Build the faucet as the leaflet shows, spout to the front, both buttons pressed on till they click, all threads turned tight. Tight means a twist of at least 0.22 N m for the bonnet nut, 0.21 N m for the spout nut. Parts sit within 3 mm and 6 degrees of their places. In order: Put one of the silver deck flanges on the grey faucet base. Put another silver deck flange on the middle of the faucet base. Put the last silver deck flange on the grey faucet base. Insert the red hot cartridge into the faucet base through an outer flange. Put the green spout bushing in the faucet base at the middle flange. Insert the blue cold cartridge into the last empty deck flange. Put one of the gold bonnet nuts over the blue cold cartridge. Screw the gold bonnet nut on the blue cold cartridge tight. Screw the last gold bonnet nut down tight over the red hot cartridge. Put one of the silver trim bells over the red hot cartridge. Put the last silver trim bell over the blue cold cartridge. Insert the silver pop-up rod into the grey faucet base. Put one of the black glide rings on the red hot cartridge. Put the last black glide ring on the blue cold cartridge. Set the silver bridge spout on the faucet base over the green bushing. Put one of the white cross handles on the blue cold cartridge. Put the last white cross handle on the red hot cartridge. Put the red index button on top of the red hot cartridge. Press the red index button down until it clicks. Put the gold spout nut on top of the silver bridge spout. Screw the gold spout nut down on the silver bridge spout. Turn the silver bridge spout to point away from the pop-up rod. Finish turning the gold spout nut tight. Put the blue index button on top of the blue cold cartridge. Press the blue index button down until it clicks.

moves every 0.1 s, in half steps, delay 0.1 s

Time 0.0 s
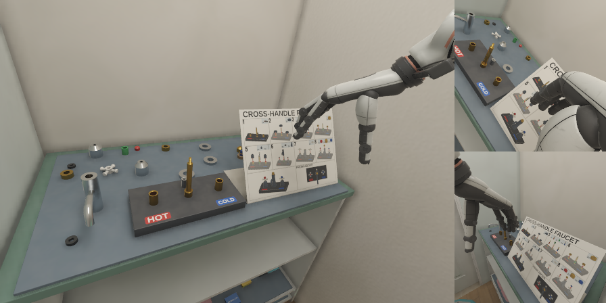C529 R571552371499600500422499563136t521485675i530648677m506649678r482650673l460647646e557484260

hold
R498500499i499500500m500497500
Ri497500500m500473498r500485502l500497502
Ri494500500m501437479r501441491l502469509
Ri493500499m502423446r502416458l509424494
Rm503444439r503429424l511413455
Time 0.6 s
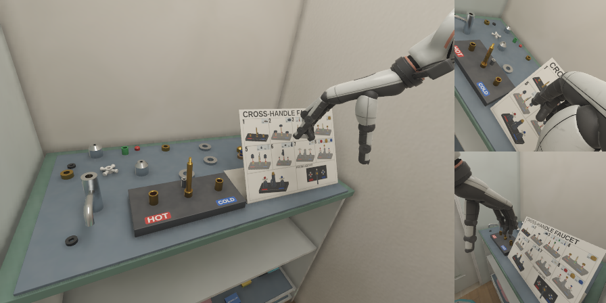C529 R571552371499600500422499563119t521485675i525648677m506601667r483609671l461627653e557484260

Rm502476456r501467433l506445432
Rm501495483r501494464l502484451
Rm500498491l501501481
Rm500500493r501500498l501502495
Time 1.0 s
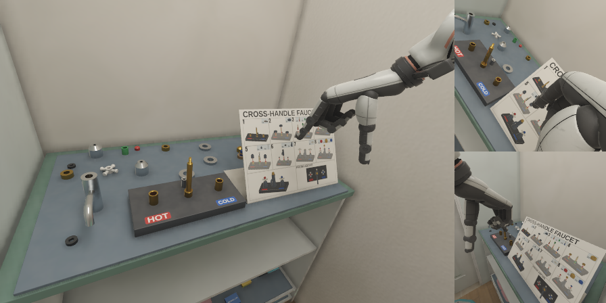C529 R571552371499600500422499563097t521484675i522643678m509562612r485557595l469554590e557484260

R501494498r501500499l500502495
R501482498l500501496e500484500
R498468499e500466500
R498456499e500456500
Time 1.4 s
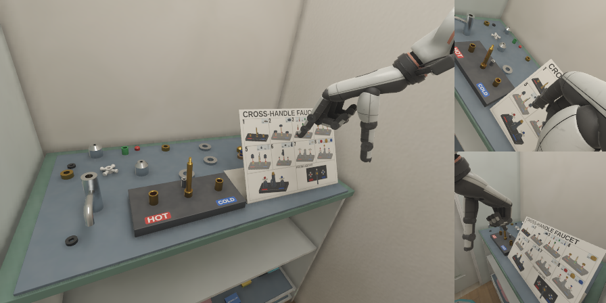C529 R571549370499600500422499563097t521484675i522643678m509562605r486557594l469556585e557483260

R498448499e500456500
R500446500e500458500
R500452500e500458500
R501460498e500458500
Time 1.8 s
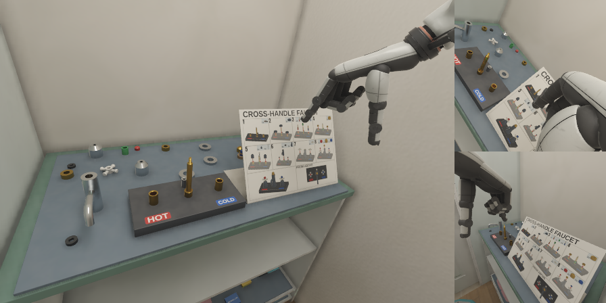C529 R571538371499600500422499563097t521484675i522643678m509562605r486557594l470556585e557474260

R499460498e500458500
R498458499e500458500
R498458499e500458500
R501460498e500458500
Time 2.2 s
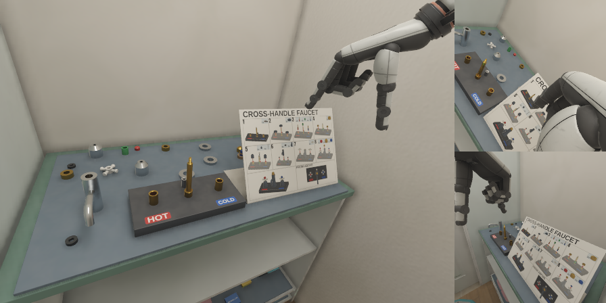C529 R570529371499600500422499563097t521484675i522643678m509562605r486557594l470556585e557464260

R501466498e500458500
R498480499e500468500
R498494499
hold
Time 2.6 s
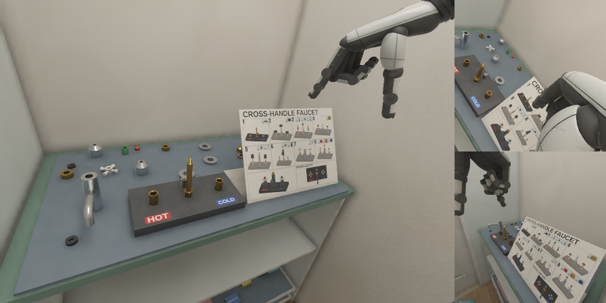C529 R571524371499600500422500563097t521484675i522643678m509562605r486557594l470556585e557456260

hold
hold
hold
B502497500
B508487500
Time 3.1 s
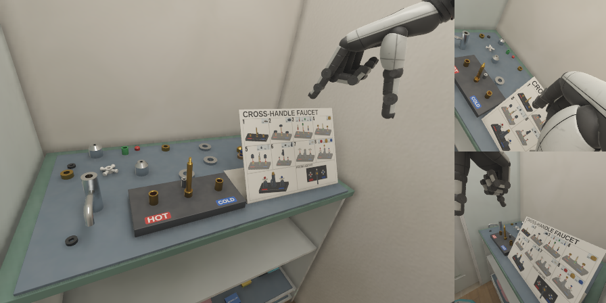C529 R571524371499600500422499563097t521484675i522643678m509562605r486557594l470556585e557456260

B515474500
B522462500
B527455500
B529452500
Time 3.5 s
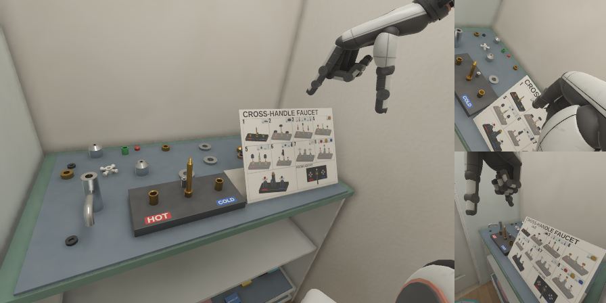C529 R572524381500600501422499563097t521484675i522643678m509562605r486557594l470556585e559456271

B528454500
B523461500
B517471500
B510483500
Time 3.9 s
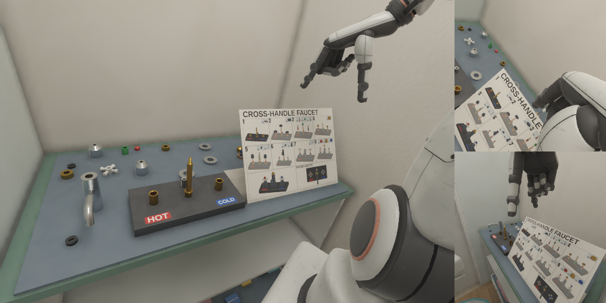C529 R576524405499600500422500563097t521484675i522643678m509562605r486557594l470556585e562456294

hold
hold
hold
hold
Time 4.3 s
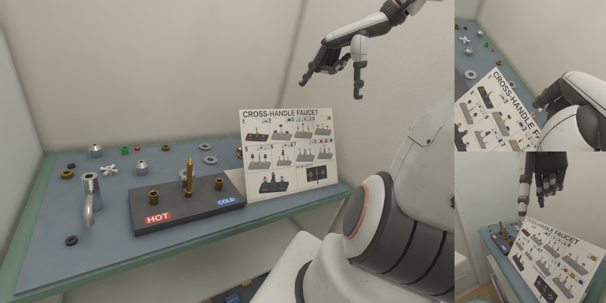C529 R576524409499600500422500563097t521484675i522643678m509562605r486557594l470556585e563456299

hold
hold
hold
R483504509500510500500t500502501i499500500
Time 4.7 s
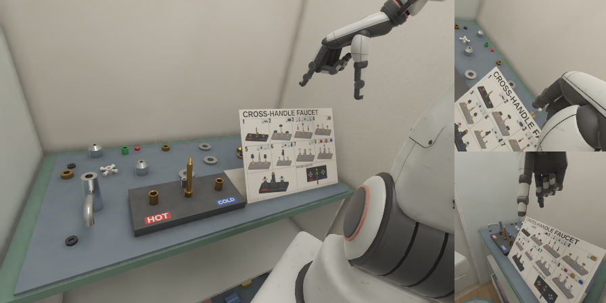C529 R576524409499600500422499563097t521484675i522643678m509562605r486557594l470556585e563456299

R464510520500520500500t500507501i499494500
R449516530500528500500t500511501i500490500
R438518538502534499500t500514501i500489500
R433518540502536499500i500490500
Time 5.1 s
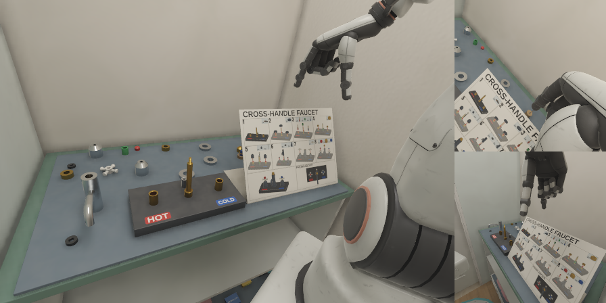C529 R570526413499600499431500572088t521489676i521636679m509562605r486557594l470556585e562456297

R431518540502536499500i500489500
R433518540504538499500t500503498i500490500
R433518540504538499500t500508499i500490499
R433518540504536501500t500511500i500489498
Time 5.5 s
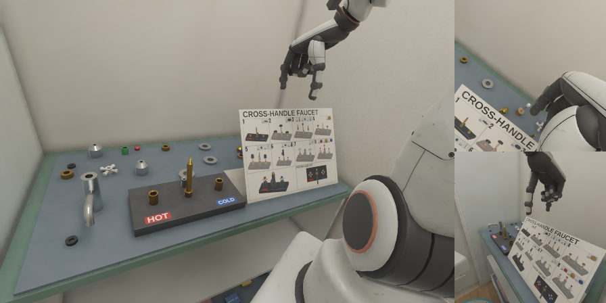C529 R556531422500600498453502588070t522501677i521623678m509562605r486557594l470556585e560456295

R433518542504536501500t500512500i500488491
R433518542504536499500t500512500i500494496
R433518540504536499500t500511497i500496492
R433518540504536499500t500510492
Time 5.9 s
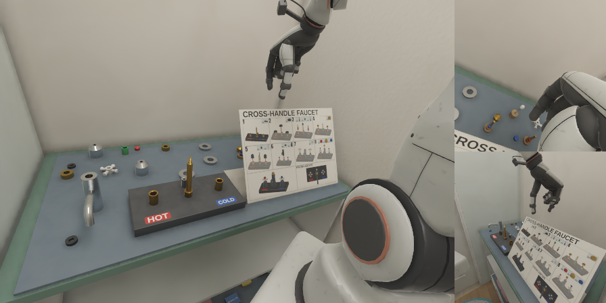C529 R542535431500600498479502598049t522515677i521608672m509562605r486557594l470556585e560456299

R433520540504536499500t500507494i500497498r500500499l500500499
R433522542504538499500t500512501i501487497m500500497r500500497l501500497
R433526542502538501500t500496505i500500499m501500500r499500500l501500500
R433532540502536501500t500498497m500500501r500500501
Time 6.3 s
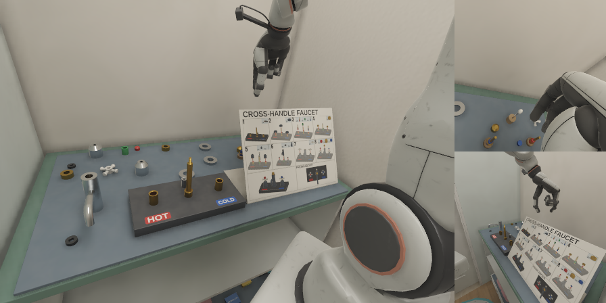C529 R526541441500600499511501599031t522529673i522600667m509562604r486557592l470556583e555458313

R433538540502536499500t500503494i500502500m500500501r500500501l500500501
R435544541502536499500t501517492i502488497m500500496r500501496l500500497
R435550541502536501500t499501497i500499500m500500501r500501500l500499500
R436560539500536500500t499494497i499506501m500500501r500500501l500500501
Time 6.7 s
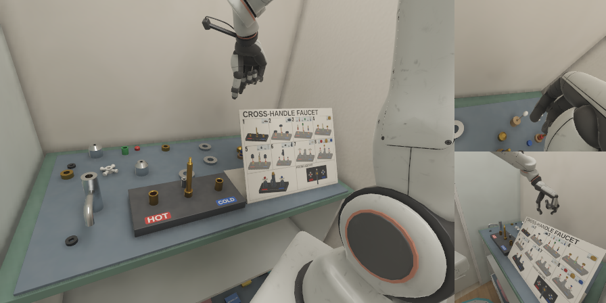C529 R513548449500600499535500594028t522532668i522601666m509562604r486557593l470556584e547462324

R438570538500534500500m500500503
R445578536502530501500
R451586531502528501500
R459590525502524501500i500501500
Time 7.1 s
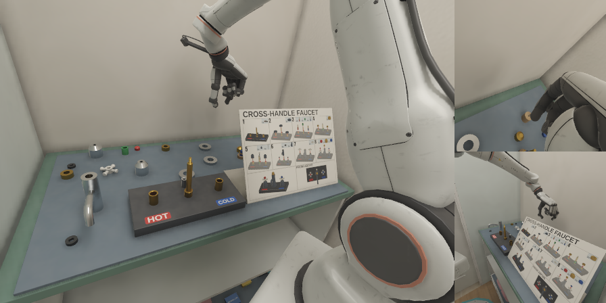C529 R500563458500600499558501581036t521526665i521606667m509562606r486557594l469556585e534474341

R464594520502520501500
R472596517502516501500
R478600512500512500500
R485602508500508500500
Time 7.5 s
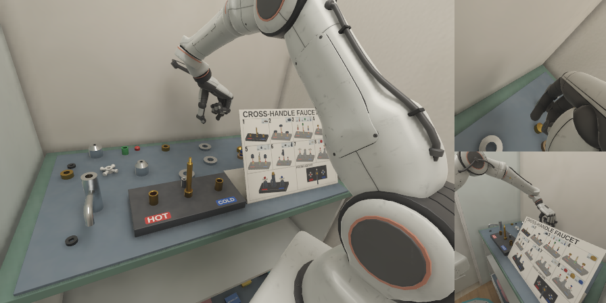C529 R491587464500600499572500570037t521526665i521607667m509562606r486557594l469556585e522492355

R490600505502506501500
R495582503
R498560499
R501528498
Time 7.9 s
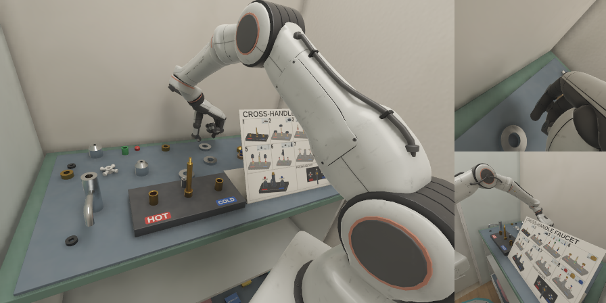C529 R489606465501600499574500567037t521526665i521607667m509562606r486557594l469556585e519501359

hold
hold
hold
hold
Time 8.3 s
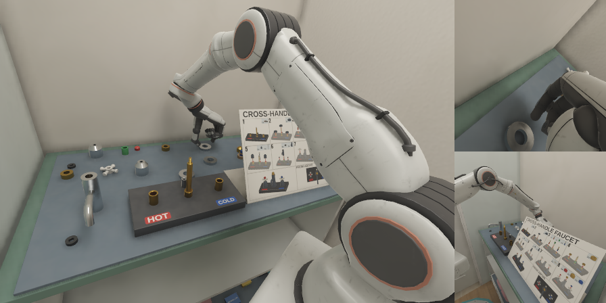C529 R489610465500600500574500567037t521526665i521607667m509562606r486557594l469556585e519502360

hold
R501496496
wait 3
R502510499
R502522499
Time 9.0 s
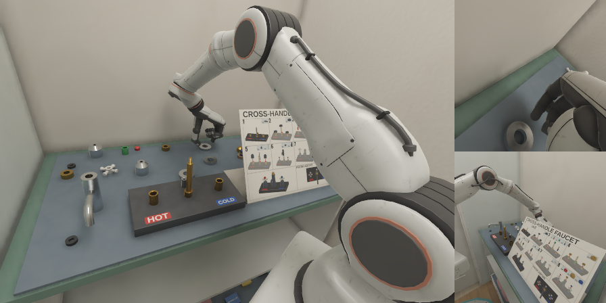C529 R489609465500600500574500567037t521526665i521607667m509562606r486557594l469556585e519502360

R500528500
R500522500
R501514498
hold
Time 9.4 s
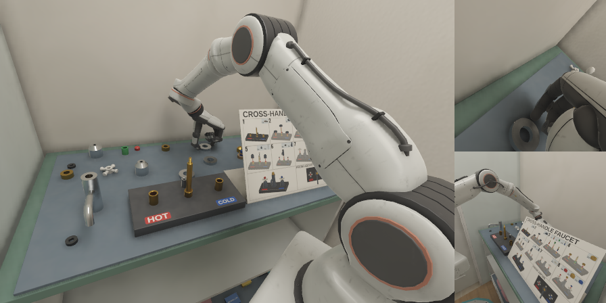C529 R489615465500600500574500567037t521526665i521607667m509562606r486557594l469556585e518505361

hold
R502508499t502505491i502495491
R502512499
R502516499t502504491i501495491
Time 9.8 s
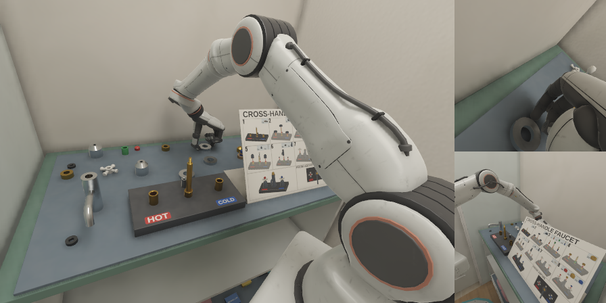C529 R489615465500600500574500567035t521527664i522606665m509562606r486557594l469556585e518505361

R501510498t501503497i501496497
Rt500500503i500498500m500500499
Rt499504504i500495501m500500496r500500497l501500497
Rt500508502i501492500m500499495r500500496l501501496
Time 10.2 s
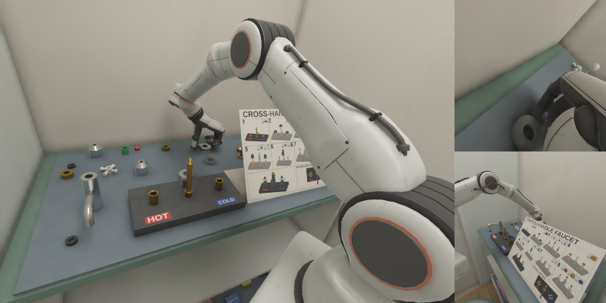C529 R489618465500600500574500567029t523531656i523602657m509562606r486557594l469556585e518506362

Rt500509500i501491498m500500495r500500496
Rt501509498i502491496m500500495r500500496l501501496
Rt501508497m500500495r500500496
Rm500500496r500500496l501501497
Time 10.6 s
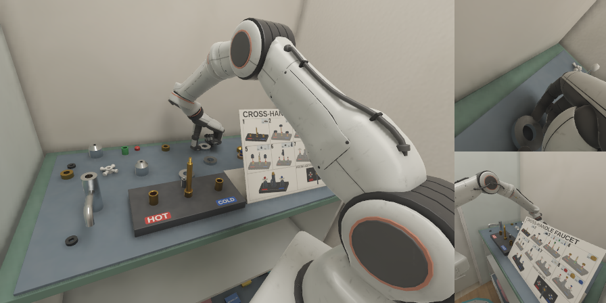C529 R489617465500600500574500567027t523532658i523601658m509562599r486557589l470557581e518506362

Ri501492497m500500496r500501496l500501497
Rt500510498i501491497m500500496r500501496l500501497
Rt500512498i501490497m500500496r499501496l500501497
Rt501512497i502489496m500501496r499501497l500501497
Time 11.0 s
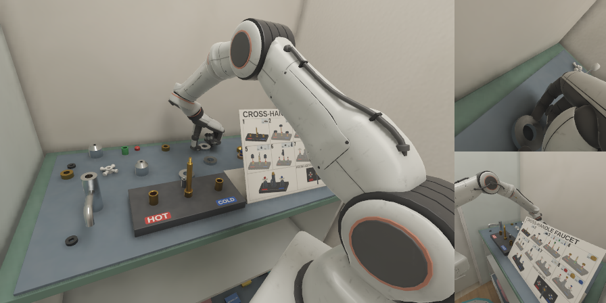C529 R489618465500600500574500567027t523532657i523600657m509562594r486558584l470558576e518506362

Rr499501497l500501497
Rm500502498r500502498l500501498
hold
hold
R501484484500506500500r499502499
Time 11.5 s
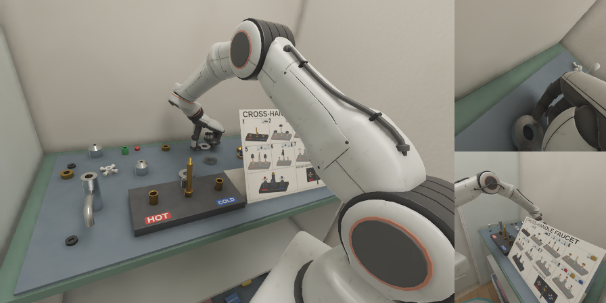C529 R489618465500600500574500567028t523532656i524600657m509564589r486559580l469560573e517506362

R498468466500512500500
R493462439502522501500
R491470414500530500500
R492476401501534498500
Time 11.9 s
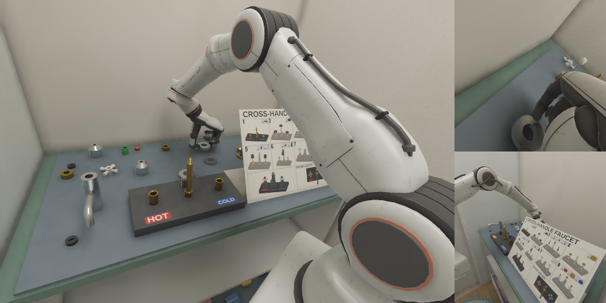C529 R488613458499600500580501560028t523532657i524600657m509564589r485561579l469560572e517501358

R496478403499536498500
R504478405498538499500
R509478409496538501500
R513478410496536499500
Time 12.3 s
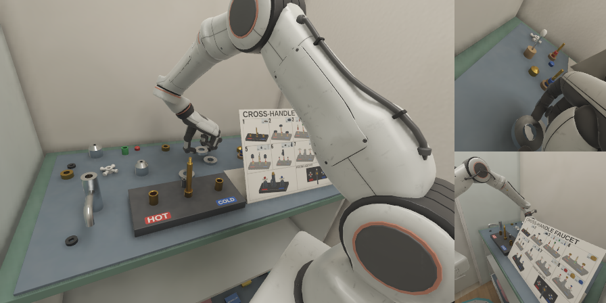C529 R487609438499600502593500536028t523532657i524600657m509564589r485561579l469560572e515493350

R516480413496536499500
R520480414496536499500
R523478417496536499500
R527478418498536499500
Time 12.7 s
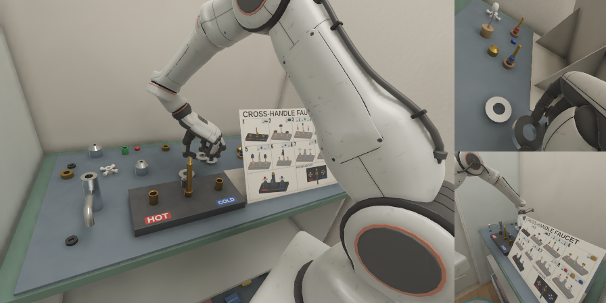C529 R491604419499600501599500510028t523532657i524600657m509564589r485561579l469560572e517485344

R531478420498536499500
R535478421496536501500
R539478422496536501500
R542480425498536499500
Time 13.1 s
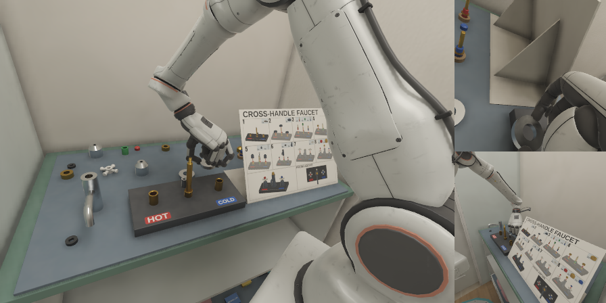C529 R497600402499600501599501484028t523532657i524600657m509564589r485561579l469560572e521478338

R541484429498536499500
R532498445496528499500
R523512465496518499500
R514512483
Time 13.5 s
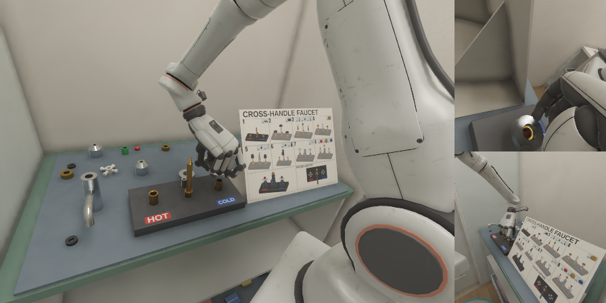C529 R505598387499600501592501460028t523532657i524600657m509564589r485561579l469560572e527472333

R506504494498504499500
hold
R500498500
hold
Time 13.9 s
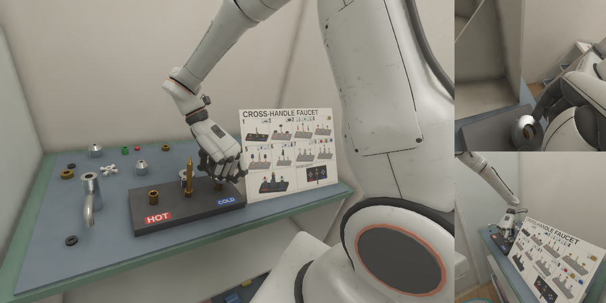C529 R506599385500600500590500456028t523532657i524600657m509564589r485561579l469560572e527472333

R501502498501500504500
R501508498504500507500
R502514499
R501516498t501513496i501490497
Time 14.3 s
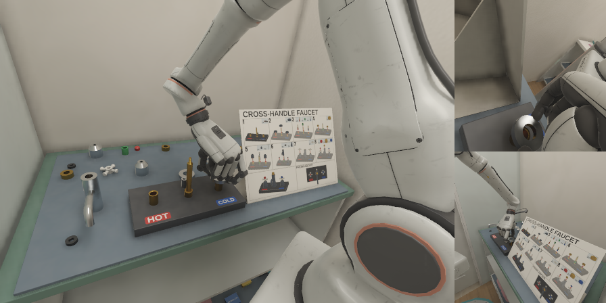C529 R506600385497600501590503456028t523532657i524600657m509564589r485561579l469560572e528471333

R501512498
hold
hold
R502514499
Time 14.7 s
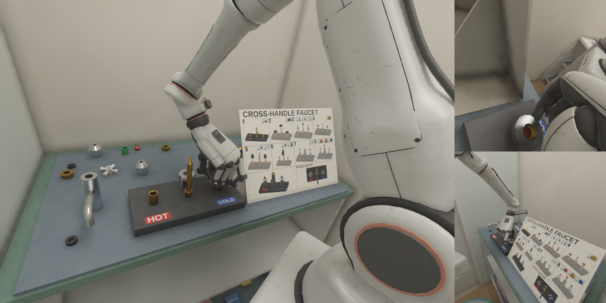C529 R506603385497600502590503456028t523533656i523600657m509564589r485561579l469560572e527472334

R502528499
R501534498
R501528498
R502516499
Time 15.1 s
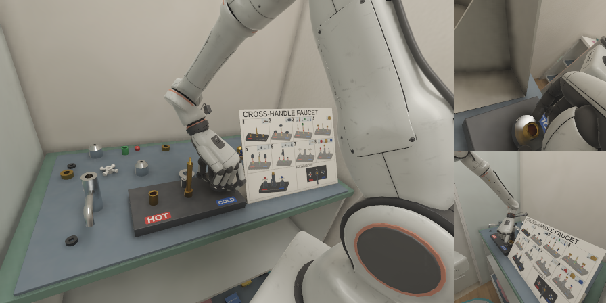C529 R506608385497600502590503456028t523533656i523600657m509564589r485561579l469560572e525474336

R502504499
hold
hold
R500494500t500506499i501495499
R502488499t499500500i500499500
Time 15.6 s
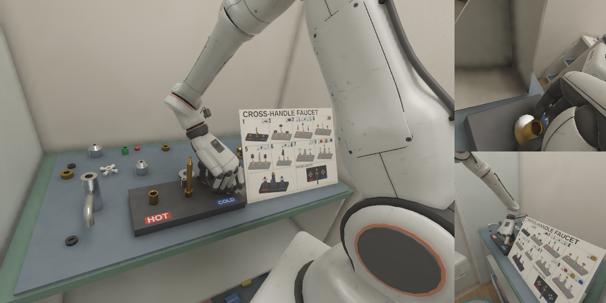C529 R506610385497600502590503456028t523533656i523600657m509564589r485561579l469560572e525475336

R502484499t500499502i500501500
R502484499t498499502
R501488498t499498505i499502502
Rt497497507i499504507m500499502r500499501l500499501
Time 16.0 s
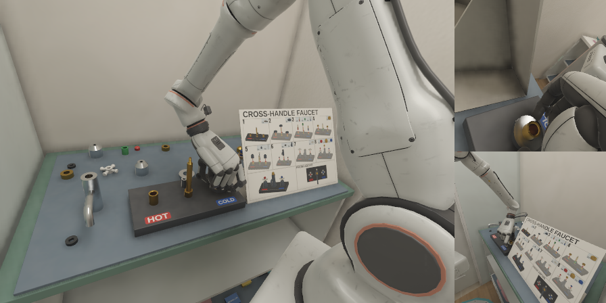C529 R506608385497600502590504456030t523531658i523602657m509564589r485561579l469560572e526474335

Rt498498506i499504509m500499508r500498506l501497504
Rt498499502i499504507m500499508r500498505l502496506
Rt499499500m500500509r500498509l501499506
R502490501t499498500m500500508l500499503
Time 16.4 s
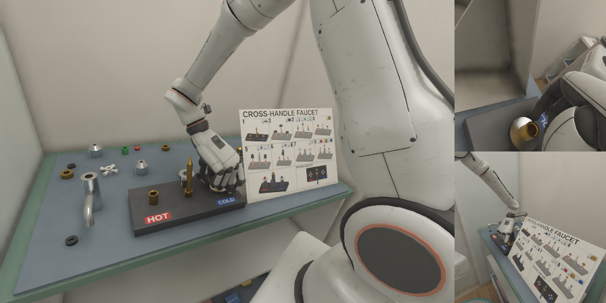C529 R506607385497600502590504456035t520528665i522607666m509563596r486559584l469557576e526474335

R501468502t502498501m500499507r500500505l500500502
R498452514502500501500t502498501i500499500r500500503l500500502
R490452541505500497500r500500503l501500502
R481470569508500494500m500500501l501500502
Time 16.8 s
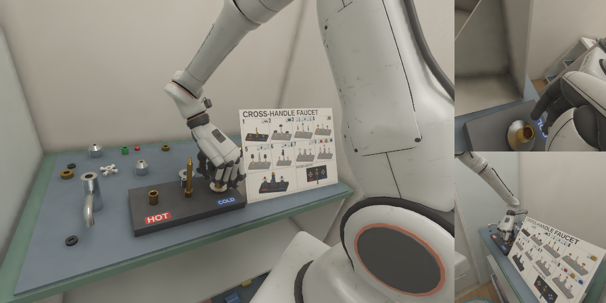C529 R505601387496600502590504456037t521526665i521608667m509562604r486558591l469556580e528472333

R474500584508500494500r500499502l501500502
R475522589508500494500l501500502
R476530591511500493500
R479530590514500494500l501499502
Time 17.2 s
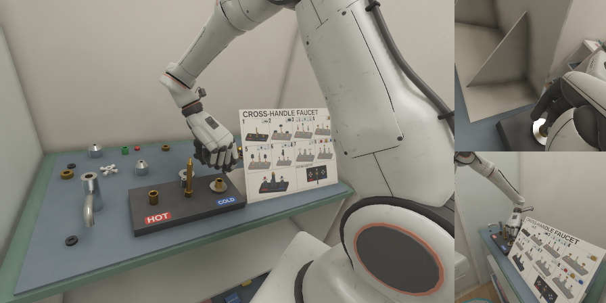C529 R500600404501600507590502457037t522526666i521607667m509562605r486557593l470556583e522480341

R483526591517500493500
R488518593517500491500
R494510594519500491500
R498512583519500491500
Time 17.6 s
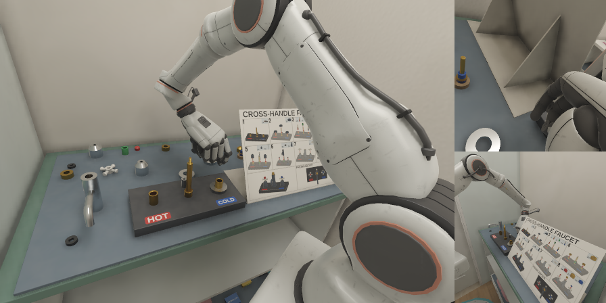C529 R497605424508598517590500456037t522526666i521607667m509562605r486557594l470555585e516494352

R502524555514498494500
R503530526509498497500
R501516509
R499502502
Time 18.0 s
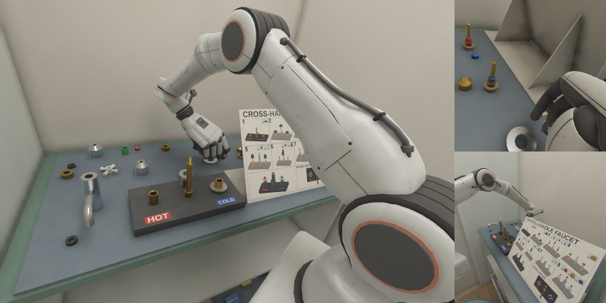C529 R497610437513596525590500456037t522526666i521607667m509562605r486557594l470555585e513504357

hold
hold
R501510498
R501522498
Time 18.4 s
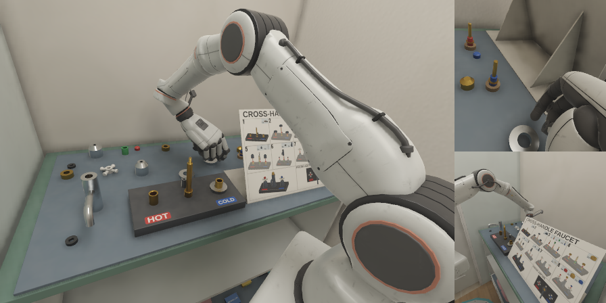C529 R497610438512596526590500457037t522526666i521607667m509562605r486557594l470555585e513504357

R499528496
R499524498t500503495i500498495
R501516498t501505491i501495491
R504516499t501505491i501496491
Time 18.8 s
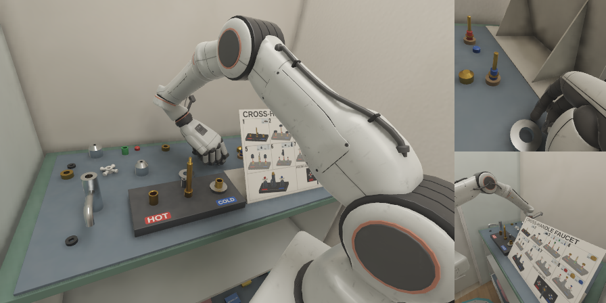C529 R496615437512596527590500457035t522527663i522605664m509562605r486557594l470555585e512507358

R504514501t501504494i501496494
R501510502t501504497i501496497
R504508501t500500503i500498500
Rt500503503i501495500m500500497r500501497l500501497
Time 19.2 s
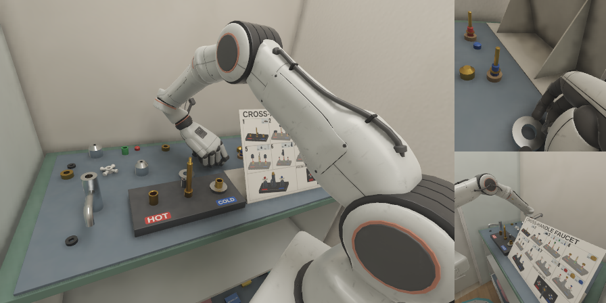C529 R496618438512596527590501457028t523532655i523601657m509562605r486557594l470555585e511508359

Rt500508502i501492499m500499495r500500496l501500496
Rr500500496l501501496
Rt501509498i501492496m500500495r500500496l501501496
Rm500500495r500500496l501501496
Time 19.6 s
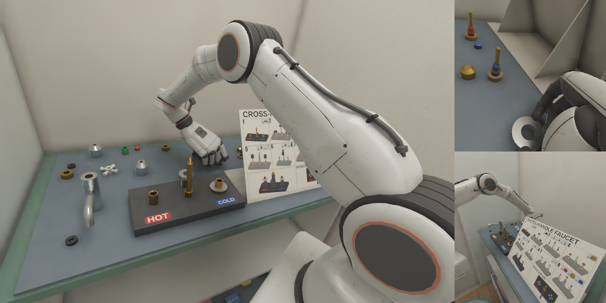C529 R496618438512596527590501457027t523532657i523600657m509561601r486557590l470556581e512508359

Rr500501496
R505506497m500500496r500501496l500501497
R506502495i501493498m500500496r500501496l500501497
R504482487498496499500
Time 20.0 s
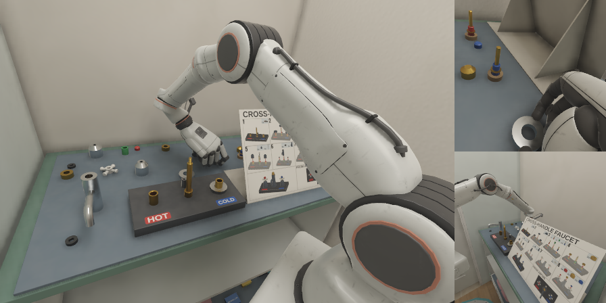C529 R496618438511596527590501457027t523532656i523600656m509561596r486557585l470557577e512508359

R501460475498490499500m500501496r499501497l500501497
R493440454501478498500
R489436432501470498500r499502498
R487436419500466500500m500502498r500502498l500501499
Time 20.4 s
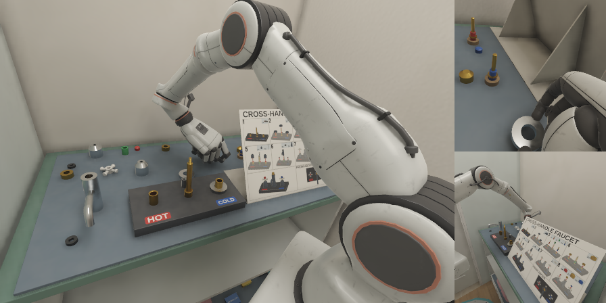C529 R496611433509596527594501465027t523532657i523600656m509562591r486558581l469559573e513498353

R487440419500464500500
R486442423499464498500r500502499
R488442423499466498500
R488442423498466499500
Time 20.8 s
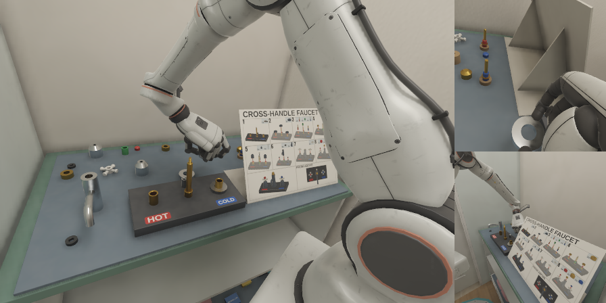C529 R492598416501595530600501492028t523532657i523600656m509564589r486560580l469560572e518478336

R488442423498466499500
R488442423498466499500
R489442426500466500500
R489442426500464500500
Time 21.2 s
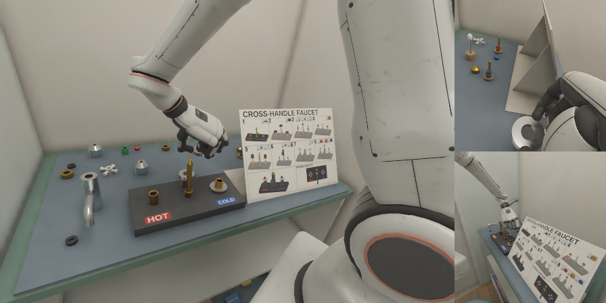C529 R489586399493595529598501518028t523532657i523600656m509564589r486561580l469560572e528465319

R489444426498464499500
R489450426498466499500
R488460429498468499500
R491490447498476501500
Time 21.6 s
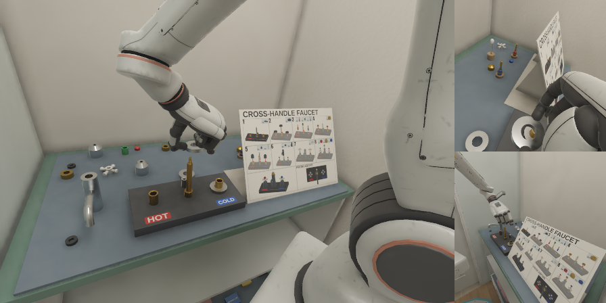C529 R486574383486595527590501545028t523532657i523600656m509564589r486561580l469560572e543458304

R495518469498484501500
R498520487
hold
hold
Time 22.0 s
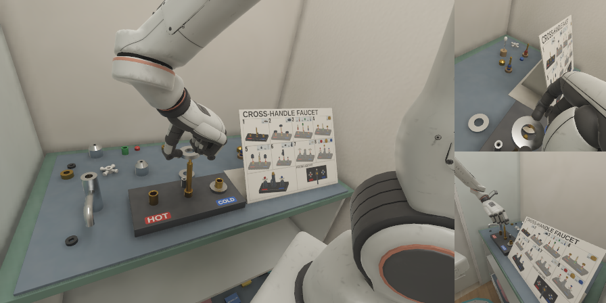C529 R484575374482595524583501556028t523532657i523600656m509564589r486561580l469560572e548457300

hold
hold
R502500501
hold
R503502503
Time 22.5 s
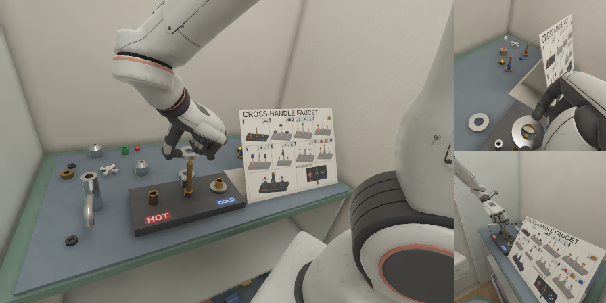C529 R484575374482596524583502556028t523532657i523600656m509564589r486561580l469560572e548457300

hold
Rt501510497i501494499
hold
hold
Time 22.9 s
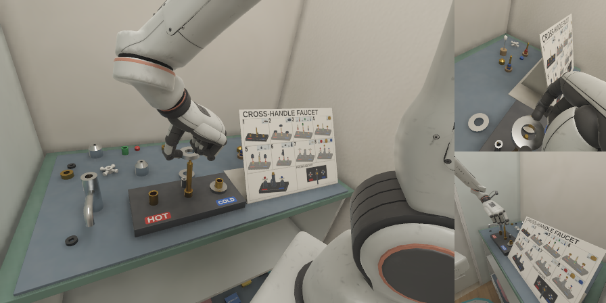C529 R485575375482596523583502556028t523533656i523600656m509564589r486561580l469560572e548457300

R504518499498498506500
R506542500499498510500
R506562500500498508500
R502572499498498506500
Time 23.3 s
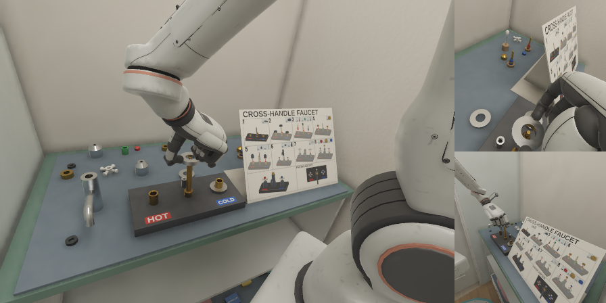C529 R485581375478595523582506556028t523533656i523600657m509564589r486561580l469560572e548457300

R502578499
R502580499
R502570499
R502552501
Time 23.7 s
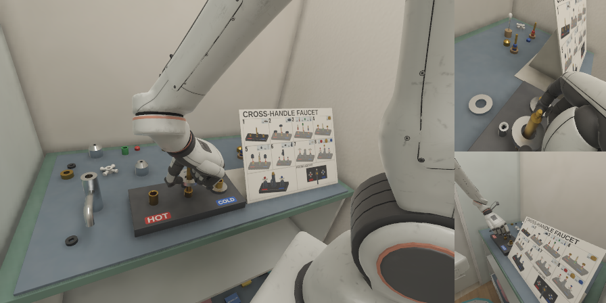C529 R485598375476595522582507557028t523533656i523600657m509564589r486561580l469560572e538459306

R502528499
hold
hold
hold
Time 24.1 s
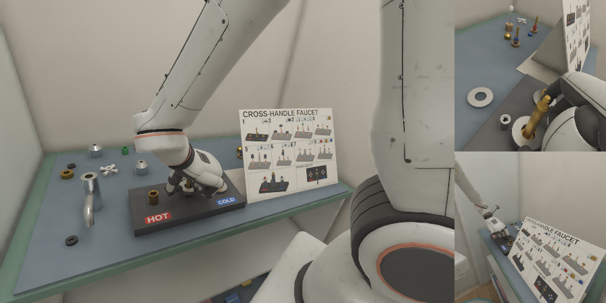C529 R485604375476595522582507557028t523533656i523600657m509564589r486561580l469560572e532461309

R502498501
hold
hold
R502496501
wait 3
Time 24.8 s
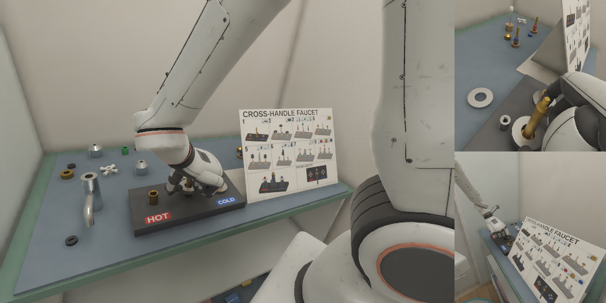C529 R485603375476595522582507557028t523533656i523600657m509564589r486561580l469560572e533461308

R502512501502500499500
R500524500503502497500
R500518500
hold
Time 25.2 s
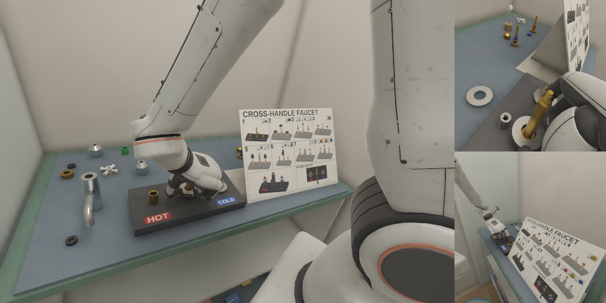C529 R485607375478595524582505556028t523533656i523600657m509564589r486561580l469560572e529463310

hold
R502498499
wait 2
R502500499
hold
R501498498
hold
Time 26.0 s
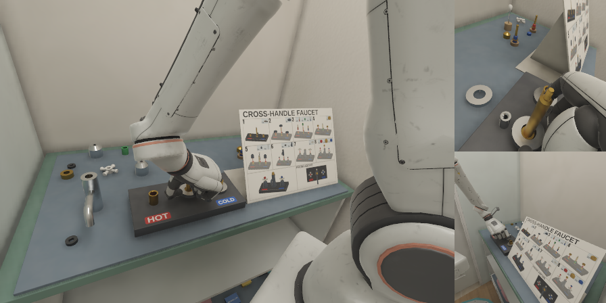C529 R485607375478595524582505556028t523533656i523600657m509564589r486561580l469560572e529463310

hold
R502514501
R502526501
R502520501
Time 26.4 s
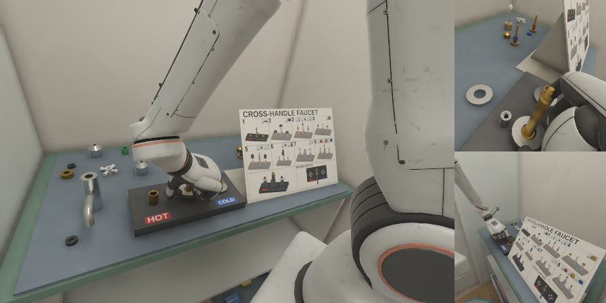C529 R485608375478595524582505556028t523533656i523600657m509564589r486561580l469560572e528463310

hold
hold
R503496497t500507498i500495499
R505490497t500502500i500498500
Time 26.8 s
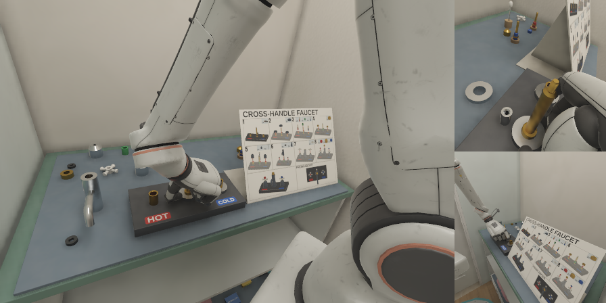C529 R485610375478595524583505556028t523533656i524600656m509564589r486561580l469560572e526464311

R505484497t500499501i500500499
R506484495500500500500t498500501i500501500
R503490497t498498503i499502502
R502496499t497495509i498507511m500498506r500499502l501497503
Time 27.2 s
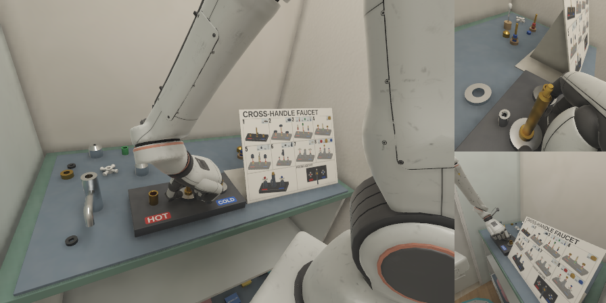C529 R485608374478595524582505556028t523533657i523600656m509564589r486561580l469560572e529463310

Rt498496507m500497510r500497509l500498504
Rt498497504m500498512r500499507l501497508
R502496501t499499501m500500509r500499504l500500505
R502478501m500501506r500500503l501499503
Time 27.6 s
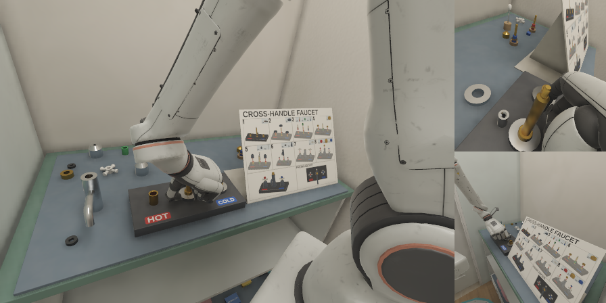C529 R486607374478595524582505557034t520528665i521607666m509561598r486558587l469557577e529463310

R502452501t501498501m500501504l500500502
R501424504t502498500m500500502r500500503l501500502
R499410510499500498500r500500503l501500502
R497406524495500494500r500500503l501500502
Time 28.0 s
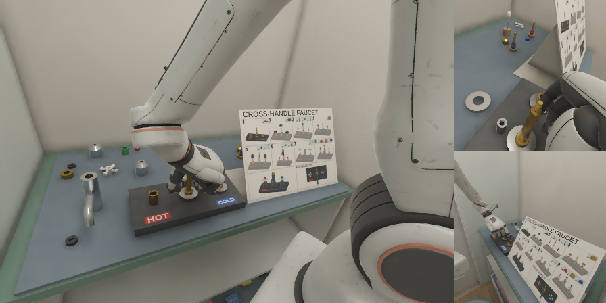C529 R486598374478595524582505557037t520526666i521607667m509562605r486558590l469556581e536460306

R492416541492500493500l500500502
R486450567487500488500r500499502l500499502
R479486588484498485500
R477520595484500485500
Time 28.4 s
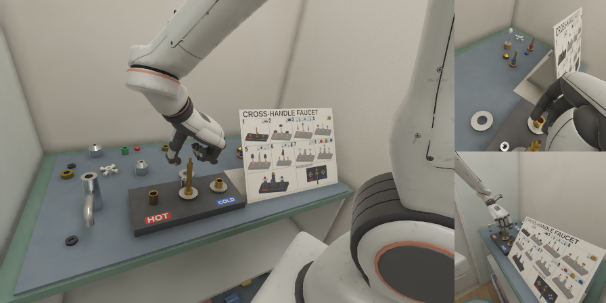C529 R484581382483597517582504557038t521526665i521607667m509562605r486558593l469556584e542458305

R480538592486500485500
R483556583488498486500
R486568567489498488500
R491582550494500492500
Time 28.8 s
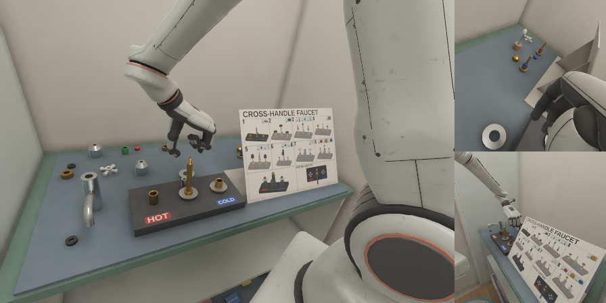C529 R480589401495600504582502557038t521526665i521607667m509562605r486557593l469555584e526467322

R494588532497500495500
R497576516
R500556506
R502528501
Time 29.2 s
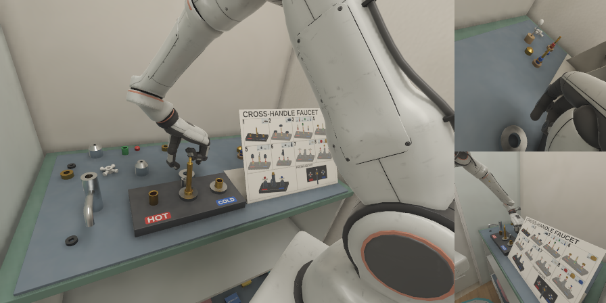C529 R478606409500600499582500557038t521526665i521607667m509562605r486557593l469555584e516478333

R501508498
hold
hold
R502510499
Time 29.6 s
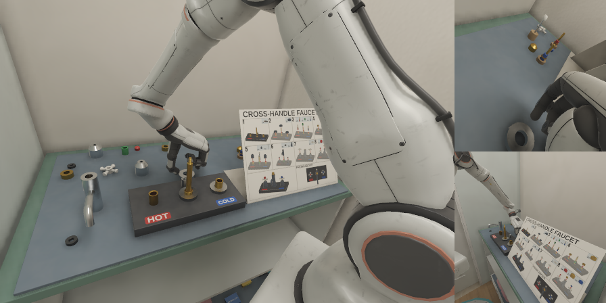C529 R478610409500600500582500557038t521526665i521607667m509562605r486557593l469555584e514480334

R502520499
R502526499
R501522498500500500500t501503496i501497495
R501518498t502506491i502495491
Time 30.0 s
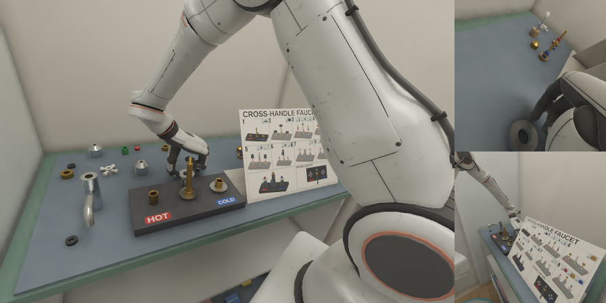C529 R478614409500600500582500557037t521526665i521607667m509562605r486557593l469555584e512482336

R501514498t502505491i502495491
R502512501t501504493i501496494
R502510501t499500503i500498501
R502506499t499503504i500495502m500500497r500500497l501501497
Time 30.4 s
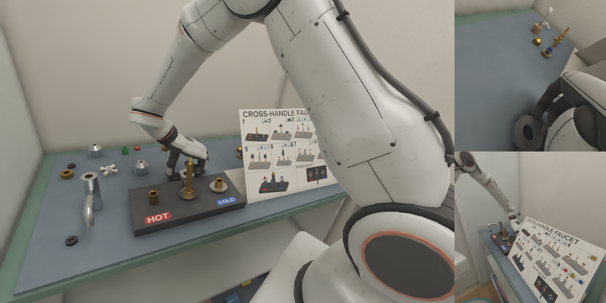C529 R478618409500600500582500557029t523531655i523602657m509562605r486557593l469555584e511484337

Rt500507503i501492501m500500495r500500496l501501496
Rt500508501i501491499r500500496
R503510497t500509497i502490496m500500495r500500496l501501496
Rm500500496r500500496
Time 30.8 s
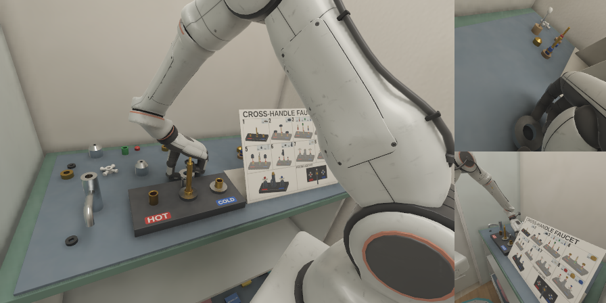C529 R478617409499600500582500557029t523532659i523602659m509562600r486557589l470556581e512483336

Rm500500496r500501496l501501497
Rm500500496r500501496l500501497
Rm500500496r500501496l500501497
Rt501511498i501490497m500500496r499501496l500501497
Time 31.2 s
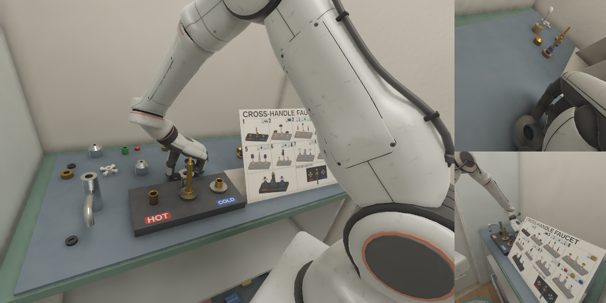C529 R478618409499600500582501557028t523532657i524601658m509562596r486558585l470557577e512484336

Rt501512498i501489497m500501496r499501497l500501497
Rt501513497i502489496m500501497r499501497
Rm500502498r500502498l500501498
Rm500501498
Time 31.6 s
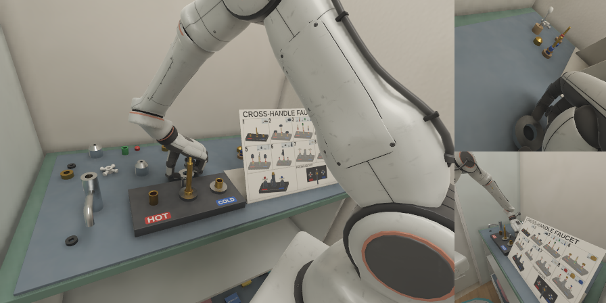C529 R478618409499600500582500557029t523532657i523601658m509563590r486559581l469559573e511484337

hold
hold
R505478497
R504450495
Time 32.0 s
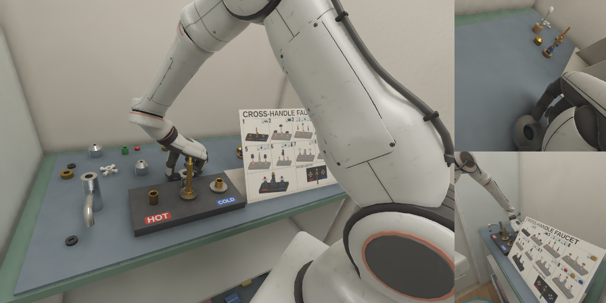C529 R478618409500600500582500557029t523532657i524600657m509564589r486560580l469560572e511484337

R499418489
R494402479
R490402465
R486412450
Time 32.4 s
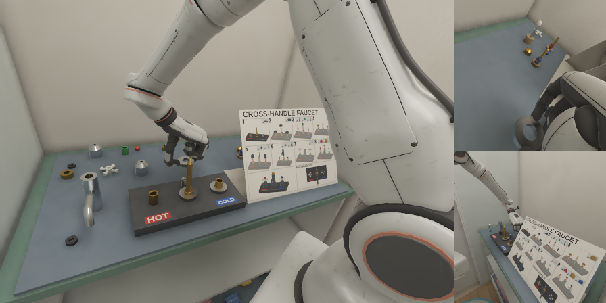C529 R477600406499600500582500557029t522532657i524600657m509564589r486560580l469560572e517476331

R479424433
R475440419
R470460407
R469476403
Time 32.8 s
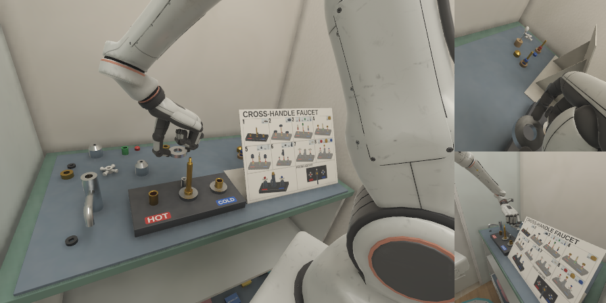C529 R472585391499600501582500557029t522532657i524600657m509564589r486560580l469560572e522469320

R468494400
R469514403
R475544417
R482568436
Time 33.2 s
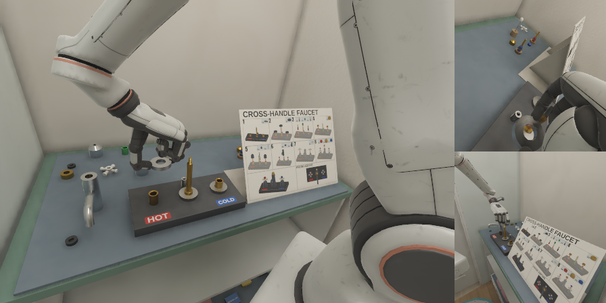C529 R465585370500600501582499557029t522532657i524600657m509564589r486560580l469560572e522467312

R489572461
R496556484t503513496i501489496r499501499
R502532494
hold
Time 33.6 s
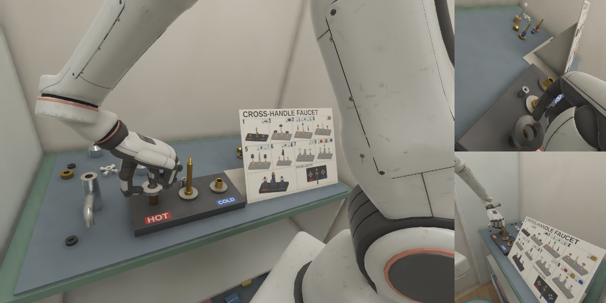C529 R463599363500600501582499557029t523532657i524600657m509564589r486561579l469560572e514471311

hold
R504498501
hold
hold
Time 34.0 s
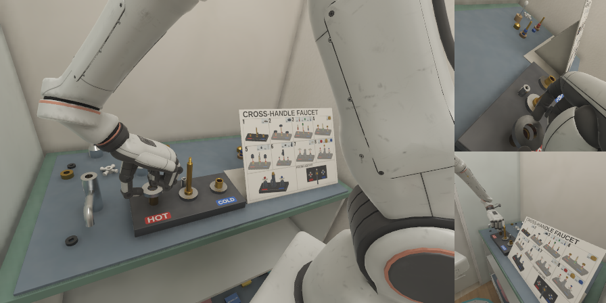C529 R463599363500600500582500557029t524532657i523600657m509564589r485561579l469560572e514471312

R502506501499500502500
R504514501499500504500
R504516499501500504500
R504514499501500504500
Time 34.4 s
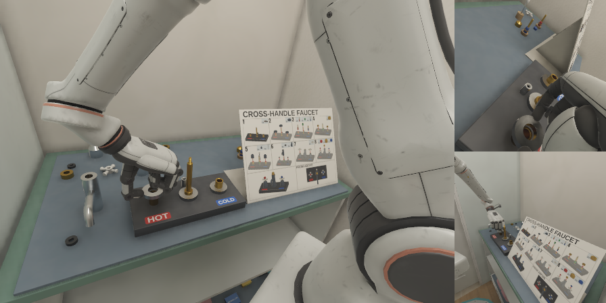C529 R463602363498600500582502557029t524532657i523600657m509564589r485561579l469560572e514471312

R502508499
hold
hold
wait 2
R504512501
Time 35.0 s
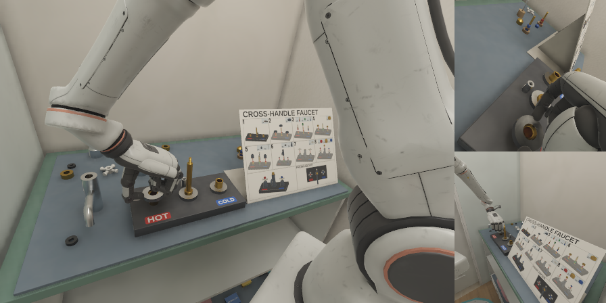C529 R463603363497600500582503557029t524532657i523600657m509564589r485561579l469560572e513471312

R504528501
R502534501
R500528500
R502516499
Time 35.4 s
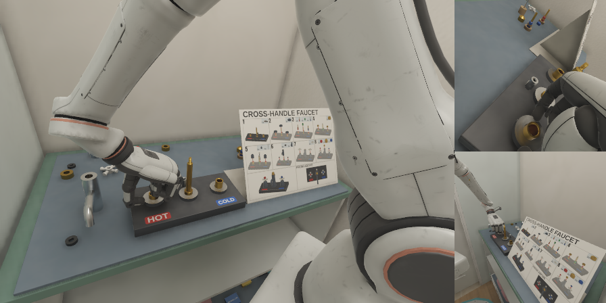C529 R463608363497600500582502557029t524532657i523600657m509564589r485561579l469560572e511473313

hold
hold
R502496499t500507499i500495499
R502488499t499500500i500499500
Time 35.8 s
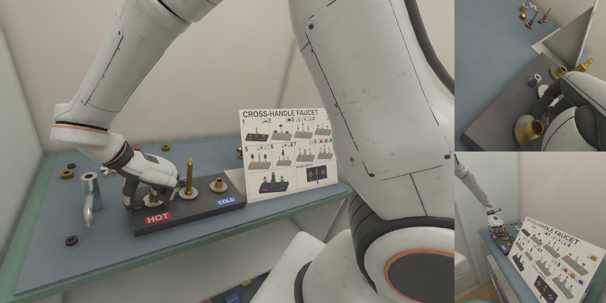C529 R463610363497600500582502557029t524532657i523600657m509564589r485561579l469560572e510474314

R504484499t500499502i500501500
R504484501t499498503i500501500
R502488501t500499504i499502502
Rt497497507i499505508m500499503r500499502l500499502
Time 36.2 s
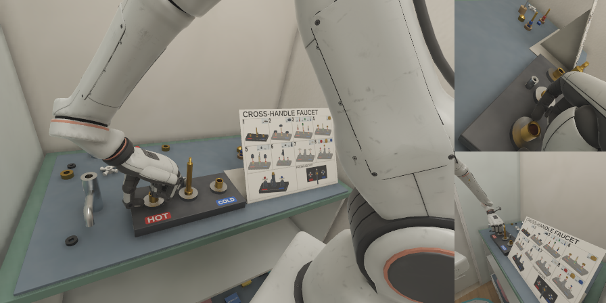C529 R463608363497600500582503557032t523529659i523602657m509564589r485561579l469560572e511473313

Rt497499505i499504509m500499508
Rt497499502i499503507m500497511r500497509l501497507
Rt498500500m500498510r500498506l502496506
R504490499t499499500m500500508l501498507
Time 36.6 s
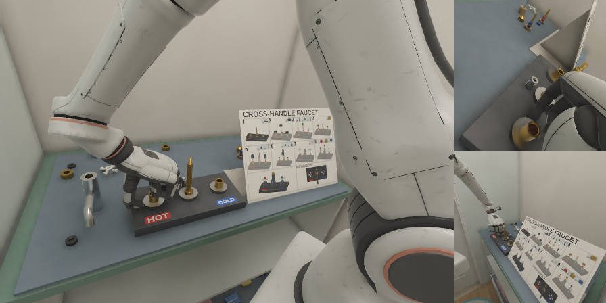C529 R463607363497600500582502557035t520528665i522607667m509561598r486558585l469557577e511473313

R504466499t502498501m500501505r500500503l501499505
R502436501m500501503l500501504
R502412501m500500502r500500503l501500503
R502398501r500500503
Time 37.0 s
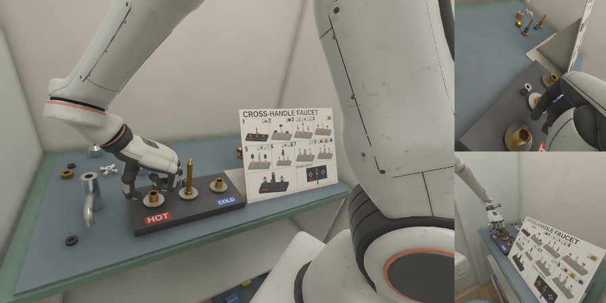C529 R463598363497600500582503557037t521526666i521607667m509562604r486558589l469556583e515470312

R502394501r500500503
R502392501r500500503
R502394501r500499502
R502402499
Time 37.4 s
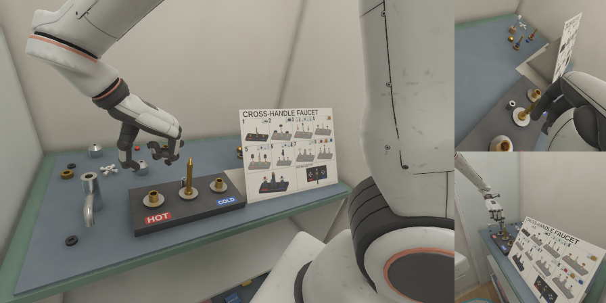C529 R463575363496600500582503557037t522526666i521607667m509562605r486558593l470555584e526464308

R502422499
R500446500
R500474500
hold
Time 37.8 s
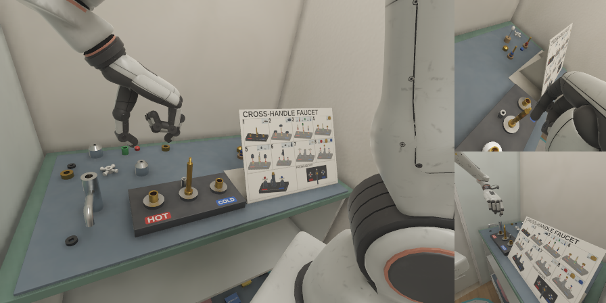C529 R463560363496600500582503557037t522526666i521607667m509562605r486557594l470555584e532461305

R502500501
hold
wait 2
Rt500497502i500504503m500500503
Rt502487508i502516509m499503524
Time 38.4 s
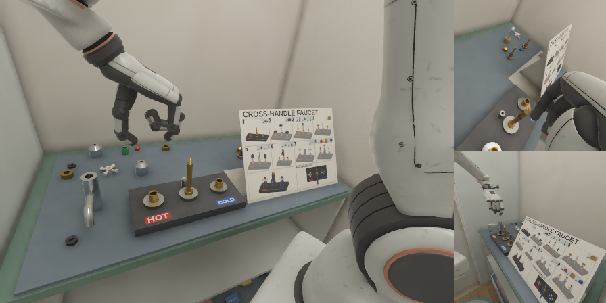C529 R463560363497600500582503557037t522526666i521608667m509562605r486557594l470555584e532461305

Rt502474511i506529511m498529556
Rt497470508i507533506m499562564
Rt496474502i508523500m501575546
Rt501484499i507511498m502552518
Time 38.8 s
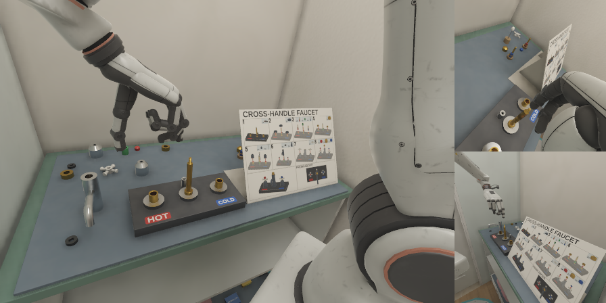C529 R463560363497600500582503557106t521496677i527643678m507603671r486557594l470555584e532461305

Rt501492498m501532502
Rt501497499i503504499
hold
Rt500503501i501500500m500500499
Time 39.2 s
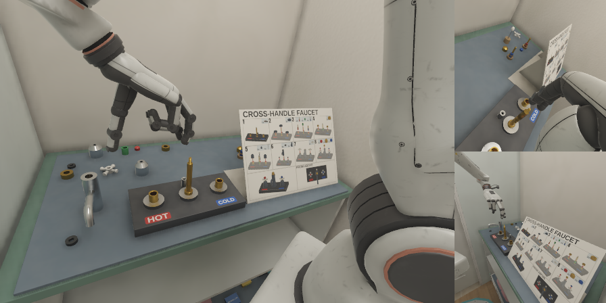C529 R463560363497600500582503557136t521485675i533647678m509648678r486557594l470555584e532461305

R509488513m500496500
R518474531t500506501i500499500m500499500
R531472557t500510501i500496500m500495500
R542482582t500514500i500490500m500490500
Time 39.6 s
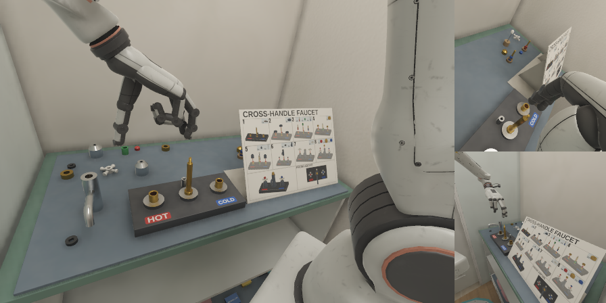C529 R465557367497600500582503557135t522490676i534646678m509646678r486557594l470555584e533461306

R550490597t500512500i500488500m500488500
R552492597t500511500i500489500m500487500
R555494594502500499500t500512500i500489500m500488500
R557498593t500515500i500488500m500488500
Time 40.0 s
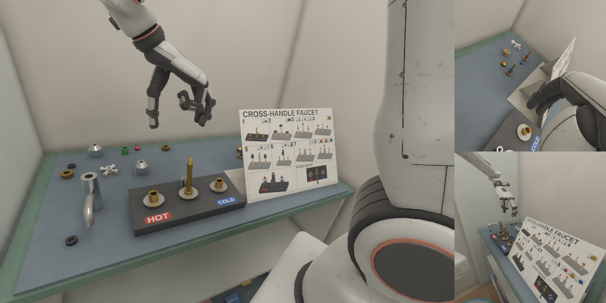C529 R475555388497600498582504557105t522505677i534631678m509632678r486557594l470555584e535461310

R560502592t500513500i500488500m500488500
R562504590t500510500i500488500m500488500
R565506589502500499500t500509500i500488500m500488500
R567508588t500508500i500488500m500488500
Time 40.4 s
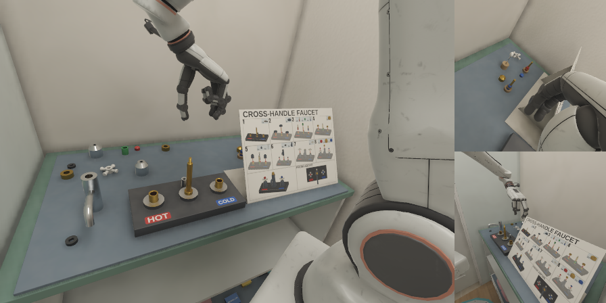C529 R488555408497600499582503557074t522520677i534616678m508616678r486557594l470555584e537462316

R569512584t500508500i500488500m500488500
R572514580t500508500i500488500m500488500
R574516579t500509500i500488500m501488500
R575520577503502497500t500509500i500494500m501489500
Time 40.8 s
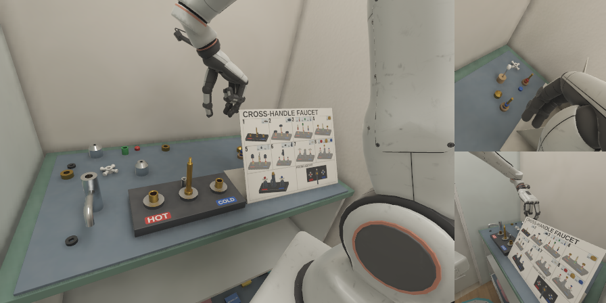C529 R502558426497600498582503557049t522530677i534600678m508601678r486557594l470555584e538464323

R576522573t500509500i500494500m500495500
R577524570t500503500m500497500
R580526566t500503500
R583528565t500503499i500497499m500497499r500500499
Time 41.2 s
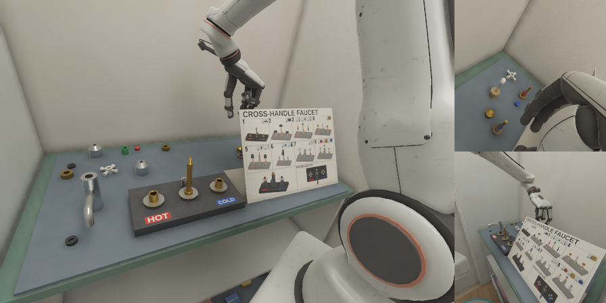C529 R521564445498600499582502557032t522539677i534593678m509593678r486557594l470555584e541468334

R583532563t499500500i500499500m500499500r500501500
R582534559t499501500
R584536555r500500501
R586538554t500501500
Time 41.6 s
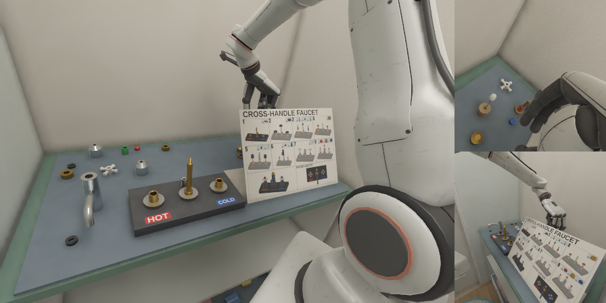C529 R537571457498600498582502557030t521540677i534592678m509592678r486557594l470555584e544471341

R587540550
R588542548503500497500
R585544543
R586546541
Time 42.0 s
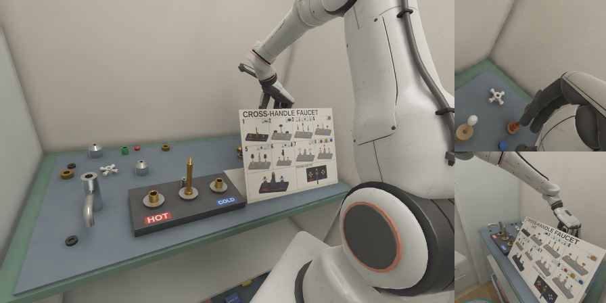C529 R556580468499600499582501557030t521541677i534592678m509592678r486557594l470555584e549476350

R568548531
R544546520
R519530508
R504512499
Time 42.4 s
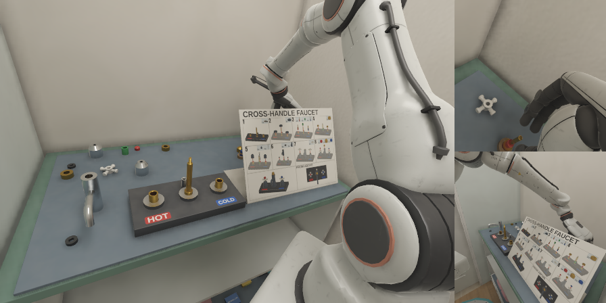C529 R569590475499600499582501557029t521541677i534592678m509592678r486557594l470555584e554483358

hold
hold
hold
hold
hold
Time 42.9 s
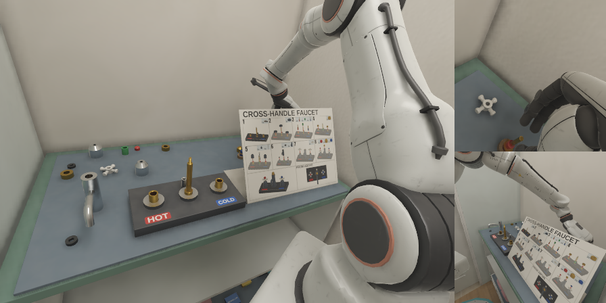C529 R569591475500600500582500557029t521541677i534592678m509592678r486557594l470555584e554483358

R497498497
hold
R499496496
hold
hold
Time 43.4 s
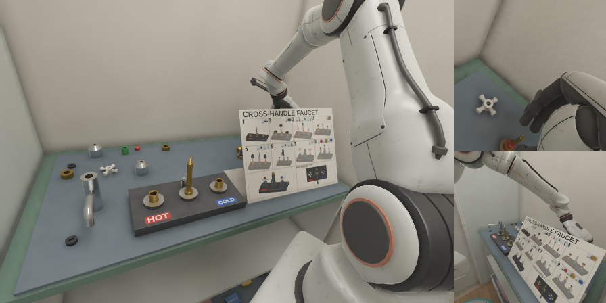C529 R569591475500600500582500557029t521541677i534592678m509592678r486557594l470555584e554483358

R501520496
R501542496
R501556496
R499552496
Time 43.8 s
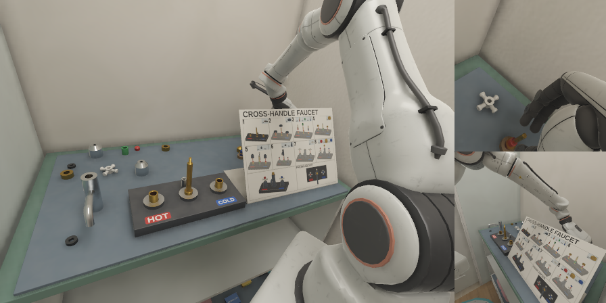C529 R569595474500600500582500557029t521541677i534592678m509592678r486557594l470555584e554485359

R499548496
R499540496
R501520498
R501504498
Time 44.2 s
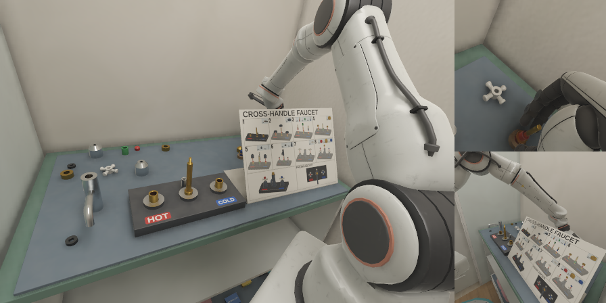C529 R569606474500600500582500557029t521541677i534592678m509592678r486557594l470555584e554489363

hold
Rt500503500i500497500m500497500
Rt500505500i500494500m500495500
Rm500495500
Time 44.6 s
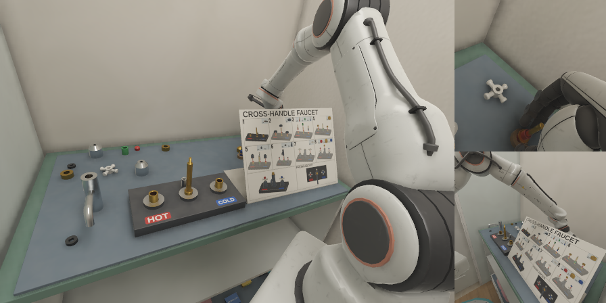C529 R569607474500600500582500557027t521542677i534590678m509590678r486557594l470555584e554489363

Rt500504500i500494500m500495500
Rt500504500i500494500m500495500
Rt500504500i500494500m500495500
Rt500504500i500494500m500495500
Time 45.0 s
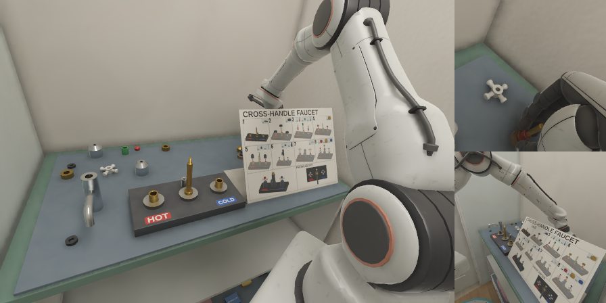C529 R569607474500600500582500557014t521548677i534582678m509584678r486557594l470555584e554489363

Rt500504500i500494500m500501500
Rt500504500i500493500
Rt500503499i499497499m500497499r500500499
Rt501509497i498494497m499493498r500501496l500500498
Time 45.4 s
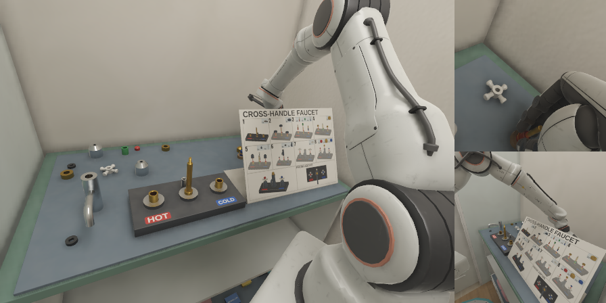C529 R569607475500600500582500557009t521551677i535578680m509584678r486557594l470555584e554489363

Rt502515495i497492496m499490497r500500496l501500496
Rt502516494i498490496m499491496r500500496
Rt502513495i498491496r500500496l501501496
Rt502514495i498490496m500491496r500500496l501501496
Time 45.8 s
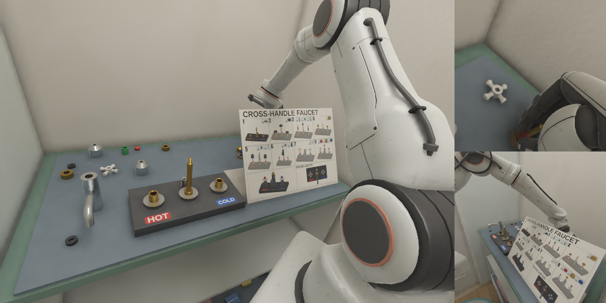C529 R569607474500600500583500557005t521553675i534578678m508582678r486557589l470556580e554489363

Rr500501496
Rm500490496r500501496l500501497
Rr500501496l500501497
hold
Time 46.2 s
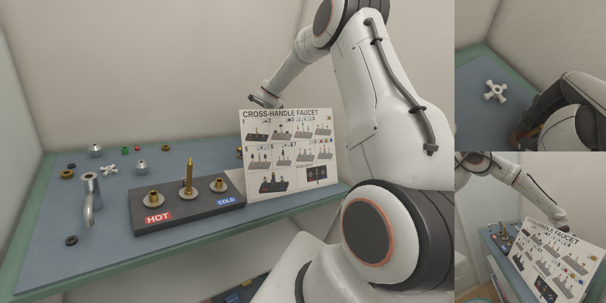C529 R569607474500600500583500556005t521553675i534578678m509581679r486558585l470557576e554489363

R497492497r499501497l500501497
R497470497
R493446496m499490495r499502498l500501498
R466434489
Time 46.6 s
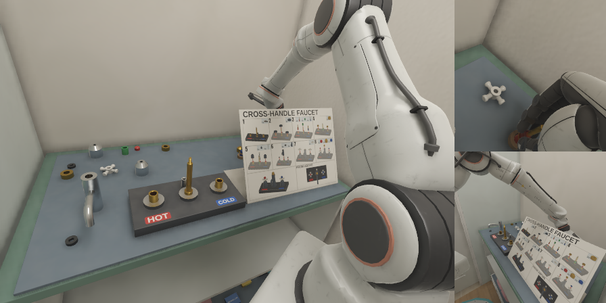C529 R569603474500600500583500556004t521553675i534577678m509581679r486559581l469558573e554488363

R435442480
R410460472t502513496i498492497m500492496r500502498l500501499
R401476468499500498500t502514496
R398484465r500501499
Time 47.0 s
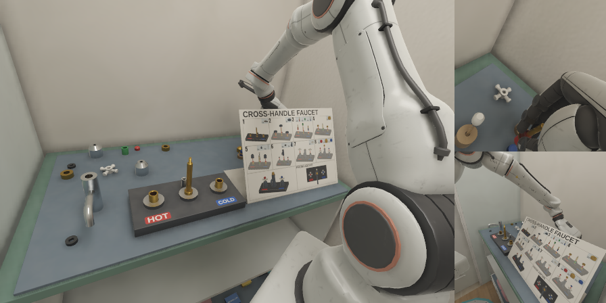C529 R554593470500600500582500557004t521553675i534577678m508581678r486561580l469559572e549483357

R401484461m500491496
R402486458498500499500
R403486454
R405486448
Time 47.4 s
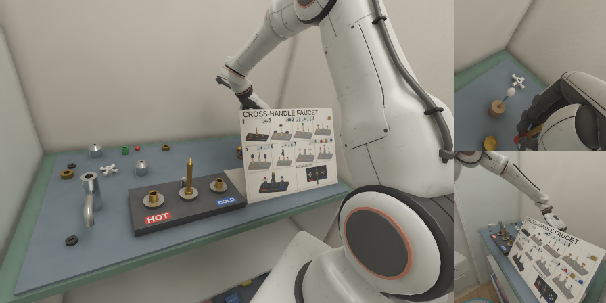C529 R532590462502600500583498556004t521554676i534577678m509581679r486561579l469560572e540481352

R406486444498498499500
R409486441
R410486437498500499500
R414488432
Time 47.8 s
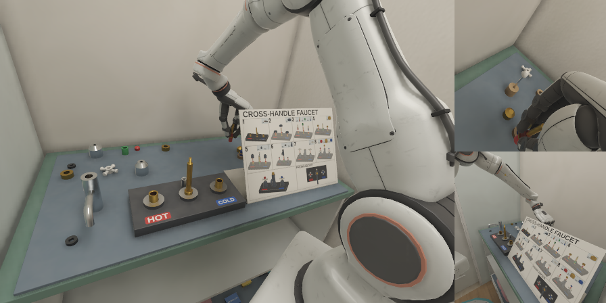C529 R512587449503600500582498557004t521554676i534577678m509581679r486561579l469560572e532478346

R419492429
R425490425498500499500
R426490421
R431492418496500499500
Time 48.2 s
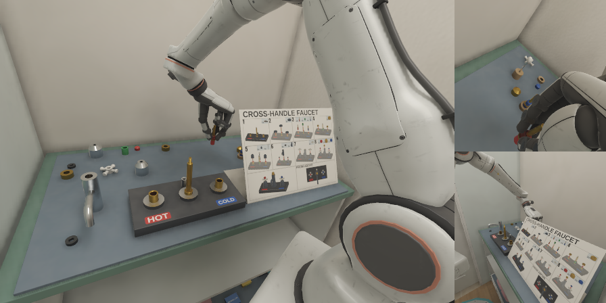C529 R494585434504600500582497556004t521554676i534577678m509581679r486561579l469560572e526476339

R434494415
R440494410
R445494408498500499500
R449496407
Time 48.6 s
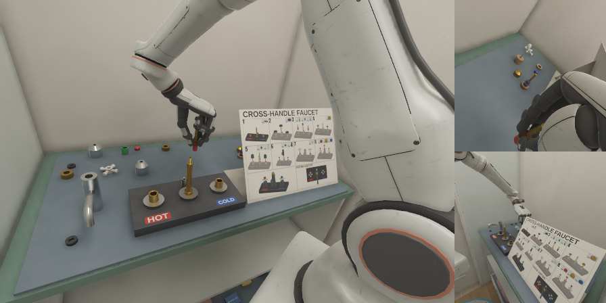C529 R480584415505600499583496556004t521554676i534577678m509581679r486561579l469560572e521474332

R452496404496500499500
R457498401
R460500398
R464498399498500499500
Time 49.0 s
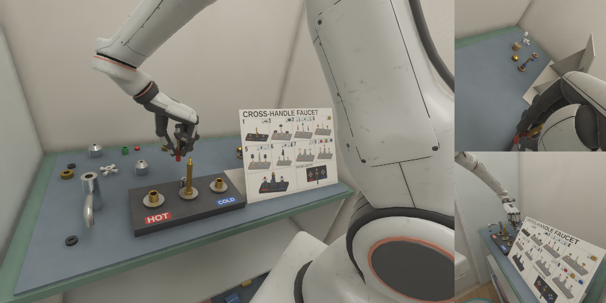C529 R470584394506600499582496556004t521554676i534577678m509581679r486561579l469560572e518472323

R469498396
R473502396496500499500
R478508401496500499500
R485520426
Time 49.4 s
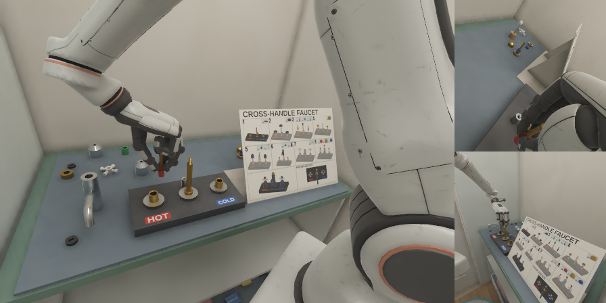C529 R463584371507600499582495557004t521554676i534577678m509581679r486561579l469560572e517470314

R492530458
R499522483
R501508496
hold
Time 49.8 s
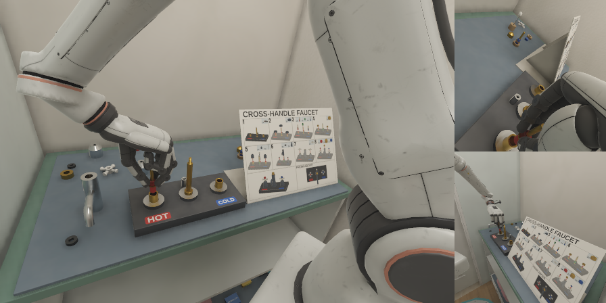C529 R461589363508600498582495557004t521554676i534577678m509581679r486561579l469560572e514471311

Rt501509497i498494498m500493496
hold
hold
R506498502
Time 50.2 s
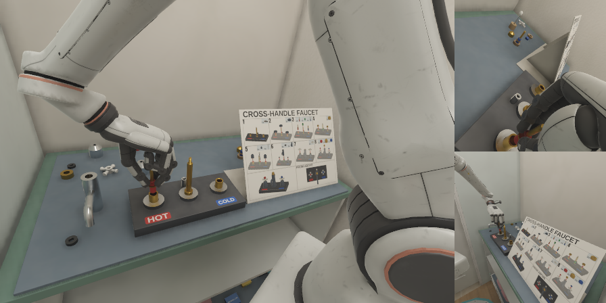C529 R461589363507600498582495557005t521553676i534577678m509581679r486561579l469560572e514471311

hold
R506498502
hold
hold
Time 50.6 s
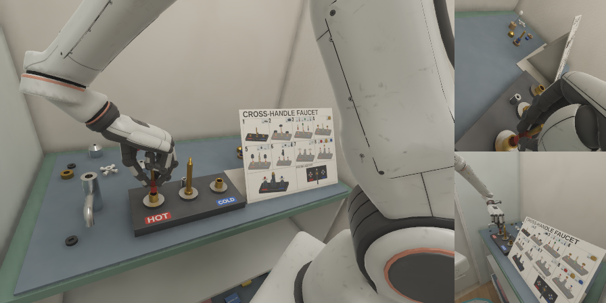C529 R462589363507600497582495557005t521553676i534577678m509581679r486561579l469560572e514471312

hold
R499502502
R499506504498500499500
R499512502
R502516501
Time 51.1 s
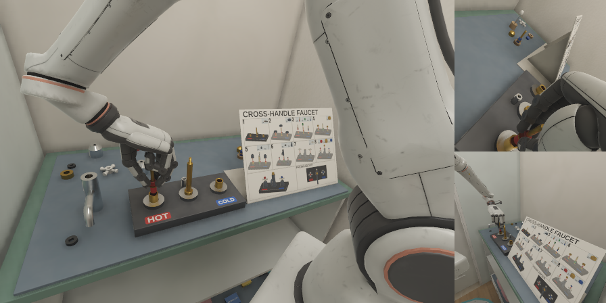C529 R461590364508600497582495557005t521553676i534577678m509581679r486561579l469560572e513471312

R502510499
hold
Rt502512497i498493498
hold
R502500499
R502504499503500497500
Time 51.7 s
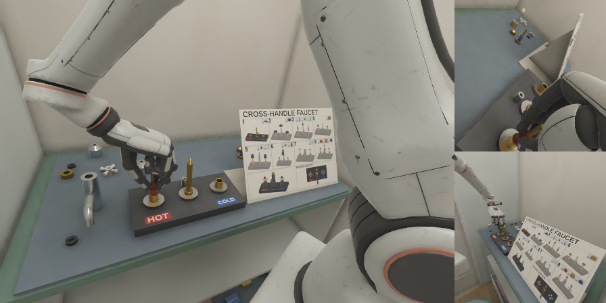C529 R461592364508600497582496557005t521554676i534577678m509582679r486561579l469560572e512472313

R501508498504500493500t502512496i498492497m499492496
R501512498504500493500t502514495m499491496
R502518499504500493500i497491497
R502524499
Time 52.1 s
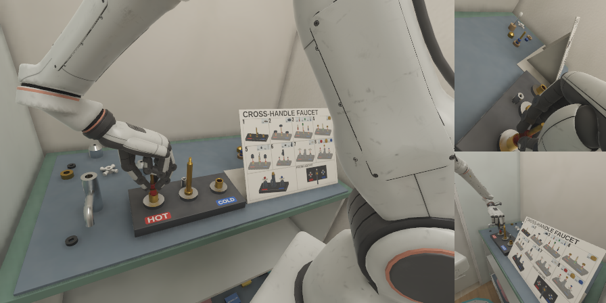C529 R461593364511599500582491556004t521554676i534577678m508581678r486561579l469560572e510474312

R504528499
R504530499
R504532499
R504526499
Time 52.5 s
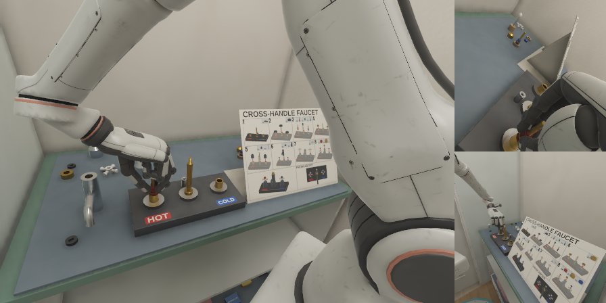C529 R461596364513599501582489556003t521555675i534578679m508581678r486561579l469560572e507476313

hold
hold
R504506499t504524491i497486494m500485493r500500501l501499501
R504498499t503523491i497487494m500486493
R504496499t501508498i499496499m500495498r499500500l500500501
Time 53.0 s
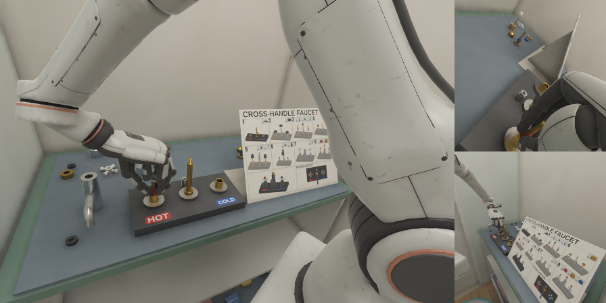C529 R461597364513599501582489556003t521555675i534577678m508581678r486561579l469560572e507476313

Rt500499500i499501500m499500499r500500499l500501499
Rt500498500i499502500m499501499
Rt500498500i499502500m500502499
Rt500498500i500502500m500503500
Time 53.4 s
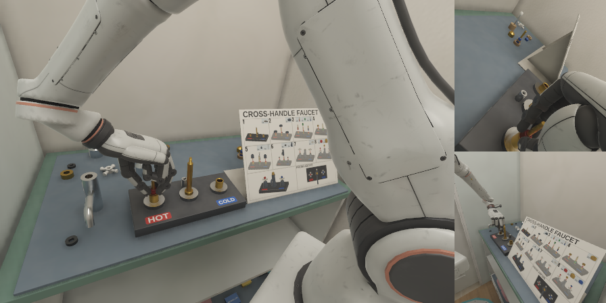C529 R461597364513599500582489556006t521553675i534579678m508583678r486561579l468560572e507476313

Rt500494500i500506500m500505500r500499502l500499502
Rt500492501i500509499m501503500r500496504l501497504
Rt501494501r500497509l501497508
Rt501499501i500503500r500499506l501498505
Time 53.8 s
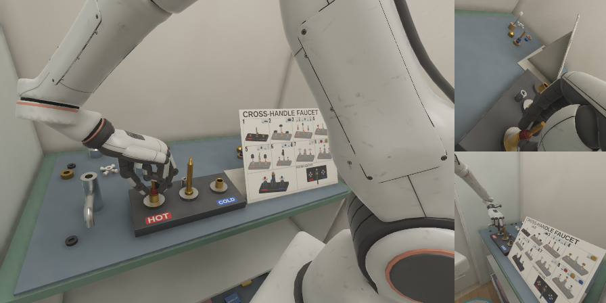C529 R461597364513599500582489556017t520548676i534585678m508587678r486559581l468558573e508476313

Ri500499500r500500504l502497505
Rt500501500r500500503l501498504
hold
Rr500500503
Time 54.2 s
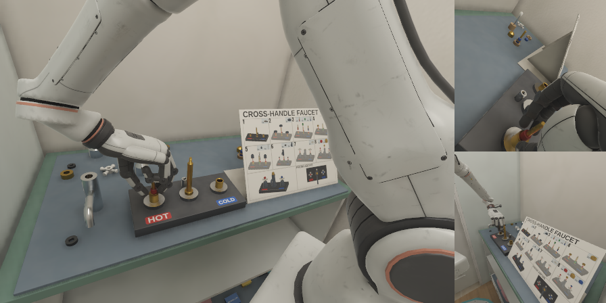C529 R461597364513599500582489556020t521546676i534588678m509587678r486557588l470555581e507476313

Rr500500503l501501502
R502494499r500500503
R502472499r500500503l500501502
R502444501
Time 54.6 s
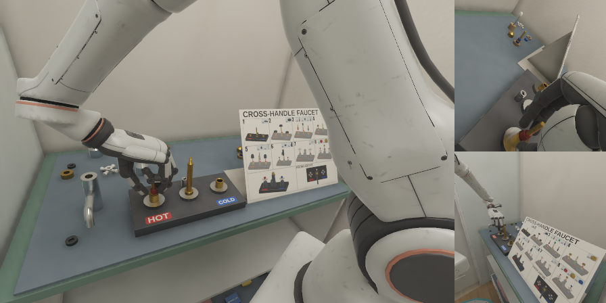C529 R461596363513599500582489556020t521546676i534588678m509587678r486557593l470555584e508476313

R501418502500498500500
R497410510500494500500t500496500i500503500m500504500
R482434532500484500500t500491500i500509500m500509500
R466472557499472502500
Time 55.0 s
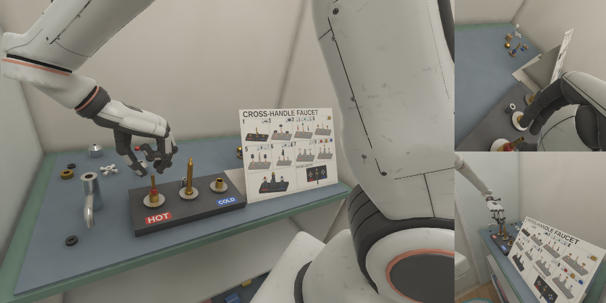C529 R460579365512599501580490559023t521544676i534589678m509589678r486557594l469556585e514470311

R456504568499464502500
R456518568501464504500
R456524568501464504500
R458524569500462506500
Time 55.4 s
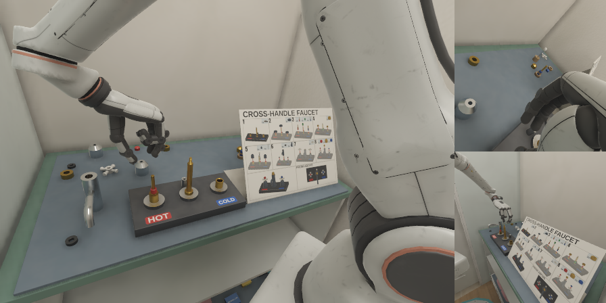C529 R450580379510599503562491578037t521537676i534596678m509596678r486557594l469556585e513472313

R456524570500462506500
R456524570500464506500
R456524570500464506500
R458522569500462506500
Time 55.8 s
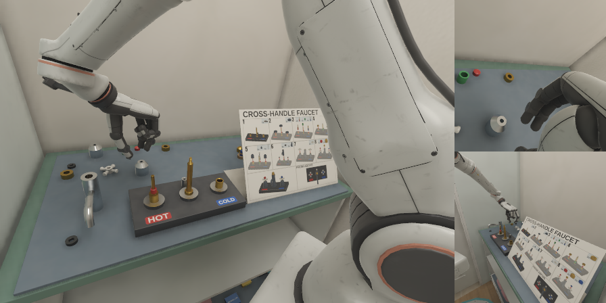C529 R440585395507600503539494592038t521537676i534596678m509596678r486557594l470556585e510475319

R456522570498462506500
R456524570498464506500
R456526570500464506500
R456524570500464506500
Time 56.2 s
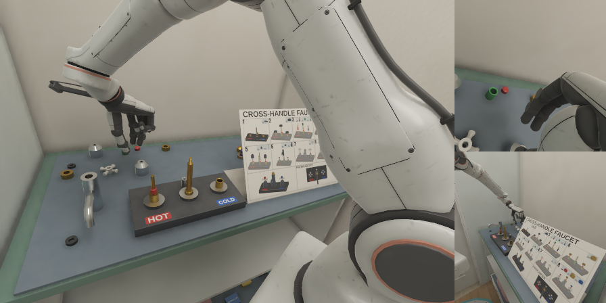C529 R430591410504600502512497599038t521537676i534596678m509596678r486557594l470556585e508480326

R457522573498462506500
R457524573498462506500
R456524570498464506500
R457526566498466506500
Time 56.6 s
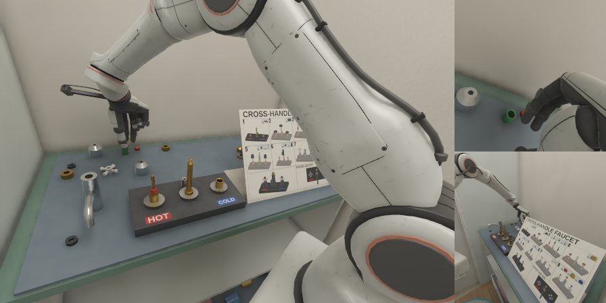C529 R419596425502600501484500599038t521537676i534596678m509596678r486557594l470556585e505488335

R467530553501474504500
R480534538501482504500
R490522518501490504500
hold
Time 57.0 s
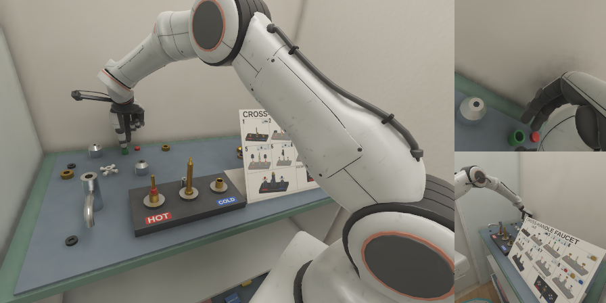C529 R413603435501600499467501594038t521537676i534596678m509596678r486557594l470556585e502500344

hold
hold
hold
hold
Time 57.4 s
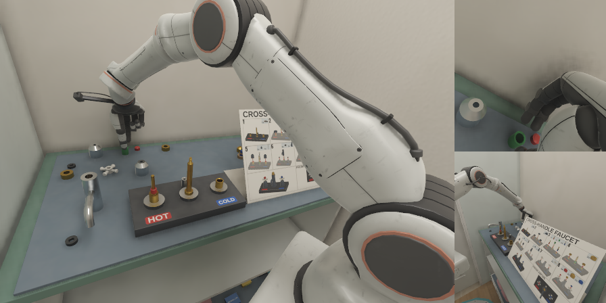C529 R412603435500600500466500594038t521537676i534596678m509596678r486557594l470556585e502500344

R501500498
hold
R501500498
hold
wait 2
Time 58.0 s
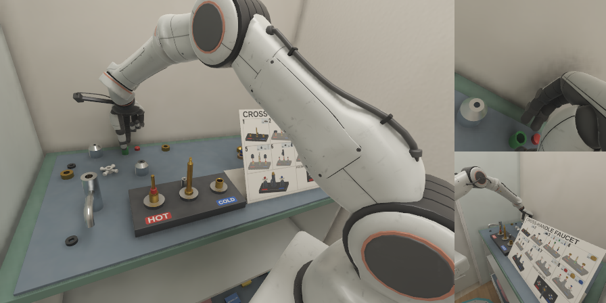C529 R412603435500600500466500594038t521537676i534596678m509596678r486557594l470556585e502500344

R502512499
R502528499
R502536499
R502528499
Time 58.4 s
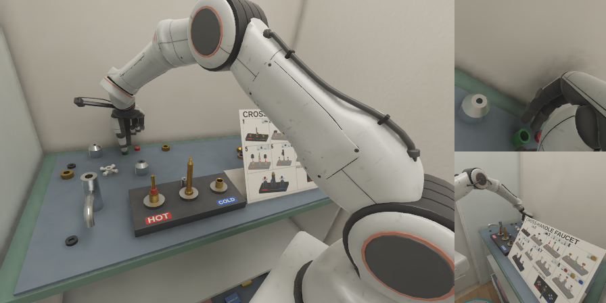C529 R412608435500600500466500594038t521537676i534596678m509596678r486557594l470556585e501501345

R502516499
hold
hold
Rt500502500i500498500m500497500
Rt500504500i500496500m500495500
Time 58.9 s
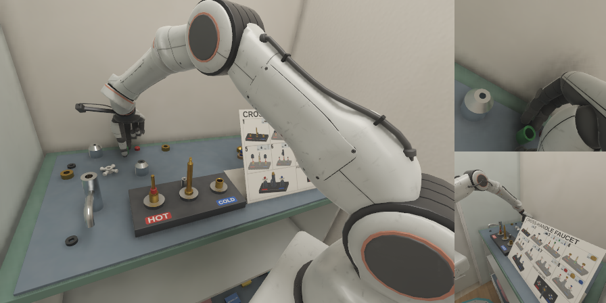C529 R412611435500600500466500594038t521537676i534596678m509596678r486557594l470556585e501503345

Rt500504500i500496500m500495500
Rt500504500i500496500m500495500
Rt500503500i500496500m500495500
Rt500503500i500496500m500495500
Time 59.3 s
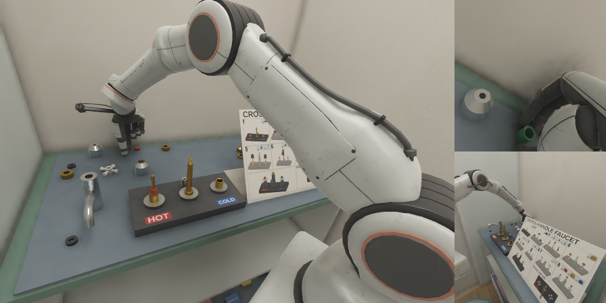C529 R412611435500600500467500594027t521542676i534592678m509590678r486557594l470556585e501503345

Rt500503500i500496500m500495500
Rt500503500i500496500m500495500
Rt500503500i500496500m500495500
Rt500499500i500495500m500499499
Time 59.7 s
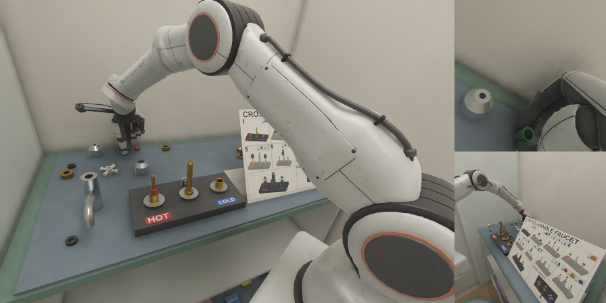C529 R412611435500600500467500594020t522545676i534587678m509585678r486557594l470556585e501503345

Ri500495500m500500499
Ri500495500
Rt500505499i500500499m500497499r500500499
Rt501510498i499499499m500495499r500500496l501500497
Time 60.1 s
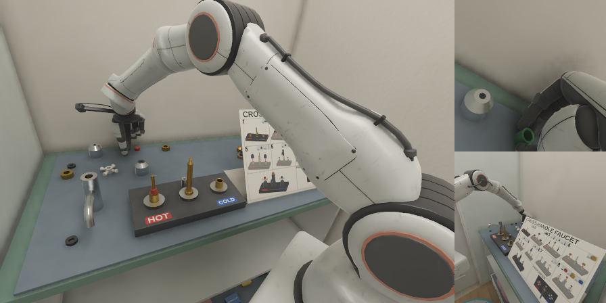C529 R412611435500600500467500594019t521543677i534582678m509584678r486557594l470556585e501503345

Rt501512498i499499499l501501496
Rt501508498r500500496
Rt501508498i499496499r500500496l501501496
Rm500495498r500500496
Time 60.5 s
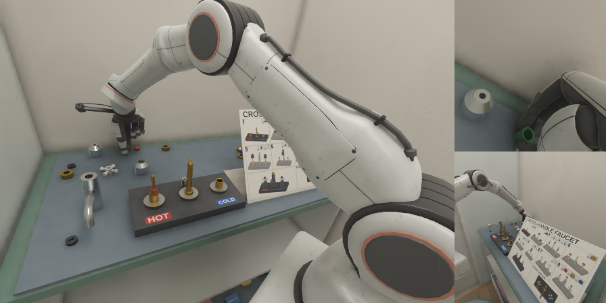C529 R412611435500600500467500594016t522546676i534584678m509583678r486557590l470556581e501503345

Rr499500496l501501497
Rt500508498r499501496l500501497
hold
R502494499r500501496l500501497
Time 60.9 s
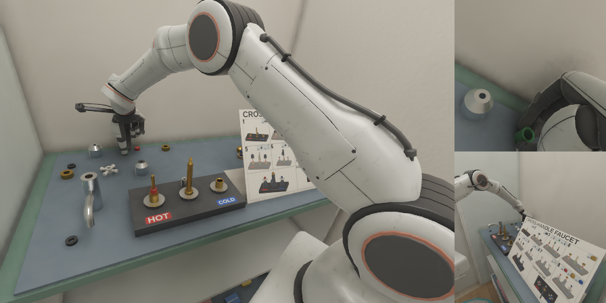C529 R412611435500600500467500594016t522546676i533584678m509582678r486557585l470558577e501503345

R505472497
R507446496500502500500r500501497l500501497
R517422486500508500500
R529412473500512500500r500502498
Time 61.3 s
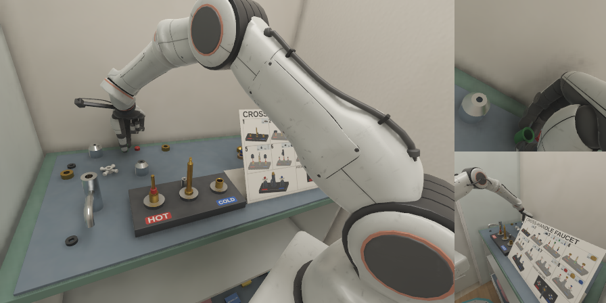C529 R413605435500600500467500594016t522546676i533584678m509582678r486558581l469559574e502500344

R545414463500518500500
R556422454498522499500t500510497i499495498m499494497r499502499
R563434446499526498500t500511497r499502499
R568442441499528498500m499493497
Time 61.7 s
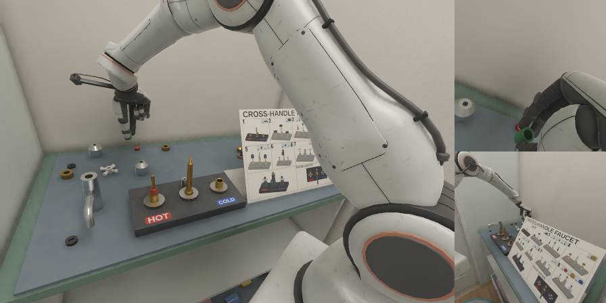C529 R422588427499600500479499598016t522546676i533584678m509582678r486560580l469559573e509485336

R571452438499530498500
R573456439497530497500
R574458437497530497500
R576458437497530497500
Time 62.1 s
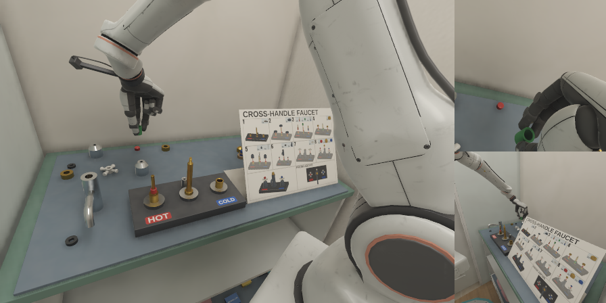C529 R436577415498600501501499600015t521546676i533583678m508582677r486561579l469559572e519472325

R576458435497532497500
R576460435497532495500
R576460435497532495500
R576460437499530498500
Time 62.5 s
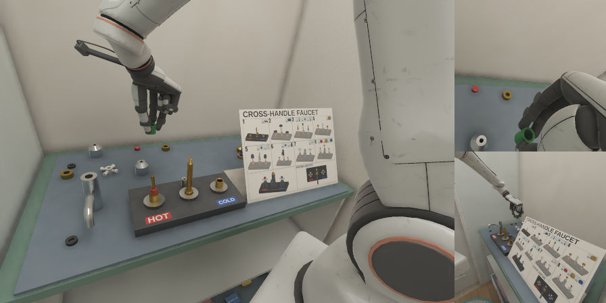C529 R453568401498600501524500597015t521546676i533583678m508582677r486561579l469559572e530464315

R576458437499530498500
R576460437497532497500
R574464437497532497500
R573476439497530497500
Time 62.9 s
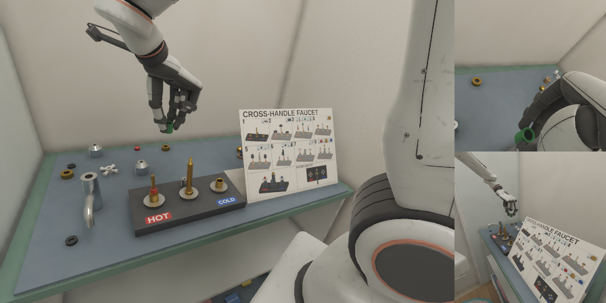C529 R469559388498600501546500589015t521546676i533583678m508582677r486561579l469559572e542458305

R568500443497528497500
R554526454497522497500
R533552473497514497500
R514566490
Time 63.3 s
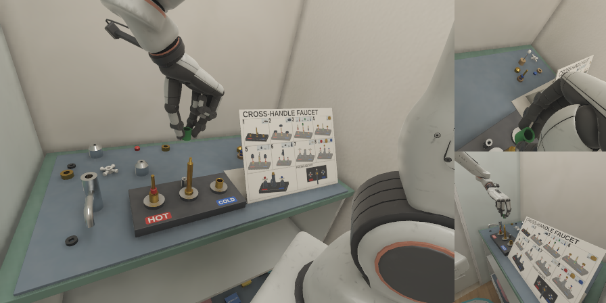C529 R482558376498600501563500578015t521546676i533583678m508582677r486561579l469559572e551456300

R505566497t501509498i500496499m500495498
R502552501t500508498i500497499
R502528499t500509498i500496499
Rt501511497m500494497
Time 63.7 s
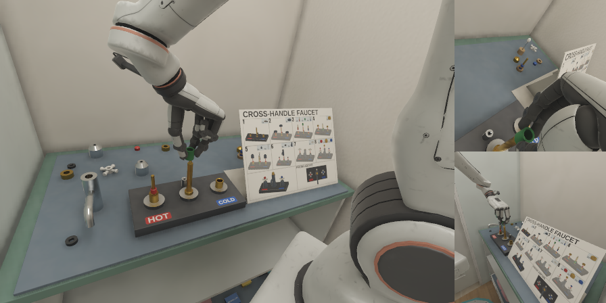C529 R484572374500600500565500576015t521546676i534583678m509582678r486561579l469559572e546457302

R502498499i499495499
Rt500507498i499497499m500496498
R502500501
R503502503499500498500
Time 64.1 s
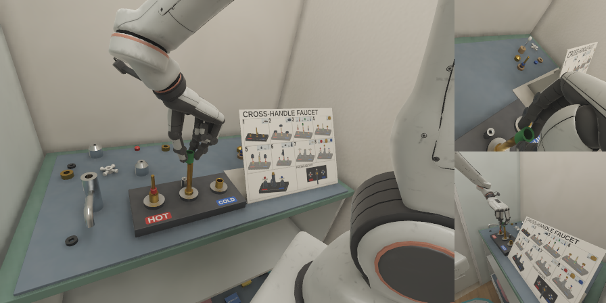C529 R484573374500600500565500576015t521546676i534583678m509581677r486561579l469559572e545457302

R505506504t501507498
R505514504501500498500
R504518501
R502512499
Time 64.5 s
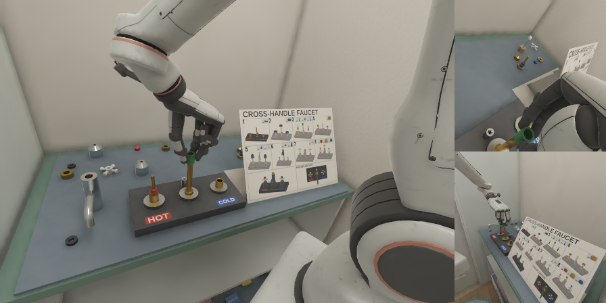C529 R485575375501600499565500576015t521546676i534583678m509581677r486561579l469559572e544458303

hold
hold
hold
R502520501
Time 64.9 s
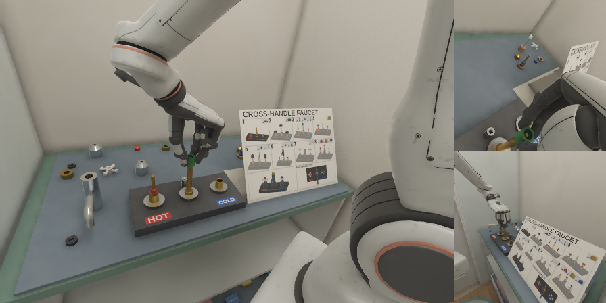C529 R485576375501600500565499576015t521546676i534583678m509581677r486561579l469559572e543458304

R502540501
R502552501
R500552500t501509498i499496499m500495498
R501556498t501510497i499495498
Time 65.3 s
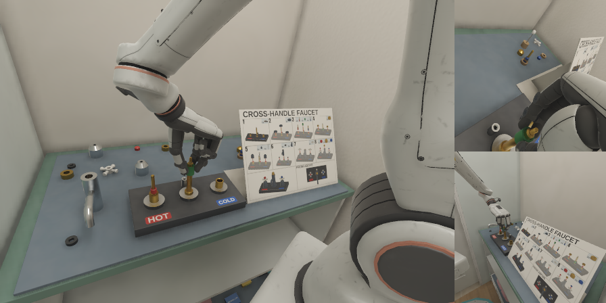C529 R485585375502600500565499576015t521546676i534583678m509581677r486561579l469559572e539459306

R502554499t501511497
R502550499
R502540501m500494498
R502522501
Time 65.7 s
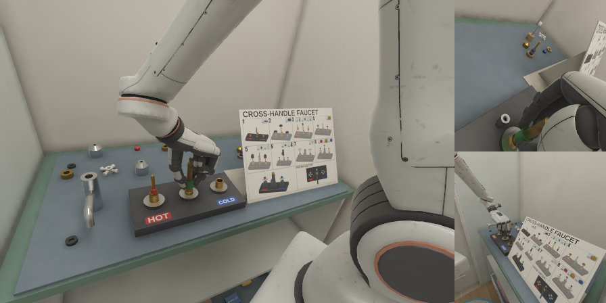C529 R485597375502600500565499576015t521546676i534583677m509581677r486561579l469559572e532462310

hold
R502500499t501509498i499496499m500496498
Rt501507498
Rt501505499i499497500m500497499
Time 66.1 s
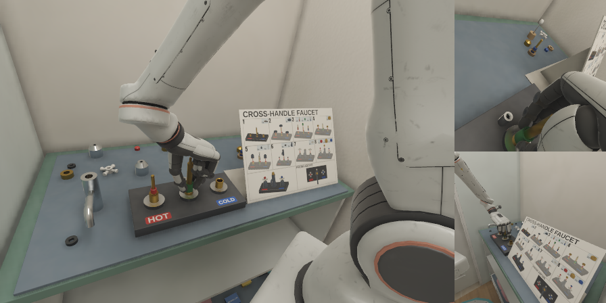C529 R485599375501600500565499576015t521546676i534584678m509581677r486561579l469559572e531462311

Rt500502500i500499500m500499500
Rt500499500i500501500m500501500
Ri500501499m500501500
Rt500498500i500502500m500502500
Rt500498500i500503500m500503500
Rt500495500i500506500m500507500r500499502l500499502
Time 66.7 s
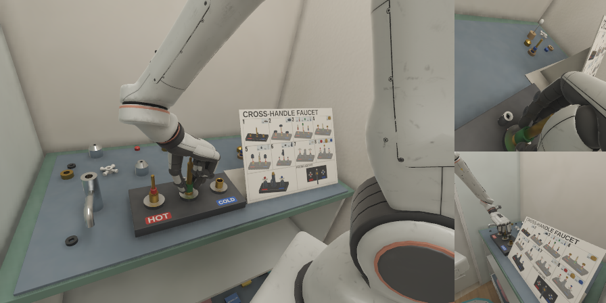C529 R485599375501600500565499576019t521544676i534586678m509583677r486561579l469559572e531462311

Rt500496500m500509500l500500504
Rt500499500r500497508l500498504
Rr500498505l501497508
Rt500501500i499501500r501496506
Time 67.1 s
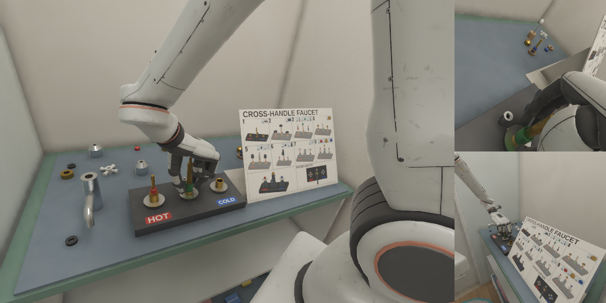C529 R485599375501600500565499576030t521541676i534591678m509592677r486559585l468558576e531462311

Rr500497505l501500504
Rr500498504l501500503
Rr500500503
Rr500501502
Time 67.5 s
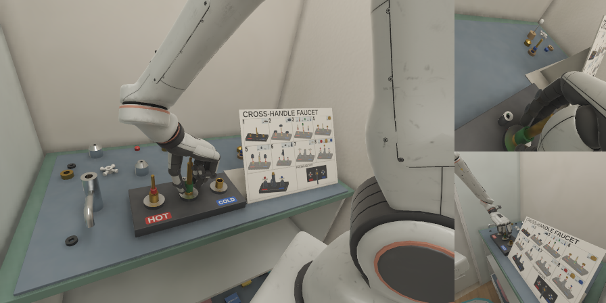C529 R485599375501600500565499576030t521541676i533592678m509593677r486555591l470556583e531462311

R502494501r500501502l501500501
R502470501
R502442501r500501502l500500501
R502414499
R502398499
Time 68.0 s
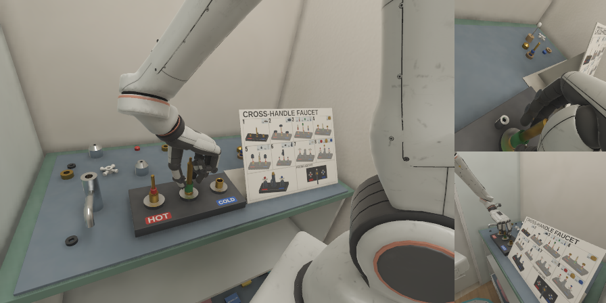C529 R485593375501600500565499576030t521541676i533592678m509593677r486556593l470556584e535461309

R500392500
R502392501
R505392506499502498500
R508394515
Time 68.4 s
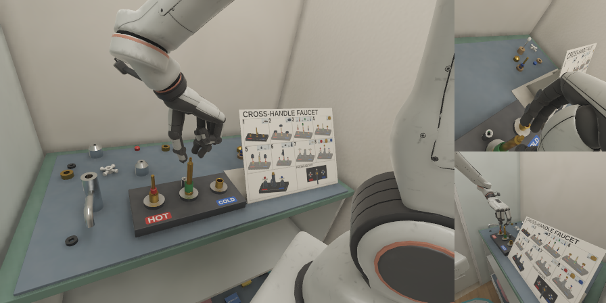C529 R485570375501600500565500576030t521541676i533592678m509593677r486557594l469556585e547457302

R519402533500504500500
R530412551500508500500
R542432569500510500500
R548450584500512500500
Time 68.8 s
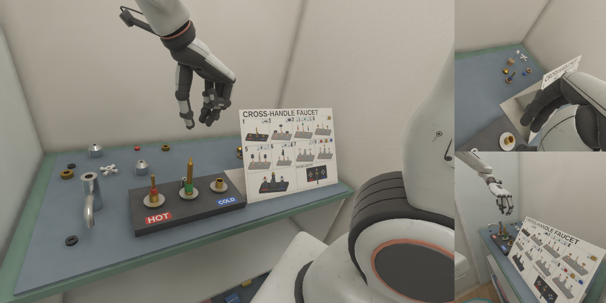C529 R489548381500600499567500574030t521541676i533592678m509593677r486557594l469556585e553456299

R554468592501514498500
R555482594501514498500
R554494596502514499500
R556502597502514499500
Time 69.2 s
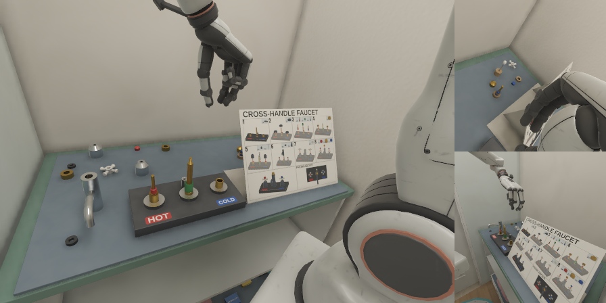C529 R499541400500600498574501567030t521541676i533592678m509593677r486557594l469556585e550457304

R557508595502514499500
R557514595504514499500
R553524594504512499500
R554534592504512499500
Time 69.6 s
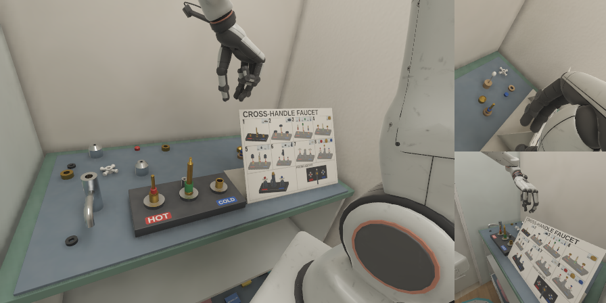C529 R511542421500600498581501559030t521541676i533592678m509593677r486557594l469556585e546459315

R551546587502512499500
R548556582502512499500
R543568572504512501500
R538580562504510501500
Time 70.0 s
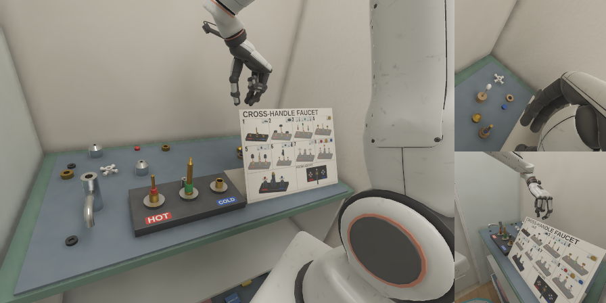C529 R521551440500600498586501551030t521541676i533592678m509593677r486557594l470556585e542465330

R529590549504506499500
R522600538502504499500
R515606526502504499500
R510604516
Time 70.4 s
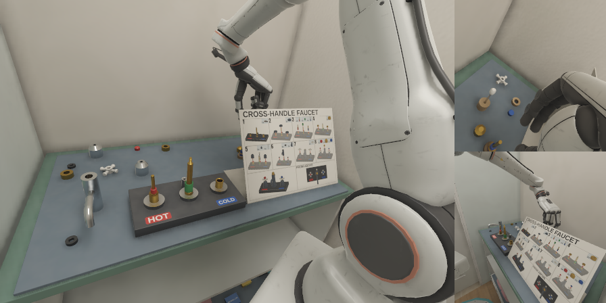C529 R528570452500600498589501547030t521541676i533592678m509593677r486557594l470556585e540473342

R505588506
R502566499
R499536496
hold
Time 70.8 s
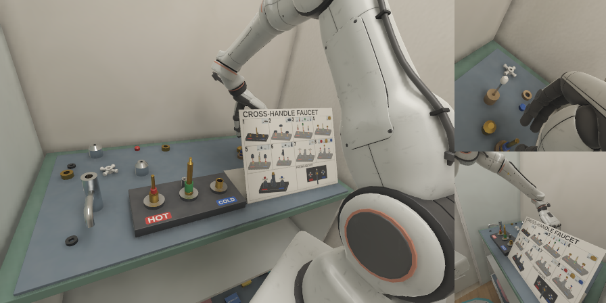C529 R529589454500600499589500546030t521541676i533592678m509593677r486557594l470556585e538479350

hold
hold
hold
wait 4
R501520496
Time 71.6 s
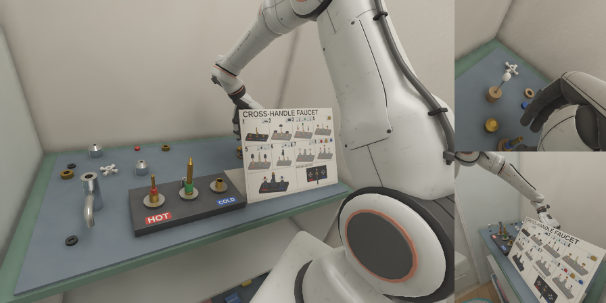C529 R529591454500600500589500546030t521541676i533592678m509593677r486557594l470556585e537479350

R501542496
R501554498
R501552498
R501548498
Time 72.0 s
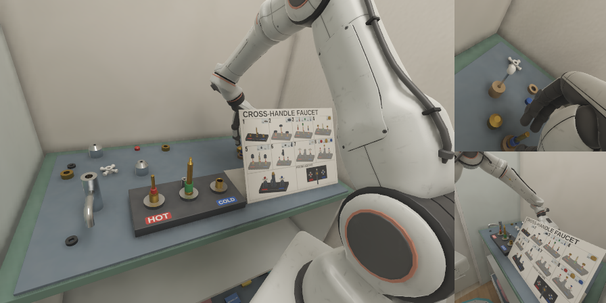C529 R529598454500600499589500546030t521541676i533592678m509593677r486557594l470556585e536482352

R501538498
R501520498
hold
hold
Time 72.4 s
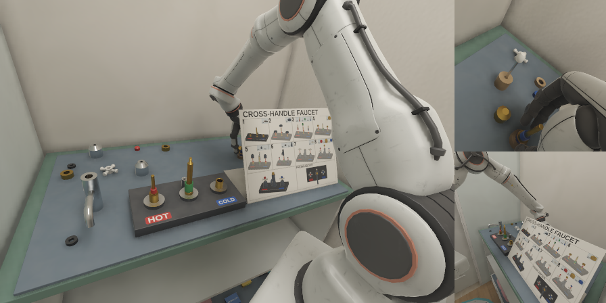C529 R529607454500600499589500545030t521541676i533592678m509593677r486557594l470556585e535485355

Rt500502500i500499500m500498500
Rt500504500i500497500m500496500
hold
Rt500504500i500497500m500496500
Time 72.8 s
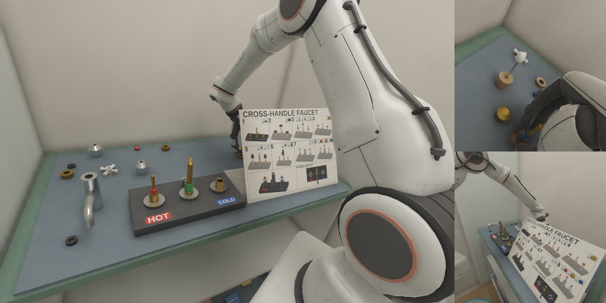C529 R529607454500600500589500546025t521544676i533590678m509590677r486557594l470556585e535485355

Rt500503500i500497500m500496500
Rt500503500i500497500m500496500
Rt500503500i500496500m500496500
Rt500503500m500496500
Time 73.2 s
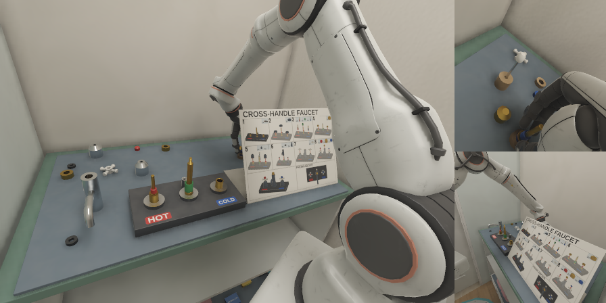C529 R529607454500600500589500546017t521547676i533586678m509585677r486557594l470556585e535485355

Rt500503500i500496500m500496500
Rt500503500i500496500m500496500
Rt500504500i500496500m500501500
Rt500499500i500496500m500501500
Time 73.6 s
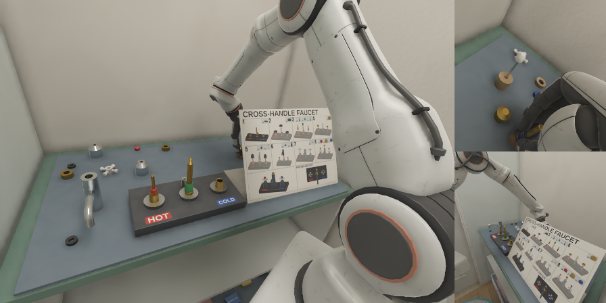C529 R529607454500600500589500545010t522550677i533582678m509582678r486557594l470556585e535485355

Rt500501500i500501500m500499500
Rt501506498i499498499m500495499r500500498l501500498
Rt501511497i499497499m500494498r500500496l501500496
Rt501511496i499495498m499494497r500500496
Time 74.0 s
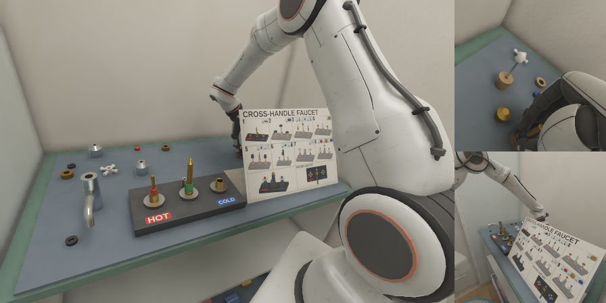C529 R529607454500600500589500545009t522552676i533581678m509582678r486557593l470556584e535485355

Rm499493497r500500496l501501496
Rr500500496l501501496
Rt500509498r500500496
Ri499495498r500501496l500501497
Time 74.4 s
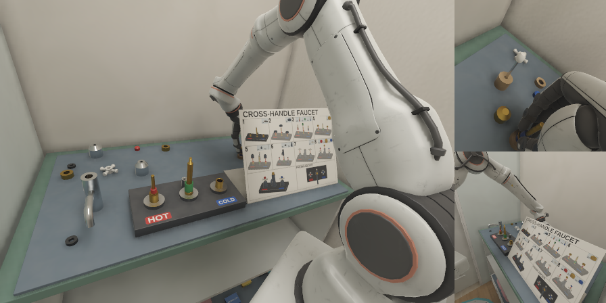C529 R529607454500600500589500545007t522553675i533581677m509582678r486557587l470557579e535485355

Rt500511497i499494498m500492496r500501496l500501497
Rr499501496l500501497
Rr499501496l500501497
R499494498t501514495i499493497m500490495l500501497
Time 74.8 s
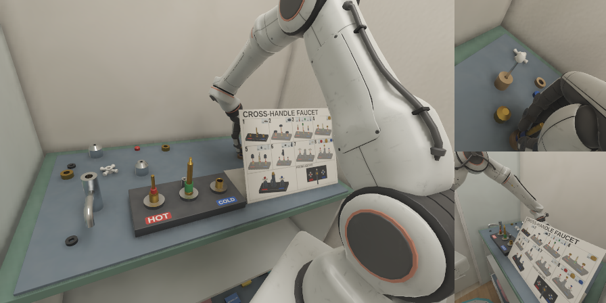C529 R529607454500600500589500545007t522554676i533581677m509582678r486557583l470558575e535485355

R499472498r500502498
R495446494l500501499
R474428484t500513496i498493498m499489495r500502499
R449430470
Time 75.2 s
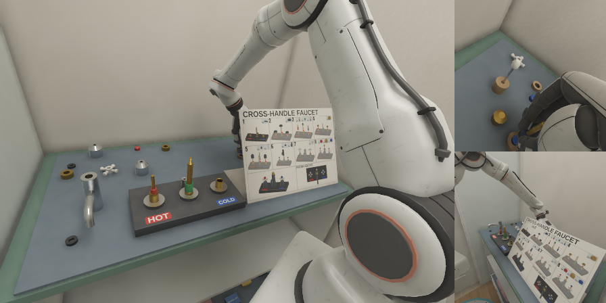C529 R528600453500600500589500545005t522555675i534581677m509582678r486559580l469559572e536483353

R424452460t500512496i498492498r499502499
R412476452499502498500
R407494449
R408502447499500498500
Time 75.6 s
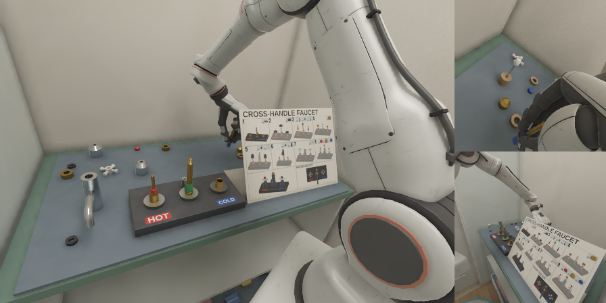C529 R511591445501600500589499545005t522554676i533581678m509581678r486561579l469560572e531479347

R415506436
R425504425496500499500
R447496413496500499500
R469492403496500499500
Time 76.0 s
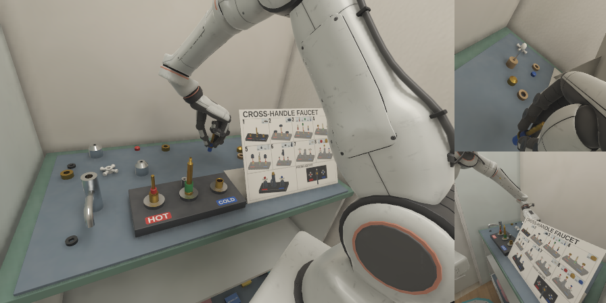C529 R494592430503600499589498545005t522554676i533581678m509581678r485561579l469560572e523480342

R494486398497500497500
R513484395
R531480399
R544478403497500497500
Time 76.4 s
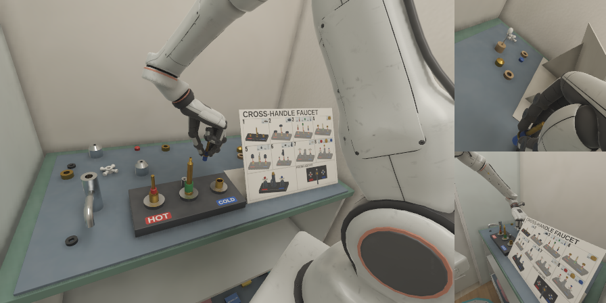C529 R493589408505600499589496545005t522554676i533581678m509581678r485561579l469560572e524472331

R553480408
R554486414
R543504436
R529522461497500497500
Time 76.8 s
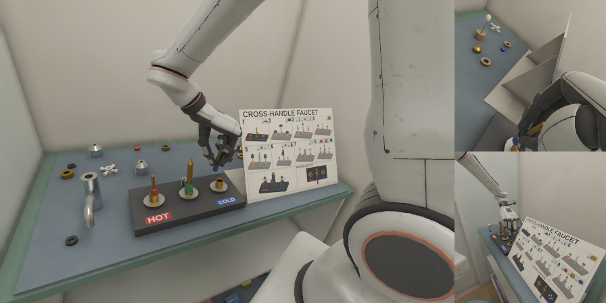C529 R504586390506600499589496545005t522554676i533581678m509581678r485561579l469560572e534463317

R514520483
hold
hold
hold
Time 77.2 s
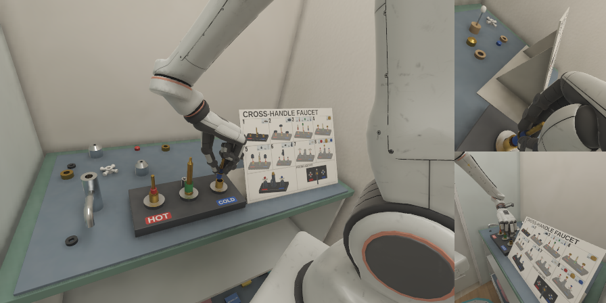C529 R506589386507600498589495545005t522554676i533581678m509581678r485561579l469560572e535462316

R502500499498500499500
hold
R501502498502500499500
R501508498
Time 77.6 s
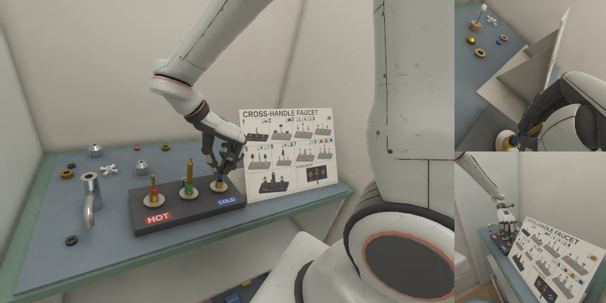C529 R506589386508600497589495545005t522554676i533581678m509581678r485561579l469560572e535462316

R501516498502500499500
R502516499
hold
hold
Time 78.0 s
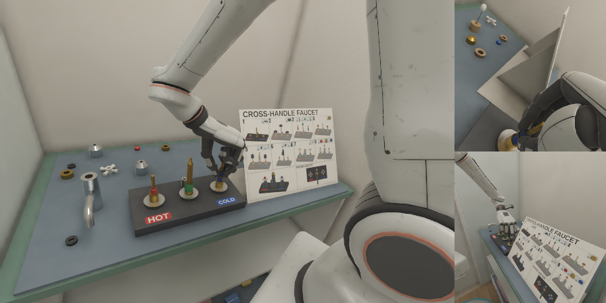C529 R506592386509600499589493545005t522554676i533581678m509581678r485561579l469560572e533463317

hold
R499506498501500498500
R499510498501500496500
R498514499503500497500
R498518499503500497500t499511496i498492497
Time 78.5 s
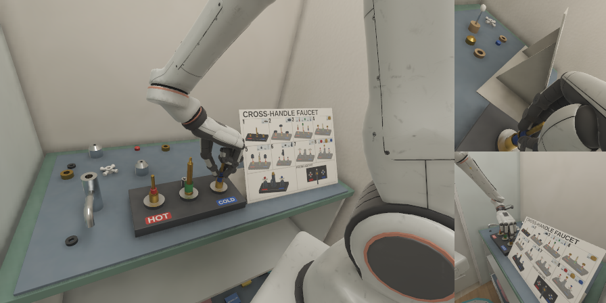C529 R506592386510599499589491545005t522555675i533581678m509581678r485561579l469560572e532464318

R499522498501500496500
R501526498
R501530498
R502532501
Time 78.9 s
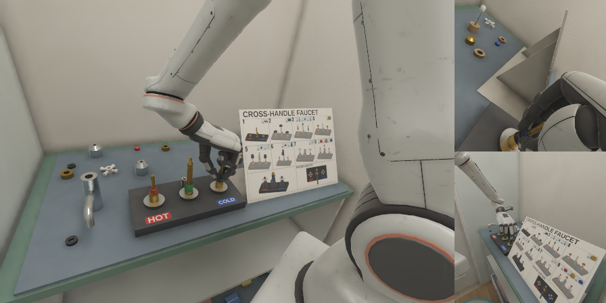C529 R506595386513599501589488545005t520554675i533580677m508581678r485561579l469560572e529465319

hold
R501516498t503514496i499494498m500492496
hold
R502516499
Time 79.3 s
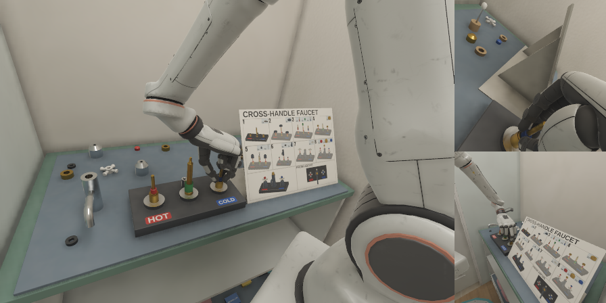C529 R506597386513599501589488545005t520554675i533580677m508582678r485561579l469560572e528466320

R502514499t503517494i498491497m500489495
R502506499t505530487i497485494m499482492r500500501l501499501
R502498499t504528489i497486495m499484493
Rt501509497i499495498m500495497r500500499l501500500
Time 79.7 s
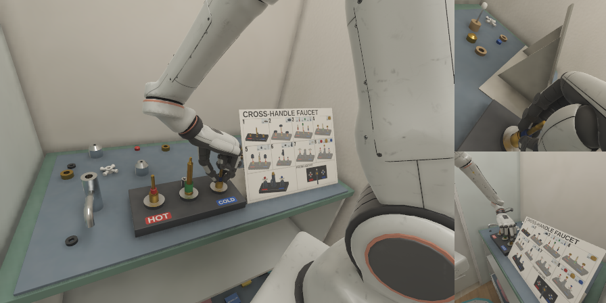C529 R506597386513599501588488545004t521556675i534580677m509582678r486561580l469560573e528466320

R502498499t500499500i500501500m500501499r500500499l500501499
Rt500498500i500501500m500502499
Rt500497500i500502500m500502500
Rt500497500i500502500m500503500
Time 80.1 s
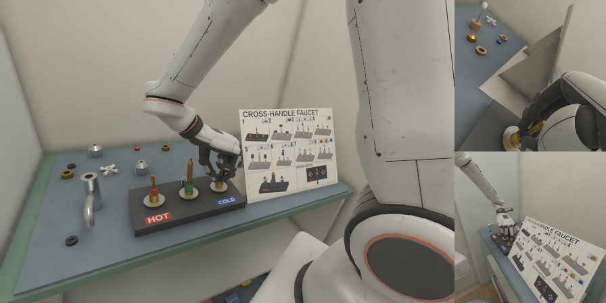C529 R506597386513599501589488545007t521554675i534582678m508583677r486560580l469560572e529466320

Rt500494500i500505499m500505500r500499502l500499502
Rt500492501i499506500r500496504l501498505
Rt501493501r500498508l501497508
Rt501496501i500502501m501501500r500499506l501498504
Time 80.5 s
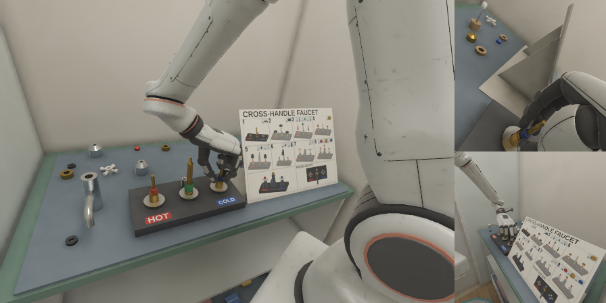C529 R506597386513599500589488545018t520548675i534587677m508588677r486559582l468559574e529466320

Rr500500504l501497505
Rr500500503l501498504
Rr500500503
Rr500500503l501500503
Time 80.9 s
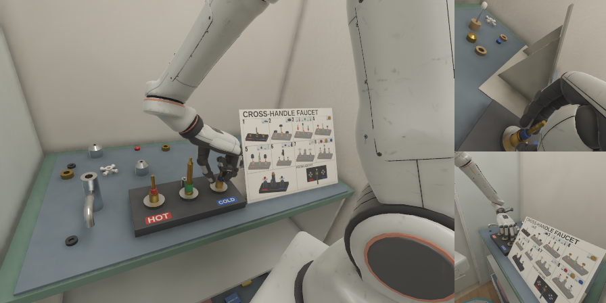C529 R506597386513599501589488545023t521544676i534589678m509589677r486557588l470555581e529465320

Rt500499500r500500503
Rr500500503
hold
R502500501
R504500501
hold
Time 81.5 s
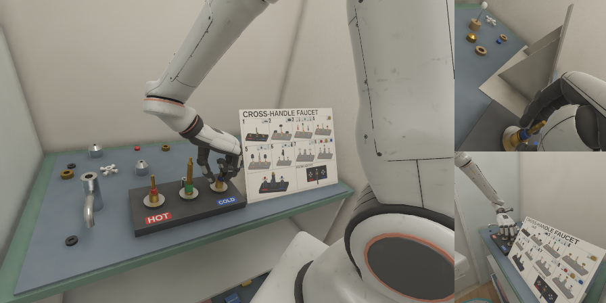C529 R506597386513599501589488545024t521543676i534589678m509589677r486557593l470555584e529466320

hold
hold
R500474500
R500444500
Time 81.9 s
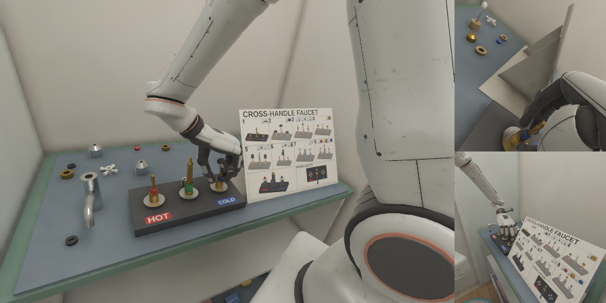C529 R506597386513599500589488545024t521543676i534589678m509589677r486557593l470555584e529466320

R500418500
R499412504500498500500t500497500i500504500m500504500
R479430529499494502500t500491500i500510500m500510500
R455462553499488502500t500490500i500510500m500511500
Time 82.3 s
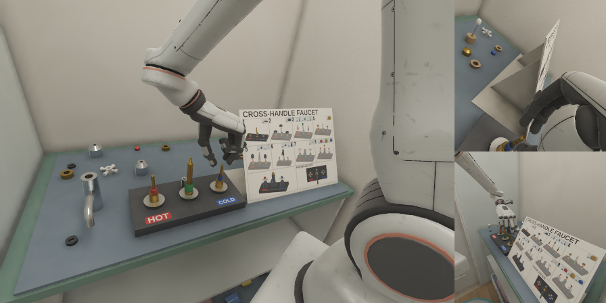C529 R505580387512599501588489546028t521542676i534591678m509591677r486557593l470555584e536461314

R442498568499484502500i500507500
R437520575499484504500
R437530575501484504500
R438530573503482505500
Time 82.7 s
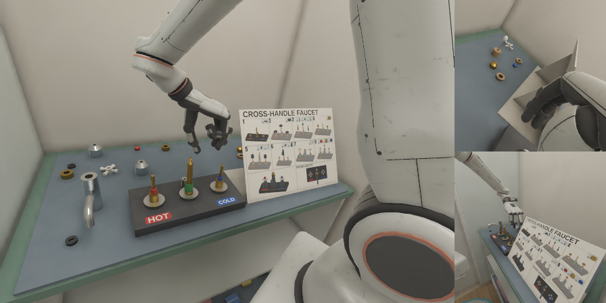C529 R492580402510599500583492555046t521533676i534600678m509600677r486557593l470555584e530465320

R438530573502482507500
R437530575500482506500
R437532577500482506500
R437532575502482507500
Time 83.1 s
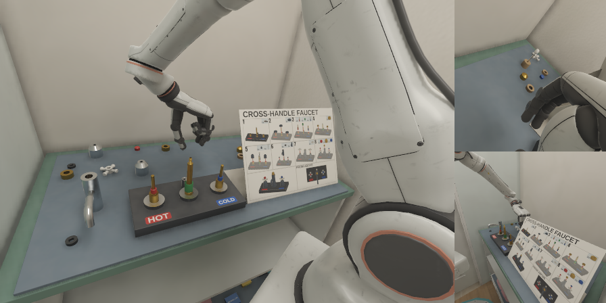C529 R478587418507600500575494566046t521533676i534600678m509601677r486557593l470555584e520474330

R438530573502482507500
R438530573500482506500
R437530575500484506500
R437532577502482507500
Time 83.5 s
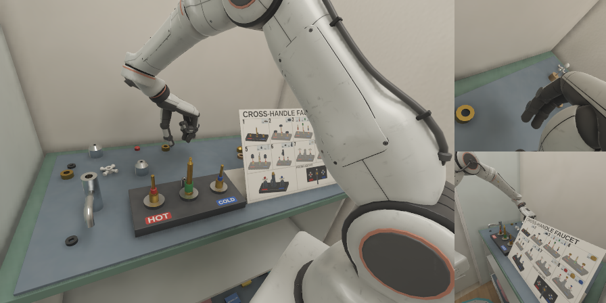C529 R464594434504600500566497575046t521533676i534600678m509601677r486557593l470555584e512485340

R437532575502482507500
R441534570500484506500
R456536554500488506500
R473536534503492505500
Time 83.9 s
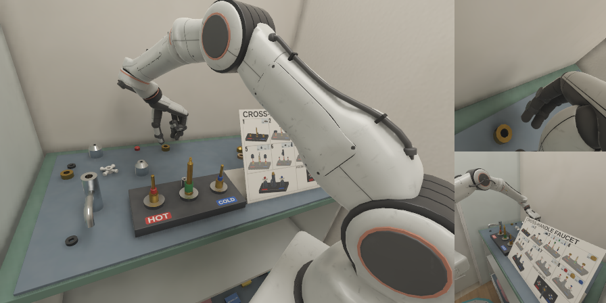C529 R450601449502600498557500582046t521533676i534600678m509601677r486557593l470555584e505502350

R487520515
R497506503503498503500
hold
hold
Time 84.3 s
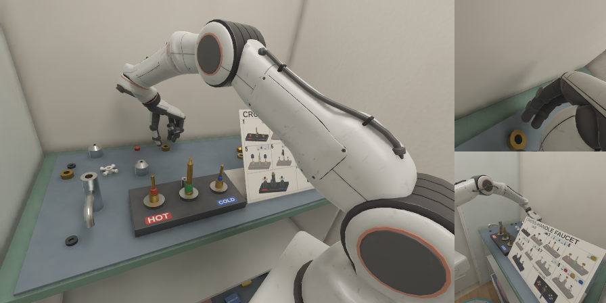C529 R448605452500600499555501584046t521533676i534600678m509601677r486557593l470555584e503509352

R500514500
R501528498
R501536498
R501528498
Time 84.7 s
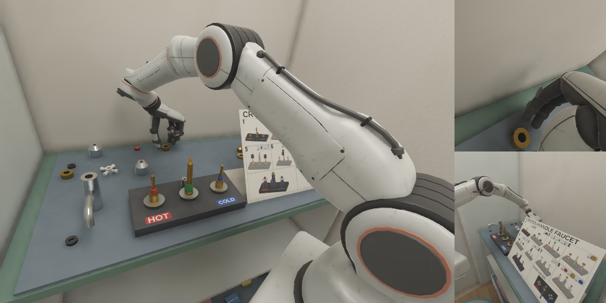C529 R447610452500600500555501584046t521533676i534600678m509601677r486557593l470555584e503511353

R501516498
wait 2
Rt500502500i500498500m500498500
Rt500504500i500495500m500496500
hold
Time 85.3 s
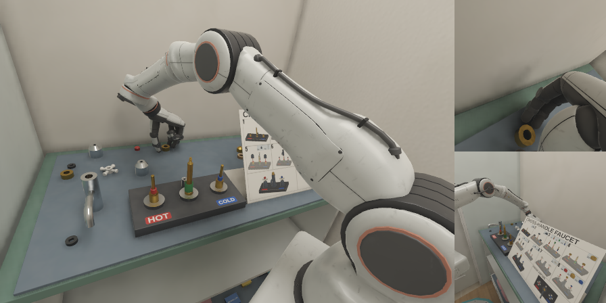C529 R447612452500600500555500584046t521533676i534600678m509600677r486557593l470555584e502512353

Rt500504500i500495500m500496500
Ri500495500m500496500
Rt500503500i500495500m500496500
Rt500503501i500494500m500496501
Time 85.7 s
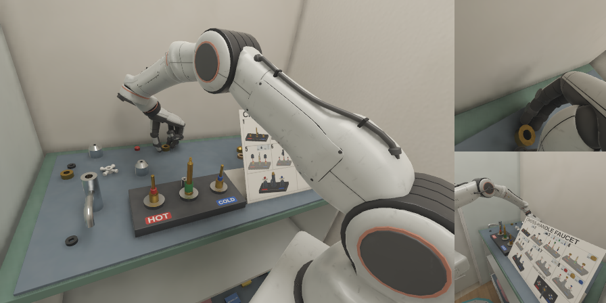C529 R447612452500600500555500584036t521538676i534595678m509595678r486557593l470555584e502512353

Ri500494500m500496501
Rt500504500i500493499m500495500
Rt500501500i500499500m500494500
R502500499t500502499i499498499m500498499
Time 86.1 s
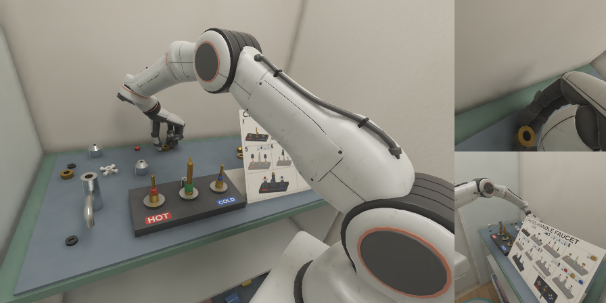C529 R447612452500600500555500584028t521540677i534589679m509590678r486557593l470555584e502512353

Rt501507499i499496499m499497499r500500499l500501499
Rt501513497i499493498m499496498r500500496l500500496
Rt501514497m500495498l501500496
Rt501514496i499493498r500500496l501501496
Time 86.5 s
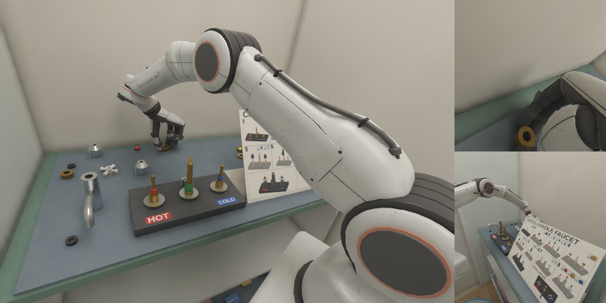C529 R447612452500600500555501584027t521540677i534588678m509589678r486557592l470556583e502512353

Rr500500496l501501496
Rr500500496
Rt501513497m499494497r500501496l500501497
Rr500501496l500501497
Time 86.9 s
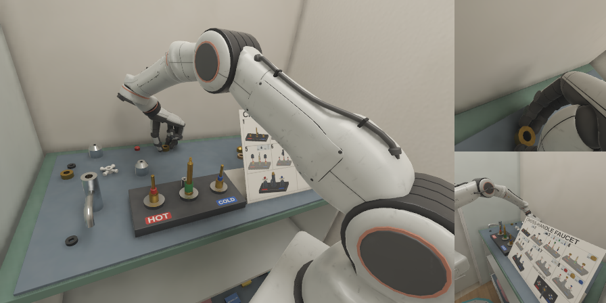C529 R447612452500600500555501584026t521541676i534588678m509589678r486557586l470556578e502512353

hold
Rm500495498r499501496l500501497
R502496499
R506474495
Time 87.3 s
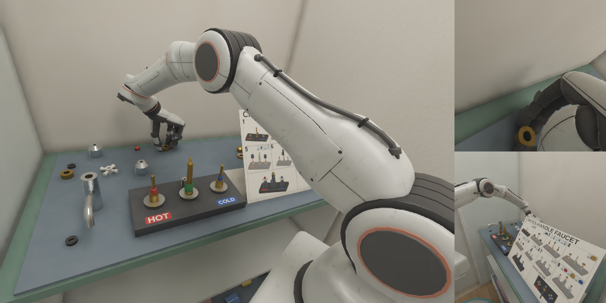C529 R447612452500600500555501584026t521541676i534588678m509589678r486558582l470558575e502512353

R510450488r500502498l500501499
R525432472500502500500
R542432452
R555440437500504500500
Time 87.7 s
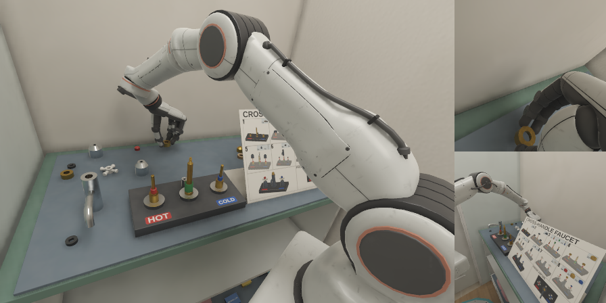C529 R451602448499600500555500583026t521541676i534588678m509589678r486560580l469559572e507498348

R561452431
R566464426498504499500
R566470426499506498500
R567472424
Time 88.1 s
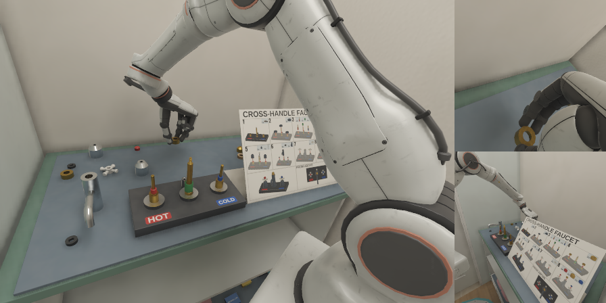C529 R463593435499600501557500582026t521541676i534588678m509589678r486560579l469559572e515483340

R568474422496504499500
R567474424496504499500
R567474424497506497500
R567474424499506498500
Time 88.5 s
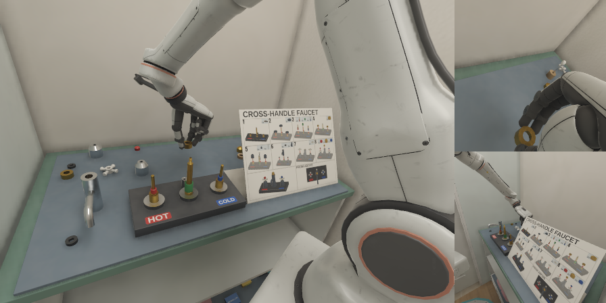C529 R477588419499600501560500580026t521541676i534588678m509589678r486560579l469559572e526470328

R566474426
R567474424496504499500
R567474424496506499500
R567476424
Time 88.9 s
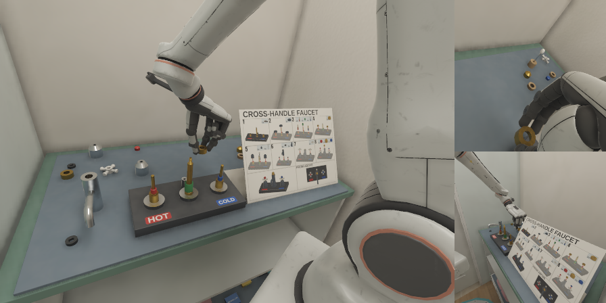C529 R491583403499600501562500578026t521541676i534588678m509589678r486560579l469559572e538461315

R564480428499504498500
R551494442
R535508461497502497500
R518510482
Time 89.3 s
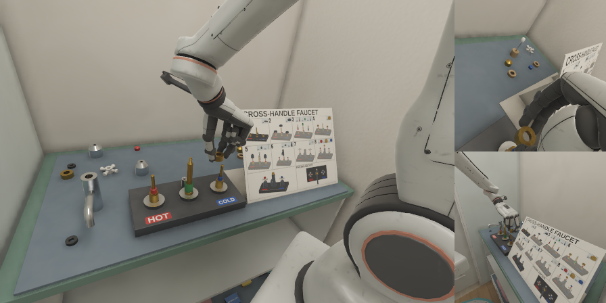C529 R505579388499600501564500576026t521541676i534588678m509589678r486560579l469559572e551457302

R506504495498502499500
hold
hold
R501500502
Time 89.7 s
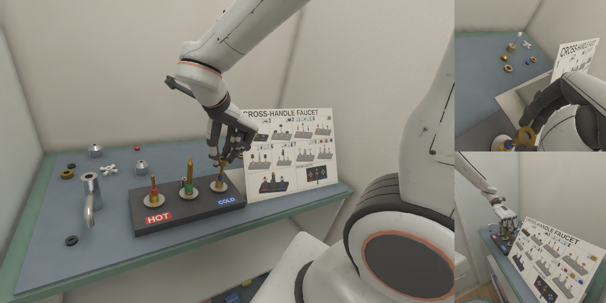C529 R507581386499600500565500576026t521541676i534588678m509589678r486560579l469559572e552456301

R501506504499500498500
R501522504
R499538502500500500500
R502546499
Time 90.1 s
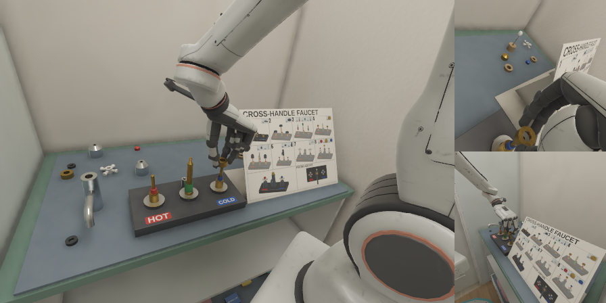C529 R507583387501600500565500576026t521541676i534588678m509589678r486560579l469559572e550457303

R502548499
R501544498
R500538500t500513497r499501500
R502528501
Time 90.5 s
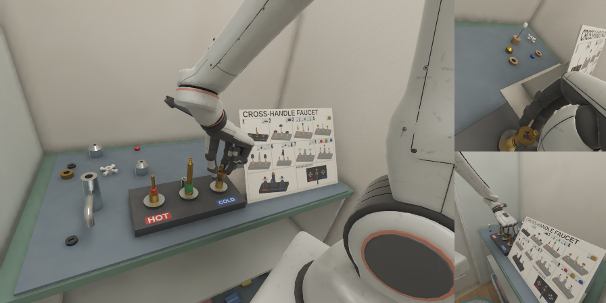C529 R507593387500600500565500576026t521541676i534588678m509589678r486560579l469559572e545458308

R502520499
R501510498
hold
hold
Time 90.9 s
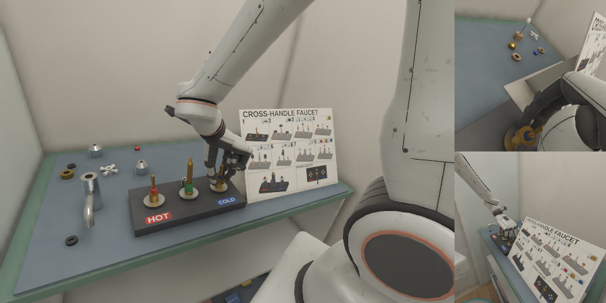C529 R507598387500600500565500576026t520541676i534588678m509589678r485561580l469559572e542459311

R502502501500540500500t502516496i498492498m500493498
R502500501500580500500t502522494i498489497m500490497
R500502500498596499500t503523494
R500502500498598499500t503523493i498489496
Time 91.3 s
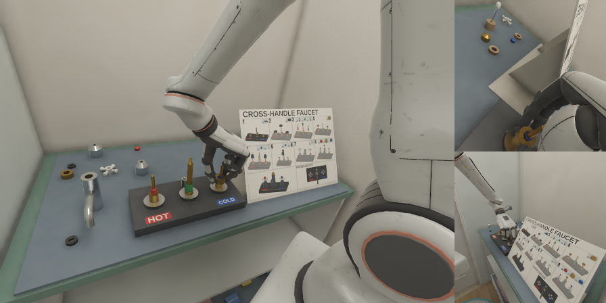C529 R507598387500600500589500546025t519542676i534587678m509589678r485561580l469559572e537462315

R500500500498598499500m499489496
R500500500498598499500
R500500500499598502500
R500500500499598502500t503517496i498491498m500491497
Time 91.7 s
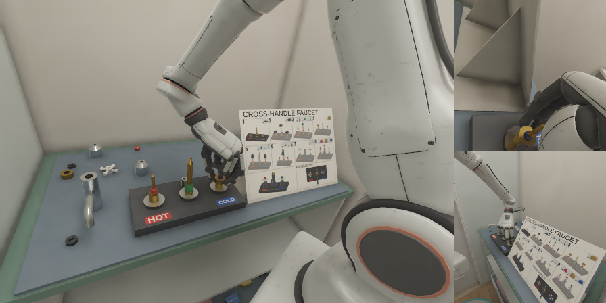C529 R506598387501600500597499474024t519543676i534588678m509590678r485561580l469559572e528469329

R500500500499598502500t501505499i499497499m500497499
R500500500499590502500t500499500i500501500m500501500
R500498500499556504500t500499500m500501500
R500500500499514504500t500498500i500501500m500501500
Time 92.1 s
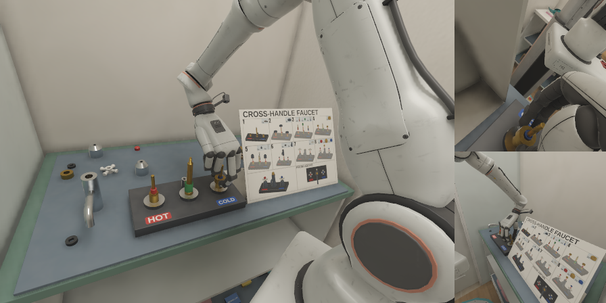C529 R506598387501600500559500420028t519541676i534589678m509591679r485561580l469559572e529475339

R499500498499460502500t500497500i500502500m500502500
R499500498500416500500
R499498496500398500500
R499498496500396500500t500501500
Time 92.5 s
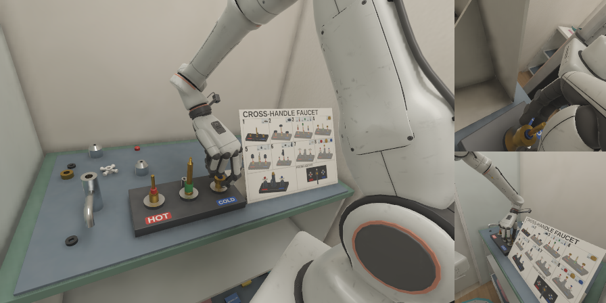C529 R506598387499600499585500447033t519538676i535592678m509594679r485561580l469559572e528474337

R501498496502394501500
R501498496502394499500i500501500r501499502l500499502
R501498496502396499500
R501500498502396499500t502502500i499496500m500496499r501496514l501496512
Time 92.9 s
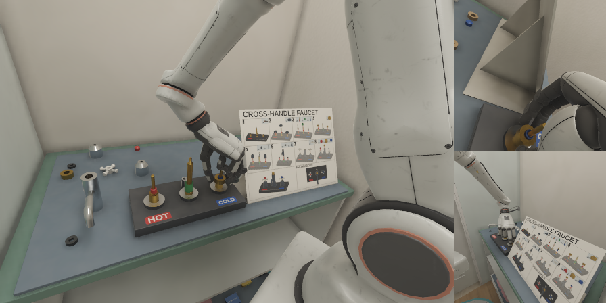C529 R506598387499600499597501523032t519540676i535592678m509594679r486560581l468559573e531466323

R503500497502396501500t502505500i499494500m500493499l501497511
R502498494500402500500r499498510l501498508
R502498494502440501500t501503499i499497499m500499499
R499498498502486501500t500510497i499492497m500496497r499501497l501501498
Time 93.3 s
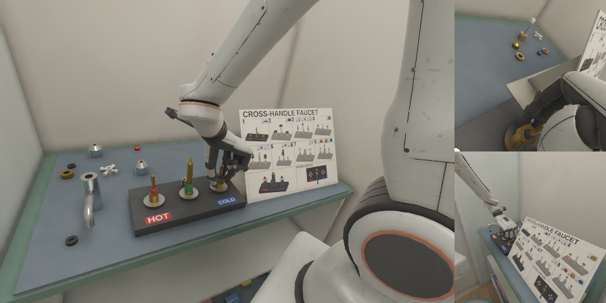C529 R507599386500600499558501582027t521542677i534591679m509590679r486557594l469555584e542459311

R498498499502540501500t501518495i498488496m500492496r500500496l501501496
R499498502501584498500t501520494i498486496m500490496r500500496
R499498502501604498500t502520494r500500496l501501496
R499498502500606500500t503521494r500500496l501501497
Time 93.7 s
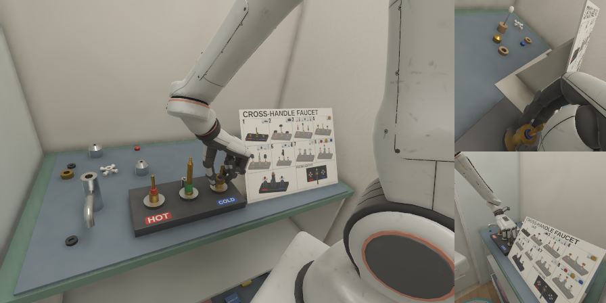C529 R507599386500600500584500555025t520543676i534589678m509589677r486557590l470556581e538461314

R499498502499606502500r500501496l501501497
R499498502498604501500r500501496l500501497
R499498502498604501500
R501498502498604501500t503516496i498490497m500493498r500500498l500500498
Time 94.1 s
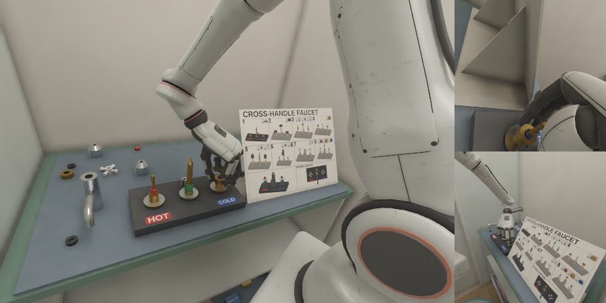C529 R506599387500600500598500480024t519543676i534589678m509589677r486558585l470558577e528469328

R502496501499606502500t501505499i499497499m500497499r500500501l501500501
R502496501499598502500t500499500i500501500m500501500r500500502
R502498501499562502500t500499500i500501500m500501500l501500502
R502498501499516502500t500498500i500501500m500502500
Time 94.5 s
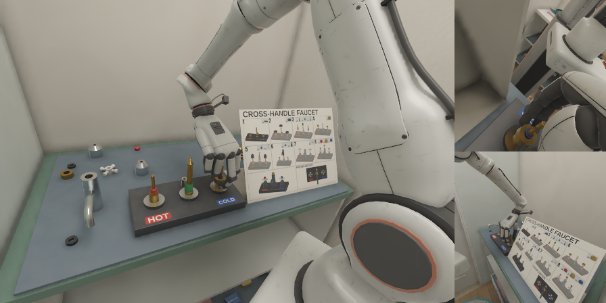C529 R506599387500600500560500420027t519542676i534590679m509591678r486557586l470558577e529475340

R501498498499460502500t500498500i500502500
R501498498499418502500
R499496498500400500500
R499496496501394498500t500501500m500500499
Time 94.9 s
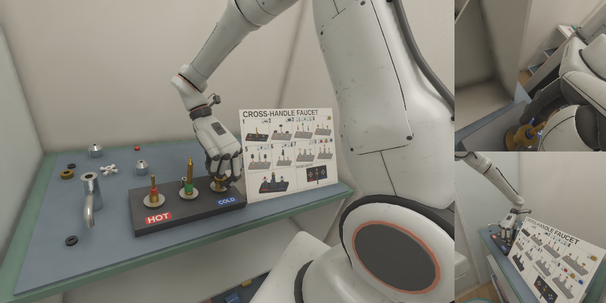C529 R506599387499600499585501447031t519540676i535592679m509593678r486557586l470558578e528474337

R501498496502396499500t500501500
R501498496502396501500
R501498496500396500500
R501496496502396499500t502502500i499495499m500499501r500500508l500498507
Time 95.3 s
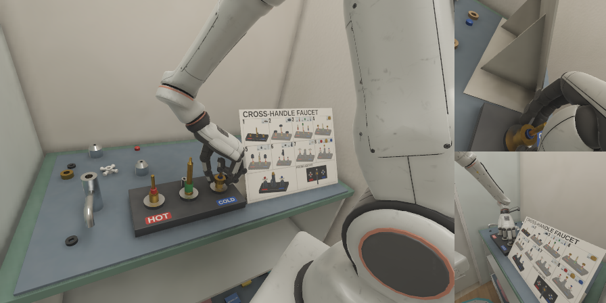C529 R506599387499600499597501523031t519541676i535593679m509593677r486557586l470558578e530466324

R502496499502396499500t502504500i499494499m500497501
R503498497502404501500
R502500494502440501500t501499500i499500500m500499500
R501498496502486501500t500508498i499496499m500498499r500500499l501500499
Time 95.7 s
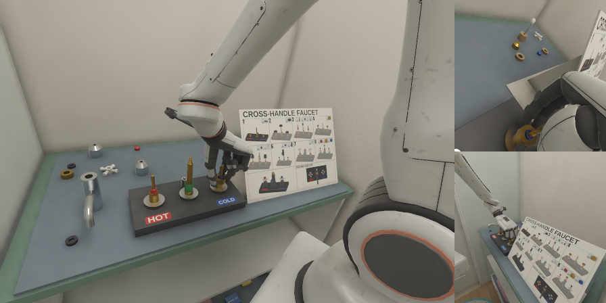C529 R507599387500600499558501581028t521541677i534590678m509591678r486557594l470556584e542459311

R500498500502540501500t501516496i498490497m500494497r500500496l501500496
R500500500500584500500t501522494i498486496m500490496
R499500502500602500500r500500496l501501496
R499500502498604499500t503521494i498487496m499491497r500500496l501501496
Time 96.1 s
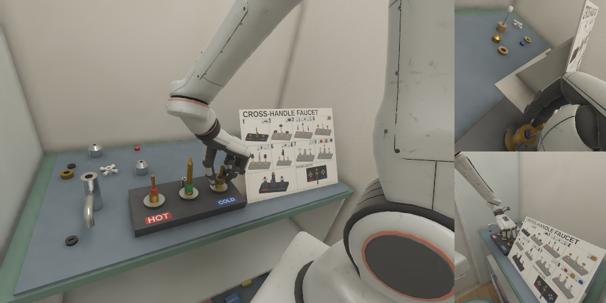C529 R507599386500600500584500555025t520544676i534590678m509590677r486557590l470556581e538461314

R500500500498606499500r500500496
R502500501498606499500r499501496l500501497
R502500501498604501500t504521494r499501496l500501497
R502500501499604502500t503516496i498490498m500493498l500500498
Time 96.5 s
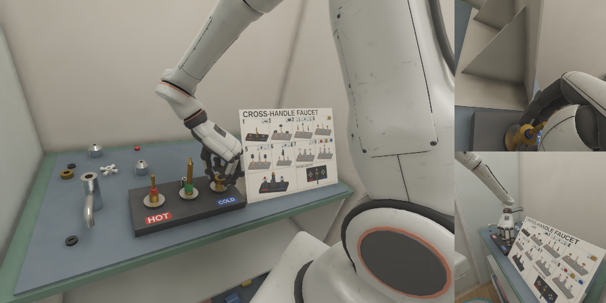C529 R506599387500600500598500479025t520544676i534589678m508590677r486558585l470557577e528469328

R502498501499604502500t501505499i499497499m500498499r500500501l501499500
R502498501499596502500t500499500i500501500m500501500l501499502
R502500501499558502500t500499500m500501500r501500503
R502500501499512502500t500498500i500501500m500502500
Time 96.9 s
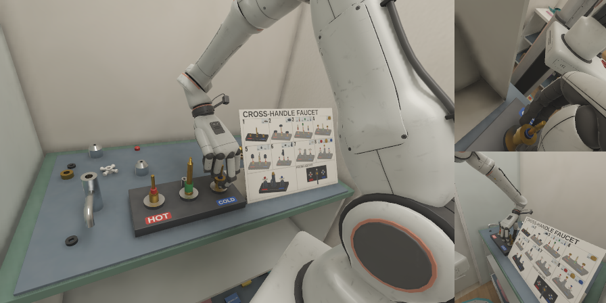C529 R506599387501600500559500419028t520542676i534591678m508591677r486557585l470557577e529475340

R501498498499460502500t500498500i500502500m500502500
R501498496499418502500
R501498496499398502500
R501498496500394500500
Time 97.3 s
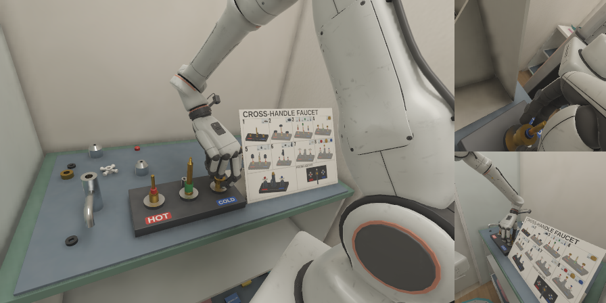C529 R506599387499600499585500447032t520540676i534593679m508593678r487557587l470557578e528474337

R501498498502394499500t501500500i500501500m500499500r499500502l500500502
R501498498502394499500r499500503l500499502
R501496496502396499500t501499500m501500500l500499505
R501496496502396499500t501503500i499495499m501498500r500500506l500499506
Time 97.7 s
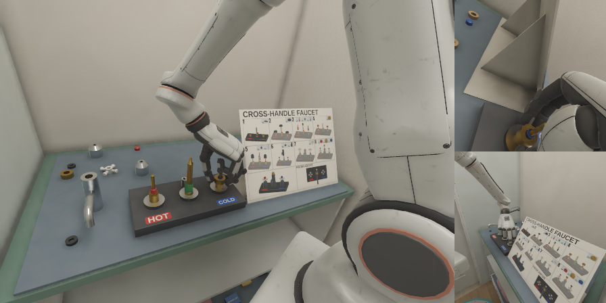C529 R506599387499600499597501523032t520540676i534594679m508593678r486557589l470556580e530466324

R503498497502396499500t501505500i499493499m500496500
R503498497500404500500r500500503
R501498496500438500500i500499500m500499500
Rt500511497i499495499m500496498r500500497l501500497
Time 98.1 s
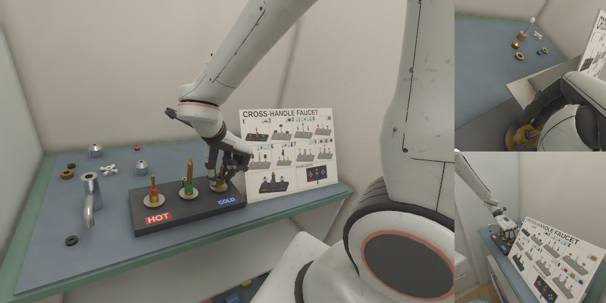C529 R507599387500600499558501581028t522541677i534590678m509591678r486557594l470555585e542459311

Rt500519494i499491497m500492496r500500496
R501500498502500501500t501522493i498489496m500490496r500500496l501501496
R501498498t501522493i498487496m500489496r500500496l501501496
Rr500500496
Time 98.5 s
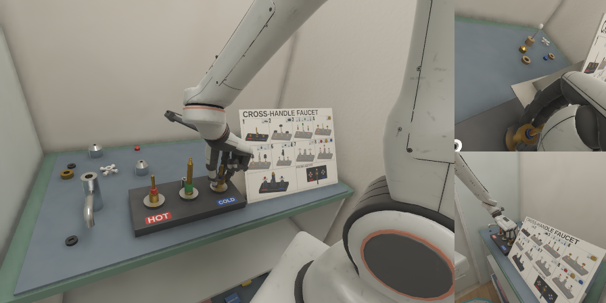C529 R507599386500600500555500584025t522544676i534590678m509591677r486557590l470556581e544459309

Rt501521494r499500496l501501497
Rr499501496l500501497
hold
R501496498m499489496r500501496l500501497
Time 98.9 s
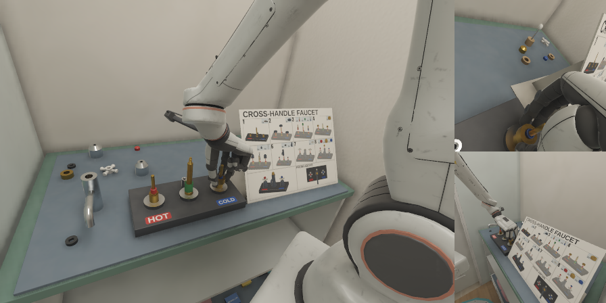C529 R507599386500600500555500584025t521544676i534590678m509591678r486558585l470557577e544459309

hold
Rr500501497l500501497
hold
Rr500502498l500501498
R502496501500524500500
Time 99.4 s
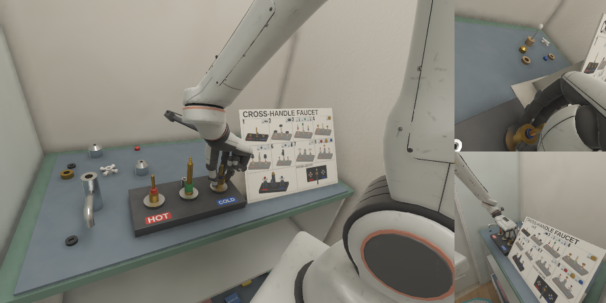C529 R507599386500600500555500584025t521544676i534590678m509591678r486559581l469559573e544458309

R502496501500564500500
R499496502500594500500r499502499
R500496500498602499500
R500496500498604499500
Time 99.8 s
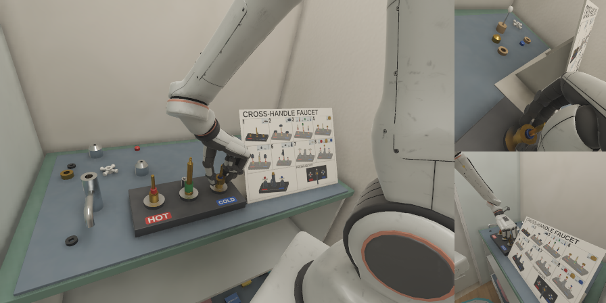C529 R506599387500600501584500554025t520544676i534590678m508590677r486560580l469559572e536462316

R502496501498604499500
R502496501498602501500
R502496501499602502500
R502496501499602502500t501511497i499494498m500495498
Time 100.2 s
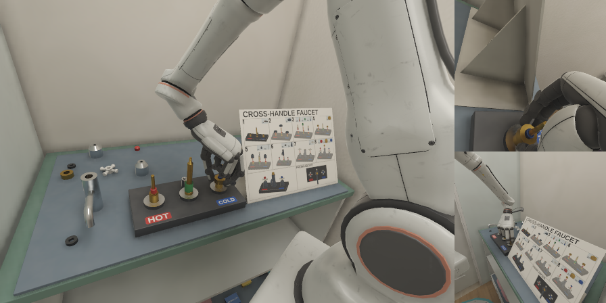C529 R506599387500600500598500478025t520544676i534590678m508590678r486561579l469559572e527470330

R502496501499602502500t500499500i500499500m500499500
R502496501499578502500i500501500m500501500
R502496499499536502500t500498500i500501500m500501500
R501498498499484502500t500498500i500502500m500502500
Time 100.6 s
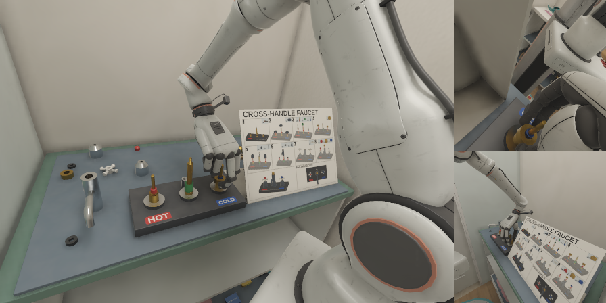C529 R506599387501600500559500419028t520542677i534591678m509592678r486561579l469559572e529475341

R501500498499434502500i500502500
R501498496500404500500
R501498496500394500500
R501498496500394500500t501499500r500499502l500499502
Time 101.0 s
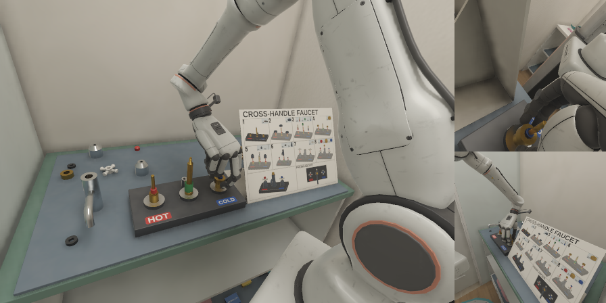C529 R506599387499600499584500446032t520540677i534594678m509594678r486561579l469559572e528473336

R501498498502392499500r500500505l500500504
R501498498502394499500r500497508l501497507
R501498496501394498500r500499504l501499504
R503498497502396499500t501505500i499494500m500494500r500497510l502497508
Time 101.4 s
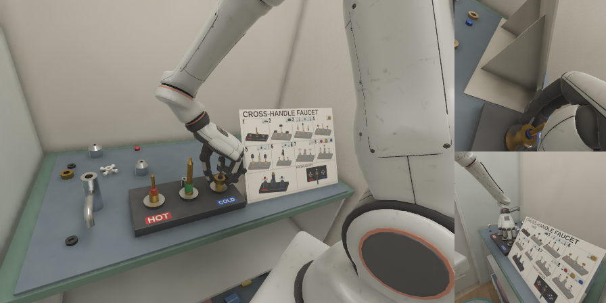C529 R506599387499600499597501523033t521540677i534594678m509594678r486560584l469558576e531465322

R503498497502394501500
R502498494502418501500i500494500m500494500l501499505
R502498494502458501500t500505499i500498499m500498499r500500501
R501500498502512499500t500513496i499494497m500495496r500501496l500501497
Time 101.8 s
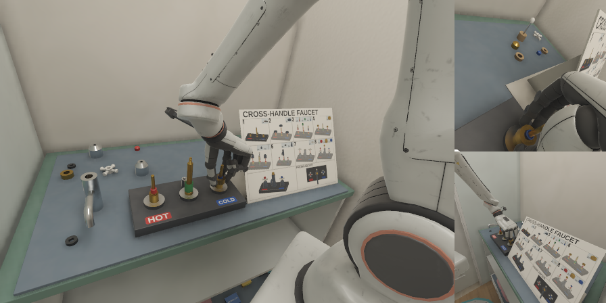C529 R507599387500600499559501581028t522541677i534590679m509590679r486557594l470555584e543459310

R500500500501564498500t500521493i498489496m500491495r500500496l501500496
R498500501500594500500t501522493m500491496r500500496l501501496
R499498502500602500500t502522494i498489497m500490497r500500496l501501496
R500498500498604499500r500500496
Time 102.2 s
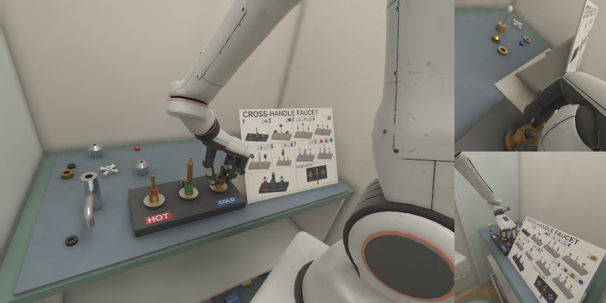C529 R507599386500600500584500554025t520544676i534590678m509590677r486557590l470556581e536462316

R499498502498604501500t504521494r500501496l500501497
R501498502498604501500r500501496l500501497
R502498501498602501500
R504498501499602502500t501511497i499494498m500495498r500500499l500500499
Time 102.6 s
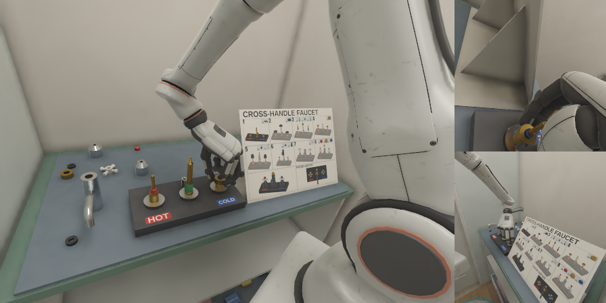C529 R506599387500600500598500479025t521544676i534590678m509590678r486558585l470558577e527470330

R504498501499602502500t499500500i500499500m500501500r500499502l500499502
R504498501499580502500t499499500i500501500
R502498501499540502500t500499500i500502500m500502500r500500502
R501498498499486502500t501499500i500503500m500502500
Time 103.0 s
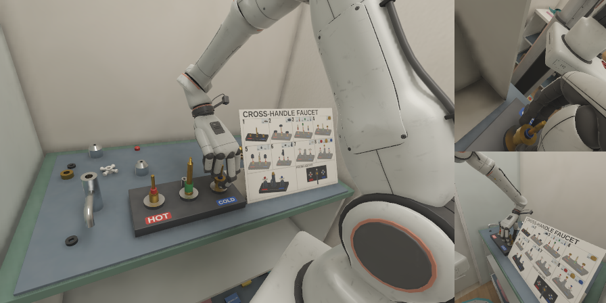C529 R506599387501600500560500420028t520542677i535591678m509591678r486557586l469557577e529475341

R501500498499434502500t501498500m500502500
R501500498499404502500i500502500
R501498496500394500500i500501500
R501496496502394499500r500500501l501500501
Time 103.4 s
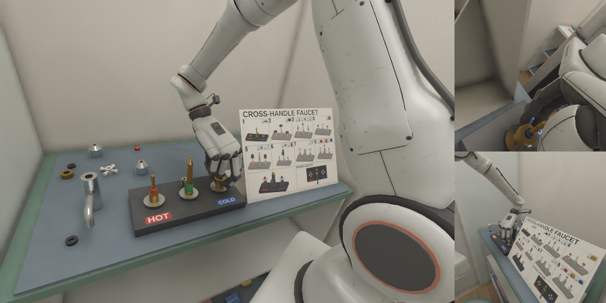C529 R506599387499600499585500447032t521540677i535594678m509594678r486558586l469557578e527473336

R501498496502394499500i499500500r500500503l501500502
R501498498502396499500l500500502
R502498499501396498500i499499500r500500503l500500502
R503496497500396500500t501505500i500494500m500494500r500500505l500498505
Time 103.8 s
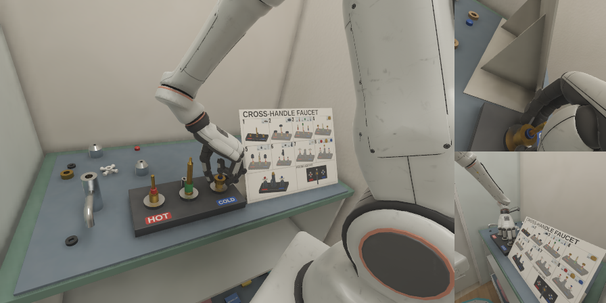C529 R506599387499600499597501523033t521540677i534594678m509594678r486558589l470557579e531465322

R503498497502396501500
R502498494502420501500t501505500i500494500m500494500
R502498494502462501500t500505498i499498499m500498498
R501500498502512501500t500513496i498493497m500494496r499500497l501501497
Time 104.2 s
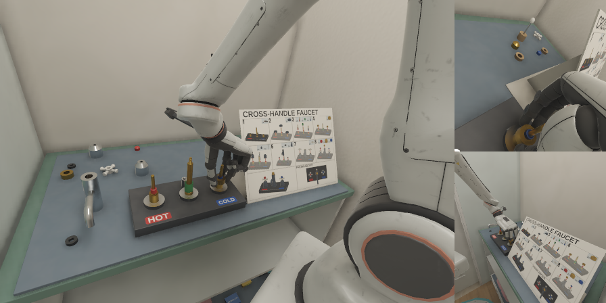C529 R507599387500600499559501581028t522542677i534591679m509591679r486557593l469555584e543459310

R500500500502564501500t500520494i498489496m499490495r499500496l501501496
R498498501500594500500t501522493i498488496r500500496
R499498502498604499500m500490497r500500496l501501496
R499498502498604499500t503521494r500500496
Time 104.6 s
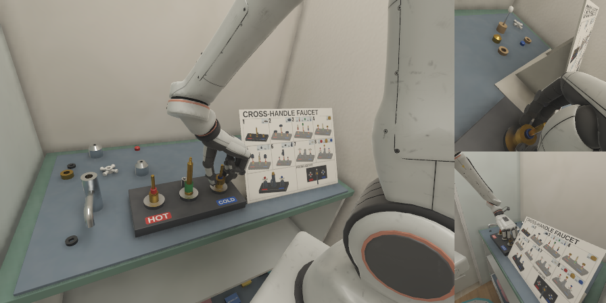C529 R506599386499600500584500555025t520544676i534590678m508590677r486557590l470556581e537462315

R502498501498604499500m500490496r500501496l501501497
R502498501498604501500r500501496l500501497
R501498502499606502500
R502498501499602502500t501511497i499494498m500495498r500500499l500500499
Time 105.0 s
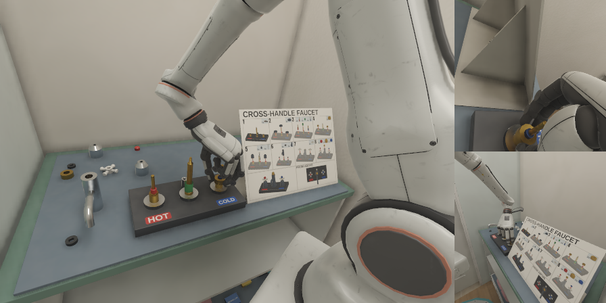C529 R506599387500600500598500479025t520544676i534590678m509590678r486558585l470557577e528470330

R502498501499604502500t499500500i500499500m501500500r500499502l500499502
R504498501498580501500t500499500i500501500m500501500
R502498501498538501500t500498500i500501500m500501500
R501498498499484502500t501498500i500502500m500502500
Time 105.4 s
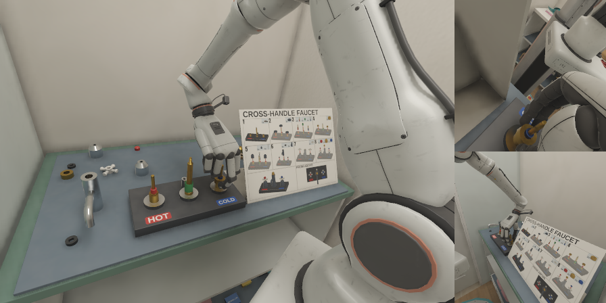C529 R506599387501600500559499420028t519542676i534591678m509591678r486557586l469557577e529476341

R501498496501434502500
R501498496501404502500
R501498498500394500500
R501498498501394498500
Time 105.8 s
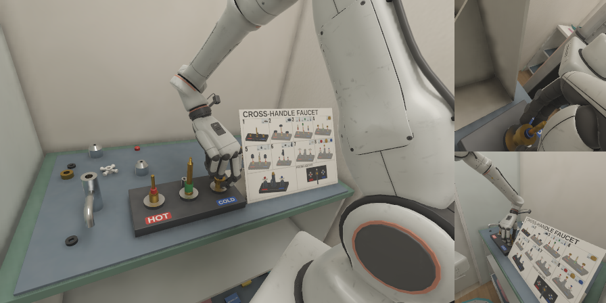C529 R506599387499600499585501447032t520540676i534593678m509593678r486557586l469557578e528473335

R501498498502396499500r500500503l501500502
R501496496502394499500
R503496497502394499500l501500502
R503498497502396501500t501505500i499495500m500495500r500500505l500499505
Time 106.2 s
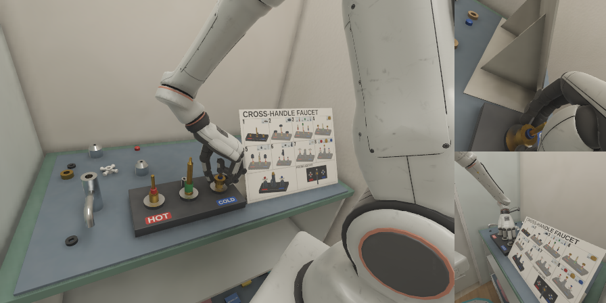C529 R506599387499600499597501523032t520540676i534593678m509594678r486557588l470557579e531465322

R501498496500394500500
R501498496502420499500t501500500i500495500m500495500
R501498496502460501500t501504499i500497499m500498499
Rt500513496i499494497m499494497r499501497l501500498
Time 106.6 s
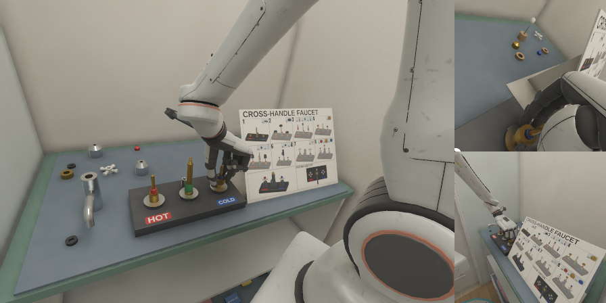C529 R507599387500600499558500581028t522541677i534591679m509591679r486557593l469556584e543459310

Rt501521494i498490497m499491496r500500496l501501496
Rt501519495i498490497r500500496
R500498500500522500500t501515496i499491498m500493497r500500496l501501496
R499498502500564500500t501517495i498490497m500492496r500500496l501501497
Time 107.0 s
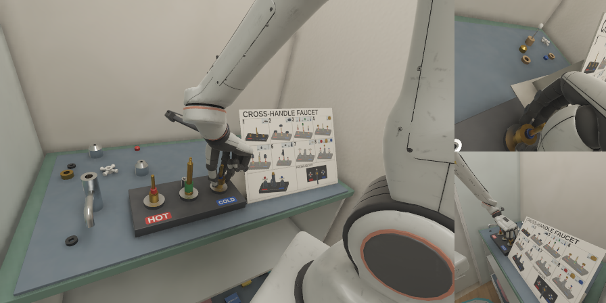C529 R507599386500600500555500584025t521544676i534591678m509590678r486557590l470556581e544459309

R499498502500594500500t501515496i498491497m500493497r500501496l501501497
R499498502500604500500t502517495i498490497m500492497r500501496l500501497
R499498502498606499500t503519495m500491497r499501496l500501497
R501498502498604499500t503520494i498489497m500490496r499501496l500501497
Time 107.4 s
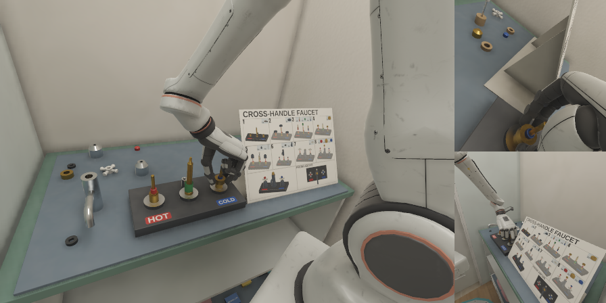C529 R506599386499600501593500537025t520544676i534590678m509590678r486558585l470558577e533464319

R502498501498602499500r499501497l500501497
R502498501498604501500r500501497
R504498501499604502500t502510497i499494498m500495498r500500499
R504498501499602502500t499500500i500499500m499500500r500499502l500499502
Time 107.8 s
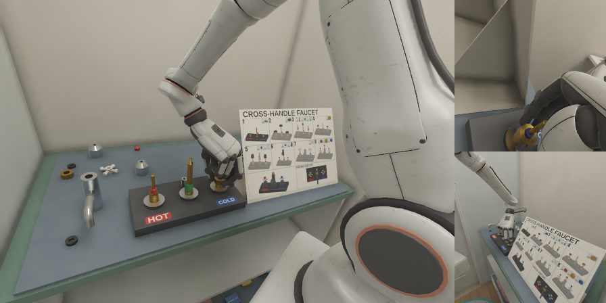C529 R506599387500600500592500460025t520544676i534590678m509590678r486559581l469559573e527472333

R502498501499580502500t500499500i500501500m500501500
R502498501498538501500t500499500i500502500m500502500
R502498499499486502500t501498500i500502500m500502500
R501498498499434502500
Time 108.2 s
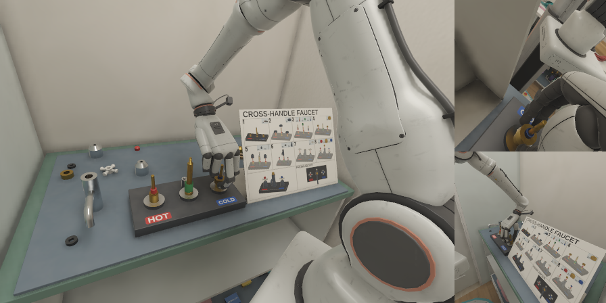C529 R506599387501600500556499417029t519542676i534592678m509592678r486558583l469558575e529476341

R501498496499406502500t500499500m500501500
R501498496500396500500
R501498496502394499500
R501496498502394499500r500500503l501500502
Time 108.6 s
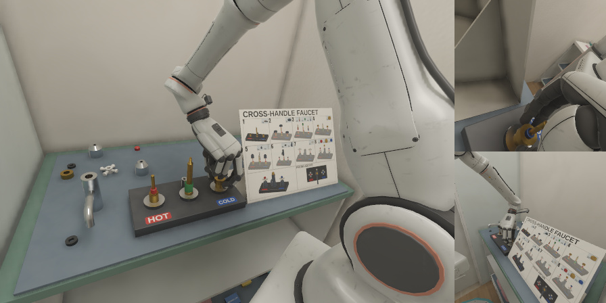C529 R506599387499600499593500464032t520540676i534593678m509594678r486558583l469558575e527472333

R501496498502396499500
R501498498502396501500t501499500l500500502
R501498496500396500500t502504501i500494500m500495500r500499509l501497508
R503498497502396499500
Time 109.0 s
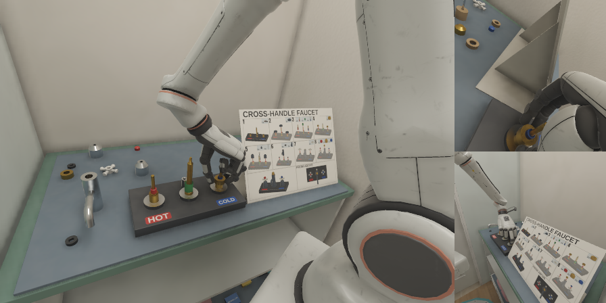C529 R506599387499600499591501541032t520540676i534593678m509594678r486558586l469558577e534463319

R504498495502420501500t501504500i499494500m500495500
R502498494502460501500t500505498i499497499m500498499
R501498498502512501500t500513496i498492497m500494497r500501497l500501497
R500498500500564500500t500521494i498488496m500491496r500500496l501501496
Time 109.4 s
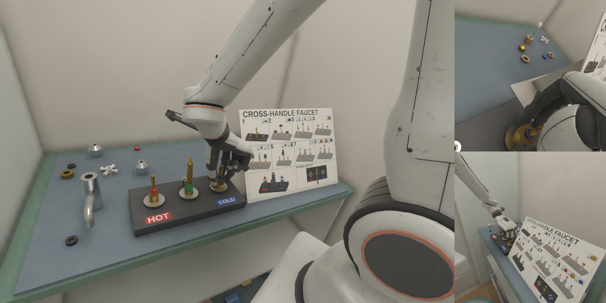C529 R507599387500600499555501583028t522542677i534591679m509591679r486557594l470555585e544459309

R499498502500594500500t501523493i498487496m499490496r500500496
R500498500500604500500r500500496l501501496
R500498500498604499500t504522493m499490496r500500496
R500498500498604499500r500501496l501501497
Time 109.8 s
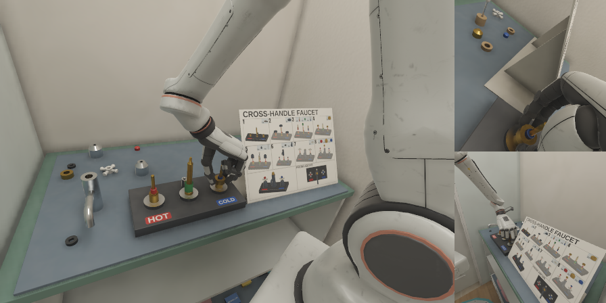C529 R506599387499600501593500537025t520544676i534589678m508590678r486557589l470556580e533464319

R502498501498604499500m500490496r500501496l500501497
R502498501498604501500
R502498501499602502500t501511497i499493498m500495498r500500499l500500499
R504498501499602502500t499500500i500499500m499500500r500499502l500499502
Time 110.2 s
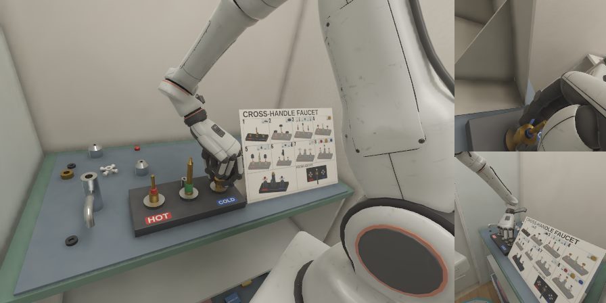C529 R506599387501600500587500451024t520544676i535590678m508590677r486558584l470558576e527474336

R502498501499578504500t500499500i500501500m500501500
R502498501499536504500t500499500i500502500m500502500
R502498499499484502500t501498500i499502500m500502500
R501498496499434502500i499502500m500502500l501500500
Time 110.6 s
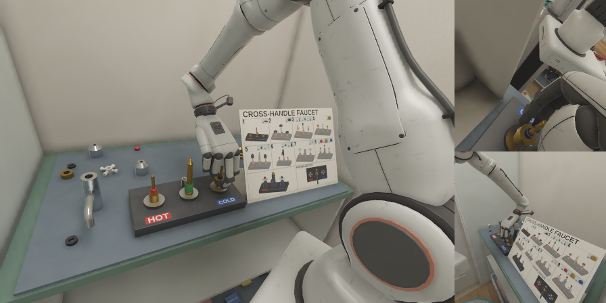C529 R506599387500600500556500417028t520542676i535592679m508592678r486557586l469557578e530476341

R499498496500404500500
R501498496502394501500
R501498498502394499500m500499500
R501498498502394499500i500501500r500500503l500500502
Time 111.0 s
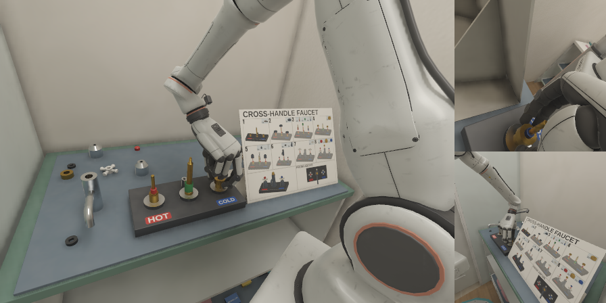C529 R506599387499600499593501464032t520540676i534593679m508594678r486557586l470557578e527472333

R501498498501394498500
R503498497501394498500t501499500i500500499m501500500l500500502
R503496497502394501500t501504500i500492499m501495500r499500505l500499505
R501498496502394501500t501500500i500493499
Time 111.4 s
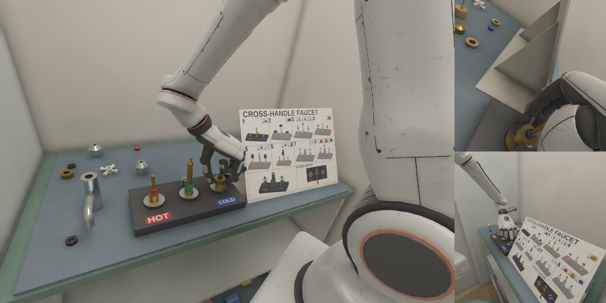C529 R507599387500600499587501549032t521540676i534594678m509593678r486557589l470557580e537462316

R502498494502418501500m500495500
R500498494502460501500t500504499i499499499m500498499
R499500498502512501500t501514497i498495498m500495497r500501497l501500498
R498500499502562499500t502521495i498490497m500491496r500500496l501501496
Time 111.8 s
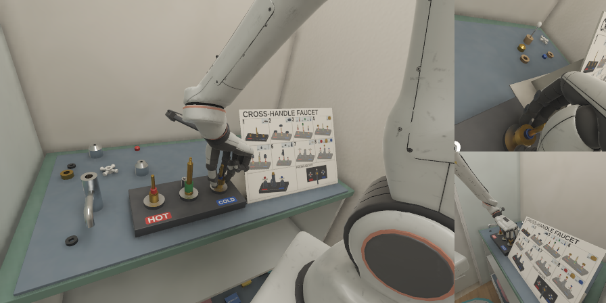C529 R507599386500600499556501583029t521540676i535591678m509590679r486557593l469556584e544459309

R498498501501594498500t502522494i498488497m499489496r500500496
R498498501498604499500t503521494m499489496r500500496l501501496
R499500502498606499500i498488497r500501496l501501497
R501500502500604500500r500501496l501501497
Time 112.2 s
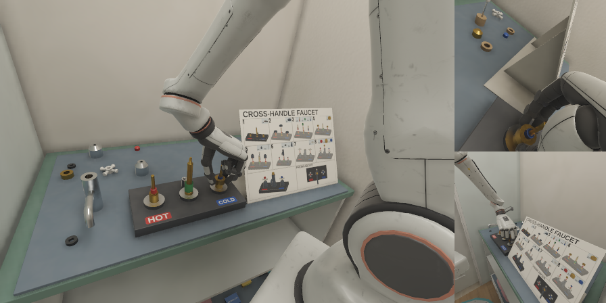C529 R506599386500600500593500537025t520543676i534590678m508590678r486557589l470557580e533464319

R501500502499602502500t504521494r500501496l500501497
R501500502498604501500
R501500502498604501500t502511497i499494498m500495498r500500499l500500499
R502500501499604502500t499500500i500499500m500499500r500500502l501499502
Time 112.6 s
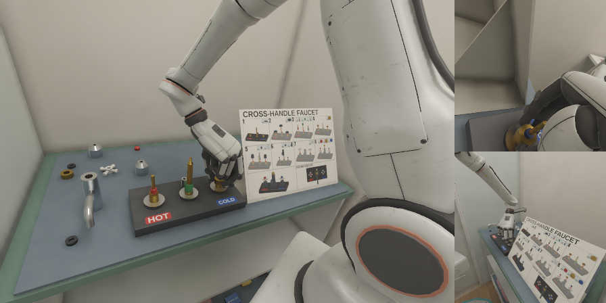C529 R506599387500600500592500460025t520543676i534590678m508589678r486558584l470558576e527472333

R502498501499580502500t500499500i500501500m500501500
R502498501499538502500t500498500i500501500m500502500
R502500501499486502500t501498500i500502500m500502500
R501500498499434502500i499502500
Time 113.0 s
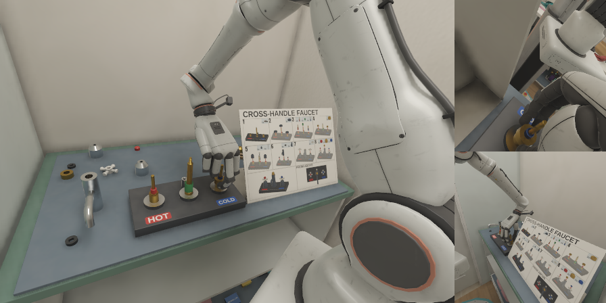C529 R506599387501600500557500418029t519541676i535591678m508592678r486558586l470557578e529476341

R501498496499404502500m500501500
R501496496500396500500
R501498498502394499500
R501498498502396499500t501500500r500500503l500500502
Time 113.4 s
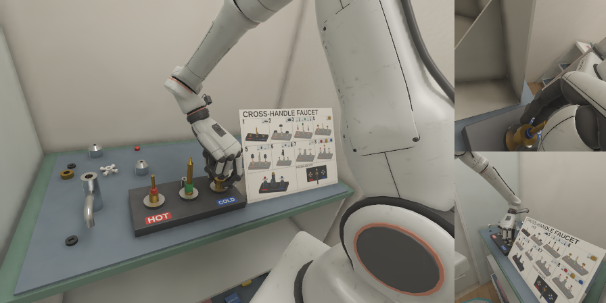C529 R506599387499600499594501465032t520540676i534593678m508593678r486558586l470557578e527472333

R501498496502396499500
R501496496502394499500l500499502
R503496497500396500500t501505500i500493499m501494499r500500505l501498505
R503498497500396500500
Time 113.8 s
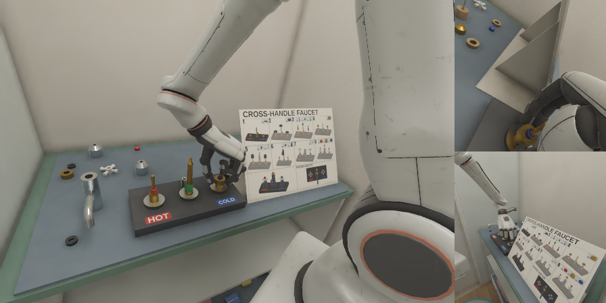C529 R506599387500600499591500542032t520540676i534593678m508593678r486557589l469557580e534463319

R503498497502420501500i500494500m500499500
R499498496502460501500t501505498i499498499m500499499
Rt501513497i498494498m499495498r500500497l500501497
Rt501520494i498489496m499490496r500500496l501500496
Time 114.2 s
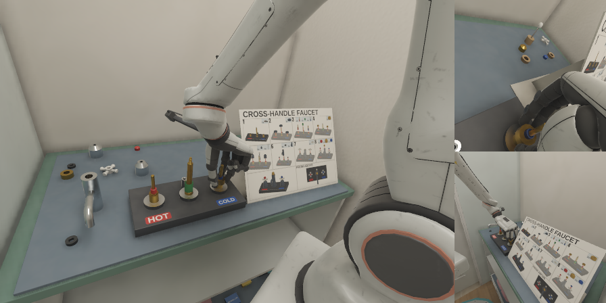C529 R507599386500600499555501584028t522542677i534591679m509591678r486557593l470555584e544459309

Rt501521494i498488496m499489496r500500496l501501496
R502498501502524501500i498487496m500488496r500500496l501501496
R502498501502566501500r500500496
R499498502500594500500t502521494r500501496l500501497
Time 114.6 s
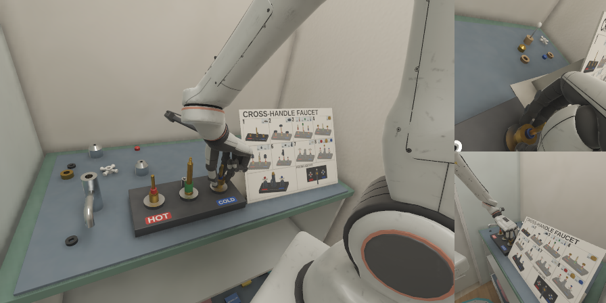C529 R507599386500600500560500580025t521544676i534590678m508590678r486557589l470556580e542459310

R499498502498604499500m500490496r499501496l500501497
R499498502498604499500
R502498501498604501500r499501496l500501497
R502498501498602501500
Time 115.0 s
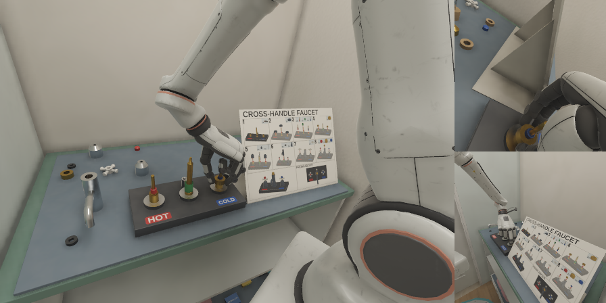C529 R506599387500600501598500518025t520544676i534590678m509590678r486558584l470558576e530466323

R502498501499604502500r500501497l500501497
R502498501499604502500t501511497i499494498m500495498r500501500l500500499
R502498501499602502500t499500500i500499500m500499500r500499502l500499502
R502498501498578501500t500499500i500501500m500501500r500499502l500499502
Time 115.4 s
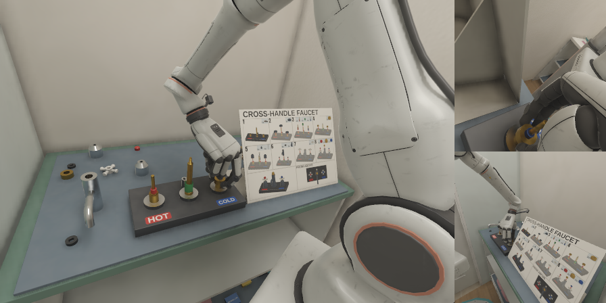C529 R506599387500600501582500443025t521544676i534590678m509590678r486559581l469559573e527474336

R502498501498538501500t500498500i500502500m500501500
R502498499499486502500t501498500i500502500m500502500l501500500
R501500496501434502500i500502500
R501498496501404502500m500502500
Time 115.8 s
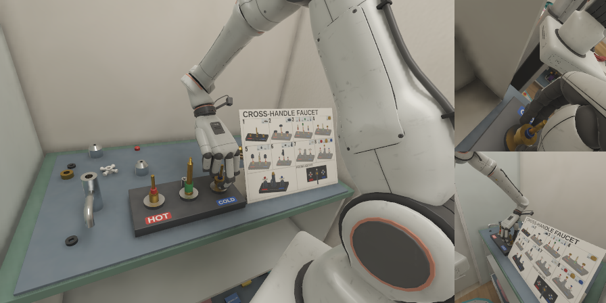C529 R506599387500600499561499421030t520541677i534593678m509592678r486558583l469558575e529476341

R501498498500394500500i499500500
R501498498501392498500t500499500r500500501l500500501
R501498498502394499500r500501505l500500504
R501496496502394499500m500499500r500500505l500499505
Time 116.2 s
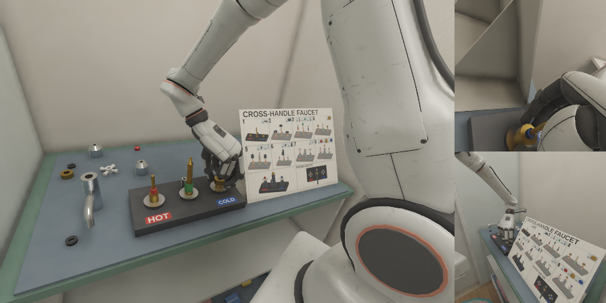C529 R506600387499600499599501483032t521540677i533593678m509594678r486558583l469558575e528470330

R501496496502394499500r500500505l500500504
R501496496502396499500t501505500i500495500m500494500r500499507l501498506
R503498497500396500500
R501498496500418500500i500494500m500494499
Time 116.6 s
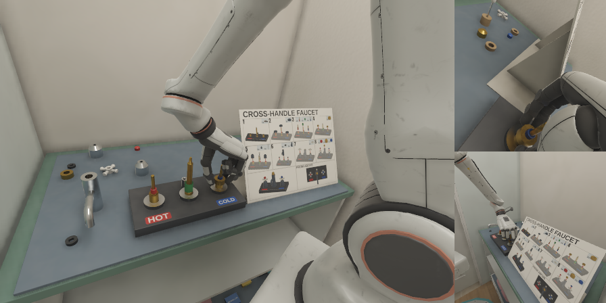C529 R506599387500600499582500558031t521540677i533592678m509593678r486558590l469557581e537462316

R501498496502458501500t500504499i500497499m500498499
R501500498502512501500t500513497i499493498m500494497r500500497l501501498
R498500499502564501500t501521493i498489496m499490495r500500496l501501496
R498500499501594498500t501522493i498489496m499490495r500500496
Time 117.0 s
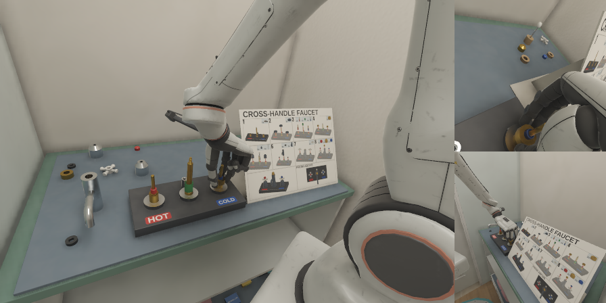C529 R507599387500600499560501580027t522542677i534590679m509590678r486557593l470556584e543459310

R500498500498602499500t502523493i498487496m500488496r500500496l501501496
R499498502498604499500r500500496l501501497
R501498502498604499500m500488496r500501496l501501497
R502498501499604502500r500501496l500501497
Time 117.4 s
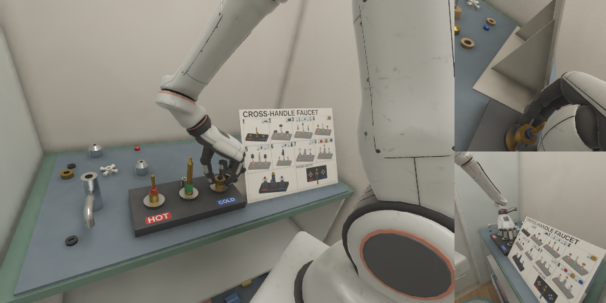C529 R506600386500600500598500518025t520544676i534589678m509590678r486557588l470557579e530466323

R502498501499604502500
R502498501498604501500t501511497i499494498m500494498r500500499l500500499
R502498501499604502500t499500500i499500500m501500500r500499502l501499502
R502498501499578502500t500499500i500501500m500501500
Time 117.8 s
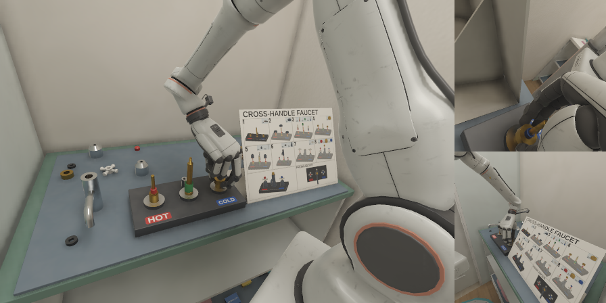C529 R506600387501600500582500442025t520543676i534589678m509590678r486558584l470558576e527474337

R502498501499536502500t500499500i500501500m500501500
R502498501499484502500t501498500i500502500m500502500
R501500498499434502500i500502500m500502500
R501498496499404502500t500498500i500502500
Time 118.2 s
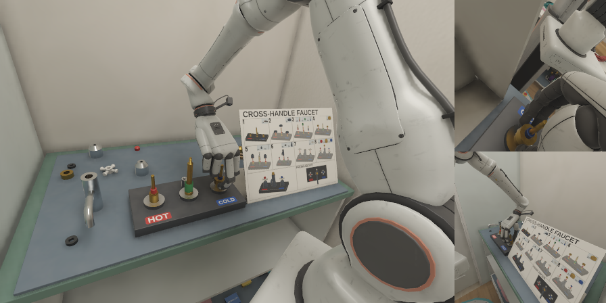C529 R506599387500600499561500421030t520541677i534592678m509592679r487557586l470557578e529476341

R501498496502396501500
R501498496502394499500
R501498498501394498500t501500500m500500499r500500503l500499502
R501496498501396498500l500498504
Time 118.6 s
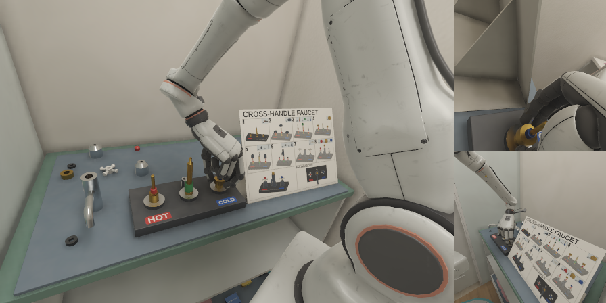C529 R506600387499600499599501483033t520539677i534594678m509594679r487557586l470557578e528470329

R501496496502396499500
R501498496502394501500t500505500i499493500m500495500r499500505l500500505
R503498497502394501500t500505500
R503498497502420501500t500505500i500493499m500495500
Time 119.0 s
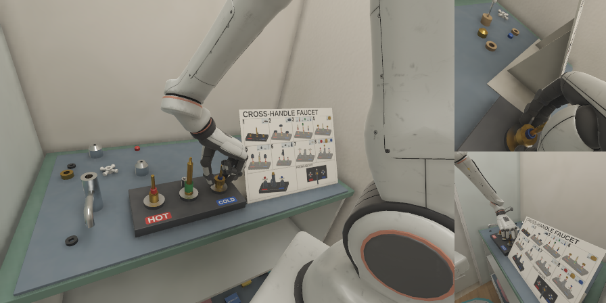C529 R506600387500600499581501559031t521540677i534593679m509593678r486557590l470555582e537462316

R502498494502460501500t500504499i500497499m500498499
R499498498502512501500t501513496i499493497m499495497r500501497l501500497
R498498499500564500500t501521494i498489497m499491496r500500496
R499498502501594498500t502522493i497487496m499490496r500500496l501501496
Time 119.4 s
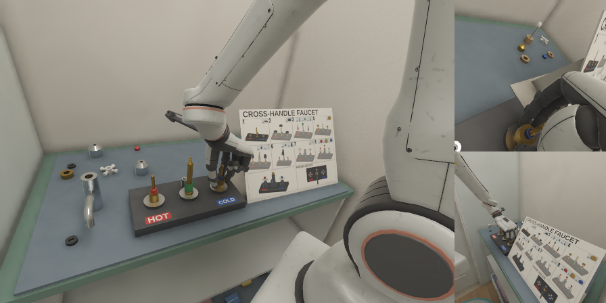C529 R507600386500600500560500580027t521543677i535590679m509591678r486557593l470556584e543459310

R499498502501604498500m500490496r500500496l501501496
R500498500498604499500t503522493i498487496m500490496r500500496
R502498501498604501500i498487496r500501496l501501497
R502498501499604502500r500501496l500501497
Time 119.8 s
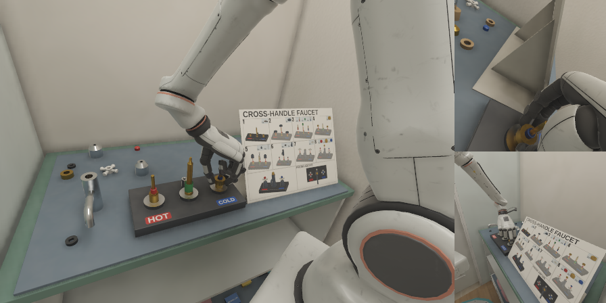C529 R506600387500600500598500518024t520544676i534589678m509590677r486557587l470557579e530466323

R502498501499604502500
R502498501498602501500t502511497i499493498m500495498r500500499l500500499
R502498501498604501500t499500500i500499500m500499500r500499502l500499502
R502498501499580502500t500499500i500501500m500501500
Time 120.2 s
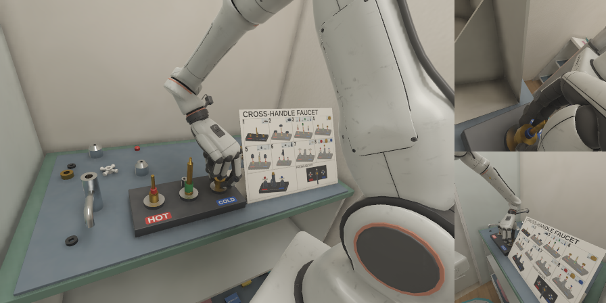C529 R506600387501600500582500443025t520544676i535589678m509590677r486558584l469558576e527474337

R502498501499536504500t500499500i500502500m500502500
R502498499499484504500t501498500i500502500m500502500
R501498498499434502500i500502500
R499498496502404501500t500498500m500501500
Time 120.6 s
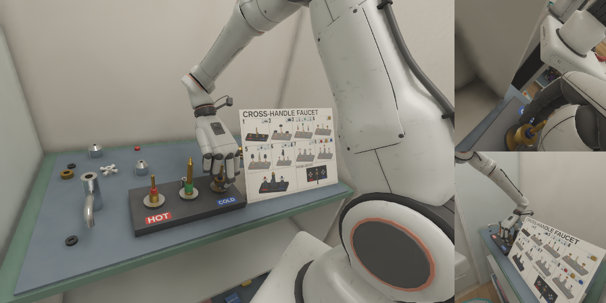C529 R506600387500600499561500421030t520541676i535592679m509593678r486557586l469557578e529476341

R501498496502396501500t500499500
R501498496501394498500
R501498498501392498500i499501500r500500503l501500502
R501498498502394499500t501500500i499501499r500501505l501498504
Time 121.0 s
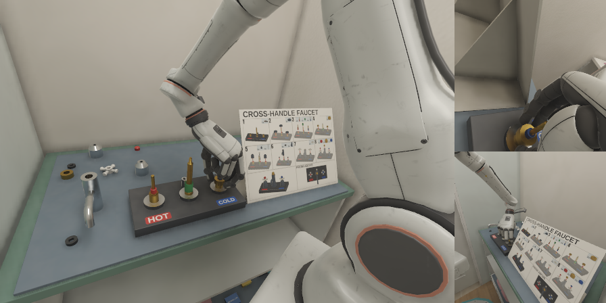C529 R506600387499600499599501483032t520540676i535593679m509594678r486557586l469557578e528470329

R503496497502396499500l501498504
R501496496502396499500t501505500i499493499m500495500r499500505l500499505
R501498496502394501500i500495500l500500503
R501498496502418501500i500496500m500495500
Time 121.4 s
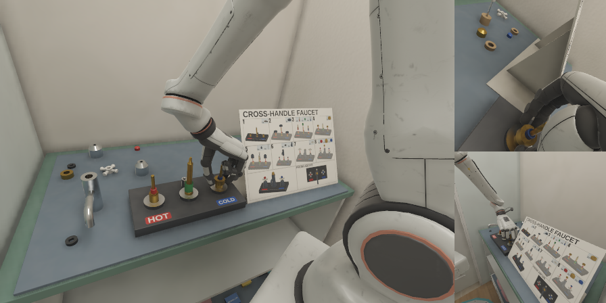C529 R506600387500600499582500558031t521540676i534593678m509593678r486557592l470555583e536462316

R501498496502460501500t500504499i499500500m500498499
Rt500512496i499495498m499495497r500501497l501501497
Rt501520494i498491497m499491496r500500496l501501496
Rt501521494i498489497m499490496r500500496
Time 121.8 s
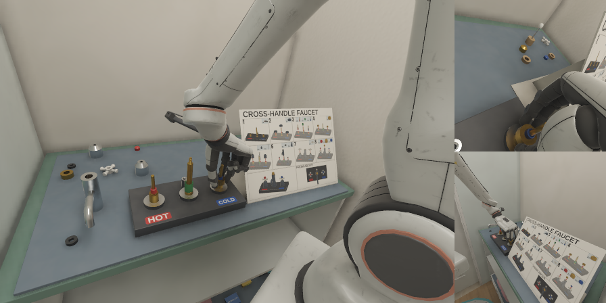C529 R507600386500600500555500584027t522543676i534591678m509591678r485557593l470555584e544459310

R500498500500522500500t502530490i498485495m500485494r500500496l501501496
R502498501500564500500t503533488i498483494m500484493r500501496
R501498502500594500500t503531489i498483495m500484494r500501496l501501497
R499498502498604499500t504535487i497483495m499483493r500501496l500501497
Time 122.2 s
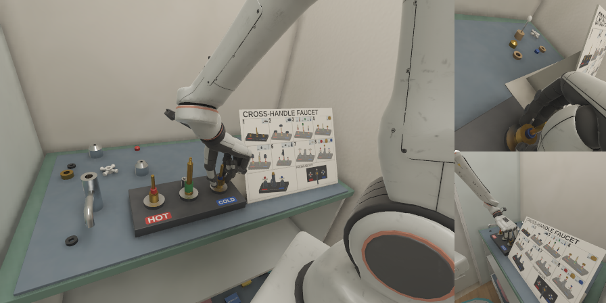C529 R507600386500600500572500570024t521544676i534590677m509590677r486557587l470557579e539460313

R500498500498604499500r500501496l500501497
R502498501498606501500r500501496l500501497
R502498501498604501500t505534487r500501496l500501497
R502498501498604501500t505533488l500501497
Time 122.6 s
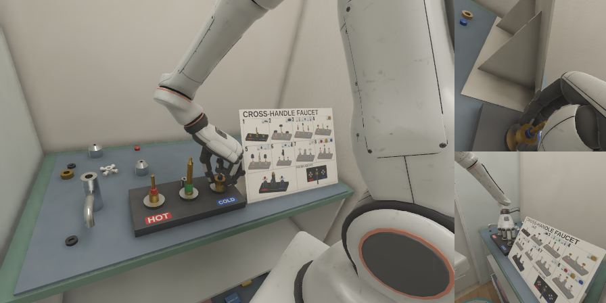C529 R506600387500600501600500498024t520545676i534589678m509590678r486558583l469558575e528468326

R502498501499602502500t502517495i498491497m500491497r500500499l500500499
R504498499499602502500t499500500i500499500m500499500r500500502l500499502
R502498501499580502500t500499500i500501500m500501500
R502498501499536504500t500499500i500502500m500502500r500500502
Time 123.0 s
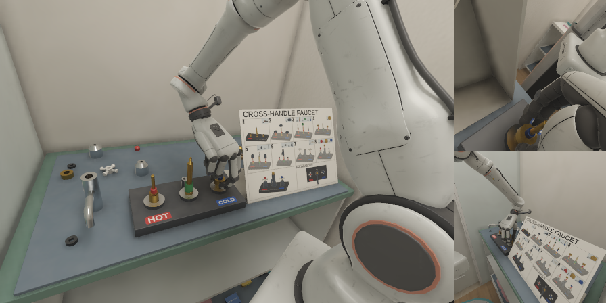C529 R506600387501600500569500428025t520543676i534590678m509590678r486559581l469559573e528475339

R501498498499484504500t501499500i500502500m500502500
R501498496499434502500t501498500i500502500
R501498496500404500500m500501500
R501498496502396499500
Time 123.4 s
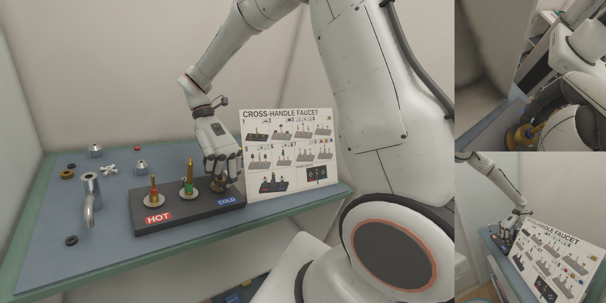C529 R506600387499600499573500432030t520541676i535593678m509593678r486559583l469558575e528475339

R501498498502394499500t500499500r500499502l501500502
R501498498501394498500i499500500r500500504l501498504
R501498498501394498500t501499500r500500504
R501498496502396499500r499501505l501498504
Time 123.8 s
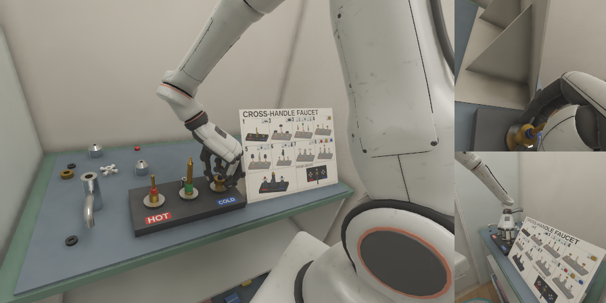C529 R506600387499600499600501503032t520540676i535594678m509594678r486558585l469557577e529468326

R501496496502394501500t501504500i500494500m500495500r500499507l501499506
R503496497502394501500r500499506
R504498495502418501500i500494500m500494500
R500498494502460501500t500506499i499497499m500497499
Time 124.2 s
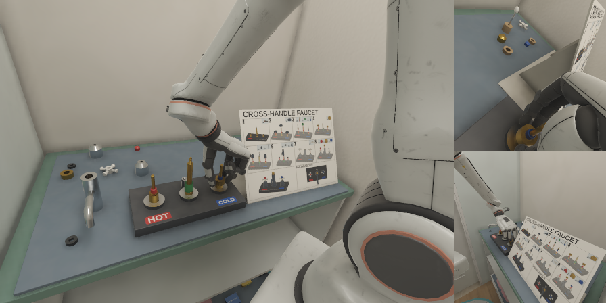C529 R507600387500600499568501573028t521541677i534590679m509591679r486557593l470555584e540460312

R499500498501512498500t501520494i498490496m500491495r500500497l500501497
R498500499501562498500t502532489i497483494m499485493r500500496l501500496
R498500501500590500500t503533488i497482494m499484493r500500496l501501496
R499498502500598500500t505535487i497481494m499483493r500500496l501501496
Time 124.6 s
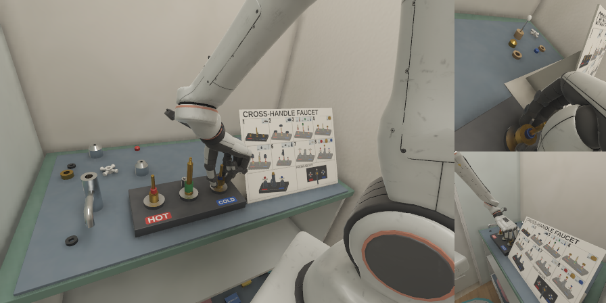C529 R507600386500600500572500570025t520544676i534590678m509590678r486557591l470556582e539460313

R502498501500600500500t503517495i498490497m500491497r500500499l500500499
R502498501498600499500t501500500i500501500m501500500r500500502l500499502
R500498500498578501500t501499500i500502500m501501500
R500498500498536501500t501498500i500502500m500502500l500500502
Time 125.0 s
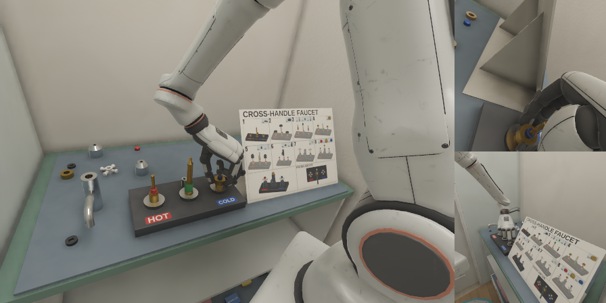C529 R506600386500600500600500502025t520543676i535590678m508590678r486557589l470556580e528468326

R502498499499488502500t501498500i499502500m500501500
R502498499500440500500
R501498498500414500500
R501498498500406500500m500501499
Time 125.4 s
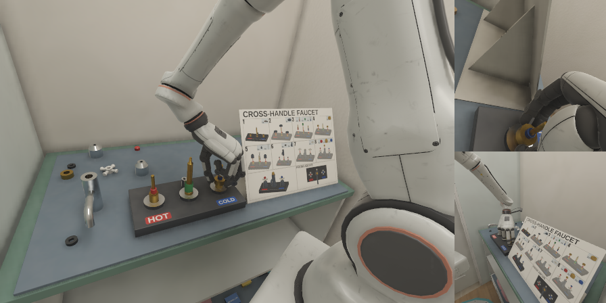C529 R506600387500600499600500506031t521541676i534593678m509593678r486557591l470556582e529468325

R500498500502406501500t501504501i500494500m500499500r500500503l500500503
R501498498502406501500m500499500
R501498496502426501500t501500500i500494500m501500500
R503498497502462501500t501512496i499495498m500494497r499500499l501500499
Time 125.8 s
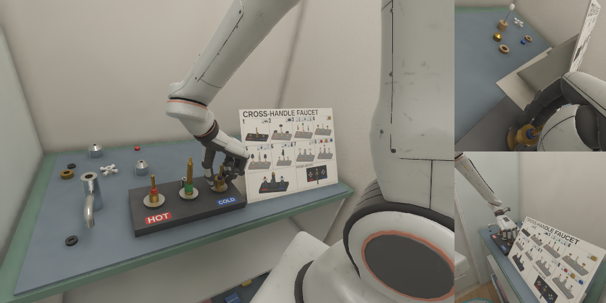C529 R506600387500600499573500569028t521542677i534590679m509593678r486557593l469556584e539461314

R501498498t502525491i497488495m499488495r500500496l501501496
Rt503535487i497483493m499483493
Ri497482494r500500496l501501496
Rt503533488i497481494m500483494r500500496l501501497
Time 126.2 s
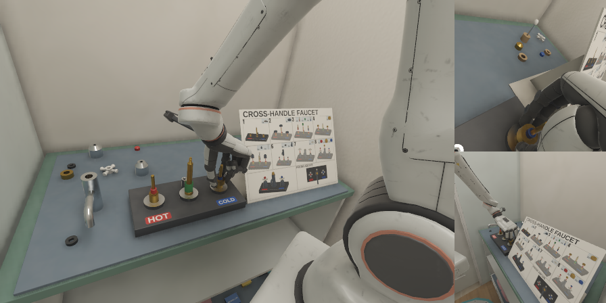C529 R506600386500600500560500580024t521545676i534590678m508591677r486557590l470556581e542459311

Rr500500496l501501497
R502496501500508500500r500501496l500501497
R502498501500524500500i497482494m499484493r500501496l500501497
R500498500500534500500
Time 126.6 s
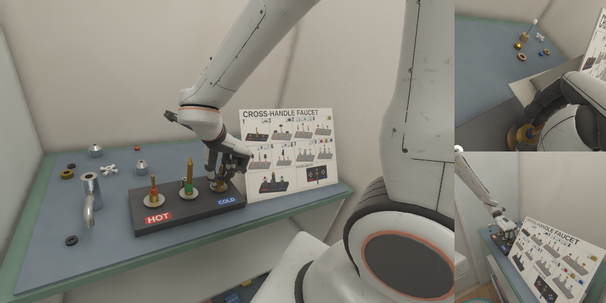C529 R506600387500600500562500578024t521545676i534589678m509591677r486557586l470558578e541459311

R500498500500536500500t504533488i497484495r499501496l500501497
R502498501500536500500
R502498501500538500500t504532489m499485494r499501497l500501497
R502498501498538499500
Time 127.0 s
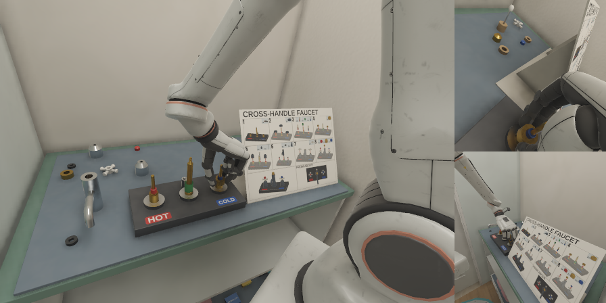C529 R506600387500600500583500556024t520545676i534589678m509591677r486559581l469559574e535462317

R502498501498536499500r500502499
R502498499500536500500
R502498499499536502500t504530489m500486494r500502499
R502498499499536502500
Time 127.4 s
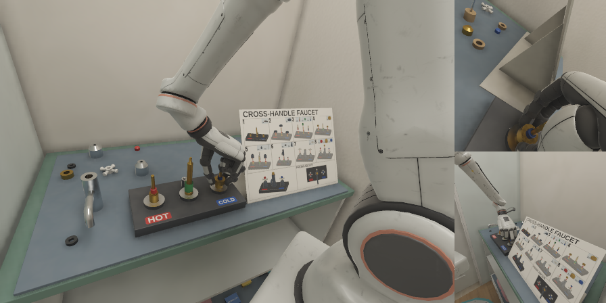C529 R506600387500600500594500534024t520545676i534589678m508591677r486560580l469560572e532465320

R502498499500536500500
R502496499500536500500
R502496499500536500500
R502496499498528499500t502515496i498492498m500493498
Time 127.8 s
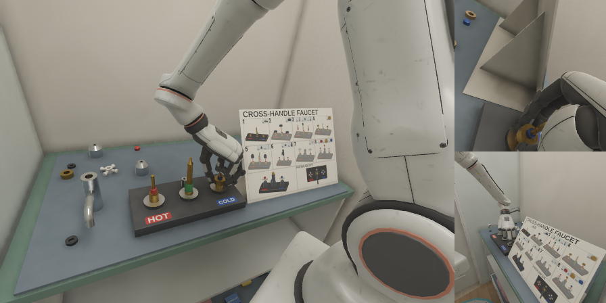C529 R506600387500600500600500507024t520545676i534589678m508591677r486561579l469560572e529468325

Rt501500500i500501500m500499500
R502496499499504502500t501499500i500501500m500501500
Rt501499500i500502500
Rt501499500i500502500m500502500
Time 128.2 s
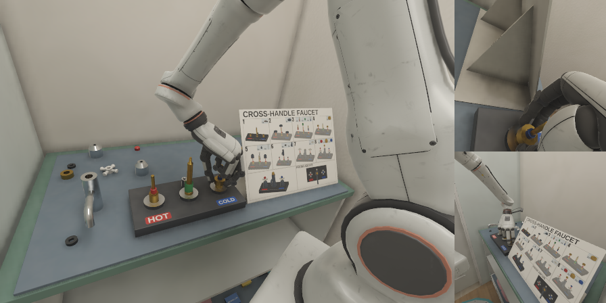C529 R506600387500600499600500494027t520543676i535591678m509592678r486561579l469560572e528469328

Rt501499500i500502500m500502500
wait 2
Rt500499500i500501500m500498500r500500501l500500501
Ri499501500r500499502l500499502
Rt501498500m500499500r500497509l501497507
Rl501498505
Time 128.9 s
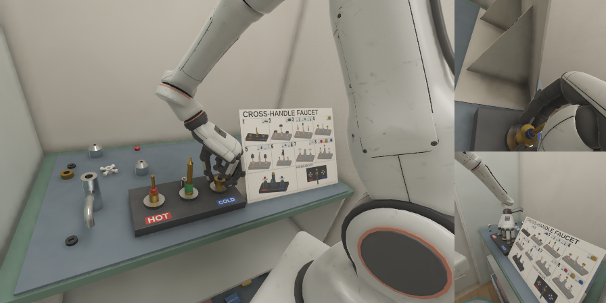C529 R506600387500600499600500494031t520541676i534593678m509593678r486560580l469559573e528469328

hold
Rr500500503l500500502
Rr500500502l500500502
R502500499l500500502
Rl501499502
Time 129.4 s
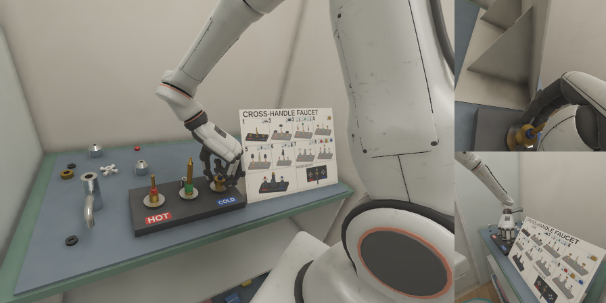C529 R506600387500600499600500494033t521539676i534594678m509594678r486558589l469557579e528469328

R502500499
Rr500500502l501499502
Rr500500503l500500502
R501498498500494500500l500500502
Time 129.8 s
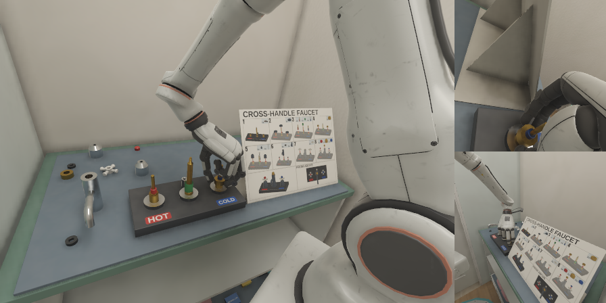C529 R506600387500600499600500494033t521539676i534594678m509594678r486558591l470556582e528469328

R501498498500464500500r500500502l500500502
R502498499500432500500
R501498496502416501500
R501498496502414501500t500502500i500496499m500497500
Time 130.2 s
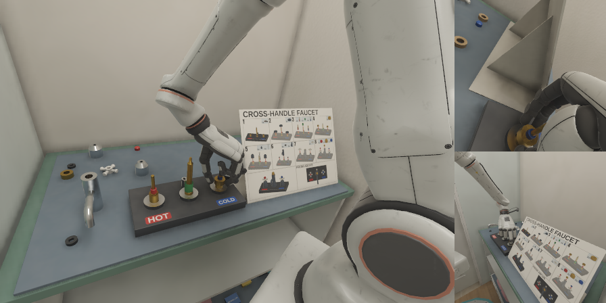C529 R506600387500600499596501529033t521539676i534594678m509594678r486558593l469556584e530466323

R501498496502414501500t500504500i500493499m500495500
R501498496502420501500i500494500m500495500
R501498496502450501500t500499500i500501500m500499500
Rt501512497i499494498m500494497r500500498l501500499
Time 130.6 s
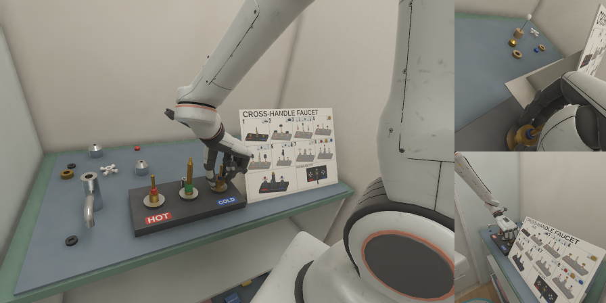C529 R507600387500600499563501578028t522541677i534590679m509591679r486558593l469556584e540460312

R501500498500498500500t502526492i498487495m500488494r500500496l501501496
R501498498t503531490i497484495m500485493
Rt502523493i498488496m500488495r500500496l501501496
Rt502526491i497486495m499486494r500500496l501501497
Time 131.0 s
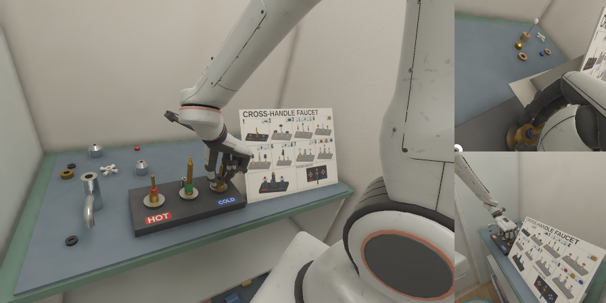C529 R507600386500600499560500580025t522544676i534590678m509590678r486558590l470557581e542459311

R500498500500502500500t503531488i497483494m499484493r500500496l500501497
R500498500500516500500t503533488m499483493r500501496l500501497
R500496500500530500500t504533488r499501496l500501497
R502498501500536500500r499501496l500501497
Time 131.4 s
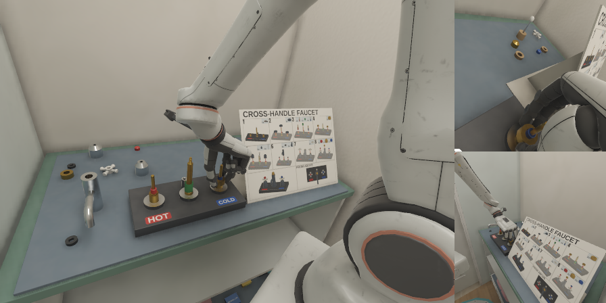C529 R506600387500600500566500575025t520544676i534589677m509591678r486558585l470558577e541460312

R502498499500538500500
R502498499500538500500t506533488r500501497l500501497
R502498499500538500500
R502498499500538500500
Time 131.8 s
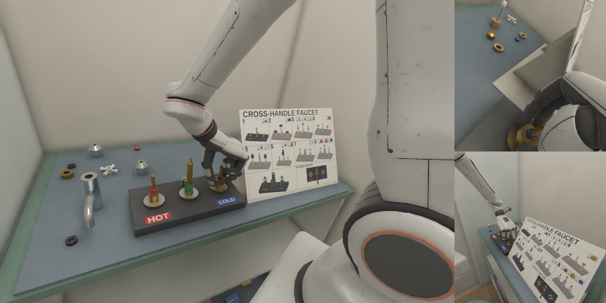C529 R506600387500600500584500554025t518544676i534589677m509591678r486559581l469559573e536462316

R502498499498538499500t509533488m499481492r499502499
R502498499498538499500
R502498499500538500500
R502496499500538500500
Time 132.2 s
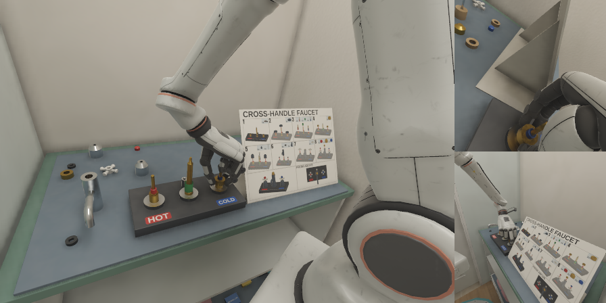C529 R506600387500600500596500528023t517545675i534588677m508590678r485560580l469560572e531465321

R502496501499536502500t512533488
R502496501499538502500
R502496501500536500500t511525492i497488496m500487494
R502496501498522499500t504509498i499496499m500495498
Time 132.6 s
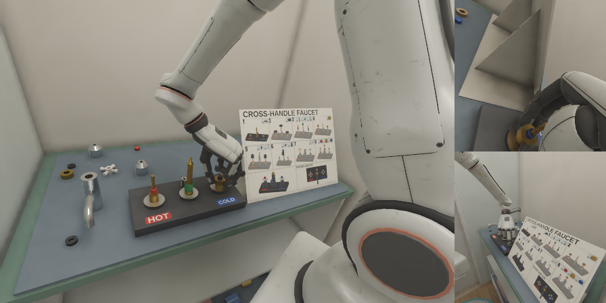C529 R506600387500600500600500501023t515545675i534588677m508590678r485561580l469560572e529468326

Rt501500500i500501500m500501500
R502496499499504502500t502499500i500502500
Rt502499500i500503500m500501500
R501498498t502499500m500501500
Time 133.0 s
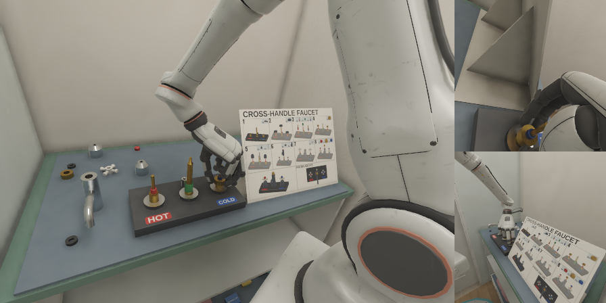C529 R506600387500600500600500495028t514542676i534590677m508592678r485561580l469560572e528469328

Ri500501500
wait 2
R502500499500460500500r501500500l499500500
R503498497500422500500
R502496492500408500500i500499500
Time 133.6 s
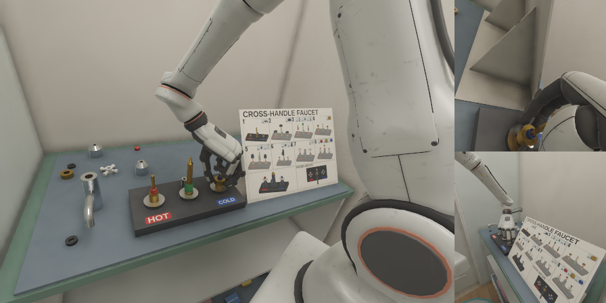C529 R506600387500600499600500506030t516541676i535592677m508593678r486561580l468560572e529468326

R504498495502408501500t505499501i499500501m500497500r500497514l502496513
R503498497502408501500i499497501m500495500
R501498496502412501500m500495500l502497510
R501498496502446501500i500495500m501499500
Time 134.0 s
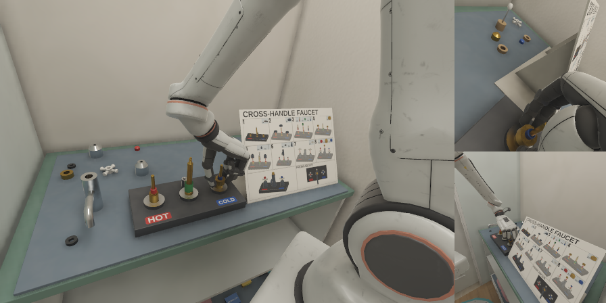C529 R507600387500600499573500568030t520540676i534591678m508591678r486557591l469556582e539461314

R501498496500488500500t502513497i499494498m500494497r500500499l501500499
R498498499500538500500t503527492i498487495m500488494r500500496l501500496
R498498501502576501500t504537487i497481493m499483492
R498498501500592500500r500500496l501501496
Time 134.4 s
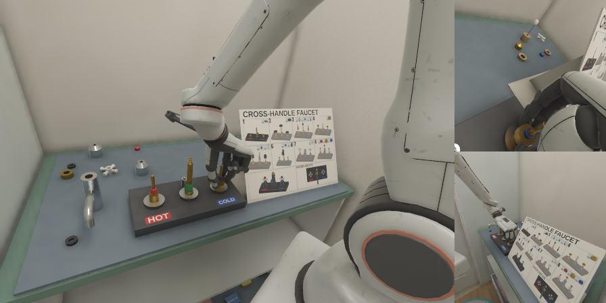C529 R507600386500600500565500576026t520542676i534590678m509588677r486557592l470555583e541460312

R500498500500596500500t510535487m499483493r500500496l501501496
R501498498498598499500t512531489i497486495r500500496
R501498498498598501500t516531489r499501496l500501497
R499498504499596502500t518531490i496484495m499485494r499501496l500501497
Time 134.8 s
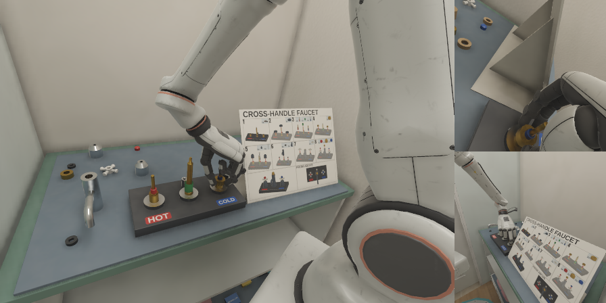C529 R507600386500600500599500516021t511546675i535588677m509587677r486557587l471556578e530466323

R500498506499596502500t515522494i496487496m500490496l500500498
R500496513499594502500t506506499i499495499m500501500r500500501l501499500
R502496513499588502500t502496501i500499499m501507502l501499502
R504496514499556502500t502494501i501500499m500507502
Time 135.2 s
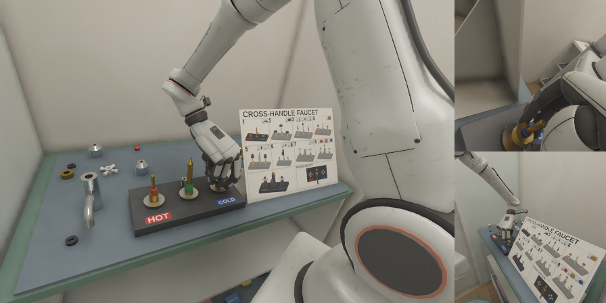C529 R506600385501600500585499447013t508551673i535590678m508581675r486558583l470557576e527473335

R505498510499514502500t504494501i500501499m500505501r500500501
R505498504501464502500t502497500i500501500m500503500
R504498501501424502500t501497500i500502500
R501498498500408500500
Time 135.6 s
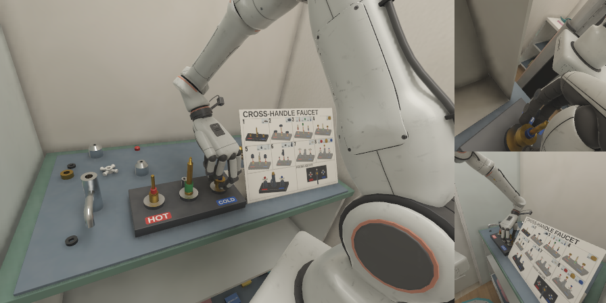C529 R506600387500600499577500436026t510543674i536591677m508591677r486557586l470556577e528475338

R501498498500408500500
R501498498502408501500
R501498498502408499500i500499500
R501498498502408499500
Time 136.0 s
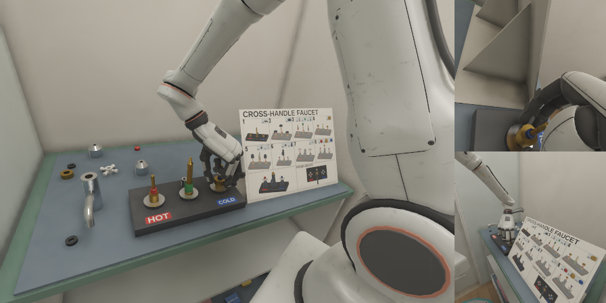C529 R506600387499600499600501508029t511542674i536593677m508592677r486557586l470556577e530467324

R501498498502408501500t511499502i498499500m501501500r500500508l500499507
R501496498502408501500t511501503i498496501
R501496496502414501500m500501501
R501498496502446501500t502504500i499496500
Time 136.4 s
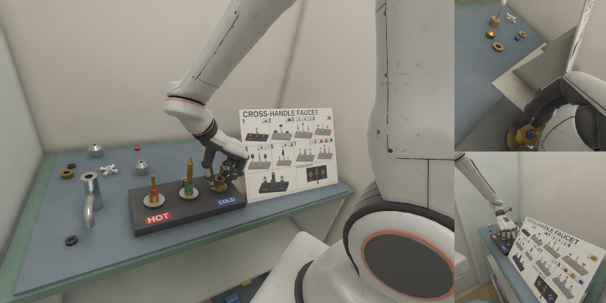C529 R506600387500600499578501563030t519541676i534592678m509593677r486557592l470555583e537461315

Rt500506498m500498499
R501500498t501520494i498489496m500491496r500500497l500501497
Rt502532489i497483494m499485494r500500496l501500496
Rt502525492i498486495m499489496r500500496l501501496
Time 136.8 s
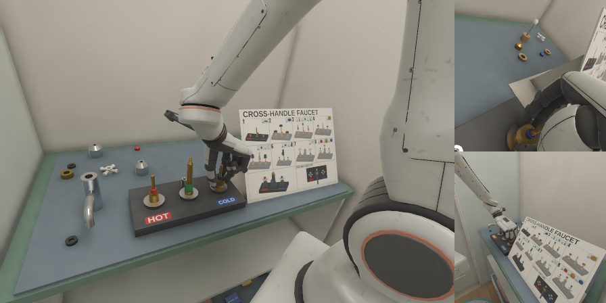C529 R506600387500600500560500580027t521543676i534590678m509592677r486557593l470556584e542459311

Rt502526491i498485495m499488496r500500496l501501496
R502498499500502500500t502531489i497482494m500486495r500500496
R502498501500516500500t502530490i497483495r499500496l501501497
R502498501500530500500t502531489r499501496l500501497
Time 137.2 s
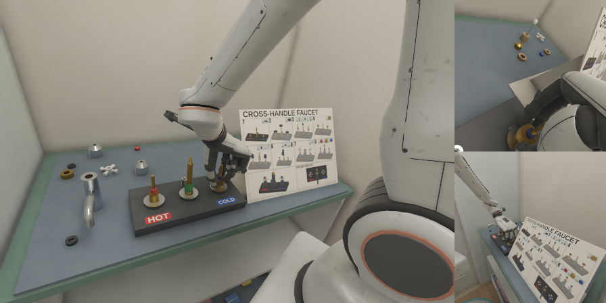C529 R506600387500600500561500579025t522544676i534590678m508592677r486557587l470557579e542459311

R502498499500536500500t502528490i497485495m500488495r500501496l500501497
R502498499498536499500t505531489i497484495m499486495r500501496l500501497
R502498499498536499500t507534488i497482494m499484494r500501497l500501497
R504498499500538500500r499501497
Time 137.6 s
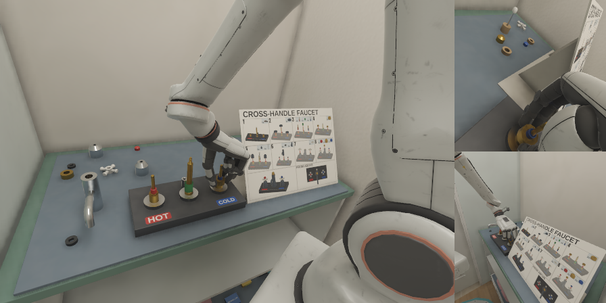C529 R506600387500600500578500562024t517545676i534588678m509592677r486558583l470558575e537461315

R505498497500538500500t511533488i496484494r499502498l500501498
R505498497498538499500t512532489
R505498497498538499500t514530490i496486495m499485494r500502499
R505498497498540499500
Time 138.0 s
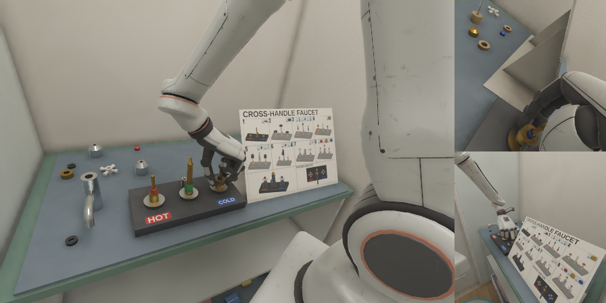C529 R506600387500600500593500536022t512545675i535586677m509592678r485560580l469560572e531465321

R505498497499540502500t517529491i497488496
R503498497499540502500t518528491m500487495
R503498497498540499500t519527491i496488496
R503498497498538499500t515520495i497491497m500490497
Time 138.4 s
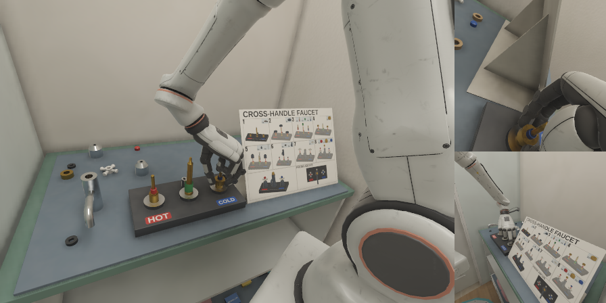C529 R506600387500600500599500513022t511546675i536587677m508592677r486561579l469560572e529467324

R501498502499524502500t504507499i499495499m500499500
Rt499500500i500498500m499503501
Rt499499500i500499500
R501498502t500498500i500500499m500504500
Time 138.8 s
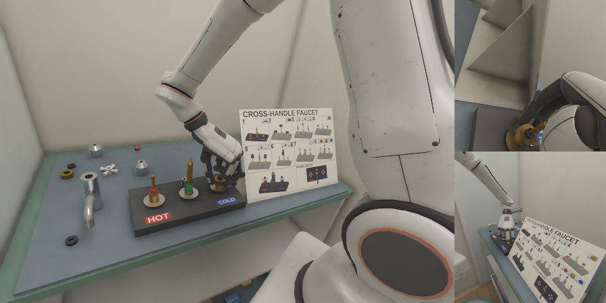C529 R506600386500600499600500495024t511544676i536589678m508591677r486561579l469560572e528469327

Rt501498500i500501499m500503500
Rt501497500i500502499m500503500
Rm500501500
Rm500498500
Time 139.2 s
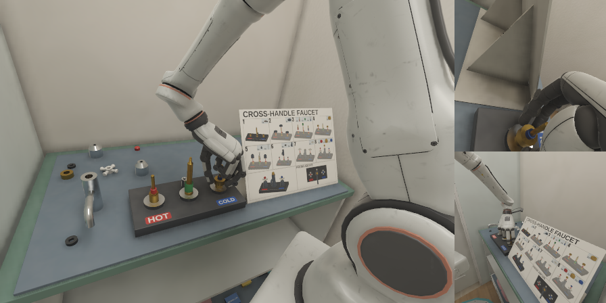C529 R506600387500600499600500494030t511541676i536591677m508595678r486561579l469560572e528469328

Rt505499500i499502500r500500504l501498505
Rt507499501i498502501m501498500r500498505l500498504
Rt508499501m501500500r500497510l501497508
Rl500499505
R502494499r500499507l500500504
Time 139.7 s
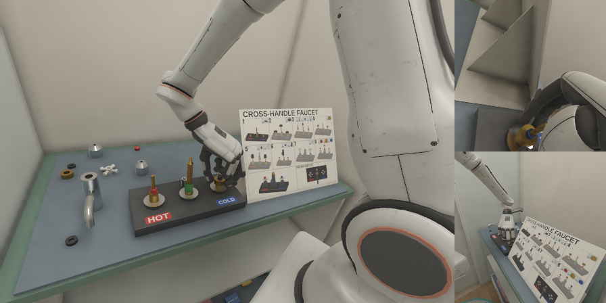C529 R506600387500600499600500494033t519539676i534593678m509593678r486558587l469556578e528469328

R502472499r500500503l501500502
R502444499t501500500r500500502l501500502
R500416500r500500502l501500502
R496406499501496498500t501498500i500503500m500503500l500500502
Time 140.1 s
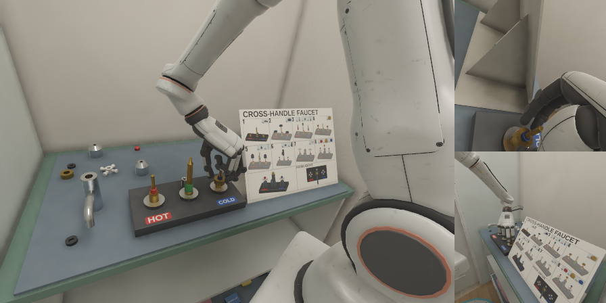C529 R506594387499600499600501495033t520539677i534593678m509594678r486558592l470556582e531467325

R477426499501484498500t501494500i500507500m500507500
R456458499500472500500m500506500l500499501
R448486501500464500500l501499501
R447504503500462500500
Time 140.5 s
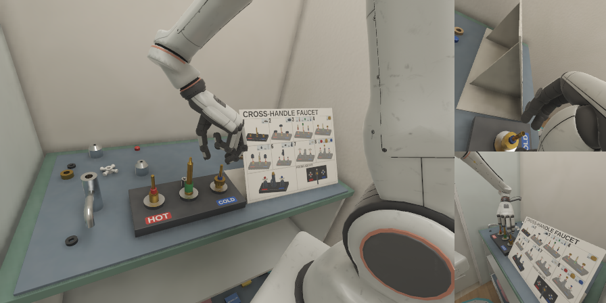C529 R501578387499600500600501506043t521535677i534599678m509599678r486558593l469556584e534463319

R447510503500464500500
R448510501500464500500
R448508501500462500500
R448510501501462502500
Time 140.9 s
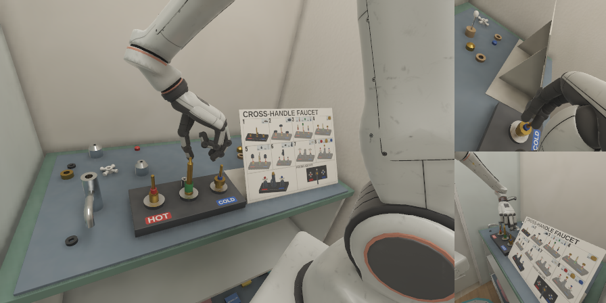C529 R489580388500600499594500534045t521533676i534600678m509600678r486558593l470555584e530464317

R448510501501464502500
R448510501499464502500
R448508501499462502500
R449510501501462502500
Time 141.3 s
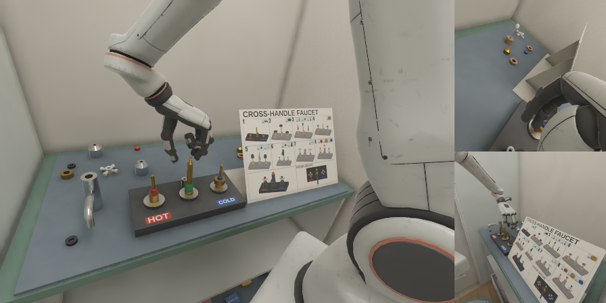C529 R478583388501600499581500558045t521533676i534600678m509600678r486558593l470555584e527465316

R449510501501464502500
R449510501501464502500
R449508501501464502500
R449508501499462502500
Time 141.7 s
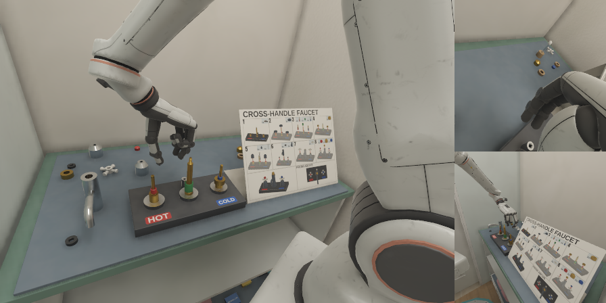C529 R466585388501600499562500579045t521533676i534600678m509600678r486558593l470555584e525466315

R448510501499462502500
R447510503501464502500
R449508501501464502500
R449508501501462502500
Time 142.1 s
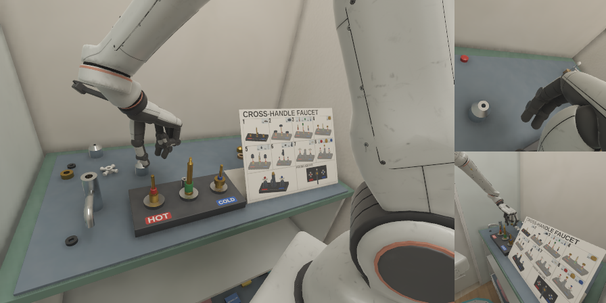C529 R454588389501600499537500593045t521533676i534600678m509600678r486558593l470555584e522467315

R449508501501464504500
R449510503499464504500
R449510503499464502500
R449508503501464502500
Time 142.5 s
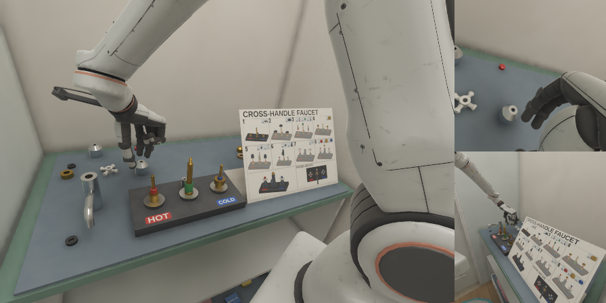C529 R442590389501600499510500600045t521533676i534600678m509600678r486558593l470555584e520469316

R449506501501462502500
R449508501499462502500
R449510503499464504500
R448508505501464504500
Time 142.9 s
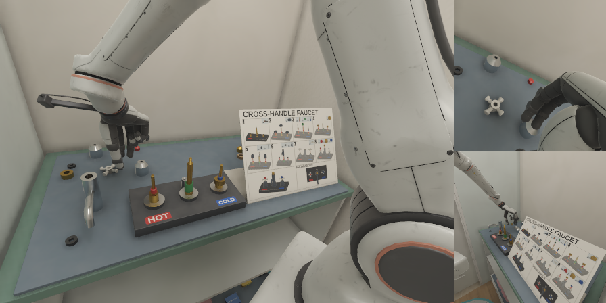C529 R430592389502600500481501598045t521533676i534600678m509600678r486558593l470555584e517471318

R449510503499464504500
R447508503499464502500
R451508504501464502500
R451508504501464504500
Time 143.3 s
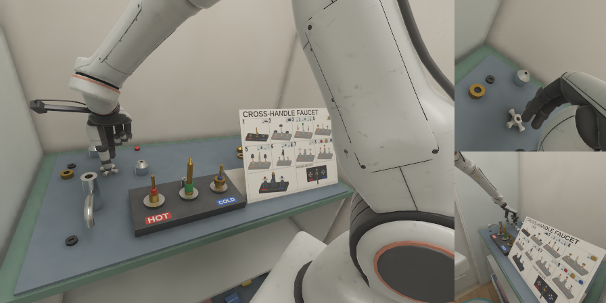C529 R417595390502600500452501588045t521533676i534600678m509600678r486558593l470555584e512475322

R449508503499464504500
R448508505499464504500
R450506506499464504500
R453506504499466504500
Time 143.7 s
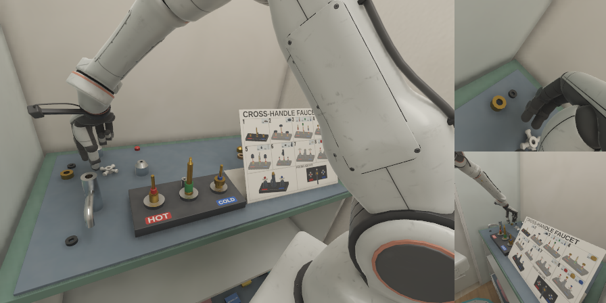C529 R406597390501600500432501574045t521533676i534600678m509600678r486558593l470555584e508479325

R453508504499468502500
R455508505499468502500
R453508504499466504500
R451508504499464504500
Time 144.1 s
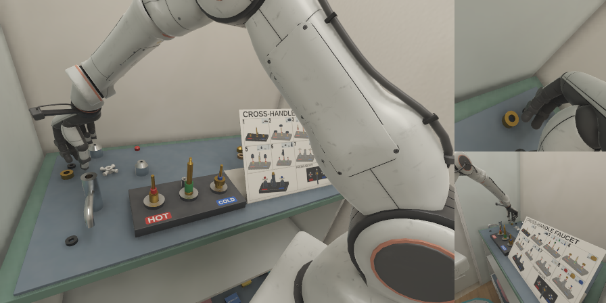C529 R395600391502600500416502553045t521533676i534600678m509600678r486558593l470555584e503486330

R458516502499468504500
R468526501499478504500
R483522501499488504500
R495508503
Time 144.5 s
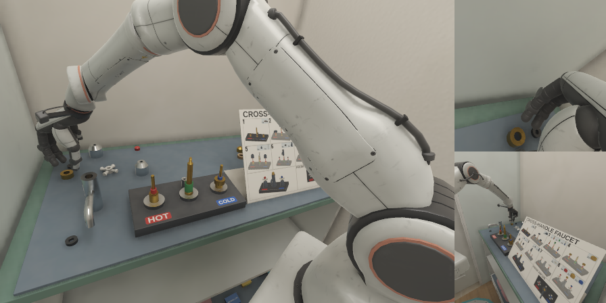C529 R386604391501600500405501533045t521533676i534600678m509600678r486558593l470555584e498496335

hold
hold
R502502499
R504514499
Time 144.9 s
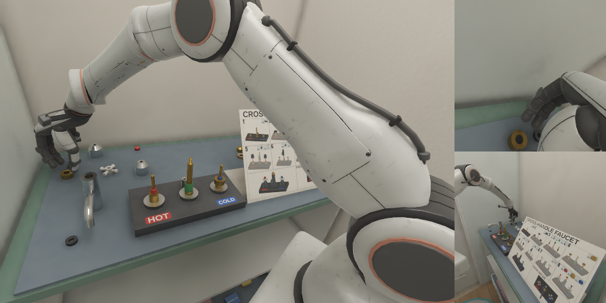C529 R385605391500600500405500531045t521533676i534600678m509600678r486558593l470555584e497497335

R504528499
R504532501
R502528501
R502514501
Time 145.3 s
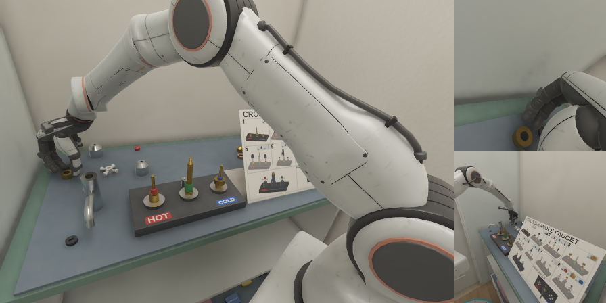C529 R385610391500600500405500531045t521533676i534600678m509600678r486558593l470555584e496500336

hold
hold
Rt500503500i500497500m500497500
Rt500505500i500494500m500495500
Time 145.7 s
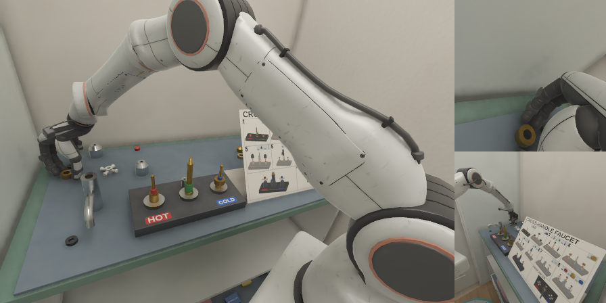C529 R385612391500600500405500531045t521533676i534600678m509600678r486558593l470555584e496501336

Rt500505500
Rt500505500i499494500m500495500
Rt500504500i499494500m500495500
Rt500504500i500494500m500495500
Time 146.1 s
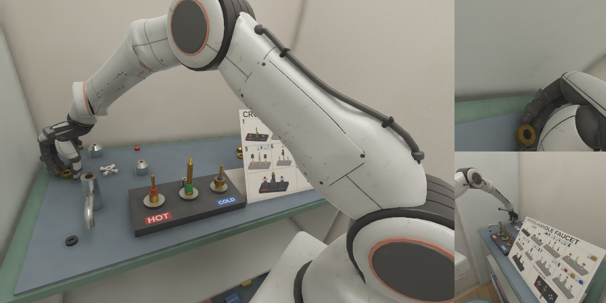C529 R385612391500600500405500531036t521537677i534594678m509595678r486558593l470555584e496500336

R502500499t500504500i500494500m500495500
Rt500505500i500497500m500495500
Rt500503499i500497499m500499499
Rt501507498i499495498m500498498r500500498l500500498
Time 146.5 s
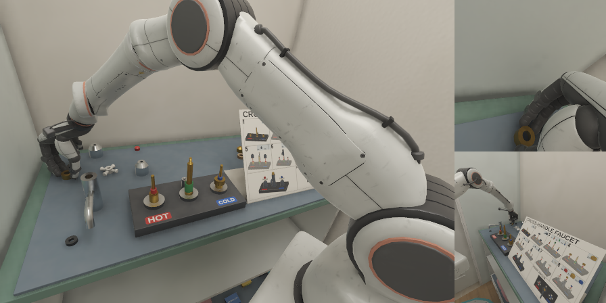C529 R385612391500600500405500531028t521541677i534590679m509590678r486558593l470555584e496500336

Rt501512497i499493498m500496498r500500496l501500496
Rt501513497m500495498r500500496
Ri499493498m500494498r500500496l501501496
Rr500500496l501501496
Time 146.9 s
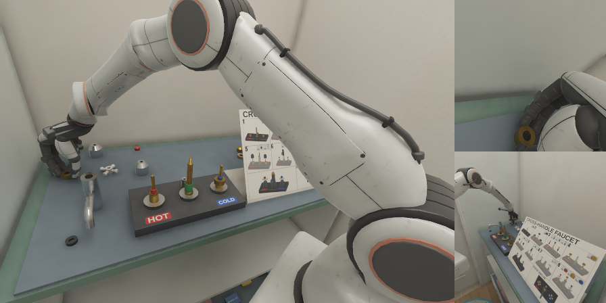C529 R385612391500600500405500531026t521542677i534589678m509590677r486557590l470556581e496500336

Rr500500496
Ri499493498r500501496l500501497
Rr500501496l500501497
hold
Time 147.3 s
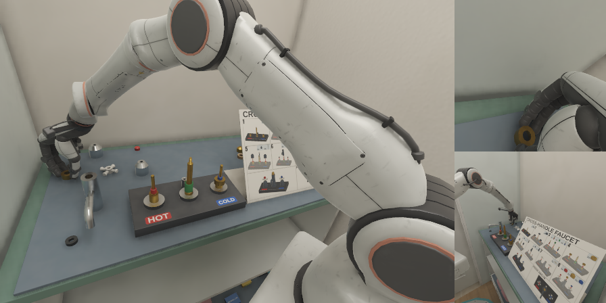C529 R385612391500600500405500531026t521542677i534589678m509589677r486557585l470557577e496500336

Rt502513497r499501496l500501497
R504496499
R516478496500504500500
R530456490500510500500r500502499l500501499
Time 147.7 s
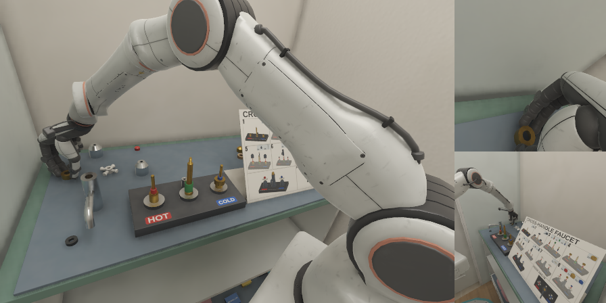C529 R385612391500600500405500531026t521542677i534589678m509589677r486558581l469558573e496500336

R556446480499518502500
R580450470500526500500
R589456469500528500500r499502499
R585458469501528498500
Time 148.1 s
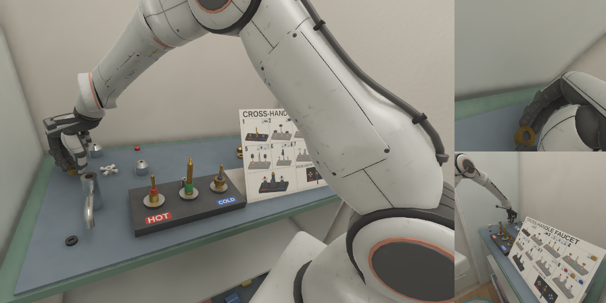C529 R396603387499600500410499543026t521542677i534589678m509589677r486560580l469559572e504486330

R580462470499528496500
R578462470499526496500
R580462470499526498500
R585460469499528498500
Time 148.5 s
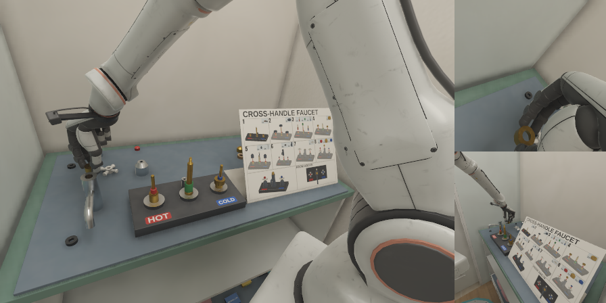C529 R414595381499600500421499561026t521542677i534589678m509589677r485561579l469559572e517472321

R589460469499530496500
R592458467499530496500
R594458466499530496500
R594456466499532496500
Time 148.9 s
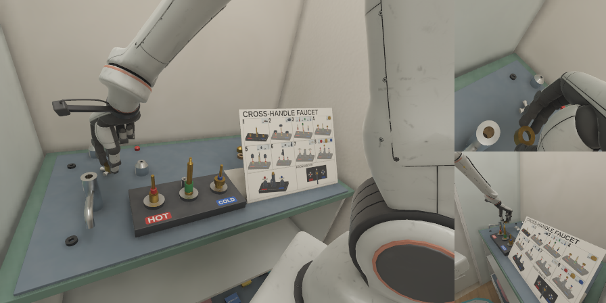C529 R433586374498600500436499577026t521542677i534589678m509589677r485561579l469559572e532462311

R594458466499532496500
R596464467499532498500
R589478469499530498500
R566506476499522496500
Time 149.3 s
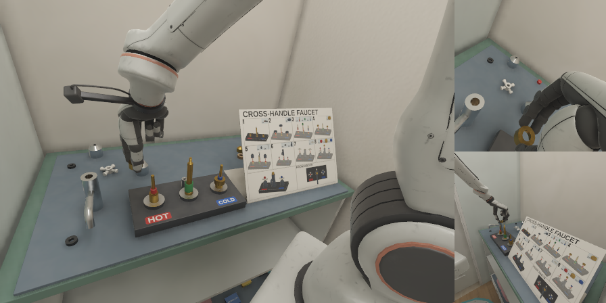C529 R453578367498600500456499590026t521542677i534589678m509589677r485561579l469559572e550457300

R536526486499512496500
R514522496
R504506499499502498500
R502498501
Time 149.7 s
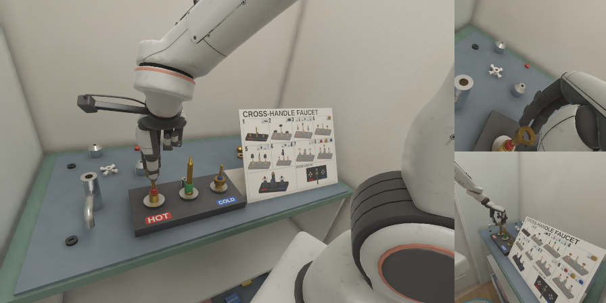C529 R463581364499600500466499594026t521542677i534589678m509589677r485561579l469559572e554456297

hold
hold
R501502502
R503508505
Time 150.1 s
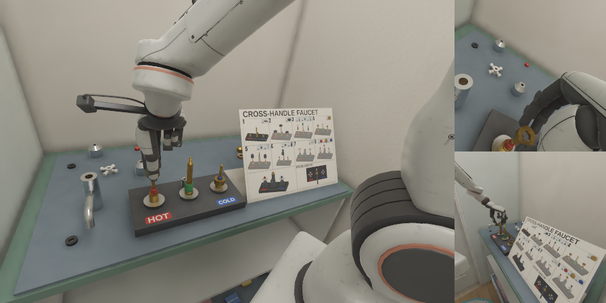C529 R463581364500600500467500594026t521542677i534589678m509589677r485561579l469559572e554456297

R503524503
R502538501
R501548498
R501548498
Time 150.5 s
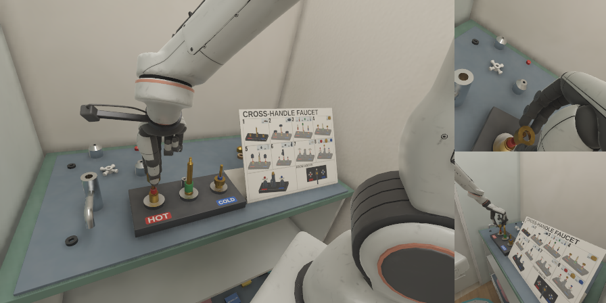C529 R463586364500600500467500594026t521542677i534589678m509589677r485561579l469559572e551456299

R502544501
R502536501
R502526499500500500500
R502516499t503513497m500495499
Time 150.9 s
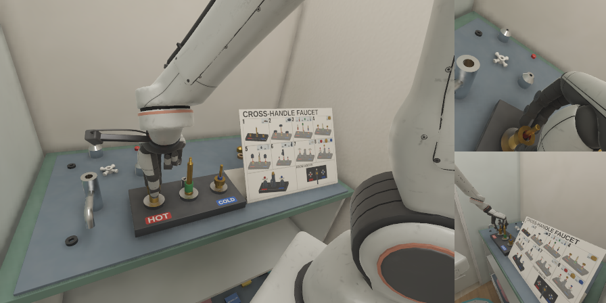C529 R463596364500600500467500594026t521542677i534589678m509589677r485561579l469559572e543458303

R502508499
hold
hold
R502502501500542500500t503515496i498491498m499494498
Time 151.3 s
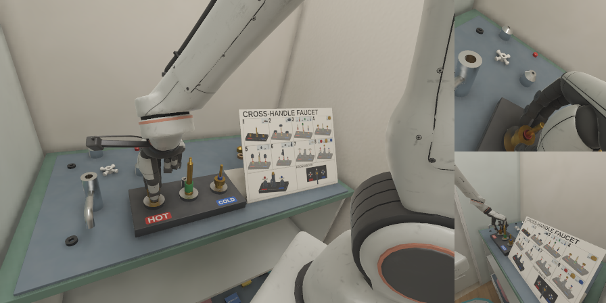C529 R463597364500600500467500594026t522542677i534589678m509590678r485561579l469559572e542458303

R502502501500584500500t503522493i497487496m499490496
R500502500501602498500t503523493
R500502500501608498500
R500502500499608498500m500492497
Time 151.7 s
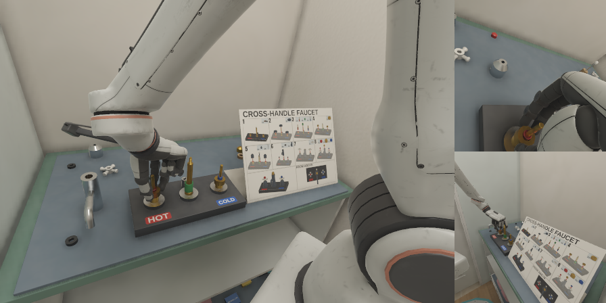C529 R463597364499600500526500597025t521542676i534588678m508588677r485561579l469559572e532461305

R500502500499608498500
R500500500499610498500
R502500501498610499500
R501500502498610499500
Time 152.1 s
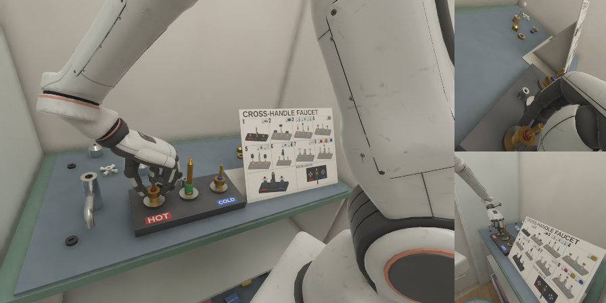C529 R462597364500600501589500546024t521542676i534588678m508588678r485561579l469559572e514471312

R501500502498608499500
R501500502498610501500
R504500501498610501500t504519495i498490497m500493497
R504500501498610501500t502508498i499496499m500497499
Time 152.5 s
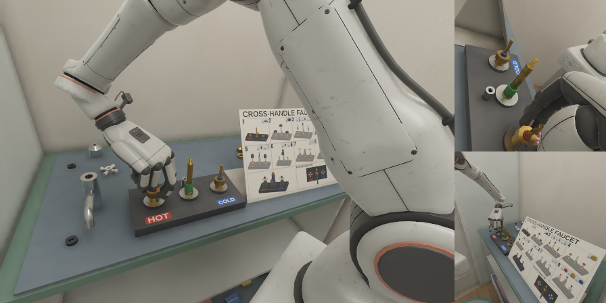C529 R462598364500600501594500466024t521543676i534588678m508588678r485561579l469559572e506480324

R506500502497604503500t500499500i500501500m500501500
R506498502497572503500t500499500i500501500
R504498501t501498500i500502500m500501500
R501498498499470504500t501499500i500503500m500502500
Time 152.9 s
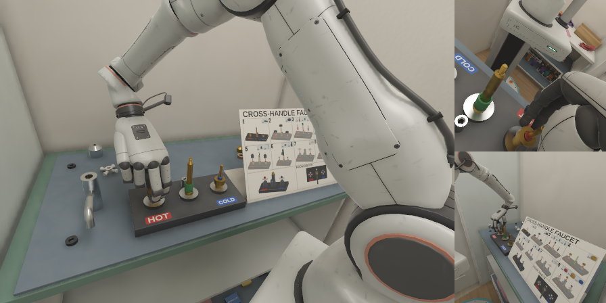C529 R462598364501600500557499418029t520540677i534590678m508591678r485561579l469559572e510483333

R501498498499420502500t501499500
R499498498500396500500
R499498498500390500500t500499500
R501498496500390500500r501500500l499500500
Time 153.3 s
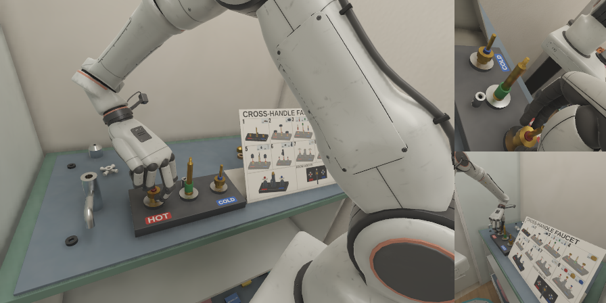C529 R462598364499600499593501463032t521539677i534592678m508592678r485561579l469559572e507482328

R501498496502390499500t500501500i500502500m500501500r501497504l500498504
R501498496502390499500
R501498496502392499500i500501500
R503498497502392501500r499500502
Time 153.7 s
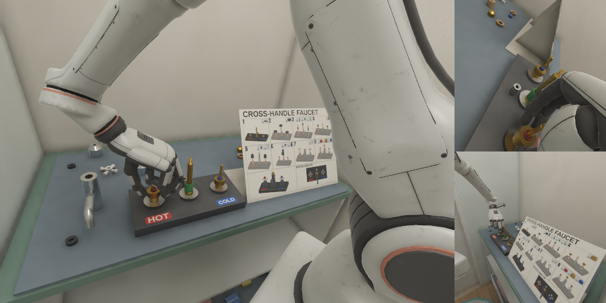C529 R462598364500600499590501544033t521539677i534594678m508593678r486559583l468557576e511474315

R503498497502390501500l501500501
R503496497502392501500
R505496497502392501500i500497500m501498500r500498510l501498508
R505498497502396501500i500494500m501495500l501498508
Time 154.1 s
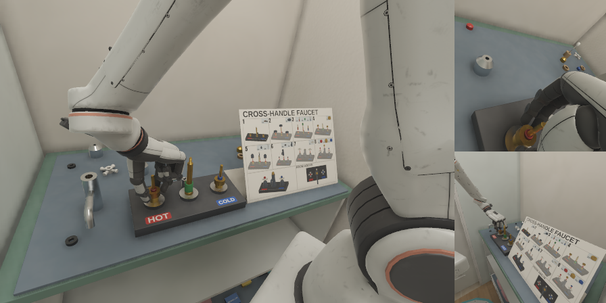C529 R463599364500600499529500596033t521539677i534594678m508593678r486559585l469557577e526464307

R505498497502400501500i500494500
R506498495499426502500i500499500m500499500
R506498495499468502500t501509498i499495498m499497498r500501498l501500499
R501498498501518502500t502517496i498490497m499493497r500500496l501501496
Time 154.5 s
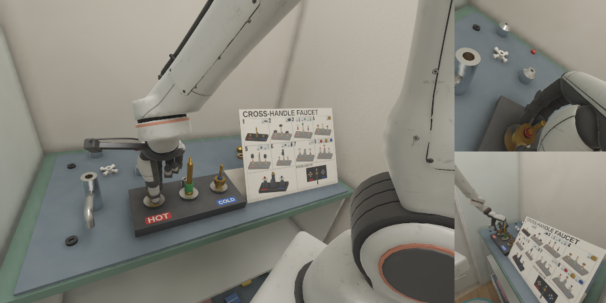C529 R463599364501600500468500595030t521540677i534592679m509590678r486557594l470555584e540459304

R498498499501566502500t502522494i498487496m499490496r500500496
R500498500500596500500r500500496l501501496
R501498498500606500500t503521494i498487496m500491496r500500496l501501496
R498498499498608499500r500500496
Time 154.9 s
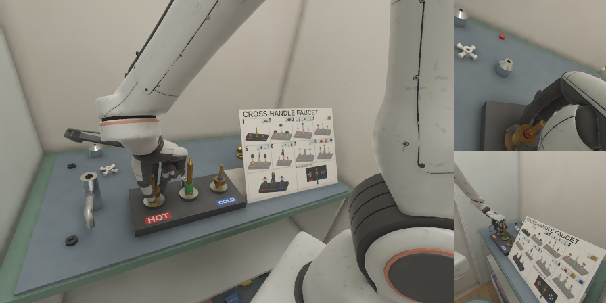C529 R463599364500600500518500598025t520543676i534590678m508588677r486557589l470556580e533461305

R500498500498610499500t504521494r500501496l500501497
R500498500499610498500m500492497r500501496l500501497
R499498502499610498500
R501498502498610499500t505522494r500501496l500501497
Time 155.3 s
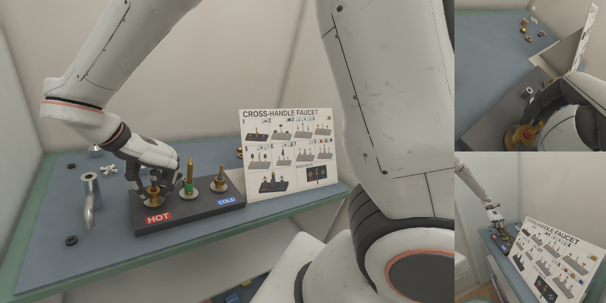C529 R462599363500600500584500554024t520543676i534589678m509588677r486558584l470558576e515470311

R501498502498610501500
R503498503498610501500
R503498503498610501500r499502498l500501499
R505498504498610501500t503512497i499494498m500495498r500501499
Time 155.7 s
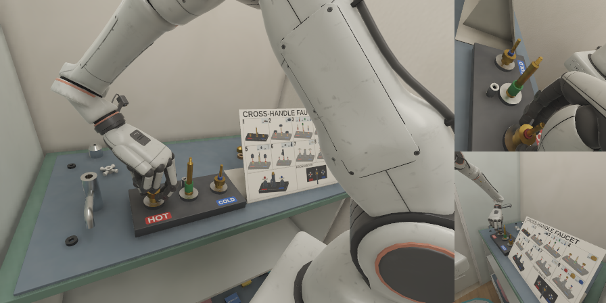C529 R462599363500600500597500475024t519543676i534589678m509588677r486558581l469559573e506480323

R507496504498610501500t500501500i500499500m500499500r500500501l500500501
R505496504498590501500t500499500i500501500m500501500l500499501
R505496504498546501500t501499500i500502500m500502500r500499501
R504498501499492502500t502499500i500503500m500502500
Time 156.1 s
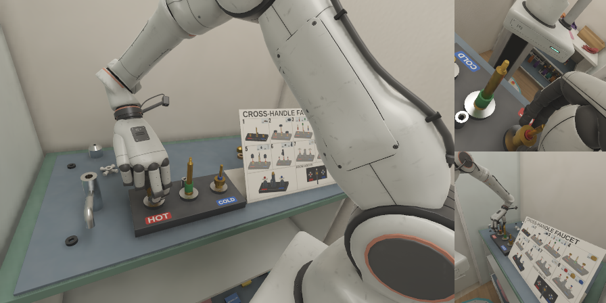C529 R462599364501600500558499419028t518540676i534590678m509590678r486559581l469559574e509483333

R502498499499438502500i500503500
R499498498499404502500t501499499m500500499l501500500
R499498498500392500500m500500499
R499496496501390498500
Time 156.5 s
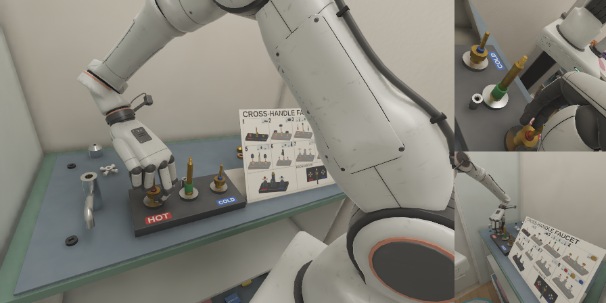C529 R462599364499600499590501456032t520539676i534593678m509591677r486558582l469559574e507483329

R501496496502392499500
R501498496502390501500
R503498497502392499500t502499501i499500500m500502501r499499512l501497511
R503496497502392499500t502503500i499498499m500500501r499499511l501497510
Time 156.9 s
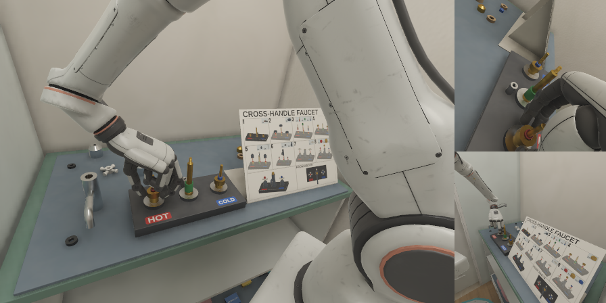C529 R462599364499600499593501537032t520539676i534593678m509591677r486558582l469558574e510475317

R502496499502392501500t502508499i499496499m500497500r500500505l501499505
R502496499502392501500t500501500i500501500m500501500r500500503l500500503
R505496497502392501500t500499501
R505498497502394501500t499501500i500501500m500499500
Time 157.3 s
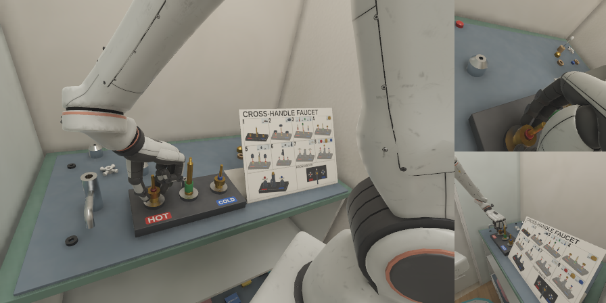C529 R462599364501600499537500593031t522540676i533592678m509592678r486557592l470556583e524465307

R505498497501398502500t500511498i499495499m500493499r500501498l501500498
R505498497499412502500t501519495i499490498m500489497r500500496l501501496
R505496497499450502500t501521494i499490497m500490496r500500496
Rt501520494i499489497m500489496r500500496l501501496
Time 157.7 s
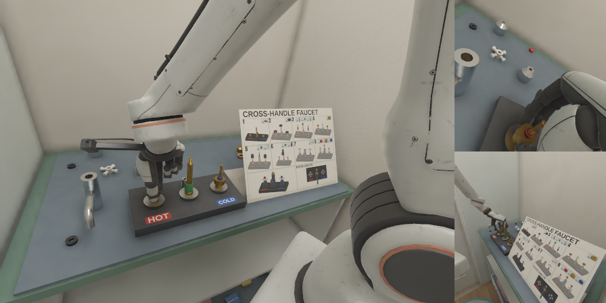C529 R463599364501600500469500595026t522543676i533592678m509590678r486557590l470556582e539459304

Ri498488497r500500496l501501497
Rr500501496l501501497
R502496499499514502500r500501496l500501497
R500496500499550502500
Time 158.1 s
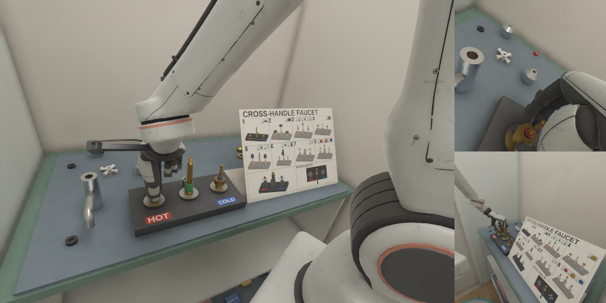C529 R463599364500600500468500595026t522543676i533591678m509589678r486558586l470557578e541458304

R500498500500584500500r500501496l500501497
R500498500500602500500t501517495i499490497m499491496r500501496l500501497
R500498500500608500500t502520494i499490497m499490496l500501497
R500498500498610499500r499502498l500501498
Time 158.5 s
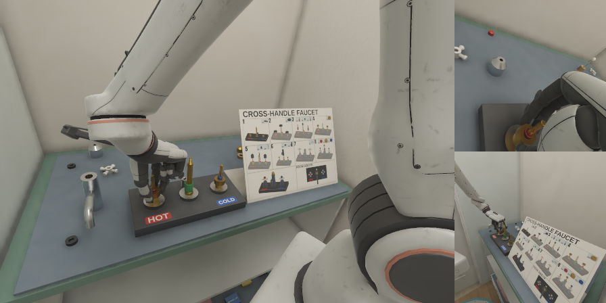C529 R463599364499600501529500596025t521542676i534590678m509589677r486559581l469559574e530462305

R502498501499610498500
R501498502498610499500r499502499
R501498502498610499500
R503498503498610499500
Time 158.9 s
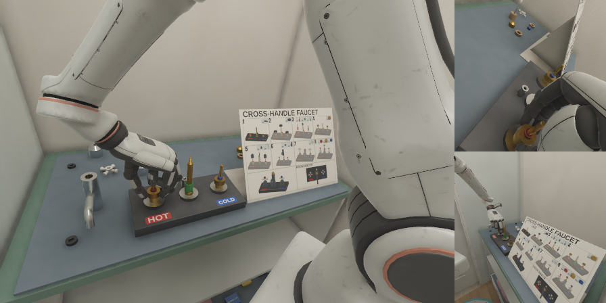C529 R462599363500600501590500543025t521542676i534590678m508588677r486560580l469560573e513471312

R503498503498610501500
R505498504498610501500
R505496504498610501500t503515496i498493498m500493497
R505496504498610501500t501505499i499498499m500498499
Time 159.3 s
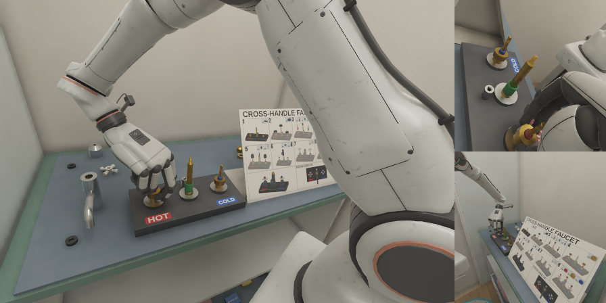C529 R462599364500600500593500464025t521542676i534589677m508588677r486561580l469560573e506481325

R506496502498602501500t500499500i500501500m500501500
R506496502499564502500i501502500m500501500
R506498502499518504500t501499500i501503500m500502500
R502498501499458504500i500502500
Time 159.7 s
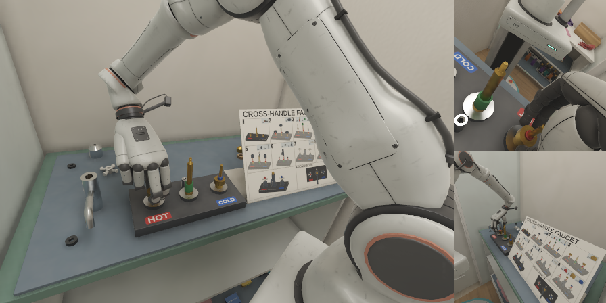C529 R462599364501600500557500418029t520540676i534591677m508590678r486561580l469560573e509483334

R500498500499414502500
R499498498500394500500
R501498498501390498500
R501498498502390499500
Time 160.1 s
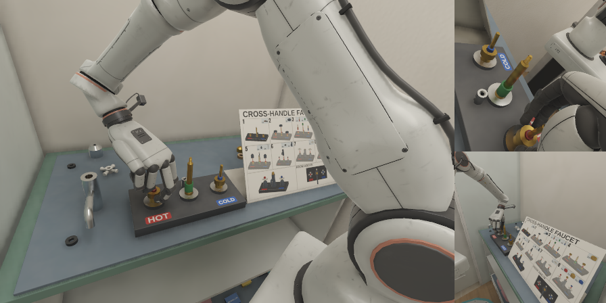C529 R462599364499600499595501468031t521539676i534593677m508591678r486561580l469560573e507482328

R503498497502392499500t500501499r501500500l499500500
R503496497502392499500
R502496499502390499500
R502496499502390501500
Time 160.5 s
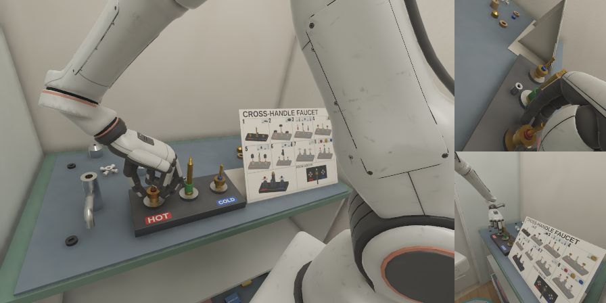C529 R462599364500600499588501547031t521540676i534593677m508591678r486560580l468560573e511474315

R503496497502392501500r499500500l501500500
R505498497502390501500
R504498499502392501500t500501500m501499500r499497514l502496512
R504496499501396502500t501508499i499496500m500496499r500497511l502496509
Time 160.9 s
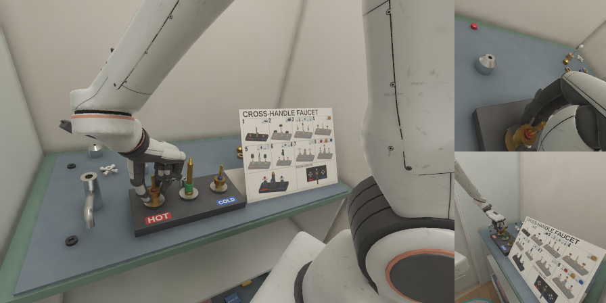C529 R463599364501600499515500599031t521540676i534593677m508591678r486559582l469558575e531462305

R505496497501402502500t502517496i499493498m500492497r500499504l501498504
R506498495501436502500t502519495i498491498m500491497l501501497
Rt501519495i499490497m500491497
R500498500499530502500t499517496i498488497m500490497r500501496l501501497
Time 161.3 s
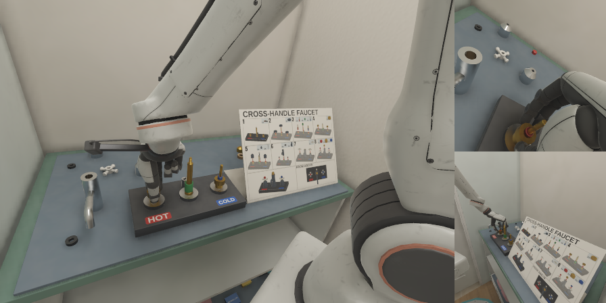C529 R463599364501600501468500595025t523544675i534592678m509589677r486558587l470557579e540459304

R500498500499574502500r500501496l501501497
R500498500500598500500t500517495r500501496l500501497
R500498500500606500500i499490497r500501496l500501497
R500498500500608500500
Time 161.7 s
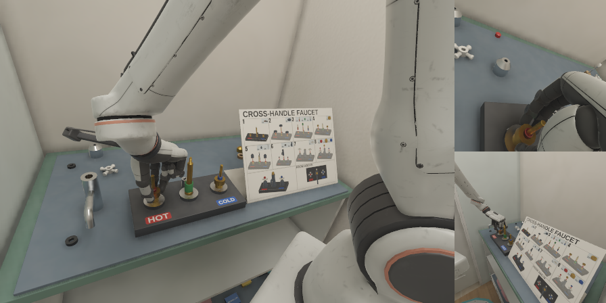C529 R463599364500600500522500598025t521543676i533590678m509588677r486559583l470558575e532461305

R500498500498610499500t501519494i499491497r499501497l500501498
R499498502498610499500
R501498502498610499500t502519494r499502498l500501499
R501498502498610499500
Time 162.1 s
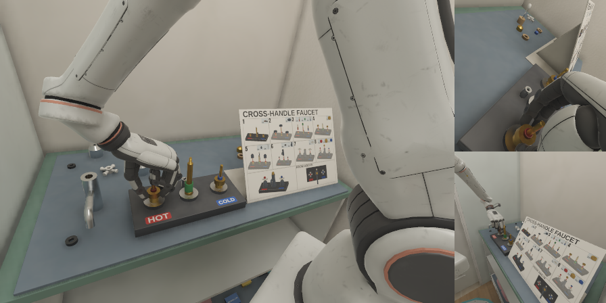C529 R462599363500600501586500550025t521543676i534590677m509588677r485560580l469559573e515470311

R503498503498610499500
R503498505498610501500
R505498504498610501500t502518495i498492498m499492497
R505498504498608501500t501509498i499496499m500496498
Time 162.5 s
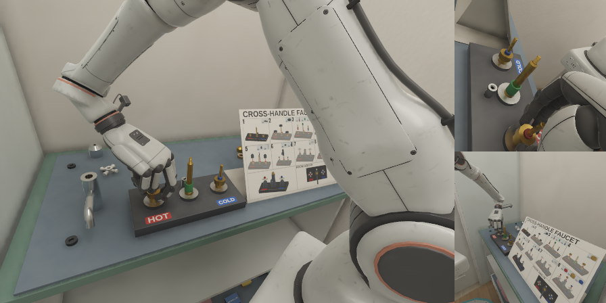C529 R462599363500600500596500471025t521543676i534590677m509588677r485561579l469560572e506481323

R505498504499610502500t501500500i500501500m501500500
R505496504499582502500t500499500m501501500
R505496504497536503500t500499500i500502500m500502500
R506498502499480504500
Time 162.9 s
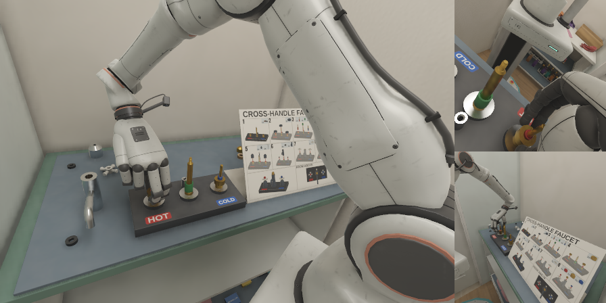C529 R462599364501600500558499418029t520540676i534591677m509590678r485561579l469560572e509484333

R504500501499428502500
R501500498500400500500i500499500
R499498498502392499500t500501499m500499500
R501496498502390499500
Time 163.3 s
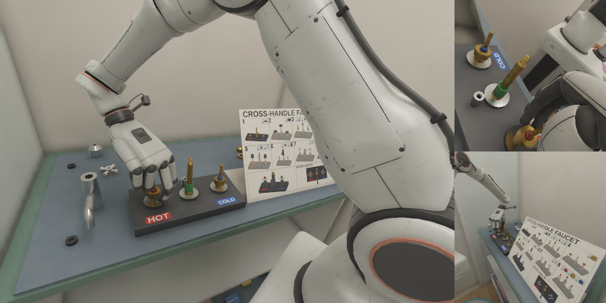C529 R462599364499600499591500459030t521539676i534592677m509591678r485561579l469560572e507483329

R502498499502390499500r501500500l499500500
R502498499502392499500
R503498497502390499500t500502500
R503496497502390501500r499500500l501500500
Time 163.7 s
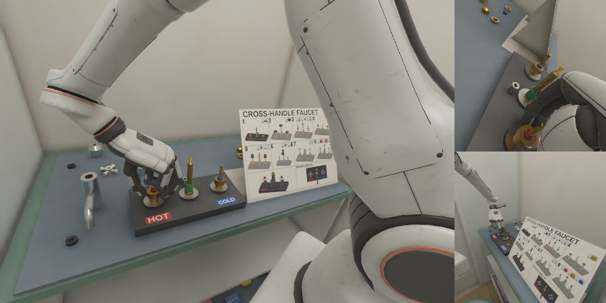C529 R462599364500600499592501540030t521539676i534591677m509590678r486561579l467560572e510475316

R502496499502392501500
R502496499502392501500
R504498499502392501500t501499500i500502500m500501500r500499503l501499503
R504496499502394501500t501506499i499497499m500496499r500496513l502496511
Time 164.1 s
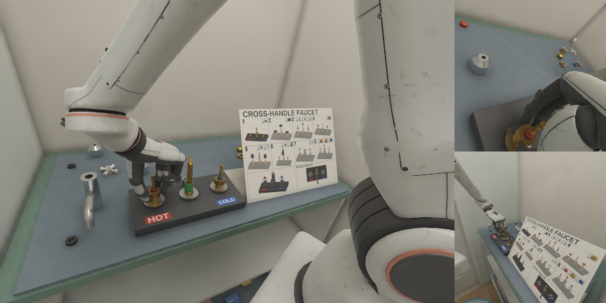C529 R463599364501600499534501594029t521540676i534592678m509590678r485561579l468560572e524464307

R504496499501396502500t501515497i499493499m500493498r500497509l502497507
R503498497501418502500t502521494i498490497m499490496r500500501l501499501
R504498495499460502500t501519495r500501496l501501497
R503498497499490502500t501519495i498488497m499489496r500501496l501501497
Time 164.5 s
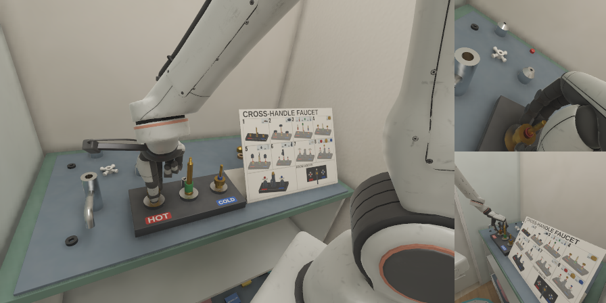C529 R463599364501600500468500595025t523544675i534592678m508589677r486558587l469557579e540459304

Rt500517495m500489496r500501496l501501497
Rl500501497
R501498498499518502500r500501496l500501497
R500498500500558500500
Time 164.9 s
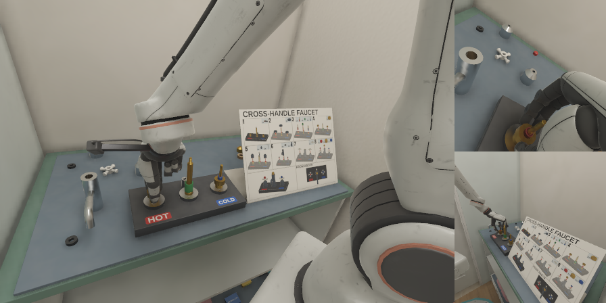C529 R463599364500600500469500595025t523544676i534592678m508589677r486559582l469558575e541458304

R500498500500590500500t500518495r500502498l500501498
R501498498500602500500
R501498498500608500500
R500500500498612499500
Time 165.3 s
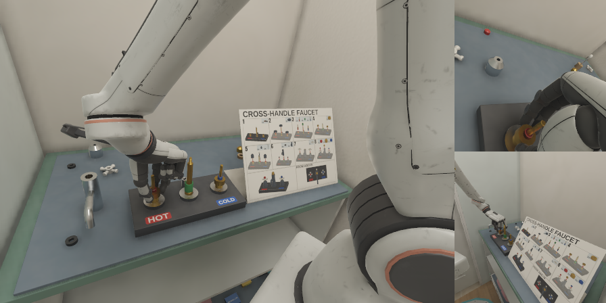C529 R463599364499600501543500590025t521542676i534590678m508588677r486561580l469559573e525464307

R500500500498610499500
R501498502498608499500
R501498502498610499500
R501500502498612499500
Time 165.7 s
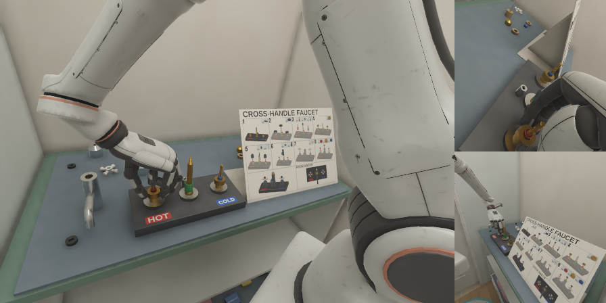C529 R462599363499600501592500539025t520542676i534590678m508588677r486561580l469559573e513472313

R503500503498608501500
R503498503498610501500
R503498503498610501500t502513497i499494498m500494498
R505498504498610501500t501503500i500499500m500499500
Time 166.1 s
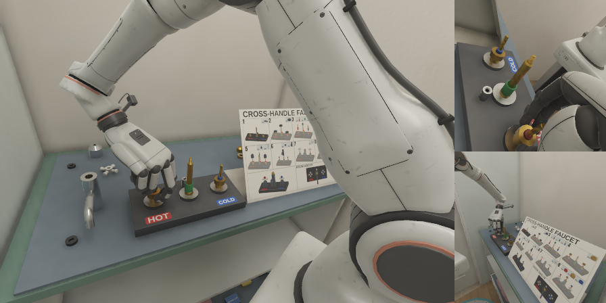C529 R462599363500600501591500459025t520542676i534590678m508588677r486561580l469559573e506481325

R505498504498596501500t500499500i500501500m500501500
R505498504498556501500t500499500i500502500m500501500
R503500503499504502500t501499500i500502500m500502500
R502500501499446502500
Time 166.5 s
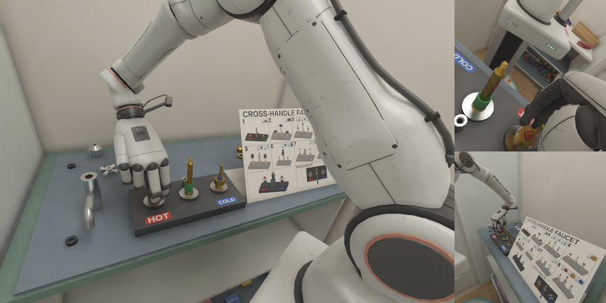C529 R462599364501600499557499418030t519539676i534591678m508590678r486561580l469559573e509484334

R502498499499408502500i500501500m500500499
R501498498500394500500
R501498498502392499500
R501498498502390499500t500501499
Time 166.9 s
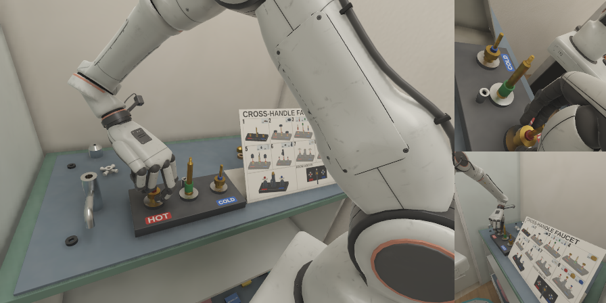C529 R462599364499600499596500472031t520539677i534592678m508591677r486561580l469559573e506482327

R503498497502392499500
R502498499502392499500
R502496499502392501500
R502496499502390501500
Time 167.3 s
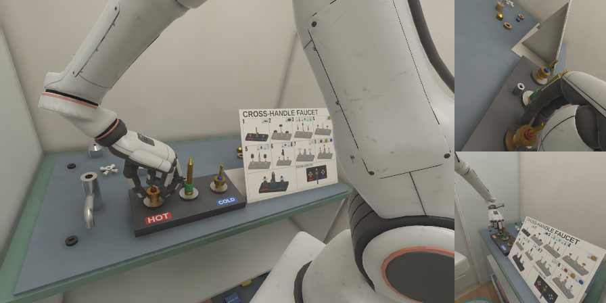C529 R462599364500600499580501559031t520539676i534592678m508591677r486561580l469559573e515471312

R505496497502390501500
R504496499502392501500
R504498499502394501500t501498501i500497500m501498501r500496514l501496512
R504498499501398502500i500496500m501497501
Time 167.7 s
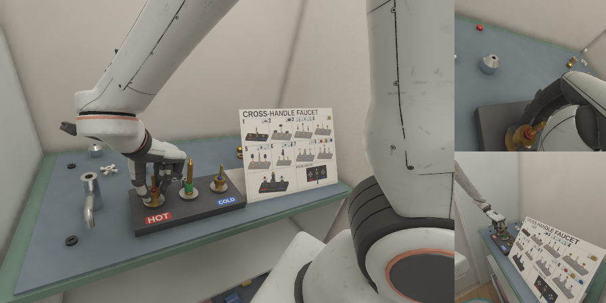C529 R463599364501600499521500598031t520539676i534592678m508591677r486561580l469559573e527463306

R505498497501406502500i500496500m500496501
R504496495501444502500t501504499i500499499m500499499r500500503
R504498495499488502500t501513497i499494498m499496497r500501497l501501498
R501498498499538502500t502521495i498490497m499492496r500500496l501501496
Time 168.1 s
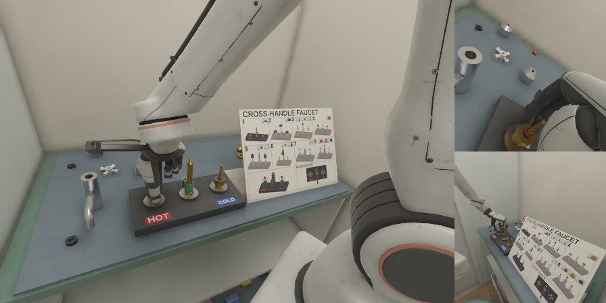C529 R463599364501600501468500595030t521539676i534592678m509590678r486557594l469555584e540459304

R500498500499580502500t502519495i498488497m499490496r500500496
R498498499501602502500t502519495i498488497r500500496l501501496
R498498499500610500500m500491497r500500496l501501497
R500498500498610499500r500500496l501501497
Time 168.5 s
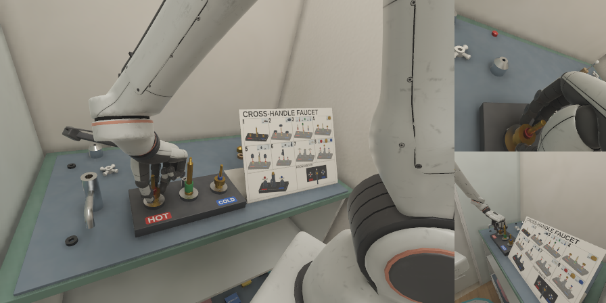C529 R463599364499600500525500597025t521543676i534590678m508588677r486557588l470557579e531461305

R500498500498610499500r500501496l500501497
R499498502499610498500
R499500502498610499500t503520494r499501496l500501497
R501500504500610500500
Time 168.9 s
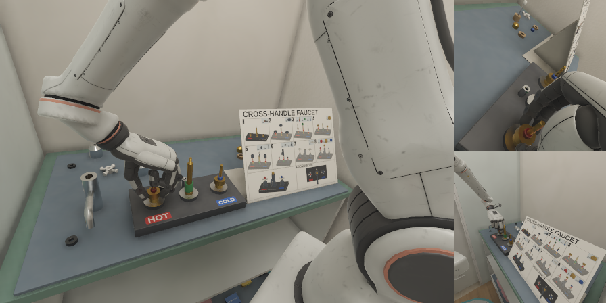C529 R462599363500600500588500547025t521543676i534590678m508588678r486558584l470558576e514471312

R503498505498610499500r499501497l500501497
R503498505498610501500
R505498506499610502500t503517495i498491497m500492497
R507498504499610502500t501507498i499496499m500497499l500500501
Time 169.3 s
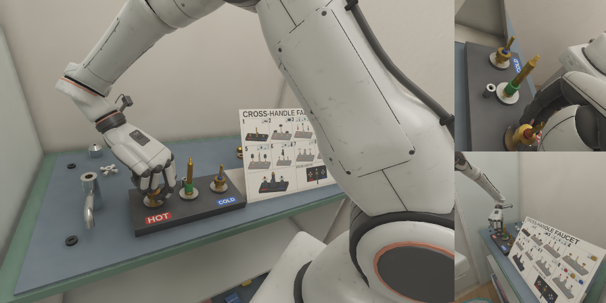C529 R462599363500600500595500467025t520543676i534590678m508588678r486559581l469559573e506481324

R507498504498608501500t501500500i500501500m500501500r500499501
R505498504498574501500t501499500i500502500
R505498504498526501500t501499500i500503500m500502500
R504498501499470502500t501499500m500501500
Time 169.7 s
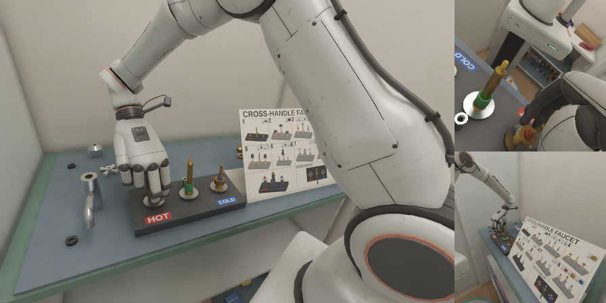C529 R462599364500600500557499418029t520540676i534591678m508590678r486558582l469559574e509483334

R502500501499420502500
R501498498500396500500
R501498498502392499500m500500499
R501498498502390499500
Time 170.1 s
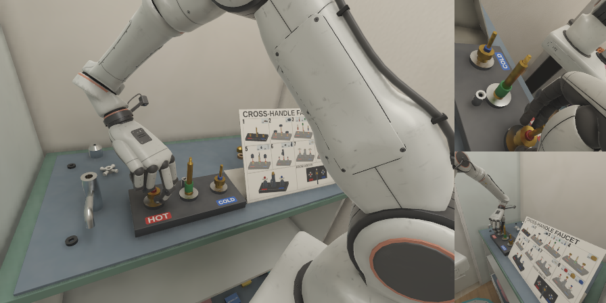C529 R462599364499600499593500463032t521539676i534593678m508591678r486558582l469559574e507483328

R501498496502390499500
R501496496502390499500t500501499
R503496497502390501500
R502498499502392501500
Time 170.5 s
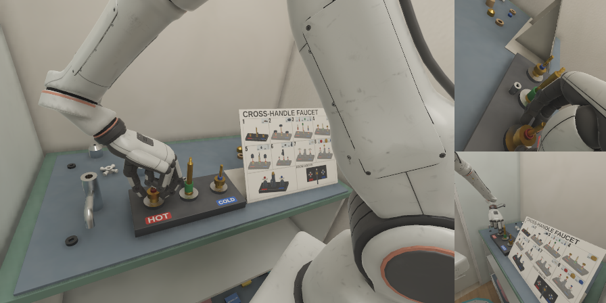C529 R462599364500600499590501544031t521539676i534593678m508591677r486558582l469559574e510474316

R504498499502392501500t501498501i500501500m501503501r500499506l501497506
R504498499502390501500t501499501i500499500m501502500r500499512l501496511
R504496499502392501500t501504500i499497499m500498499r500500509l501498508
R502496499501396502500t501511498i499493499m500493498r500501501l501500500
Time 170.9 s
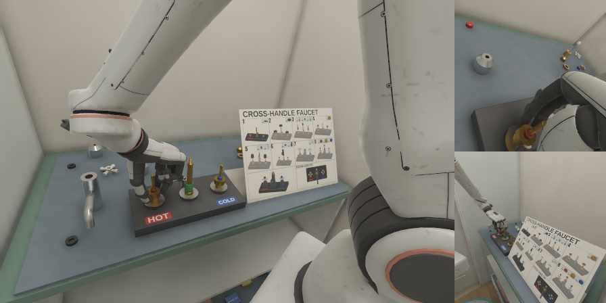C529 R463599364501600499529501596033t521538676i534593678m509593677r486556590l469555582e525464307

R503496497501400502500t500500501i500500501m500500501r500500502l501500502
R506498495501426502500t499499500i500501500m500502501
R506498495501466502500t500507498i500497498m500498499r500500501l500500501
Rt501517495i499491497m500493497r500500496l501500496
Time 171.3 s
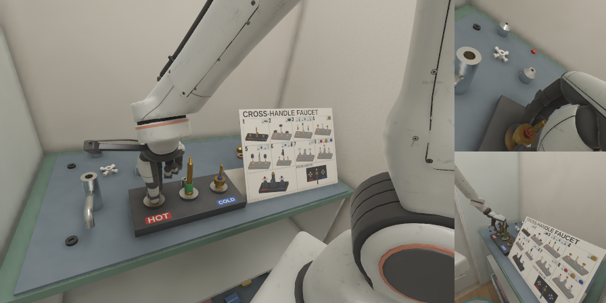C529 R463599364501600500467500595031t522540676i534593678m509592678r486557593l470555585e540459304

Rt502520494i498488497m500490496l501501496
Rt501517495r500500496l501501496
R500498500499528502500i498488497r500500496l501501496
R499498502499568502500r500501496
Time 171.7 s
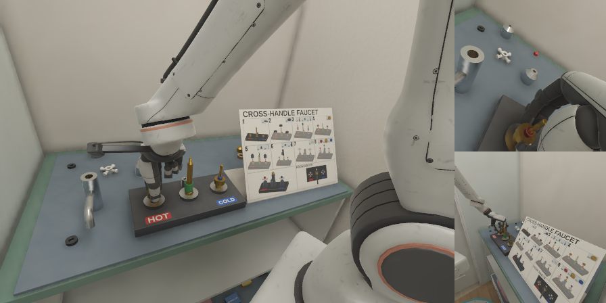C529 R463599364500600501469499595026t522544675i534593678m509590677r486557588l470556580e541458304

R499498502500594500500t502517495r500501496l500501497
R500498500498604499500t503518495r500501496l500501497
R500498500498608499500
R499498502498610499500m499494498r499501497l500501497
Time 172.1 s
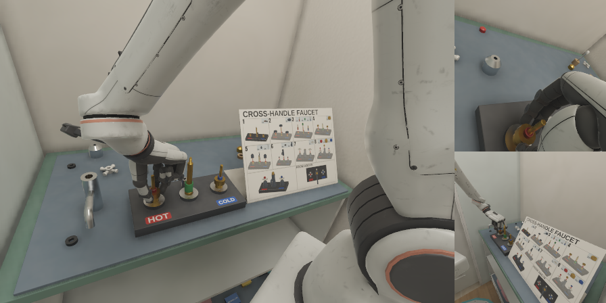C529 R463599364499600500537500593025t521543675i534591678m509589676r486558583l470558575e528462306

R499498502498612499500
R501498502498610499500t504519495r499502498l500501498
R503498503498610499500
R503498505498612499500
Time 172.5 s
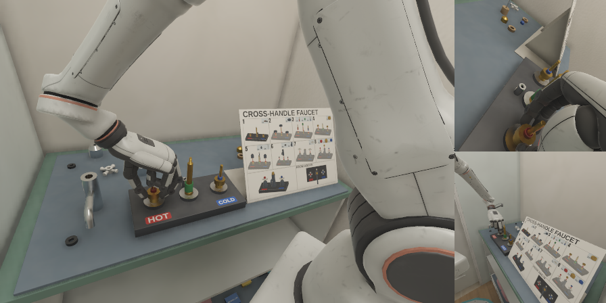C529 R462599363499600500593500536025t520543675i534591678m508589677r486559581l469559573e512472313

R505498506498610499500r500502499
R505498506498610499500
R507498504499610502500t503511498i499495499m500497499r500501499
R507498504499612502500t500501500i500499500m500499500r500499500
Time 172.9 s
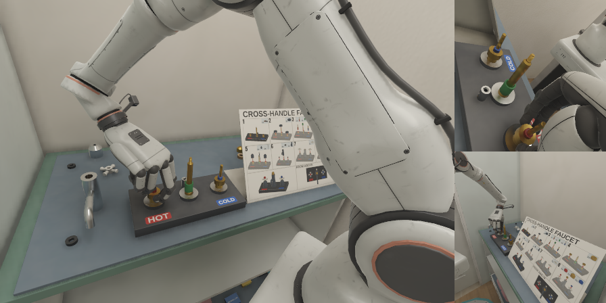C529 R462599363500600500590500456025t520543676i534591678m508588677r486561580l469559572e506482326

R507498504498590501500t500499500i500501500m500501500
R507498504498546501500i500502500m500502500
R506498502499492502500
R502498499499438502500i500501500
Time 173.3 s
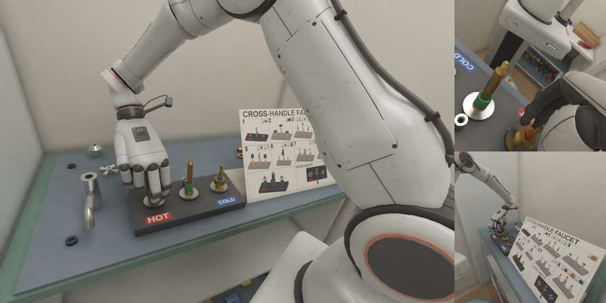C529 R462599364500600500558500419030t519540676i534592678m508591677r486560580l469559572e509483334

R501500498499404502500
R501500498500392500500t500502499m500499499
R501498498502392499500m500499500
R501496496502390499500t500503499
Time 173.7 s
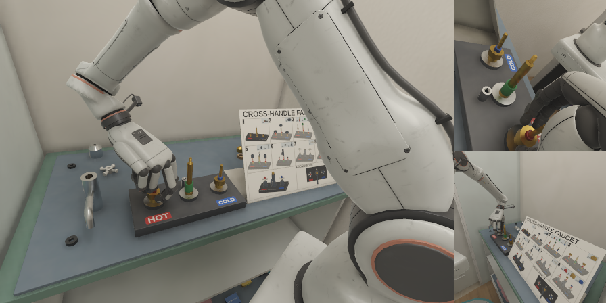C529 R462599364499600499597501475031t520540676i534592678m508591676r486560580l469559572e506482326

R503496497502390499500l499500500
R502498499502392499500
R502498499502392499500
R502498499502392501500
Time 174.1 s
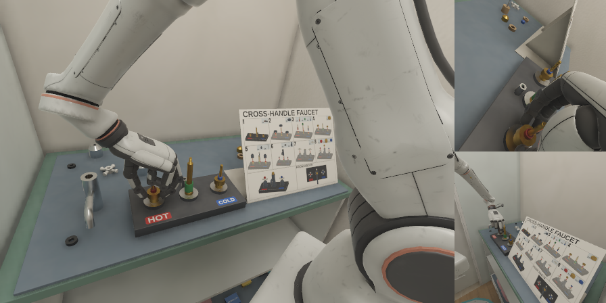C529 R462600364500600499584501555029t521541676i534593678m508590677r486560580l468559572e512473314

R505498497502392501500t499503500
R504496499502390501500
R504496499501394502500t501498501i500496500m501502501r500498514l502497512
R504496499501398502500t501497501
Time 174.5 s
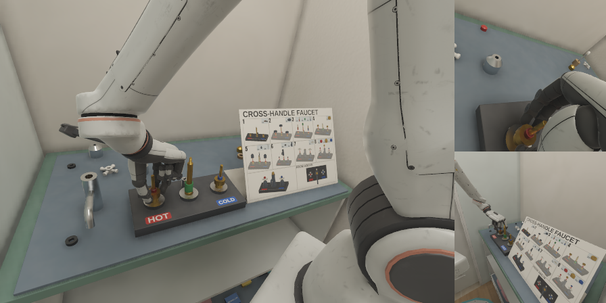C529 R463599364501600499517500599029t520541676i534593678m508590677r486559580l468559573e527463306

R505498497501414502500
R506498495501450502500t501506499i500499499m500498499r500500502
R503498497499496502500t501515497i499494498m500494498r500500496l501500497
R501498498499550502500t502523494i498489497m500490497l501501496
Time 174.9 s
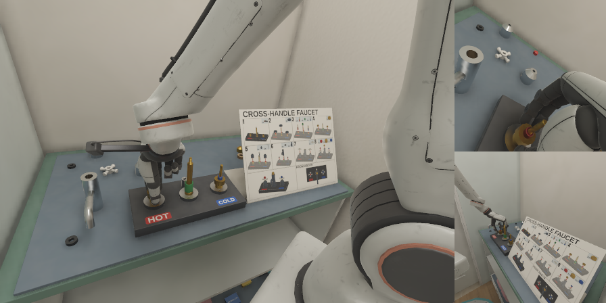C529 R463599364501600501467500594029t522541676i534593678m509591677r486557593l469556584e540459304

R500498500501586502500i498488497m500490497r500500496
R498498499501602502500t503520494i498487497r500500496l501501496
R498500501500608500500m499492497r500500496
R498500501498612499500t504521494r500501496l501501497
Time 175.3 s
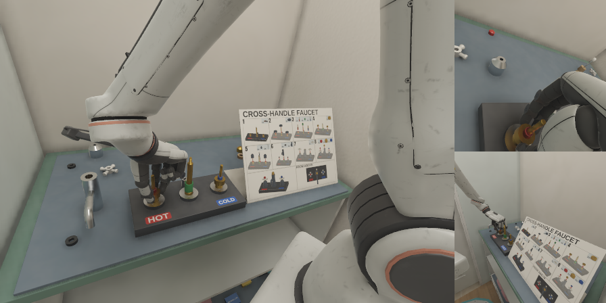C529 R463599364499600501529500596025t520543676i534591678m509588677r486557587l470557579e530462305

R499500502498610499500i498489497r500501496l500501497
R501500502498610499500
R501500504498610499500r500501496l500501497
R503500505498612499500
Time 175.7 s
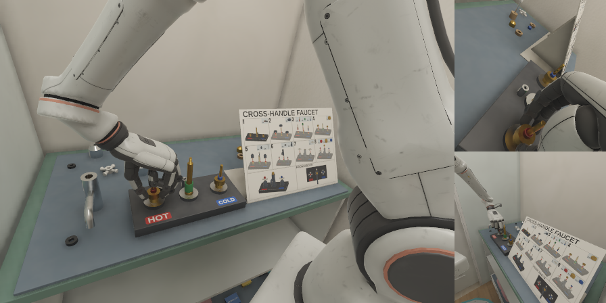C529 R462599363500600500590500544025t520543676i534591678m508588677r486558583l470558575e513471312

R503500505498610499500t506522493r499501497l500501497
R505500506498610501500
R505500506499610502500t504516496i499492498m500495498r499501499
R507498504499608502500t501506499i500497499m500498499r500500501l500500501
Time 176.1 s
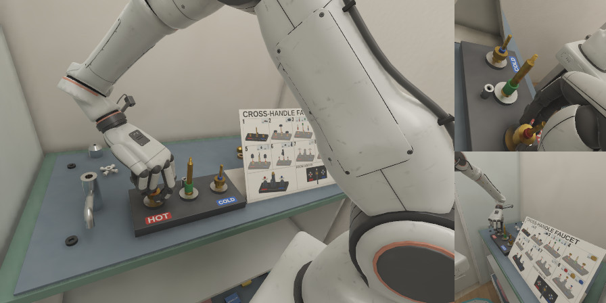C529 R462599363500600500593500463024t520543676i534591678m508588677r486559580l469559572e506481325

R507498504498602501500t500499500i500501500m500501500r501500501
R507498504498566501500t501499500i500502500
R505498504498518501500t502499500i500503500m500502500
R504500499499458502500t501499500i500503500m500501500
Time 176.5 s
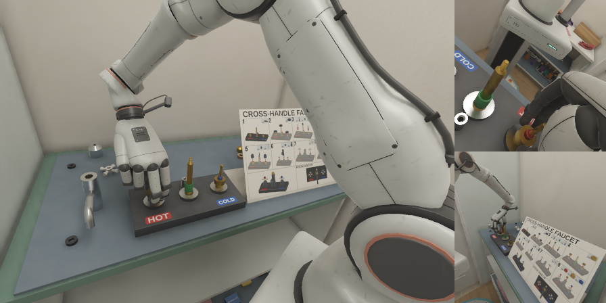C529 R462599364500600500557500418029t519540676i534592678m508590677r487559581l469559573e509483334

R502500499499414502500m500501500
R501498498500394500500
R501498498502390499500
R501498498502390499500t500501499
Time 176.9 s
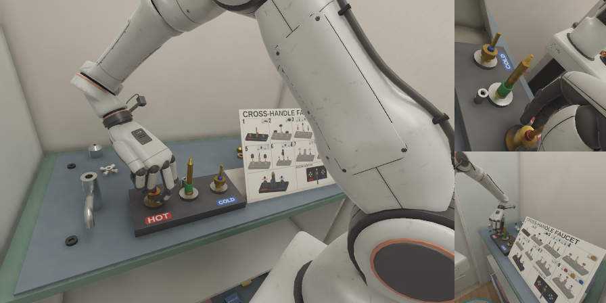C529 R462599364499600498595501468032t519539677i534594678m508591677r487559581l469559573e506482328

R501498498502392499500
R502498499502392499500
R503498497502390499500
R503496497502392501500
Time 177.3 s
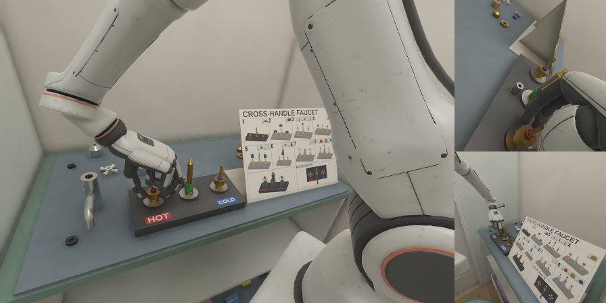C529 R462600364500600499588501548032t519539676i534594678m508591677r487559581l469559573e511474315

R502496499502392501500
R504496499502392501500r500499502l501499501
R504498499501392502500t502500501i500496500m501498501r499498513l501496511
R504498499501396502500t502498501i500494500m501496501
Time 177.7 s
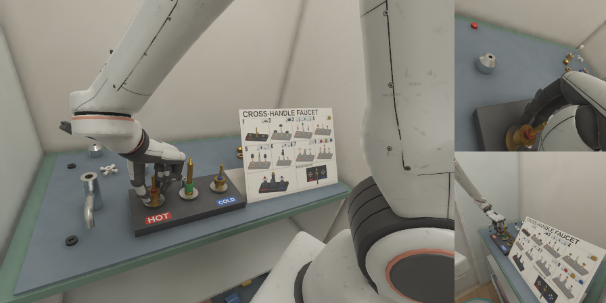C529 R463600364501600499525500597032t519540676i534594678m508591677r487558582l469558574e526464307

R505498497501402502500i500494500m501496500
R506498495501436502500t501502500i499498499m500498499
R504498495t501511498i499495498m500496498r500501498l501501499
R501498498499530504500t502519495i498489496m499491496r500500496l501501496
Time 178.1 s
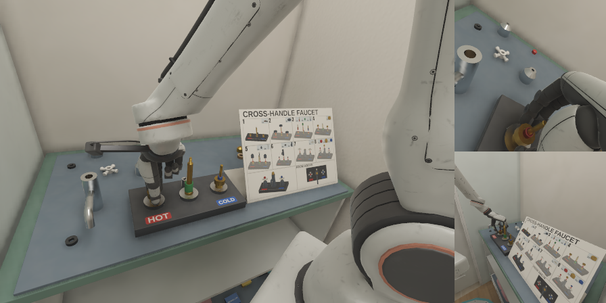C529 R463600364501600501467500595030t521539677i534592679m509589678r486557594l469555584e540459304

R498498499499574504500t502521494i498487496m499489495r500500496
R499498498500596500500r500500496l501501496
R499496498500604500500i498488497r500500496l501501497
R498496499500608500500t504520494m500491497r500501496l501501497
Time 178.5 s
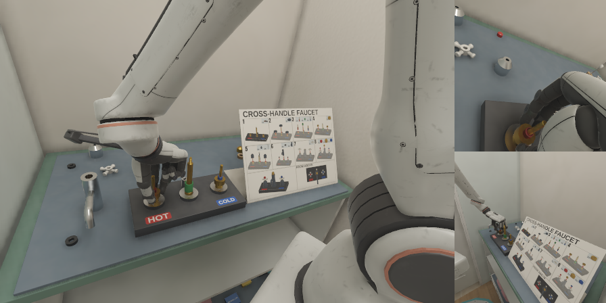C529 R463600364500600500520500598024t520543676i534591678m508587677r486557589l470557580e532461305

R498496501500606500500r500501496l500501497
R498498501498606499500
R499498504498606499500m500492497r500501496l500501497
R501498504498606499500
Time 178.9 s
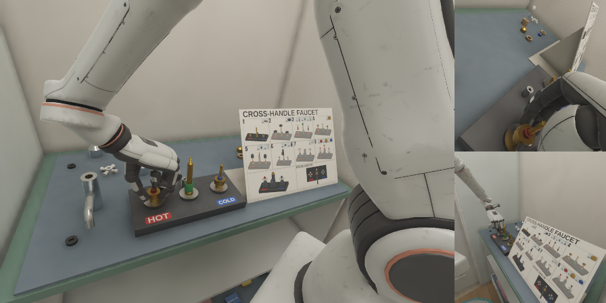C529 R463600363500600500589500546024t520543676i534590678m508586677r486558584l470558576e512473313

R501498504499606502500t504519495i498489497m500493497
R503498505499604502500t502509498i499495499m500497499r499500500
R505496506499604502500t500499500i500501500m499500500r500500502l500500502
R505496506498574499500m500501500
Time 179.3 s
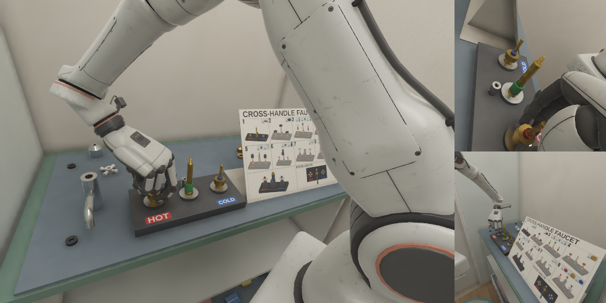C529 R462600363500600500598500480025t519542676i534590678m508587678r486558582l470558574e506480322

R503498505498534501500t502499500i500502500m500502500
Rt502499500i500503500m501502500
R504498501
R504498501500498500500i500502500
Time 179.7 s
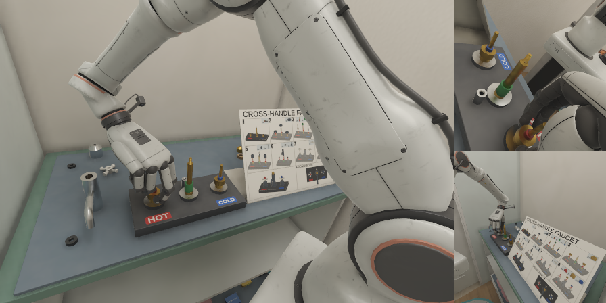C529 R462599364500600499590500457031t520539676i534592678m509590678r486559584l469558576e506483328

R502498501500470500500m500500499
R501498498500430500500t500500499
R501498498502406501500
R501498498502400501500
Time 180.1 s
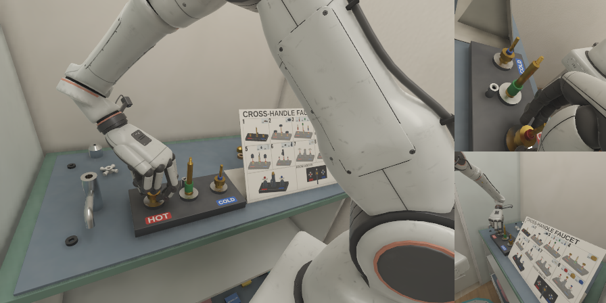C529 R462600364500600499599500490032t520539676i534594678m509591677r486559584l469558576e506481324

R501498498502400501500t500501501m499499500
R501496498502400499500t500502501
R502496499502398499500
R502498499502400501500
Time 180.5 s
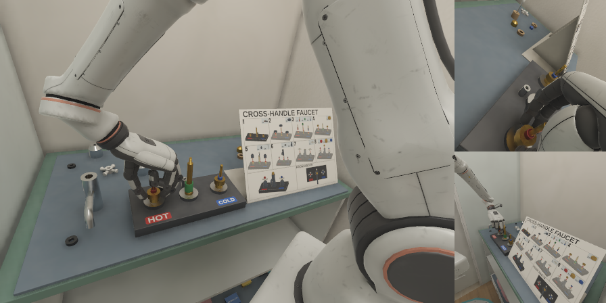C529 R462600364500600499579500561031t520540676i534594678m508590677r486559584l469558576e513472313

R503498497502400501500
R503496497502400501500t501500500i499498500m501501500r500499507l501497506
R503496497501400502500i499494500r500499510l501497509
R504498499501400502500
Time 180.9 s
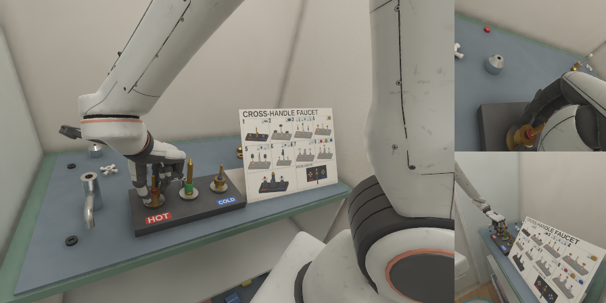C529 R462600364501600500515500599031t521540677i534593678m508591678r486558588l470556579e528463306

R505498497499430502500t500501500i500497500
R506498495499472502500t501516496i499493497m500494498r499500498l500500498
Rt503529491i498486495m500487495r500500496l501500496
Rt504535487i497480493m499483493r500500496
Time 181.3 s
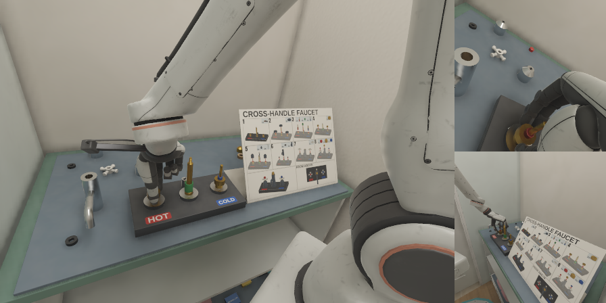C529 R463600364501600500473500596026t521543676i534592679m509591677r486557592l470555584e539459304

Rr500500496l501501496
Ri497479493m499484493r500500496l501501496
Rt503528490i497481494m500486494r500500496
R500498500500510500500t502523493i498484495m500488496r500501496l500501497
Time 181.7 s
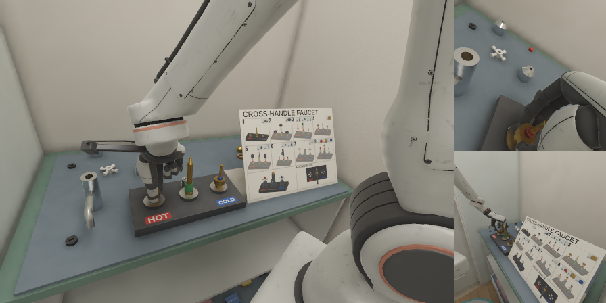C529 R463600364500600500474500597024t521545675i534591678m508590677r486557587l471556578e539459304

R500498500500526500500t503526492i497482495m500487495r500501496l500501497
R500496500500534500500t504531489i497481494m499485494r499501496l500501497
R500498500500536500500t505533488i496481494m499483493r499501496l500501497
R502498501500538500500t507532488m499484493
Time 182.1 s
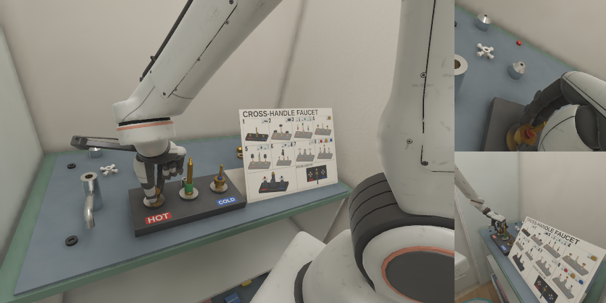C529 R463600364500600500493500600024t518545676i535590678m508590677r486558582l470558575e536460304

R502498501500538500500t507525492i497486495m500487495r500502497l500501498
R502498501500536500500t507521494i498488496m500489496l500501498
R502498501501536498500t508522493i498487496r500502499l500501499
R502498501501538498500t508526491i497486495m500487494r499502499
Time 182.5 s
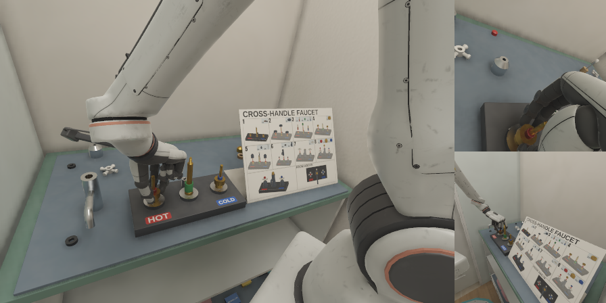C529 R462600364500600500520500598024t518544676i534589678m508590677r486560579l469559572e530462305

R502498501498538499500t509529490i497484495m500485494
R504498501498536499500t510532489i496483494m500484493
R504496501500538500500t510533488m499483492
R502496499500538500500t511533488
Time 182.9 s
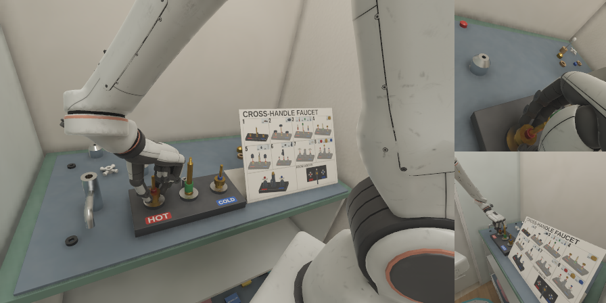C529 R462600364500600500547500589023t517544676i535588678m509590677r485561579l469560572e524465307

R504498499500538500500t511529490i497485495m499485494
R504498499500526500500t506513497i498493498m500493498
R504498499498512499500t501500500i500501500m501500500
Rt501499500
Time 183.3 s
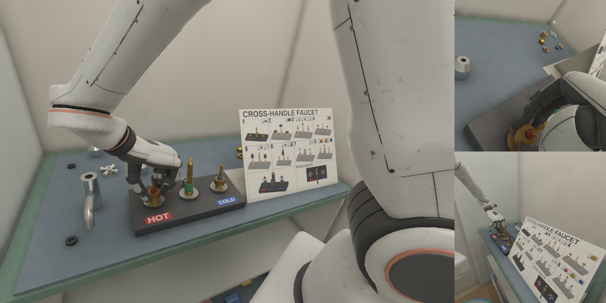C529 R462600364500600500564500577024t516544676i535588678m509591678r485561579l469560572e519468309

R504498499t501498500i500502500m500501500
Rt501498500i500501500m500502500
Ri500502500
Rt501499500
hold
Rt502499500i499501500r500499502l500499502
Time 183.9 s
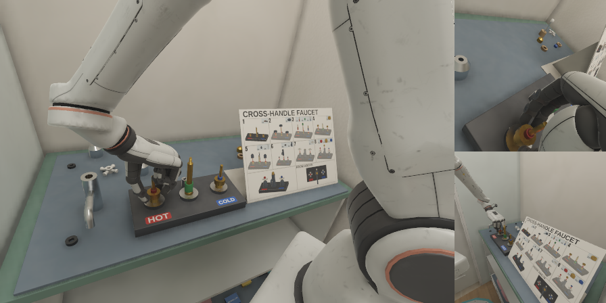C529 R462600363500600499565500576031t517541676i535593678m510593678r485561579l469560572e518468309

Rt503499501r501495505l501496504
Rt503499501m499500500r501499507l500498506
Rt503499501r501499505l501497506
Rt502500500r499502507l501499508
Rr499498507
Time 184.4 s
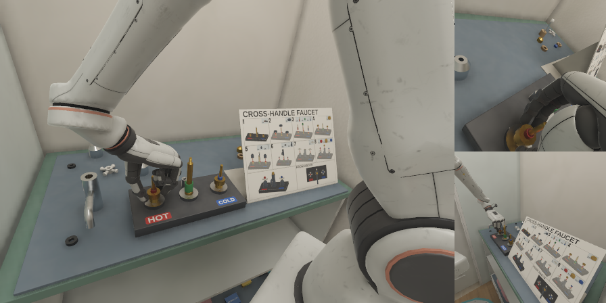C529 R462600364500600499565500576033t520539677i534594678m509594678r487559586l469556578e518468309

R502490501r499499506l501501504
R499466502l501500502
R490448512502494501500t500496500i499504500m500504500r500500502
R465450533500482500500t500490500i499509500m500509500
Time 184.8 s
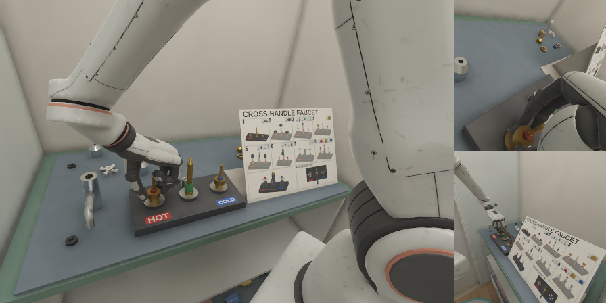C529 R462597364500600499565500576033t521540676i534594678m509594678r486557593l470556584e520467309

R439466555500470500500t500489500i500511500m500511500
R425486567500466500500
R423502568500464500500
R423508568502462501500
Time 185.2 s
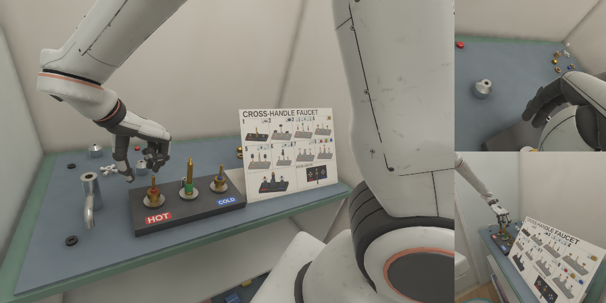C529 R450589374500600499550501587054t521529677i534604678m509604678r486557594l470555585e518468311

R422506570501462502500
R422506570501462502500
R422506570503462503500
R421508568503462505500
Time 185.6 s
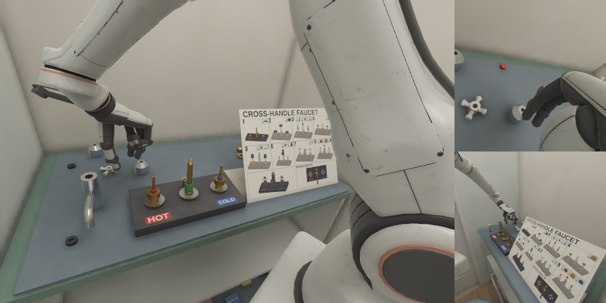C529 R433591389502600499523501597056t521528676i534605678m509605678r486557594l470555585e510475318

R423506568501462504500
R423506568501462504500
R422506570503464505500
R422508570503464505500
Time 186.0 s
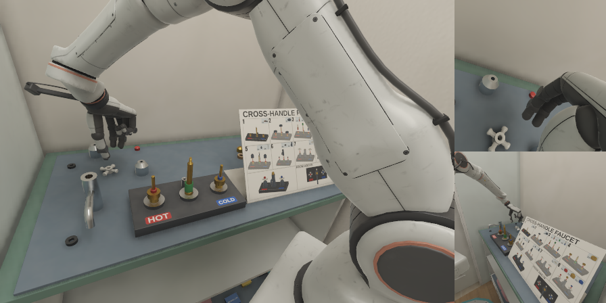C529 R415592404502600498495502600056t521528676i534605678m509605678r486557594l470555585e503484326

R422506570503462503500
R423506568503464505500
R428510564503466505500
R447520551501474504500
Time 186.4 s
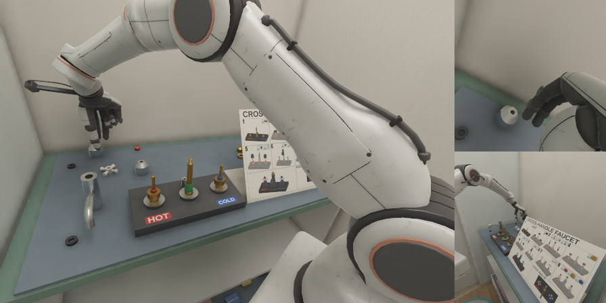C529 R398594418502600499468502595056t521528676i534605678m509605678r486557594l470555585e496500336

R467526534501484504500
R485518516503492505500
hold
R499498502m501504500
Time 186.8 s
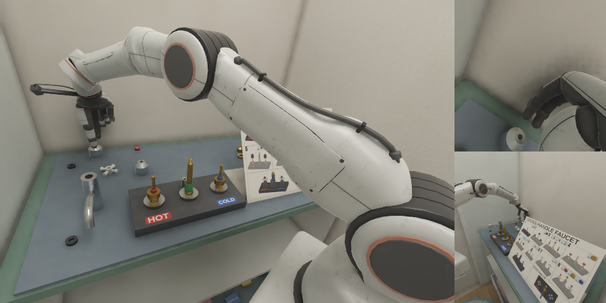C529 R389599426501600500455501589054t521528676i534605678m508602678r486557594l470555585e492513342

Rm501505500
R501502502m501506500
R499522502m501507500
R499542502498498499500
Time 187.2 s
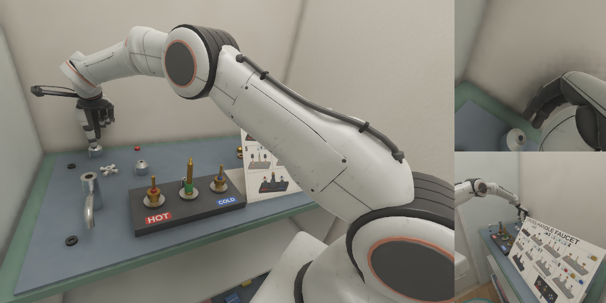C529 R389599426500600500455499589054t521528676i534605678m509601677r486557594l470555585e492512341

R501556502m501509501
R505550504t500504500i500496500m500500501
R505530504t500505500i500494500m500497501
Rt500505500m500495500
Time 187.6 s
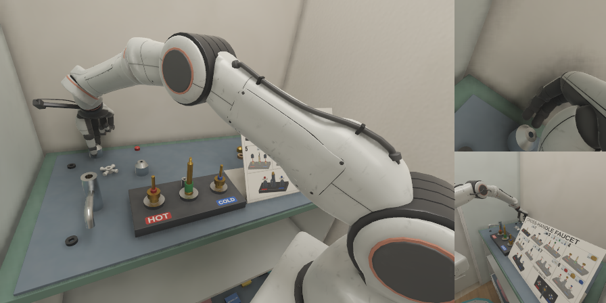C529 R388607426499600502455497589053t521528676i534605678m509602678r486557594l470555585e491515342

R506502502t500504500i500494500m500495500
Rt500504500i500494500m500495500
Rt500504500i500494500m500495500
Rt500504500i500494500m500495500
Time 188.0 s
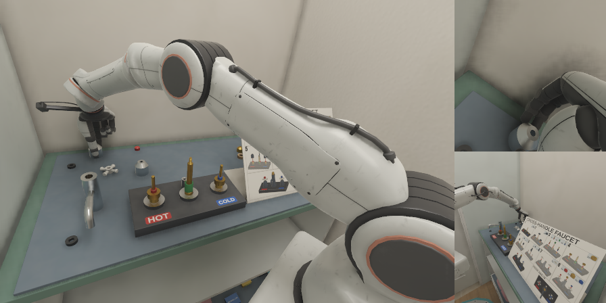C529 R389609427500600500454500589039t521535677i534595678m509594678r486557594l470555585e491517343

Rt500499500i500494500m500500499
Rt500504499i499498499m500498499r500500499
Rt501510498i499498499m500496499r500500497l500501497
Rt501512498i499498499m500496499r500500496l501500496
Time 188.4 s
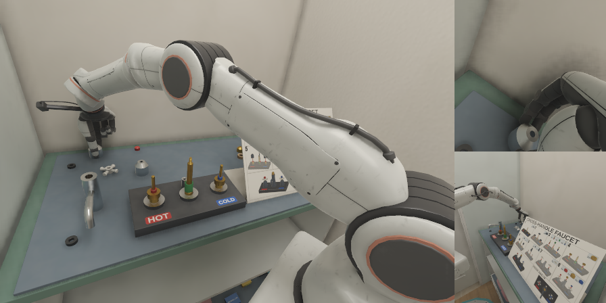C529 R389609426500600500454500589038t521534677i534592679m509593678r486557594l470555585e491517343

Rt501510498r500500496l501501496
Ri499495499m500495499r500500496l501501496
Rr500500496l501501496
Rm499495498r500501496
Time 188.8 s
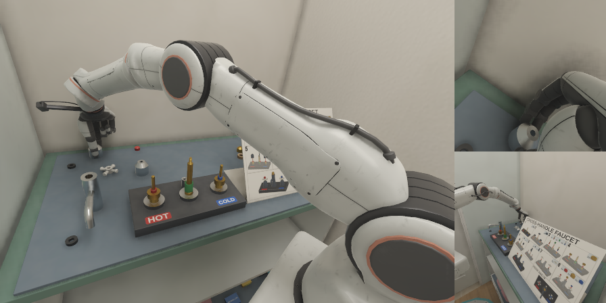C529 R389609426500600500454500589036t521536676i534593678m509593678r486557589l470556580e491517343

Rt501510498r500501496l500501497
Rr500501496l500501497
R505494497
R514476490500504500500t500510498r500501496l500501497
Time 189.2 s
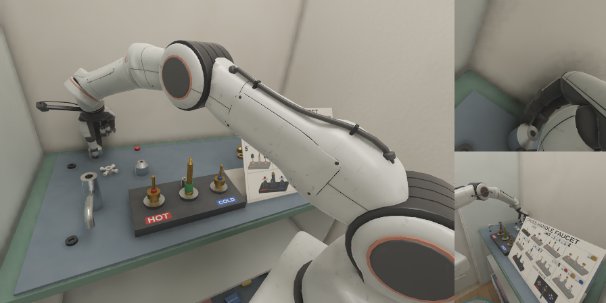C529 R389609426500600500454500589035t521536676i533593678m508592677r486558584l470558576e491517343

R525456478500512500500
R545448462500520500500t500511498r499502498l500501498
R565454445500528500500t500513497i500494498m500494498r499502499l500501499
R574458435500534500500r499502499
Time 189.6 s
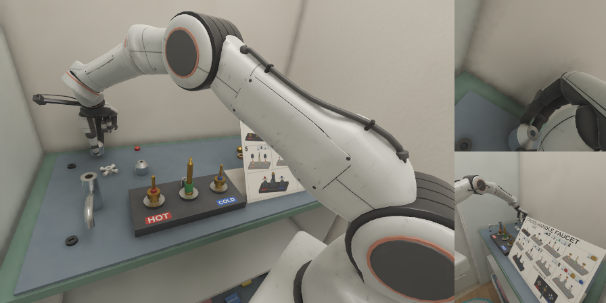C529 R394603422500600500462500593035t521536676i533593678m508592678r486559580l469559573e494506339

R577458434499536498500
R579460434499536496500
R578460436499534496500
R577460434497534497500
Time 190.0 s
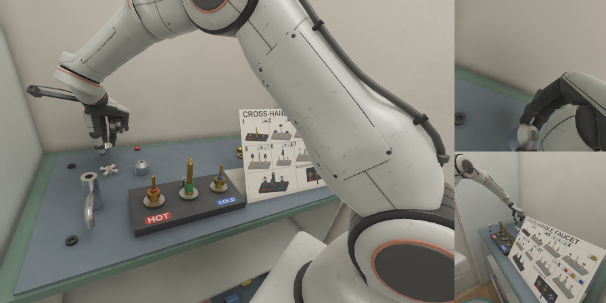C529 R410594408498600501487499599035t521536676i534592678m508592678r485561580l469559572e502487328

R576460435497534497500
R577460434497536495500
R577460434497536495500
R577460434497534497500
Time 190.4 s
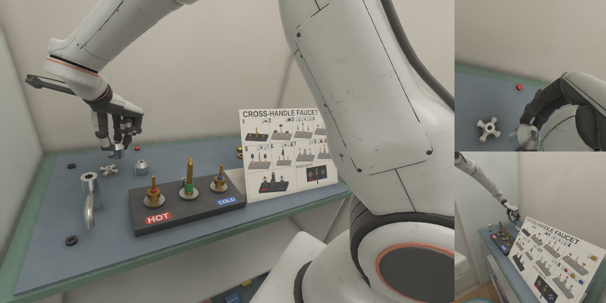C529 R427586394498600501513500599035t521536676i534592678m508592678r485561580l469559572e511475319

R579460434497536497500
R578460436497536497500
R576460435497534495500
R576460435497534495500
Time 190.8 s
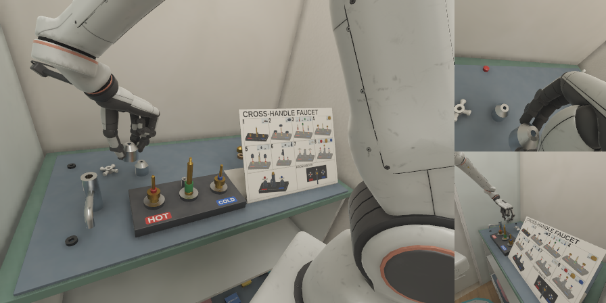C529 R443578380498600501539500592035t521536676i534592678m508592678r485561580l469559572e521467311

R574464437497534497500
R568484443497530497500
R554510454499524498500
R531542474499514498500
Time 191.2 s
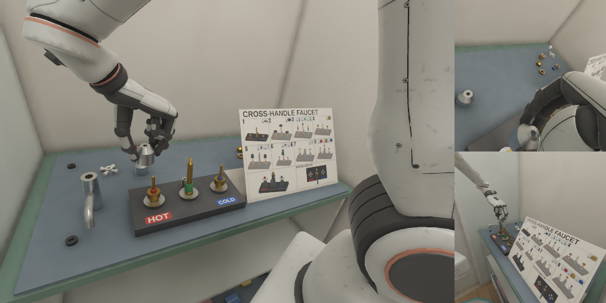C529 R459571367499600500560500580035t521536676i534592678m508592678r485561580l469559572e531462305

R511560491497506497500
R501564498
R500552500
R502528499
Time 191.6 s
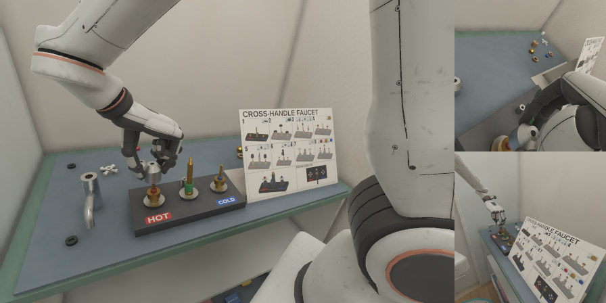C529 R462583364500600500565500576035t521536676i534592678m508592678r485561580l469559572e527463306

hold
hold
R502498501
hold
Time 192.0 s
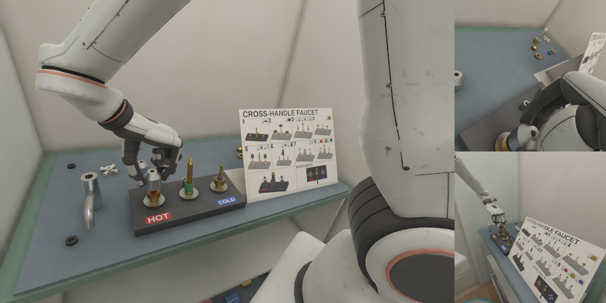C529 R462586363501600500565500576035t521536676i534592678m508592678r485561580l469559572e525464307

R503502503501500498500
R503506503
R501518502501500498500
R502530501
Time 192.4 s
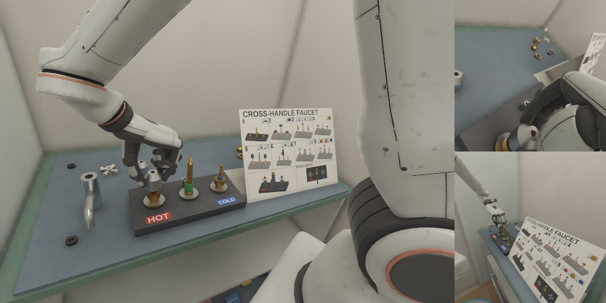C529 R462588364502600500565499576035t521536676i534592678m508592678r485561580l469559572e524465307

R502536499
R502538499
R502534501
R502532501
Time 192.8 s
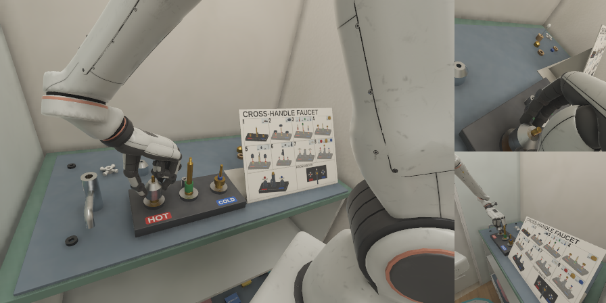C529 R462596364502600500565499576035t521536676i534592678m508592678r485561580l469559572e520467309

R504518499
hold
hold
R502500501
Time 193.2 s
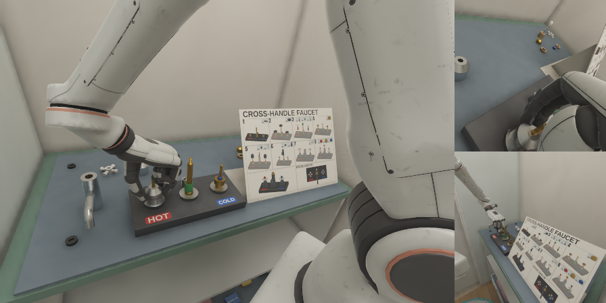C529 R462599364502600500565499576035t521536676i534592678m508592678r485561580l469559572e517468310

Rt501509498i499496499m500495498
Rt500503500i500499500m500498500
Rt500499500i500501500m500501500
Rt500499500i500501500m500501500
Rt500498500i500502500m500502500
Rt500498500i500503500m500503500
Rt500495500i500507500m500507500r500499502l500499502
Rt500496500r501496505l500500504
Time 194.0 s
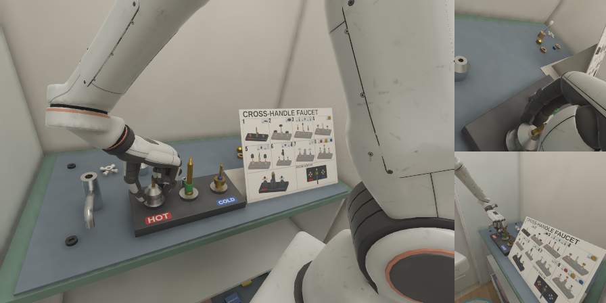C529 R462600364502600500565499576043t521532676i534597678m508597678r486560580l468559573e517468310

Rt501499500r500497509l500498505
Rr500500506l502497508
Ri499501500r500500504
Rr500500503l500500504
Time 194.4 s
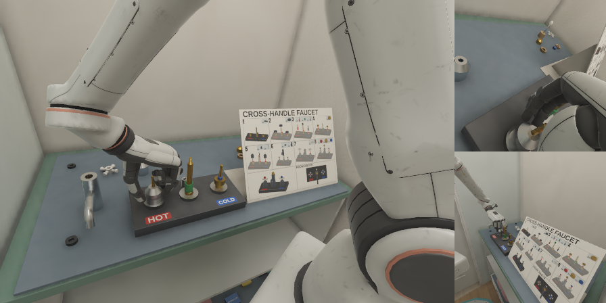C529 R462600364502600500565499576049t521531676i534601678m509601678r486558588l469556580e517468310

Rr500500503l500500503
Rr500500503
Rr500500503
R502496499l501499501
R502476499r500500502
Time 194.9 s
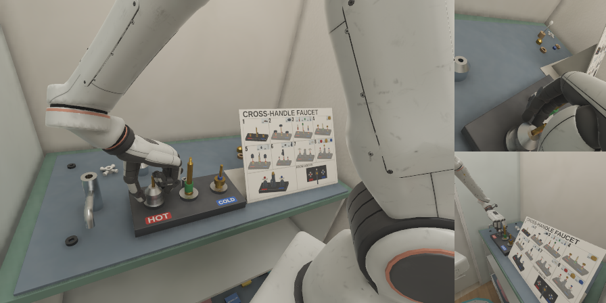C529 R462599364502600500565499576049t521531676i533602678m509601678r486557592l469556584e517468310

R499456504t500497500i500503500m500504500
R477456528499504502500
R453468552499510502500t500497500
R438480567499514502500
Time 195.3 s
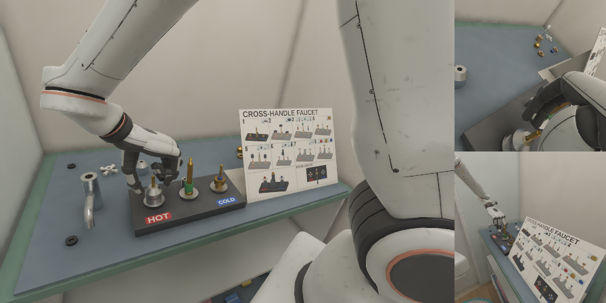C529 R460592366501600500566499575053t521529676i533604678m509604678r486557594l470555585e519467309

R437486569499514502500
R450492556501512502500
R465496539501508502500
R483496520
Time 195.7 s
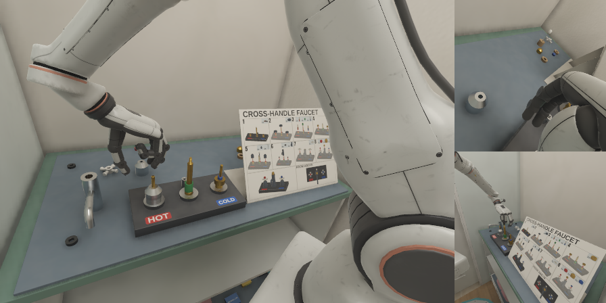C529 R447589380501600499573500568055t521528676i533605678m509605678r486557594l470555585e509476317

hold
R502498501
hold
B499499500
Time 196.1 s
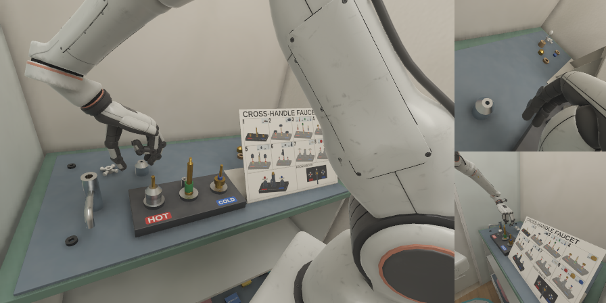C529 R445589382500600499574500567055t521528676i533605678m509605678r486557594l470555585e507478319

B496491500
B491479500
B487470500
B487471500
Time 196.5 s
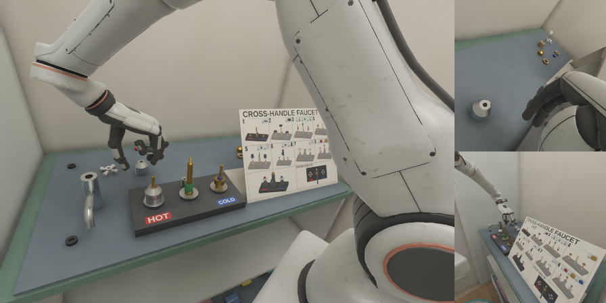C529 R448589384500600500574500567055t521528676i533605678m509605678r486557594l470555585e511478321

B492483500
hold
hold
hold
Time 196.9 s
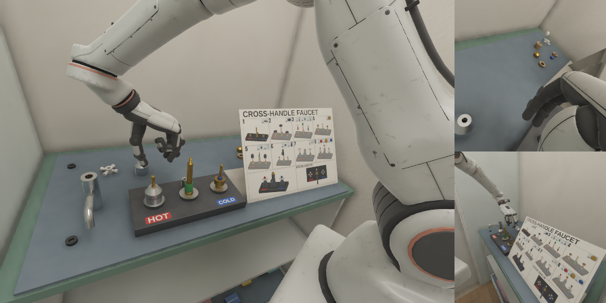C529 R457589389499600499574501567055t521528676i533605678m509605678r486557594l470555585e519478325

hold
hold
R490502514500502500500
R474508530500506500500
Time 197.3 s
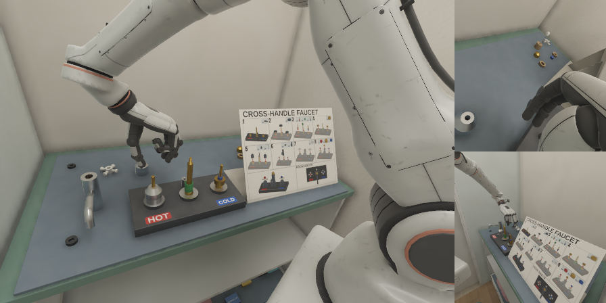C529 R456589388500600500574500567055t521528676i533605678m509605678r486557594l470555585e519478324

R459516546500510500500
R451518556500512500500
R448520559499512502500
R451524558501510502500
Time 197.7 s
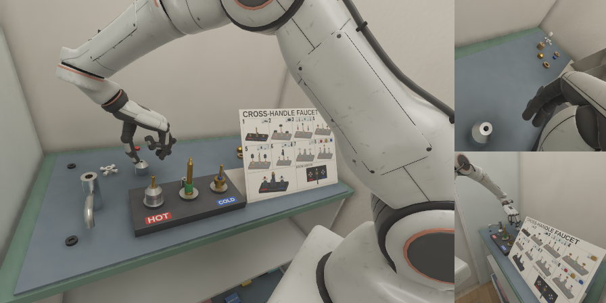C529 R447592397501600499578500562055t521528676i533605678m509605678r486557594l470555585e510489331

R464528541501508502500
R480528525
R492514512501502502500
hold
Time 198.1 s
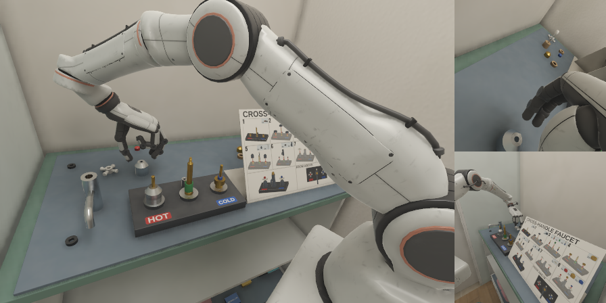C529 R439598406500600499582500557055t521528676i533605678m509605678r486557594l470555585e502504337

hold
hold
R501520498
R501542496502498501500
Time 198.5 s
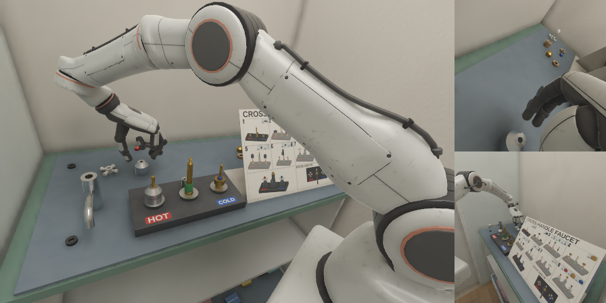C529 R439599407500600499583501556055t521528676i533605678m509605678r486557594l470555585e502505338

R501552496
R501542498
R502524499
R502506501
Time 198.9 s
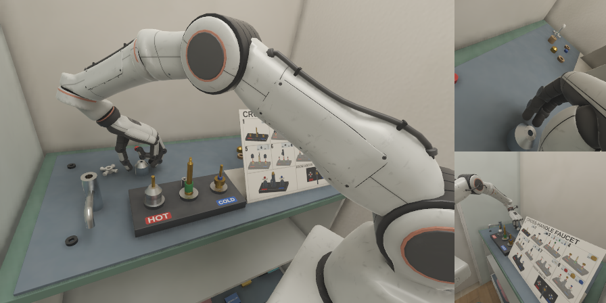C529 R438609406500600500582500557055t521528676i533605678m509605678r486557594l470555585e500509338

hold
Rt500503500i500498500m500497500
Rt500505500i500495500m500495500
hold
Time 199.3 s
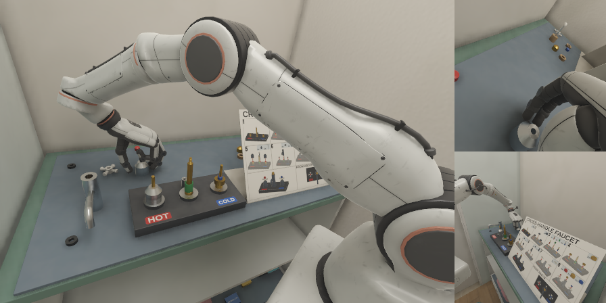C529 R438610406500600500582500557053t521529676i533604678m509604678r486557594l470555585e500509338

Rt500504500i500495500m500495500
Rt500503500i500495500m500495500
Rt500503500i500495500m500495500
Rt500503500i500495500m500495500
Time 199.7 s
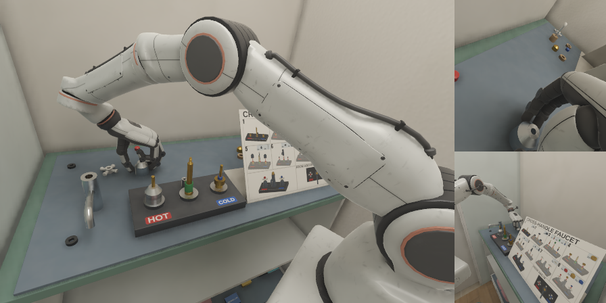C529 R438610406500600500582500557041t522534676i533597678m508597678r486557594l470555585e500509338

Rt500503500i500495500m500495500
Rt500499500i500499500m501500500
Rt500504499i500499499m500499499r500500499l500500499
Rt501510498i499497499m500497498r500500496l501501496
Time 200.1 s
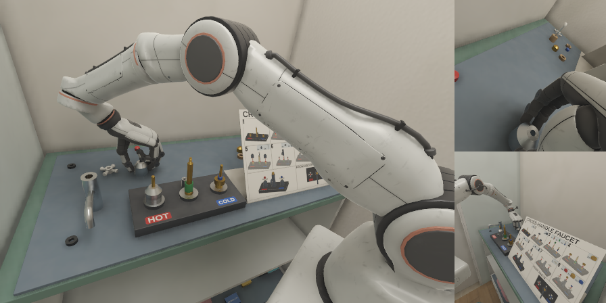C529 R438610406500600500582500557038t521534677i534594678m509594678r486557594l470555585e500509338

Rt501513497i499495499m500495498
Rr500500496l501501496
Ri499493499m500494499r500500496l501501496
Rm500494498r500500496
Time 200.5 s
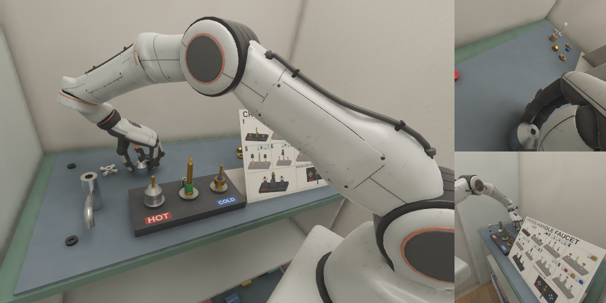C529 R438610406500600500582500557035t522537676i533594678m509594678r486557589l470556580e500509338

Rr500501496l500501497
Rt501511498r500501496l500501497
hold
Rr499501496l500501497
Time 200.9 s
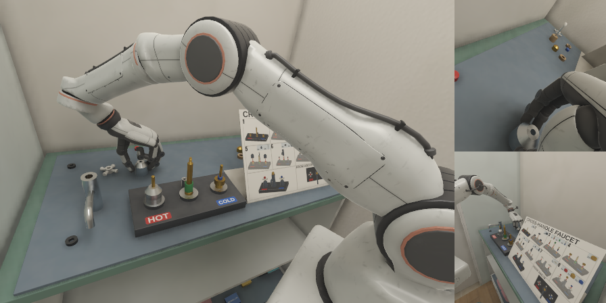C529 R438610406500600500582500557035t522537676i533593678m509593678r486558584l470558576e500509338

R504494499
R516474496500506500500
R530452492500512500500t501512498r500502498l500501498
R555440483499520502500
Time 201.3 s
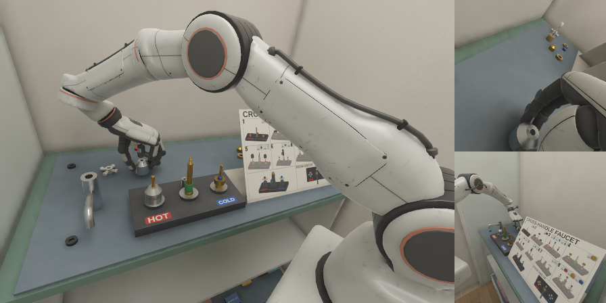C529 R440606406500600500584500555035t522536676i533593678m509593677r486559581l469559574e501507338

R581440475500530500500
R592442474500534500500
R594444474499536498500
R594444472499536498500
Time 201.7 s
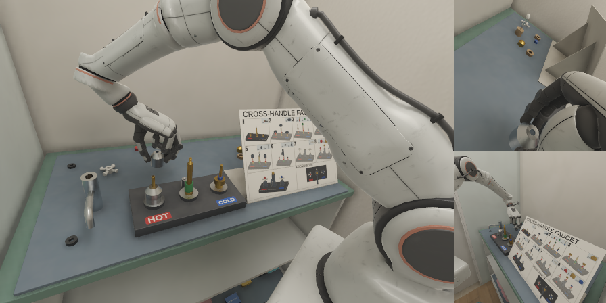C529 R457594401498600501593501536035t522537676i533593678m509593677r486560580l469560572e510492336

R593444470499536498500
R594442472499536498500
R594444472497536497500
R594444472497536497500
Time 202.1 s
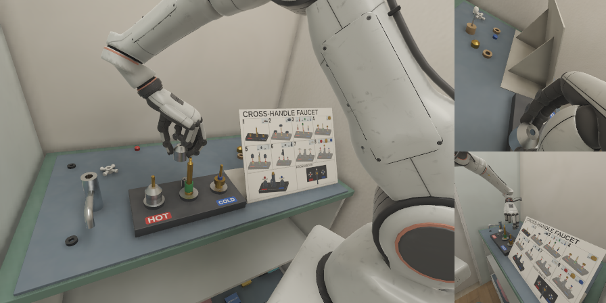C529 R476582395498600501600502510035t522537676i533593678m509593677r486560580l469560572e522479333

R594444472499536498500
R594446472499536498500
R590454473497536497500
R576486477497530495500
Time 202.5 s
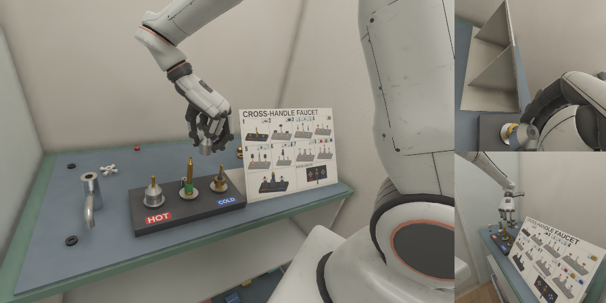C529 R496570389498600501599502483035t522537676i533593678m509593677r486560580l469560572e536468329

R558524482499522496500
R533554489499512498500
R511566497
R502566501
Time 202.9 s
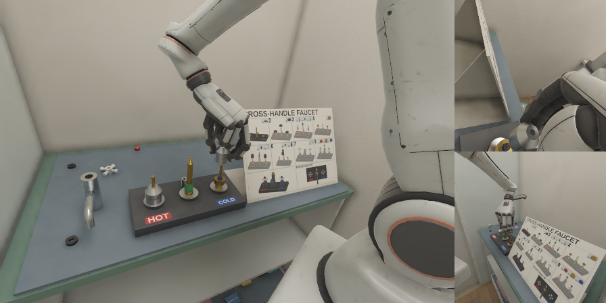C529 R506579386500600501595501470035t522537676i533593678m509593677r486560580l469560572e541467329

R500554500
R501528498
R502508499
hold
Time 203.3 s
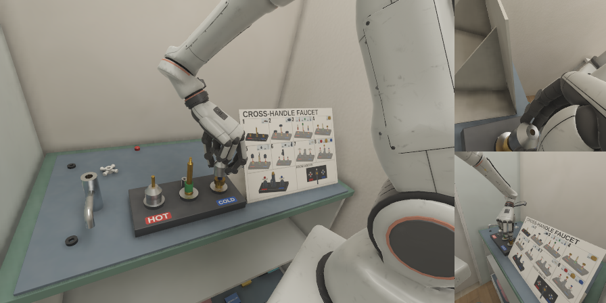C529 R506587387500600500595500470035t522537676i533593678m509593677r486560580l469560572e538469332

R502496499
hold
hold
R503502497502502499500
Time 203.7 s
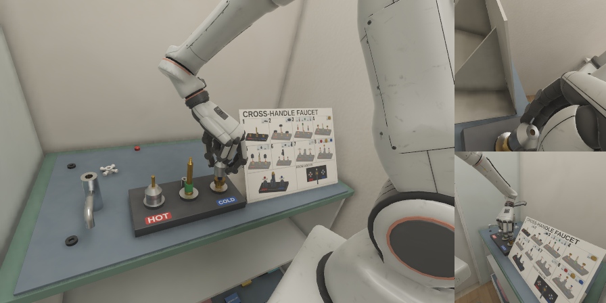C529 R506587386500600501595500470035t522537676i533593678m509593677r486560580l469560572e538469332

R504506495506502495500
R503518497
R502530499502500499500i500494498m499496499r499501499
R502536499
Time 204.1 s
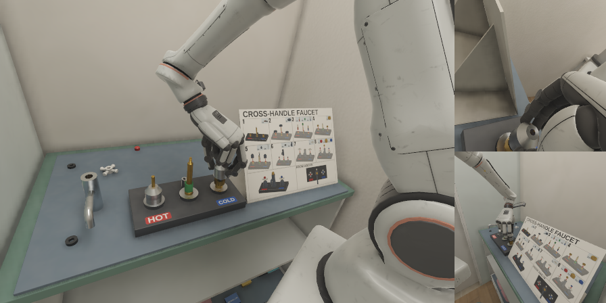C529 R507590386502600503595499469035t522537676i533593678m509593677r486560580l469560572e537469332

R502538499
R502536499
R502532499
R502516499
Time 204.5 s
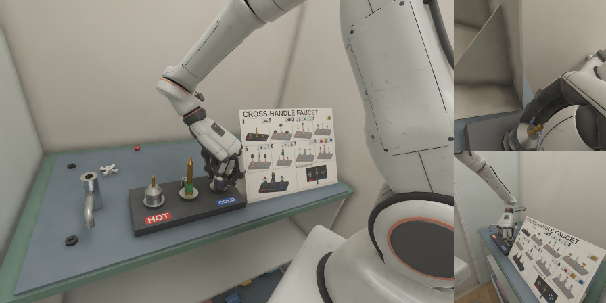C529 R507598386503600503595498469035t522537676i534594678m508593678r485561579l469560572e534472334

hold
R502500499
hold
Rt501508498i499495499m500497499
Rt500503500i500498500m500499500
Rt500499500i500501500m500501500
Rt500499500i500501500
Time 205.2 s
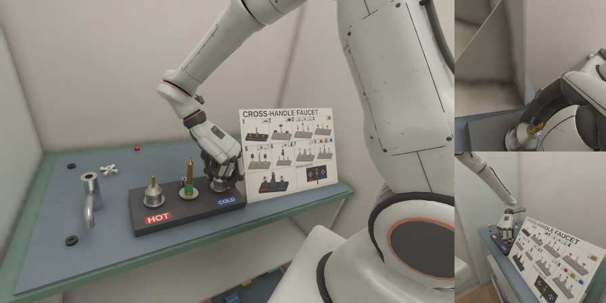C529 R507599386502600503595499469036t522536677i535594678m508594678r485561579l469560572e533473335

Rt500498500i500502500m500502500
Rt500498500i500503500m500503500
Rt500495500i500506500m500506500r500499502l500499502
Rt500496500
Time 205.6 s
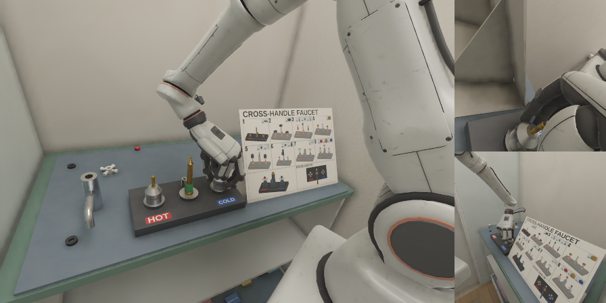C529 R507600386502600503595499469041t521534677i535597678m508596678r485561579l469560572e533473335

Rt500498500i499503500m501504500r500497509l501497507
Rr500498506l501498504
Rr501497506l501498508
Rr500499507l501499506
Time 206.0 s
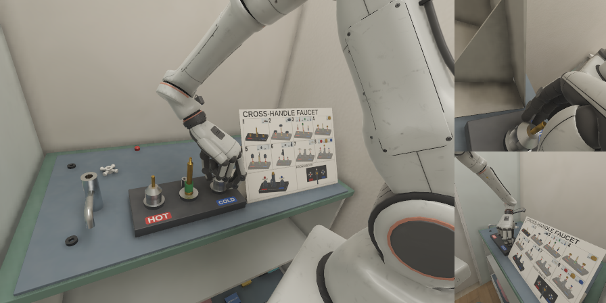C529 R507600386502600503595499469049t521531677i534601678m509601678r486558587l469557578e533473335

Rl501499506
hold
hold
R502472499
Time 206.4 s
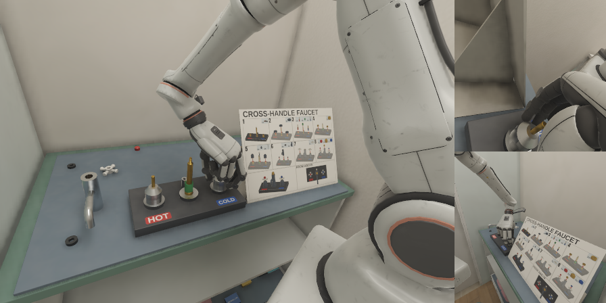C529 R507600386502600503595499469049t521531677i534601678m509601678r486557593l470555585e533473335

R500440500
R497414510499498502500
R491404522500494500500
R478412545500490500500
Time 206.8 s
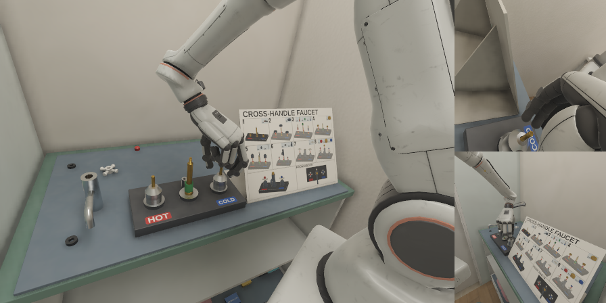C529 R506586388501600503596500470049t521531677i534601678m509601678r486557593l470555585e537469332

R467430565500486500500t500503500i500497500m500497500
R460456584499482498500t500509500i500491500m500492500
R455476593498480499500t500512500i500489500m500488500
R455496599500478500500t501510498i500495499m500496499r500501499l500500499
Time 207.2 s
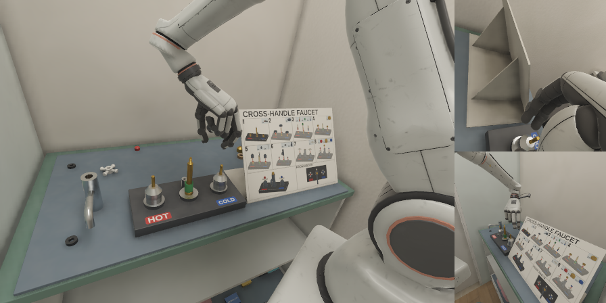C529 R498573402501600502598499482038t521537677i534595678m509596678r486557593l470555585e535471334

R461504601502476501500t500499500i500498500m500499500r500500501l501500500
R475510603502472501500t500502500i500498500m500498500
R493510606501470502500t500510498i499493499m500493499r500500499l501500499
R516510605501466502500t500500501i500498500m500499500r500501500l500500501
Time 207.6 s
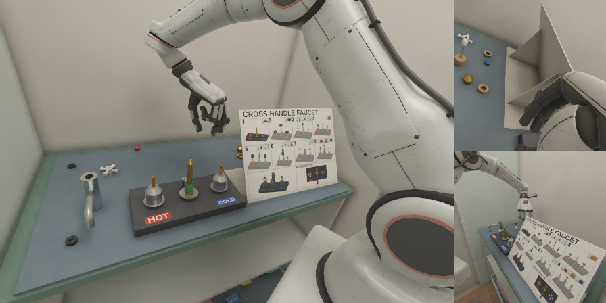C529 R491574424501600501600499500028t522542676i534590678m509591678r486557594l470555585e527483346

R535508603503464503500t500502500i500498500m500499500l500501500
R550508597503464503500t501513496i499493498m499493498r500501498l500501498
R560506592501464502500t500499500i500501500m500500501r500500501l501500500
R569506588502464501500l500499501
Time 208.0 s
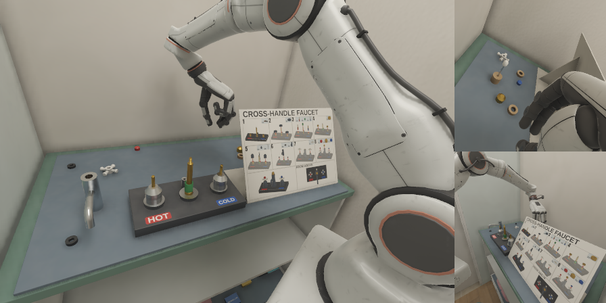C529 R498576446500600500597500526011t522552674i533584677m509585676r486558592l470556583e529487353

R575504584504464501500r500499502
R577504576504464501500
R580504573502466501500
R583504571502466501500
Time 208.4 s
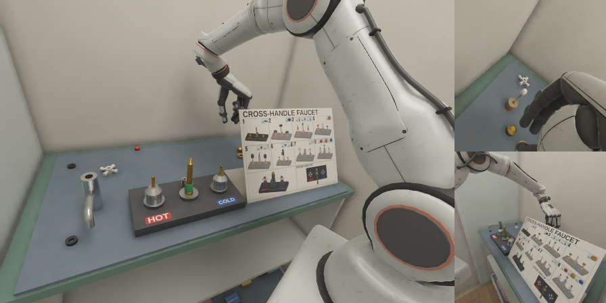C529 R514577464499600499586501551024t521544676i533589678m509589678r486557594l469555585e538485357

R587502571504466501500
R589504565504468499500
R584508559502470499500
R562522544502478501500
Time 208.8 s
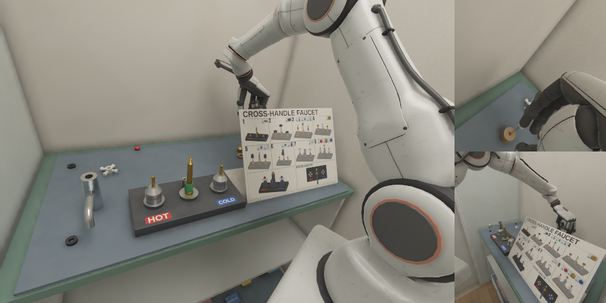C529 R533578479500600499571501570024t521544676i533589678m509589678r486557594l469555585e548484360

R537532524502488501500
R516524509
R506506500504498499500
R501498496
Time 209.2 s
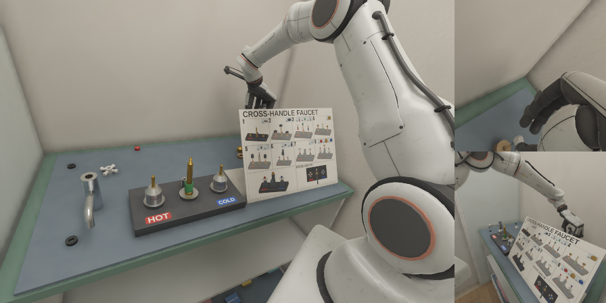C529 R539584485499600499565501576024t521544676i533589678m509589678r486557594l469555585e552486363

hold
hold
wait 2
R499498496
hold
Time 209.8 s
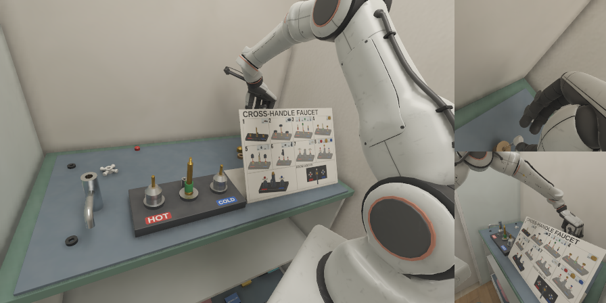C529 R539584485499600500565500576024t521544676i533589678m509589678r486557594l469555585e552485363

hold
R501496498
hold
R501506498
R501520496
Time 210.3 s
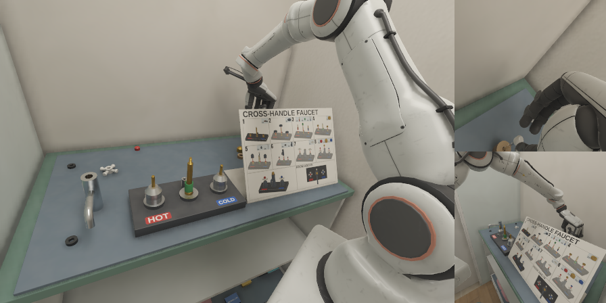C529 R539583485499600500565500576024t521544676i533589678m509589678r486557594l469555585e552485363

R501530496
R501532496
R501524496
R501510498
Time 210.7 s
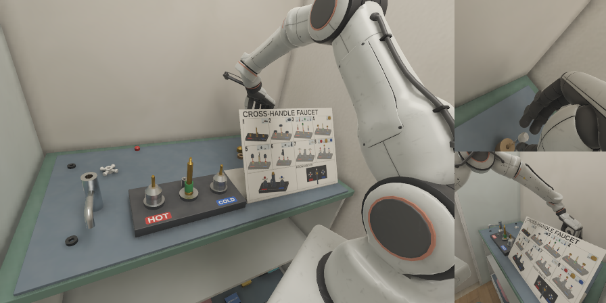C529 R539589484500600500565500576024t521544676i533589678m509589678r486557594l469555585e552487364

R501498498500500500500
hold
Rt500504500i500496500m500494499
hold
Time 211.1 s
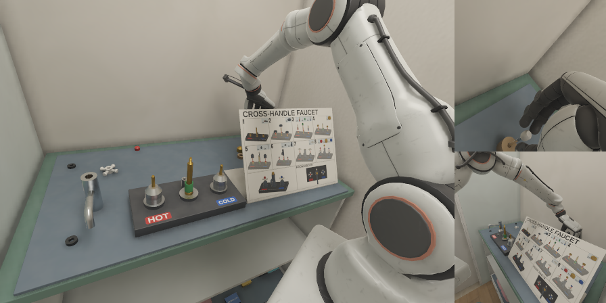C529 R539591484500600500565500576024t521544676i533589678m509589678r486557594l469555585e552487365

Rt500504500i500496500
Rt500504500i500496500m500496500
Ri500496500m500496500
Rt500503500i500495500m500496500
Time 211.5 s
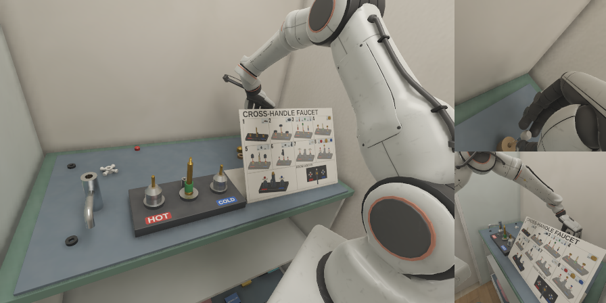C529 R539591484500600500565500576014t522548676i533584678m509583677r486557594l469555585e552487365

Rt500503500i500495500m500496500
Rt500499500i500495500m500496500
Rt500502500i500499500m500500499
Rt500507498i499498499m500499499r500501497l501501498
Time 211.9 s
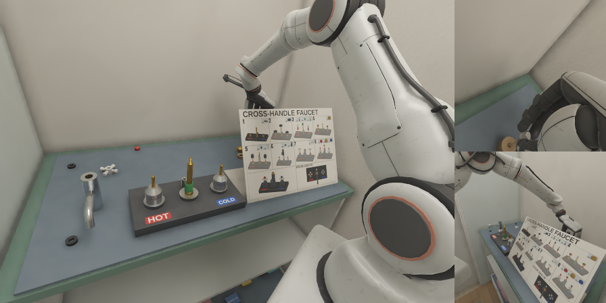C529 R539591484500600500565500576008t522549677i534579678m509579678r486557594l469555585e552487365

Rt501513496i499498498m500498498r500500496l501501496
Rt501513496i499495498m499495498r500500496
Ri499494498m499494498r500500496l501501496
Rt501510497i499493498r500500496l501501496
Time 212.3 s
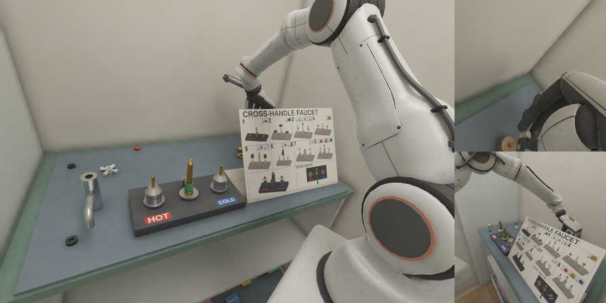C529 R539591484500600500565500576006t522552676i534580678m509579677r486557590l470556582e552487365

Rr500500496
Rr500501496l500501497
Rr500501496l500501497
hold
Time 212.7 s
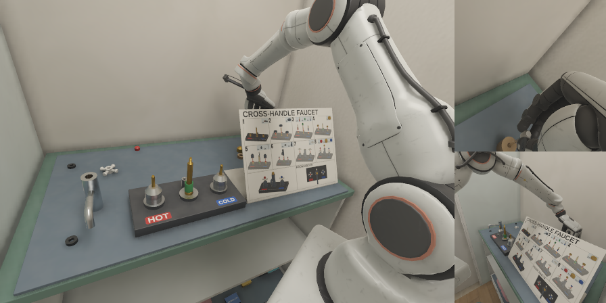C529 R539591484500600500565500576005t522553676i534579678m508578677r486557586l470557577e552487365

Rr499501496l500501497
R501482498
R501456498
R499424496r500502498l500501498
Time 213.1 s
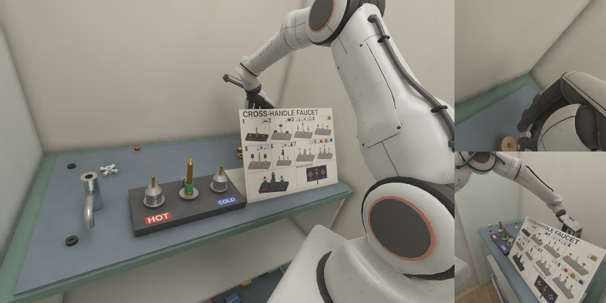C529 R539590484500600500565500576005t522552676i534579678m508578677r486558581l469559574e552487364

R498402493
R485404474500496500500
R467426444500492500500
R452454418500488500500
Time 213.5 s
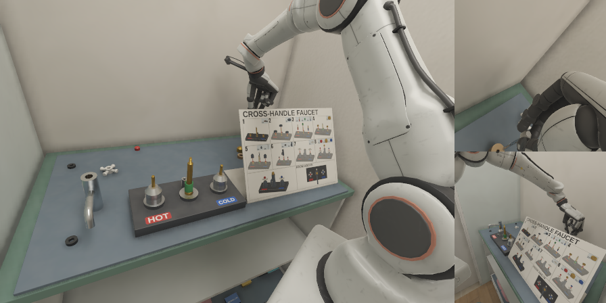C529 R538572483499600500564500577005t522552676i534579678m508578677r486560579l469560572e553480358

R445470406498486499500
R444482403498486499500
R444486403498486499500
R444488403498486499500
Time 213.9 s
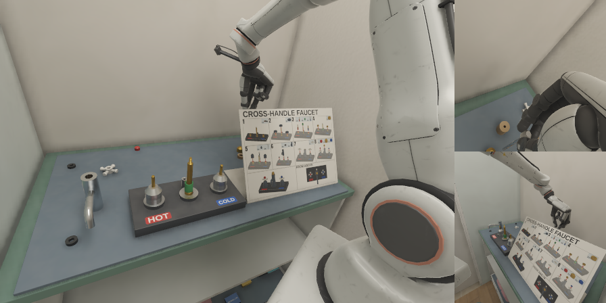C529 R527564464500600501556499583005t522552676i534579678m508578677r486560579l469560572e553469343

R444488403498486499500
R444488403498486501500
R444486403498486501500
R443486405498486499500
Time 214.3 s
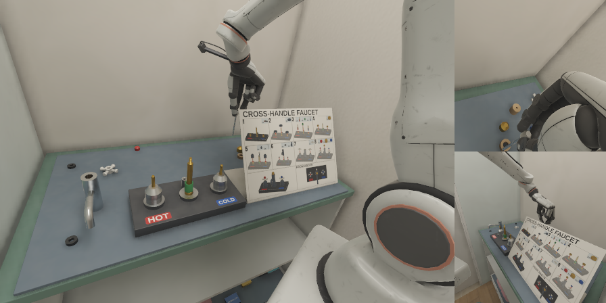C529 R515562443500600502548499588005t522552676i534579678m508578677r486560579l469560572e555462328

R443488405498484499500
R443488405496484501500
R444486403496486501500
R443490405498486501500
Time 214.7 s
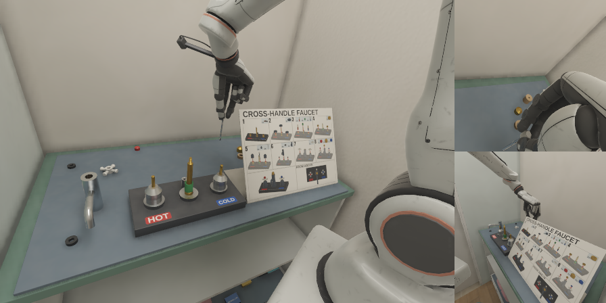C529 R502559423500600502537498593005t522552676i534579678m508578677r486560579l469560572e558458316

R443494405498486501500
R443502405498486501500
R445512408498484501500
R448530411496486501500
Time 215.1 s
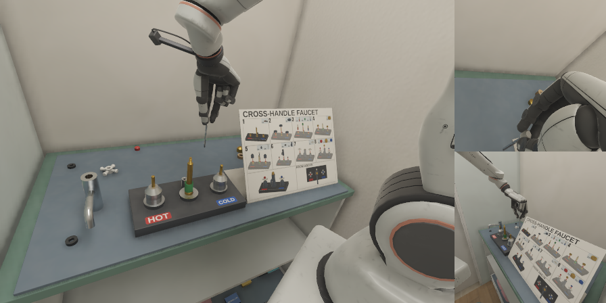C529 R490558403500600502528498596005t522552676i534579678m508578677r486560579l469560572e561457308

R453552421496488501500i498493497r499501500
R465566443498490501500
R482566469
R493548488
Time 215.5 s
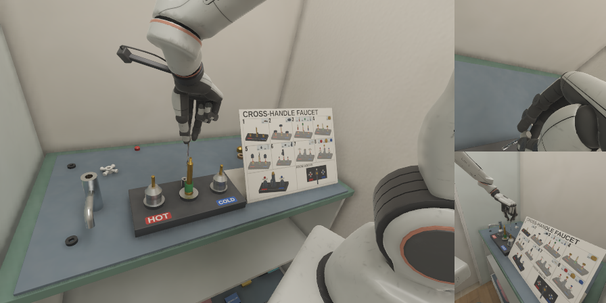C529 R480568386500600502519498598005t522552676i534579678m508578677r485561579l469560572e559457307

R499522496
hold
hold
hold
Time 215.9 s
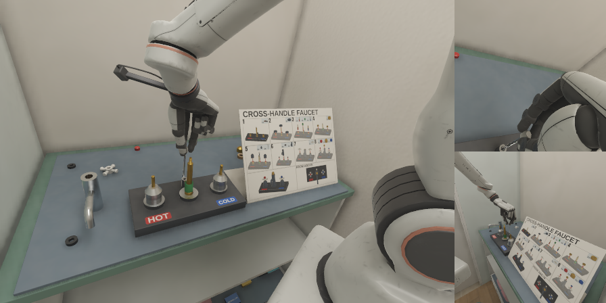C529 R479574384500600501519499598005t522552676i534579678m508578677r485561579l469560572e557457308

hold
hold
R501500502
hold
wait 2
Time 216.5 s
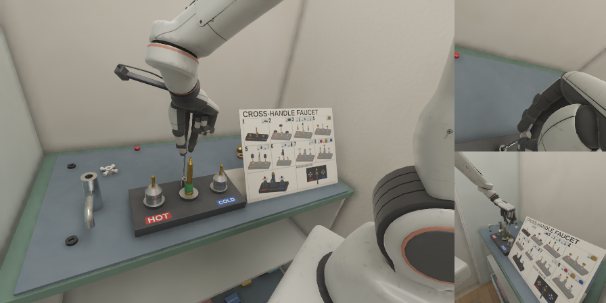C529 R479574385499600501519499598005t522552676i534579678m508578677r485561579l469560572e557457308

R504502501
R504506501
R504514501
R502518499
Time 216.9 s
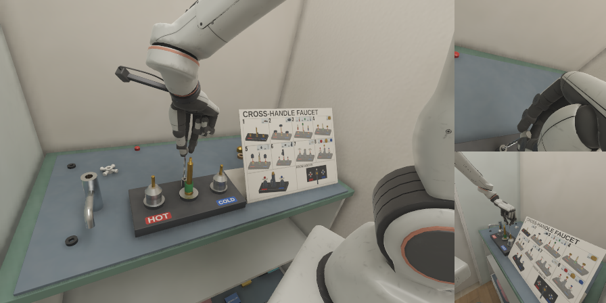C529 R480575385499600501519499598005t522552676i534579678m508578677r485561579l469560572e556458308

R502512499
hold
hold
hold
R500512500
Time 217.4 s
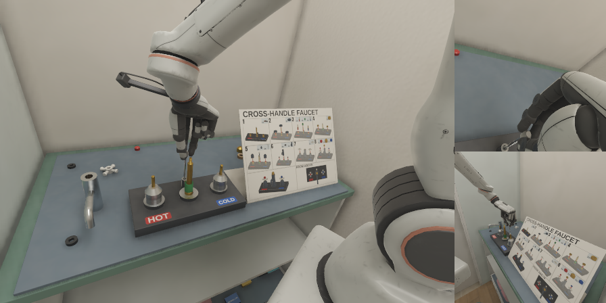C529 R480578385499600501519499598005t522552676i534579678m508578677r485561579l469560572e555458309

R500524500
R502528501
R502524499
R502514499
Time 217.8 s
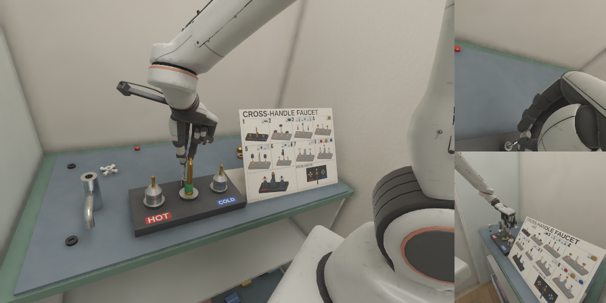C529 R479582385500600501519499598005t522552676i534579678m508578677r485561579l469560572e553458310

hold
hold
Rt500507498i499495499m500497499
Rt500502499i500498499m500499499
Rt500499500i500501500m500501500
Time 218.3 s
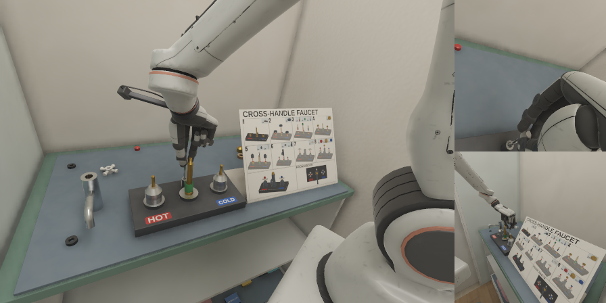C529 R480584385500600501519499598005t522552676i534579678m508578677r485561579l469560572e552459311

Rt500499500
Rt500498500i500502500m500502500
Rt500498500i500502500m500503500
Rt500495500i500506500m500508500r500499502l500499502
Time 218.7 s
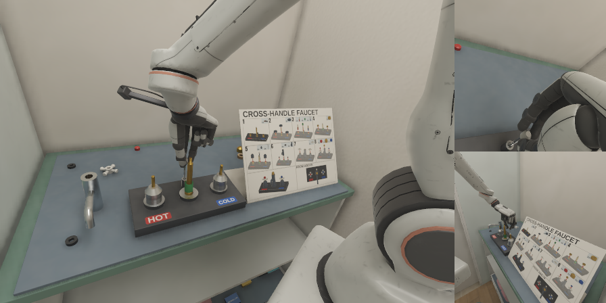C529 R480584385499600501519499598009t521550676i534581678m508580677r485561579l469560572e552459311

Rt500495500i500506500r501496505
Rt500497500r500497508l500498506
Rr500499506l502497508
Rm501501501r500500504l501498505
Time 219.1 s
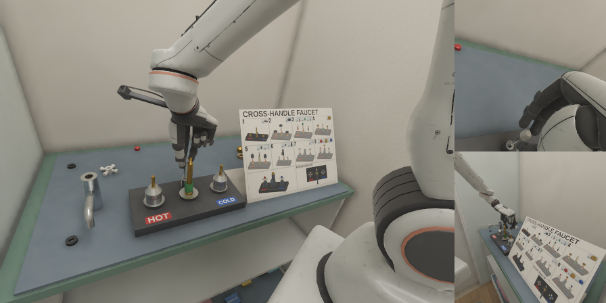C529 R480584385499600501519499598020t521545676i534587678m508587677r486557586l468558576e552459311

Rr500500503l501500502
Rr500500503l500500502
Rt500500501r500500503
Rr500500503l500500502
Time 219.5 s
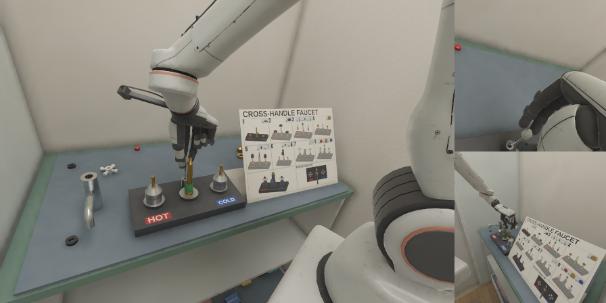C529 R480584385499600501519499598021t521545676i534587678m509588678r486557590l469557581e552459311

Rr500500503l501500502
Rt500499500i500503501m500499499
Rt500488502i499516504m499492495
Rt499467503i498537504m498474468
Rt500455501i494549500m499477447
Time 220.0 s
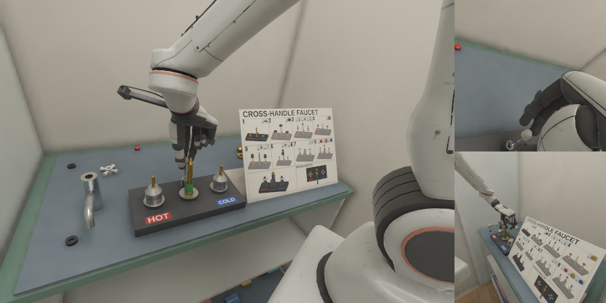C529 R480584385499600501519499598030t521539678i534597681m509583674r486557593l470556584e552459311

Rt501456497i490542495m501486440l500499501
Rt501468495i492525494m501498465
Ri493510496m501498485
Rm500500493
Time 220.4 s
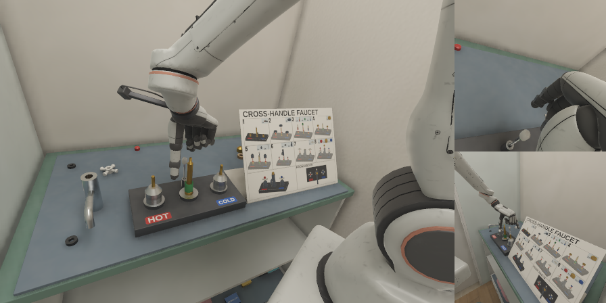C529 R480584385499600501519499598094t522488676i524644678m508562611r486557593l469555584e552459311

hold
hold
R486480504500494500500t500504501i500501500
R464466508500486500500t500507502i500494502m500500499l501500499
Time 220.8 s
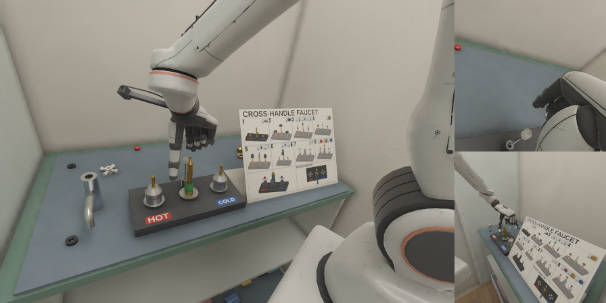C529 R479583385500600501518499598098t522484675i521644678m508562605r486557593l469555584e552459311

R433478515500476500500t500502500i500498500m501500500l501500500
R408508520500468500500t500504500i500493500
R397524521500466500500t500508500i500491499m500500501
R395530522500464500500t500514501i500489500
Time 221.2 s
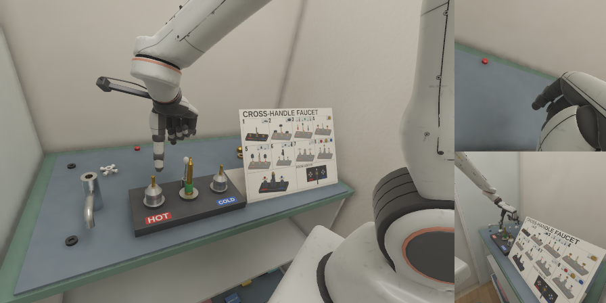C529 R463581388500600501499499600088t522490676i521638678m509562605r486557593l470555584e547460313

R397530523501464502500t500514500i500488500
R399530523501464504500t500512500i500487500
R399528521501464504500t500511500i500488500
R397528523501464504500t500512500i500488498
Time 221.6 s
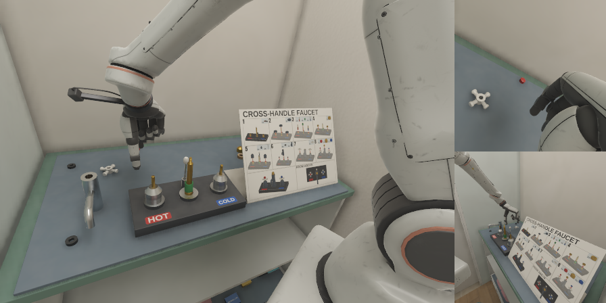C529 R440588393501600500472500596064t522507677i521622678m509562606r486557593l470555584e533468321

R397530523501464504500t500511500i500488490
R399530523501466504500t500509498i501488484
R399528523501466504500t500509492i502489481
R397528523501464504500t500510484i502490488
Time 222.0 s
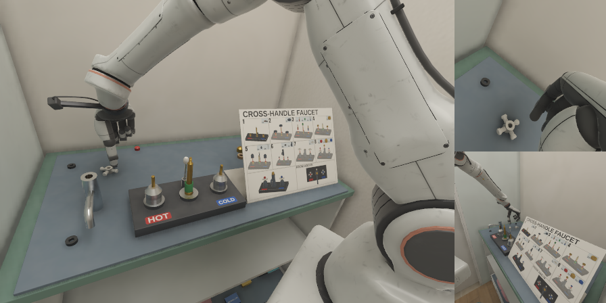C529 R417595398501600500448501585042t522520676i522605665m509562606r486557593l470555584e520479328

R397528523501464504500t500508485i501492495
R399528523501466504500i500497499
R409526523501468504500t501506492i500497500
R418524521501472504500t501508496i500498499
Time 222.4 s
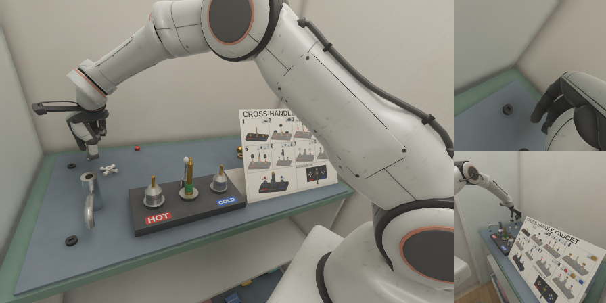C529 R395602402502600499427502568028t522530660i524596657m509562606r486557593l470555584e507496336

R430526518501476504500t501512499i502488496m500500497r500500498l500501498
R448534513500482506500t501500499i500499500m500500499r500500501l500500501
R468532509500488506500t501498498m500500501r500500501l500500501
R486516504t501497498m500500502
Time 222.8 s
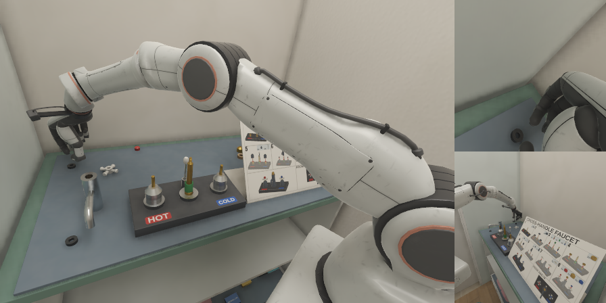C529 R381608405501600500417501555017t523538656i525591655m509562604r486557593l470556584e499516342

R498502501t501502499
R504498501499500502500t500503500
hold
hold
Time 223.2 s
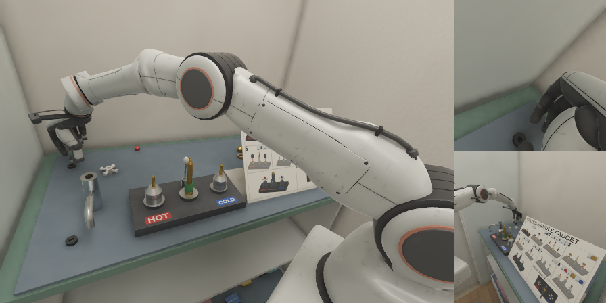C529 R379609405500600500416500554018t524538655i524594656m509562606r486557594l470556585e498520343

hold
hold
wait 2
R502516499
R502532499
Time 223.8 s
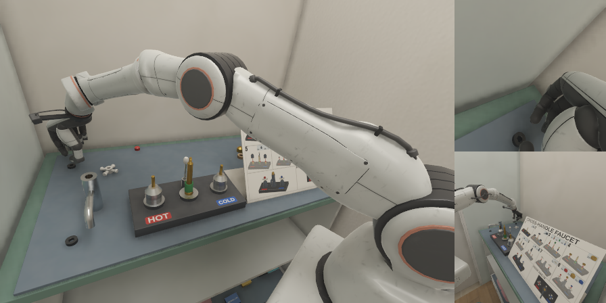C529 R379610405500600499416500554018t524539655i524594656m509562606r486557594l470556585e498520343

R504540499
R504532501
R504520501
hold
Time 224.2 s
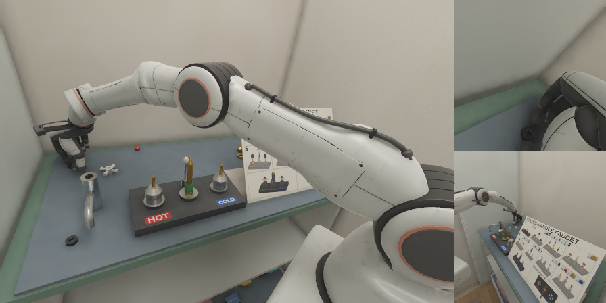C529 R380618405500600499416501554018t524539655i524594656m509562606r486557594l470556585e497524343

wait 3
Ri500501501
R505498497
hold
hold
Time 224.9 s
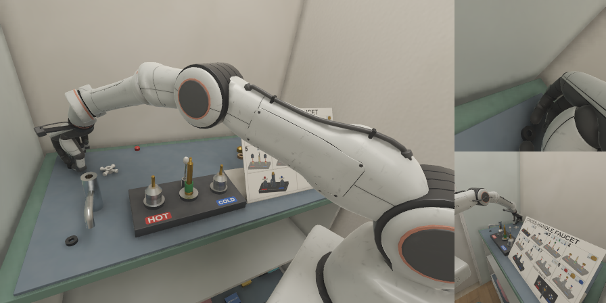C529 R380618405500600500416500554018t524539655i524594656m509562606r486557594l470556585e497524343

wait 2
R502498499t500503500i500497500
Rt500505500i500495500
hold
Ri501495500
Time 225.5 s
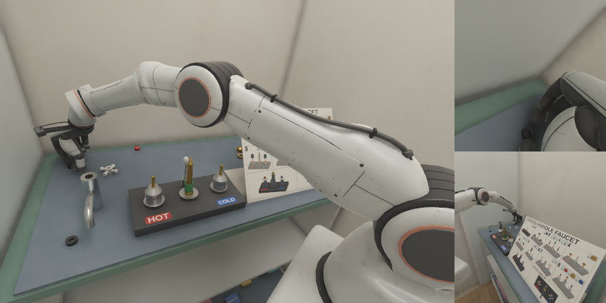C529 R380618405500600499416500554013t524542655i524592657m509562605r486557594l470556585e497524343

Ri501495500
Rt500501500i500495500
Rt500502500i500495500
Rt500503500i500495500
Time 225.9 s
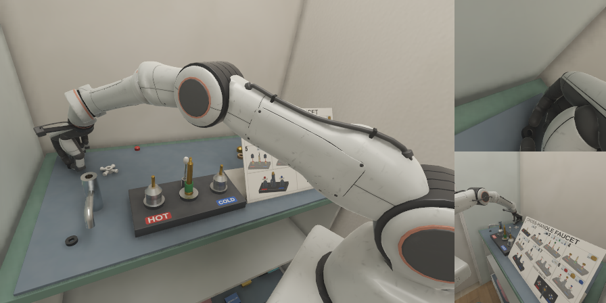C529 R380618405500600499416500554009t524544655i525587657m509561605r486557594l470556585e497524343

Rt500504500i501494500
Rt500500499i500499499
Rt501502499i501497498m500500498r500500498l500500498
Rt501503498i501497497m500500495r500500496l501500496
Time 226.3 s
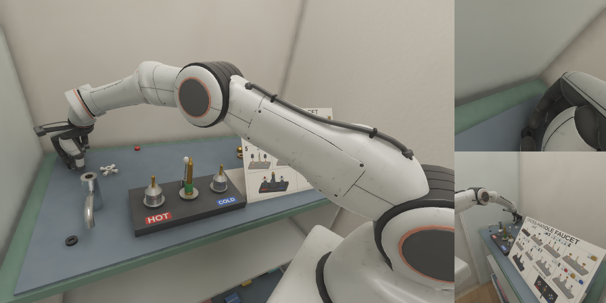C529 R380618405500600499416500554007t524545655i525585657m509562605r486557594l470556585e497524343

Ri501496498r500500496
Rt500504499m500500495r500500496l501501496
R502496501m500500495r500500496l501501496
Rr500500496l500501497
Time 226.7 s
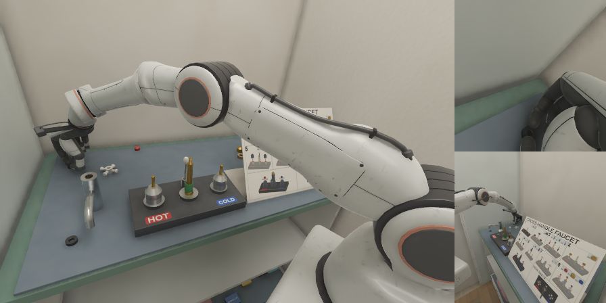C529 R380618405500600499416500554006t524546654i526584656m509562599r486557589l470556580e497524343

Ri500496499m500501497r500501497l500501497
hold
Rm500501498r500502498
R504494499
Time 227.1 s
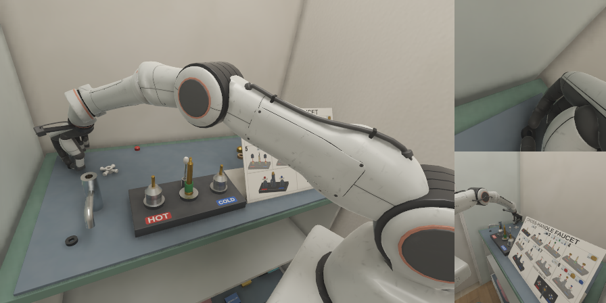C529 R380618405500600499416500554006t524546655i525584657m509563595r486558585l470557577e497524343

R514478494500496500500
R527460487500490500500
R551454476501480498500t501505498i501496498r499500499l500500499
R571460465499472498500i501495498m500500498r499501498l500501498
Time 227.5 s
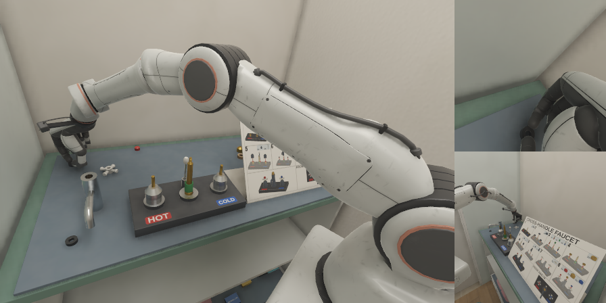C529 R383612403500600500413500549005t524546655i525584656m509563594r486559584l470557576e499517343

R581466460497468497500t501506498m500501497r499501497
R586466459495466494500m500501496r500501497l500501498
R589466456495464494500
R589464456495464494500m500500498r500501498l500501498
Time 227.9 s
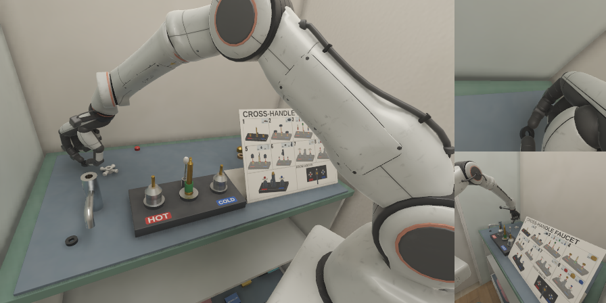C529 R401605394502600500404502527006t524547655i526584657m509564591r486560581l469559574e509496341

R589464456495464494500
R587466455495464494500
R587466455496464493500
R587466455496462493500
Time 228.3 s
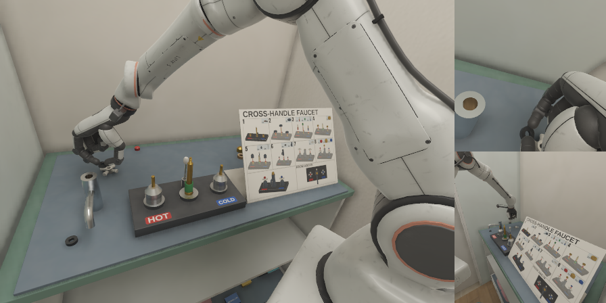C529 R420598385504600501400504500006t524547655i526584657m509564589r486561580l468559572e521482337

R587466455498462493500
R587466455498464493500
R589464456498464493500
R589464456496464493500
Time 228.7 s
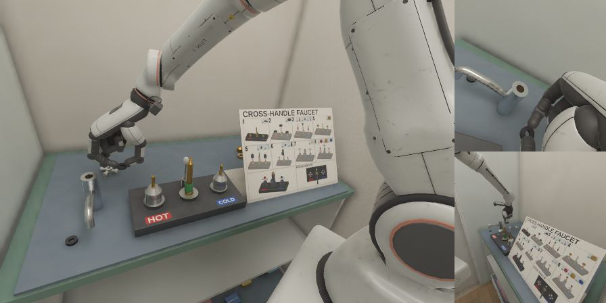C529 R439590376506600504404507473006t524547655i526584657m509564589r486561580l468559572e532472332

R587466455498464493500
R584468457498464493500
R570484463498470493500
R551504476498480493500
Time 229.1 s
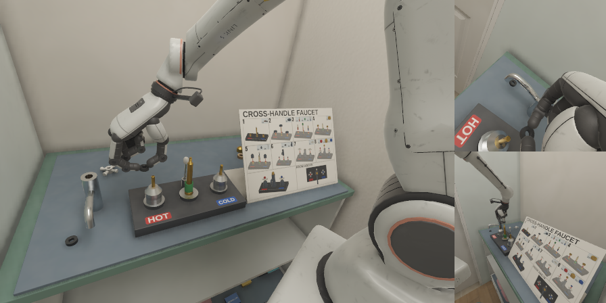C529 R457584366507600506414509450006t524547655i526584657m509564589r486561580l468559572e543464326

R529510486498488493500
hold
hold
R502500501
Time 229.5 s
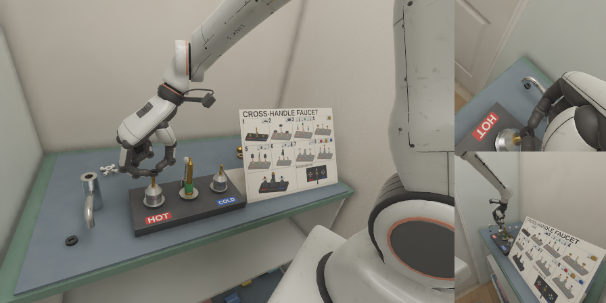C529 R462585364509599507418512443006t524547655i526584657m509564589r486561580l468559572e545463324

hold
hold
R499500502
R499506504
R501514502
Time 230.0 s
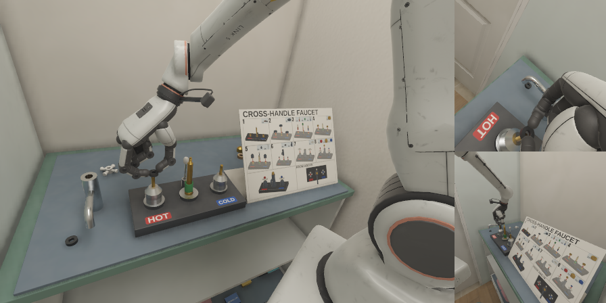C529 R462585364510599506419512443006t524547655i526584657m509564589r486561580l468559572e545464325

R502516499
R502510499
hold
hold
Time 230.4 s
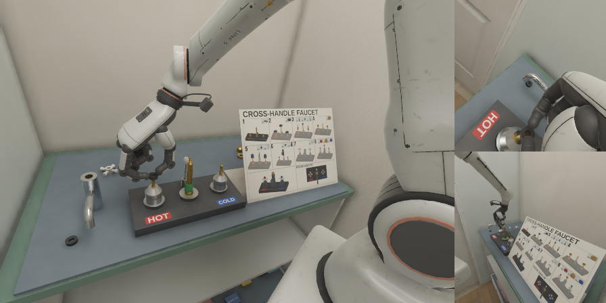C529 R461588364510599506419512443006t524547655i526584657m509564589r486561580l468559572e543465326

hold
R502512499
R502528499
R502534499
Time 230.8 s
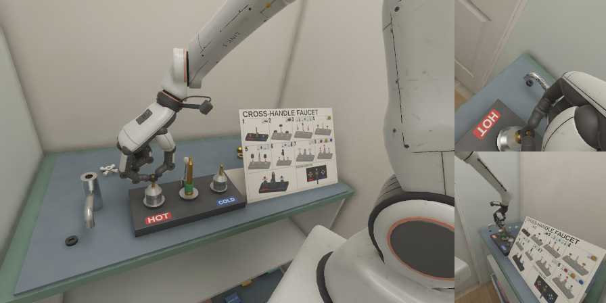C529 R461590364510599506419512443006t524547655i525584657m509564589r486561580l468559572e543465326

R502530499
R504516499
R504504499
R502500499
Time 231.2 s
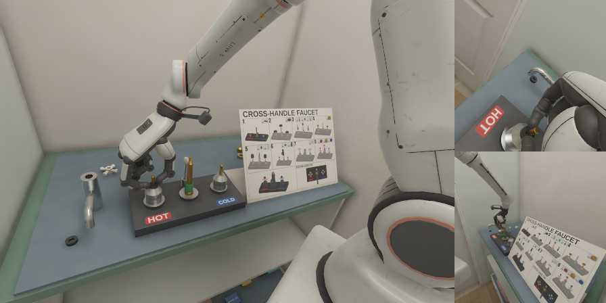C529 R461595364510599506419512443005t524547655i525584657m509564589r486561580l468559572e541466328

hold
Rt501504498i500496499r500501499
Rt500502499i500499499r500500499
Rt500499500i500501500r500499500
Rt500498500i500502500r500500501
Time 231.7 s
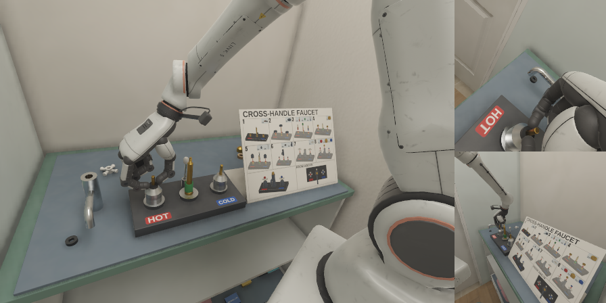C529 R461595364510599506419512443006t524547654i525584657m509564589r486561580l468560572e541466328

Rt500497500i500502500
Rt500497500i500503500
Rt500495500i499507500m500499502r500499502l500499502
Rt500495500i499508500m500499508r500497504
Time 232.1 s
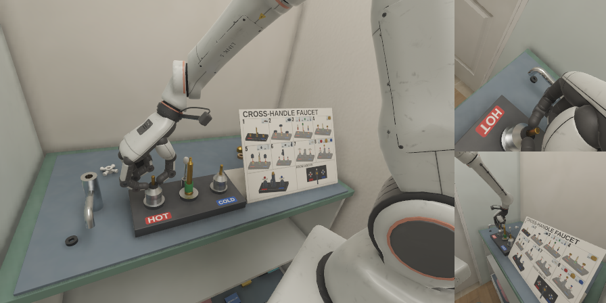C529 R461596364510599506419512443009t524544654i525586657m509564589r486561580l469560572e541466328

Rm500499508r500496506l501497507
Rm500500509r500498510l501499504
Rm500500508l501498507
Rm500499507l501499506
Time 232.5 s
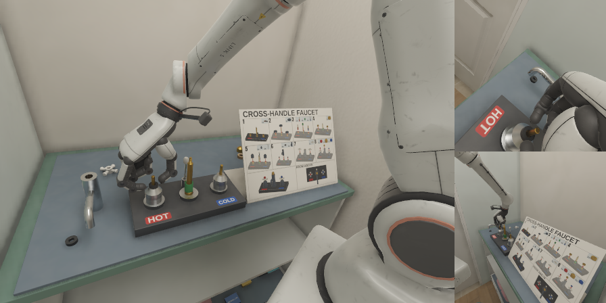C529 R461596364510599506418512443018t524539654i524594657m509562598r486557587l469557578e541466328

Rr500500503l501498504
Rm500500502l501500502
Rl500500501
Rl500500501
hold
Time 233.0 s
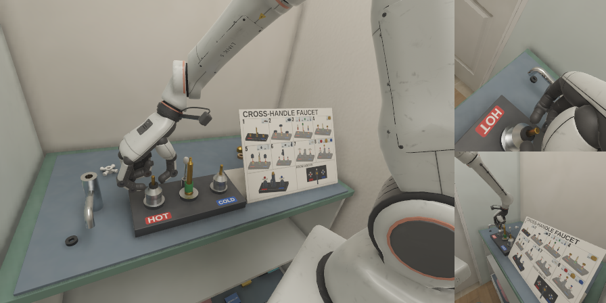C529 R461596364510599506418512443018t524539654i524594657m509562605r486557594l469555584e541466328

R502494499
R502472499
R501446498
R494426494499494502500
R486424485499484502500
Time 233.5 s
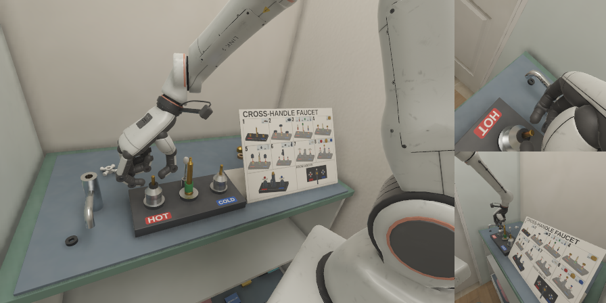C529 R461590364510599506418512443018t524539654i524594657m509562605r486557594l469555584e543465326

R476450476498474501500
R466482469498468501500
R460506467496464501500
R461510465496464501500
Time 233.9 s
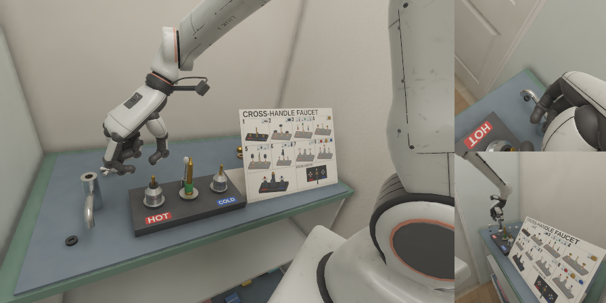C529 R455579359506600507432510428018t524539654i524594657m509562605r486557594l469555584e540466325

R462512466495464503500
R462510466495464503500
R462512467495466503500
R462510467497466503500
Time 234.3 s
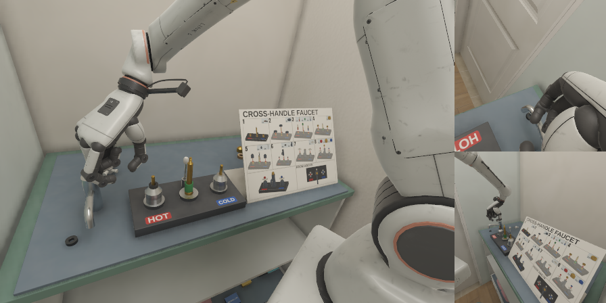C529 R447582352504600506452507413018t524539654i524594657m509562605r486557594l469555584e532470328

R464510466498464501500
R464510466496464501500
R462512467496466501500
R461510469496466501500
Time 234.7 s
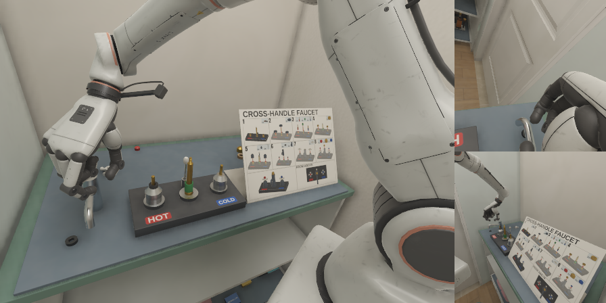C529 R438584344501600504477504403018t524539654i524594657m509562605r486557594l469555584e522477329

R462510467496464501500
R462514467496464501500
R462526467496466501500
R465540471496468499500
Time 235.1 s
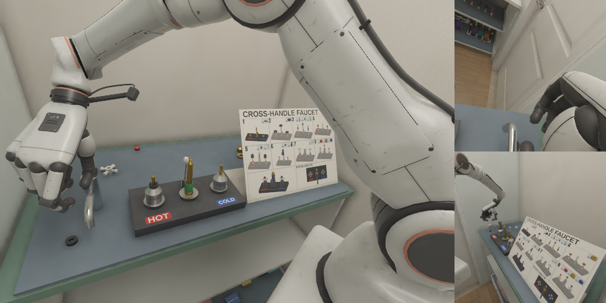C529 R429587337500600501504501400018t524539654i524594657m509562605r486557594l469555584e511487329

R477568480498478499500
R490588491499490502500
R501584498499498502500
R504560501
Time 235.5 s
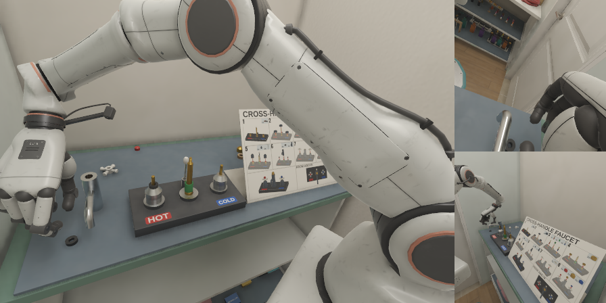C529 R423604332501600499522499402018t524539654i524594657m509562605r486557594l469555584e499502329

R504530501
hold
hold
hold
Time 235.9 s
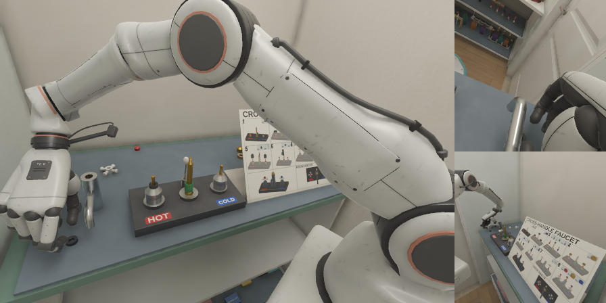C529 R423610332500600499521499402018t524539654i524594657m509562605r486557594l469555584e499504330

hold
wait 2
R503498503
hold
hold
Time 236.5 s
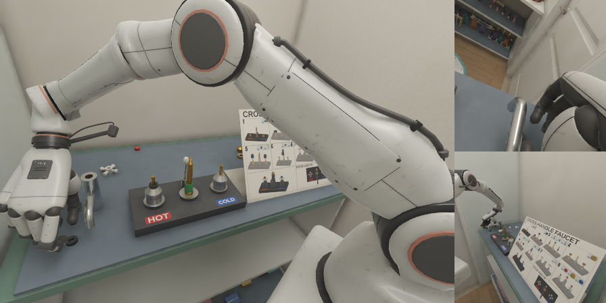C529 R423610333500600499521499402018t524539654i524594657m509562605r486557594l469555584e499504330

hold
R502474499
R504448499
R510422501
R522412505500504500500
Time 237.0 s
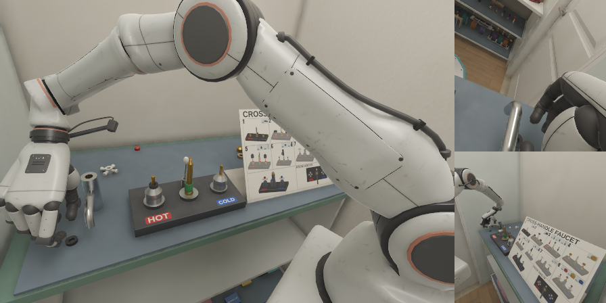C529 R423604333500600499521499402018t524539654i524594657m509562605r486557594l469555584e500501329

R543414511500508500500
R562424517501510498500
R576440519499510498500
R581452521499512498500
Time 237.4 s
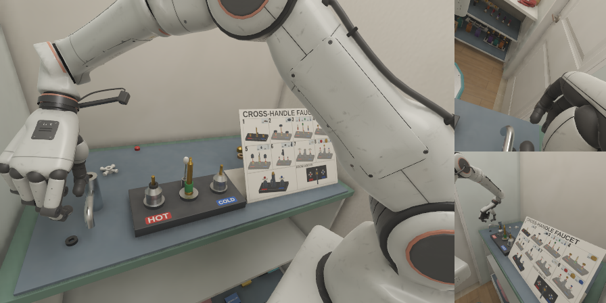C529 R431587335499600500516500401018t524539654i524594657m509562605r486557594l469555584e510487328

R572466518499510498500
R552476514499508498500
R529490507
hold
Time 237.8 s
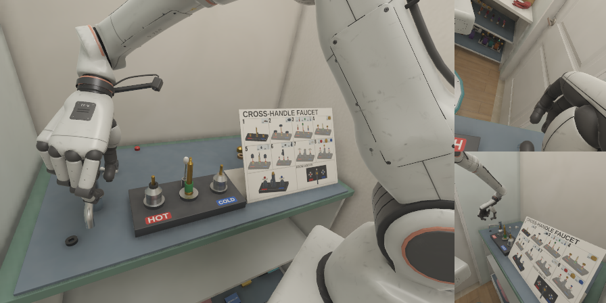C529 R445579339498600499509499400018t524539654i524594657m509562605r486557594l469555584e523476327

hold
R502498499
hold
hold
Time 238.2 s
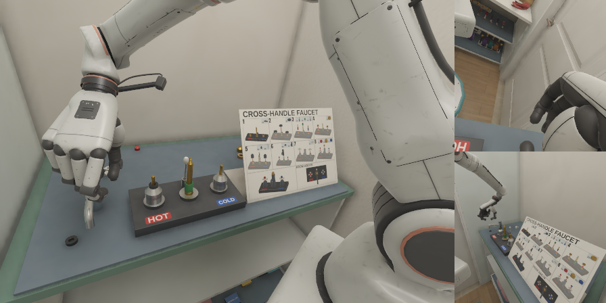C529 R447579339500600499508499400018t524539654i524594657m509562605r486557594l469555584e523476327

B502504500
B506515500
B511526500
B513530500
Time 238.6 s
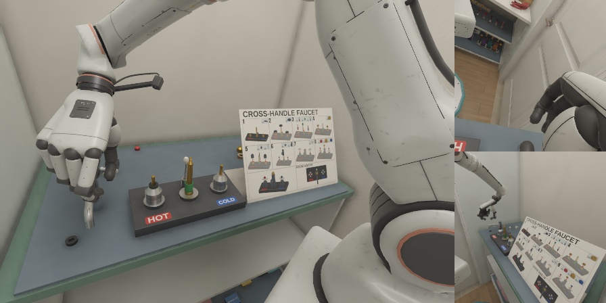C529 R443579337499600499508499400018t524539654i524594657m509562605r486557594l469555584e520476326

B510522500
R504498501
hold
hold
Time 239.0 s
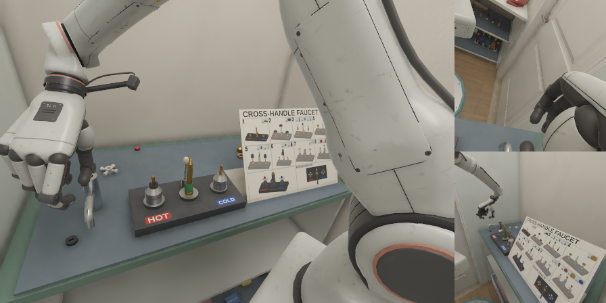C529 R435579333500600499509499400018t524539654i524594657m509562605r486557594l469555584e511476321

hold
hold
hold
hold
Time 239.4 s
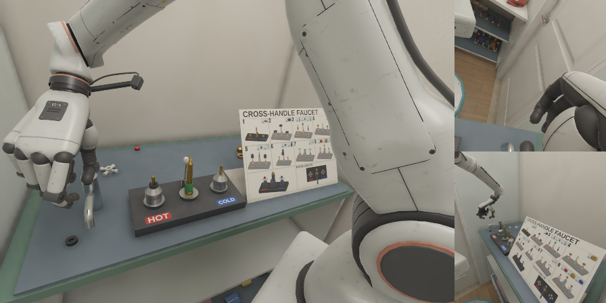C529 R436579333500600499508499400018t524539654i524594657m509562605r486557594l469555584e512476321

R502472501
R501442502
R493416508501500498500
R483412516500500494500
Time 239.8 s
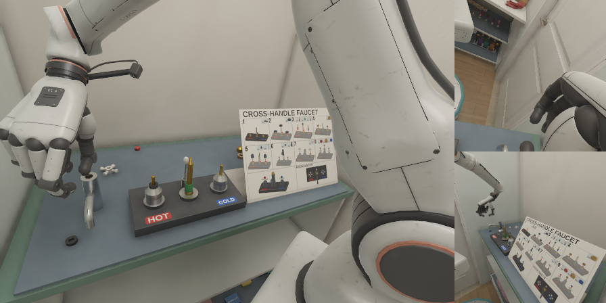C529 R435571334500600499508499400018t524539654i524594657m509562605r486557594l469555584e513474321

R464442529502500488500
R450480539501500484500
R445510542501500482500
R450532539503500484500
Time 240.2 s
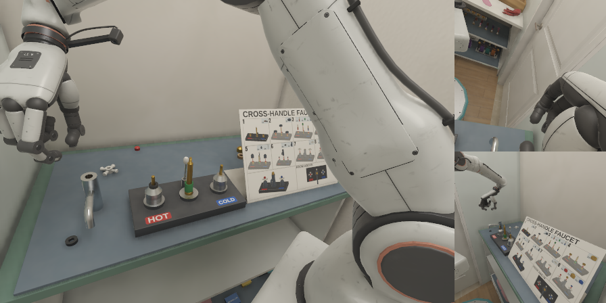C529 R427561340508600499508499400018t524539654i524594657m509562605r486557594l469555584e506481324

R456550535502500486500
R466568529502500488500
R477588522502500492500
R485604514503500497500
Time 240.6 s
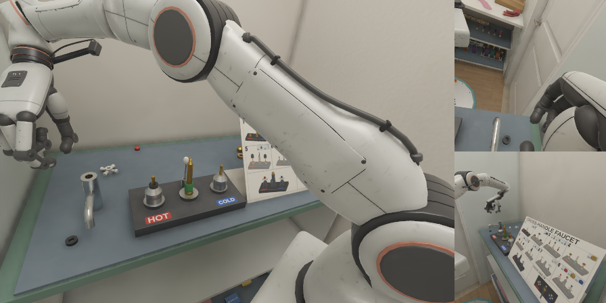C529 R418572347519598500508498400018t524539654i524594657m509562605r486557594l469555584e491504332

R491606508502500499500
R496606505
R499608504
R501594502
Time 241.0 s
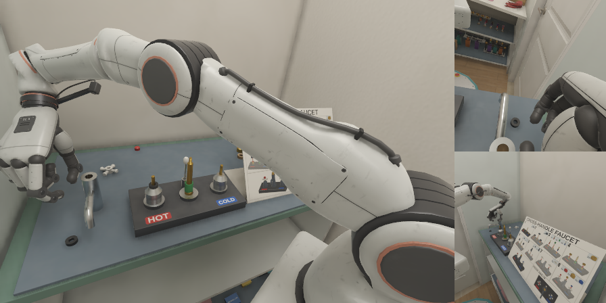C529 R416595349521598501508499400018t524539654i524594657m509562605r486557594l469555584e486517334

R504576501
R504548501
R502520501
hold
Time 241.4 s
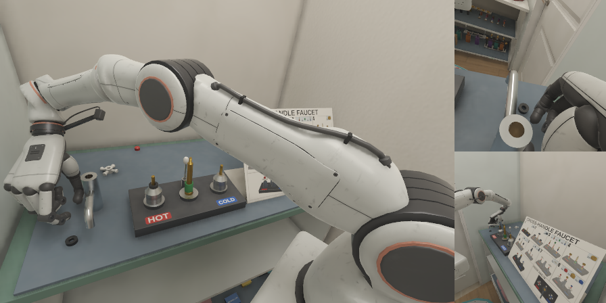C529 R416610349521598501508499400018t524539654i524594657m509562605r486557594l469555584e485524335

hold
R504498501
R504486501
R502464501
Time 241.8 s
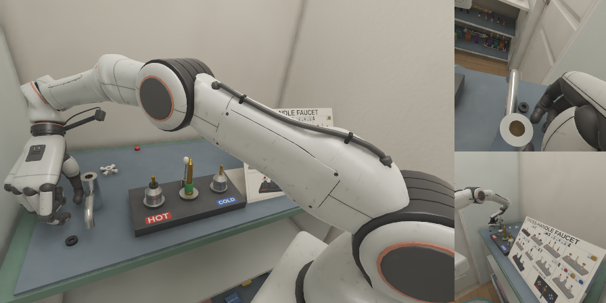C529 R416610349520598501508500400018t524539654i524594657m509562605r486557594l469555584e485523335

R502438501
R504418499
R510406495499500502500
R521408486499500504500
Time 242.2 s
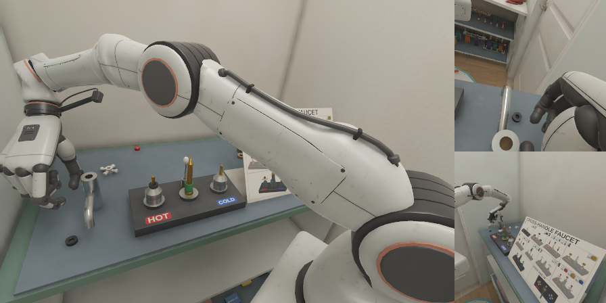C529 R416595349519598501508500400018t524539654i524594657m509562605r486557594l469555584e486518334

R534422477498500506500
R545446470499500510500
R548464465498500512500
R554472460498500514500
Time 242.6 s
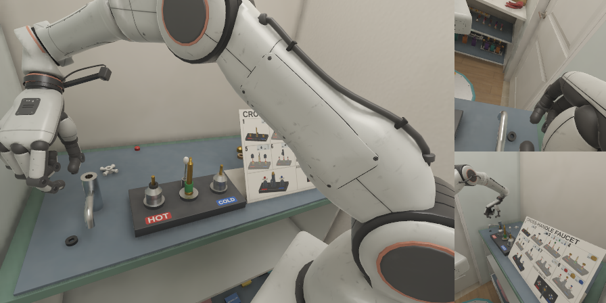C529 R423581344512599501508500400018t524539654i524594657m509562605r486557594l469555584e495497330

R562474454497500516500
R562480456497500516500
R543498469497500510500
R524514484496500505500
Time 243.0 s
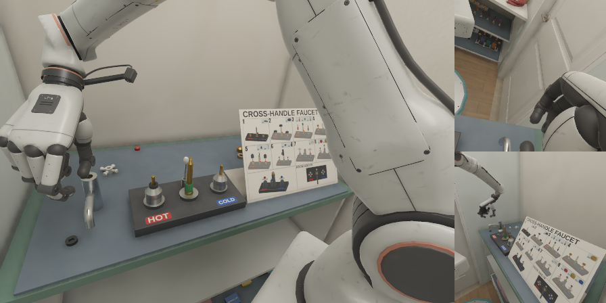C529 R434577334501600501508501400018t524539654i524594657m509562605r486557594l469555584e510478322

R510514495498500501500
hold
hold
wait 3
B497494500
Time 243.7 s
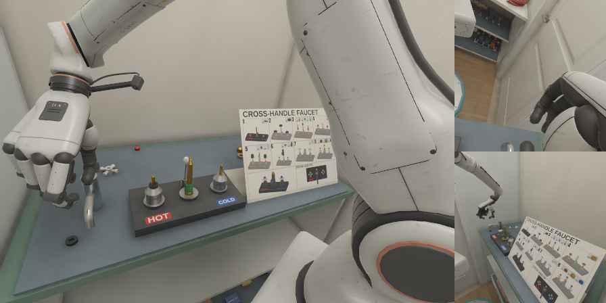C529 R436579333499600499508499400018t524539654i524594657m509562605r486557594l469555584e512475321

B492483500
B488473500
B488472500
B492481500
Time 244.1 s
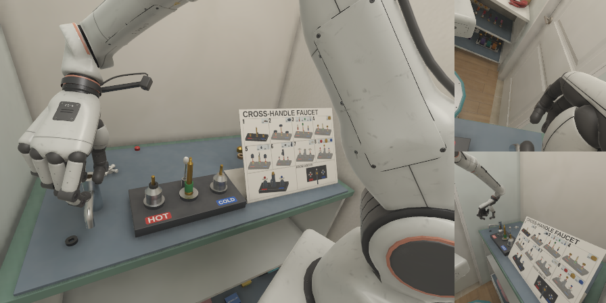C529 R444579337500600499508500400018t524539654i524594657m509562605r486557594l469555584e522475326

hold
hold
hold
hold
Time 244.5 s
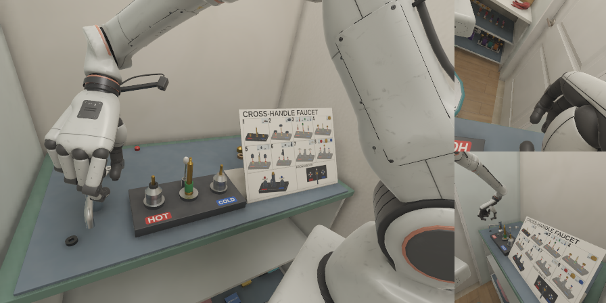C529 R447579339499600499508499400018t524539654i524594657m509562605r486557594l469555584e523475327

hold
R483508495500496500500
R459520490500494500500
R436532483500490500500
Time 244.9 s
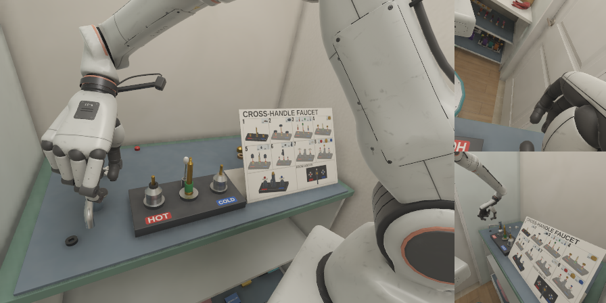C529 R444580338500600499510499401018t524539654i524594657m509562605r486557594l469555584e519479327

R427538480500488500500
R427552480500488500500
R438566483501490502500
R459580490501492504500
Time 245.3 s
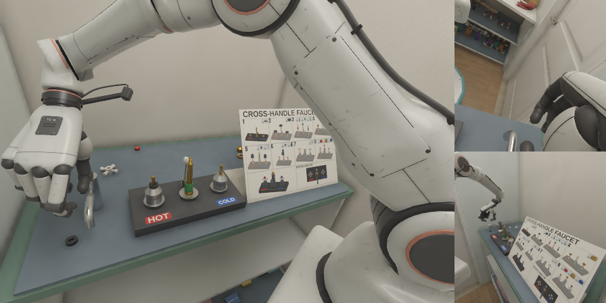C529 R430588334501600499517499402018t524539654i524594657m509562605r486557594l469555584e508490328

R479586494
R494574500
R500552500
R504526501
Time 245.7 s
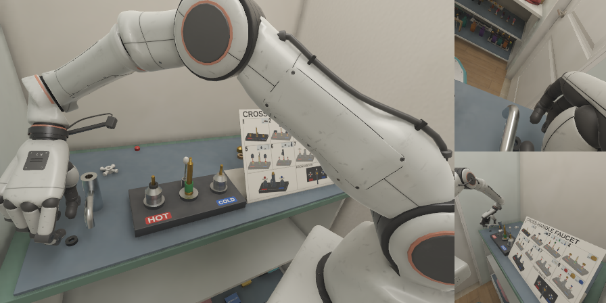C529 R423607332501600499521499402018t524539654i524594657m509562605r486557594l469555584e499503330

hold
hold
hold
hold
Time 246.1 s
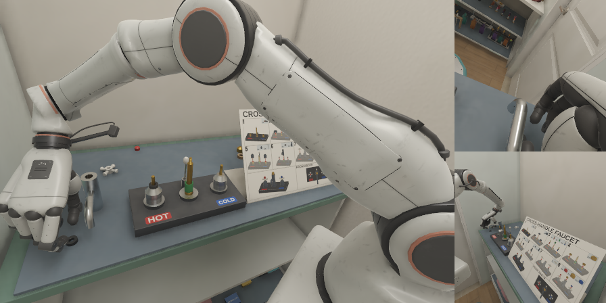C529 R423609332500600499521499402018t524539654i524594657m509562605r486557594l469555584e499503330

R502474501
R504448501
R510424503
R522414505500502500500
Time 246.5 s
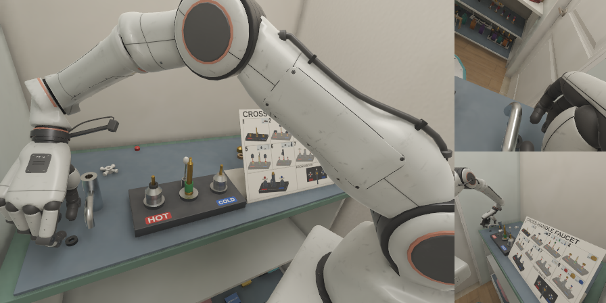C529 R423604333499600499521500402018t524539654i524594657m509562605r486557594l469555584e501500329

R543414511501506498500
R562424515501510498500
R576442519499512498500
R582452521499512498500
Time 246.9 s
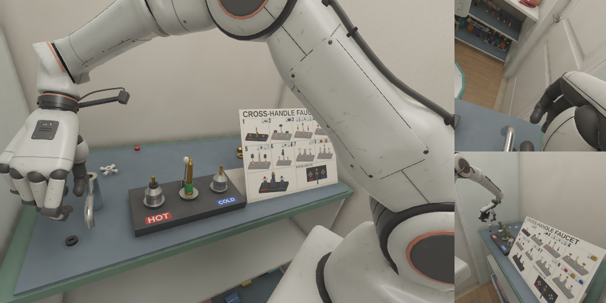C529 R431587335499600500517500401018t524539654i524594657m509562605r486557594l469555584e510487328

R572466518499512498500
R553478512499508498500
R530490505
hold
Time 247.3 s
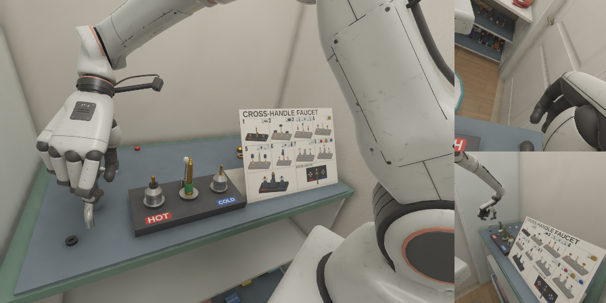C529 R446579338498600499509500400018t524539654i524594657m509562605r486557594l469555584e523476327

R502500499501500498500
hold
hold
B501501500
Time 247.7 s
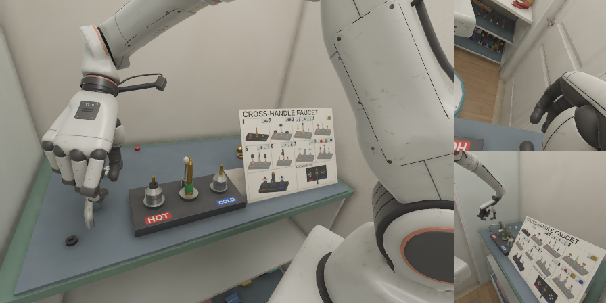C529 R447579339499600500509500400018t524539654i524594657m509562605r486557594l469555584e523475327

B504509500
R502498501 B509520500
B513528500
B512526500
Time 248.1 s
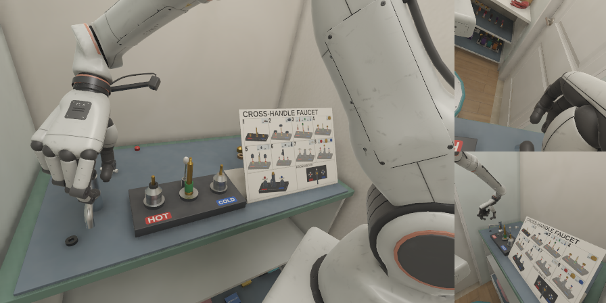C529 R442579336499600499508499400018t524539654i524594657m509562605r486557594l469555584e519475325

B507515500
hold
hold
hold
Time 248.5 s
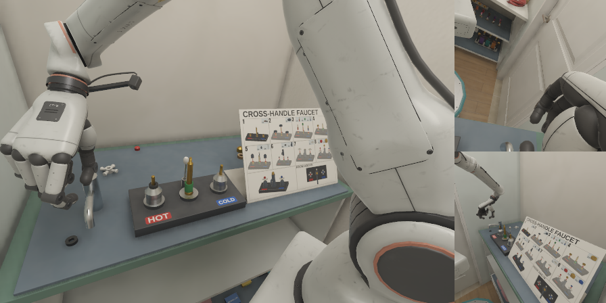C529 R436579333500600500509500400018t524539654i524594657m509562605r486557594l469555584e512475321

hold
hold
hold
hold
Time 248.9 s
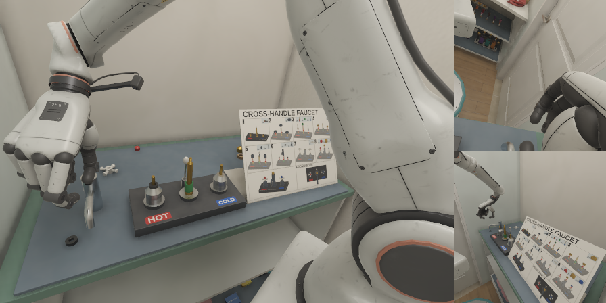C529 R436579333500600499509500400018t524539654i524594657m509562605r486557594l469555584e512475321

R502472501
R499442502
R493418508501500498500
R483414516500500492500
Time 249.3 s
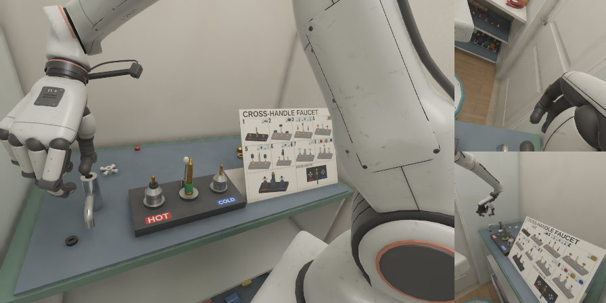C529 R435571334499600500509500400018t524539654i524594657m509562605r486557594l469555584e514474321

R467444527502500488500
R450480539501500484500
R445508544501500482500
R450534539501500484500
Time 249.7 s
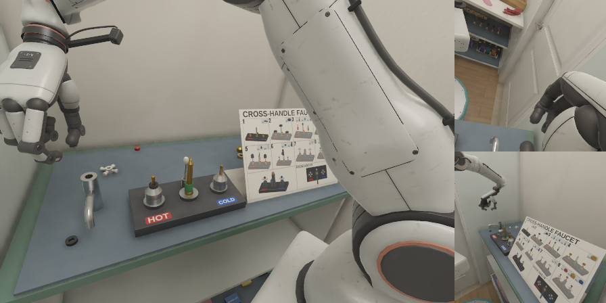C529 R427561340509600500509499400018t524539654i524594657m509562605r486557594l469555584e506481324

R457552533502500486500
R466572529504500489500
R475592522502500492500
R485604514501500496500
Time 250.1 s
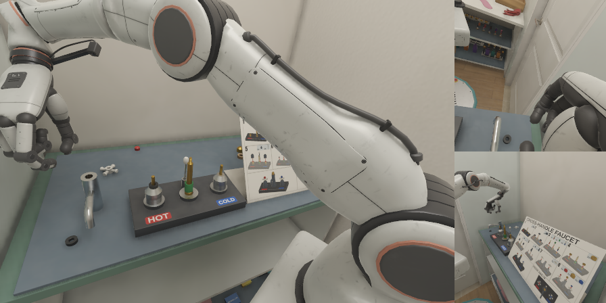C529 R418573347519598501508499400018t524539654i524594657m509562605r486557594l469555584e491504331

R493606510
R498606506
R501606502
R502596501
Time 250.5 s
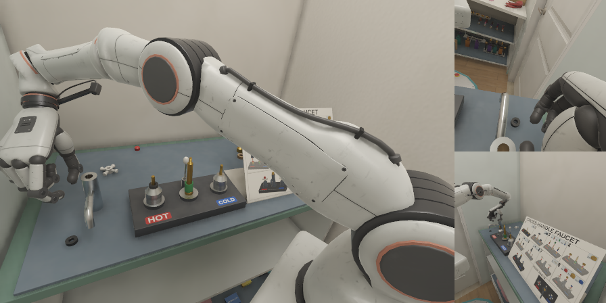C529 R416596349521598501508499400018t524539654i524594657m509562605r486557594l469555584e486517334

R502574501
R503546503
hold
R504502501
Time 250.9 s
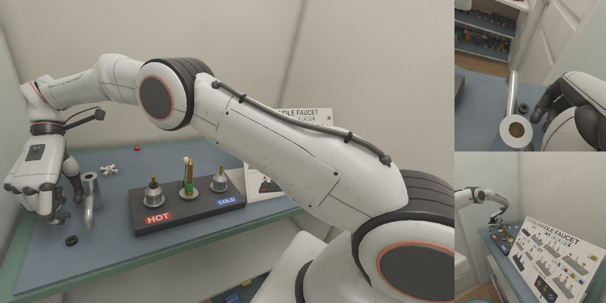C529 R416610349521598501508499400018t524539654i524594657m509562605r486557594l469555584e485523335

R502498499500500500500
hold
hold
R502494501
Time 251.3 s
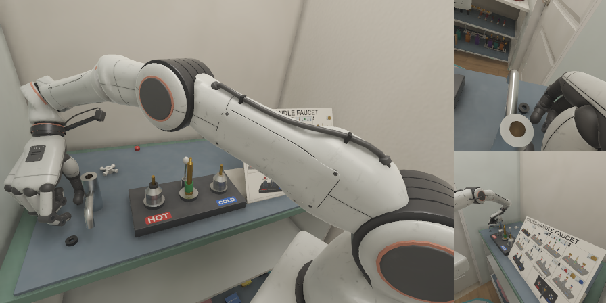C529 R416610349521598501508499400018t524539654i524594657m509562605r486557594l469555584e485524335

R504474501
R504450501
R504426501
R505412497
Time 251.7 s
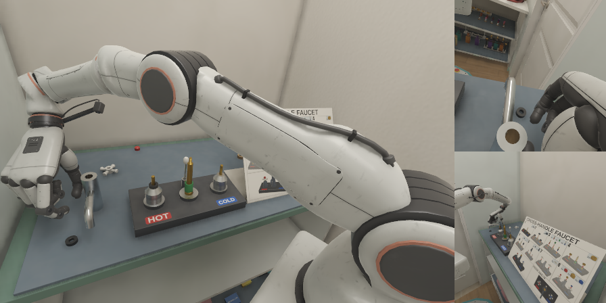C529 R416603349520598501508499400018t524539654i524594657m509562605r486557594l469555584e485521335

R516406490499500504500
R527412481500500506500
R540432472499500510500
R547454464498500512500
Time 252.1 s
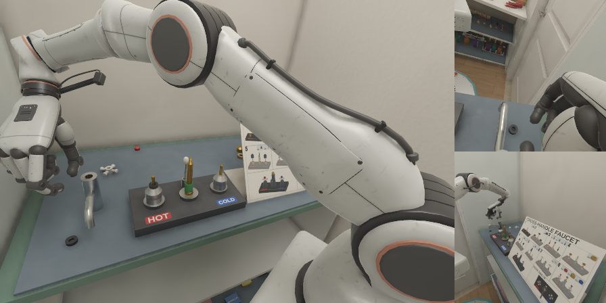C529 R420584346516599501508500400018t524539654i524594657m509562605r486557594l469555584e490506332

R553468462498500512500
R562470456497500516500
R567474453497500518500
R553492464496500513500
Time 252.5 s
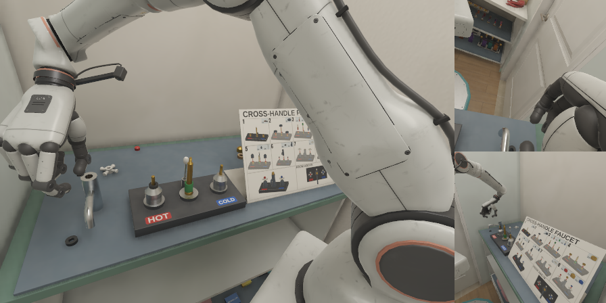C529 R431577337504600501508500400018t524539654i524594657m509562605r486557594l469555584e504483325

R530512478498500508500
R511516491
hold
hold
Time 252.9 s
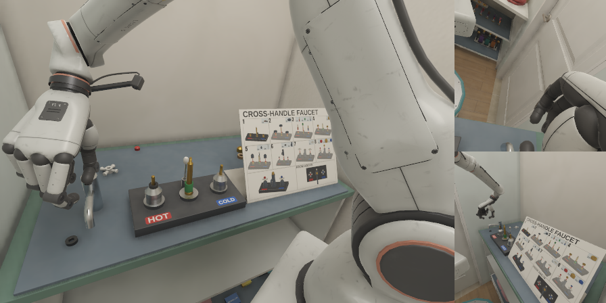C529 R436579333499600500508500400018t524539654i524594657m509562605r486557594l469555584e513475321

hold
R504498499
B498497500
B494487500
B489476500
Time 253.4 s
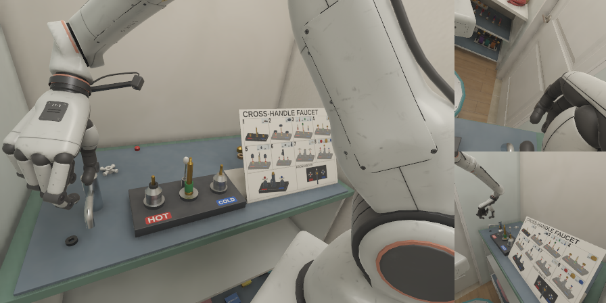C529 R436579333499600500508500400018t524539654i524594657m509562605r486557594l469555584e513475321

B486471500
B489477500
hold
hold
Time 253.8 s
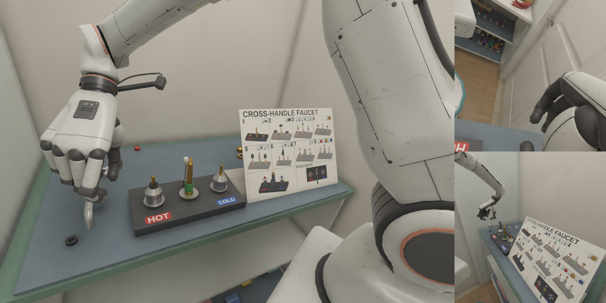C529 R448578338499600500508500400018t524539654i524594657m509562605r486557594l469555584e524475326

hold
hold
hold
hold
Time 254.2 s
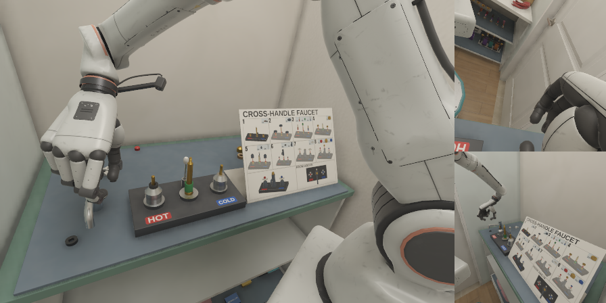C529 R447579338499600500508500400018t524539654i524594657m509562605r486557594l469555584e523475326

hold
R481506494500496500500
R455516488500492500500
R430526483500490500500
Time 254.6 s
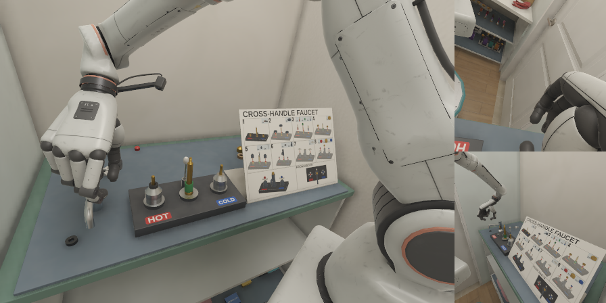C529 R445579338499600500510500400018t524539654i524594657m509562605r486557594l469555584e522476326

R418534481500488500500
R424552483500488500500
R438570485499490502500
R462584493
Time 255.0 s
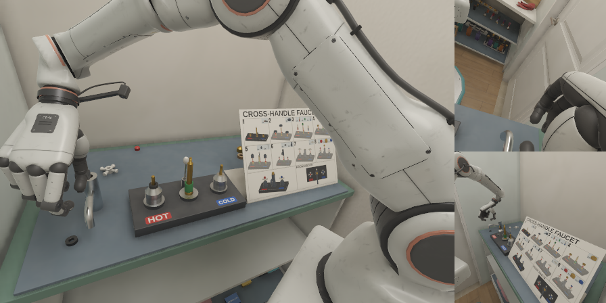C529 R429587334501600499518499402018t524539654i524594657m509562605r486557594l469555584e507491328

R484588497501496504500
R498578499
R502556501
R504528501
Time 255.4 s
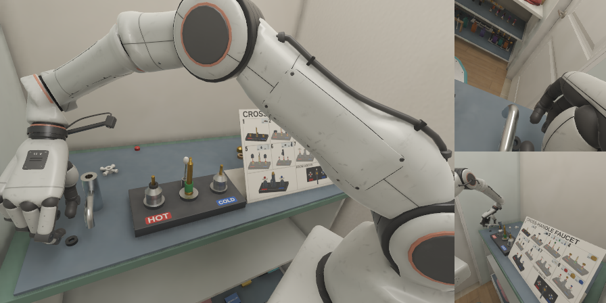C529 R423606332501600499521499402018t524539654i524594657m509562605r486557594l469555584e499503329

hold
R502498501
hold
R502502501
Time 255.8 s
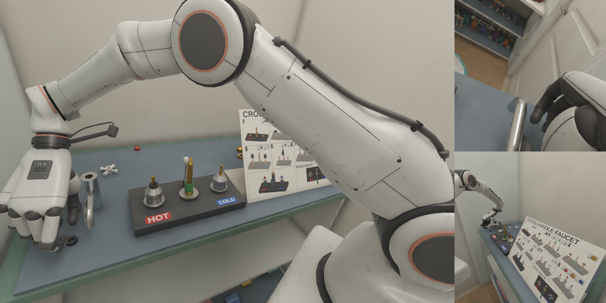C529 R423610332500600499521499402018t524539654i524594657m509562605r486557594l469555584e499504330

R503516503
R505530504
R505538504
R504532501
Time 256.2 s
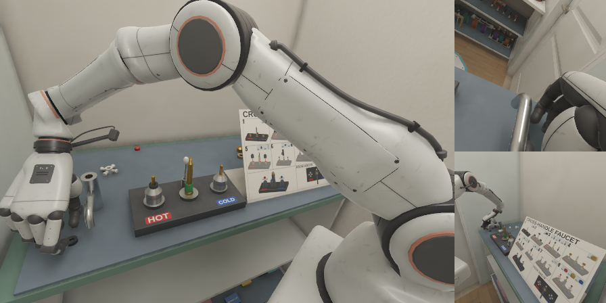C529 R423613333500600499521499402018t524539654i524594657m509562605r486557594l469555584e498506330

R504518501
hold
hold
hold
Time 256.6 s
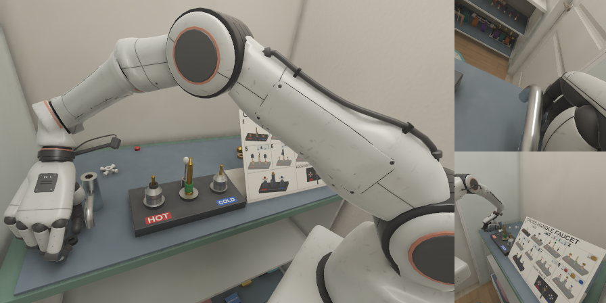C529 R423618333500600499521499402018t524539654i524594656m509562605r486557594l469555584e497508331

R502498501t500503500i500498500
Rt500505500i500495500
hold
Ri500495500
R504498501i500495500
Rt500501500
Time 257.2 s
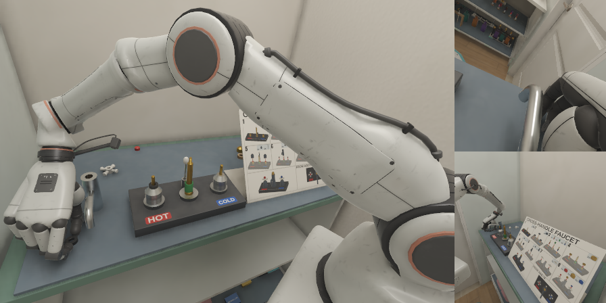C529 R423618333500600499521499402011t524544654i525590656m509562605r486557594l469555584e497508331

Rt500502500i500495500
Rt500503500i500495500
Rt500504500
Rt500500499i500499499
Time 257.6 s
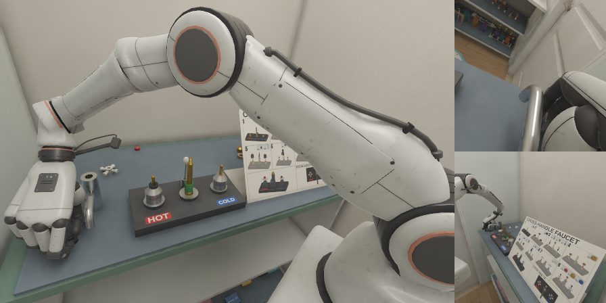C529 R423618333500600499521499402007t524545655i525585657m509562605r486557594l469555584e497508331

Rt501502498i501498498m500500498r500501498l501501498
Ri501497498m500499495r500500496l501501496
Rt501504499i501496499r500500496
Rt500504499i500496499m500500495r500500496l501501496
Rt500505499i500495499m500500495r500500496l501501497
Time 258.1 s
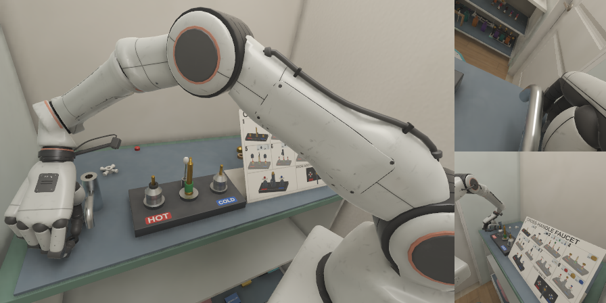C529 R423618333500600499521499402006t525546654i526585656m509561601r486557590l470556581e497508331

Rr500500496l500501497
Rt500505499i501495498m500500496r500501496l500501497
Rm500500496r500501496l500501497
Rm500500496r499501496l500501497
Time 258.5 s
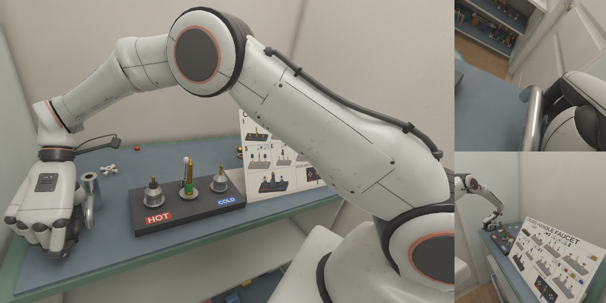C529 R423618333500600499521499402005t525546654i525584657m509561596r486557586l470558577e497508331

R502494501t500505498m500501496r499501496l500501497
R502472499
R502444499
R502416501t500506498i501494497m500502498r500502498l500500499
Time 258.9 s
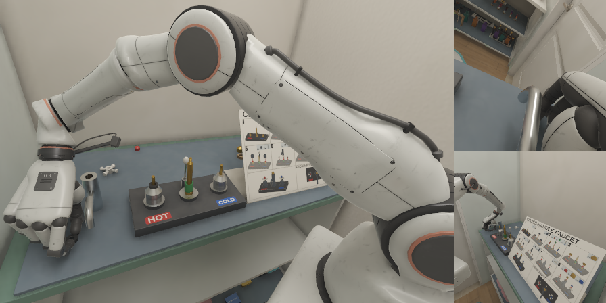C529 R423616333500600499521499402005t525546654i525584657m509562591r486558581l469559573e498506330

R503400503500502500500
R511392505500506500500
R522398511501512498500
R539420522501522498500
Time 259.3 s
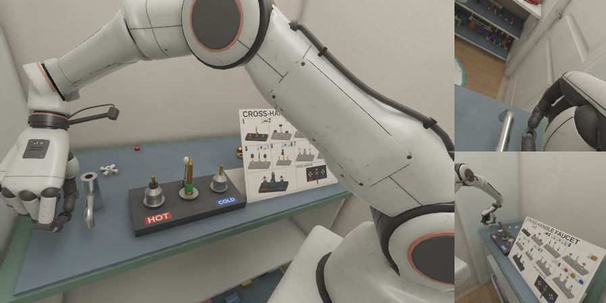C529 R424596333499600499519500402006t524546655i525584656m509564589r486560579l469559572e503496329

R553444533502532499500
R560468537502536499500
R560480537501536498500
R562486538501536498500
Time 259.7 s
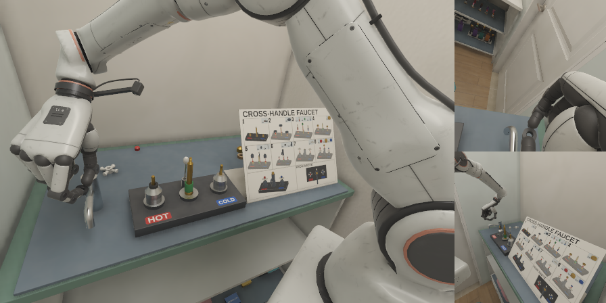C529 R434583340499600501498501400006t524546655i525584656m509564589r486560579l469559572e516482329

R562486538502536501500
R560488537502536501500
R560488537502536499500
R560488537503534497500
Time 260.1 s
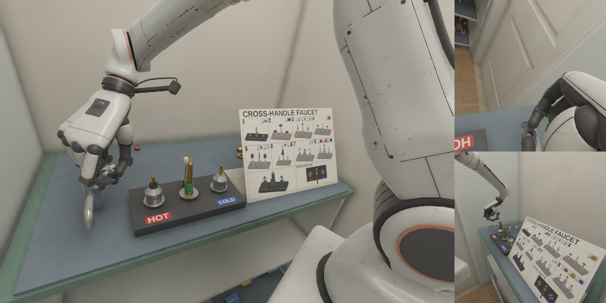C529 R447580348500600502470502405006t524546655i525584656m509564589r486560579l469559572e530472328

R560486535502536499500
R560488535502536499500
R560488537503536497500
R558488537503534497500
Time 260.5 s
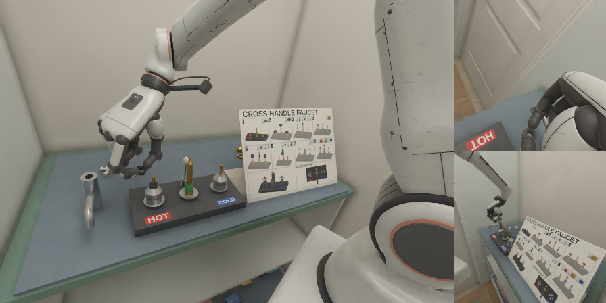C529 R459578356502600503445504416006t524546655i525584656m509564589r486560579l469559572e542465326

R558488537502534499500
R560488537502536499500
R560488537503536497500
R558488537503536497500
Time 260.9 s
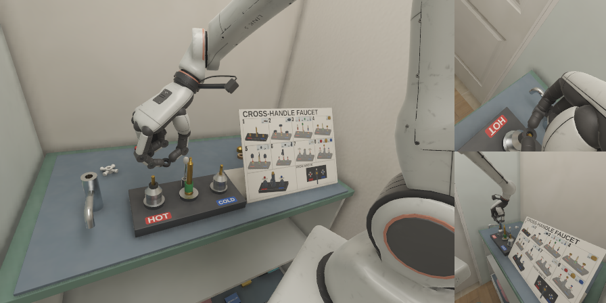C529 R472576365504600503425505434006t524546655i525584656m509564589r486560579l469559572e552461322

R558488537503536497500
R558488537503534497500
R560488537503534497500
R558488537501536496500
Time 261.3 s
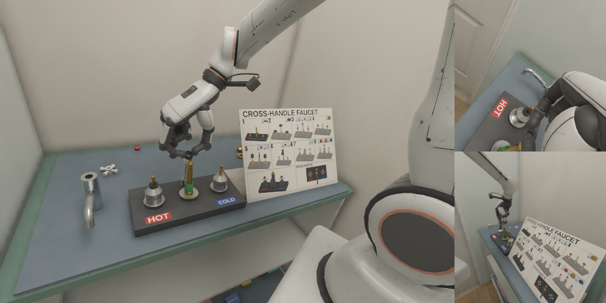C529 R484574373507600503410507457006t524546655i525584656m509564589r486560579l469559572e560458316

R558490537501536496500
R558494537501536496500
R558502537502536494500
R554526535502532494500
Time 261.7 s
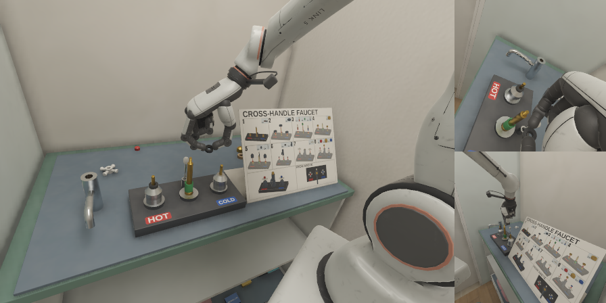C529 R497572381509600501402509484006t524546655i525584656m509564589r486560579l469559572e566457311

R545550531501528496500
R528562517501518496500
R511556505502506499500
R502532501
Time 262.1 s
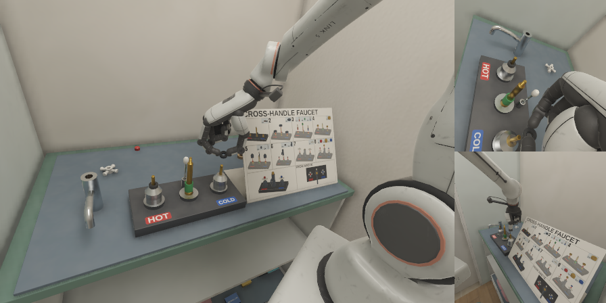C529 R507581388511599498401511505006t524546655i525584656m509564589r486560579l469559572e566457313

hold
hold
hold
hold
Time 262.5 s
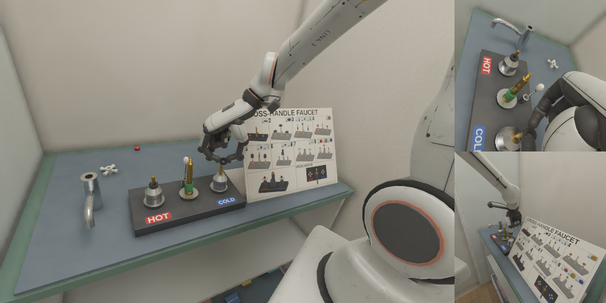C529 R507585388511599499401511505006t524546655i525584656m509564589r486560579l469559572e566457315

R501500498
R499502498
hold
hold
hold
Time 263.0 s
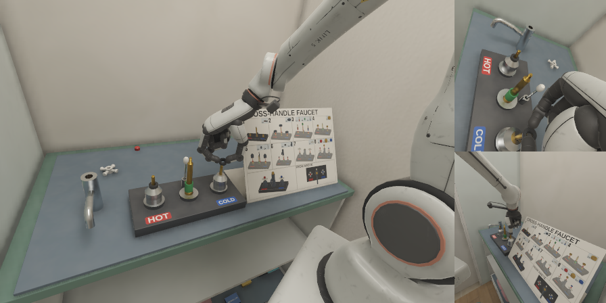C529 R507585388511599499401511505006t524546655i525584656m509564589r486560579l469559572e565457315

R499500498497500503500
R495504496494500505500
R497512497495500503500
R501518498
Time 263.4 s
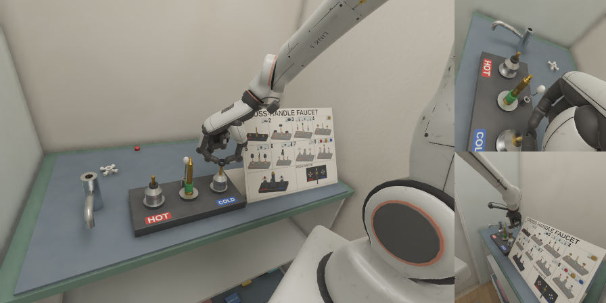C529 R506586387510599497401510505006t524546655i525584656m509564589r486560579l469559572e565458316

R502514499t502506497i501495498r499501500
hold
hold
hold
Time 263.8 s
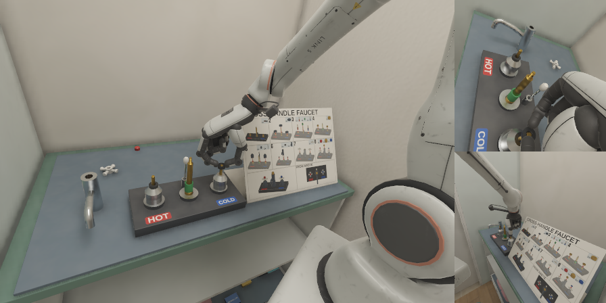C529 R506589387509599496401510505006t525546655i526584656m509564589r485561580l469559572e564458319

R501514498
R501528498
R499534498
R499530498
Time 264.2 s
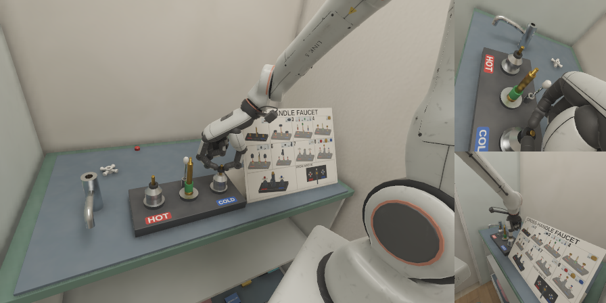C529 R506593387510599496401510505006t525546655i526584656m509564589r485561580l469559572e564459320

R501518498
hold
hold
Rt500503499i500498499
Rt500499500i500499500
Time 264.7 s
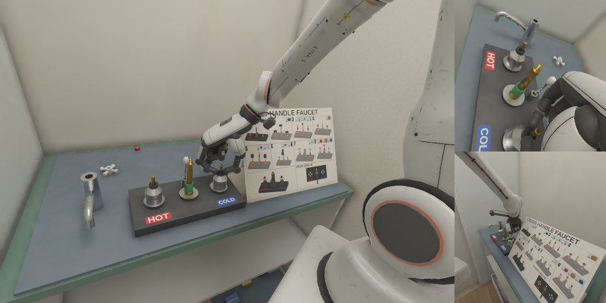C529 R506596387509599496401510505007t525546654i526583656m509564589r485561580l469559572e562459323

Ri500501500
Rt500498500i500502500
Rt500497500i500503500
Rt500497500i499504500
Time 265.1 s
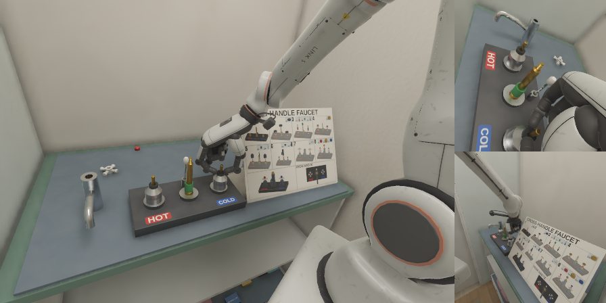C529 R506596387509599496401510505009t525544654i526585656m509564589r485561580l469559572e562459323

Rt500493500i499509500m500498506r500500504l501498504
Rt499496500m500497510r500499506
Rm500497511r501495507l501498508
Rm499500509r500498508l501499506
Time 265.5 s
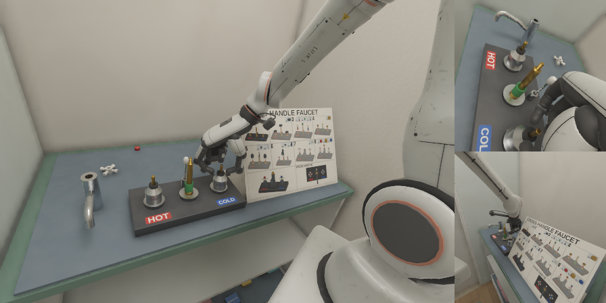C529 R506596387509599496401510505018t525538654i525593656m509561597r485560584l469557576e562459323

Rm499501506r500501505
Rm500501504r500501505l500500502
Rl500500502
Rl500500502
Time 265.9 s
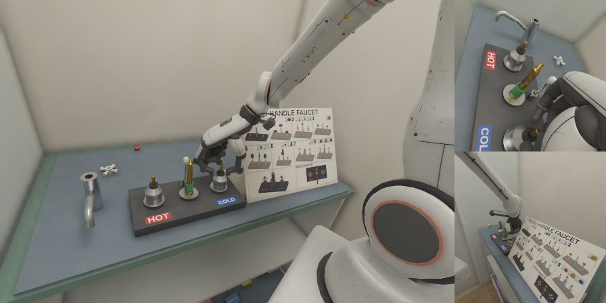C529 R506596387509599496401510505018t524538654i525594656m509562604r486558592l469556582e562459323

Rm500500501r500499502l501500502
hold
Rl501499501
R501490498
R501472498
R500450500
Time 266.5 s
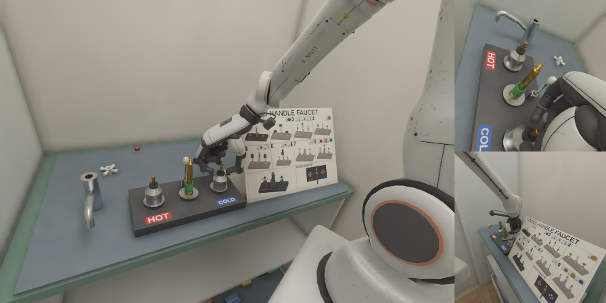C529 R506595387509599496401510505018t524538654i525594656m509562605r486557594l470555584e563459323

R500432500
R500432500
R502446499
R502468499
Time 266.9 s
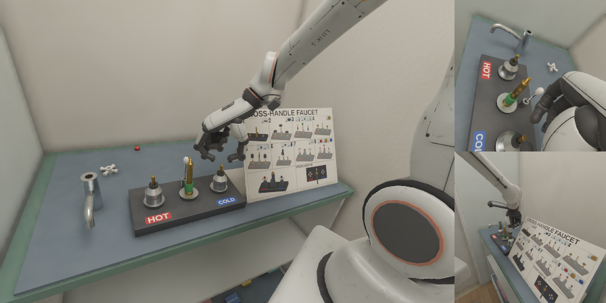C529 R506583387509600497401509505018t524538654i525594656m509562605r486557594l470555584e566457314

R500486500
hold
hold
hold
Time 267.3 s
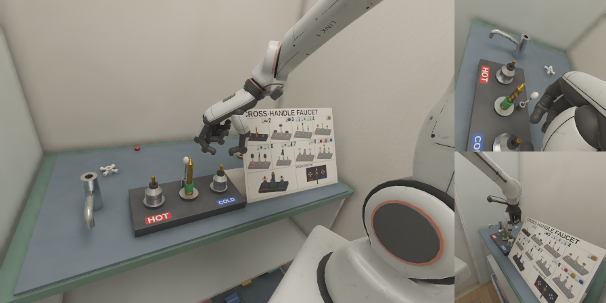C529 R506578387509599496401510505018t524538654i525594656m509562605r486557594l470555584e567457312

Rt500499502i499502503m500500501
Rt500491512i499513514m499501513
Rt499473521i501531521m497520549
Rt498456519i506545517m498551567
Rt499458509i509538506m501582554
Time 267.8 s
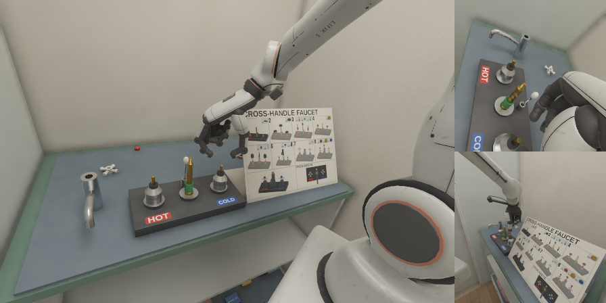C529 R506578387509599496401510505037t524528667i523610671m508563624r486557594l470555584e567457312

Rt498474500i508520499m502560524
Rt499488498i505506498m502539503
Ri502503499m501514499
hold
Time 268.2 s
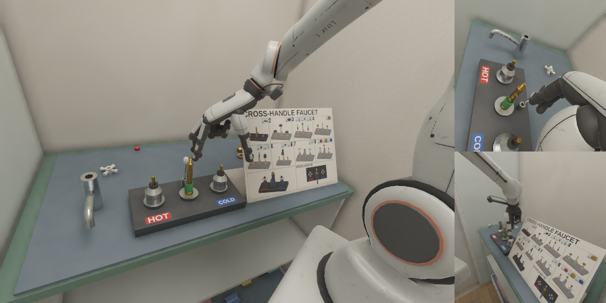C529 R506578387509599496401510505135t522486676i533646678m508641678r486557594l470555584e567457313

hold
R491484503501496502500t500505501i500499500m500496500
R475468507501492502500t500508502i500497501m500495501r500500498l500500499
R445468515501484504500t500506501i500499500m500498500r500500499l500500501
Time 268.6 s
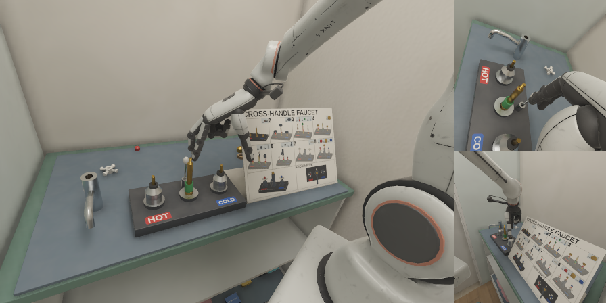C529 R505577387509600497400509503136t522485675i533645678m509648678r486557594l470555584e567457312

R418474521501476509500t500508500i501497499m500495500
R408480526501474511500t500511500i501493499m500490500r500500501l500500501
R411480525501474511500t500512500m500488500
R425486519501478509500t500512500i500492499m500488500
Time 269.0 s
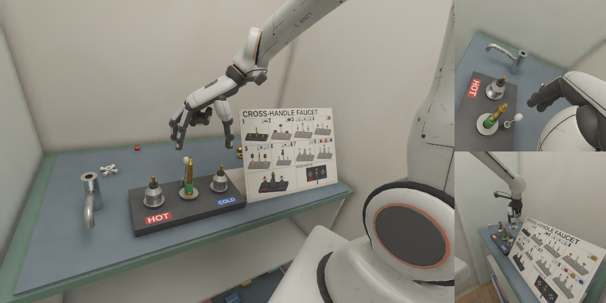C529 R489571391505600499401504488121t522497677i534637679m509640678r486557593l469555585e561459320

R445490515501484509500t500512500i500490500m500488500
R472494508t500512500i500489500m500488500
Rt500511500i500489500m500488500
Rt500510500i500489500m500488500
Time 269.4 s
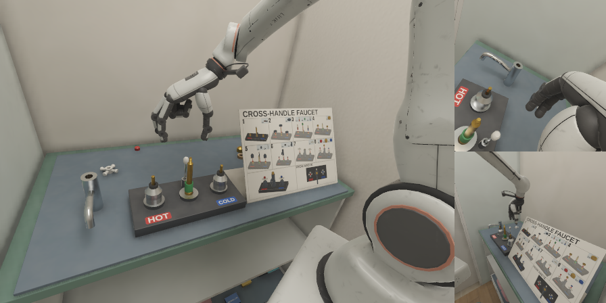C529 R477569395500600500403500475092t522512677i534626678m509625678r486557594l469555585e556462328

Rt500509500i500489500m500488500
Rt500509500i500488500m500488500
Rt500509500i500488500m500489500
Rt500507500i500495500m500495500
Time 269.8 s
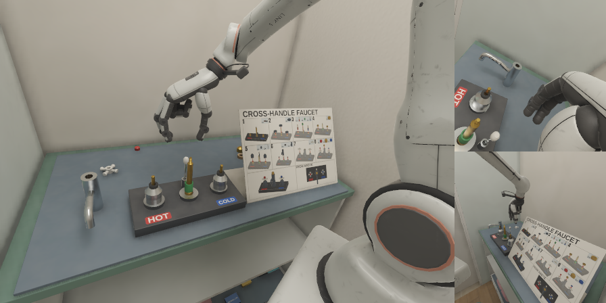C529 R477569395499600500403499476066t522524677i534612678m509609678r486557594l469555585e556462328

R502498499t500502500i500494500m500496500
Rt500499500i500498500m500499500
Rt501513498i499491499m500491498r500501498l501501497
Rt500502500i500499500m500499500r500501500l501500500
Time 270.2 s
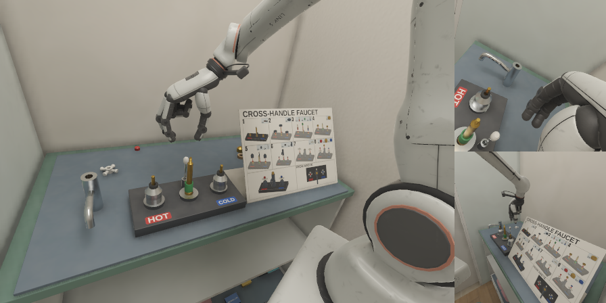C529 R477569395499600500403499476053t522529677i534603678m509603678r486557594l469555585e556462328

Rm500501500
Rr500500501 B502504500
B507515500
B514530500
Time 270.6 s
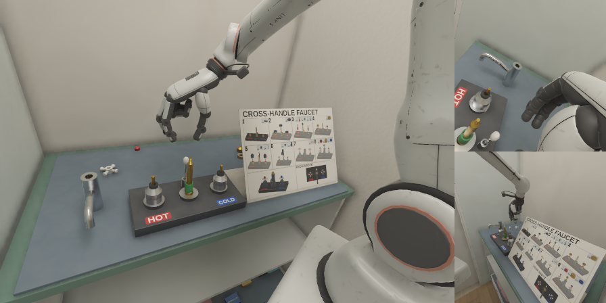C529 R476569395499600500403499476049t522531677i534602678m509602678r486557594l470555585e553462327

B519541500
B520544500
B517538500
B512525500
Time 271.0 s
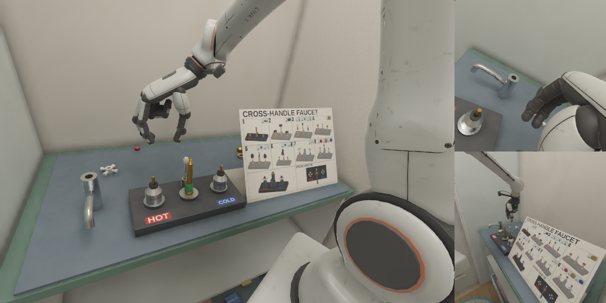C529 R460569387499600500403499476050t522531677i534602678m509602678r486557594l470555585e540462320

hold
hold
hold
hold
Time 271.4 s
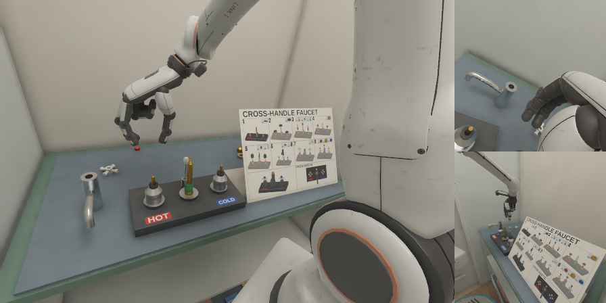C529 R454569384500600500403500476050t522531677i534602678m509602678r486557594l470555585e533462317

hold
hold
hold
R499500498
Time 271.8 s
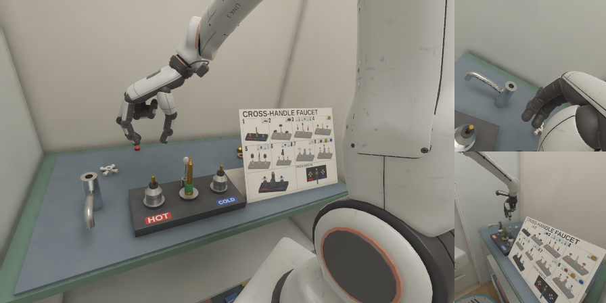C529 R454569384499600500403499476050t522531677i534602678m509602678r486557594l470555585e534462317

R484504485500498500500
R467510471500496500500
R448516457500494500500
R434520448500494500500
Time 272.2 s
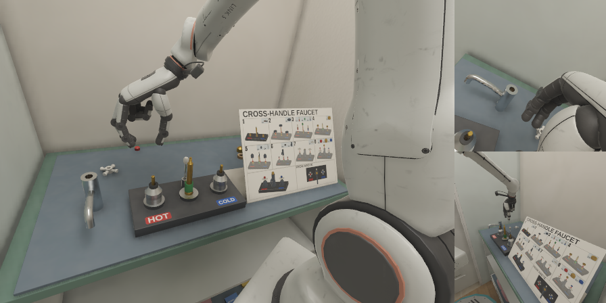C529 R451570381500600499403499475050t522531677i534602678m509602678r486557594l470555585e532462317

R429522445502494501500
R428522442501494502500
R430524443499494502500
R434526449499494502500
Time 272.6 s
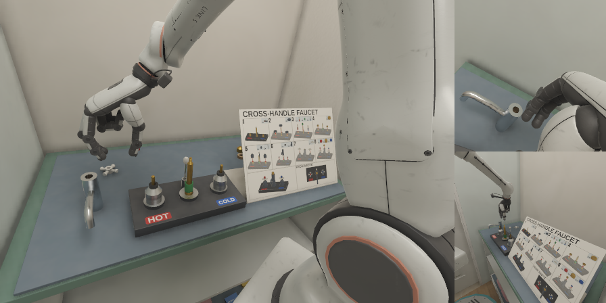C529 R436576370500600500405500470050t522531677i534602678m509602678r486557594l470555585e526463316

R451528462501494502500
R472528477
R489516488
R499504496499500504500
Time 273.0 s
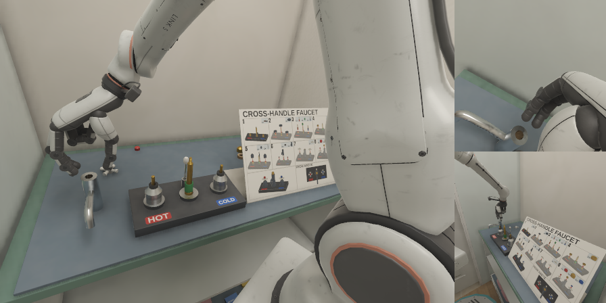C529 R424582361501600500406501466050t522531677i534602678m509602678r486557594l470555585e519466317

hold
hold
R500520500
R500540500
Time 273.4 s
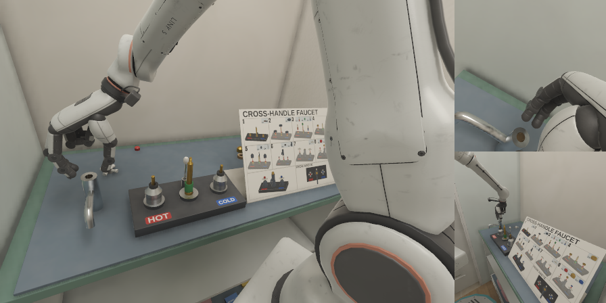C529 R424583361500600500406499466050t522531677i534602678m509602678r486557594l470555585e519466317

R502548501
R502540501
R502524501
R502506499
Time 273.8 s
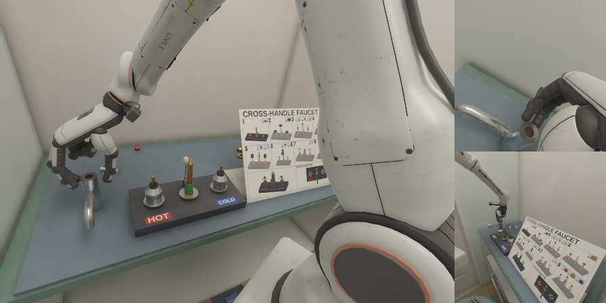C529 R423592361500600499406500466050t522531677i534602678m509602678r486557594l470555585e516469321

hold
Rt500504500i500496500m500497500
Rt500506500i500494500m500495500
Rt500506500i500494500
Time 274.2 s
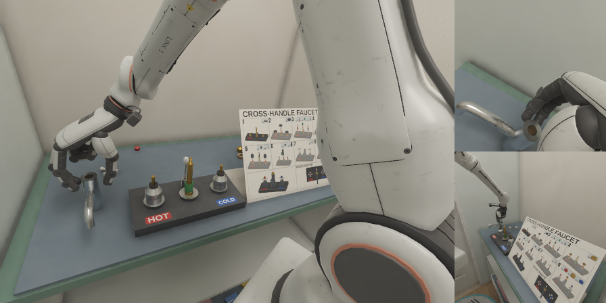C529 R423593361499600500406499466048t522532677i534601678m509602678r486557594l470555585e515469321

Rt500505500i500494500m500495500
Rt500504500i500494500m500495500
Rt499504500i500494500m500495500
Rt499505500i500494500m500495500
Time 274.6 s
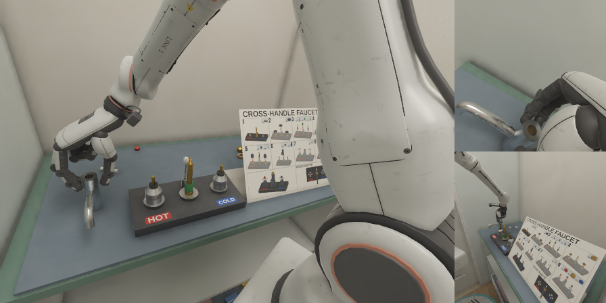C529 R423593361499600500406499466034t522539677i534593678m509595678r486557594l470555585e515469321

Rt500505500i500499500m500495500
Rt500501500i500497500m500499500
Rt501512497i499492498m500495498r500500498l500500498
Rt502524492i498486495m500490495r500500496l501500496
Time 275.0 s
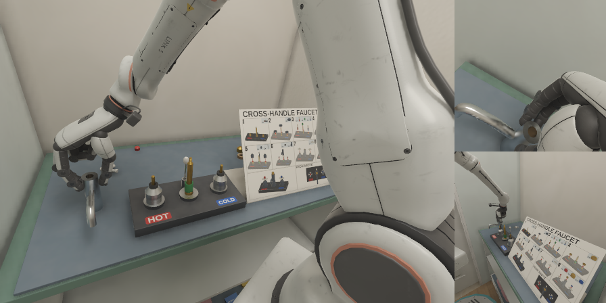C529 R423593361499600500406499466029t521541677i534591679m509592678r486557594l470555585e515469321

Rm500489495r500500496
Rt502524492i497485495m499487495r500500496l501501496
Rt502524493r500500496l501501496
Rt502525493r499500496
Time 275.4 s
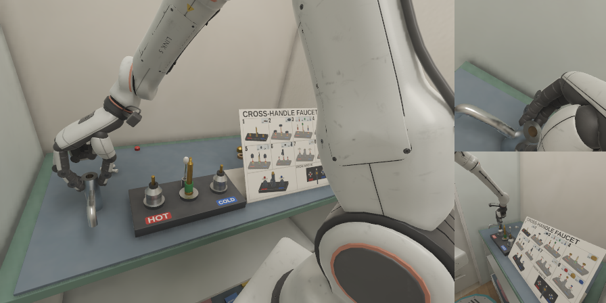C529 R423593361499600500406499466025t521543676i534589678m509591677r486557589l470556581e515469321

Rt502526492i498485496r499501496l500501497
Rr500501496l500501497
Rt503527491i497484495m500487495r500501496l500501497
Rr500501496l500501497
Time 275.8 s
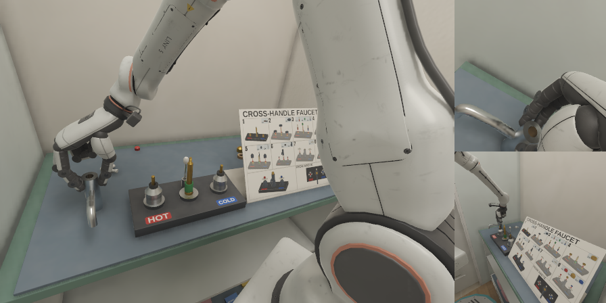C529 R423593361499600500406499466025t521543676i534589678m508591678r486558584l470557576e515469321

R502492501
R502470501t503530489i497483494m500485494r499502498l500501498
R502440501t503533489i497481494m500484494
R502408501r499502499l500501499
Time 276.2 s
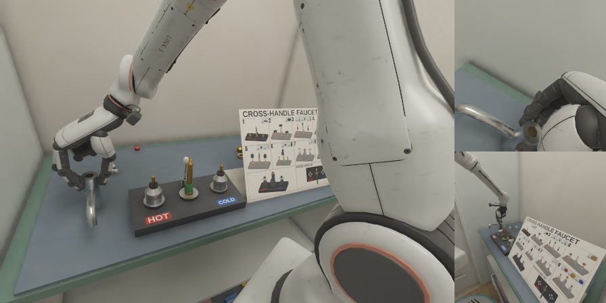C529 R423591361499600499406499466025t521543676i534589678m509590678r486559581l469558573e516469320

R502392501r500502499
R502382501t504533488
R510388501
R543412509496498499500
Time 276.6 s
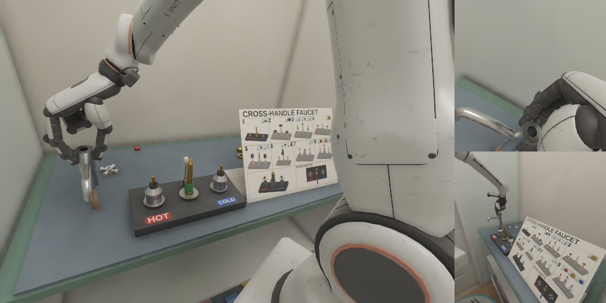C529 R423570361499600500406499466025t521543677i534588679m509590678r486561580l469559572e523464314

R578442518494496498500
R601462525493494496500
R605470526492494493500
R607474526492494493500
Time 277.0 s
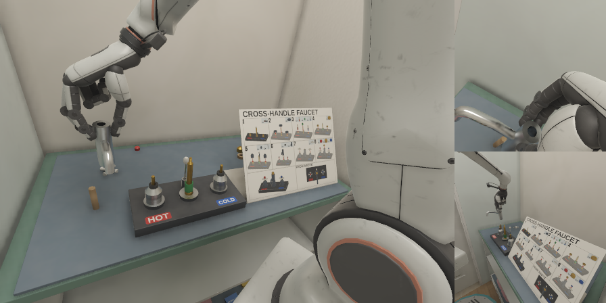C529 R437556364499600498407499464024t521544676i534588679m509590678r486561580l469559572e532460309

R606476524492494493500
R606476524492494493500
R607476526494494494500
R607476526494494494500
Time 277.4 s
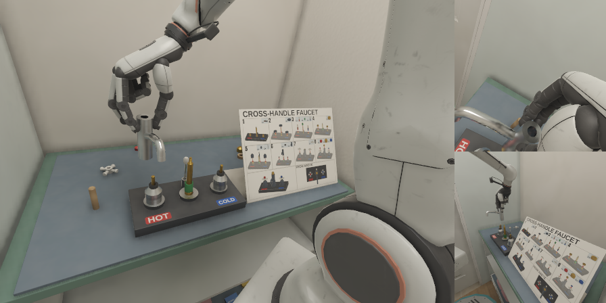C529 R460551370502600493409499460024t521544676i534588679m509590678r486561580l469559572e539458308

R602480523492494493500
R582494519494496492500
R557508513496496493500
R530508505
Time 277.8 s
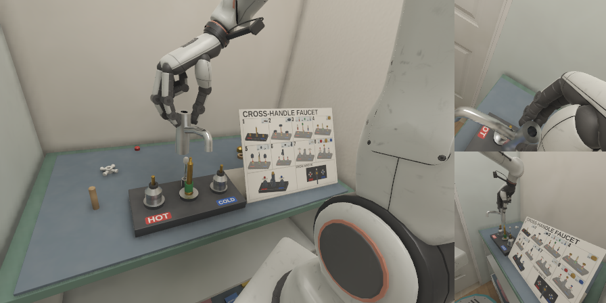C529 R481548375504599490410499457024t521544676i534588679m509590678r486561580l469559572e542458308

hold
hold
R501498498499500498500
hold
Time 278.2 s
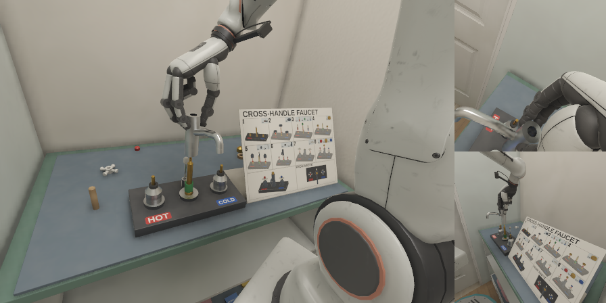C529 R485549376506599489410501455024t521544676i534588679m509590678r486561580l469559572e542458309

R501498498498504499500
R501498496500506500500
R503500497502508501500
R503500497502508501500
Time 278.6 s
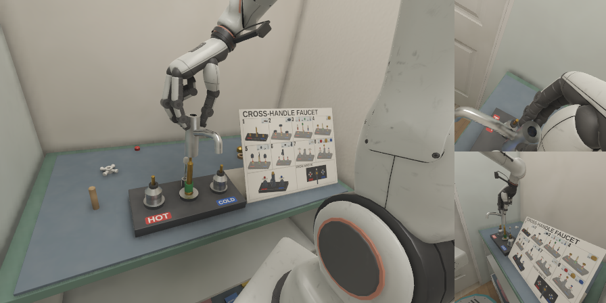C529 R485550376506599489409501458024t521544676i534588679m509590678r486561580l469559572e543458309

R501498496500508500500
R501502498500506500500
R502516499
R502532499502502501500
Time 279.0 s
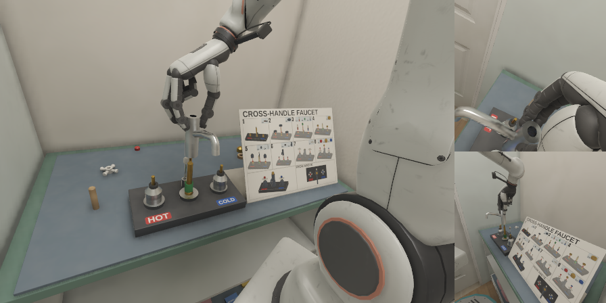C529 R485550376505599489407501463024t521544676i534588679m509590678r486561580l469559572e544458307

R501540498
R501542498
R501544498
R502542499
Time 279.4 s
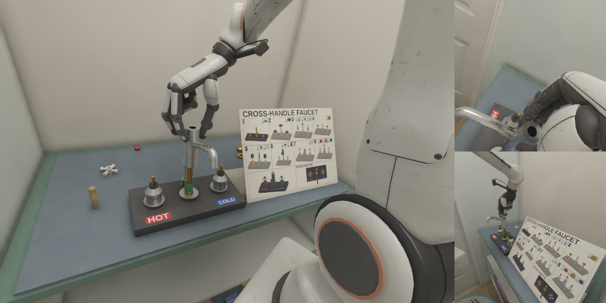C529 R485559376505599490407501464024t521544676i534588679m509590678r486561580l469559572e543458309

R502540499
R501534498
R501518498
hold
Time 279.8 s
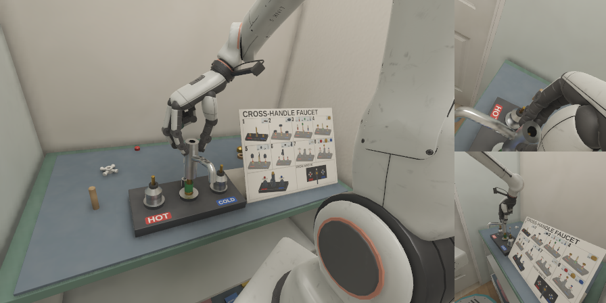C529 R485568376505599490407501464024t521544676i534588679m509590678r486561580l469559572e542459312

hold
R502514499
R502532499
R502544499
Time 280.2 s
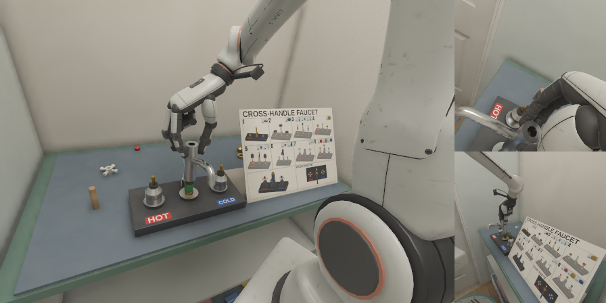C529 R485571376505599490407501464024t521544676i534588679m509590678r486561580l469559572e541459313

R502544499t505533488
R502542499
R502536499
R502520499
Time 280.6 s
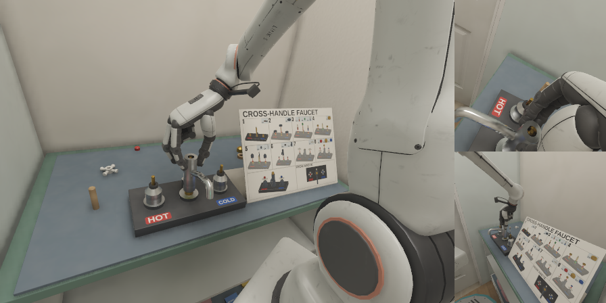C529 R485580376505599490407501464024t521544676i534588679m509591678r486561580l469559572e540461318

R502504499
R502500499500500500500
hold
Rt503525492i498486495m499488495
Rt501508498i499495499m500496499
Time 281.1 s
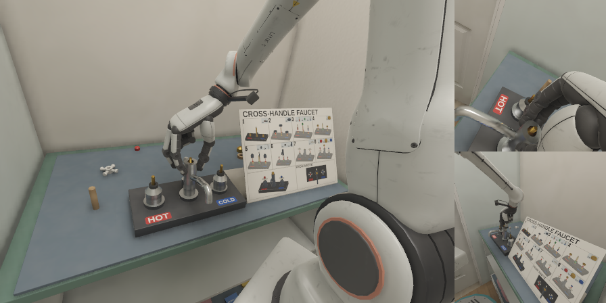C529 R485583376505599490407501464025t522544676i535589679m509591678r486561580l469559572e539462319

Rt500499500i500501500m500501500
Rt500499500m500501500
Rt500498500i500502500m500502500
Rt500498500i500502500m500502500
R501500498t500495500i499507500m500505500r500499502l500499502
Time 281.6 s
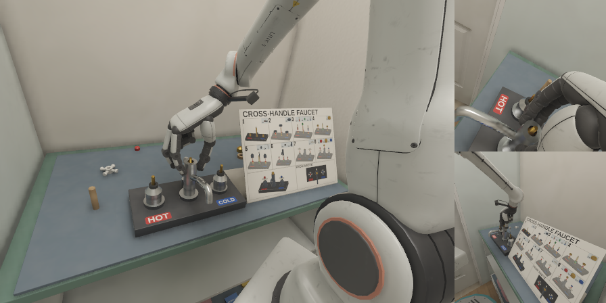C529 R485583376505599490407501464030t521541677i535591679m509593678r486561580l469559572e539462319

Rt500496500i499506499m500505500r500500505l500500504
Ri499503499m500503500r500498505l501497507
Rm500499500r500495506l501499504
Ri500499500r500496506l501497507
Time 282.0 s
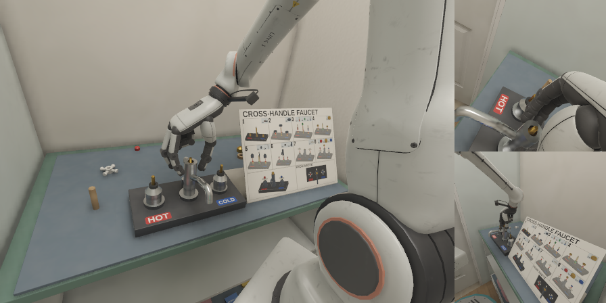C529 R485583376505599490407501464039t521537677i534597678m509598678r486560585l469557578e539462319

Rr500498505
Rr500500503l501498504
Rr500500503l501500502
hold
R502494499r500501502
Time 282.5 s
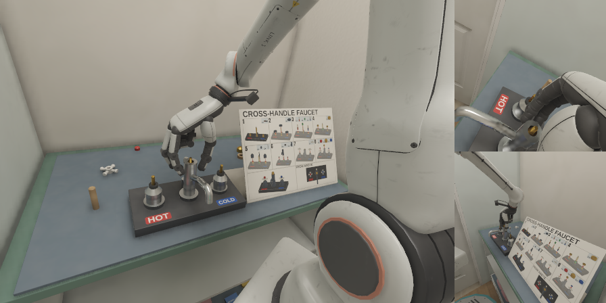C529 R485583376505599490407501464038t521537677i534596678m509596678r486556592l470555584e539462319

R501472498r500501502l500500501
R502444501
R503420511500504500500
R504412526500512500500t500497500i500503500m500502500
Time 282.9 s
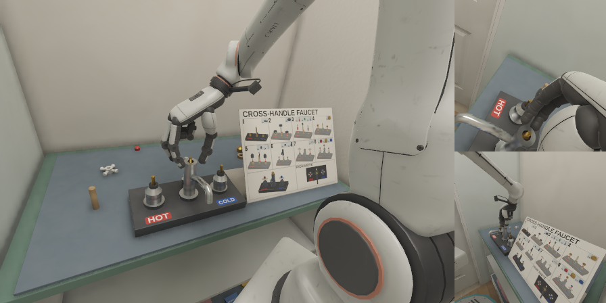C529 R485575376505599490407501464038t521537677i534596678m509596678r486557594l470555585e540460316

R507434552500522500500t500495500i500505500m500504500
R509468574500532500500i500504500
R511502587500536500500
R512520585502536501500
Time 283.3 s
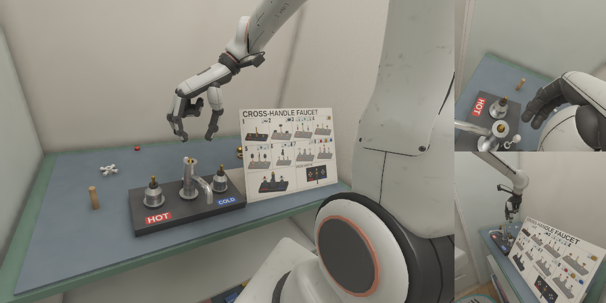C529 R486564389503599489402501482046t521532677i534600678m509600678r486557594l470555585e542460315

R514532586504538501500
R514536584504538501500
R517538582504538501500
R519538581506538500500
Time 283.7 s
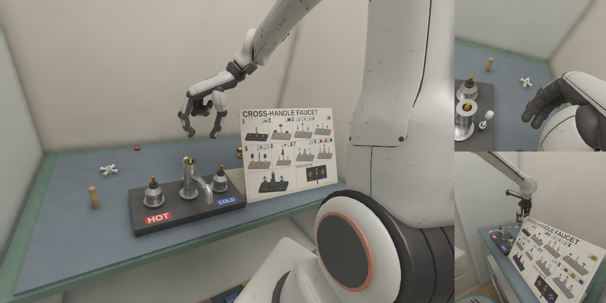C529 R488571407499599489400500510047t521532677i534600678m509600678r486557594l470555585e542463324

R522536580506538500500
R525532577506538500500
R529532576506538500500
R530530572506536500500
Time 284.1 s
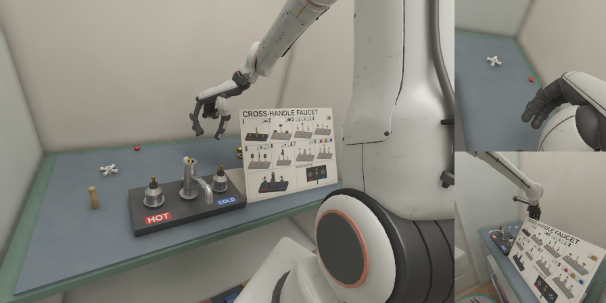C529 R493578425497600491407501537047t521532677i534600678m509600678r486557594l470555585e543467332

R535530571504538499500
R537528570505538497500
R540526567505538497500
R543524565505538497500
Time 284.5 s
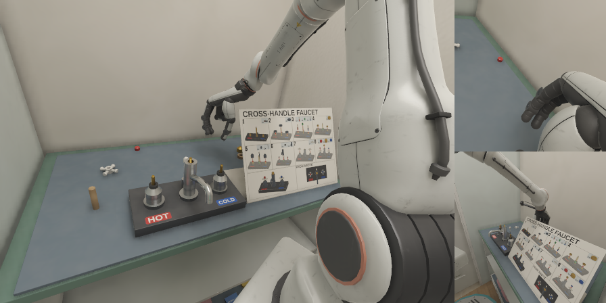C529 R500585441495600492421501561047t521532677i534600678m509600678r486557594l470555585e544471339

R545524564505538497500
R546522562505538497500
R548520561505536497500
R551520559505536497500
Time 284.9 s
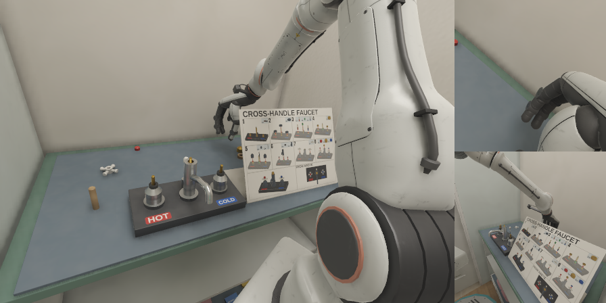C529 R510590455495600495441501581047t521532677i534600678m509600678r486557594l470555585e545475344

R553518558505538497500
R554516556505538497500
R556516555503538497500
R559516554503538497500
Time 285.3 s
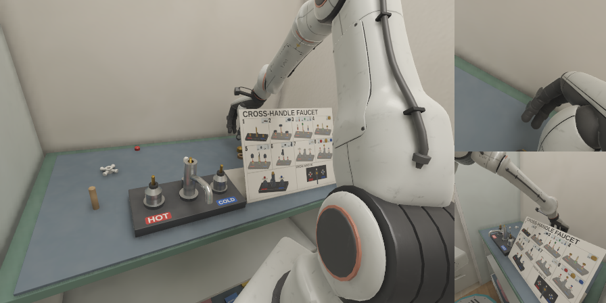C529 R522594468494600497466501594047t521532677i534600678m509600678r486557594l470555585e547480350

R563514555503538497500
R564512551503536497500
R566512550504536495500
R566512550504538495500
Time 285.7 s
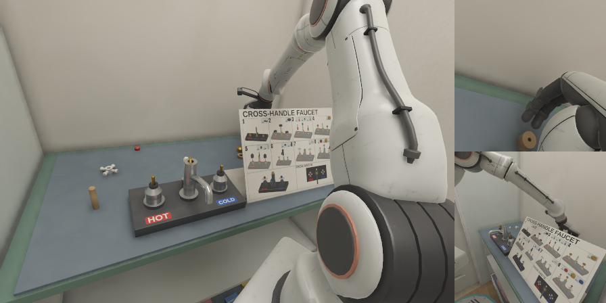C529 R537598482495600499497501600047t521532677i534600678m509600678r486557594l470555585e549487357

R569510548501538496500
R571508547501538496500
R574508546502538494500
R576508546502538494500
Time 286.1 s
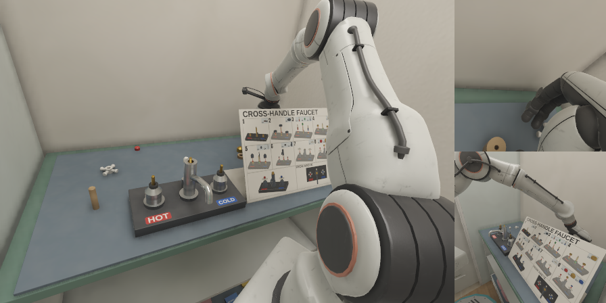C529 R550600491496600499522502598047t521532677i534600678m509600678r486557594l470555585e550494362

R578506545502536494500
R577508542501536496500
R560518531501528496500
R538526520501518496500
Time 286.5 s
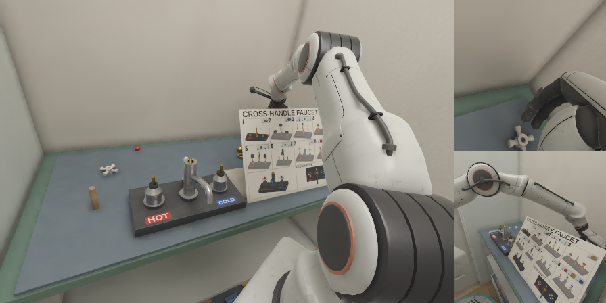C529 R566602501498600499547502588047t521532677i534600678m509600678r486557594l470555585e553506369

R519518508503510497500
R506506500
R501498498
hold
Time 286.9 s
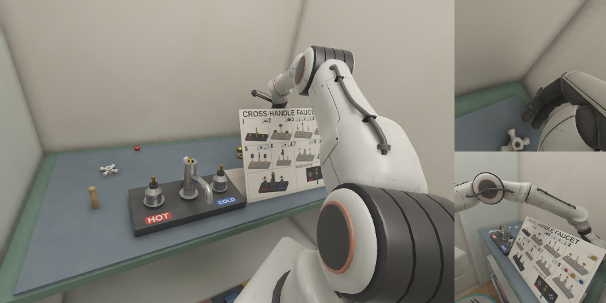C529 R570605503499600501552500585047t521532677i534600678m509600678r486557594l470555585e554513372

R501502498
R499512496
R499526496
R499532496
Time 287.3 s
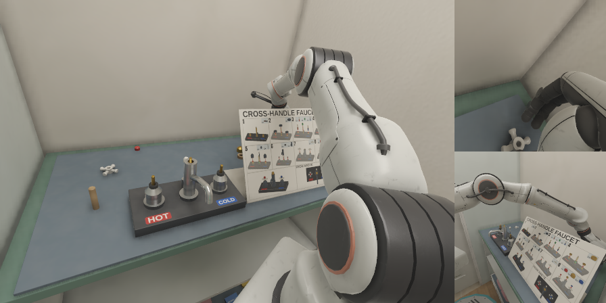C529 R570607503499600500552500585047t521532677i534600678m509600678r486557594l470555585e554513372

R501530496
R501516496
R501504498
hold
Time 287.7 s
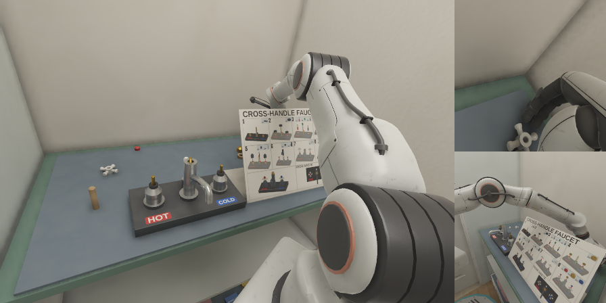C529 R570612503499600500552500585047t521532677i534600678m509600678r486557594l470555585e554516373

Rt500506500i500494500m500495500
hold
Ri500494500m500495500
R501500498501500498500t500506500i500494500m500495500
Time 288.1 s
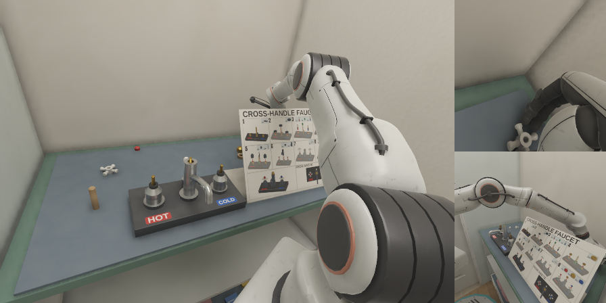C529 R570612503499600500552500585040t521534677i534595678m509596678r486557594l470555585e554516373

R501500498t500506500i500494500m500495500
Rt500507500i500494500m500495500
Rt501508499i500494500m500495500
Rt501504499i500497500m500498500
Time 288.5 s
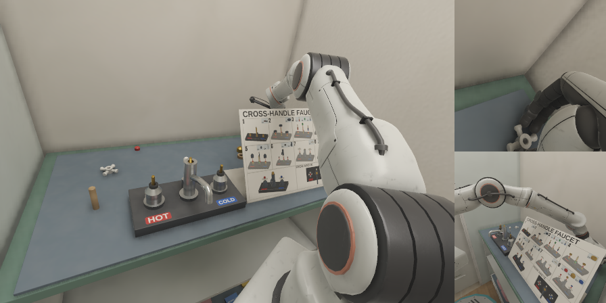C529 R570612503499600500552500585033t521535678i534589679m509591678r486557594l470555585e554516373

Rt501509498i500497499m499498499r500500499l501500499
Rt501513497i499496498m499497498r500500496l501501496
Rt501517497i499495498m499495498
Rm500495498r500500496l501501496
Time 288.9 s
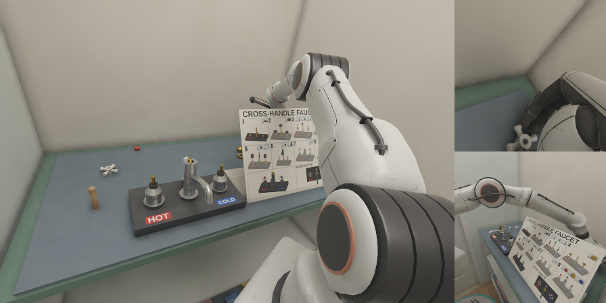C529 R570612503499600500552500585031t521536677i534588678m509590678r486557591l470556582e554516373

Ri499494498r500500496l501501496
Rr500500496
Rm500494498r500501496l500501497
Rr500501496l500500497
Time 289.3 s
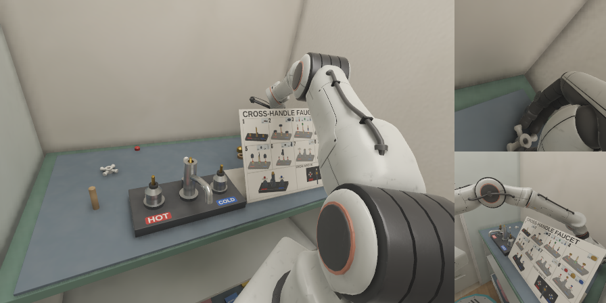C529 R570612503499600500552500585030t521537677i533587678m509590678r486557587l470557578e554516373

hold
Rr499501496l500501497
hold
R495488494
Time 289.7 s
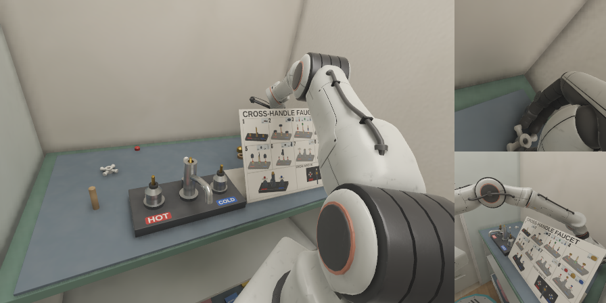C529 R570612503499600500552500585030t521537677i533587678m509589678r486558582l470558574e554516373

R486466490500504500500t501515496i500495499r500502498l500501498
R463450476500512500500
R436452457500520500500
R414462445501526498500t501513497i499494498m499493497r499502499
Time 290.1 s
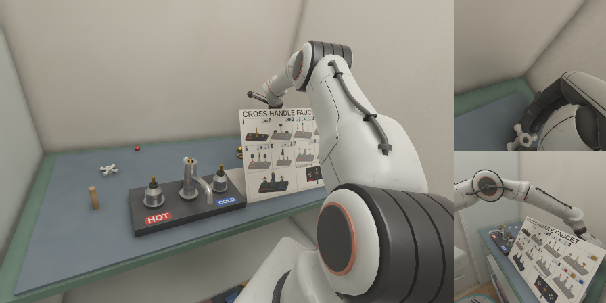C529 R565606500499600500557500582029t521539677i534588678m510590678r486560580l469559572e552511371

R407466440499528498500
R409468441498528499500
R412468438498528499500
R415466436496528499500
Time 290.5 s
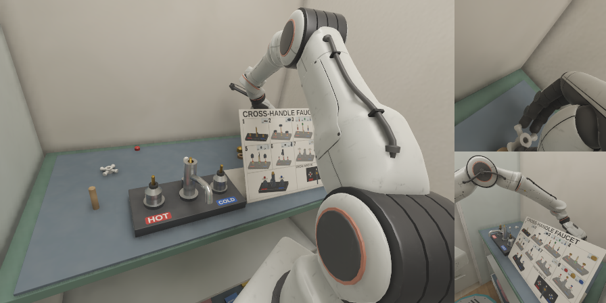C529 R546599487500600502573499568029t521539677i534587678m509590678r485561579l469560572e540499365

R412466433496530501500
R414468432498530501500
R419470429496530499500
R420466427496530501500
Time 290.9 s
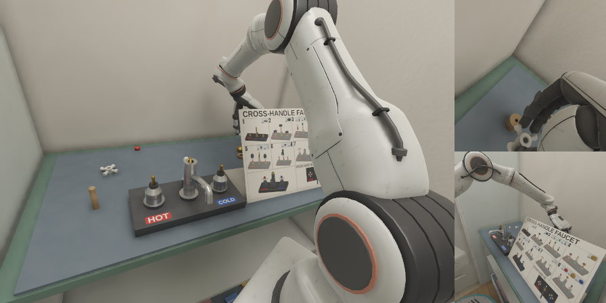C529 R527592473500600502586499550029t521539677i534587678m509590678r485561579l469560572e531493359

R421468424496530501500
R424468420498530501500
R428470420498530501500
R432468414496530501500
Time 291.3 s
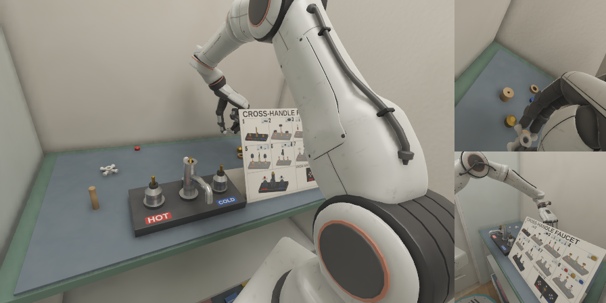C529 R511586457500600502596500529029t521539677i534587678m509590678r485561579l469560572e522489353

R437470412496530501500
R445470406496532501500
R455472402496532499500
R465474397498530501500
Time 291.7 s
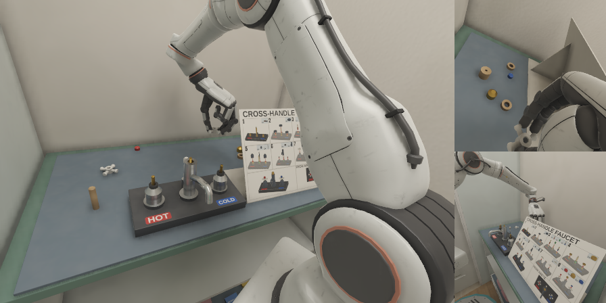C529 R498579438500600501600500506029t521539677i534587678m509590678r485561579l469560572e517485346

R476476394498528501500
R491476393496528501500t500513497
R504480390496526501500
R522486394496522501500
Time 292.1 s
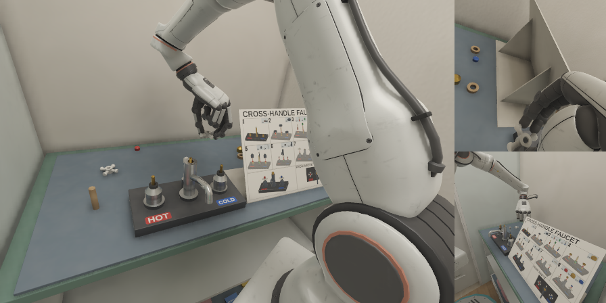C529 R494575416500600502599500486029t521539677i534587678m509590678r485561579l469560572e517477336

R538490397496520499500
R549496400496518499500
R556502404496514501500
R550516425496510501500
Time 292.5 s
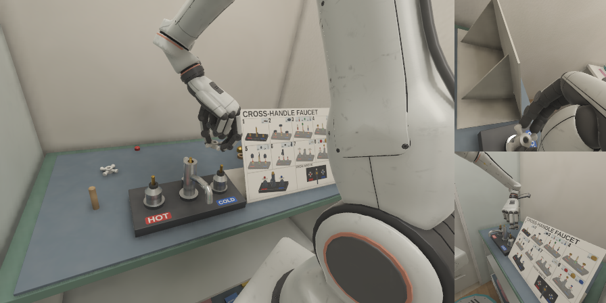C529 R503573394500600502596501472029t521539677i534587678m509590678r485561579l469560572e524467324

R531536459496506499500
R513538483
R504520495
hold
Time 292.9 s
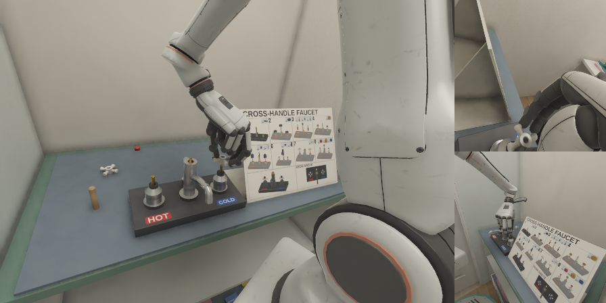C529 R508580386500600500595500469029t521539677i534587678m509590678r485561579l469560572e528464319

hold
R501500498500502500500
R499502496502506499500
R499502496502506499500
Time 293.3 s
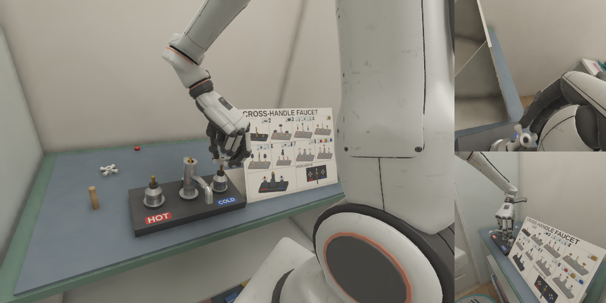C529 R508580386500600500595500468029t521539677i534587678m509590678r485561579l469560572e528464320

R501504496502506499500
R501510496
R501518498
R501512498
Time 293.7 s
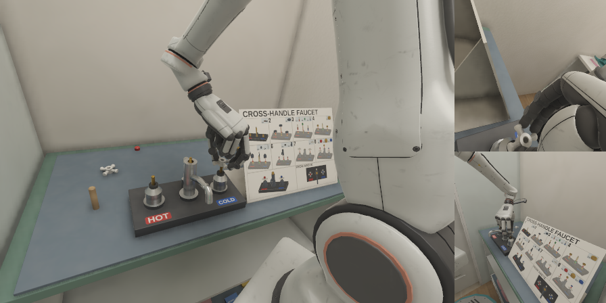C529 R508582385501600502593499464029t521539677i534587678m509590678r485561579l469560572e527465320

hold
R501498498
hold
R501500498t500512498m499492497
R501510498
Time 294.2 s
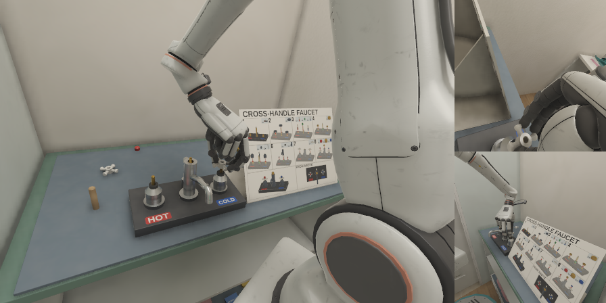C529 R508583386501600502593499464029t521539677i534588678m509591678r485561579l469560572e526465321

R501520498
R500524500
R501520498
R501512498
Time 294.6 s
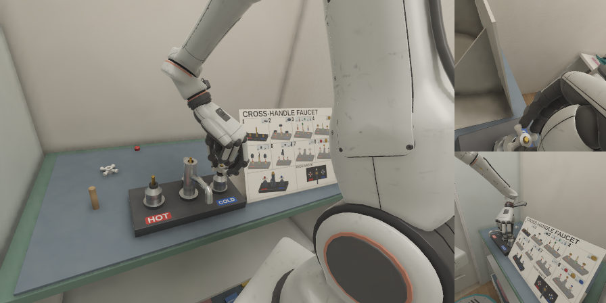C529 R508588386501600502593499464029t521538677i534587678m509590678r485561579l469560572e525466323

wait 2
Rt500506498i500497499m500496498
Rt501500500i500499500m500499500
Rt500499500i500501500m500501500
Rt500498500i500502500m500502500
Rt500498500i500503500m500503500
Rt500497500i500503500m500503500
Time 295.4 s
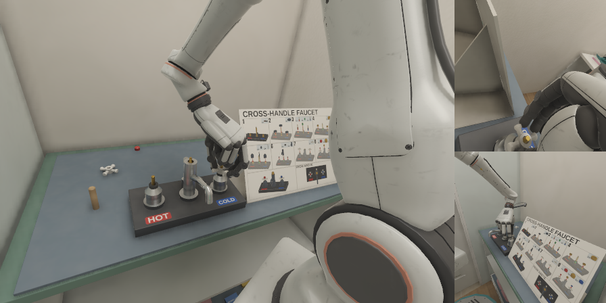C529 R508588386501600502593499464033t521536677i534589678m509592678r485561579l469560572e525466323

Rt500494500i500510500m500507500r500498505l501498504
Rl500498504
Rt500499500i500506500m500504500r500497510l501497508
Rt500502500r500499506l500499505
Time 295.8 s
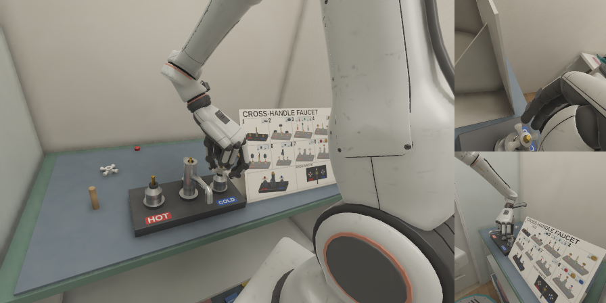C529 R508589385501600502593499464047t521531677i534599678m509599678r486559584l469558576e525466323

Rm500499500r500500505l501500505
Rr500500503l501500502
Rr500500503l501500502
Rr500500503l500500502
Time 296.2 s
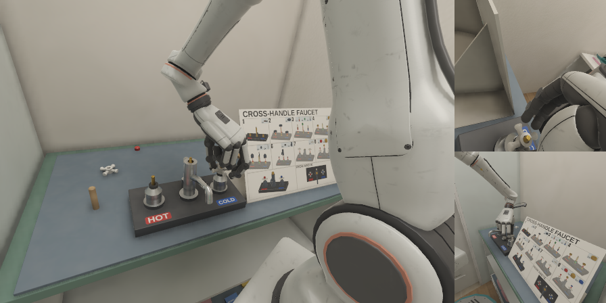C529 R508589386501600502593499464044t521533677i534599678m509599678r486558591l469556582e525466323

Rr500499502l500500502
R500484500r500499502
R496458501500498500500l501499501
R478440504500492500500l501499501
R449432509500482500500
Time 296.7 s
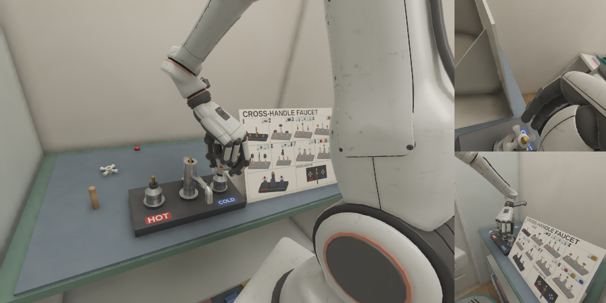C529 R508585386501600502594500465044t521533677i534599678m509599678r486557594l469556584e526465322

R423446514500476500500t500499500i500502500m500502500
R404470519500470500500
R397498521498466499500i500501500
R395512520500466500500
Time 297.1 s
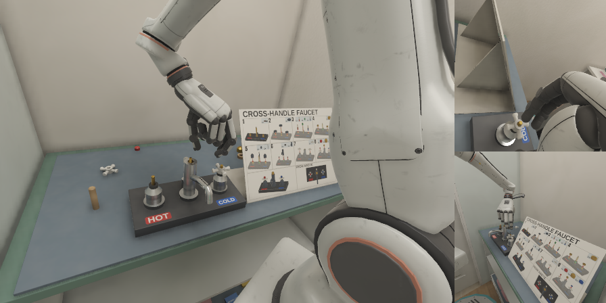C529 R492574389501600502598500481046t521533677i534600678m509600678r486557594l470555585e522466320

R395518520499466502500
R398522519499466502500
R400524520501466502500
R396524518501466504500
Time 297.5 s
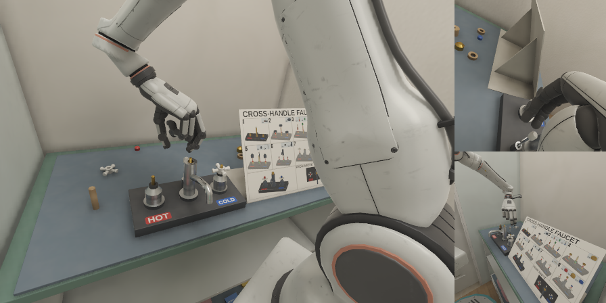C529 R470577393502600500600498506047t521532677i534600678m509601678r486557594l470555585e509474324

R395522520501466504500
R397522521501466502500
R397522521501466502500
R395524520501466504500
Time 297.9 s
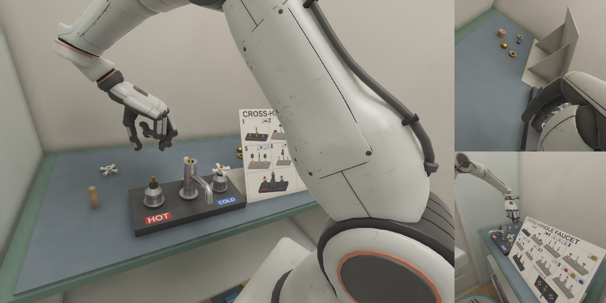C529 R448582397501600500595499531047t521532677i534600678m509601678r486557594l470555585e497484326

R397526521501466504500
R400532520501466502500
R411548519501470502500
R424568516501474504500
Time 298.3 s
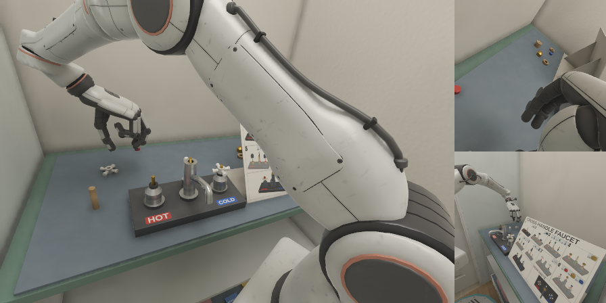C529 R425588401501600500585499553047t521532677i534600678m509601678r486557594l470555585e485498328

R446574511501482504500
R475566505501490504500
R493546502
R501522502
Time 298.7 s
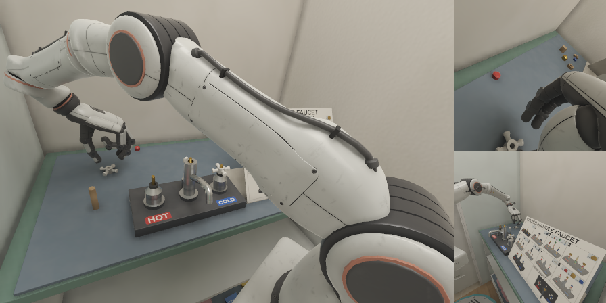C529 R413602404501600499577500564047t521532677i534600678m509601678r486557594l470555585e478512330

hold
hold
hold
hold
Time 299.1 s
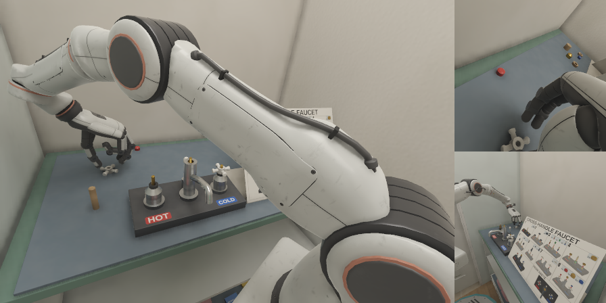C529 R413605404500600500577500564047t521532677i534600678m509601678r486557594l470555585e478512330

hold
hold
R504498501
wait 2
R502498499
R502500499
R502514499
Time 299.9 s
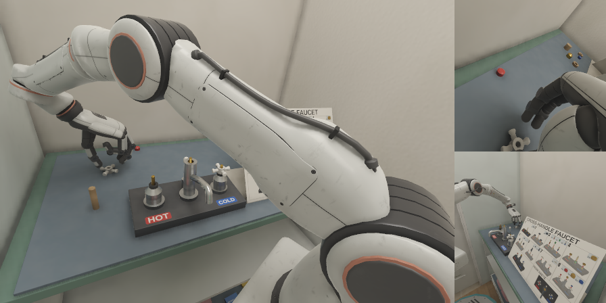C529 R413605404500600500577500564047t521532677i534600678m509601678r486557594l470555585e478512330

R501528498
R501534498
R502526499
R502516499
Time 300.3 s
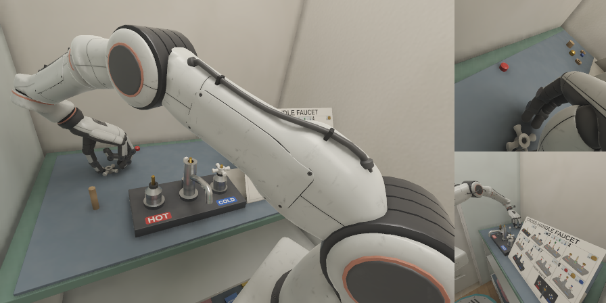C529 R413611404500600500577500564047t521532677i534600678m509601678r486557594l470555585e477515331

hold
hold
Rt501504500i500497500m500497500
Rt501506500i500495500m500495500
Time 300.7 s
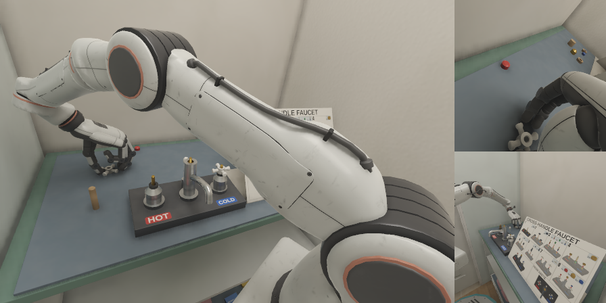C529 R413612404499600500577501564046t521533677i534600678m509601678r486557594l470555585e477515331

Rt501506500i500495500m500495500
Rt501507499i500495500m500495500
R506502502501500498500t501507499i500495500m500495500
Rt500507499i500495500m500495500
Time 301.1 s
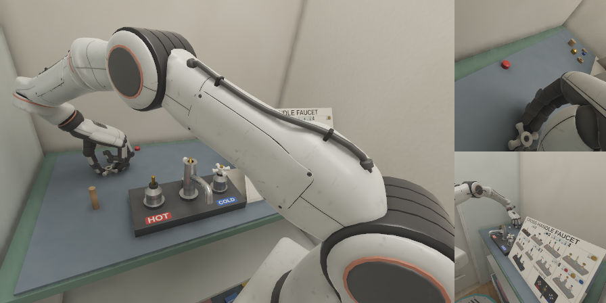C529 R413612404499600500576501564036t521537677i534594678m509594678r486557594l470555585e477515331

Ri500495500m500495500
Rt500502500i500499500m500499500
Rt501507498i500498499m500498499r500500499l500500499
R504502499t501512497i499497499m500497498r500500496l501500496
Rt502514497i499495499m499495498l501501496
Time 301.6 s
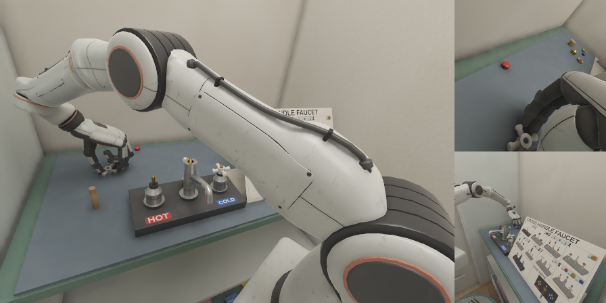C529 R413612404500600500576501564032t521537677i534591678m509591678r486557594l469555584e477515331

Rt501513497r500500496l501501496
Ri499494498r500500496l501501496
Rm500495498r500500496
R504500499r500501496l501501497
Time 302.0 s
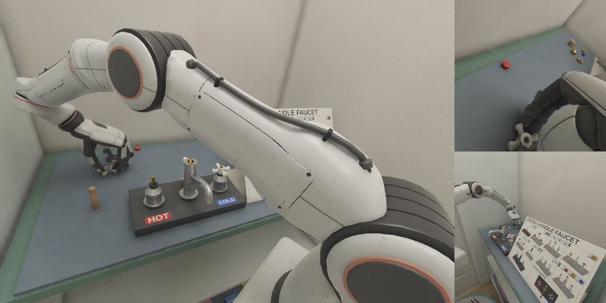C529 R413612404500600500576500564030t521539676i533590678m509591678r486557588l470557579e477516331

Ri500495499r500501496l500501497
hold
R504496499r500501496l500501497
R504476499
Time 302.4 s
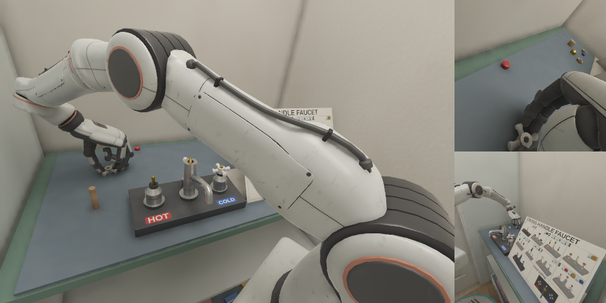C529 R413612404500600500576500564030t521539676i533590678m509591678r486558584l470558575e477516331

R507448496500498500500
R521426486500494500500r499502498l500501498
R538418472500488500500
R552428459500484500500
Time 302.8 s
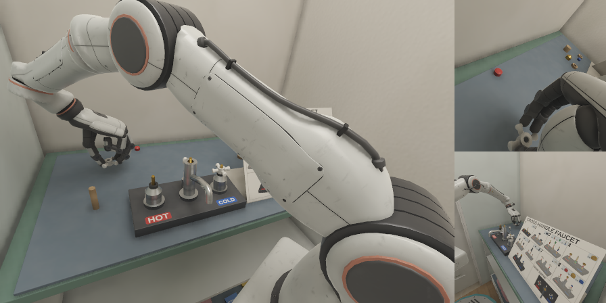C529 R416601402500600500574500567030t521540676i534591678m509591678r486559580l469559573e480507329

R563444450500482500500r500502499
R571458444501480498500
R574464441499478498500
R577468440499476498500
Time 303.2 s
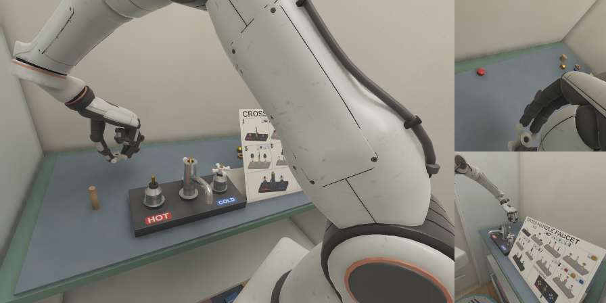C529 R429590391499600501563500577030t521540676i534591678m509591678r486561579l469559572e493483320

R579468440499476498500
R581468439499476498500
R579468439499476498500
R579470439499476498500
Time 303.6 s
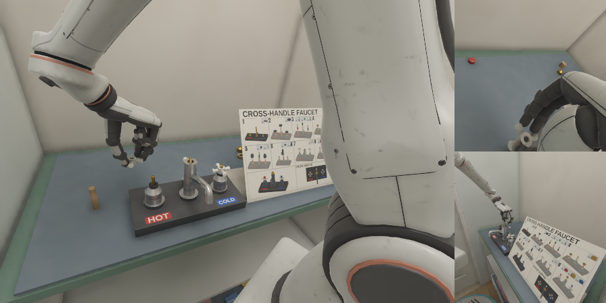C529 R446583378499600501548500588029t521540676i533590678m509591678r486561579l469559572e512467308

R577472440499478498500
R565486451499482498500
R547502464498486499500
R524510482
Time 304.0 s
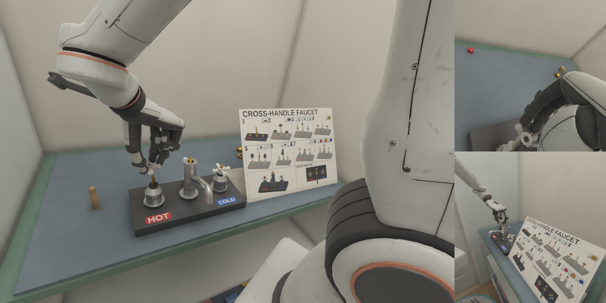C529 R461579366499600501533499594029t521540676i533590678m509591678r486561579l469559572e532458297

R508506494499498498500
R502500501
hold
hold
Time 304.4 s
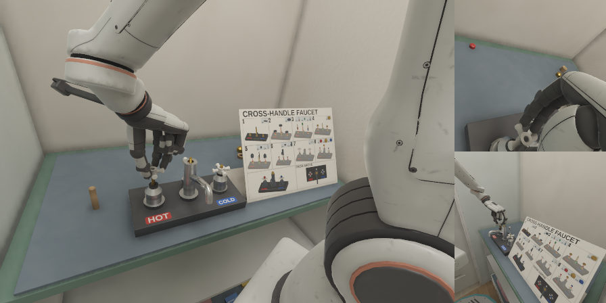C529 R463580365500600500531500595029t521540676i533590678m509591678r486561579l469559572e535457296

R502500501502502501500
R500500500506500500500
R502502499508500500500
R502502499508500500500
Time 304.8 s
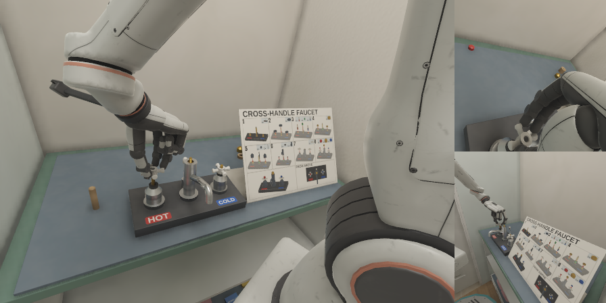C529 R463580365500600503531497595029t521540676i533590678m509591678r486561579l469559572e535457296

R502510501
R502518501502500501500
R502516501
hold
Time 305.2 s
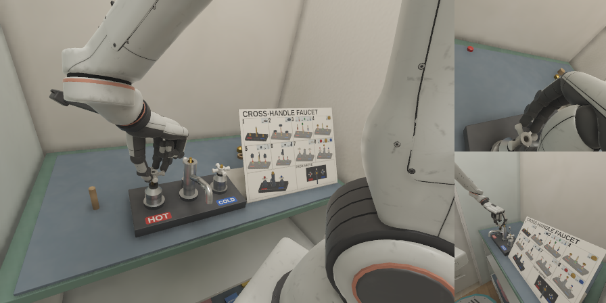C529 R463583365500600506531494595029t521540676i534590678m509591678r486561579l469559572e533458296

hold
R502508501t500510498i499494498
R502520501
R502524501
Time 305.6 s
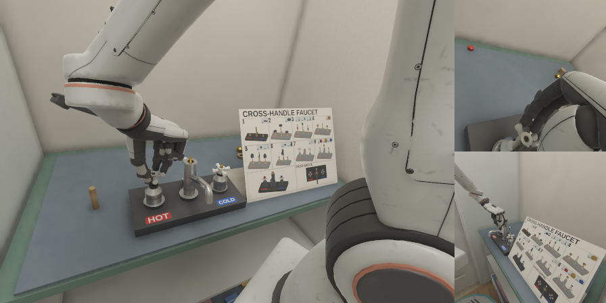C529 R463585365500600506531494595028t521540676i533590678m509591678r486561579l469559572e532458297

R502522499
R502512499
hold
hold
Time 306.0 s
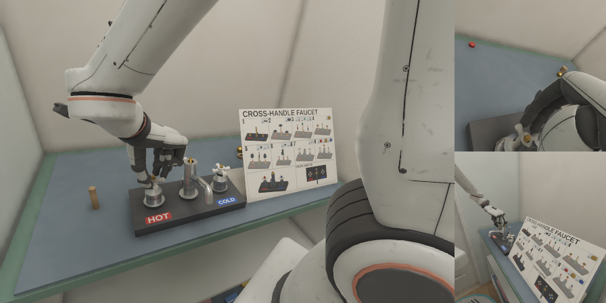C529 R463588365500600507531494595028t521540676i533589677m509590677r486561579l469559572e529459298

Rt500508498i500497499m500496499
Rt500503500i500499500m500499500
Rt500499500i500501500m500501500
Rt500499500i500501500m500501500
Rt500498500i500502500m500502500
Rt500497500i500503500m500503500
Rt500494500i500507500m500507500r500499502l500499502
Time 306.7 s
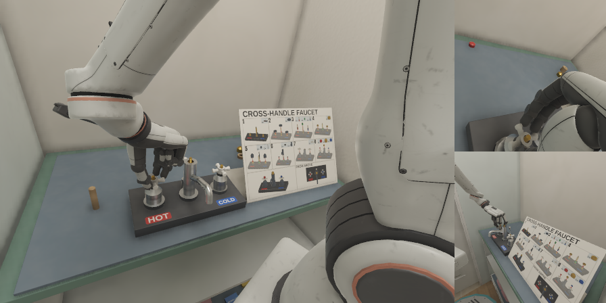C529 R463588365500600507531494595032t521539676i533591678m509592677r486561579l469559572e529459298

Rt500492500i500509500m500509500
Rt500495500i500506500r500497508l500499506
Rt501499500m500503500r500498505l502496506
Rr500496506l501498508
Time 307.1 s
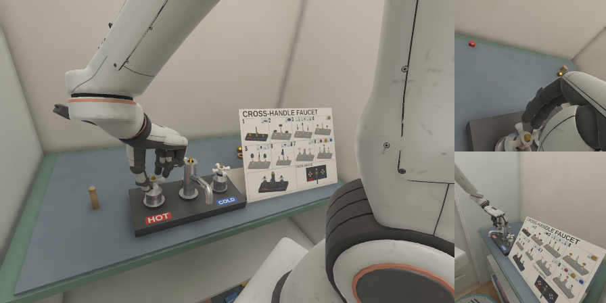C529 R463589365500600506531494595048t521531676i533600678m509601677r486559583l469558574e529459298

Rr500497505
Rl500501504
Rr500500503l501500503
Rr500501502
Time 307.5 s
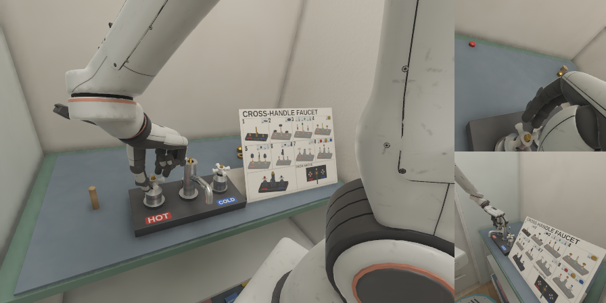C529 R463589365500600506531494595047t521532676i533600678m509601677r486555591l470556583e529459298

R502494501r500501502
R501472502r500501502
R498450508
R484444533500502500500
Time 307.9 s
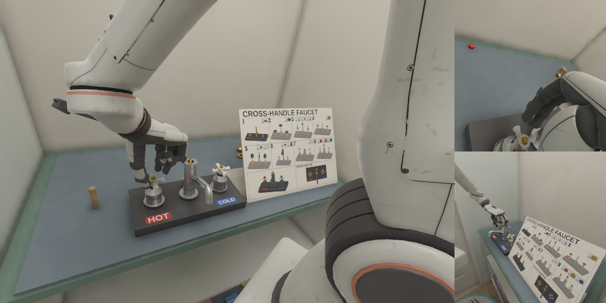C529 R463585366500600507531494595047t521532676i533600678m509601677r486556593l470556584e531458297

R471454562498504499500t500502500i500499500m500498500
R458480583498504499500t500505500i500497500m500493500
R454508590498504499500m500491500
R454524590498504499500t500504500i501497500m500496500
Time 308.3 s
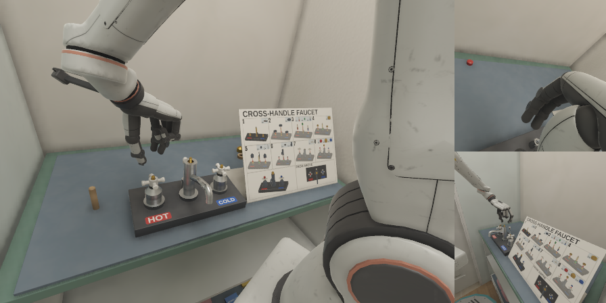C529 R456578379500600505533496594041t522535676i533598678m509597677r486557594l470556585e528459301

R454530590499504502500t500503500i501497500m500496500
R454532588501504502500t500503500i500497500
R456532589501504502500t500504500i500496500
R456532589501504502500t500499500i500501500m500501500
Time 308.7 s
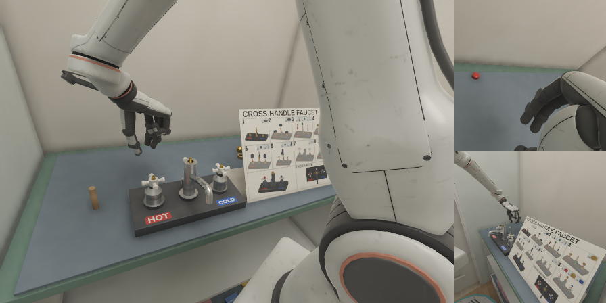C529 R445584399501600502536498593033t522539676i534595678m509592677r486557594l470556585e513467313

R454532588501504502500t500507498i500498499m499497499r500501499l500500499
R454532588501504502500t500501500i500499500m500500501r500501500l500499500
R454532588501504502500t500505499m500498500
R454534588501504502500t501512497i499495499m500495498r499500497l500500497
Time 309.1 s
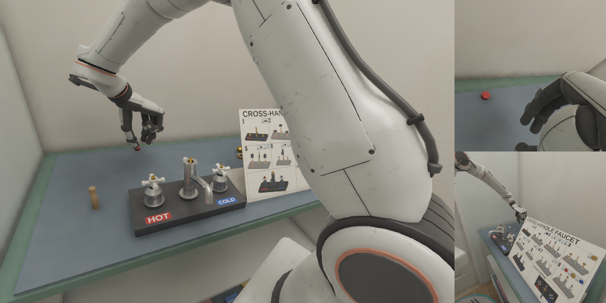C529 R435591419501600501539499592028t522543676i534593677m509591678r486557593l470555584e501481327

R455534587501504502500t500499501i500500501m500501500r500500501l501500500
R458530581t500500501i500499500m500499500r499500500
R463528572501502502500t499492502i500501501m500504502r500500502l500500502
R469530562501504502500
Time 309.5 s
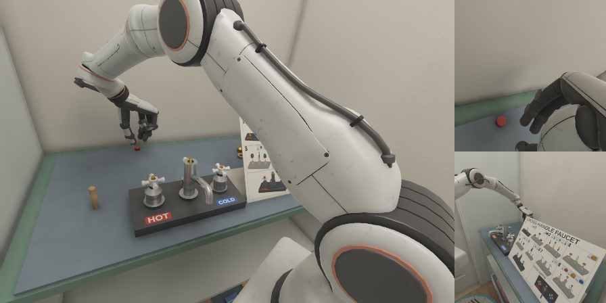C529 R424599438501600499542501591024t522545676i534591678m509590677r486557593l470555584e490506342

R476536545
R483532528
R492516512
hold
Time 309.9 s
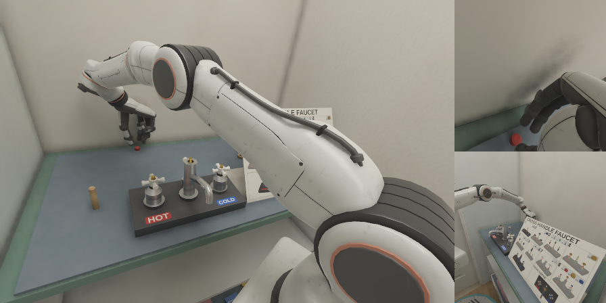C529 R420605445500600499543501590028t521542676i533591678m509591678r486557594l469555585e486519346

hold
R502498499
R502506499
R502520499
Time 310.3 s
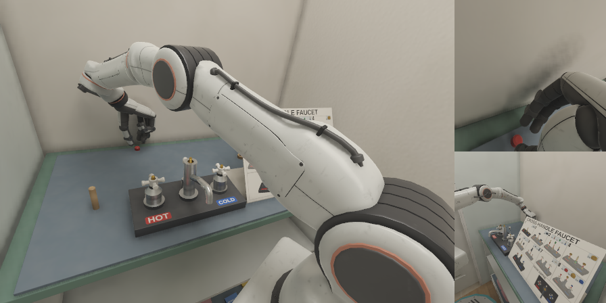C529 R420606446500600500543500590028t521542676i533591678m509591678r486557594l469555585e486520346

R501532498
R501532498
R501522498
R502510499
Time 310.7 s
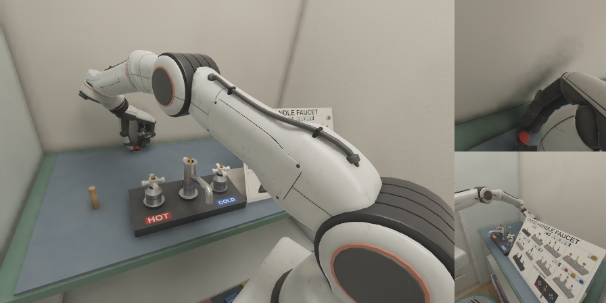C529 R420612445500600500543500590028t521542676i533591678m509591678r486557594l469555585e486522347

R502502499
hold
Rt500504501i500495500m500494500
hold
Rt500505500i500495500
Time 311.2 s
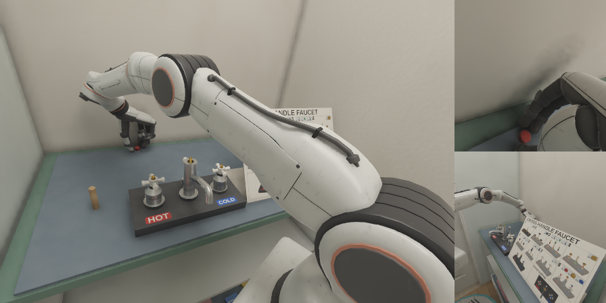C529 R420612445500600500543500590025t521543677i533589678m509589678r486557594l469555585e486523347

Rt500507500i500495500m500494500
Rt500508499i500495500m500494500
Ri500495500m500494500
Rt500509499i500495500m500494500
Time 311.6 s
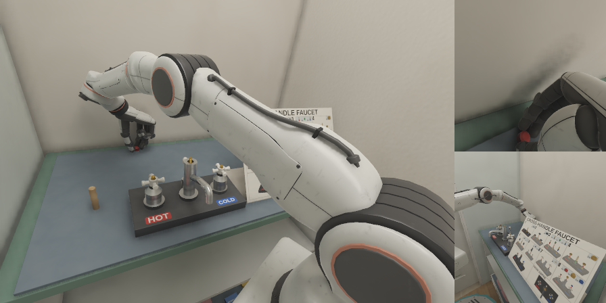C529 R419612445499600500543501590015t521546678i533583678m509581678r486557594l469555585e486523347

Rt501505499i500499500m500499500
Rt501509497i500498499m500498498r500500499l501500499
Rt501513496i499497498m500496497r500500496l501501496
Rt501514496i499496498
Rr500500496l501501496
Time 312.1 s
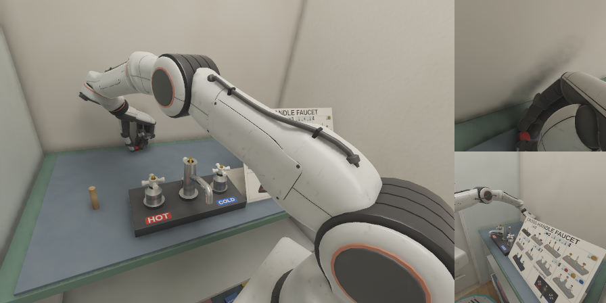C529 R419612445499600500543501590012t521548677i534581678m509580678r486557591l470556582e486523347

Ri499495499m499495498r500500496l501501496
Rr500500496
Rr500501496l500501497
Ri499495498r500501496l500501497
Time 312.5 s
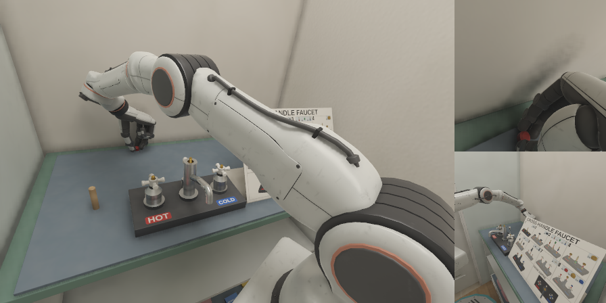C529 R419612445499600500543501590011t521548677i534581678m509580678r486557586l470557578e486523347

hold
R505490497r500501496l500501497
R508466494500502500500
R513440479500506500500
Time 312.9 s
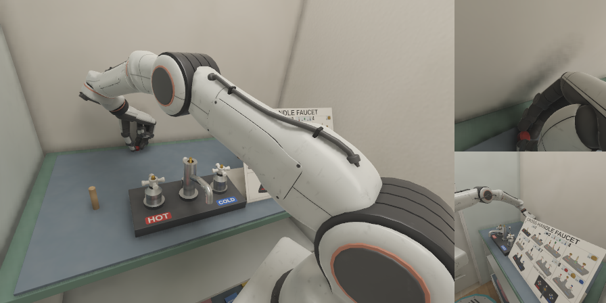C529 R420611445500600500543501590011t521548677i534581678m509580678r486558582l469558574e486522347

R524428455500510500500r499502498l500501498
R535432433500514500500
R542446419501518498500
R546460412499520498500
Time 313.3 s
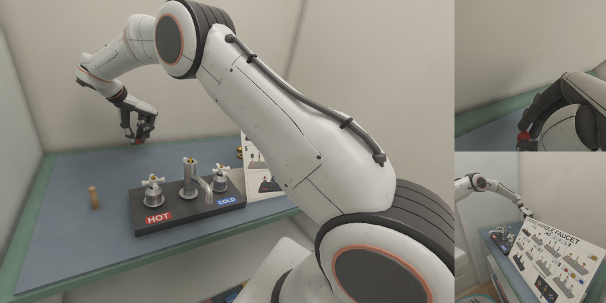C529 R425597435498600501551500586011t521549677i534581678m509580678r486560580l469560572e489505341

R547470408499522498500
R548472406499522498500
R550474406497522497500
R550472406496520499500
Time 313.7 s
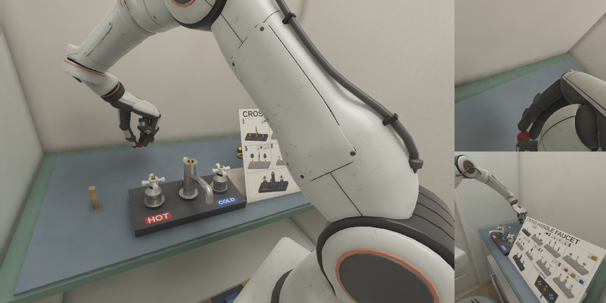C529 R435591415499600502564500577011t521549677i534581678m509580678r486560579l469560572e495488330

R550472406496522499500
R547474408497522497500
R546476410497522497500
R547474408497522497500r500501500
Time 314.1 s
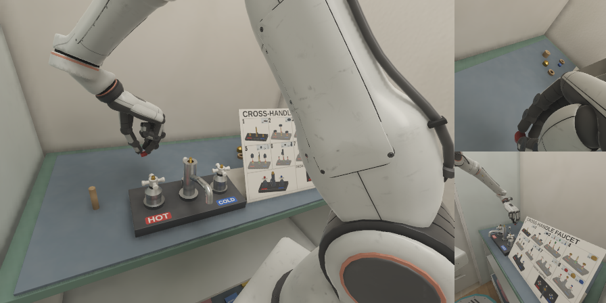C529 R446585395499600501575500566000t522557675i533577677m508576677r486560579l469560572e502476320

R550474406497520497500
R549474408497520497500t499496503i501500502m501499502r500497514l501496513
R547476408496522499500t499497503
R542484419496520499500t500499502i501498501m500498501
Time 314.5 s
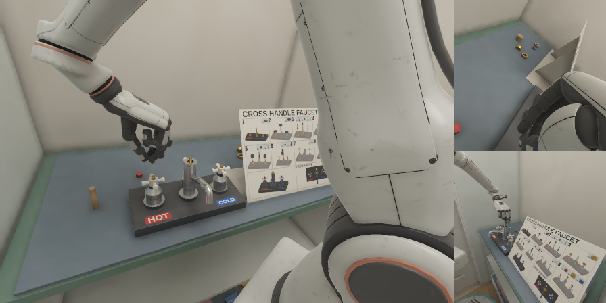C529 R457579373499600501585501552000t521557676i534577678m509575678r486557590l469556582e513466309

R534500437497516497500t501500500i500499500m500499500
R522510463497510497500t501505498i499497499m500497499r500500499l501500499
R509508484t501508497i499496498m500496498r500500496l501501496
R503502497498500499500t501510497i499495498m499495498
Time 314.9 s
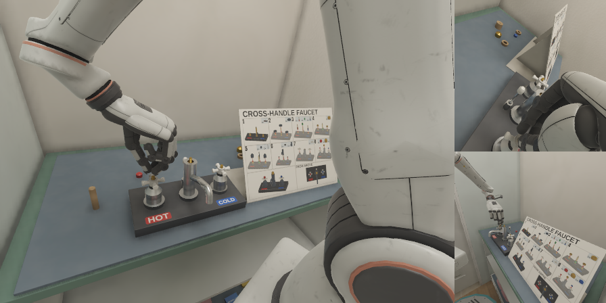C529 R462580364500600501589500545000t522558676i533575678m509573678r486557593l470556584e516464306

Rt500506498i500497499m499497498r500500496l501501496
Rt500501500i500499500m500499500r500500496l501501497
R502498501500500500500t500499500i500501500m500501500l500500498
Rt500493501i500507501m500507501r500500501l501500501
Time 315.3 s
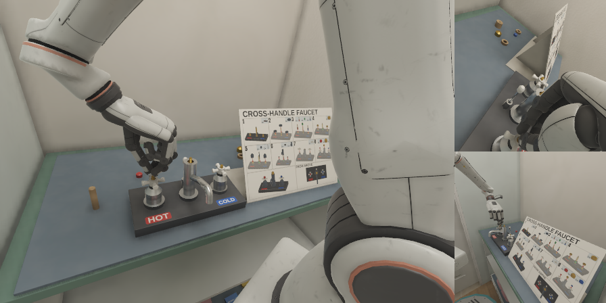C529 R462580364500600500589500545000t522559676i534574678m509573678r486557587l470557579e515464306

Rt500486500i501512500m500515500r500501505l500500502
Rt500484500i500516500m500517500l500499502
Rt500488500r500500503l500500502
Rr500500503l500500502
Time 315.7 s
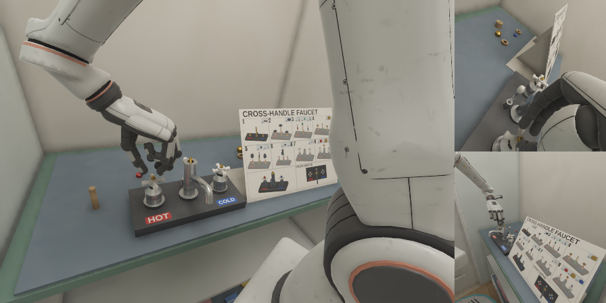C529 R462580364500600500589500545022t522545676i534588677m509589678r486558591l470556581e515464306

Rr500499502l500500503
hold
hold
Rl501499501
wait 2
R490504520
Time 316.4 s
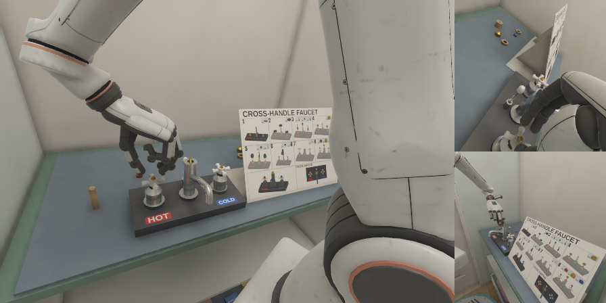C529 R462580364500600500589500545029t522541676i534592678m509591678r486557594l470555585e515464306

R474510542
R462516564
R451518577
R450522583
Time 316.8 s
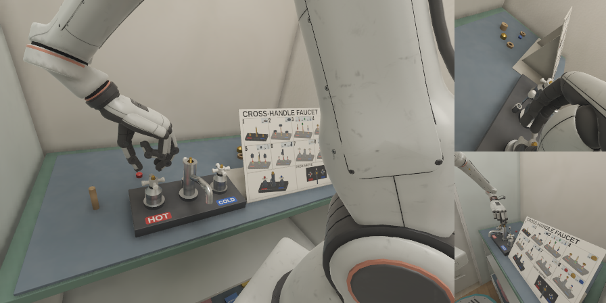C529 R457582372500600500589500545029t522541676i533592678m509591678r486557594l470555585e509468310

R450524583
R450530581
R454538574
R461554565
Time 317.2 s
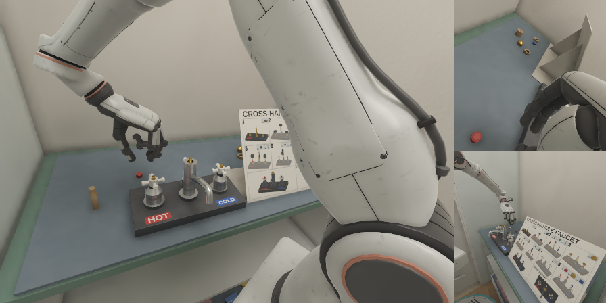C529 R445588390501600499589500545029t522541676i533592678m509591678r486557594l470555585e497481322

R468568551
R482566530501500502500
R495552511
R500526500
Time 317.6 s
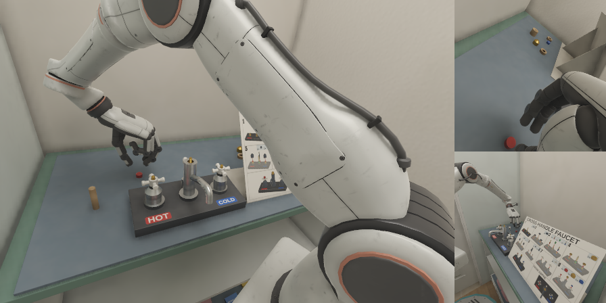C529 R438602401501600499589500545029t522541676i533592678m509591678r486557594l470555585e489495330

hold
hold
R502498499
R502502501
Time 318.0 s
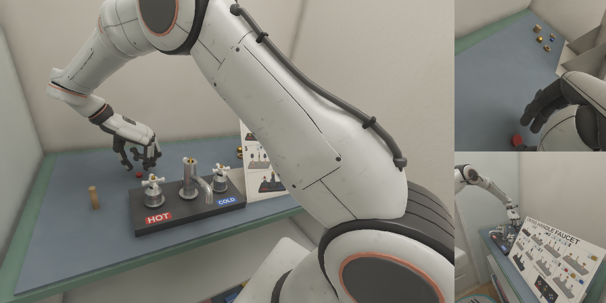C529 R438605401500600500589500545029t522541676i533592678m509591678r486557594l470555585e488496330

R502514501
R500526500
R500532500
R502530499
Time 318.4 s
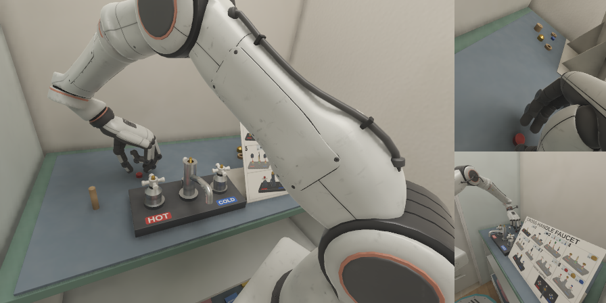C529 R437608401500600500589500545029t522541676i533592678m509591678r486557594l470555585e487497331

R502518499
hold
hold
Rt500501500i500499500m500498500
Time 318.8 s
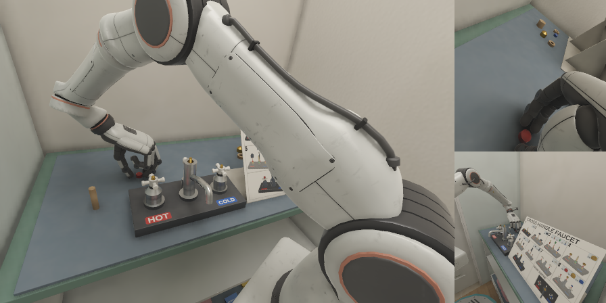C529 R437612401500600500589500545029t521542676i533592678m509591678r486557594l470555585e486499332

Rt500503500i500497500m500496500
Rm500496500
Rt500504500i500497500m500496500
R504500499500500500500t500504500i500496500m500496500
Rt500504500m500496500
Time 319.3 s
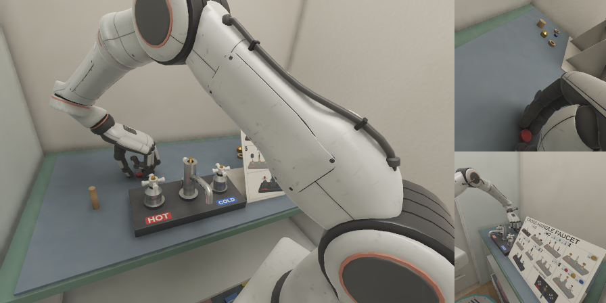C529 R437612401500600500589501545024t521543676i533589678m509587678r486557594l470555585e486499332

Rt500505500i500496500m500495500
Rt500506500i500496500m500495500
Rt500507499i500496500m500495500
Rt500508499i500496500m500495500
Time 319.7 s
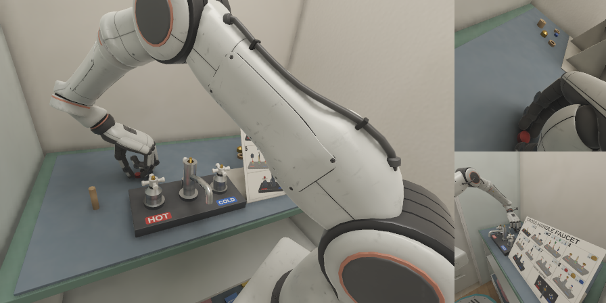C529 R437612401499600500589501545017t521544677i534584678m509581678r486557594l470555585e486499332

Rt500503499i500496500m501500500
Rt500503499i500498500
Rt500507498i500500499m500498499l500500499
Rt501511497i499499499m499495498r500501496l500501497
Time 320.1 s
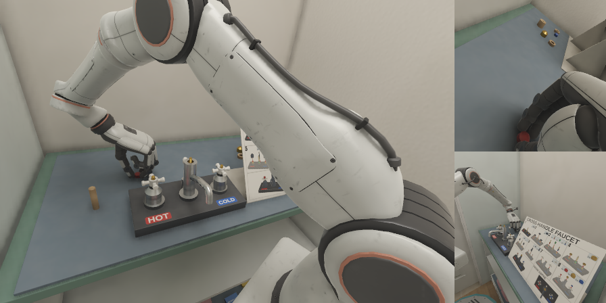C529 R437612401499600500589501545014t521545677i534581678m509580678r486557594l470555585e486499332

Rt501514497i499497499m499494498r500500496l501500496
Rt501513497i499496499r500500496l501501496
Rr500500496l501501496
Rr500500496
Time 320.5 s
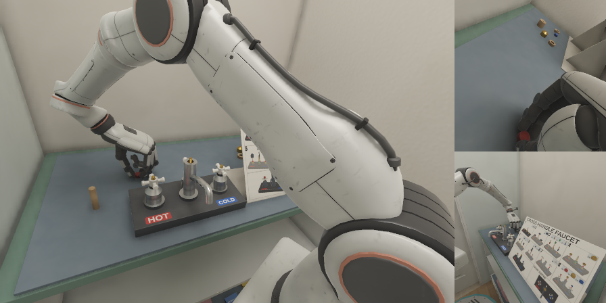C529 R437612401499600500589501545011t522548677i534581678m509579678r486557590l470556581e486499332

Rr500501496l500501497
Rr500501496l500501497
hold
R504498499r499501496l500501497
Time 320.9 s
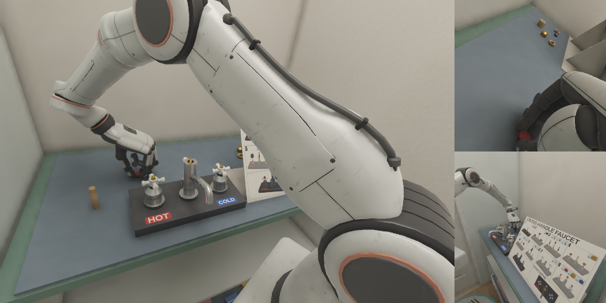C529 R437612401499600500589501545011t522548677i534581678m509579678r486558585l470558577e486499332

R504478499
R506454495
R510426486t500511497r500502498l500501498
R518416474
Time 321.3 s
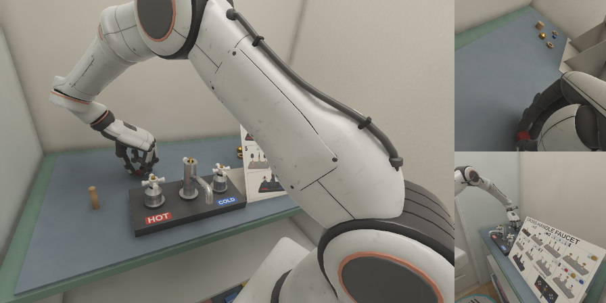C529 R438608401499600500589501545011t522548677i534582678m509579678r486559581l469559574e488496331

R527418460500500500500
R535428446
R543440436
R546452431
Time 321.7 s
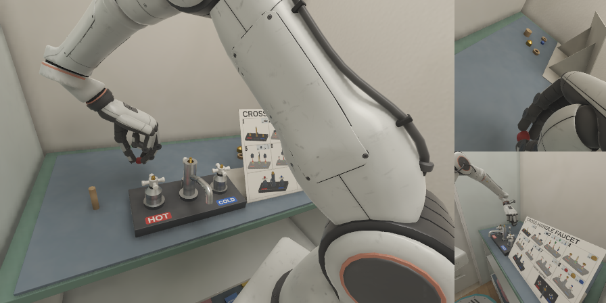C529 R443591393499600500589501545011t521548677i534582678m509579678r486560580l469560572e496483323

R548460425
R551466422
R552470420498500499500
R550476425
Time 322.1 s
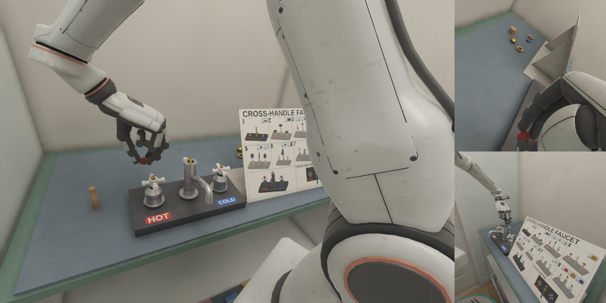C529 R453582377498600501589501545011t521548677i534582678m509579678r486560580l469560572e507470313

R539490441
R527506460
R515508479
hold
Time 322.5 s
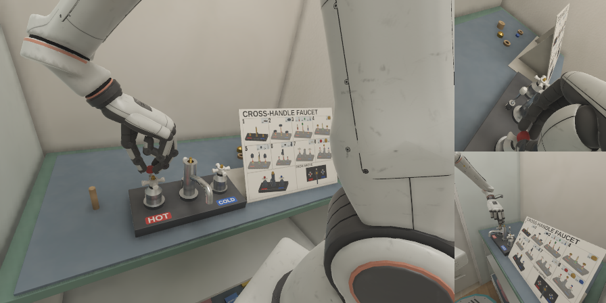C529 R461580364498600500589502546011t521548677i534582678m509579678r486560580l469560572e516464305

hold
hold
R506502500
R510508501
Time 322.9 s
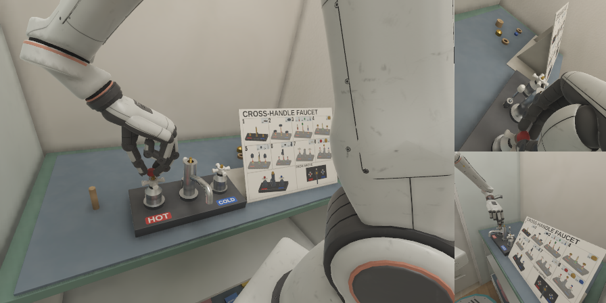C529 R462580363499600500589501545011t521548677i534582678m509579678r486560580l469560572e516464305

R508516500
R504520499
R502514501
hold
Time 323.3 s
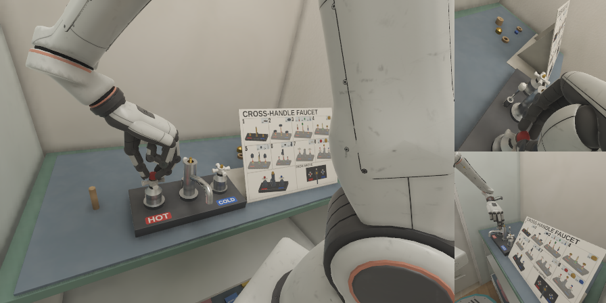C529 R463583363499600500589501545011t521548677i534582678m509579678r486560580l469560572e515464306

hold
Rt501508498m500496498
Rt500503499i500499499m500499499
Rt500499500i500501500m500501500
Rt500499500i500502500m500501500
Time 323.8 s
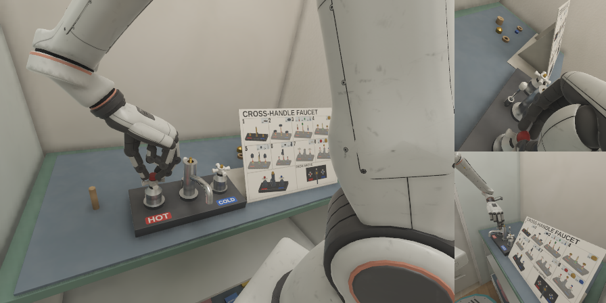C529 R463584364499600500589501545012t521547677i534582678m509580678r486560580l469560572e515465306

Rt500498500i500502500m500502500
R502500499t500498500i500503500m500503500
Rt500496500i500504500m500507500r500499502l500499502
Rt500498499m500507500r500496504
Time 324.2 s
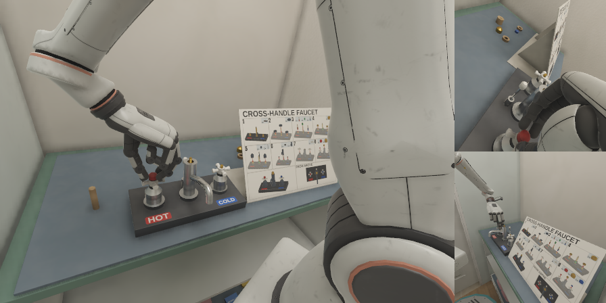C529 R463584363499600500589501545017t521545677i534585678m509582678r486560580l469560572e515465306

Rt500500499m500504500r500498508l501497507
Rt500502500r500499506l501499504
R504496501r500500505l501498507
R506480502501500498500r500500503l501499506
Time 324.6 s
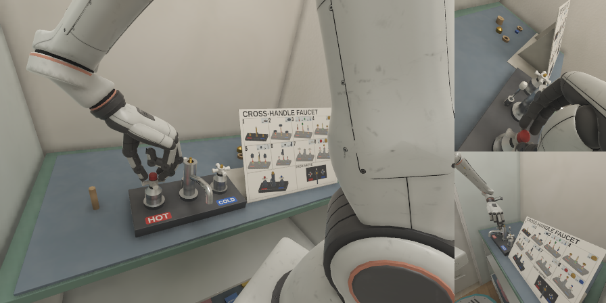C529 R463584363499600500589501545021t521545677i534587678m509588678r486557588l469557579e515465306

R511466505r500500503
R522476509r500500503
R529498513r500500503l500500501
R522514509r500500503
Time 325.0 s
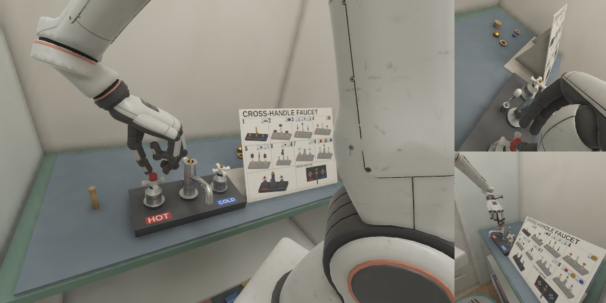C529 R466579365500600500589500545021t521545677i534587678m509588678r486557591l470556584e518463305

R510520503
R504528499
R504534499
R507536498t502501500
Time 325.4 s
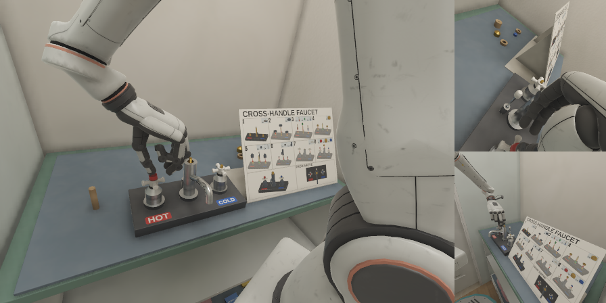C529 R467581366497600500589502546021t519545676i534587678m509588678r486557594l469556584e519463305

hold
Rt503499501
Rt503498501
R506530500
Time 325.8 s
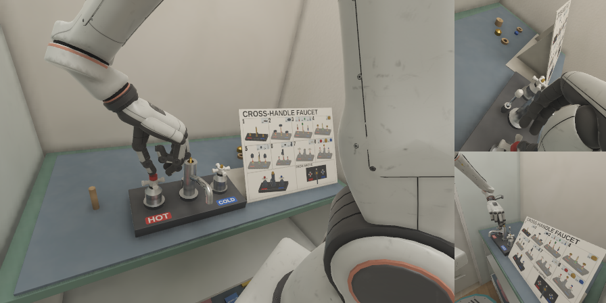C529 R467581366496600500589504546019t520547676i534587678m509588678r486557594l469556584e520462305

R506514500t504498501
R504498499t504498502
R492490493
R478488489
R474498488t498501499
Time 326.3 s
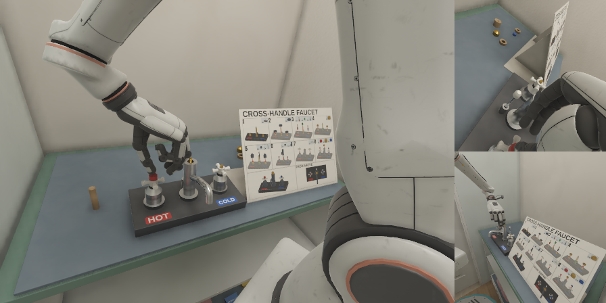C529 R466580365498600499589502545022t524544677i534587678m509588678r486557594l469556584e519463305

R480514490
R489524495
R499526498
R502516499
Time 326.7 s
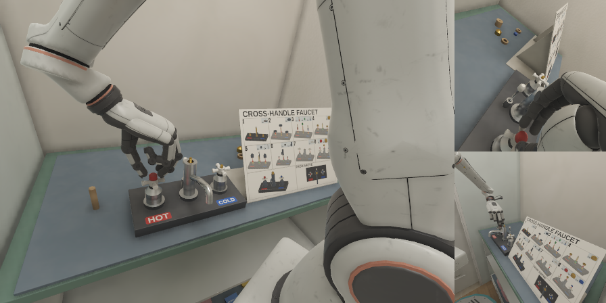C529 R462582363500600500589500545021t522545676i534587678m509588678r486557594l469556584e515465306

hold
hold
Rt500502500i500498500m500497500
Rt500504500i500496500m500495500
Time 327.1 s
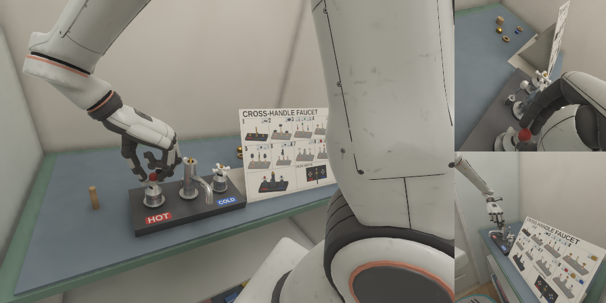C529 R462584363500600500589500545021t522545676i534587678m509588678r486557594l469556584e514465306

Rm500495500
Rt499504500i500501500m500495500
R502500501t499504500i500501500m500500499
Rt500503499i499497499m500498499
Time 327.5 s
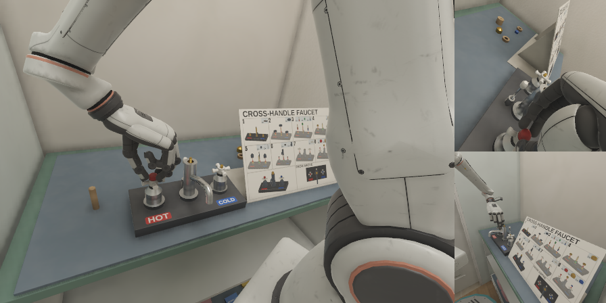C529 R462584363500600500589500545014t521549677i534586678m509583679r486557594l469556584e514465306

Rt501508497i499494498m500495497r500500496l501500497
Ri499494499m500494498l501501496
Rt501509497m500494498r500500496
Rt501511497i499494499m500494498r500500496l501501496
Rt501512496i499494498m500494497r500500496
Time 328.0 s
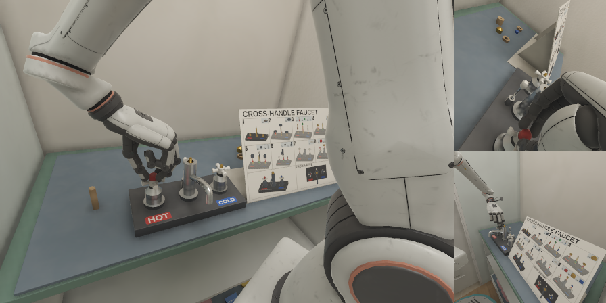C529 R462585363500600500589500545012t521550676i534584678m509583678r486557590l470557581e514465306

Rm499493497r500500496l500501497
Rt502513496i499494498r499501496l500501497
Rr499501496l500501497
Rr500501496l500501497
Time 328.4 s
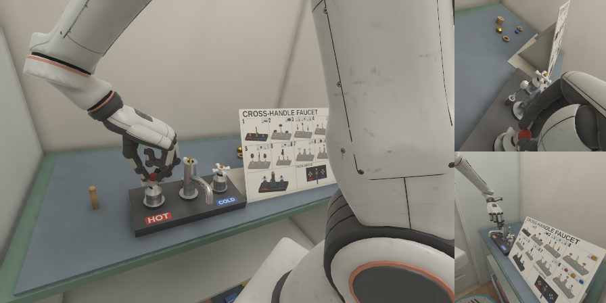C529 R462585363500600500589500545011t522551676i534584678m508582677r486557585l470558577e514465306

Rr500501497l500501497
R502494499i499493498r500502498
R502490499
Rt501515495m500493497r499502499
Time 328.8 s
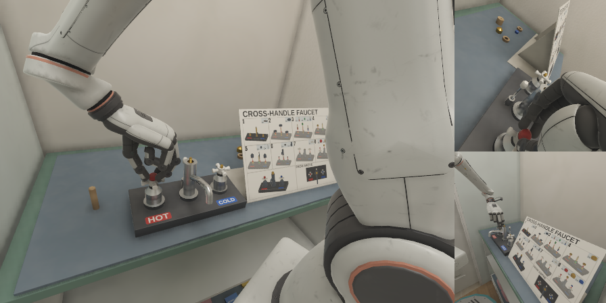C529 R462584363500600500589500545011t522551676i534584678m508582677r486559581l469559573e514465306

Rt501517495i498491497m500493497r499502499
Ri498490497
Rt502518495m500492497r500501499
Rt501514496i498492498m500494498
Rt500504499i499497499m500498499
Rt500499500i500501500m500500499r500499500
Rt500499499m500501499
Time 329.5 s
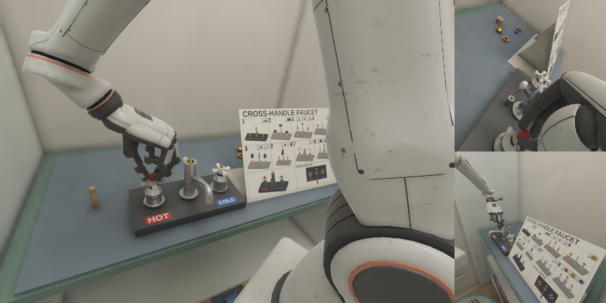C529 R462584363500600500589500545011t522550677i534584679m508582678r486561580l469559572e514465306

Rt500498499i500502499m500502499
Rt500498500i500502500m500502500r500501500
Rt500495500i500505500m500506500r500500502l500499502
Ri500504500r500499502
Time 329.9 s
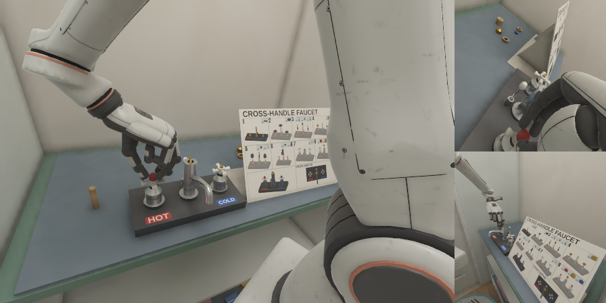C529 R462583363500600500589500545016t522548676i534587678m509584677r486560580l469559573e514465306

Rt500496501r500498508l501497507
Rt500498501i499500500m500502501r500498505l501498505
Rr500499504
Rr500500503l501498504
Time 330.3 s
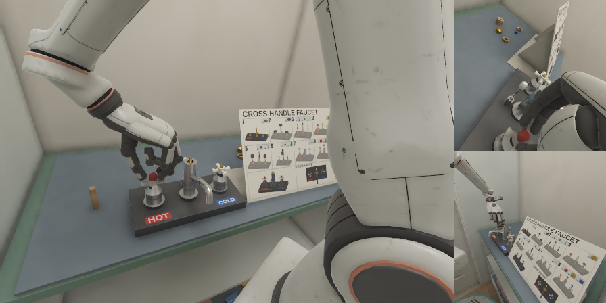C529 R462584363500600500589500545025t521543677i534590678m509589678r486558587l469556579e514465306

Rr500500503
Rr500500503l501499503
Rr500500503l500500502
R503496503r500500503l500501502
R503480518
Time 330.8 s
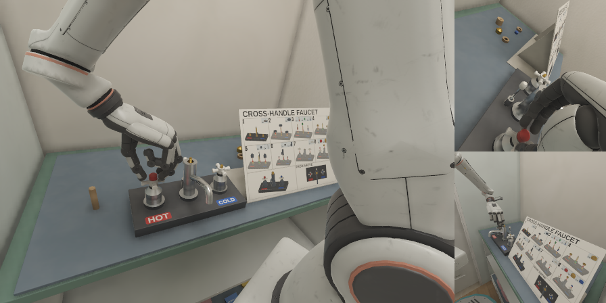C529 R462584363500600500589500545025t521543677i533590678m509590678r486558591l470555583e514465306

R505466539t500498500i500502500m500502500r500499502
R507472571t500492500i500508500m500508500
R512488598
R521500609
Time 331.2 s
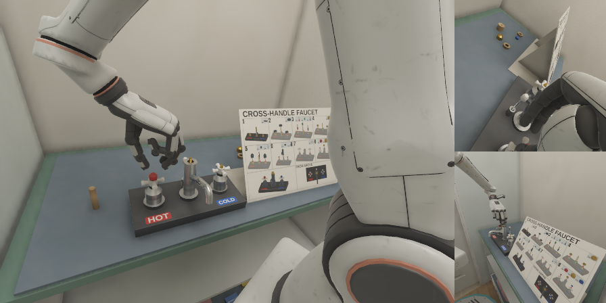C529 R462579372500600500589500545030t521541677i533592678m509592678r486557594l470555584e515465309

R532506606
R542510603
R549514601502500501500
R554516596
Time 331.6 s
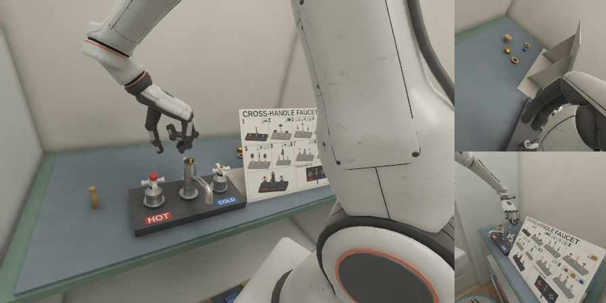C529 R468580395500600499589501545041t521536677i533597678m509598678r486557594l470555584e513469319

R559518593
R562518590
R565522587
R569522584
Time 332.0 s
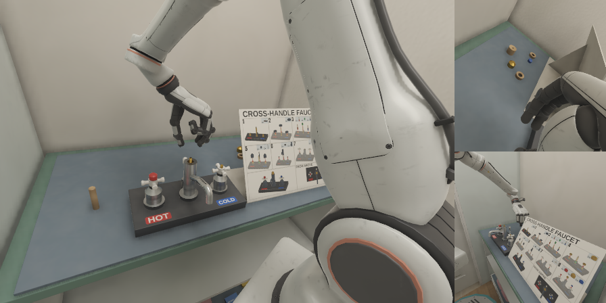C529 R480584416499600498589501545041t521536677i533597678m509598678r486557594l470555584e515473328

R571524582
R572524580
R574524581
R575524577
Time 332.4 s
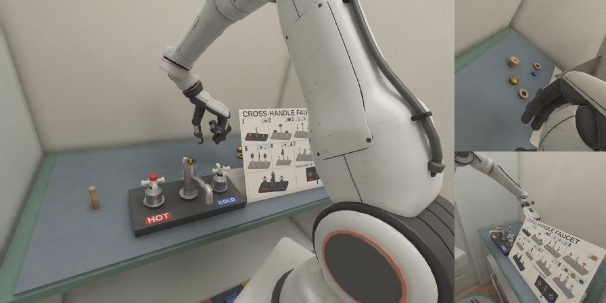C529 R497590437499600498589501545041t521536677i533598678m509598678r486557594l470555584e519479341

R577526576
R577528576
R578528574
R576528571
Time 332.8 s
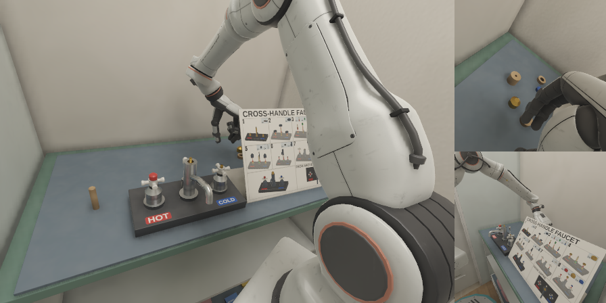C529 R511595452499600498589501545041t521536677i533598678m509598678r486557594l470555584e523485349

R575530569
R558534551
R538534533
R515522513
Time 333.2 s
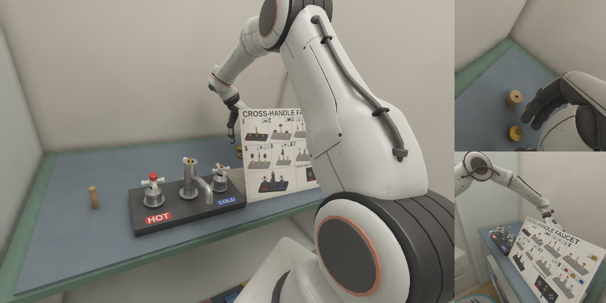C529 R527602467499600498589502545041t521536677i533598678m509598678r486557594l470555584e528493358

R504506501
hold
hold
hold
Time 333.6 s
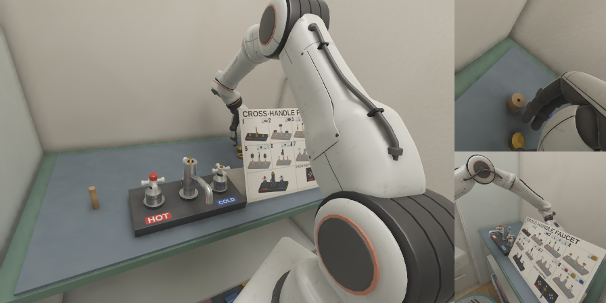C529 R529605469499600499589501545041t521536677i533598678m509598678r486557594l470555584e529495360

hold
R497498495
R495498494
hold
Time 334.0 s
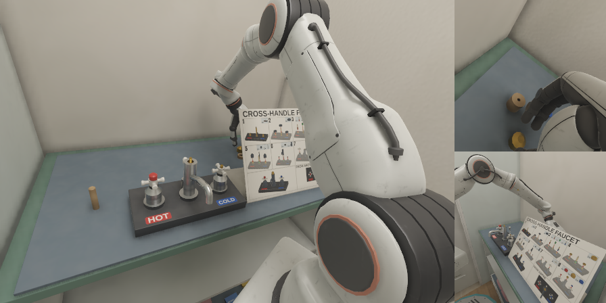C529 R528605468500600500589501545041t521536677i533598678m509598678r486557594l470555584e529495360

hold
hold
R501512496
R501528496
R501534498
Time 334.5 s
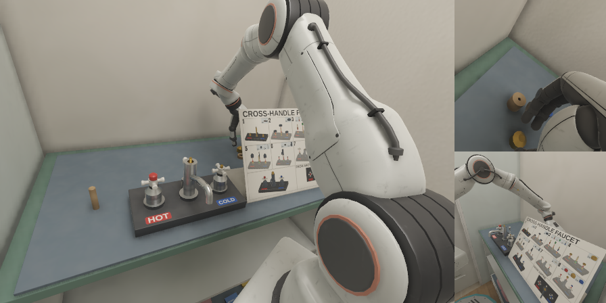C529 R528606468500600500589501545041t521536677i533598678m509598678r486557594l470555584e528496360

R501528498
R501516496
hold
hold
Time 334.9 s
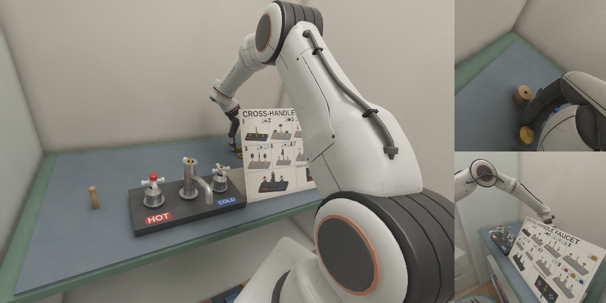C529 R528612468500600499589501545041t521535677i533597678m509598678r486557594l470555584e528498362

Rt500505500i500497500m500497500
Rt500507500i500495500m500494500
Rt500507500i500495500
Rt500506500i500495500m500494500
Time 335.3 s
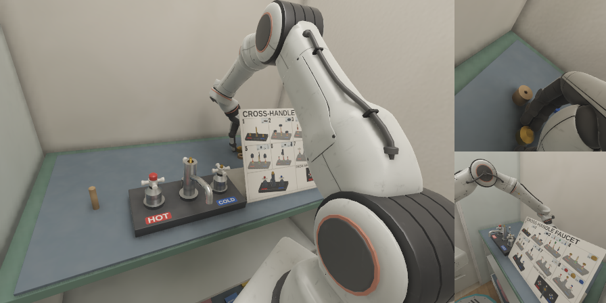C529 R528612468500600500589501545032t521540677i533594678m509594678r486557594l470555584e528498362

Rt500505500i500495500m500494500
Rt500505500i500495500m500494500
Rt500506500i500494500m500494500
Rt500505498i500498499m500498498
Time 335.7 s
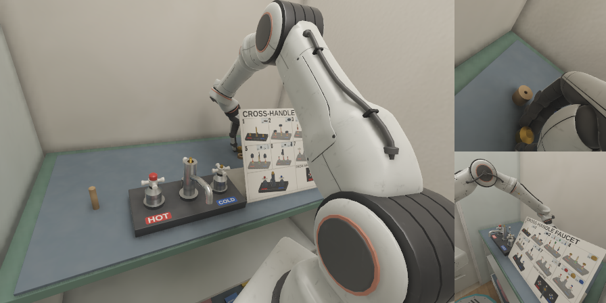C529 R528612468499600500589501545023t521544678i534589679m509588679r486557594l470555584e528498362

Rt501510497i499497499m500497498r500501497l501501498
Rt501514495i499495498m500495497r500500496l501501496
Rr500500496
Ri499493498m500494498r499500496l501501496
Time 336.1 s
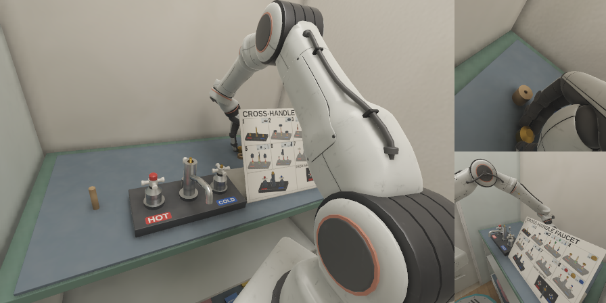C529 R528612468500600500589501545021t522546676i534589678m509588678r486557591l470556581e528498362

Rr499500496l501501497
Rr500500496l501501497
Rr500501496l500501497
hold
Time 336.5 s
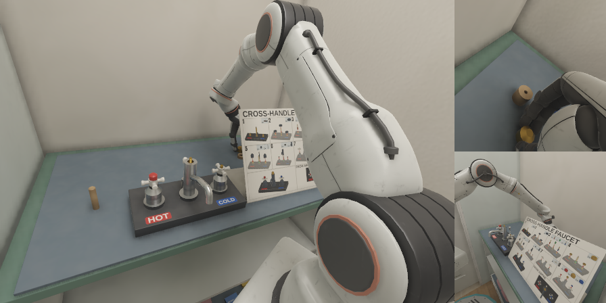C529 R528612468500600500589501545021t522546676i534589678m509588678r486557586l470557577e528498362

Rr500501496l500501497
R499494498
R494476492500498500500r500501497l500501497
R484454485500494500500
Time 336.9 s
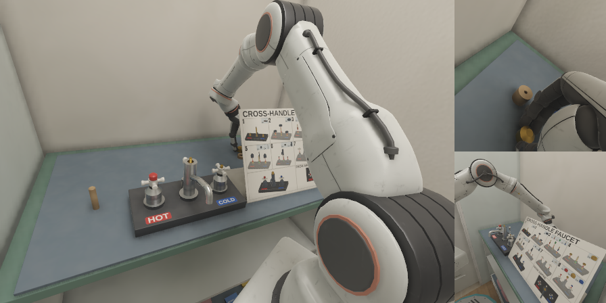C529 R528612468500600499589501545021t522546676i534589678m509588678r486558582l470558574e528498362

R461446463502484501500t501512497m500493497r499502498
R440450444500474500500
R431456433500470500500
R431460433500472500500r500502499
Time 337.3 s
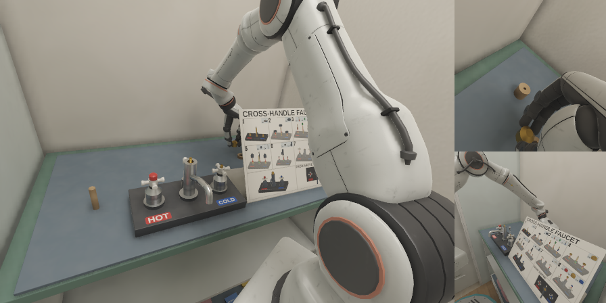C529 R518601459500600500582500558021t522546676i534589678m509587678r486560580l469559573e527488353

R434462430498472499500
R434460428498470499500
R437458424498470501500
R440458423498472501500
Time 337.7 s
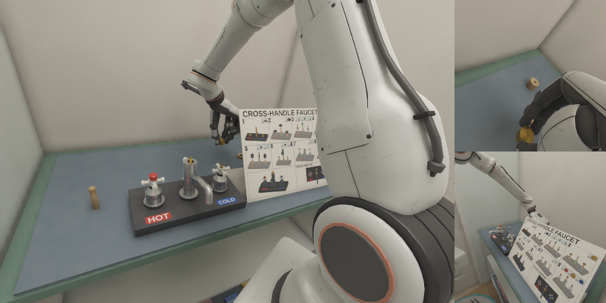C529 R504593444500600501567499574021t522546676i534589678m509587678r486561580l469559572e525476340

R444460422498474501500
R447460419498474501500
R452458416498472501500
R457458414499474502500
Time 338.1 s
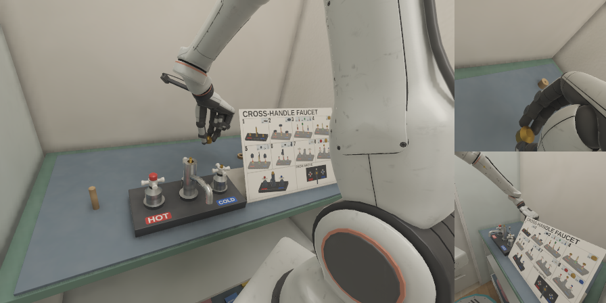C529 R492585427500600500550500586021t522546676i534589678m509587678r486561580l469559572e527466325

R464460412498476501500
R469460409498478499500
R476460409498480501500
R483460405498482501500
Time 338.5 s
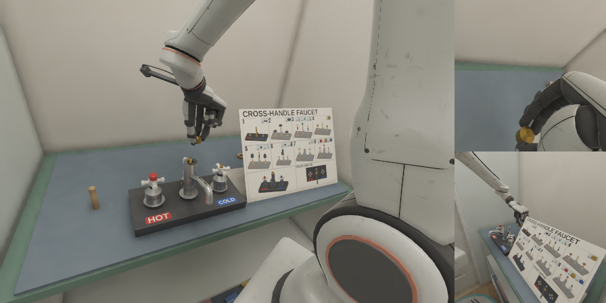C529 R484576408500600501534499594021t522546676i534589678m509587678r486561580l469559572e533460309

R494460404496484501500
R501462402496486501500
R509466402498488501500
R514476408496490499500
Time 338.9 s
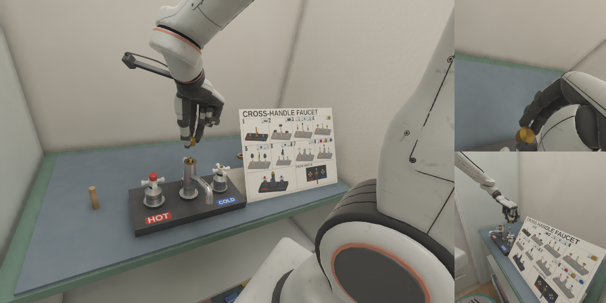C529 R482568387500600501523499597021t522546676i534589678m509587678r486561580l469559572e546456293

R514500433496494499500
R509522465
R504522489496498501500
hold
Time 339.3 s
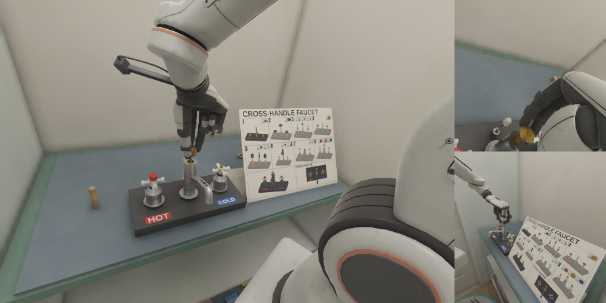C529 R485569374500600501519499598021t522546676i534589678m509587678r486561580l469559572e555456285

R500500500498500499500
hold
hold
R502498501
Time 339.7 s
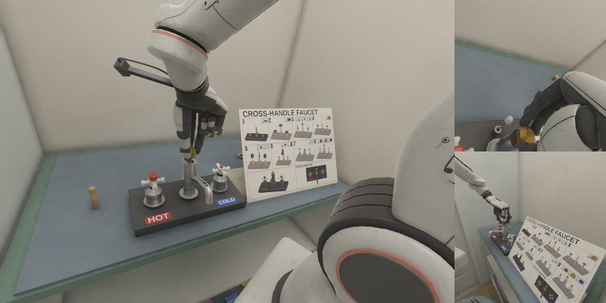C529 R485570374500600500518500598021t522546676i534589678m509587678r486561580l469559572e555456285

hold
R504498501
R503500503
hold
hold
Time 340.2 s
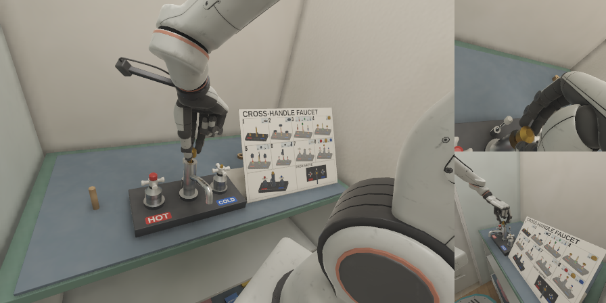C529 R485570374500600500519500598021t522546676i534589678m509587678r486561580l469559572e555456285

hold
R500500500
R499506502
R499516502
R502522501
R502516501
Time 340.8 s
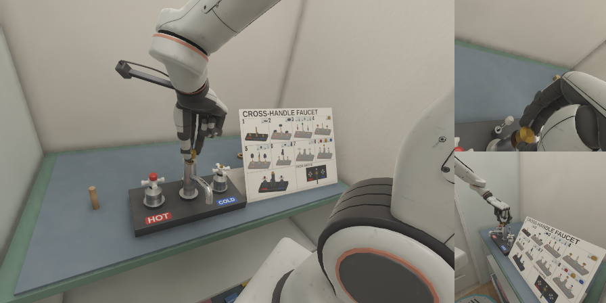C529 R485572375500600500518500598021t522546676i534589678m509587678r486561580l469559572e554456286

hold
Rt503512497i499493498m499494498
hold
R500500500500506500500t503515496i499492497
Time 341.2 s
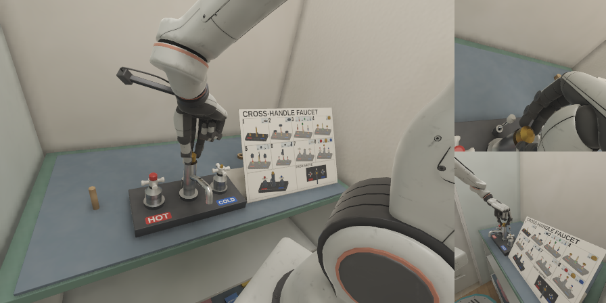C529 R485574375500600500519500598021t522546676i534588678m509587678r486561580l469559572e553456287

R500500500500542500500t503521494i498488496m500490496
R500500500500580500500t503522493
R498500501500598500500
R498500501498602499500
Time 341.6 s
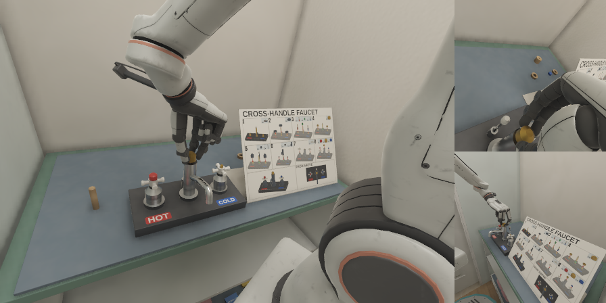C529 R485574375499600500555500583019t522546676i534588678m509586678r486561580l469559572e546456292

R499498504498604499500
R499498504498604499500
R501498504498604499500
R501498504498606499500
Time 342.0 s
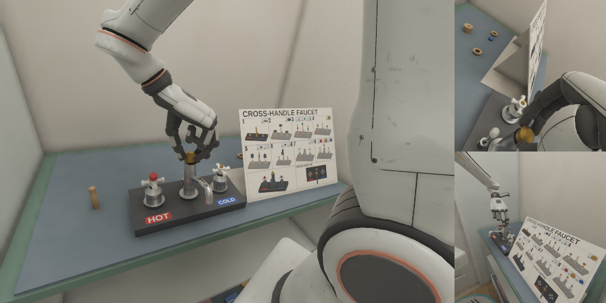C529 R484574375499600501598501520019t521546676i534588678m509586678r486561580l469559572e528460305

R501498502498604499500
R503498503498604501500
R503498503498604501500
R505498504499606502500t503517495i498490497m500493497
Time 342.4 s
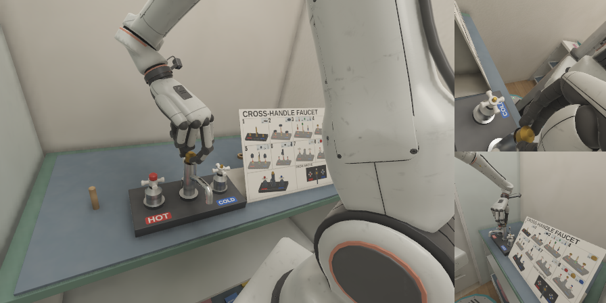C529 R484574375500600501584500445019t521546676i534588678m509586678r486561580l469559572e519467320

R506498502499604502500t501507498i499496499m500497499
R506496502499598504500t500499500i500501500m500501500
R504496501499566504500t500499500
R504496499499520504500t501498500i500502500m500502500
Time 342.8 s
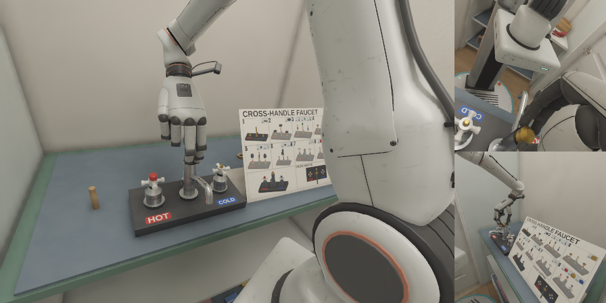C529 R484574376501600500525500403022t520545676i534589678m509588678r486561580l469559572e523469328

R502498499499464502500t501498500i500503500m500502500
R501498498502416501500t501498500i500503500
R497500497502394501500i500501500m500501499
R499498498500390500500
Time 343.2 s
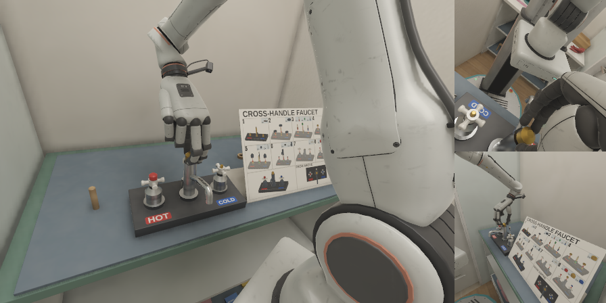C529 R484574376499600500558501419027t521542676i534592678m509590678r486561580l469559572e521469327

R501498498501390498500i500499500
R501498498501390498500t500499500m500501500r500499502l500499502
R501498496501390498500r500500504
R501498496502390499500i500501500r500499506l501497507
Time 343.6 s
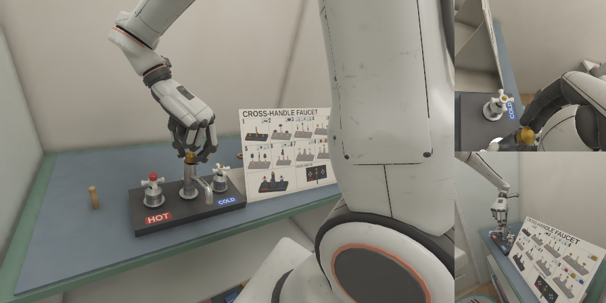C529 R484574375499600499599501487028t521542676i534591678m509591677r486561581l469559573e521465316

R501498496502390499500r500498505l501498504
R501498496502390499500r500495506l502497505
R503498497502392501500r500497506l501498504
R503498497502392501500t500502500i499498500m500499500r500499507l501500506
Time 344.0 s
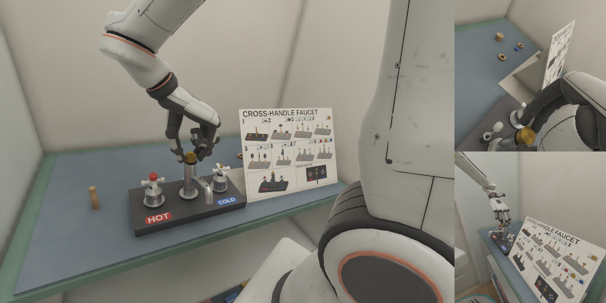C529 R484574375500600499577501564029t521541676i534592678m509591677r486557588l470555579e533458301

R503498497502394501500t500505500i499495500m500496500
R503498497501400502500
R503496497501430502500t500504500i500495500m500496500l500500501
Rt500501500i500499500m500501500
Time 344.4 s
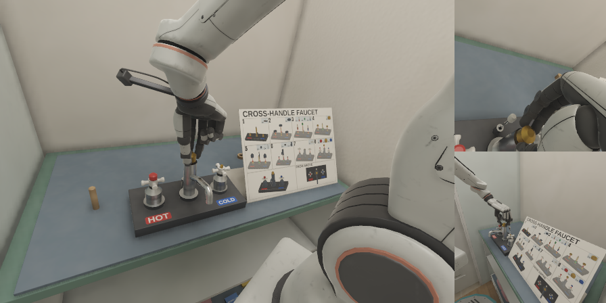C529 R485574375501600499512501599023t521544677i533589678m509588678r486557594l470556584e552456287

R500498500501524502500t501509497i499495498m500497498r500500497l500500498
R498498499502570501500t502517495i498491497m500492497r500500496l501500496
R498500501500596500500t502515495m500493497r500500496
R497498503500606500500t502516495i499490497m500493498r500500496l501501496
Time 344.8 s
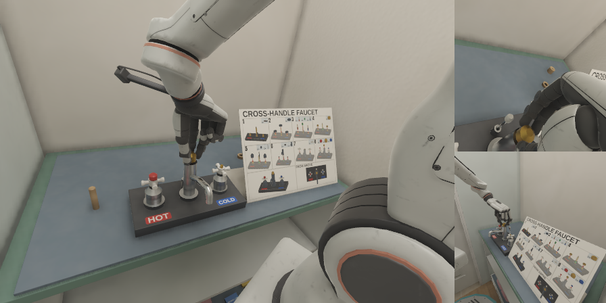C529 R485574375499600500539500592020t521547676i534589678m509587677r486557591l470556582e550456289

R499498504498608499500t502518494i499490497m500493497r500500496l501501496
R499498504499610498500t503520494r500500496
R499498504499610498500t503521494i498489497m500492497r500501496l500501497
R501498504498608499500t504521494r499501496l500501497
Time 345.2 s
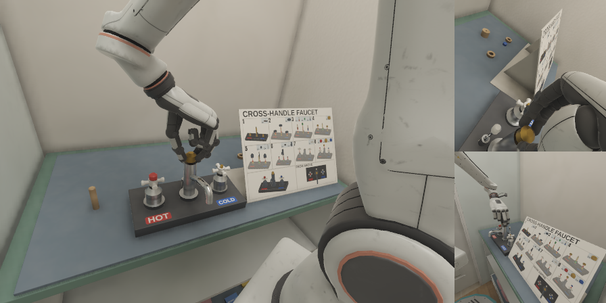C529 R484574375500600501597500525019t520547676i534587678m509587677r487557586l470557577e526461307

R503498503498608501500
R503498503498610501500r499501496l500501497
R503498503498610501500
R503498503499610502500
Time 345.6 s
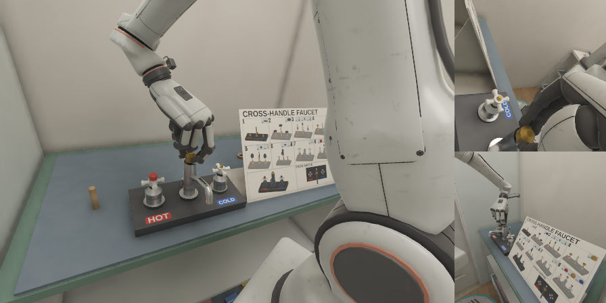C529 R484574375500600500590500456019t520547676i534587678m509587677r486558582l469558574e519466318

R506498502499610502500t502511497i499494498m500496498r500501500
R506498502499610502500t500499500i500499500m500499500r500499502l500500501
R506498502499584502500i500501500m500501500
R504498501499542504500t501499500i500502500m500502500
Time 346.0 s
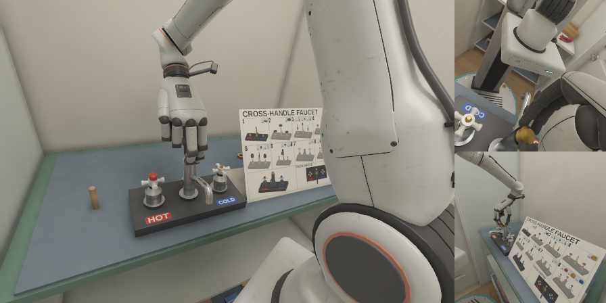C529 R484574376501600500531500405021t519545676i534588678m509587677r486558582l469558574e522469327

R502498501499486504500t501499500i500503500m500502500
R501498498499432502500t501498500i500503500m500502500
R499500498500400500500t500497500m500502500
R499500498500392500500t500498500
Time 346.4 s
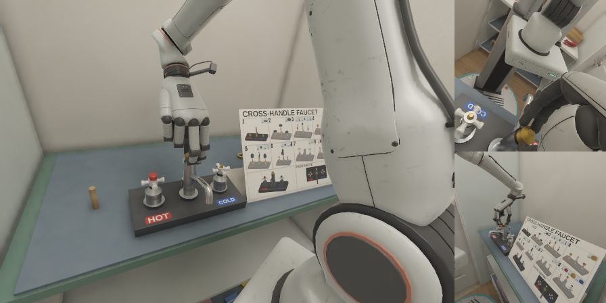C529 R484574376499600500551500414026t520543676i534591678m509591677r486557582l469558574e522469327

R501498498501390498500i500501500r500500503l501498503
R501496496502392499500t501499500i499501500l501498504
R499498496502390499500r500501506
R501498496501390498500r500500505l500500502
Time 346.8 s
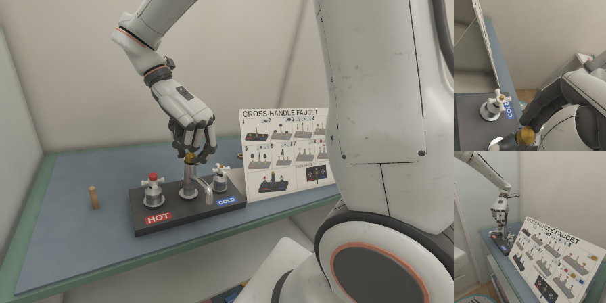C529 R484574375499600499598501479029t520541676i534592678m509592677r486557585l469556577e520466317

R501498496501390498500r500500506l500500502
R503498497502392499500r500499504l500500502
R503496497502392501500r500500503l500500502
R503496497502390501500r500500502l501500502
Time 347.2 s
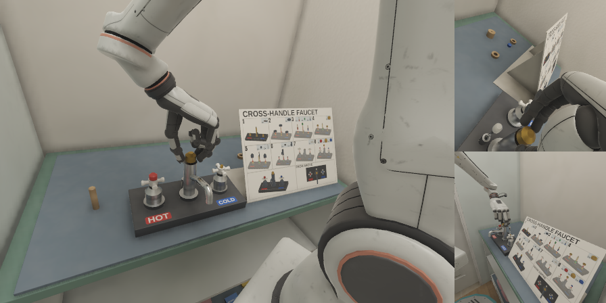C529 R484574375500600499581501558030t521541676i534592678m509592677r486557592l469556580e531459303

R503498497502394501500t501505500i500494499m500496500r500500502l501499504
R503498497501398502500i500494499l501499504
R503498497501418502500i500495500m500496500
R503498497503456503500t500501500i500501500m500499500
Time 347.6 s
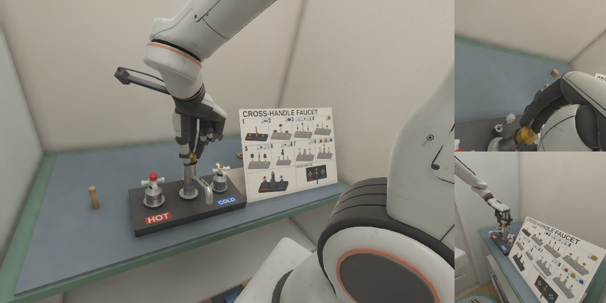C529 R485574375501600499511501599023t522544677i534589678m509589678r486557594l470555584e553456286

R501498498t500509498i499496499m500497499r500501497l500500498
Rt501517495i498491497m500493497r500500496l501500496
R500498500t501521493i498488496m499491496r500500496l501501496
Rr500500496l501501496
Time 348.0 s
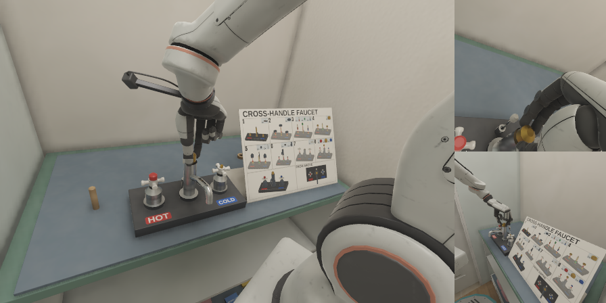C529 R485574375500600500505500600021t521546676i533589678m509588677r486557591l470555582e555456284

R500498500500500500500i499488496m499490496r500500496l501501496
R500496500t502520494r500500496
Rr500501496l500501497
Rr500501496l500501497
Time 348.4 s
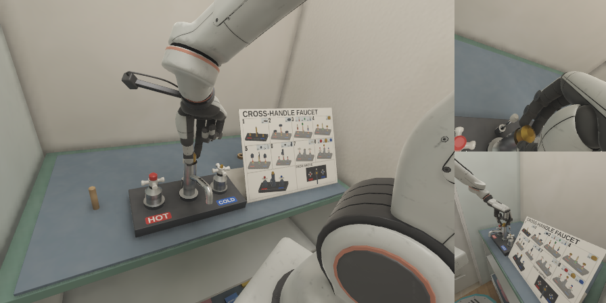C529 R485574375500600500505500600020t521547676i534588678m508587677r486557586l470557577e555456284

hold
Rr499501496l500501497
R500496500500502500500t502515496i498491498m500493498
R498496499500532500500t502513496m500494498r499501497l500501498
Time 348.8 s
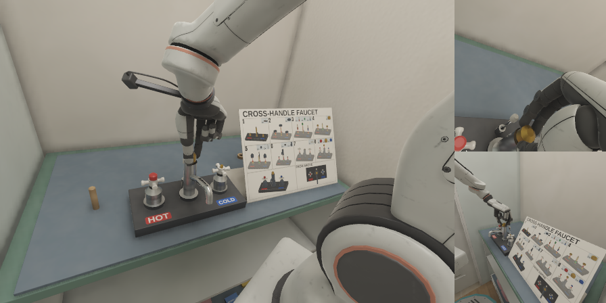C529 R485574375500600500506500600020t521547676i534588678m508587677r486558582l470558574e555456284

R498498501500570500500r500502498l500501499
R498498501500592500500t502515496m500493497
R498498501498604499500t503518495i498490497m500492497r500502499
R499498502498608499500t503520494i498489497m500491497
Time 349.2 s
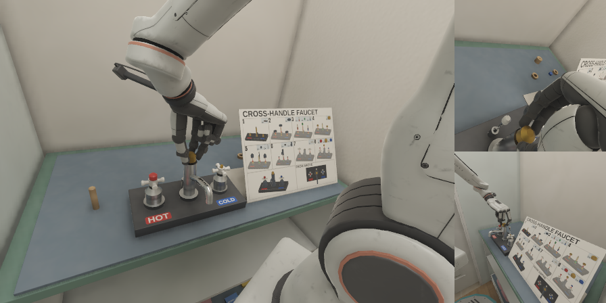C529 R484574375499600500555500583020t520546676i534588678m508588678r486560579l469559572e546456292

R499498502499610498500t503521493i498489496m500491496
R499498502499610498500r499501500
R499498502498610499500
R501498502498610501500
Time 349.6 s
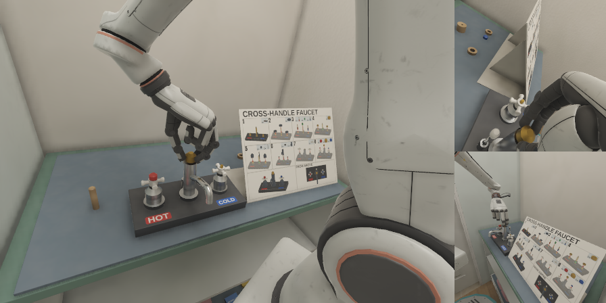C529 R484574375500600501599500516020t520547676i534588678m509588678r486561579l469559572e526461307

R503498503498610501500
R503498503498608501500
R504498501498610501500
R504498501498608501500t502510497i499494498m500495498
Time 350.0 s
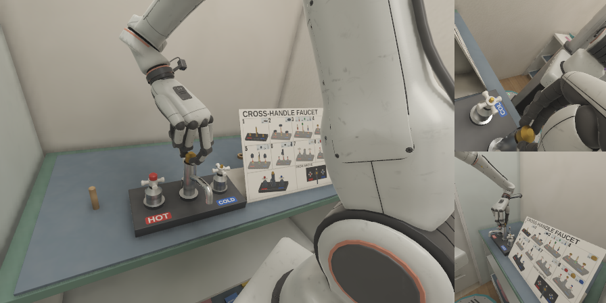C529 R484574375500600501578500438020t521547676i534588678m509588677r485561580l469559572e519468321

R504498499499608502500t500499500i500499500m500500501
R504496499499584502500i500501500m500501500
R504496499499542504500t500499500i500502500m500502500
R502498499499486504500t500499500i500502500m500502499
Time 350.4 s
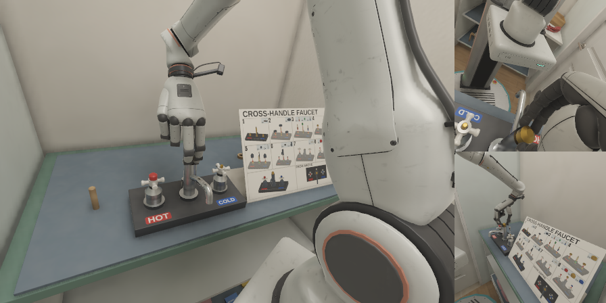C529 R484574376501600500522500402024t520544676i534589678m509590678r485561580l469559572e523469328

R501500498499432502500t500498500i500502500m500502500
R499500498500400500500m500501500
R497500495501392498500m500501500
R499498496501390498500t500499500r500500501l500500501
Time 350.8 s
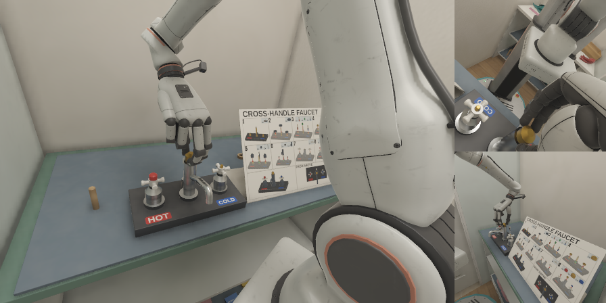C529 R484574376499600499568500426027t520543676i534591678m509592678r485561580l469559572e520469326

R501498496501390498500m500499500r501500501
R503498497502390499500t501499500m500499500r501499502l500498503
R503498497502390499500t501499500m500500501r501495505l500498503
R501498496501392498500m500501500r500497509l501496505
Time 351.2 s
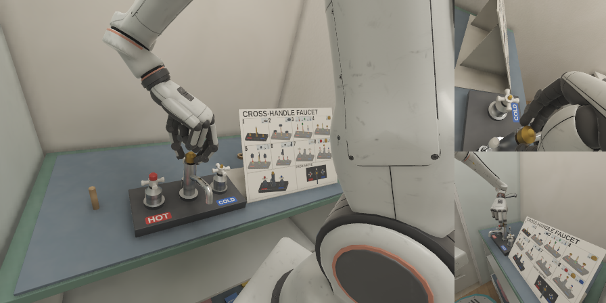C529 R484574375499600499600501500028t521542676i534592678m509591678r486560581l468558574e521464314

R501498496501392498500l502498504
R503498497502390499500l502498504
R506498495502390501500r500500503l501499503
R506498495502392501500t500504500i500495500m500495500r500500504l500500505
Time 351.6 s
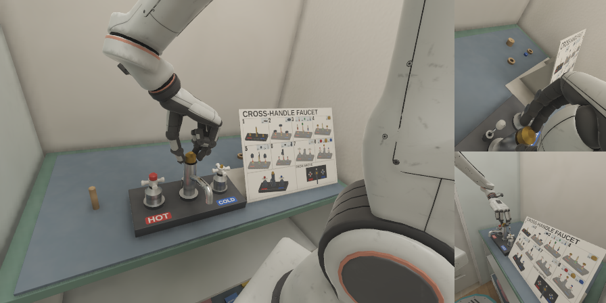C529 R484574375500600499568501573029t521541676i534592678m509592678r486557590l470555580e535458299

R505498497502398501500
R503498497501416502500i500495500m500495500l500501503
R503498497501454502500t500501500i499498500m500499500
R501498498501502502500t501509498i499495498m500496498r499500498l501500499
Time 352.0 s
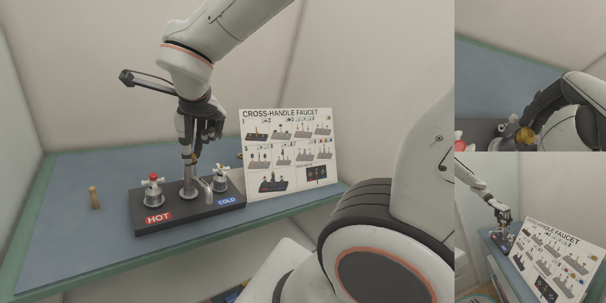C529 R485574375500600499507501600023t521544677i534588679m509588678r486557593l470555584e553456286

R500500500502552501500t502517495i498490497m500492496r500500496l501501496
R500500500500588500500t502521493i498488496m499489495r500500496
R498498501500604500500m499490496r500500496l501501496
R499498502501608498500t502520494i498488496m499489496r500500496l501501497
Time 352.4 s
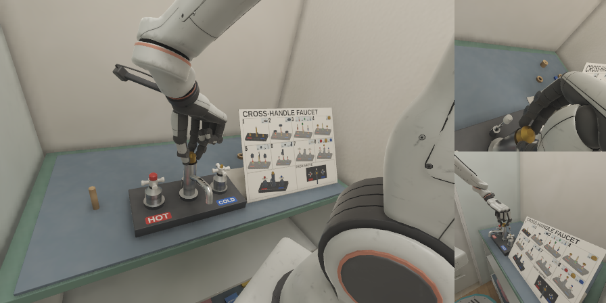C529 R484574375499600500549501587020t521546676i534587678m509587677r486557590l470556581e547456291

R499498502499608498500r500500496l501501497
R499498502498610499500r500501496l500501497
R501498502498610499500r500501496l500500497
R501498502498608499500r499501496l500501497
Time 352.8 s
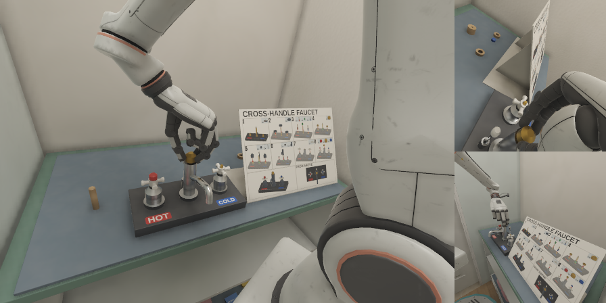C529 R484574375499600501597500523019t521546676i534587678m508587678r486558585l470558577e528460305

R501498502498608501500
R502498501498608501500r499501497l500501497
R504498501498608501500
R504498501497610503500t502514496i498492498m500493497r500501499l500501499
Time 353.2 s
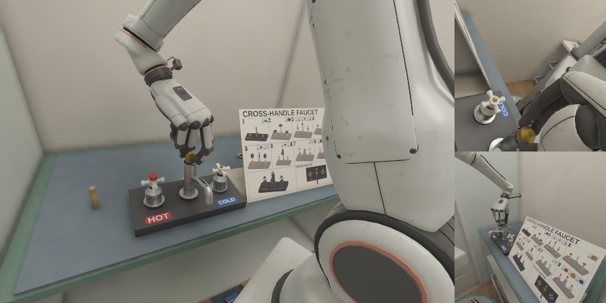C529 R484574375501600501583500445019t521547676i534587678m508587678r486559581l469559573e519467320

R504498501499608504500t500504499i499498499m500498499r500500501l500500501
R502498499499596502500t500499500i500501500m500501500
R502498499499556502500t500499500i500501500m500501500
R502498499499510504500t500498500i500502500m500502500
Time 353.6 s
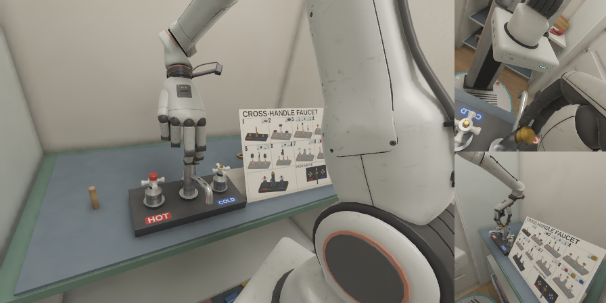C529 R484574376501600500524499403022t521545676i534588678m508588678r486559581l469559574e523470328

R501498498501452504500t500498500i500502500m500502500
R499498498501410502500t500498500i500502500m500503500
R497498497500392500500
R499498498501390498500i500502500r500500501l501499501
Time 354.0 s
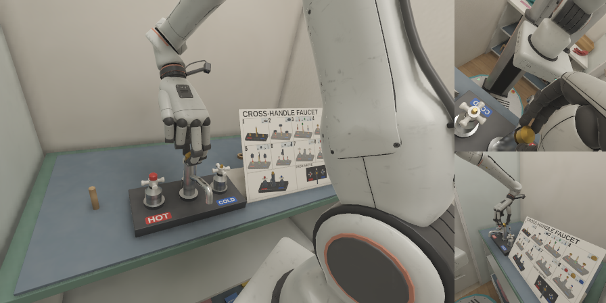C529 R484574376499600500561501421027t520543676i534591678m508591678r486559581l469559574e521469326

R501498496501388498500r500499506l501497504
R501498496501388498500
R501498498502390499500t501499500r500499506l501499505
R502498499502390499500i499500500r500501504l501500505
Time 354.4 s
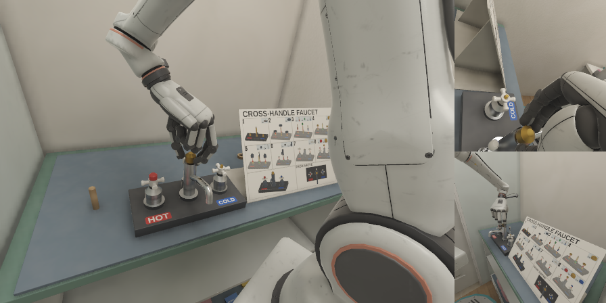C529 R484574375499600499600501491028t520542676i534592678m508592678r486557587l469556578e520465315

R503498497502390499500r500500503l501500505
R503498497502390499500r500500503l500500502
R503496497502390501500r500500503l500500502
R503496497502390501500t500502501i500496500m501496500r500500503l500500502
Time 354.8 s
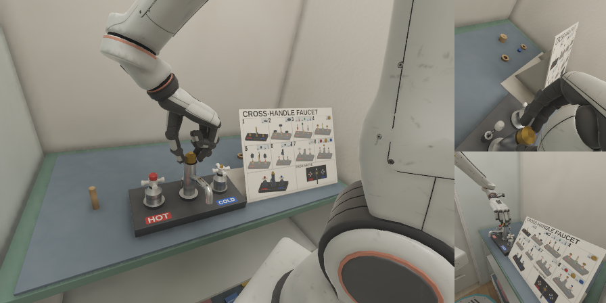C529 R484575375500600499574501567029t521541676i534592678m508592678r486557591l470556582e533458301

R505498497502396501500t500504501i500495500m501495500
R503498497502404501500t500504500i500494500m500495500
R503498497502438501500t500506500i500495500m500500499
R502498499503476503500t500508498i499497499m500496498r500500499l501500499
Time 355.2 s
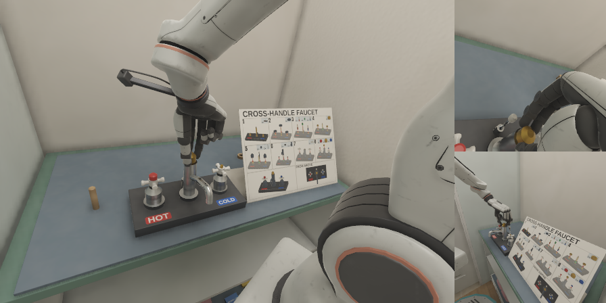C529 R485574375501600499510501599023t522544677i534588679m509589679r486557593l469556584e552456287

R501498498t501516495i499492497m500492497r500500496l501500496
Rt501519493i498491496m499490496
R500498500500504500500i498490496r500500496l501501496
R499498502500538500500t501519494i498488496m499489496r500500496l501501496
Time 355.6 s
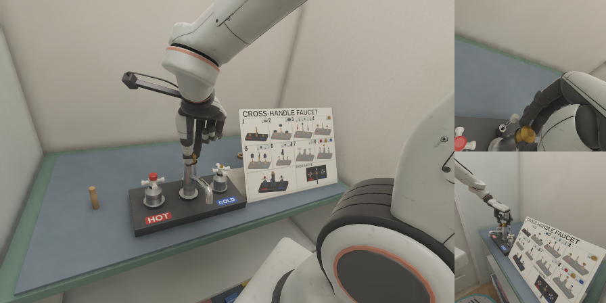C529 R485575375500600500506500600020t522546676i534588678m509588678r486557590l470556581e555456284

R499498502500576500500t502520494r500500496
R498498501500598500500t502522493m500489496r500501496l500501497
R498498501498606499500r500501496l500501497
R499498502499610498500r499501496l500501497
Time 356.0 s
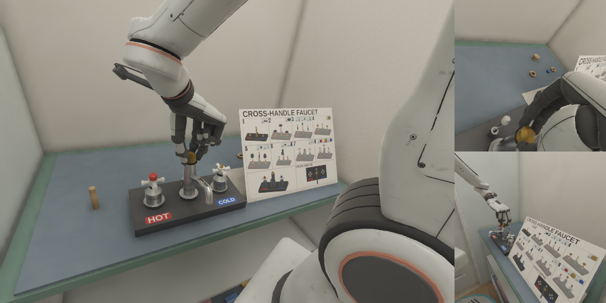C529 R484575375499600501559500581020t521546676i534587678m509587678r486558585l470557577e544456293

R499498502498610499500r499501496l500501497
R499498502498608499500
R501498502498608499500r500502498l500501498
R501498502498608501500
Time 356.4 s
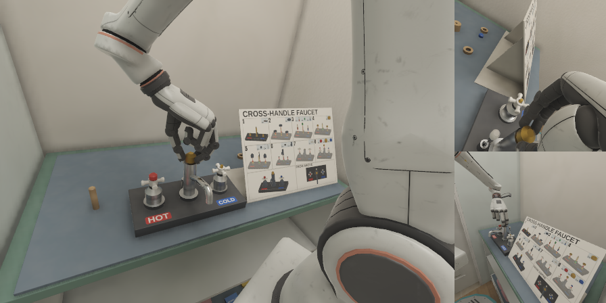C529 R484575375500600501599500511020t521546676i534587678m509588678r486559581l469559573e525461308

R501498502498608501500
R501498502498610501500r499502499
R504498501498608501500t502520494i498490497m499490496
R504498501499608504500t501509498i499495499m500495499r500500499
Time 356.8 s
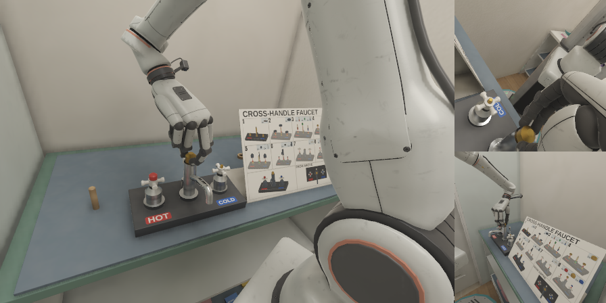C529 R484575375501600500576500435020t521546676i534587678m509588678r486561580l469559572e518468322

R504498501499608504500t500499500i500501500m500501500r501499500
R502496501499578504500t500499500
Rt500499500i500502500m500502500
R501498498501472502500t500498500i500502500m500501500
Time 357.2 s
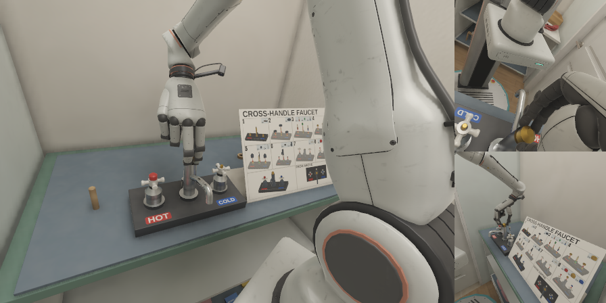C529 R484574376500600500521499402024t521544677i534589678m509590678r486560580l469559572e523469329

R501498498499422502500t500497500i500502500m500502500
R499500498500396500500
R499500498501392498500
R501498496501390498500
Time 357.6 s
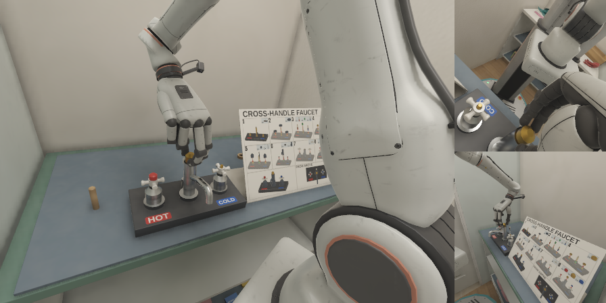C529 R484575376499600500571501429029t521541677i534591678m509592678r487560580l469559572e520469325

R501498496501390498500r499499502l500499502
R501498496502390499500r499499505l500498505
R501498498502392499500i500501500r499499505
R503496497501390498500r500498509l501498507
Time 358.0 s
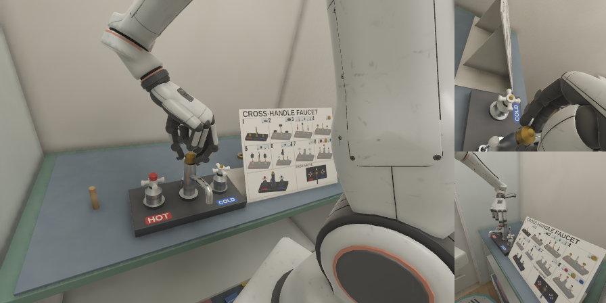C529 R484575375499600500600501504029t521541676i534591678m509592678r486559583l469558575e522464313

R503498497501390498500l501500505
R503498497502392501500r500499507l500501504
R503498497502392501500t500501500i499498500m500498500r500500504l501499504
R505496497502394501500t500505500i499494500m500494500
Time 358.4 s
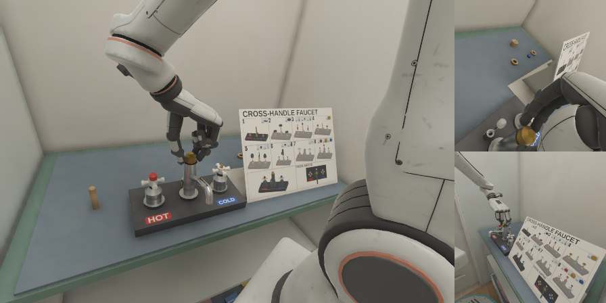C529 R484575375500600499565501576029t521541677i534592678m509592678r486557592l469557582e536457299

R505498497502396501500
R503498497501422502500t500504500i500494500m500495500
R501498496501464502500t501504499i500497499m500498499
R501498498502514501500t501512496i499493497m499495497r500501496l500501497
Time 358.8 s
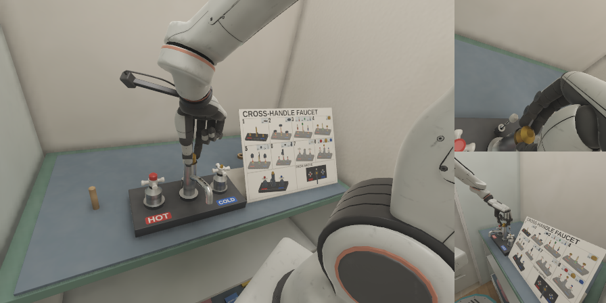C529 R485575375500600499507501600022t521544677i534589679m509588679r486557594l470555584e554456286

R498498499502560501500t502520494i498489496m499491495r500500496l501501496
R498498499500590500500t502520493i498488496m499490495r500500496
R498498501500604500500t502520494i498487496m500489496r500500496l501501497
R499498502500608500500r500500496l501501497
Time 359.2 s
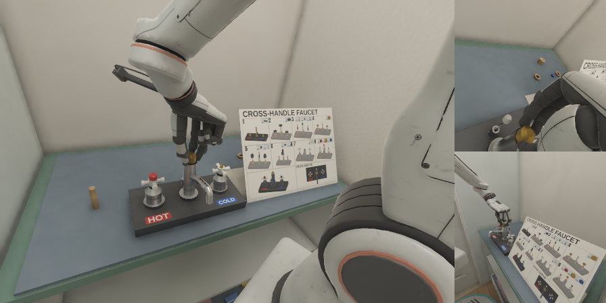C529 R484575375499600500553500585019t521547676i534588678m508587678r486557589l470556580e546456292

R499496502498608499500r500501496l501501497
R499498502496608499500r500501496l500501497
R499498502496608499500
R501498502498608499500r499501496l500501497
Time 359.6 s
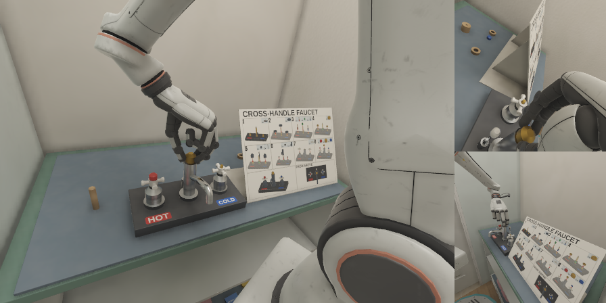C529 R484575375500600501598500519019t521546676i534587678m509586678r486558585l470558576e527460306

R501498502498608501500
R501498502498610501500r499501497l500501497
R503498503499608502500
R504496501499608502500t502512497i498493498m500494498r500501499l500500499
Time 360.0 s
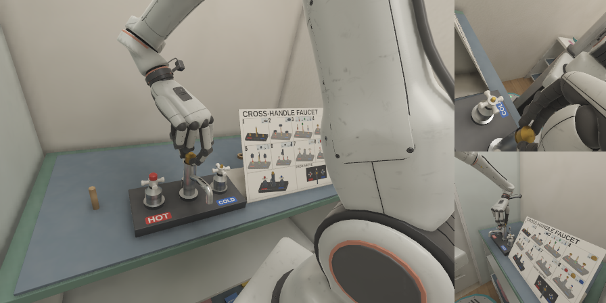C529 R484575375501600500581500441019t521547676i535587678m509586678r486559581l469559573e518468321

R504496501499608504500t500502500i500499500m500499500r500500501l500499501
R504498501499592504500t500499500i500501500m500501500
R502496501499550504500t500499500i500501500m500502500l501500501
R502498501501498504500t501499500i500502500m500502500
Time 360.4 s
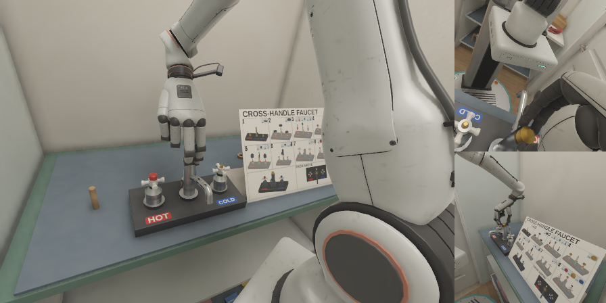C529 R484574376501600500523499403023t520544677i535589678m509588678r486559582l469559574e523470328

R501498498501442502500t501498500i500503500m500502500
R501498498500404500500t500497499i500503499m500503499
R499500498500392500500
R499500498500390500500t500499500i500501500
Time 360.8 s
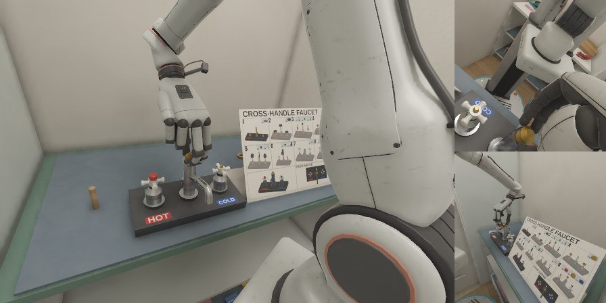C529 R484574376499600500565500424028t521542676i535592678m509591678r486559582l469559574e521469326

R501498496501390498500m500501500r500499503l501498503
R501498496502390499500i499499500r500497505l501497504
R501498498502390499500r500499508l500499503
R502498499502390499500l501497504
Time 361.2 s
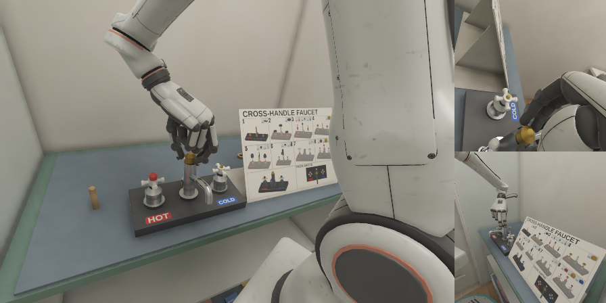C529 R484575375499600499600501495029t521541676i534592678m509592678r486557586l470556577e521465315

R503498497502390499500t501499500r500501505l501498504
R503496497502390499500r500500503l501498504
R503496497502392501500r500500503
R503498497500394500500t500504500i500497500m500496500l500501503
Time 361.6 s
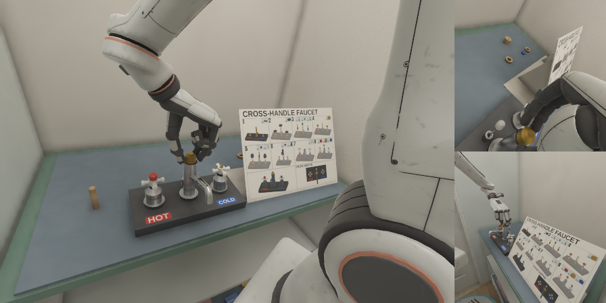C529 R484575375500600499571501570030t521541676i534592678m509592678r486557592l470554582e535458300

R503498497502396501500i500496500l500501503
R503498497501408502500t500504500m500496500
R503498497501446502500t500499500i500496500m500501500
Rt499500500i499500500m500499500
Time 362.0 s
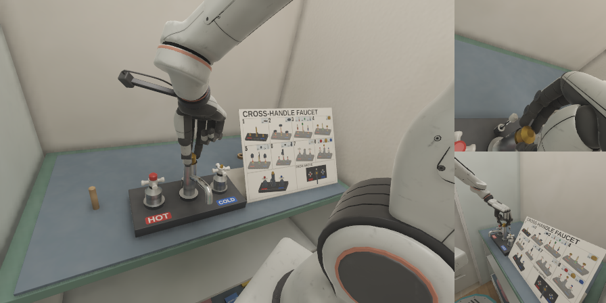C529 R485575375501600499508501600024t522544677i534589678m509589678r486557594l470555585e553456287

Rt501509498i499496499m500496498r500500498l501501498
Rt501517496i499493498m499491497r500500496l501501496
Rr500500496
Rt501513496r500500496l501501496
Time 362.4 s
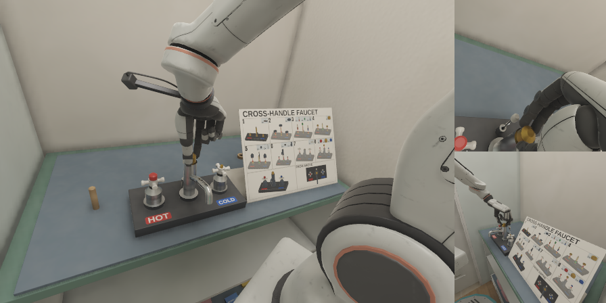C529 R485575375500600500506500600021t521546676i534588678m509589678r486557591l470556582e555456285

R502498501500526500500t501514496i499493498m500492497r500500496l501501496
R500498500500566500500r500500496
R499500502500592500500t501515496i498492498m500491497r500501496l500501497
R499498502500604500500t501517495i498491497m500490497r500501496l500501497
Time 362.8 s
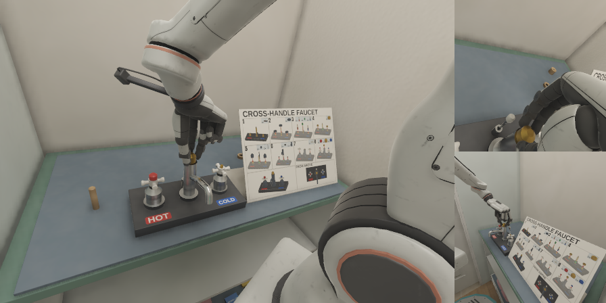C529 R484575375499600500537500593020t521547676i534587678m509589678r486557586l470557578e550456289

R499498502499608498500t502520494i498491497m500490496r500501496l500501497
R499500502499608498500t502521493i498490497m500489496r499501496l500501497
R499500502498610499500l500501497
R501498502498608501500r499502498
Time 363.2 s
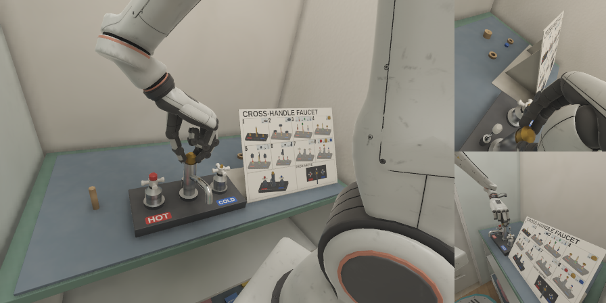C529 R484575375500600501593500537019t521547676i534587678m509588678r486559581l469559574e530459303

R501498502498610501500
R501500502498608501500
R502498501498608501500r500502499
R504498501498608501500
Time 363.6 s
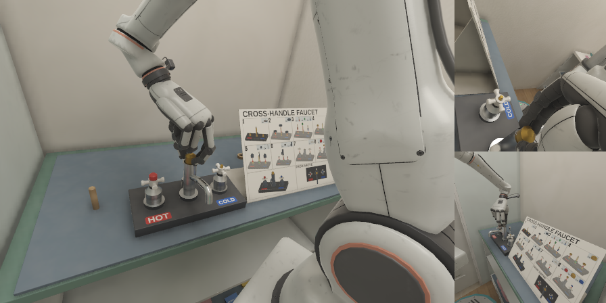C529 R484575375500600501590500457019t521547676i534587678m509588678r485560580l469559572e519466318

R504498501499608504500t501511497i499494498m499494498r500501500
R504498499499608504500t500501500i500499500m500499500r500499500
R502498499499588504500t500499500i500501500m500501500
R502498501499544504500t500499500i500502500m500502500
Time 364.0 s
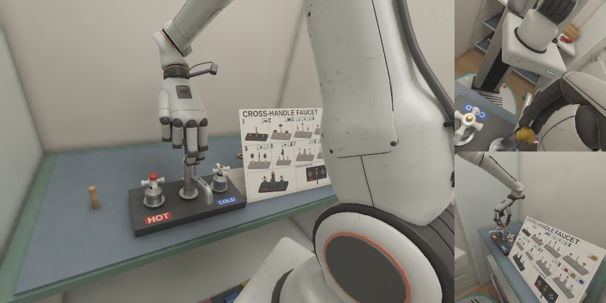C529 R484575376501600500531499405021t521545677i534587678m509589678r486560580l469559572e522470328

R502498499501488502500t500499500i500502500m500502500
R501500498501436502500t500498500i500502500m500502500
R499500498500402500500t500498500i500502500m500503500
R499500498500390500500m500501500
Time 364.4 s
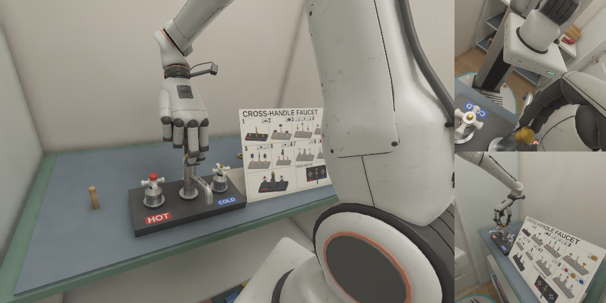C529 R484575376499600500549500413026t521543677i534590678m509592678r486560580l469559572e522469328

R499498498501388498500
R501496496501390498500i500501500r500499502l500499501
R501498496501388498500t500499500r500500505l501496504
R501498496502388499500r500499505l500497507
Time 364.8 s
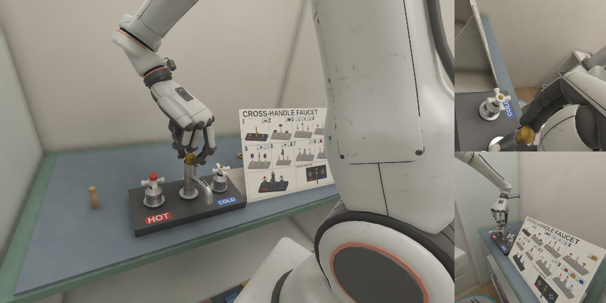C529 R484575375499600499597501477028t521542676i534592678m509592678r486559581l469558573e519466318

R502498499502390499500i499500500r500498510l500499505
R502496499502392499500t500499500l500500503
R503496497502390499500r500499507l501500502
R504496495502388501500l501500502
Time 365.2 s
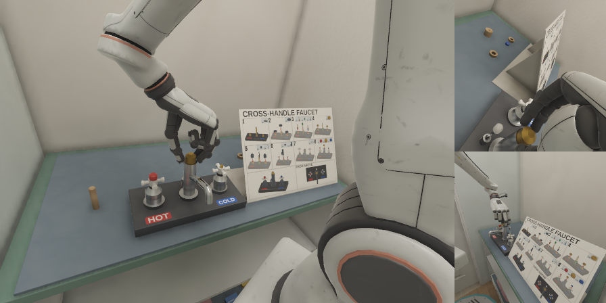C529 R484575375499600499583501555029t521541677i533592678m509592678r486557591l469556579e530459303

R503498497500392500500t500505500i500494500m500494500r500500502l501500506
R503498497502396501500
R503498497502410501500i500494500m500494500
R503496497504450501500t500502499i500498499m500499499
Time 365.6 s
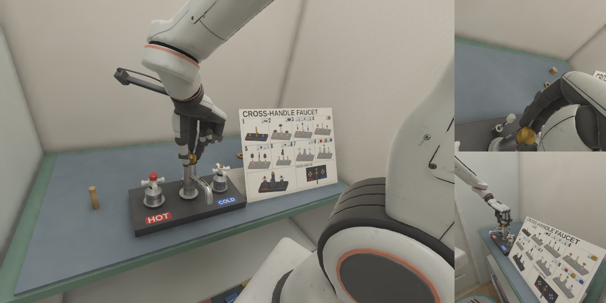C529 R485575375500600499520501598023t521544677i534589679m509588679r486557594l470556585e549456289

R501498498502496501500t501509497i499493497m500495497r500500498l501500498
R498500499502546501500t502518495i498489496m499492496r500500496l501500496
R498498499500584500500t502521494i498487496m499489496r500500496
R498498501500602500500t503520494r500500496l501501496
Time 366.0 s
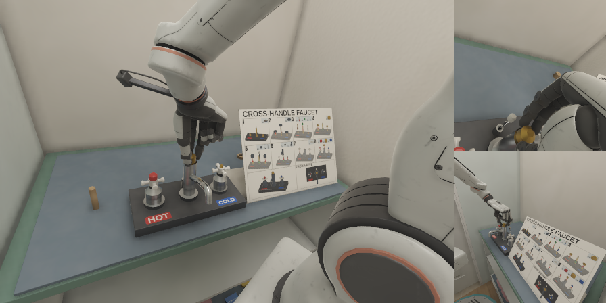C529 R485575375500600500530500595020t521546676i534588678m509587678r486557591l470556582e551456288

R498498501500606500500t503520494i498487496m500489496r500500496l501501496
R498498501498608499500m500489495r500500496
R499498502498608499500t505520494r500501496l500501497
R499498502498608499500r500501496l500501497
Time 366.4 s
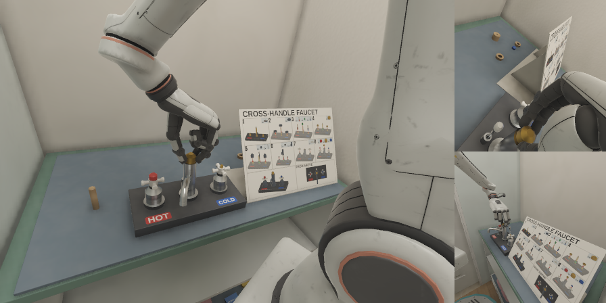C529 R484575375499600501590500544020t519546676i534587678m509588678r486557586l470557578e532458301

R499498502498608499500
R501498502498610501500t506520494m499488495r499501496l500501497
R501498502497608503500
R501498502497610503500
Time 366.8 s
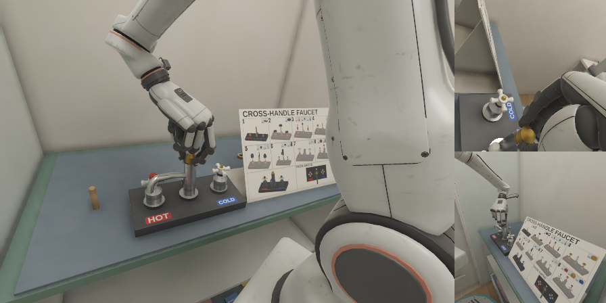C529 R484575375500600501594500465020t519546676i534587678m509587678r486558582l470558574e519466316

R501498502499610502500t504515495i498491497m500491496r500501499l500501499
R504498501499610502500t501505499i499497499m500497499r500500501l500500501
R504498501499600504500t499499500i499500500m500501500
R504496501499564504500t499499500i500501500m500502500
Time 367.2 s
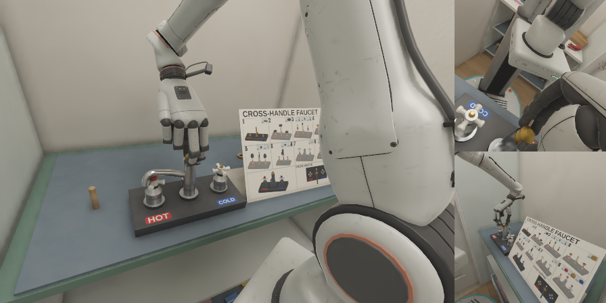C529 R484575376501600500538499407021t520546676i534588678m509587678r486558581l469559574e521470327

R502496501501514502500t500498500i500502500m500502500
R501498498501456502500t501498500i500502500m500502500
R501500498499412502500t501497500i500503500m500503500
R499500498500394500500t500498500
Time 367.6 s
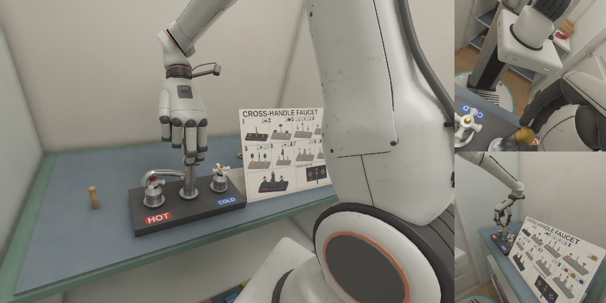C529 R484575376499600500543500410026t519543676i534591678m509590678r486558582l469559574e522470328

R499498498501392498500t500499500r500500502l501499501
R501498496501390498500t501499500r500498504l500500503
R501498496502388499500r500499508l501498507
R501498496502390499500l500499505
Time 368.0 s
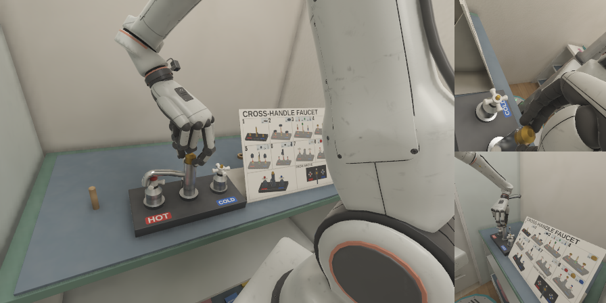C529 R484575375499600499595501469030t520541676i534592678m509592678r486557585l469558576e519467319

R501498496501392498500i499500500r500500505
R502498499501390498500r500500503l500500502
R502496499502390501500r500500503l500500502
R503496497502390501500r500500503
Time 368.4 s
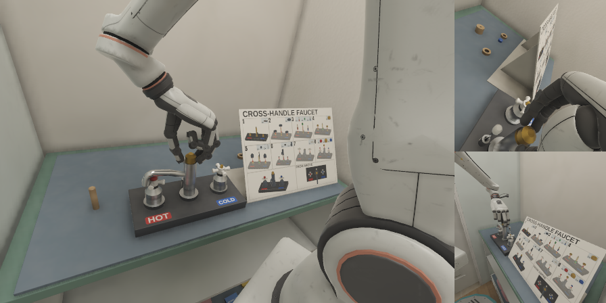C529 R484575375500600499587501549030t520541676i533593678m509592678r486557591l469557582e528460305

R504498495502392501500t501502501i500496500m500496500l501498503
R503498497502394501500t501504501i500494500m500494500
R505498497502402501500t501504500i500494499
R505496497502434501500t500506500i500498500m500499500
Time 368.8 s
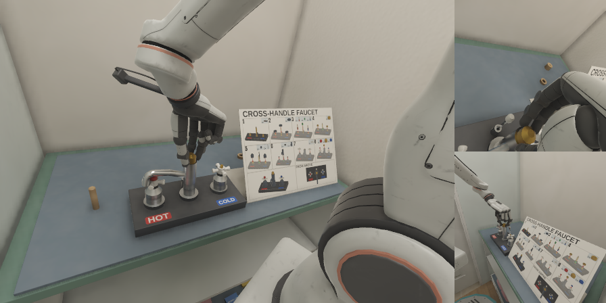C529 R484575375501600499526501597024t521543677i534589679m509589679r486557594l470555585e548456291

R501496498503472503500t500505499i500496499m500497499r500501499l500500499
Rt501513497i499492498m500494497r500501497l501501497
Rt502520493i498488496m500489495r500500496l501501496
R500498500500504500500t502519493r500500496l501501496
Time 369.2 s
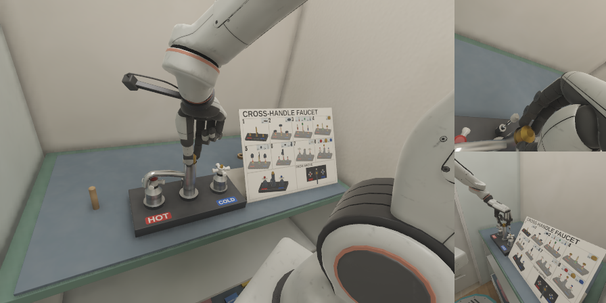C529 R485575375500600500505500600020t521546677i534588678m509588678r486557592l470556583e555456285

R500498500500534500500t502519494i498488497m500488496r500500496l501501496
R498498501500574500500r500500496l501501496
R498498501500598500500t502518495i498489497m499489496r500501496
R498498501498604499500t503520494r499501496l500500497
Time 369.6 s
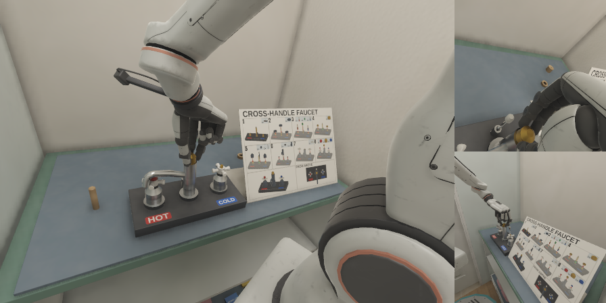C529 R485575375499600501541500591019t520546676i534586678m509587679r486557587l470557578e549456290

R498498501498608499500r499501496l500500497
R498498499498610499500t505519494i498491497r499501496l500501497
R499498502498608501500t505517495i498492497m500491496r500501497l500501497
R499498502496610501500t505516496r500502497l500501498
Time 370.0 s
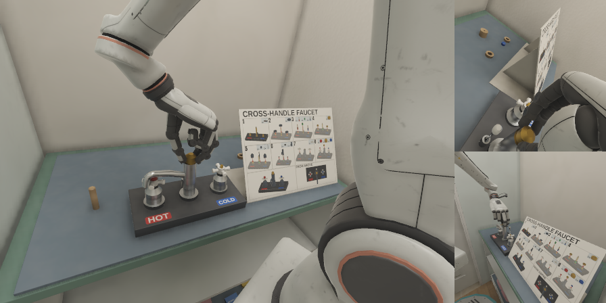C529 R484575375500600501594500533019t520546676i534586678m509587679r486558582l470558574e530459304

R499498502496610501500t505515496m500491496l500501498
R501498502498608501500m500490496r499502499l500501499
R503498503499608502500r499502499
R503498503499608502500m499491496
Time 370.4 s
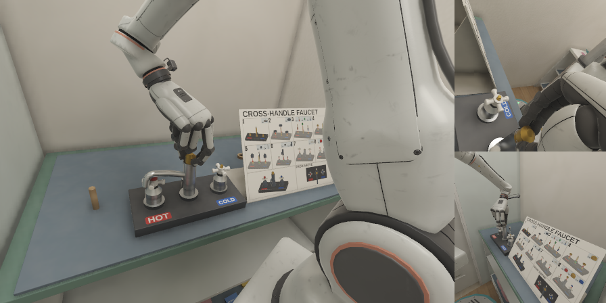C529 R484575375501600501583500445020t521546677i534586678m509588679r486560580l469559572e518468322

R503498503499608504500t502507498i499496499m499495498r500500499
R504498501499610504500t501500500i500501500m499500500r501499500
R504496501499580504500t500499500i500501500m501501500
R502496501499536504500t500499500i500502500m501502500
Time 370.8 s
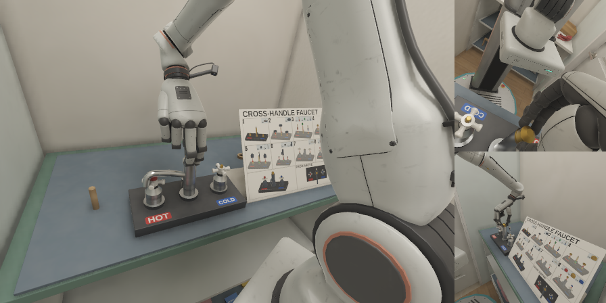C529 R484575376501600500529499404022t521545677i534588678m508588679r486560580l469559572e522470328

R501498498501480504500t500498500i500502500m501502500
R501498498501428502500t500497500i500503500m500503500
R501498498500398500500t500496500i500503500m500504500r500497504l500499502
R499500498500390500500t501498500m499502499r499498509l501497508
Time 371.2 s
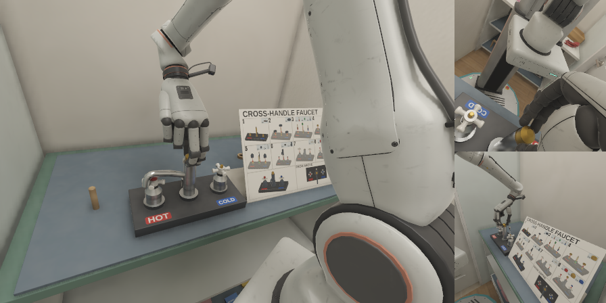C529 R484575376499600500553500415028t521542677i534591678m509591679r486560580l469559572e522469327

R499500498501392498500r499500507l501498505
R501498496501390498500r500499505l501498508
R501498496501390498500m500499500r500500503l501499506
R503498497502390499500r500500503
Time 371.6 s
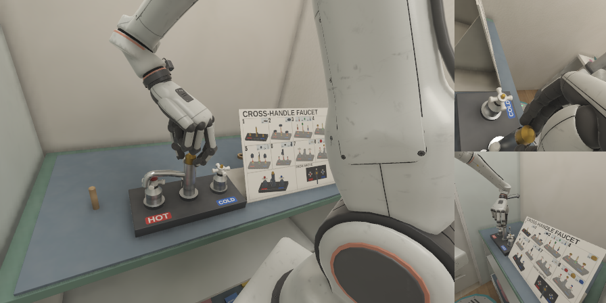C529 R484575375499600499600501491030t521541677i534592678m508593678r486557589l470556582e521464314

R503496497502390499500r500500503
R503496497502392499500r500500503
R502498499502390501500r500500503l500500501
R503498497502390501500t500501500i499498500r500500502
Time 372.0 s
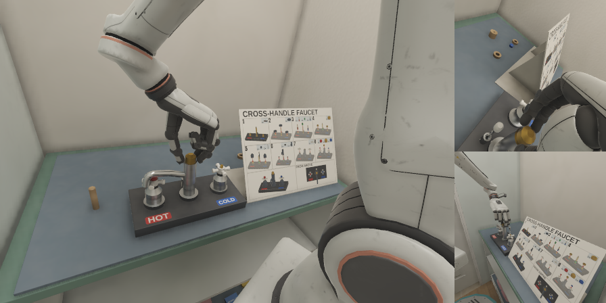C529 R484575375500600499580501559030t521541677i534592678m509592678r486557592l470556584e531459303

R503498497502396501500t500506500i499493500m500495500
R503498497502400501500
R503498497502418501500t500505500i500494500m500495500
R503496497502456501500t500504499i500497499m500498499
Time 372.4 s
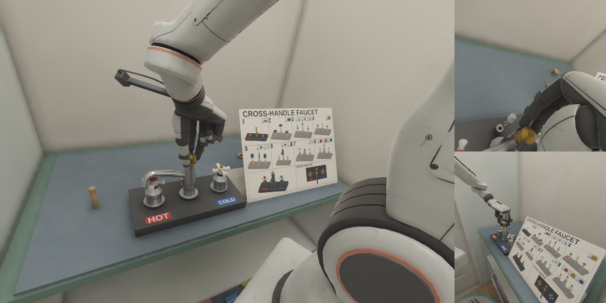C529 R484575375500600499517501599022t522544677i534588679m509589678r486557594l470556585e550456289

R502498499502502501500t500517494i499490496m500493496r500500497l501500497
R500500500501552502500t502527490i497485494m500487494r500500496l501501496
R500498500500588500500t502525491m500488495r500500496
R499496502500602500500t503526491i497486495m499487495r500500496l501501496
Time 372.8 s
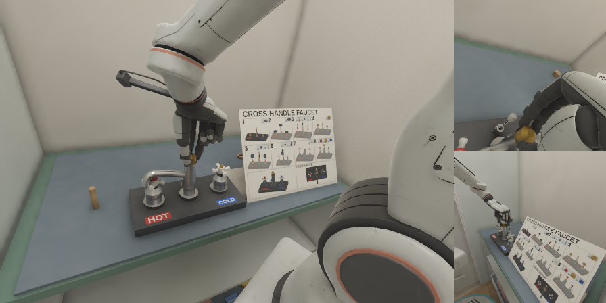C529 R485575375499600500532500595019t521547676i534586678m509588678r486557590l470556582e551456288

R499498502498608499500t503528490i497485495m499486494r500500496
R500498500498610499500r500500496l501501497
R500496500498608499500t505527490i498486495r500501496l500501497
R502496501498608499500
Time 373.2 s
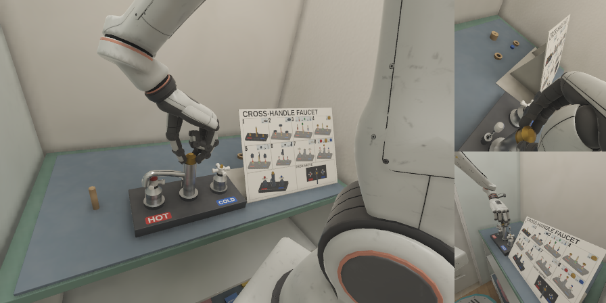C529 R484575375499600501591500542019t520547676i534586678m509589678r486557586l470557578e532459302

R502498501496608501500t505526491r499501496l500501497
R502498501498606501500
R502496501498606501500t506525492i497487496r499501497l500501497
R504496501497608503500
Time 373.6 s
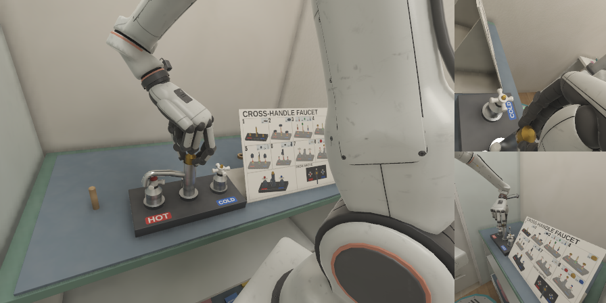C529 R484575375501600501593500463019t519547676i535585678m509589678r486558582l469558574e519466317

R504496499499608504500t505518495i498491497m499490496r500501499
R502496499499608502500t503505499i499498499m500496499r500500501l500500501
R501496498499598502500t504499500i500502500m500500499
R501496498501558504500t503498500i500503500m500501500
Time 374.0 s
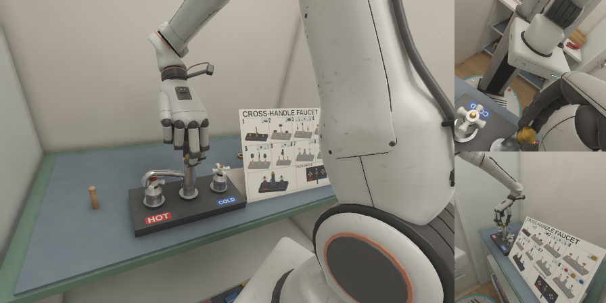C529 R484575376502600500537499407019t516547676i535585678m509591679r486559581l469559574e521470328

R499496496501510504500t503498500i499502500m500501500
R501498496501452504500t501498500i499501500m500502500
R501500498501410502500t501498500i500502500
R499500498500392500500m500501500
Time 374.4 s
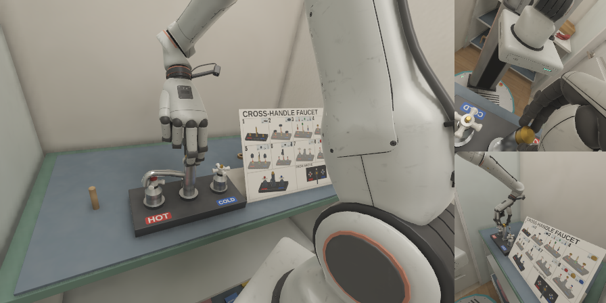C529 R484575376499600500544500410026t519544676i535589678m509592678r486559582l469559574e522470328

R499500498501390498500t502503501i499498500m500496500r500499512l501496510
R501498496502390499500i499499500m500494500
R503498497503402497500t501504501i499499500r500499510
R502498499501440496500t501504499i499496499m500498499l501500502
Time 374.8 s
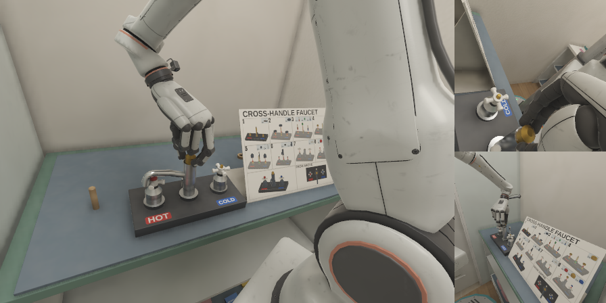C529 R484575375498600499595501469023t521545677i534590679m509589678r486557592l469555583e519467319

R500498500501486498500t502515495i498490497m499495497r500500497l501501498
R501498502501530498500t503526491i498485496m499490495r500500496l501501496
R501498502500560500500t502526491m499489495r500500496
R502498501500572500500t504523492i498487496r500500496l501501496
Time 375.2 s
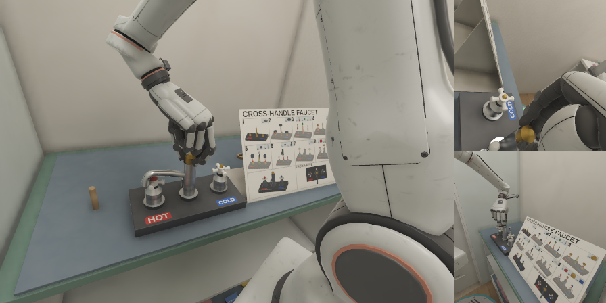C529 R484575375500600500595500469019t519547676i534588678m508588678r486557590l470556581e519466317

R502496499499574502500t505516495i498492497m500492496l501500498
R502496499499572502500t505504499i499499499m500497499r500500501l500500501
R504496501499566502500t505498501i500502501m500499500
R504496501499540502500t505497501i499502500m500502500
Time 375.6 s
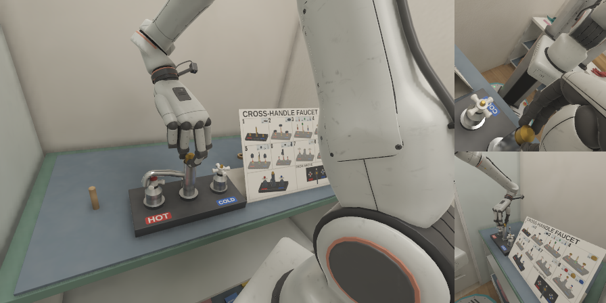C529 R483575375501600500566499425019t514548676i535588678m509589677r486557589l470556580e519470325

R504498499501506502500t503498500i499502500m500502500r500500501
R502498499501462502500t501498500i500502500m500503500
R501498498499428502500t501497500i500503500m500503500
R499498498500414500500i500502500
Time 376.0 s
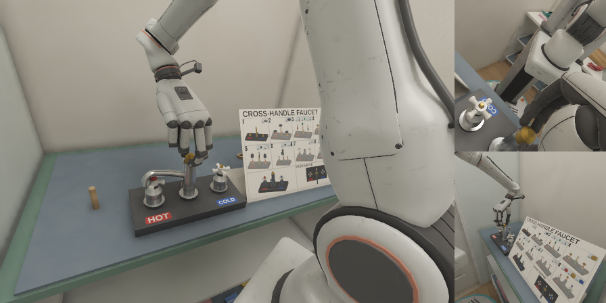C529 R484575376499600500572500430026t519544676i534591678m509592678r486557590l470556581e519469325

R501498498501412498500t503503500i499495500m500496500r500500504l500499504
R501498498501412498500t502505500
R501498498502422499500i500494500
R501498498502454501500t501500500i500497499m500500499
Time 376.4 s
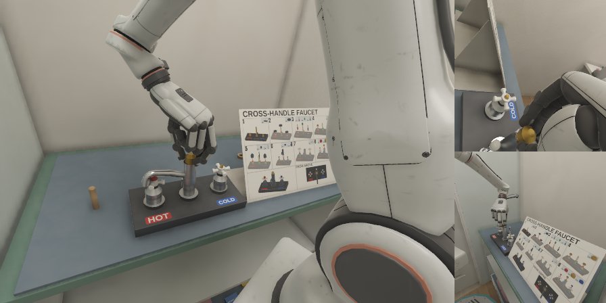C529 R484575376499600499599500487022t521546677i534589679m509590678r486557594l469555584e520465316

R502498499500482500500t501514496i499492497m500493497r500501497l501501498
Rt502526491i497486495m500488495r500500496l501501496
Rt503534487i497484494m500484494r500500496
Ri497484494m500484493r500500496l501501496
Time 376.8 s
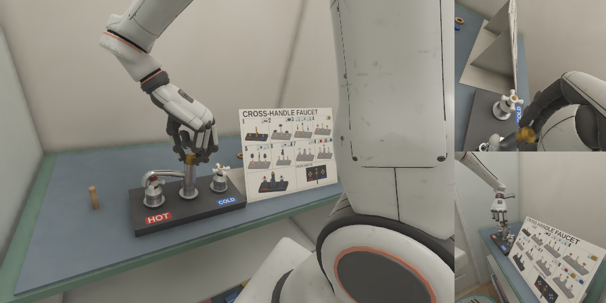C529 R484575375500600499600500501019t522547676i534586678m509589677r486557591l470556582e522463312

Rt503534487i497483494m499483493r500500496l501501496
R502496501502504501500t503533487r500500496
R502496501502518501500r500501496l500501497
R502496501501530502500t503531488i497485495m500484494r500501496l500501497
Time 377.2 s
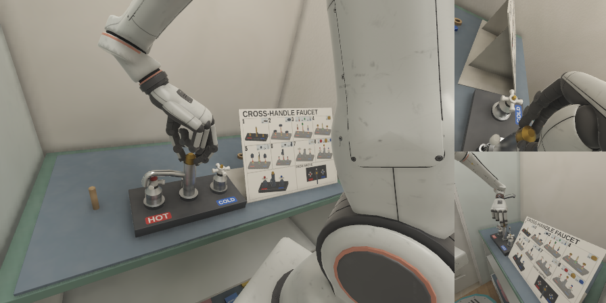C529 R484575375501600500600499498018t521548676i534586678m508589677r486557586l470557578e521464313

R502496501499536502500
R504496499499538502500t505529489i497486495r499501496l500501497
R502496499499538502500t507528490i497487496m500484493
R503496497501536502500t509526490i498489496m500485493r499501497l500501498
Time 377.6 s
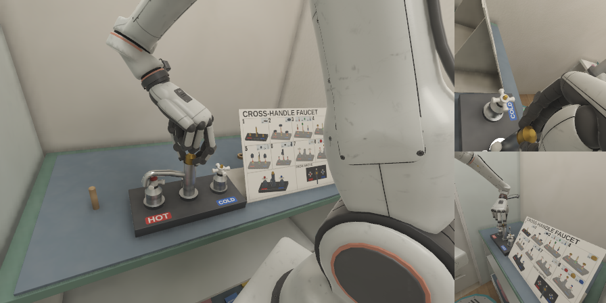C529 R484575376501600500596499471018t516548675i534585677m508590678r486558582l470559574e519466317

R503496497501536502500t511525492i498490497r500502498l500501499
R501496496499538502500t512524492i498491497m499485494
R501496496499538502500t512523493i497492497r500502499
R503496497499540504500t513522493m499486494
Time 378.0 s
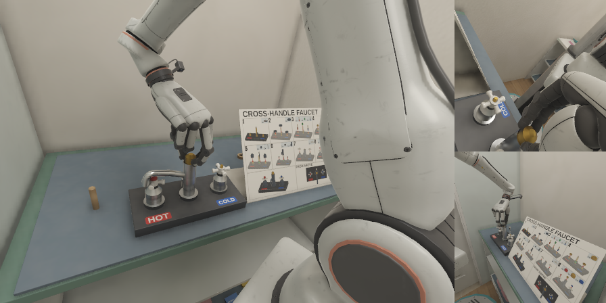C529 R484575376501600500585499447017t514549675i535584677m509591678r486560580l469560572e518468322

R502496494499540504500t514521493
R502496494499540502500i497493498
R500496494499540502500t515521493
R499496491499536502500t506515496i498496499m499489496
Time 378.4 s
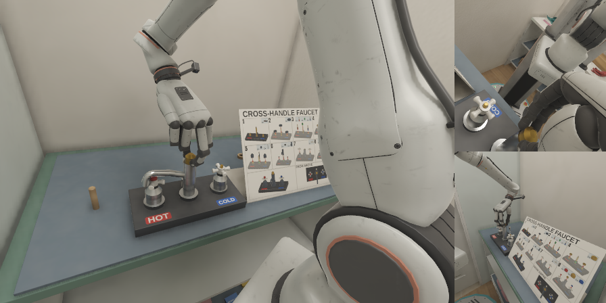C529 R485575377501600500564499423015t525550675i533582677m509591678r486561579l469560572e519470326

R494496492501522502500t493503499i501500500m500497499
Rt489497500i501502500m500501500
Rt490497500i501503500m500501500
R496498493t493497500i500502500m500502500
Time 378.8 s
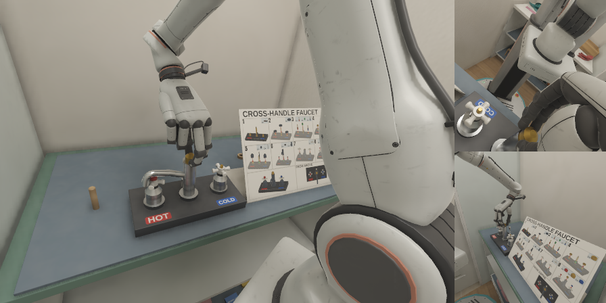C529 R485575376501600500557500418021t519546676i535585678m510593679r486561579l469560572e520470327

R499498496499500502500t498498500i499502500m500502500
Rt499497500i499502500m500503500
Ri499501499m500500499
Rm500499500
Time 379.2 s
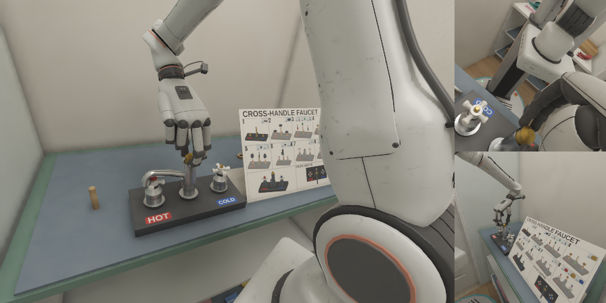C529 R484575376500600500556500417027t515543676i535589678m509595679r486561579l469560572e520470327

Rm500498500
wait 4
R503500497i500498499
hold
Rr501500500l499500500
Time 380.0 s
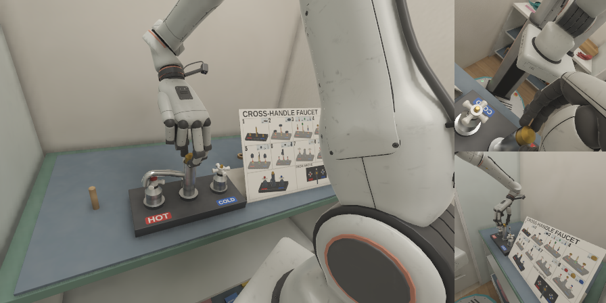C529 R484575376500600500557500418027t515543676i534589677m509593678r486561579l469560572e520470327

R502498499
Ri500499500
Rr499500500l501500500
R502498499500478500500l501500500
R501498498500442500500
R499498498500420500500i500500501
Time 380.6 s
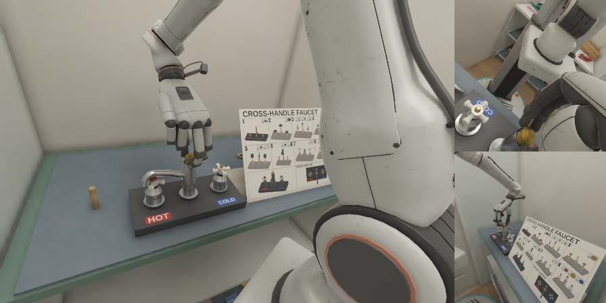C529 R484575376499600500562500421026t515543676i534587677m509593678r486560579l468560572e520469326

R499498498500414500500t506500501i499503502m499498500r500499504l501498504
R501498498502412499500t506504501i499503501m499494500r500497514l502496512
R501498496502412499500
R501498496501436498500t502505500m500494499
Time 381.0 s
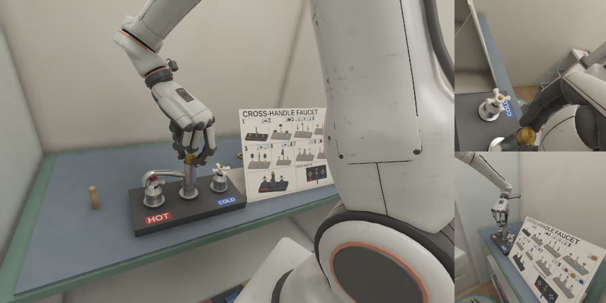C529 R484575376499600499596501472026t519543677i534590678m509591678r486559585l469557577e520466317

R501498498501472498500t501508498i500495499m500496498
Rt501522493i499488497m500491495r500500497l500500497
Rt502534487i498483495m499485493r500500496l501500496
Rr500500496
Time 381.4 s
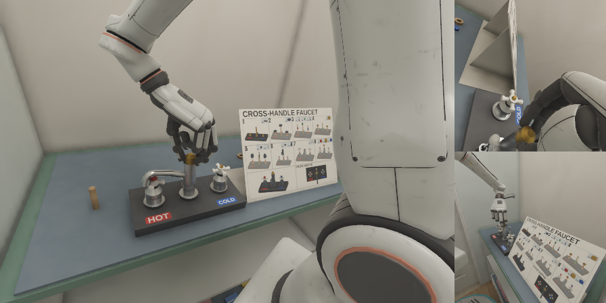C529 R484575375500600500600500501021t522546677i534588677m509588678r486557593l470556584e522464312

Rt502533488m500483493r500500496l501501496
Rt501532488r500500496
Rt501531488m500484493r500501496l501501497
R504496501499512502500t500530489i497487496r500501496l500501497
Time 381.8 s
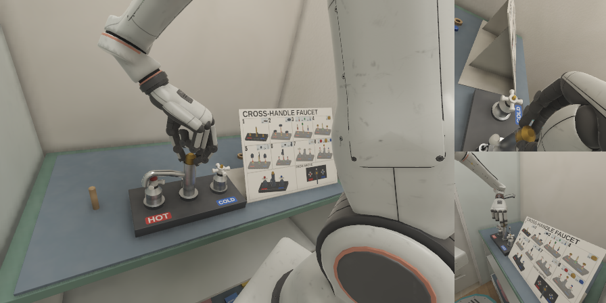C529 R484575375500600500600500500019t522547676i534587677m509588678r486557587l470557578e521464312

R504496501501528502500t500528490m499485494r499501496l500501497
R504498499502536501500t501527490i498489497r499501496l500501497
R504496499500538500500t503526491i498490497m500486494r499501497l500501497
R503496497499538502500t505525491i498492497
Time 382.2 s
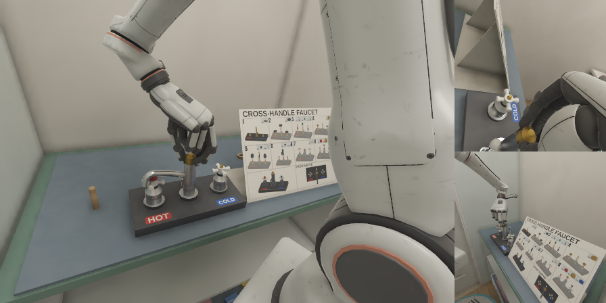C529 R484576376500600500599500483018t518547676i534585677m508589678r486558582l470558575e520465315

R503496497499538502500t506524492m500487494r500502498l500501498
R503496497499536502500t508522493i498494498m499487495
R502496499499538502500r500502499
R503496497499538502500t511522493
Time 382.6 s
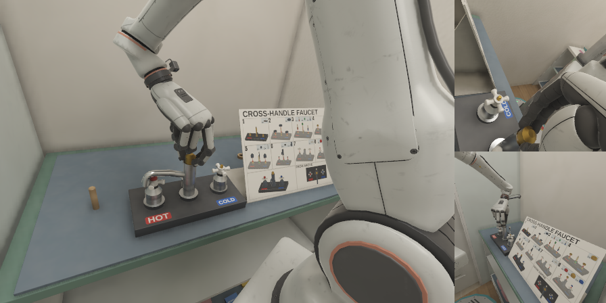C529 R484576376500600500590500457018t514547676i534584677m509589678r486560580l469559572e519467320

R503496497499538502500
R503496497499540502500
R501496496499540502500t513522494
R501496496499540502500t514522494
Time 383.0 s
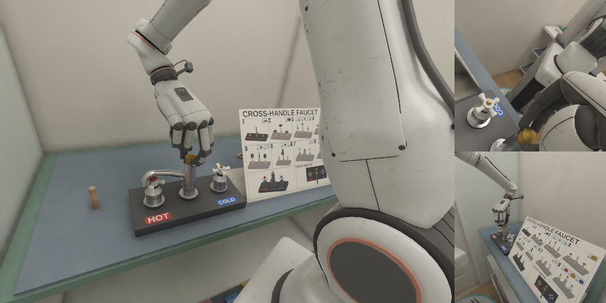C529 R484575376501600500576499435018t513547676i534584677m509589678r486561580l469559572e519469324

R502496499501538502500t512517495i499494498m499489495
R506496502501524502500t503506499i500497499m500498499
R506496502501510502500t499499500i500499500m501502501
Rt499498500i499500500m501504501
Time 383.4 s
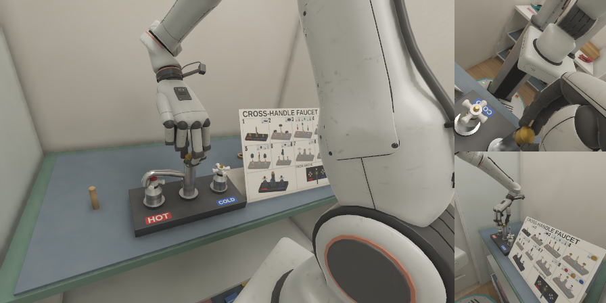C529 R484575375500600499558499418018t514547676i534586678m509587678r486561580l469559572e520470326

Rt500498500i499501500m500504501
Rt501498500i500502500m500504500
Rt501497500i500503500m500504500
Rm500502500
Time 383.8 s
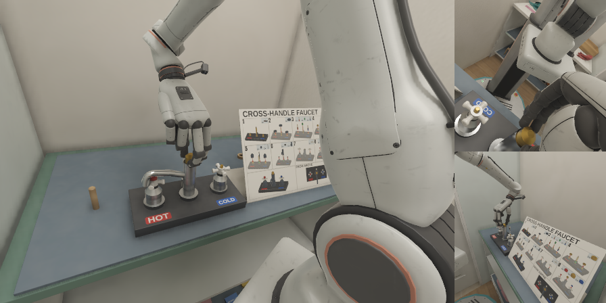C529 R484575376500600500557500418024t512544676i534588678m509592679r486561580l469559572e520470326

Rt502497500r500499502l500499502
Rt505499500i500501500m500499499r500499505l500498505
Rt506499500i500501500r500498505
Rt505500500i500501500m500499499r500498510l501498507
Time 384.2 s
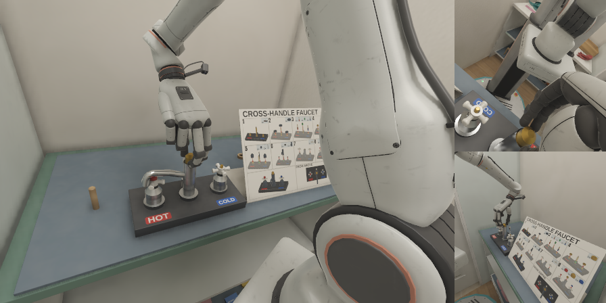C529 R484575376500600500557500418030t515541676i534590678m509594679r486560582l469558574e520470326

Rt503500501i500501500l501500505
Rt502500501i500501500r500499507l500501504
Rl500500502
R502496499t501500500r500500502l500500502
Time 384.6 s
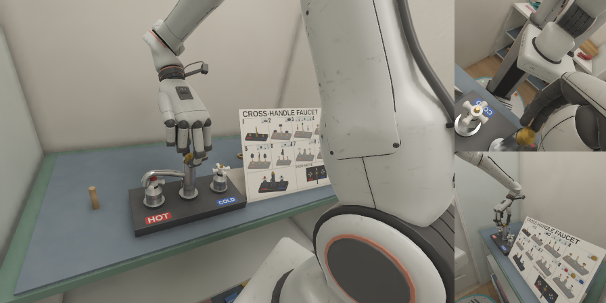C529 R484575376500600500557500418030t520541677i534592678m509593678r486557592l469557581e520470326

R501484498r500500501
R499468496l501499501
R483470486500502500500l501499501
R466482475500504500500
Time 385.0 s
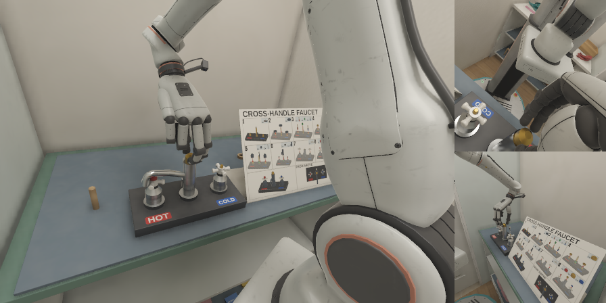C529 R484572375500600500557500418030t521541677i534592678m509593678r486557594l469557583e521469325

R454494467500506500500l501499501
R452500466500506500500
R464516474
R478532483
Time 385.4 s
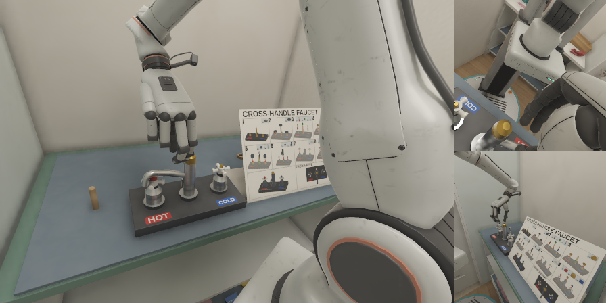C529 R475570369500600500553500416030t521541677i534592678m509593678r486557594l470555584e518469324

R492540491
R499540496
R502538499
R502534499
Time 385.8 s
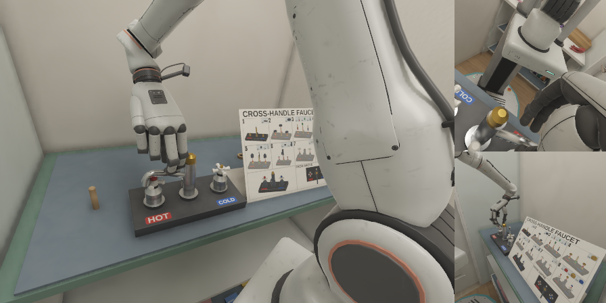C529 R471578367500600500553500415030t521541677i534592678m509593678r486557594l470555584e515471325

R502520499
hold
hold
hold
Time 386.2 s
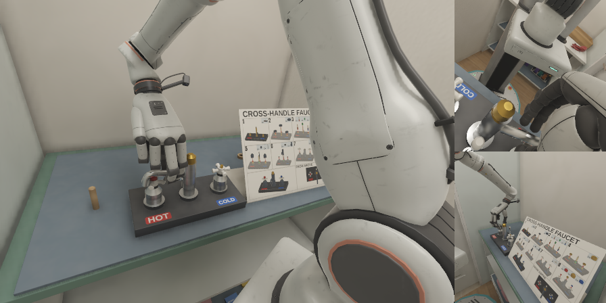C529 R471583367500600500553500415030t521541677i534592678m509593678r486557594l470555584e514472327

R502498501t500503500i500498500m500498500
Rt500506500i500495500m500495500
hold
Rt500505500i500495500m500495500
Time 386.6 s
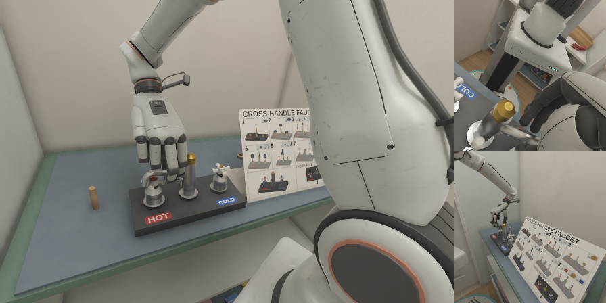C529 R471583367500600500553500415026t521543677i534590678m509591678r486557594l470555584e514472327

Rt500505500i500495500m500495500
Rt500505500i500495500m500495500
Rt500505500i500495500m500495500
R502498499500502500500t500501500i500499500m499499500
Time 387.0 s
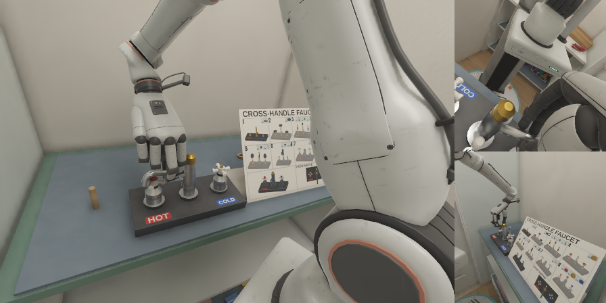C529 R471583367500600500553500415014t521549677i534584678m509585678r486557594l470555584e514472327

Rt501506498i499498499m499497499r500500499l500500499
Rt501512496i499495498m499495497r500500496l500500497
Rt502516494i499493497m500493496l501500496
Rr500500496l501501496
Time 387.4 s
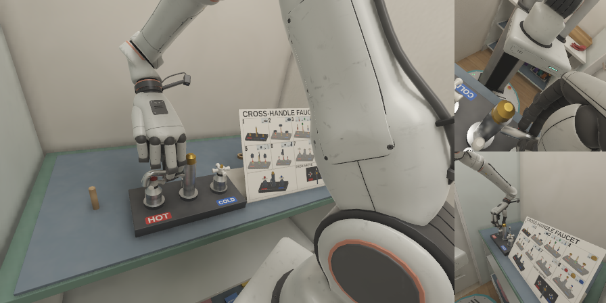C529 R472583367500600500553500415012t521550677i534583678m509584678r486557593l470555583e514472327

Rt501515495i498493498m500492497r500500496l501501496
R502498499500498500500r500500496
R503498497500496500500r500501496l500501497
R503498497i499493498r499501496l500501497
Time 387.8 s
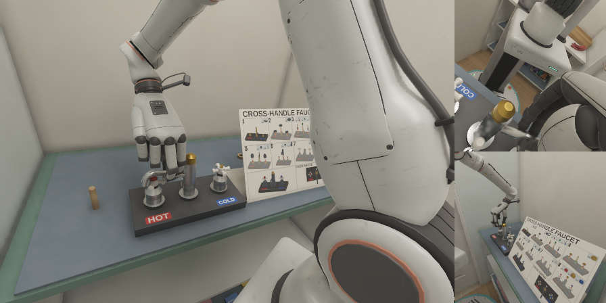C529 R472583367500600500553500415011t521550676i533582678m509584678r486557587l470556578e514473327

R503498497500498500500
R503498497500498500500r499501496l500501497
R503498497500498500500
R503498497500498500500
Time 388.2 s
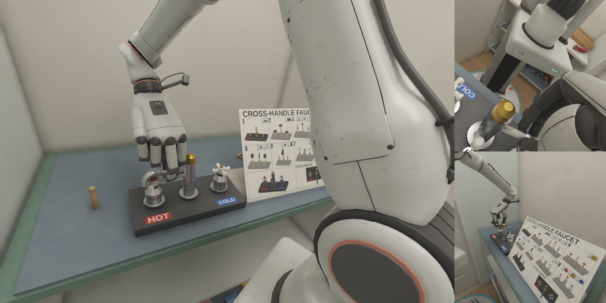C529 R472583367500600500555500416011t521550676i533582678m509583678r486558583l469558575e514472326

R503498497499498502500i499494498r500502498l500501498
R503498497499498502500
R503498497500498500500
R503498497500498500500m499494497r500502499
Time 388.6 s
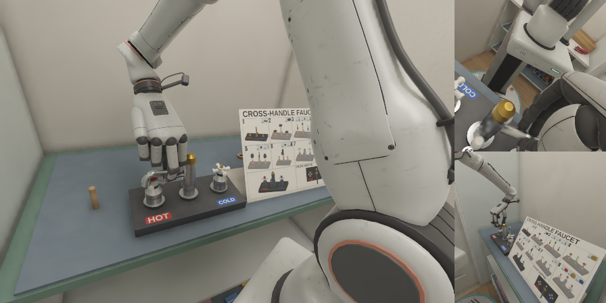C529 R472583367500600500556500417011t521550676i534582678m509583678r486560580l469559572e514472326

R503498497500498500500
R505498497500498500500
R503498497500496500500
R503498497
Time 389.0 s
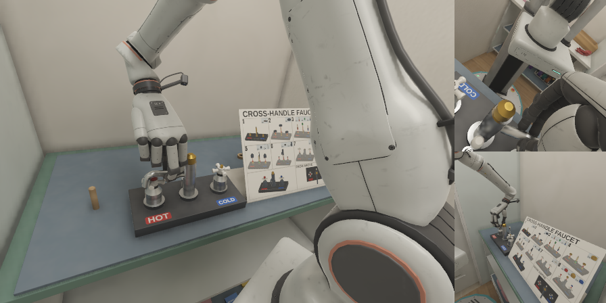C529 R472583367500600500557500418011t521550676i534581678m509583678r486561579l469559572e514472326

R503498497500498500500
R505498497
R505498497500498500500
hold
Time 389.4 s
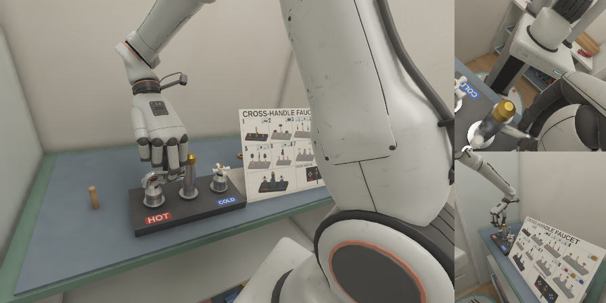C529 R472583366500600500559500419011t521550676i534581678m509583678r486561579l469559572e514472325

R504498495500498500500
R506498495500496500500
hold
R503498497500498500500
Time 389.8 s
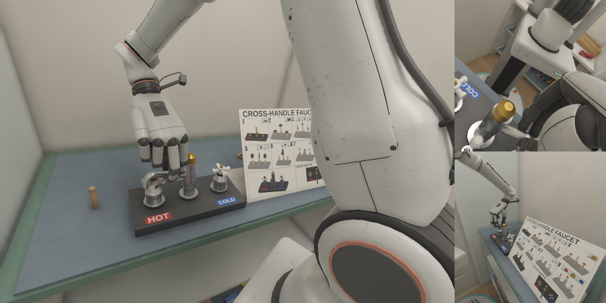C529 R472583366500600500560500420011t521550676i534581678m509583677r486561579l469559572e514472325

hold
R505498497500498500500
hold
R504498495500498500500
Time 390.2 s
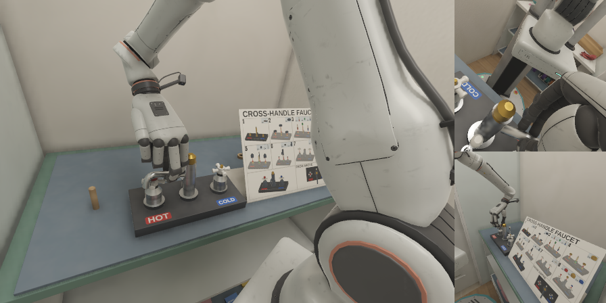C529 R472583366500600500562500421011t521550676i534581678m509583677r486561579l469559572e514472325

R506498495500496500500
hold
R503498497498498499500
R503498497498498499500
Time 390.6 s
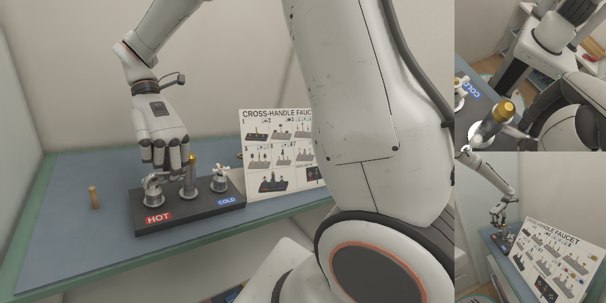C529 R473583366500600500563500422011t521549676i534581678m509582677r486561579l469559572e514471324

R506498495500498500500
R506498495500496500500
R506498495500496500500
R506498495500496500500
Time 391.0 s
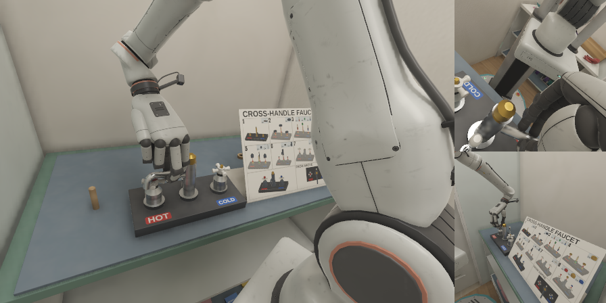C529 R473583366500600500565500424011t521549677i533581678m509582677r486561579l469559572e514471324

R506498495500496500500
R506498495498496499500t500516495m500495498
R506498495498496499500
R506498495500496500500
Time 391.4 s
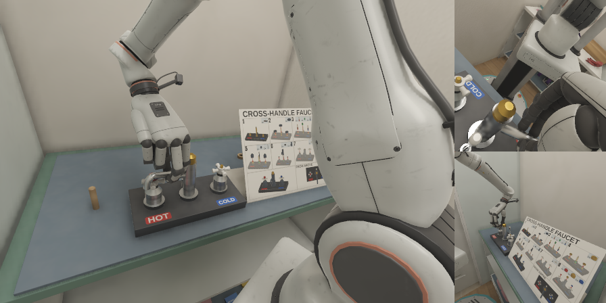C529 R473583365500600500567500426011t521549677i533581678m509582677r486561579l469559572e514471324

R506498494
R506498494500496500500
R506498494
R506498494498496499500t499517495m500497499
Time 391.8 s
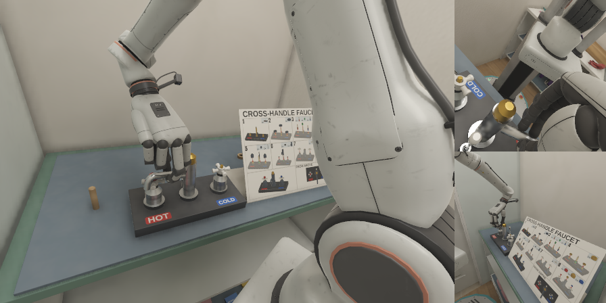C529 R473583365500600500569500428011t521548677i533581678m509581677r486561579l469559572e514471323

R506498494498496499500
R506500494500496500500m500498499
R507500492500496500500
R507498492500494500500i499496499
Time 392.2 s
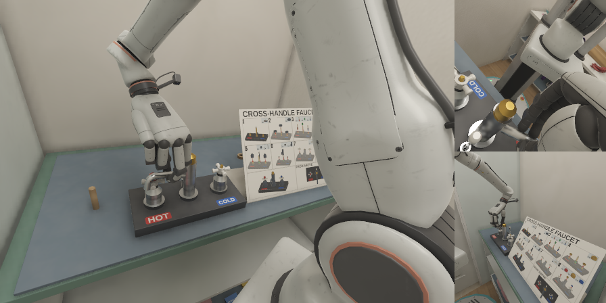C529 R474583365499600500571500430011t521548677i533580677m509580677r486561579l469559572e514470323

R507500492498494499500
R507500490499494498500m500499500
R507500490499494498500i500497499
R509500490498494499500t499519494
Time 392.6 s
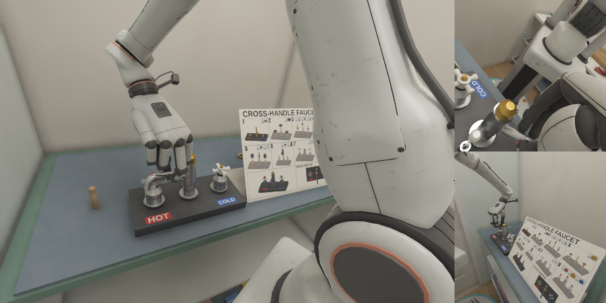C529 R474583365500600500574500433011t521547677i533579677m509580676r486561579l469559572e514470322

R509500490498494499500
R510500488500494500500t499520494m500497498
R510500488500494500500i499499499
R510500488498494499500
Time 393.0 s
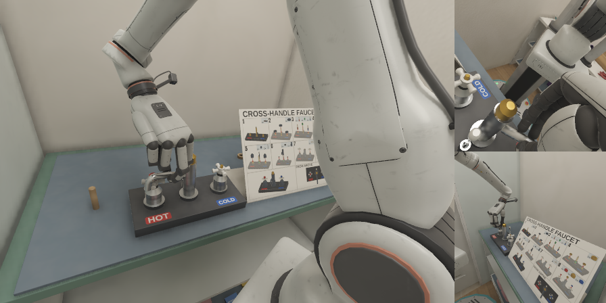C529 R474583365499600500577501436012t521546677i533579677m509579676r486561579l469559572e514470321

R510500488499494498500
R510500486499492498500m500500501
R510500486498492499500m500499500
R512502487498492499500t501522494i500497499
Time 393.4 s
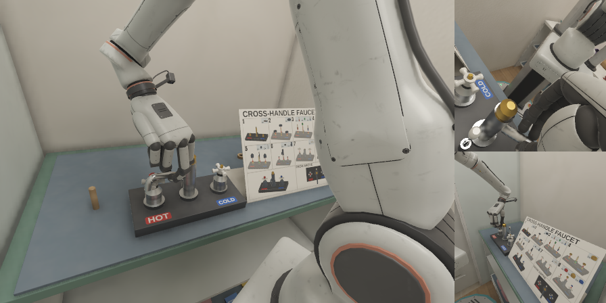C529 R475582364499600501580501440012t521544678i532578676m509577675r486561579l469559572e515469320

R513502485497492497500
R513500485497492497500
R515502486499490498500
R517502486499490498500
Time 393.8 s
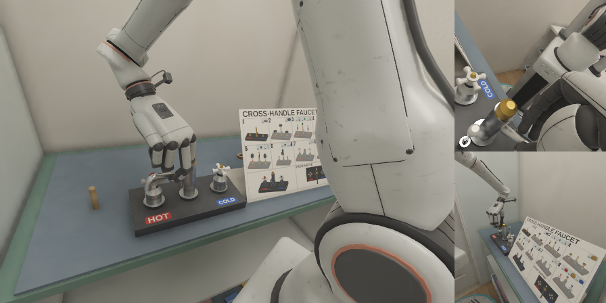C529 R475582364499600500584501445013t524542678i532575675m509576675r486561579l469559572e515468319

R515502486499492498500
R515504486496490499500t499526493
R517504484497488497500
R519502485499486498500
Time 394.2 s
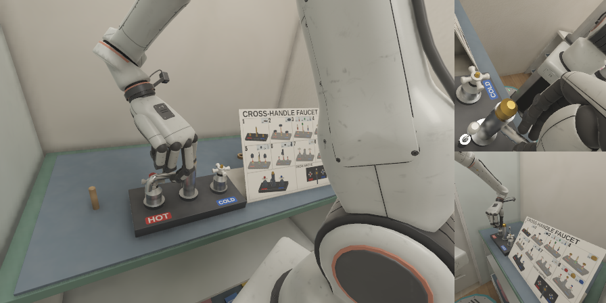C529 R476582363499600501588501452014t524541679i532575675m509576675r486561579l469559572e516467317

R519502485499484498500
R519504485497484497500
R521504487497484497500
R520502489499480498500
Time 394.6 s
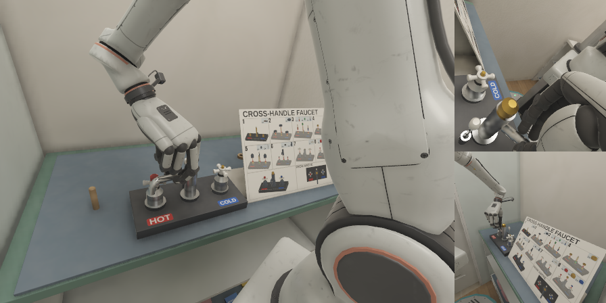C529 R478582362499600500593501462012t524542679i532575675m509576675r486561579l469559572e517466315

R522502490499478498500
R522502490499478498500t499523493
R523502492499476498500i500498500
R523502492499474498500t500521494
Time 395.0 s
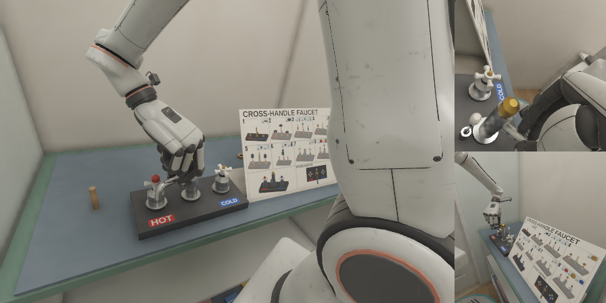C529 R480582361499600500597501477011t523544678i533577676m509576675r486561579l469559572e519464312

R523502494501472498500i499497499
R518502497500482500500i499496499
hold
hold
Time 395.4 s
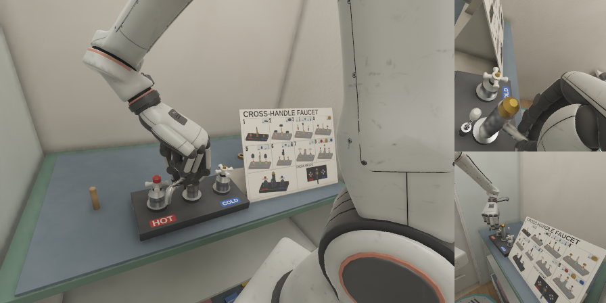C529 R483582360499600500600501494010t523546678i533577676m509577675r486561579l469559572e522462308

hold
R512504502499488498500
R518504501500476500500
R521504500500470500500
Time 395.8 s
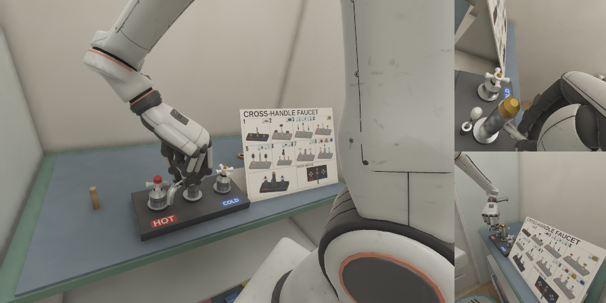C529 R484582360500600500600500500010t523546678i533578677m509577675r486561579l469559572e523462308

R523504501500470500500t501518495i499495498
R520504504500472500500
R520504504500474500500
R517504505501476498500
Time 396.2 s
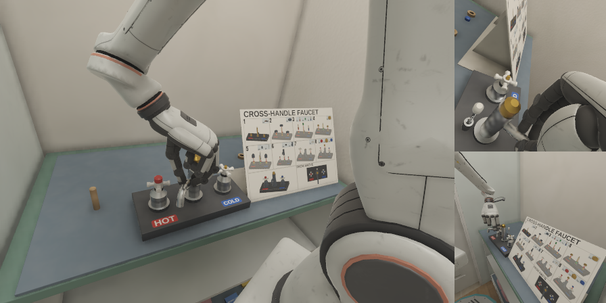C529 R488582360499600500598501521010t523546678i532578677m509577675r486561579l469559572e528460303

R515504507501476498500
R513504506500478500500
R513504506500482500500
R511504505500486500500t503517495i499494497
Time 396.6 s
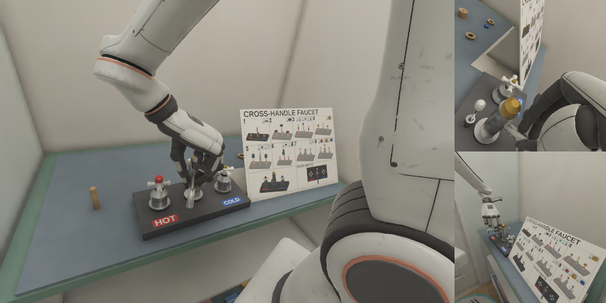C529 R490582361500600500593500536009t523547678i532578677m509577675r486561579l469559572e532458300

R509504505500488500500
R507504504500488500500
R507504504500488500500
R507504504500488500500t502515496i499493498m499497499
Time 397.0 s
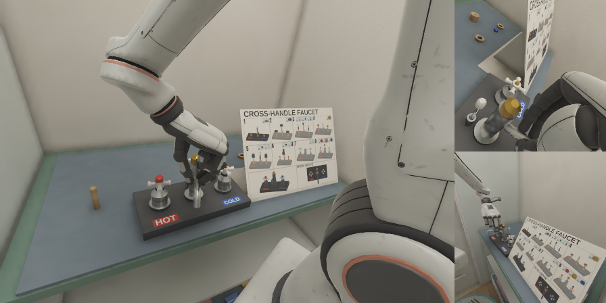C529 R492582361499600500589501545008t524548677i532578676m509578675r486561579l469559572e535457298

R507504504500488500500
R506504506500488500500
R507504504500490500500t501512497i499494498m500499499
R503504503500494500500t500508498i500498500m501502501r499499501l501500502
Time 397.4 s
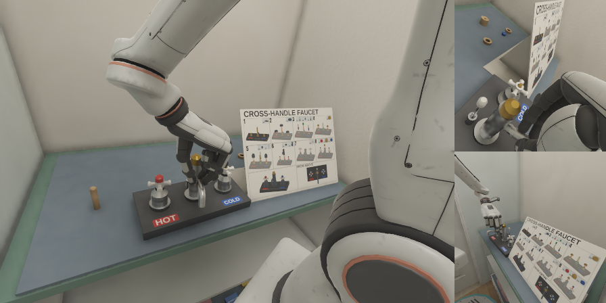C529 R493582362500600500586501552007t524549677i532578676m508577675r486561579l469559572e537457297

R501504502t499507498i500499500r500498503l501499504
Rr500498505l501498505
hold
Rt500505499i500499500
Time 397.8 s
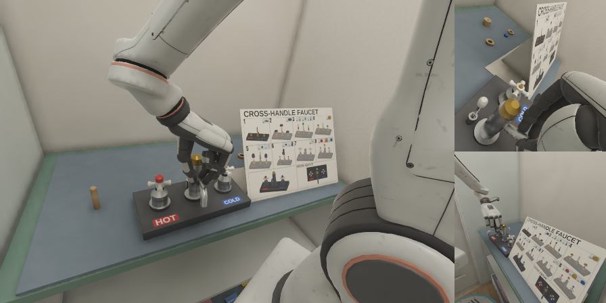C529 R493582362500600500585500553009t523549677i532578677m509580676r486559583l469558576e538457296

Rt500502500r500500499l500501499
Rt500499500i500501500r500501497l500501498
Rt501499500m500501500
Rt501498500i500503500m500502500
Rt500498500i500503500m500503500
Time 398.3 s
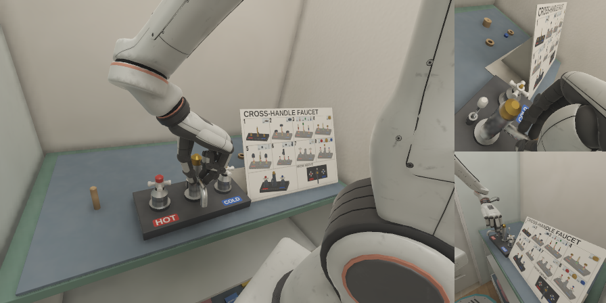C529 R493582362500600500585500553011t523547677i532579677m509580677r486560582l469558575e538457296

Rt500495499i500507500m500507500r500499502l501500501
Rt499495499i501510501m500507501l500499502
Rt498497499i501509501m500506501r500496505l501496505
Ri501504501m500503501r500496505l501497505
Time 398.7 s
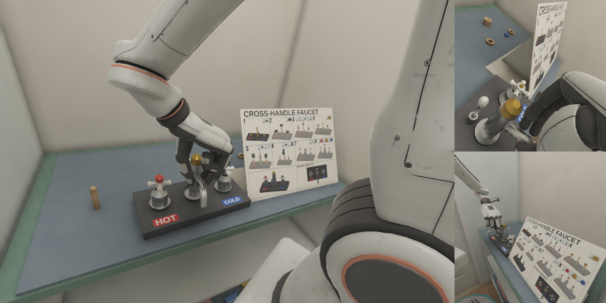C529 R493583362500600500585500553022t523543677i533586677m509586677r486559583l469558576e538457297

Rt499501500r500497505l502498504
R503498497500504500500m500501500r500500503l501500502
R502498492500508500500m500501500r500500503l501500503
R503498490500510500500
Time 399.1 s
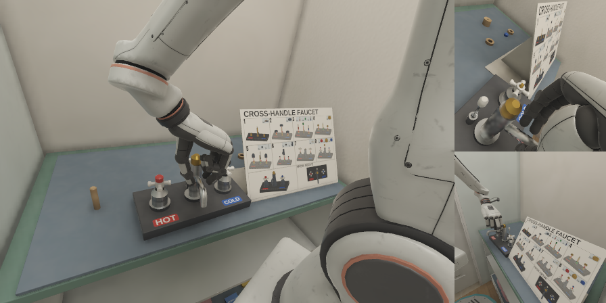C529 R493583362500600500585500552026t522542677i534590678m509589678r486555589l470554581e538457297

R503498490500510500500r500500502
R505498491500510500500r500501502l500501502
R503498490500510500500
R503498490500510500500r500501502
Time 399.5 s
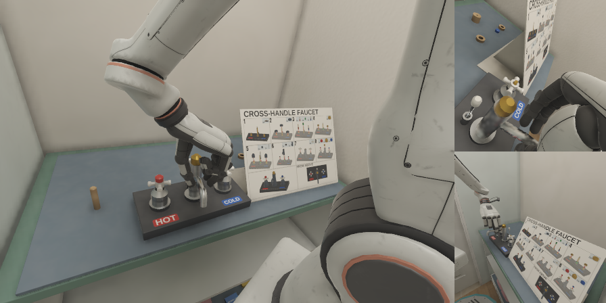C529 R494583360500600500589500545026t522542677i534590678m509590678r486556592l470555583e537457297

R503498490500510500500
R505498491500510500500
R505498491498510499500
R505498491498510499500
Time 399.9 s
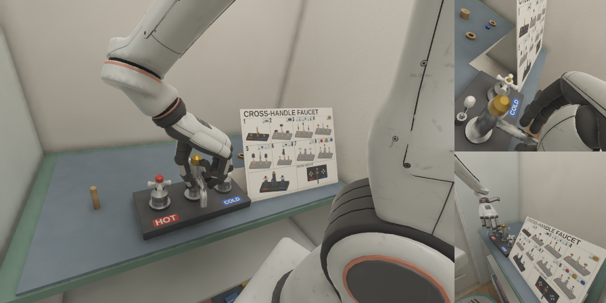C529 R494582358500600500592500538026t522543677i534590678m509590678r486557594l470555585e537457297

R503498490500510500500
R504498489500510500500
R505498491500508500500
hold
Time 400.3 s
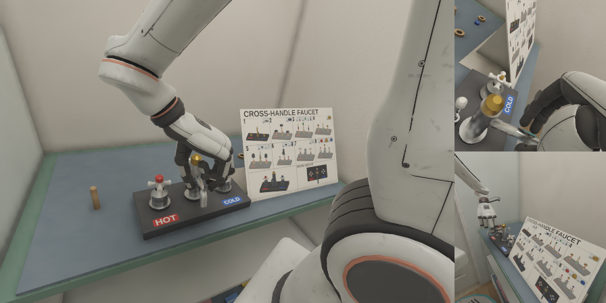C529 R495582356500600500595500531026t522543677i534590678m509590678r486557594l470555585e536457297

R502500499500502500500
Rt500503500i500498500m500498500
Rt500505500i500495500m500496500
Rm500496500
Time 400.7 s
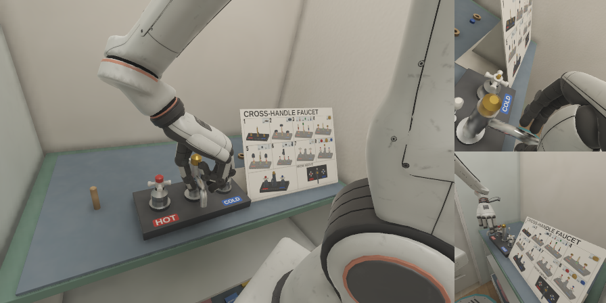C529 R495582355500600500596500529025t522543677i534590678m509590678r486557594l470555585e536457297

Rt499504500i500495500m500496500
Rt499504500i500495500m500496500
Rt500504500i500495500m500496500
Rt500499500i500499500m500495500
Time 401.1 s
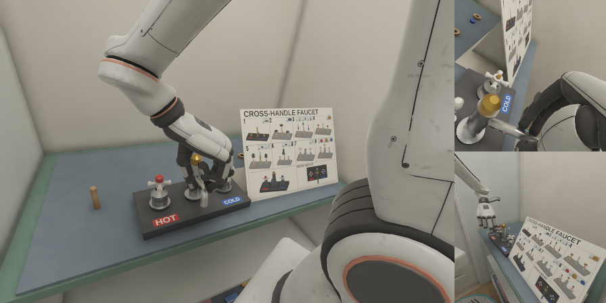C529 R495582355500600500596500529015t521548677i534584678m509585678r486557594l470555585e536457297

Rt500504498i500498499m500499499
Rt501509497i499497498m500498498r499501497l500501497
Rt501515496i499495498m499497498r500500496l501500496
Rr500500496l501501496
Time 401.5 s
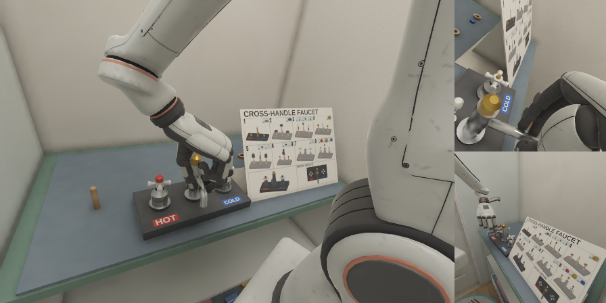C529 R495582355500600500596500529013t521548676i534583678m509583677r486557593l470556584e536457297

Rt501512497i499494498m499495498r500500496l501501496
Rr500500496l501501496
Rr500501496
Rr500501496l500501497
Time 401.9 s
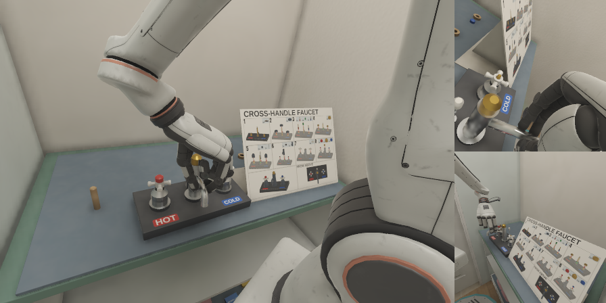C529 R495582355500600500596500529012t521550676i534583678m508584678r486557587l470557579e536457297

Rr499501496l500501497
hold
Rr499501497l500501497
hold
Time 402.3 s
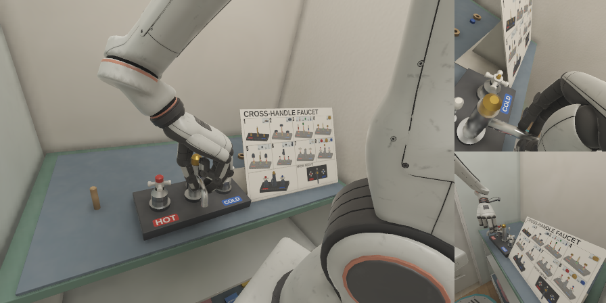C529 R495582355500600500596500529012t521550676i534583678m508584678r486558583l470558575e536457297

hold
R502498501500498500500r500502498l500501499
hold
hold
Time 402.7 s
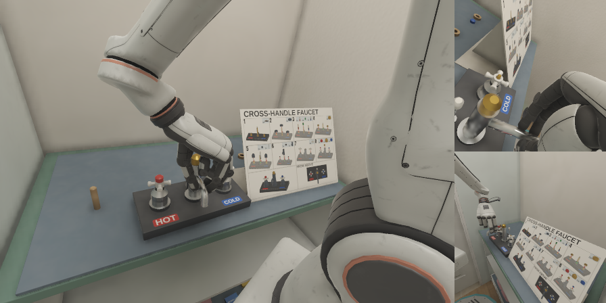C529 R495582355500600500595500530012t521550676i534583678m508584678r486559581l469559573e536457297

R502498501500498500500
R504498501
hold
hold
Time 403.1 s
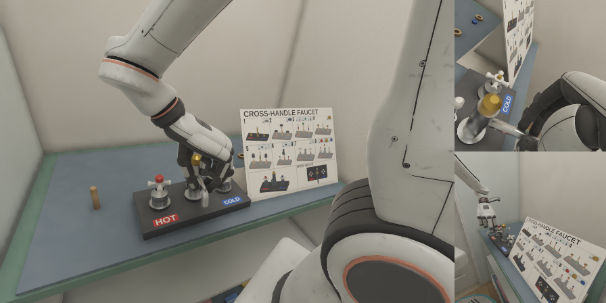C529 R495582355500600500595500531012t521550676i534583678m508584678r486560580l469560573e536457297

R502498501499498502500
hold
R502498501500498500500
R502500501
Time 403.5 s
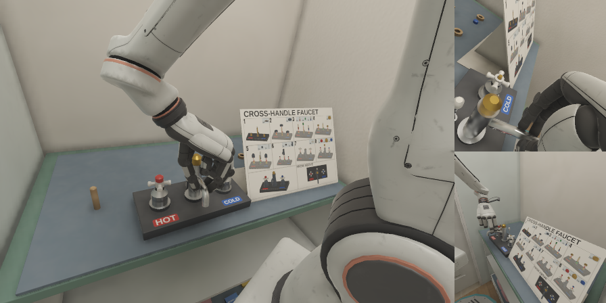C529 R495582355499600500595501532012t521550676i534583678m508584678r486560580l469560573e537457297

hold
R502498501500498500500
hold
R502498501
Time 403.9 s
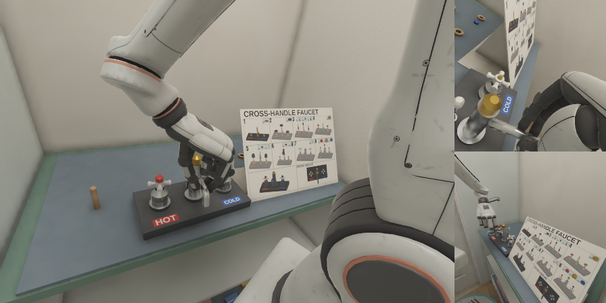C529 R496582355500600500595500533012t521550676i534583678m508583677r486560580l469560573e537457297

R504498501500498500500
hold
hold
hold
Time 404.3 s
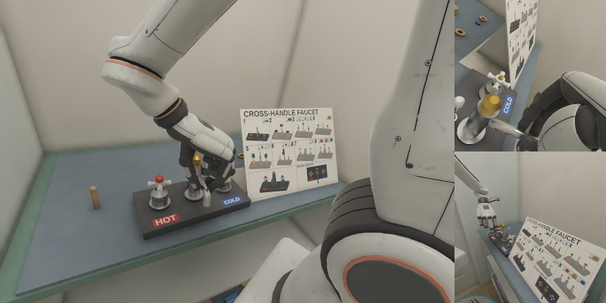C529 R496582356500600500594500534012t521550676i534583678m508584678r486560580l469560573e538457296

R502498501500498500500
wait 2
R502500501
R502498501500498500500
R504498501
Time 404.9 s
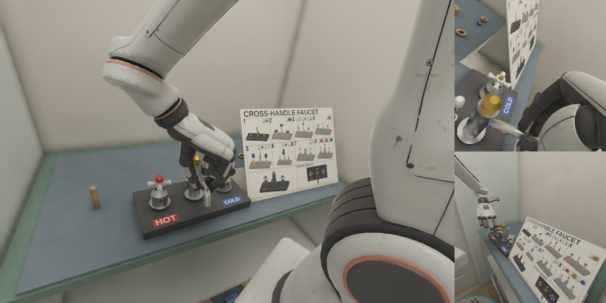C529 R496582356500600500594500535012t521550676i534583678m508583677r486560580l469560573e538457296

hold
R502498501500498500500
hold
R502498501
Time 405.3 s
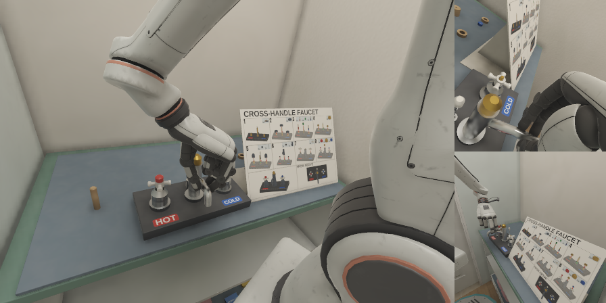C529 R496582356500600500593500536012t521550676i534583678m508584678r486560580l469560573e538457296

R502500501500498500500
hold
R502498501
R504498501500498500500
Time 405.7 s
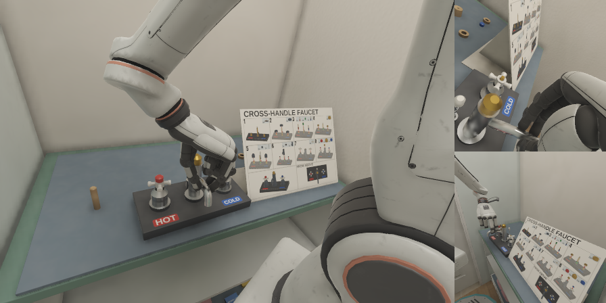C529 R496582356500600500593500537012t521550676i534583678m508583677r486560580l469560573e539457296

hold
hold
hold
R502498501500498500500
hold
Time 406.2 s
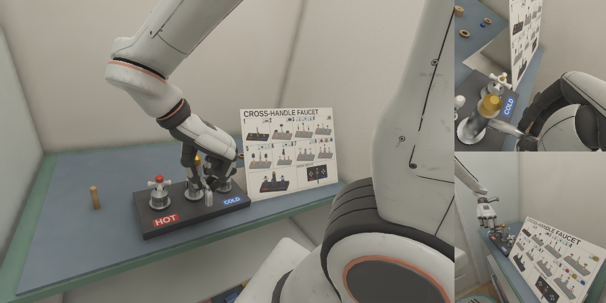C529 R497582356500600500593500538012t521550676i534583678m508584678r486560580l469560573e539457296

hold
R502498501500498500500
hold
R504498501
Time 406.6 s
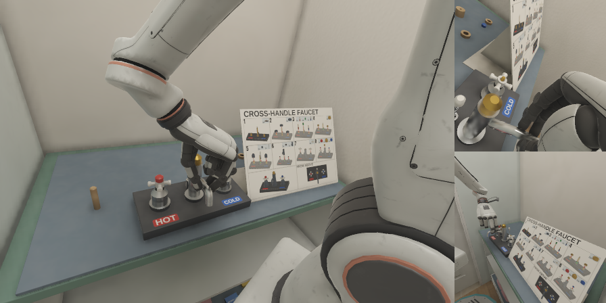C529 R497582356500600500592500539012t521550676i534583678m508583677r486560580l469560573e539457295

hold
R502498501500498500500
hold
R502498501
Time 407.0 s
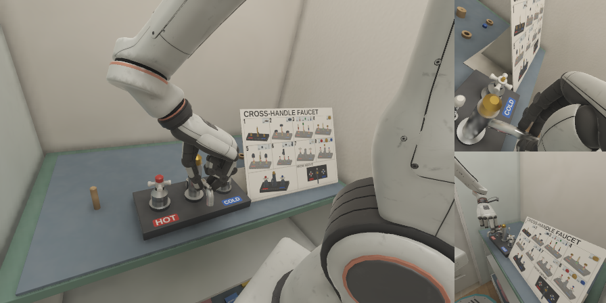C529 R497582356500600500591500540012t521550676i534583678m508584678r486560580l469560573e540457295

R502500501500498500500
hold
R502498501
hold
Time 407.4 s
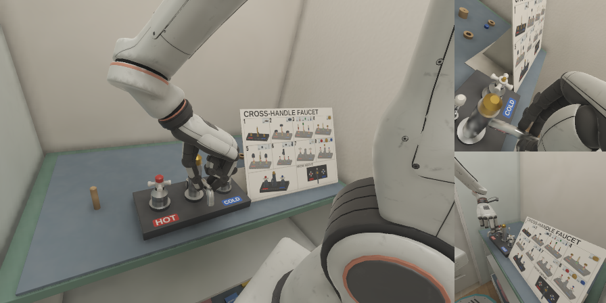C529 R497582356500600500591500541012t521550676i534583678m508583677r486560580l469560573e540456295

R504498501500498500500
hold
hold
R502500499500498500500
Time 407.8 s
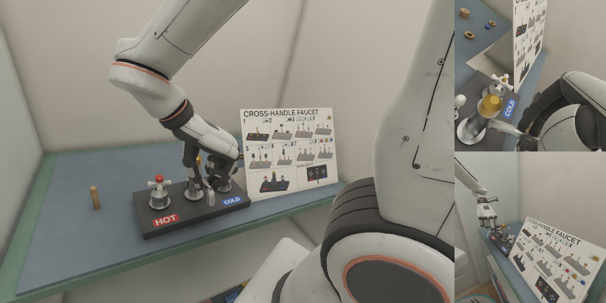C529 R498582356500600500591500542012t521550676i534583678m508584678r486560580l469560573e540456295

hold
R502498501
hold
R502498501499498502500
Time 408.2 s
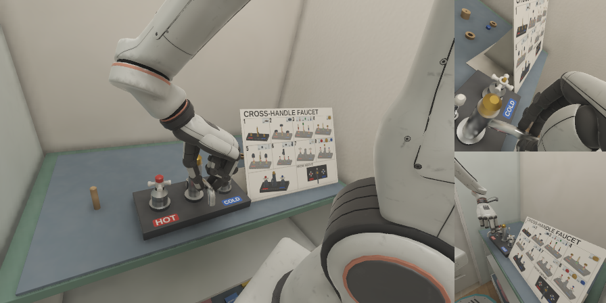C529 R498582356500600500590500543012t521550676i534583678m508584678r486560580l469560573e541456295

hold
R504498501500498500500
hold
hold
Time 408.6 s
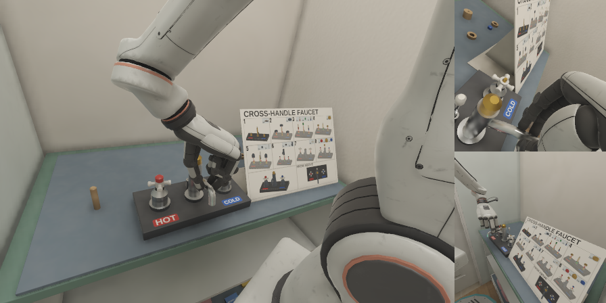C529 R498582357500600500590500544012t521550676i534583678m508584678r486560580l469560573e541456294

hold
R502498501500498500500
hold
R502498499500498500500
hold
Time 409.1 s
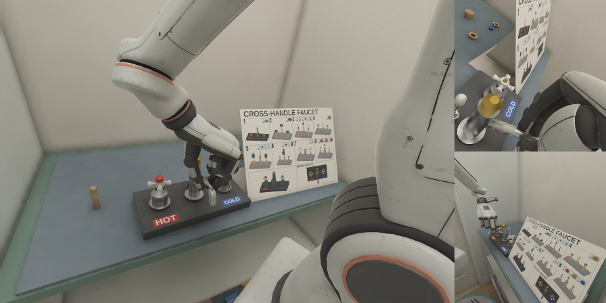C529 R498582357500600500589500545012t521550676i534583678m508584678r486560580l469560573e542456294

R502498501
R504500501500498500500
hold
R502498501
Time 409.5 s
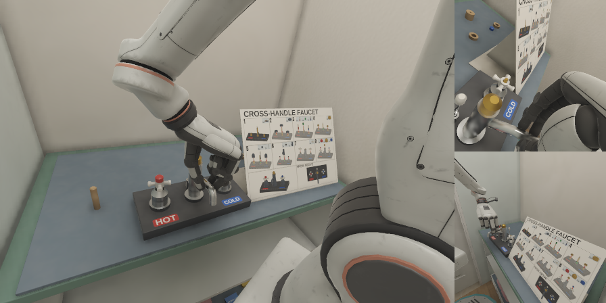C529 R499582357500600500589500546012t521550676i534583678m508584677r486560580l469560573e542456294

hold
R502498501500498500500
hold
hold
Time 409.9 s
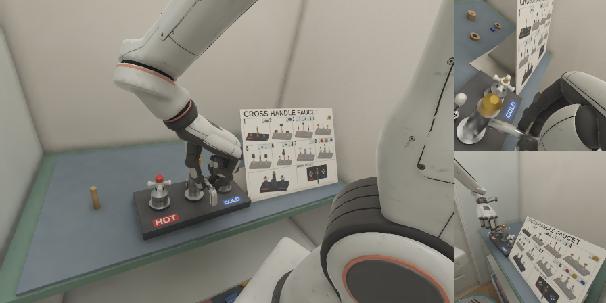C529 R499582357500600500588500547012t521550676i534583678m508584678r486560580l469560573e542456294

R502500501500498500500
Rt500511496m500494497r499502499
R502498501
hold
hold
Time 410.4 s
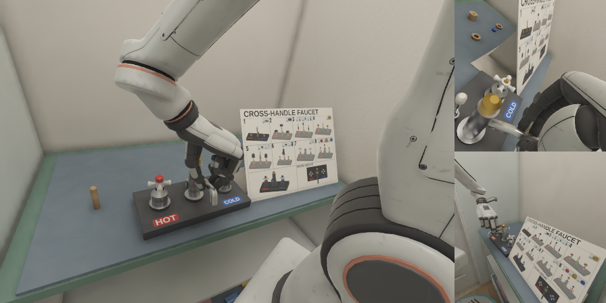C529 R499582357500600500588500548012t521549676i534582678m509583677r485561579l469560572e543456293

R502498501
R504498501500498500500
hold
hold
R502498501500498500500
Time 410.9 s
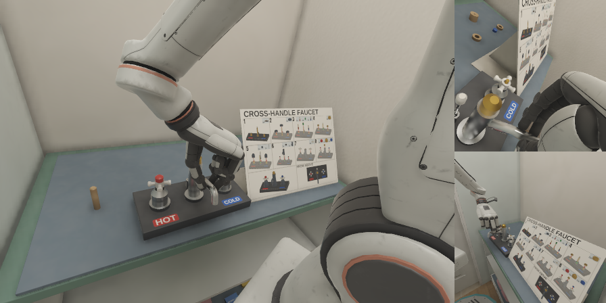C529 R499582357500600500587500549012t521549676i534582677m509583677r485561579l469560572e543456293

hold
hold
R502498501500498500500
hold
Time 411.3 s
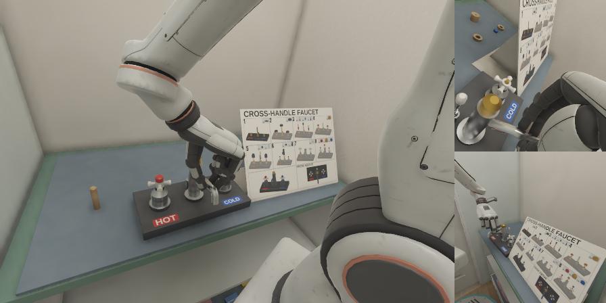C529 R499582357500600500587500550012t521549676i534582677m509583677r485561579l469560572e543456293

hold
hold
R502498501500498500500
hold
hold
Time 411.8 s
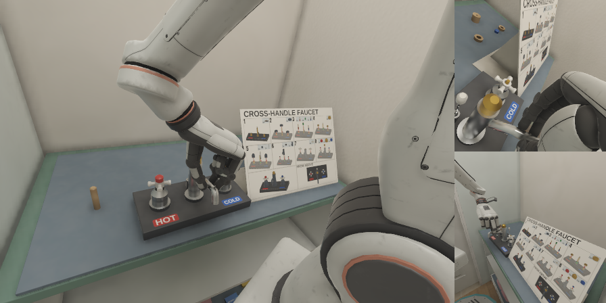C529 R499582357500600500586500551012t521549676i534582677m509583677r485561579l469560572e544456293

R502498501500498500500
hold
hold
R502498501500498500500
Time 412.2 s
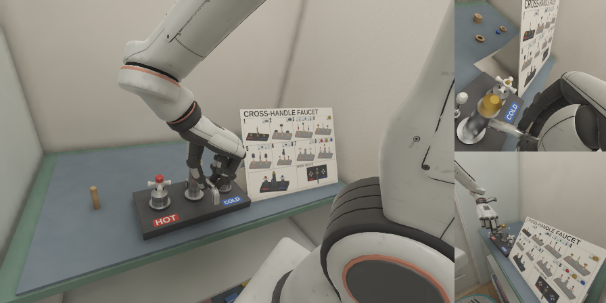C529 R500582357500600500585500552012t521549676i534582677m509583677r485561579l469560572e544456293

Rt501512497
hold
R502498501
R502498501499498502500
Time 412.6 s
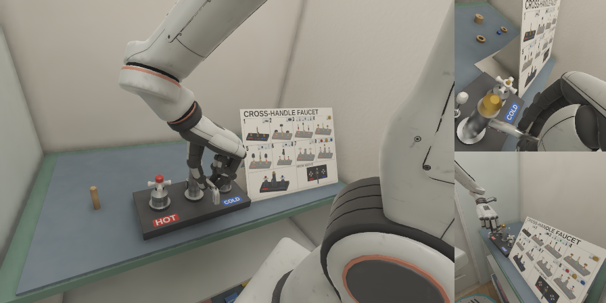C529 R500582358500600500585500553012t521549676i534582678m509583677r485561579l469560572e544456293

hold
R504498501500498500500
hold
hold
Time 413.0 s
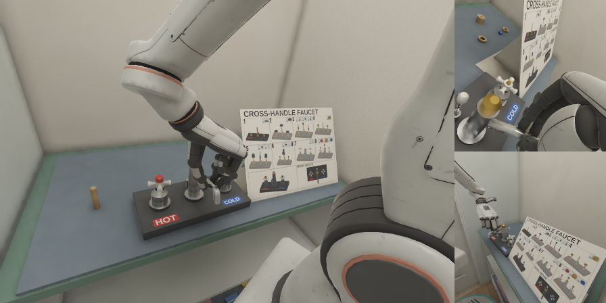C529 R500582358500600500584500554012t521549676i534582677m509583677r485561579l469560572e545456292

R502498499500498500500
hold
hold
hold
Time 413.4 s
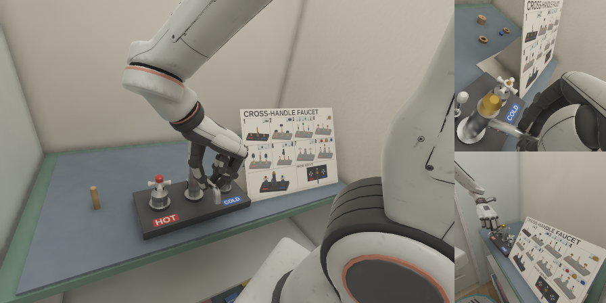C529 R500582358500600500584500555012t521549676i534582678m509583677r485561579l469560572e545456292

Rt501506499i499497500m500497499
Rt501500500i500499500m500499500
Rt500499500i500501500m500501500
Rt500499500i500502500m500502500
Rt500498500i500503500m500503500
Rt500498500i500503500m500503500
Rt500494500i500506500m500506500r500498505l501497503
Ri500506500l500498504
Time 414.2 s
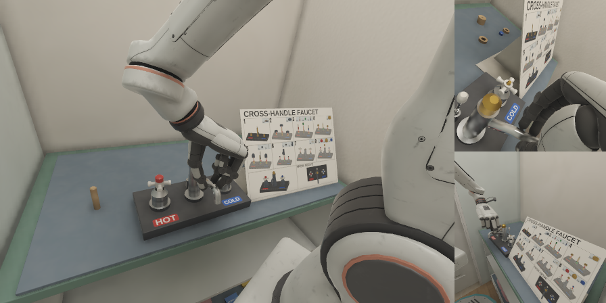C529 R500582358500600500584500555018t521546677i534586678m509587678r485561579l469560572e546456292

Rm500504500r500497510l501497508
Rr500499506l501499504
Ri500501500r500500505l501500502
Rr500500503l501500502
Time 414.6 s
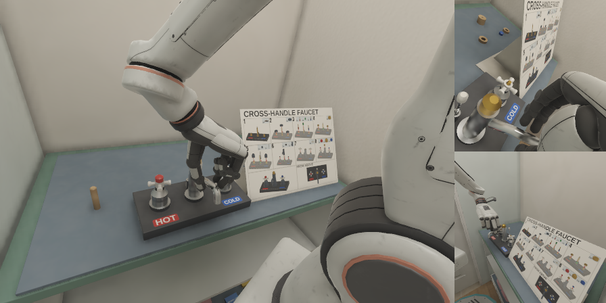C529 R500582358500600500584500555029t521541677i534591678m509592678r485558588l469556580e545456292

Rr500500503
Rr500500503l500500502
Rr500499502l500500502
Rr500499502l500500502
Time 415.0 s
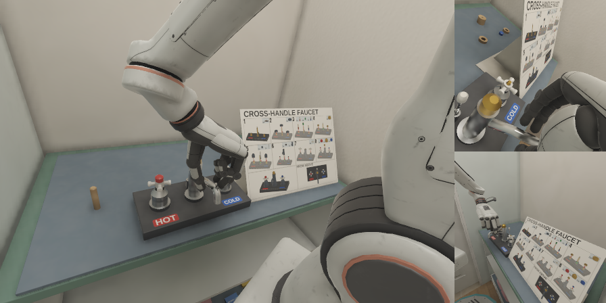C529 R500582358500600500584500555029t521541677i534592678m509592678r486557593l469556583e545456292

hold
Rl501499501
Rl501499501
R499500502
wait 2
R502500501
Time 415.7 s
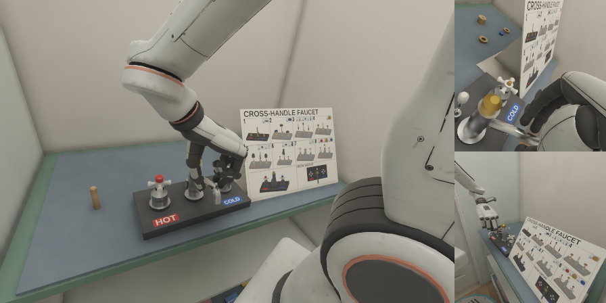C529 R500582358500600500584500555029t521541677i534592678m509592678r486557594l470555584e545456292

hold
R502496501
R499476504500494500500
R496454507500488500500t500498500i500502500m500502500
R491450514500478500500
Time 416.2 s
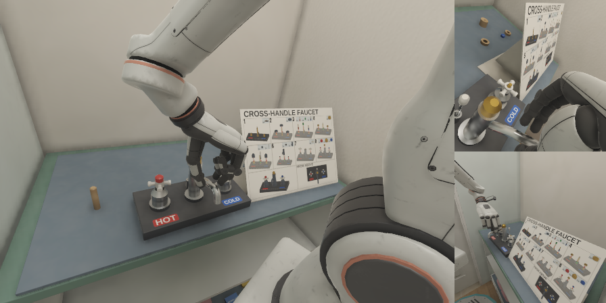C529 R500579358500600500582500557029t521541677i534592678m509592678r486557594l470555584e547456291

R485460521500468500500t500498500
R485472523500464500500
R485478523502464501500
R485480523502464501500
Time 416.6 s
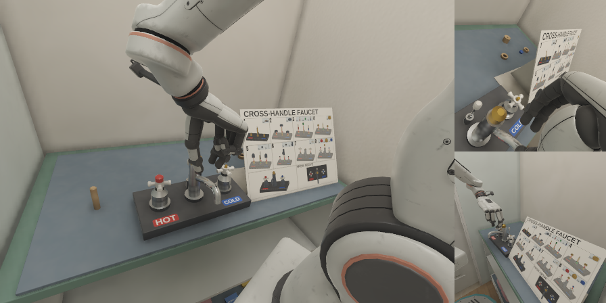C529 R497571363500600499566501575033t521539677i534594678m509594678r486557594l470555584e554456287

R485482523500464500500
R487482523500464500500
R487482521502464501500
R487480521501466502500
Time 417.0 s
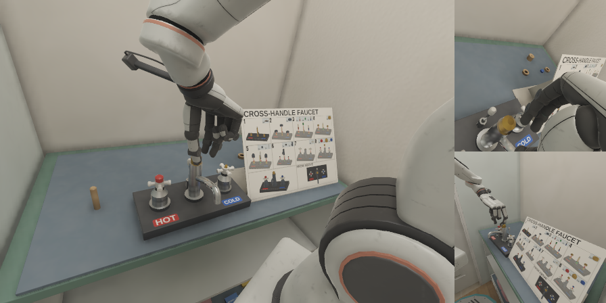C529 R493567368501600499543501590033t521539677i534594678m509594678r486557594l470555584e558456283

R485482523501464502500
R485488523502464501500
R485498521502466501500
R489518515501476502500
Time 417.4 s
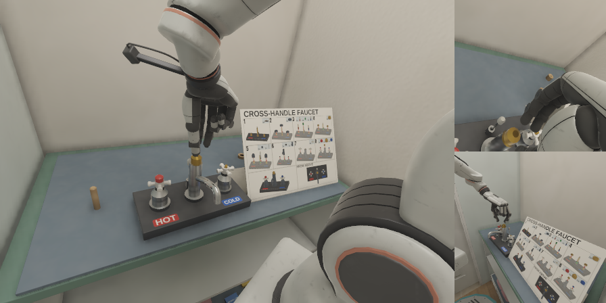C529 R490564373501600499517501599033t521539677i534594678m509594678r486557594l470555584e561457280

R495532509501486502500
R499526504501492502500
hold
hold
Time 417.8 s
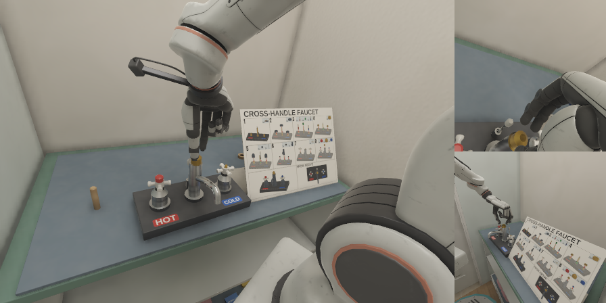C529 R488569375500600500506500600033t521539677i534594678m509594678r486557594l470555584e560457280

R500498500500502500500
hold
R500500500
R502502501t500502500i500498500m500498500
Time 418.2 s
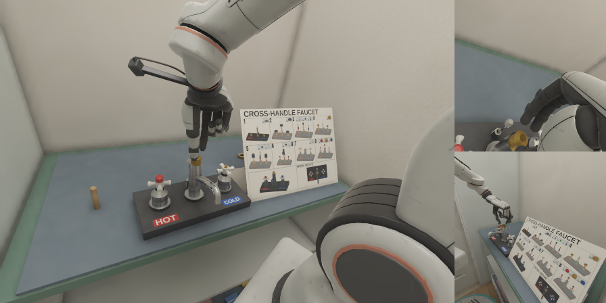C529 R488569375500600500507500600033t521539677i534594678m509594678r486557594l470555584e560457280

R502512501t501505499m500499500
R500524500t500502500m500499500
R500530500
R501528498
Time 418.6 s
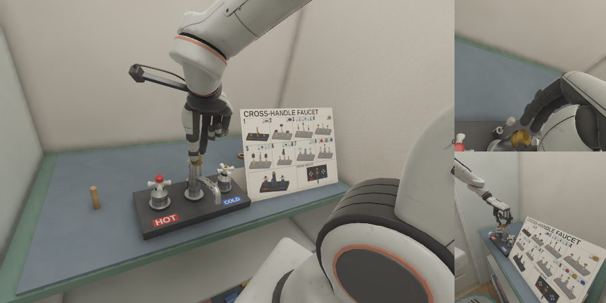C529 R488572375500600500507500600029t521542676i534592678m509593678r486557594l470555584e558456281

R502516499t500499500
hold
hold
Rt500503500i500497500m500498500
Rt500505500i500495500m500496500
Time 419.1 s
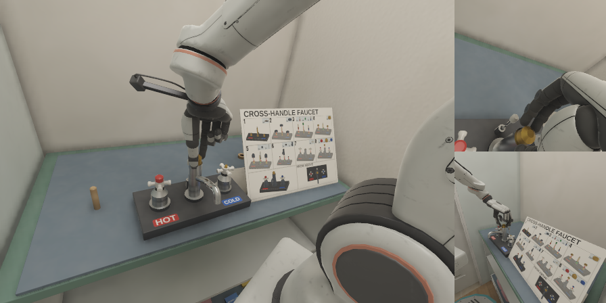C529 R488575375500600500507500600030t521541677i534592678m509593678r486557594l470555584e557456283

Ri500495500m500496500
Rt500504500i500495500m500496500
Rt500501500i500499500m501500500
Rt501514496i499493498m500494498r500500498l501500499
Rt503527491i497487496m499488495r500500496l501501496
Rt504533487i497484494m499485493r500500496
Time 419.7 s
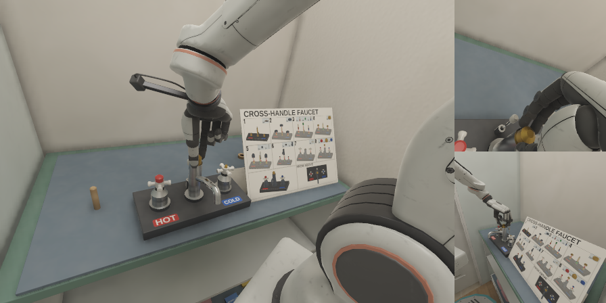C529 R488575375500600500507500600022t521545677i534588678m509589678r486557593l470555584e557456283

Rt503530488r500500496l501501496
Rt503531489i497484494m499486494r500500496l501501497
Rm499485494r500501496l501501497
Rt503532488r500501496l500501497
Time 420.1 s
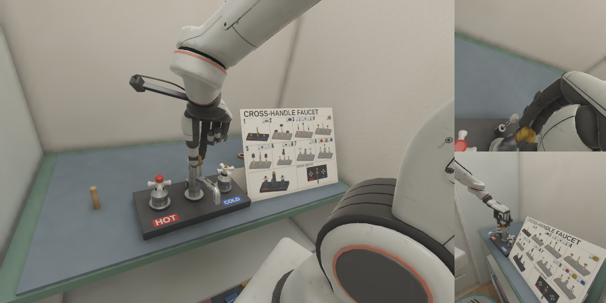C529 R488575374500600500507500600018t521547676i534586678m509588677r486557588l470557579e557456283

Rt503531489r500501496l500501497
hold
Rt503529490i498485495m500487495r500501496l500501497
R502498501500502500500t503528490i498486495l500501497
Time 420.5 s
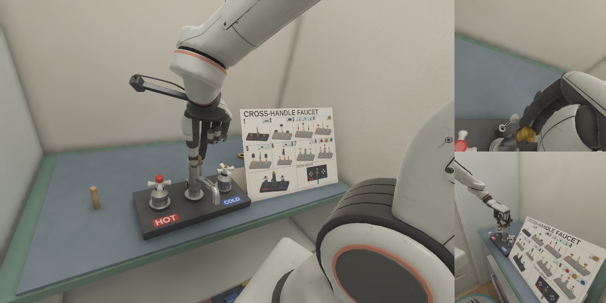C529 R488575374500600500507500600018t521547676i533586678m508587677r486558584l470558575e557456283

R502498501500516500500r500501497
R500498500500530500500t502524492i498488496m500489496r499502498
R500498500500536500500t502526491i497487496m499488495
R500498500500536500500r499502499
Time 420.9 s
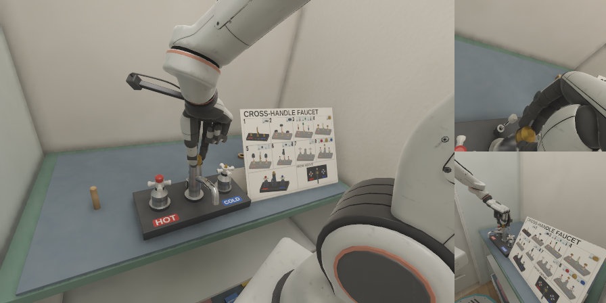C529 R488575374500600500518500598018t521547676i534586678m509588677r486559580l469559572e555456285

R500498500498536499500
R502498501498534499500t502525492
R502498501500522500500
hold
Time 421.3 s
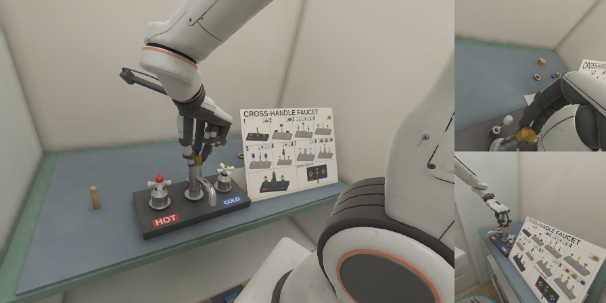C529 R488575375500600500544500590018t521547676i534586678m508588677r485561579l469559572e548456290

Rt502522493i498490497m500490496
Rt502518494i499492497m500492497r500501499
Rt502520494i498490497m500491497
R502498501498506499500t501516495i499492497m500493497
R502498501498520499500t501517495
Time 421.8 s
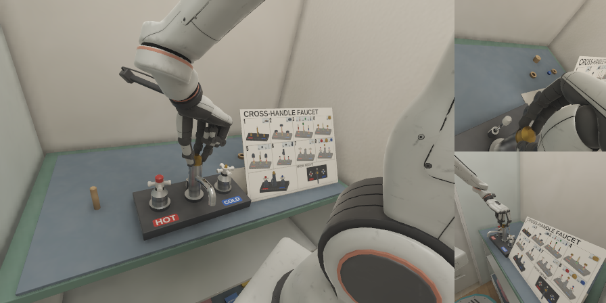C529 R488575375500600500547500588019t521547676i534586678m508588677r486561579l469559572e547456291

R502498499500526500500
R502498499500516500500t502519495i498491498m500491497
Rt504522493i498490497m500489496
Rt504525491i497488496m500488495
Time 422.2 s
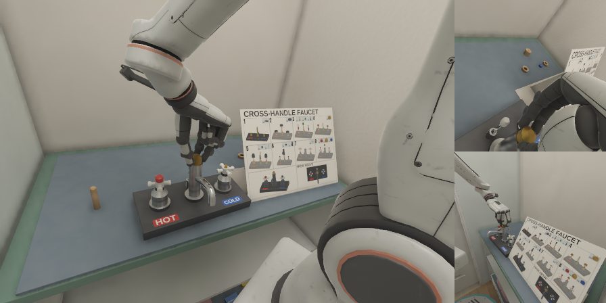C529 R488575375500600500558500581019t520547676i534586678m509588677r486561579l469559572e544456293

hold
R502498499500506500500t504523492i497489496
R502498499500520500500
R502498499500530500500
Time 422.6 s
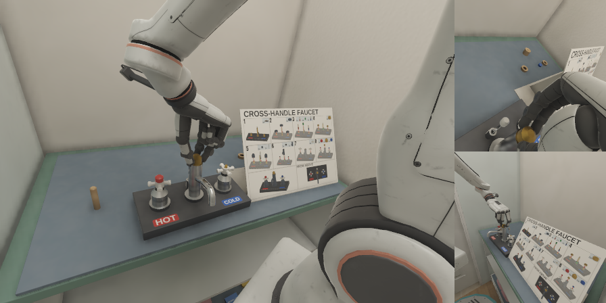C529 R488575375500600500560500580019t520547676i534585678m509588677r486561579l469559572e543456294

R502498501500534500500t504525492
R502498501500536500500
R502498499498536499500
R502498499498534499500
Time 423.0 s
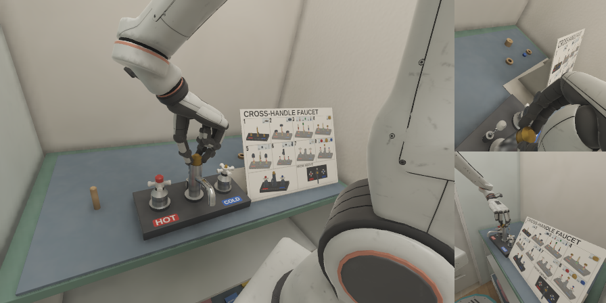C529 R488575375500600501577500564019t519547676i534585678m509588677r486561579l469559572e537457298

R502498499500534500500t506525492
R504498499500530500500
R505498497498516501500
R503498497498506501500t508525492m499487495
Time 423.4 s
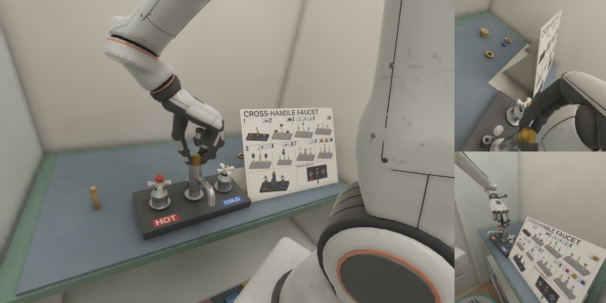C529 R488575375500600501590500543019t518547676i534585678m509589677r486561579l469559572e532459303

hold
hold
R503498497500516500500t509525492
R504498499500532500500
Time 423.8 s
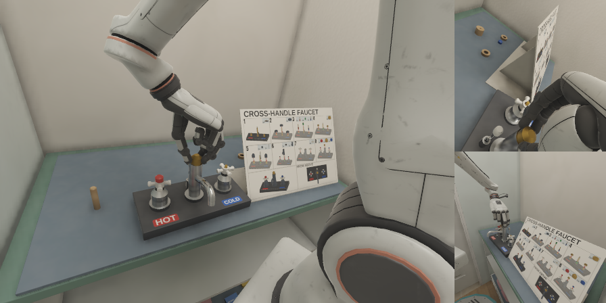C529 R488575375500600500591500541019t518547676i534585678m509589677r486561579l469559572e531459303

R502498499500538500500
R502498499500538500500
R503500497498540499500t511525492
R503500497498538501500
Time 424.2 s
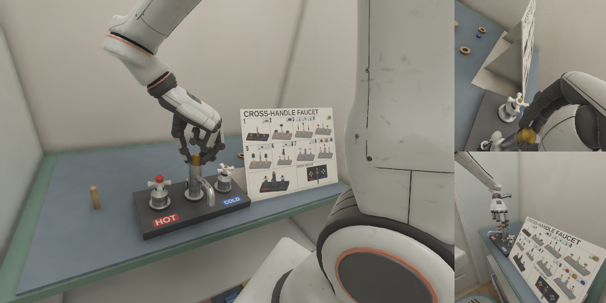C529 R488575375500600500598500518019t517547676i534585678m509589678r486561579l469559572e526461308

R502498499499524502500t513524492
hold
hold
Rt514525492i497488496
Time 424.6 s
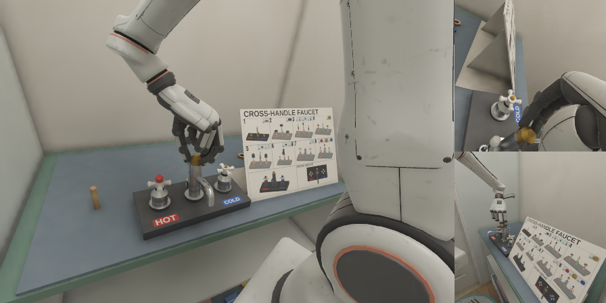C529 R488575375500600500600500501019t517547676i534586678m509589677r486561579l469559572e524462311

hold
Rt507513497i499494498m499494498
Rt499500500i501500500m500499500
Rt499499500i500501500m500501500
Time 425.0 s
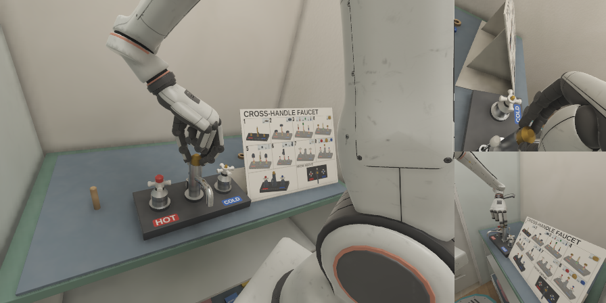C529 R488575375500600500600500501020t517546676i535586678m509589678r486561579l469559572e524462311

Rt500499500i500502500m500502500
Rt501499500i499502500m500502500
Rt501498500i500503500m500503500
Rt501497500i500503500m500503500
Rm500501500
Rt502498500m500499500r500498506l501498505
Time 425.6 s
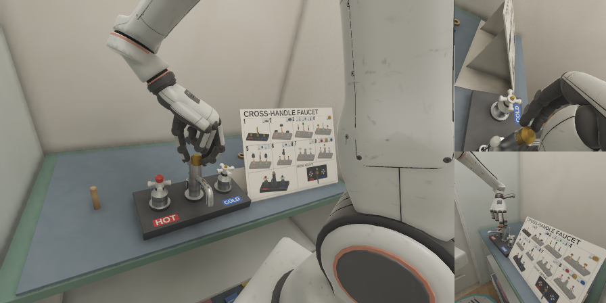C529 R488575375500600500600500500028t517542676i534591678m509593678r486561579l469559572e524462311

Rt503499500i499501500r500498505l500498505
R502500499500478500500t503499500r500497509l501497509
R502500499500440500500t502500500r500499506
R503498497500414500500t502500500r500500505l500500504
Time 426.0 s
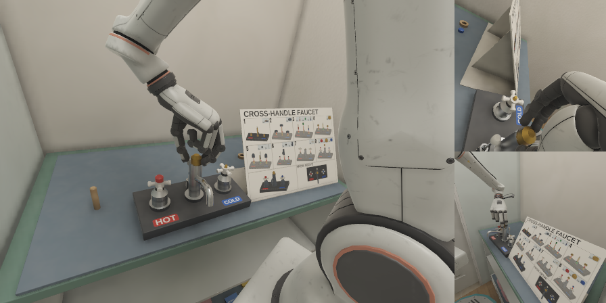C529 R488575375500600499599500513030t520541676i534592678m509592678r486558587l469556579e525462310

R501496496500406500500t501500500r500500503l501500503
R501498496502404501500r500500503
R503498497502404501500l501500502
R503498497502406501500r500499502l500500501
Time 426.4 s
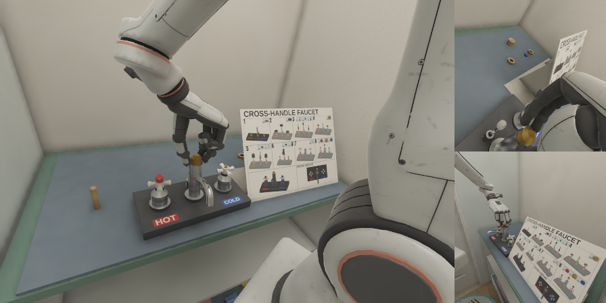C529 R488576375500600499567500574030t521541677i533592678m509592678r486558592l470556584e538457298

R503498497501406502500l500500501
R503498497501426502500r500499501
R503496497502464501500
hold
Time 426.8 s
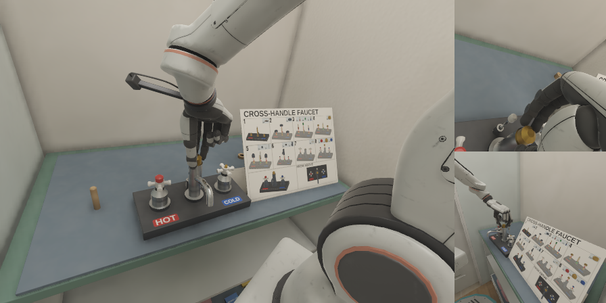C529 R489575374500600499514501599030t521541677i533592678m509592678r486557593l470556585e554456285

hold
hold
R502476499499502502500
R503452497500506500500
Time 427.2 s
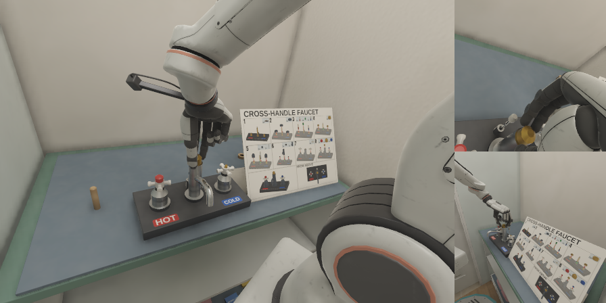C529 R488575374500600500514500599030t521541677i533592678m509592678r486557593l470556585e555456284

R505446489500518500500
R508458481500530500500
R510476480500534500500
R510494480498534499500
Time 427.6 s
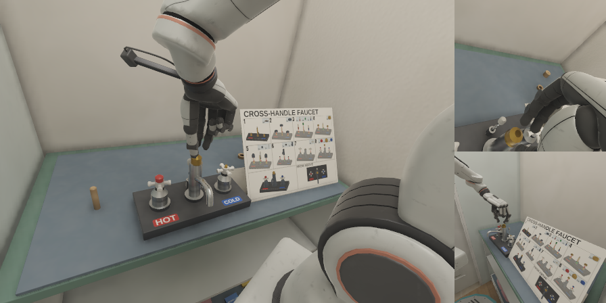C529 R490565371499600501529500596030t521541677i533592678m509592678r486557593l470556585e560457281

R511508478498534499500
R511512478499536498500
R511512478499536498500
R511514478498534499500
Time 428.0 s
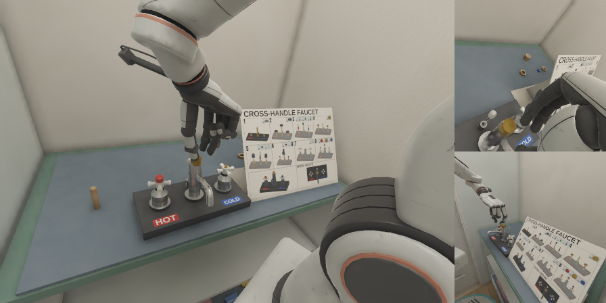C529 R492566366500600501556500583030t521541677i533592678m509592678r486557593l470556585e556456285

R511514478498536499500
R511512478498536499500
R510512480498534499500
R513514479498534499500
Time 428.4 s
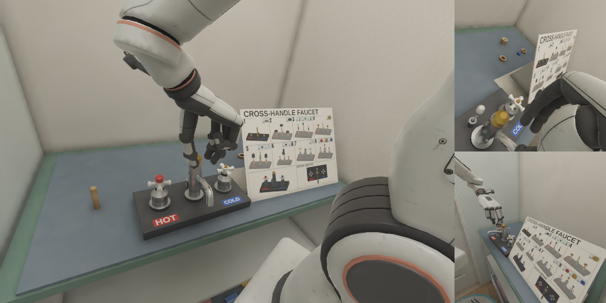C529 R494569362500600500574500567030t521541677i533592678m509592678r486557593l470556585e552456288

R511514478498534499500
R510516480498534499500
R509532484498528499500
R508548488498520499500
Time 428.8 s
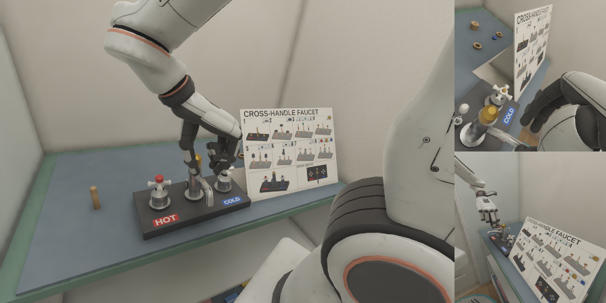C529 R496572357500600500589500547030t521541677i533592678m509592678r486557593l470556585e547456291

R504550493
R502538499500502500500
R502520501
hold
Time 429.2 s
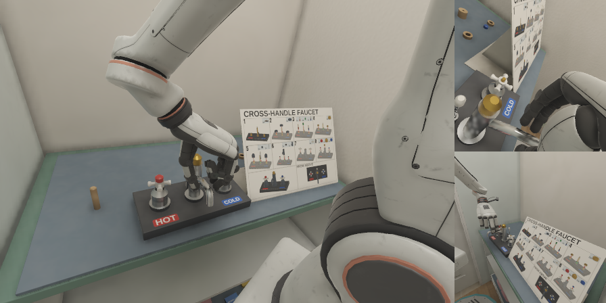C529 R497582356500600500591500541030t521541677i533592678m509592678r486557593l470556585e540456295

hold
Rt500503500i500497500m500498500
Rt500505500i500495500m500495500
Ri500495500
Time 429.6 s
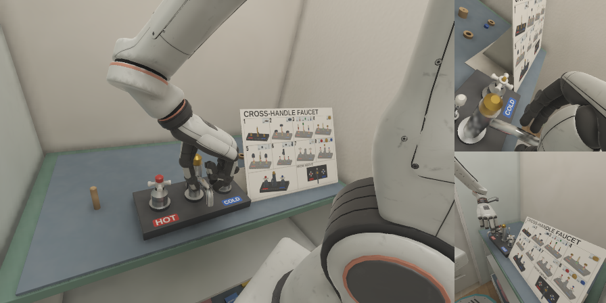C529 R497582356500600500591500541027t521542677i533591678m509591678r486557593l470556585e540457295

Rt500504500i500495500m500495500
Rt500504500i500495500m500495500
Rt500504500i500495500m500495500
Rt500504500i500495500m500495500
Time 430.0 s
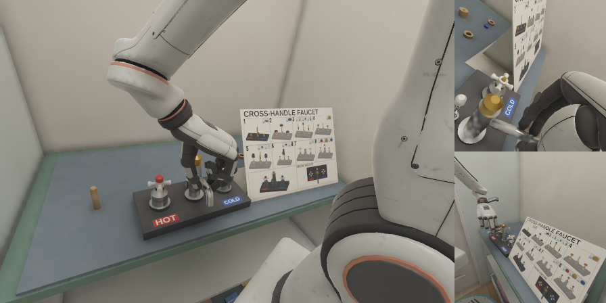C529 R497582356500600500591500541016t521547677i534584678m509584678r486557593l470556585e540457295

Rt500502499i500498499m500499499
Rt501508497i499496498m500497498r500500498l501500498
Rt501513496i499494498m500495497r500500496l501501496
Rt501514496i499493498m500494497r500500496
Rt501514496m499494497r500500496l501501496
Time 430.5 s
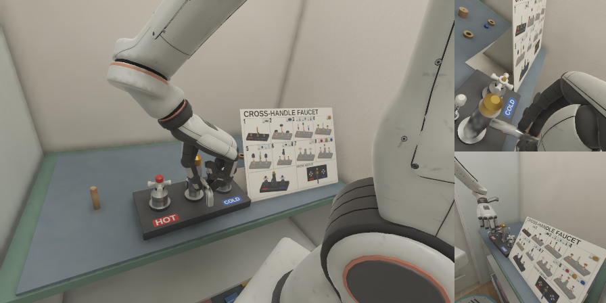C529 R497582356500600500591500541013t521549676i534583678m509583677r486557591l470556583e540457295

Ri498492497m499493497r500500496l501501497
Rr500501496l501501497
Rr500501496l500501497
hold
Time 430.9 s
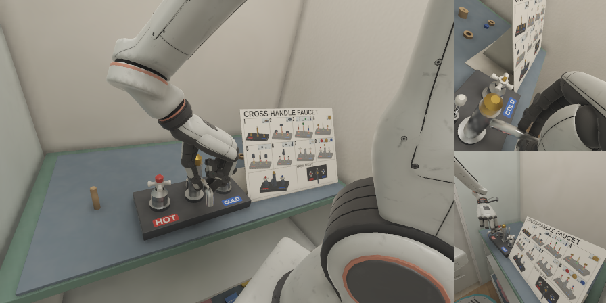C529 R497582356500600500591500541012t521549676i533582678m509583677r486557586l470557578e540457295

Ri499493498m500494498r499501496l500501497
hold
Rr499501497l500501497
hold
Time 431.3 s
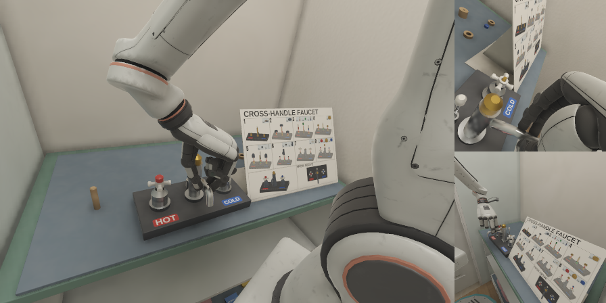C529 R497582356500600500591500541012t521549676i533582678m509583678r486558582l469559575e540457295

Rr500502498
R502498501500498500500
hold
hold
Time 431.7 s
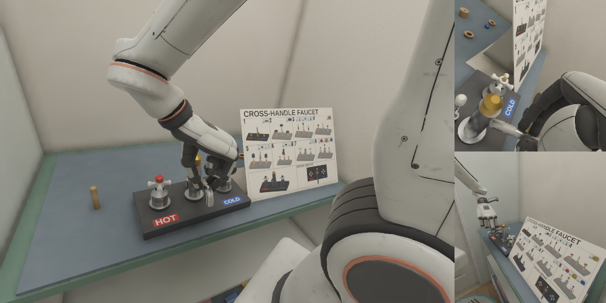C529 R497582356500600500591500542012t521549676i533582678m509582678r486560580l469559573e540457295

hold
R504498501500498500500
hold
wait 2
R502498501500498500500
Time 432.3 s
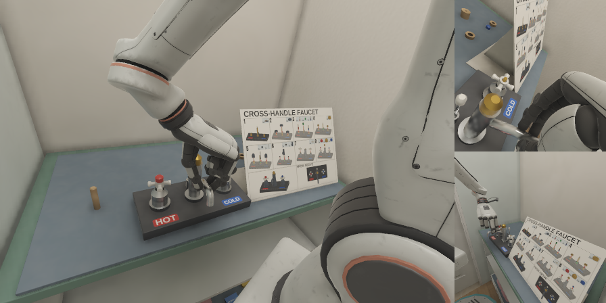C529 R497582356500600500591500542012t521549676i533582678m509582678r486560580l469559573e540456295

hold
hold
R504498501
R504498501500498500500
hold
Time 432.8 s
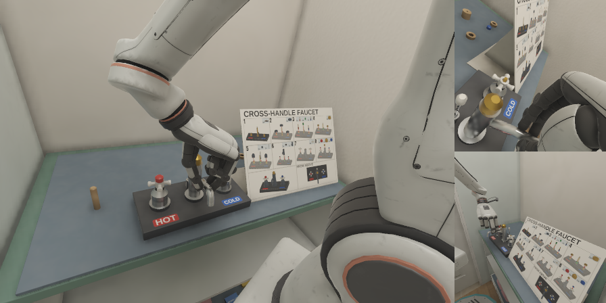C529 R497582356500600500590500543012t521549676i533582678m509582678r486560580l469559573e540456295

hold
hold
R502498501500498500500
hold
R504498501
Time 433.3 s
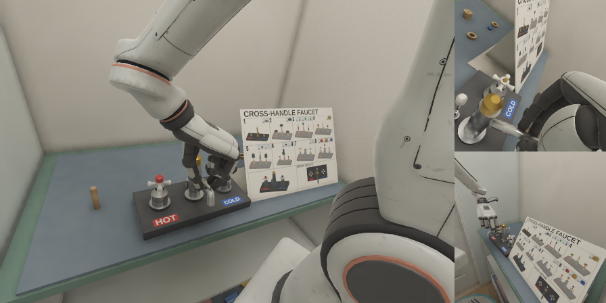C529 R498582357500600500590500544012t521549676i533582678m509582678r486560580l469559573e541456295

hold
R502498501500498500500
hold
R504498501
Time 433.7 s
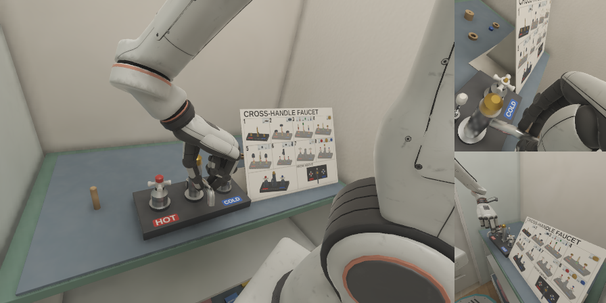C529 R498582357500600500589500545012t521549676i533582678m509582678r486560580l469559573e541456294

hold
R502498501499498502500
hold
R504498501500498500500
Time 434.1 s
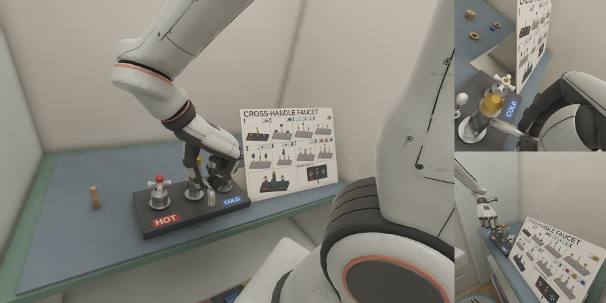C529 R498582357500600500589500546012t521549676i533582678m509582678r486560580l469559573e542456294

hold
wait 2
R502498501500498500500
hold
R504498501
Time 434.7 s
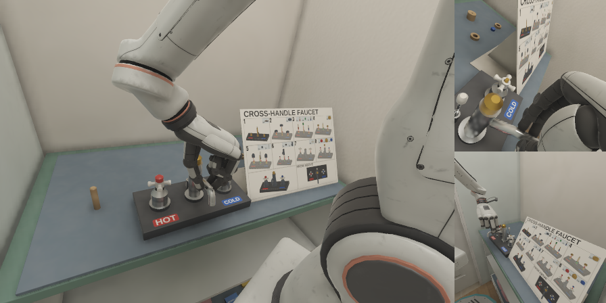C529 R498582357500600500588500547012t521549676i533582678m509582678r486560580l469559573e542456294

hold
R504498501500498500500
hold
hold
hold
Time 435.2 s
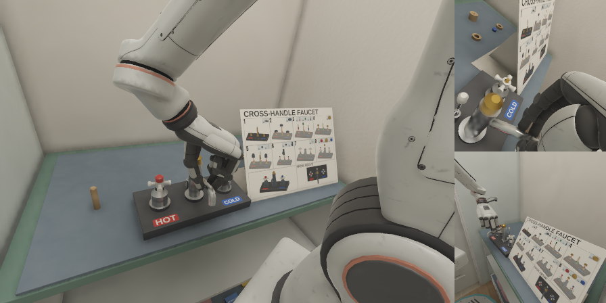C529 R498582357500600500588500548012t522549676i533582678m509582678r486560580l469559573e542456294

R504500501500498500500
hold
R504498501
hold
R503500503500498500500
hold
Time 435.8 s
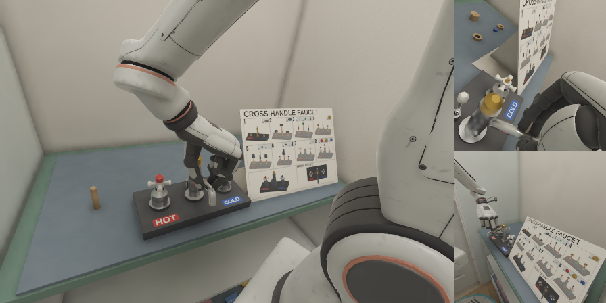C529 R498582357500600500587500549012t522549676i533582678m509582677r486560580l469559573e543456293

R504498501
hold
R505500504500498500500
hold
hold
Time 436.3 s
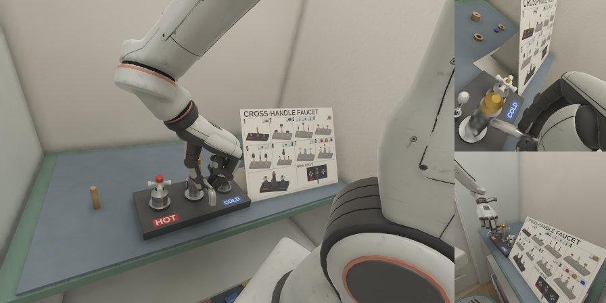C529 R498582357500600500587500550012t521548676i533582678m509581677r486560580l469559573e543456293

hold
R504498501501498498500
hold
R505500504500498500500
hold
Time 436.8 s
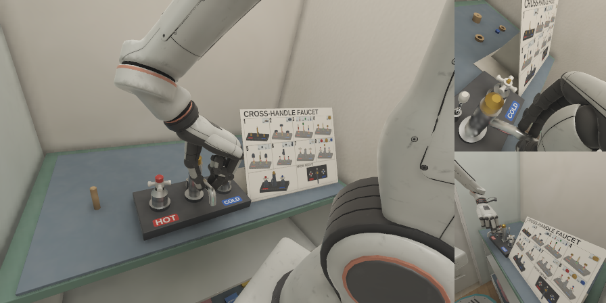C529 R498582357500600500586500551012t522548676i533582678m509581677r486560580l469559573e543456293

R506498502500498500500
hold
hold
R505500504500498500500
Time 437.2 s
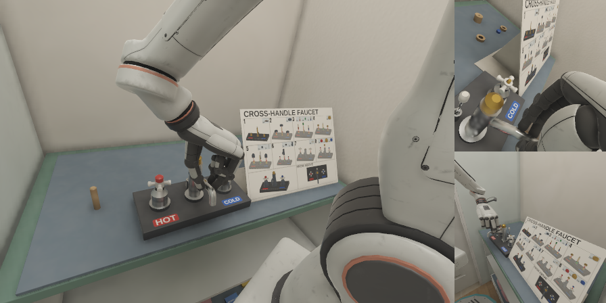C529 R499582357500600500586500552012t522548677i533581678m509581677r486560580l469559573e544456293

hold
Rt500516496m500497499r499501499l500500499
hold
R506498502501498498500
R506500502
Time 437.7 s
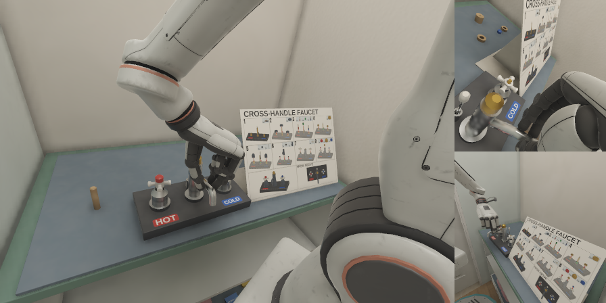C529 R499582357500600500585500552012t521547677i533581678m509580677r485561579l468559572e544456293

R506500502500498500500t500516495i500495498
Rm499498499
hold
R505500504
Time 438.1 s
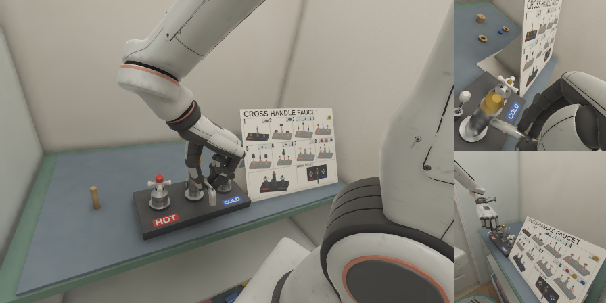C529 R499582357500600500585500553012t522547677i534581677m508580677r485561579l468559572e544456292

R507500504500498500500m500498499
hold
Rt500517495i499496499
R506500502501498498500m500499499
hold
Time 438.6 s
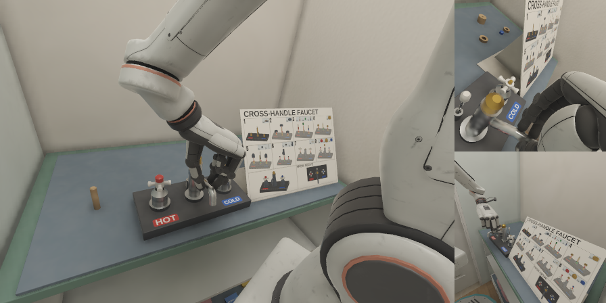C529 R499582357499600499584501554012t521547677i534580677m508580677r485561579l468559572e545456292

hold
R508500502
Rm500499500
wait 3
R508500502500498500500
hold
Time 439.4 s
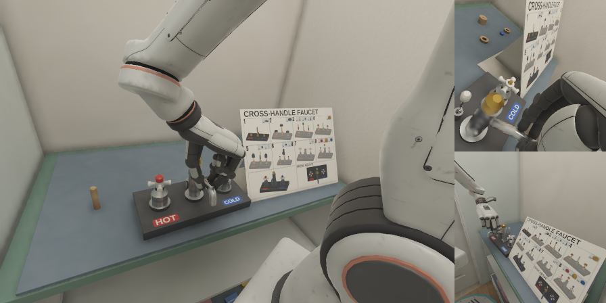C529 R499582358500600500583500555012t521546677i534580678m508580677r485561579l468559572e545456292

hold
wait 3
R508500502500498500500
hold
R510500503
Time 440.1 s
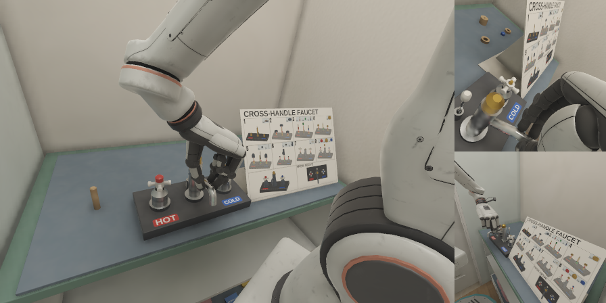C529 R499582358500600500583501556012t521546677i534580678m508580677r485561579l468559572e545456292

R510500503501498498500t500518494
Rm501500500
Ri499497499m500497498
hold
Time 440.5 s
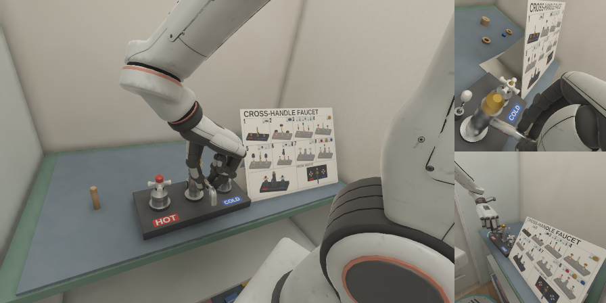C529 R499582358500600500583500556012t521546677i534580677m509579677r485561579l468559572e545456292

R510500503
R510500503500498500500m500499500
Ri500498499
hold
hold
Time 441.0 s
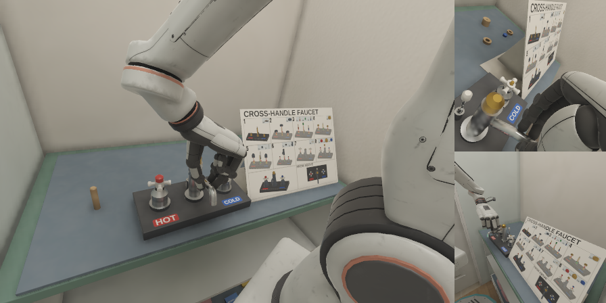C529 R499582358499600500582500557012t521545677i533580677m509578676r485561579l468559572e546456291

R510500503
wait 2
R508500502t500515496
R506500502499504498500t500505499i500499500
R504500499499506498500t500499500i500501500m500501500
R502502499500506500500t500499500i500502500m500502500
R502502499500506500500t500499499i500503500m500503500
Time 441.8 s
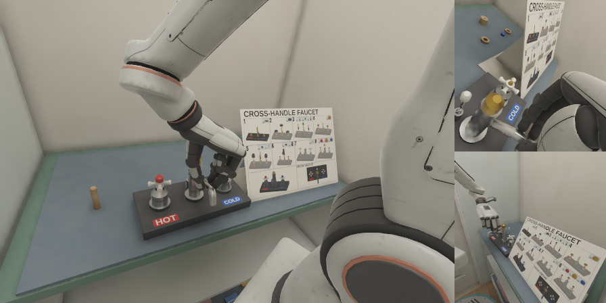C529 R499582358500600500583500555014t521543677i533580677m509578676r485561579l468559572e545456292

R501500498500506500500t500499499i500503500m500503500
R499500498500506500500t500496499i500507500m500508500r500499502l500499502
R497500497500506500500t500495500i500508501m500510501
R496500499500506500500t500498500i500507501r500497509l501497507
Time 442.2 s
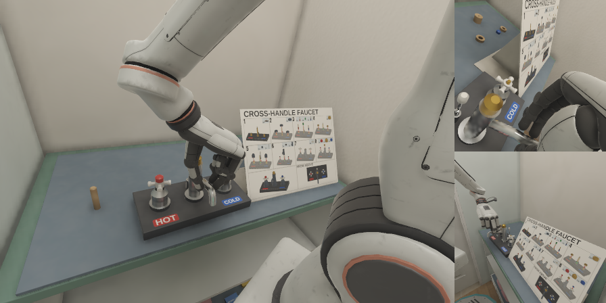C529 R499582357500600500586500551021t521541676i533584677m509583676r485561580l468559572e544456293

R498498499500506500500t500501500m500505501r500498506l501499504
Ri500502500m500502501l502498508
R500500500t500502500r500500503l501499506
hold
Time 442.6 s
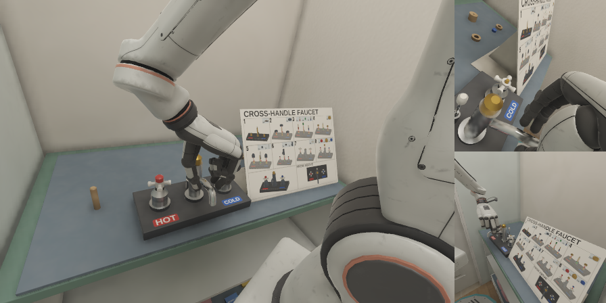C529 R498582357500600500588500548030t521540676i533591678m509592677r485558587l469556580e542456294

Rr500500503
Rr500500503l501500501
Rr500500503l501500501
R502496501500498500500r500500503
R499480504500492500500
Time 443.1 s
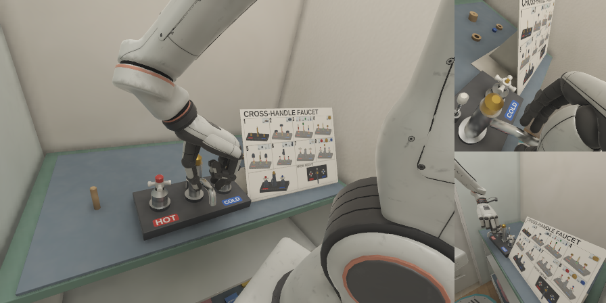C529 R498582357500600500588500548030t521541677i533592678m509592678r486558592l469555584e542456294

R495464509500484500500
R491460516500474500500
R489466522500468500500
R488470526500466500500
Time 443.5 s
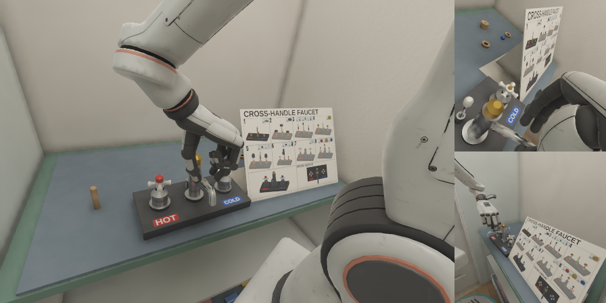C529 R497576359500600500581500558030t521541677i533592678m509592678r486558593l470555585e547456291

R487470523500464500500
R487468523502462501500
R487470523502464501500
R487470523502464501500
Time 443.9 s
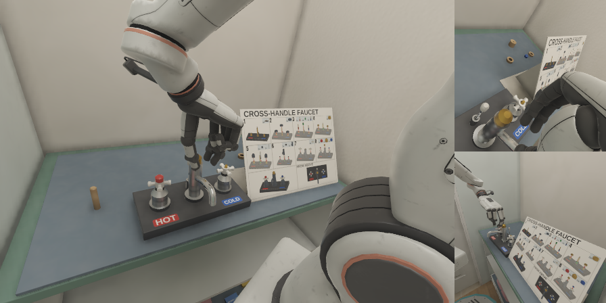C529 R494569364501600499562500578030t521541677i533592678m509592678r486558593l470555585e553456287

R489470524502464501500
R489472524501464502500
R487478523499464502500
R487492523500466500500
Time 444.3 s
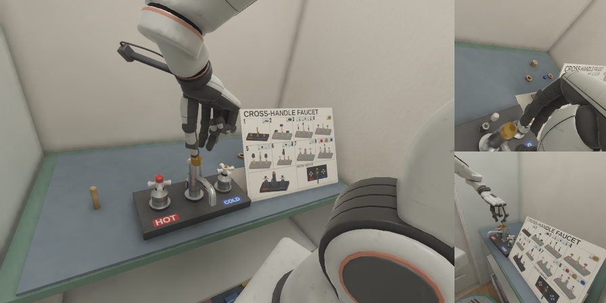C529 R491563370500600500538500592030t521541677i533592678m509592678r486558593l470555585e559456282

R487510521502466501500
R493532515501476502500
R498544508501488502500
R499532504
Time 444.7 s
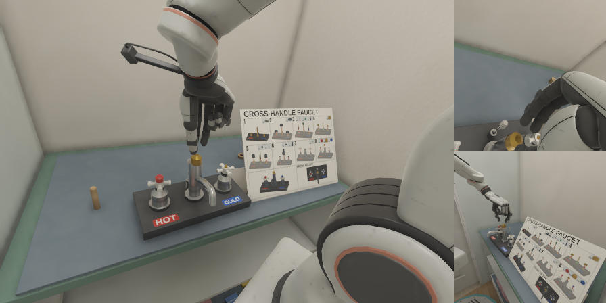C529 R488565374501600499515501599030t521541677i533592678m509592678r486558593l470555585e559457281

R500512500
hold
hold
R502512501
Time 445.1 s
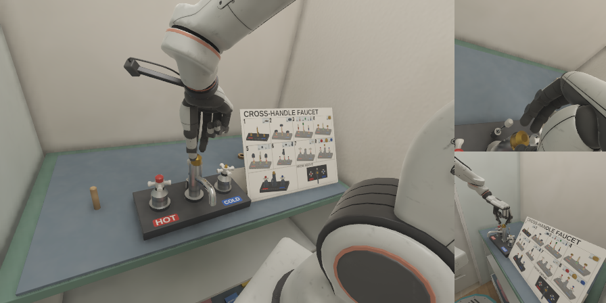C529 R488569375500600500513500599030t521541677i533592678m509592678r486558593l470555585e558456282

R502524501
R502528499
R501524498
R500514500
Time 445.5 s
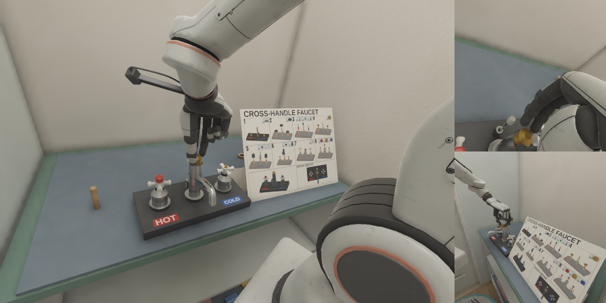C529 R488573375500600500514500599030t521541677i533592678m509592678r486558593l470555585e556456284

hold
hold
Rt500503500i500498500m500498500
Rt500505500i500496500m500495500
Ri500496500
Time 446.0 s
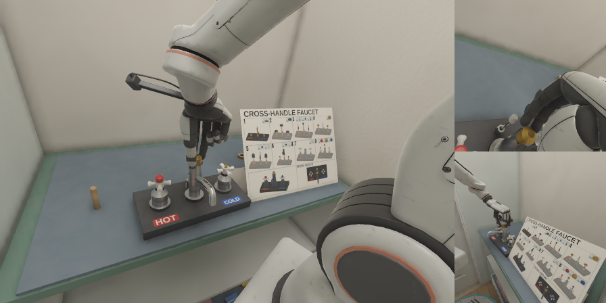C529 R488575375500600500514500599028t522542677i533591678m509591678r486558593l470555585e555456284

Rt500504500i500495500m500501500
Rt500505499i500498500m500496499
Rt501519494i499492497m500490496r500500497l501501497
Rt502525491i498489496m499485494r500500496l501501496
Rm499487494r500500496
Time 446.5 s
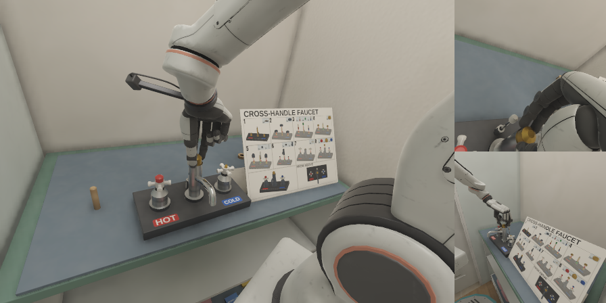C529 R488575375500600500514500599021t522546676i534587678m509590678r486558593l470556584e555456284

Rt502524492i498490497m499485494r500500496l501501496
Rr500501496
Rt502524492i498490497r500501496l501501497
Rr500501496l500501497
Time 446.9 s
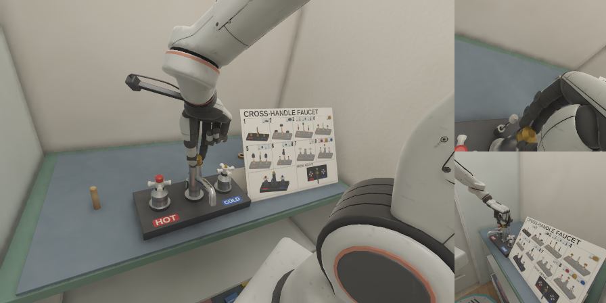C529 R488575375500600500514500599019t522547676i533586677m508590678r486558587l470557579e555456285

hold
Rr500501496l500501497
hold
Rr500501497l500501497
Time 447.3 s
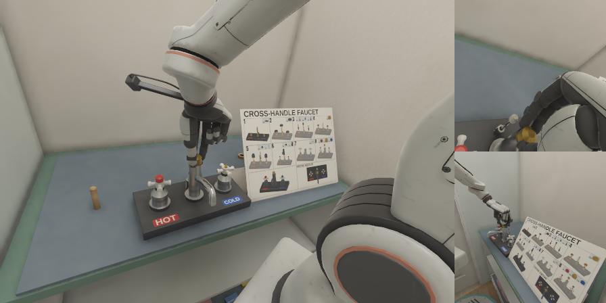C529 R488575375500600500514500599019t522547676i533586677m508589678r486559583l469558575e555456285

R502498501500514500500t501523493r499502498
R502498501500530500500
R500498500500536500500
R502498501498538499500t504526491i498489496m500485494r500501499
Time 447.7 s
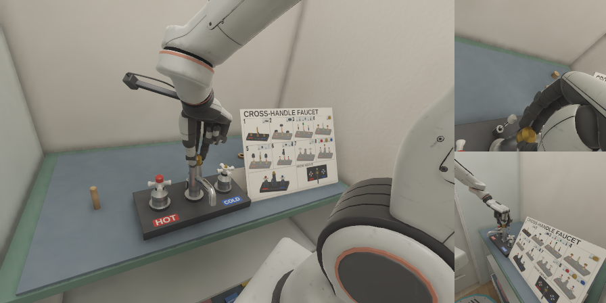C529 R488575375500600501524499597019t520547676i533585677m508589678r486560580l469559573e553456286

R502498501498538499500t505521493i499492497m500487495
R502498499498538499500t507523492i498491497m500486494
R504498499500536500500t509526491i498491497m499484493
R504498499498538501500t511527491i497490497m499482493
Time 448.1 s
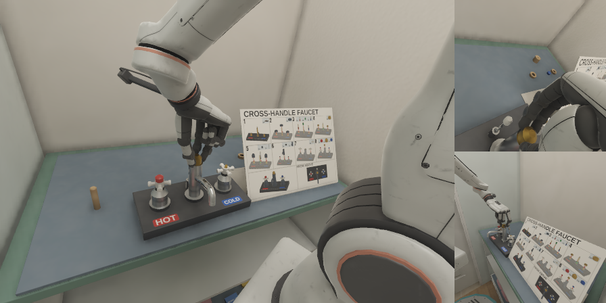C529 R488575375500600501550499587018t516548676i534584677m509590678r486561580l469559572e546456292

R504498499498538501500
R504498499498540499500t514526492i497491497
R505498497498540499500t516525492i498493497m499483493
R507498498498540499500t517523493i498494498m499484494
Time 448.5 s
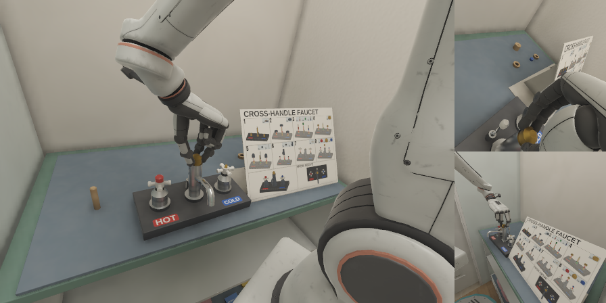C529 R487575375500600501571500570017t513548675i534582677m509590679r486561580l469559572e539457297

R507500496498540499500t512521493i498495498m499485494
R508500494498536499500t503514496i499498499m499489496
R507500492498524499500t494501500i500500499m500496499
R507500490t491495501i501501500m500501500
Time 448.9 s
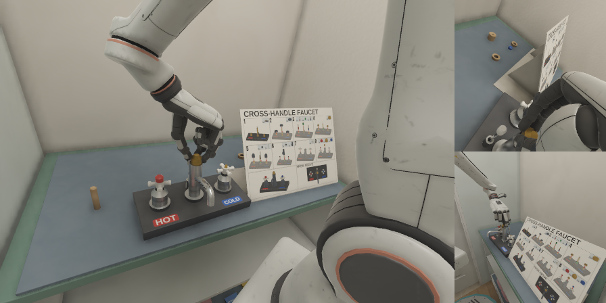C529 R487575376500600501587499549012t529553675i533581676m509591679r486561580l469559572e532458302

Rt492495501i500502501m500501500
Rt493496500i500502500m500502499
Rt497498500i500502500m500502500
Rt498497499i500502499m500504499
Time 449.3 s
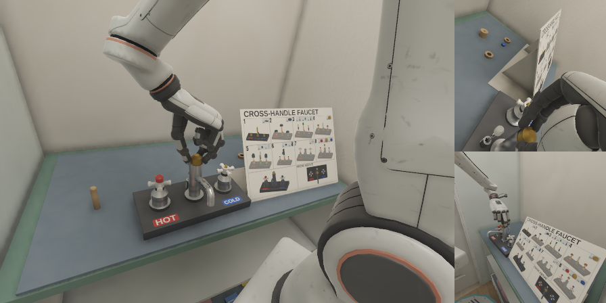C529 R488575375500600501589499545022t522545677i534585677m510593679r486561580l469559572e532459303

Rt499497499m500502500
Ri499501499
Rt500499500m500499500
Rm500499500
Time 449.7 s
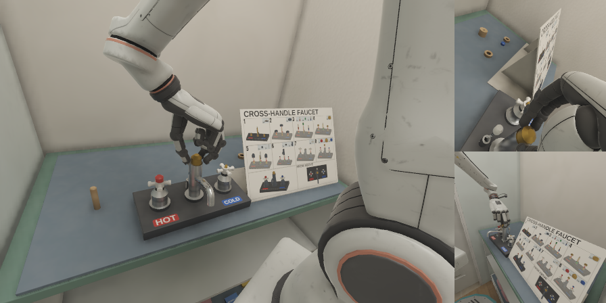C529 R488575375500600500589499545028t521542675i534588676m510596679r486561580l469559572e532459303

Ri499499500
hold
Ri500498500r501500500l499500500
hold
R502494499i500498500
R502472499i500498500r499500500l501500500
R500450500499504502500t500496500i500503500m500503500r499499502l502499503
R492446493499514502500t500491501i500511501m500507500r499498506l501499504
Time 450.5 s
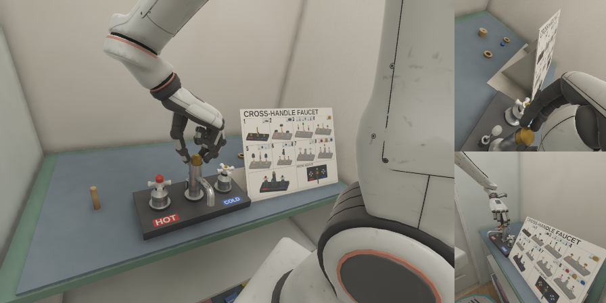C529 R488573375500600500589500545028t521542676i534588677m510595679r487561580l468559572e533458302

R483456486498526499500i500512501m499506499r500498505l501497507
R476480484499534498500t501494501r500498509l500499504
R474500484500536500500i500503500l502497505
R474512482500534500500r500499507l501498504
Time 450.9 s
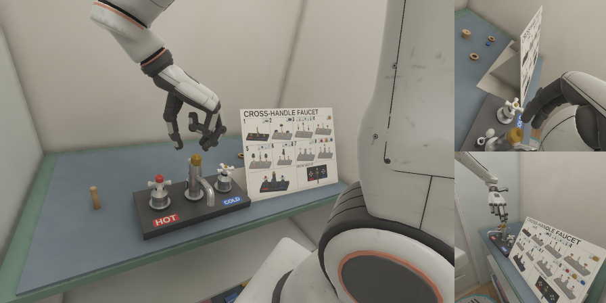C529 R484564372500600500596500529045t521534677i534599678m509601678r486558586l469557579e531459303

R474512482498536499500m500499500r500500503l501498504
R476512484498536499500r500499502
R476512484499536502500l500501502
R476510482499534502500r500500501
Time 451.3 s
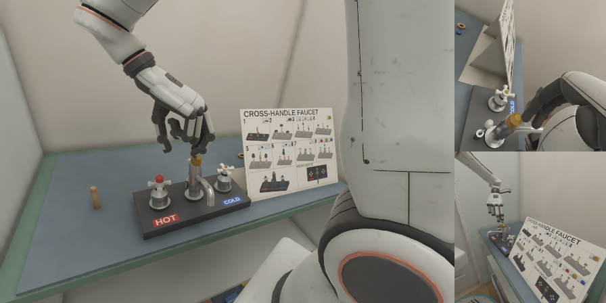C529 R478566369501600500600499502046t521532677i534600678m509601678r486557593l470554583e523462308

R476510482498534501500
R478516483498536501500
R478522483499536502500
R478538483499534502500
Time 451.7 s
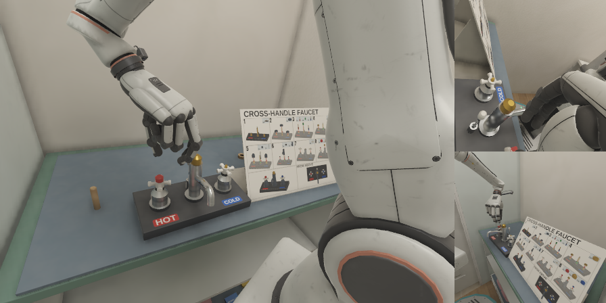C529 R473569365501600500597499475046t521532677i534600678m509600678r486557594l469555585e516466313

R478552483499532502500
R486558490499522502500
R495552496499510502500
R501530498
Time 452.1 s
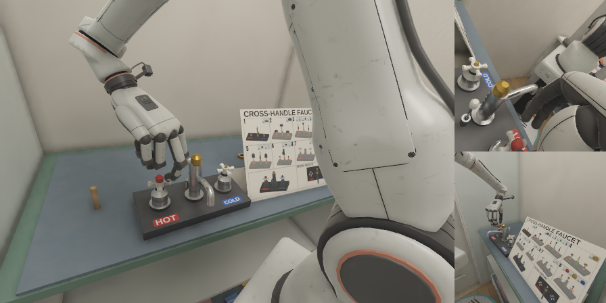C529 R468580362501600500589499454046t521532677i534600678m509600678r486557594l469555585e510470318

R502508499
hold
R504498499499500502500
R502500501
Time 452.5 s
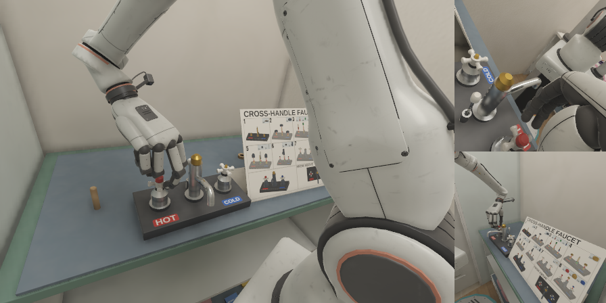C529 R468584361500600499588499453046t521532677i534600678m509600678r486557594l469555585e509471319

hold
R502500499
R504508499
R504516499
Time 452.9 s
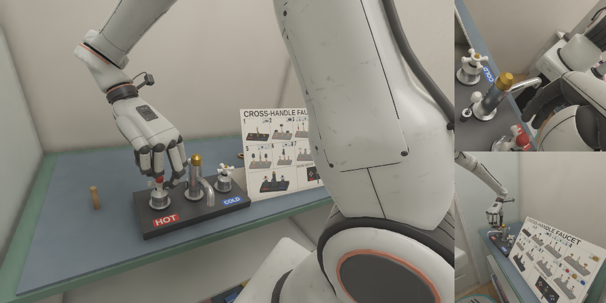C529 R468584361500600499588500452046t521532677i534600678m509600678r486557594l469555585e509471319

R502522501
R502520499
R502512499
hold
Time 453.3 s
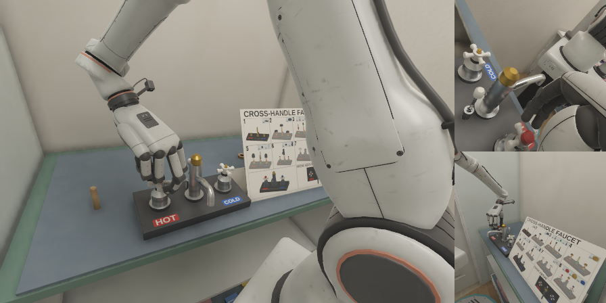C529 R468588362500600499588499452046t521532677i534600678m509600678r486557594l469555585e508473320

hold
Rt500504500i500498500m500497500
Rt500506500i500496500m500495500
Rt500506500
Rt500506500i500496500m500495500
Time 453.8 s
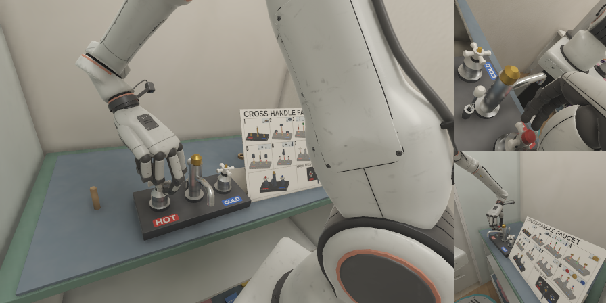C529 R468589361500600499588500452039t522537677i534597678m509597678r486557594l469555585e508473320

Rt500505500i500496500m500495500
Rt500500499i500496500m501500500
Ri500496500m500501499
Rt500504499i499500500m500498499
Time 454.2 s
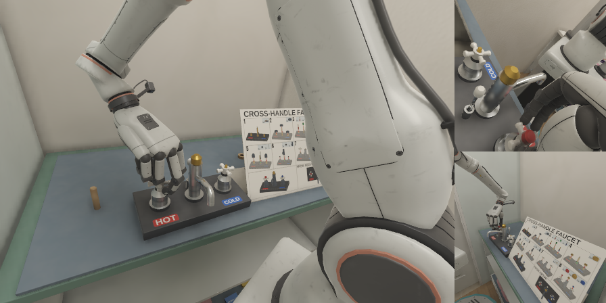C529 R468589361500600499588500452035t522538677i534593678m509595678r486557594l469555585e508473320

Rt500509499i499500500m500495499r500500498l501500499
Rr500500496l501501496
Rt500508498i500498499r500500496
Rt500508498i500497499r500500496l501501496
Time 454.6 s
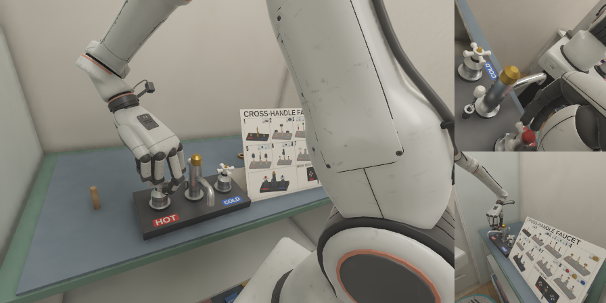C529 R468589361500600499588500452032t522540677i533593678m509595678r486557590l470556581e508473320

Rm499495498r500500496l501501497
Rr500500496l501501497
Rr500501496l500501497
Rr500501496l500500497
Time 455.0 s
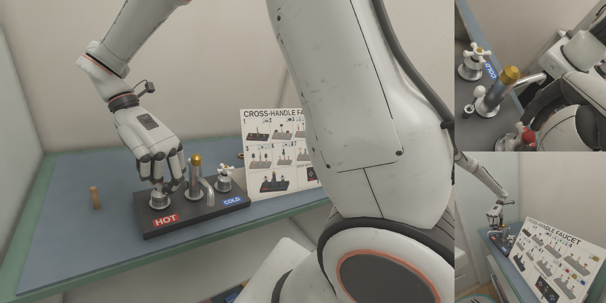C529 R468589361500600499588500452032t522541677i534593678m509595678r486557586l470557578e508473320

Rr499501496l500501497
R502498499500498500500
R502498501500492500500r499501497l500501498
R502498501500486500500
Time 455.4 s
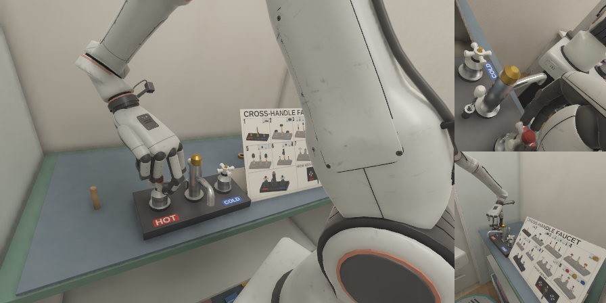C529 R468589362500600499589499455032t522541677i534593678m509595678r486558582l469559574e508473320

R502498499502480501500
R504498501502476501500r500502499l500500499
R502498501500478500500
R502498501500484500500t500506499m500496499
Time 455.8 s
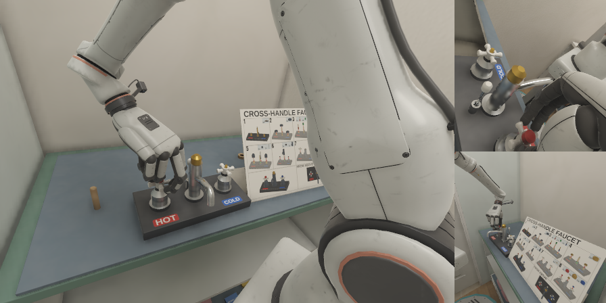C529 R468589362500600499595500468032t522541677i534593678m509595678r486560580l469559573e508472318

R502498499500492500500t500502500i500499500m500499500r500499500
Rt500499500i500501500m500501500l500500501
Rt500499500i500502500m500501500
Rt500498500i500503500m500502500
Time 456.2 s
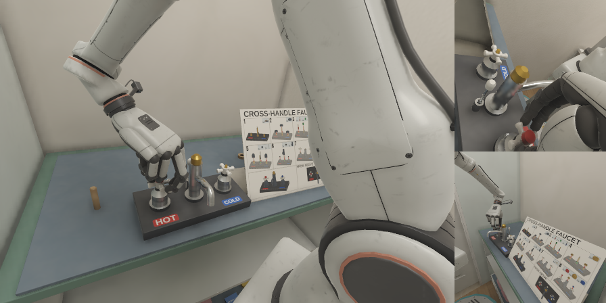C529 R468589362500600499596500473034t522539677i534593678m509596678r486559580l468559573e508471317

Rt500498500i500503500m500503500l501500500
Rt500493500i500505500m500506500r500499502l501499502
Rt500493500m500504500r500500505l500500504
Rt500495500m500502500r500499505l501498507
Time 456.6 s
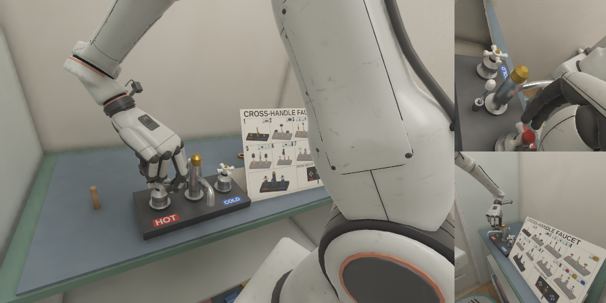C529 R468589362500600499596500473043t522535677i534598678m509600678r486559582l469558574e508471317

Rt500499500i500502501r500499509l501499505
hold
Ri500501500r500499506l501500502
Rr500500503l500500502
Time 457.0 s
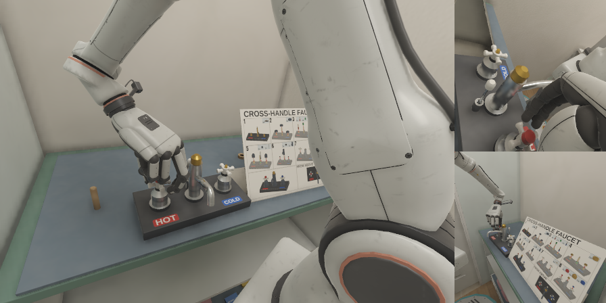C529 R468589362500600499596500473047t521532677i534601679m509601678r486557591l469557580e508471317

Rr500500502l500500502
Rl500500502
R502494501
R502474501l501499501
R504448501l501499501
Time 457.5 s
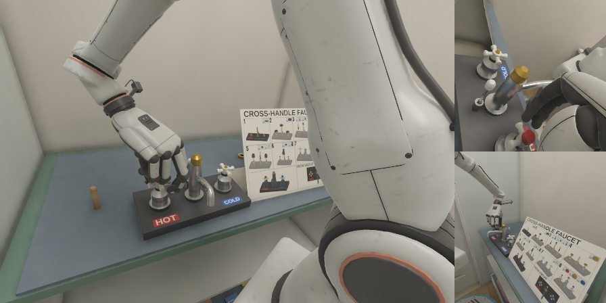C529 R468588362500600499596500473047t521532677i534601678m509601678r486557594l469557583e508471317

R510422503
R518408510500498500500t500504500i500498500m500497500
R537412522500494500500t500506500i500495500m500494500
R557430534500492500500t500506500
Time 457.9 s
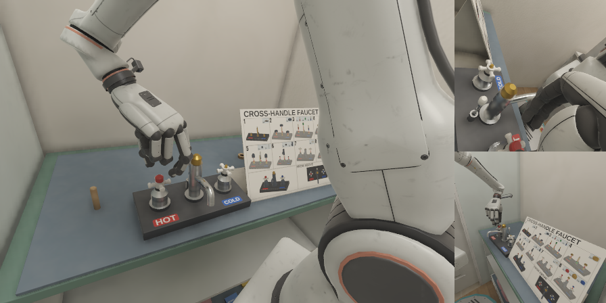C529 R469573363499600499597500474046t522533677i534600678m509600678r486557594l470556584e514467314

R574460544501490498500t500505500i500495500m500494500
R580492547501488498500i500495500
R560522535t500508498i500496499m500496498r500500499l500500499
R535536521501496498500t500501500i500499500m500499500r499500500l500500501
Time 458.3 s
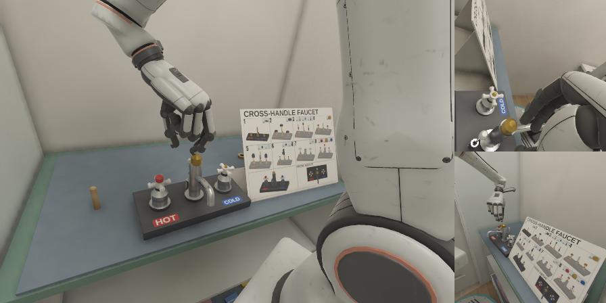C529 R483564372499600499598501481033t522540677i534594678m509593678r486557594l470556584e524462311

R514526509i500499500r500500501
Ri500500501r500500501
hold
R502500499
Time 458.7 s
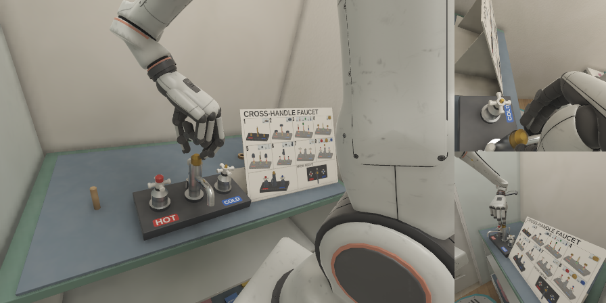C529 R488569375499600499599501483029t522541677i534592678m509592678r486557594l469556585e524463312

R502502499
R502512499
R502522499500498500500
R504526499
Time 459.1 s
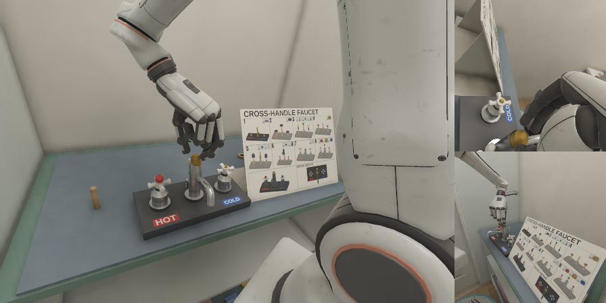C529 R488570374500600500599500483030t522541677i534592678m509592678r486557594l469556585e524463313

R505524497
R502514499
hold
hold
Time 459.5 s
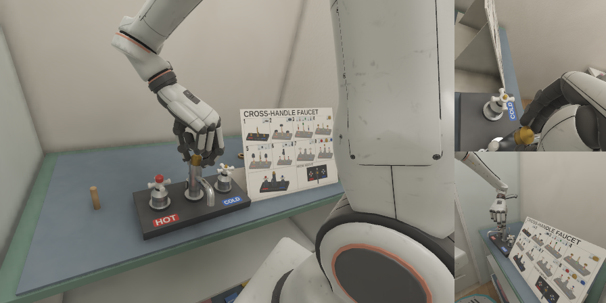C529 R488575374500600499599500484030t522541677i534592678m509592678r486557594l469556585e523464314

R502498499t500504500i500496500m500497500
Rt500506500i500494500m500494500
Rt500506500i500494500
Rt500501499i500498499m500499499
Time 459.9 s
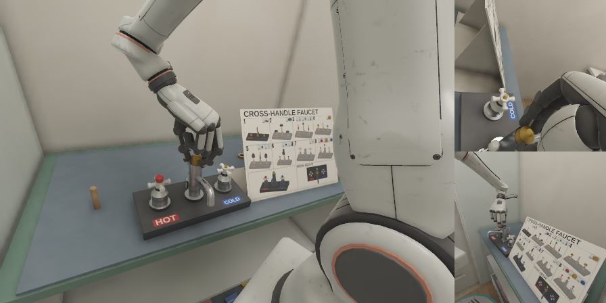C529 R488575374500600500599500484023t522544677i534588679m509588678r486557594l469556585e523464314

Rt501514495i499493497m500495497r500500497l501500498
Rt502525492i498488496m499490495r500500496l501500496
Rt502528491i498486496m499488495r500500496
Rt502525492i498488496m499489495r500500496l501501496
Rr500500496l501501496
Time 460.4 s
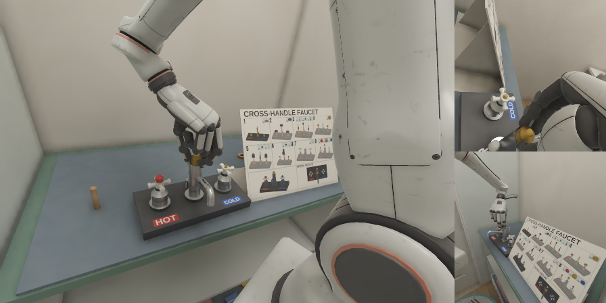C529 R488575374500600499599500484020t522546676i534587678m508588677r486557591l470556582e523464314

Rt502526491i497487496m500488495r500500496
Rt502529489i497486495m500487494r500501496l500501497
Rt503532488i497484495m500485494r500501496l500501497
Rr500501496l500501497
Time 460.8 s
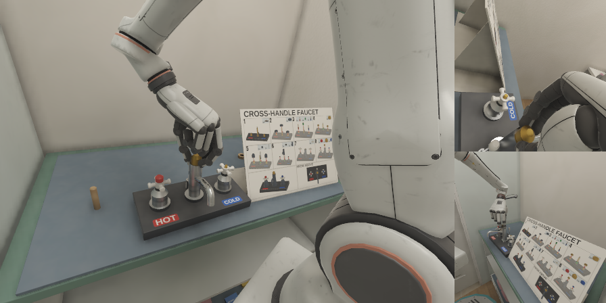C529 R488575374500600499599500484019t522546676i534587678m508588677r486557586l470557577e522464314

R502498499500498500500t503531489r499501496l500501497
R502498499500484500500t502530489i497485495m500486494l500501497
R502498499502470501500t502529490i497486495m500487494r499502498
R502498499502464501500t501527490m500488495l500501499
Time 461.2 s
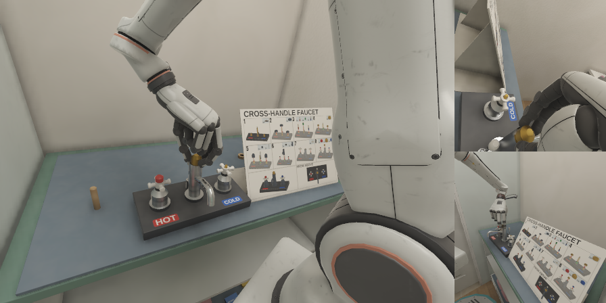C529 R488575374501600499599499488019t523546676i534587678m508587678r486558581l469559573e523464313

R504498499502462501500t499527491i498486495m500489495r500502499
R504498501501462502500t497526491m500490495r500502499
R504498501502460501500t495526491
R503498503500460500500m501491496
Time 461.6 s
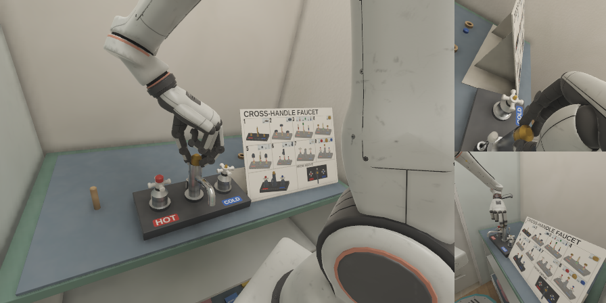C529 R488575374500600499599500515019t527546676i534588678m508585677r486560580l469560572e527461308

R501498502500462500500t493527490
R501498504502462501500
R499496504504462501500t497520493i498488496m500496498
R498496506501476502500t500507499i499495499m500499500
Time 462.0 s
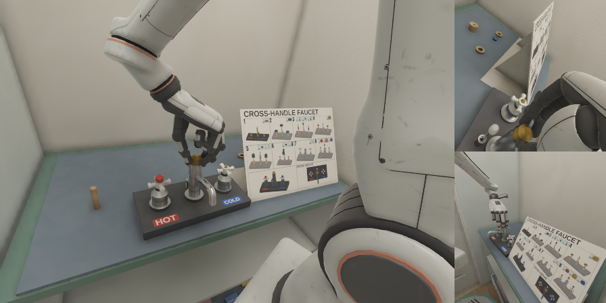C529 R489576373501600499591500541018t523547676i534589678m508583676r486561580l469560572e531459303

R498496508501490502500t501499500i500499500m500502500
Rt501498500i501500500m500503501
Rt501498499i500501499m500504500
Rt501498499i500502499m500504500
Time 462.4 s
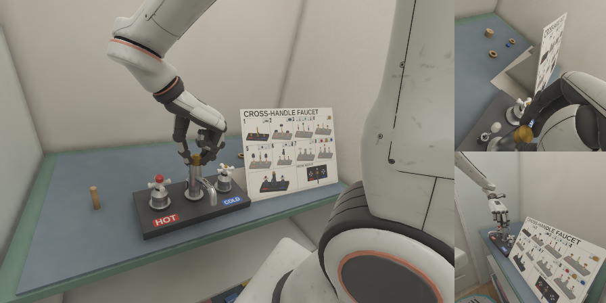C529 R489575374500600500586500551022t523544677i534590679m508584676r486561580l469560572e534458301

Rt501498500i499503500m500504500
Ri500502500
hold
Rt499499500i500499500m500502501r500499502l501497504
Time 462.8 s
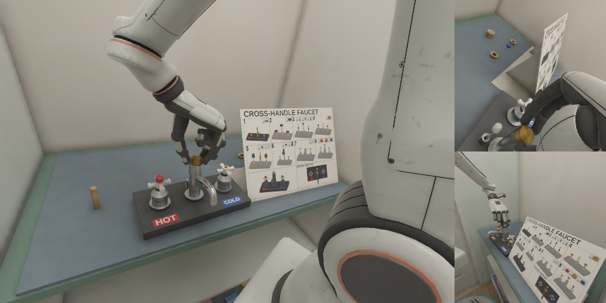C529 R488575374500600500586500551028t525542676i534593678m508589676r486561580l469560572e534458301

Rt498500500m501502501r500497509l500498504
Rt497499500m501503501r500498506l500498506
Rr500499504
R502496499r500500503l502497505
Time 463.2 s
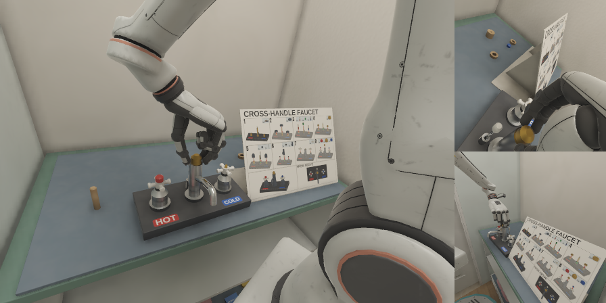C529 R488575374500600500586500551029t522541676i534592678m509591677r486558587l469557578e534458301

R503480497l502498504
R507464490r500500503l501498504
R523470465r500500503
R537488442r500500503l500500502
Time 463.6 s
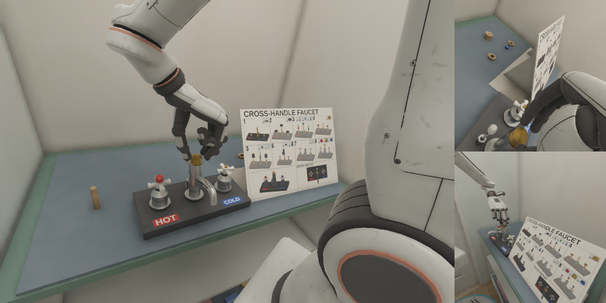C529 R490570371500600500586500551030t522541676i534592678m509592678r486558591l470554583e539457297

R544504432500502500500r500500503l500501502
R540514437r500499502
R529532454
R516546476
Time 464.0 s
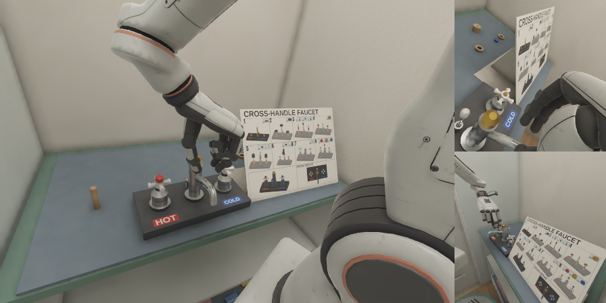C529 R498572359499600501586500550030t522541676i534592678m509592678r486557594l469555585e547456291

R507550490
R503542497
R502524499
hold
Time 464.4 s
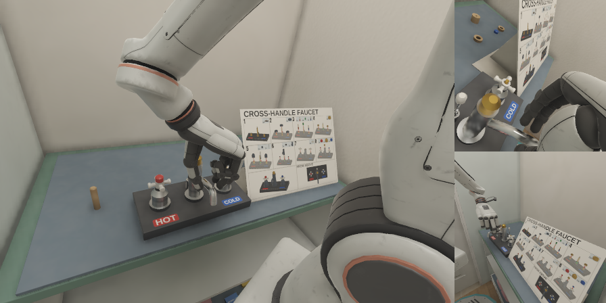C529 R499582357500600500586500550030t522541676i534592678m509592678r486557594l469555585e544456292

hold
Rt499502500i500497500m500498500
Rt499504500i500495500m500496500
Ri500495500m500496500
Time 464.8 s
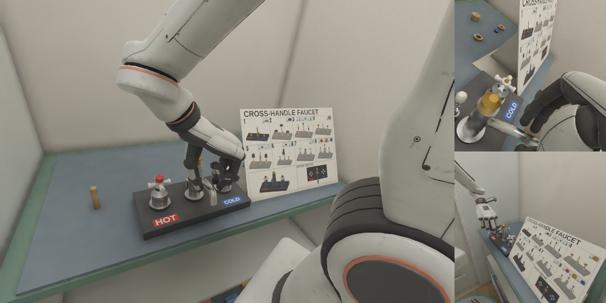C529 R499582357500600500586500550028t521541676i534591678m509591678r486557594l469555585e544456293

Rt500504500i500494500m500496500
Rt500504500i500495500m500496500
Ri500494500m500496500
Rt500499500i500494500m500496500
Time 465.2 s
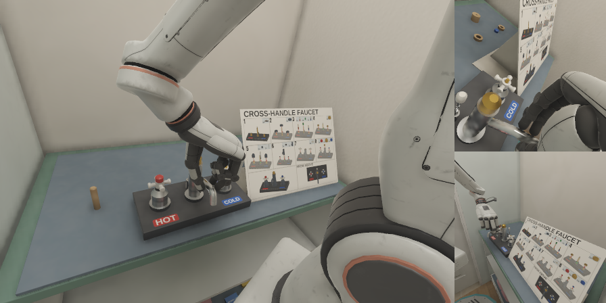C529 R499582357500600500586500550018t521546677i534584678m509586678r486557594l469555585e544456293

Ri500494500m500496500
Ri500499499m500496500
Rm500496500
Rm500496500
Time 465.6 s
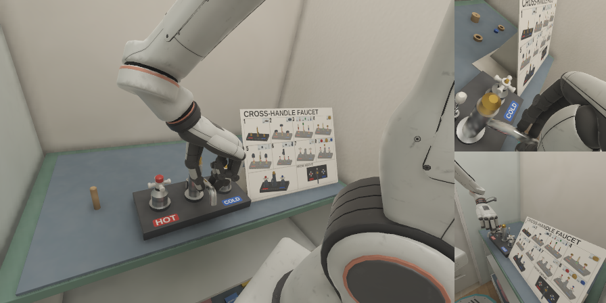C529 R499582357500600500586500550015t521544677i534581679m509581678r486557594l469555585e544456293

Rt500502500i500498500m501500500
Rt501510498i499494499m500497498r500500498l501500498
Rt502518495i498491497m499493496r500500496l501501496
Rt502522493i497488496m499490495r500500496
Rr500500496l501501496
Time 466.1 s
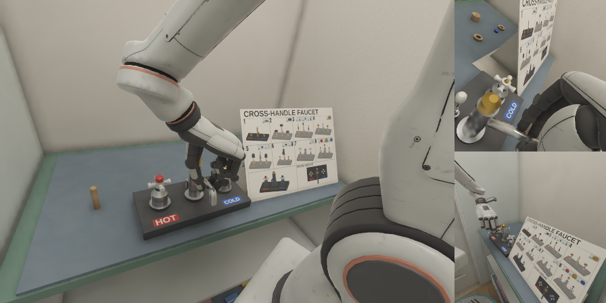C529 R499582357500600500586500550012t521546676i534580678m509580678r486557592l470556583e544456293

Rt502521493m499490495r500500496l501501496
Ri498488495r500500496
Rr500501496l500501497
Rr500501496l500501497
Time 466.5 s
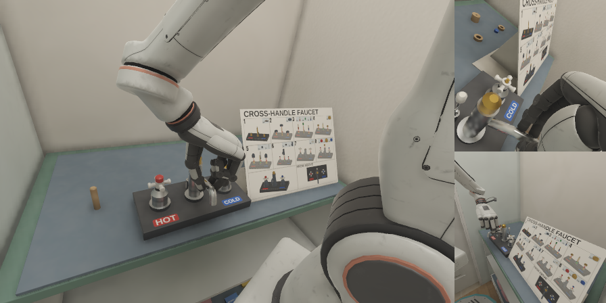C529 R499582357500600500586500550011t521547676i533580678m508579677r486557587l470557578e544456293

hold
Rm500490496r499501496l500501497
hold
hold
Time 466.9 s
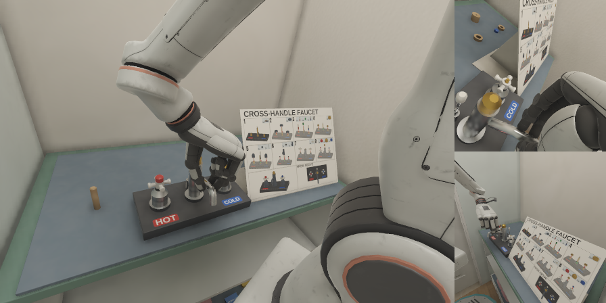C529 R499582357500600500587500550011t521547676i534580678m508579677r486558582l470558575e544456293

R501498502500498500500r500502499l500501498
hold
hold
R502498501500498500500t502522493r499502499
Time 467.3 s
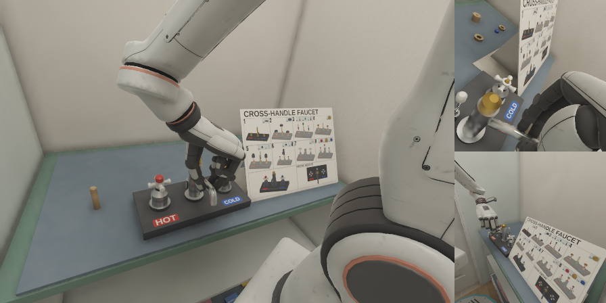C529 R499582357500600500586500551011t521547676i534580678m509579678r486560580l469560572e544456293

hold
hold
R501498502500498500500
hold
hold
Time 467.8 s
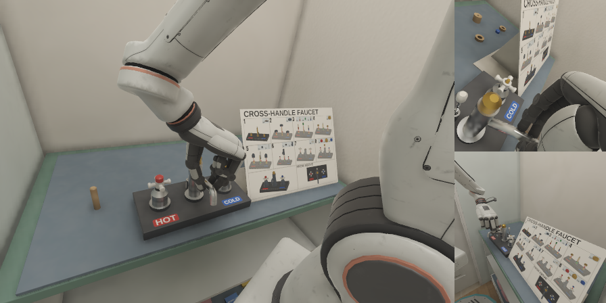C529 R500582357500600500586500552011t521547676i534580678m509579678r485561579l469560572e544456293

R503498503500498500500
hold
hold
R502498501500498500500
hold
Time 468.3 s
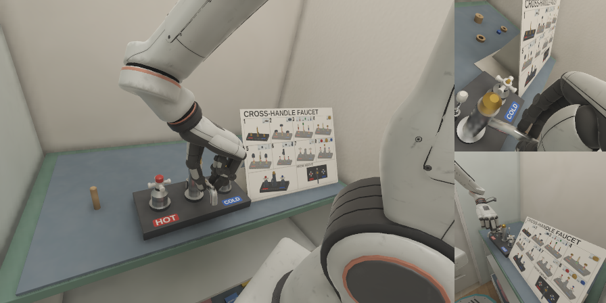C529 R500582357500600500585500553011t521547676i534580678m509579677r485561579l469560572e544456292

R503498503
R503498503500498500500
hold
hold
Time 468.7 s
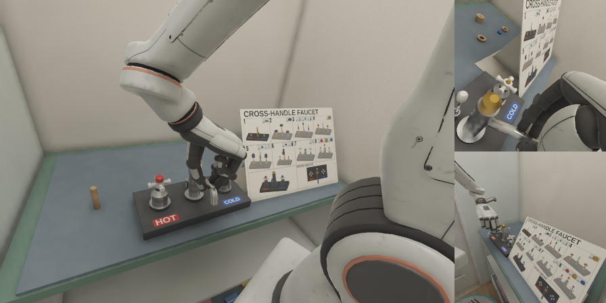C529 R500582357500600500584500554011t521546676i534579678m509579677r485561579l469560572e545456292

hold
R503498503500498500500
hold
hold
R503498503500498500500
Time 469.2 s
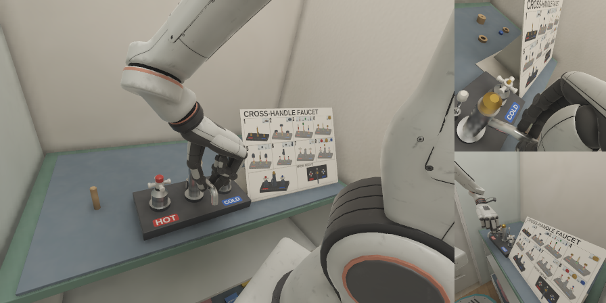C529 R500582357500600500584500554011t521546676i534579678m509578677r485561579l469560572e545456292

Rm500492496
hold
R503498503502498501500
hold
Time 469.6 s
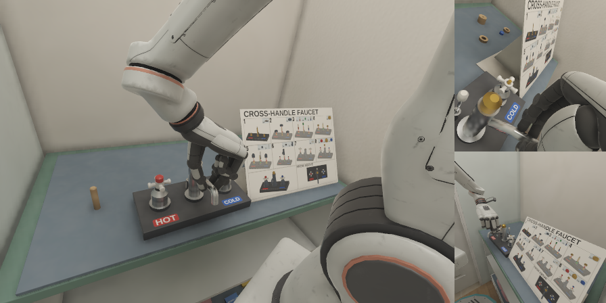C529 R500582357500600500583500555011t521546676i534579678m509578677r485561579l469560572e545456292

R503498503500498500500
hold
R503498503500498500500
hold
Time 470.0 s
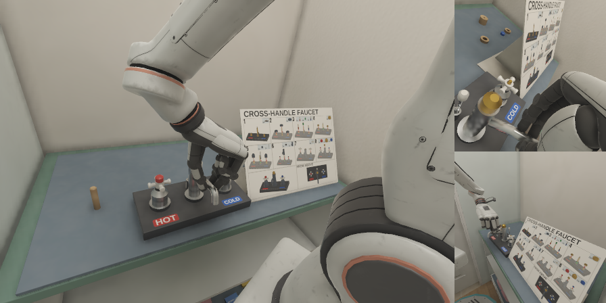C529 R500582357500600500583500556011t521546676i534579678m509578677r485561579l469560572e546456292

hold
R503498503500498500500
R505498504
hold
R505498504500498500500
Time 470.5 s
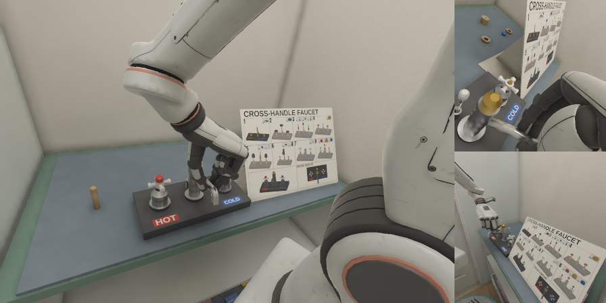C529 R500582357500600500582500557011t522546676i534579678m509578677r485561579l469560572e546456291

hold
Rt501523493i498489496m499494497
R505498504501498498500
hold
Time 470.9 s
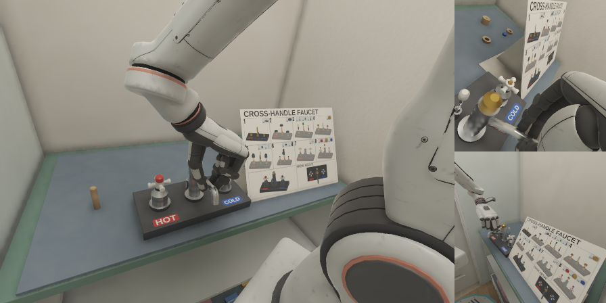C529 R500582357500600499582501557011t522546676i534579678m509578677r485561579l469560572e546456291

R505500504502498501500
hold
R505500504500498500500
hold
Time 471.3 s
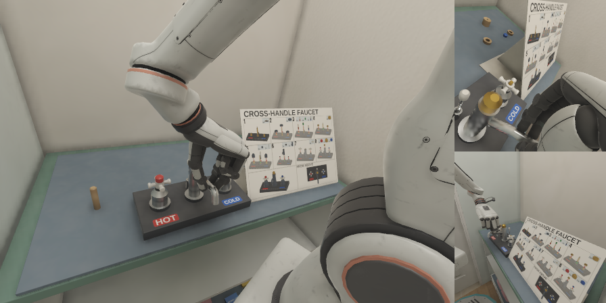C529 R501582358500600500581500558011t521545677i534579677m509577677r485561579l469560572e547456291

hold
R507500504500498500500
hold
R507500504501498498500
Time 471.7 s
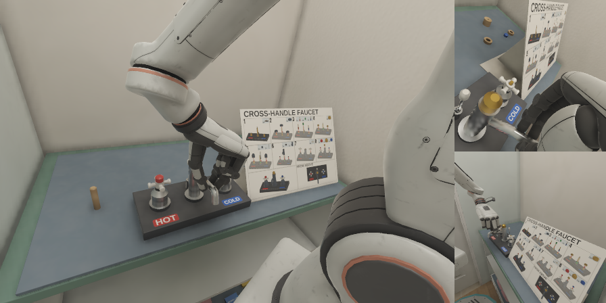C529 R501582358499600500581501559011t521545677i534578677m509577677r485561579l469560572e547456291

R507500504501498498500
Rt501525492m500496498
R507500504500498500500
R507500504500496500500
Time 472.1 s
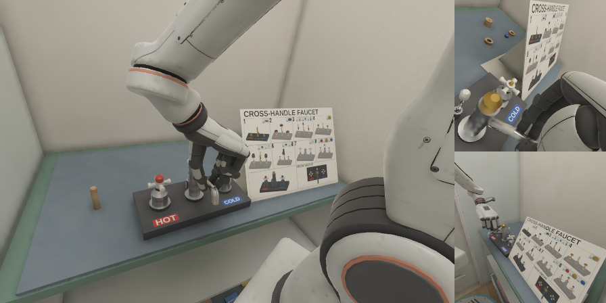C529 R501582358500600500580500560011t521545677i534578677m509577677r485561579l469560572e547456291

hold
R507500504
hold
R507500504501498498500
hold
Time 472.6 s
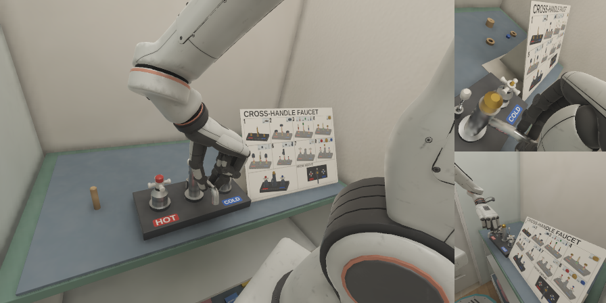C529 R501582358500600500579501561012t521544677i534578677m509577677r485561579l469560572e548456290

R509500505
R509500505500498500500
Ri498491497m499497499
hold
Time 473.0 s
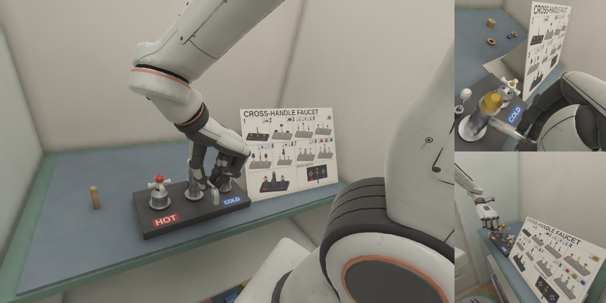C529 R501582358500600500579501562012t521544677i534578677m509576677r485561579l469560572e548456290

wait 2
R508500507501496498500
hold
R509500505500496500500m500499500
R511500505
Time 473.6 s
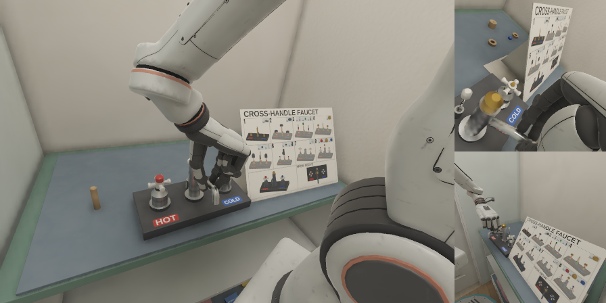C529 R501582358500600500578500563012t521544677i533577677m508576677r485561579l469560572e548456290

R510500507500496500500t500527492
Rt500527491
R511500505502496499500
hold
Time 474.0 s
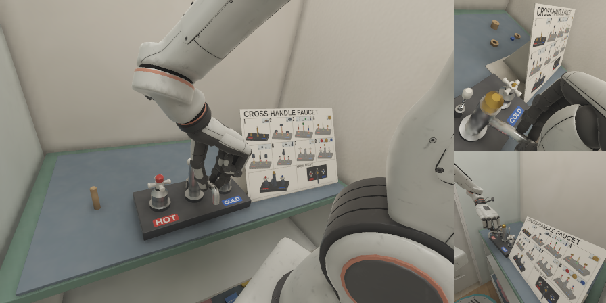C529 R501582358499600499577501564012t521543677i533577677m508576677r485561579l469560572e549456289

R511502505501496498500i498493497
R510502507
R510500507500496500500
R511500505
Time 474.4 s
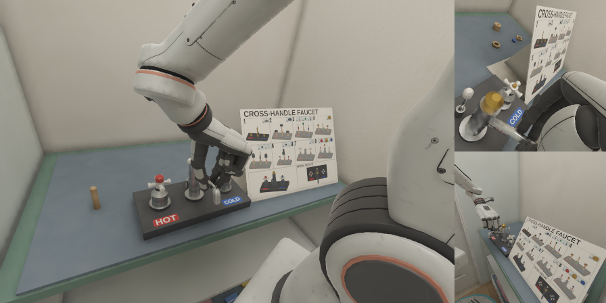C529 R501582359500600500575500566012t521543677i533577677m508576677r485561579l469560572e550456289

R511500505
R511500505501496498500
hold
hold
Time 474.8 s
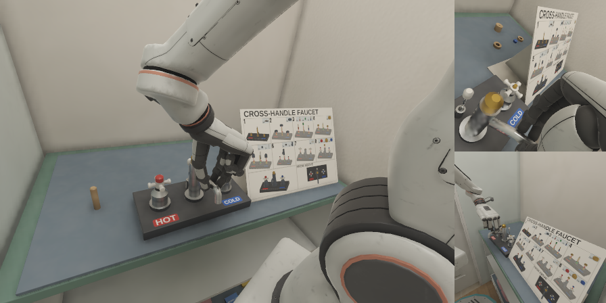C529 R502582359500600500574500568012t521543677i533577677m508576677r485561579l469560572e551456288

R509500505
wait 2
R507500504500502500500t500514496i500496499m501500500
R506500502500504500500t501500500i500499500m500499500
R504500501500504500500t500499500i500501500m500501500
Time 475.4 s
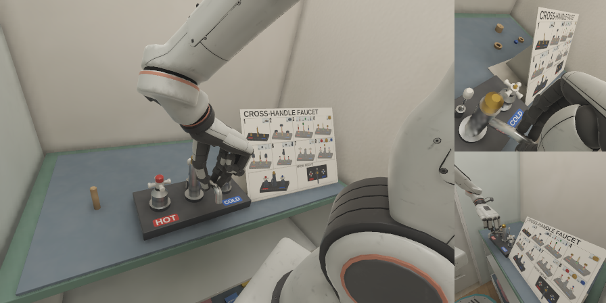C529 R502582359500600500574500568012t520543677i533577677m509576677r485561579l469560572e551456288

R502502501500506500500t500499500i500502500m499502500
R501502498500506500500t500500499i500504500m500504500
R501502498499506498500t500500499i500504500m500504500
R501500498499506498500t500495499i500511500m500513500r500498505l501498505
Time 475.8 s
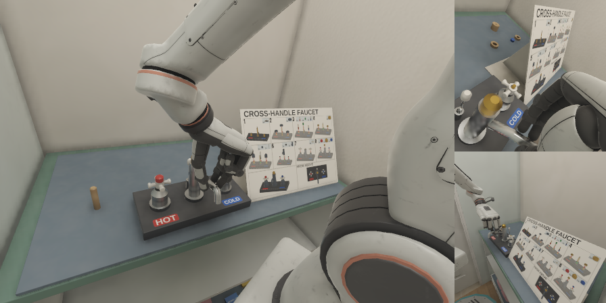C529 R502582359499600500576500565018t521539677i533579677m508578677r485561579l469560572e550456289

R499500498500506500500t500496500i500511501m500512501l500498504
R497500497499506502500t501498500m500510501r500497510l501497508
R497500497500506500500t501503500i501504501r500499506l500499505
Rt501505500r500500505l500500504
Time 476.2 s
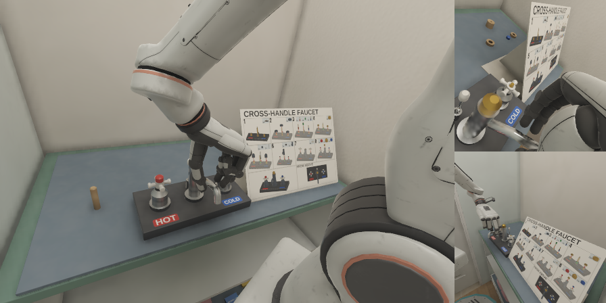C529 R502582359500600500579500561034t521535677i533590678m508591678r485559585l469557577e548456290

Rr500500503l501500502
Rt500503500r500499504l501500502
Rr500500503l501500502
Rr500499502l500500502
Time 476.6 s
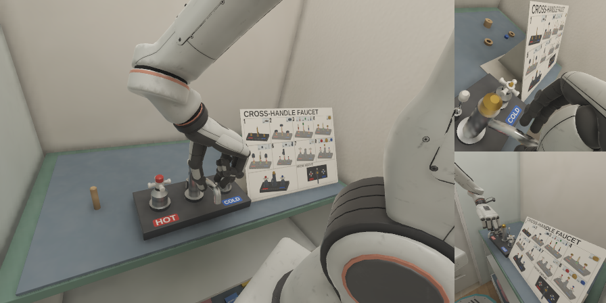C529 R501582358500600500580500560030t522540677i534592678m508592678r486558592l469557582e547456291

hold
R500494500l501499501
R499474504500494500500l501499501
R495454509500488500500l501499501
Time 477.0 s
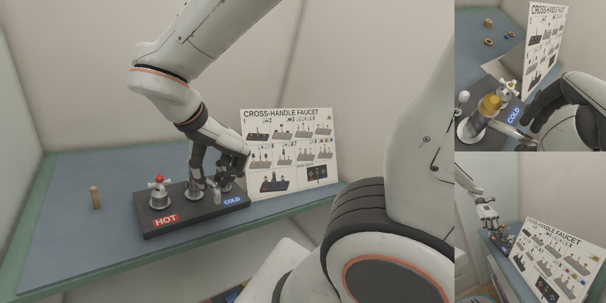C529 R501581359500600500580500560030t522541677i534592678m508592678r486557594l469556584e547456291

R489450515500478500500
R483458522500468500500
R480470525500464500500
R482478526500464500500
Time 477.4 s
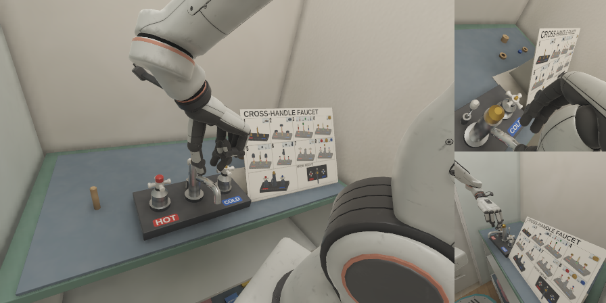C529 R498571362500600500567500574030t522541677i534592678m508592678r486557594l470555584e554456286

R482480526500462500500
R482478526501462502500
R480478525501464502500
R482480526502464501500
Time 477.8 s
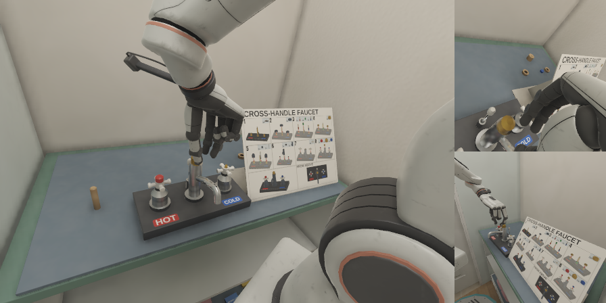C529 R494567368500600499543500590030t522541677i534592678m508592678r486557594l470555584e558456283

R482486526502464501500
R482496524501466502500
R486516519501474502500
R493532510501484502500
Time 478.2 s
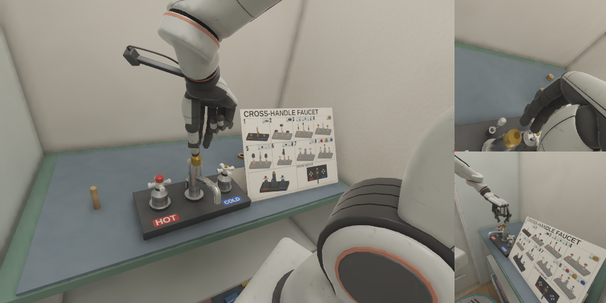C529 R489565374500600500518500598030t522541677i534592678m508592678r486557594l470555584e560457281

R497526503501492502500
hold
hold
hold
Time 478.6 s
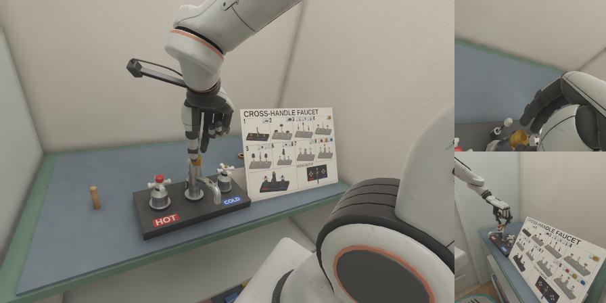C529 R489569374500600500512500599030t522541677i534592678m508592678r486557594l470555584e558457281

R500512500
R500522500
R500526500
R500524500
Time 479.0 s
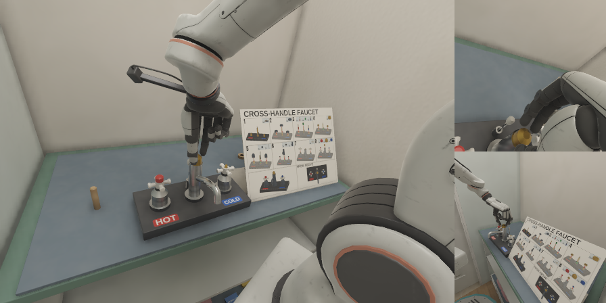C529 R489573374500600500513500599030t522541677i534592678m508592678r486557594l470555584e557456282

R502514501
R502504501
hold
Rt500503500i500496500m501497500
Rt500505500i500494500m501495500
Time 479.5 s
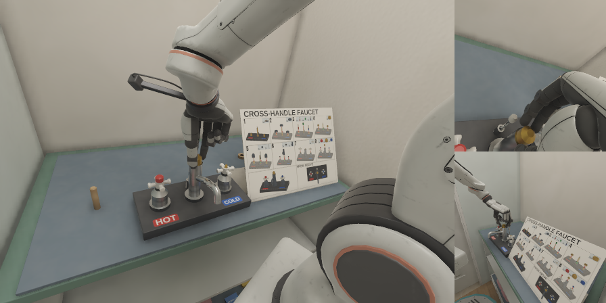C529 R489575375499600500513500599030t522541677i534592678m508592678r486557594l470555584e556456284

Ri500494500m500495500
Rt500504500i500498500m500500499
Rt500506498i499496498m499496498
Rt501519494i498490496m499490496r500501496l500501497
Rt502528490i497485495m499485495r500500496l501501496
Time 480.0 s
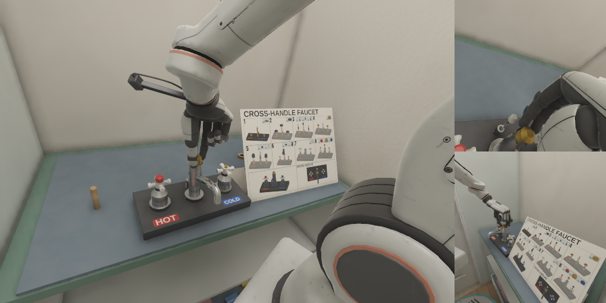C529 R489575375500600500513500599022t522545677i534587679m509590678r486557594l470555584e556456284

Rt502523492i498487496m500488495r500500496
Rt502524492m500488495r500500496l501501496
Rt502523492r500500496
Rt502524492r500501496l500501497
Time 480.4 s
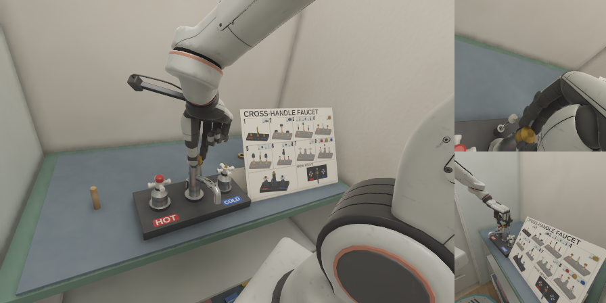C529 R489575375500600501513499599019t522546676i534586678m509588678r486557589l470557580e556456284

Rt502527490i497486495m500486494r500501496l500501497
Rt502529489i497485495m500485494r500501496l500501497
R500498500498504499500t502530489r500501496l500501497
R500498500498516499500r500501497l500501497
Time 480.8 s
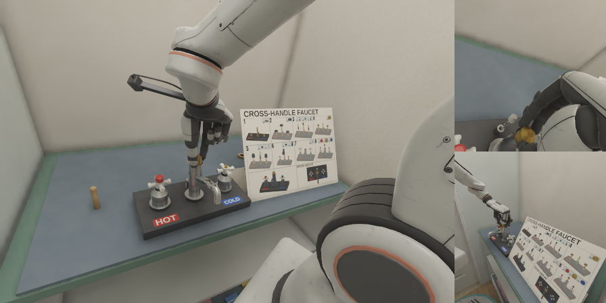C529 R489575375500600501513499599019t522546676i534586678m509588678r486558584l469558576e556456284

R500498500499530502500r500501497
R500498500499536502500t503528490i497486495r499502498
R502498501498536499500t504522493i497490497m499488495r499502498l500501499
R502498501498536499500t506517495i498493498m499489496
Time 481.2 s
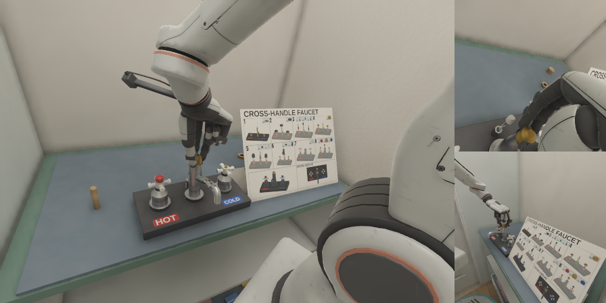C529 R488575375500600501531499595019t518547676i534584678m510589678r486559580l469559573e552456287

R504498499498538499500t508519494i498492497m499488495r500502499
R504498499498538501500t510520494
R504498499498538501500t511522493i497491497m499486494l501499500
R504498499496538499500t513521494
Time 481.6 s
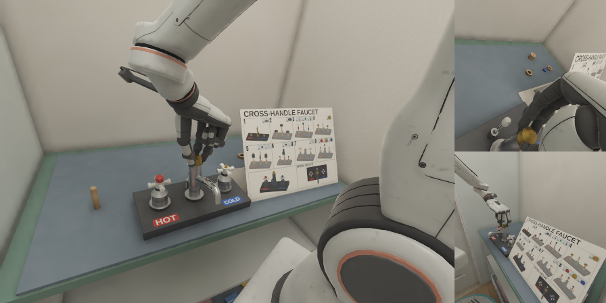C529 R488575375500600501555499583018t515547675i535584677m509589679r486561579l468560572e545456293

R504498499496538499500
R504500499498540499500
R502500499498540499500t515521494m499486494
R501498502498538499500
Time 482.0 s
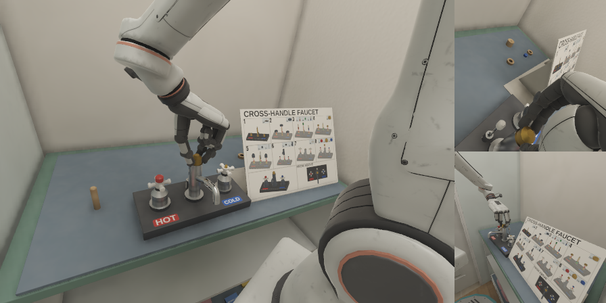C529 R488575375500600500576500565019t515546676i534585678m509588678r486561579l469559572e538457298

R501498502500538500500t516520494m499490495
R501498502500538500500t511517495i498491497m499491496
R502498501498536501500t511519494m499490496
R502498499498522501500t506521493i498491497m500488495
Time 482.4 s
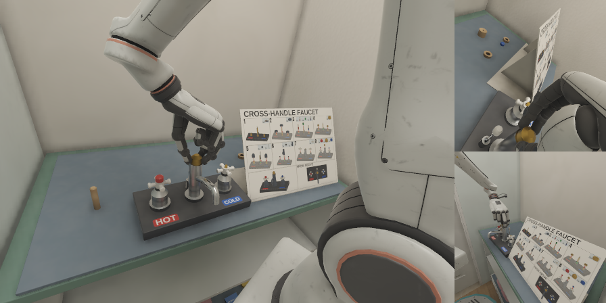C529 R488575375500600501591499541019t523546676i534584678m508588678r486561579l469559572e531459303

Rt506523492i497490496m500487494
Rt500522492i497490496m500486493
Rt500524492i497489496m500485493
Rt500518494i498492497m500488495
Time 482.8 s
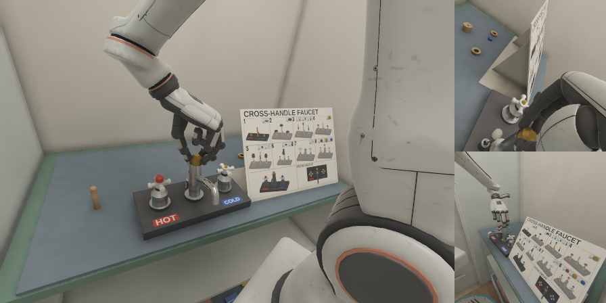C529 R488575375500600500595500532016t527548676i533583677m508588678r486561579l469559572e529460305

Rt500506498i500497499m500496498
Rt500499500i500501500m500501500
Rt500499500i500502500m500502500
Rt500498500m500502500
R503498497500500500500t500498500i500502500m500503500
Rt500497500
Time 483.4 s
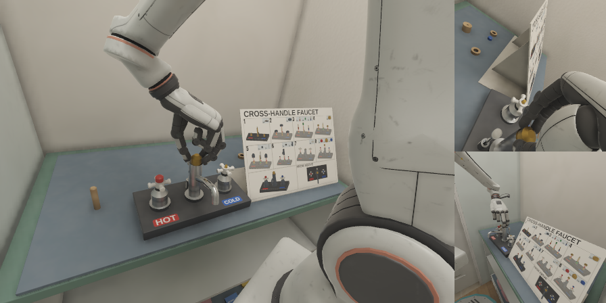C529 R488575375500600500595500532022t528545676i534586678m508591678r486561579l469559572e529460305

Ri499501500m500501500
R502500499500492500500
R502500499500458500500t500501500i499500499
R501498498500422500500
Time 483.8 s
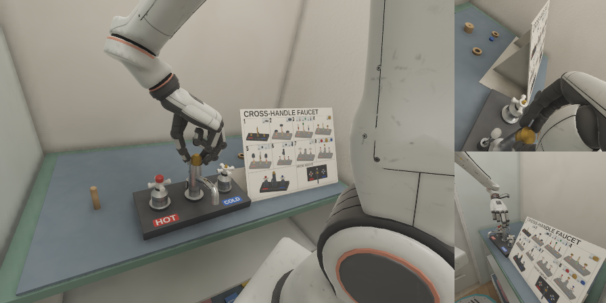C529 R488575375500600500593500537026t528543676i533588678m508592678r486561579l469559572e529460305

R503496497499404502500
R503498497501402502500t499500500r500500501l500500501
R503498497502402501500
R504498495502408501500i501500501r501500500
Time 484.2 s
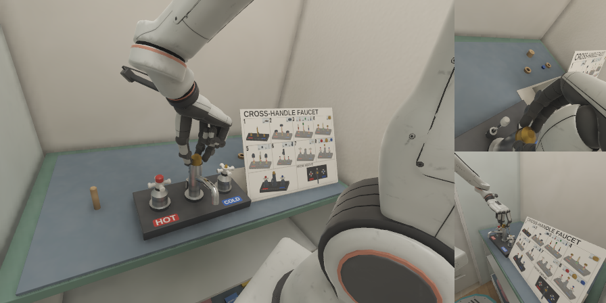C529 R488576375500600499547501588025t528544676i533589677m508592678r486561580l469559573e544456293

R503496497501442502500
R502496499501478502500
R500498500r499500500
hold
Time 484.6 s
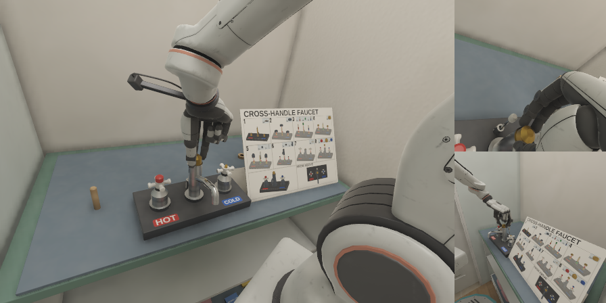C529 R489575374500600500512500599026t527543676i534589678m508592678r487561580l468559573e555456284

Rt494500501m501497500r499496514l502496512
Rt494502501m501495500
Rt495503500i499500500
Rt499502500i499499500m500499500
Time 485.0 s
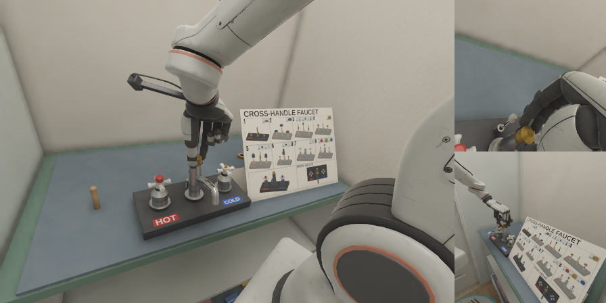C529 R489575374500600500513500599024t522544677i534589678m509590678r486557592l470555584e556456284

Rt501511497i499494499m499495498r500500499l500500499
Rt502522492i498488496m499489495r500500496l500500496
Rt502525491i498487495m499487494l501500496
Rt502522492i498488496m500489495r500500496l501501496
Rt502523492i498488496m500488495r500500496l501501496
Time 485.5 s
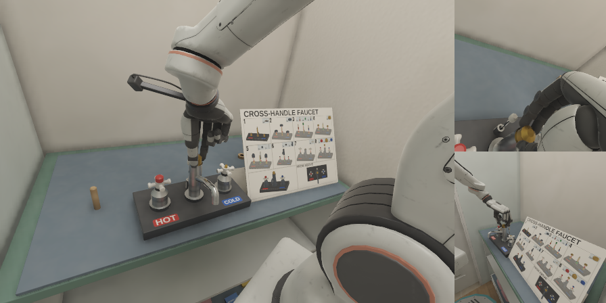C529 R489575374500600500513500599019t522547676i534587677m509588677r486557590l470555581e556456284

Rt502524492r500501496
Rr500501496l501501497
Rr500501496l500501497
hold
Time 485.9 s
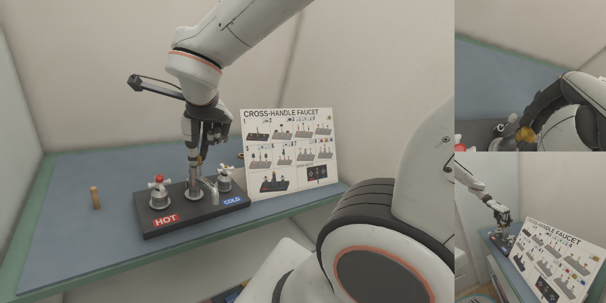C529 R489575374500600500513500599019t522547676i534587677m509588677r486558585l470557577e556456284

Rr500501496l500501497
hold
hold
R500496500r499502498l500501498
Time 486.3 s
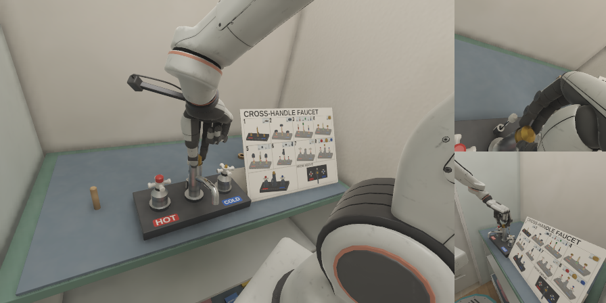C529 R489575374500600500513500599019t522547676i534587677m509588677r486559580l469558573e556456284

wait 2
R500496500500516500500
R500496500500532500500
R500496500500536500500
R500496500500536500500
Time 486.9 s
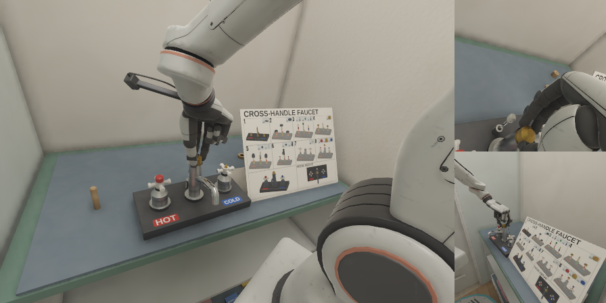C529 R488575374500600500528500596019t519547676i534586677m509589678r486560579l469559572e552456287

R502496501500538500500t506525492i498488497m499486495r500501500
R502496501498538499500t508528491i497487496m499484494
R504496501498538499500t510531489i497486496m499483493
R504496501498538499500t511530489i497487495
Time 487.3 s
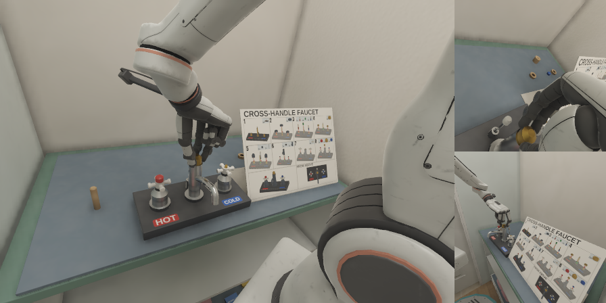C529 R488575375500600501550499587018t516547676i534585677m509589678r486561579l469559572e546456292

R504496499498538501500t513528490i497490496m499484493
R504496499498538501500t514525492i497492497m499485494
R505496497498538499500t516523493i497493498
R507496498498540499500t518522494i498494498m498485494
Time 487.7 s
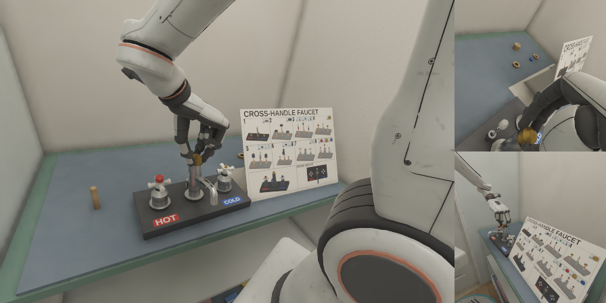C529 R488575375500600501573499568018t512548675i534583677m510590679r486561580l469559572e538457298

R504498499498540499500t518521494i498492497m498486494
R499498502498536499500t513516496i498493497m499491496
R498498506498522501500t503505499i499497499m501499500
Rt499500500i499499500m501503501
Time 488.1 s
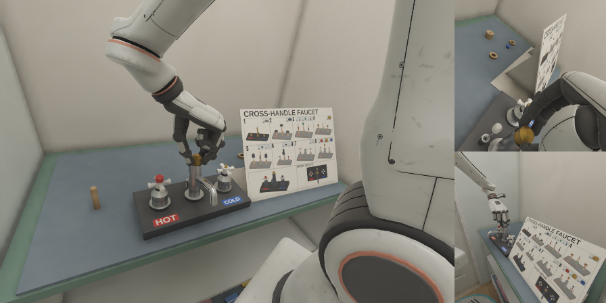C529 R488575374501600501588499548018t515547676i535587678m508587678r486561580l469559572e533458301

R501498502500502500500t496499499i499500500m501503500
Rt498499499i500501500m501503500
Rt499498500i500502500m501503500
Rt500497500i500504500m500504500
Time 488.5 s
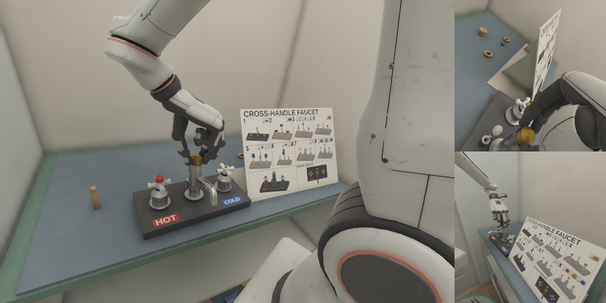C529 R488575375501600500589499545023t514545676i534588678m509591678r486561580l469559572e532459302

Rt500497500m500504500
Rt503497500m500501500r500498503l500499502
Rt505499501m500498500r500499505l501497507
Rt506499501r500496507l501498505
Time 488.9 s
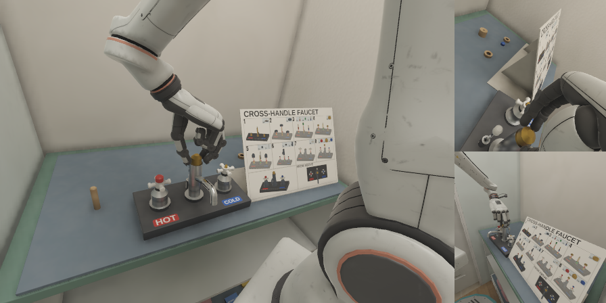C529 R488575375500600500589499545030t514541676i534592678m509595678r486560580l469559572e532459302

Rr500498508l501498508
Rr500500505
Rt501500500r500501505l501499505
Rt501500500r500500503
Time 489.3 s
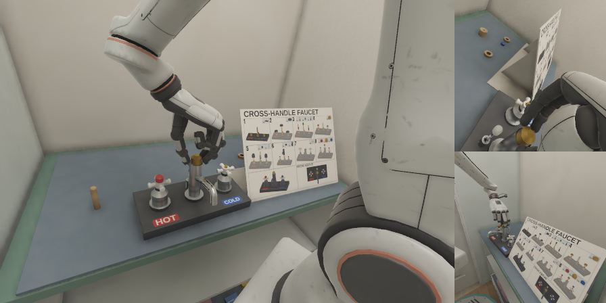C529 R488575375500600500589500545030t520540677i534592678m509592678r486557589l469556581e532459302

Rr500500503l501500502
Rr500499502
Rl500500501
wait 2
R503472505
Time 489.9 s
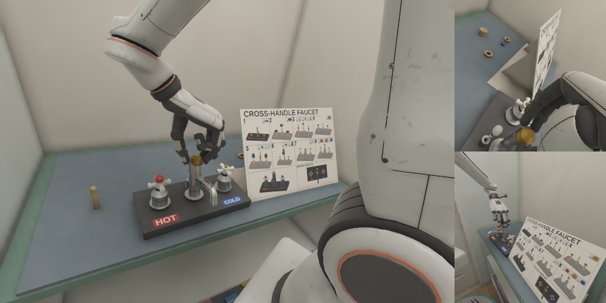C529 R488575375500600500589500545030t521540677i534592678m509592678r486557594l470555584e532459302

R500450519t500501500
R494462555
R490494589
R489522605
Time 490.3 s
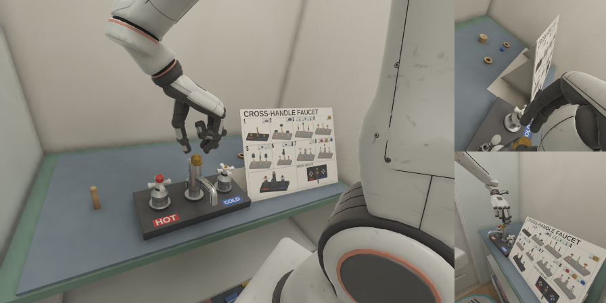C529 R487568380500600500589500545030t521541677i534592678m509592678r486557594l470555585e532459303

R491538604
R496544601
R504544602
R515544601501498502500
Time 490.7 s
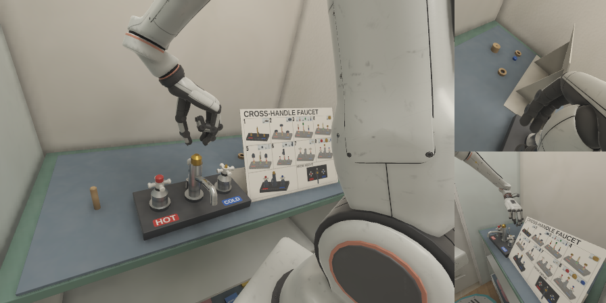C529 R485575402501600499589500545029t521541677i534592678m509592678r486557594l470555585e522465318

R526542598
R538540595504498501500
R549538592
R560536585504498501500
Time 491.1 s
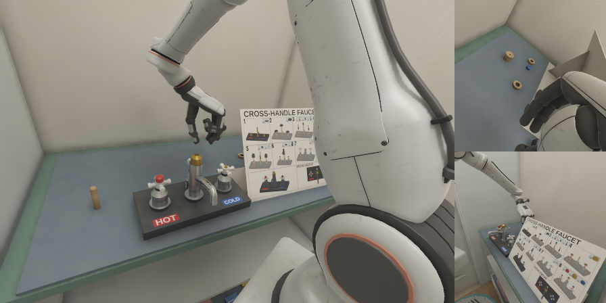C529 R490585424500600498589500546029t521541677i534592678m509592678r486557594l470555585e518474332

R570532580
R578528574504498501500
R583526569
R590524563
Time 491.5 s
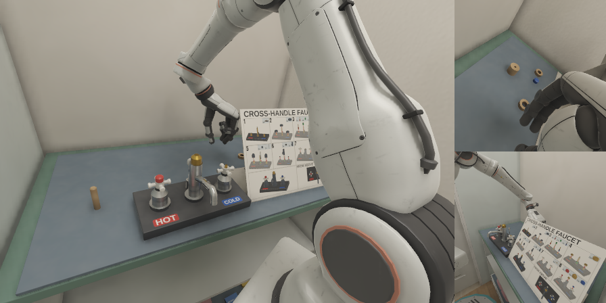C529 R504592442500600498588501547029t521541677i534592678m509592678r486557594l470555585e521480343

R594522556
R598518549502498499500
R601516546
R602514542504498499500
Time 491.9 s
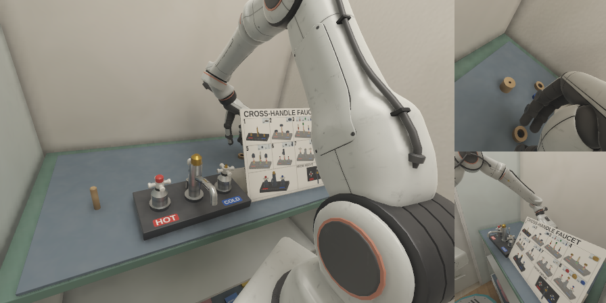C529 R524597455500600499588501547029t521541677i534592678m509592678r486557594l470555585e528484350

R605514538
R607510535502498499500
R603512532
R579522522
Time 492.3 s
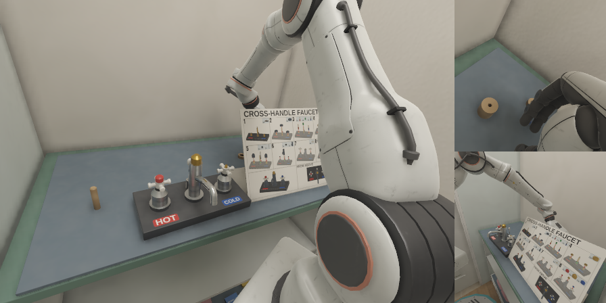C529 R546600464500600499587501549029t521541677i534592678m509592678r486557594l470555585e537486355

R553528512
R524518503
hold
hold
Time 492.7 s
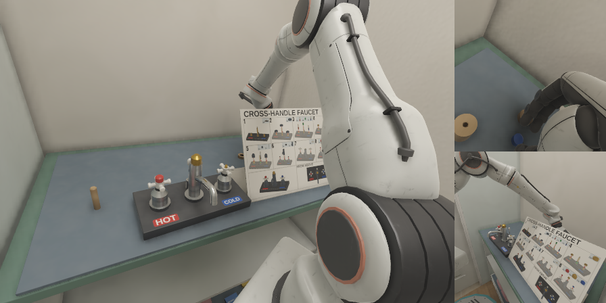C529 R559605468500600499587500549029t521541677i534592678m509592678r486557594l470555585e542490359

hold
hold
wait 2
R499496496
hold
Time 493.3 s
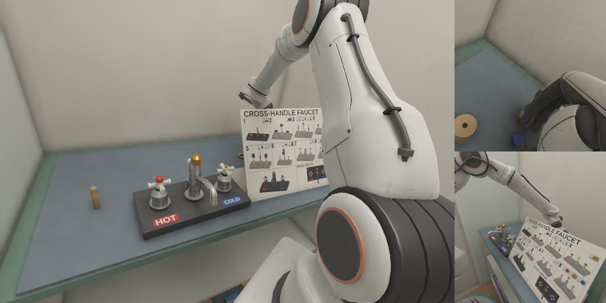C529 R559605468500600500587500549029t521541677i534592678m509592678r486557594l470555585e542490359

hold
R499498498
hold
R501506498
R502520499
R502530499
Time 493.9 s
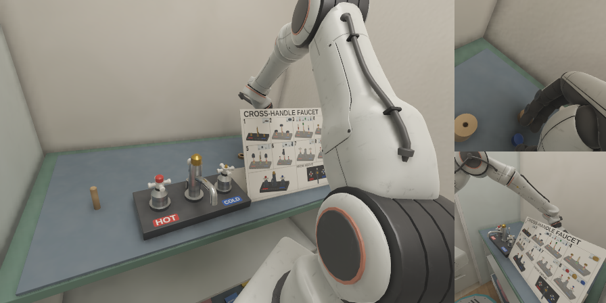C529 R558606468500600500587500549029t521541677i534592678m509592678r486557594l470555585e542490359

R501532498
R501522498502498501500
hold
hold
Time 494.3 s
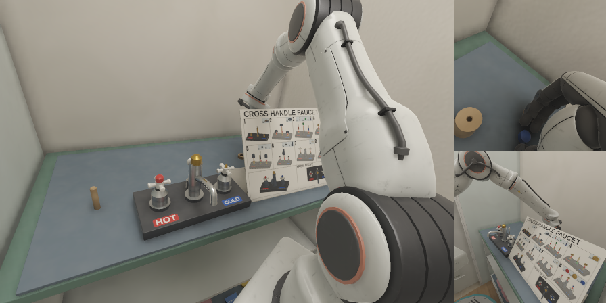C529 R559612469500600500587500549029t521541677i534592678m509591678r486557594l470555585e542493361

hold
Rt500505500i500494500m500495500
hold
Ri500494500m500495500
Rt500507500i500494500m500495500
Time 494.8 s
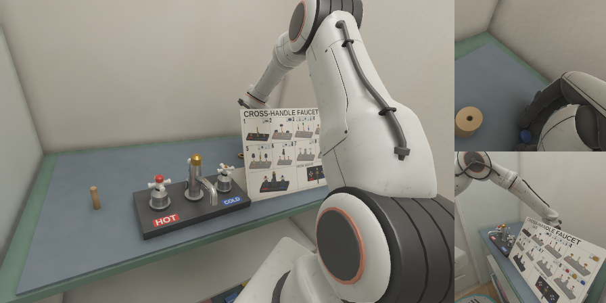C529 R559612468500600500587500550023t521543677i534587678m509587678r486557594l470555585e542492361

Ri500494500m500495500
Rt500508499i500494500m500495500
Rt500510499i500493500m500494500
Rt500505499i500493500m500494500
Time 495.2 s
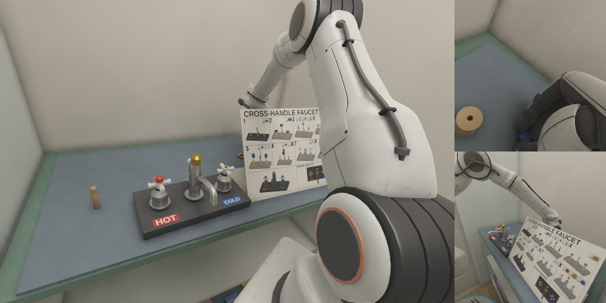C529 R559612468500600500587500550015t521545678i534581679m509582678r486557594l470555585e542492361

Rt501507498i499498499m499499499
Rt501511497i498497498m499498498r500500498l501501498
Rt502516495i498497497m499497497r500500496l501501496
Ri499495498r500500496
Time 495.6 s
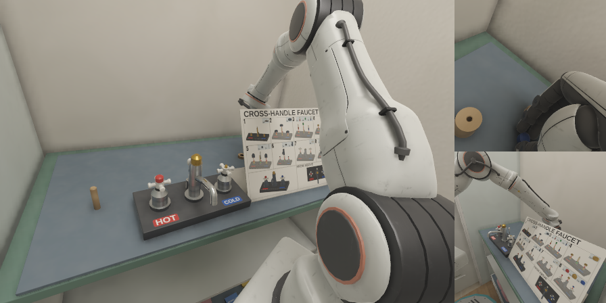C529 R559612469500600500587500549012t521546678i534579679m509580678r486557593l470555584e542492361

Ri499494498m500495498r500500496l501501496
Rt501513497i499493498r500500496l501501496
Rr500500496
Rr500501496l500501497
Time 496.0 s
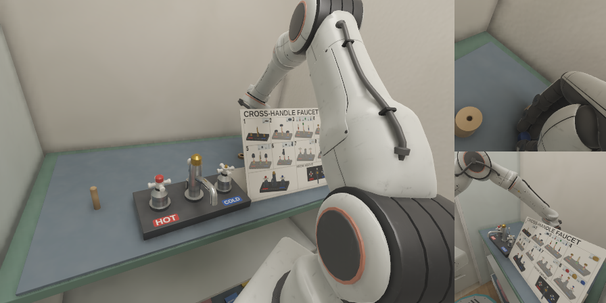C529 R559612469500600500587500550011t521548677i534579678m509581678r486557588l470557579e542492361

Rr499501496l500500497
hold
Rr499501496l500501497
R497488495500502500500
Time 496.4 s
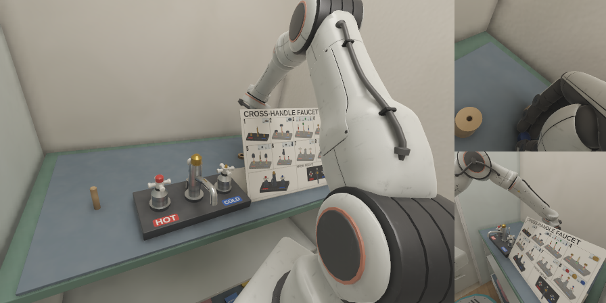C529 R559612469500600500587500549011t521548677i534579678m509581678r486558583l470557575e542492361

R491462495
R466448489500510500500r500502499l500501499
R430454476500524500500
R404472466498532499500
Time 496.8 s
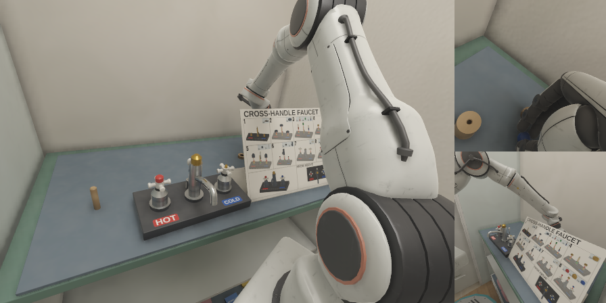C529 R556606468500600501589500546010t521548677i534579678m509581678r486559580l469559573e541490359

R397478462498536499500r500502499
R395480460498538499500
R400478457498538499500
R403478454498538501500
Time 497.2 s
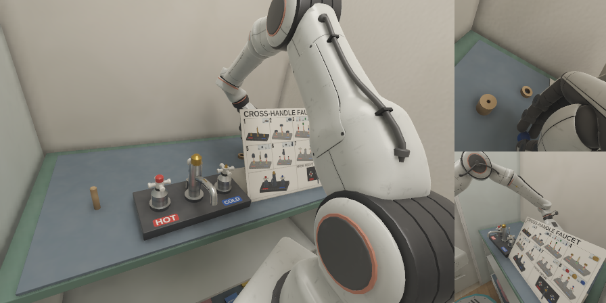C529 R535601460500600501598500522010t521548677i534579678m509581678r486561579l469559572e530492358

R408478451498538501500
R418478448498538501500
R423478445498538501500
R430476441498538501500
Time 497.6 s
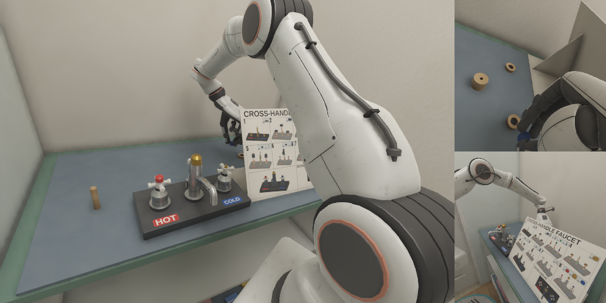C529 R515596450501600501600499493010t521548677i534579678m509581678r486561579l469559572e520496358

R436476436498538501500
R447476436498538501500
R456474432498540501500
R467472425498540501500
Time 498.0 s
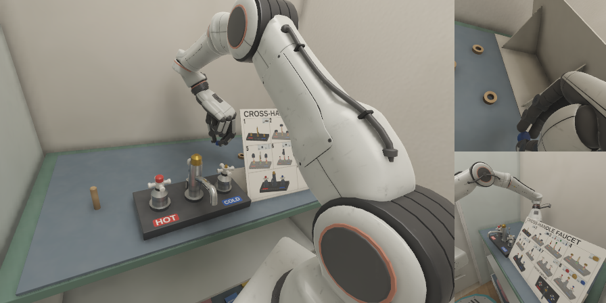C529 R501591437501600501594500465010t521548677i534579678m509581678r486561579l469559572e515498356

R476472420498538501500
R489472413498538501500
R501470406498538501500
R517468403498538501500
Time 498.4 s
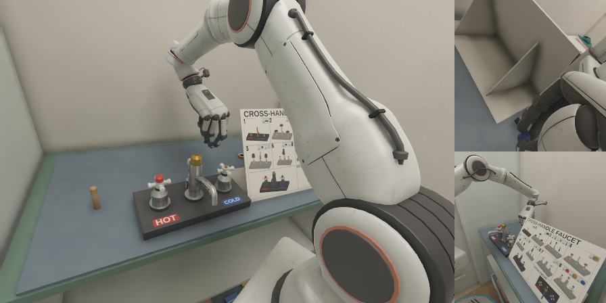C529 R495585421500600501580500440010t521548677i534579678m509581678r486561579l469559572e515490350

R532468401498538501500
R545470401496534501500
R555472402496530501500
R550488419496526499500
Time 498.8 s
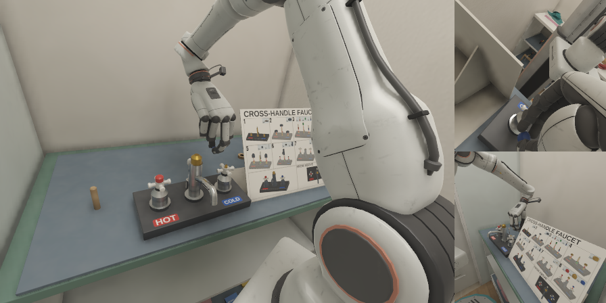C529 R501579400500600501561501421010t521548677i534579678m509581678r486561579l469559572e523476339

R538512445496518499500
R520522468
R510512486496504499500
hold
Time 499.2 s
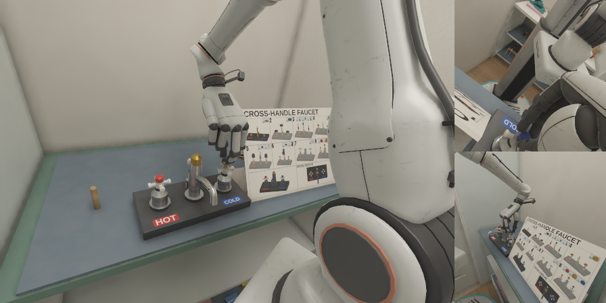C529 R509580388500600501550501413010t521548677i534579678m509581678r486561579l469559572e529469331

hold
hold
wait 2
R502500499
hold
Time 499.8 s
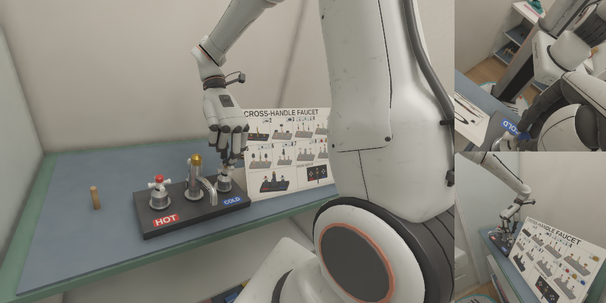C529 R510580387500600500549499413010t521548677i534579678m509581678r486561579l469559572e529469332

hold
hold
R501502498
R501506496
R501514496t500512496i498492497m500494497
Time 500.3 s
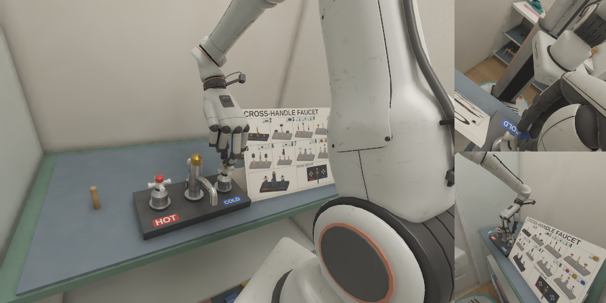C529 R510580388500600500549499413010t521548677i534579678m509581678r486561579l469559572e529469332

R501520496
R501514498
R501504498
hold
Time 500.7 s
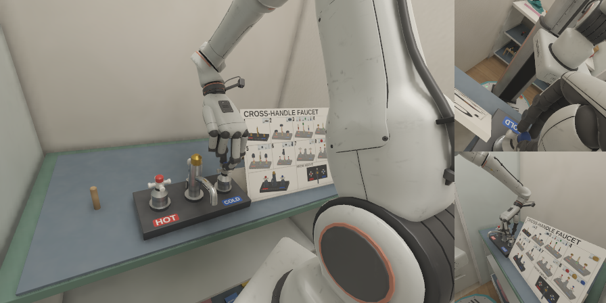C529 R510583387501600499549499413010t520548677i534578678m509581678r486561579l469559572e529470333

hold
Rt501510498i499495499m500496499
Rt500503499i500498499m500499499
Rt500499500i500501500m500501500
Rt500499500m500501500
Rt500498500i499502500m500502500
Rt500498500i500503500m500502500
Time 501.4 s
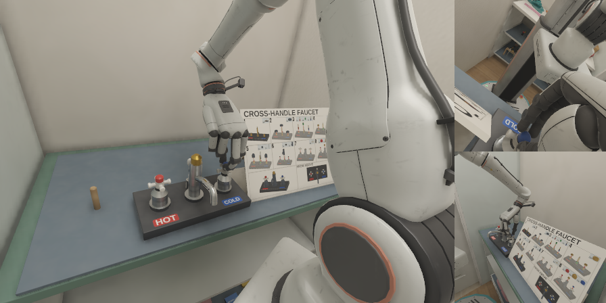C529 R510584387500600500549499413013t520546677i534579678m509582678r486561579l469559572e529470333

Rt500496500i500507500m500505500r500499502l500499502
Rt501498500i500509500m500505500l500500504
Rt502501500i500506500r500497508l500499505
Ri500502500m500501500r500498505l501497508
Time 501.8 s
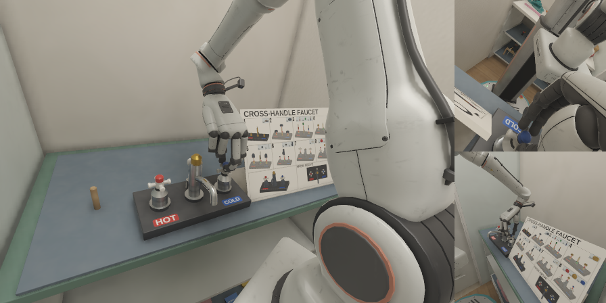C529 R510584387500600499549499413022t520543677i534586678m509587678r486560581l468559574e529470333

R502494499r500496506
R504480495r500497505l501499503
R508466488l501500502
R513478477r500500503l501500502
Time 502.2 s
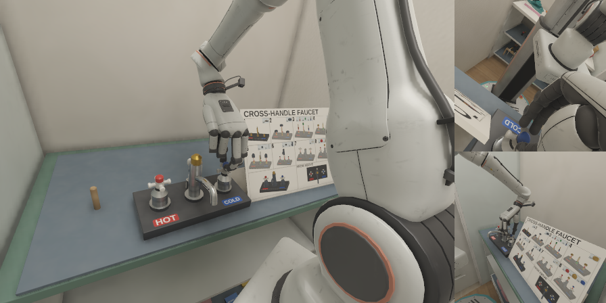C529 R510582387500600499549499413022t521545677i534588678m509588678r486556589l469556582e529470332

R515498471499500502500r500501502
R510514480r500501502l500499502
R504518493r500501502
R501528496t500502499
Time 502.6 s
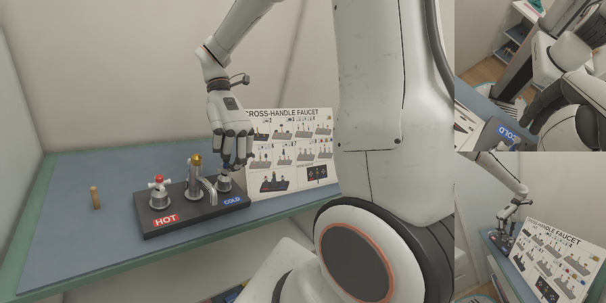C529 R512580383499600500549501413024t521543677i534588678m509588678r486556593l470555584e531466327

R501534496t501504499
Rt502505499
R504526493t502505499
Rt502506499
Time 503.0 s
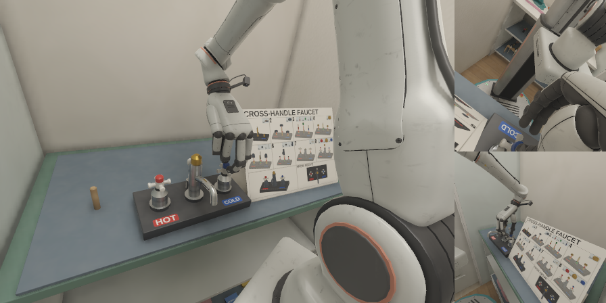C529 R512582383498600502549503413024t520542676i534588678m509588678r486557593l469555585e531466327

Rt503506500
Rt503506500
R503516490t504507500
R503498490
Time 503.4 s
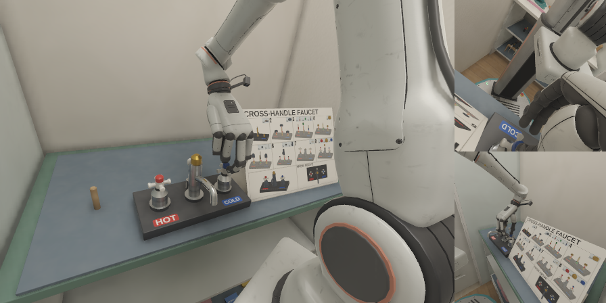C529 R512582383498600503549503413023t520543676i534588678m509588678r486557593l469555585e532466327

R500488500
R494486513t503509499
R489492524
R489508522t499498500
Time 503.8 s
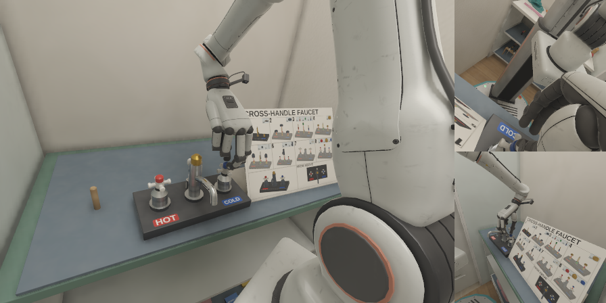C529 R511579385499600500549500413016t523550676i534588678m509588678r486557594l469555585e531467328

R493520515t498495500
R498528506
R500522500
R501510498
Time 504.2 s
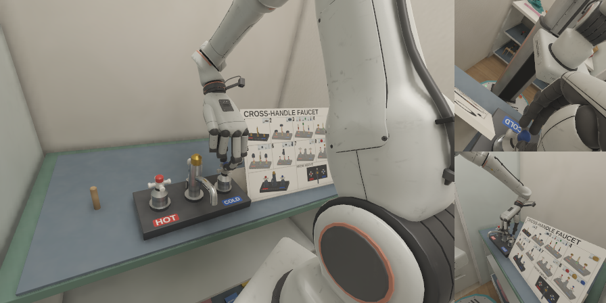C529 R510584388500600499549499413020t522546676i534588678m509588678r486557594l469555585e529470333

hold
hold
Rt500504500i500495500m500495500
hold
Ri499494500m500495500
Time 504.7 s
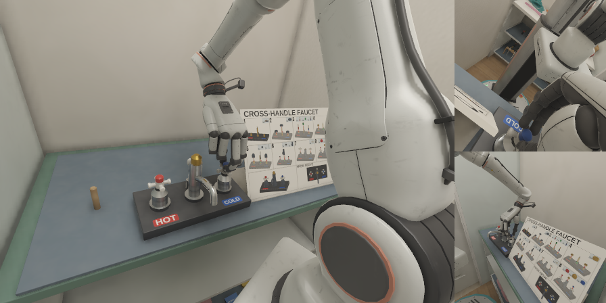C529 R510584388499600499549500413017t522547676i534586678m509585678r486557594l469555585e529471333

Rt499499500i499494500m499500500
Rt499500500i499499500m500499500
Rt500508498i499497498m500496498r500501499l501501499
Rt502515496i499495497m500493497r500500496l501501496
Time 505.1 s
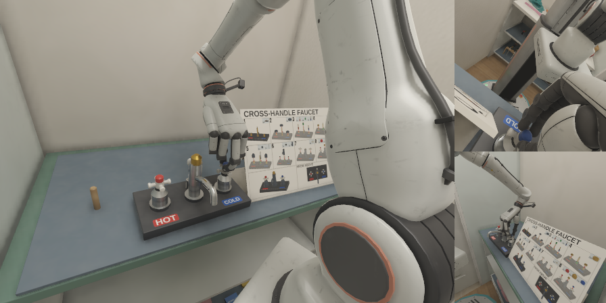C529 R510584388499600499549500413015t521547677i534582679m509584678r486557593l469555585e529470333

Ri499494498
Ri499494498r500500496l501501496
Ri499493498m499493497r500500496l501501496
Rr499500496
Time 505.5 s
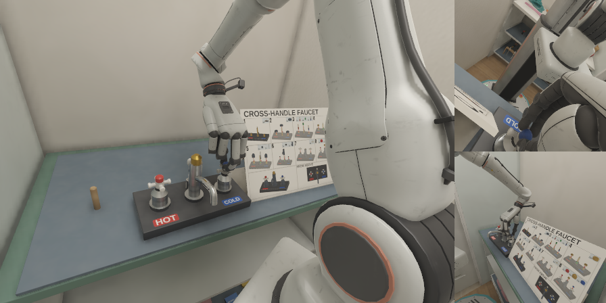C529 R510584388499600499549500413011t522550676i534582678m509583678r486557589l470557580e529471333

Rr499501496l500501497
Rm500494498r500501496l500501497
hold
Rr500501496l500501497
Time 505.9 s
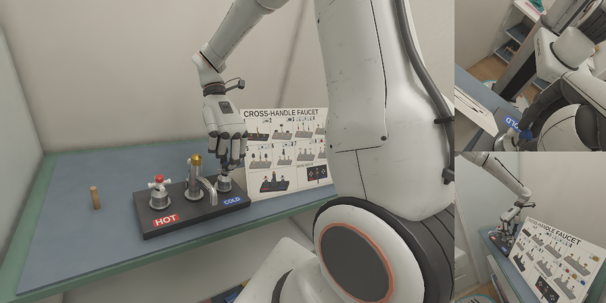C529 R510584388499600499549500413011t522550676i534582678m509582677r486557584l470558576e529471333

R501496498
R501494498
R501492498t500513496r499502499l500501498
hold
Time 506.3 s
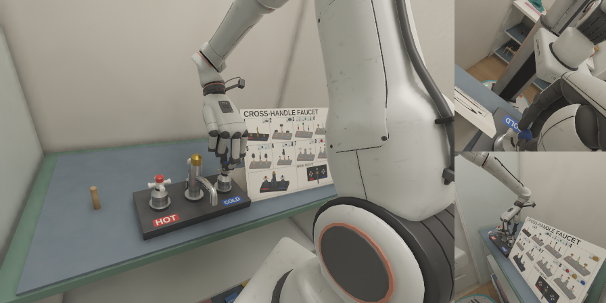C529 R510584388499600499549500413011t522550676i534582678m509582678r486558581l469559573e529470333

hold
Rr500502499
hold
R502494499
R502486499
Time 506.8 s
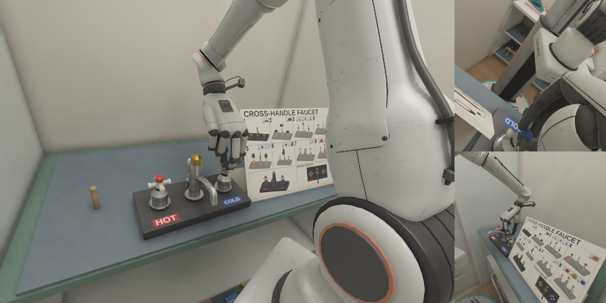C529 R510583388499600499549500413011t522550676i534582678m509582678r486561579l469560572e529470333

R501484498
hold
hold
hold
R502506499502500501500
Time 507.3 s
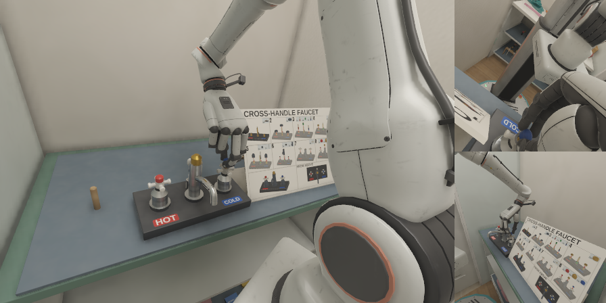C529 R510581388499600499549500413011t522550676i534582678m509582678r486561579l469560572e529470332

R502512499
R501514498501500502500
R501514498501500504500
hold
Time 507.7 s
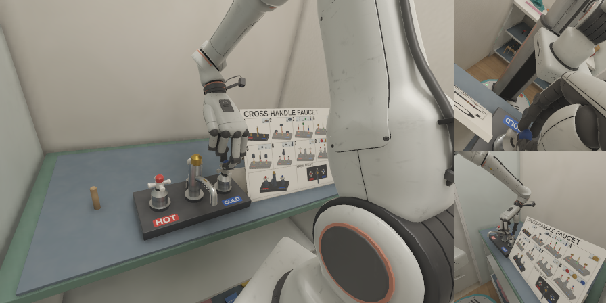C529 R509584388499600500549501413011t522550676i534582678m509582678r486561579l469560572e529470332

hold
R501500498
hold
Rt500510497i499495499m500495498
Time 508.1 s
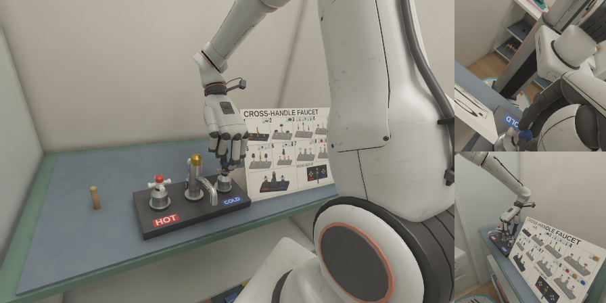C529 R510585388497600500549502413011t522550676i534582678m509582678r486561579l469560572e529470333

Rt500503499i500498499m500498499
Rt500499500i500501500m500501500
Rt500499500m500501500
Rt500498500i500502500m500502500
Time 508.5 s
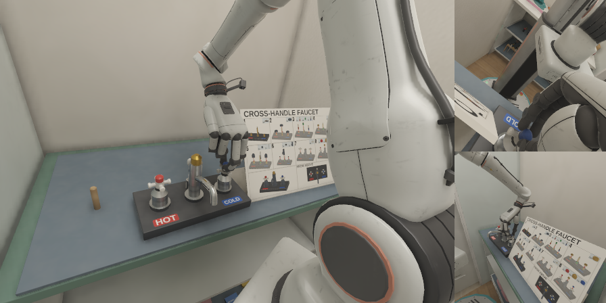C529 R510585388497600500549502413012t522549676i534582678m509583678r486561579l469560572e529470332

Rt500498500i500502500m500503500
Rt500498500i500503500m500503500
Rt500498500
R501496498t500498500i500501500
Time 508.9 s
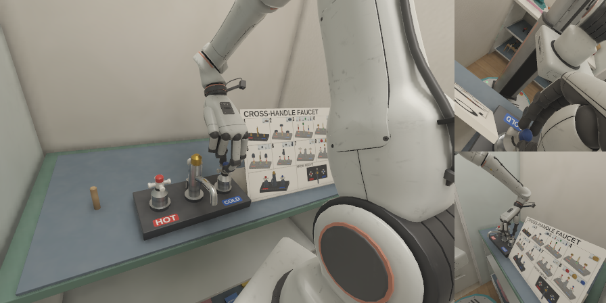C529 R510585388497600500549502413017t522547676i534585678m509586678r486561579l469560572e529470333

R501478498501500498500
R504462495499500496500t501500500i500501500r500499502l500499502
R510470480t500501500m500501500r500500505
R516490467r500498505l501497507
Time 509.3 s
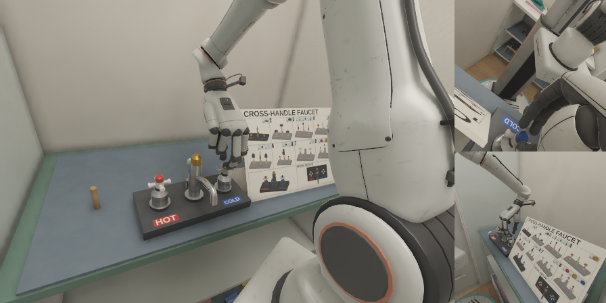C529 R510581387499600500549501413020t522545676i534586678m509587678r486561580l469560572e530469331

R515506473r500497509l502496506
R509514486t500499500l501498507
R504520495498500499500t500499500r499501505l500500504
R501528496i499500500r500500503l500501504
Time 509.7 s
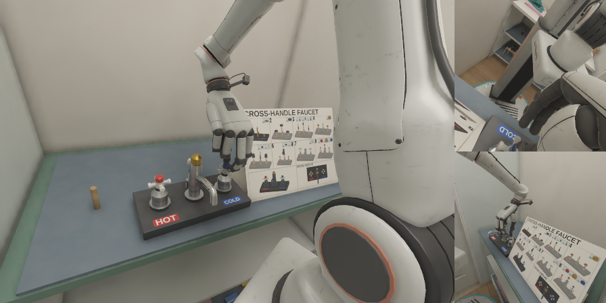C529 R512580383499600501549501413021t522545676i534587678m509588678r486557589l470555580e531466327

R501536496r500500503
R502542494t499499501r500499502l501500502
R504544493t499498502r500499501l501499501
Rt499497503
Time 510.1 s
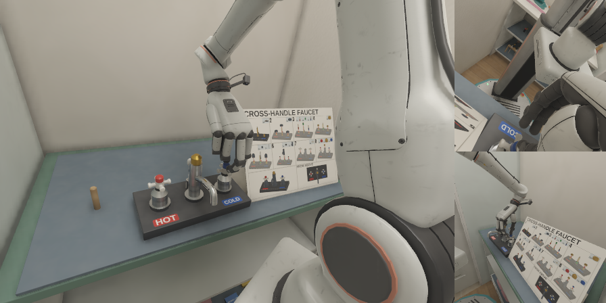C529 R512581383498600504549504413018t522548675i533587678m509588678r486558593l469556584e532466327

Rt499496503
Rt499495503
R502540492
R502524492t499494503
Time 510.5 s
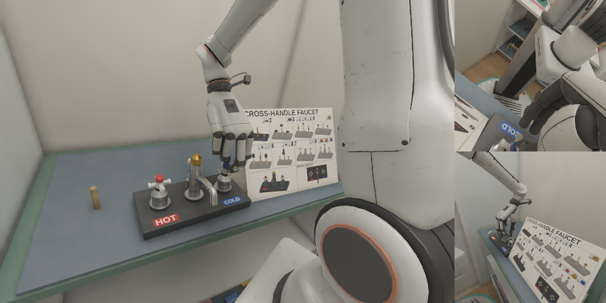C529 R512581383498600505549506413018t522548676i533587678m509588678r486557593l470555584e532466326

R501506496
R496496507t498495502
R490490520t498495501
R488496526t499498500
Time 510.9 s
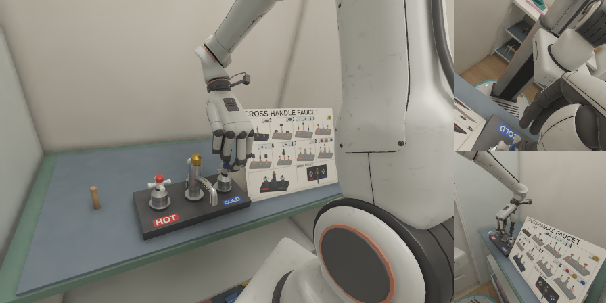C529 R512580383499600502549502413022t521544678i533587678m509588678r486557593l470555584e532467327

R489512522t501502498
R495526511t501503498r500500501
R499528502t501503499
R501518498
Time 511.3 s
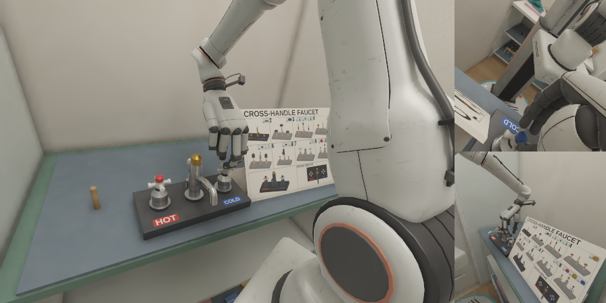C529 R509582388500600499549500413022t521544677i533587678m509588678r486557593l470555584e529470332

hold
hold
Rt500504500i500497500m500497500
Rt500506500i500495500m500495500
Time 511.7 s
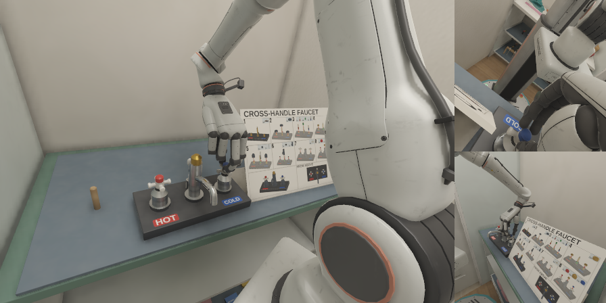C529 R509585388499600500549500413021t521545677i533587678m509588678r486557594l470555584e528470333

Rt500506500i500495500m500495500
Rt500507500i500500499m500495500
R502500499t500503499i500498499m500499500
Rt501510496i499494498m500497498r500500498l500500499
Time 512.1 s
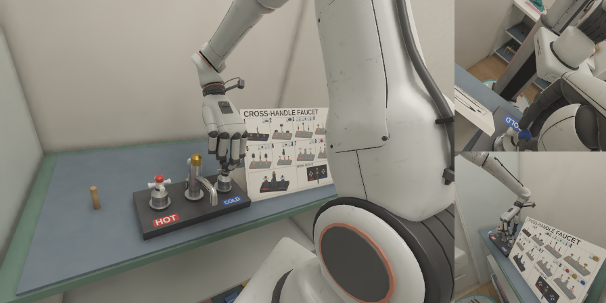C529 R509584388499600500549500413014t521549678i534585679m509584678r486557594l470555584e529470333

Rt502517494i499490498m499493496r500500496l501500496
Rt502516495i499492498r500500496
Rr500500496l501501496
Rr500500496l501501496
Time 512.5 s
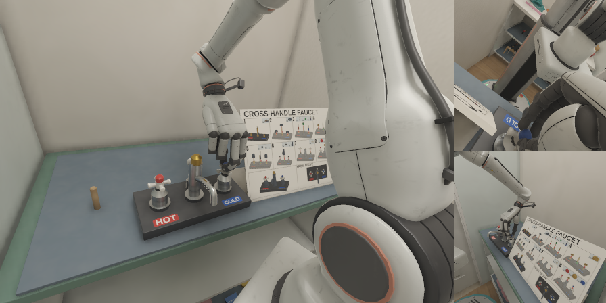C529 R509585388499600500549500413011t521551677i534583678m508583677r486557590l470555581e529470333

Rr500500496
Rr500501496l500501497
Rr500501496l500501497
hold
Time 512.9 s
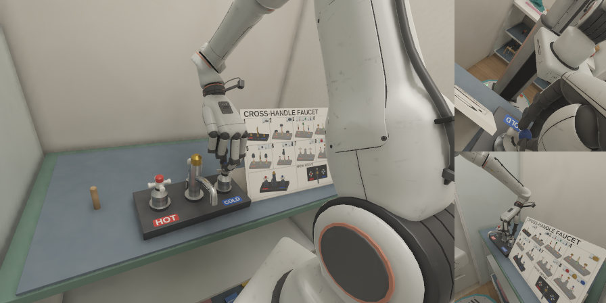C529 R509585388499600500549500413011t521551677i534583678m508582677r486557586l470557577e529470333

Rr499501496l500501497
hold
R501496498
R501492498r500502498l500501499
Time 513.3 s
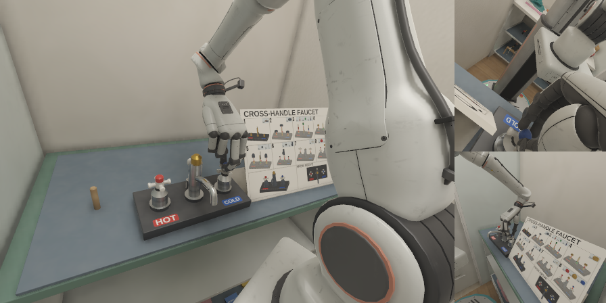C529 R509585388499600500549500413011t521551677i534583678m508582677r486558581l469558573e529470333

hold
Rt502517494i498492497r500502499
Rt502519494i498491497m500493497r499502499
Rt502521493i498490496m500492496
Rt502515495i498492497m500494497
Rt501505498i499497499m500498499r500499500
Rt500499500i500501500m500501500
Rt500499500i500501500m500501500
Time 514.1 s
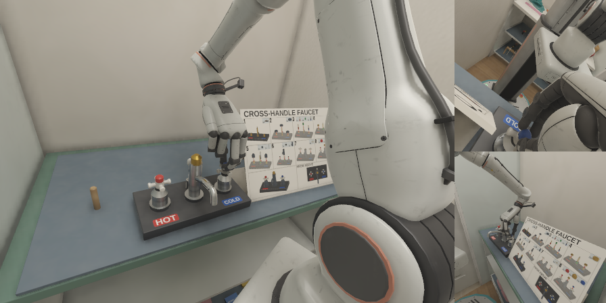C529 R509584388499600500549500413011t521551677i534583678m509583677r485561579l469559572e529470333

Rt500498500i500502500m500502500
Rt500498500i500502500m500502500
R502498499t500495500i500505500m500505500r500499502l500499502
Ri500504500l500500504
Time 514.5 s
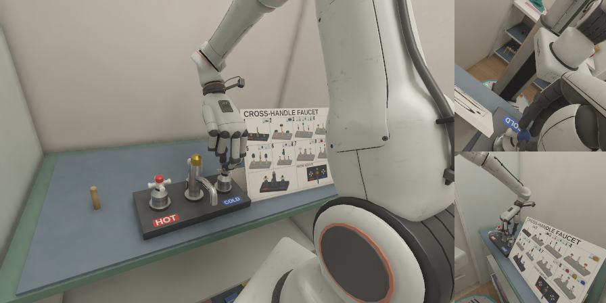C529 R509584388499600500549500413016t521548677i534586678m509585678r486560580l469559572e529470333

Ri500502500r500498508l501498504
Rl501498508
hold
Rr500500503l500500504
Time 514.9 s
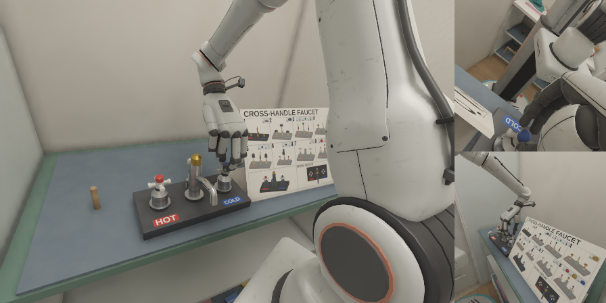C529 R509584388499600500549500413024t521544677i534589678m509589678r486557586l469557578e529470333

Rr500500503l501500502
Rr500500503l501500502
Rr500500503
R501494498r500500503l501499501
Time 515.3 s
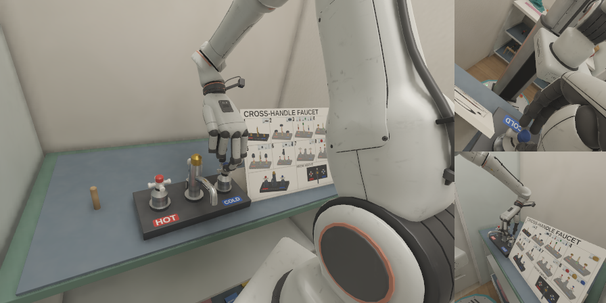C529 R509584388499600500549500413024t521544677i534589678m509589678r486557590l469556583e529470333

R501476496l501499501
R502454494
R506432487r500500501
R511416478t500497500i499502500m500502500
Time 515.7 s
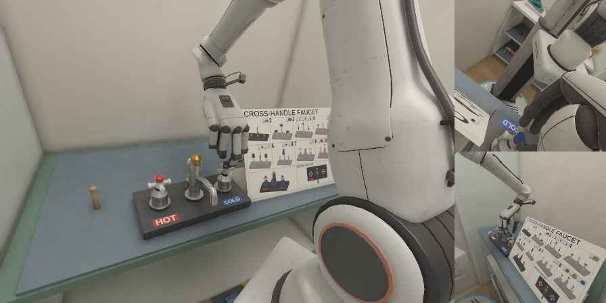C529 R509579387499600500549500413024t521544677i534589678m509589678r486557593l470555584e530469331

R517414465t500492500i499508500m500508500
R522420455t500487500i500513500m500513500
R528430442t500485500i500515500m500516500
R533440435
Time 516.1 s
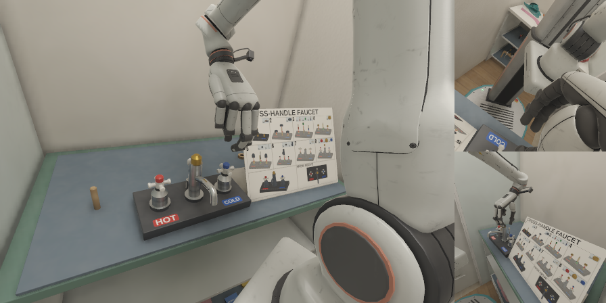C529 R513559379498600501550501413043t521534677i534599678m509599678r486557594l470555585e537461315

R534448429
R535454427i500502500
R528476442
R519496460
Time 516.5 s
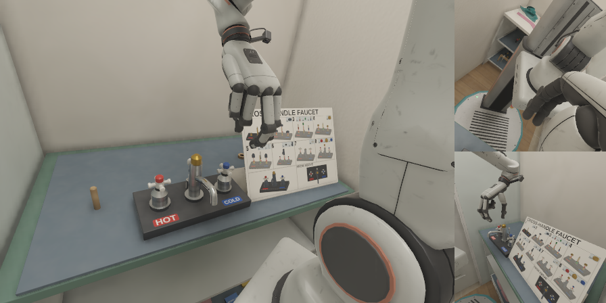C529 R520549366498600501550502413059t521526677i533607678m509608678r486557594l470555585e543457302

R510504480
R504502493
R501500498
hold
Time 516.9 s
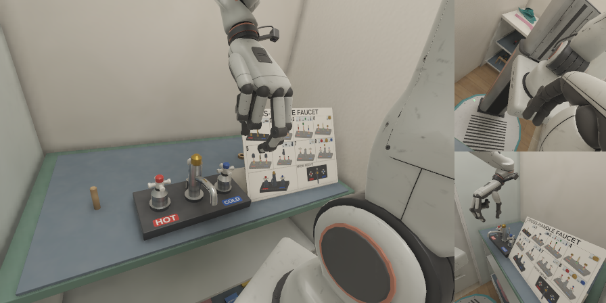C529 R522549360499600500549501413060t521526677i534607678m509608678r486557594l470555585e546456298

hold
hold
hold
hold
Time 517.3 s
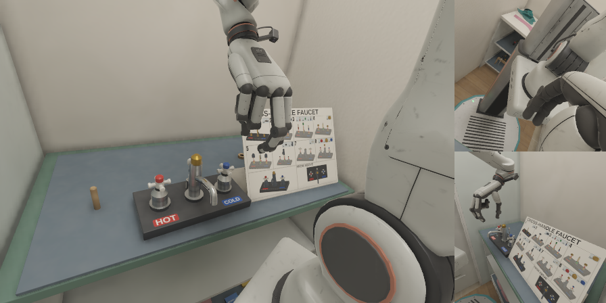C529 R522549360499600500549500413060t521526677i534607678m509608678r486557594l470555585e545456298

hold
hold
hold
hold
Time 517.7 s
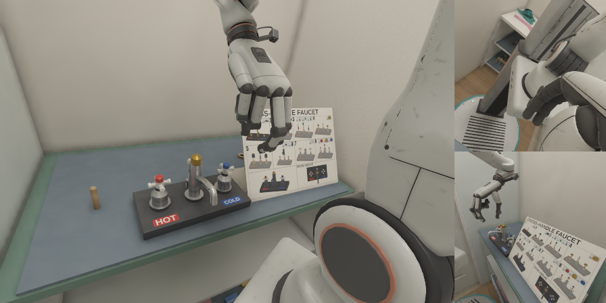C529 R522549360499600500549500413060t521526677i534607678m509608678r486557594l470555585e545456298

done
